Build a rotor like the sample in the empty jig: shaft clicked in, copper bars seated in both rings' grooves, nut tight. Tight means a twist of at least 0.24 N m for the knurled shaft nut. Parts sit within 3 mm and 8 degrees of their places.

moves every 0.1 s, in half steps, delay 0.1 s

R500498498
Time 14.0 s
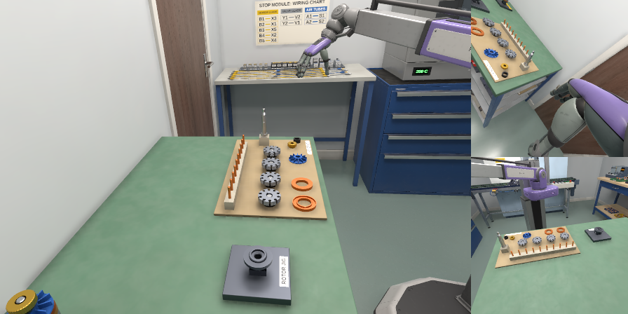C527 R569558547500600500403500476093t515490622i521603619m504605623r487605619l472601598e607512536

B500505500
B500518500
B500534500
B500546501
B500552501
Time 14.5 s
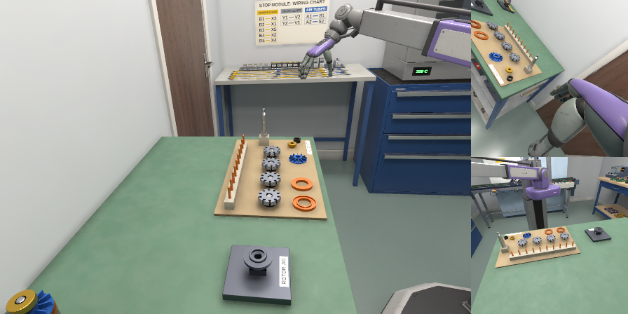C527 R572558538500600500403500476093t515490622i521603619m504605623r487605619l472601598e609511528

B500550501
B500542500
B500527500
hold
hold
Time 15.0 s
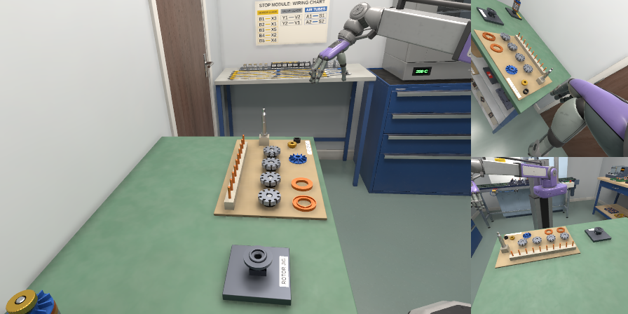C527 R576558517500600500403500476093t515490622i521603619m504605623r487605619l472602598e614512507

hold
hold
hold
hold
hold
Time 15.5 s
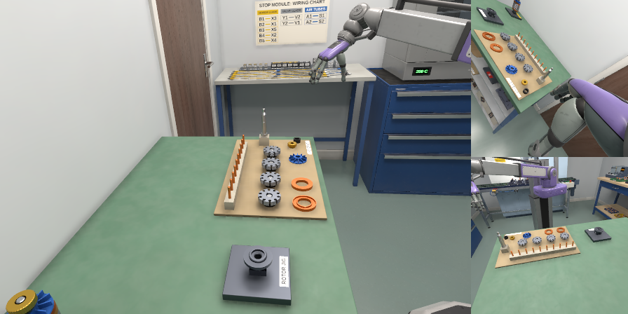C527 R576558518500600500403500476093t515490622i521603619m504605623r487605619l472602598e614512506

hold
Rr500497501
Ri501500500m501500500r500478503l501490505
Ri502500500m502500500r501450493l503466506
Ri502500500r503435467l507442491
Rr503454460l508447472
Rr502478467
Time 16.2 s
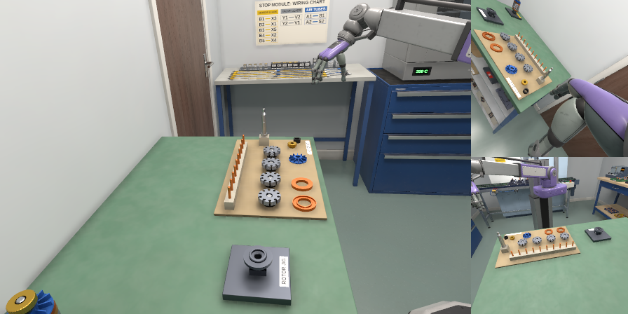C527 R576558518500600500403500476093t515490622i523603619m506605623r489553612l477566604e614512506

Rr501495489l504488479
Rr501499497
R497498495502500502500r501499498l502498495
R484498485509500502500r500499496l501500497
R468498474513500503500
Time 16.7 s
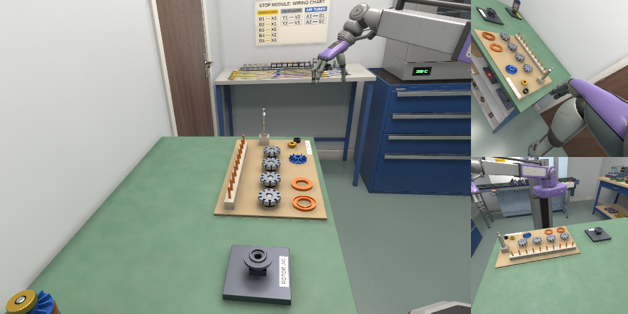C527 R576558518500600500403500476093t515490622i523603619m506605623r491532581l481532572e614512506

R446498460506500501500
R427500448496500499500r500500499l501500500
R414500441491500498500
R406500436491500498500
R404498433
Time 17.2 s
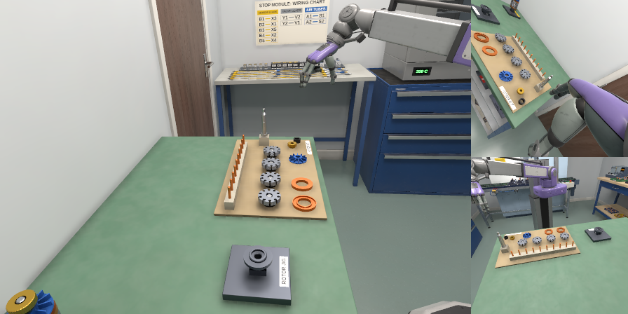C527 R562558508500600502403500476093t515490622i523603619m506605623r491531578l482532570e602512497

R403498431
R403500431
R408500436
R418500442500498502500
R436498452
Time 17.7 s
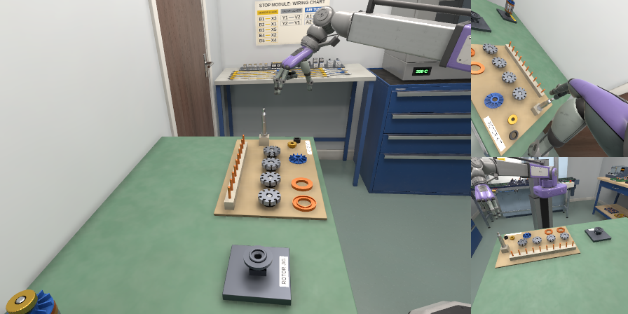C527 R537559491501600500403501476093t515490622i523603619m506605623r491531578l482532570e580512484

R458498468
R475498481
R488498490
R494498493
hold
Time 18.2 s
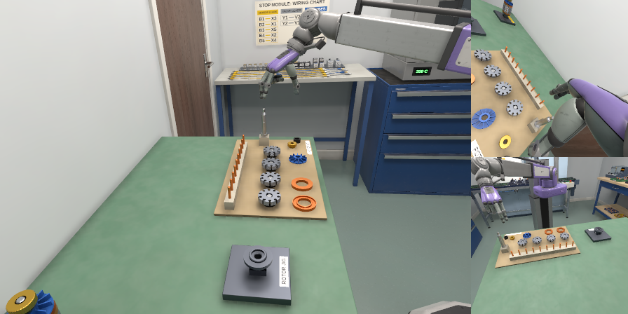C527 R527559484501600500403501475093t515490622i523603619m506605623r491531578l482532570e571512478

hold
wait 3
R502496498
hold
hold
hold
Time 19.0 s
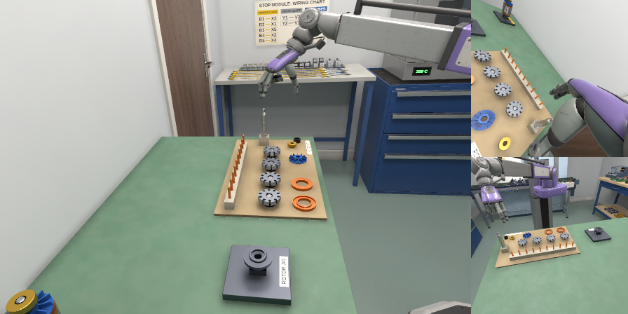C527 R526559484500600500403500475093t515490622i523603619m506605623r491531578l482532570e571512478

R500488500500506500500t500503500i500498501m500498500
R498480502500510500500t500506500i500495502m500494500
R495480505500518500500t500509500i500492502m500491500
R491486508500526500500t500510500i500491502m500490500
R488490509500532500500t500510500i500491502m500489500
R486492511500536502500t500511500i500493502m500489500
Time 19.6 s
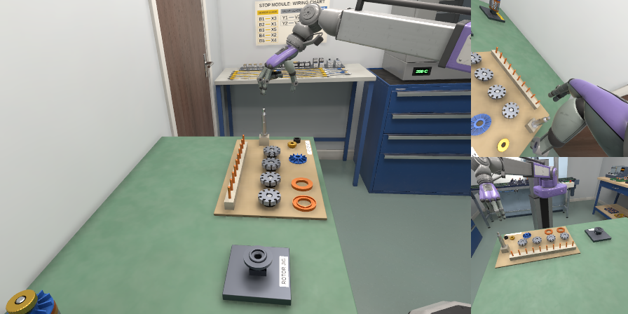C527 R525556485500600500401500486081t515499622i523595621m506596623r491531578l482532570e571509476

R486496511500540502500t500510500i500492501m500489500
R486500511502540500500t500508500i500491500m500489500
R486504511502540500500t500506500i500489500m500489500
R486506511502538500500t500505500i500489500m500489500
R486508513500538502500t500506500i500495500m500495500
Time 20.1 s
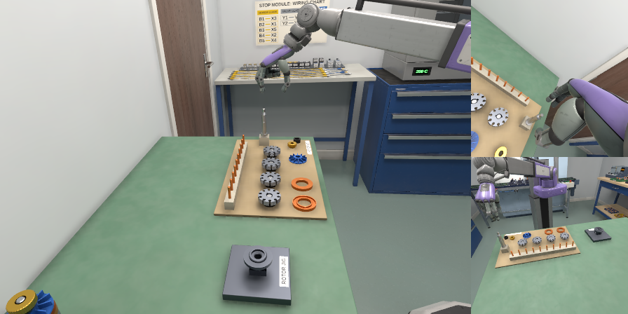C527 R521555488500600500402500520051t515513622i523581623m506578623r491531578l482532570e568509471

R486512511500538502500t500506500i500495500m500497500
R486516511502538500500t500507500i500496500
R486518511502540500500t500505498i500494499m500494498r500500498l501500499
R486522513502540500500t500499500i500499500m501499500r500500499l500500501
R486526511500538500500t500501500l500500501
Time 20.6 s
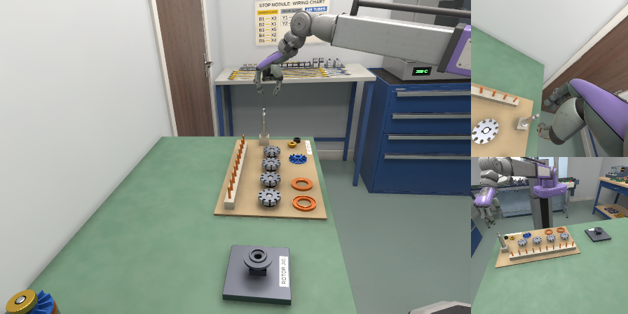C527 R518559492500600500414500551033t515523622i523571623m506571623r491531578l482532570e563512466

R488532509500532500500t500509499i500497500m500497500r500500499l501500500
R491536508502528500500t502524493i499489498m499489496r500499496l501499497
R495534505502518500500t500501500i500499500m500501500r500500501l500500501
R498526500502510500500t499491502i501505500m500506501r500500501
R500516500i501507501
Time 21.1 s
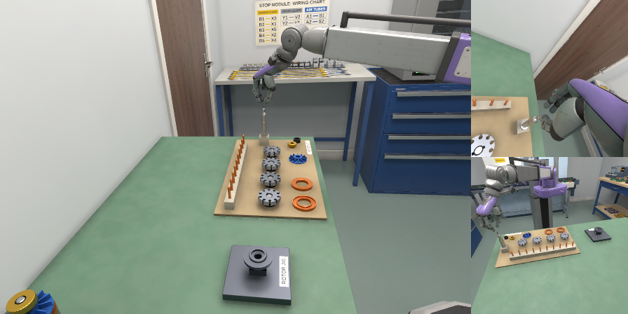C527 R515567494500600500431500572013t516537619i523565622m506564621r491531576l482531569e557520463

R502508498
hold
hold
R502498500
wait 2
R502512500
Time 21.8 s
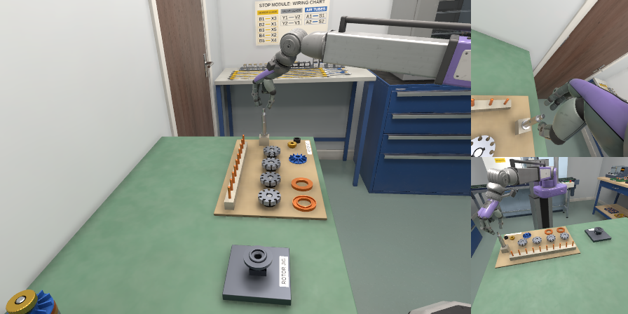C527 R514570494500600500432500573033t515523622i524572623m506571623r491531578l481532571e557522462

R504526499
R504538499
R502542500
R502536498
R502522498
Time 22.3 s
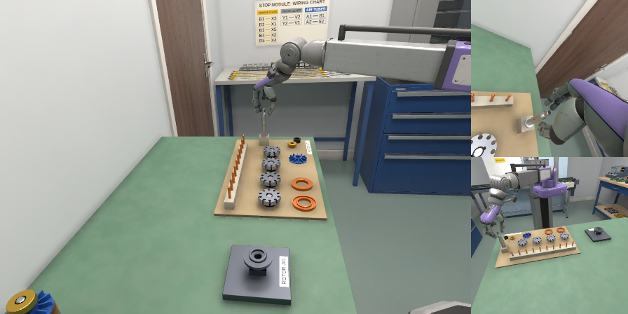C527 R515577494500600500432500573033t515523622i524572623m506571623r491531578l481532571e557528462

R502510498
R502506500
R502502500498500500500
hold
hold
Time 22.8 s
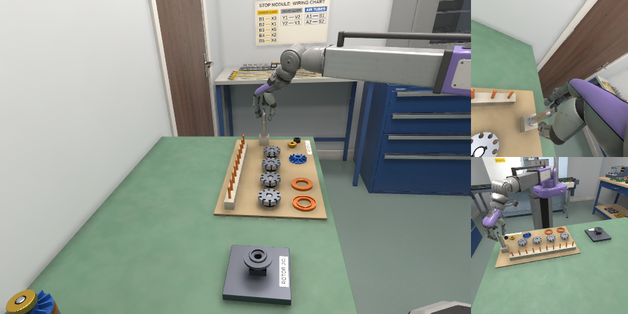C527 R515581494500600500432500573033t515523622i524572623m506571623r491531578l481532571e557531462

Rt500502500i500498500m500499500
Rt500505500i500495500m500496500
Ri500495500
Rt500505500i500495500m500496500
Rt500504500i500495500m500496500
Rt500504500i500495499m500496500
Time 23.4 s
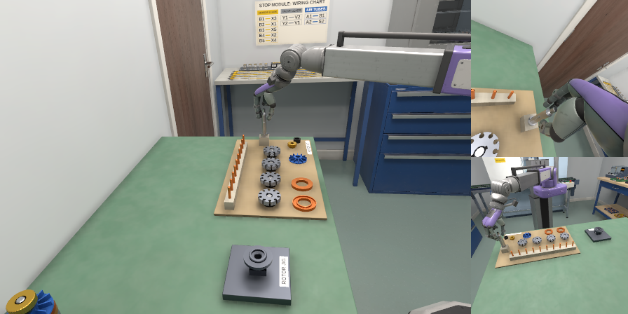C527 R515581494500600499432501573023t515528622i524566623m506567623r491531578l481532571e557531462

Rt500504500i500495499m500496500
Rt500504500m500496500
Rt500504500i500499500m500496500
Rt500504500m500496500
Rt500499500i500503501m500496501
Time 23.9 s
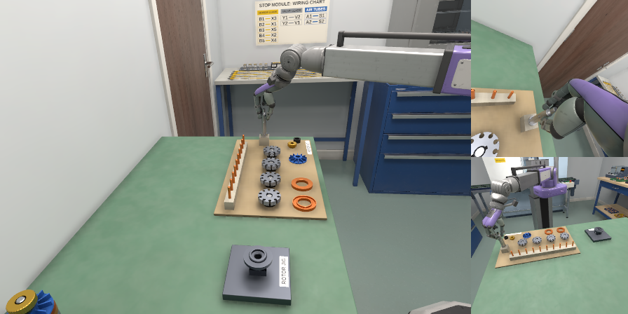C527 R515581494500600499432501573012t515534622i524561622m506561623r491531578l481532571e557531462

Rt500501499m501500500
Rt501508497i499499499m500498498r500500498l501500499
Rt501513496i499495499m500497498r500499496l502499496
Rt500506498i499498499m499497498r500499496
R502486500t500506498i500497499m500496498r500499496l502499496
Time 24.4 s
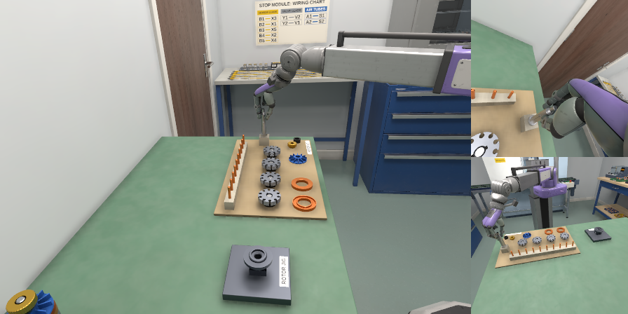C527 R515581494500600499432501573009t515537621i524562623m506560623r491531577l482532569e557531462

R502474500t501506498i499496499m500495498r500499496l502500496
R502464500t501508497i499495499r500499496l502500496
R502460498t501509497r500499496l501500496
R501452496t501510496i499494499m499495498r500499496l500499496
R500448490t501512496m499494498r500499496l500500497
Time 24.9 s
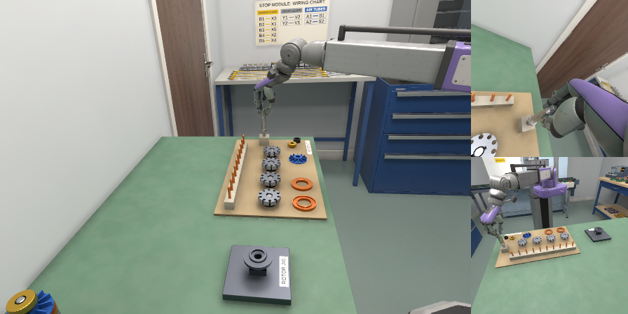C527 R515575494500600499432500573008t515537621i523562623m506559622r492529571l484531562e557526462

R497446468i499493498m500494497r500499496l500500498
R495446438t501512496i499491498m500494498r500500496l500501498
R493454409t500512495r500500496
R491462393
R492470385
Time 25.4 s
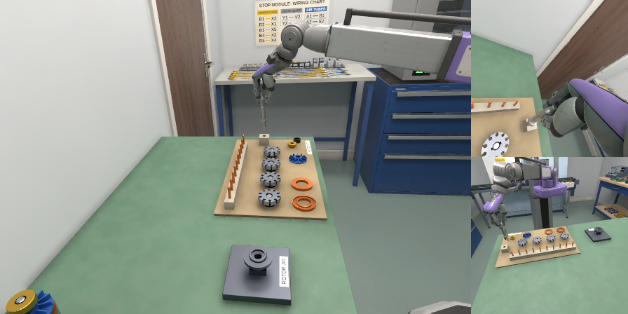C527 R514563483500600500432500573007t515538621i524562623m506557622r492528566l483531557e557516453

R491476383500500500500t501513495i499493498r500501497l501500500
R490480386
R489484384
R489486384
R489488382
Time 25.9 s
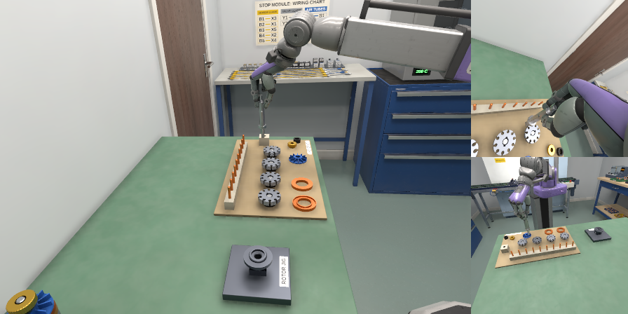C527 R511558455500600500432500573007t515538621i524561622m506557622r492529564l483531556e556512427

R489488384
R491490383
R491492383
R489494384
R489496382
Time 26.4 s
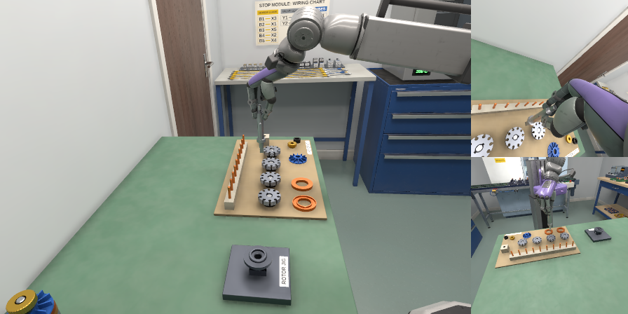C527 R508556425500600500432500573007t515538621i524561622m506557622r492529564l483531556e554510402

R489498384
R491500383
R491500383
R491502383
R490504386
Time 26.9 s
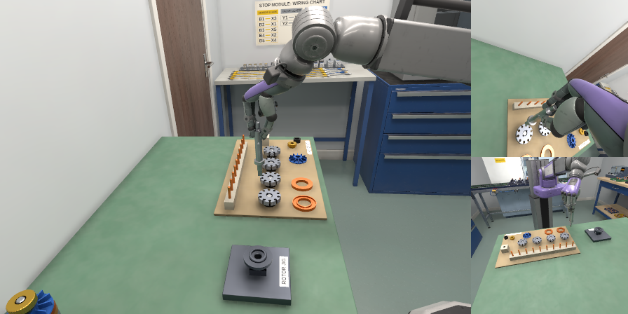C527 R505556395500600500432500573007t515538621i524561622m506557622r492529564l483531556e551511377

R490506386
R490508386
R490514386500498500500
R490518390
R493524401
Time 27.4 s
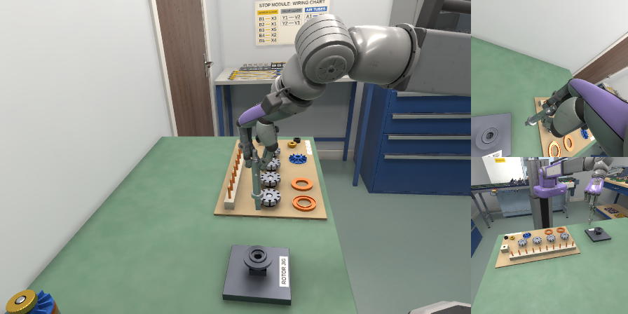C527 R502559366500600501432500573007t515538621i524561622m506557622r492529564l483531556e548513352

R495526421
R497524447
R498520474t502513495i498492498
R500512492498500500500
R502506500
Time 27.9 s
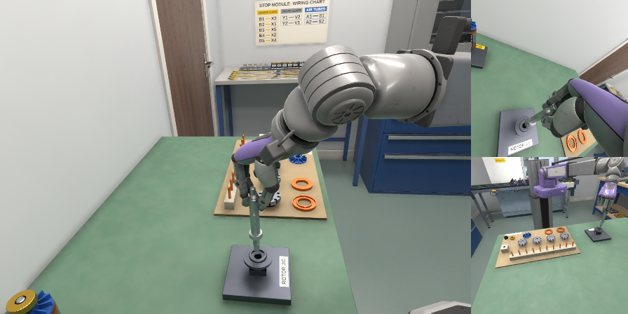C527 R500566348500600501431500573007t515538621i524561623m506557622r492529564l483531556e546518337

hold
hold
hold
hold
hold
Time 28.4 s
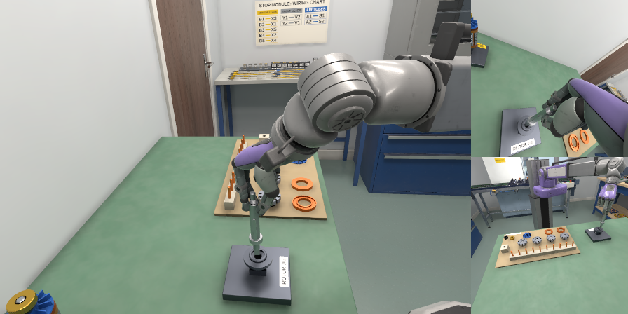C527 R500567348500600500431500573007t515538621i524562623m506557622r492529564l483531556e546519337

R503496503
hold
R503496503
hold
hold
R503498503502500502500
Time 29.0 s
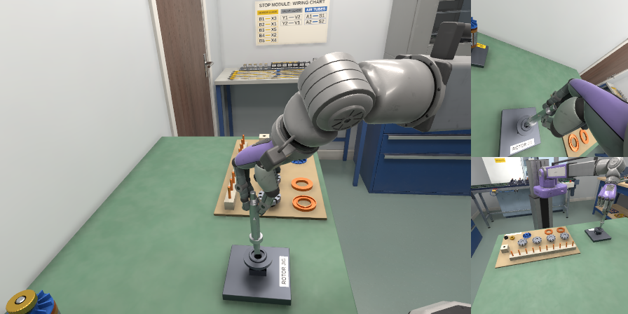C527 R500567348500600500431500573007t515538621i524562623m506557622r492529564l483531556e546519337

R505502505
R510506506505500503500
R510508506505500503500
R507508503505500503500
R502508502
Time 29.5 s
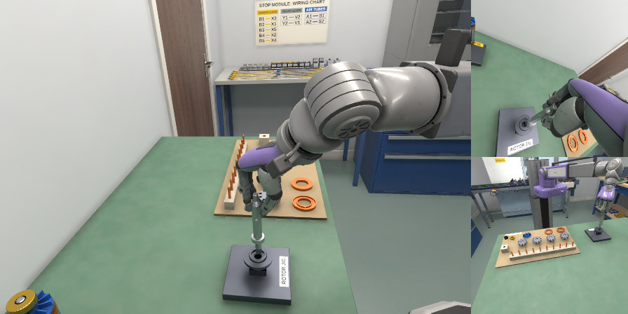C527 R501569349498600503431496573007t515538621i524562623m506557622r492529564l483531556e548521337

R502508502
R502508502
R502504502
R502500502
hold
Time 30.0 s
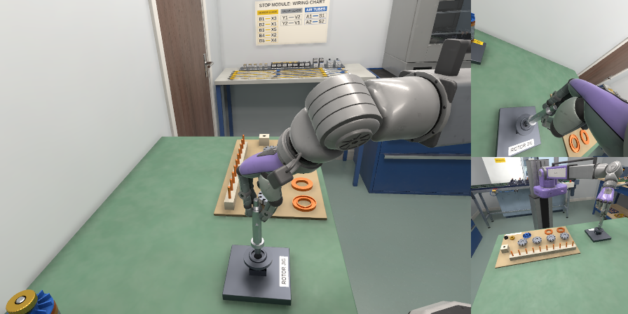C527 R501571349498600504431496573007t515538621i524562623m506557622r492529564l483531556e548524336

hold
R502506502
R502516502t502512496i498491498m500494497
R502520502
R502516502
R502510502
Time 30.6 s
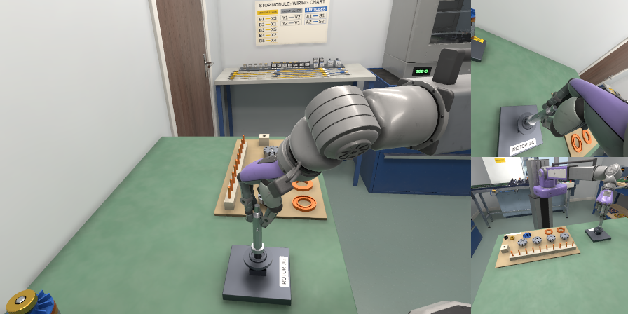C527 R501575349498600504431496573007t515537622i523561623m506557622r492529564l483531556e548527336

R500504502
hold
hold
hold
R503504503t503521491i498488497m500492496r499500499l500500501
R502510502t504526487i498485495m500489494
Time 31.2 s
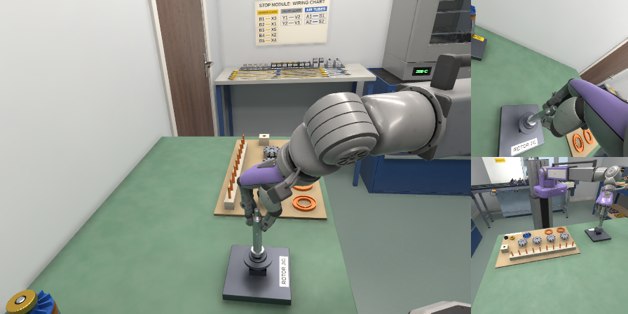C527 R501576349498600504431496573007t515537622i523561623m506557622r492529564l483531556e548528336

R502514502t504527486
R502514502i497484495
R502514502t503525487m498489494
R502518502
R500520502
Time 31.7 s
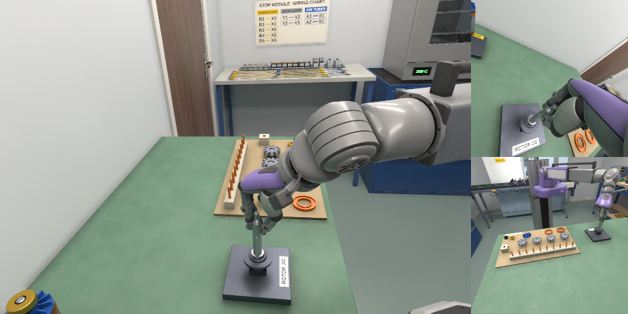C527 R501579349497600504432495573004t515540621i524562623m506555621r492529564l483531556e548531336

R500518502t503522489i497480493m500493497
hold
Rt504524487i497484495m500493496
hold
hold
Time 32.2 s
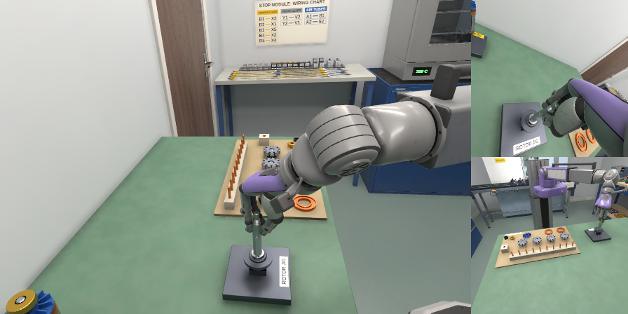C527 R502580349497600504432495573000t515542620i526563623m505550619r492529564l483531556e549532336

Rt504522488i495483495m501496498
R497508505
R497502505
R497498503
R497494503
R497492503
R497490503
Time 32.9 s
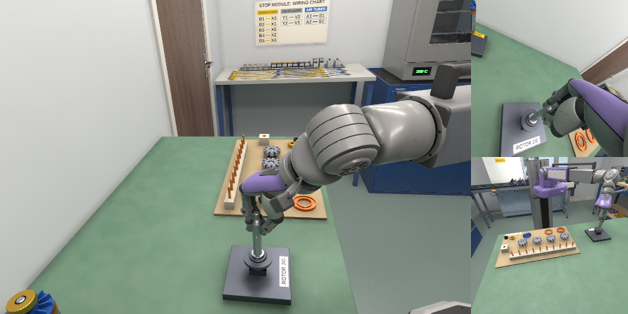C527 R502579349498600504432496573001t515542619i525564623m506551619r492529564l483531556e549531336

hold
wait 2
R499494504t502512495i498490498m500498499r500500499
Rt500499500i500499500m500499500r500500501l500500501
R498496502i500501500m500501500r500500499l500500499
R498494502m500502500r500500499l500500499
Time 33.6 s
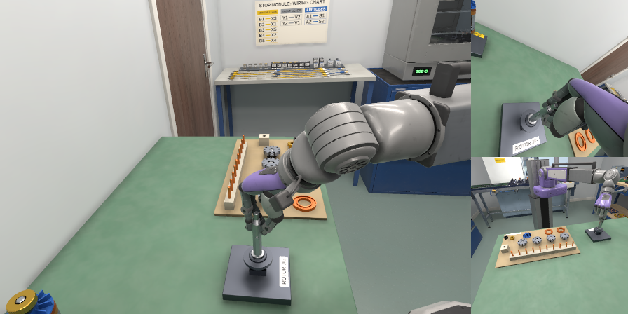C527 R502579349498600504432496573003t516539620i525564623m506550619r492529565l482531557e549531336

R498480500t500501499i500502500r500500499l501500500
R498462500t500501499i500502500m500503500l500500501
R500442500t500497499i500505499m500507500r500500501
R503430503t500490500i500507500m501515502r500500505l500500506
R513436524498498498500t500486502i499509500m501518503r500501509l500500510
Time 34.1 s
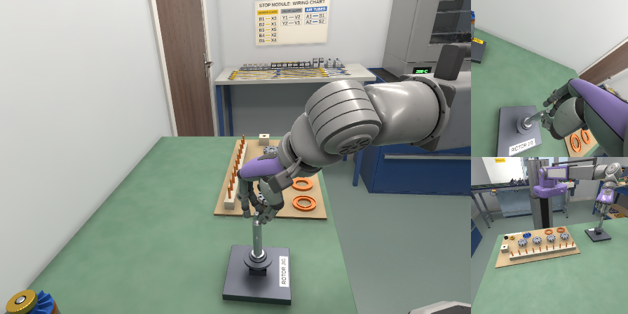C527 R501571349498600504432496573011t515536620i525569623m506557619r492529565l482531557e548525336

R526450545t500485502i499510500m500516503l501500508
R540472573495496497500t500487501i499511500m500513501r500501505l500501506
R550490589495492495500t500488501i500511500m500511501r499501503l500502504
R555508601495492495500t500492500i500506500r499501503l500502504
R557518600495492495500m500504500
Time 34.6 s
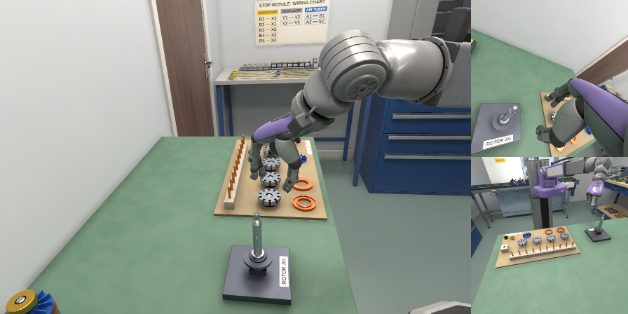C527 R510563364500600501428500570053t515515622i524586623m506580623r492530575l482532567e555516349

R556530596495492495500i500498500r500501502
R553536595495492495500
R550544591497492495500i500497500l500500501
R550554587497494495500l500500501
R546566580497494495500i500499500l500500501
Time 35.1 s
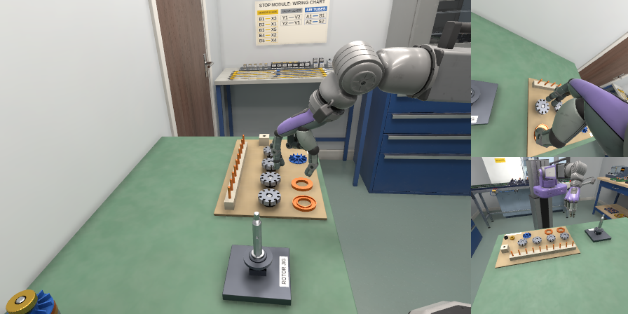C527 R523572387505600496424506564055t515513622i524583623m506583623r491531578l482533569e568522372

R542572571497494497500
R532574554497496497500
R523568538
R511552520
R506534509500498500500
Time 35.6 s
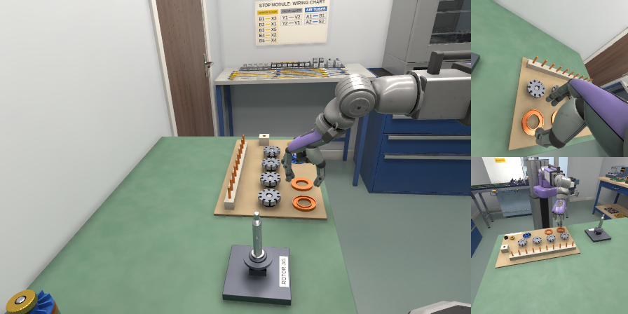C527 R531590401508599494422510562055t515513622i524583623m506583623r491531578l482532570e576536387

R502518502
R502508500
R500502500
hold
hold
hold
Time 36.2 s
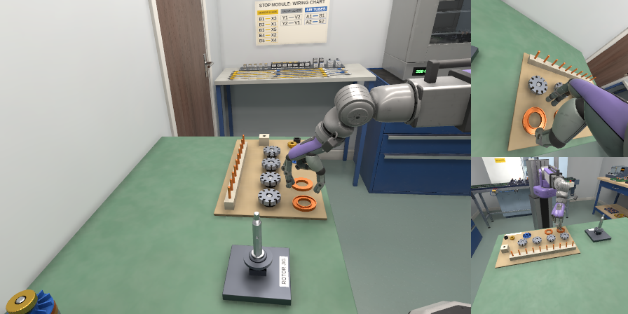C527 R531594402508599494421510561055t515513622i524583623m506583623r491531578l482532570e577540388

hold
hold
R500500500
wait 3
R502512500
R502526500
R502538500
R502542500
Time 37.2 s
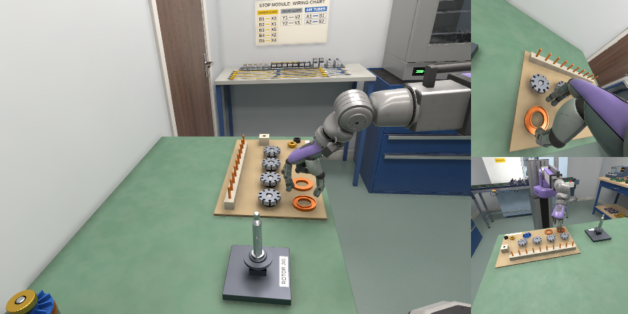C527 R531598402508599494421510561055t515513622i524583623m506583623r491531578l482532570e576542388

R502534500
R502522500
R500512500
R500506502
hold
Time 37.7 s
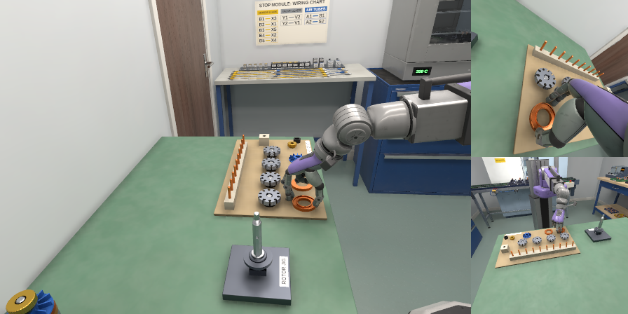C527 R531604402508600494421510561055t515513622i524583623m506582622r491531578l482532570e576548388

hold
R502504500t500502501i500499500m500497501
Rt500504500i500498499m500496500
Ri500498500
Rt500504500i500496500m500495500
Ri500494500m500496500
Ri500496500m500496500
R500504502500502500500t500504500i500495500m500496500
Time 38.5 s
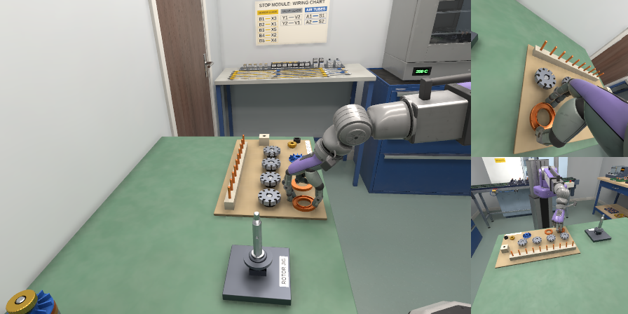C527 R531604402508600494421510561048t515515622i524578623m506578623r491531578l482532570e576548388

Ri500501500m500501500
Rt500504500i500501500
Rt500502500i500497500m500499500r500500499
Rt501507499i500494500m500495500r500499497l501499499
Rt501512498i499492499m500493499r500499496l501499496
Rt501513498r500499496l502499496
Ri499493499m500494499r500499496l502500496
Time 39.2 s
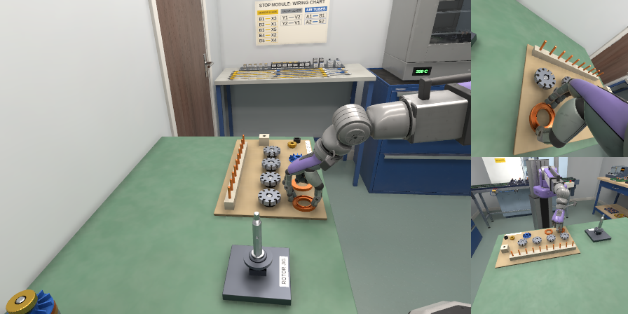C527 R531604402508600494422510561045t515516622i524576623m506576623r491531576l482532568e576548388

R502496500r500499496l502500496
R502484500r500499496l501499496
R500462498500498500500t501514497r500499496l500499496
R496438493r500499496l500499496
R490422482500494500500r500499496
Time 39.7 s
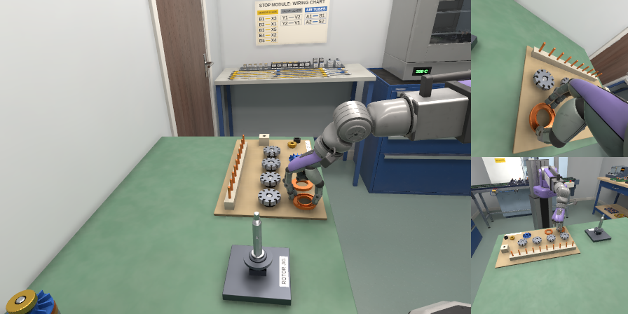C527 R531601401508599494422510561044t515516622i524575623m506575623r492529571l484530561e576546388

R481410467500490500500r500499496l500501498
R472410455500488500500r500500496
R465414444500484500500
R460424437500482500500
R456430428500480500500t502514498r500500497l501500500
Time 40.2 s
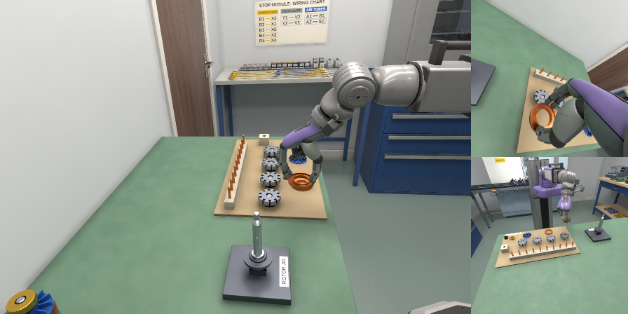C527 R526580393508600495417510554044t514516622i524575623m507575623r492528566l483531557e572529382

R452436422498478500500
R452444420498478500500
R452452418498476500500
R449458415500476500500
R446468413500476500500
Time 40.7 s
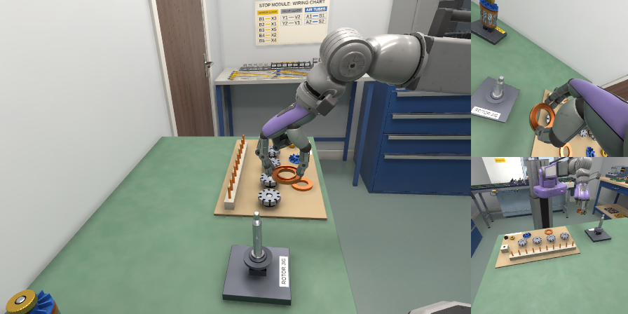C527 R514565373510599496408510538044t515516622i524575623m507575623r492528565l483531556e561516369

R446478409498476500500
R450492419498476500500
R459510435498480500500
R474520456498488502500
R487522478498494502500
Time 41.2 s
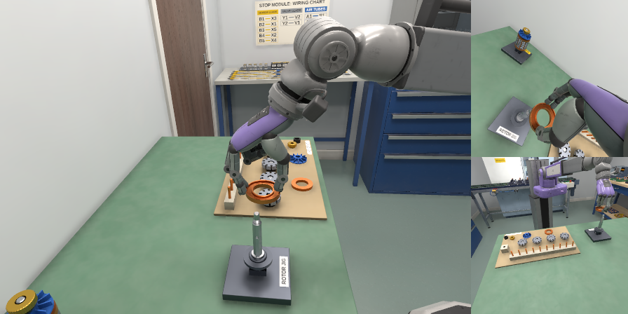C527 R501562352511599499402511518044t515516622i524575623m507575623r492528565l483531556e548512355

R499516494
R502510500
hold
hold
hold
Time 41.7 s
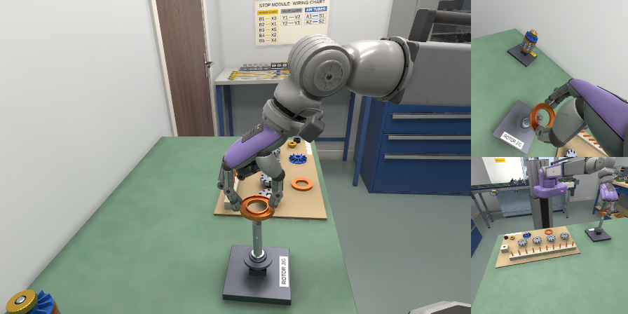C527 R499566349510599499402510516044t515516622i524575623m507575623r492528565l483531556e547516353

hold
hold
hold
R503498503
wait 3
R498502502498500500500
R497508503496500501500
R498520502t503514497
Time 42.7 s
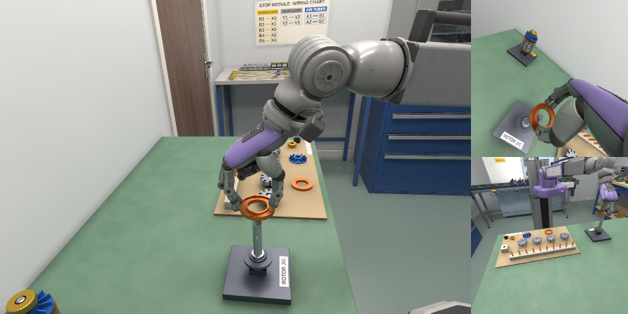C527 R499566349510599498402510516044t515516622i524575623m507575623r492528565l483531556e547516354

R500530502
R502538502
R502542502
R502546502
R502546502
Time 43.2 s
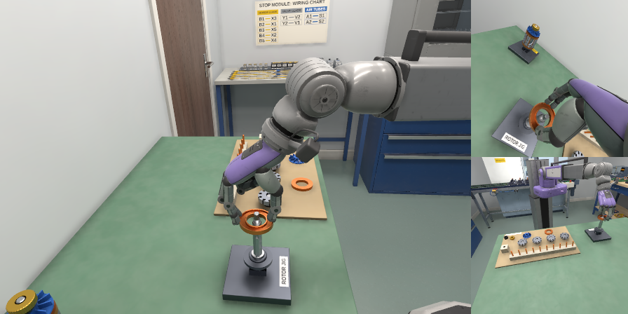C527 R498574350510599497402510516044t516516622i524575623m507575623r492528565l483531556e546524354

R502546502
R502546502
R502546502
R502544502
R500532502t500514497
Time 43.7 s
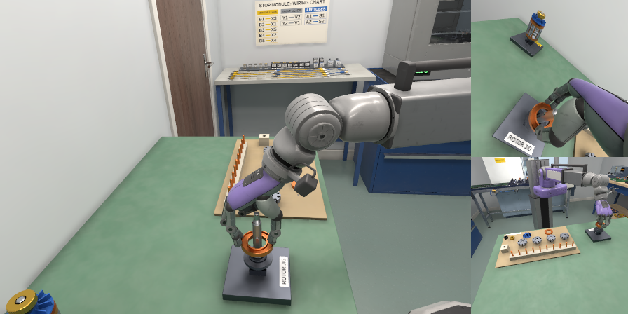C527 R498587350510599497402510516044t516516622i524575623m507575623r492528565l483531556e546534354

R500522502
R502512502
R502506502
hold
hold
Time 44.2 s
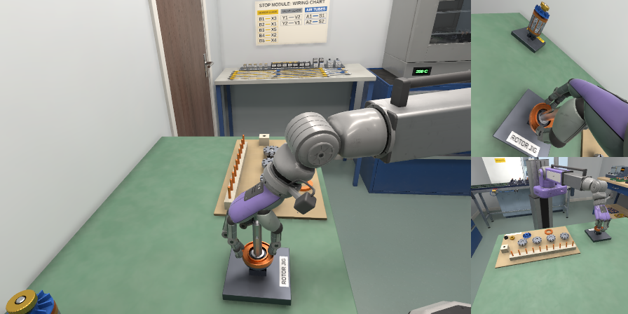C527 R498593350510599497402510516044t515516622i524575623m507575623r492528565l483531556e546539354

hold
Rt501507499i500497500m500497499r500500499
Rt499500500i500499500m500499500r500500499l500500499
Rt500499500i500501500m500501500r499500500l499500500
Rt500499500r499500500l500500501
Rt500499500i500502500m500502500r501500500l501500501
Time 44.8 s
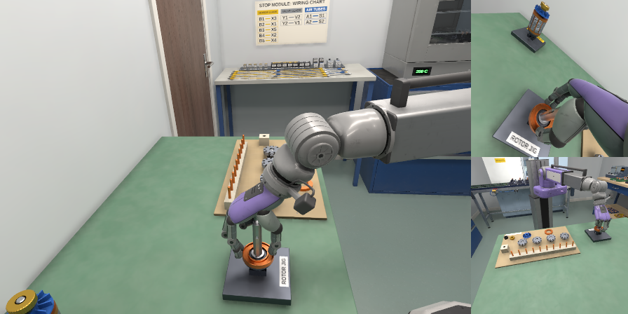C527 R498593350510599497402510516046t514514622i524576623m507576623r492528565l483531556e546539354

Rt500498500i500502500m500502500r501500500l501500500
Rt500494500i500505500m500505500l500500501
Rt501491499i500509500m500509500r499500503l500499505
Rt501488499i500511500m500511500r499502507l499500509
Rt501490499i500509500m500509500r499502508l500500508
Rt500493499r500501505l500501508
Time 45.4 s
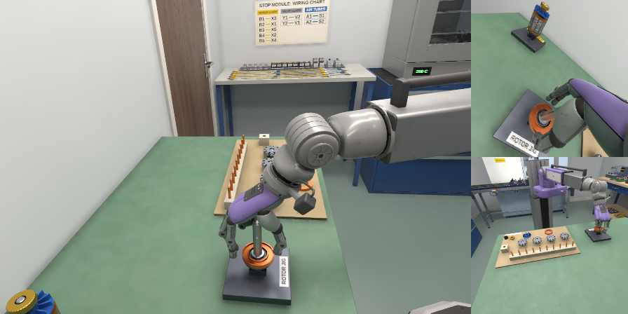C527 R498593350510599497402510516069t515503621i524587623m507587623r492529571l482530562e546539354

Rt500497500r500501503l500501505
Rr500501503l500502504
Rt500501500l500501502
R502490502t500503500r500501502l500501502
R502476502t500504500l500501502
R502454502
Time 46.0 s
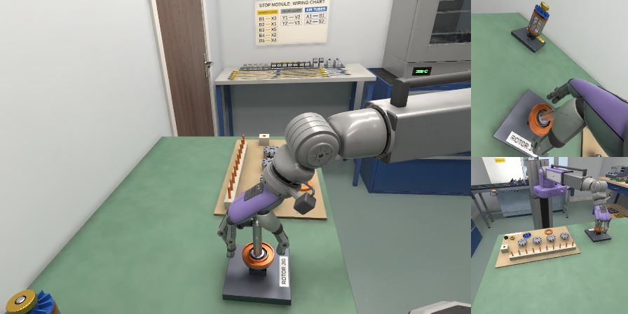C527 R498592350510599497402510516075t515500621i524590623m507590623r492531578l482532569e546539354

R500432502t500503501l500500501
R500414500
R500402500
R503406505
R505422515
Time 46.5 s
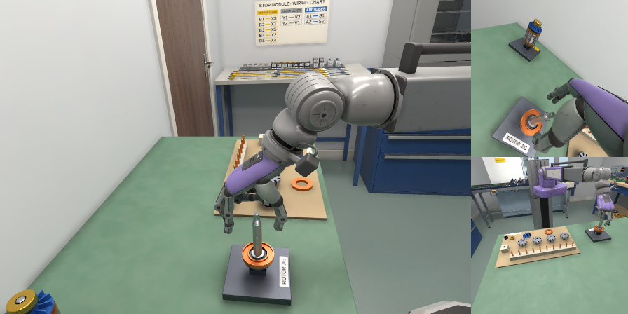C527 R498575349510599497402510516071t515504622i524590623m507590623r492532578l482532570e546525354

R510446537500502500500
R516468566500506502500
R524488591501510504500
R527504605501510504500
R527518607503510503500
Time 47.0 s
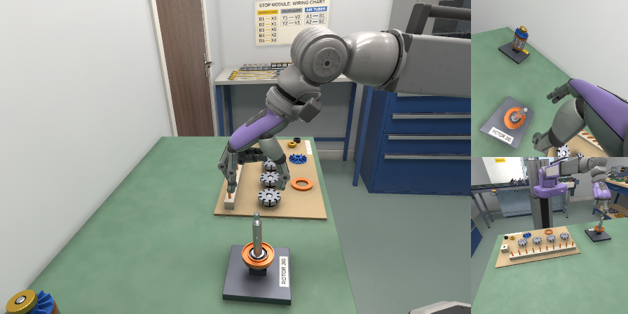C527 R501563361508600497402509519071t515504622i524590623m507590623r492532578l482532570e550515363

R525528607503510503500
R526536603503510503500
R525544599503508503500
R525554595503508503500
R521564588503508503500
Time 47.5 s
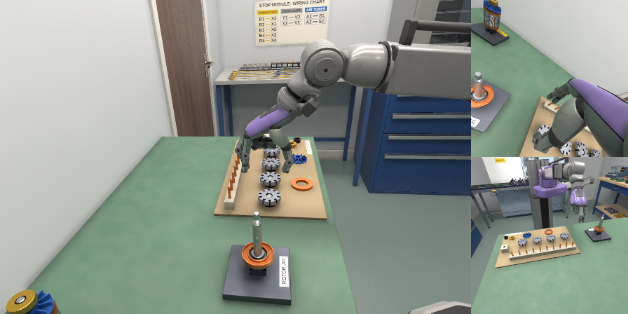C527 R507571387505600498404505527071t515504622i524590623m507590623r492532578l482532570e557522383

R518570572503508503500
R513570550
R508558529502502502500
R505540515
R503524505
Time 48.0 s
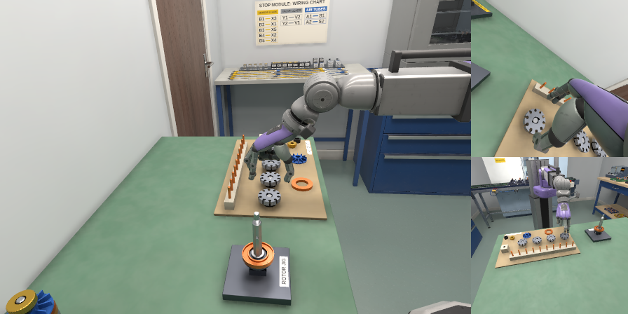C527 R511588403503600499405503532071t515505622i524590623m507590623r492532578l482532570e562537395

R502512502
R502506500
hold
hold
hold
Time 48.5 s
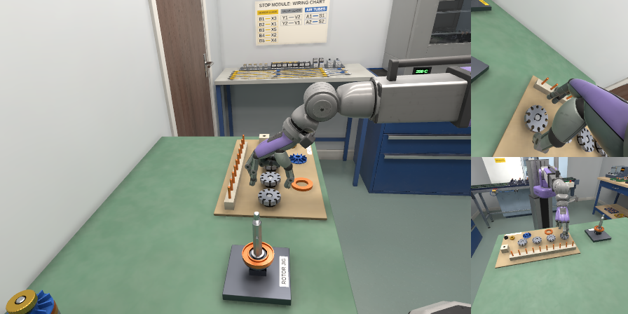C527 R511592404503600499405503532071t515505622i524590623m507590623r492532578l482532570e562540395

hold
R500498500
R500498498
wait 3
R502512500500502500500
R500524500
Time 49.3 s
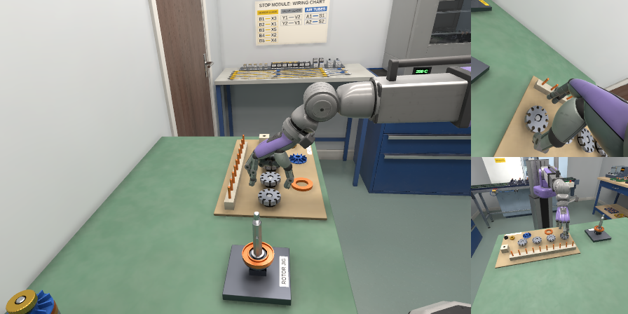C527 R511592404503600499405503532071t515505622i524590623m507590623r492532578l482532570e562540395

R500534500
R500534500
R502530500
R502520500
R502510502
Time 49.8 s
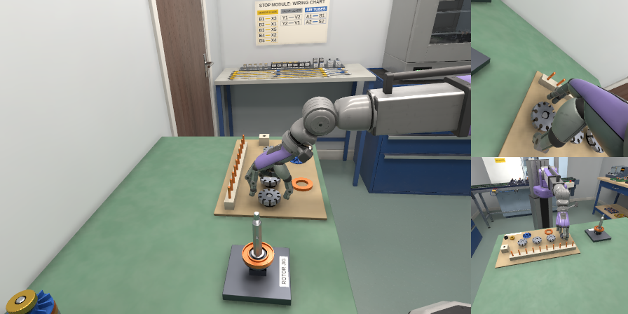C527 R511600403503600499406503533071t515505622i524590623m507590623r492532578l482532570e561546394

R502506502
hold
hold
hold
Rt500503500i500497500m500496500
Rt500504500i500496500m500495500
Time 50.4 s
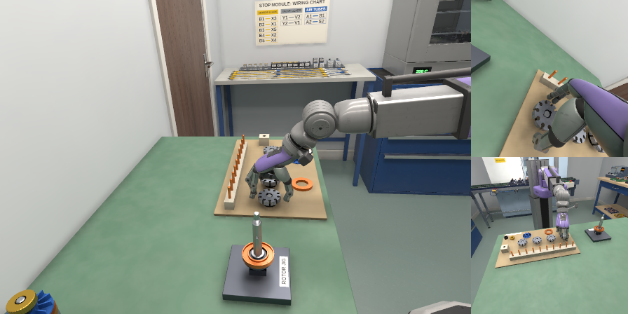C527 R511601403503600499406503533070t515505622i524590623m507590623r492532578l482532570e562548394

Rt500504500i500495500m500495500
Rt500503500i500494500m500495500
Rt500503500i500493500m500495500
Ri500494500m500495500
Rt500503500i500499500m500495500
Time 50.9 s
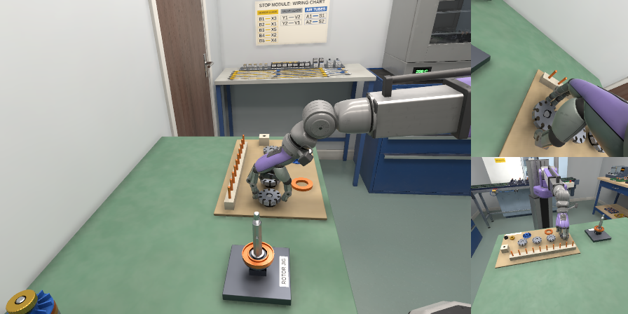C527 R511601403503600499406503533056t515510622i524581623m507582623r492532578l482532570e562548394

Rt500503500m500498500
Rt500501500i500498500
Rt500506499i499495500m500496499r500499498l501500499
Rt500512498i499492500m500493498r500499496l501499496
Rt500515498i499491500m499491498l502499496
R500490500r500499496l502499496
R500476500t501515497i499490499m500490498r500499496l501499496
R502456498r500499496l501499496
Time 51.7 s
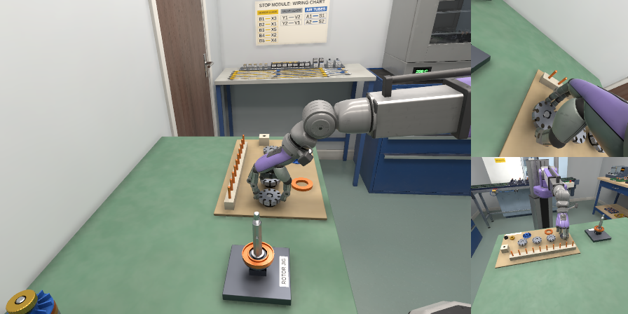C527 R511601403503600499406503533052t515513622i524579623m506580623r492531575l483531566e562547394

R500436492500502500500t501516497r500499496l501499496
R497416476500508500500r500499496l501500497
R493408459500516500500
R491410441500522500500r500499496l500500498
R488416427500528500500
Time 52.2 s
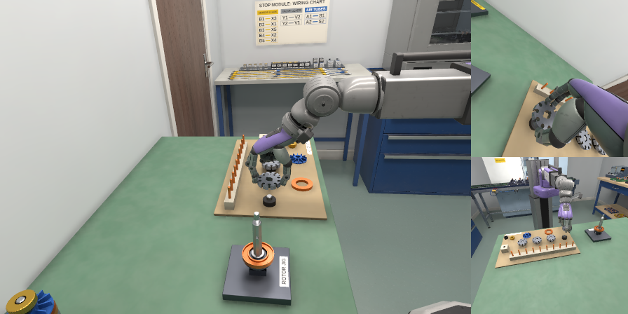C527 R510585399503600499407503538052t516513622i524579623m506579623r492529569l484530560e561534389

R486426415500530500500r500499496l500501498
R482434410500532500500
R481444404500534500500
R480452400500536500500r500500497
R482462398500538500500
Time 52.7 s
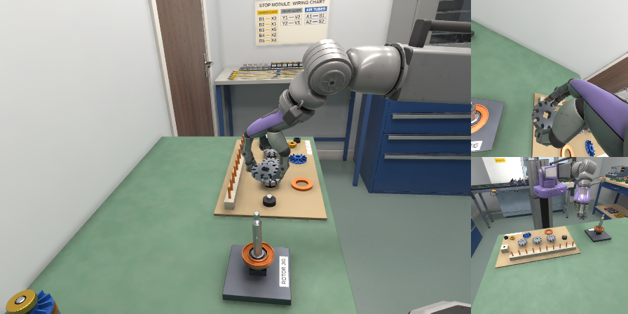C527 R506567378502600499421503561052t516513622i524579623m506579623r492528566l483531557e554519366

R482472398500538500500
R483488403498534500500
R486504417498528500500
R492516442500522498500
R496518470500512498500
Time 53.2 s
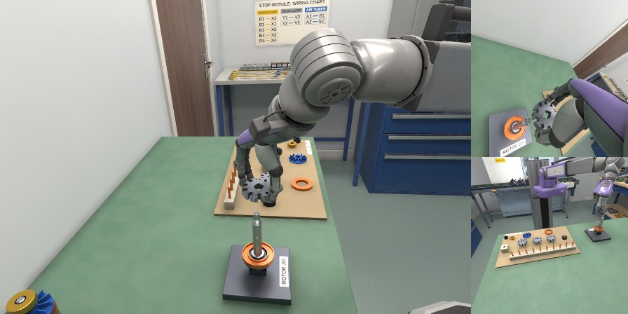C527 R501563353501600498443502582051t516513622i524579623m506579623r492528564l483531557e544515340

R500514490
R502510500498500500500
hold
R500500502
hold
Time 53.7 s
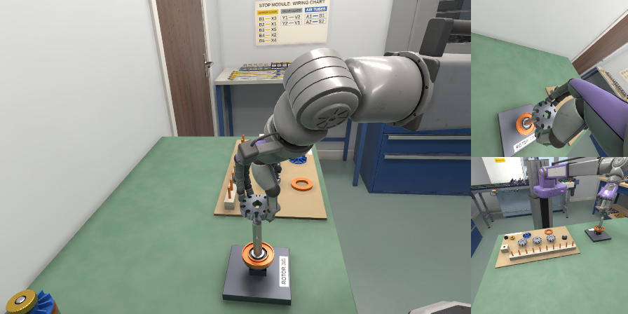C527 R500566349502600497448503585051t516513622i524579623m506579623r492528564l483531557e542518335

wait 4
R503496503
hold
R503496503
R503496503
hold
hold
R501502504500502500500
R499508506
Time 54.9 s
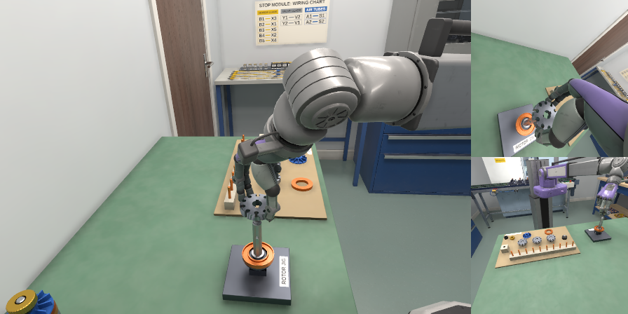C527 R500566349502600497448503585051t516513622i524579623m506579623r492528564l483531557e542518335

R499518504
R501524504
R502528502
R502530502
R502532502t499515497r499501498
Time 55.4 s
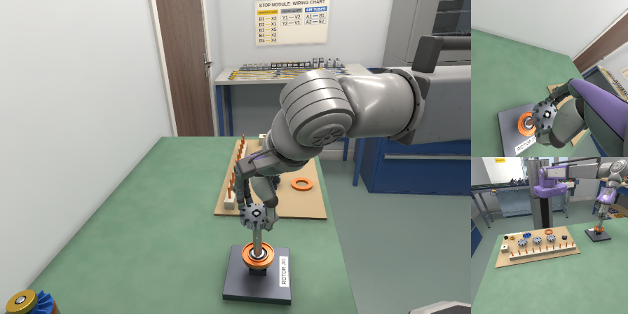C527 R500573350502600497448503586051t516513622i524579623m506579623r492528564l483531557e541523336

R502530502
R502526502
R502518502
R502512502
hold
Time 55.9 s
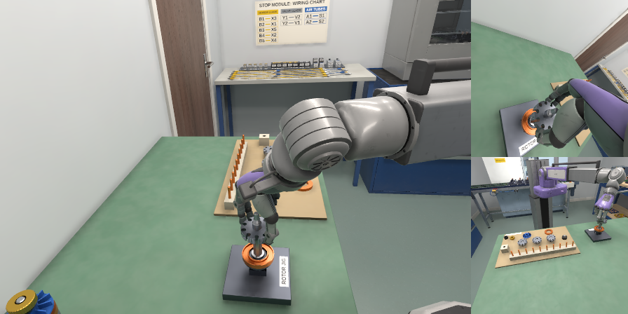C527 R500580349502600497448503586051t514513622i524579623m507580623r492529564l483531557e541529336

R501502504
Rt501515498m499491499
hold
R502496502
hold
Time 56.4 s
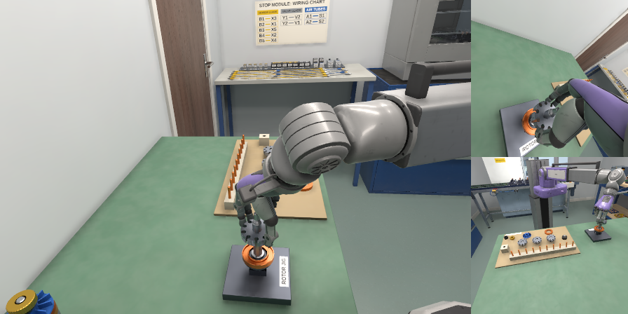C527 R500581350502600497448503586052t515512622i524579623m506579623r492529564l483531557e541530336

R502502502
R502512502
R502522502
R502526502
R502528502
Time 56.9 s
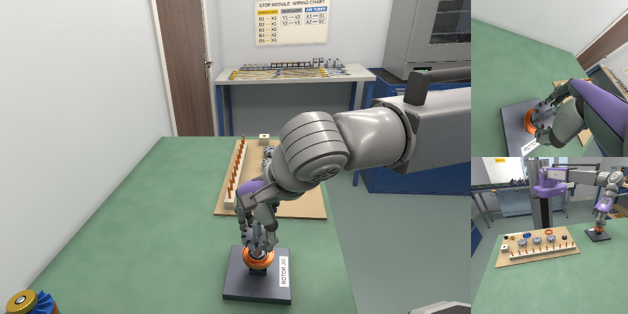C527 R500584350502600497448503586052t515512622i524579623m506579623r492529564l483531557e541532336

R502528502
R502524502
R502518502
R502512502
R502506502
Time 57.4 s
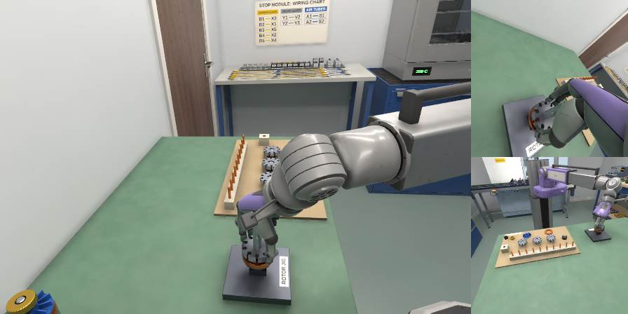C527 R500591350502600497448503586052t515512622i524579623m506579623r492529564l483531557e541538336

R502502502
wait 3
Rt500508499i500496500m500496499r500500499
Rt500499500i500499500m500499500r500500501l500500501
Ri500501500m500501500r499500500l499500500
Rt500499500r500500499l500500499
Rt500499500i500501500m500501500r500500499l501500500
Rt500499500i500501500m500501500l501500500
Rt500495500i500505500m500505500r500500501l500500501
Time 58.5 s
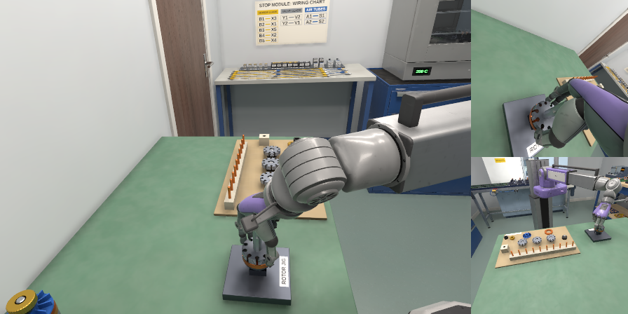C527 R500591349502600497448503586056t515510623i524581623m506581623r492529564l483531556e541540336

Rt500493500i500508500m500509500r500501505l500499505
Rt500495500i500508500r500501505l500500509
Rt500499500l500500508
Rr499502507l500501508
Rt500501499r499502507
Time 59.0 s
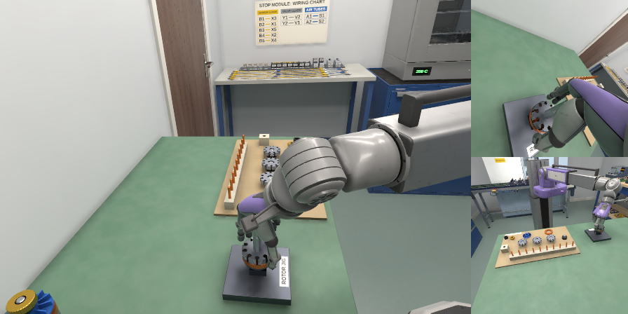C527 R500591349502600497448503586071t515504623i524590623m506590623r492530571l482530564e541540336

Rr499500504l500502505
Rr500500502l500501502
R500488502r500500501l500501502
R500474502
R502452502
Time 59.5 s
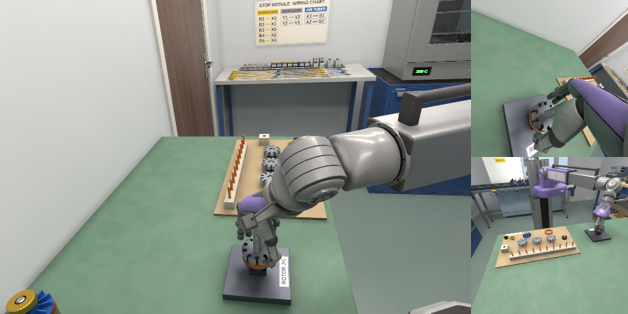C527 R500590349502600497448503586070t515505622i524590623m506590623r491531578l481532570e541539336

R502426502
R502406502
R500398502
R503406514500498500500
R508424535500494500500
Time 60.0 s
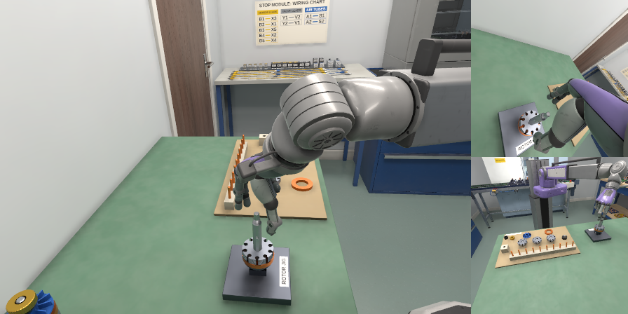C527 R500570350502600497448503586070t515505622i524590623m506590623r491531578l481532570e541523336

R514448565500488500500
R518468592500480500500
R522484612500476500500
R523498618500476500500
R523508618500476502500
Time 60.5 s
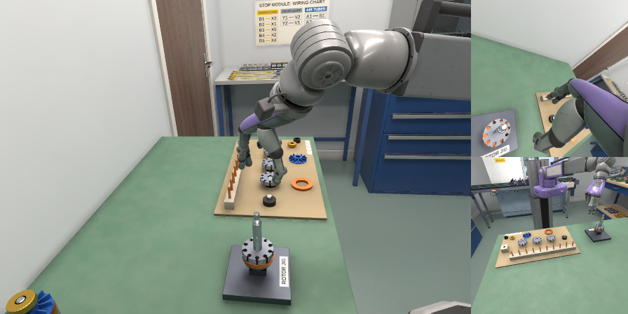C527 R503561369502600497436504577070t515505622i524590623m506590623r491531578l481532570e547513352

R521516616502474502500
R523522614502474502500
R523530614500476500500
R522536612500478500500
R521542608500478500500
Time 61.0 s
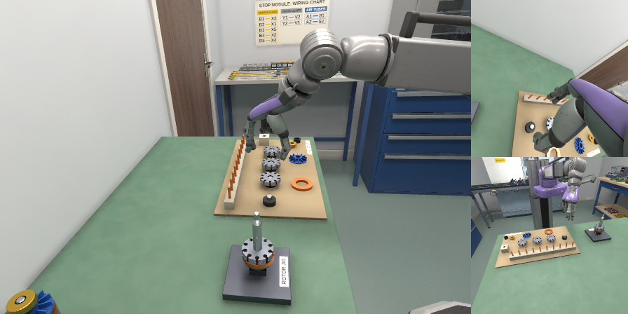C527 R509566398503600498421503561070t515505622i524590623m506590623r491531578l481532570e556518381

R520552602500478502500
R519562596500480502500
R517570580500482502500
R514574563500488500500
R508566539502492500500
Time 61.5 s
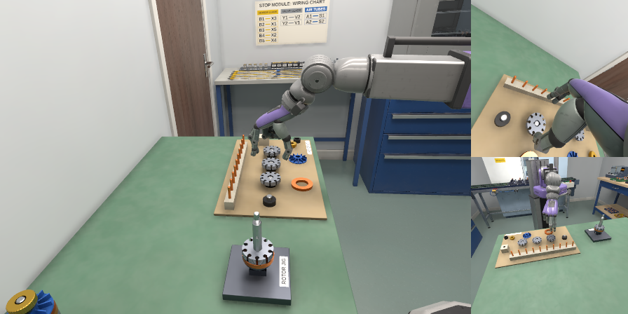C527 R513582422502600498411503546070t515505622i524590623m506590623r491531578l481532570e562530405

R504548520
R504528507
R502512502
R502506500
hold
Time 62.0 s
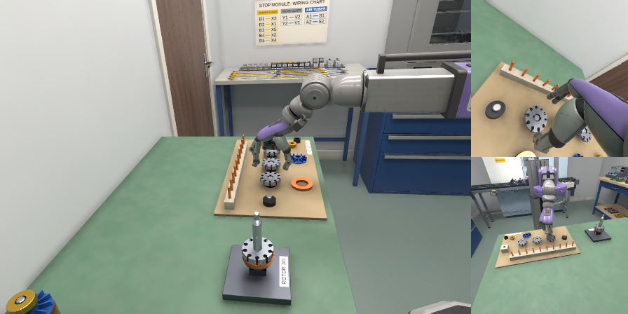C527 R514591426503600499410503544070t515505622i524590623m506590623r491531578l481532570e563539410

hold
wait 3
R500500498
hold
hold
R502498500
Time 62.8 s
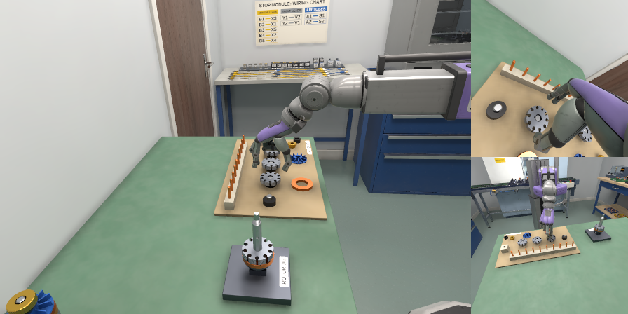C527 R513592425503600499410503544070t515505622i524590623m506590623r491531578l481532570e563540410

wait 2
R502510500
R502524502
R502534502
R500534502
R502530500
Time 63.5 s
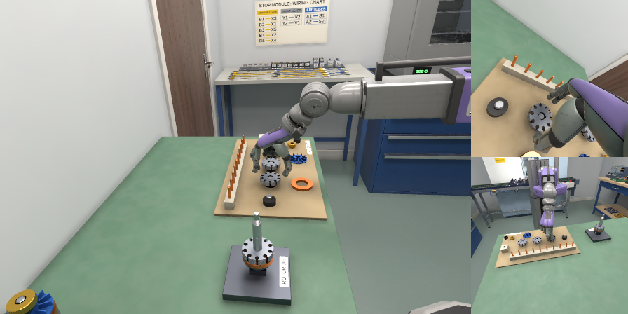C527 R514597425503600499410503544070t515505622i524590623m506590623r491531578l481532570e563543410

R502520500
R502510500
R502506500
hold
hold
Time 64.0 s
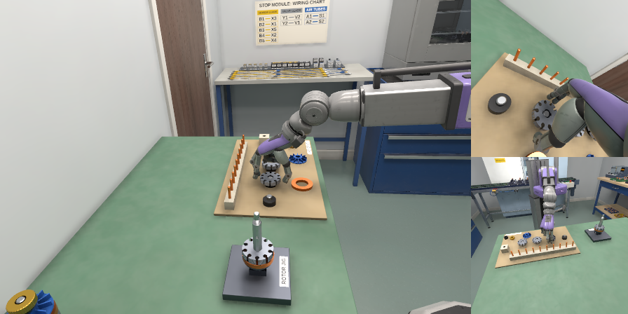C527 R514601425503600499410503544070t515505622i524590623m506590623r491531578l481532570e563548410

hold
Rt500502500i500497500m501497499
Rt500504500i500496500m501496499
Ri500494500m500495500
Rt500503500i500494500m500495500
Rt500503500i500493500m500495500
Ri500493500m500495500
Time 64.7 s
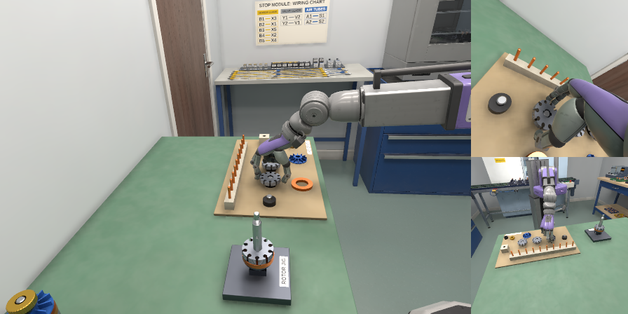C527 R514601425503600499410503544060t515509622i524584623m506585623r491531578l481532570e563548410

Rt500503500i500499500m500495500
Rt500503500m500499500
Rt500501500i499498500
Rt500505499i499494500m500496499r500500498l501500499
Rt501511499i499491500m500492499r500499496l502499496
Rt501514498i499490499m500491498r500499496
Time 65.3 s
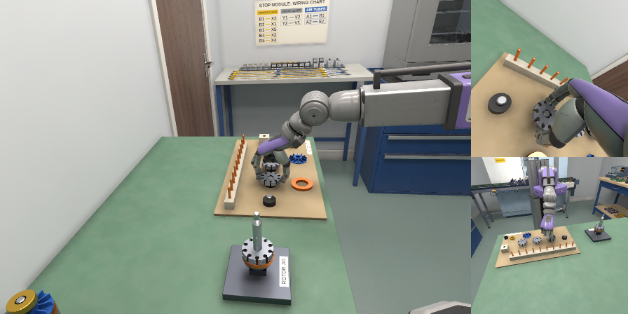C527 R514601425503600499410503544053t515513622i524581623m506581623r491531577l482532569e563548410

R500490500r500499496l502500496
R502478500t501515498i499490500m500491499r500499496l502500496
R501458496r500499496l501499496
R500438490r500499496l501499496
R497420476498498502500r500499496l500499496
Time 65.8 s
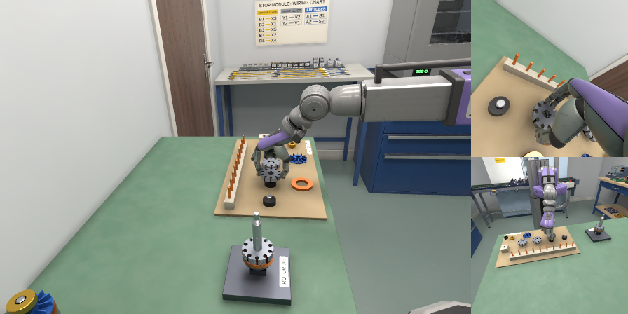C527 R513596425503600499410503544052t515513622i524579623m507580623r492529572l483531562e563545410

R495412456r500499496
R490414437r500499496l500500498
R487422421r500500496l501501498
R485432413
R486440407
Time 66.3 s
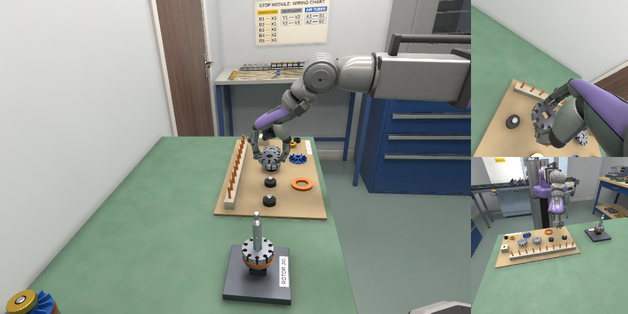C527 R511576411502600499410502543052t515513622i524579623m507579623r492528566l483531557e562528400

R486448405r500500497
R485454401
R484460399
R484464397
R483470395
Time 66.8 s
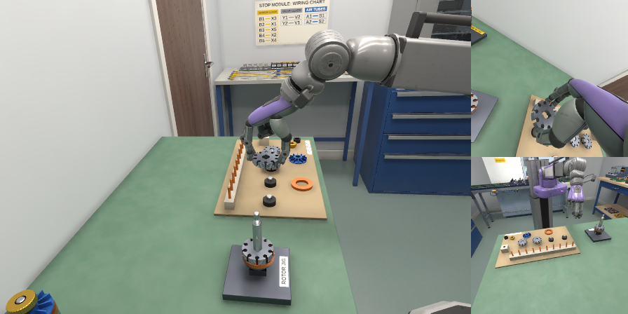C527 R507565386502600499410502543052t515513622i524579623m507579623r492528565l484531556e558518379

R483476395
R483484393500498498500
R483492395
R484502405
R489516421
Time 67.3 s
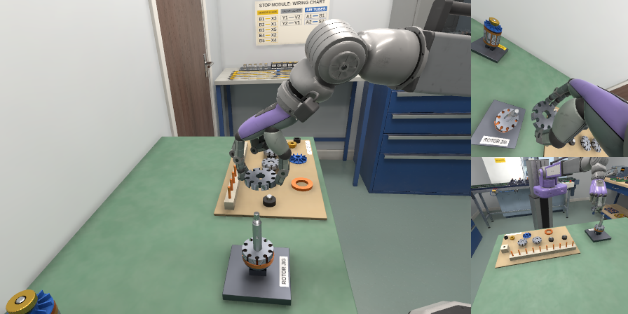C527 R502561359503600499410503543052t515513622i524579623m507579623r492528565l484531556e553514357

R492522446
R498520472
R500514490
R502510500
hold
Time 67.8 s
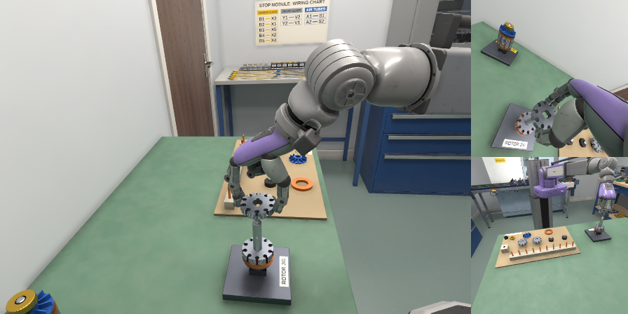C527 R500566349503600499410503543052t515513622i524579623m507579623r492528565l484531556e550518346

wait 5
R503496503
hold
hold
Rt500516497i500491499m499493498l500500501
hold
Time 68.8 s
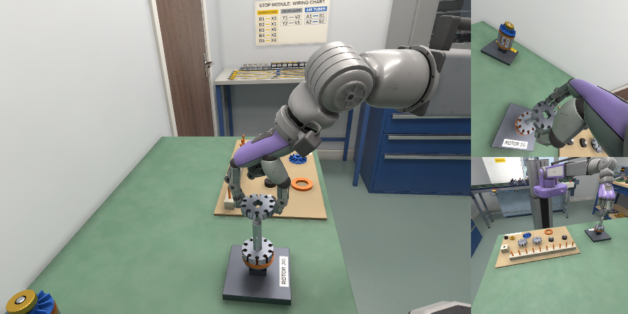C527 R501566349503600499410503543052t515513622i524579623m507579623r492528565l484531556e551518346

R500498502
R498502502
R497510503498502502500
R499518504
R501524504
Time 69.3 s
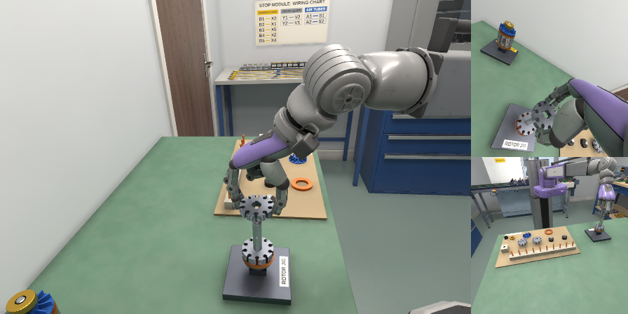C527 R500568349502600499410503543052t514513622i525579623m506580623r492528564l483531557e550519347

R502528502500500500500
R502532502
R502532502
R502532502
R500534502
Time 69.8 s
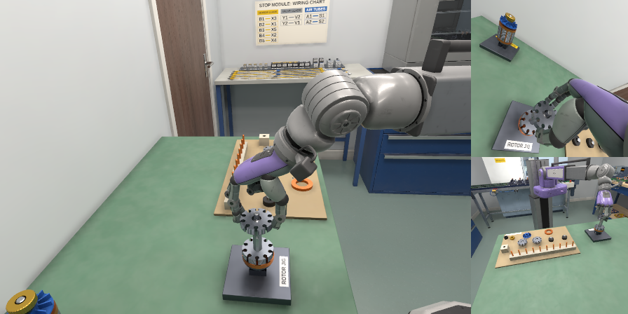C527 R500575349502600498410503543051t514513622i525579623m506579623r492528564l483531557e550526347

R500534502
R500532502
R500532502
R500528502
R500522502
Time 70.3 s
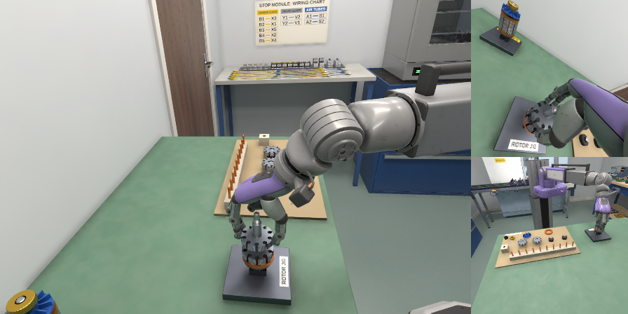C527 R500585349502600498410503543051t514513622i525579623m506579623r492528564l483531557e550534347

R500514502
R500508502t502515497i498491499
hold
hold
hold
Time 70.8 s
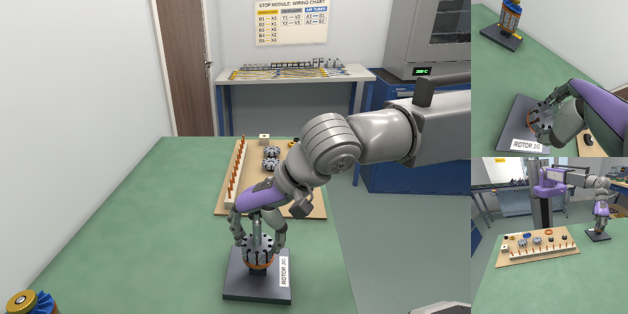C527 R500589349502600498410503543051t514513622i524579623m505579623r492528564l483531557e550537347

R500498502t501508499i500495500m500496500r500500499
Rt499500500i501500500m501500500r500500501l500500501
Rt500499500i500501500m500501500r499500500l500500499
Rr500500499l500500499
Rt500499500i499501500m500501500r500500499l501500500
Ri500501500m500502500l500500501
Rt500496499i500505500m500505500r500500501
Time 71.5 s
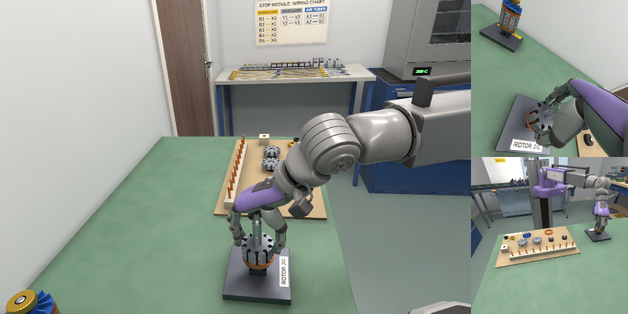C527 R500589350502600498410503543055t514511623i524581623m506581623r492528565l483531556e550537347

Rt501492499i500509500m500508500r500501505l500500506
Rt501494499m500507500r500501505l500499507
Rt501498500l500501507
Rt500501500r499502506l500501504
Rm501501500l500501503
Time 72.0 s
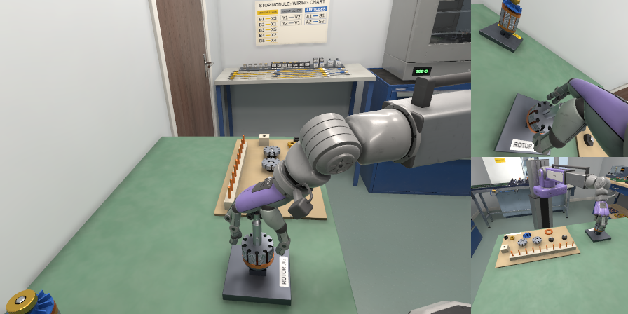C527 R500589350502600498410503543071t515503622i524590623m506589623r492529570l482530563e550537347

Rr499502504l500501502
R502496502r500501503l500501502
R502488502l500501502
R502476502r500500502l500501505
R502454502
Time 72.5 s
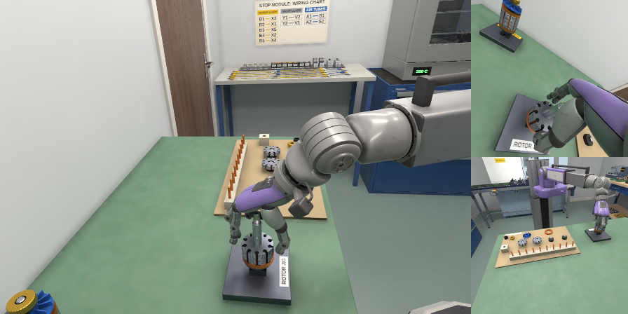C527 R500588350502600498410503543070t515505622i524590623m507590623r491531576l482532566e550537347

R502430502l500500502
R502414502l500500501
R500412502
R503422516500498500500
R507434540500496500500
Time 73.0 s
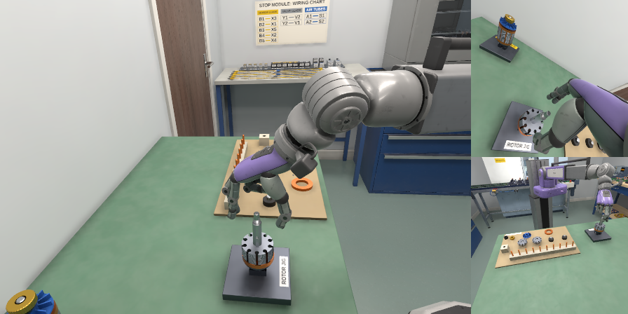C527 R500571349502600498410502543070t515505622i524590623m507590623r491532578l482532570e550523347

R513454569500494500500
R518470592500492500500
R519482608500492500500
R521492614500492500500
R521502614500490500500
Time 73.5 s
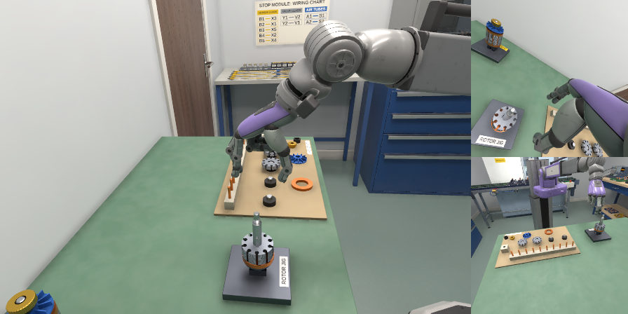C527 R503561367502600498408502538070t515505622i524590623m507590623r491532578l482532570e554514363

R521506614500490500500
R521510614502490500500
R521514614502490500500
R520518612500490500500
R520522610500492500500
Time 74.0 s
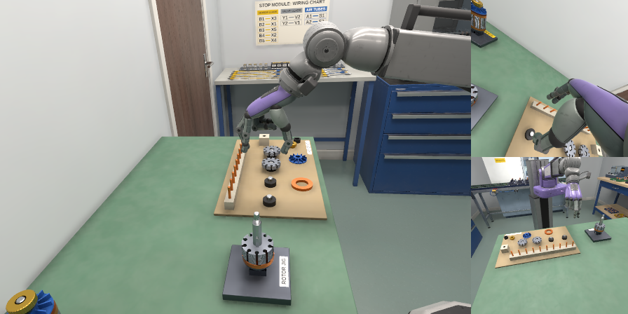C527 R508563395502600499405503530070t515505622i524590623m507590623r491532578l482532570e559516389

R520524610500492502500
R519528608502492502500
R521534608502492500500
R520542604500492500500
R518548601500492500500
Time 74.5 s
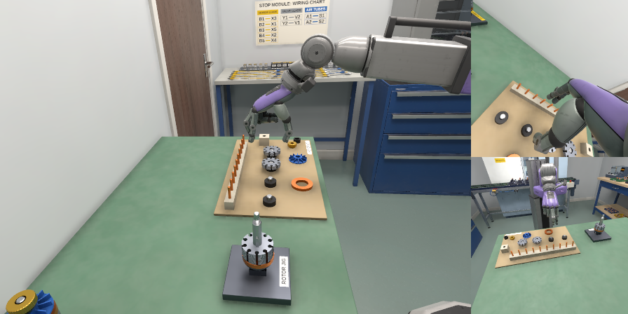C527 R512570423502600499403502523070t515505622i524590623m507590623r491532578l482532570e563522413

R517558597500492500500
R516562583502492500500
R514566563
R508556539500498502500
R504540518
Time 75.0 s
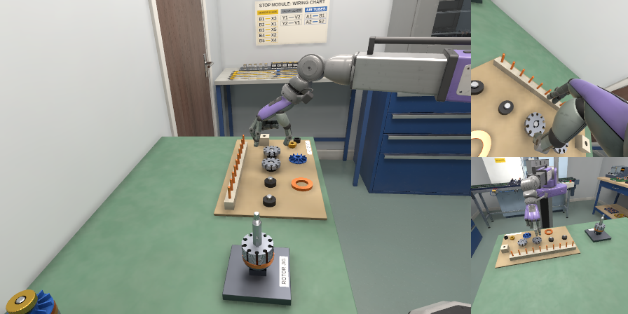C527 R516585445502600499401503516070t515505622i524590623m507590623r491532578l482532570e565534434

R503526505
R502514500502500500500
R502506500
hold
hold
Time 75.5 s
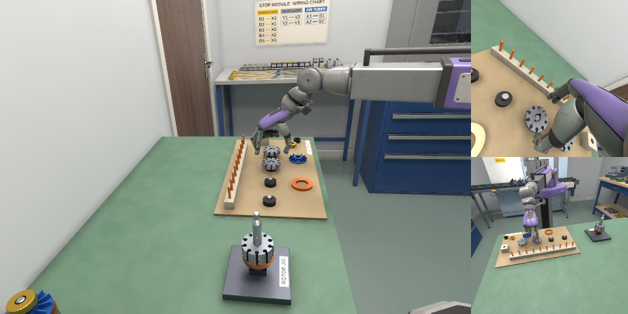C527 R516592447502600499401502516070t515505622i524590623m507590623r491532578l482532570e566540436

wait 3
R500500498
hold
R502498498
hold
hold
R500512500
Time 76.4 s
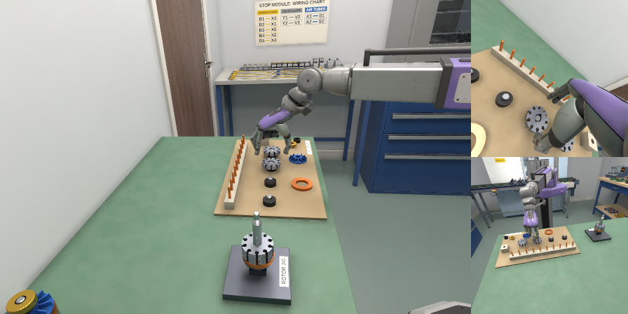C527 R516592447502600500401502516070t515505622i524590623m507590623r491532578l482532570e566540435

R500524500
R500534500
R502536500
R502530500
R502520500
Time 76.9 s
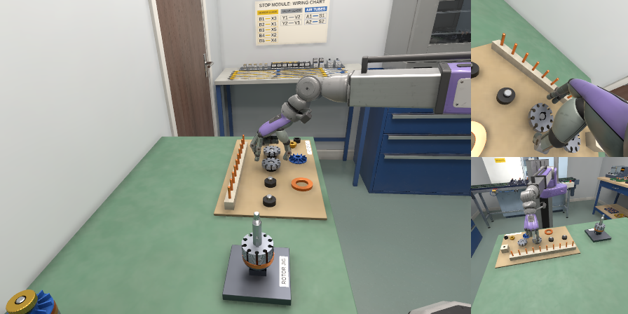C527 R516598447502600499401502516070t515505622i524590623m507590623r491532578l482532570e566545435

R502510500
R502504500
hold
hold
Rt500503500i500498500m500496500
Rt500504500i500496500m500495500
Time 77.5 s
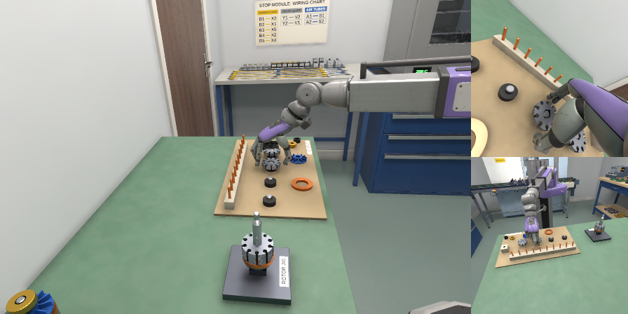C527 R516601447502600500401502516070t515505622i524590623m507590623r491532578l482532570e566548435

Ri500495500m500495500
Rt500503500i500494500m500495500
Rt500503500i500494500m500495500
Rt500503500i500494500m500495500
R502500500t500503500i500498500m500495500
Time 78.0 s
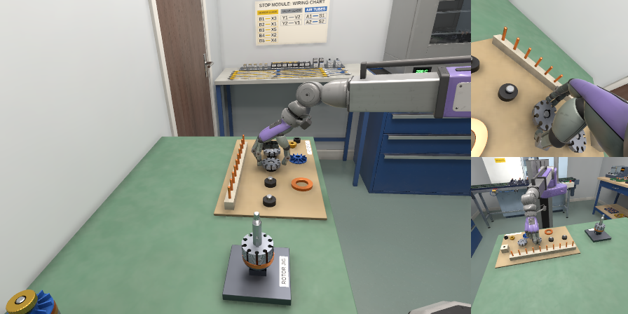C527 R516601447502600500401502516058t515510622i524582623m507583623r491532578l482532570e566548435

Rt500504500m500495500
Rt500502500i499497500m500499500
Rt500507499i499494500m500496499r500499497l501500499
Rt501513498i499491499m499492498r500499496l501499496
Rt501514498i499491499r500499496l502499496
R500492500r500499496l502499496
R500478500r500499496l501500496
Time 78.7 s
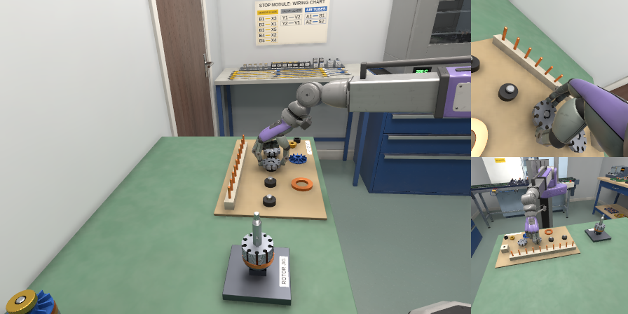C527 R516601447502600500401502516052t515513622i524580623m506580623r491531575l483531566e566548435

R501456496i500491500r500499496l501499496
R501434487500504500500r500499496l501499496
R498420470500512500500t500513498r500499496l501500496
R492414446500520500500
R488418427500526500500r500499496
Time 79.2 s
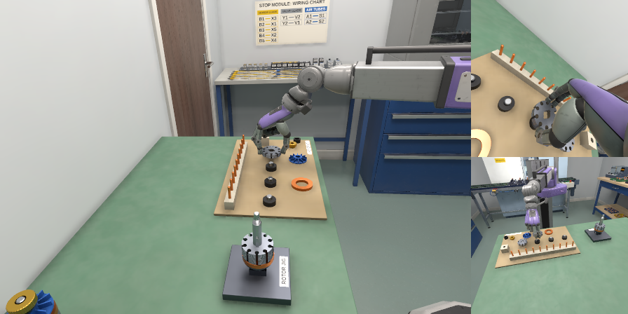C527 R516588443502600499402502521052t515513622i524579623m506580623r492529569l484530559e566538432

R488426415500532500500r500500496l500500498
R486438407500536500500
R485446403500536500500r500500496
R484452399500538500500
R484458399500538500500
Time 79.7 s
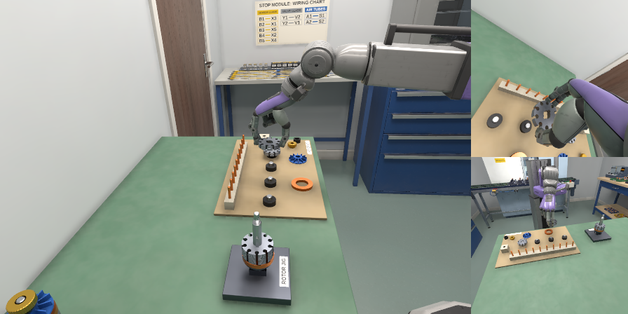C527 R512571421502600499412502548052t515513622i524579623m506580623r492528565l484531556e562524408

R484462397498538498500
R484466397498538498500
R484472399500538500500
R484476397500538500500
R484478399500538500500
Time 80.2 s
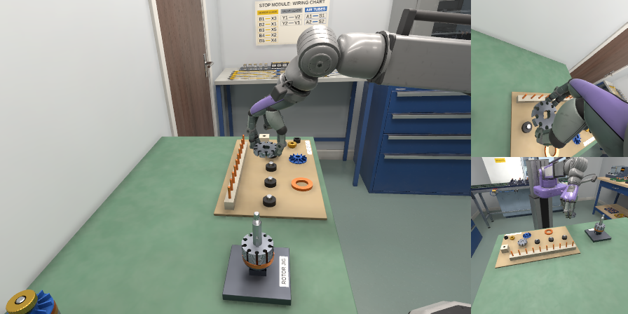C527 R508564395501600498433502574052t515513622i524579623m506580623r492528565l484531556e554517380

R486480399498538498500
R486484399498538498500
R484490399500538500500
R485496401500538500500
R485502401500538498500
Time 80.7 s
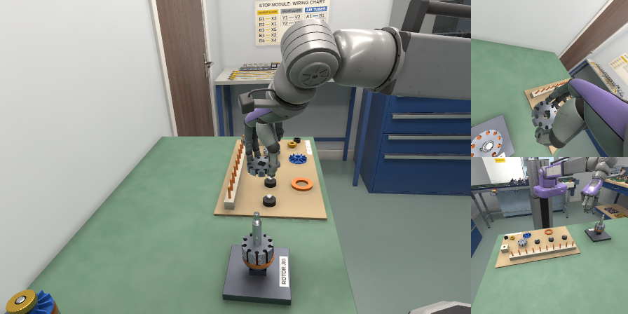C527 R504560369501600498462502592052t515513622i524579623m506580623r492528565l484531556e543513353

R486508407498536498500
R489518421498530500500
R492522444498522500500
R498520470
R500516490500504498500
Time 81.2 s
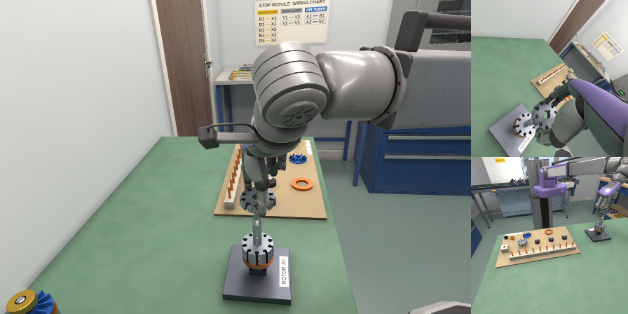C527 R500564350500600497487503599052t515513622i524579623m506580623r492528565l484531556e533516332

R502508498
R500502502
R502498502498500500500
hold
hold
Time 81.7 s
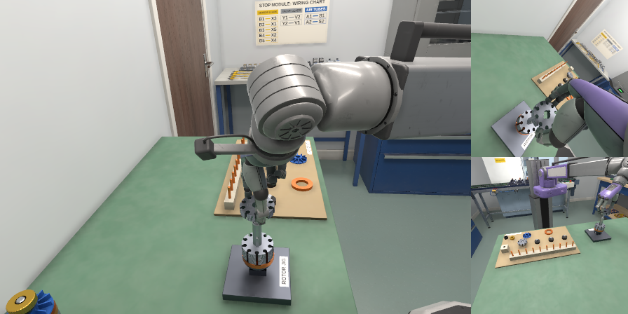C527 R500566349501600497488503599052t515513622i524579623m506580623r492528565l484531556e531518330

R500498502
hold
hold
R503496503
R501496506
hold
hold
R502498502
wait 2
R501502504500502502500
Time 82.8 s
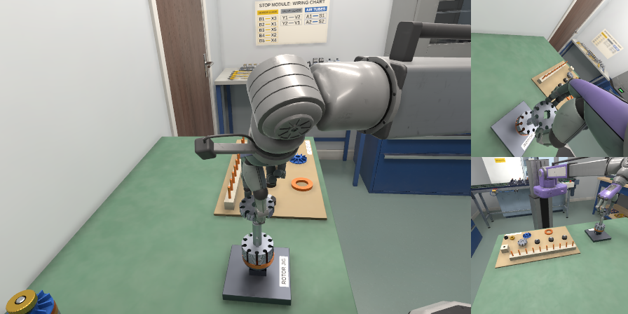C527 R500567349500600497488503599052t515513622i524579623m506580623r492528565l484531556e531518331

R501508504500504502500
R501518504
R501526504
R503532503
R502532502t501514497i498492499m501493499
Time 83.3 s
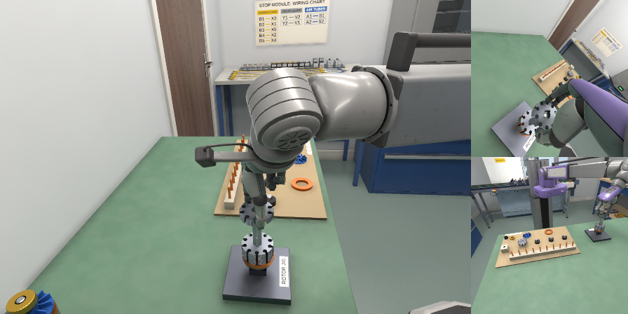C527 R500570350500600497490503599052t515513622i524579623m506580623r492528565l484531556e531521331

R502532502
R502534502
R502536502
R500534502
R500528502
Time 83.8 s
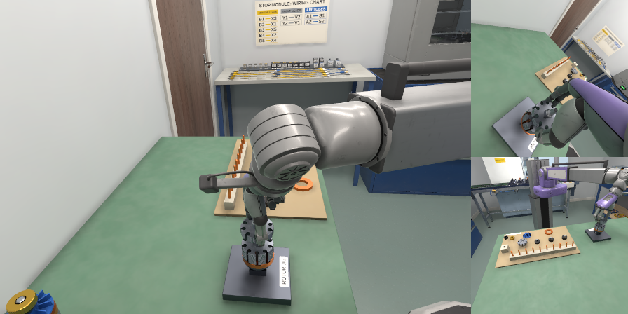C527 R500580349500600497490503599052t515513622i523580623m507580623r492528565l484531556e531530331

R502524502
R502514502
R500508502
hold
hold
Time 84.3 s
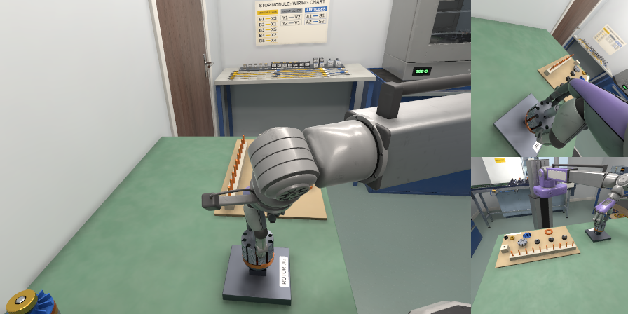C527 R500585349500600497490503599052t515513622i523580623m507580623r492528565l484531556e531534331

Rt500510498i500493500m500494499
Rt500503500i500498500m500498500r500500499
Rt500499500i500501500m500501500r500500501
Rr499500500
Ri500501500m500501500r500500499
Rt500499500i500501500m500501500r500500499
R503498503t500497500i500503500m500503500
Rt501493500i500507500m500506500r500500503l500500502
Rt501493500i500508500m500507500r500501506l499500508
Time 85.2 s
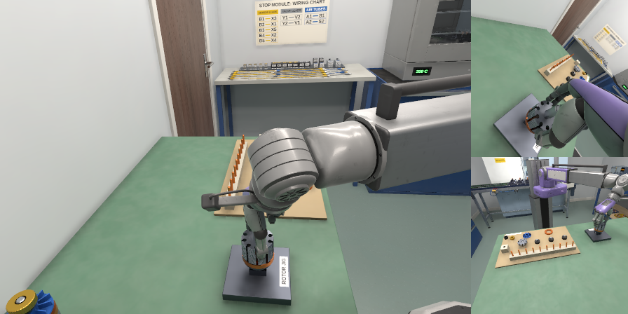C527 R500586350500600497490503599059t514510622i523584623m507584623r492528566l484531556e531535331

Rt500496500i500505500r500501506l499500507
Rr500500505l499501509
Rt500501500r500501503
Rr499501503l500501505
Rr499501502
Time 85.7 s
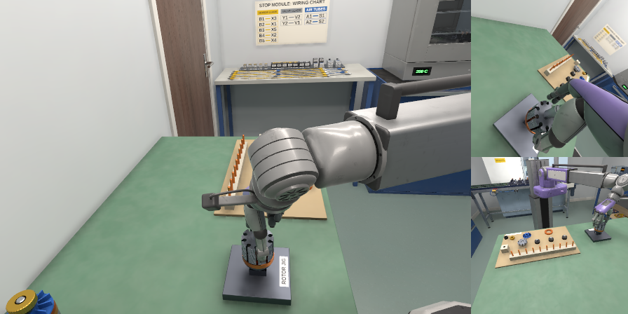C527 R500586350500600497490503599070t515505622i524590623m507590623r492529574l482531567e531535331

R502494502r500501502l500501502
R502482502r500501502l500501502
R502464502
R500438502
R500418502
R503416505
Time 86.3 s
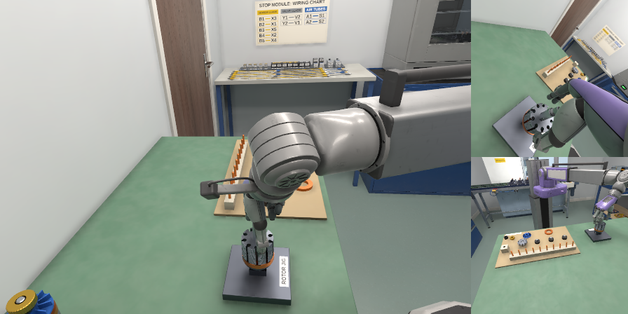C527 R500579350500600497490503599070t515505622i524590623m507590623r491531578l482532570e531529331

R505426515500498500500
R508442545500492500500
R513458577500486500500
R518472602500482500500
R520484612500480500500
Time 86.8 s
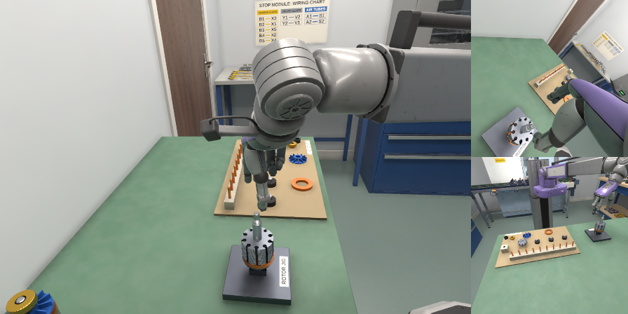C527 R501563357500600497485503599070t515505622i524590623m507590623r491531578l482532570e534515338

R521492618500480502500
R521496618500480502500
R521500618502478500500
R520504619502478500500
R520508619502480500500
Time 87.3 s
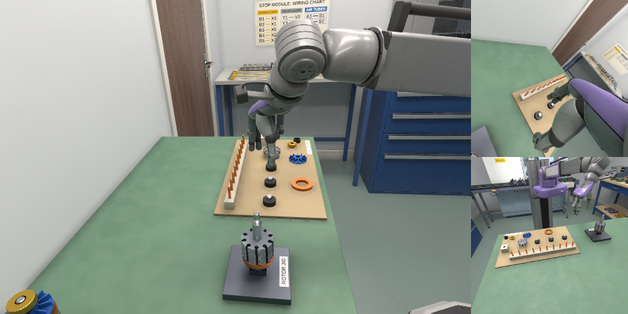C527 R506561386501600497467503594070t515505622i523590623m507590623r491531578l482532570e543514365

R521512616500480502500
R521514616500480502500
R521516616500480502500
R519520615502480500500
R519522615502480500500
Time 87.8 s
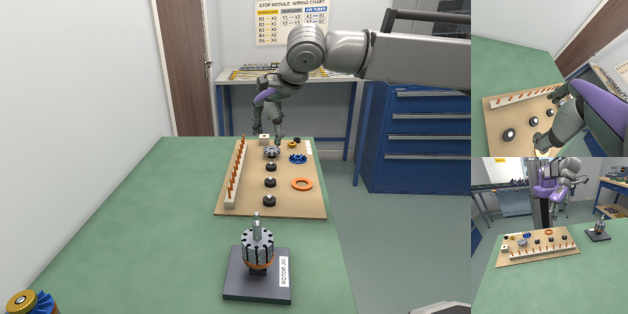C527 R511564416501600497450503587070t515505622i523590623m507590623r491531578l482532570e552517392

R518526613502480500500
R521530614500480502500
R520534612500480502500
R520538610500480502500
R519548604502482500500
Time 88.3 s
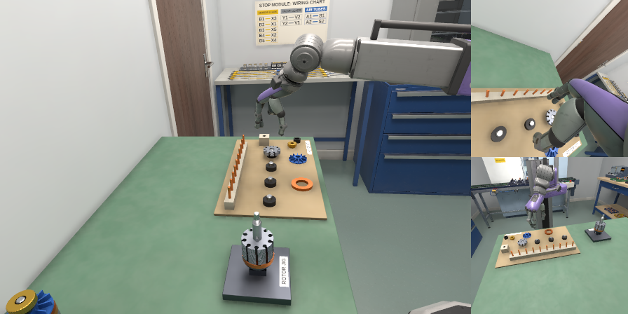C527 R515572444502600497435503576070t515505622i523590623m507590623r491531578l482532570e559523419

R517554599502482500500
R516562583500486502500
R512562563500490502500
R508552537500494502500
R504534518
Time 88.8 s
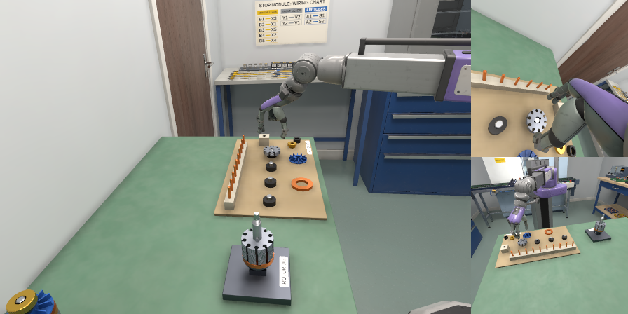C527 R519586467502600498425503566070t515505622i523590623m507590623r491531578l482532570e563535441

R503520503
R502510500502500500500
hold
hold
hold
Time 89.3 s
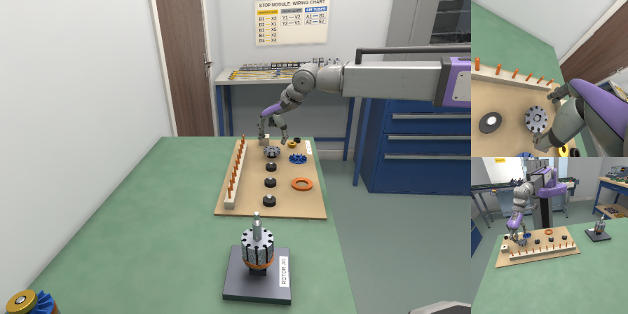C527 R519592470502600499424502565070t515505622i523590623m507590623r491531578l482532570e564540443

hold
hold
R501498496
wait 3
R502512500
R502524500
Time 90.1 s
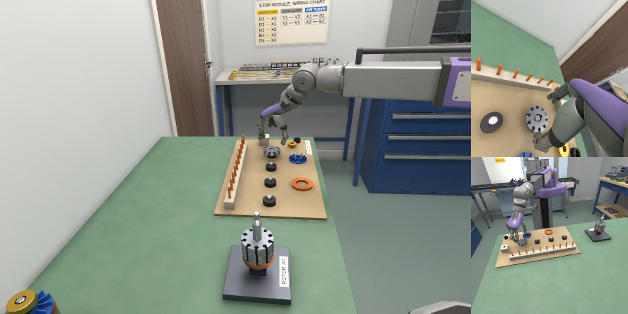C527 R519592469502600499424502565070t515505622i523590623m507590623r491531578l482532570e564540442

R502534500
R500534500
R500530500
R502520500
R502510500
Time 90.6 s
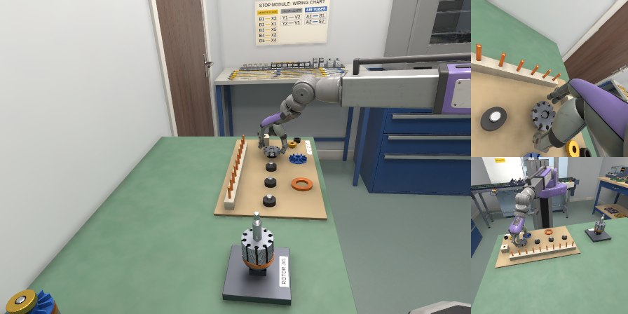C527 R519600469502600499424502565070t515505622i523590623m507590623r491531578l482532570e564547442

R502504500
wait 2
Rt500502500i500499500m499498500
Rt500505500i500496500m499495500
Ri500495500
Ri500494500m500495500
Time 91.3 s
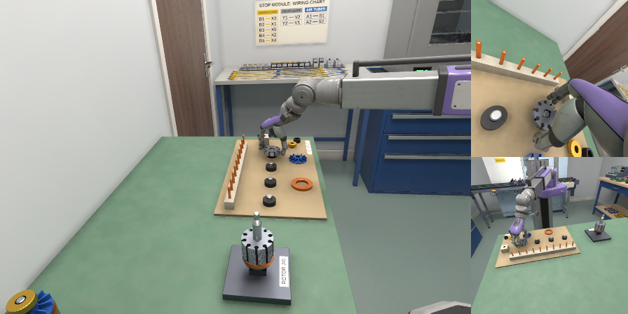C527 R519601469502600499424502565066t515507622i523588623m506588623r491531578l482532570e564548442

Rt500502500i500494500m500495500
Rt500502500i500494500m500495500
Rt500502500i500494500m500495500
Rt500503500i500499500m500495500
Rt500502499i500498500m500499499
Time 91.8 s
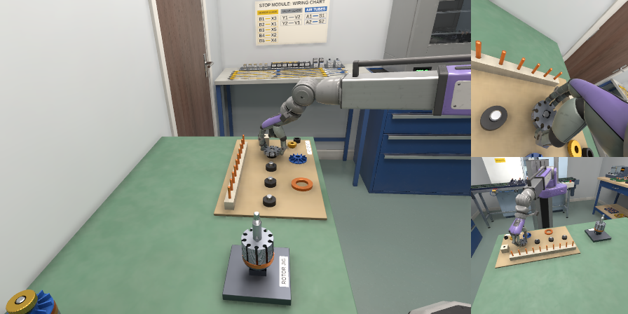C527 R519601469502600499424502565054t515511622i524581623m506580623r491531578l482532570e564548442

Rt500508499i500495500m500496499r500500498l501500499
Rt501513498i499492500m500493499r500499496l502499496
Rt501515498i499491500m500492499r500499496
Rt501516497i499490499m500490498r500499496l502499496
R502484498t501515498r500499496l501500496
R502468498r500499496l501499496
R499442488r500499496l501500496
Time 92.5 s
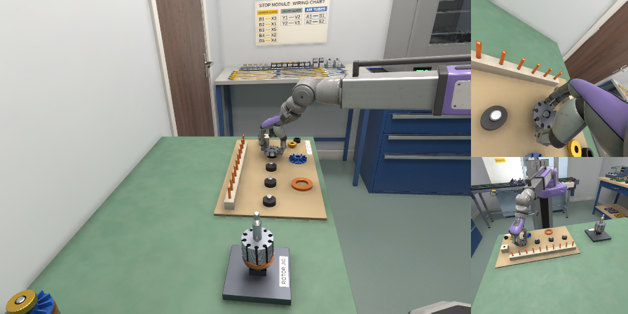C527 R519601469502600499424502566052t515513622i524580623m506580623r492530573l483531564e564547442

R496426474500502500500m500491498r500499496l501500496
R493416450500504500500r500499496
R491418428500506500500r500499496l500500498
R489428410500506500500
R487438403498508500500r500500497l500500499
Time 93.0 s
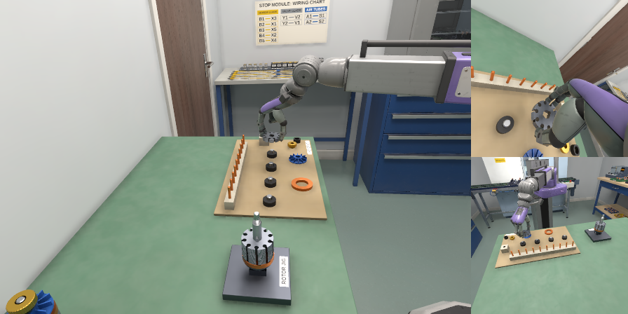C527 R518584460502600499426502567052t515513622i524579623m506579623r492528568l484531558e563533434

R484446397498508500500
R484452397500508498500
R485458393500508498500r500501497
R485462391500508500500
R485466391500508500500
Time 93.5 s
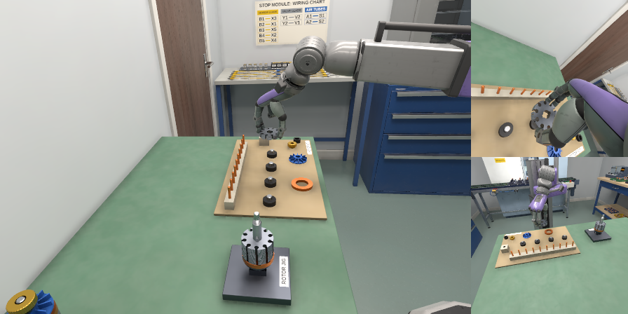C527 R514571434502600498431503572052t515512622i524579623m506579623r492528565l483531557e559522411

R484468389498508500500
R484472389498510500500
R484476389498510500500
R484478389500508498500
R484480389500508498500
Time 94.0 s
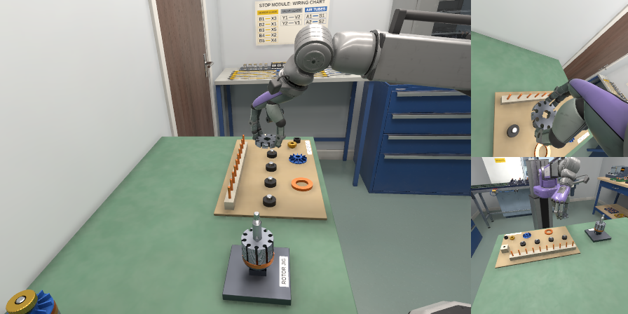C527 R509564406501600498437502578052t515512622i524579623m506579623r492529564l483531557e554516386

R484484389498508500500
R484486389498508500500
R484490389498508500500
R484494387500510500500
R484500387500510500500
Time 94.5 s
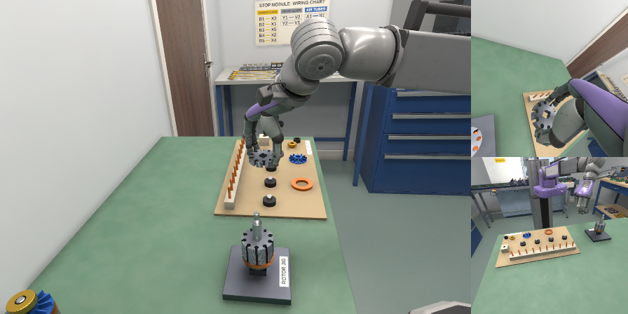C527 R505560378501600498443503582052t515512622i524579623m506579623r492529564l483531557e548513361

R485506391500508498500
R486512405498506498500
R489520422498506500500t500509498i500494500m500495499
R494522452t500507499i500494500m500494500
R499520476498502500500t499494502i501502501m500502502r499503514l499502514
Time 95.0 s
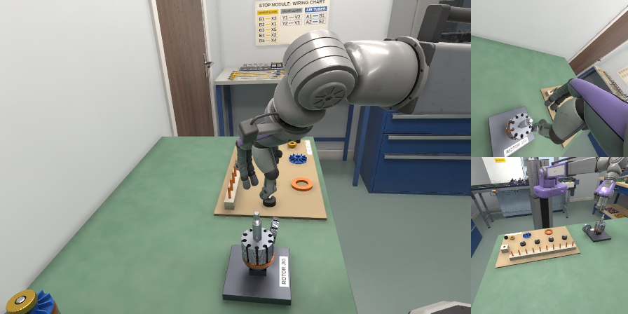C527 R501563352502600498450503586027t516528620i523570622m506570621r492529564l483531557e542515338

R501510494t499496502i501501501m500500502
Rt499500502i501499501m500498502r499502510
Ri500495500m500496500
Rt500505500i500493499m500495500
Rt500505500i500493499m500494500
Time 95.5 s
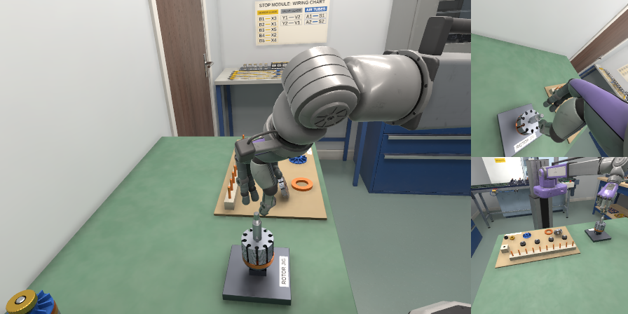C527 R500566349501600497450503587023t515528622i524567623m506567623r491531578l482532570e541517335

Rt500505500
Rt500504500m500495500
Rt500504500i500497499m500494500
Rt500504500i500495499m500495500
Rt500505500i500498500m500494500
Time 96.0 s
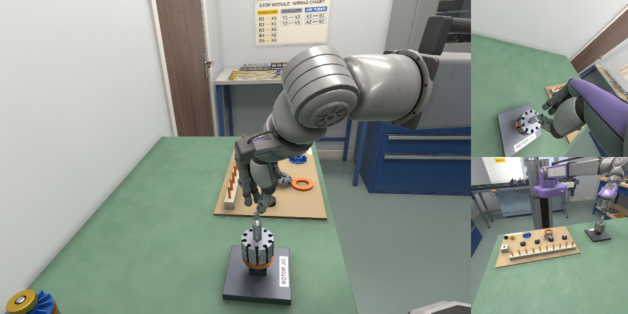C527 R500566349501600497450503587009t515535622i524559622m506558623r491531578l482532570e541517335

Rt500505500i500501501m500495500
R503492503t500496500i500505501m500506500
R504480511t500491500i500507501m500512500
R511468530499502504500t500488500i500509501m500514500
R519466559497504507500t500488500i500511501m500512500
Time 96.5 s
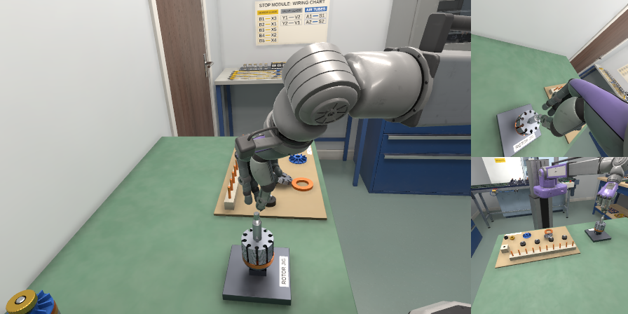C527 R501564349501600497450503587010t515535622i524561623m506560623r491531578l482532570e541516335

R526472584494506510500t500489500i500513500m500511500
R531484604494506511500t500489500i500511500m500511500
R535498613494508511500t500489500i500510500m500511500
R535508615495508513500t500488500i500510500m500511500
R535514615495508513500t500488500i500511500m500511500
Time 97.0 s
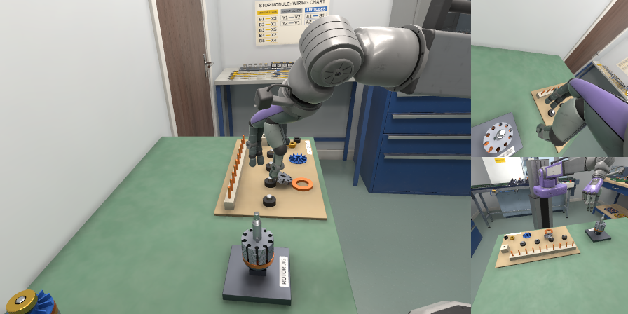C527 R506559370493600493454503589046t515518622i524579624m506579623r491531578l482532570e550513354

R535520613495506513500t500491500i500508499
R534526611495506513500
R534532609495508513500
R533536607497508513500
R533544605496508511500
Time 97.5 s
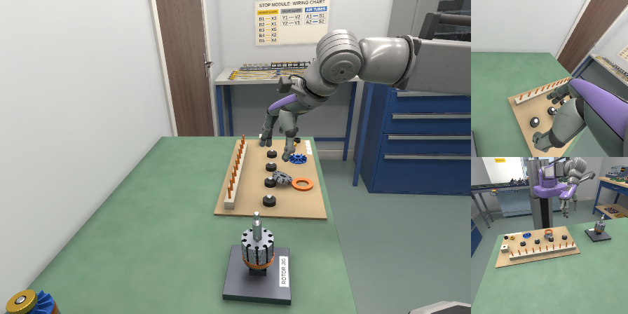C527 R514565398481597488459503591069t515505622i524590623m506589623r491531578l482532570e563519379

R532554601496506511500
R529564596496506511500
R526570580498506511500
R519574561500506508500
R515566540499504504500
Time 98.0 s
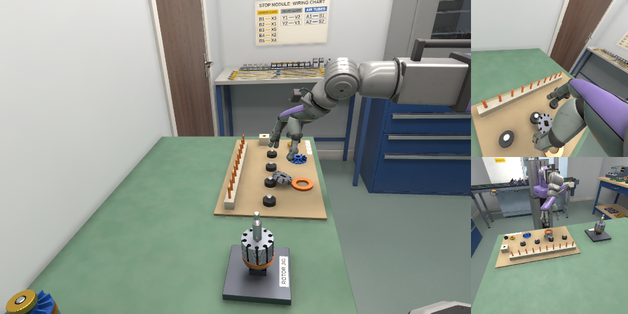C527 R521580422471595486464503593069t515505622i524590623m506589623r491531578l482532570e573533399

R509548521
R504530509
R500514502
R502508500
R502502500
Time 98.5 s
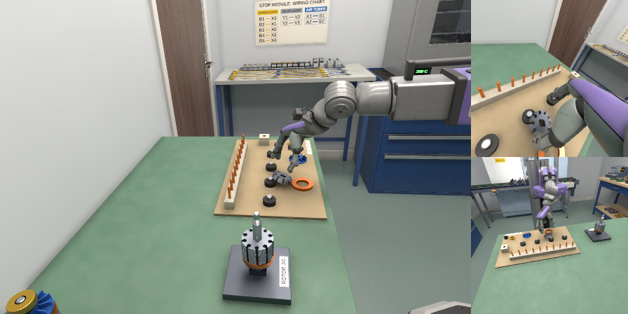C527 R523591428469594486465503594069t515505622i524590623m506589623r491531578l482532570e575543404

hold
R500498500
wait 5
R500498502
hold
hold
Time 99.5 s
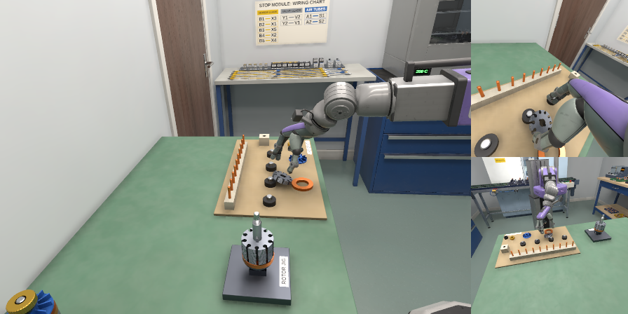C527 R523591428469594486465503594069t515505622i524590623m506589623r491531578l482532570e575543404

hold
R502508500499504504500
R504516499499510506500
R505520497499514506500
R505520497497516507500
R504526499499512506500
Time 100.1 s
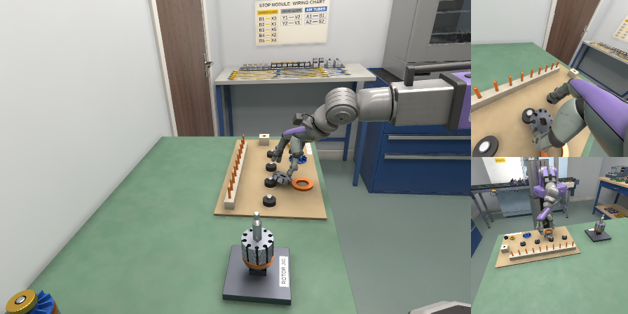C527 R523594428465593487471502596069t515505622i524590623m506589623r491531578l482532570e576546402

R502530500499508504500
R502528500
R502524500
R502514502
R500508502
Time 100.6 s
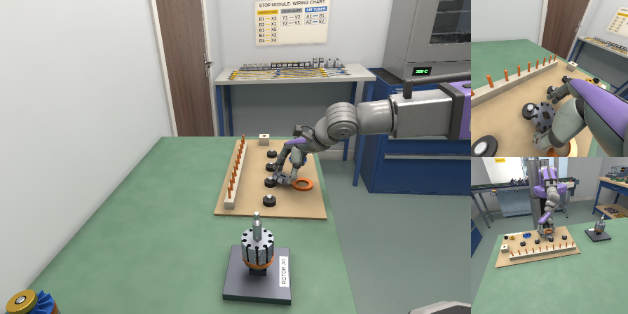C527 R523601428462592488477502597069t515505622i524590623m506589623r491531578l482532570e576552401

hold
hold
hold
Rt500505499i500498500m500497499
Rt500506499i500496500m500496499
Rt500505500i500495500m500495500
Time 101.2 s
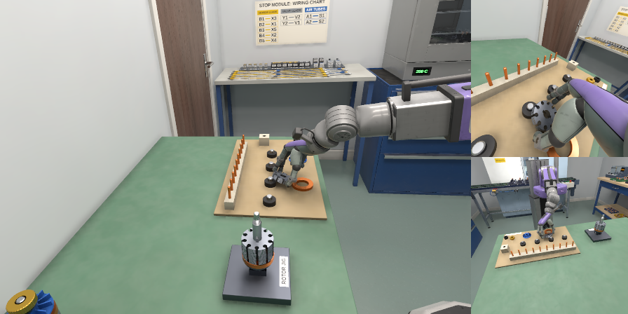C527 R523602428462592489476502597065t515508622i524588623m506588623r491531578l482532570e576553401

Ri500494500m500495500
Ri500494500m500495500
Rt500502500i500494500m500495500
Rt500498500i500494500m500495500
Ri500499500m500495500
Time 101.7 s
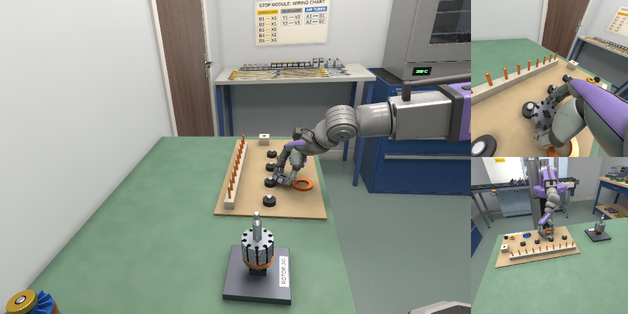C527 R523602428462592489476502597055t515510622i524580623m506580623r491531578l482532570e576553401

Rt500505500i499498500m500499500r500500499
Rt500512499i499496500m500497499r500499496l501499498
Rt500517498i499492500m500494499l501499496
Rm500492498r500499496l502499496
R504498501t501516497i499489499m500490498r500499496l502500496
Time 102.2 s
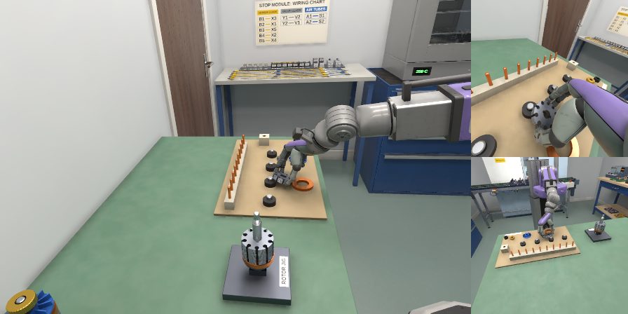C527 R523602428462592489476502597052t515512622i524579623m506579623r491531575l482531567e576553401

R507494503r500499496l502500496
R509486502r500499496l501499496
R506474501i499490499r500499496l500499496
R504466499r500499496l500499496
R500458498r500499496
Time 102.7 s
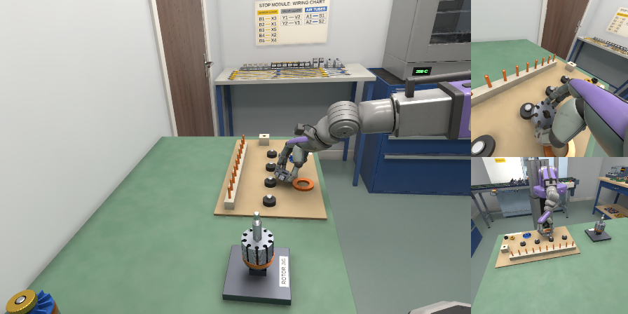C527 R524599428462592489477502597052t515512622i524579623m506579623r492529570l483530560e577551401

R498446490500496498500r500499496l501501498
R493430477502490498500r500500496
R487420458503480495500
R481416439502472491500
R476422425504466489500r500500497
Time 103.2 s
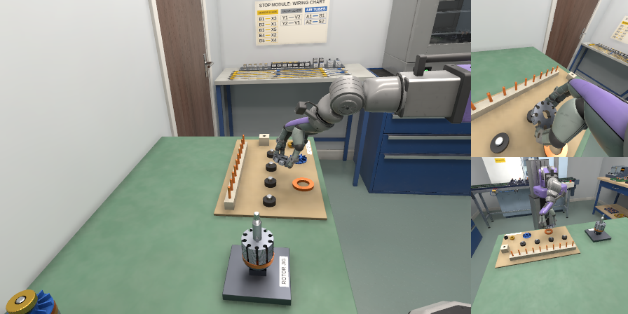C527 R522583422466593486468502595051t515513622i524579623m506579623r492528566l484531557e577539399

R474432420504462489500
R474442418506460490500
R474452418506462490500
R474458416506462490500
R474464416506460490500
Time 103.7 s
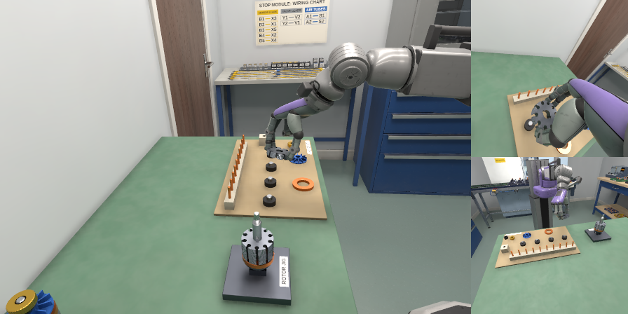C527 R516569401480597483440502580051t515513622i524579623m506579623r492528565l484531557e571524388

R474468418507460492500
R474472418509462492500
R474476416509462492500
R474478416509462492500
R474484418509462494500
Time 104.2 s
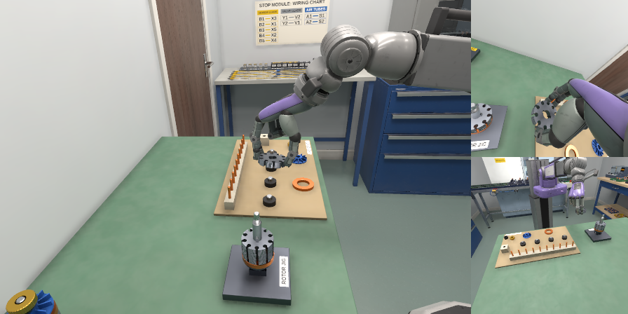C527 R510562380494599486417503555051t515513622i524579623m506579623r492528565l484531557e564517376

R476486417509462496500
R476492417509462496500
R476498415511462496500
R477506421510464498500
R480516429508468498500
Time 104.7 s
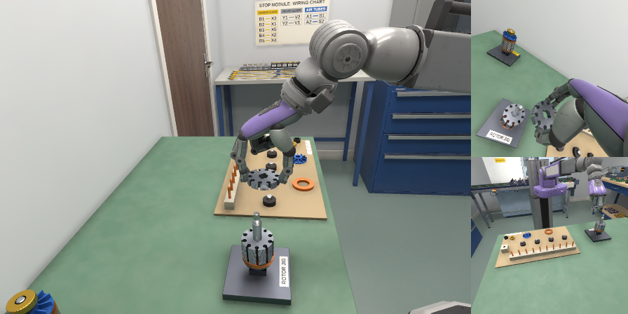C527 R503561359502600495403503525051t516513622i524579623m506579623r492528565l484531557e556514362

R487522450506476499500
R493522469504484499500
R499516488
R502510498
hold
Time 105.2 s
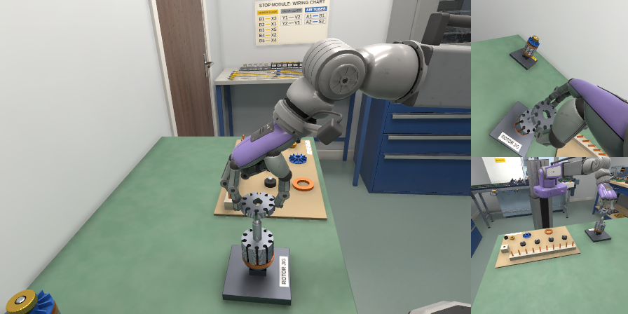C527 R500566349503600500401503510051t516513622i524579623m506579623r492528565l484531557e552518354

hold
R502498502
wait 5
R503496503
hold
hold
hold
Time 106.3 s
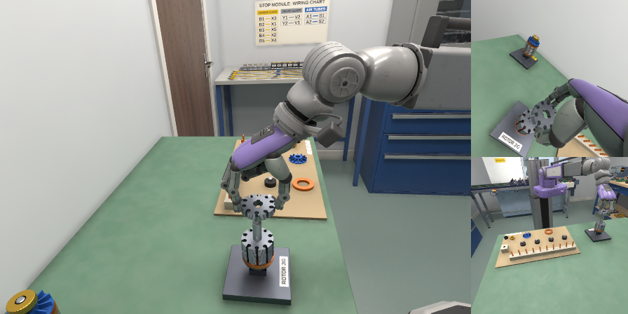C527 R501567349503600500401503510051t516513622i524579623m506579623r492528565l484531557e552518354

R498502502500496502500
R497508503
R498516502500496500500
R500522502
R502526502
R502528502
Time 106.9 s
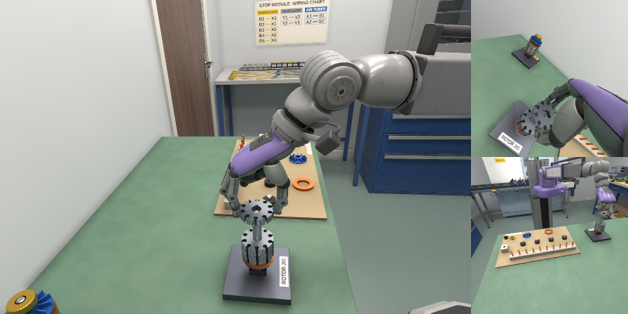C527 R500570350503600500400503508051t516513622i524579623m506579623r492528565l484531557e551521355

R502528502
R500528502
R500528502
R502528502
R502522502
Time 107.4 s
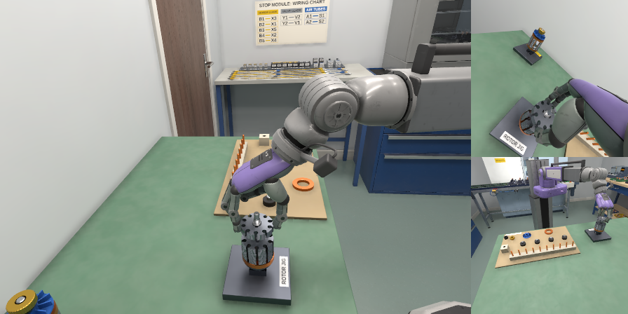C527 R500578349503600500400503508051t516512622i524579623m506579623r492528565l484531557e551528355

R502516502
R502510502
R502506502
hold
hold
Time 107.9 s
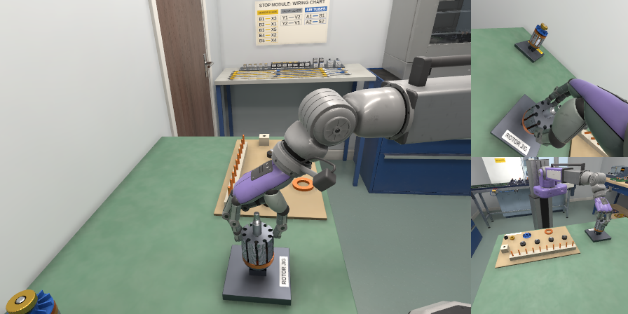C527 R500582349503600500400503508051t516513622i524579623m506579623r492528565l484531557e552532355

Rt500511499i499492500m500493499l501500500
Rt500504500i500497500m500498500r500500499l500500501
Rt500499500i500501500m500501500r500500501l500500501
Rr500500501l500500501
Rt500499500r500500499
Ri500501500m500501500r500500499
R500498502t500497500i500503500m500503500
Rt500494500i500508500m500508500r500500503l500500503
Ri499507500r499501505l499500505
Rt499498500r499501505l500499507
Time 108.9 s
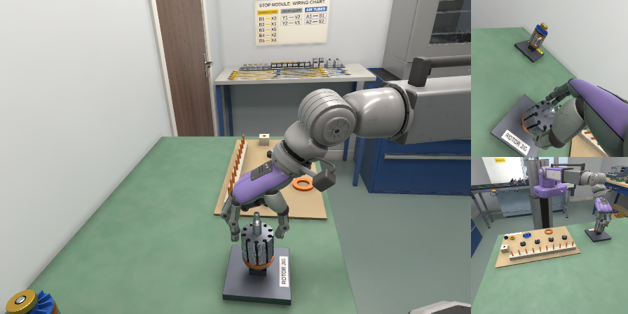C527 R500583350503600500400503508065t516506623i525587623m506586623r492528568l483531558e551532355

Rl499501508
Rt499501499r500501503l500501505
Rr500501503l500501503
Rr500501503l500501502
R502494502r500501503l500501502
R502484502l500501502
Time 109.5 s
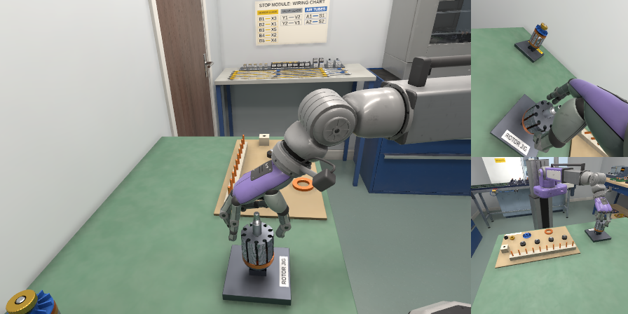C527 R500583350503600500400503508068t515506622i524589623m506589623r491530575l482531566e551532355

R502468502l500501504
R502446502
R500428502l500500502
R500426502
R500438502
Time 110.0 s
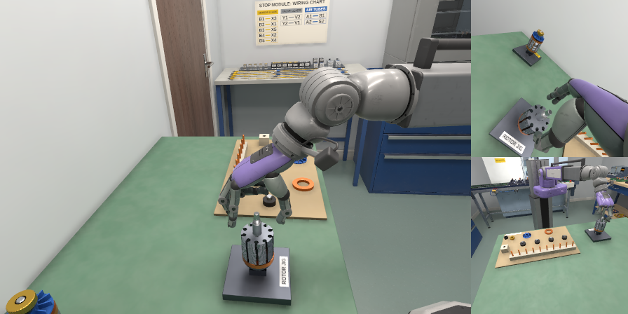C527 R500573350503600500400503508068t515506622i524589623m506589623r491531578l482532570e551524355

R502464502
hold
hold
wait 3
Rt500498501i499502500m500496499
Rt500493501i497507498m499481496
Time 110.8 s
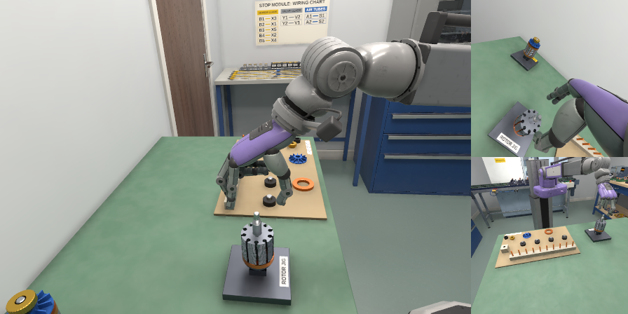C527 R500565350503600500400503508068t515506622i524589623m506589623r491531578l482532570e551517355

Rt500488501i494511497m499465486
Rt500487499i494512496m500458472
Rt500491499i495508497
Rm501484480
Rm501494489
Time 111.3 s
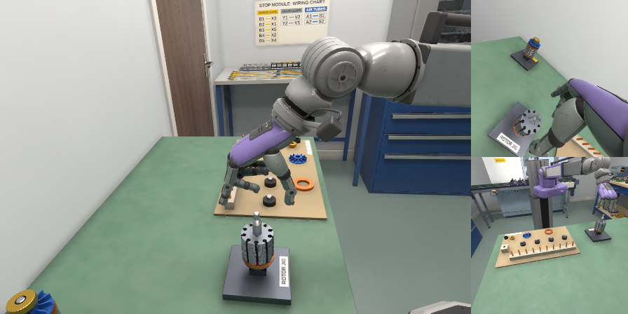C527 R500565350503600500400503508066t515492622i517602619m505543598r491531578l482532570e551517355

Rm501497493
R500496502t500502500i500498501
R500484510t500506500i500495501m500499499
R497474523t500509500i500493502
R489474552502502502500t500510500i500492502
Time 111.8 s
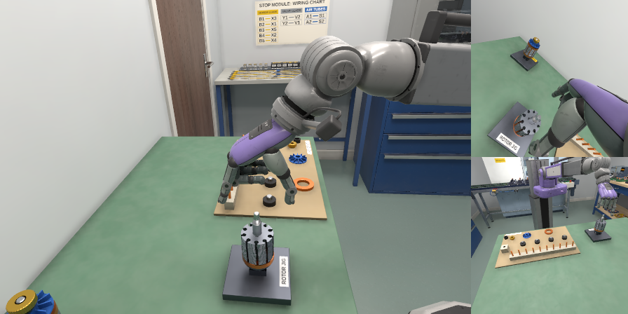C527 R500564350503600500400503508061t515493622i515601619m506537587r491531578l482532570e551517355

R480484578504502501500t500510500i500494502
R476500599504502501500t500511500i500495501
R474514608504502501500t500510500i500493501
R475528610507504503500t500508500i500492501
R474536608t500506500i499493501
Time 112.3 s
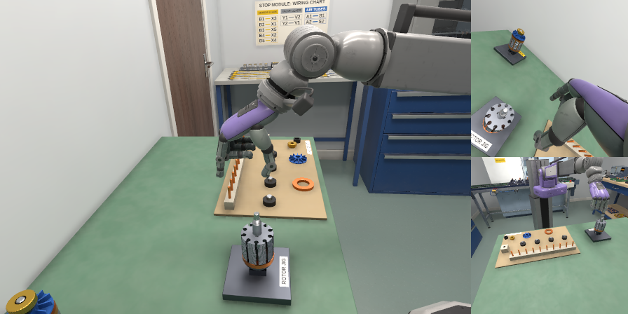C527 R495562369502600502400502509039t515509622i515590622m506536587r491531578l482532570e547515370

R476546606506504501500t500504500i499492501
R476556599506502501500t500504500i500491501
R479568591505502503500t500504500i500489500
R480578580505502503500t500505500
R488582558t500506500i500495500
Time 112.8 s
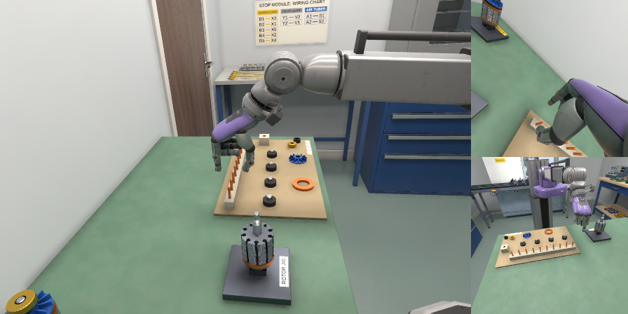C527 R488575395501600507401501511024t515517622i515577623m506536587r491531578l482532570e540526390

R494578536t500506500i500495500
R499558515t500506500i500494500
R501536504i500494500
R502518500t500504500
R502508500t500501500
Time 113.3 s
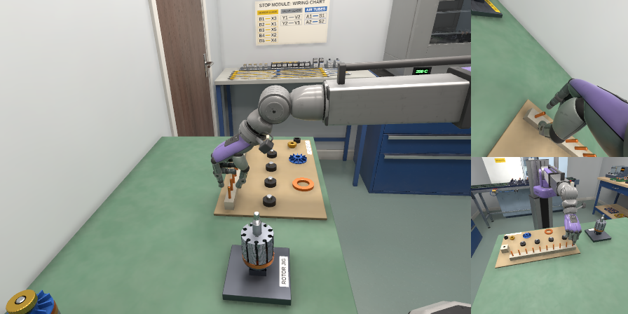C527 R486592404501600508401500512011t515526622i515567623m506536587r491531578l482532570e538541396

R502502502t501505498i501494499m500499498r500500498l501500499
Rt500502500i500499500m500501500r499500500l500500501
Rt500502500i500499500m500501500r499500500l500500501
Rt500505499i500496499m500499498r500499498l501500499
Rt500501500i500501500m500500501r501500500l501500501
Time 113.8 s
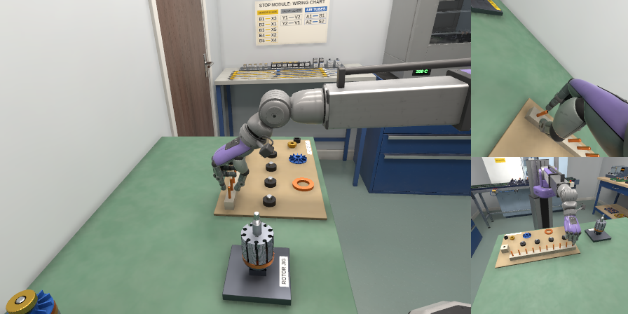C527 R486594404501600508401500512005t515530622i516563622m506537586r491531578l481532570e539542396

Rm500500501
R500498498
hold
Ri500501500
hold
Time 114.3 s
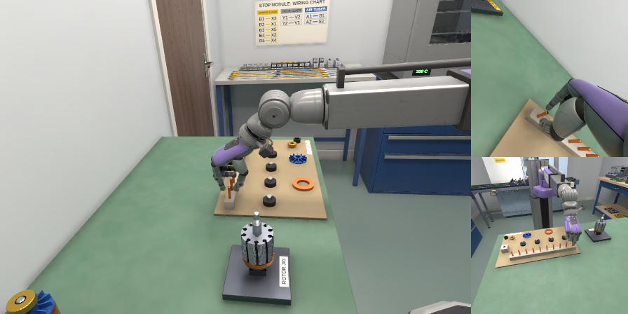C527 R486594403501600508401500512005t515531622i516565622m506536587r492531579l482532571e538542396

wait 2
R502496500t500504500i501496499
hold
Rt500504500i501496499
Rt500505500i501498500
Rt501505500
Rt501505499i501498500
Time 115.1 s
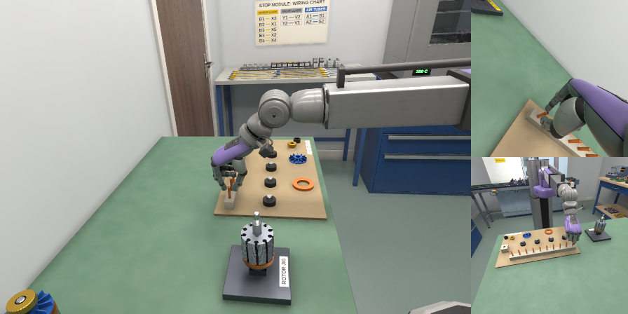C527 R486593403501600508401500512000t515536622i517560621m506536587r492531579l482532571e538542396

Rt501506499i501497499
Ri501496499
Rt501506499
Rt500507498
Ri501497499
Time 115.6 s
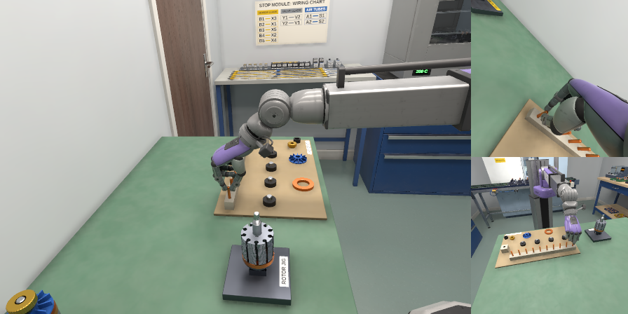C527 R486593403501600508401500512000t516540622i518559621m506537587r492531579l482532571e538542396

Rt500508497i501496499
hold
R502490502t499508497
R502476502
R503454497500502500500
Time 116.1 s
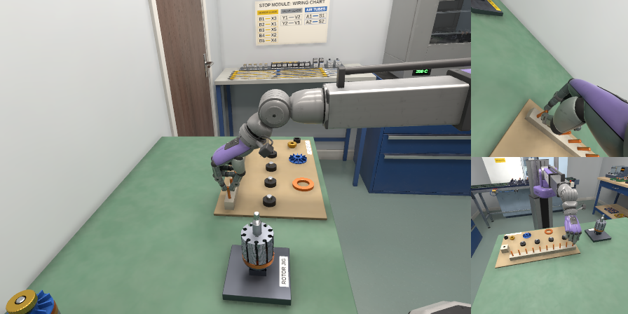C527 R486593403501600508401500512000t516541622i519560622m506537587r492531579l482532571e538542396

R505432493500504500500
R508416482500512500500
R515410464500526500500
R522418448500534502500
R524434442500538502500
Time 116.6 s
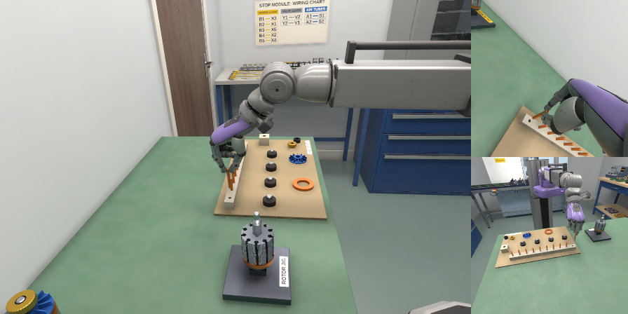C527 R487577400501600508402500521000t516542622i519560622m506537587r492531579l482532571e539528391

R524450442500540500500
R524458440500542500500
R524466442502540500500
R524470440502540500500
R524476440500540500500
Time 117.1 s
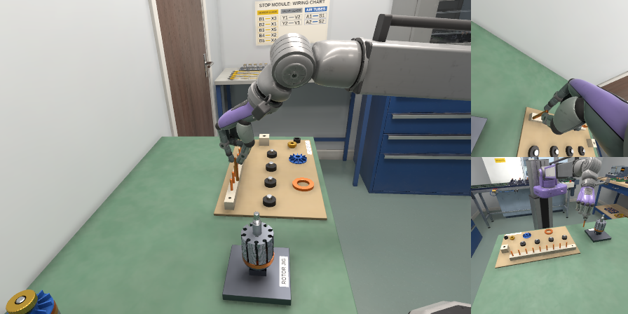C527 R493564385503600508415498553000t516542622i519560622m506537587r492531579l482532571e542517370

R524480442500540500500
R524484442500540500500
R524486442502540500500
R524490440502540500500
R524494442500540500500
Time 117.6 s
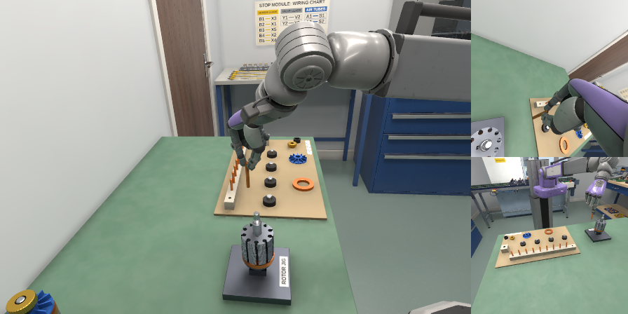C527 R499559370504600507438497579000t516542622i519560622m506537587r492531579l482532571e541513351

R524500442500540500500
R524506442500540500500
R523514444502538500500
R520524451500532500500
R517528464500524498500
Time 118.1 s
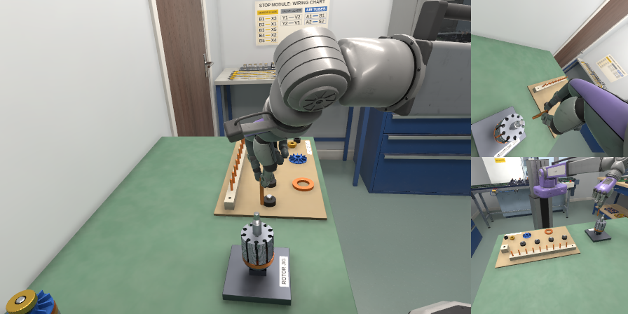C527 R504560355505600506469496595000t516542622i519560622m506537587r492531579l482532571e538514334

R510526479500514498500
R505520493500508498500
R502512500
R502506502
hold
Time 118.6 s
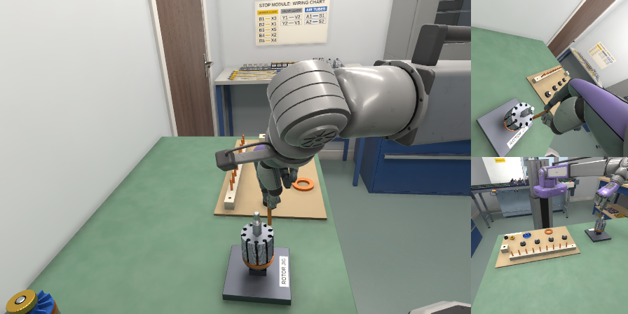C527 R506566350507600505481496598000t516542622i519560622m506537587r492531579l482532571e536519328

hold
hold
R502502502
R502506502
R502508502
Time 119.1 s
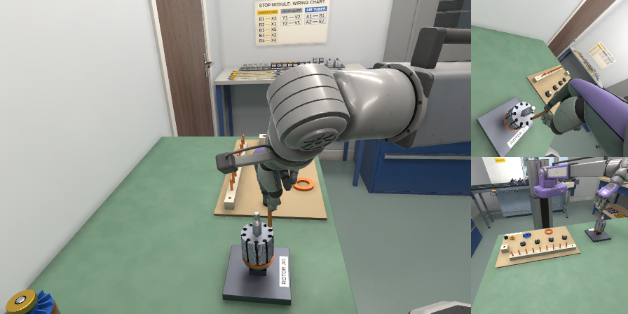C527 R507567350507600505481496598000t516542622i519560622m506537587r492531579l482532571e536520328

R502506502
R502506502
R502506502
R500504502
R500502502
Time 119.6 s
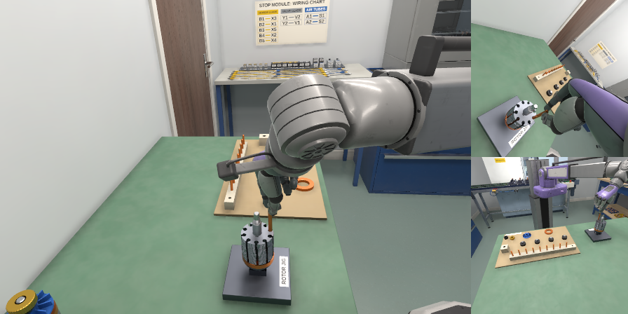C527 R507569349507600505481496598000t516542622i519560622m506537587r492531579l482532571e536522328

hold
hold
hold
R502510502
R502522502502500502500
R502530500
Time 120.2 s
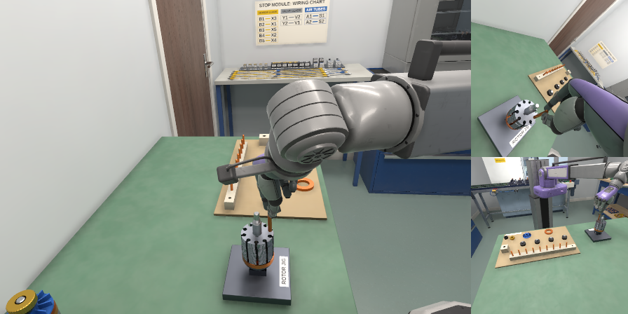C527 R507571349507600505481496598000t516542622i519560622m506537587r492531579l482532571e536523328

R502530500
R502526502
R502518502
R502510502
R502504502
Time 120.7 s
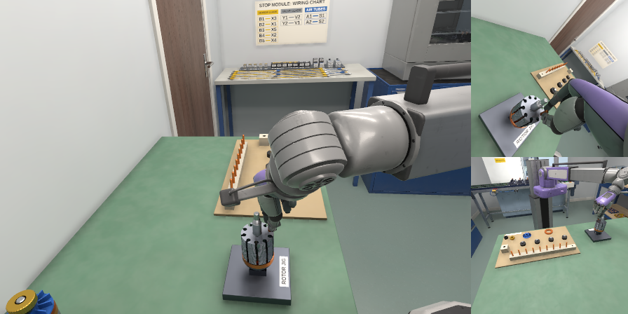C527 R507578349506600506481495598000t516542622i519560622m506537587r492531579l482532571e537529327

hold
hold
Rt499502499i500497499
Rt500501500i500499500
Rt500500499i500501500
Rt500500499
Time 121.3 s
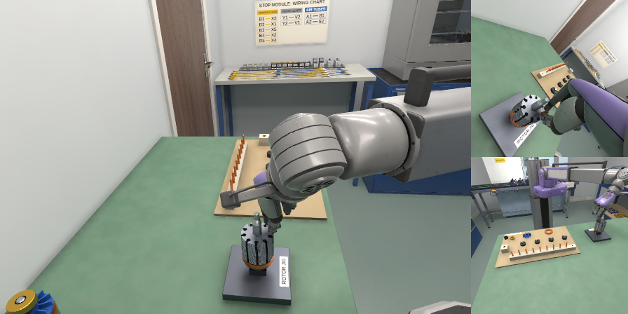C527 R507578349506600506481495598000t516541622i519560622m506537587r492531579l482532571e537530327

Rt500499500i500501500
R500496502
R502482502
R502466502t500498500i499503501
R503444503500498500500t500494500i498506501
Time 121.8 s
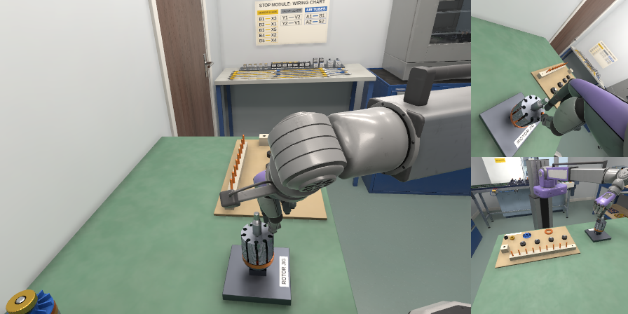C527 R507577349506600506481495598000t516539622i519561622m506537587r492531579l482532571e537529327

R500430508500496500500t499492500i497506501
R495434524500488500500t499493500
R490448541500478500500
R486468556500470498500i499499500
R482478567498464498500
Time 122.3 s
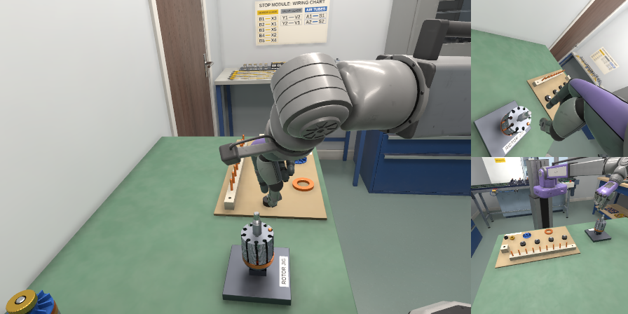C527 R505563353506600507473495596007t515531622i516568623m506536587r492531579l482532571e538517331

R481490572498460500500i500498500
R481496572498460500500i500498500
R481502572500460500500i500498500
R479506572500460500500
R481510572498460500500
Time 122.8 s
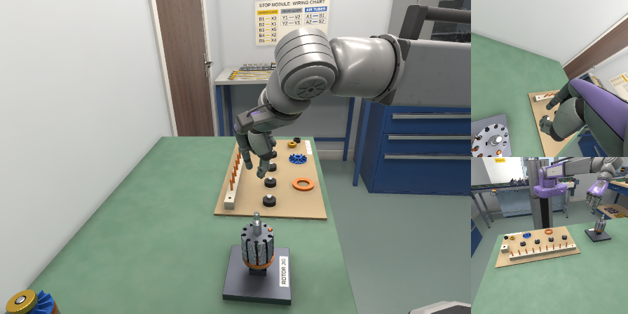C527 R500561370506600507443497582006t515530622i515566623m506536587r492531579l482532571e541515350

R481514572498460500500
R481518572498460500500
R481522572500460500500
R481526572500462500500
R481532572498462500500
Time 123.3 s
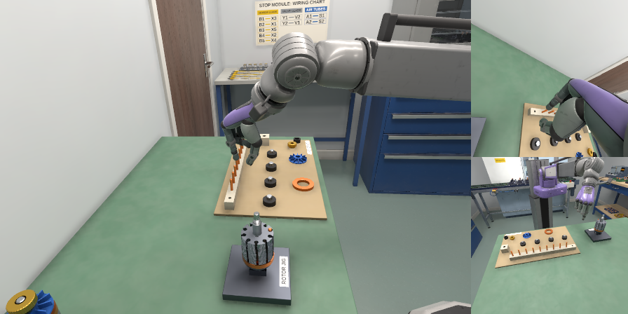C527 R495565388504600508418499557006t515530622i515565623m506536587r492531579l482532571e543518371

R481538572498460500500
R480546570500460500500
R480560568500462500500
R481574565498464500500
R488580550498472500500
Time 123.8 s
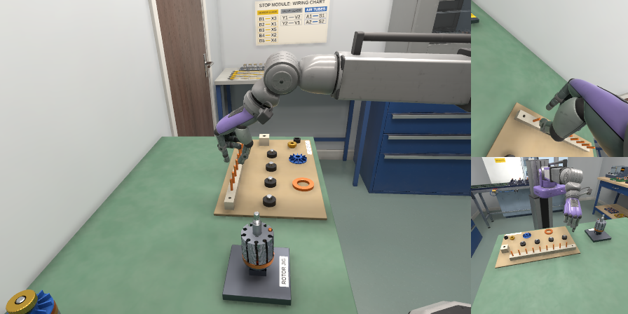C527 R489576405502600509404500527006t515530622i515565623m506536587r492531579l482532571e541527394

R494576530500482500500
R499558513
R501536504
R502518500
R502508500
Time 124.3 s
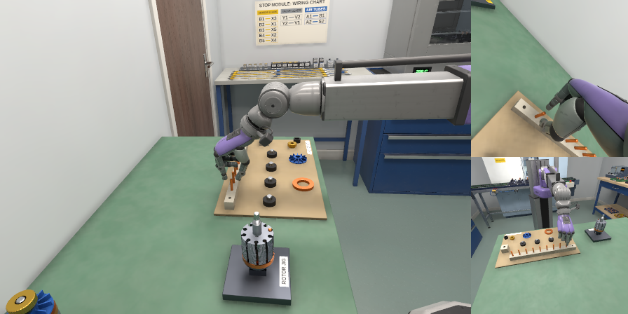C527 R487592412501600509401500513006t515530622i515565623m506536587r492531579l482532571e539541403

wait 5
R502498500
hold
hold
Rt500504500i501496499
hold
Rt500504500i501496499
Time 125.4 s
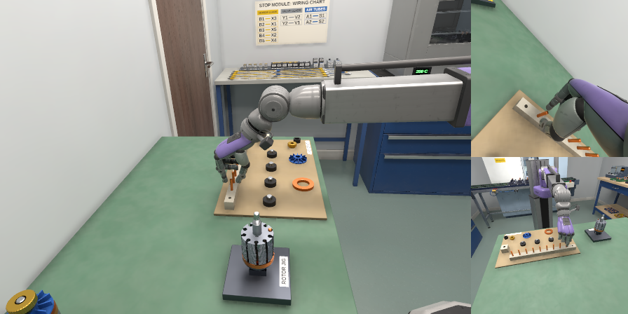C527 R487594412501600509401500513004t515531622i516564622m506536587r492531579l482532571e539542403

Rt500505499i501496499
Rt501505499
Rt501505500i501497500
Rt501504500i501498500
Rt501504500i501496499
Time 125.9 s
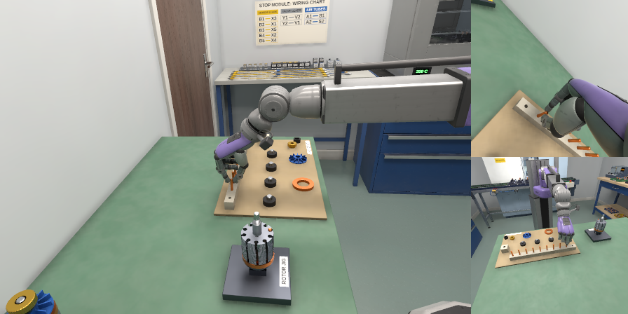C527 R487594412501600509401500513000t516538621i517558621m506536587r492531579l482532571e539542403

Rt501505499
Rt500506498
Rt500507498
Rt500507498
Rt500507497
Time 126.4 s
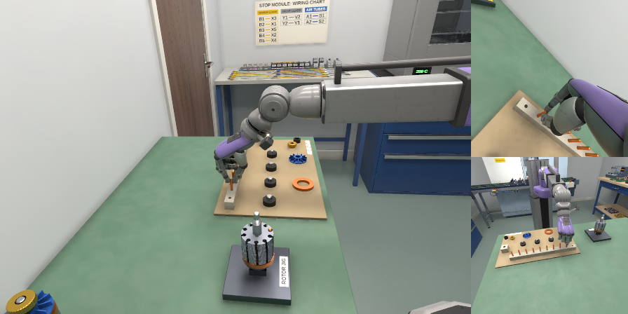C527 R487594412501600509401500513000t516540622i518558621m506537587r492531579l482532571e539542403

R502490500
R502476500
R502454498
R503432493500502500500
R509416476500508500500
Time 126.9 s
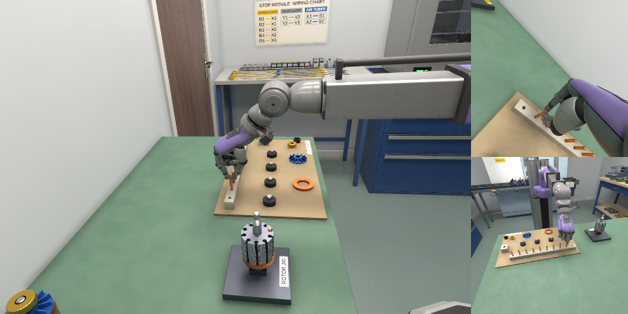C527 R487589412501600509401500513000t516541621i518558621m506537587r492531579l482532571e539538403

R517410453498514502500
R524414429498520502500
R528426414500526502500
R531440405500530500500
R531450399500530500500
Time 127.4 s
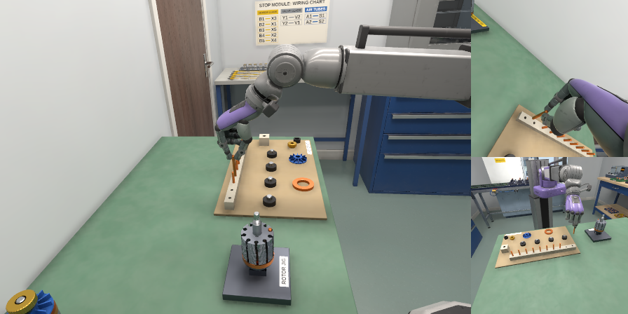C527 R491569399501600508403499526000t516541621i518558621m506537587r492531579l482532571e543521389

R533460397500532502500
R534468392500532502500
R536478390500532502500
R536488390500532500500
R533506397500532500500
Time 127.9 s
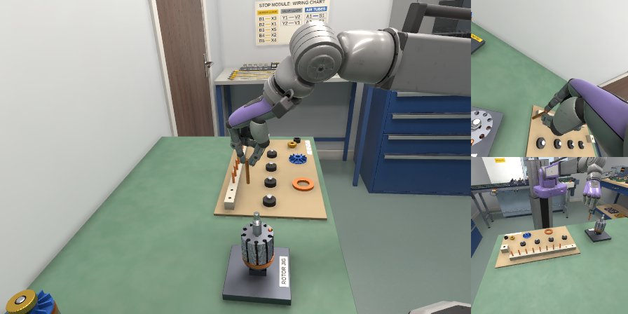C527 R499560373501600508414497551000t516541621i518558621m506537587r492531579l482532571e549514360

R526522414500526500500
R520530440500518500500
R511528467500510500500
R505520487
R502512498
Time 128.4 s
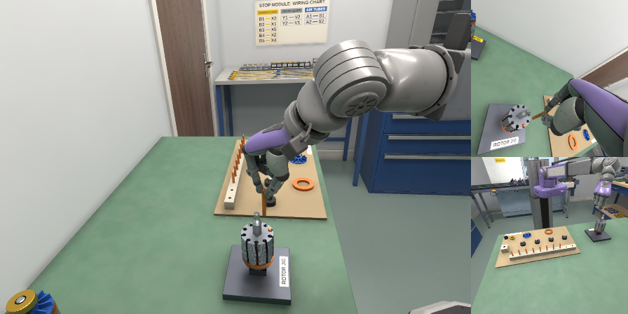C527 R505564354502600508426496567000t516541621i518558621m506537587r492531579l482532571e551518340

R500504502
hold
hold
R502498502
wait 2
R503498503
hold
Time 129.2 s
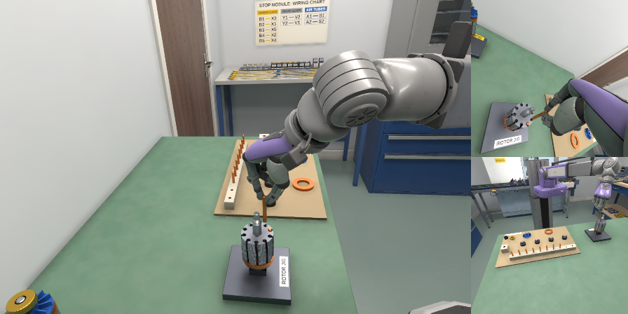C527 R505566353502600508426496568000t516541621i518558621m506537587r492531579l482532571e551520339

hold
hold
R503502503
R503506503
R503508503
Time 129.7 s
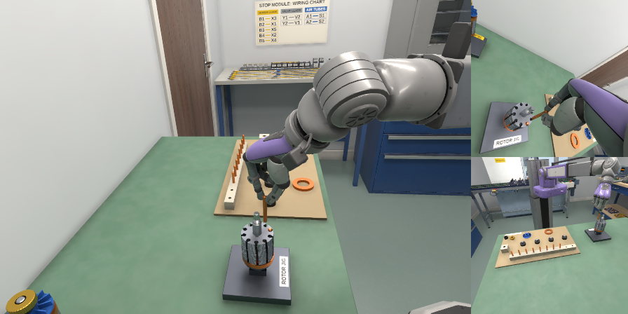C527 R505567354502600508426496568000t516541621i518558621m506537587r492531579l482532571e551520340

R502508502
R502506502
R502506502
R500504502
R500504502
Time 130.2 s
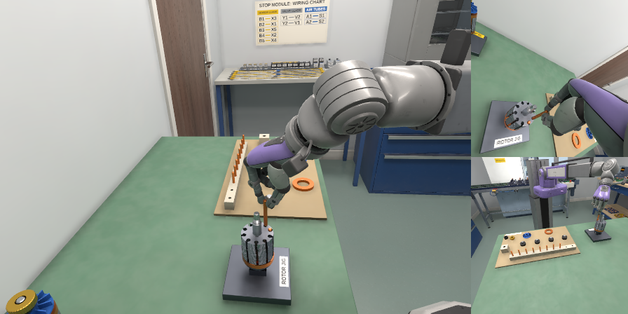C527 R505569354502600508426496568000t516541621i518558621m506537587r492531579l482532571e551522340

hold
hold
hold
R504510501
R504522501502502502500
R502530502
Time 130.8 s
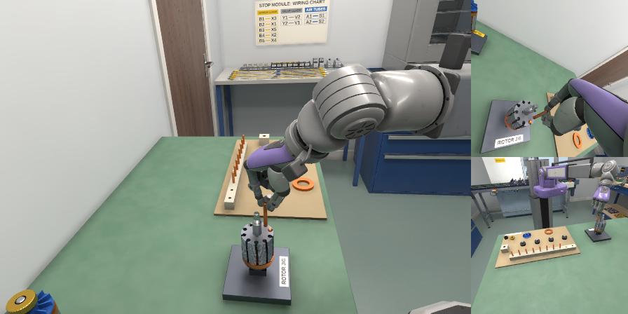C527 R505571354502600508426496568000t516541621i518558621m506537587r492531579l482532571e551523340

R502530502500500502500
R502526502
R502518502
R500510502
hold
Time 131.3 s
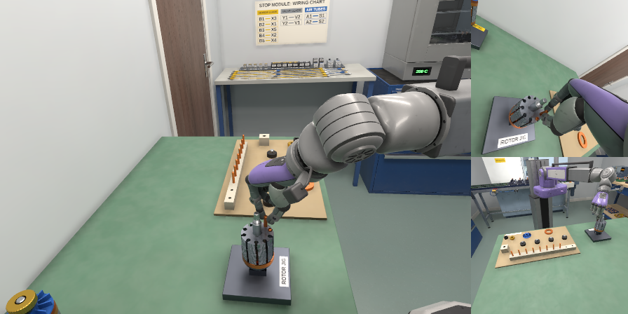C527 R505578354501600509427495568000t516541621i518558621m506537587r492531579l482532571e552529339

R500502502
R502500502
hold
hold
hold
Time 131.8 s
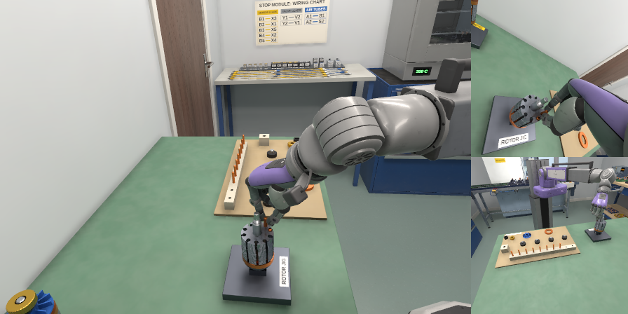C527 R505578354501600509427495568000t516541621i518558621m506537587r492531579l482532571e552530339

Rt500503499i500498500
Rt501500500i500499500
Rt500499500i500501500
hold
Rt500499500i500501500
R500494502
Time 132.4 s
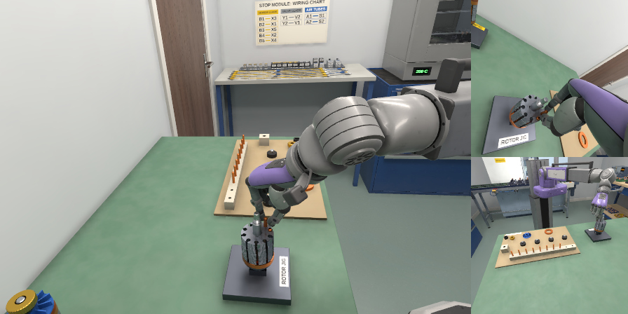C527 R505578354501600509427495568000t516539621i518560622m506537587r492531579l482532571e552530339

R500482502
R502468502t499497500i499503500
R502446502t499492500i498506500
R501432506i498506501
R494434528500494500500
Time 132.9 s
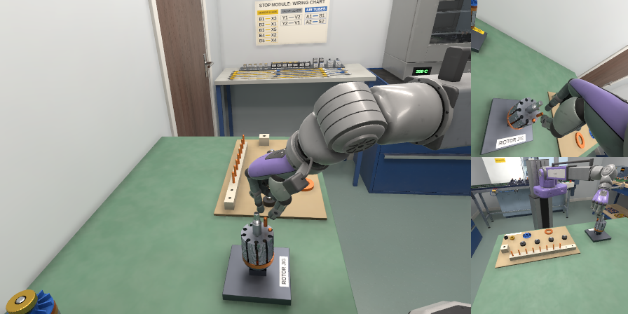C527 R505572354501600509427495568000t515536621i517563622m506536587r492531579l482532571e552525339

R489446554500486498500
R481462582500478498500i500499500
R477480601498474498500i500498500
R473494612498472498500
R475506612500472498500
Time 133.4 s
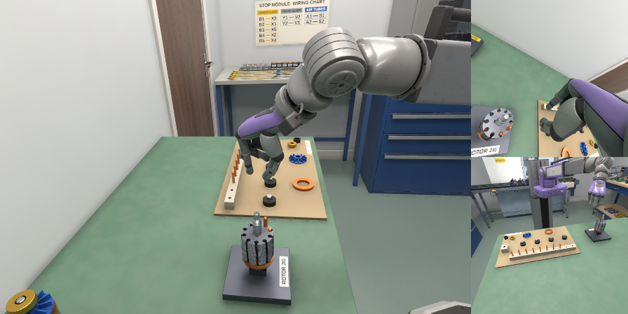C527 R501561368502600509418496557005t515531621i516566623m506536587r492531579l482532571e550515355

R475514612500472500500
R476522607500472500500
R476530606500472500500
R475538604500474498500
R476546599500476498500
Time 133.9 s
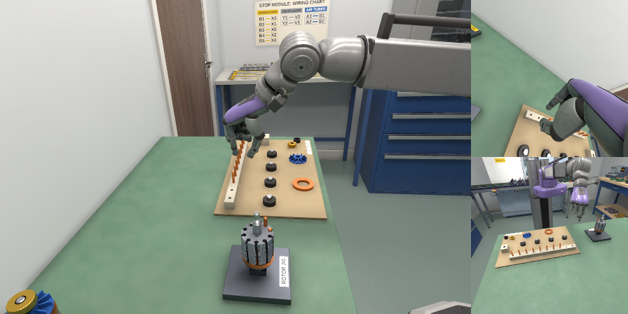C527 R495565395501600508406498535005t515531621i516565623m506536587r492531579l482532571e546518383

R478556595500476500500
R482570586500478500500
R485576571500482500500
R490578549500488500500
R496570528500492500500
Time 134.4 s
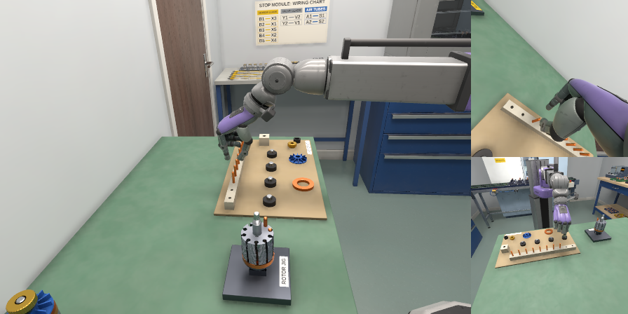C527 R489581418501600508401500516005t515531621i516565623m506536587r492531579l482532571e541531407

R500550510
R501532504
R502516500
R502508500
hold
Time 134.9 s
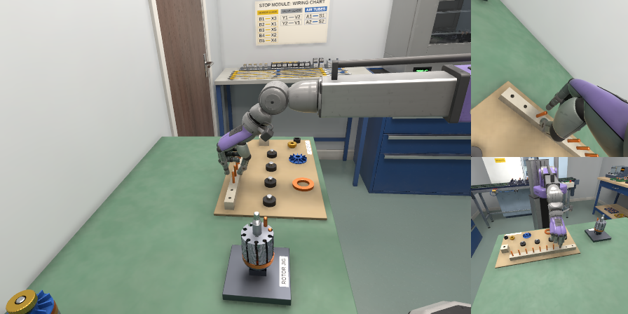C527 R488593421501600508401500513005t515531621i516565623m506536587r492531579l482532571e540542411

hold
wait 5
Rt500503500i501496499
hold
Rt500503500i501496499
Rt500504500i501496499
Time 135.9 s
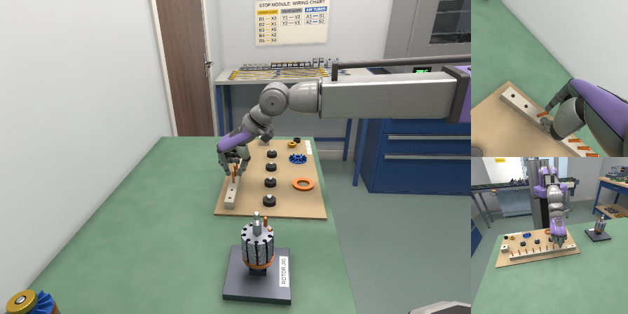C527 R488594421501600508401500513001t515533621i516561622m506536587r492531579l482532571e540542411

Rt501504500
Rt501504500i501497499
Rt501504500i501497500
Rt501504500i501498500
Rt501505499i501497499
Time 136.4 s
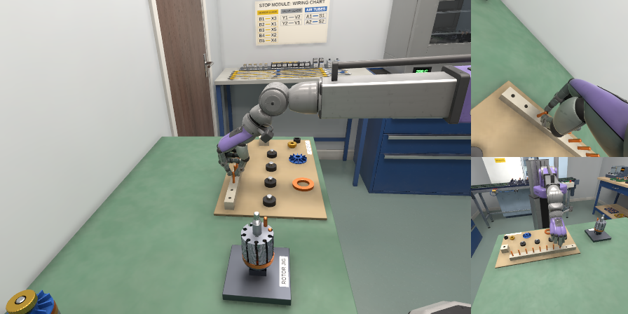C527 R488594421501600508401500513000t516538622i518557621m506536587r492531579l482532571e540542411

Rt500506499i501496499
Rt500507498
Rt500507498
Rt500508498
R502490500
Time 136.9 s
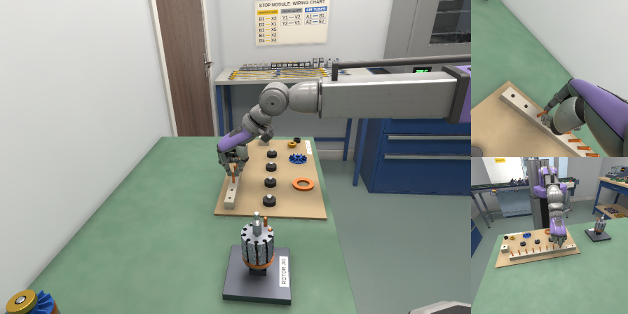C527 R488594421501600508401500513000t516540622i519558622m506537587r492531579l482532571e540542411

R502478500
R502458498
R503438493
R506424480
R509416457
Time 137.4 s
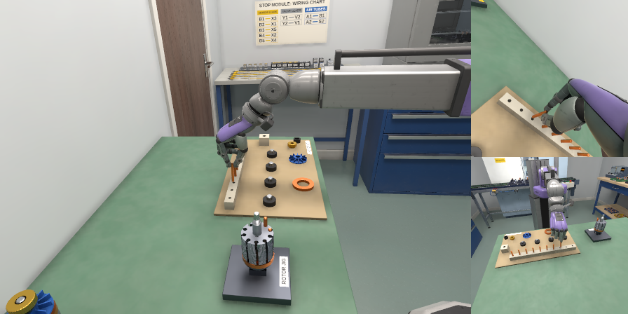C527 R488584420501600508401500513000t516540622i519558622m506537587r492531579l482532571e540536411

R514418433500500502500
R519430418
R521444409
R522452403
R521460399498500502500
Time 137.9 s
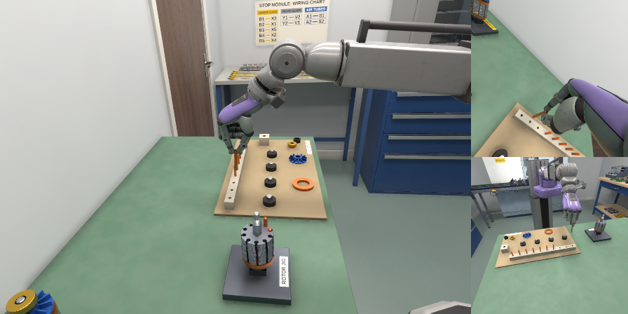C527 R492567402500600509401499513000t516540622i519558622m506537587r492531579l482532571e544521396

R523466399
R523474397
R522480395498498500500
R524488394
R524498394498498502500
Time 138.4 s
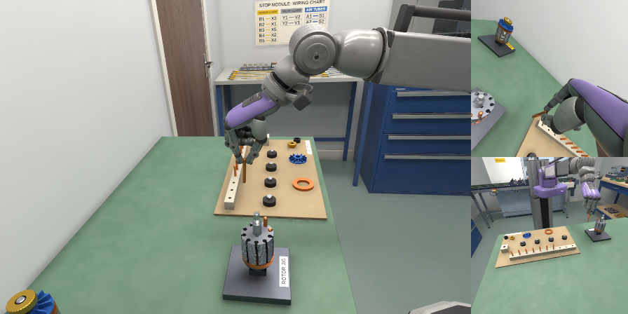C527 R497560376499600508401498512000t516540622i519558622m506537587r492531579l482532571e550515374

R522508403
R518518422
R511522448
R507522474
R504516489
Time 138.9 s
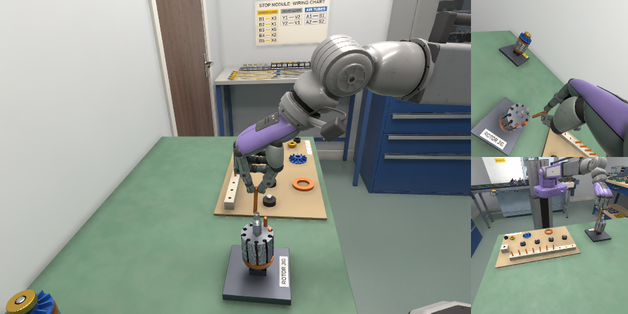C527 R501564356498600508401497512000t516540622i519558622m506537587r492531579l482532571e555517357

R503510497
hold
hold
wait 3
R501500504
hold
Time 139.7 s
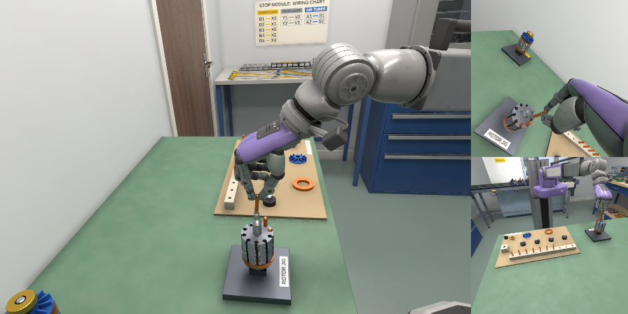C527 R501566355498600508401497512000t516540622i519558622m506537587r492531579l482532571e555520355

hold
hold
R505500503
R509504504
R507508505
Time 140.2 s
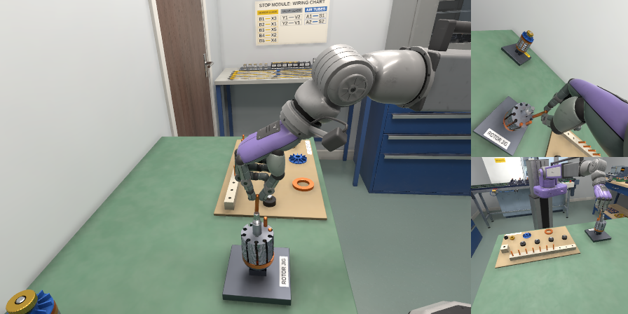C527 R502567356498600508401497512000t516540622i519558622m506537587r492531579l482532571e555520356

R505508503
R500506502
R502504502
R502504502
R502504502
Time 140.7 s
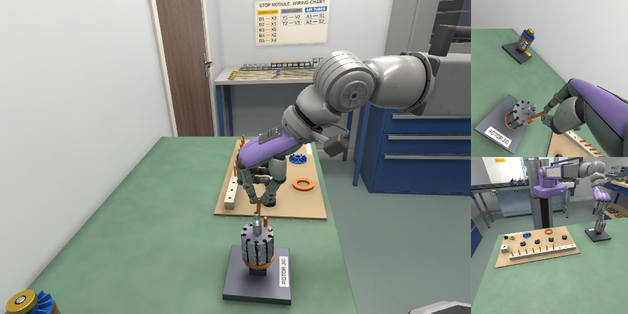C527 R502569356498600508401497512000t516540622i519558622m506537587r492531579l482532571e556522356

hold
hold
hold
R500504500502500498500
R496510501501500494500
R496514501500500492500
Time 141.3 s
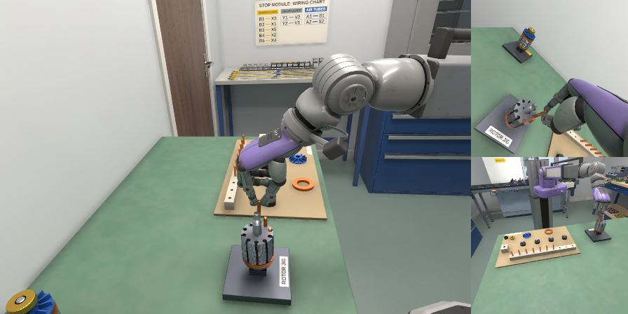C527 R502570356499600508401498512000t516540622i519558622m506537587r492531579l482532571e556523356

R496516501501500494500
R500522500501500496500
R500526502
R502522502
R502516502
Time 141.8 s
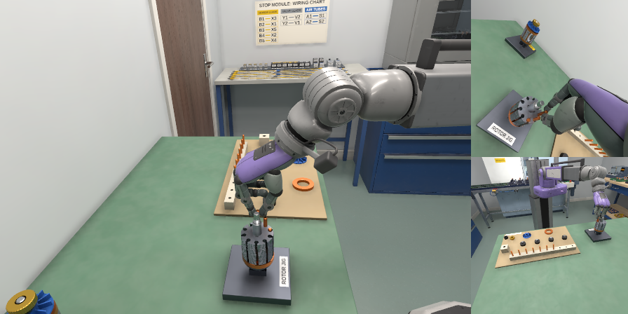C527 R501576356503600509401502512000t516541622i519558622m506537587r492531579l482532571e553526355

R502510502
R500506502
hold
hold
hold
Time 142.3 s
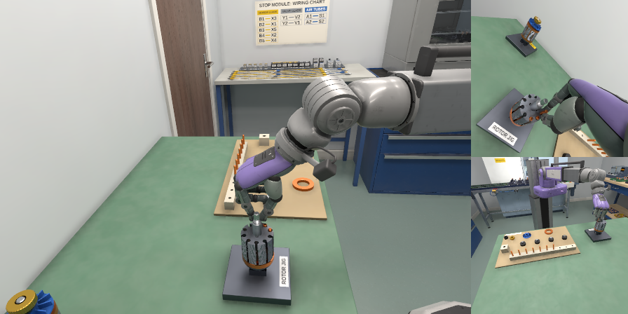C527 R501578356503600509401502512000t516541622i519558622m506537587r492531579l482532571e553529355

Rt500502499i500498499
Rt500501500i500499500
Rt500499500i500501500
hold
Rt500499499i500501500
R502494502i500502500
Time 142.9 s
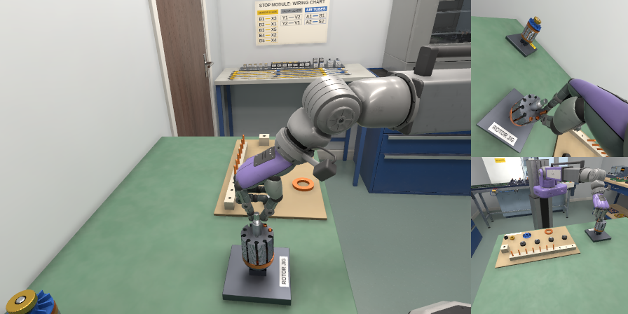C527 R501578356503600509401502512000t516539623i519559622m506537587r492531579l482532571e553528355

R502482502t500495500i500505501
R502466502t500492500i498507501
R500446502
R500432508i498502500
R497434531
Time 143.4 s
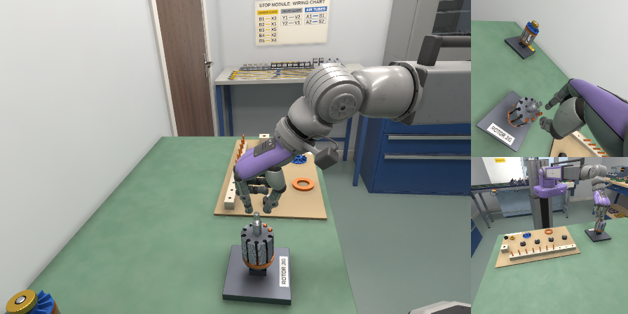C527 R501572356503600509401502512004t516532622i517565623m506536587r492531579l482532571e553524355

R493448561i499499500
R487468591
R484482608500502502500
R484498616
R484508616
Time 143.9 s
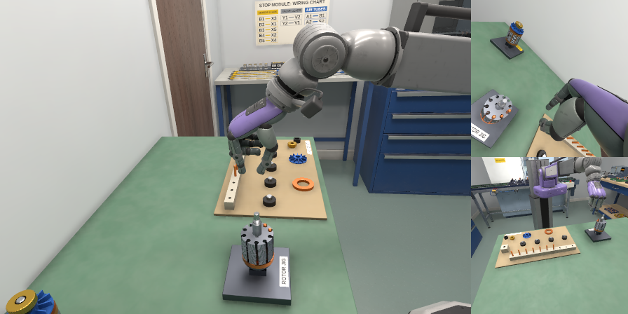C527 R499561372503600509401502512005t515530622i516565623m506536587r492531579l482532571e550514369

R482516616
R482522614500500502500
R483528612
R485534610
R486542605
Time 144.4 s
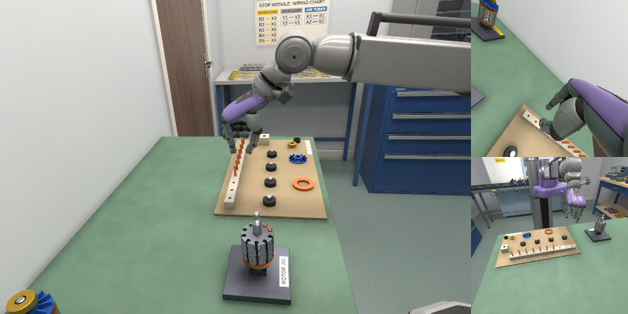C527 R494566401502600508401501512005t515530622i516565623m506536587r492531579l482532571e546518393

R485550601
R486564595500500502500
R488572585
R493576561
R498572537
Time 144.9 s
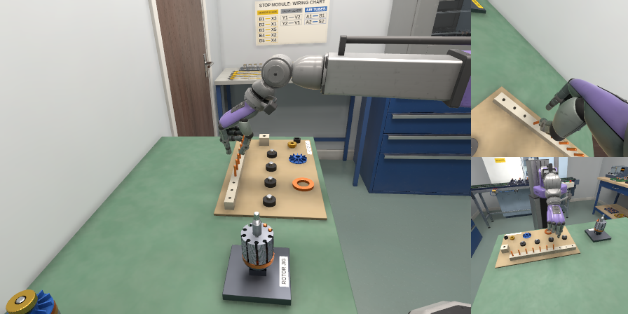C527 R490580425501600508401500512005t515530622i516565623m506536587r492531579l482532571e541531415

R499554516
R501534504
R502518500
R502508500
R502502500
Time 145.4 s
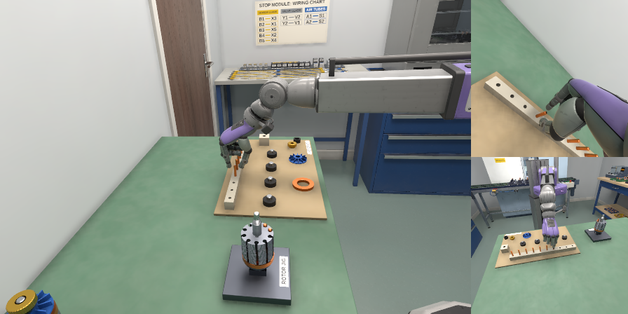C527 R489593430501600508401500512005t515530622i516565623m506536587r492531579l482532571e541542419

hold
hold
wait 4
R502496498
hold
R502498500
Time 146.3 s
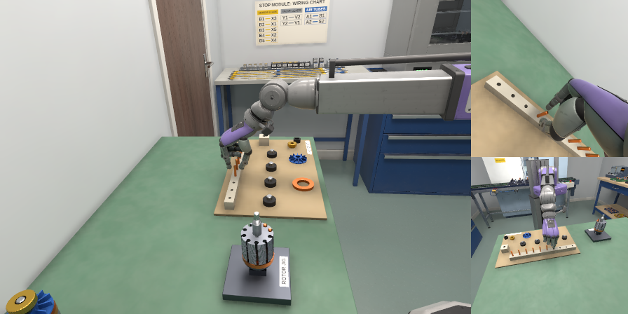C527 R489594430501600509401500512005t515530622i516565623m506536587r492531579l482532571e541542419

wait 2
Rt500504500i502496500
hold
Rt500505500i501496500
Rt500505499i501496499
Rt500505499i501496499
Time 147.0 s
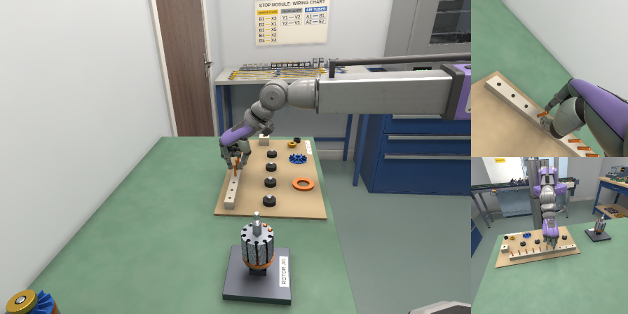C527 R489594430501600509401500512000t516535622i518561622m506536587r492531579l482532571e541542419

Rt501505499i501496499
Rt501504500i501496499
Rt501505499
Rt500505499
Rt500506498
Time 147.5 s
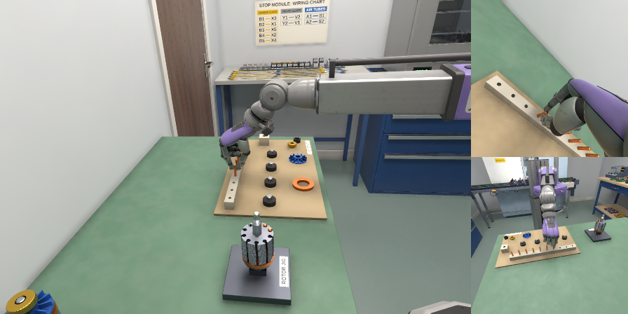C527 R489594430501600509401500512000t516539622i519557621m506536587r492531579l482532571e541542419

Rt499507498
Rt500507498
Rt500506498i500496499
R502490500
R502474500
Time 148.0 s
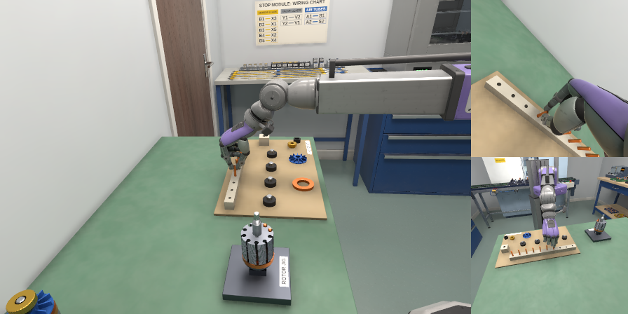C527 R489594430501600509401500512000t516540622i519558622m506537587r492531579l482532571e541542419

R501452496
R502430491
R504416472500494500500
R509410447500486502500
R512418422500480502500
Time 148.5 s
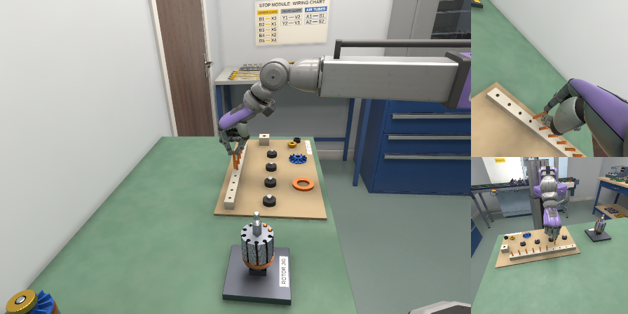C527 R489579426501600509400500510000t516540622i519558622m506537587r492531579l482532571e541531417

R513430407500478502500
R513442397498476500500
R514452393498474500500
R515460388498472500500
R516468386498472500500
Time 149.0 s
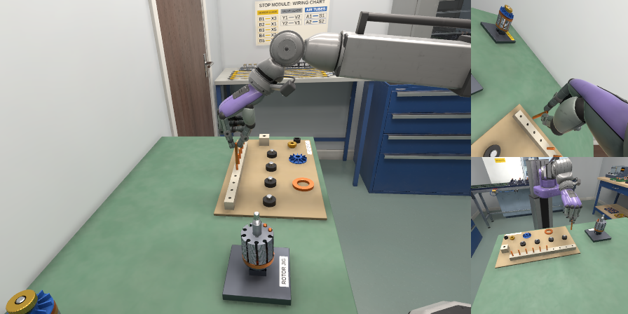C527 R492563402498600509401499489000t516540622i519558622m506537587r492531579l482532571e545517402

R516476386498472500500
R514482384498472502500
R514490384498472502500
R514498384496472501500
R516510392496474501500
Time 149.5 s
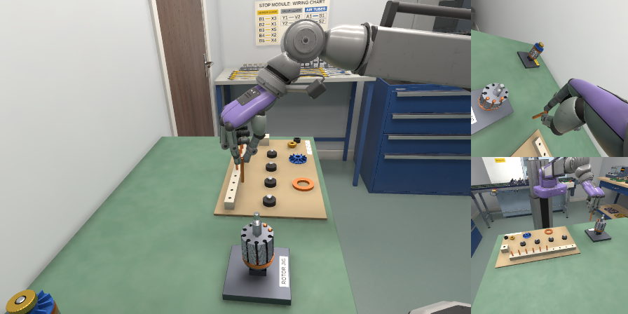C527 R495559373494600508406497466000t516540622i519558622m506537587r492531579l482532571e548513383

R513524409498476500500
R508530435498482500500
R505528464498490500500
R503520487
R503512497
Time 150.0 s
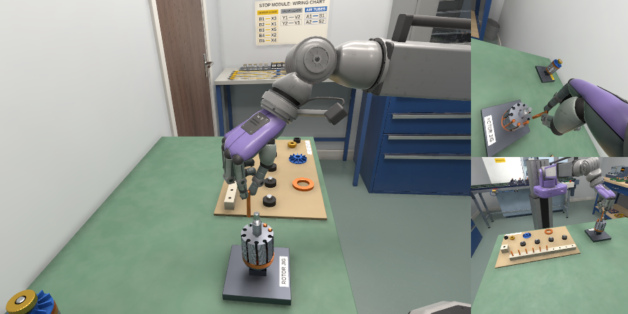C527 R497565355493600506412497452000t516540622i519558622m506537587r492531579l482532571e548518370

R502504500
hold
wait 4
R503498503
hold
hold
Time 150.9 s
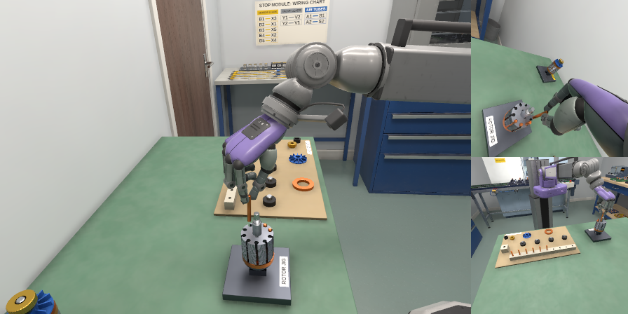C527 R497566355493600505412496452000t516540622i519558622m506537587r492531579l482532571e549520370

hold
R503502503
R505506503
R505508503
R502506502
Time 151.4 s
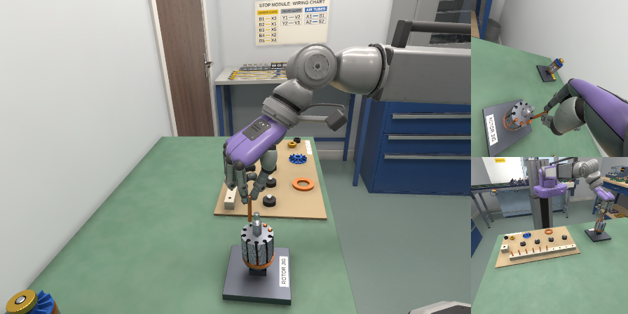C527 R498567355493600505412496452000t516540622i519558622m506537587r492531579l482532571e549520370

R500506502
R500506502
R502504502
R502504502
hold
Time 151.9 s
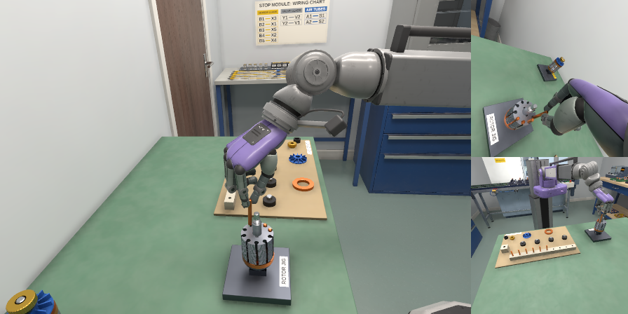C527 R498569355493600505412496452000t516540622i519558622m506537587r492531579l482532571e549522370

hold
hold
R500506500502500498500
R500518498503500493500
R500528498
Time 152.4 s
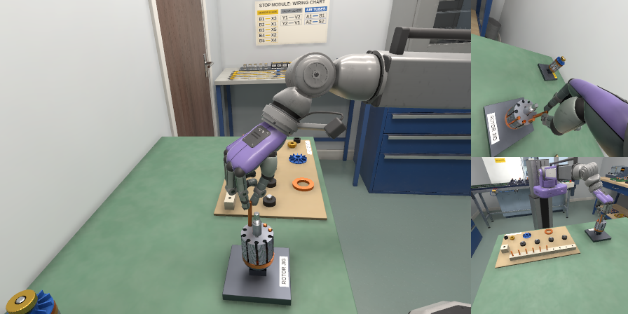C527 R498571355494600506412498452000t516540622i519558622m506537587r492531579l482532571e549523370

R500530500502500498500
R500526502
R502520502
R502512502
R502506502
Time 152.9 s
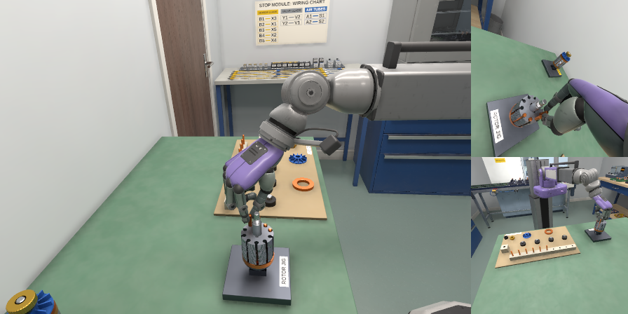C527 R497577355496600507412500452000t515540622i519558622m506537587r492531579l482532571e547528369

hold
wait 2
Rt500503499i500498499
Rt500501500i500499500
Rt500499500i500501500
hold
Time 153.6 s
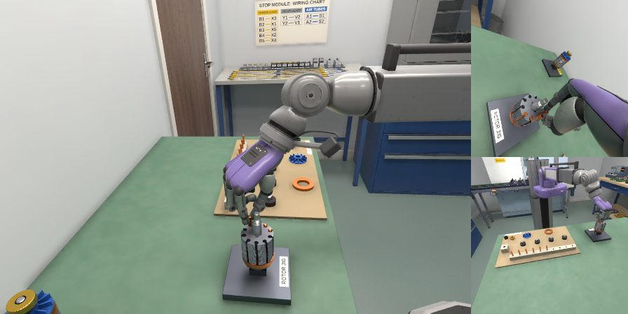C527 R497578355496600507412500452000t515540622i519559622m506537587r492531579l482532571e547529369

Rt500499500i500501500
R502496500t500498500i500501500
R502484500t501494500i500505501
R502466502t501490500i498505501
R502446502t501490500
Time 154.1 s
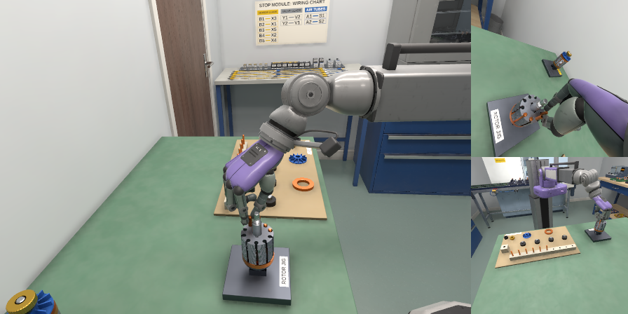C527 R497577355496600507412500452000t514537622i519561622m506537587r492531579l482532571e547528369

R502434508t500495500i497501500
R498434529500506500500t500499500
R496446558500512500500t500502500
R494464585500518500500
R492478606500522500500
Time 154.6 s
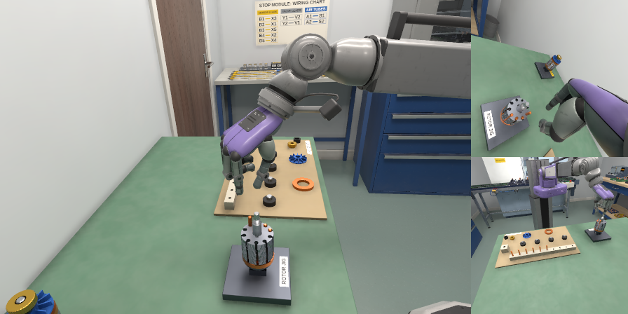C527 R497563360496600507411500455007t515529622i516565623m506536587r492531579l482532571e547516373

R492490614500524500500
R492500614500524500500
R492508614502526502500
R492512612502526502500
R492518614502524500500
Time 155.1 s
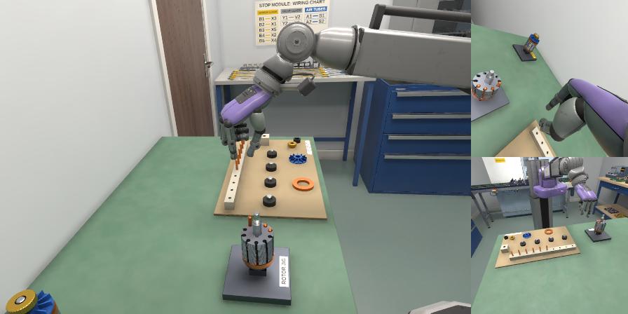C527 R495562388498600507403500474005t515530622i516565623m506536587r492531579l482532571e546515392

R491524610502524500500
R493530610502524500500
R493536608502524502500
R492542606502522502500
R493550602502522502500
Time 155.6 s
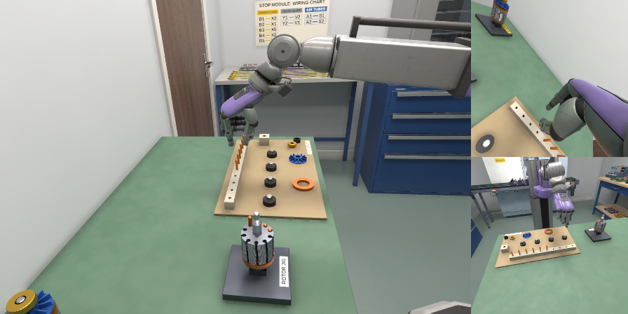C527 R492568416500600508400500495005t515530622i516565623m506536587r492531579l482532571e544520411

R493564592500520500500
R495572579500518500500
R496576558502514500500
R499570535502508502500
R501552514
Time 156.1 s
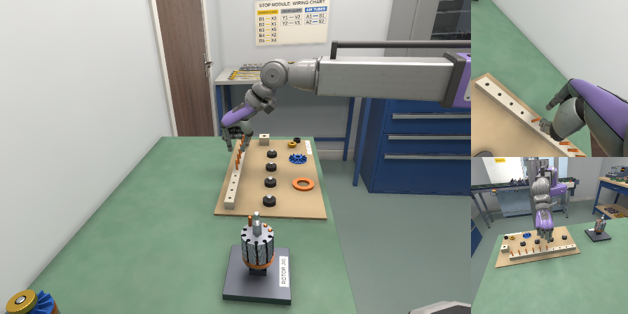C527 R490585438501600508401500511005t515530622i516565623m506536587r492531579l482532571e542534426

R503534503
R502518498
R502508498
hold
hold
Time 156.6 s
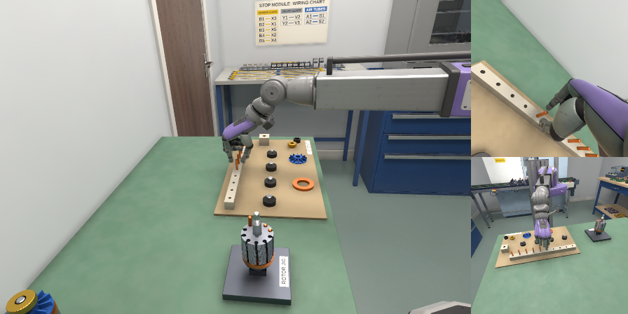C527 R490594439501600509401500513005t515530622i516565623m506536587r492531579l482532571e542542427

hold
hold
hold
R502498498
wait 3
Rt500504500i502496500
hold
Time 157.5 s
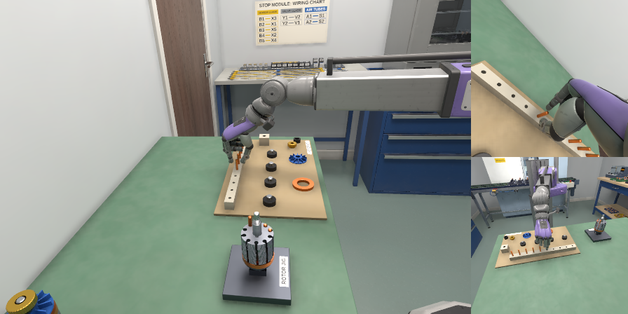C527 R490594439501600509401500512005t515530622i516564623m506536587r492531579l482532571e542542426

Rt500504500i501496500
Rt500505499i501496499
Rt500505499i501496499
Rt501505499i501496499
Rt501504500i501496499
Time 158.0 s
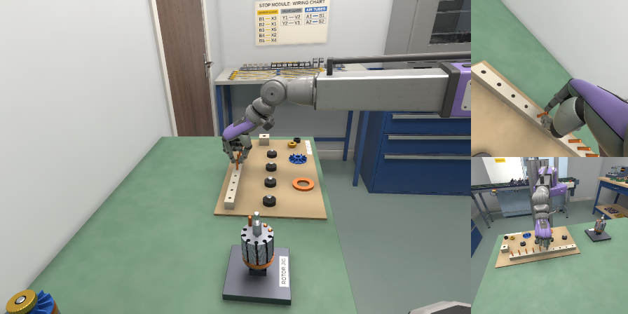C527 R490594439501600509401500512000t515537621i518558621m506536587r492531579l482532571e542542426

hold
Rt500504500
Rt500505499
hold
Rt500505499
hold
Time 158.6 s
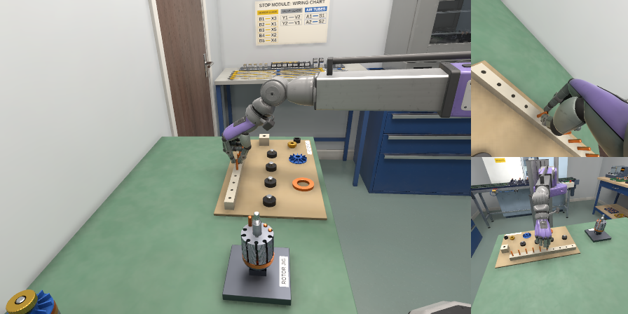C527 R490594439501600509401500512000t516539622i519557621m506537587r492531579l482532571e542542426

R502490500
R502476500
R503452495
R502430489500496500500
R504416471500488500500
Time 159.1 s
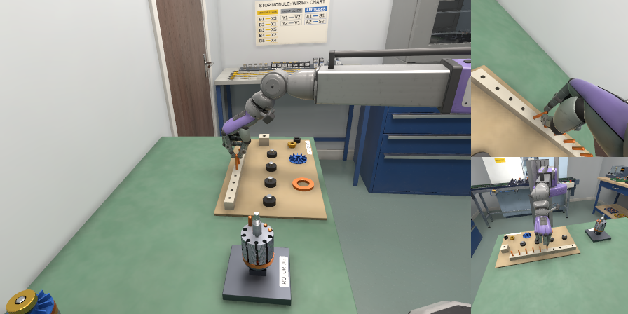C527 R490588438501600509401499512000t515539623i519557621m506537587r492531579l482532571e542538426

R504414444500476500500
R507422421500468500500
R507436408498462500500
R508450404498460500500
R506458405498458500500
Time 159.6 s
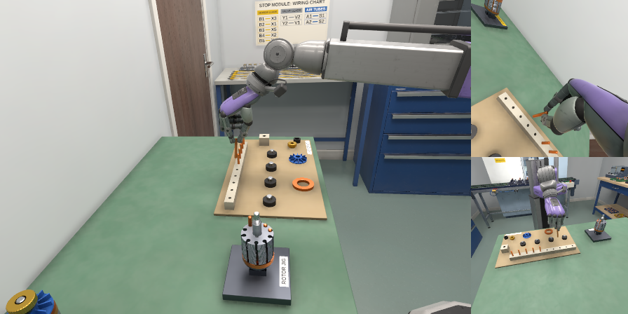C527 R491569422498600509401499488000t515539623i519557621m506537587r492531579l482532571e543522418

R506464403498458500500
R507468402498458500500
R507476400498460500500
R507480402496460501500
R506482403496458501500
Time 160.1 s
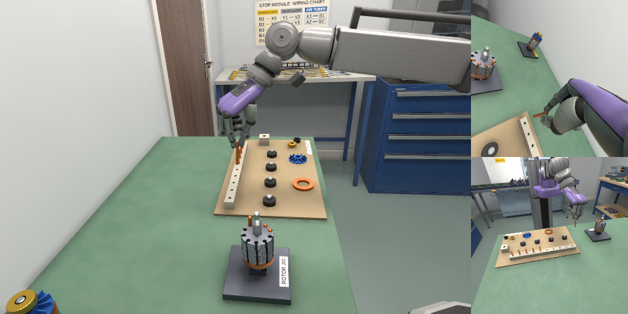C527 R492561397495600508411499455000t515539623i519557621m506537587r492531579l482532571e543515406

R507486402498458500500
R507490400498458500500
R507494402498460500500
R506500405496460501500
R506506405496460499500
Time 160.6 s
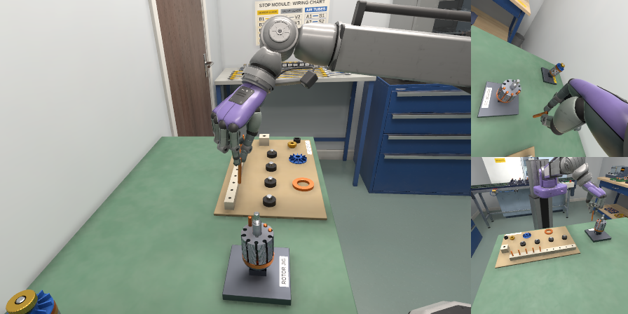C527 R494559373492600504432498426000t515539623i519557621m506537587r492531579l482532571e539513392

R505514409498460498500
R505522419498466500500
R505526440498474500500
R505526466498486500500
R503520485498494500500
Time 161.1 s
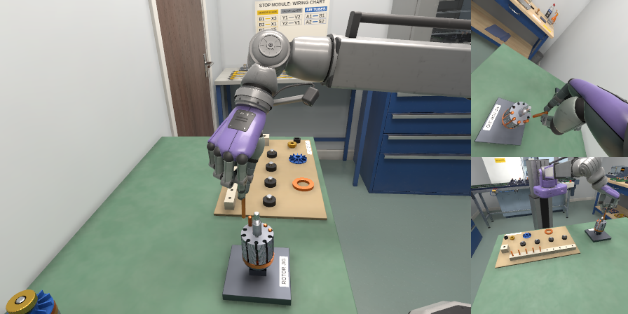C527 R495564353491600501456497410000t515539623i519557621m506537587r492531579l482532571e533516379

R502512498498498500500
R502504500
hold
R502498502
hold
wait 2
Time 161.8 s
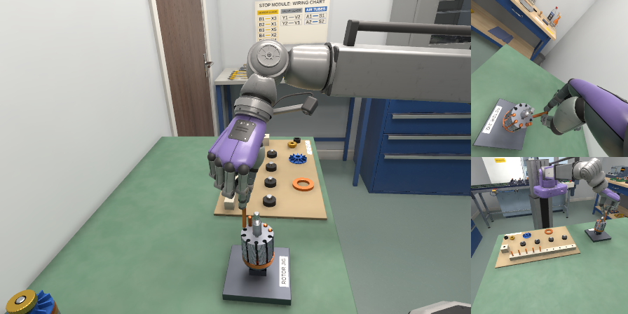C527 R495566352491600500457496410000t515539623i519557621m506537587r492531579l482532571e533520378

hold
hold
R503498503
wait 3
R503502505
R504506509
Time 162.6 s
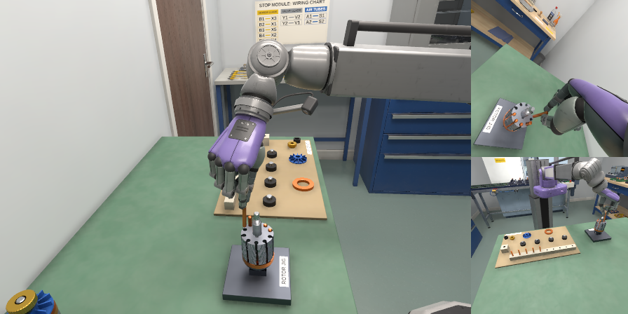C527 R495566352491600500457496410000t515539623i519557621m506537587r492531579l482532571e533520378

R504508509
R503506505
R502506502
R502504500
R502504500
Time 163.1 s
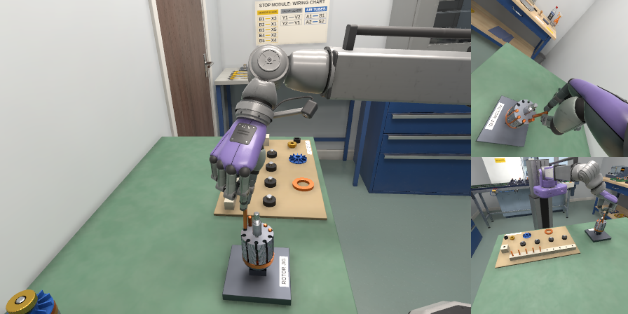C527 R495569353491600500457496410000t515539623i519557621m506537587r492531579l482532571e533521380

R502502502
hold
hold
hold
R500502498503500497500
R499506496507500496500
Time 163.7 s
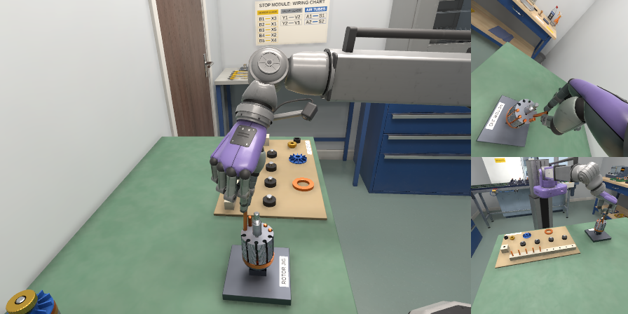C527 R495569353491600500457496410000t515539623i519557621m506537587r492531579l482532571e533522380

R499506494511500496500
R501506494511500496500
R501506494511500496500
R501510494509500496500
R500518498
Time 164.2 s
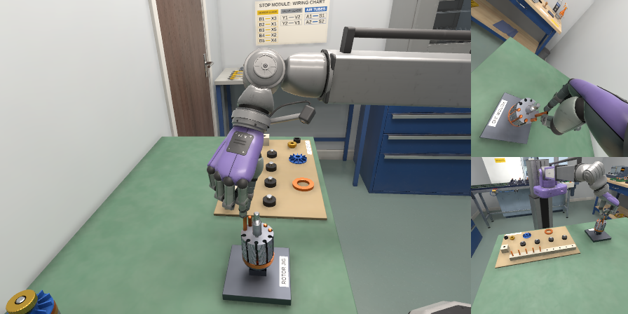C527 R495572352495600508457505410000t515539623i519557621m506537587r492531579l482532571e531522375

R500526500
R502524502
R502518502
R502510502
R502506502
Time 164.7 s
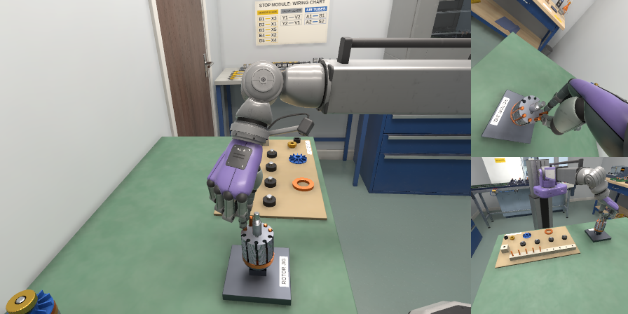C527 R494577352496599511457508410000t515539622i519557621m506537587r492531579l482532571e530526373

R502502502
hold
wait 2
Rt501502500i500498500
Rt501500500i500499500
Rt500499500i500501500
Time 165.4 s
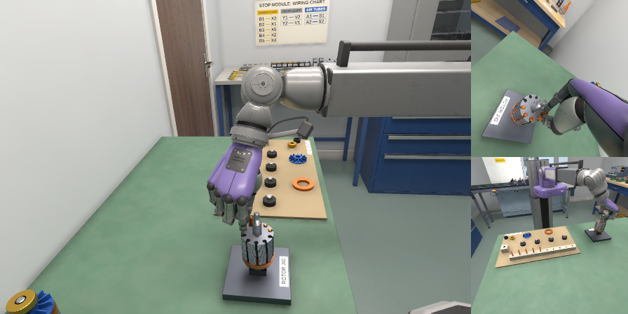C527 R494578352496599510457508410000t514539623i519557621m506537587r492531579l482532571e530527374

hold
Rt500499500i500501500
R502494502t501498500i500502500
R502482502t501494500i500505501
R504466501t501490499i498507501
R504446501t501490499i497505501
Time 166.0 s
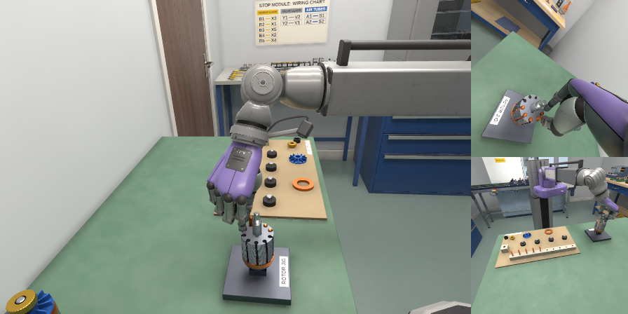C527 R494577352496599510457508410000t514536623i519561622m506537587r492531579l482532571e530526374

R501436506500502500500t500496499
R500438529500510500500t500501500
R500448557498518500500i499499500
R500462586498526502500
R498476603498532502500
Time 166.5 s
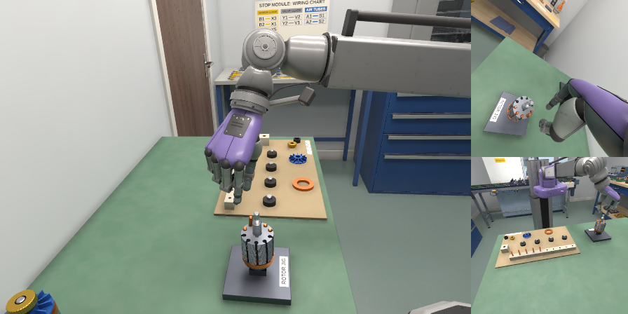C527 R494564357497599510452508413007t515529622i516566623m506536587r492531579l482532571e531515378

R497488611498536502500
R498494615498538502500
R499502617498538502500
R498508615498536502500
R498512615500536502500
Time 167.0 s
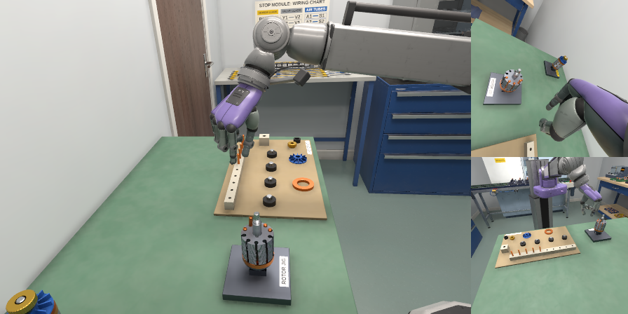C527 R493561384498600509428505431006t515530622i515565623m506536587r492531579l482532571e537513398

R498516615500536502500
R497520611500536502500
R497524611501536504500
R499530611501536504500
R499534609501536504500
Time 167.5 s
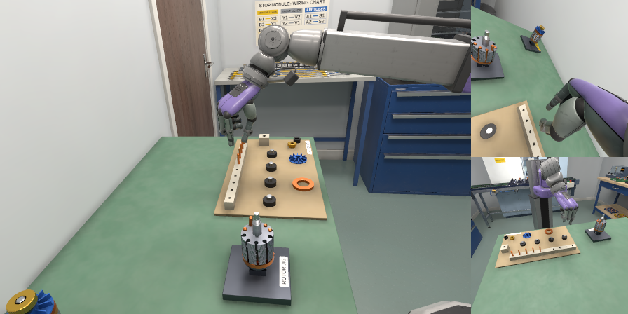C527 R492566413499600508410503457006t515530622i515565623m506536587r492531579l482532571e540517417

R498540605500534502500
R497548601500534502500
R498560597502532502500
R500568584503528503500r499500499
R501574559503520503500
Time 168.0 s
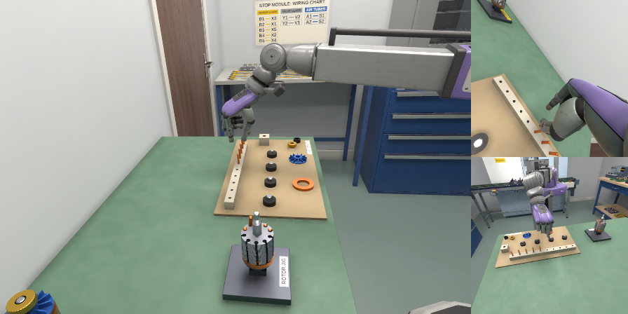C527 R492577439500600508401501485006t515530622i515565623m506536587r492531579l482532571e542528433

R502572536500512502500l500501500
R501554514
R501534504
R502516498
R502508498
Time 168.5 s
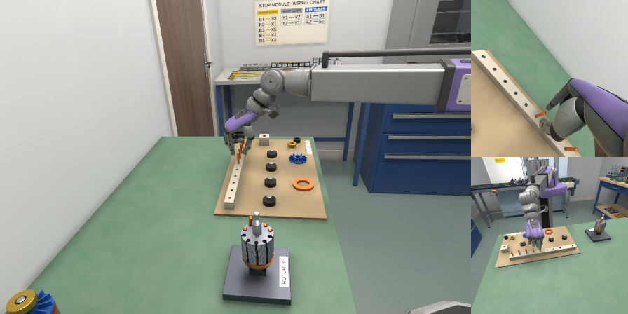C527 R491592448500600508400500495006t515530622i515565623m506536587r491531578l482532570e542541439

hold
hold
R502498500
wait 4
R502498498
hold
hold
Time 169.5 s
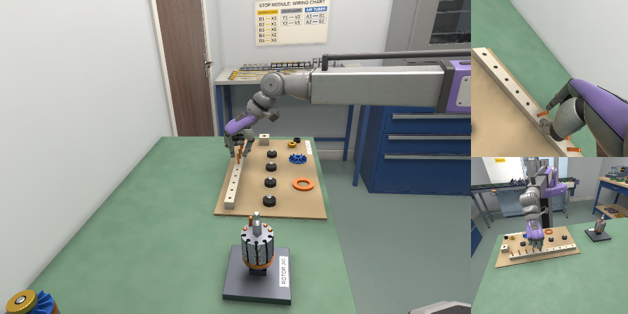C527 R492594448500600508400500495006t515530622i515565623m506536587r491531578l481532570e542542439

hold
Rt500504500i501496500
hold
Rt500505500i501496500
Rt500505499i501496499
Rt501505499i501496499
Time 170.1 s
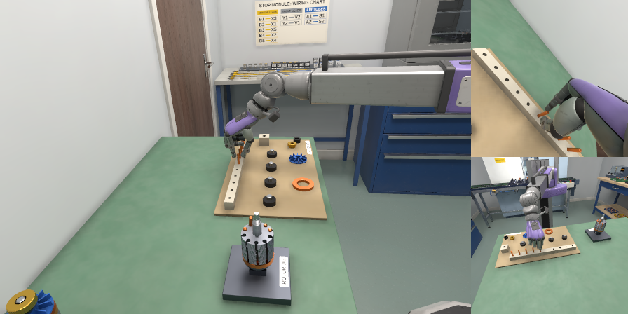C527 R492594448500600508400500495000t515535622i516561622m506536587r491531578l481532570e542542439

Rt501505499i501496499
Rt501504500i501496499
Rt500504500
Rt500505499
Rt500506499
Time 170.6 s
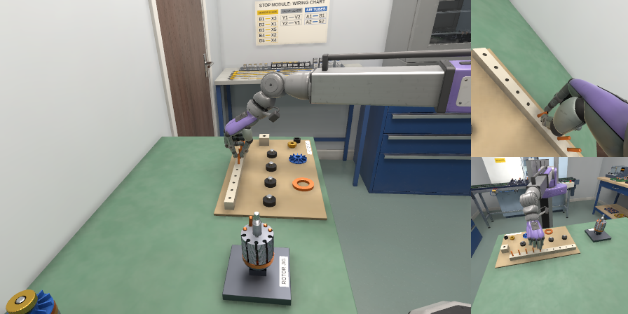C527 R492594448500600508400500495000t516538622i518557621m506536587r491531578l481532570e542542439

Rt500507498
Rt500507498
Rt500508497
R500490500
R500478500
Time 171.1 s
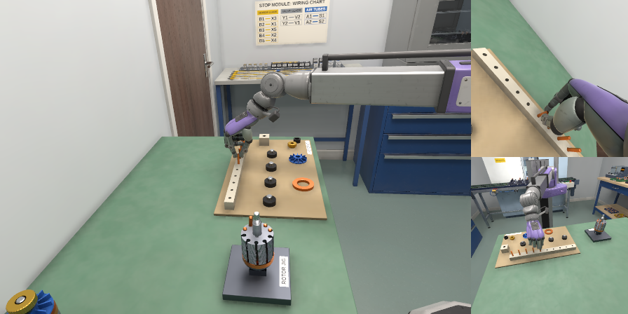C527 R492594448500600508400500495000t515540622i518558621m506537587r491531578l481532570e542542439

R502458498
R502438491500498500500
R503424475500492500500
R503418448500482500500
R504424425500472502500
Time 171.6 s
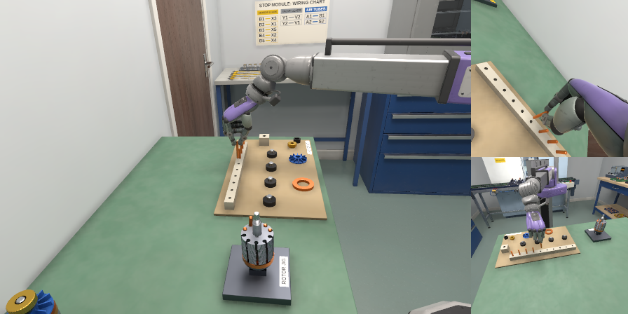C527 R491580445499600508400500491000t515540622i518558622m506537587r491531578l481532570e542532437

R505436411500466502500
R506448403498464500500
R505456399498464500500
R504462397498462500500
R506468396498462500500
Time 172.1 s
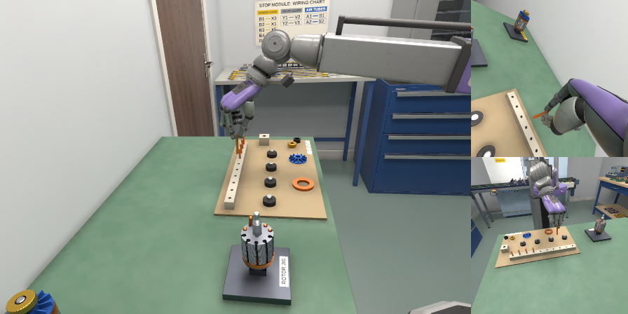C527 R492566421496600508407499463000t515540622i518558622m506537587r491531578l481532570e542520425

R504472395498462500500
R504478397498462500500
R504482395498460500500
R506484394498460498500
R504486397496462499500
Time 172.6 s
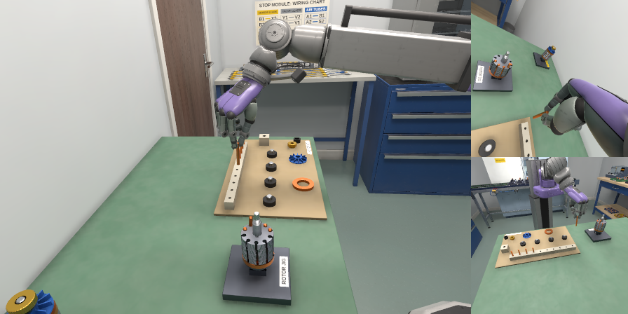C527 R493561395493600506425499434000t515540622i518558622m506537587r491531578l481532570e540514409

R504488397496462501500
R504492397498462500500
R504496397498462500500
R504502397498462498500
R504508397496462499500
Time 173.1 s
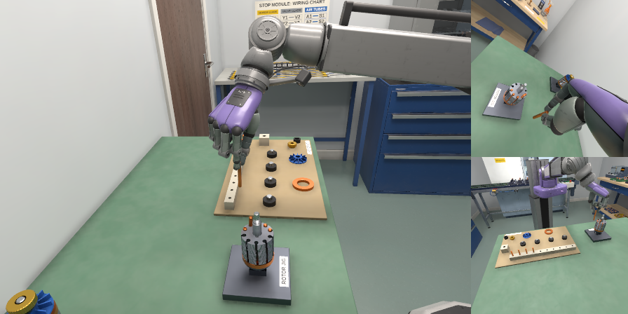C527 R493559369492600502450498413000t515540622i518558622m506537587r491531578l481532570e534512393

R504516405498464500500
R503524421498470500500
R503526448498480500500
R504524471
R504516489498496500500
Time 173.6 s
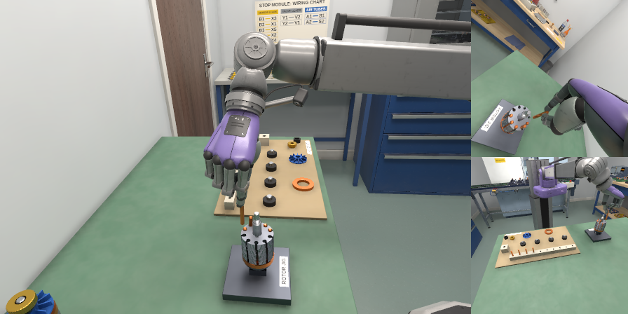C527 R494564349492600499473497404000t515540622i518558622m506537587r491531578l481532570e527517377

R503508497
R502502500
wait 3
R502498502
hold
R503498503
hold
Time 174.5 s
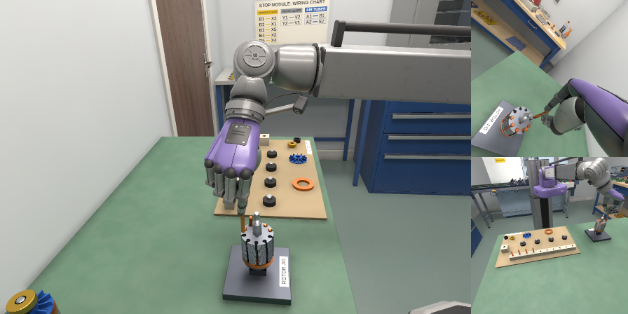C527 R494566348492600499474497403000t515540622i518558622m506537587r491531578l481532570e527519376

hold
R502498502
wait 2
R503502503
R504506507
R503508505
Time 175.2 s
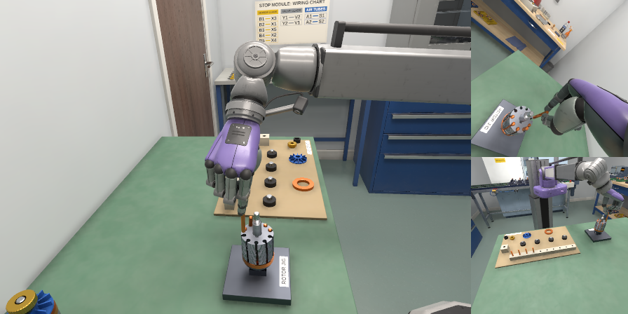C527 R494567349492600499474497403000t515540622i518558622m506537587r491531578l481532570e527520377

R503508503
R502506502
R502504502
R502504502
hold
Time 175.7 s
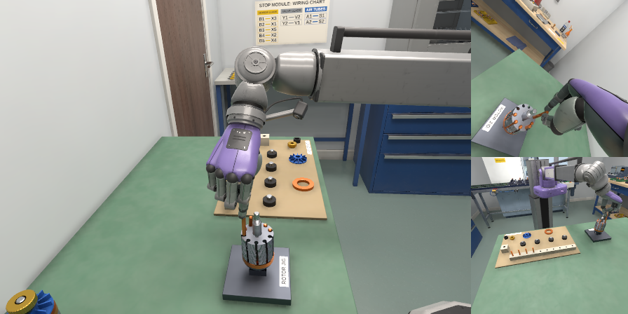C527 R494569349492600499474497403000t515540622i518558622m506537587r491531578l481532570e527522377

R502500502
hold
hold
R502504498504500499500
R499514496507500496500
R499524496507500496500
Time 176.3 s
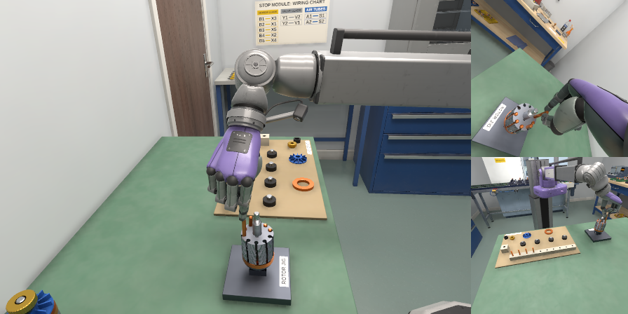C527 R494571349492600500474498403000t515540622i518558622m506537587r491531578l481532570e527522377

R502528498
R502528500502500500500
R502524500
R502516502
R502508502
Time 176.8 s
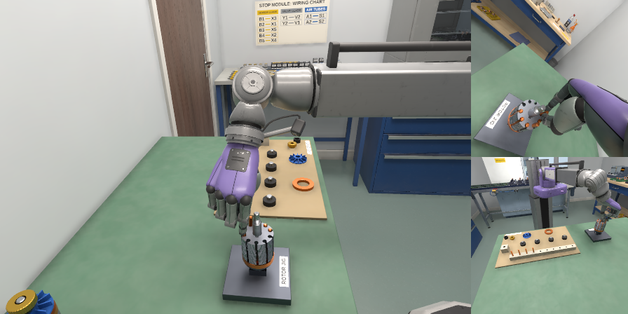C527 R494578348494600503474502403000t515540622i518558622m506537587r491531578l481532570e526527375

hold
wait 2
Rt500502499i500498499
Rt500501500i500499500
Rt500499500i500501500
hold
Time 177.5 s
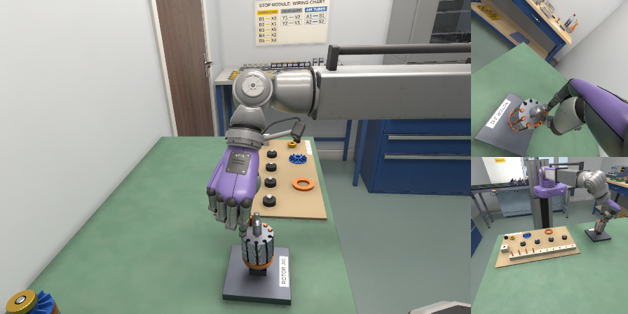C527 R494578349494600503474502403000t515540622i517559622m506537587r491531578l481532570e526529375

Rt500499500i500501500
R502494502t500498500i500501500
R502482502i500501500
R502466502t500497500i500502500
R502446502t500494500i499505500
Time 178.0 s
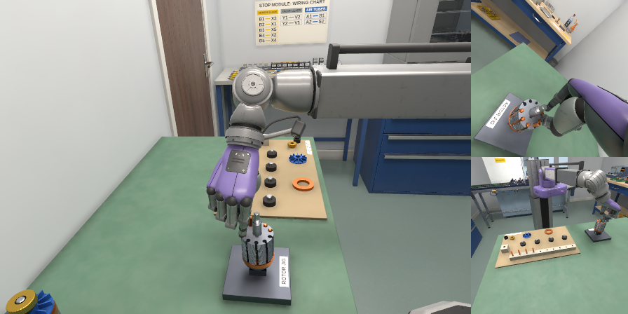C527 R494577349494600503474502403000t516538622i517561622m506537587r491531578l481532570e526528375

R503434505500502502500t499493500i498505501
R502438528501510504500
R503450553501520506500t500497500
R502466577504528509500
R501478590504534511500i500499500
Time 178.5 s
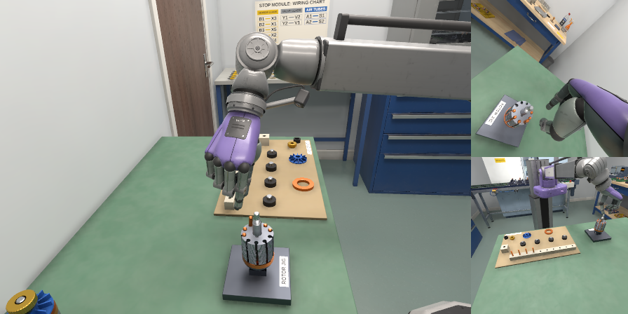C527 R494564354492600504468501405006t515531622i516566623m506536587r491531578l481532570e529516378

R502486596505536513500
R503492598507538513500
R503496598509538512500
R501500598508538510500
R501504598510538510500
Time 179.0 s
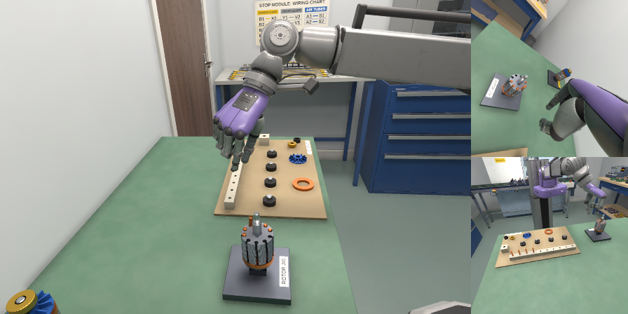C527 R494561377484598513440501420006t515530622i516566623m506536587r491531578l481532570e540514392

R500508596510538510500
R500510596512538510500
R500512596512538510500
R500514596512538508500
R500518596512538508500
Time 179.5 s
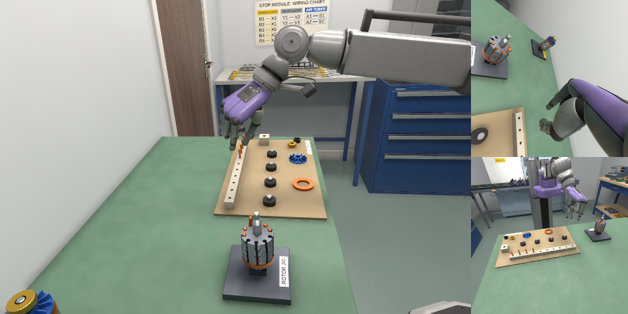C527 R493563402483595526417501444006t515530622i516565623m506536587r491531578l481532570e547517403

R498520597514538507500
R498524595515538505500
R498526595515538505500
R498532597515538505500
R498538597515538503500
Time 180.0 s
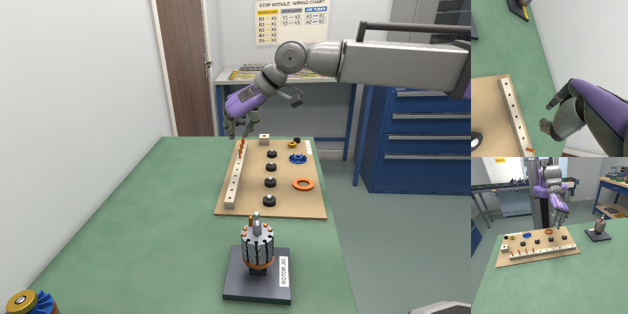C527 R493568427490591540403501474006t515530622i516565623m506536587r491531578l481532570e549523411

R498544595515538501500
R498556593515536501500
R496566587515534501500
R498574566512526499500
R499572541508516500500
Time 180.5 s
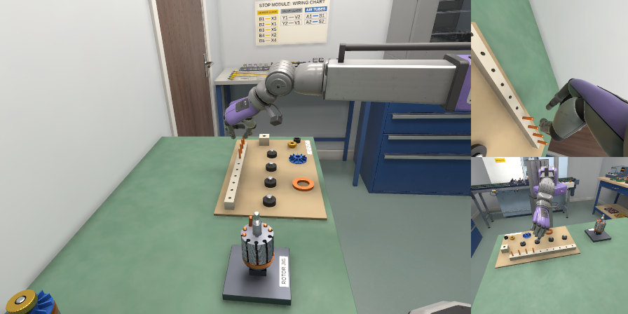C527 R493581451503586551400500505006t515530622i516565623m506536587r491531578l481532570e543535419

R500554518
R501536506
R502518500
R502510498
hold
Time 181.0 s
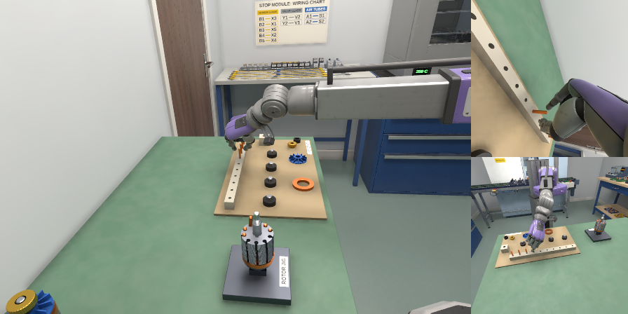C527 R493593457507584554401500512006t515530622i516565623m506536587r491531578l481532570e541547421

hold
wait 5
R502498498t500504500i501496500
hold
Rt500504500i501496500
Rt500505499i501496499
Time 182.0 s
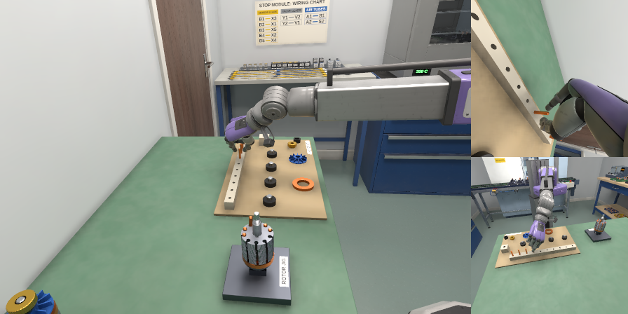C527 R492594456507584554401500512002t515533622i516563622m506536587r491531578l481532570e541547421

Rt501505499i501496499
Rt501505499i501496499
Rt501504500i501496499
Rt500504500
Ri501496499
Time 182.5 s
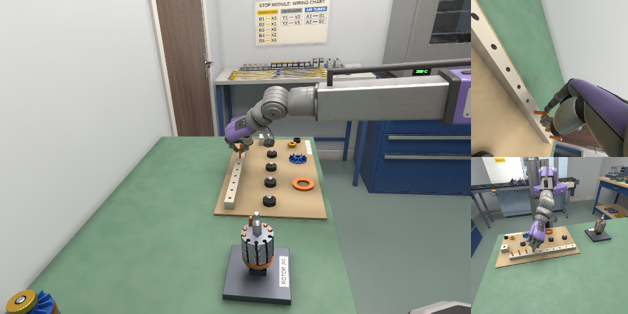C527 R492594456507584554401500512000t516538622i518558621m506536587r491531578l481532570e541547421

Rt500505499
Rt500506498
Rt500507498
Rt500508498
R502490502
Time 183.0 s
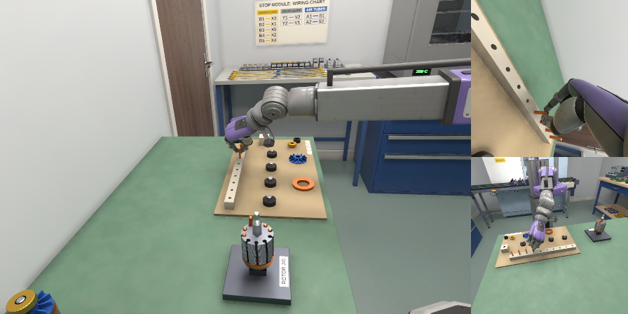C527 R492594456507584554401500512000t516540622i519558621m506537587r491531578l481532570e541547421

R502476500
R501454496500502500500
R501432487
R503420469500506500500
R503418440500510500500
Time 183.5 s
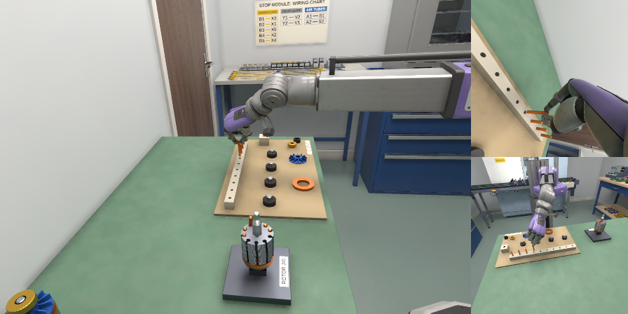C527 R492584454507584554401500513000t515540622i519558622m506537587r491531578l481532570e541541420

R502428416500514500500
R503440401500516500500
R504450395500516500500
R503458391500518500500
R505464389500518500500
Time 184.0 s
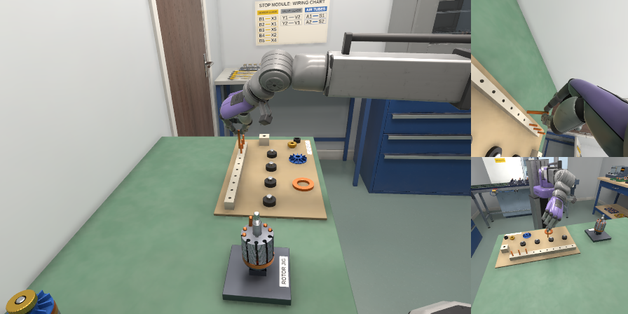C527 R493568432513584552403499526000t515540622i519558622m506537587r491531578l481532570e539526400

R504470387500518502500
R505472389500518500500
R504476387500518500500
R504480387500518500500
R504484387500518500500
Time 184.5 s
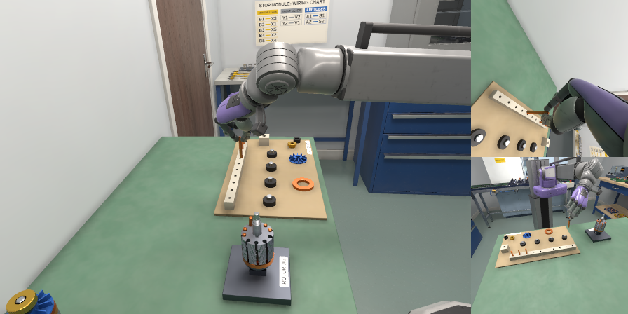C527 R494561403520584550409498540000t515540622i519558622m506537587r491531578l481532570e536520373

R504486387500518500500
R502488385500518500500
R504490385500520500500
R504494385500520500500
R504500387500518500500
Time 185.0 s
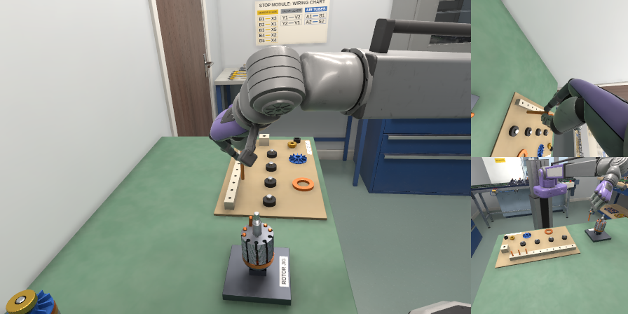C527 R495559374528584546416497555000t515540622i519558622m506537587r491531578l481532570e531518346

R504506387498518500500
R504514397498516500500
R503522411500514500500
R503526436500512500500
R503524465
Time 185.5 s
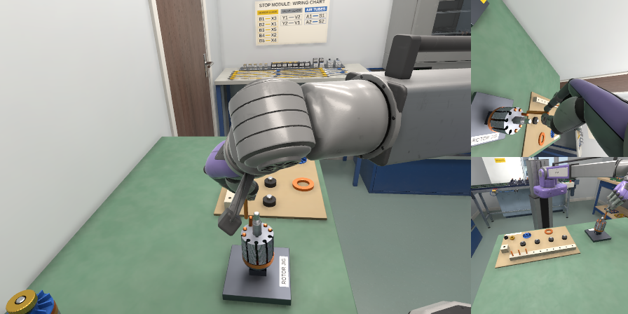C527 R496562348533584542425496566000t515540622i519558622m506537587r491531578l481532570e526520321

R503516485
R502510498
hold
R501502504
hold
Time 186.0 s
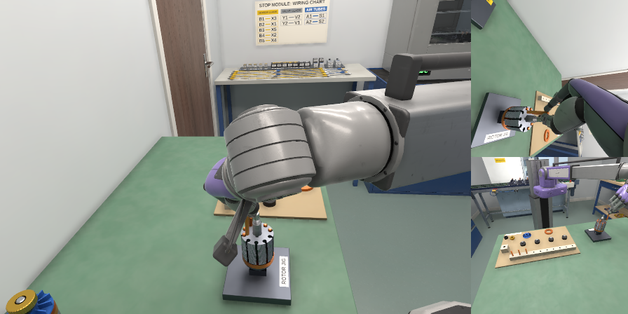C527 R496566344534584542426497567000t515540622i519558622m506537587r491531578l481532570e525524316

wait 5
R501498504
hold
hold
hold
R502498502498502500500
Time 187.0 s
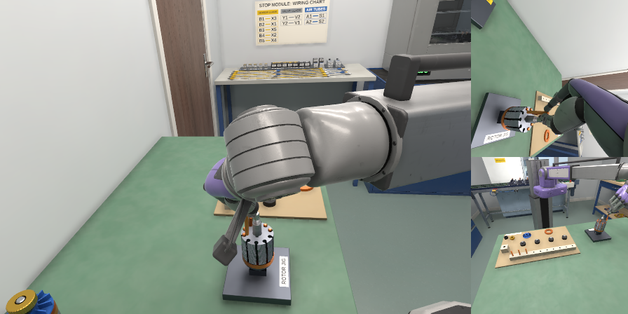C527 R496566345534584541426497567000t515540622i519558622m506537587r491531578l481532570e525524316

R504498501498502498500
hold
hold
R500498502498500500500
hold
R502498502
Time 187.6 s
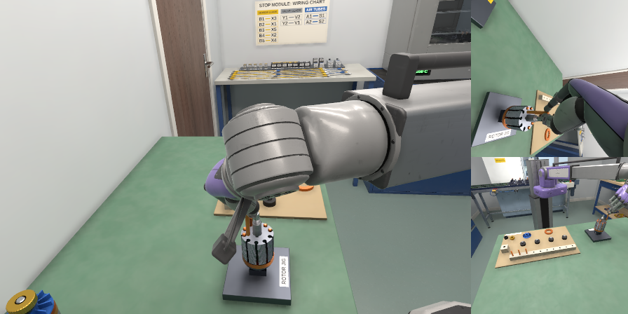C527 R496566344535585540427498568000t515540622i519558622m506537587r491531578l481532570e525524316

hold
hold
R500502502
R500506502
R502508502
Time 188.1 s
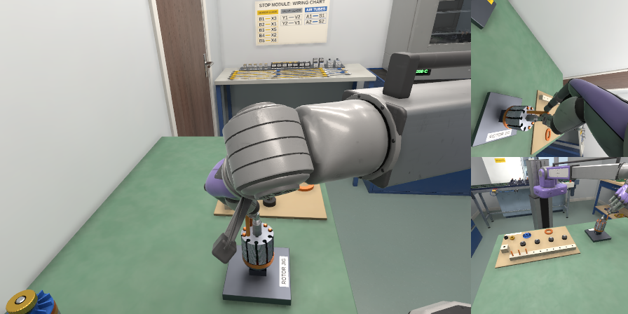C527 R496567344535585540427498568000t515540622i519558622m506537587r491531578l481532570e525524316

R502508502
R502506502
R500506502
hold
R502502502
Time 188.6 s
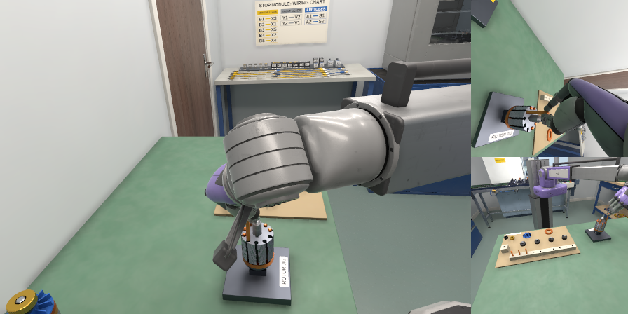C527 R496569344535585540427498568000t515540622i519558622m506537587r491531578l481532570e525526316

hold
hold
hold
R501498504
R501500504
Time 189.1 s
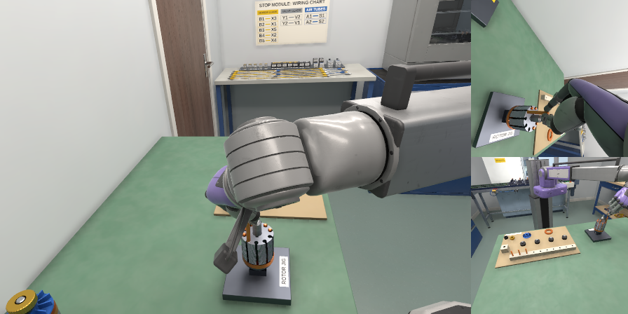C527 R496569344535585540427498568000t515540622i519558622m506537587r491531578l481532570e525526316

hold
hold
hold
R502498502
R502500502
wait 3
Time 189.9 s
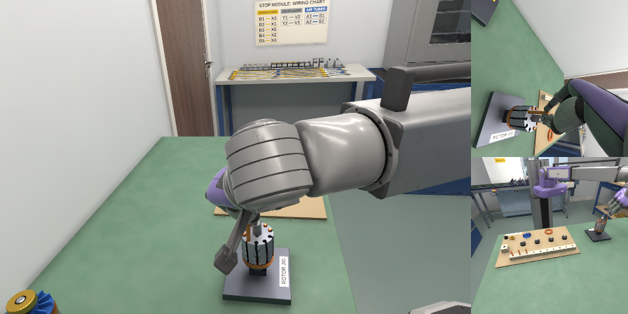C527 R496570344535585540427498568000t515540622i519558622m506537587r491531578l481532570e525527316

R500508502
R500520502
R500530502
R502530502
R502524502
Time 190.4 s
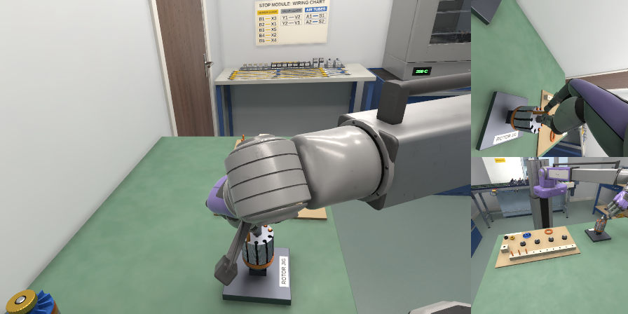C527 R496575344535585540427498568000t515540622i519558622m506537587r491531578l481532570e525530316

R502516502
R501508504
R501504504
hold
R502500502
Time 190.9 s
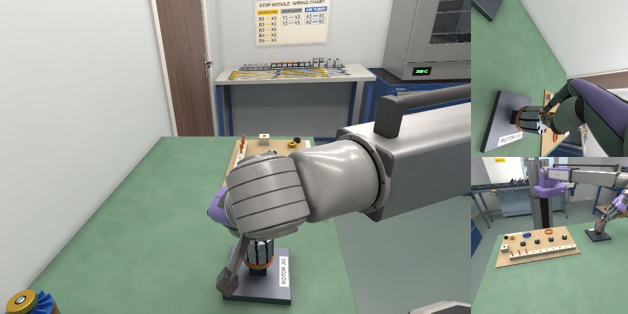C527 R496578344535585540427498568000t515540622i519558622m506537587r491531578l481532570e525534317

hold
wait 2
Rt500502499i500498499
Rt501500500i500501500
Rt500499500
hold
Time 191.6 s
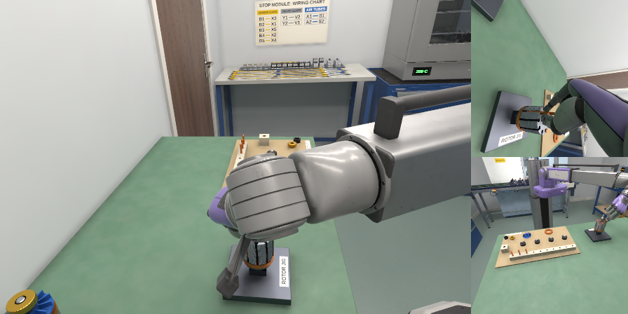C527 R496578344535585540427498568000t515539622i519559621m506537587r491531578l481532570e525534316

Rt500499500i500501500
R502494502i500502500
R502482502t500499500
R500466502t500496500i499505501
R500448502t500493499i498506501
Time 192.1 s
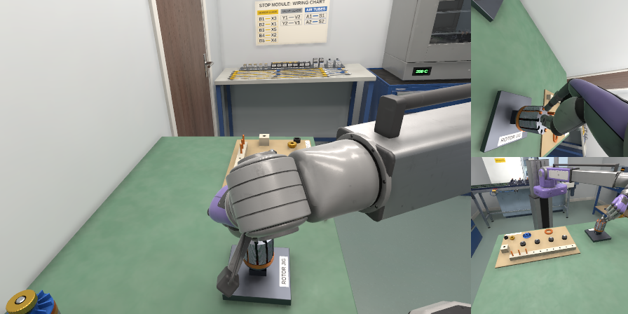C527 R496577344535585540427498568000t516538623i519561622m506537587r491531578l481532570e525533316

R502436508i497506501
R502440528500496500500t500496500
R502450555500492500500i499501500
R500464584500488500500i500499500
R500476604500486500500i500498500
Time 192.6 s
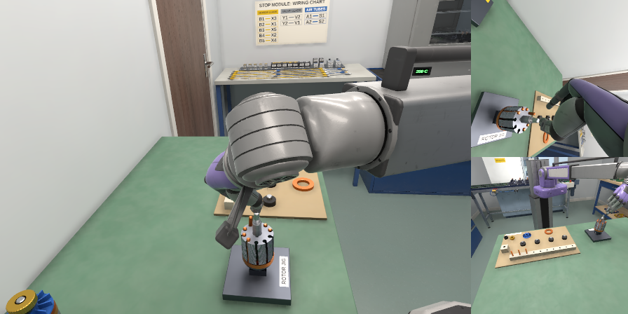C527 R496564349534585541425498566007t515531622i516568623m506536587r491531578l481532570e526522321

R500486615500484498500i500498500
R501492616500482500500
R501496616500482500500
R502500614502482500500
R502504614502484500500
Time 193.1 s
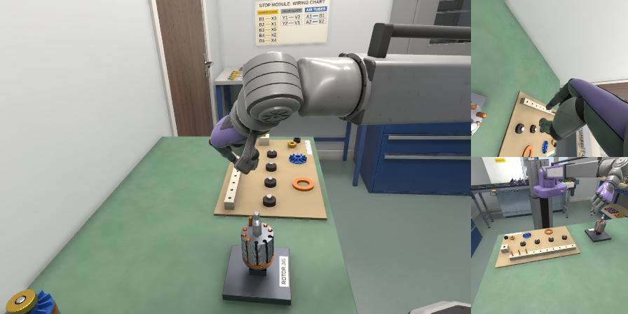C527 R495561377529585545416499555006t515530622i516565623m506536587r491531578l481532570e531519346

R501506616500484502500
R501508616500484502500
R500512615500482500500
R502516614502482500500
R502518612500484500500
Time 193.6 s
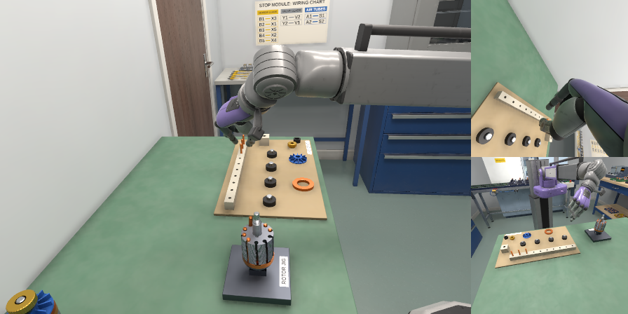C527 R495563406522584549409500542006t515530622i516565623m506536587r491531578l481532570e535521373

R502520612500484502500
R500522613500484502500
R502526612502484500500
R501530610502484500500
R500536606500484500500
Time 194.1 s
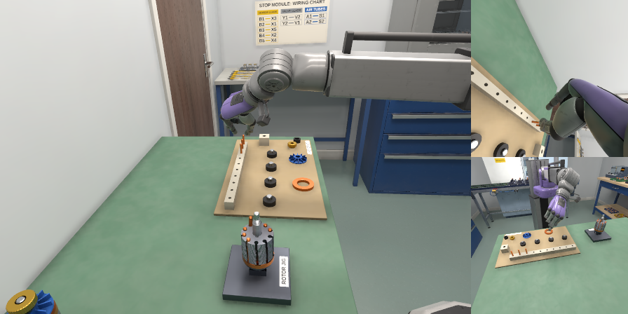C527 R494569434516584552404500529006t515530622i516565623m506536587r491531578l481532570e539526399

R500542604500484502500
R501552600500484502500
R503564589500486502500
R502568565500490500500
R503566540500494500500
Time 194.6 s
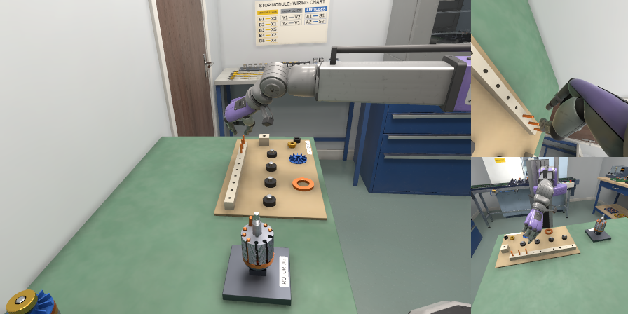C527 R494581460509584554401500516006t515530622i516565623m506536587r491531578l481532570e541537423

R502550518
R501532506
R502516500
R502508500
hold
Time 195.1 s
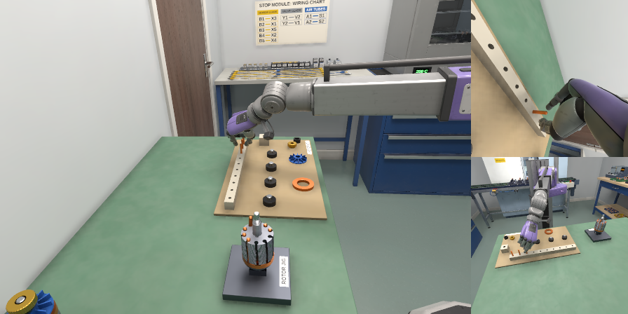C527 R494593465507584554401500513006t515530622i516565623m506536587r491531578l481532570e542547429

hold
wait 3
R502498498
R501498496
hold
hold
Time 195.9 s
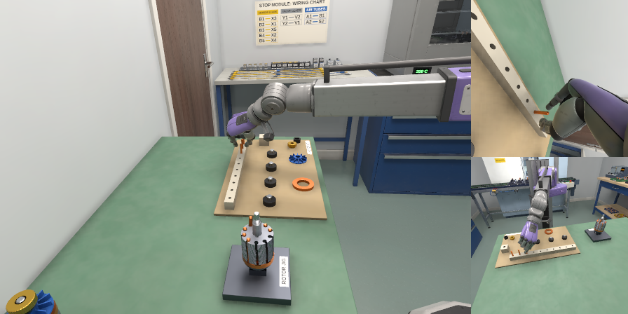C527 R494594465507584554401500513006t515530622i516565623m506536587r491531578l481532570e541547429

hold
Rt500505499i501496499
hold
Rt500505499i501496499
Rt500505499i501496499
hold
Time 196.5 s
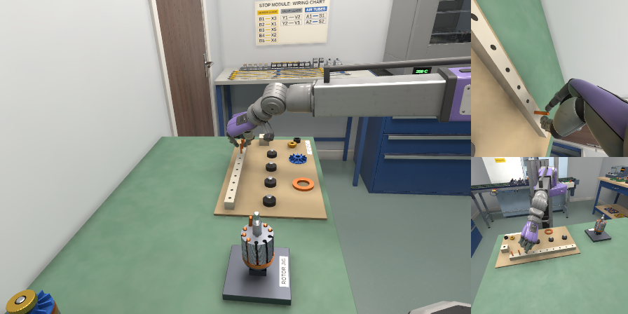C527 R494594465507584554401500513000t515535621i517561622m506536587r491531578l481532570e541547429

Rt501504500i501497500
Rt501504500i501498500
Ri501496499
Rt500504500
Rt500505499
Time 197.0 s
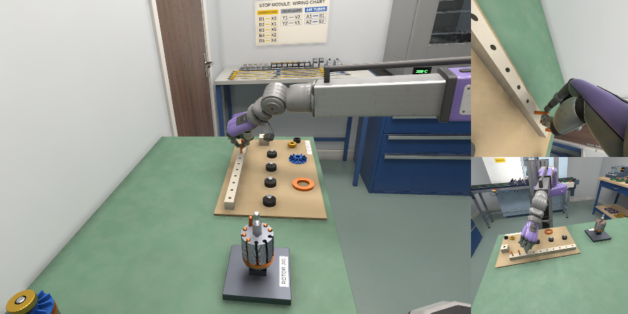C527 R494594465507584554401500513000t516539622i518558621m506536587r491531578l481532570e541547429

hold
hold
R502484500
R502466500
R503444493
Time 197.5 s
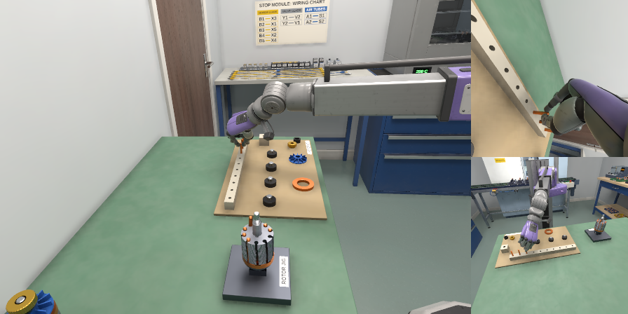C527 R494592465507584554401500513000t516539622i518558621m506537587r491531578l481532570e541547428

R503428485
R504418460
R504418436
R507426417
R507434408
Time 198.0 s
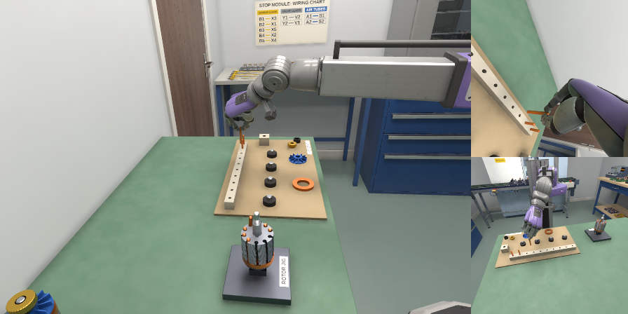C527 R494574455507584554401500513000t516539622i518558621m506537587r491531578l481532570e542532422

R507444402500500502500
R507448398
R506454396
R506458396
R506464394
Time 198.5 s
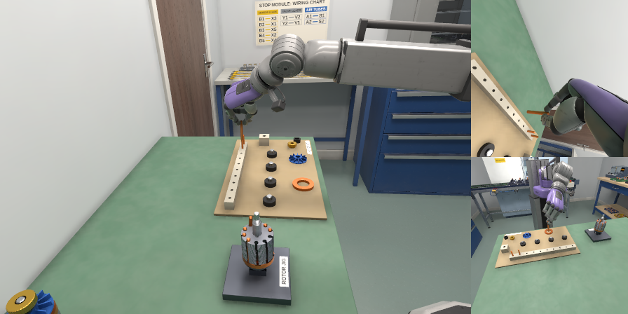C527 R495561430506584554401499513000t516539622i518557621m506537587r491531578l481532570e545521401

R508464394
R507468392
R507472392498498500500
R507474390
R507478392
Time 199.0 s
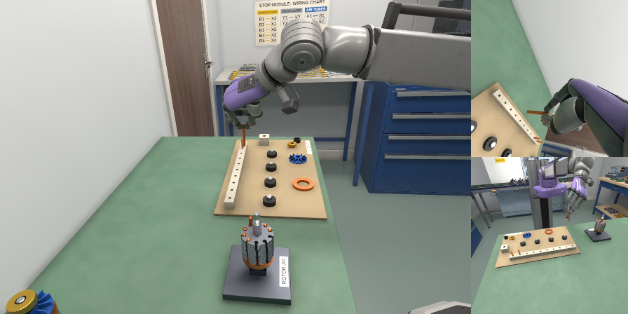C527 R497553403505584554401499512000t516539622i518557621m506537587r491531578l481532570e547514378

R507482390
R507486390500500502500
R506490388
R506496388
R507502390498500500500
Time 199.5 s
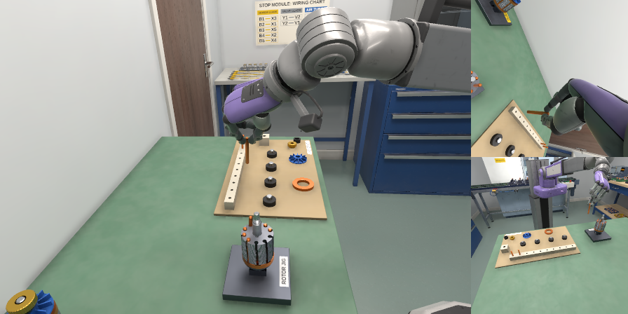C527 R498550375505584554401497512000t516539622i518557621m506537587r491531578l481532570e548511354

R507512392
R508524394
R507538402
R506552423
R505558448
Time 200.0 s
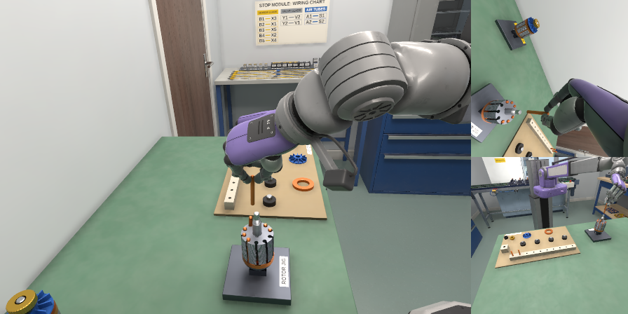C527 R499556348504584554401497512000t516539622i518557621m506537587r491531578l481532570e549515331

R503548475
R502532489
R502518500
R502510502
hold
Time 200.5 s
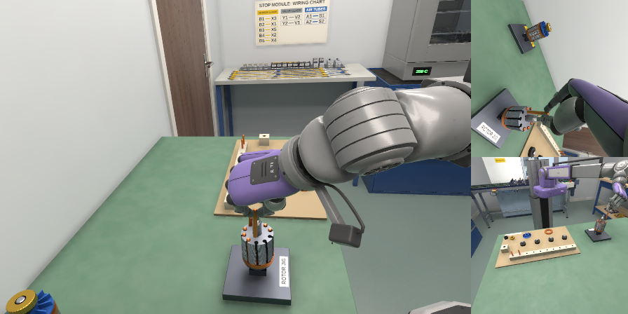C527 R500566342505584554401498512000t516539622i518557621m506537587r491531578l481532570e549524324

hold
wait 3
R501498506
hold
hold
hold
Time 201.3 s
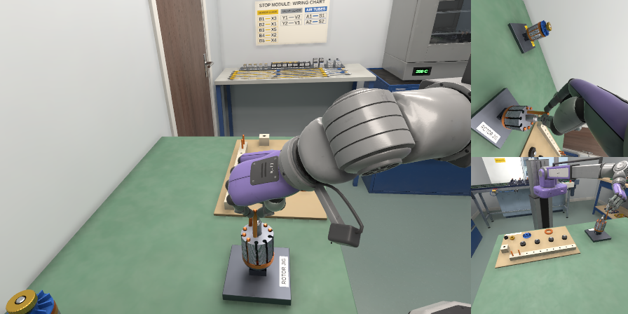C527 R500566343504584554401498512000t516539622i518557621m506537587r491531578l481532570e549524325

R504502501
R504506499
R504508499
R502506502
R503506503
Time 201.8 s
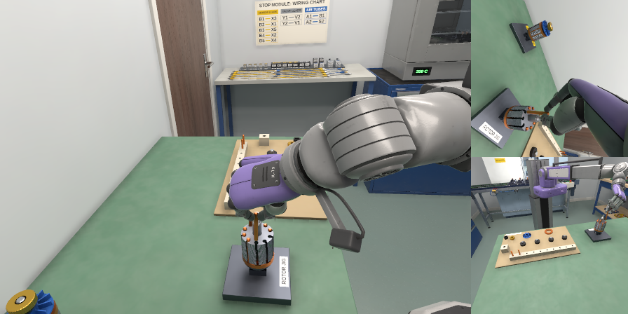C527 R500568343504584554401498512000t516539622i518557621m506537587r491531578l481532570e550525324

R503506503
R502504502
R502502502
hold
R500500502
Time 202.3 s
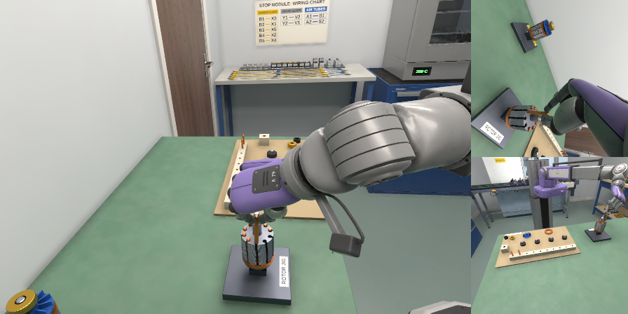C527 R500569343504584554401498512000t516539622i518557621m506537587r491531578l481532570e550527324

hold
hold
hold
R501504504498500498500
R497514505497502495500
R497524505498502492500
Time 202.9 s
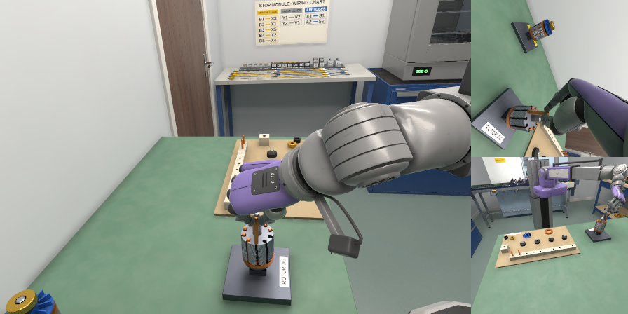C527 R500570343505585553401499512000t516539622i518557621m506537587r491531578l481532570e549527325

R498530502
R500528502
R502524502498500500500
R502516502
R502510502
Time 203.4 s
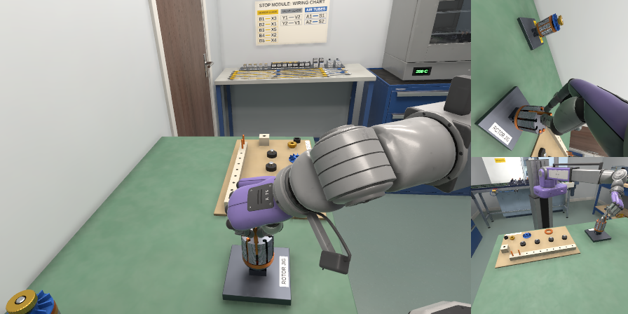C527 R500577343508585552401502513000t516540622i518557621m506537587r491531578l481532570e547532325

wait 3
Rt500503499
Rt500501500i500499500
Rt500499500i500501500
hold
Rt500499500i500501500
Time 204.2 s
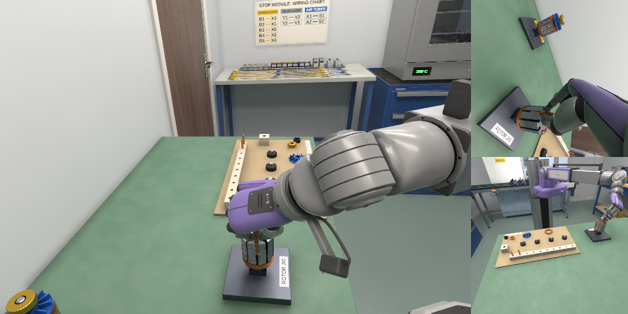C527 R500578343508585552401502513000t516538622i518558621m506537587r491531578l481532570e547533325

R501494504t500499500i500501500
R500482502i500501500
R502466502
R502450502
R502440508t500497500i499503501
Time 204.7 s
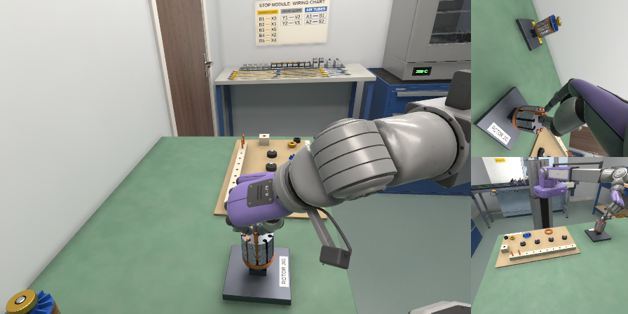C527 R499574343508585552401502513000t516537622i518559621m506536587r491531578l481532570e547531325

R500440527t500493500i498506502
R501450553i498506501
R499466582
R498476603i499501500
R497486611502500502500
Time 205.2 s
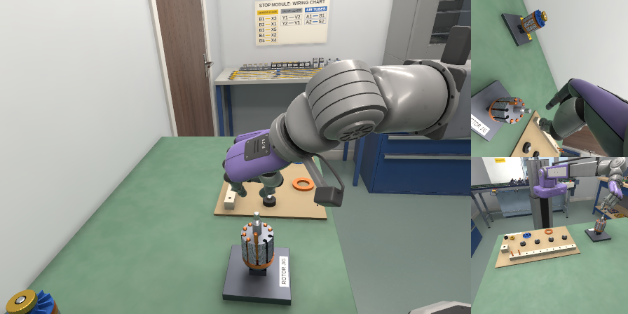C527 R499563355508585552401502513005t515531622i516566623m506536587r491531578l481532570e547520333

R498490613i499499500
R499496617
R499498617
R498502615
R496506615
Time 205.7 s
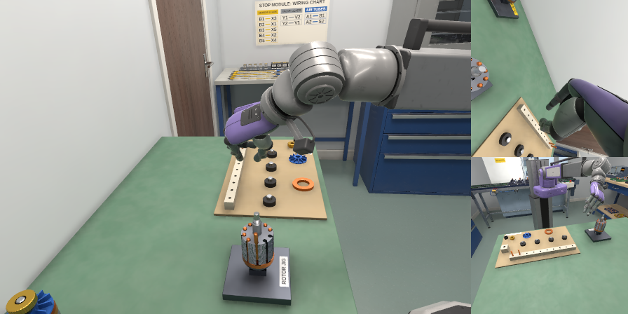C527 R498561383508585552401501513005t515530622i515565623m506536587r491531578l481532570e547519357

R498508613
R498510613
R498510613502500502500
R498512613
R498516613
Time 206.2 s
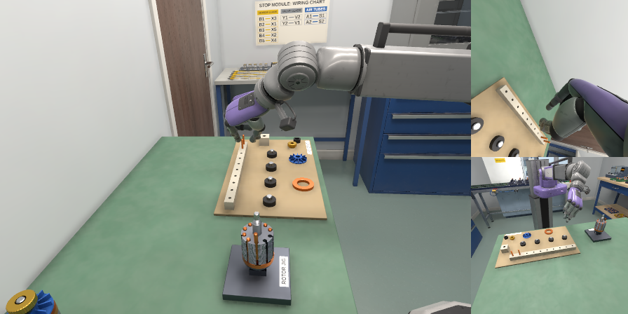C527 R497564412508584553401501513005t515530622i515565623m506536587r491531578l481532570e546521381

R498518613
R498520613
R499522609
R499526609
R499530609502500502500
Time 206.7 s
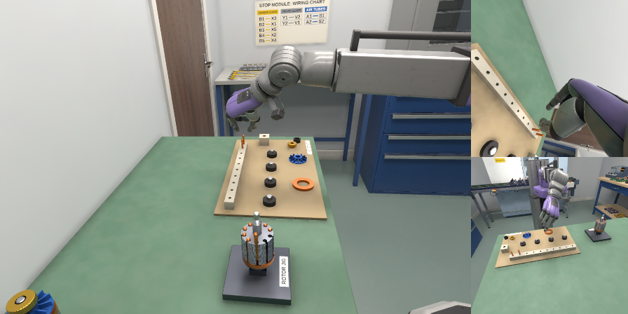C527 R496570440508584553401501513005t515530622i515565623m506536587r491531578l481532570e545526405

R499534607
R498540605
R497550599
R499558590
R500562567
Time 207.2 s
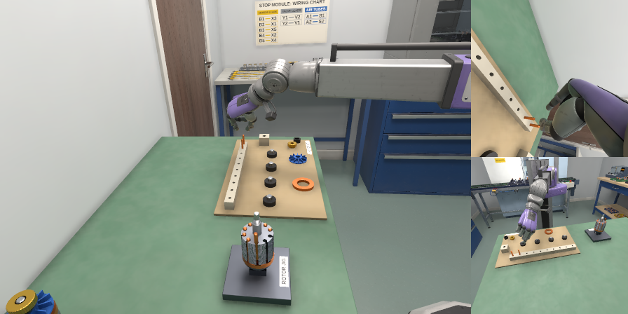C527 R495580466508584554401501513005t515530622i515565623m506536587r491531578l481532570e543535428

R501560545
R500546520
R501530506
R502516498
R502508498
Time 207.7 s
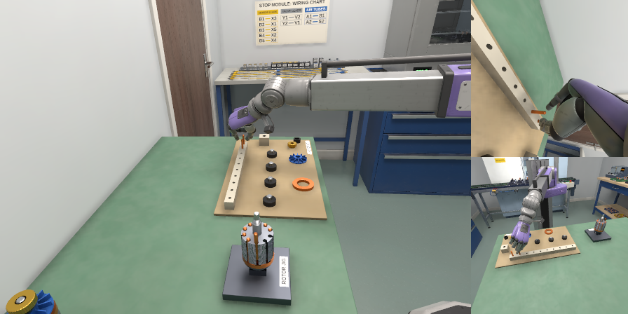C527 R495593474507584554401500513005t515530622i515565623m506536587r491531578l481532570e542546437

hold
R502498500
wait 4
R502498498
R501498496
hold
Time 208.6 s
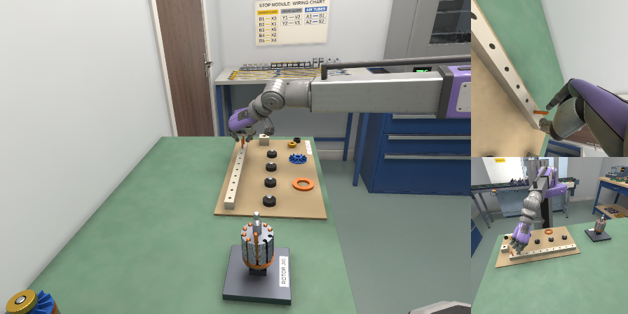C527 R495594474507584554401500513005t515530622i515565623m506536587r491531578l481532570e542547437

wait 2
Rt500505500i502496500
hold
Rt500505499i501496499
Rt500506499i501496499
Rt501506499i501496499
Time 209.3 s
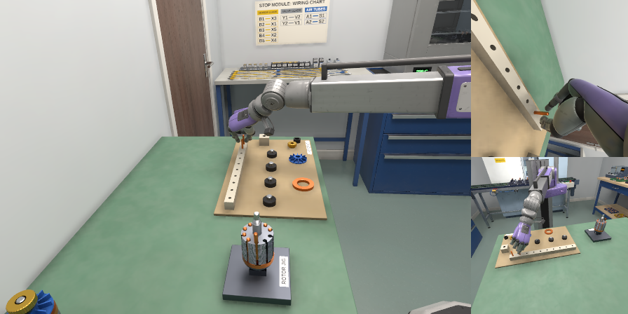C527 R495594474507584554401500513000t516535622i517561622m506536587r491531578l481532570e542547436

Rt501505499i501496499
Rt501505499i501496499
Rt501506498
Rt500507498i501496499
Rt500507498
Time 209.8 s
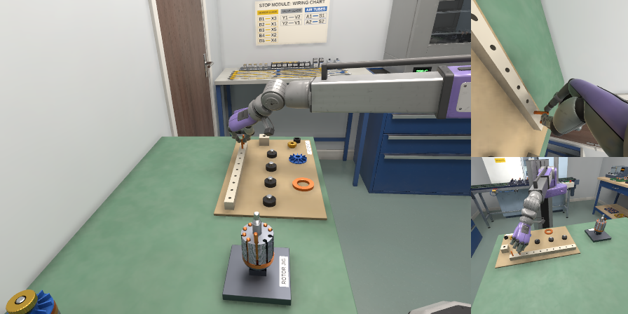C527 R495594474507584554401500513000t516540622i518558621m506536587r491531578l481532570e542547436

hold
hold
R502484500
R502466500
R502440491500498502500
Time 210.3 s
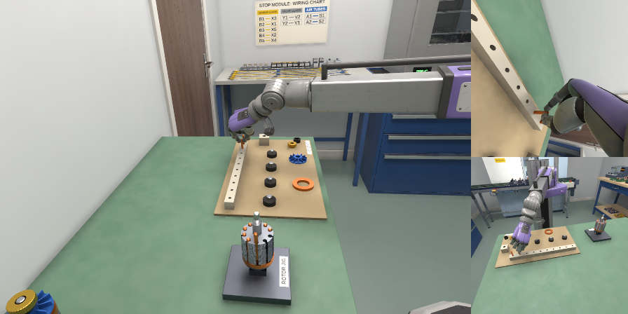C527 R495593474507584554401500513000t516540622i519558622m506537587r491531578l481532570e542547436

R504424479
R506416454500494500500
R509420428500490500500
R509426408500486500500
R509436400500486500500
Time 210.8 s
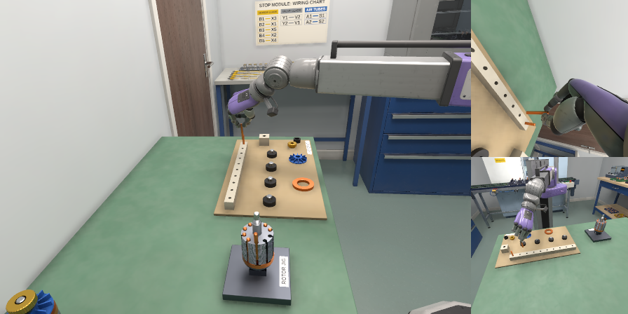C527 R495575465504584554400500509000t516541622i519558622m506537587r491531578l481532570e545532430

R510444395500486500500
R510452395500486500500
R509456392498484500500
R511460389498484500500
R511462389498484500500
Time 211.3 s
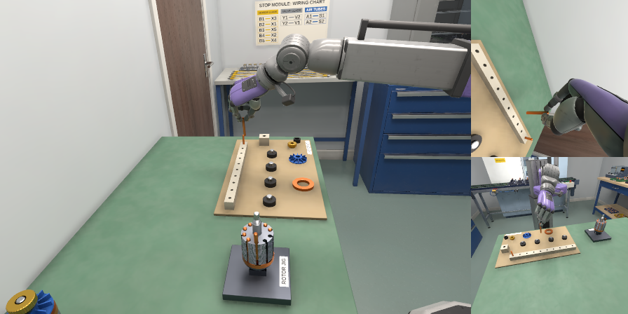C527 R497562439497584555400499496000t516541622i519558622m506537587r491531578l481532570e550520410

R510466387500484500500
R510470387500484500500
R510472387498484500500
R510476387498484500500
R510480387498484500500
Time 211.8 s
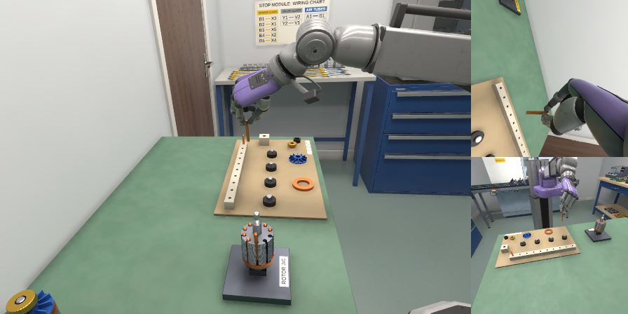C527 R499554411489584554402499482000t516541622i519558622m506537587r491531578l481532570e556514389

R510482387498484500500
R510486385498482500500
R510492385498482500500
R510496385498484500500
R510502387498484500500
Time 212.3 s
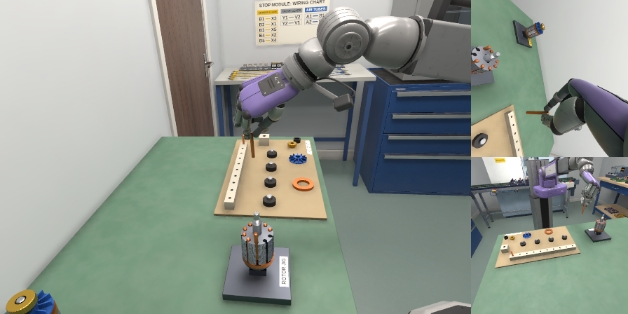C527 R501550381481584551405498468000t516541622i519558622m506537587r491531578l481532570e561511369

R510510387498484500500
R511522391498484500500
R510536395498484500500
R508550414498486500500
R507558437498490500500
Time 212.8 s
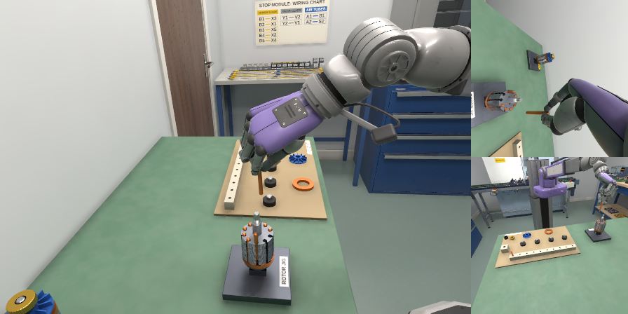C527 R503554353474584547411498455000t516541622i519558622m506537587r491531578l481532570e564515350

R505552466
R503536487
R502520498
R502510502500498500500
R500504502
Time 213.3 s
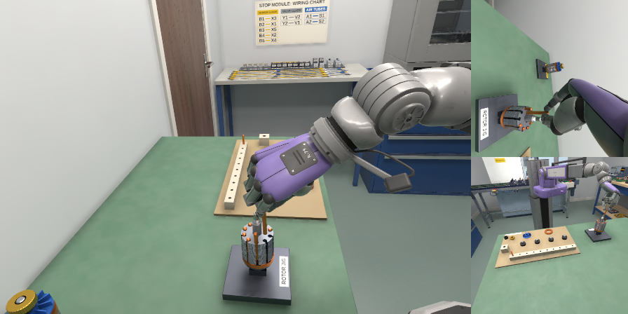C527 R504565344472584546413497452000t516541622i519558622m506537587r491531578l481532570e565524343

hold
hold
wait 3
R503498503
hold
hold
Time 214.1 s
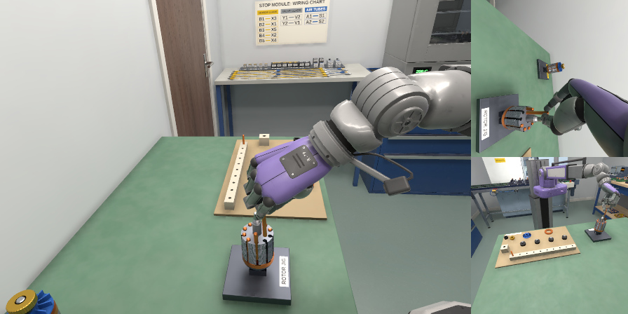C527 R504566344472584546413497451000t516541622i519558622m506537587r491531578l481532570e565525344

hold
R500502502
R498506500
R498508500
R500508500
R502506502
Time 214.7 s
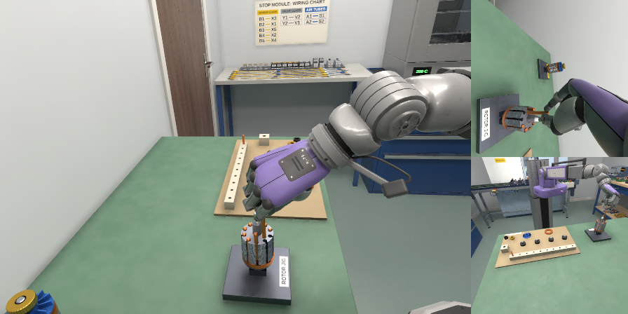C527 R503568344472584546413497451000t516541622i519558622m506537587r491531578l481532570e565526344

R502506502
R502504502
R502504502
hold
hold
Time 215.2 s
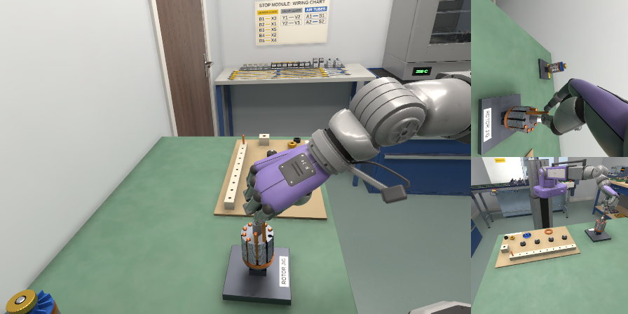C527 R503569344471584546413497451000t516541622i519558622m506537587r491531578l481532570e565527343

hold
hold
R503506503497500505500
R505516505495498507500
R505526505495498505500
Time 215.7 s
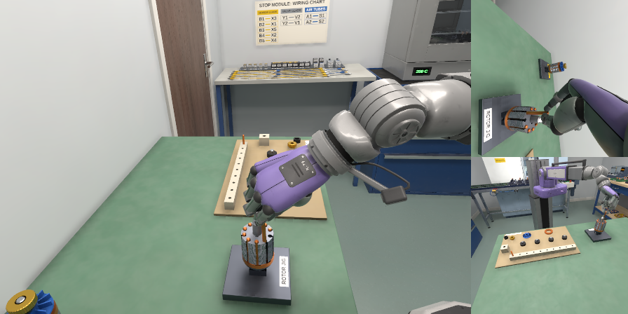C527 R503570344471584545413496451000t516541622i519558622m506537587r491531578l481532570e565528344

R503530503
R503530503498500502500
R502524502
R502514502
R500506502
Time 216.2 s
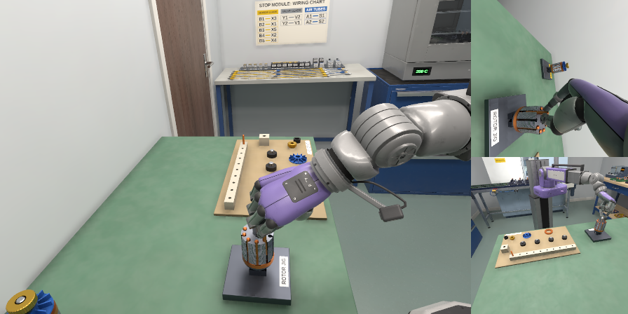C527 R504577344468584543414492450000t516541622i519558622m506537587r491531578l481532570e567535345

R500502502
hold
hold
R502498502
hold
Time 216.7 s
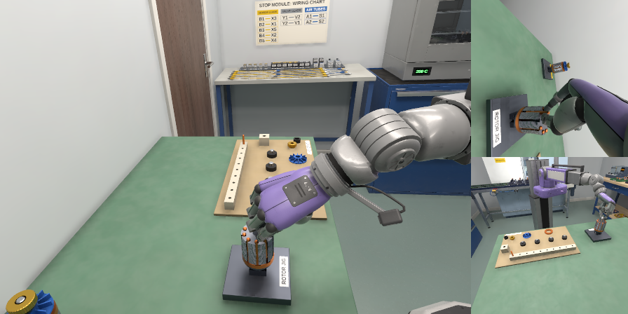C527 R504578344468584543414492450000t516541622i519558622m506537587r491531578l481532570e567536345

Rt500503499i500498499
Rt499500500i500499500
Rt500499500i500501500
hold
Rt500499500i500501500
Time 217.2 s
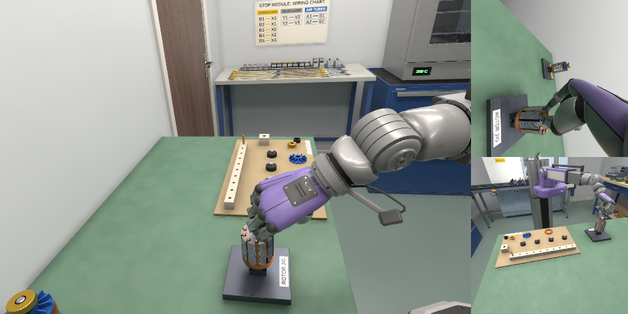C527 R504578344468584543414492450000t516539622i519559622m506537587r491531578l481532570e567536345

Ri500501500
R500488502
R500474502t500497500i499504501
R502456502t500493500i498506501
R503440503t499493500i497506501
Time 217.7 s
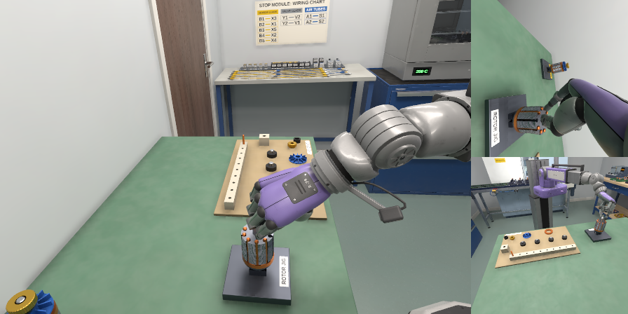C527 R504576344468584543414492450000t516538622i519561622m506536587r491531578l481532570e567534345

R500438518500502500500
R498446546500506500500t500497500
R496460575502510498500i499499500
R495470599502514498500t500499500
R494482614502516500500i500498500
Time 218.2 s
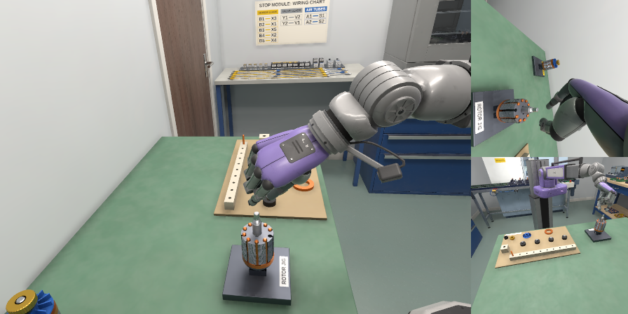C527 R503563352470584544412493453006t515530622i516567623m506536587r491531578l481532570e566523351

R495488620502516500500
R493492620502516500500
R493496618502516498500
R493500620502516498500
R493502618502516500500
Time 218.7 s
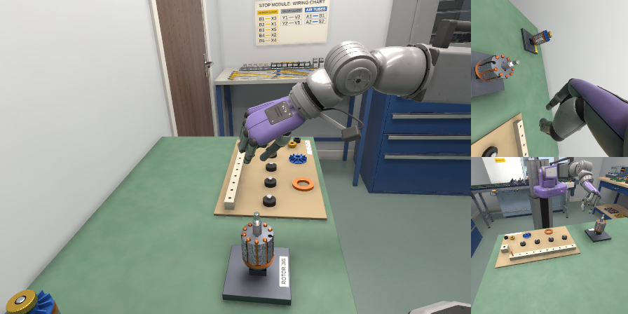C527 R502561381477584548406495465006t515530622i516565623m506536587r491531578l481532570e563521370

R493506618502518500500
R493508618502518500500
R495510618502516498500
R495510618502516498500
R494512616502516500500
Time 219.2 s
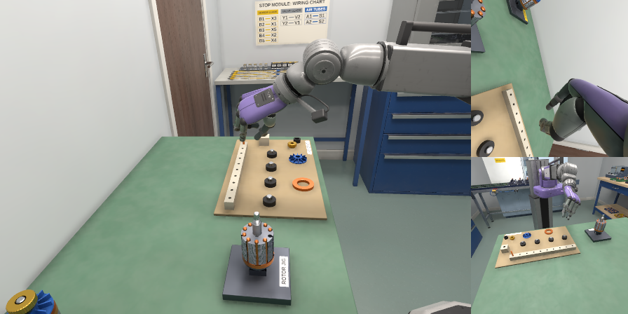C527 R500563411486584552402496479006t515530622i516565623m506536587r491531578l481532570e559522391

R493516618502516500500
R494520616502516500500
R494520616502516498500
R494522614502516498500
R494526614502516500500
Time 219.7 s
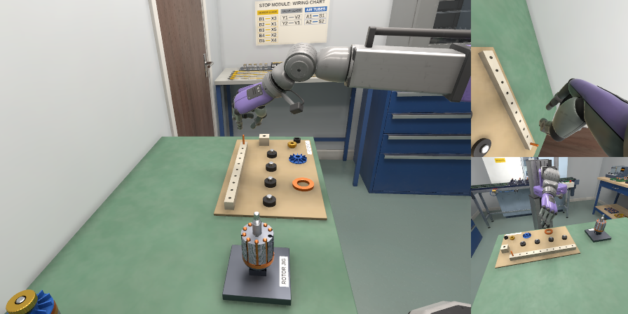C527 R498567440494584553400498493006t515530622i516565623m506536587r491531578l481532570e553525412

R494532612502516500500
R493536610502514500500
R495544608502514500500
R496554603502514500500
R496560585500512500500
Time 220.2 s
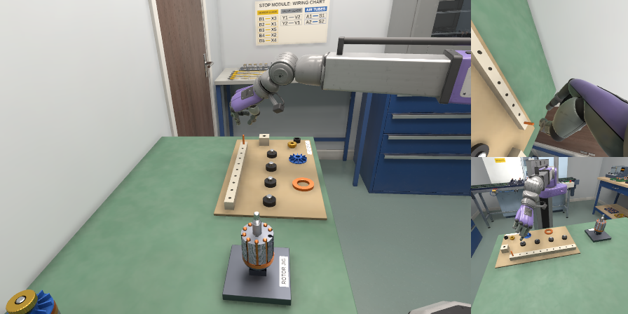C527 R497576469502584554400499506006t515530622i516565623m506536587r491531578l481532570e547533434

R497568562500508500500
R499560535502506500500
R501546514
R500524502
R502514498
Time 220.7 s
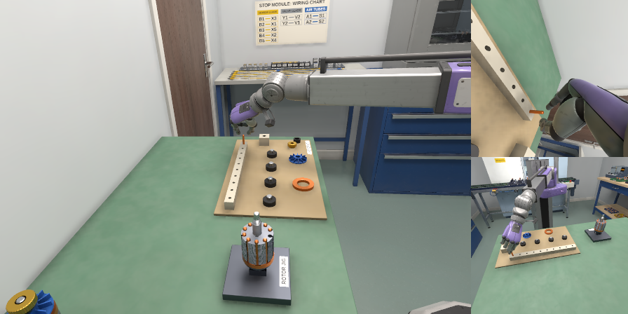C527 R496591483507584554401500513006t515530622i516565623m506536587r491531578l481532570e543546445

hold
hold
R502498500
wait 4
R502496498
R501496496
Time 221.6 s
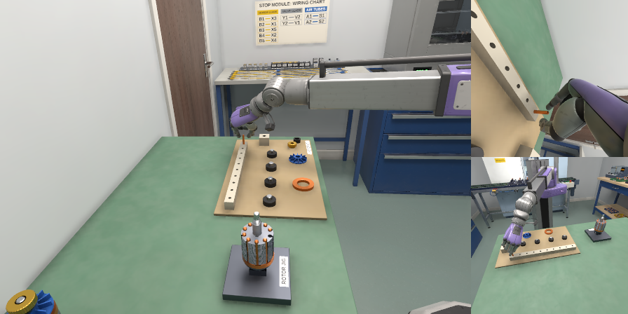C527 R496594483507584554401500513006t515530622i516565623m506536587r491531578l481532570e543548444

hold
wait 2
Rt500504500i501496500
hold
Rt500505500i501496500
Rt500505499i501496499
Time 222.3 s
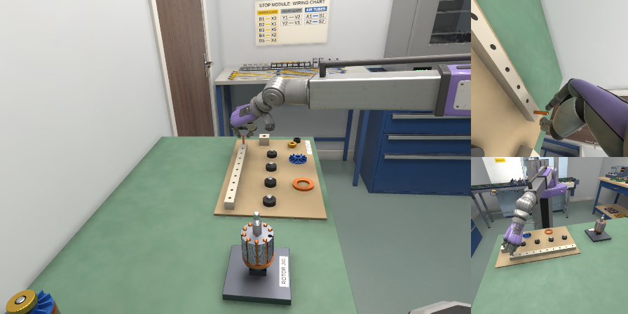C527 R496593483507584554401500513002t515533622i516562622m506536587r491531578l481532570e543547444

Rt501505499i501496499
Rt501505499i501496499
Rt501504500i501496499
R502498500t500504500
Rt500504499
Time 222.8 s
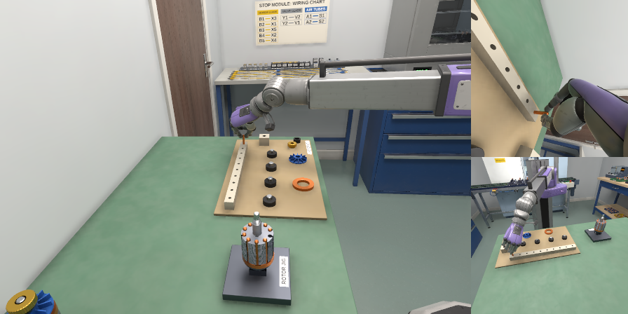C527 R496593483507584554401500513000t516538621i518558621m506536587r491531578l481532570e543547444

Rt500506499
Rt500507498
Rt500507498
Rt500508497
R502490500
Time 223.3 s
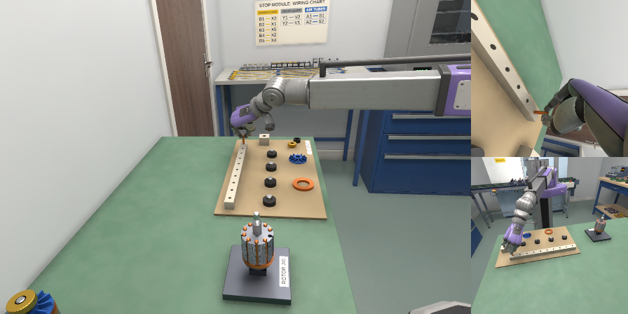C527 R496593483507584554401500513000t516540622i518558621m506537587r491531578l481532570e543547444

R502476500
R501456496500498500500
R503436487500496500500
R505424464500490500500
R508422435498484500500
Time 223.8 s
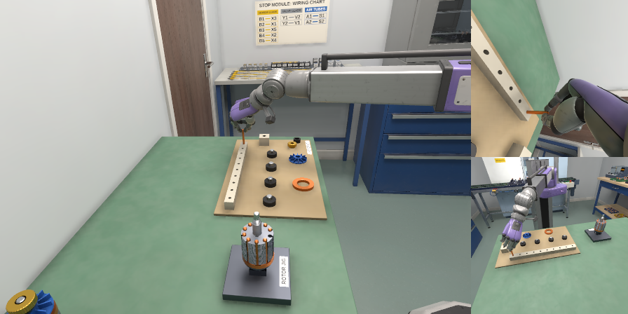C527 R496586482506584554401500512000t516541622i518559622m506537587r491531578l481532570e544541443

R510432412498476500500
R513444399500472500500
R512454393500472500500
R511462389500472500500
R512466387498470500500
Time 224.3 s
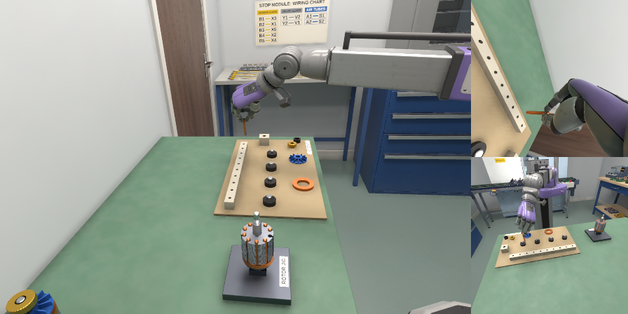C527 R498570461495584554400500492000t516541621i518559622m506537587r491531578l481532570e551528429

R513472389498468500500
R512474387498468500500
R512478387498470500500
R512480385498470500500
R512482385498468500500
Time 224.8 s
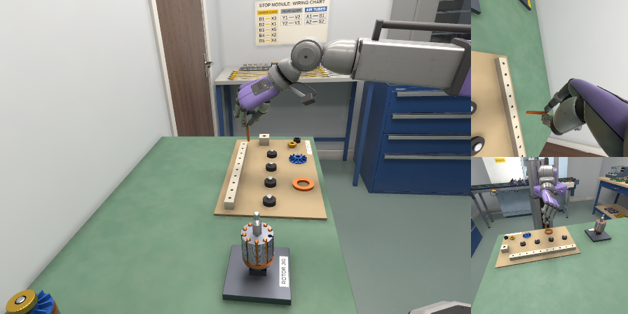C527 R500563432481584551406499466000t516541621i518559622m506537587r491531578l481532570e559522412

R512484387498468500500
R512486387498468500500
R510490387498468500500
R510492385498468500500
R512494385498468500500
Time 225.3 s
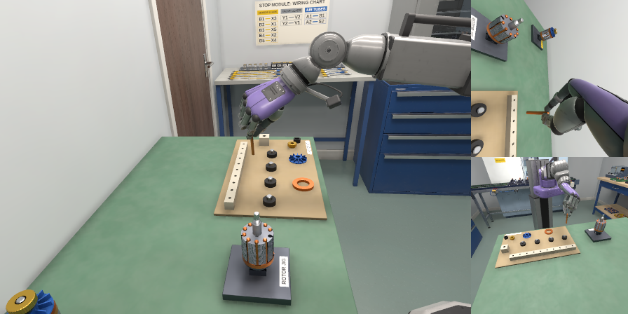C527 R502560403468584544418499442000t516541621i518559622m506537587r491531578l481532570e564519396

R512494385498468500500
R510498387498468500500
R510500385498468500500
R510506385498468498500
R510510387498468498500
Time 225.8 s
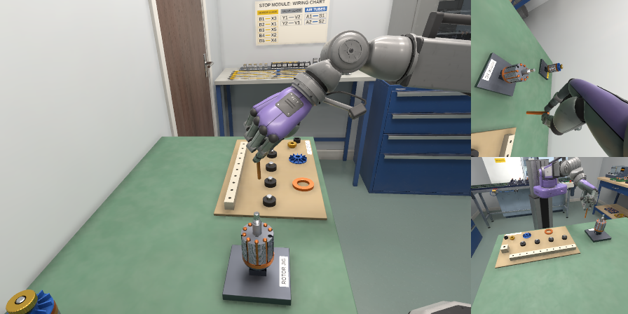C527 R504559374457584533437498422000t516541621i518559622m506537587r491531578l481532570e566519380

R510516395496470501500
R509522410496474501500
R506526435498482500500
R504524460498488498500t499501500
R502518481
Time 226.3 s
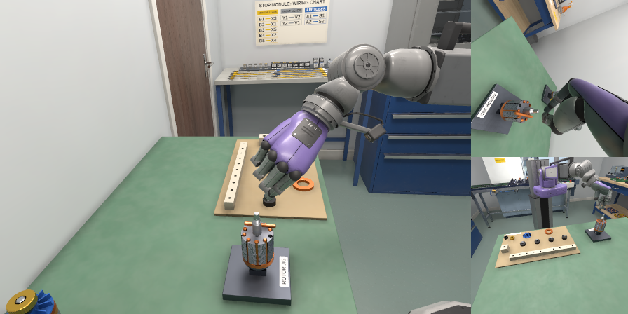C527 R506563349450584522456497410000t516543621i518556621m506537587r491531578l481532570e565522367

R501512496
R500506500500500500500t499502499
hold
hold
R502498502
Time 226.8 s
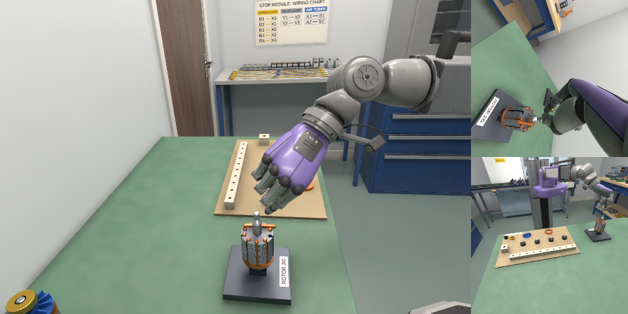C527 R506566347450584520458497409000t516541621i518555621m506537587r491531578l481532570e565525365

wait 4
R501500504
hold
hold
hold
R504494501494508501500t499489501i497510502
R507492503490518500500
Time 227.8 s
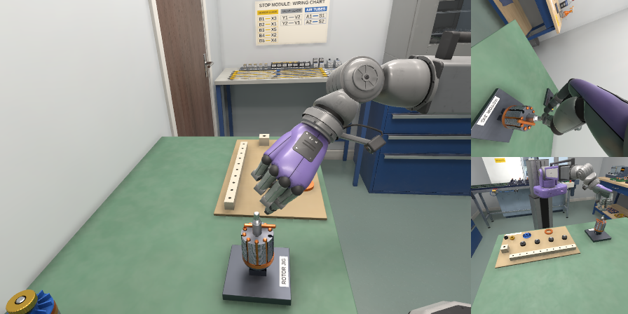C527 R506566347450584520458497409000t516541621i518555621m506537587r491531578l481532570e565525365

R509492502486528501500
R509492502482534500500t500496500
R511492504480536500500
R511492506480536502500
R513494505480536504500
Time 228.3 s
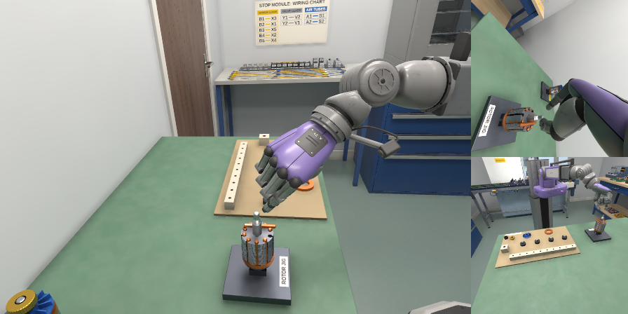C527 R508565348455587520438486423005t515531622i515565623m506537587r491531578l481532570e570525364

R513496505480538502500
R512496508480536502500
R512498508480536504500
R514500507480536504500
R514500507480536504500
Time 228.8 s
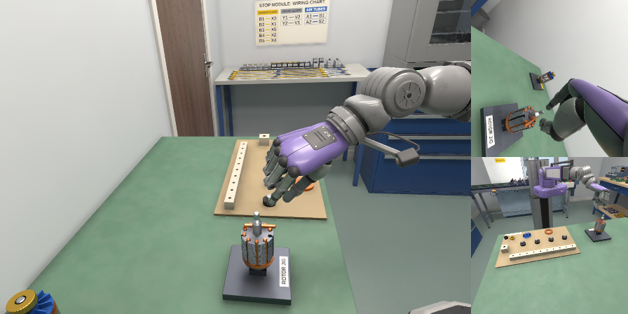C527 R511564349459590518418473450006t515530622i515565623m506536587r491531578l481532570e577527360

R512502508478536505500
R510502508478536505500
R510504508478536505500
R510504508478536505500
R510504506479536507500
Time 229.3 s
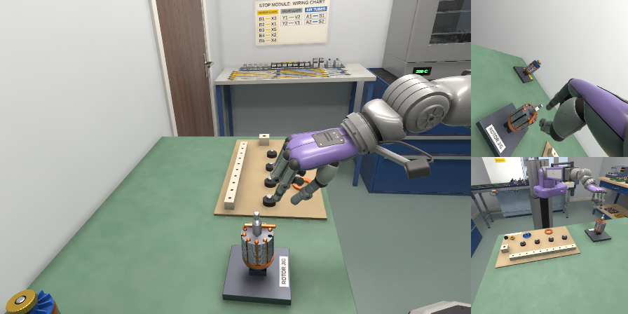C527 R513565350461591514408463483006t515530622i515565623m506536587r491531578l481532570e583530356

R510504506479534507500
R510506508477534507500
R508508509477534507500
R508508507477534507500
R505508505477534507500
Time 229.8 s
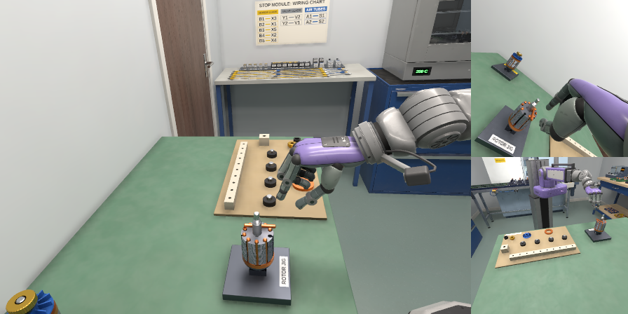C527 R515567352459591508411458518006t515530622i515565623m506536587r491531578l481532570e586533352

R506508507475534507500
R506510507475532507500
R505510505473532508500
R503510505473532508500
R503510505473532510500
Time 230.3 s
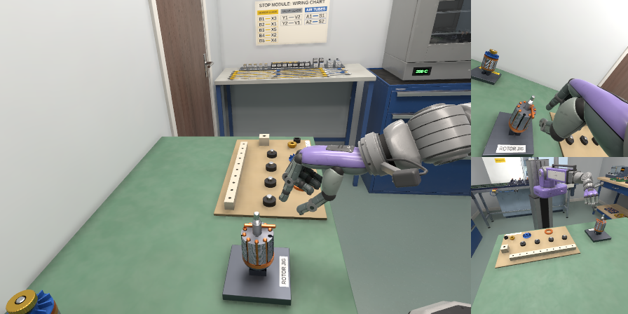C527 R516570353454589500424461551006t515530622i515565623m506536587r491531578l481532570e587536348

R501510506473530510500
R501510504473530510500
R501510504473530508500
R501512504473528510500
R501512504472528510500
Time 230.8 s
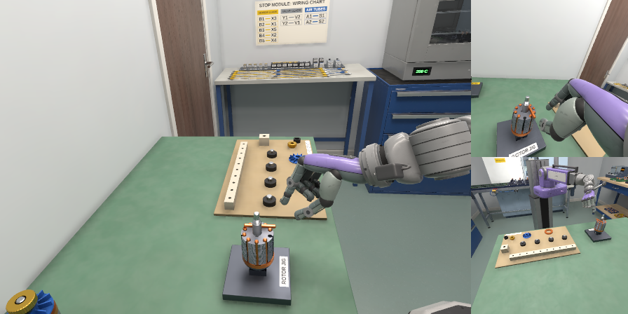C527 R516572353446584493444471578006t515530622i515565623m506536587r491531578l481532570e585539345

R498512502472528510500
R498510502470528511500
R498512502470526513500
R498512502470524513500
R497512503470524513500
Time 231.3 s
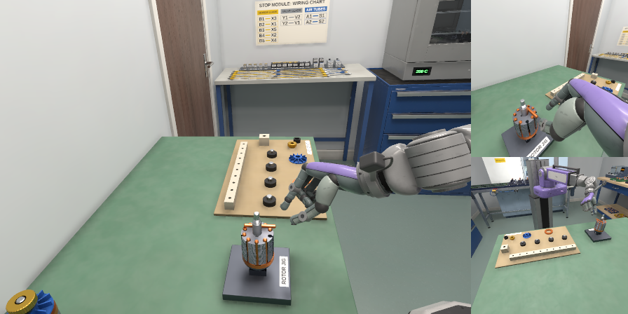C527 R516575353436575487467489594006t515530622i515565623m506536587r491531578l481532570e584542343

R497510503468524513500
R496510501468522513500
R496510501468522513500
R494510501466520513500
R494508501466520513500
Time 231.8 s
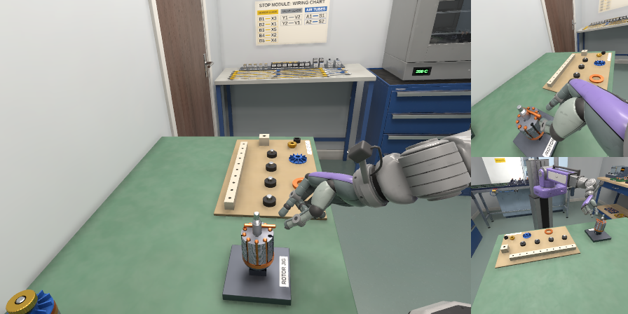C527 R514578353424563482487513598006t515530622i515565623m506536587r491531578l481532570e582544342

R496508501468518515500
R496506501474514514500
R498504500479510509500
R498502500485508505500
R498500500491504504500
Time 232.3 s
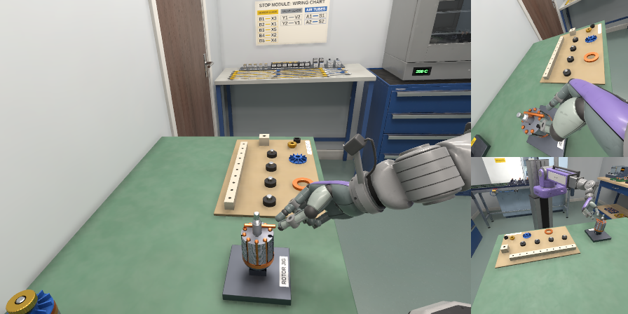C527 R512580353415549479497536593006t515530622i515565623m506536587r491531578l481532570e581546344

R500500502497502503500
hold
hold
hold
R494502499
R489504496
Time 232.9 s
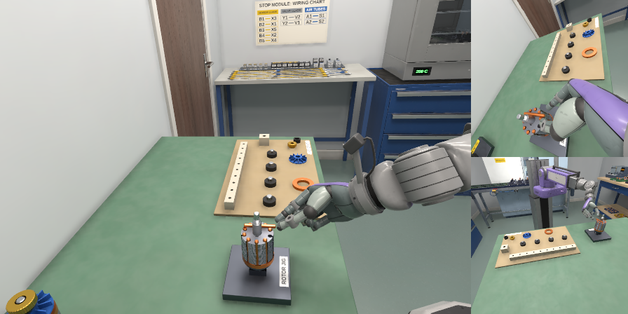C527 R512580353414546479499540592006t515530622i515565623m506536587r491531578l481532570e581546344

R487506497502502500500
R491504498
R494502499
R496500499
hold
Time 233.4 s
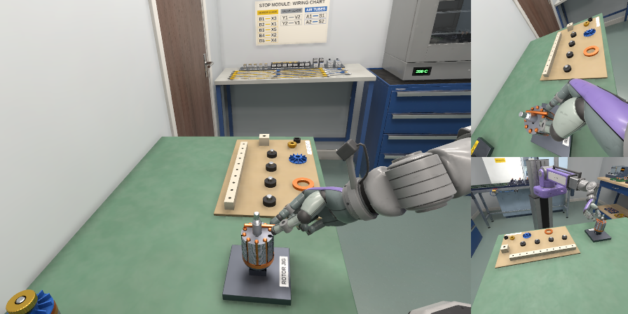C527 R509581352414546480500539592006t515530622i515565623m506536587r491531578l481532570e578547342

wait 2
Rt500504500i501496499
hold
Rt500504500i501496499
Rt501505499i501496499
Rt501505499
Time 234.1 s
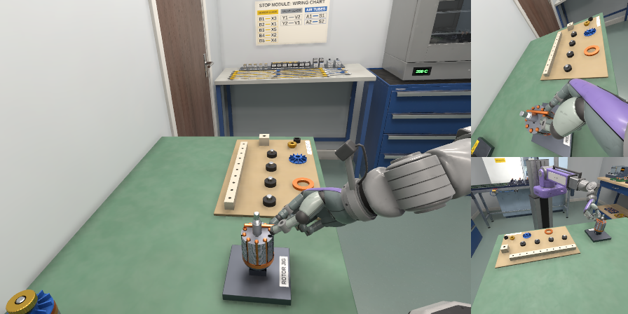C527 R509581352414546480500539592000t515534622i516561622m506536587r491531578l481532570e578548342

Rt501505499i501497499
Rt501504500i501497500
Rt501504500i501498500
Rt500504499i501497499
Rt500506499i501496499
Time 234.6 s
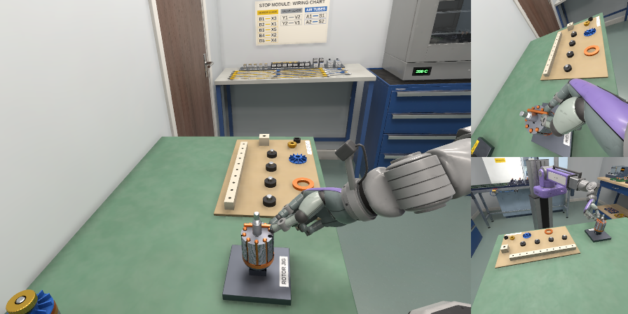C527 R509581352414546480500539592000t516539622i518558622m506536587r491531578l481532570e578547342

Rt500507498
hold
Rt499508497
R505492503
R511478506
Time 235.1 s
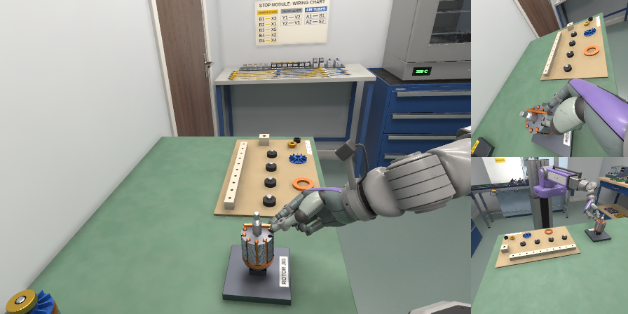C527 R509581352414546480500539592000t516540622i519558622m506537587r491531578l481532570e578547342

R521466510
R529464510
R528470508505498497500t499502499
R519478504513494493500
R509488502513494493500
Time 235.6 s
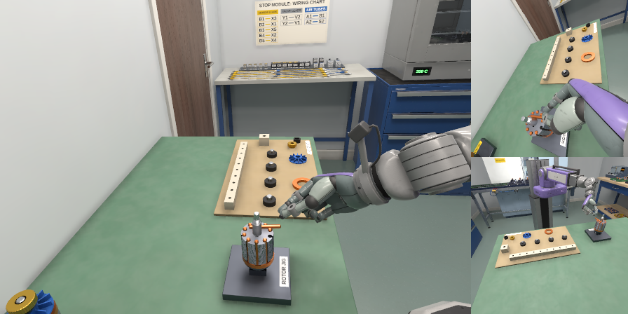C527 R514575353414547480500538593000t515542621i519555621m506537587r491531578l481532570e583542343

hold
hold
hold
R502500500504500499500t500492501i498506502
R504500499508500498500t500489501i498510502
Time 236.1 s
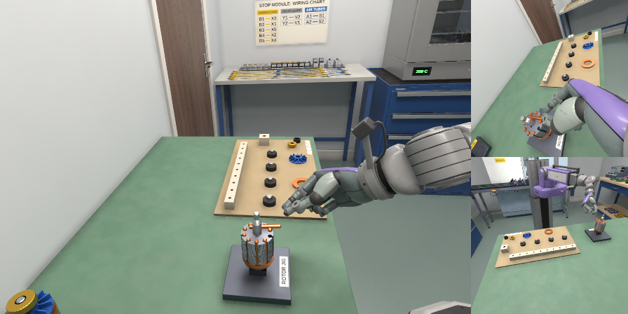C527 R515574353416551481498532595000t515541621i519555621m506537587r491531578l481532570e584541343

R504500499512500497500i497509502
R504502499514500497500
R502504498514502497500t500498500
R500504498514502497500
R500506498514500497500
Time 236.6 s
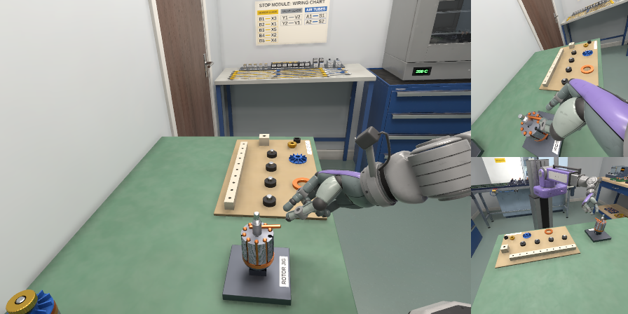C527 R516574353417555487499522598005t515531622i515565623m506536587r491531578l481532570e583542340

R498506498512500497500
R498508498512500497500
R496508499514500497500
R496510499514500497500
R495510497512502497500
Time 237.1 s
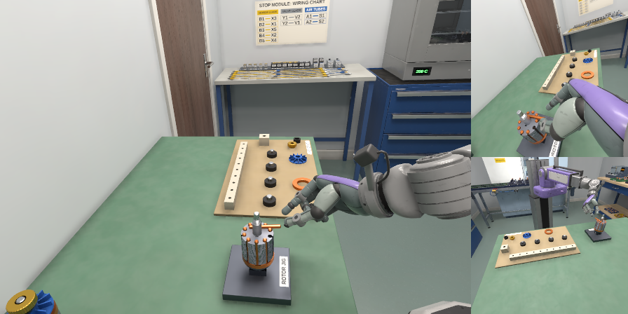C527 R515577352419558494500510599005t515530622i515565623m506536587r491531578l481532570e581545337

R496508499510502498500
R496506499508500498500
R498504500506500499500
hold
hold
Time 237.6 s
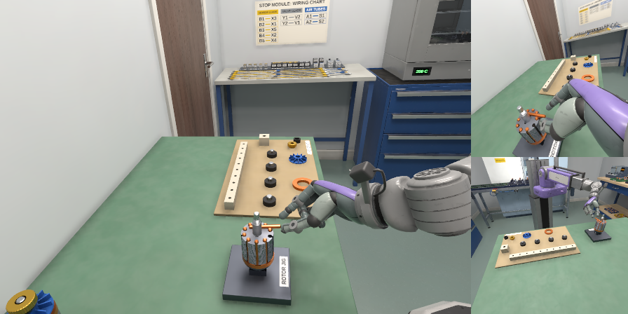C527 R514579352420560499501503600005t515530622i515565623m506536587r491531578l481532570e579548334

hold
R498502502496500501500
R497504503490500502500
R497504503484500503500
R497504503481502506500
R497504503479502507500
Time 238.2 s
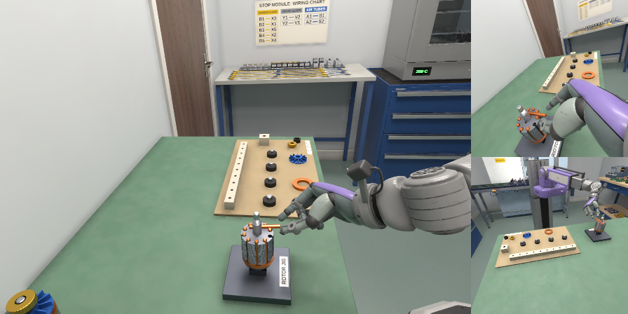C527 R513580352419559495501509600005t515530622i515565623m506536587r491531578l481532570e579548335

R497504503480500504500
R497504503482500504500
R497504503484500503500
R495504503
R494504501496500501500
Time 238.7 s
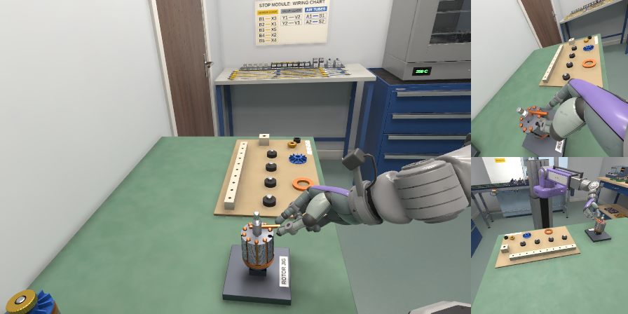C527 R512581352417554487501524597005t515530622i515565623m506536587r491531578l481532570e579548338

R494504501
R496502501
hold
hold
hold
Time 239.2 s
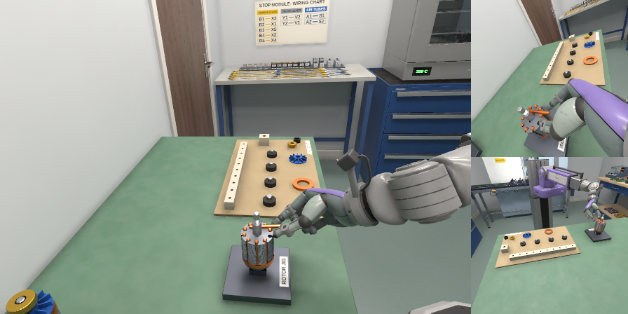C527 R510582351416553486501526597005t515530622i515565623m506536587r491531578l481532570e578548339

Rt500504500i501496499
hold
Rt500504500i501496500
Rt500505499i501496499
Rt500506499i501496499
Ri501496499
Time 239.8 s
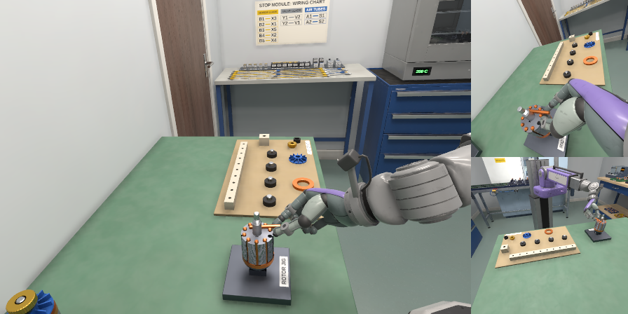C527 R510582351416553486501526597000t515536622i517559622m506536587r491531578l481532570e578548339

Ri501496499
Ri501496499
hold
hold
hold
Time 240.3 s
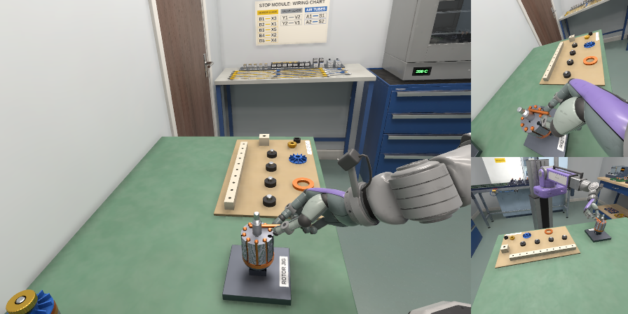C527 R510582352416553486501526597000t515537622i518557621m506536587r491531578l481532570e578548339

R500498502i500498499
R500496502t501503499
R500492502
R500490502
R502490502
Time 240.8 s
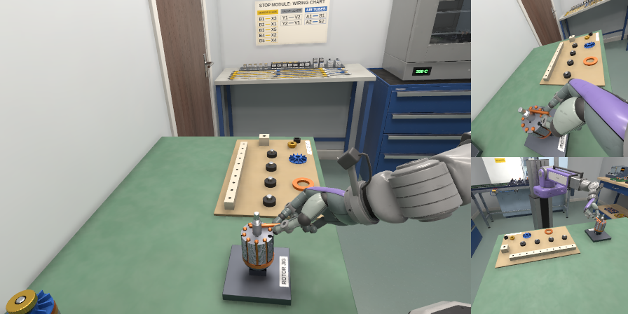C527 R510581352416553486501526597000t515538622i518557621m506536587r491531578l481532570e578548339

R503490503
R505488505
R505490505
R505494503
R502496502
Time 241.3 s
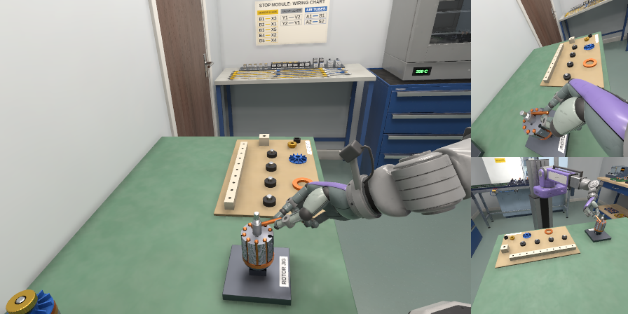C527 R511579352416553486501526597000t515538622i518557621m506536587r491531578l481532570e578546339

hold
hold
hold
R501494504
R499490504
R497488507
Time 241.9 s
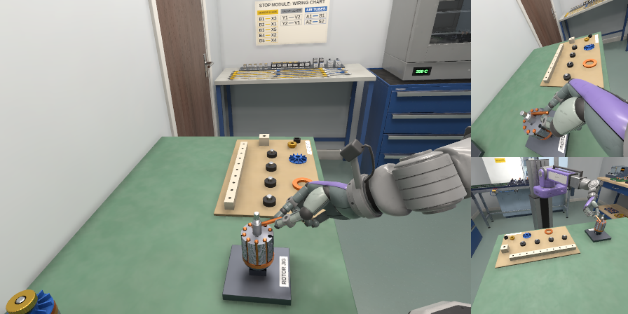C527 R511579352416553486501526597000t515538622i518557621m506536587r491531578l481532570e579545339

R497488505
R497486507
R499486506
R499488506501500494500
R501488504503498487500
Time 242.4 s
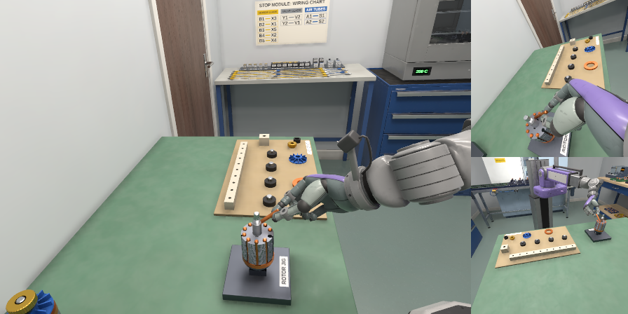C527 R510576353416553486501526597000t516538621i518557621m506536587r491531578l481532570e578543340

R501484504506496480500
R501482504507494476500
R503482503506494472500
R502482502506494472500
R502482500507494474500
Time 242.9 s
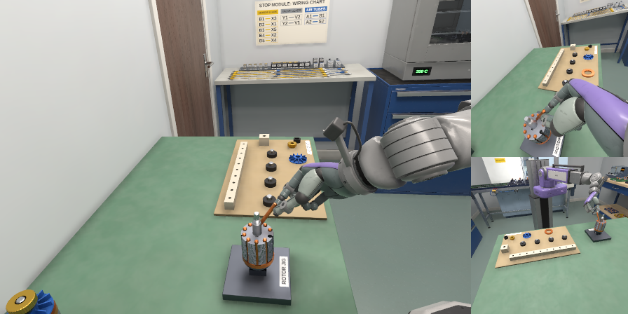C527 R511573354427567486502521598000t516539621i518555620m506536587r491531578l481532570e573535340

R502482500507494474500
R502482500507496474500
R502484498507496474500
R499486496508494472500
R499488496508494472500
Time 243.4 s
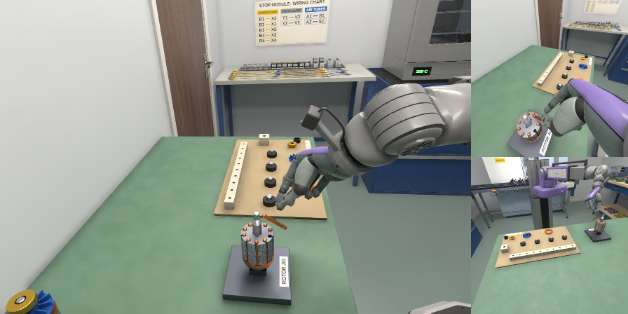C527 R512569353445583488502515599000t516539621i518555620m506536587r491531578l481532570e566527339

R499488496507494474500
R499488494507494474500
R499490494507494474500
R496490493506494472500
R496490493506494472500
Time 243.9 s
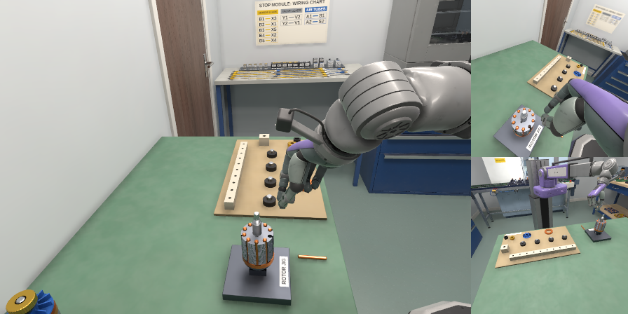C527 R512567352467594492499509600000t516539621i518555620m506536587r491531578l481532570e556521336

R494492491507496474500
R494492491507496474500
R494494489507494474500
R491494488507494474500
R491496488507496476500
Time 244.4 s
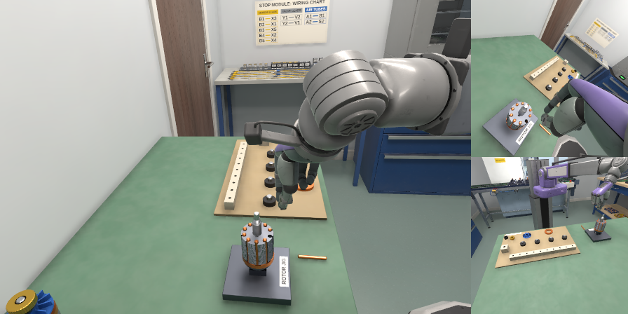C527 R511566349490599496496503600000t516540621i518555620m506536587r491531578l481532570e545518331

R492496490504496483500
R494498493504498489500
R497498497501498494500
hold
R502498502500500498500
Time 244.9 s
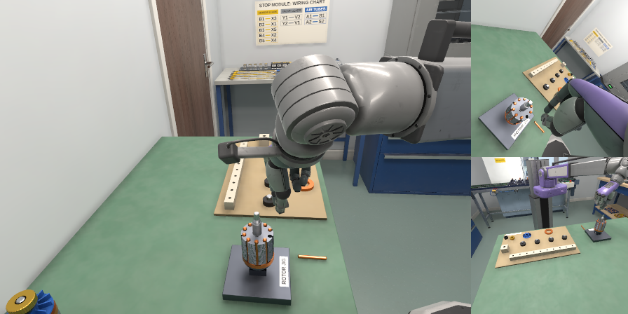C527 R510566347504600500493500600000t516540621i518555620m506536587r491531578l481532570e537518327

R502498502
hold
hold
Rt500499500i500502500
Rt499489503i499514503
Rt499472504i498531502
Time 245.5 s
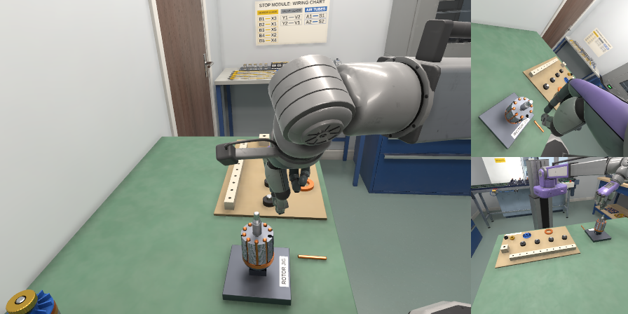C527 R510566347505600500493500600000t516539621i518555620m506536587r491531578l481532570e536518327

Rt499461502i498540499
Rt500463498i499533496
Rt500476497
hold
hold
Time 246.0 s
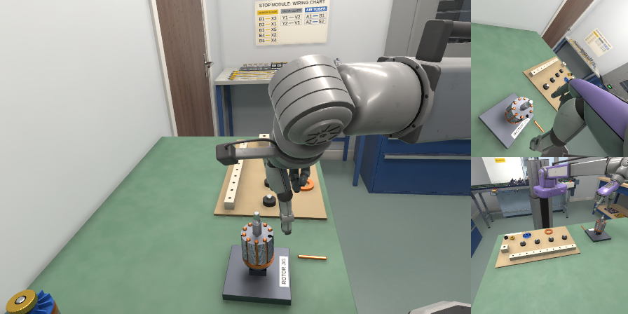C527 R510566347505600500493500600060t515494623i516601619m506536587r491531578l481532570e536518327

hold
R512496508500502502500t500503500i500497501
R523498513501506504500t500507500i499494502
R540516524499510506500t500510500i499491503
R552540532500514508500t500510499i499490502
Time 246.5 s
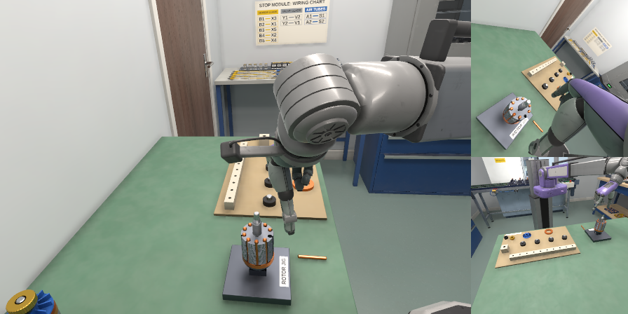C527 R511565348504600500495500600060t515494622i516600620m506536587r491531578l481532570e539518328

R561566536500518510500t500509497i500490496
R563584535500518510500t500510490i500490490
R556594531500516508500t500510487i501490486
R547600527500514508500t501510488i502490488
R535596519501510506500t501509492i502490493
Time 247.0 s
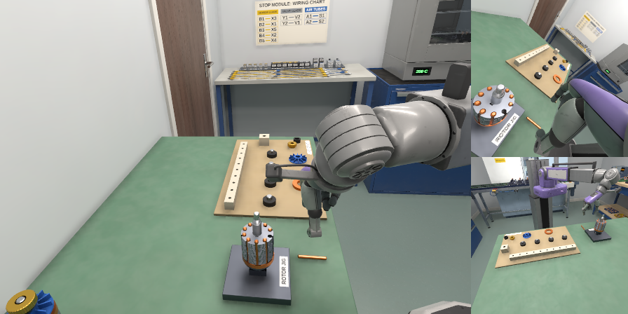C527 R525583355496600500508500600034t515511613i515583612m506536587r491531578l481532570e552533335

R524586515501506504500t501509495i501490497
R512562508t501510497i501491499
R505540505500502500500t501510499
R502520502t501509499i501495499
R502510502t500501500i500495500
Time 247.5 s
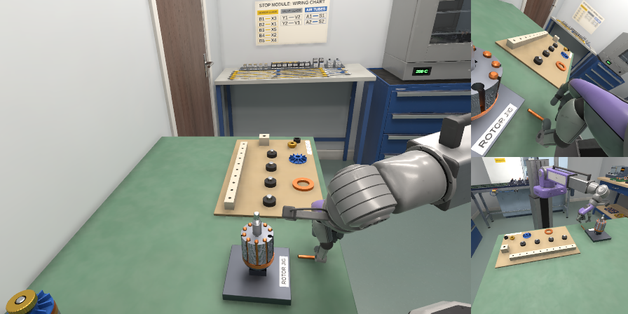C527 R530602358493600501514500599012t517526604i518568605m506536587r491531578l481532570e557549337

Rt500499500
Rt500500499i500498500
Rt500503500
Rt500501499i500498499m500500499l501500500
Rt500501500i500500499m500500501
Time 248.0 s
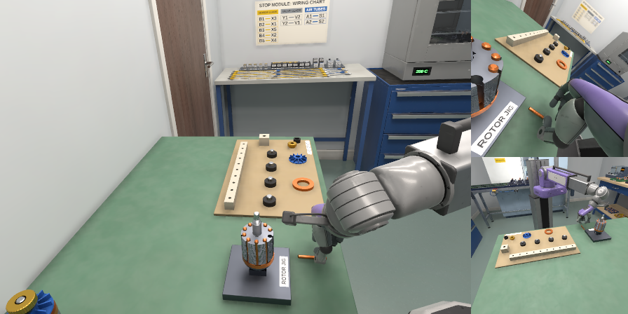C527 R530603358493600501514500599006t517530604i518564605m506536587r491531578l481532570e557551337

R500504502t500501500i500501500m500500501
R498516502i500501500
R498526502t500501500
R500530502m500500499
R502526502
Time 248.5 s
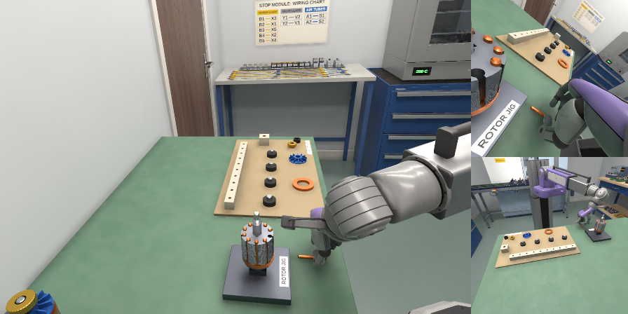C527 R530606358493600501514500599004t517531604i518564605m506536587r491531578l482532570e557553337

R500518502
R500512502
R500508502
R502504502
hold
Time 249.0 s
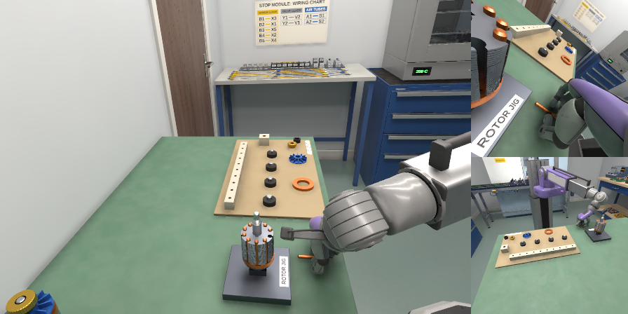C527 R530611358493600501514500599004t517532604i518564604m506536586r491531578l482532570e557557337

hold
Ri500500501
hold
Rt500501500i500499500
Rt500505500i500496499
Ri500495499
hold
Rt500502500i501496499
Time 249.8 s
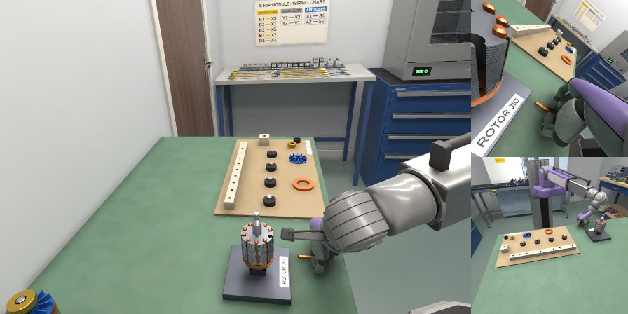C527 R530611358493600501514500599000t517536604i519560604m506536586r491531578l482532570e557557337

Ri501496499
Rt500502500i501496499
Rt500503500i500496499
hold
Rt500501498i500499499r500500499
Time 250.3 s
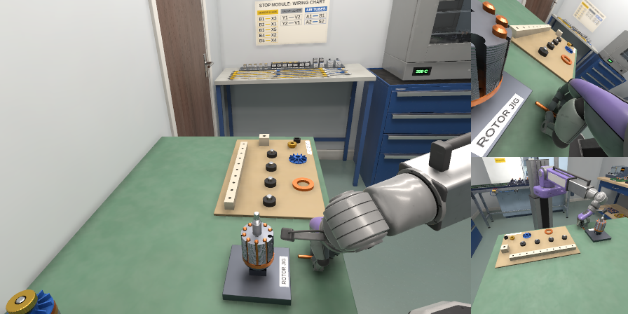C527 R530611358493600501514500599000t517538604i519555603m506536586r491531578l482532570e557557337

Rt501502497i501498498m500498496r501499496l501499497
Rl502499496
Rt500503499i500497499m500498496r500499496
Ri500497499m500498496r500499496l502499496
Rt500503499m500499496r500499496l501499496
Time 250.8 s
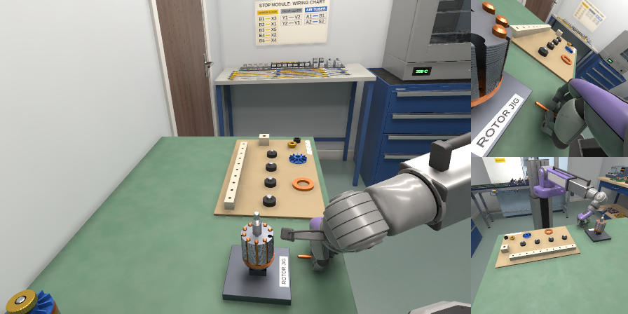C527 R530611358493600501514500599000t518539603i520554602m506534582r492530574l483531566e557557337

R500496502m500499496r500499496l501499496
R500492502m500499496r500499496l501500497
R500490502t501504498i501496498m500499496r500499496
R502488502
R502484502t500504498m500500497r500500496l500501499
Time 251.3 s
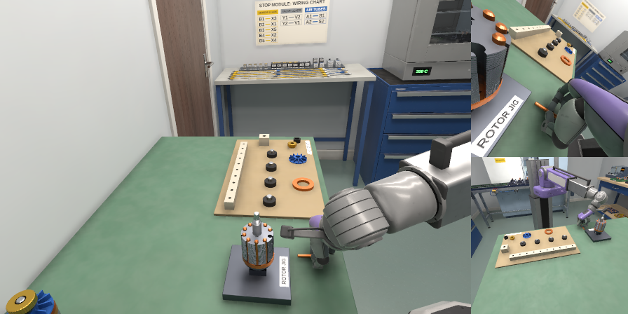C527 R530610359493600501514500599000t518539604i520554602m507532576r492529569l484530560e557557337

R502480502
R500478502
R500478502
Ri500497498m500500499r500500497
hold
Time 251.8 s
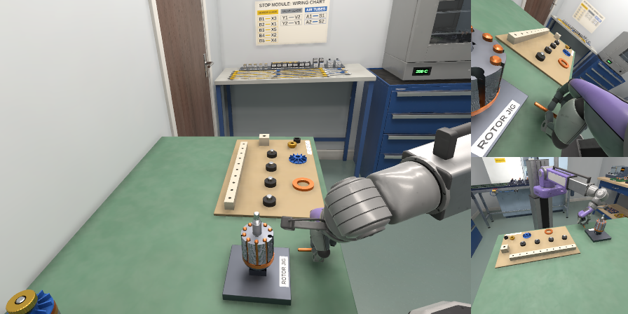C527 R530605359493600501514500599000t518539604i520553602m507533573r492529567l483531559e557553337

hold
R500482502
R495464507
R483446524
R467440544
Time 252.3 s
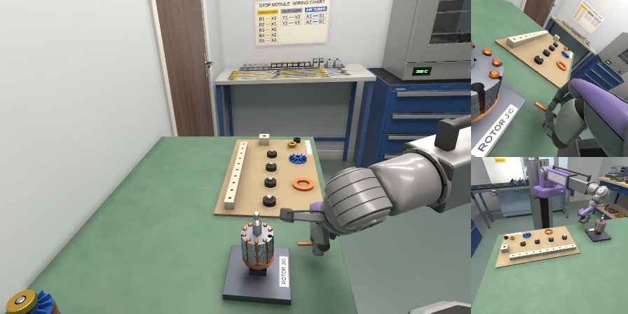C527 R529601359493600501514500599000t518539604i520553602m507533573r492529566l483531559e557550337

R448442564
R437450579
R433462586500498500500
R429470589
R428480591
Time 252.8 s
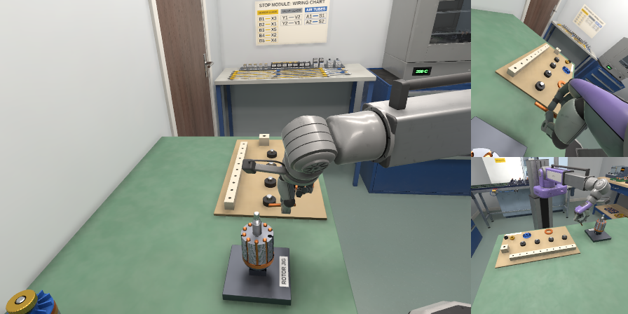C527 R515589377494600501513500599000t518539604i520553602m507533573r492529566l483531559e544539351

R428486591
R428496591
R429504589
R434520584
R442532574
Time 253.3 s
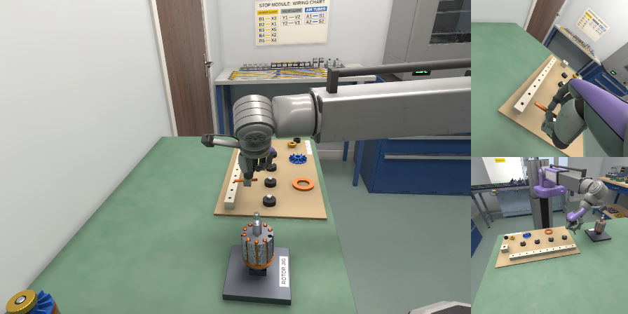C527 R496588399494600500513500599000t518539604i520553602m507533573r492529566l483531559e526537370

R463538547
R482536522
R497532507
R502526502
R502524500
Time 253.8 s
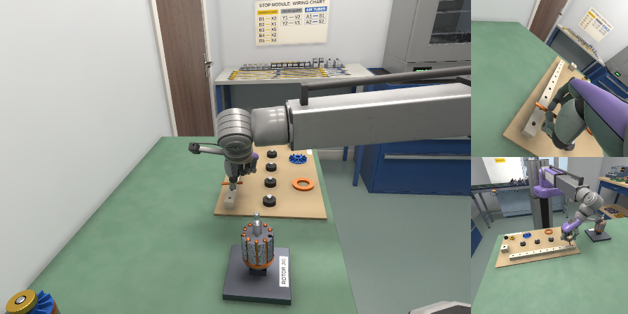C527 R489597408493600501513500599000t518539604i520553602m507533573r492529566l483531559e517545379

R502522500
R502520502
R502518502
R502514502
R502508500
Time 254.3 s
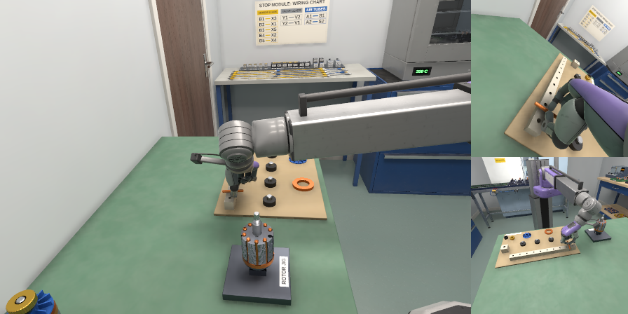C527 R489602408493600501513500599000t518539604i520553602m507533573r492529566l483531559e518550379

hold
hold
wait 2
Ri500498499r499500499
Rt500501499i500499499r500500499l501500500
Rt500499500i500501500r501500500l501500500
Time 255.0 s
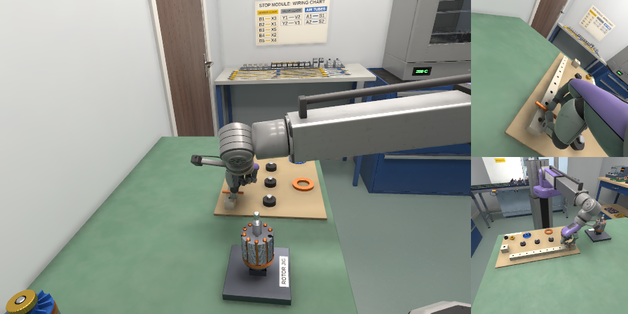C527 R489603408493600501513500599000t518539604i520553602m507533573r492529566l483531559e518551379

Rr501500500l500500501
Rt500498500r499500500l500500501
Ri500501501r499500500
Rt500497500i499504501
Rt500494500i498510502m500501503r500500503l500500502
Rt500494501i498510502m500502508r499501507
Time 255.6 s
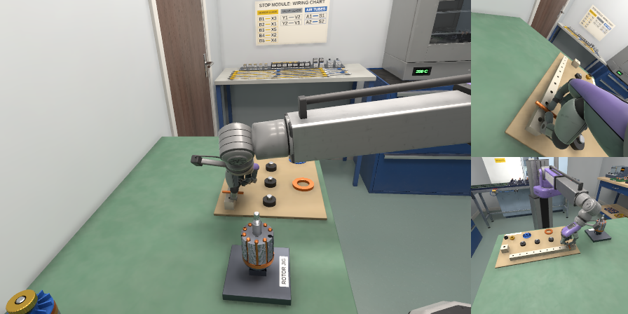C527 R489603408493600501513500599000t518536604i520555603m507533573r492529566l483531559e518551379

Rt500497500i499506501m500501506l500500506
Rr499502507l500501507
Rt500501500m500501503l500502507
Ri500500501m500501503r500501503l500501502
Rm500501503r500500502l500501502
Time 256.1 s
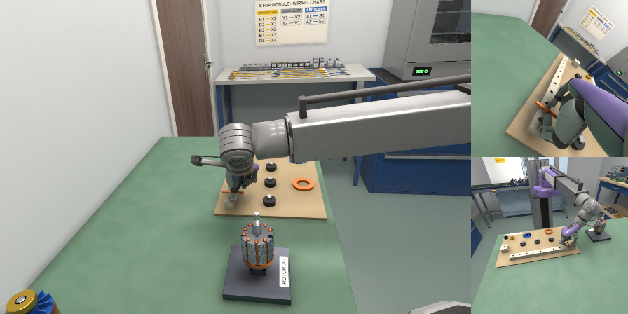C527 R489603408493600501513500599003t517531604i518564604m507534580r491531576l482532567e518551379

Rm500501503r500500501l500500502
Rm500501503l500500503
Rm499501503
Rm499501503
R502496502
R502488502
R502476502
R502466500
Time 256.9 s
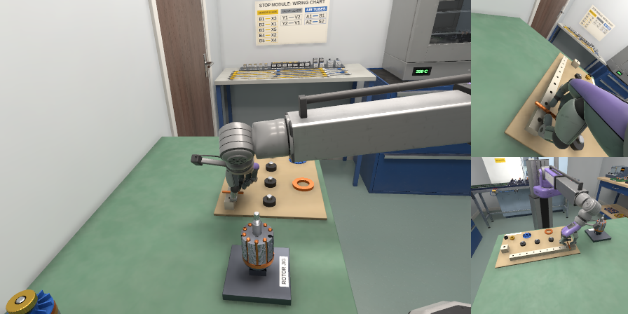C527 R489603408493600501513500599003t517532604i518564605m506536586r491531578l482532570e518550379

R500462500
R500472500
hold
hold
hold
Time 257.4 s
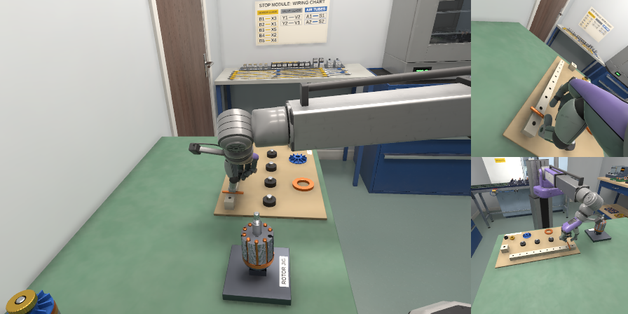C527 R489596408493600501513500599003t517532604i518564605m506536587r491531578l482532570e518545379

Rt500499501i499501502
Rt501492508i498509509
Rt502481514i497524514
Rt499468516i497531511
Rt498469510i500526504
Rt497478503i501515499
Ri501507498
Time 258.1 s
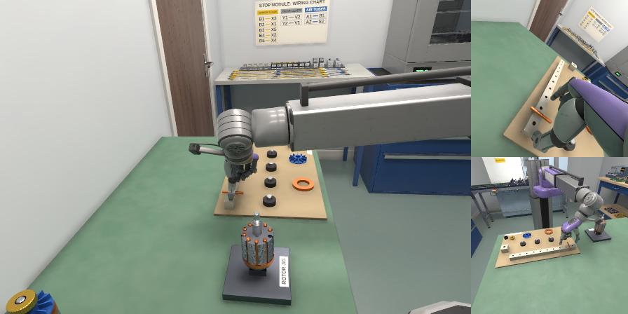C527 R489596408493600501513500599051t517501622i515597620m506536587r491531578l482532570e518545379

Rt498496499i500503499
Rt499498500
R506492499500498498500t500503500i500496501
R514482497499498494500t500507500i500493502
R517478494498500492500t500510500i500491503
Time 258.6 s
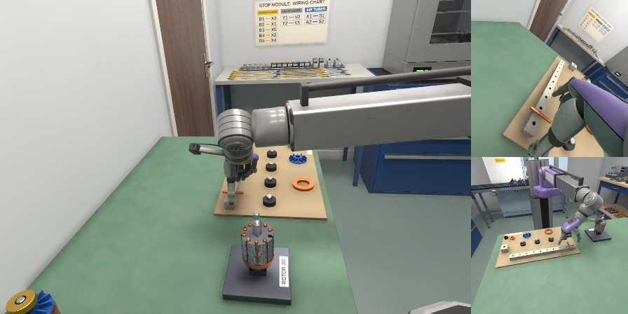C527 R489596408494600501513500599063t515491622i516602619m506536587r491531578l482532570e518545379

R517484494498500492500t500511500
R513494495498500492500t500511500i500494502
R508502498t500511500i500493501
Rt500509500i500491501
Rt500507500i499490501
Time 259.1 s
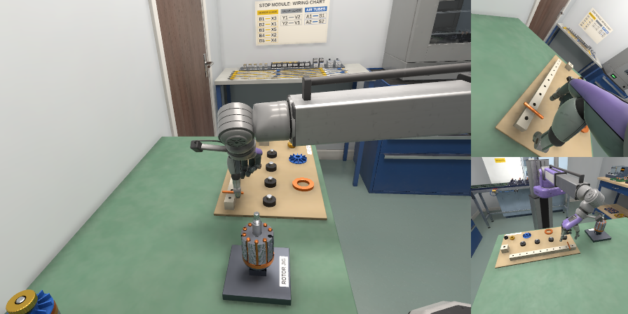C527 R492594406500600500512500599041t515508622i516590622m506536587r491531578l482532570e518542378

Rt500505500i499491501
Rt500504500i500490500
Rt500504500i500490500
Rt500505500i500492500
Rt500507500i500495500
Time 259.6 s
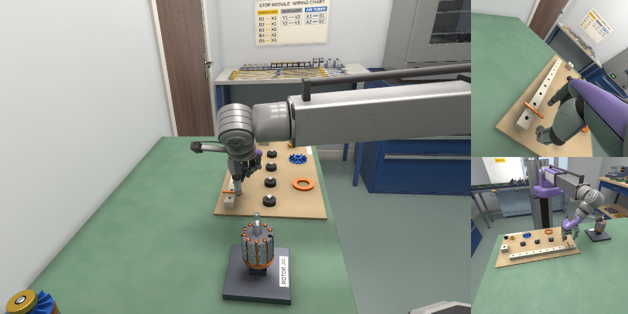C527 R492594406500600500512500599024t515517622i515575623m506536587r491531578l482532570e518542378

Rt500507500i500494500
Rt500507500i500494500
hold
Rt500505500
Rt500503499i500497500
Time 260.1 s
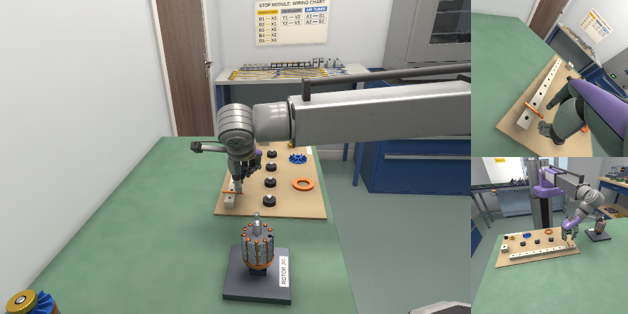C527 R492594406500600500513500599010t515526622i515566623m506536587r491531578l482532570e518542378

Rt500507498i501492499m501499497r500499497l500500498
Rt500501500i500499500m501500500r500500499l500500501
Ri500503500m500500501
Ri499505501
hold
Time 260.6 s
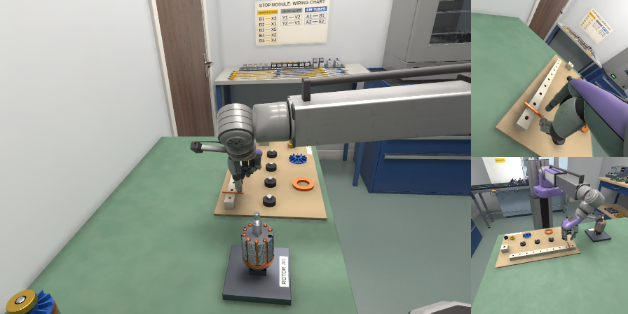C527 R492594406500600500513500599004t515530622i516563622m507536586r491531578l482532569e518542378

R502502502502502500500
R502510502502506500500
R504516501500508500500
R504516501500510500500
R502516502
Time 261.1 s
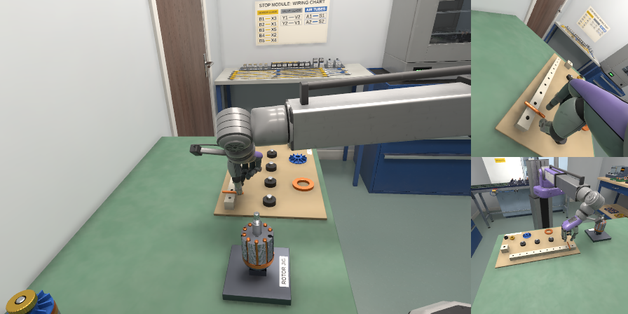C527 R493596406500600500516500599006t515530622i515565623m506536587r491531578l482532570e517544378

R502516500500504500500
R502512500
R502508502
hold
hold
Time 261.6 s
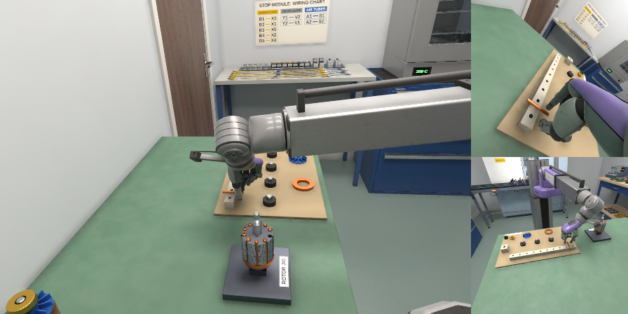C527 R493600406500600500519500598006t515530622i515565623m506536587r491531578l482532570e516548378

hold
Rt499503501i501497500
Rt500504500i502496500
Rt500505500i501496500
Rt501506499i501496500
R502498500t501506499i501496499
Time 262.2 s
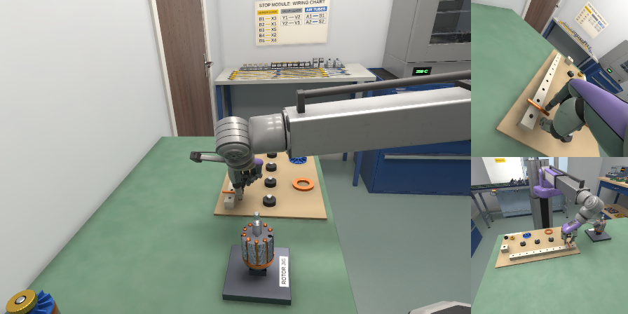C527 R493600407500600500519500598001t515533623i517562622m506536587r491531578l482532570e516548378

Rt501506498i501496499
Rt501506499i501496499
Rt501506499i501496499
Rt500506499
Rt500507498
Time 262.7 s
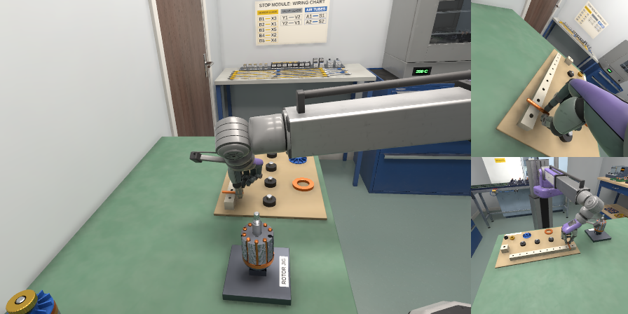C527 R493600406500600500519500598000t516539622i518558621m506536587r491531578l482532570e516548378

Rt500507498
Rt499508497
hold
R502496502
R502494502
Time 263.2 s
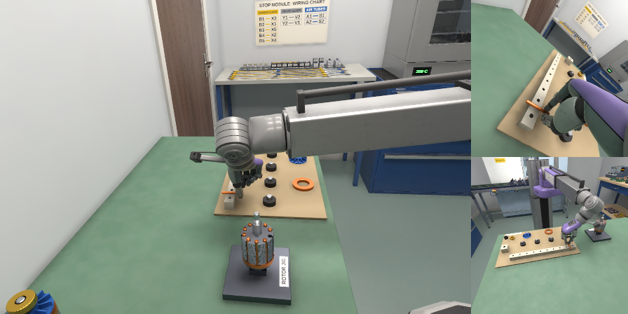C527 R493600406500600500519500598000t516541622i518559622m506536587r491531578l482532570e516548378

R502492502
R502490500
R502488500
R502486500
R502486502
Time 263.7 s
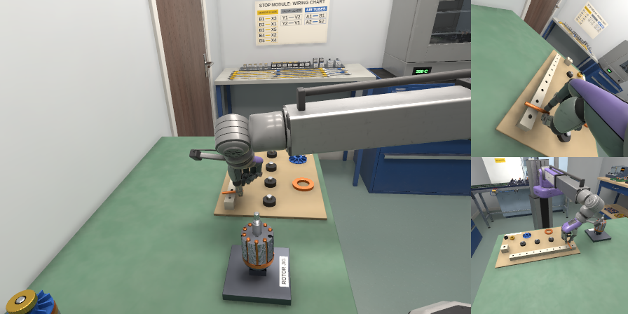C527 R493598406500600500519500598000t515541622i518559622m506537587r491531578l482532570e516546378

R502486502
R502488502
hold
hold
hold
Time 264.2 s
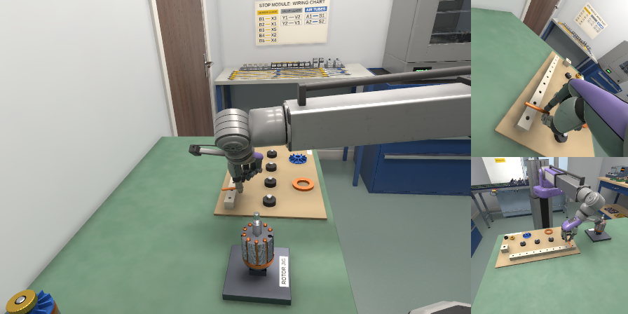C527 R493596406500600500519500598000t515541622i518559622m506537587r491531578l482532570e516544378

R502492500
R502486500
R502484502
R502484502
R502484502
R502484500
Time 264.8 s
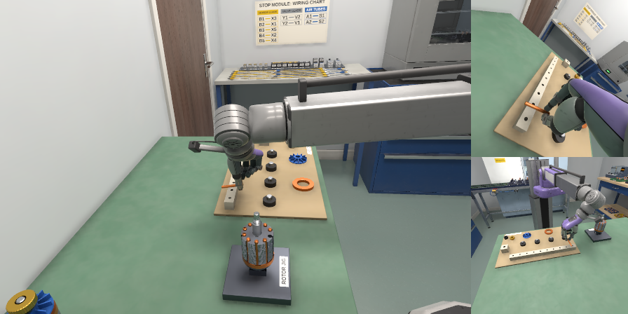C527 R493594406500600500519500598000t515541622i518559622m506537587r491531578l482532570e516542378

R502484500
R502484502
R502484502
R502484502
R502484500
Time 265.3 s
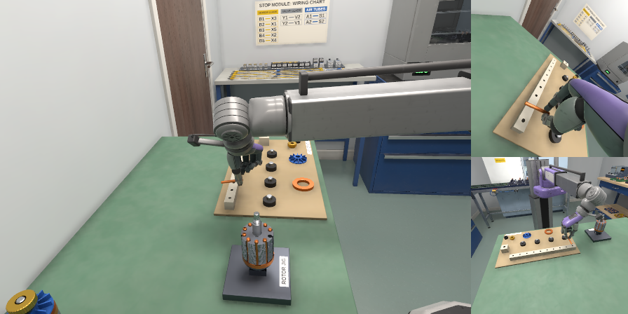C527 R493590406500600500519500598000t515541622i518559622m506537587r491531578l482532570e516539378

R502484500
R500488502
R500492502
R502494502
hold
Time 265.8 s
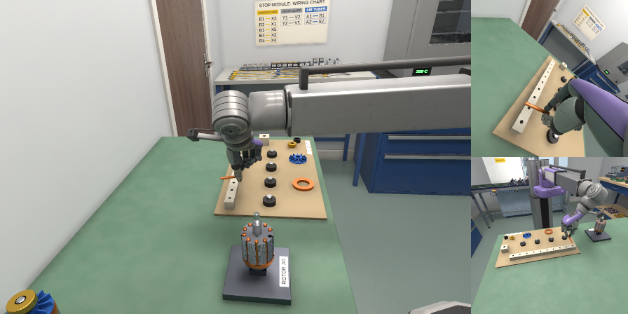C527 R493587406500600500519500598000t515541622i518559622m506537587r491531578l482532570e516537378

hold
hold
R500488500500496500500
R498478500500490498500
R498470502499482496500
R497472503499474494500
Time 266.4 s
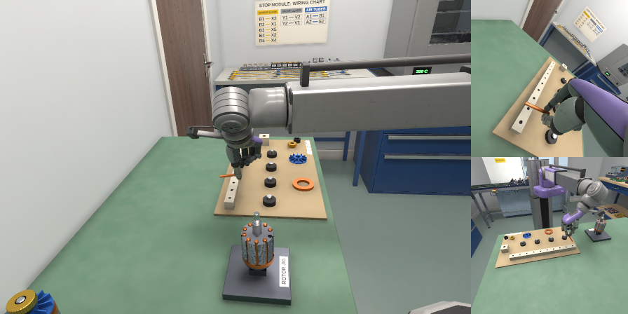C527 R492585406501600500516500599000t515541622i518559622m506537587r491531578l482532570e517535378

R494476501500468492500
R492480502500464492500
R492482502500462490500
R492484502500462490500
R492486502502462491500
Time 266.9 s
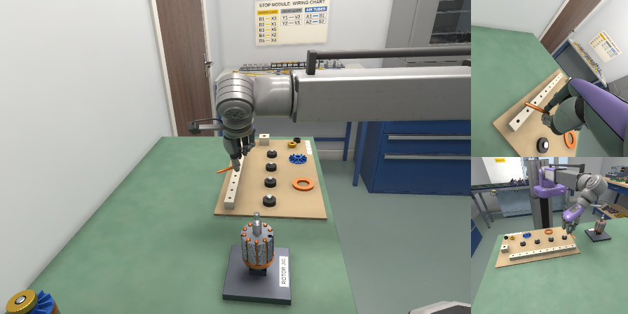C527 R491580407508600501488500599000t515541622i518559622m506537587r491531578l482532570e519530378

R494488501502462491500
R494490499504460491500
R492492500505460493500
R492492500505462493500
R494492501505462493500
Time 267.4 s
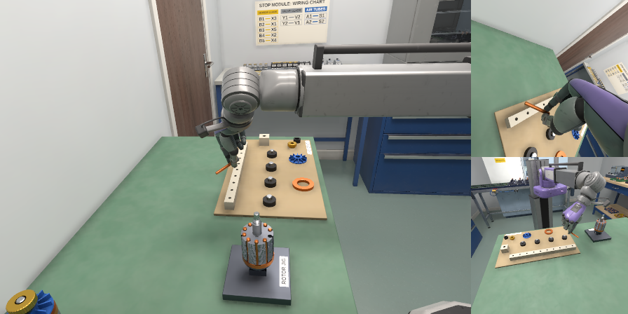C527 R488578407515598508456500590000t515541622i518559622m506537587r491531578l482532570e522528379

R494492501505462493500
R494492499507462492500
R494494499507462494500
R494494499507462494500
R494496499507462494500
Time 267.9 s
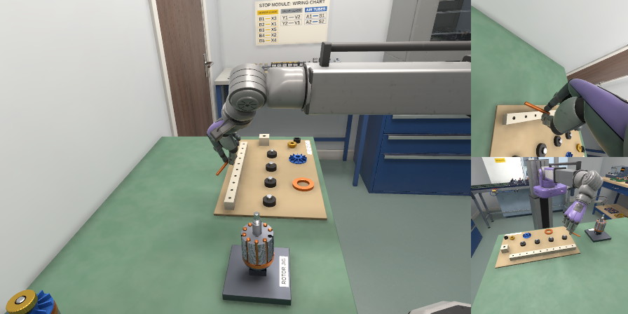C527 R486576407518597519429500570000t515541622i518559622m506537587r491531578l482532570e525528380

R494496499507460494500
R496496499507460496500
R496496501509462496500
R496498501509462496500
R496498501510462498500
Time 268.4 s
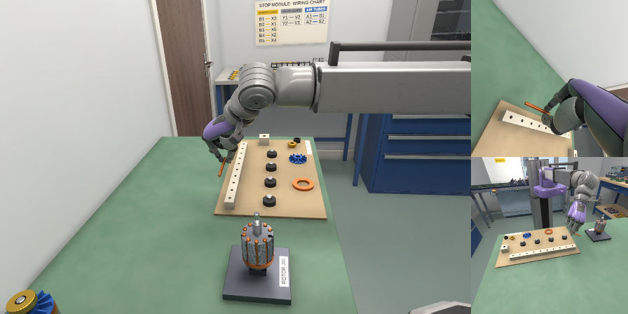C527 R484576407514594531409500542000t515541622i518559622m506537587r491531578l482532570e529528382

R496498501508462498500
R496498501508462498500
R496500501508460500500
R496500499510460500500
R496500501510462500500
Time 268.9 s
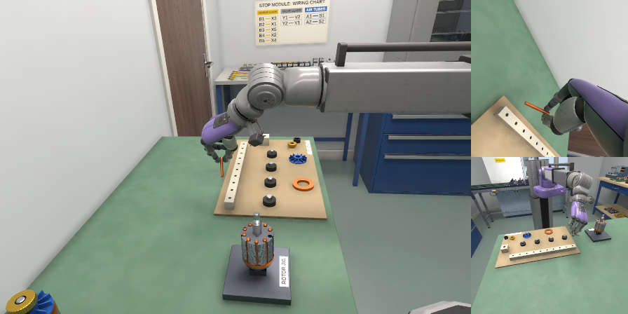C527 R482576408504591542400500509000t515541622i518559622m506537587r491531578l482532570e533529386

R496500501508462500500
R497500503509462502500
R497500503509462504500
R498502500509462504500
R498502500509462504500
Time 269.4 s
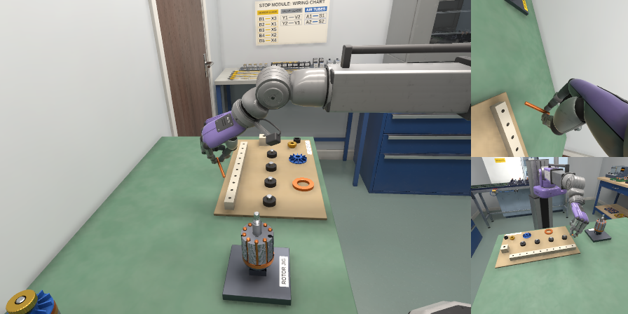C527 R480576408488586549403500476000t515541622i518559622m506537587r491531578l482532570e537531391

R497502503509460504500
R497502503509460504500
R497504503507462505500
R497504505508462507500
R497504505508460507500
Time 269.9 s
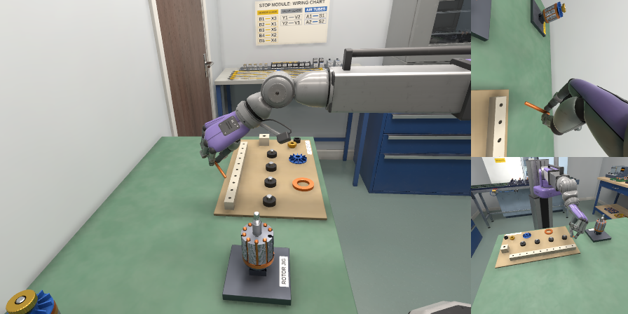C527 R478577408469582548416501445000t515541622i518559622m506537587r491531578l482532570e540534398

R497506503508460507500
R497508505506460507500
R497508505506462509500
R497508505506460509500
R497510505504460509500
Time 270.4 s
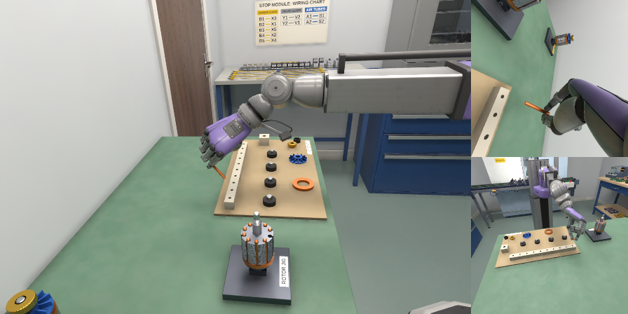C527 R476579409448576539440500420000t515541622i518559622m506537587r491531578l482532570e541538407

R495512505504460509500
R495514507504462509500
R495518505504462507500
R497518505502464508500
R498512502501476506500
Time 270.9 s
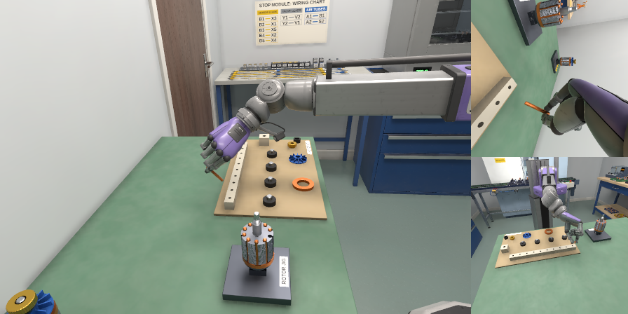C527 R474582409432570522470500405000t515541622i518559622m506537587r491531578l482532570e538543418

R500504502
hold
hold
R500512502500492502500
R498526502501484504500
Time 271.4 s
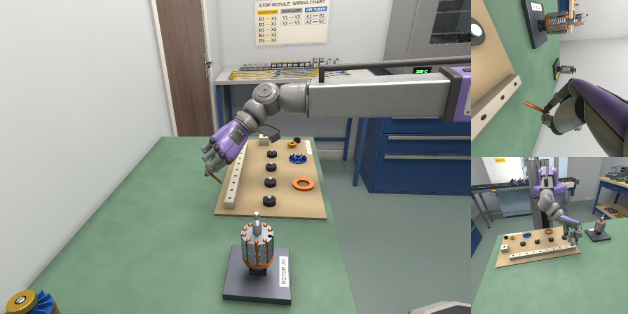C527 R473584409428568515480500402000t515541622i518559622m506537587r491531578l482532570e536545422

R498534502
R500532500
R504528499500498500500
R504524499
R502516500
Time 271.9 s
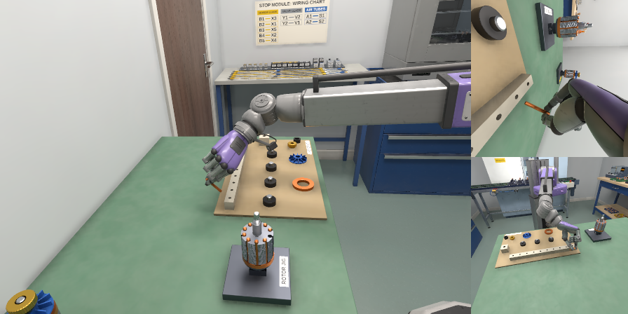C527 R473592409426567510487500401000t515541622i518559622m506537587r491531578l482532570e535553424

R502508500
R506500499
R510496500
R512496499
R512496499
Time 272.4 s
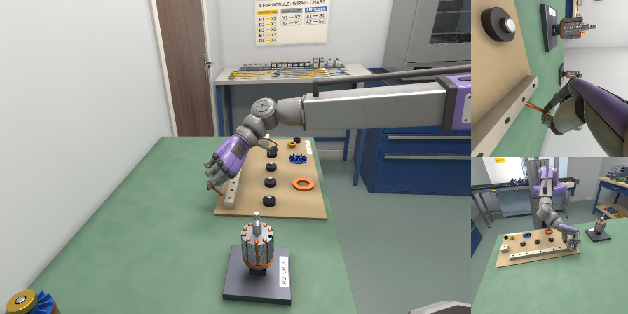C527 R474594409426567510488500401000t515541622i518559622m506537587r491531578l482532570e535555424

R512494497499500494500
R512494497497500486500
R512494499498500482500
R510494500498500482500
R510492500499500484500
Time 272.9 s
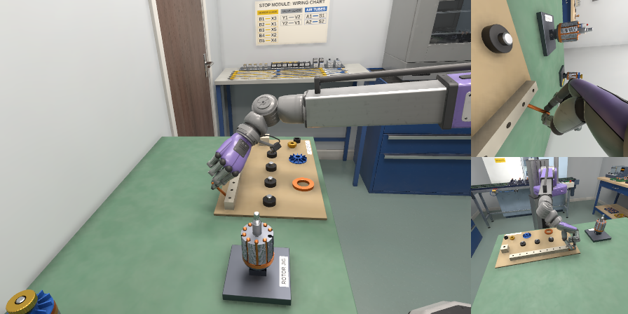C527 R477594409432572509487500401000t515541622i518559622m506537587r491531578l482532570e535552425

R510494498499500484500
R510494498498500482500
R510494500498500482500
R510492500498500482500
R510492500497500484500
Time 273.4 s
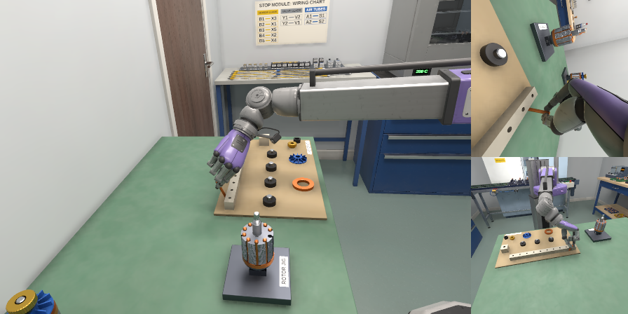C527 R479593409443582508488501401000t515541622i518559622m506537587r491531578l482532570e532548425

R510494498497500484500
R510496500498500482500
R510494498498500482500
R510494500499500484500
R508494498498500490500
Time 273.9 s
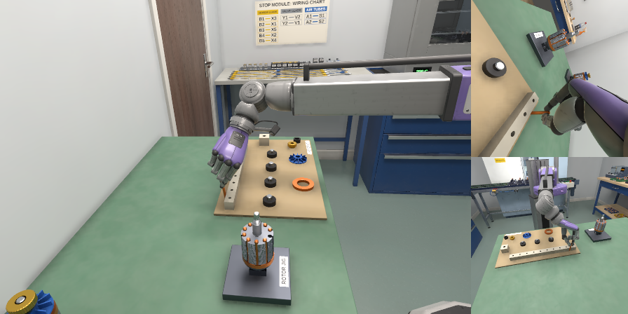C527 R482593408456589506488500401000t515541622i518559622m506537587r491531578l482532570e528544426

hold
R496496501
R492494502
R490486502
R492482502
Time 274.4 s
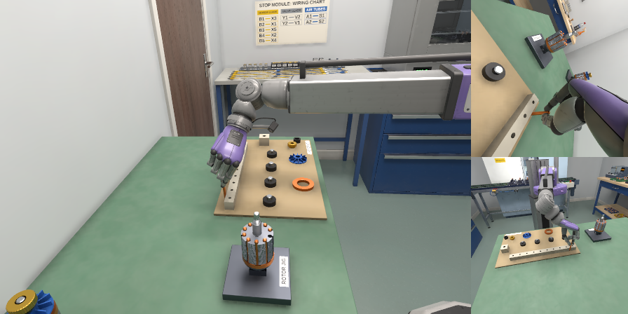C527 R482592408460591505488500401000t515541622i518559622m506537587r491531578l482532570e526543426

R496486501
hold
hold
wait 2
R502484500
R502468500
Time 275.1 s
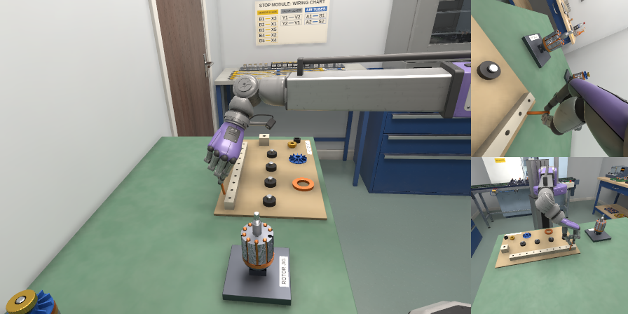C527 R480590408460591505488500401000t515541622i518559622m506537587r491531578l482532570e525541426

R503444497
R506428490500502500500
R514416470498504502500
R524414448498508502500
R533422427499510504500
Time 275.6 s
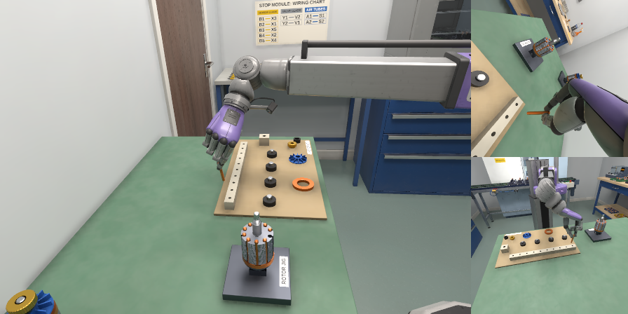C527 R481576406459591506486500401000t515541622i518559622m506537587r491531578l482532570e526530424

R537434416497512505500
R542446409497512507500
R543456407497512507500
R544464402497512507500
R544472400497514505500
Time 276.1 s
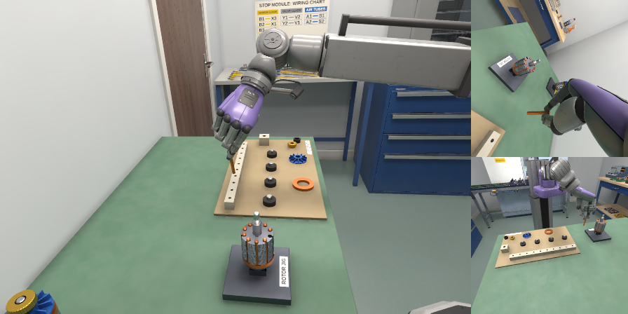C527 R490561385456589509476498403000t515541622i518559622m506537587r491531578l482532570e540518404

R544482400497514505500
R546488400497514507500
R546500400497512507500
R544514402497512507500
R536530421499510504500
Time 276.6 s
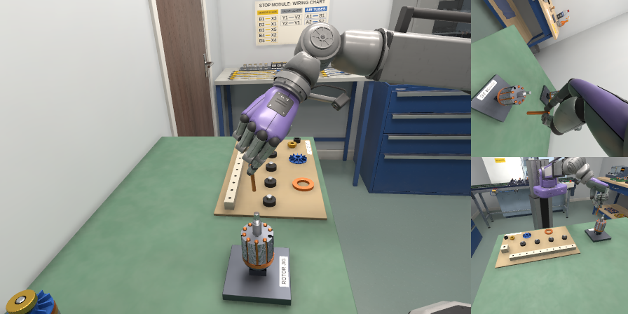C527 R501557360453587512465495407000t515541622i518559622m506537587r491531578l482532570e556516380

R527538443499508504500
R514536470
R508526488
R503514497
R502508500
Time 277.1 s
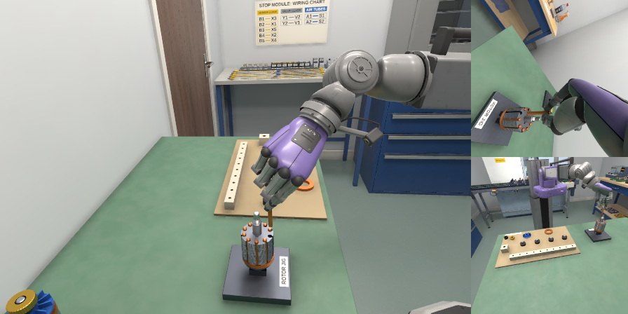C527 R506565347451586515460493409000t515541622i518559622m506537587r491531578l482532570e564524368

hold
hold
hold
R502502502
R502504502498500502500
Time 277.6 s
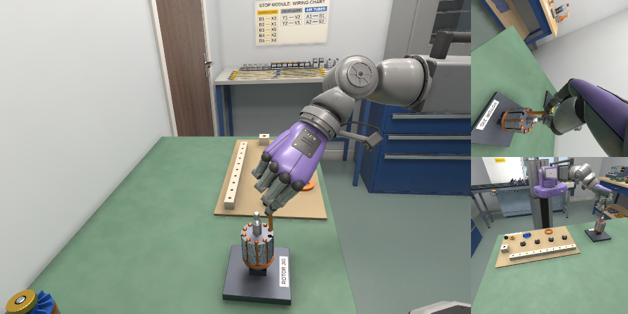C527 R506566347451586515460493409000t515541622i518559622m506537587r491531578l482532570e564525368

R502504502
hold
hold
hold
R500502502
R498506502
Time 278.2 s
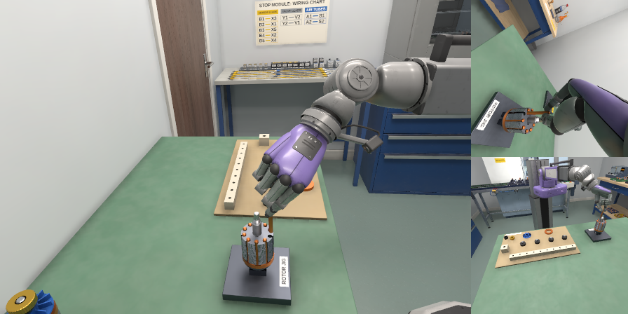C527 R506567347451586514460492409000t515541622i518559622m506537587r491531578l482532570e564526368

R498508502
R500508502
R502506502
R502506502
hold
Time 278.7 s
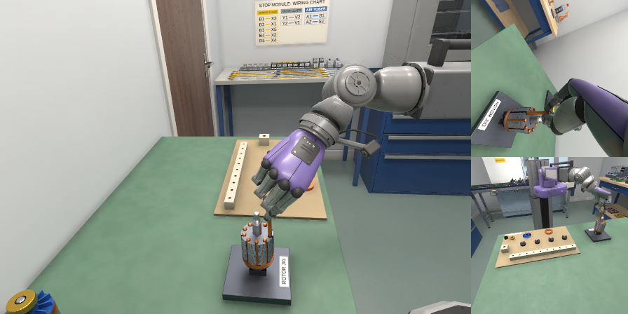C527 R506569347451586514460492409000t515541622i518559622m506537587r491531578l482532570e564528368

R502502502
hold
hold
R500498500
hold
hold
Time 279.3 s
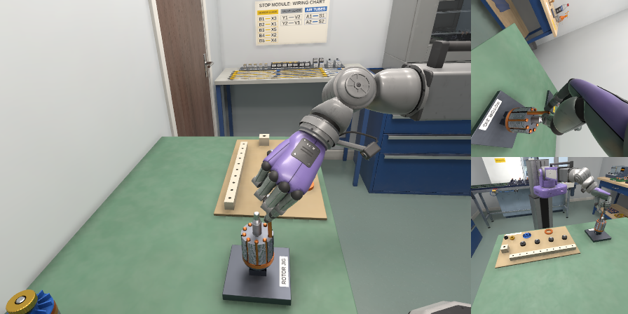C527 R506570347451586514460492409000t515541622i518559622m506537587r491531578l482532570e564529368

R502500502
hold
hold
hold
R500500502
hold
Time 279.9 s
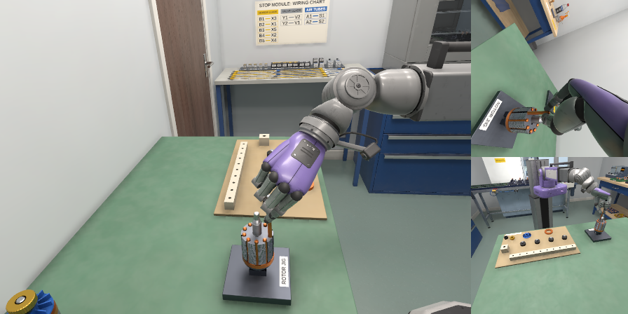C527 R506570347451586514460492409000t515541622i518559622m506537587r491531578l482532570e564529368

R502500502
hold
hold
hold
R502510502500500502500
R502520502
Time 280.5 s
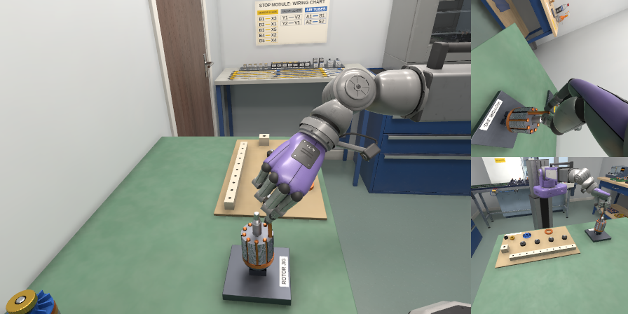C527 R506571347450586514460492409000t515541622i518559622m506537587r491531578l482532570e564529368

R502528502500500502500
R502528502
R502524500
R500514500
R500508502
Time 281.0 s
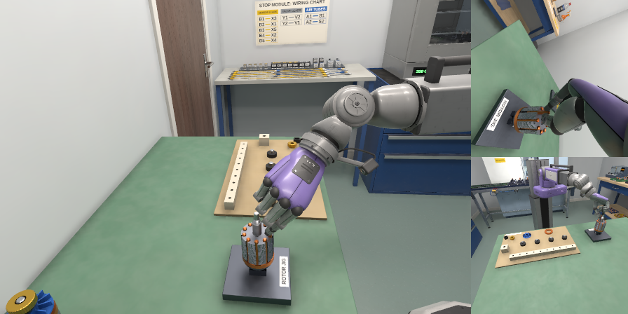C527 R506577347450585514460492409000t515541622i518559622m506537587r491531578l482532570e565535368

R502504502
hold
hold
hold
Rt500502499i500498499
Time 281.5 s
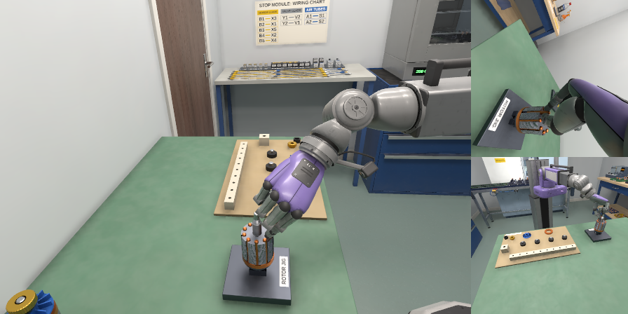C527 R506579347450585514460492409000t515541622i518559622m506537587r491531578l482532570e565536368

Rt500501500i500501500
Rt500499500
hold
Rt500499500i500501500
R500496502t500498500
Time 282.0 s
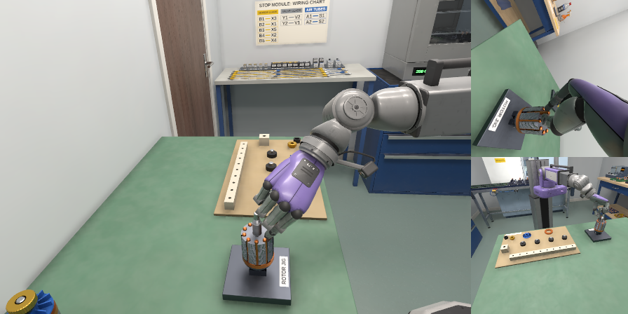C527 R506578347450585514460492409000t515539622i518560622m506536587r491531578l482532570e565536368

R500486502i500501500
R502476502
R502474502t499497500i499502501
R502478502t499493500i498504501
R500484502t500493500i498504501
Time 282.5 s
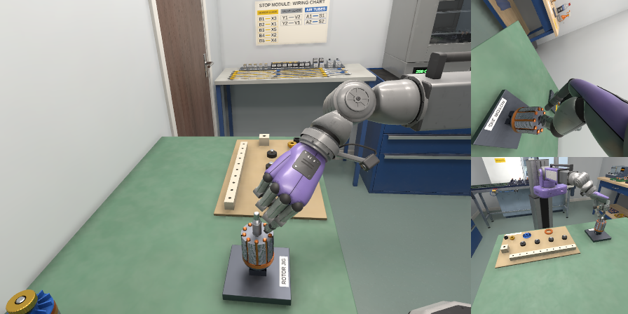C527 R506575347450585514460492409000t515536622i518562622m506536587r491531578l482532570e565533368

Ri498503500
R500496500i499501500
Ri499500500
Ri500499500
R502498502
hold
R502492502
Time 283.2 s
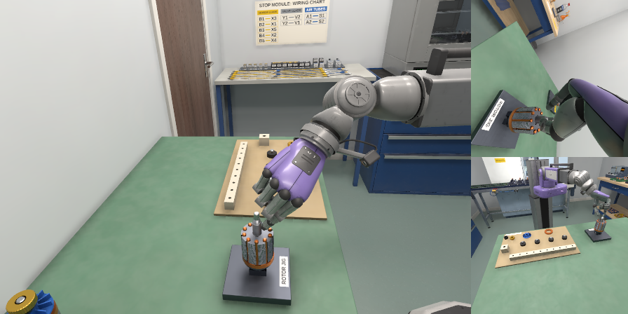C527 R506573347450585514460492409005t515530622i516565623m506536587r491531578l482532570e565531368

R502480502
R502468502
R500460502
R500464502
hold
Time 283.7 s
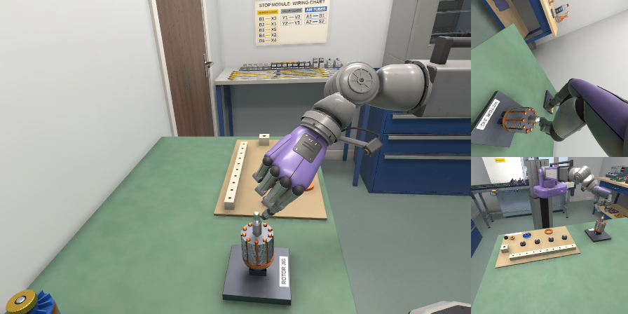C527 R506567347450585514460492409005t515530622i516565623m506536587r491531578l482532570e565527368

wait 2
Ri500501500
Rt500496501i500506501m500502504
Rt499484503i502519501m499514520
Rt500471502i504528499m499535532
Rt500470500i506527497m500555530
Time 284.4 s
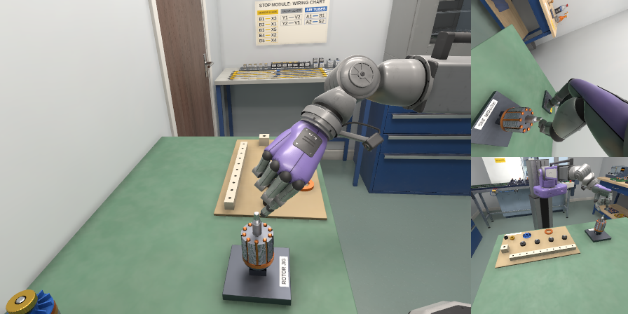C527 R506566347450585514460492409016t515525623i516573623m506540595r491531578l482532570e565525368

Rt500475497i506520496m501548515
Ri504511497m501531502
Rm501517499
hold
R502494502t500502500i500498500m500496500
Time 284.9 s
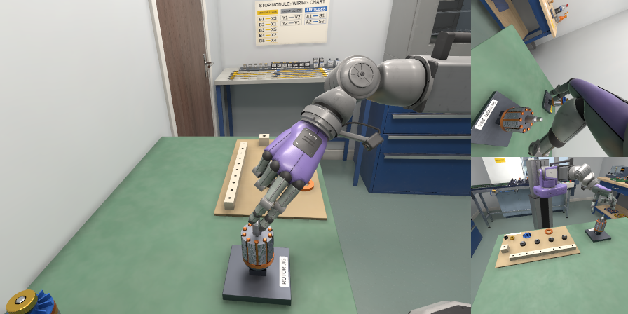C527 R506566347450585514460492409093t515491622i523603619m506601623r491531578l482532570e565525368

R504486509500502500500t500506500i500495502m500490500
R507476521500506498500t500509500i500492502m500488500
R513472548499512496500t500510500i500492502m500490500
R518472574496520493500t500511500i500493502m500490500
R524478593496524491500t500511500i500493502m500489500
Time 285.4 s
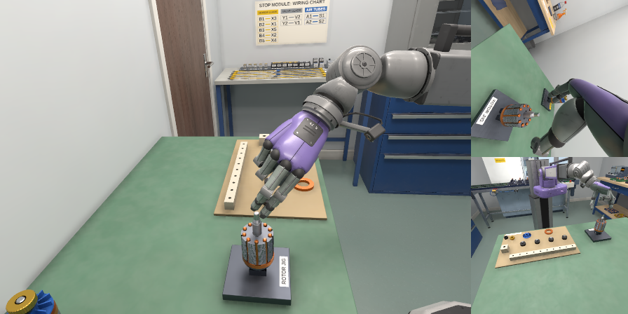C527 R507562352451586516456492410079t515499622i523595621m506592623r491531578l482532570e566522371

R527484605496528489500t500510500i500491501m500489500
R530492608496528489500t500508500i500490501m500495500
R528494611496530489500t500507500i500490500m500495500
R528498611496530489500t500506500i500492500
R528502611494530491500t500505500i500499500
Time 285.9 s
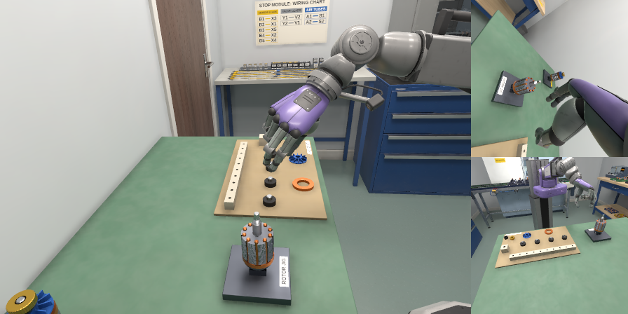C527 R514559377464591522436493423051t515514622i523582623m506579623r491531578l482532570e572518387

R528506611494528491500t500499500i500498500
R528506611494528489500t501500500
R528508611494530489500t500501500
R528510611492530491500m500499500
R528512611492528491500t500507499i500497500m500496499r500499496l501500498
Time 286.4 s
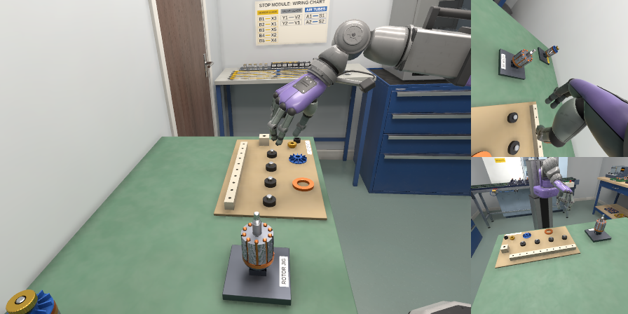C527 R521560405477595523419495442045t515517622i523577623m506576623r491531578l482532570e577517406

R528514613492528491500t500501500i500499500m500501500r500500499l500501501
R530516610492528493500m500502500r500500501
R530516608492530493500m500502500r500500501
R528518611490530494500
R528520609490528494500
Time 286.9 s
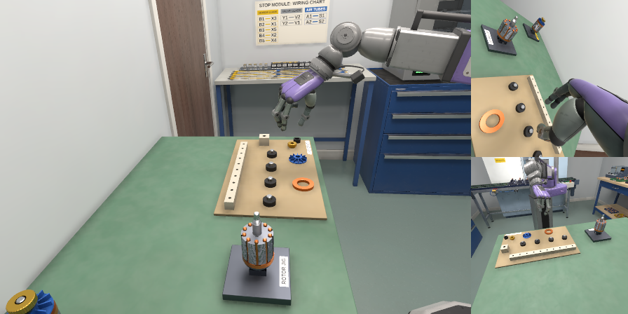C527 R529564433489597519407496464042t515519622i523576623m506576623r491531578l482532570e582519426

R528524609490528494500
R528526609491528496500
R528528609491528496500
R529530606491528496500
R529536604491528496500
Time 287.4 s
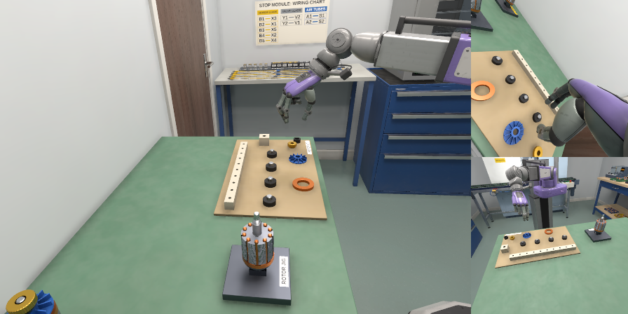C527 R536571460497599512401498488042t515519622i523576623m506576623r491531578l482532570e585523447

R529540604491528498500
R526546601492526500500
R524554593492524500500
R520558573492520500500
R516558554496516499500
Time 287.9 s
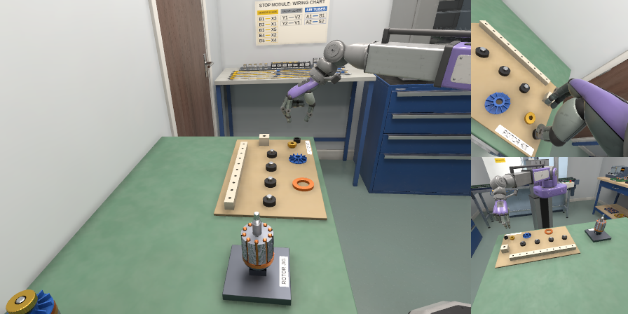C527 R543582486500600503401500512042t515519622i523576623m506576623r491531578l482532570e589532468

R511548532498508500500
R505532513500504500500
R503518503
R500508500
R500502500
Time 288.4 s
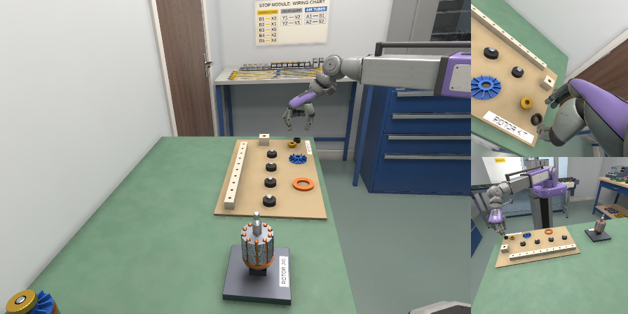C527 R545593494501600499402501519042t515519622i523576623m506576623r491531578l482532570e590542474

R500500498
hold
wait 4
R502498498
R501498496
hold
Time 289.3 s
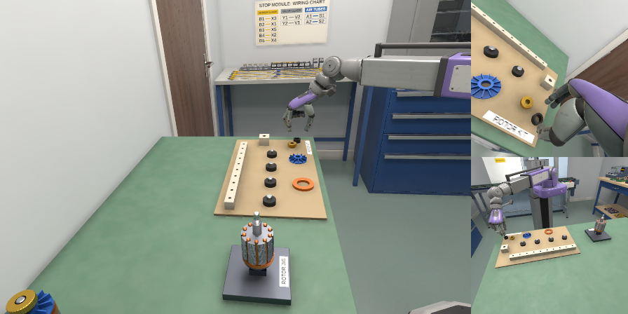C527 R545594494501600500402501519042t515519622i523576623m506576623r491531578l482532570e590542474

hold
hold
R500512502
R499526504
R499538504
R501540504
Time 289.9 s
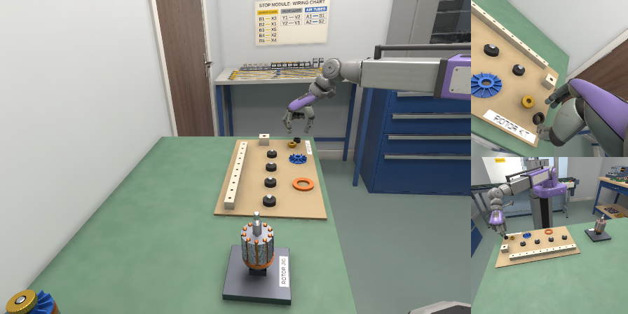C527 R545596494501600500402501519042t515519622i523576623m506576623r491531578l482532570e590544474

R502532502
R502522500
R502514498
R500506498
hold
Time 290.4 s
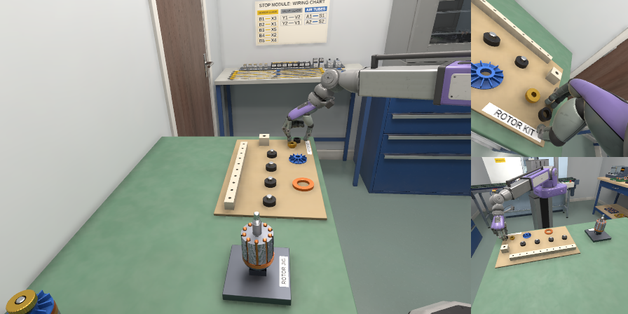C527 R545604495501600500402501519042t515519622i523576623m506576623r491531578l482532570e590551475

hold
hold
R502498500t500504500i500495500m500497500
Rt500505500i500493500m500496500
Rt500505500i500493500m500496500
Rt500505500i500493500m500496500
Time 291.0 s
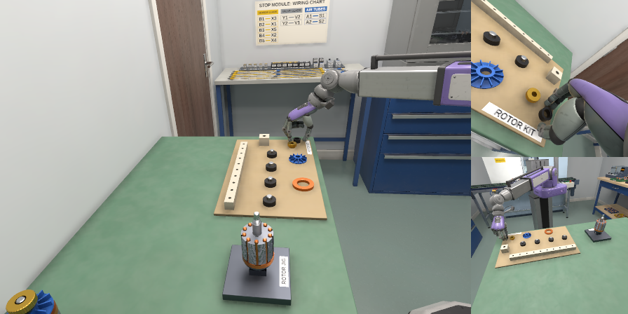C527 R545604495501600500402501519034t515523622i523571623m506573623r491531578l482532570e590551475

Rt500504500i500493500m500496500
Rt500504500i500493499m500496500
Rt500504500i500493499m500496500
Rt500500499i500499500m500496500
Ri500501500m500496500
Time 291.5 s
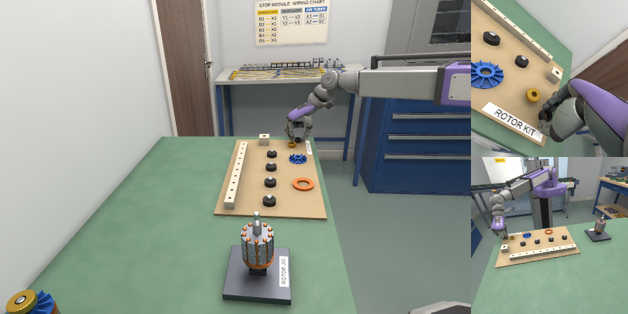C527 R545604495501600500402501519022t515527622i524562623m506567623r491531578l482532570e590551475

Rm500496500
Rm500496500
Rm500496500
Rt500501500i500498500m501500500
Rt500506499i500496499m500499499r500500498l501500499
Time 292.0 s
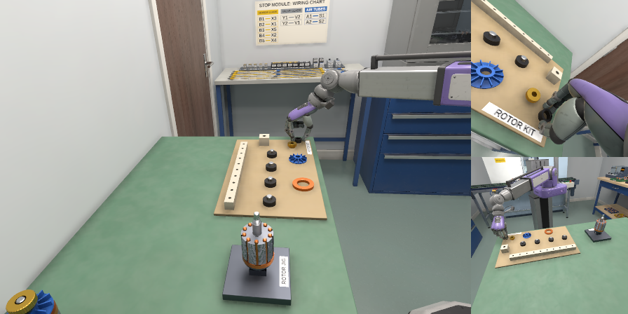C527 R545604495501600500402501519022t515526621i524563623m506562623r491531578l482532570e590551475

Rr500499496l501499496
Rm500498499
R500490498t501506499i499496500m500497499r500499496l501499496
R500476498t501508498r500499496l501500496
R497456488m500496499r500499496l502500496
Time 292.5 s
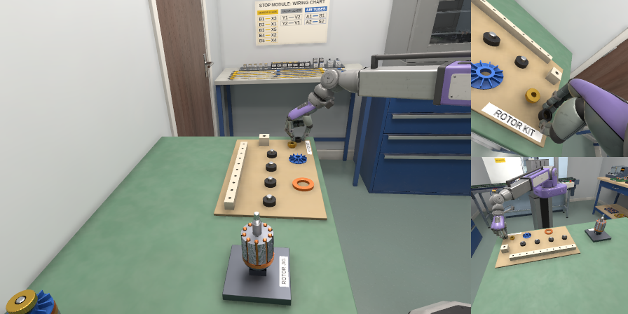C527 R545603495501600500402501519020t515527622i524562623m506562623r491530574l482531565e590550475

R494438473t501509498i499494499m500495499r500499496l501500496
R487426450500498500500r500499496l501500496
R478424427r500499496l500500496
R473430412500496500500t502511497m499495498r500499496
R471440402t502513497i499494499r500500496l500500498
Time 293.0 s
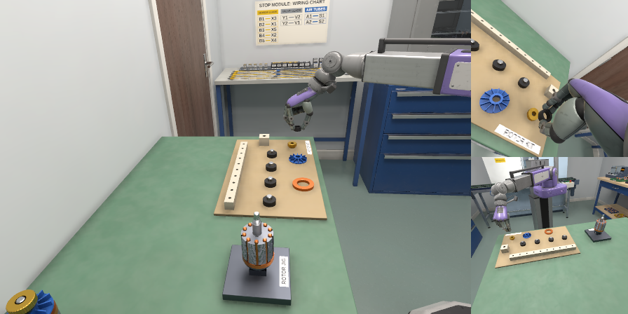C527 R541587483501600500402501518019t515527622i524561622m507561623r492529568l483531559e588538467

R470448398500496500500r500500496
R469454396
R468458392498496500500t502513496r500500497
R468460390498496500500
R468466390498496500500
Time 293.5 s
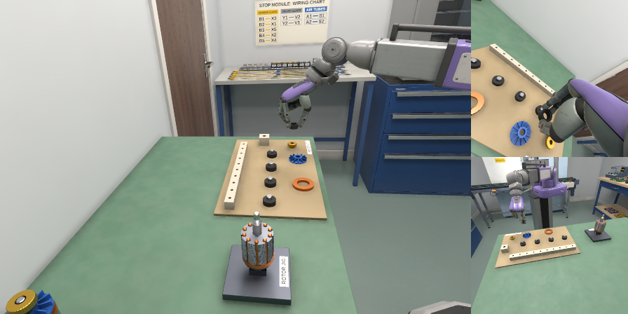C527 R534575457501600500401501515018t515528622i524561623m506561623r492528565l483531557e583527445

R468468390498496500500
R466472391498496500500
R466472391500496500500
R468474388500496500500
R468476390
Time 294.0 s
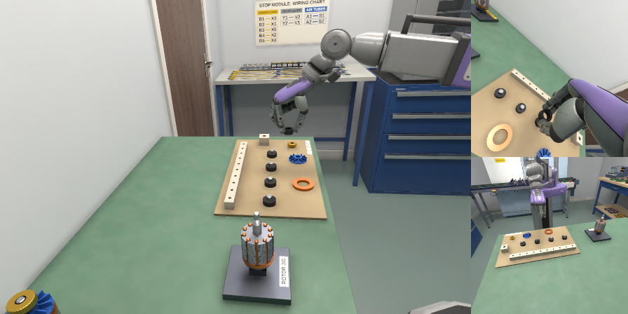C527 R525567430501600500401501512018t515528622i524561623m506561623r492528564l483531556e576521422

R468480388498496500500
R468480388
R468482388498496502500
R468484388498496502500
R468488388500496500500
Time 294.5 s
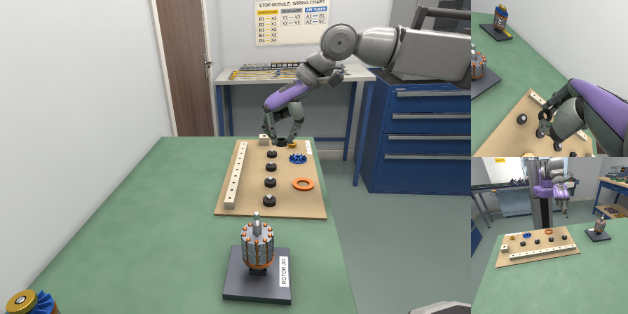C527 R516563402501600500400501510018t515528622i524561623m506561623r492528564l483531556e569516400

R467490386500496500500
R466492389498496500500
R466494389498496500500
R468496390498496500500
R468502388498496500500
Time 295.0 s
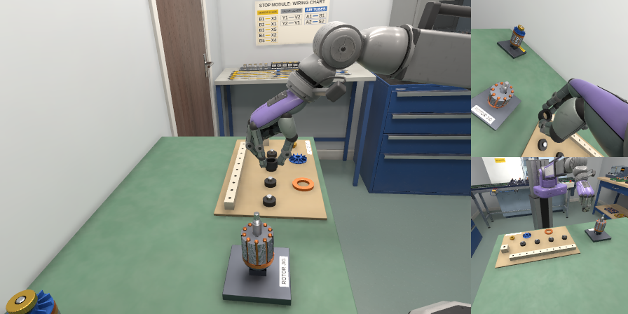C527 R508561373501600500400501506018t515528622i524561623m506561623r492528564l483531556e561515377

R469508396498496500500
R474516407
R481520432500498502500
R489520459500498502500
R496514482
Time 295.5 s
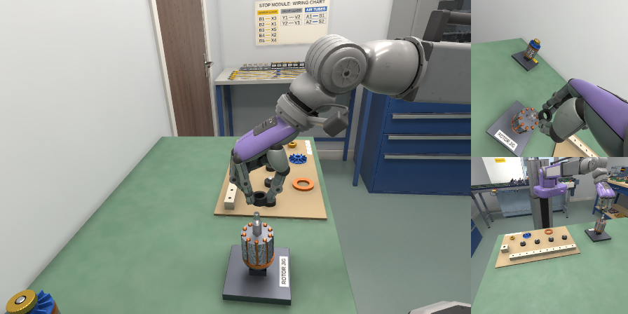C527 R501565350501600501400501504018t515528622i524561623m506561623r492528564l483531556e553517357

R499510496
hold
hold
R502498502
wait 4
R503498503
hold
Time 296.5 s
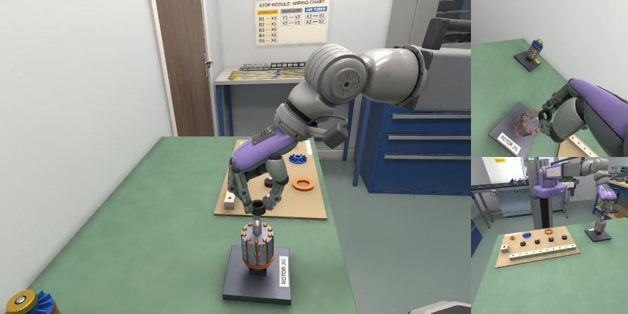C527 R500567349501600500400501504018t515528622i524561623m506561623r492528564l483531556e553519355

Rt501513496i499495499
hold
hold
R498504502
R495510503
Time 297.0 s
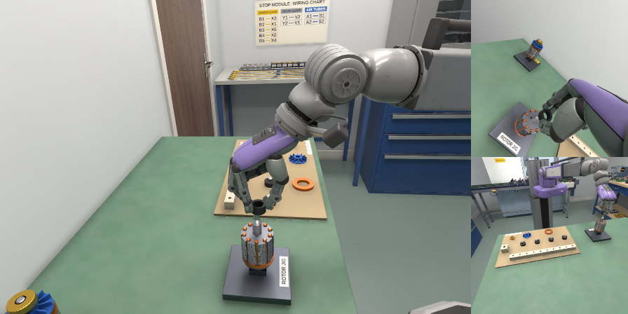C527 R500567349501600500400501504018t515528622i524561623m506561623r492528564l483531556e553519355

R496516501
R498520500
R502524502
R502528502
R502528502
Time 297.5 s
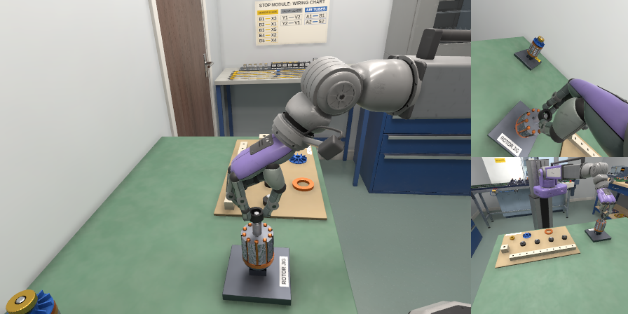C527 R499571349501600500400501504018t515528622i524561623m506561623r492528564l483531556e552523355

R500526502
R500522502
R500516502
R500510502
hold
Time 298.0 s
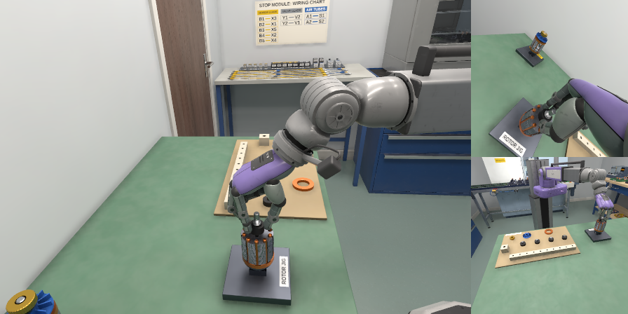C527 R500578349501600500400501504018t515528622i524561623m506561623r492528564l483531556e552529355

hold
R500500502
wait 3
Rt501507498i500497499m500498499r500500499
Rt500501500i500501500m500501500r500500501
Rt500499500r499500500
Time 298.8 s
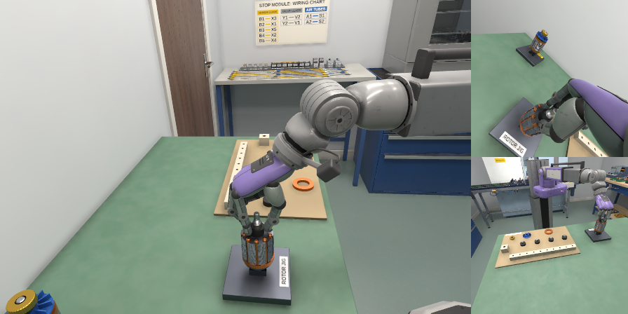C527 R499579349501600500400501504019t515527622i524561623m506561623r492528564l483531556e552529355

Rm500501500r500500499
Rt500500499i500501500m500501500r500500499
R502498502t500499500i500502500m500502500
Rt500496500i500507500m500505500r500500501
Rt500492500i500513500m500510500r500501505l499501504
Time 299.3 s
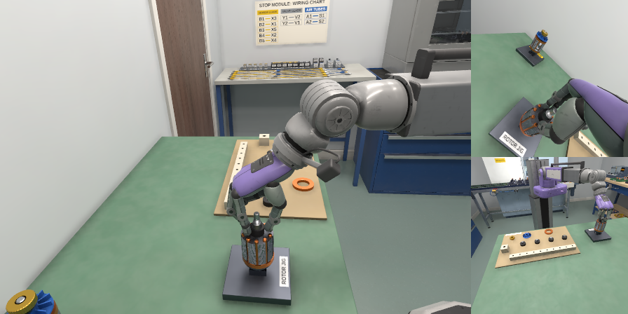C527 R500579349501600500400501504023t515525622i524563623m506564623r492528565l483531557e552529355

R500498502t500487500i500519499m500514500r500501506l500500505
Rt500483500i500515500m501519501l500500509
Rt501486499i500509500m501515500r499502508l500501507
Rt500496500m500506500r500501503l500500504
Rt500503500r500501503l500501502
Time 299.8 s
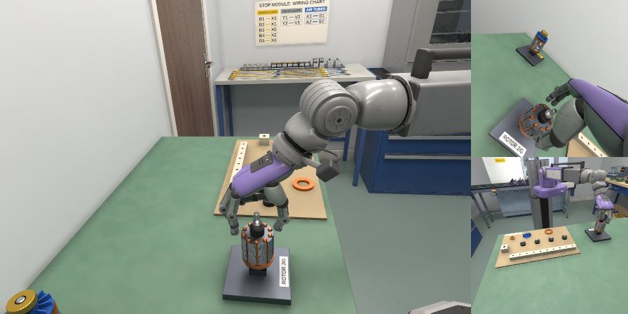C527 R499579349501600500400501504062t515507621i524583623m506585623r492530575l482532566e552529355

R502496502m500498500r500501503l500501502
R502490502t500503500l500501502
R502476502l500500504
R502458502
R502440502
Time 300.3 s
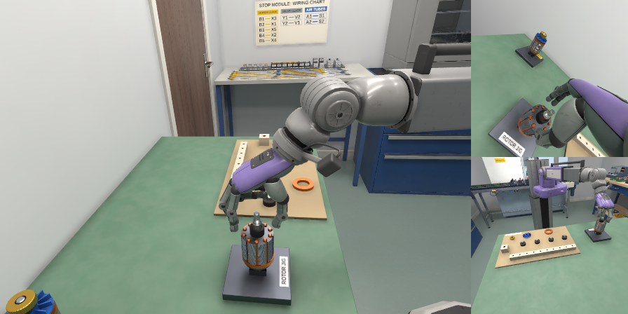C527 R499576349501600500400501504056t515512622i524584623m506583623r492531578l482532570e552528355

R507436513500502500500
R515440533500504498500
R527456560500510498500i500499500
R540472581500514498500
R547486596499516496500
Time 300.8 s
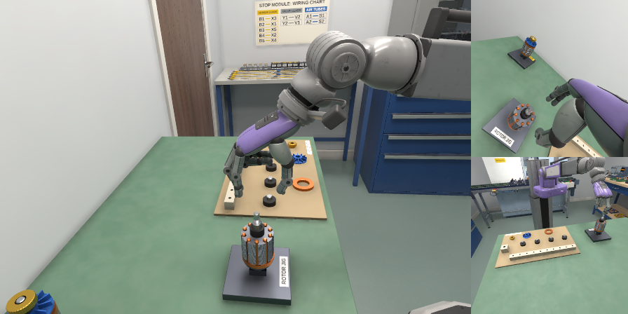C527 R503563357501600500400501508056t515512622i524583623m506583623r492531579l482532570e554516360

R549498602499518496500
R549508602499518496500
R549514602501518496500
R549520602501518496500
R546524599501518496500
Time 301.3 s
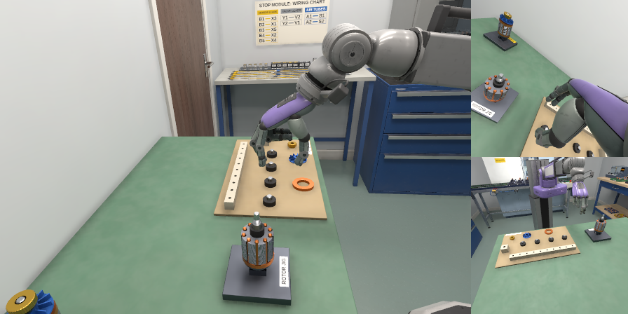C527 R515564382504600499403504523056t515512622i524583623m506583623r492531579l482532570e565516377

R547530596499516496500
R545534595499516496500
R545540595499516496500
R544546591501516496500
R541554587501516496500
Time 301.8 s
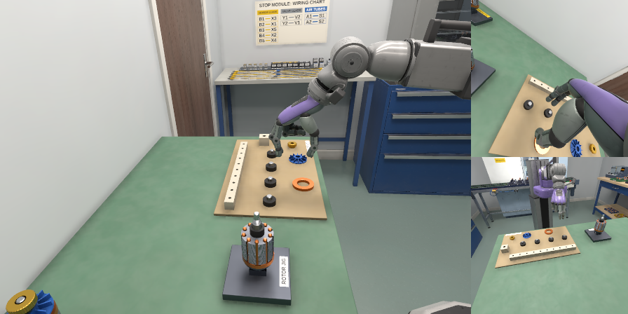C527 R527573406507600496407508537056t515512622i524583623m506583623r492531579l482532570e574522395

R538564582500514498500
R531568567500512498500
R524568546500508498500
R516556527502506498500
R507540513
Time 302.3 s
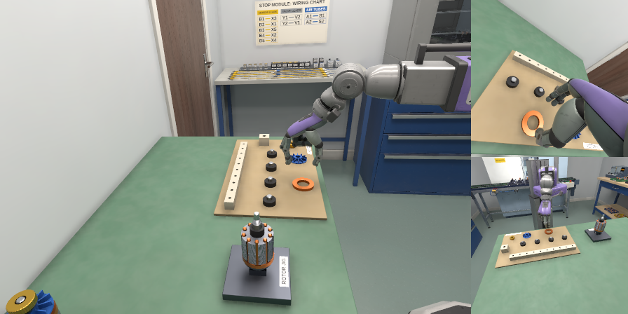C527 R534589423509599495412510546056t515512622i524583623m506583623r492531579l482532570e580535408

R503524503
R502512502
R502504500
R500500500
hold
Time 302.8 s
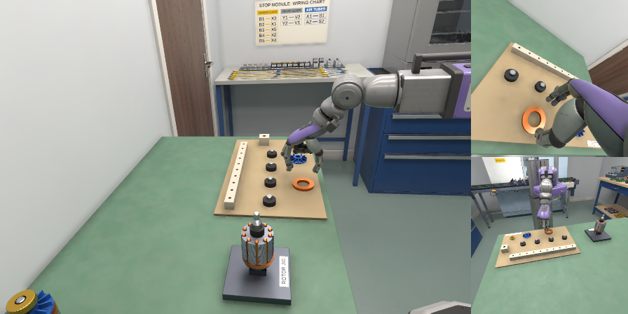C527 R535594424509599495412510547056t515512622i524583623m506583623r492531579l482532570e581540409

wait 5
R500500498
hold
hold
R502498502
hold
R502506500
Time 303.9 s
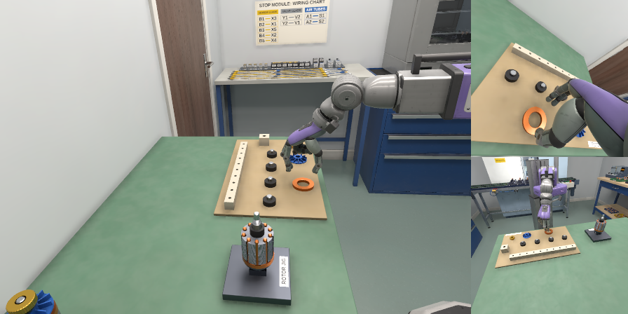C527 R535594424509599495412510547056t515512622i524583623m506583623r492531579l482532570e580540408

R502520498
R502532498
R500540498
R500538498
R500528500
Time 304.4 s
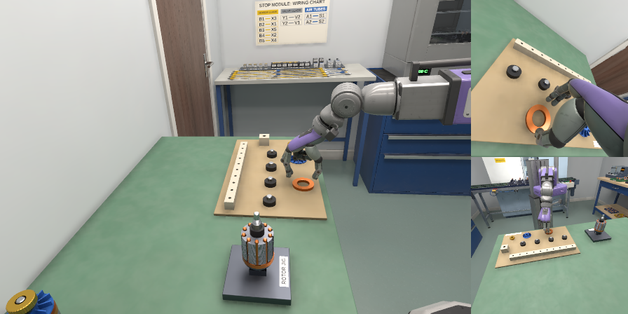C527 R535600423509599495412510547056t515512622i524583623m506583623r492531579l482532570e580545408

R502518500
R502508500
R502504500
hold
hold
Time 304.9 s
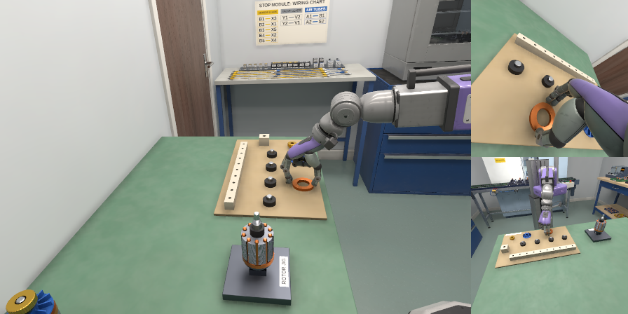C527 R535604423508600496412509547056t515512622i524583623m506583622r492531579l482532570e580548408

Rt500503500i500495500m500497500
Rt500504500i500493500m500495500
Rt500504500i500494500
Rt500504500i500495500
Ri500500501m500496500
Rt500504500
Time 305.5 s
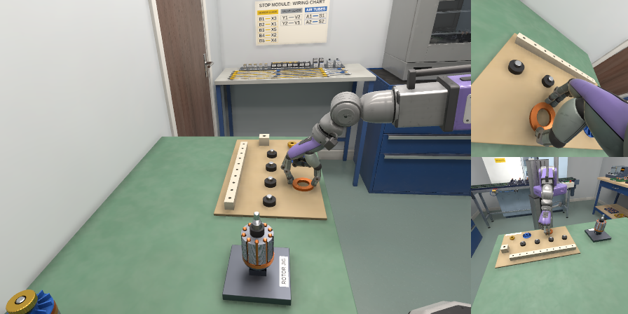C527 R535604423509600496412510547049t515514622i524577623m506579622r492531579l482532570e580548408

Rt500504500m500496501
Rt500505500i500500499m500501500
Ri500504499m500501500
Rt500505500i500510499
hold
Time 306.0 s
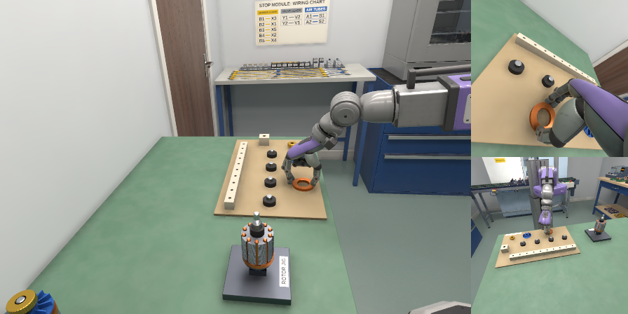C527 R535604423509599495412510547047t515516622i524578623m506578622r492531579l482532570e580548408

hold
Rt500501499i500496500
Rt501506499i500493501m500498500r500500498l500500499
Rt501510498i499491500m500495499r500499496l501499497
Rt501513498i499493500m500494499l501499496
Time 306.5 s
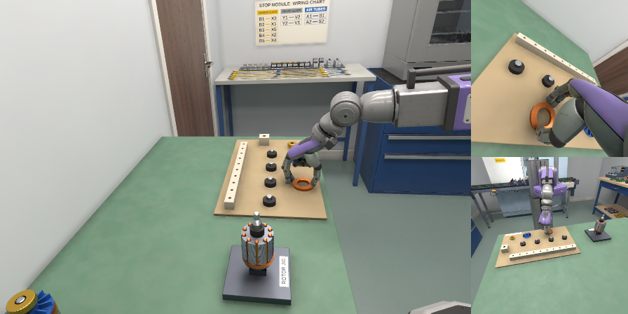C527 R535604423509599495412510547049t515516622i524583623m506578622r492531579l482532570e580548408

Rr500499496l502499496
Rr500499496l502500496
R500496500r500499496l501500496
R500482500r500499496l501499496
R499458496500498502500t501513498i500496500m500493499r500499496l500499496
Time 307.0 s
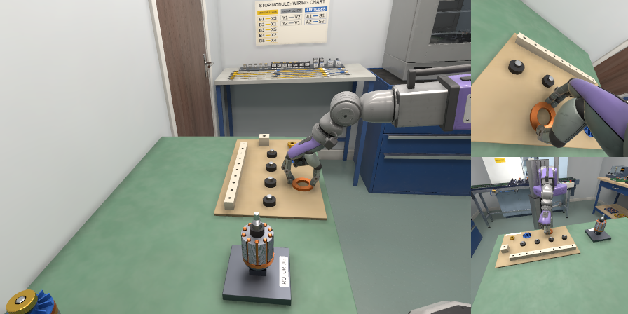C527 R535604423509599495412510547046t515517622i523578623m506578622r492530573l484531563e580548408

R496434489r500499496l500500497
R488418474500496500500i500495500m500492499r500499496l500500498
R478410456500492500500r500499496l500500498
R470410437500488500500
R465418426498486500500t501513497r500500497l500501499
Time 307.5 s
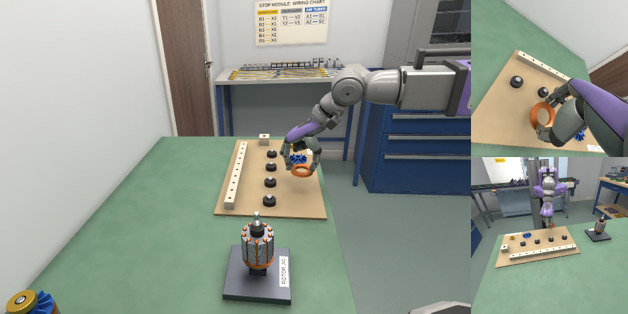C527 R532588418509600496411510544045t515518622i524578623m507578623r492528567l483530558e579535404

R462428418498486498500
R459438413498484498500
R456444409500484500500r500501498
R455450407500484500500
R455456405498484500500
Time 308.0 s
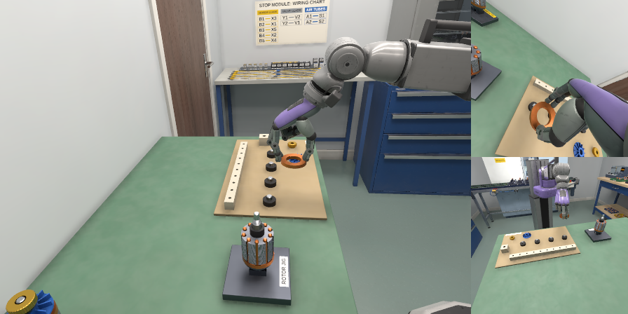C527 R522571397510599497406510532045t515518622i524578623m507578623r492528565l483531557e570521390

R455462403498482500500
R454468401498482500500
R454474400498482500500
R452480400498482500500
R452488400500482500500
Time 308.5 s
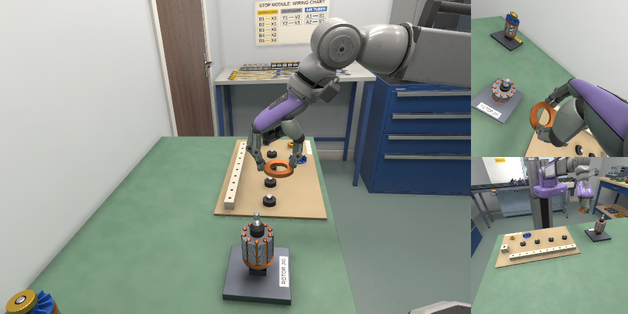C527 R510562373511599498402511518045t515518622i524578623m507578623r492529565l483531557e558513373

R455500407500482502500
R464514420498486502500
R476520444498490500500
R487522468498494500500
R496518489
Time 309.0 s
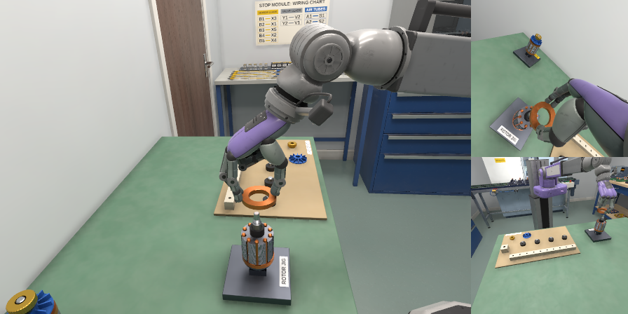C527 R500563351511599500401511505045t515518622i524578623m507578623r492529565l483531557e547514357

R500510498
R500504502
hold
hold
hold
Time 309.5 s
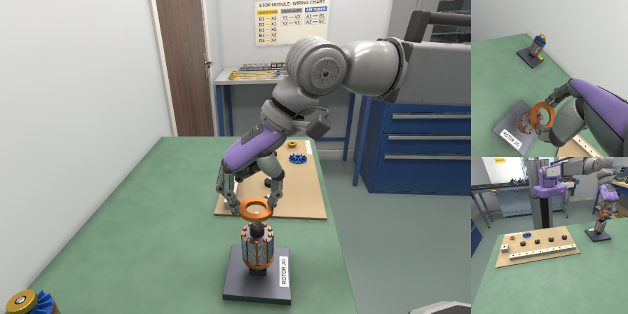C527 R499566349511599500401511503045t515518622i524578623m507578623r492529565l483531557e546517356

hold
hold
R503496503
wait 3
R502502502500500502500
R502510502501500504500
R502520502
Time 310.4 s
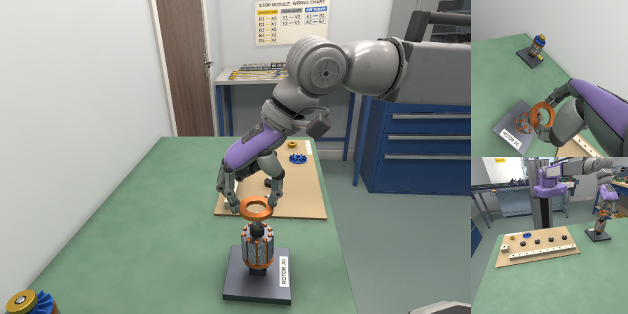C527 R499566349510599500401510503045t515518622i524578623m507578623r492529565l483531557e547517356

R502530502
R502540502
R502544502
R502536502
R502524502
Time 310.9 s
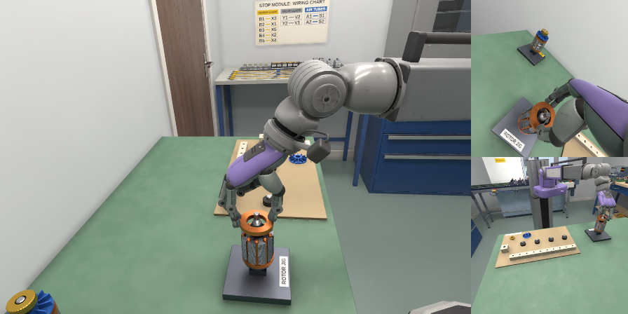C527 R499575349509600500400509503045t515518622i524578623m507578623r492529565l483531557e547524356

R502514502
R502506502
R502502502
hold
hold
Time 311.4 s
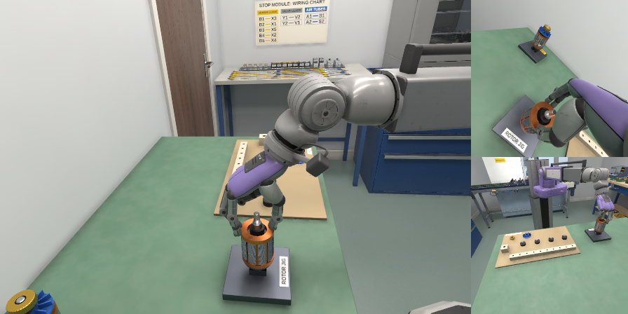C527 R499579349509600500400509503045t515517622i524578623m507578623r492529565l483531557e547527356

R500502502t501507499i499498500m500496499
Rt500500501i500499500m500499500r500500499
Rt500499500i500501500m500501500r500500501
Rr499500500
Rt500499500i500502500m500502500r500500499
Rt500498500i500502500m500502500r500500499
Rt500494500i500505500m500505500r501500500
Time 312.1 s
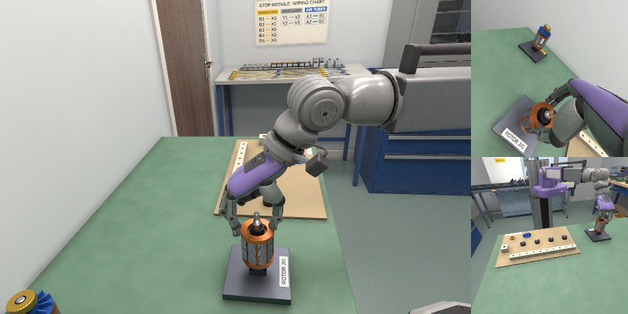C527 R499579349509600500400509503048t515516622i524579623m507579623r492529565l483531557e547528356

Rt500491500i500506500m500506500r500500503l499501504
R502500502t500491500i500504500m500504500r499501509l499500506
Rt500493500l500500510
Rt500499500r499502508l500501507
Rt500502500l500501506
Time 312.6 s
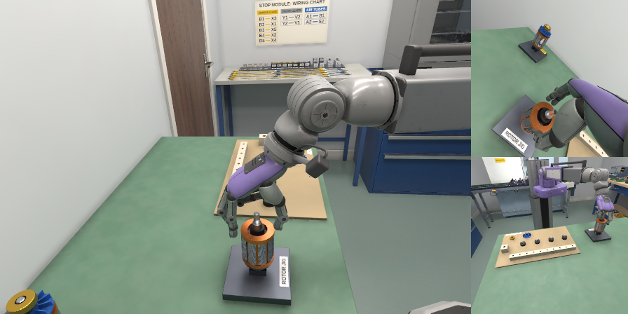C527 R499579349509600500400509503063t515507622i524585623m507585623r492529572l482531563e547528356

R502488502t500503501r500501503
R502476502t500502500l500500503
R502458502
R500442502t500501500
R505436513
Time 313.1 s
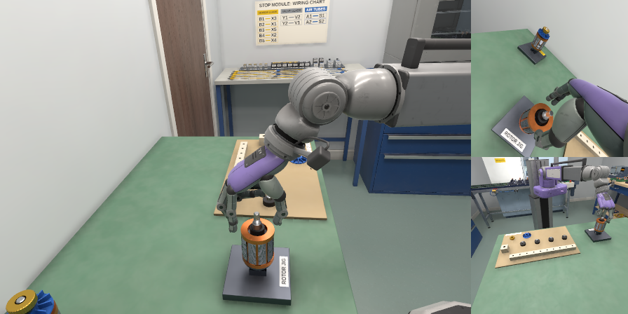C527 R499575349509600500400509503061t515510622i524585623m507585623r492531578l482532570e548524356

R513444530500504500500
R522456557500506500500
R532470581500510500500
R536480599500512502500
R539490604500514502500
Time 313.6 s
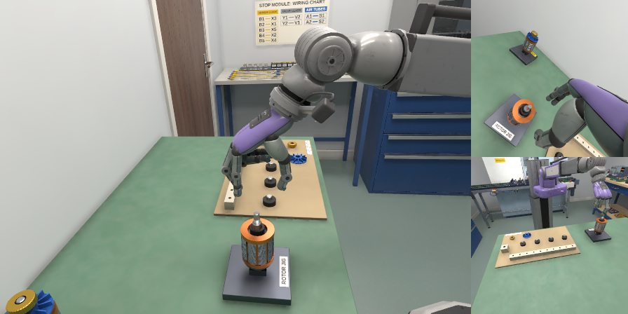C527 R503563360509600500401509507060t515510622i524585623m507585623r492531578l482532570e551514364

R539496606500514502500
R540500608500514502500
R539504606500512502500
R539508606502512502500
R539512606502514500500
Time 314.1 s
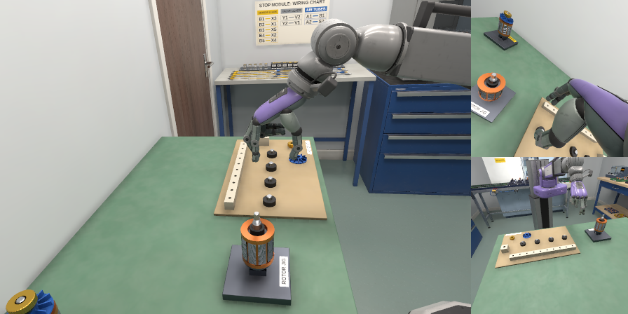C527 R512562386506600498402507519060t515510622i524585623m507585623r492531578l482532570e562514384

R541514606502514500500
R541516606500514502500
R539518604500514502500
R539522604502514502500
R538524602502512502500
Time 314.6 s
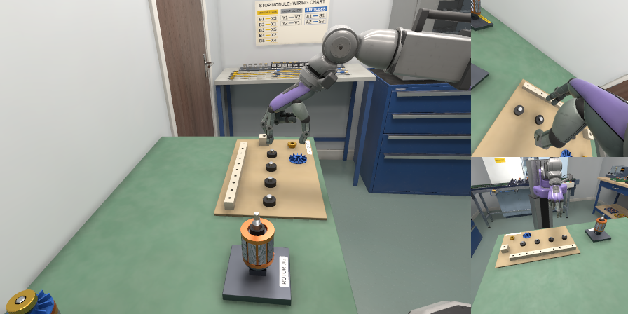C527 R522566413505600498405505530060t515510622i524585623m507585623r492531578l482532570e571518403

R538526602502512502500
R536530601502512502500
R538534600502514500500
R538538598500514502500
R537546594500512502500
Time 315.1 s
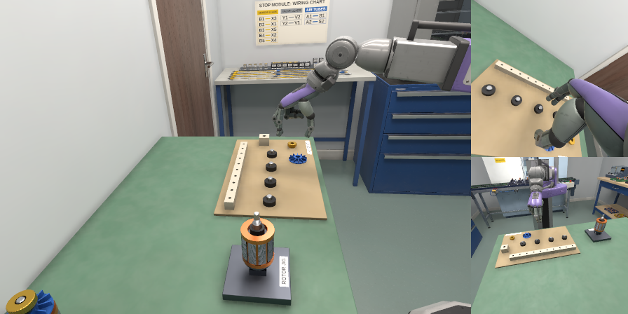C527 R531574438503600498409504541060t515510622i524585623m507585623r492531578l482532570e579525421

R534554591502512502500
R529560576502510500500
R523562558502508500500
R514554538
R508540519502502502500
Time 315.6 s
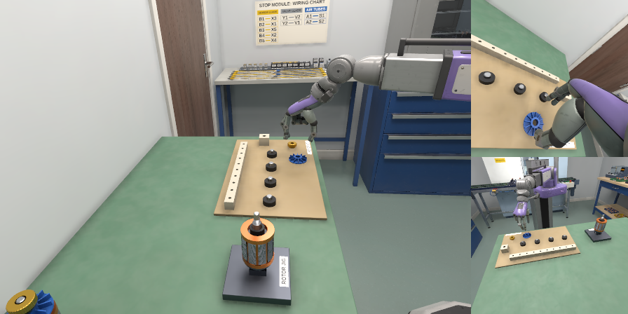C527 R539588459502600498413503549060t515510622i524585623m507585623r492531578l482532570e585536437

R503524505
R502512500
hold
R500502500
R500500500
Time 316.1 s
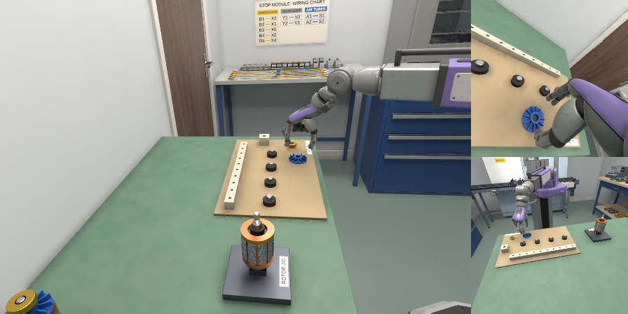C527 R540594462502600498413502550060t515510622i524585623m507585623r492531578l482532570e586542438

hold
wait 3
R499498496
hold
hold
R502500500
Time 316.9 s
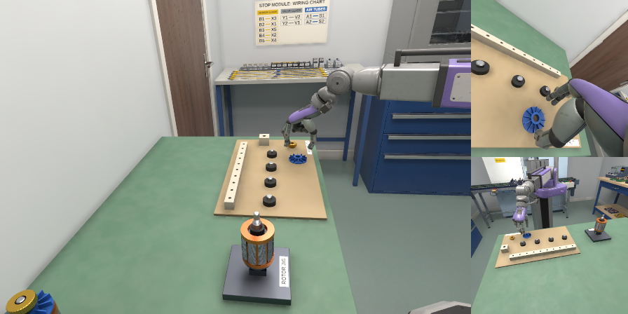C527 R540594461502600499413502550060t515510622i524585623m507585623r492531578l482532570e586542438

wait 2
R500512500
R500526500
R502538500
R502540500
R502534500
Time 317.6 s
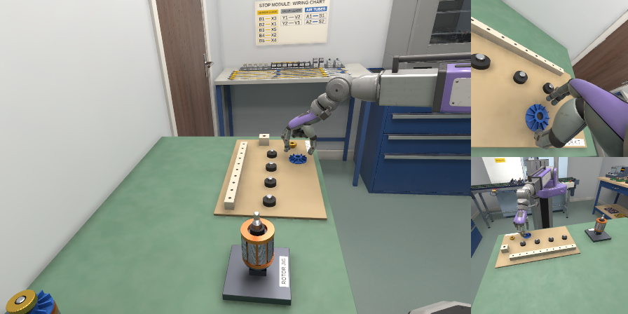C527 R540600461502600499413502550060t515510622i524585623m507585623r492531578l482532570e586546438

R500522500
R502512500
R502506500
hold
R500500500
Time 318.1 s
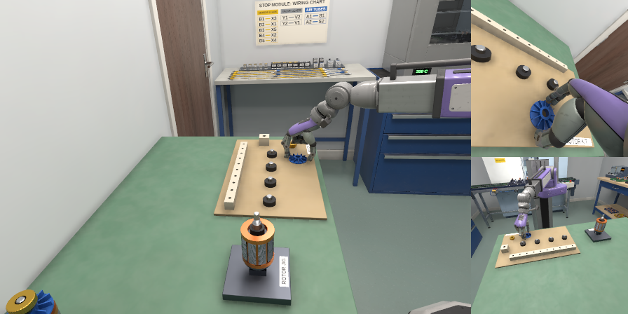C527 R540604461502600499413502550060t515510622i524585623m507585623r492531578l482532570e586550438

R500500500500502498500m499500500
hold
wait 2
Rt500504500i500499500m500497500
Rt500505500i500497500m500495500
hold
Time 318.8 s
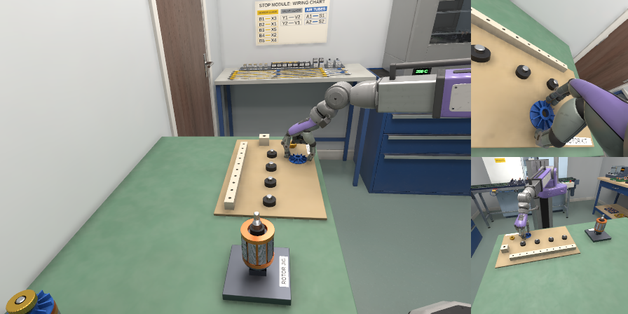C527 R540604461502600499414503550058t515512622i524585623m506584623r492531578l482532570e585550438

Ri500498500m500495500
Ri500498500m500495500
Rt500501500m500495500
Rt500502500i500498500m500495500
Rt500503500i500498500m500495500
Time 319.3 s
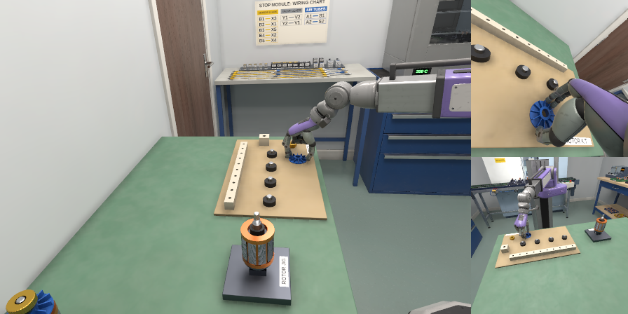C527 R540604461502600499414503550049t515515622i524581623m506578623r492531578l482532570e585550438

Rm500495500
Rt500503500m501500500
Rt500498500i500499500m500501500
hold
Ri500499500
Ri500498500
hold
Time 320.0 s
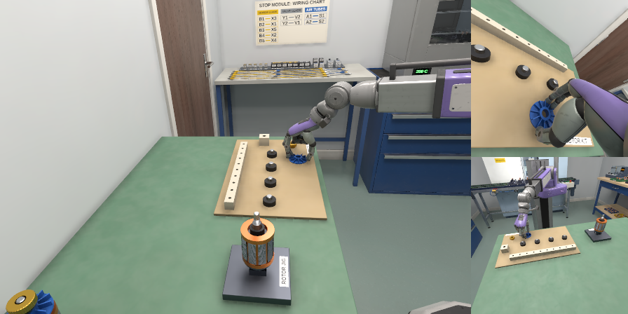C527 R540604461502600499414503550048t515515622i524579623m506576623r492531578l482532570e585550438

hold
Ri500497500
Ri500493500
Ri500494500
Rt500507499m500498499r500500499
Rt501513498i499494499m500494499r500499496l501500498
Rt501514498i499494499m500494499l501499496
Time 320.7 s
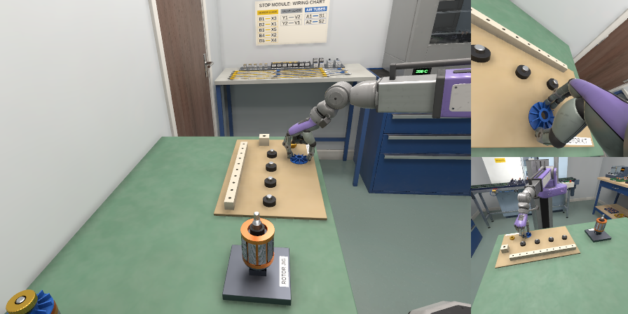C527 R540604461502600499414503550045t515514622i524574623m506575623r492531578l482532570e585550438

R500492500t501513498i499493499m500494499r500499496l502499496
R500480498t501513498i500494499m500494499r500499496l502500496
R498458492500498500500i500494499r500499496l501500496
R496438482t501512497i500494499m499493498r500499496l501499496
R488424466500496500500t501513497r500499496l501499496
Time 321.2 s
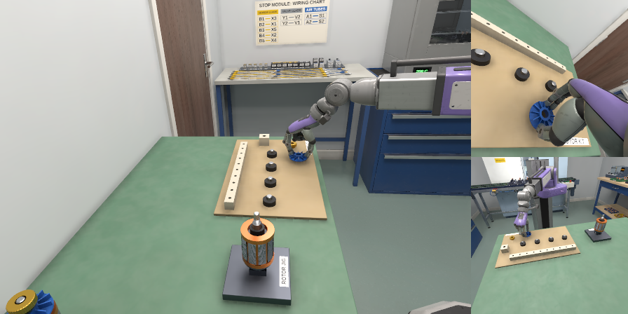C527 R540601461503600498413503550037t515520622i523570623m507573623r492530573l483531563e585547438

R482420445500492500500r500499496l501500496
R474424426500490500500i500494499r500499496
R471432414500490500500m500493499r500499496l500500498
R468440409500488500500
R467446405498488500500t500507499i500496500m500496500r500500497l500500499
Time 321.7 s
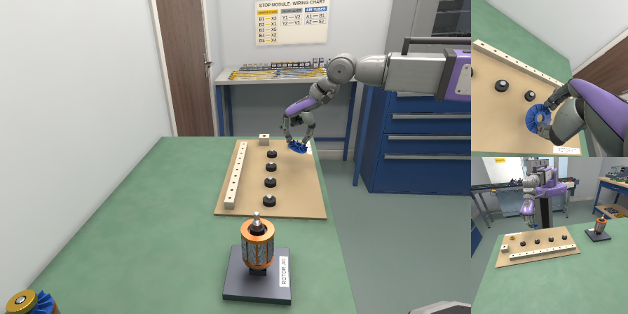C527 R534582446503600499411503545025t516528620i523566622m506568622r492528567l484531558e582532426

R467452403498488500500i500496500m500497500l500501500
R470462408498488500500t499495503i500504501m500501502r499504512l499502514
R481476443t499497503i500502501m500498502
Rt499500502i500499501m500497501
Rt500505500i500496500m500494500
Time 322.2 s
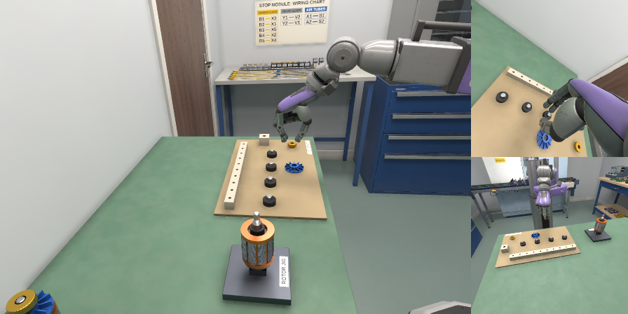C527 R527572425503600499407503536020t515530622i523566623m506565623r491531576l483531567e577523411

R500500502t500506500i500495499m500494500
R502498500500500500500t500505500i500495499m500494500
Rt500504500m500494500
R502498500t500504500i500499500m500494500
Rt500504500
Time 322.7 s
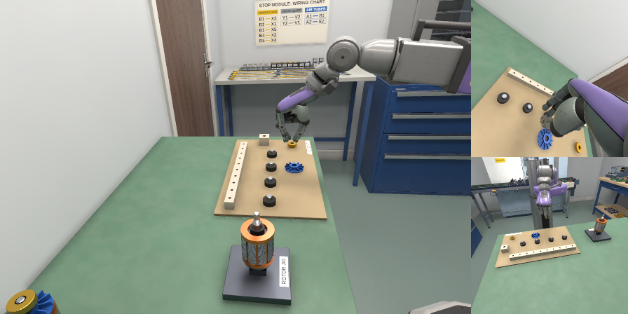C527 R527571425503600499407503536005t515537622i524559622m506555623r491532579l482532570e577523411

Rt499500500m500502500
R504494509500502500500t500494500i500503501m500510500
R509490521500506500500t500490500i500506501m500513500
R515502542500514500500t500489500i500509501m500513500
R522522563500522500500t500489500i500511501m500511500
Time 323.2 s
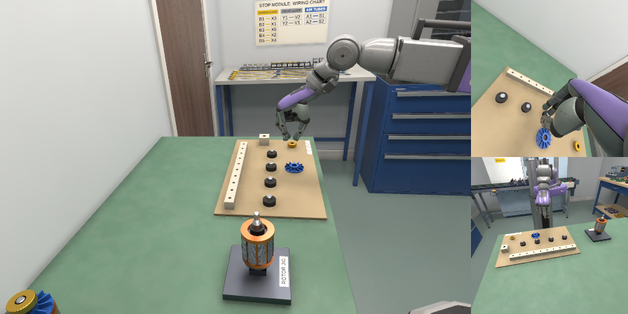C527 R528571426503600499407503537012t515534622i524562623m506561623r491532579l482532570e577522412

R527548578500526500500t500489500i500511500m500511500
R528568580500526500500t500488500i500512500m500511500
R523578567502522502500t500488500i500511499m500511499
R517578550502516500500t500490500i500510500m500510500
R512564528502510500500m500506500
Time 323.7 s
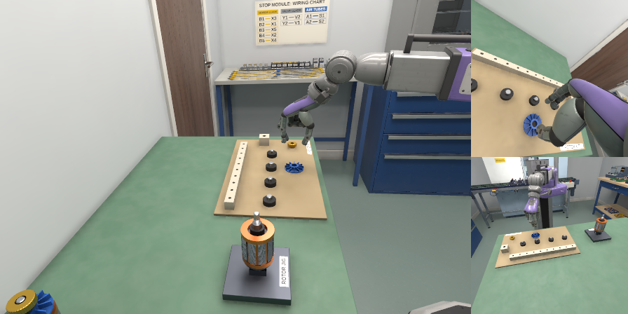C527 R533583444502600498417503555048t515517622i524579623m506579623r491532579l482532570e580533422

R507544513m500503500
R503524503
R500512500t500499500
R500504500
hold
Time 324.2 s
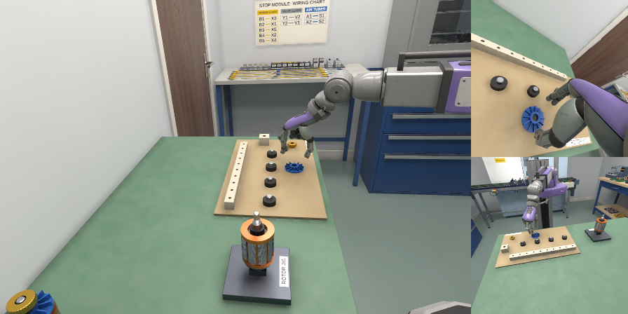C527 R535594448502600498419503559060t515511622i524586623m506585623r491532579l482532570e581542424

hold
R502512498500496500500
R500524498500492500500
R500536498500490500500
R500538500500490500500
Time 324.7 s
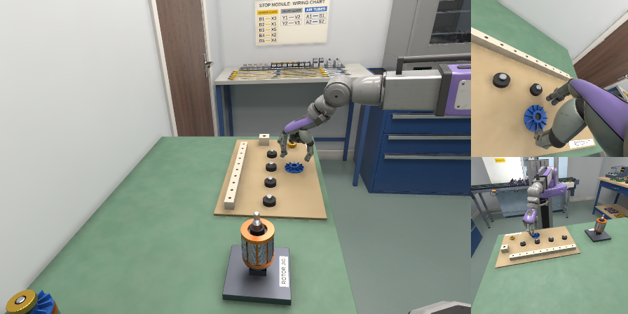C527 R534598447502600499417503556060t515510622i524586623m506585623r491532579l482532570e581544425

R500534500
R500524500
R502514500
R502508500
hold
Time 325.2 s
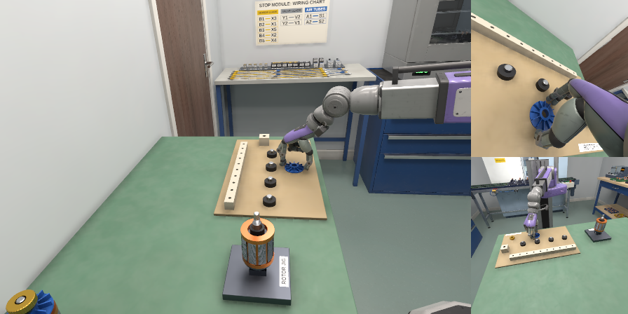C527 R534604447503600499415503553060t515510622i524586623m506585623r491532579l482532570e581550426

hold
Rt500502500i500503500m500498500
Rt500506500i500500499m500495500
Rt500505500
Ri500497500m500495500
Ri500494500m500495500
Ri500493500m500495500
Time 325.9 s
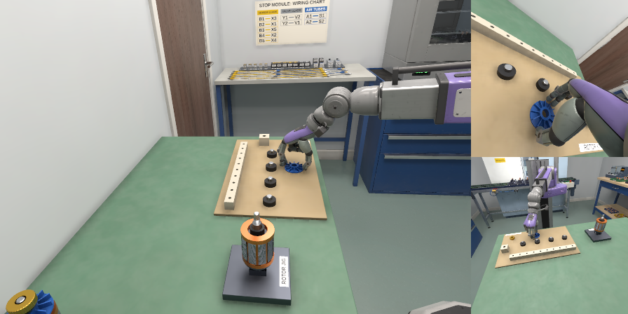C527 R534604447502600499415503553053t515515622i524585623m506581623r491532579l482532570e581550426

Rt500501500m500495500
Rt500502500i500494500m500495500
Rm500495500
Rt500503500i500495500m500495500
Rt500498500i500495500m500495500
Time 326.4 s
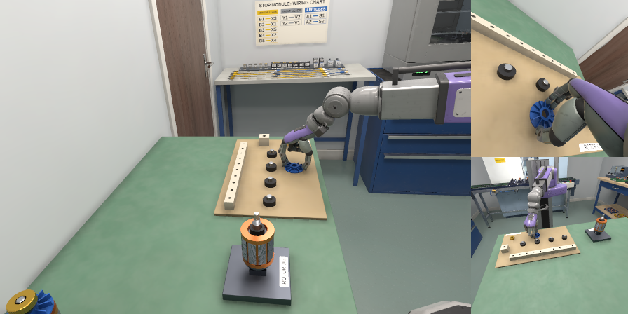C527 R534604447502600499415503553045t515516622i524577623m506575623r491532579l482532570e581550426

Rm500495500
Ri500495500m500494500
Ri500495500m500494500
Ri500495500m500494500
Ri500494500m500500499
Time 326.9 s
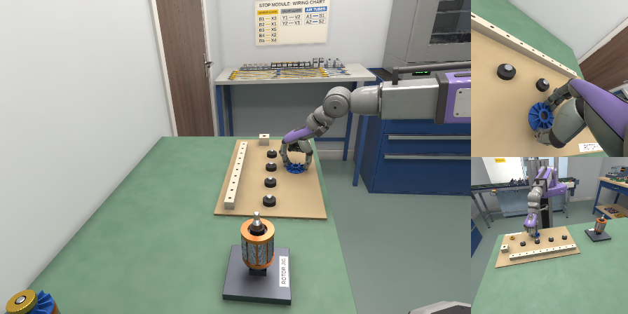C527 R534604447502600499415503553043t515513623i524571623m506570623r491532579l482532570e581550426

Ri500494500
Ri500493499
Ri500492499
Ri500492499
hold
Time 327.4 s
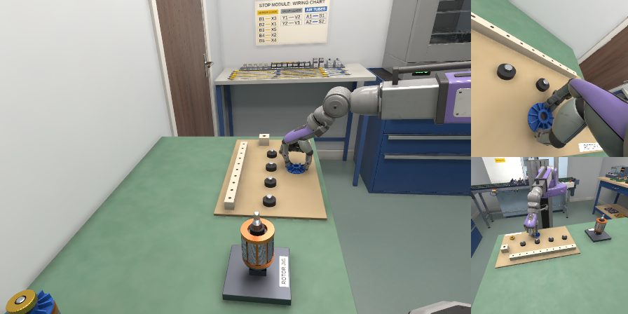C527 R534604447502600499415503553041t515512623i524566623m507570623r491532579l482532570e581550426

Rt500502499i499493499
Ri499493498
Rt501509499i499496499m500499500r500499499
Rt501514498i498494499m500496499r500499496l500500498
Rt501518497i498492498m500495498l501499496
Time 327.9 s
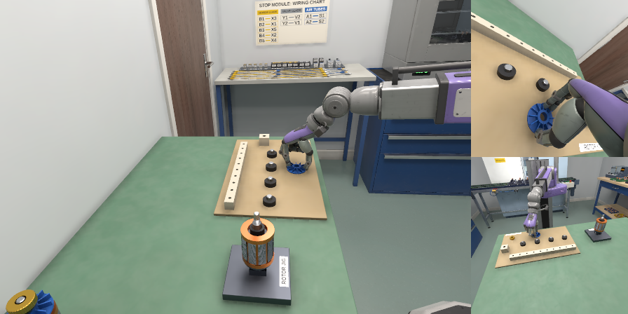C527 R534604447502600499415503553039t514512622i525563623m507570623r491532579l482532570e581550426

R500498500r500499496l502499496
R500486500r500499496l502500496
R500470498r500499496l501500496
R498448490500498500500t501513498i499492499m499496500r500499496l501499496
R493430479500496502500t501511499i499493499m499497500r500499496l501499496
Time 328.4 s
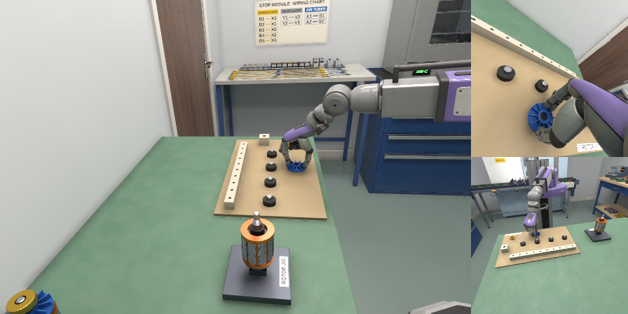C527 R534602447503600499415503553037t514515622i524565623m507569622r491530573l484531564e581548425

R487420458500494500500t501511498r500499496l500500497
R481418439500492500500i499493499r500499496l500500498
R476424425500488500500t501513498i499492499m500496499r500499496l500500498
R472432418498486500500t502515497m500495498r500500496l500500498
R468440411498486500500i498491498r500500496
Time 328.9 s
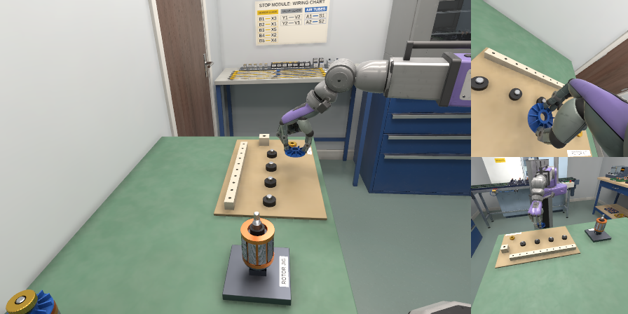C527 R530584436502600499412502548037t514515622i524564623m506569623r492529568l483530559e579533417

R468446407498486500500r500500496
R467452405500484500500
R467456403500484500500
R466462401498484500500
R466466399498484502500
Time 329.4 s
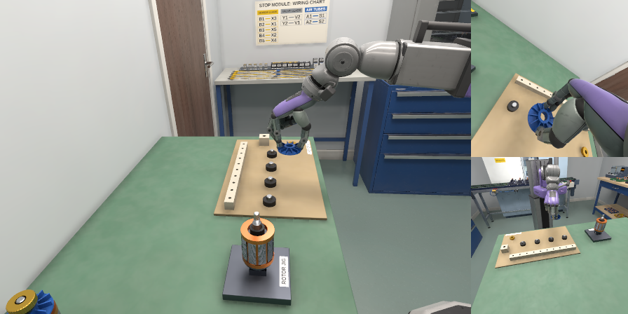C527 R522570412503600500407502536036t515515622i524564623m506569622r492528565l483531556e572522400

R466470399498484502500
R465472397498484500500
R465474397498484500500
R465478397498484500500
R466484399500484500500
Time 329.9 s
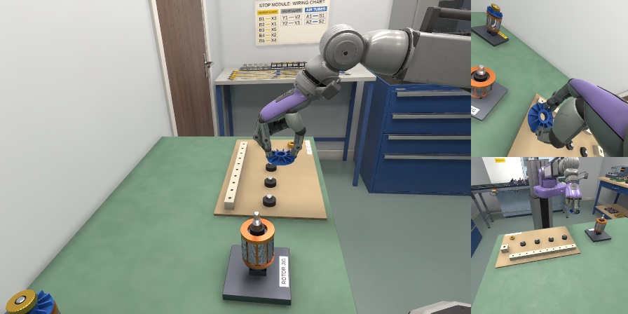C527 R513563386502600500403502523036t515515622i524564623m506569622r492528565l483531556e565516382

R465490397500484500500
R465496395498484502500
R466502399498484502500
R471512414498486500500
R477518433498488500500
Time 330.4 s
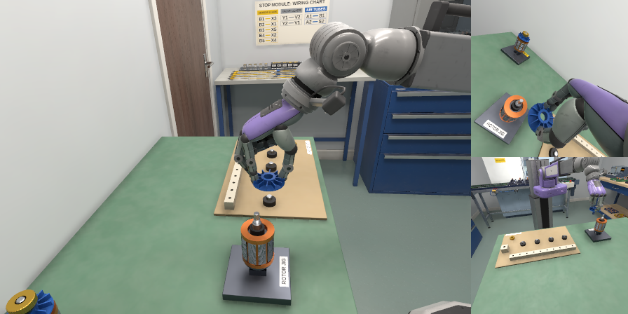C527 R504561360502600500400502509036t515515622i524564623m506569622r492528565l483531556e556514363

R487520458
R495518478498496502500
R499512494
R500508500
hold
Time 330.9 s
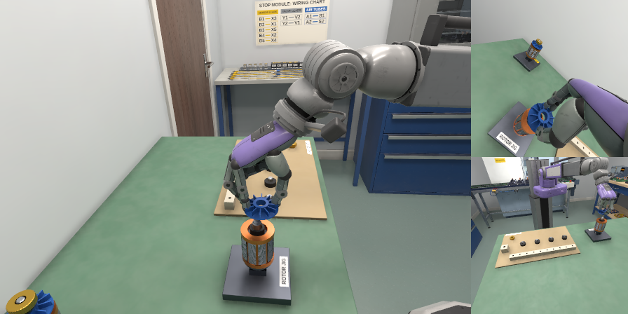C527 R500566350501600500400501503036t515515622i524564623m506569622r492528565l483531556e552518356

hold
hold
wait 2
R503498503
R503498505
hold
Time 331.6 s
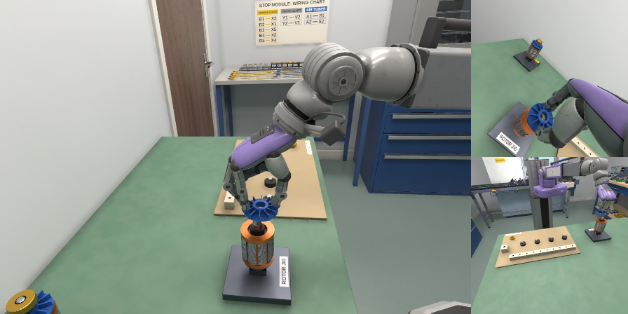C527 R500567350501600500400501503036t515515622i524564623m506569622r492528565l483531556e552519356

hold
hold
R495504503498500498500
R489510504
R491518504498500498500
R498524500498500500500
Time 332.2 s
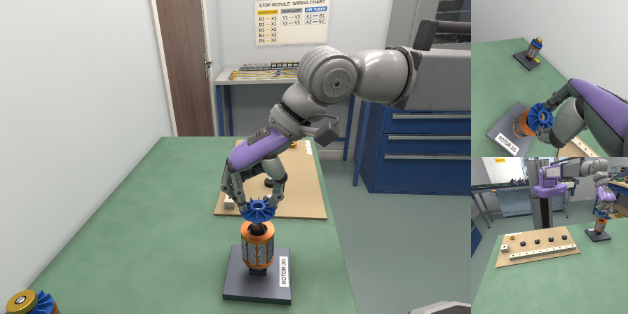C527 R499568351502600499400502503036t515515622i524564623m506569622r492528565l483531556e551520357

R502528500
R502528502
R500524502
R500516502
R502510502
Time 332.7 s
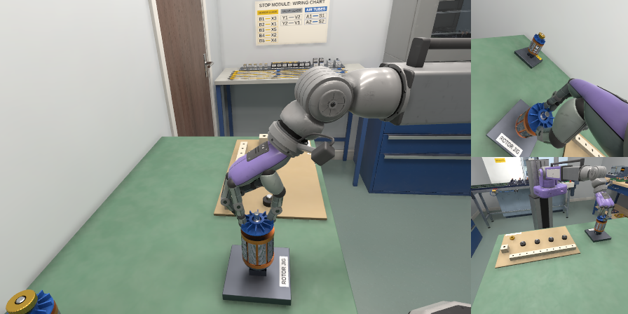C527 R498575351502600498400502503036t515515622i524564623m506569622r492528565l483531556e550526358

R502506502
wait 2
Rt501513498i499494499m500498499r500500499l500500502
Rt500504499i500505500m500506500r500500503l500501505
Rt500495500i500516501m500515501r500502509l500501511
Rt500491500i501521500m500517501l500501508
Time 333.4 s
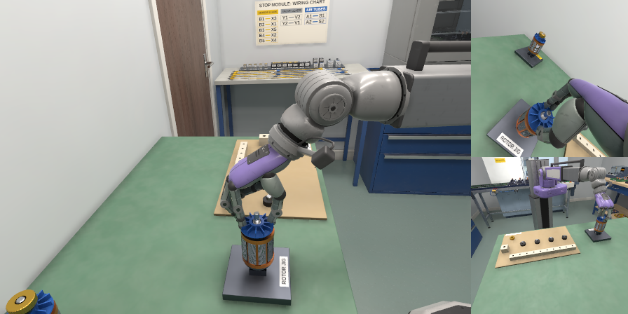C527 R499576350502600498400502503039t515516622i524566623m507573622r492529567l483531559e550527358

Rt500490500i500523499
Rt500492500i500512499r499501503l500501502
Rt500495500i499503500r499501503l500501502
Rt499500500l500501502
Rt500502500i500498500r500500502l500501502
Rl500500502
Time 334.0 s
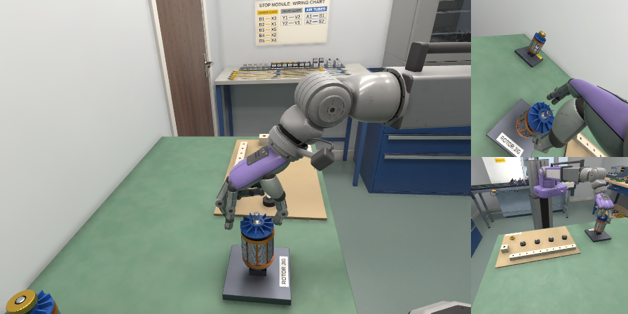C527 R498576351502600498400502503068t515505622i523589623m507587623r491531577l482532567e550527358

R502488502r500500501
R502474502l500500503
R503458503l500500502
R503448505
R507446525500504500500
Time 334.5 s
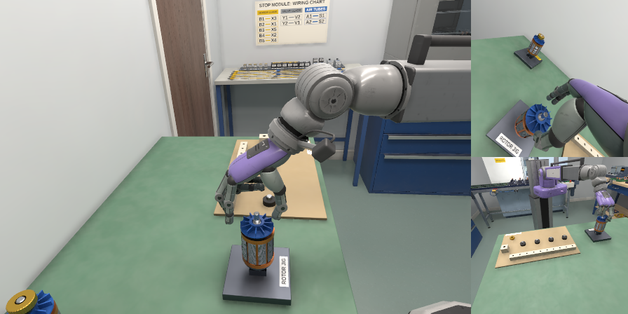C527 R498572351502600498400502503065t515507622i524587623m507587623r491531579l482532570e550524358

R517454552500510500500
R526466580500514500500
R532478600500516500500
R534486609500518500500
R534492611502518500500
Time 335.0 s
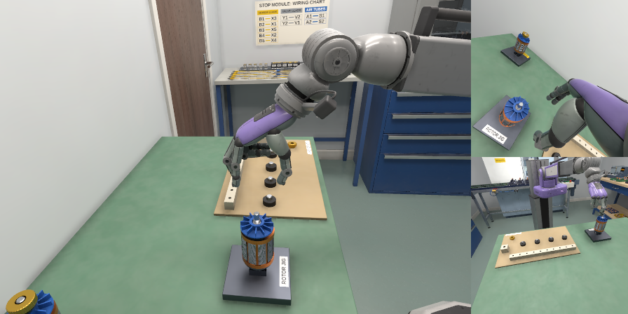C527 R503562365502600498401502512065t515507622i524587623m507587623r491531579l482532570e555515368

R534496611502518500500
R534500611502518500500
R534504611500520500500
R534506611502520500500
R534508611502518500500
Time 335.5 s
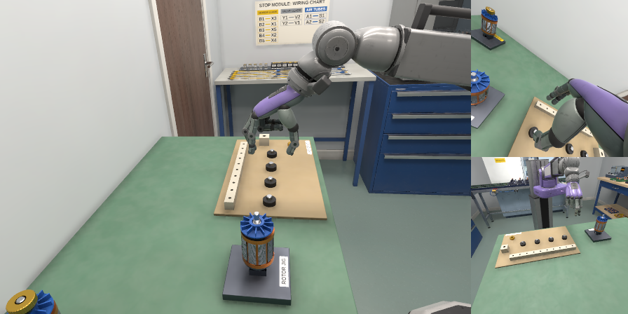C527 R511562393501600498404502528065t515507622i524587623m507587623r491531579l482532570e563515387

R534510611502518500500
R534512609502518500500
R536514609502518500500
R536516609502518500500
R534518609502520500500
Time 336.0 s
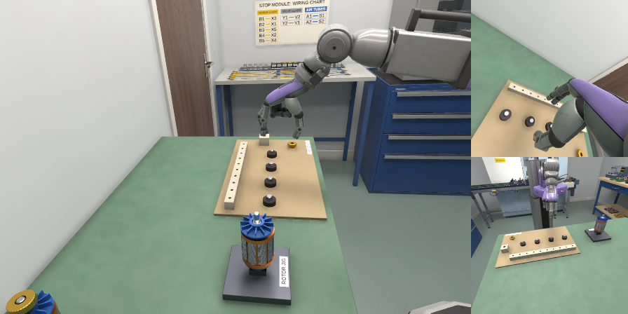C527 R519565421501600498409502542065t515507622i524587623m507587623r491531579l482532570e570518407

R534520609502520498500
R533522607502518500500
R533526605502518500500
R533528605502518500500
R533532605502518500500
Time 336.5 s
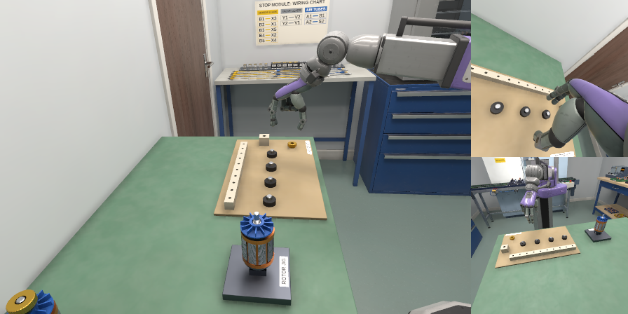C527 R528571448501600498418502557065t515507622i524587623m507587623r491531579l482532570e575523426

R533536603502518500500
R532542601502518500500
R529548598502516500500
R527554586502514500500
R521558567502512500500
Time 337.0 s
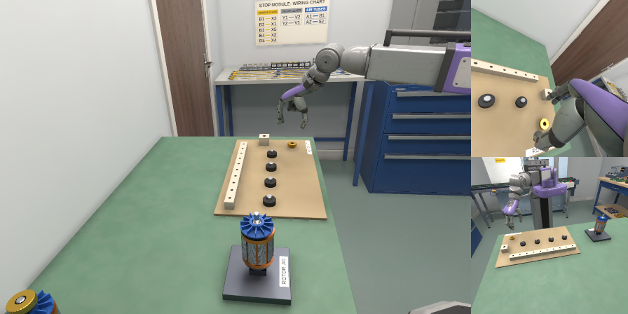C527 R536581474501600498427502568065t515507622i524587623m507587623r491531579l482532570e579531445

R514554544502508500500
R509540523
R504524507500502500500
R502514502
R500506500
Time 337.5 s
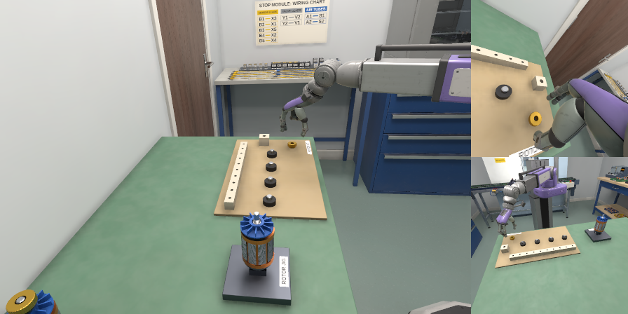C527 R539593485501600498431502573065t515507622i524587623m507587623r491531579l482532570e580541453

hold
hold
R502498498
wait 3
R500498498
R499498496
hold
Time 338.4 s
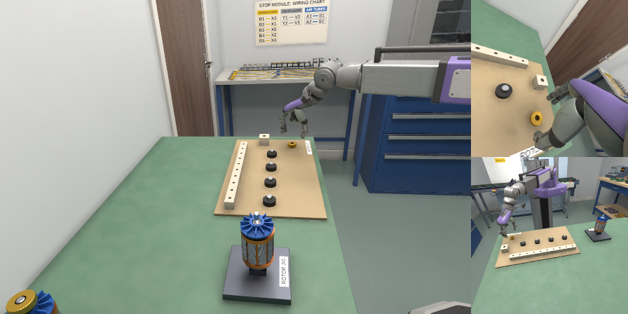C527 R539594485501600498431502573065t515507622i524587623m507587623r491531579l482532570e580542453

hold
hold
R502512500
R502528500
R500540500
R500540500
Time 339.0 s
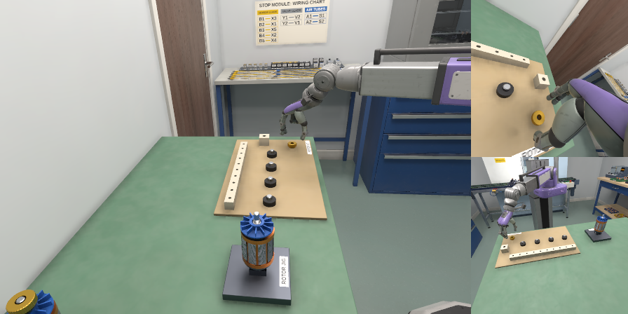C527 R539596484501600498431502573065t515507622i524587623m507587623r491531579l482532570e580544453

R500532498
R502522498
R502512498
R502506500
hold
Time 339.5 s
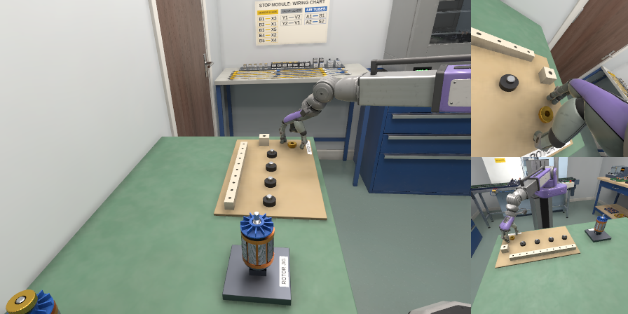C527 R539604484501600498431502573065t515507622i524587623m507587623r491531579l482532570e580550453

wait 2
Rt500503500i500495500m500497500
Rt500505500i500494500m500495500
Ri500494500m500495500
Rt500503500i500494500m500495500
Ri500494500m500494500
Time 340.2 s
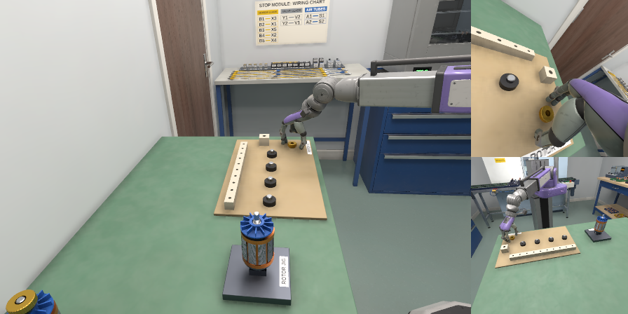C527 R539604484501600498431502573056t515511622i524582623m507583623r491531579l482532570e580551453

Rt500502500i500495500m500494500
Rt500503500i500495500m500494500
Rt500504500i500495500m500494500
Rt500504500i500495500m500494500
Rt500504500i500496500m500494500
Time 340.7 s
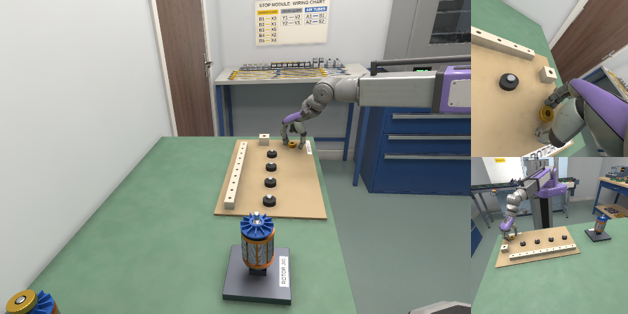C527 R539604484501600498431502573043t515515622i524573623m507574623r491531579l482532570e580551453

Rt499504500i500496500m500494500
Rt499505500i500496500m500494500
Rt500505500i500495500m500494500
Rt500505500i500495500m500494500
Rt500506500i500495500m500498500
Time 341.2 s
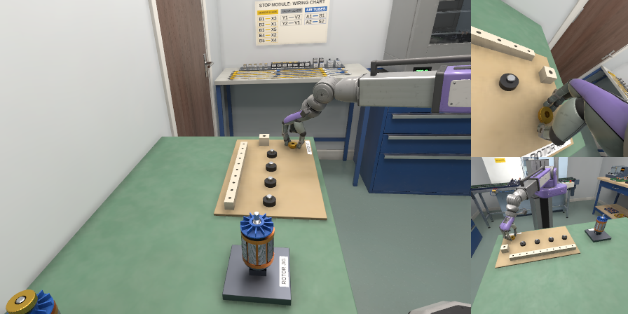C527 R539604484501600498431502573029t515522622i524566623m507565623r491531579l482532570e580551453

Rt500502500i500499500m500497499
Rt501508498i499497499m500495497r500500498l501500500
Rt501514496i499494498m499492496r500499496l501499497
Rt502517495i499492498m499490496l502499496
Rt501516495m499491497r500499496l502499496
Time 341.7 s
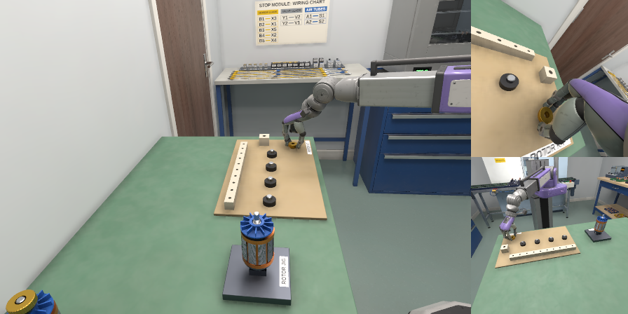C527 R539604484501600498431502573026t515523622i524564623m506563623r491531577l482532569e580551453

R500490500t501514497i499493499r500499496l502499496
R500476498t501511497i499494499m500493498r500499496l501499496
R498456490502498500500r500499496l501499496
R495438477502492500500r500499496l500500497
R488428455500482500500r500499496l500500497
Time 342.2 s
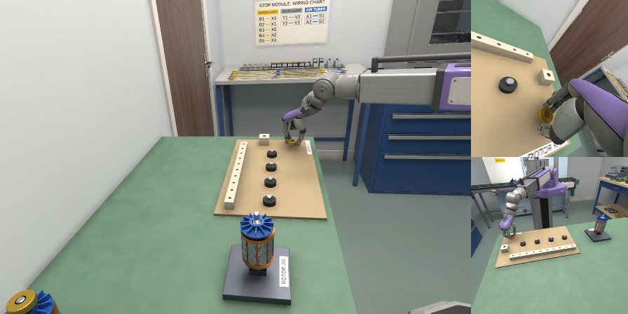C527 R538600484501600499431502573025t515523622i524564623m506563623r491530572l484530562e580547452

R482422434500472500500t501513497r500499496
R478428417500466500500t501515496i499493498m500493497r500499496l500501498
R476436407500462500500t501516496m500492497r500500496
R475446405498460500500t501517495i498492498r500500496l500501499
R473452405498460500500
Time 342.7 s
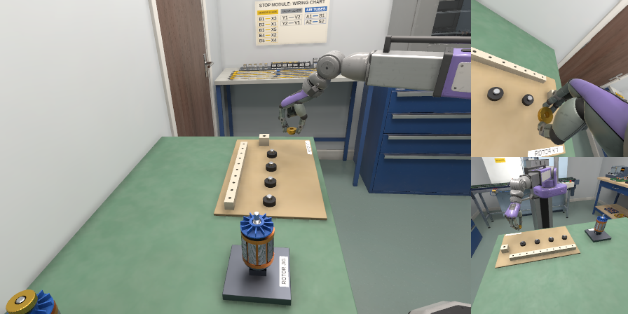C527 R534583467502600500416502555025t515523622i524563623m506563623r492528567l483531558e580533442

R473460405498460500500r500500497
R473464405498460500500m499491496
R473466405498460500500
R473468405498460500500
R475472405498460500500
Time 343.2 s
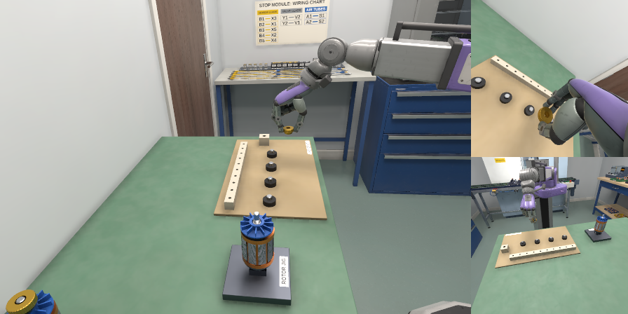C527 R527573444502600500403502523024t515524622i524564623m506562623r492528565l483531557e576524429

R475476405498460500500
R473476405498460500500
R473478405498460500500
R473480404498460500500
R473480404498460500500
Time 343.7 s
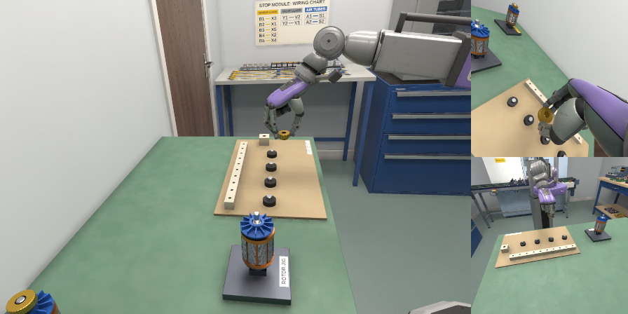C527 R520566420502600501401502488024t515524622i524564623m505562623r492528565l483531557e570519418

R473482405498460500500m501493497r500501498
R473484405498460500500
R473486405498460500500
R473488405498460500500
R473490405498460500500
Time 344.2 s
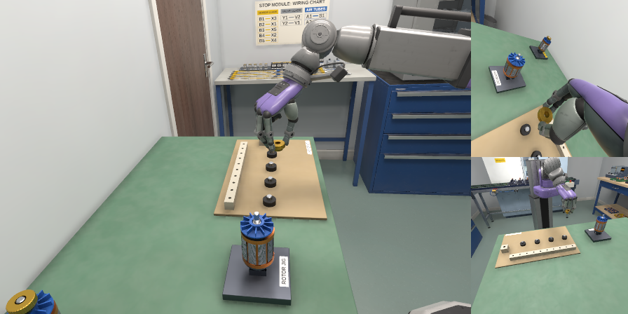C527 R514562396501600501411502455024t515524622i524564623m507562623r492529564l483531557e560515405

R473492405498460500500
R475494405498460500500
R475496405498460500500
R473500405498460500500
R473504405498460500500
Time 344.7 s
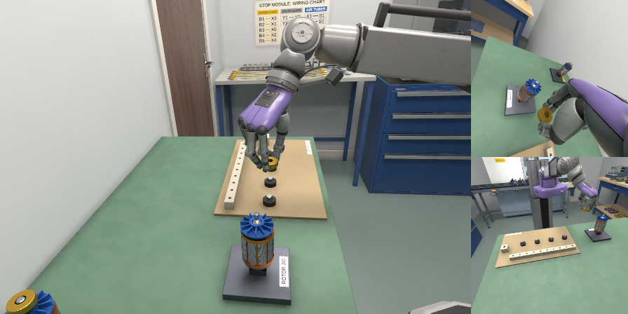C527 R507561372501600501431502427024t515524622i524564623m507562623r492529564l483531557e548514391

R475508411498462500500
R480514425498468500500
R486518444500476500500
R492518465500486500500
R497514484498494500500
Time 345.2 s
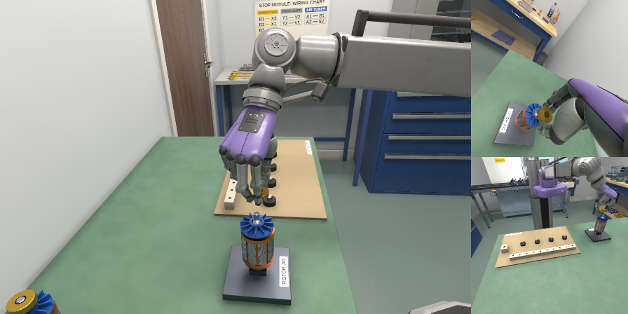C527 R501564351500600501456502410024t515524622i524564623m507562623r492529564l483531557e535516377

R501510496498498500500
hold
R502500502
hold
hold
hold
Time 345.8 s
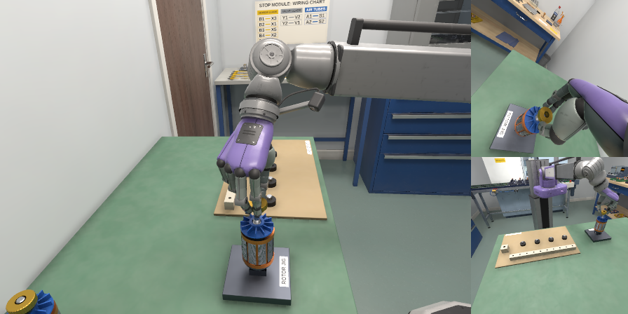C527 R500567349500600501458501409024t515524622i524564623m507562623r492529564l483531557e533519376

hold
hold
R503496503
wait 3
R500500498
R497504495498498500500
R499510496
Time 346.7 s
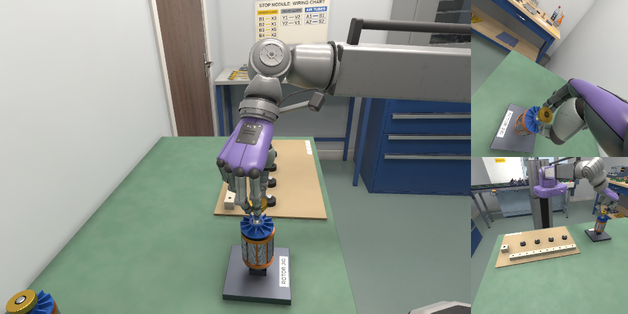C527 R500567349500600501458501409024t515524622i524564623m507562623r492529564l483531557e533519376

R502512500
R502512502
R502512500
R502510500
R502506502
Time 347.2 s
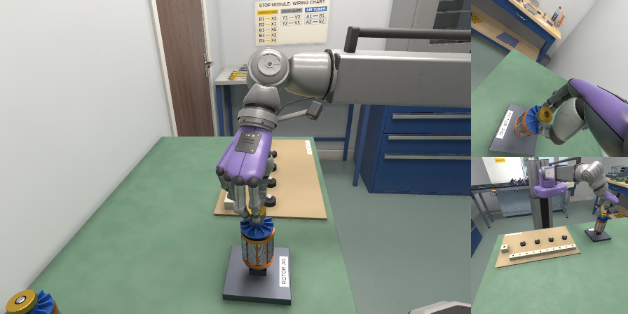C527 R500570349500600500459500409024t515524622i524564623m507562623r492529564l483531557e533522375

hold
R502500502
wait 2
R502500502500524500500
R500500502500550500500
R501500504500580500500t503516496i499491498m499493498
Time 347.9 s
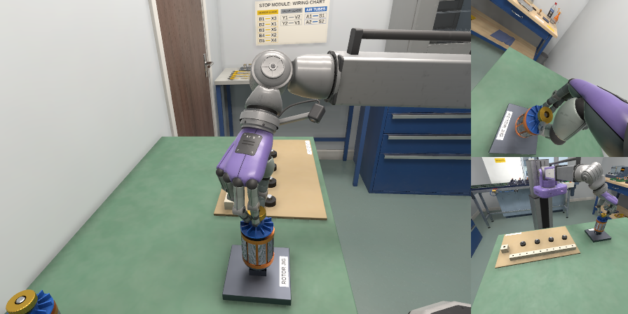C527 R500571349500600500450500413024t514524622i524564623m507562623r492529564l483531557e534523375

R501502504500600500500
R503500505502610502500
R503500503502614502500
R503502503502614502500
R503502503502612502500
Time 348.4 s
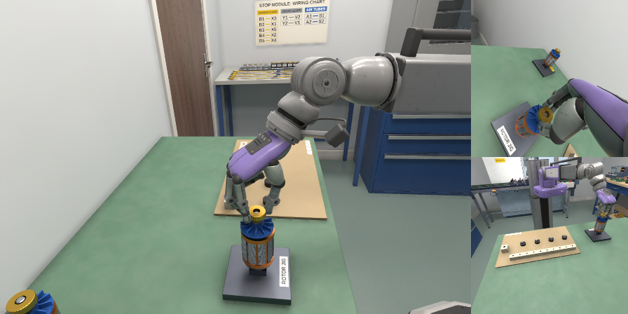C527 R499571349501600499402501483024t515524622i524564623m506563623r492529564l483531557e550523363

R503500503502614502500
R503500503502614502500
R503502503502614502500
R505500503502614500500
R504500501502614500500
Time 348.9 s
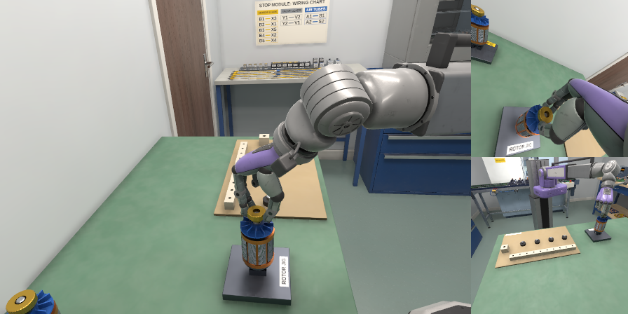C527 R500571350500600499430500572024t515524622i524564623m506562623r492529564l483531557e548523341

R504500501502614500500
R502500502502612498500
R502500502502606498500
R502500502502572498500
hold
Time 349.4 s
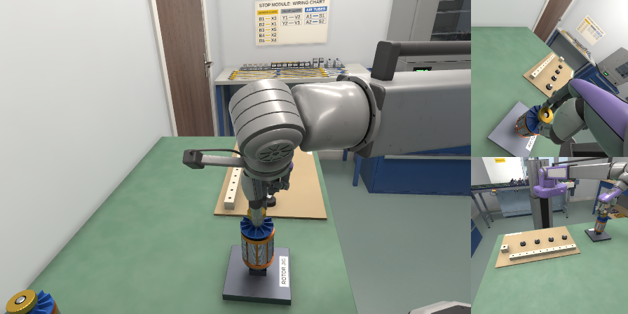C527 R501571350499600500516500599024t515524622i524564623m506562623r492529564l483531557e526523329

hold
hold
R500500498t501508498i499495499m500497499r500500499
R497500497500494500500t499500500i500499500m500501500r500500501l501500500
R499500496500482500500t500499500i500501500r499500500l499500500
R500500498498466500500r500500499l499500500
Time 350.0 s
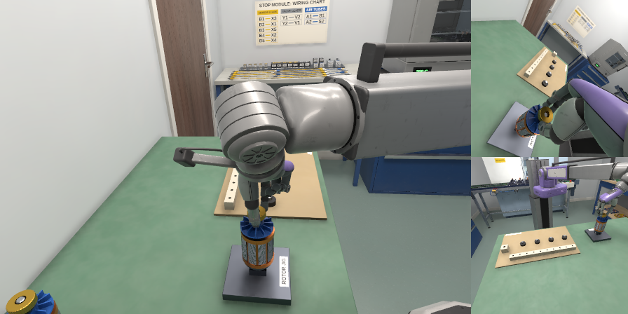C527 R501571350500600501521499598025t514524622i525565623m506564624r492529564l483531556e523523328

R500500500498442500500t501498500i500500499m500499500r500500499l500500501
R500500500498420500500t500498500m500500499l501500500
R502498500500408502500t500495500i500504500m500504499r500500501l501500501
R502498500500402502500i499508500m500509499r500501507l500500506
R502496502500398502500t500499500i499508500m501509499r500501506l500500509
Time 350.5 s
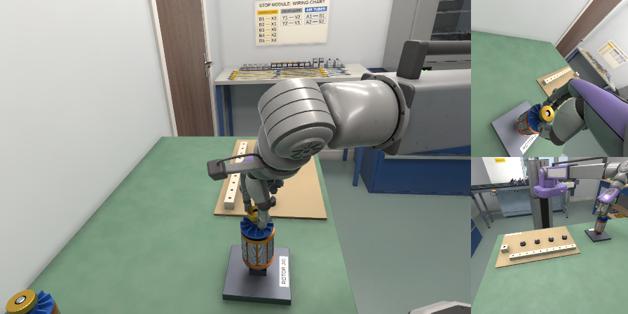C527 R500572349501600500469500595032t515521622i525568623m506567624r492529564l483531557e536523331

R503496503498398502500t500501500i499503500m501504500l500501509
R503496503498398502500t500503500r499501503l500501505
R503496503498398502500m500498500r499501503l500501504
R501496504498398502500i500499500r499501503
R501496504498398502500r500501503l500501502
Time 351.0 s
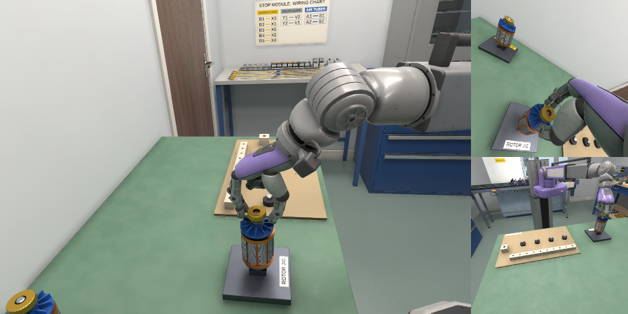C527 R500572349501600501407501536038t515521622i524574623m507574623r492531573l482532566e552523347

R501498504498398502500r500501503l500501502
R501498504498398500500r500500502
R501498504496398501500
R501496504496398501500r500500501l501500501
R501496504498398500500
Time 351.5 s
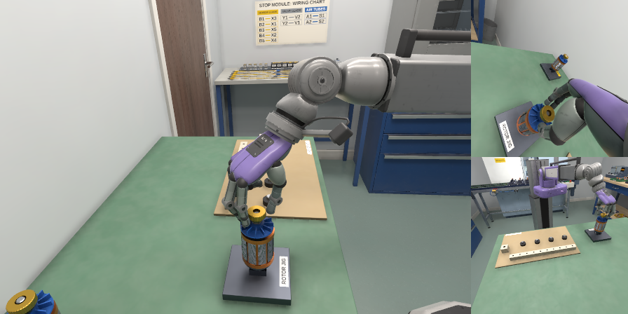C527 R500572349501600501413501451037t515522622i524573623m506573623r491531577l481533569e548523367

R498496502498402500500
R498496502498436498500l500500501
R500496502498472498500
hold
R502498502
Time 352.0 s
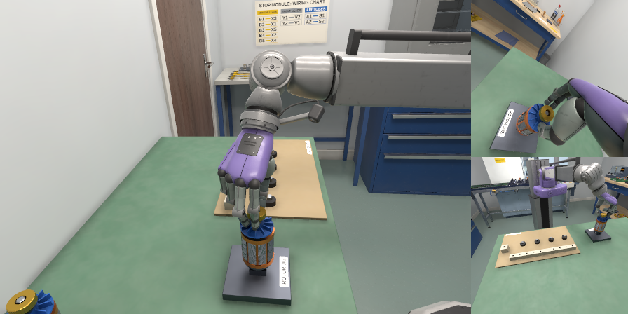C527 R500571349500600501459500409037t515522622i524573623m506573623r491532578l482532570e533523376

hold
hold
Rt500502500i500499500m500498500
Rt500505500i500495500m500495500
Rm500495500
Rt500505500i500495500m500495500
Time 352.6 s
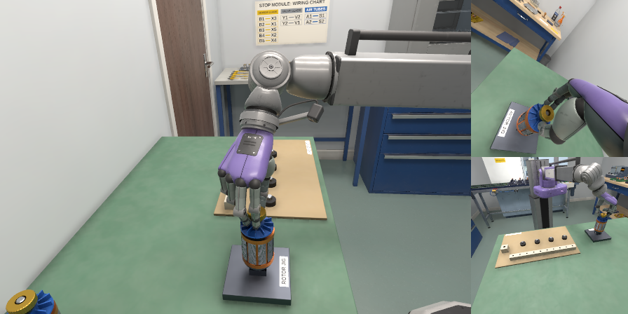C527 R500571349500600500459500409030t515525622i524570623m506570623r491532578l482532570e533523376

Rt500504500i500495500m500495500
Rt500502500i500499500m500499500
Rt501508497i499497499m500496498r500499498l501500499
Rt502514495i499494498m500494497r500499496l502499496
R502498502500504500500t502515495i499492498m499492497
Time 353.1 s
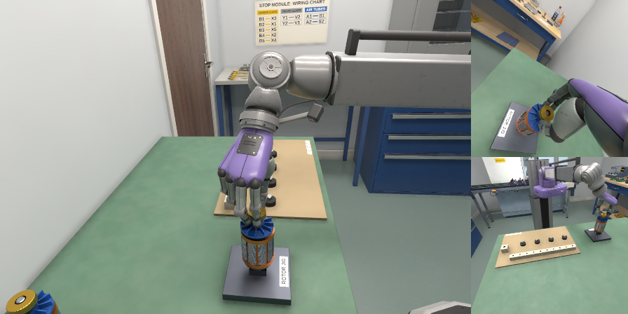C527 R500571349500600500459500409026t515527622i524568623m506568623r492531577l482532570e533523376

R502498502500524500500t501514496r500499496l502499496
R502496500500548500500r500499496l501499496
R504498499500578500500r500499496l501499496
R502498502500598502500r500499496l501499496
R502498502500610502500r500499496l501500496
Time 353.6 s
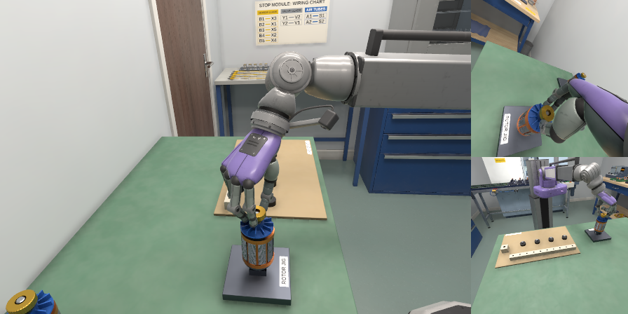C527 R500572349501600500427501432024t514528622i524567623m506567622r492530572l483530562e541523373

R502498500500612502500t503514496r500499496
R502498500500612502500r500499496
R502498500502612502500r500499496l500500498
R502498500502612502500
R500498500502612502500
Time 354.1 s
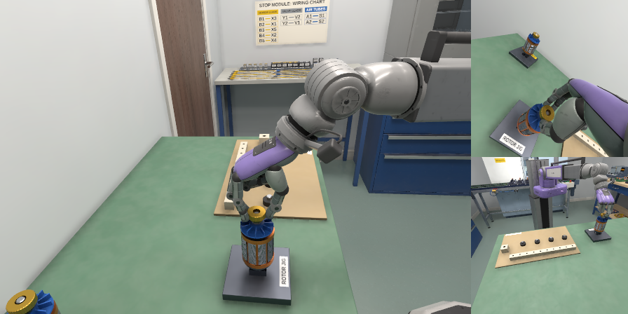C527 R500572349501600499402501521024t514528622i524567623m505567622r492528567l484530558e553523354

R500498500502614500500r500500497l500501500
R500498502502614500500
R500498502502614500500
R500498502503614497500
R500498502502614498500
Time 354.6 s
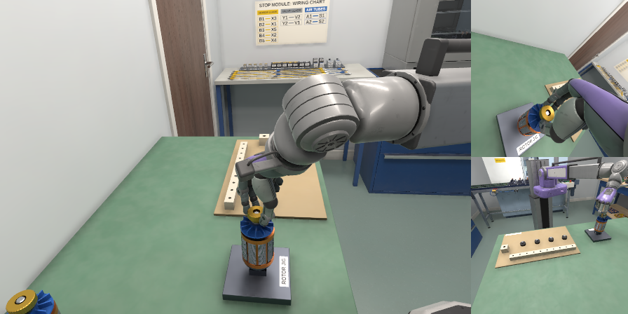C527 R500572349499600499463501593024t514528622i524567623m505567622r492528565l483531557e541523334

R500498502502606498500
R500496502502570498500
R500496502502530498500
hold
hold
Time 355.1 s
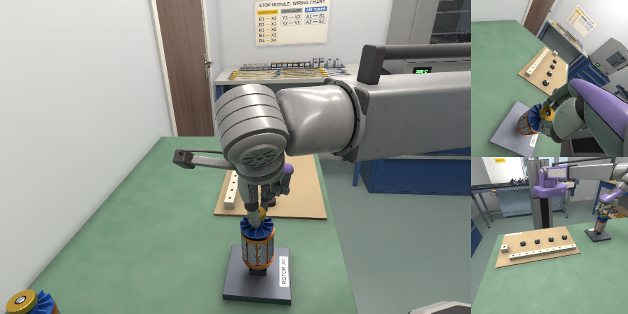C527 R500572349499600500522500597024t514528622i524567623m505567623r492528565l483531557e523523328

R500498502500498498500t503511497i499494499m501495498r500501499
R502498502500494498500t501504499i500498500m500498500r500500499
R503496503500482500500t500499500i500501500m499500500r500499500
R501496504500466500500m499501500r500499500
R500498502500442500500i500501500
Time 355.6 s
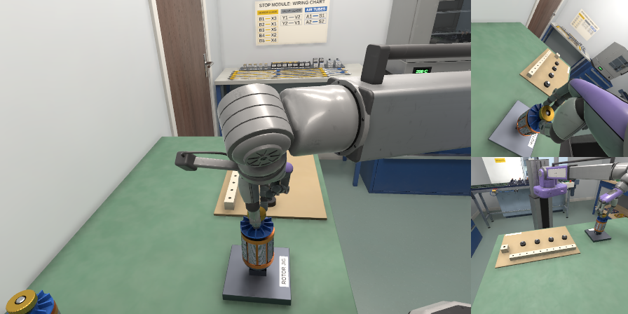C527 R500571349500600500514500599027t514526622i524568623m505567623r492528565l483531557e524523328

R502498502500422500500t499500500i500501500m500501500
R505498503498408500500t499498500i500503500m501503500
R503498503498402502500t499497500i500503500m501504500
R503498503498398502500i500502500m500503500
R502498502500398502500t500498500i500499500r500501500
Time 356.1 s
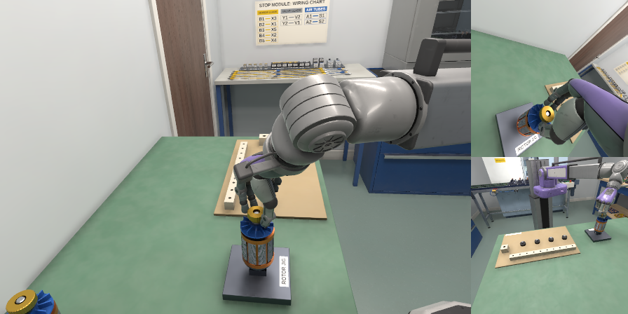C527 R500572349501600500445501583033t513523622i524571623m506572623r492527565l483531557e541523334

R503496503498398502500t501499500i499500500m500501500r499501505l499501504
R503498503498398502500i500501500m501501500r499501506l499500506
R503498503498398502500i500502500r499502509l500500510
R502498502498400500500l500500506
R501496504498398500500r500502505
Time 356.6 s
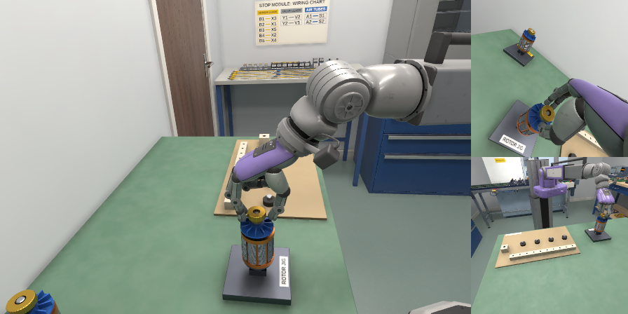C527 R500572349501600501401501510035t514522622i524572623m506573623r492529573l482531565e553523351

R501496504496398501500t501499500l500501502
R501498504496398501500r500501502l500501504
R500498502496398501500l500501504
R500498502498398500500
R500498502498404498500
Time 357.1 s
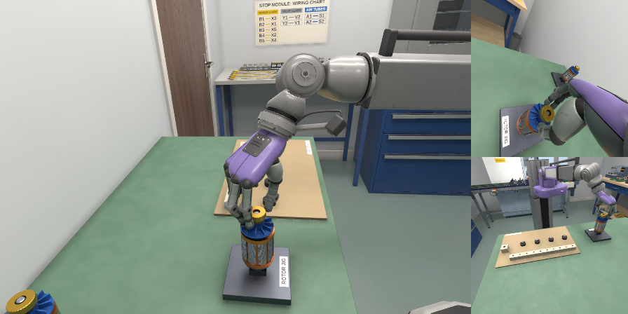C527 R500572349500600501429501430036t515522622i524573623m506573623r491531578l482532570e545523370

R500498502498438498500
R500496502496472499500
hold
hold
hold
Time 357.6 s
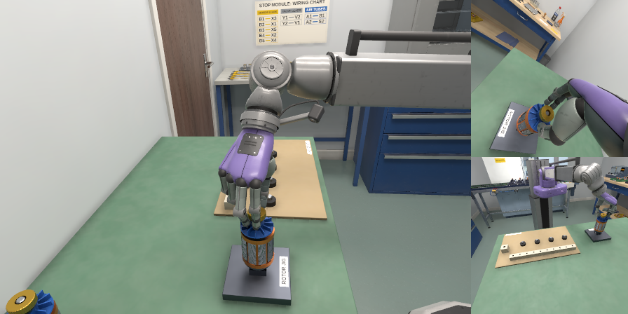C527 R500571349500600500459500409037t515522622i524573623m506573623r491531578l482532570e534523376

Rt500504500i500498500m500496500
Rt500505500i500497500m500495500
Rt500505500i500497500m500495500
Rt500504500i500497500m500495500
Rt500501500i500497500m500497500
Rt500499500i500496500m500500499
Rt500503499i499500500m500497499
Rt501510497i499498499m500494498r500499497l501500499
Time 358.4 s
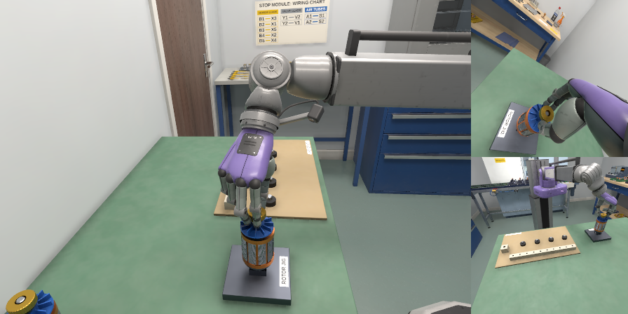C527 R500571349500600500459500409028t515525622i524568623m506568623r491531578l482532570e533523376

Rt501512497i499497499m500493498r500499496l501499496
Ri499496499r500499496l502499496
R502498502500512500500r500499496l502499496
R502498500500534500500r500499496l501499496
R502498500502564500500t501511497i500495500m499493498r500499496l501499496
R502498502502590500500r500499496l501499496
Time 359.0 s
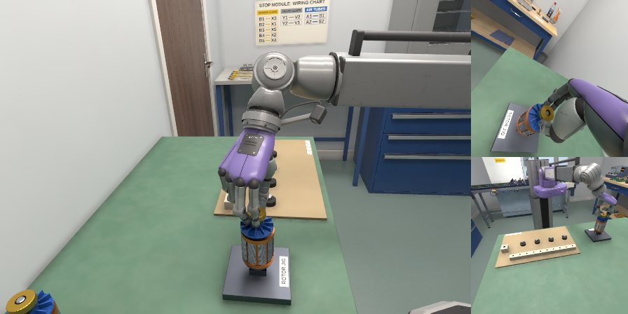C527 R500572349500600500450500413026t515527622i523568622m507567623r492530573l484531564e536523375

R502498502500606500500t501513496i500495499m500492497r500499496l501500497
R502500502500612502500t501515495i499494498r500499496l500500498
R502500500500614502500r500499496l500500498
R504498499502612502500r500500496l500501498
R502498500502614502500t502514496r500500496
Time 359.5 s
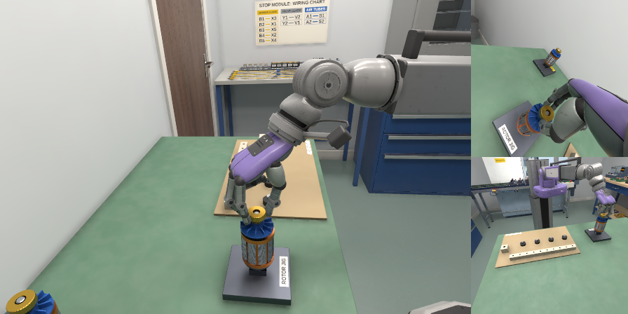C527 R500572349501600499402501482025t515528622i524568622m507567623r492528568l484530559e551523361

R502498500502614502500
R500498500502614502500
R500498500502614500500
R500498500502612500500
R500498502502612498500t503514496r500501498
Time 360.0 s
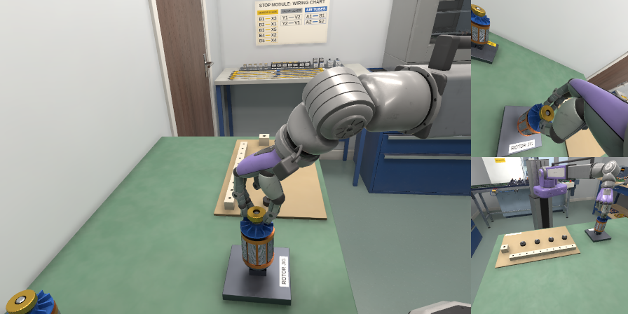C527 R500572349500600499431501572025t514528622i524568622m507567623r492528565l483531557e547523339

R500498502502614498500
R500498502502614498500
R500498502502590498500
R500498502502548498500
R500498502502516498500
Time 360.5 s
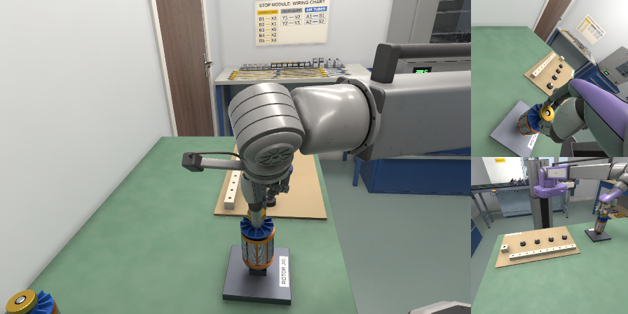C527 R500572349499600500515501599025t515527622i524568622m507567623r492529564l483531556e525523328

hold
hold
R500498502500498500500t502511497i500496500m499494498
R500498502500494500500t501504499i500499500m500498499r500500499
R502498502500482500500t500499500i500500499m500501500r500500499l500500499
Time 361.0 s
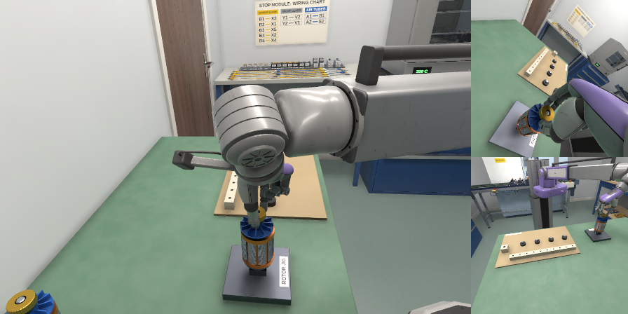C527 R500572349500600500522500598025t515527622i524568622m506567623r492529564l483531556e522523328

R503498503500466500500i500501500r499500500l500500499
R503498503500442500500t500499500m500501500r499500500l500500501
R502498502500422500500t500499500i500501500r500500501l500500501
R502498502500408500500t500497500i500503500m500503500r501500500
R503496503498402500500i500502500
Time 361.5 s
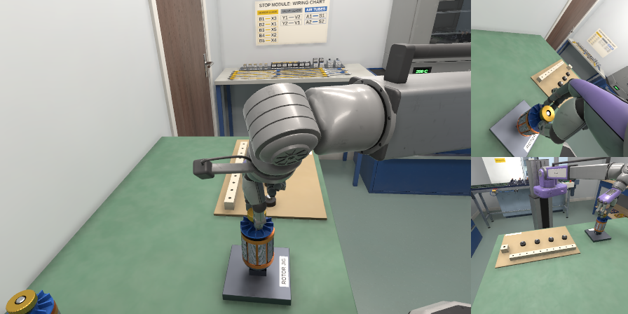C527 R500572349500600500484500599029t515525622i524570623m506569623r492529565l483531556e532523329

R503496503498398502500t500497500m500503500r500500502l500500502
R503496503498398502500r499500503l500500504
R503498503498398502500i500501500r499502509l500500509
R503498503498398502500m500501500l500499508
R503498503498398502500r499501506l500501507
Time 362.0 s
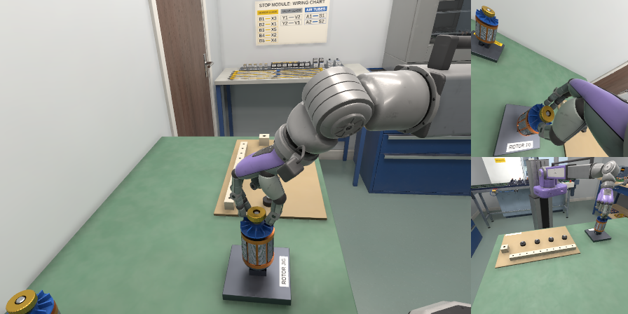C527 R500572349501600500415501552035t515522622i524572623m506573623r492529570l483531561e550523343

R503496503498398502500r500501503l500501505
R501496504498398500500r500501503l500502504
R501498504498398500500i500501500l500501502
R500498502496400501500l500501502
R500498502496400499500
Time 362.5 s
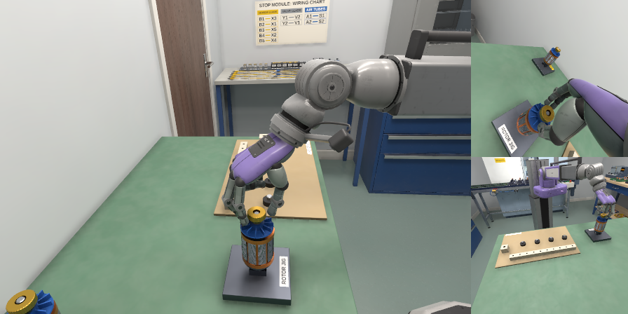C527 R500572349501600502406501467036t515522622i524573623m506573623r492532578l482532569e550523363

R500496502498398498500
R500496502498404498500l500500501
R500496502496436499500
R500498502496472499500
hold
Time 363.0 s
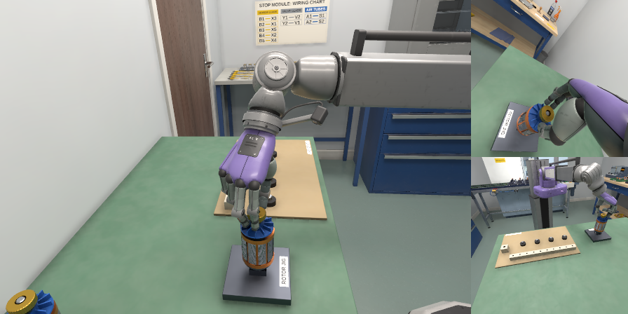C527 R500572349500600501456500410037t515522622i524573623m506573623r492532578l482532570e534523376

hold
hold
Rt500503500i500498500m500497500
Rt500505500i500497500m500495500
Rm500495500
Rt500504500i500498500m500495500
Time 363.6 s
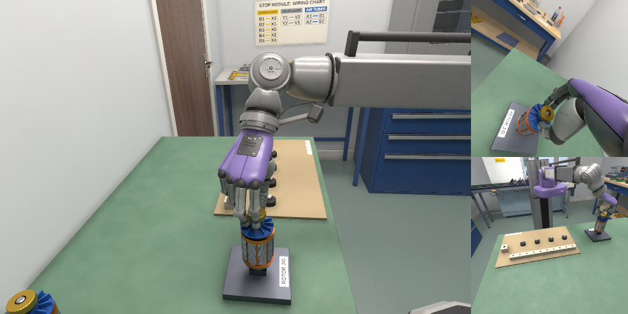C527 R500572349500600500459500409032t515524622i524572623m506571623r492532578l482532570e533523376

Rt500499500i500498500m500495500
Ri500498501m500500499
Rm500501500
Ri500496500
Ri500493499
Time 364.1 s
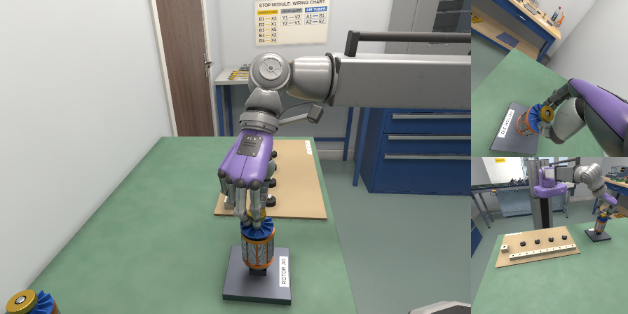C527 R500572349500600500459500409029t515525622i524569623m506569623r492532578l482532570e533523376

Ri500495499m500499499
Rt501505499i499495499m500496499r500499499
Rt501508498i499495499r500499496l501499497
R503496503500512500500l501499496
R503496503500534500500t501508498i499493499m500496499r500499496l502499496
R502498502500564500500t501509498m500495498r500499496l502500496
R502498502502590500500t501510498i498491498r500499496l501500496
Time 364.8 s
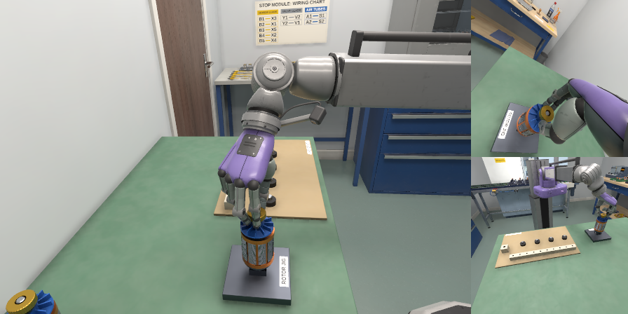C527 R500572349501600500450500413026t515526621i525567623m506567623r492531575l483531566e536523375

R502498502502606502500t502511497i498491498m499494498r500499496l501499496
R504498501502612502500t502513497i498490498m499494498r500499496l501499496
R504498501500612502500t503513496m500493498r500499496
R502498502500612502500r500499496l500500498
R502498502502612502500r500499496l500501498
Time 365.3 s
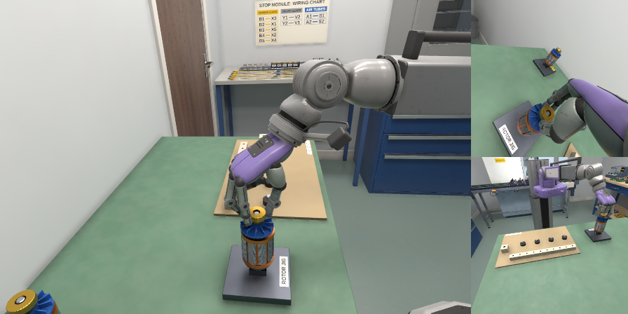C527 R500572349501600499401501483024t514527621i524566623m506567623r492529569l484530560e552524361

R502498500502614502500r500500496
R502498500502614502500
R502498502502614500500
R502498502502614498500r500500497
R502498500503612497500
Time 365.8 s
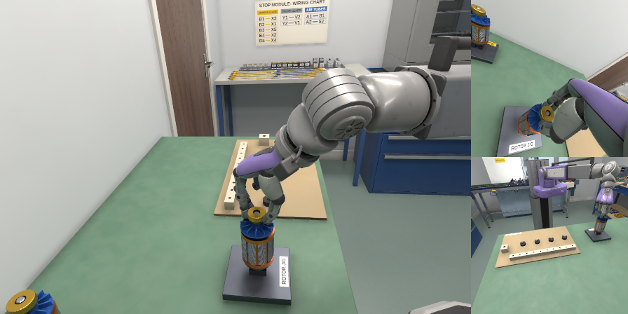C527 R500572349499600499430501572024t515527621i524566623m506566623r492529566l483531557e547524339

R500498500503614497500
R500498500502614498500
R502498500502590498500
R502496500502548498500
hold
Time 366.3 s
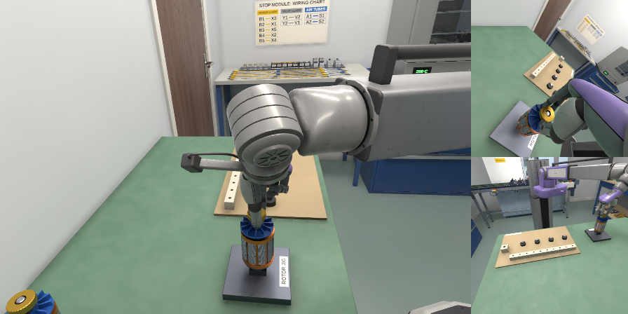C527 R500572349499600500516500599024t514527621i524566623m506566623r492528565l483531557e524523328

R502498502
Rt502509498i499493498m500496498
Rt502507499i499494499m500497499l501500500
Rt501502500i499498500m500499500r500500499l501500500
R502498500500494500500t500500499i499500500m500500501r500500501l500500501
R502498500500482500500t500500499i500501500m500501500r500500501l500500501
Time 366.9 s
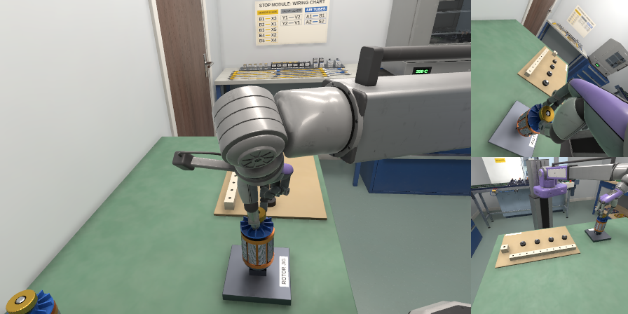C527 R500572349500600500522500598026t514526622i525566623m507567623r492528564l484531556e522523328

R502498502500466500500t500499500r500500499
R502498502498442500500t500499500i500501500m500501499r500500499
R502498502498422500500t500497500i500503499m500503499
R502496502500408502500t500496500i500507499m500505499r500500503l500500502
R503496503500402502500i499507498m500504500r499500505l499500505
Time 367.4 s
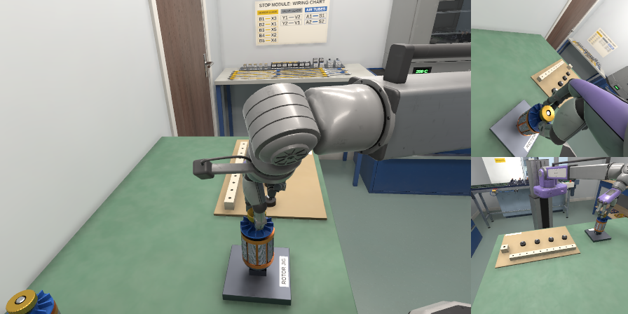C527 R500572349501600500484500599030t514524621i524569624m506570623r493528565l483531557e532523329

R503498503500398502500t501499501i499503500r499502508l500499507
R503498503498398502500l500501508
R503496503498398502500r500501503l500501505
R503496503498398500500i500499500r500501503l500501503
R501496504498398500500r500501503l500501502
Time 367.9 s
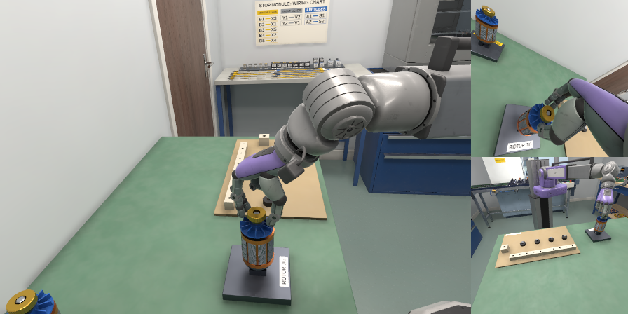C527 R500572349501600500415501552038t515521622i524574623m506574623r492530574l483531566e550524343

R501498504497398503500i500499500l500501502
R501498504497398503500r499501502l500501502
R501498504498400500500l500501503
R501496504498398500500r500500501
R501496504496396501500
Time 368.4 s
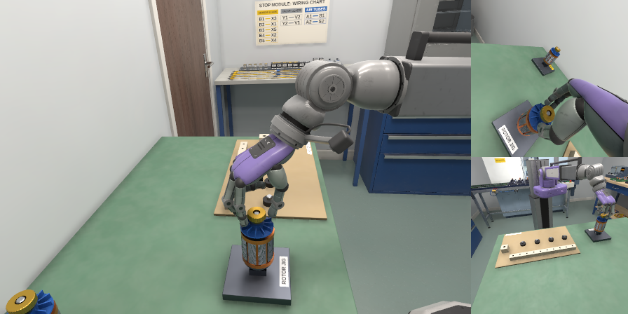C527 R500572349501600501405501468037t515521622i524573623m506574623r491532578l482532569e550524363

R501496504496398501500
R498498502498404498500l500500501
R500498502498436498500
R500496502
hold
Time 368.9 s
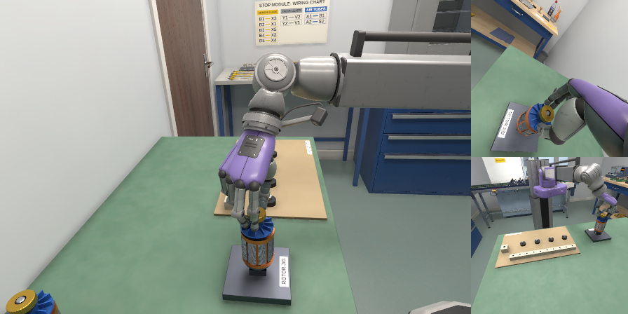C527 R500572349499600501457500410037t515521622i524573623m506574623r491531579l482532570e534524375

hold
hold
Rt500505500i500495500m500497501
Rt500506500i500494500m500496501
Rt500506500i500493500m500495500
Rt500505500i500493500m500494500
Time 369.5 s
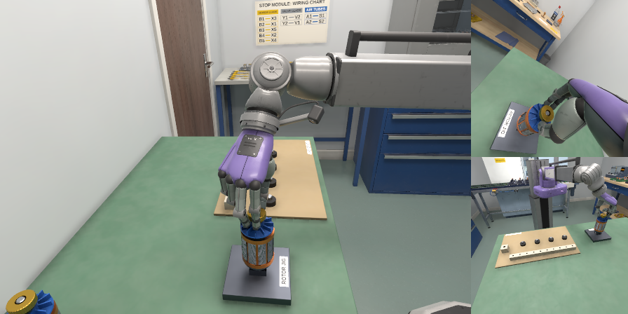C527 R500572349500600500458500409030t515525622i524569623m506571623r491531579l482532570e534523376

Rt500500499i500499499m500494499
Rt500502499i500498499m500499499
Rt501509498i499493499m500497499r500500498
Rt501515496i499490498m500495498r500499496l501499496
Rt502518495i499488498m499492498
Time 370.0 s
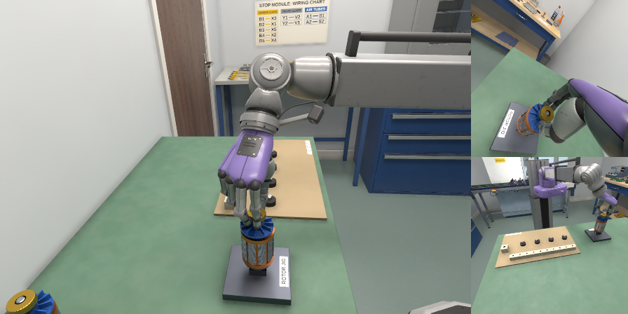C527 R500572349500600500458500409027t515526622i524568623m507568623r491532579l482532570e533523376

Rm499492497r500499496l502499496
R502498502500512500500r500499496l502500496
R502498502500534500500i498489498r500499496l501500496
R502498502500562500500r500499496l501499496
R502500502500590500500r500499496l500499496
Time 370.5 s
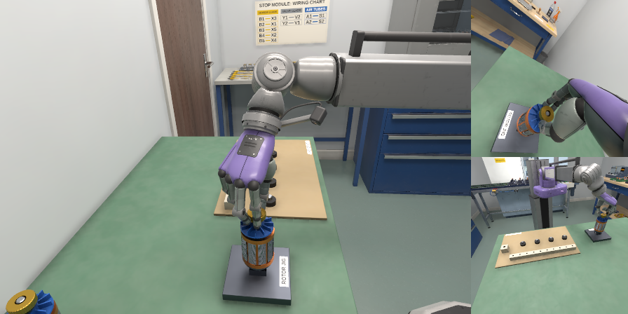C527 R500572349500600500450500414024t514527622i525566623m506566623r492530573l484531563e536524375

R503500503500606500500r500499496l500500496
R504498501502610502500r500499496
R504498501502612502500r500499496l500500498
R504498501502612502500r500500496
R502500502502614502500
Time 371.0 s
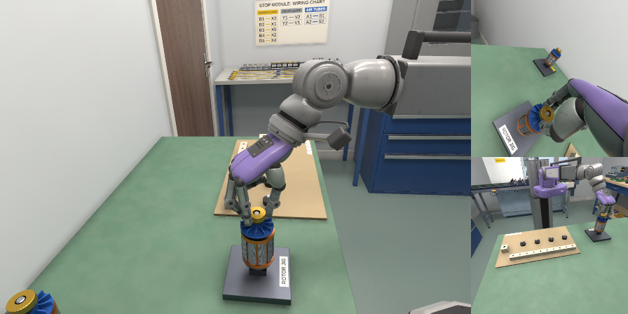C527 R500572349501600499402501483024t514527622i525566623m506567623r492528567l483531558e551524361

R502500502502614502500
R502498502502614502500t504517495m500493498r500500497
R502498502502612500500
R502498500502614500500
R502498500502614500500
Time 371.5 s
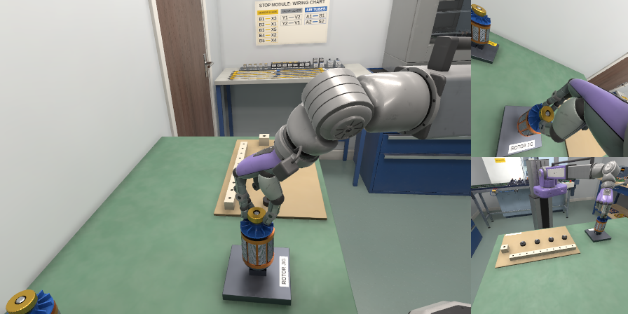C527 R500572349500600499430501571024t514527622i525566623m506566623r492528565l483531557e547524339

R502500500502614498500
R500500500502614498500
R500498500502592498500
R502498502502550498500
R502498502t505517494
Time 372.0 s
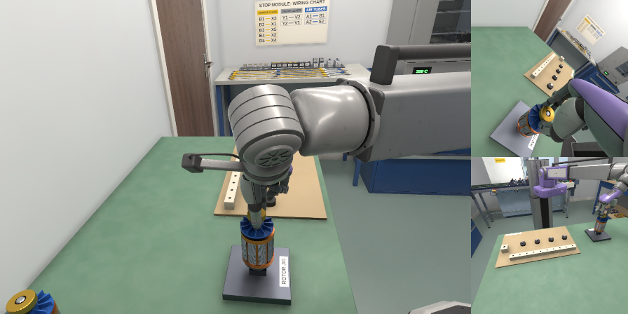C527 R500572349499600500516500599024t514527622i525566623m506566623r492528564l483530557e524523328

hold
hold
R502498500500498498500t502509498i499495499m500497499r500500499
R502498500500494500500t499500500i500499500m500501500r500500499
R502498502500482500500t499499500i500501500r499500500
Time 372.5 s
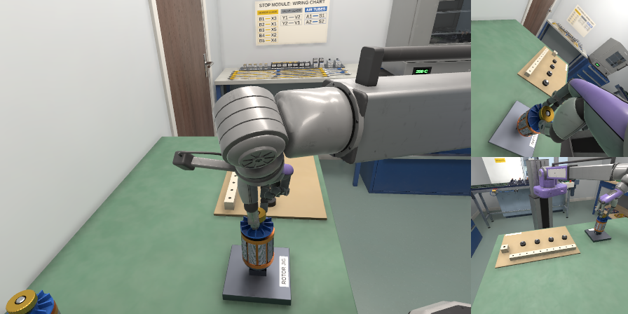C527 R500572349500600500522500598025t515527622i525566623m506566623r492528564l483530557e522524328

R502498502500466500500r499500500
R502498502500442500500t500499500i500501500m500501500r500500499
R502498502498422500500t500499500r500500499
R503498503498408500500t500495500i500505500m500505500r500500501l500500501
R503498503500402502500i499509499m500507500r500501506l500500502
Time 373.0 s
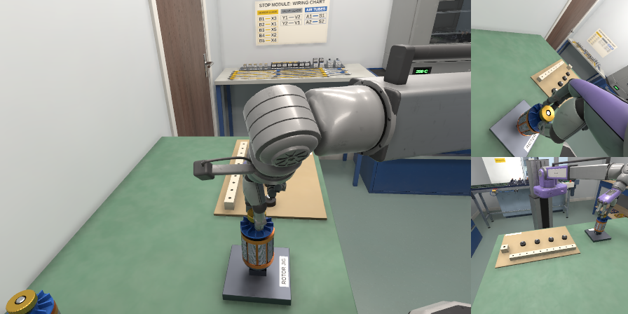C527 R500572349501600500484500599029t514525622i525568624m506569623r492528565l483530557e532524329

R503496503500398502500t500498500i499507499m500505500l500501508
R502496502498398502500t501500500i499501499m500501500r499502509
R503496503498398502500r499502507l500501507
R503498503498398502500l499501505
R503496503498398502500i500499500r500501503l500501502
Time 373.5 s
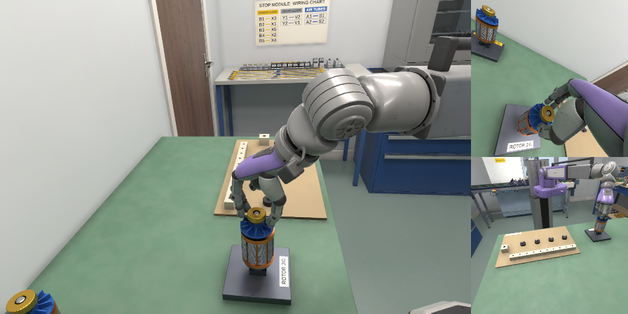C527 R500572349501600500415501552038t515521622i524574623m506574623r491530575l483531565e550524343

R501496504498398500500l500501502
R501496504498398500500l500501504
R499498504496400501500
R501498504496400501500l500500502
R501498504496398501500
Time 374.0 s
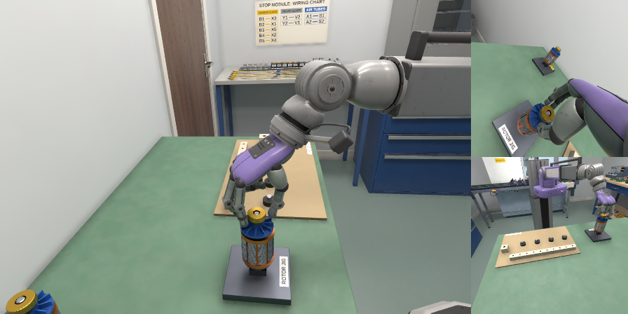C527 R500572349501600501406501467037t515521622i524573623m506574623r491531578l482533570e550524363

R500496502498398500500
R498496502498404498500
R500496502498436498500
hold
hold
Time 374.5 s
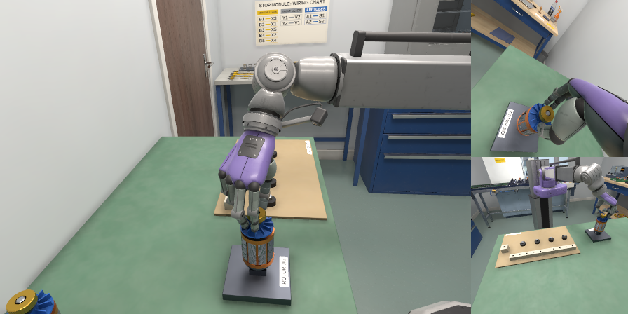C527 R500572349499600501457501410037t515521622i524573623m506574623r491531578l482532570e534524375

hold
hold
Rt500504500i500498500m500496500
Rt500506500i500496500m500494500
Ri500496500m500494500
Rt500505500i500496500m500494500
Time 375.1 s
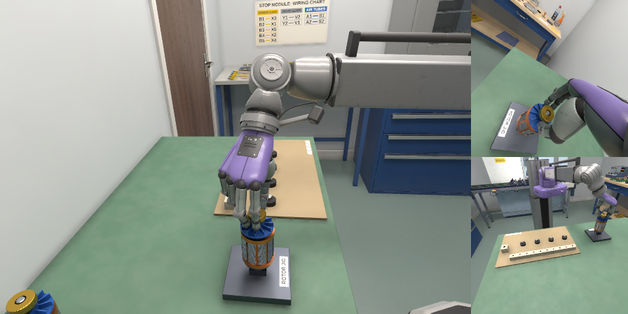C527 R500572349500600500459500409031t515525622i524572623m506570623r491531578l482532570e534524376

Rt500500499i500496500m500499499
Ri500496500
Rt500505499i500499500m500496499
Rt501511498i499498500m500493499r500499497l501500499
Rt501514497i499496499m500492498r500499496l501499496
Rt501512497r500499496l502499496
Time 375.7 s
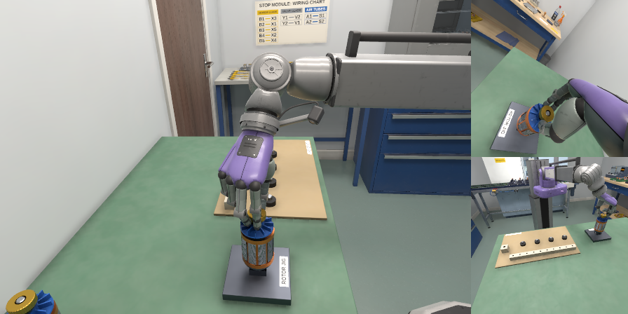C527 R500572349500600500459500409026t515527622i524568623m506567623r491531578l482532570e533524376

R502498502500512500500t500512497i499494499m500492498r500499496l502499496
R502498502500534500500r500499496l501500496
R502498502500564500500r500499496l501499496
R502500502500590500500t502512496m500492497r500499496l501499496
R502500502500604500500t502514496r500499496l501500496
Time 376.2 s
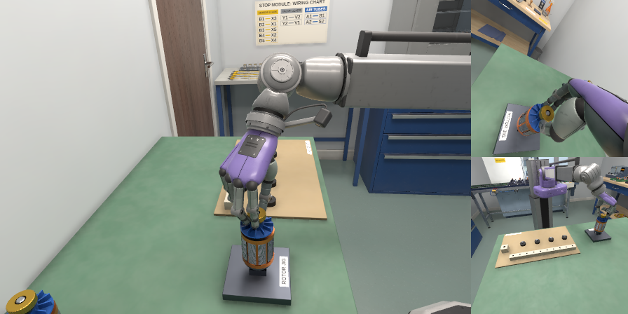C527 R500572349501600500439501421025t515527622i524567623m506567624r492529572l483531563e539524374

R502498502500610502500t502516495i499494498m500491496r500499496l500500497
R502498502500612502500t502516495i499493498m500490496r500499496
R502498500502614502500m500490497r500500496l500500498
R502498500502612502500l500501499
R502498500502614502500r500500497
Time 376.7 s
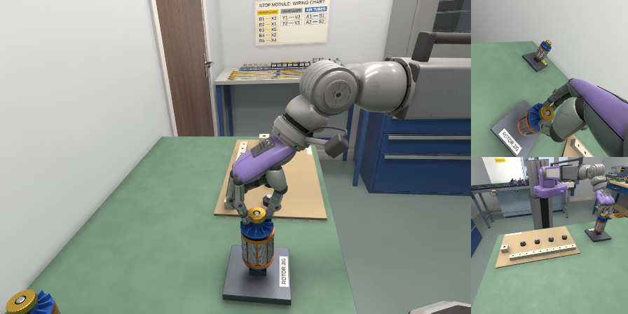C527 R500572349501600499400501502024t515528622i524567623m506567623r492528567l483530558e553524357

R502498500502614500500
R500498502502614500500
R500498502504612499500
R500498502504614499500
R500498502502614498500
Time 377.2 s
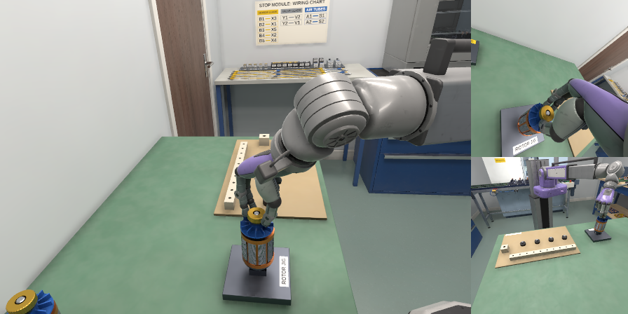C527 R500572349499600499445501584024t515528622i524567623m506567624r492528565l483531557e543524335

R500498502500614498500
R500498502502590498500
R500498502502550498500t503517495r500501498
hold
hold
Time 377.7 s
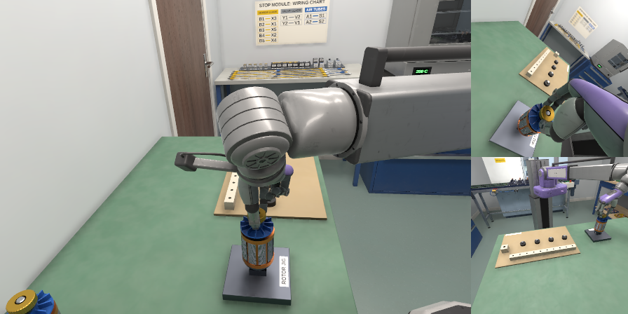C527 R500572349499600500521500598024t514528622i524567623m506567624r492528565l483531557e523524328

hold
hold
hold
Rt504517495
hold
hold
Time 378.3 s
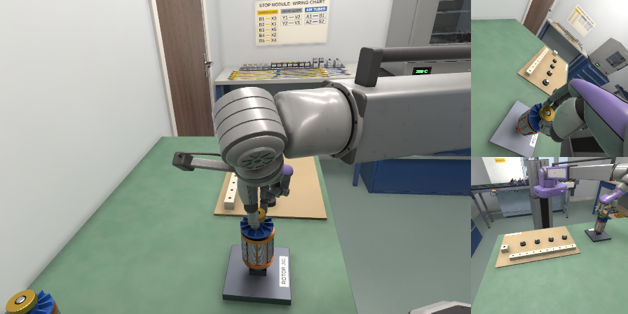C527 R500572349500600500522500597024t515528622i524567623m506567624r492529564l483531557e522524328

R501498504500498500500t502508498i499497500m500495499r500500499
R501498504500494500500t499500500i500499500m500501500r500500501l501500500
R501498504500482500500i500501500r499500500l500500499
R500500502500466500500t500500499m500501500r500500499l499500500
R502500502500442500500t500500499i500502500m500501500r500500499l500500501
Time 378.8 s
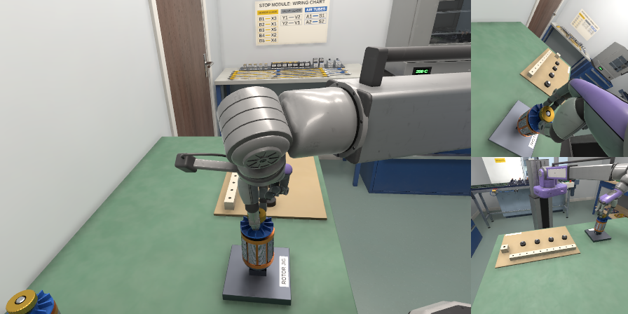C527 R500572349500600500514500599028t514525623i524568623m506568624r492529565l483531556e523524328

R502498502500422500500l500500501
R505496503498408502500t500496500i500505500m500505499r500500501
R503496503498400502500t500495500i500505500m500506499r500501507l500500506
R503498503500398502500t500497500m500504499r500501506l500500509
R502498502500398502500i500501500m500501500l500501510
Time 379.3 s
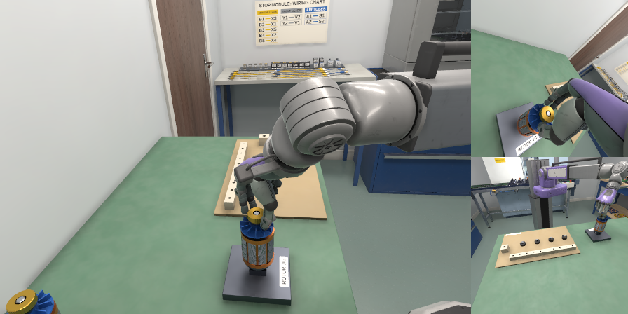C527 R500573349501600500445501583037t515522622i524573623m506574623r492529569l483531560e541524334

R503496503498398502500i500499500r499501503l500501505
R503496503498398502500i500499500r499501503l500501504
R503496503498400502500r499501503
R503496503498398500500r500501503
R501496504496400501500r500501503l500501502
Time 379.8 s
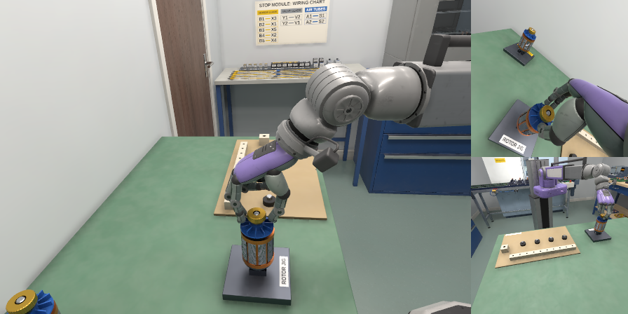C527 R500573349501600501401501511037t515521622i524573623m506574623r491531575l482532568e553524352

R501498504496398501500
R500498502496398501500
R500496502498396500500l501500501
R500496502498398500500l501500501
R500496502498404498500
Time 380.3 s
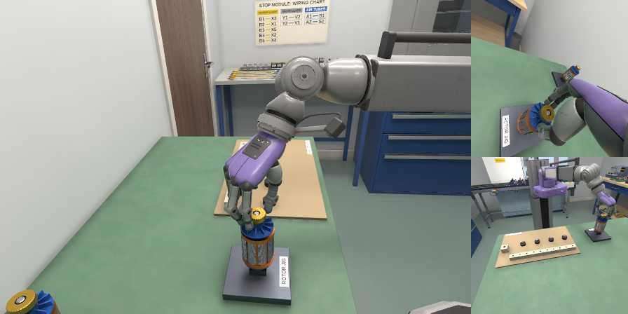C527 R500573349500600501429501430037t515521622i524573623m506574623r492532578l482533570e544524370

R500496502496436499500l500500501
hold
hold
hold
hold
hold
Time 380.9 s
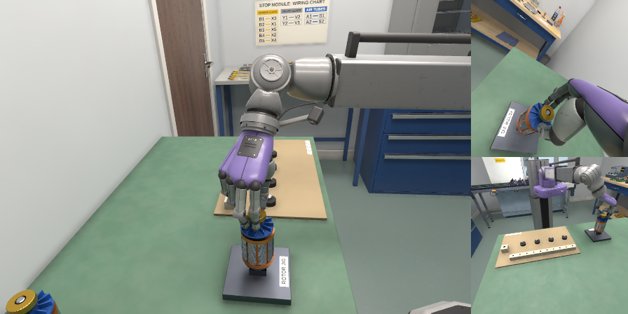C527 R500572350500600500459500409037t515521622i524573623m506574623r492532578l482532570e534524376

hold
R502498500
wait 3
Rt500503500i500498500m500496500
Rt500505500i500496500m500494500
Ri500496500m500494500
Rt500504500i500496500m500494500
Rt500504500i500496500m500494500
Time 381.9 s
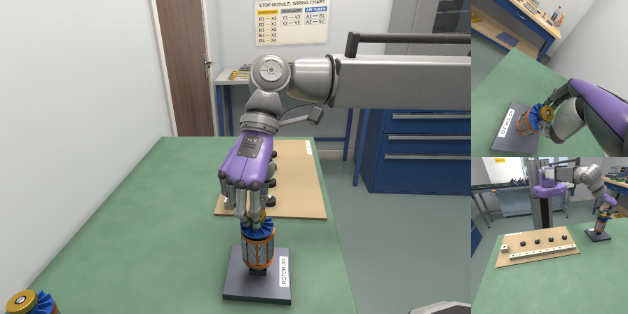C527 R500572349500600500459500409028t515526622i524569623m506568623r492532578l482532570e533524376

Rt501500500i499500500m500498499
Rt501506498i499498499m500496498r500499499l501500499
R502498502t501512496i499495499m500494497r500499496l501499496
Rt501515496i499493499m500492497l502499496
Rr500499496l502499496
R502496502500512500500i499493499m499491497r500499496l502500496
R502498502500534500500r500499496l501499496
R504498501500564500500r500499496l501499496
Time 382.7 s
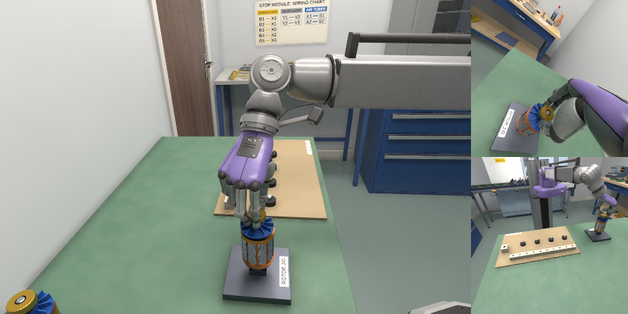C527 R500572349500600500456500410025t515527622i523568623m506567623r492530573l483531564e534524376

R504498501502590500500r500499496l500499496
R502498502502606500500r500499496
R502498502500610502500t502514496r500499496l500500498
R502498500500612502500r500500496l500501498
R504498499502612502500
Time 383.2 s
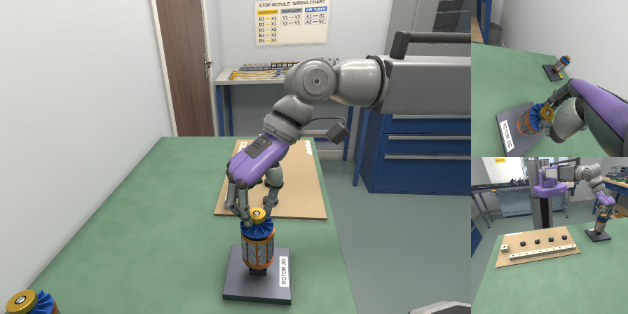C527 R500573349501600499407501464025t514527622i523568623m506566623r492529568l483530559e549524365

R502498500502614502500r500500496
R502498500502614502500
R502498500502614500500
R500498500502614500500
R500498500504614499500
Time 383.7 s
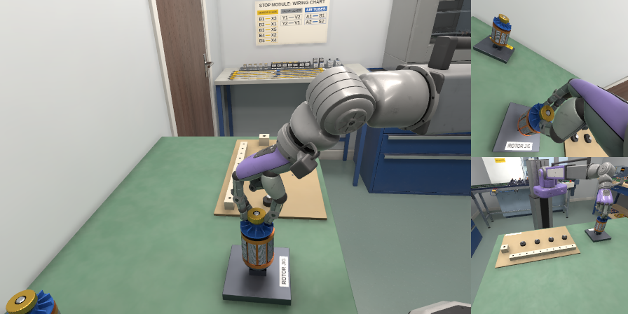C527 R500573349500600498418501557025t514528622i523568623m506566623r492529564l483531557e550524343

R500498500504612499500
R500498500502614498500
R500498502502612498500
R500498502502590498500
R500498502502548498500
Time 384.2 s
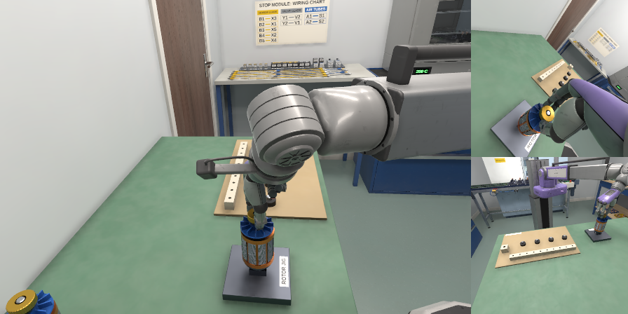C527 R500573349499600500501500600025t514527622i523568623m506566623r492529564l483531557e529524329

hold
R502498502
hold
Rt502511497i500495499m500494498
Rt501504499i500498499m500498499r500500499
R502498502500494500500t500499500i500501500m500501500r500500499
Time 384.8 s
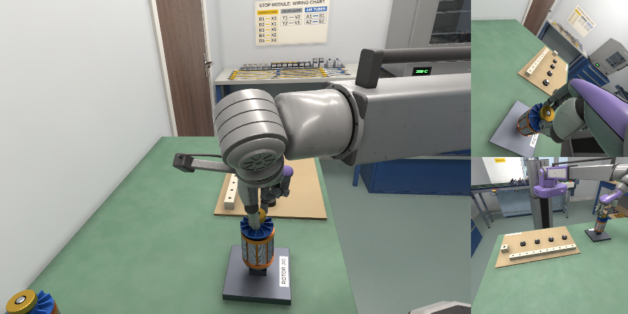C527 R500573349500600501522500598025t514527622i524568623m506567623r492529564l483531557e522524328

R502498502500482500500r499500500
R502498502500466500500t500499500i500501500m500501500r499500500
R500498502498442500500t500499500i500501500m500501500r500500499
R502496502498422500500t500497500i500503500m500503500r500500499
R503496503500408500500t500496500i500504500m500506499r500500503l500500504
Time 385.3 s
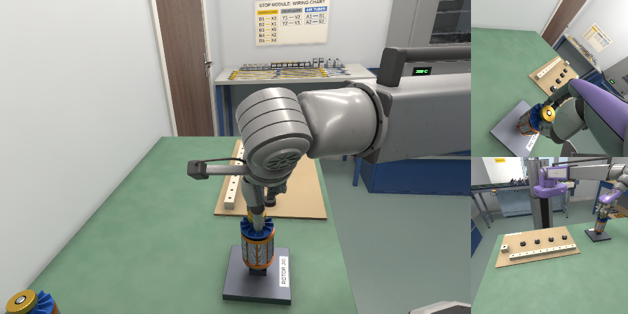C527 R500573349500600500492500600029t514525622i523570623m506569623r492529565l483531557e528524328

R503498503500402502500t501497500r500501507l500500505
R503498503500398502500m501502500r500501505l500501509
R504496501498398502500r500500503l500501506
R503496503498400502500r499501503l500500503
R503496503498398502500r499501503l500501502
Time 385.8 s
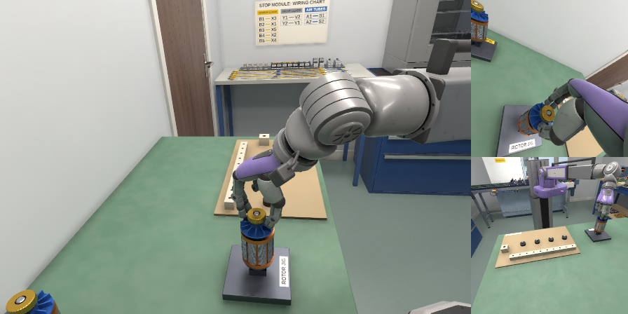C527 R500573349501600500420501559037t514522622i523574623m506574623r492529572l482531565e548524339

R501496504498398500500r500501503l500501502
R501496504498398500500r500501503l500501502
R501496504496398501500r500501503l500501502
R501498504496398501500l500500504
R500498502496398501500
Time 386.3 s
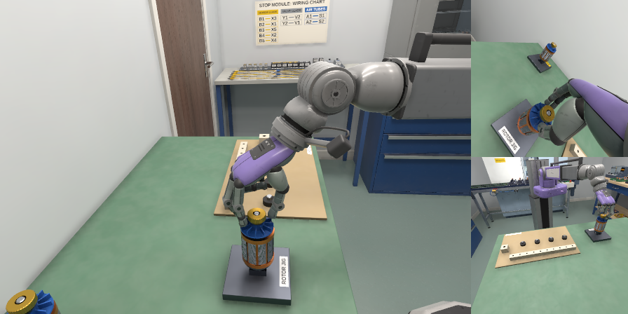C527 R500573349501600501403501475037t514522622i523574623m507574623r492531577l482533568e552524360

R500496502496398501500l500500501
R500496502496398501500l500500501
R499496504498404500500
R500496502498436498500
R500496502498474498500
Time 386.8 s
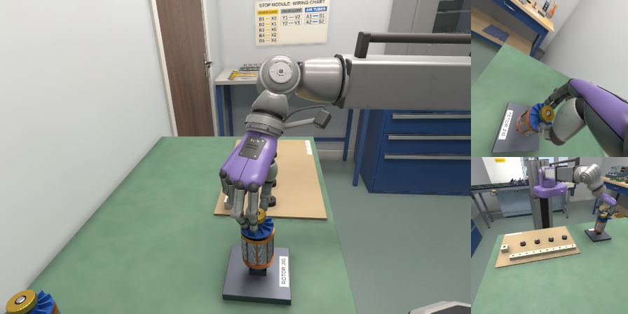C527 R500573349499600501454501411037t514522622i523574623m507574623r491531578l482532570e537524375

hold
hold
Rt501502500i500499500m500498500
Rt501505500i500496500m500494500
Ri500496500
Rt500504500i500495500m500494500
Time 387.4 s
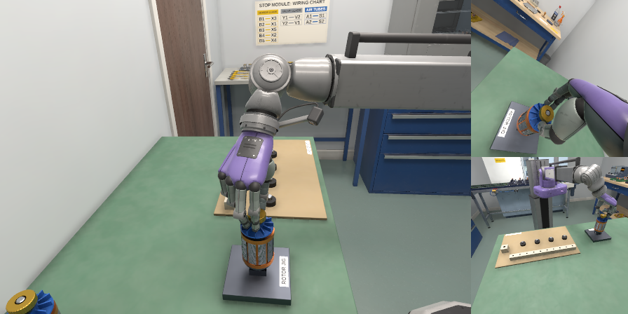C527 R500573349500600500458500409031t515525622i523571623m507570623r491531578l482532570e533524376

Rt500499500i500495500m500494500
Ri500495500m500499500
Rt500504499i500499500m500497499
Rt501511497i500498499m500495497r500499497l501500498
Rt501514496i499494498m499492497r500499496l502499496
Rr500499496
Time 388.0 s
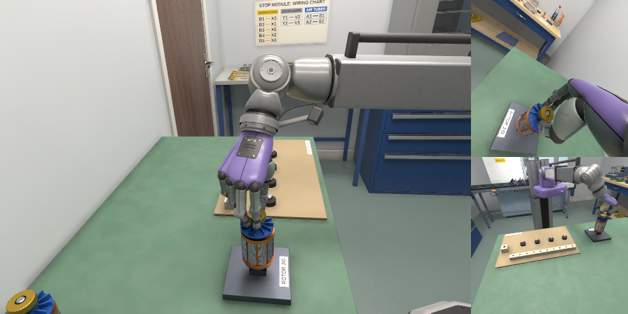C527 R500573349500600500458500409027t515526622i524568623m507567623r492531577l482532570e533524376

R502498502500504500500i499493499r500499496l502499496
R502498502500522500500t500509498i499495499m500494498r500499496l501499496
R502498502500548500500r500499496l501499496
R504498501500578500500r500499496l501500496
R504498501500598500500t501511497i499494499r500499496l501500497
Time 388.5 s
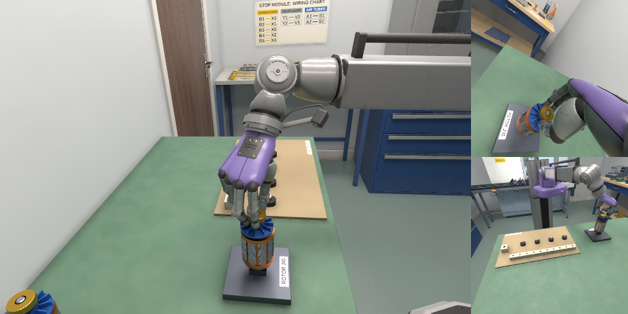C527 R500573349501600500445500417025t515527622i524567623m506566623r492529572l483530563e537524375

R504498501500610502500t502512497m500493498r500499496l501500497
R502498502502612502500t503513496i499493498m500492497r500499496l500500498
R502498500502612502500t503514496i499492498r500500496
R502498500502612502500l500501499
R502498500502614502500r500500497
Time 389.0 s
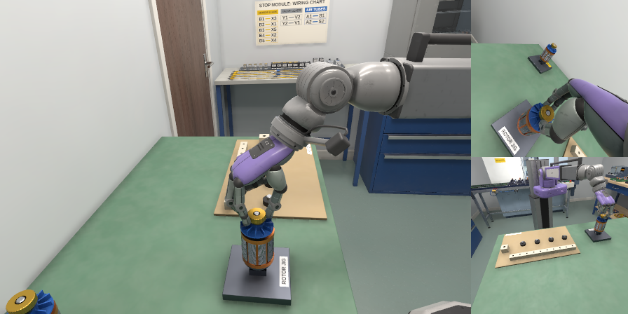C527 R500573349501600499400501492024t514527621i524567622m506566623r492528567l483530558e552524359

R502498500502614502500r500500497
R502498500502614502500
R500498500502612500500
R500498500502612500500
R500498500502612498500
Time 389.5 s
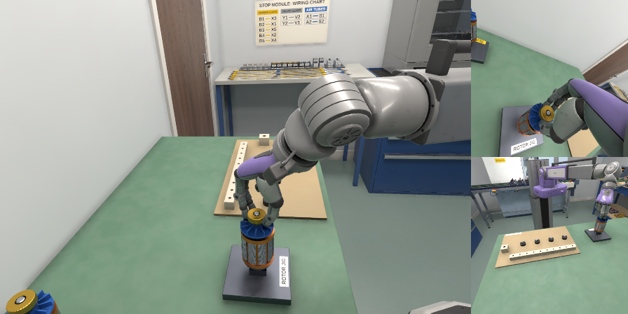C527 R500573349500600499438501578024t514527621i524567622m506566623r492528564l483531557e545524337

R500498500502614498500
R500498500502608498500
R500498502502570498500
R500498502502528498500t505514496
hold
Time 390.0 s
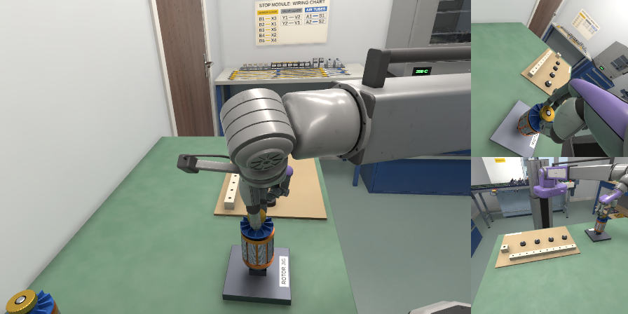C527 R500573349499600500520500598024t513527621i524567622m506566623r492528564l483531557e523524328

hold
R502498502500498498500t503511497i499494499m500494498
R500498502500494498500t501504499i500498499m500498499r500500499
R500498502500482500500t499500500i500501500m500501500r500500499
R502498502500466500500t500499500r499500500
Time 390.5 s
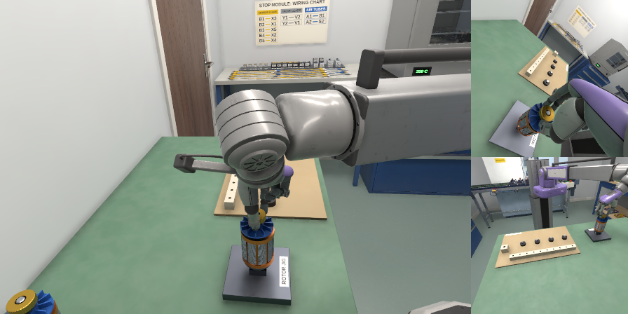C527 R500573349500600500520500598025t514527622i524567622m506567623r492528564l483531557e523524328

R502498502498442500500t500499500m500501500r499500500
R502498502498422500500t500499500i500501500m500501500r500500499
R502498502500402500500t500497500i500503500m500503500r500500499
R502496502500390502500i500503500
R503496503500386502500i500501500
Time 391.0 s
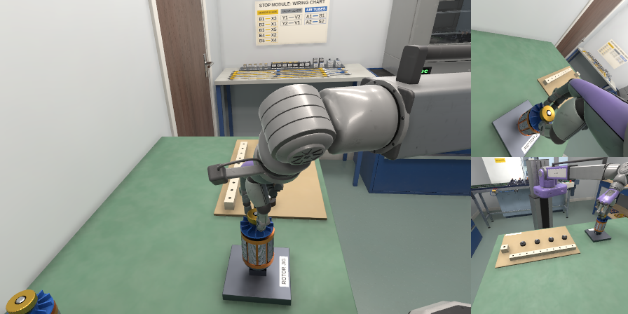C527 R500573349501600500467500594030t514524622i524570623m506570623r492528565l483531557e537524331

R505496503498384502500i500501500m500502500r500500503l500500506
R503498503498384502500r499502509l500500505
R503498503498384502500i500502500l500501509
R501496504498384500500r500501505l500501506
R501496504496384501500t501499500r500501503l500500503
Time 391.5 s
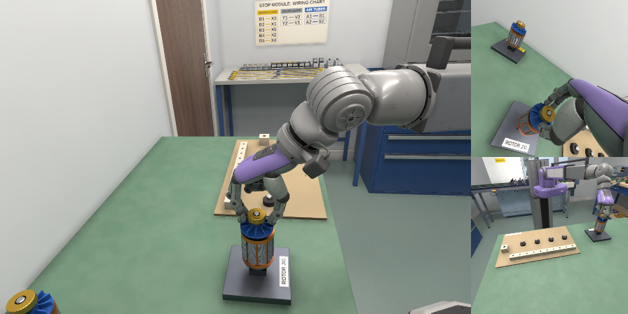C527 R500573349501600501403501523035t514522622i524572623m506573623r491530572l483531563e553525350

R501496504496384501500r500501503l500501502
R501496504496386501500l500501502
R500496502496384501500r500501502l500501502
R500496502496390501500l500500504
R500496502496428501500l500500503
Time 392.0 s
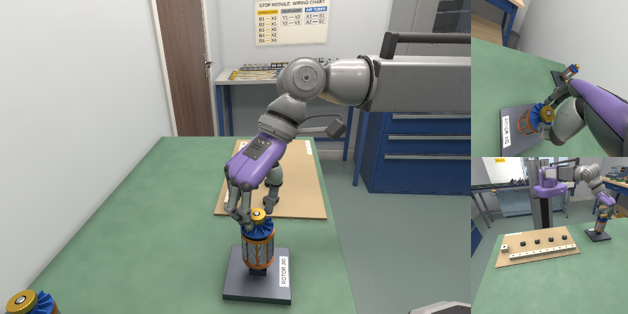C527 R500573349500600501428501431036t515522622i524573623m506573623r492531577l482532567e543524371

R500496502498468498500
hold
hold
Rt500501500m500498499
Rt500505500i500497500m500495499
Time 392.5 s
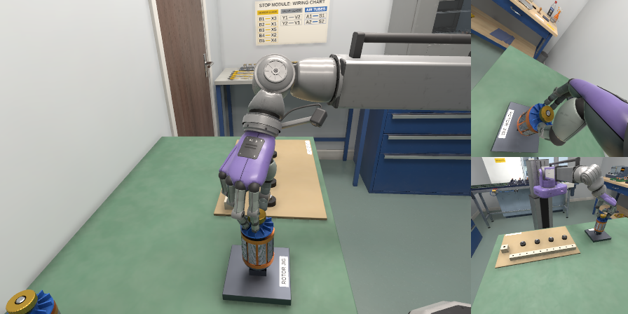C527 R500573349500600500454500411036t515522622i524573623m506573623r492532578l482532570e535524375

Rm500495500
Rt500504500
Rt500501500i500497500m500497500
Rt500499500m501500500
hold
Ri500497500m500501500
hold
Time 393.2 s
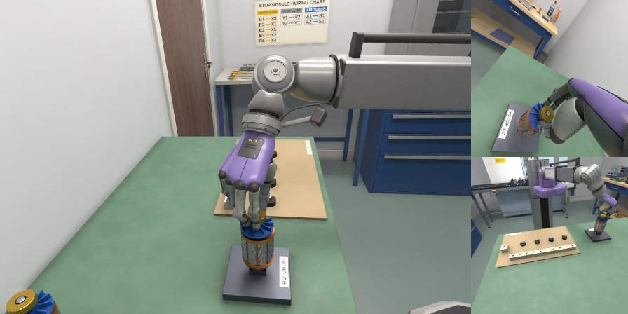C527 R500573349500600500454500411029t515524622i524568623m506569623r492532578l482532570e535524375

Rt500504499i499500500m500498499
Rt501514496i499496499m500493498r500499497l500500498
Rt501516496i499495499m500492498r500499496l501499496
R502498502500504500500i499493499m499492498r500499496l502499496
R502498502500524500500t502517495i499492498m499491497r500499496l502500496
R502498502500548500500r500499496l501500496
R502500502500576500500t502519494i499490498m500489496r500499496l501499496
R502500502500596500500t503521493i499489498m500488496r500499496l500499496
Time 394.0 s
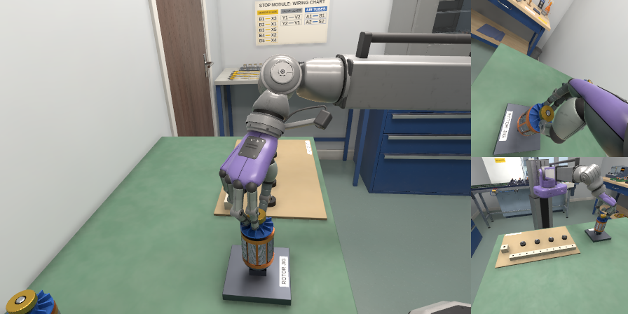C527 R500573349501600500440500420025t515527621i524567622m506567623r492530573l484531563e539524374

R502498502500608502500t503523491i498488497m500487495r500499496l500500496
R502498500502610502500t503525491i498487497m499486495r500499496
R502500500502610502500r500499496l500500498
R502500500502610502500r500500496
R502500500502610502500t504526490r500500496
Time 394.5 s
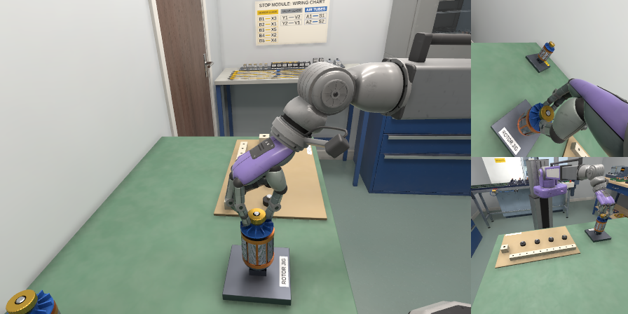C527 R500573349501600499400501496024t514528622i524567623m506566623r492529567l483531558e552524358

R502500500502610502500t504525491l501501500
R502500500502610500500
R500498500502608500500t504523491i498488497m500487495
R500498500502592500500t503522492m500488495
R500498502502574500500t503521492i498489497
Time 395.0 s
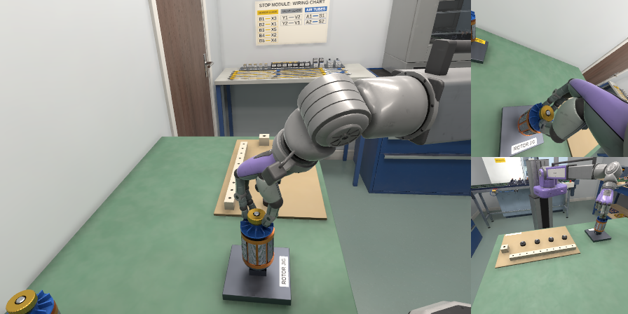C527 R500573349500600499438501579024t515528622i524567623m506566623r492529565l483531557e545524337

R500498502502564498500m500488496
R500498500502562498500
R500498500502560498500t504523491m499488495
R502498502500556498500
R502498502500552498500t506523491i499488497m499486494
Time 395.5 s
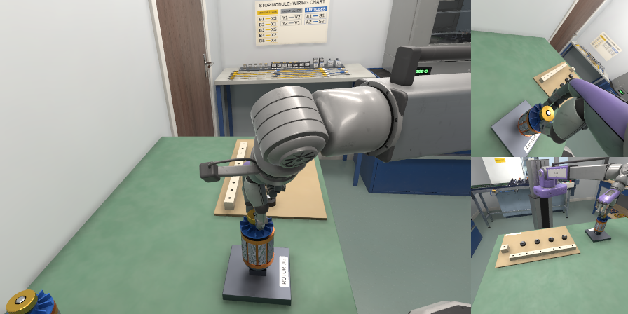C527 R500573349499600500491500600024t513528621i524567623m506567623r492529565l483531557e531524329

R502498502500546498500
R500498502500528500500t506525491i498487497
R500498502500512500500
R502498502m500486494
Rt507523491i497489497m500486495
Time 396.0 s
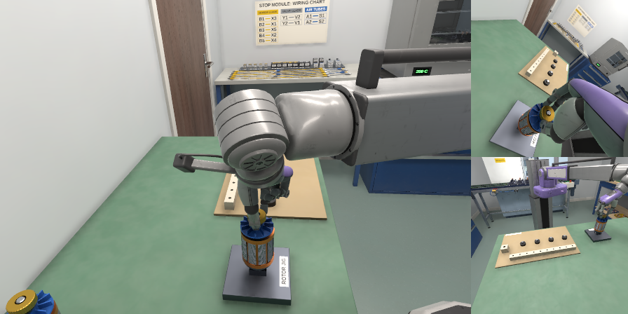C527 R500573349499600500522500598023t513528621i525566623m505566623r492529565l483531557e522524328

Rt507522492m501487495
Rt503511497i499495499m500493498r500500499
R502498502500498500500t499500500i501500500m499500500r500500499l500499500
R502498502500488500500t499500500m499500500r499500500l499500500
R502498502500474500500t499500500i500501500m500501500r499500500l500501500
R502498502500454500500t500500499r501500500l501501500
R502498502500432500500t500499500i500501500m500501500r501500500l501500500
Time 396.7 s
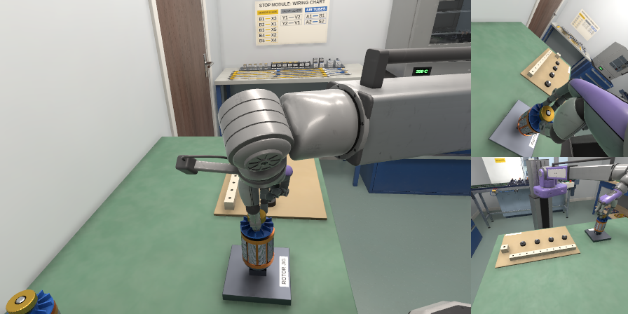C527 R500573349500600500514500599027t513526622i525568623m505568623r492529565l483531556e525524328

R502498502500416500500t500496499i500505500m500505499r500500501l500500501
R503498503500406500500t501495500i499506500m501506499r499500503l500500507
R503498503498402502500t501497500i499504500m501504500r499502509l500499508
R503498503498402502500i499501500l500500506
R503496503498424502500t501500500r499502506l500500506
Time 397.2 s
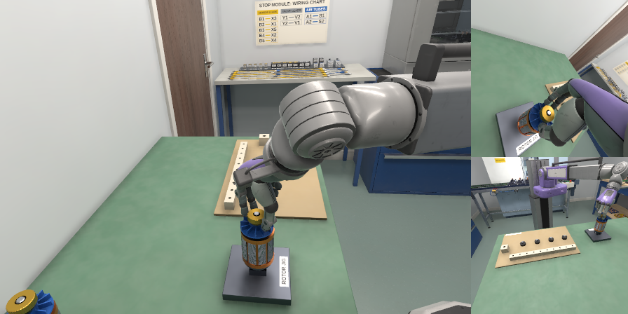C527 R500573349501600500446500584037t514522621i524574623m506574622r492529570l483531561e542524335

R503496503500460502500l500500505
R500496502498486502500r500501503l500500502
Rl500501503
Rr500500501
R502498502t500501500m500498500r500500501l500501503
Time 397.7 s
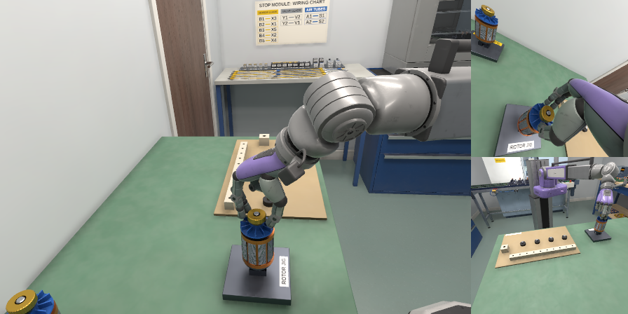C527 R500573349500600500420500560037t515522621i524574623m506574623r491531577l483531567e549524341

Rt500504500i500496500m500495500
Rt500508500i500492500m501492500
Rt500510501i500490500m501495500l500501501
Rt500503501i500496500m500499500
Rt501506498m499495498r500500499
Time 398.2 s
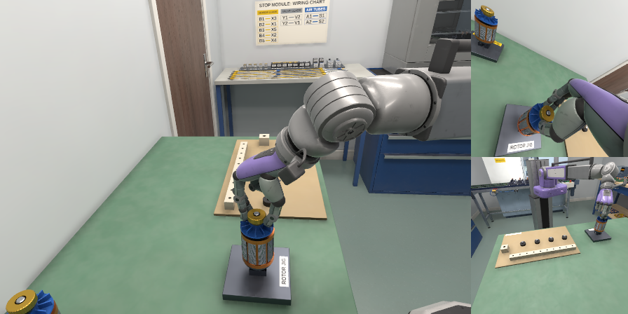C527 R500573349500600500420500560027t515527623i524567623m507569623r491532579l482532570e549524341

Rt502520491i498490497m499488495r500499496l501499498
Rt503527488i498486496m499484494l501499496
R502498502500502500500i498486496r500499496
R502496502500508500500t503527488i498485496m500484494r500499496l502499496
R502496502500514500500t503528488r500499496l501500496
R500496502500518500500t503529488i497484496r500499496l501500496
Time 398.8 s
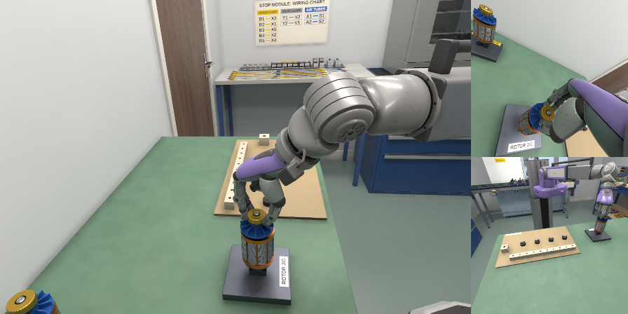C527 R500573349500600500421500562023t515528621i524567623m505567622r492530574l483531565e549525341

R502498502500520500500t503529487m500484494r500499496l501499496
R502498502500520500500t504530486m500483493r500499496l501500496
R502498502500520500500t506531486i497484495r500499496
R503498503500520500500t507534483i497481494m499480491r500499496l500500498
R503496503500522500500t508536482i497480494m498479491r500500496l500500498
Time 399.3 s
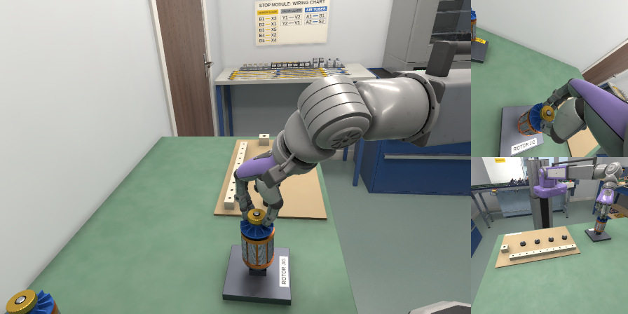C527 R500573349500600500432500574023t512529621i524566623m507567623r492529569l484531559e546525338

R503496503500522500500r500500496
R503498503500520500500t509536482
R503498503500520500500t510536481m501480491r500500497
R503496503500520500500
hold
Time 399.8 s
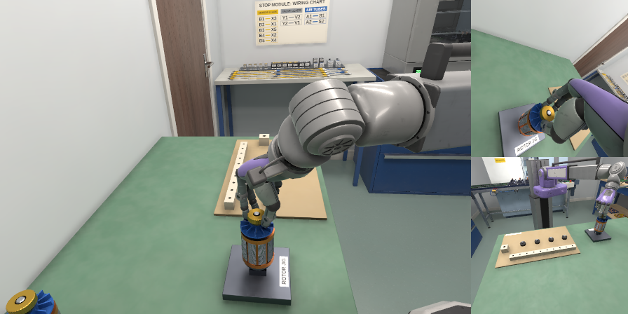C527 R500573349499600500446500584021t512529621i525565623m504566623r492528565l484531556e543525334

hold
hold
R502498502500512498500t510535482
R502498502500522498500t510534483i495481494m500482492
R500498502500520500500t510532484i495482494
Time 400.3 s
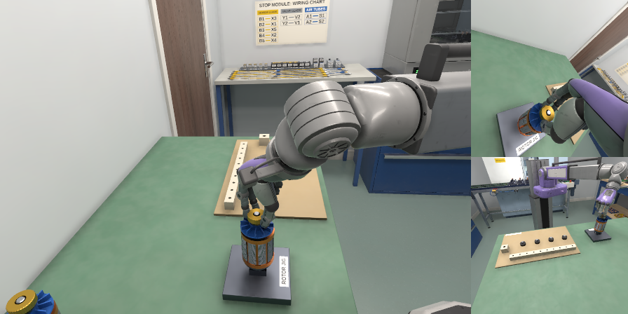C527 R500573349500600500453500588022t512529621i526565623m505566623r492528564l483531556e541524333

Rt510532485m500483493
Rt510531485i497482495
Rt511535482i497480494m500481492
Rt511536481i496479493m500481491
R502498502500508500500
R502498502500518500500
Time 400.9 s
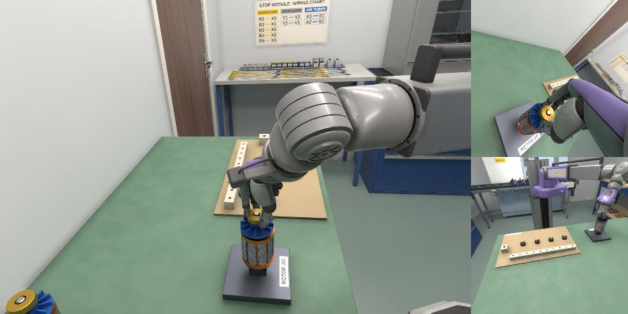C527 R500573349500600500460500592022t513529621i525566623m506566623r492528564l483531556e539525332

R502498502500520500500
R500498502498514500500
hold
hold
R502498502500512500500
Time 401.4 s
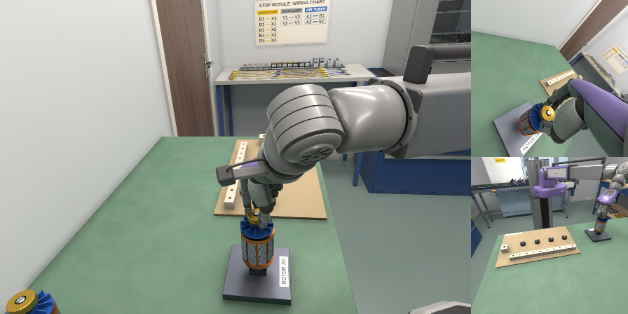C527 R500573349499600500470500595022t513529621i524566623m507566623r492528564l483531556e537524331

R502498502500522500500t512537480
R502498502500520500500t512536481
Rt512535482i497480494m499482492
hold
Rt512534483
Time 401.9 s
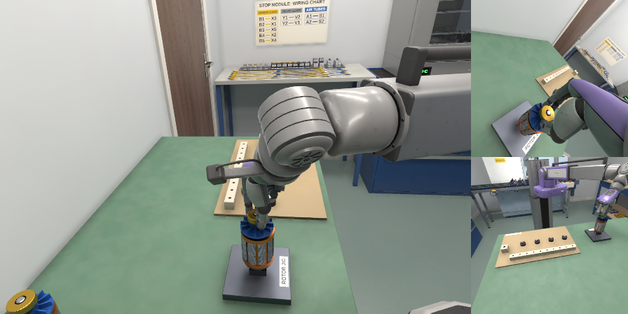C527 R500573349499600500480500598022t513529621i524566623m507566623r492528564l483531556e534524330

Rt512533484
R500498502500508498500t512536481i496478493m498481491
R500498502500520498500t512537480m498480491
R500498502500522500500
hold
hold
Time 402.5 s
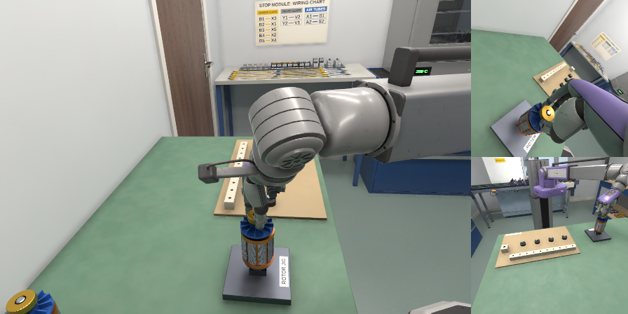C527 R500573349500600500489500599022t514529621i525566623m504566623r492528564l483531556e531524329

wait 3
R503498503
hold
hold
R503498503500514500500
R503498503500524500500
R503496503500520500500
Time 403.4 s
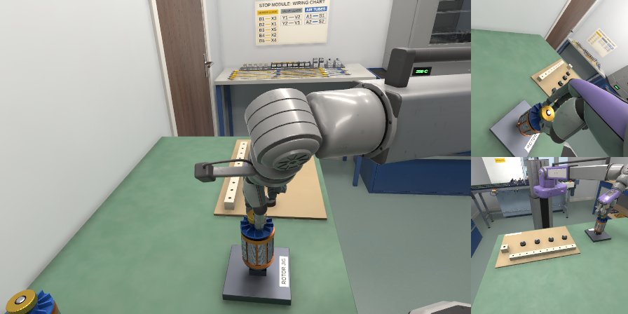C527 R500573349500600500495500600022t514529621i525566623m504566623r492528564l483531556e531524329

Rt511535482m501482492
Rt511534483i495480493m501483492
Rt511533484m501484493
Rt511532485i495481494
R503498503500510500500m499485494
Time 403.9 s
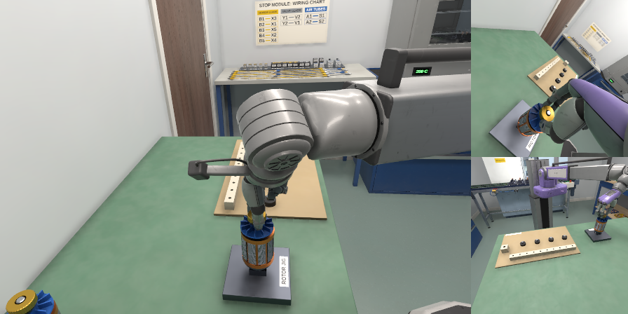C527 R500573349500600501500499600023t514528622i524566623m507566623r492528564l483531556e529524328

R500498502498520500500t511533484
R498498502498522500500t511536482m499484493
R498498502500514500500t511538480i499478493m499483492
hold
Ri498477493m499484493
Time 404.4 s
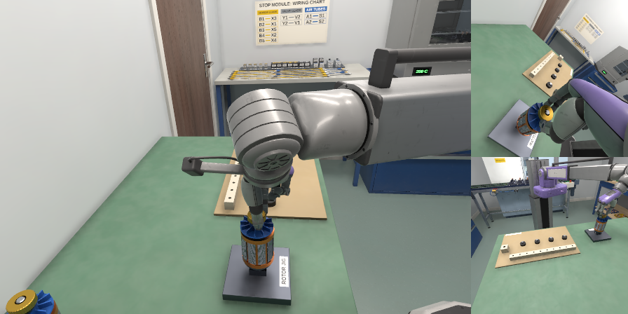C527 R501573349500600500511500599022t515528622i523567623m505563622r492528564l483531556e526524328

Rt511536481m501487494
Rt509528488i497483495m501491496
R497498503498498500500t503510497i499494499m500497499r500500499
R497498503498494500500t500499500i501500500m499500500r500500499l501500500
R497498503500482500500i500501500m499500500r499500500l500500499
R498498502500466500500t501500500i500501500m500501500r499500500l500500501
R500498500500442500500i500501500r500500499l500500501
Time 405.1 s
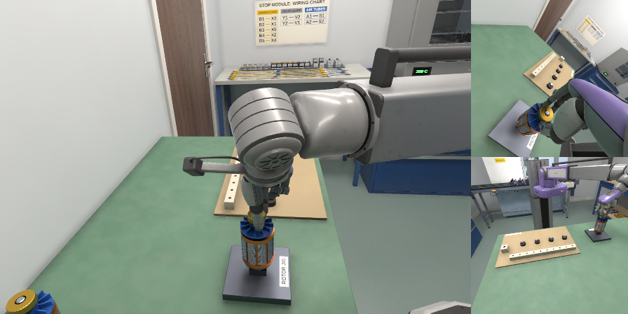C527 R501573349500600500507500600026t513525622i524568623m505564622r492528565l484531555e527524328

R500498502500422500500t501499499i500503500m500502499r501500500
R502498502500410502500t501494499i500506500m500507500r500500503l500500502
R502498502498412502500i500506500m501509500l500500509
R502496502498442502500r499502508l499500507
Rt500500501i500501500m501502501r500502507l499501509
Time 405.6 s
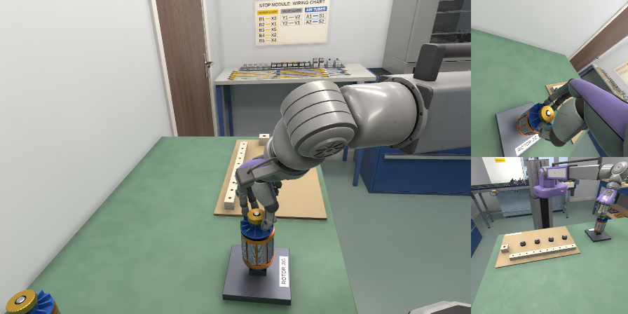C527 R500573349501600500446500584037t515521621i524574623m505572622r492528567l483531559e543525335

Rt500502501i500498500m501499501r500501505
R502498502i500498500r500501503l500502504
Rr499501503l500501502
Rt500503500i500496500m500497500l500501504
Rt500506500i500493500m500493500r500501502
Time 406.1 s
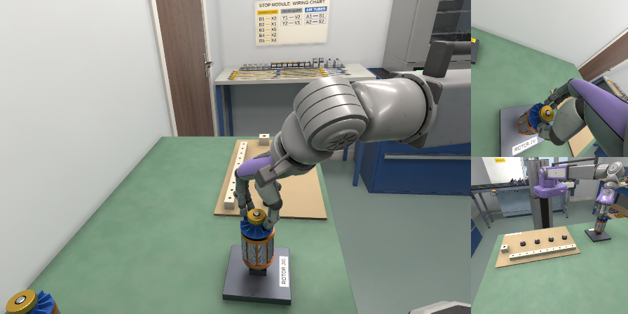C527 R500573349500600500437500578037t515521622i524573623m506573623r491531577l482532568e545524337

Rt500509500
Ri500494500m500494500
Rt500500499i500497500m500498500
Rt501514495i499490498m500492497r500499497l501500498
Rt503529487i497483495m499485493r500499496l501499496
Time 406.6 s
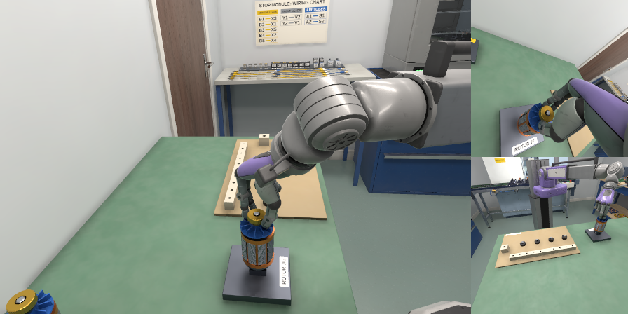C527 R500573349500600500437500578026t515526622i524567624m506567624r492532578l482532571e545524337

Rt505538481i497478493m499480490r500499496l502499496
R502498502500502500500m499481491r500499496l502499496
R502496502500510500500t505537481i496478493m499481491r500499496l502500496
R502496502500518500500r500499496l501499496
R502498502500520500500r500499496l501499496
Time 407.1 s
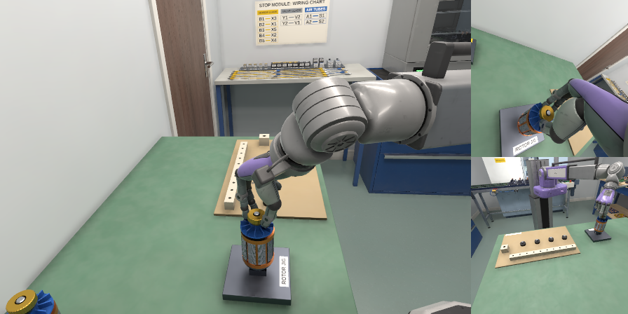C527 R500573349500600500441500580022t514528621i524566623m505565623r492530573l484531564e545525336

R503498503500520500500t507537481r500499496l500499496
R503496503500520500500t509537481m501480491r500499496
R503496503500522500500t509536482r500499496l500500498
R505498503500522500500t510535483i497480494m501481492r500499496l500501498
R505498503500518500500t511532485i497482494m501482492r500500496
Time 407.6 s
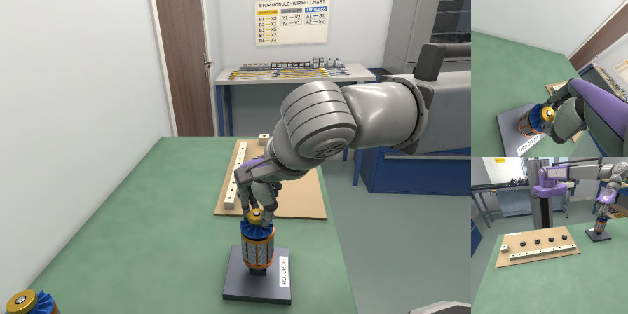C527 R500573349499600500455500589022t510528621i524565623m505566623r492528567l483530558e541524333

Rt511530487i497483495m500483493
Rt511528488i497484495m499484493r500501497
Rt512527489i497485496m498485494
Rt512526490m499485494
R503498503500504498500
R503498503500514498500t513532485i495482494m499482492
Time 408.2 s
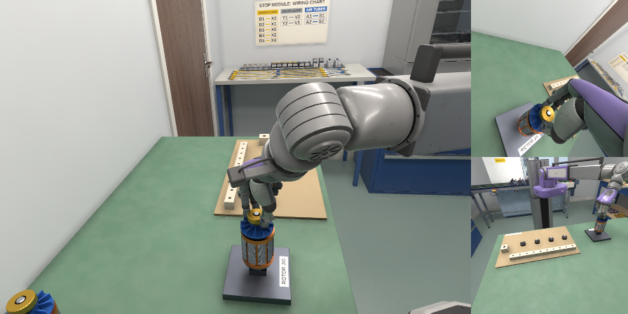C527 R500573349499600500460500592023t511528621i526565623m506566623r492529564l483531557e539524332

R503498503500522500500t513534483i495480494m499481491
R502498502500518500500t514536482i496479493m499480491
Rt513538480i497477492m500483492
hold
Rt514537481m500484493
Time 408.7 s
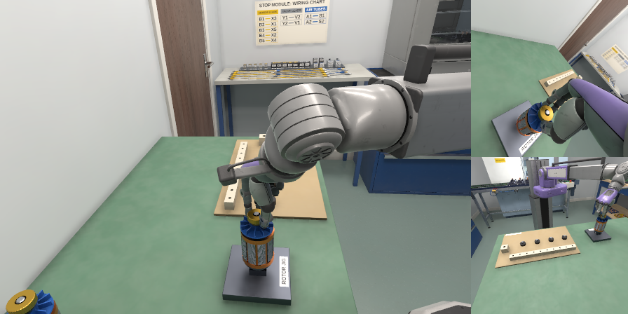C527 R501573349500600500470500595021t512528621i526565623m506563622r492529564l483531557e537524331

hold
R498498500500508500500t513534483i494478493m500486494
R498498500500518500500t513531486i494480494m500488495
R498498500500520500500t514529487i495481494m500489495
Rt514527489i496483495m499490496
Rt515525490i497484496m499491496
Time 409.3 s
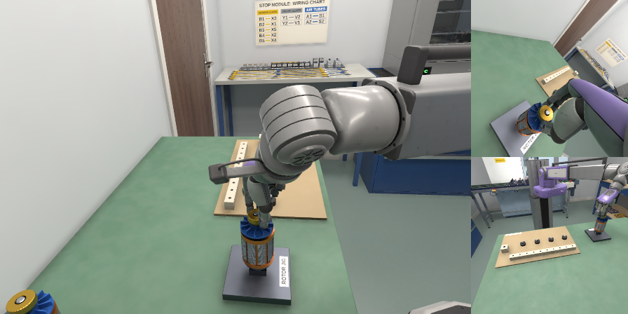C527 R501573349500600500479500598022t512528621i524566623m506564622r492529564l483531557e535524330

R498498500t515524490
Rt515524491m500492497
R498498500500504500500t516531486i496479494m500488495
R498498500500514500500t516533484i496478493m500487494
R498498500498524502500t516534484
hold
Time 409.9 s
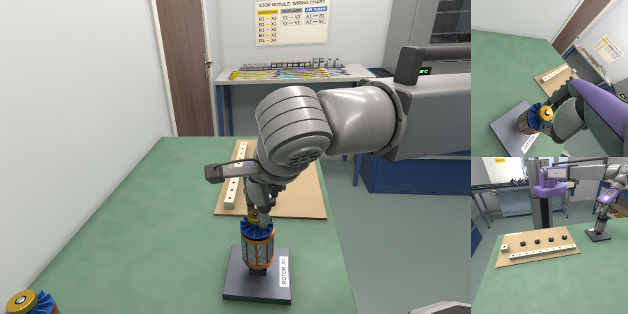C527 R501573349500600501485500599022t512528621i523566623m506563622r492529564l483531557e533524330

R498498500500510500500t516534483m500487494
Rt517534483
hold
hold
R494498501498500500500t509518494i499488498m499494498r500500499
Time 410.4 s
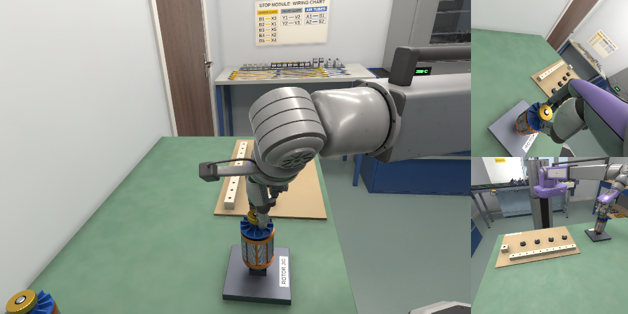C527 R501573349500600500491500600022t513528621i522567623m506563622r492529564l483531557e532525329

R492498502498496500500t499500500i501500500m500501500r500500501l501500500
R494498501500482500500t499499500r499500500l500500499
R496498499500466502500i500501500m500501500r500500499l499500500
R498498498500442500500t502500500m500501500r500500499l500500501
R500498500498426500500t502500500i500502500l500500501
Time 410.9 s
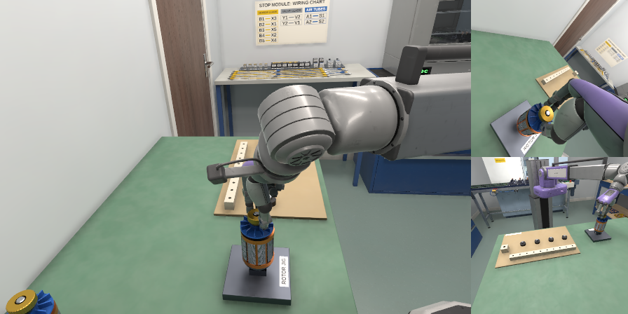C527 R500573349500600500474500597027t510526622i523568624m506566623r492529564l482531556e534524330

R502498502500432500500t502496499i500505499m501503499r500500501
R502498502500452502500t502494500i501506500m501507500r499501507l500500505
R502498502498476502500t502496500m500508500r499501506l500501509
Ri501501499m500504500l500500506
Rt501501500r500501503l500501507
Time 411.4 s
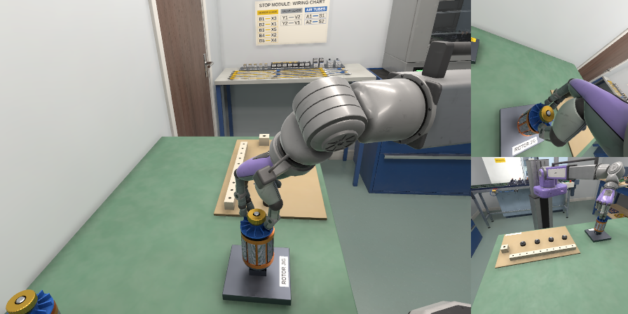C527 R500573349500600500437500577039t514521622i523574624m507574623r492530571l482531563e545524336

Rm500499500r500501503l500501506
Rr500501503l500501506
Rt501503500i500496500m500498500r500501504l500501504
Rt501506500i500493500m500495500
Rt501509500i500490500m500492500
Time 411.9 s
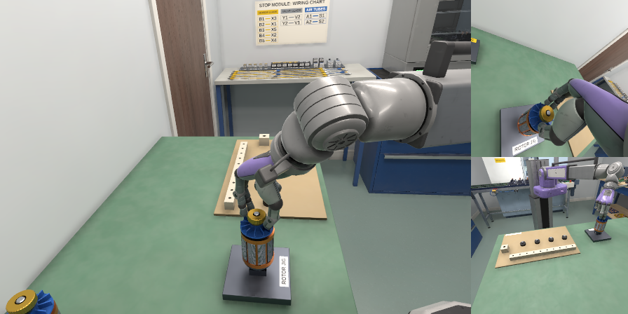C527 R500573349500600500437500578034t515523622i524572623m507573622r492531577l482532570e545524337

Rt500509500i500495500m500490500
Rt500498500i500500499m500496500
Rt501513496i499491498m499495498r500499498l501500499
Rt503525490i498485496m499490495r500499496l502499496
Rt503528488i498484496m499488494
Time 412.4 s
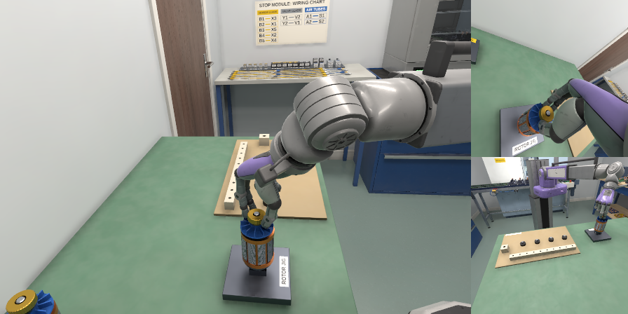C527 R500573349500600500437500578025t515527622i524566623m506567623r492531577l482532569e545524337

Rt503528489i498484496m500488495r500499496l502499496
R500498502500502500500t503527489r500499496l502499496
Rr500499496l501499496
Rt503529488i497483496m499487495r500499496l501499496
Rt504532485i496481495m499485494r500499496l501500497
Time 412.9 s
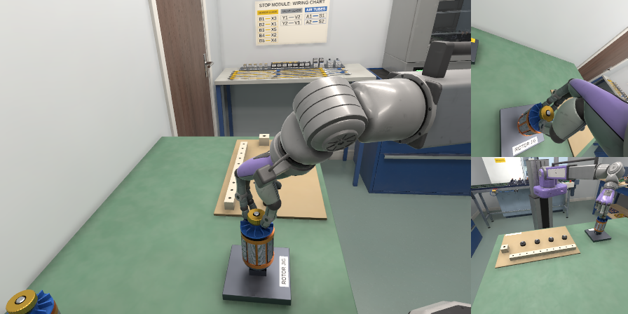C527 R500573349500600500438500578023t515528622i525566623m506566622r492530571l483530562e545524336

Rt504534484i496480494r500499496l501500498
Rr500499496l500501498
Rr500499496
R502498502500506500500
R502498502500514500500r499500497l500501499
R500498502500518500500
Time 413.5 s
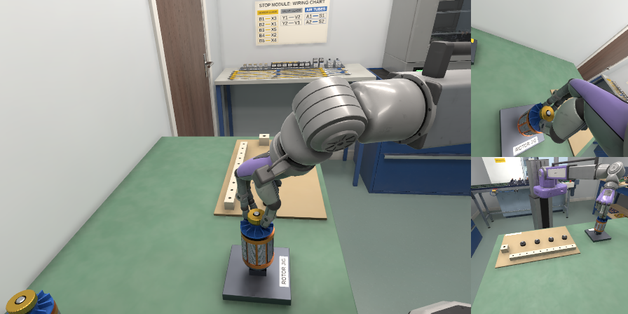C527 R500573349500600500440500580023t514528622i524566623m505566622r492528566l483531558e545524336

R500498502500520500500
R503498503500520500500
R503498503500518500500t508535482i497480493m500483492r500501498
R503498503500512500500t510537481i496479493m500482492
Ri496479493
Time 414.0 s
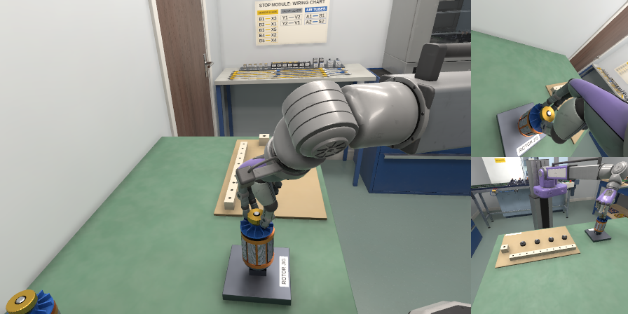C527 R500573349499600500453500588022t511528621i525564623m506566622r492529564l483531557e541524334

hold
hold
R502498502500512498500
R502498502500520498500t511535483i496480494m499483493
R502498502500516500500t512534484i496481494m499484493
R503498503t513532485
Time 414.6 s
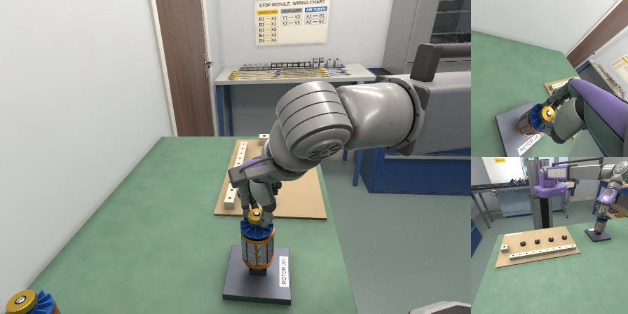C527 R500573349500600500460500592022t510529621i525564623m507567623r492529564l483531557e539524332

Rt513531486i496483495m499485494
Rt513530487
Rt514529487i495484495
R503498503500506500500m499486494
R503498503500514500500t513528487i496484495
R503498503500514500500t513532484i496481494m499484493
R503498503500510500500t514536481i496479493m498482491
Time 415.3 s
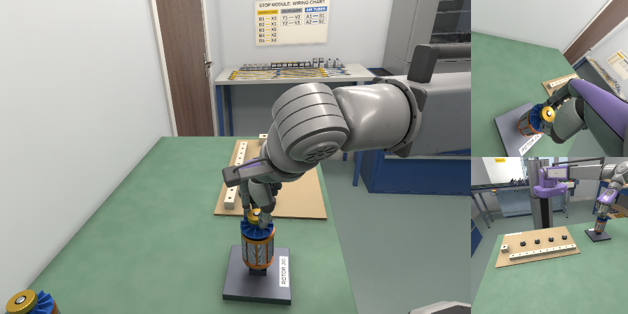C527 R500573349500600500465500594023t512528621i524565623m507567623r492529564l483531557e538524331

Rt514538480i496479493m498481491
Ri496478493
hold
R503498503500504498500t515538480
R503498503500510498500
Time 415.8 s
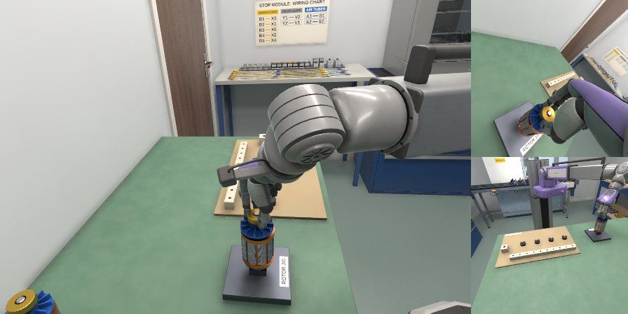C527 R500573349499600500468500595023t512528621i524565623m505566622r492529564l483531557e537524331

R505498503500516500500
R505498503500514500500
hold
hold
R503498503500492500500
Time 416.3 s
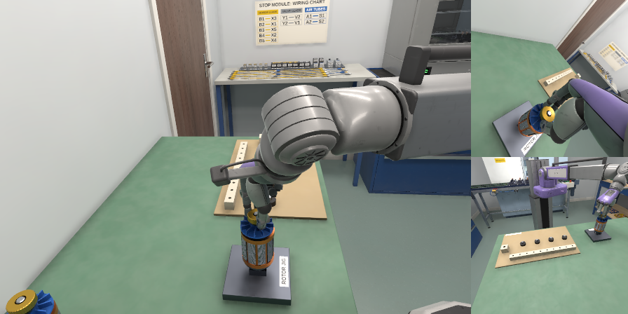C527 R500573349500600500474500597023t513528621i524565623m505566622r492529564l483531557e535524330

R503498503500482500500
R505498503500476500500
R503498503500478500500
R503502503500486500500
R500506502
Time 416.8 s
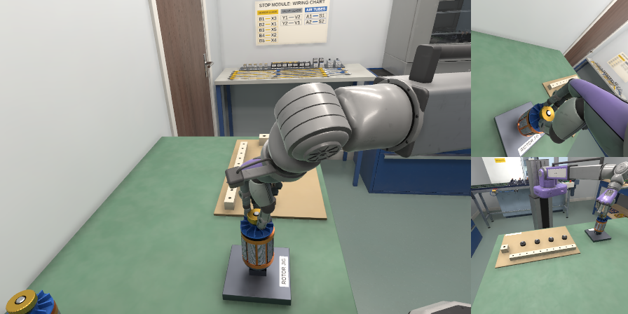C527 R500573349500600501459499591023t517528622i523566623m505565622r492529564l483531557e539524332

R500510502i497476492m501484493
R500512502
R500512502
R500512502t507538480
hold
hold
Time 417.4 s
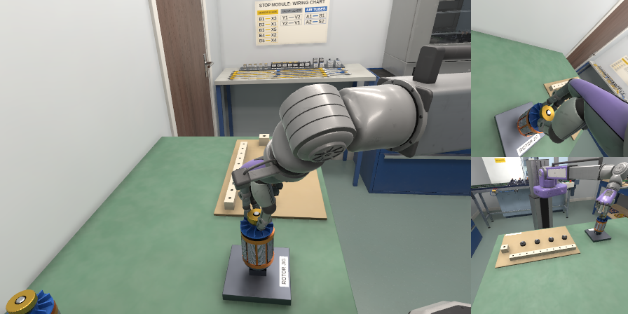C527 R500573349499600501457499590022t518528622i524565623m506565622r492529564l483531557e540525333

R500508500
R500504500
R500500500
R500496502
R500494502t506538480
R500494502
hold
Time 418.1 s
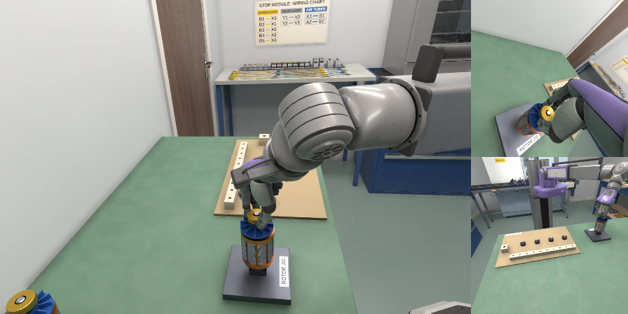C527 R500573349500600501457499590022t518528622i524565623m506565622r492529564l483531557e540525333

hold
Rt503520493i497488497m500492497r500500499
R500496502t501500500i501500500m500499500r500500501
Rt500499500i500501500m500501500r499500500
Rr500500499
R502482502t501501500i499501500m500501500r500500499
R502466502t501500500i500501500
R505448503498496500500t500496499i500505499m500505499r500500501l500500501
R510442506498490500500t499493499i500508499m500509500r500500503l499501504
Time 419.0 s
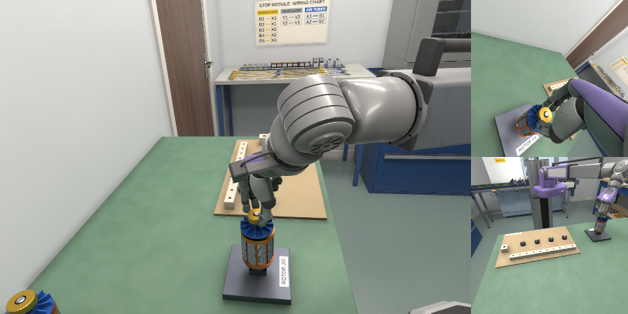C527 R500570349500600501458499591028t518525622i524568623m506568622r492529565l483531557e540522332

R517446511500480500500t498492500i500510500m500512501r499501509l500500506
R523456513500472500500t498491501i499510501m500512501l500500509
R528466516500466500500t498490500i499510500m500512500r499502508l500501507
R531472520500464500500t499491500i500509500m500509500r500501503
R531480520500462500500m500505500r500501503l500501502
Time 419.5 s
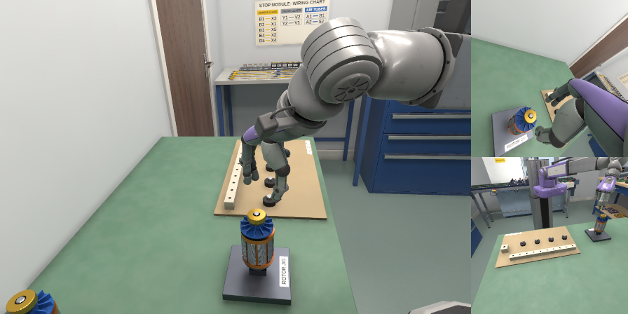C527 R504558351500600500442500581055t516513622i524582623m506584623r491530574l482532566e548512337

R529484520500462500500m500501500l500500502
R529488518500464500500m500499500l500500504
R531492520500464500500
R531496520498462500500l500500501
R529500518498464500500l500500501
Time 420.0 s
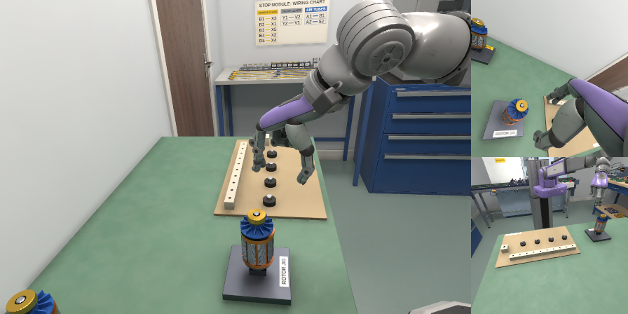C527 R511555356500600501419500558065t515508622i524588623m506588623r491531578l482532570e560509348

R524506517498470500500
R521510512500474500500
R514512509500482500500
R510512506500490500500
R505512503
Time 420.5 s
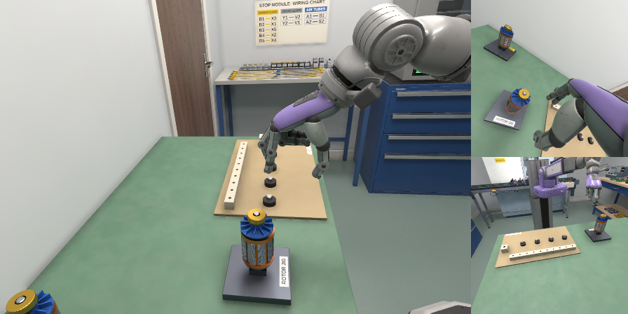C527 R517557359500600500407500536065t515508622i524588623m506588623r491531578l481532570e568511356

R502508502
hold
hold
hold
hold
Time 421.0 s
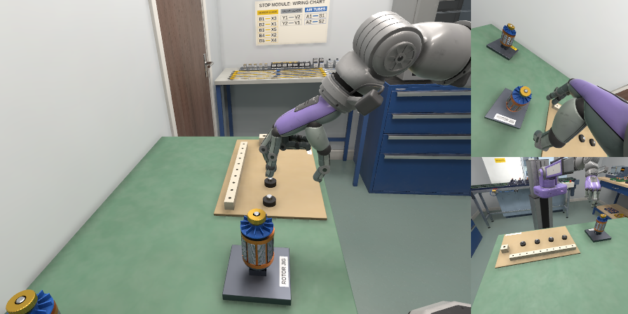C527 R517558359500600500406500534065t515508622i524588623m506588623r491531578l481532570e569513357

hold
hold
hold
hold
hold
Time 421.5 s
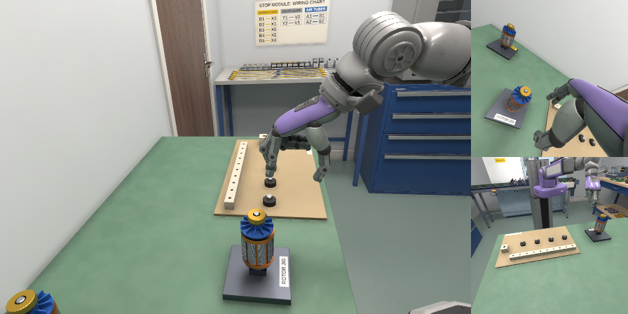C527 R517558359500600500406500534065t515508622i524588623m506588623r491531578l481532570e569513357

done
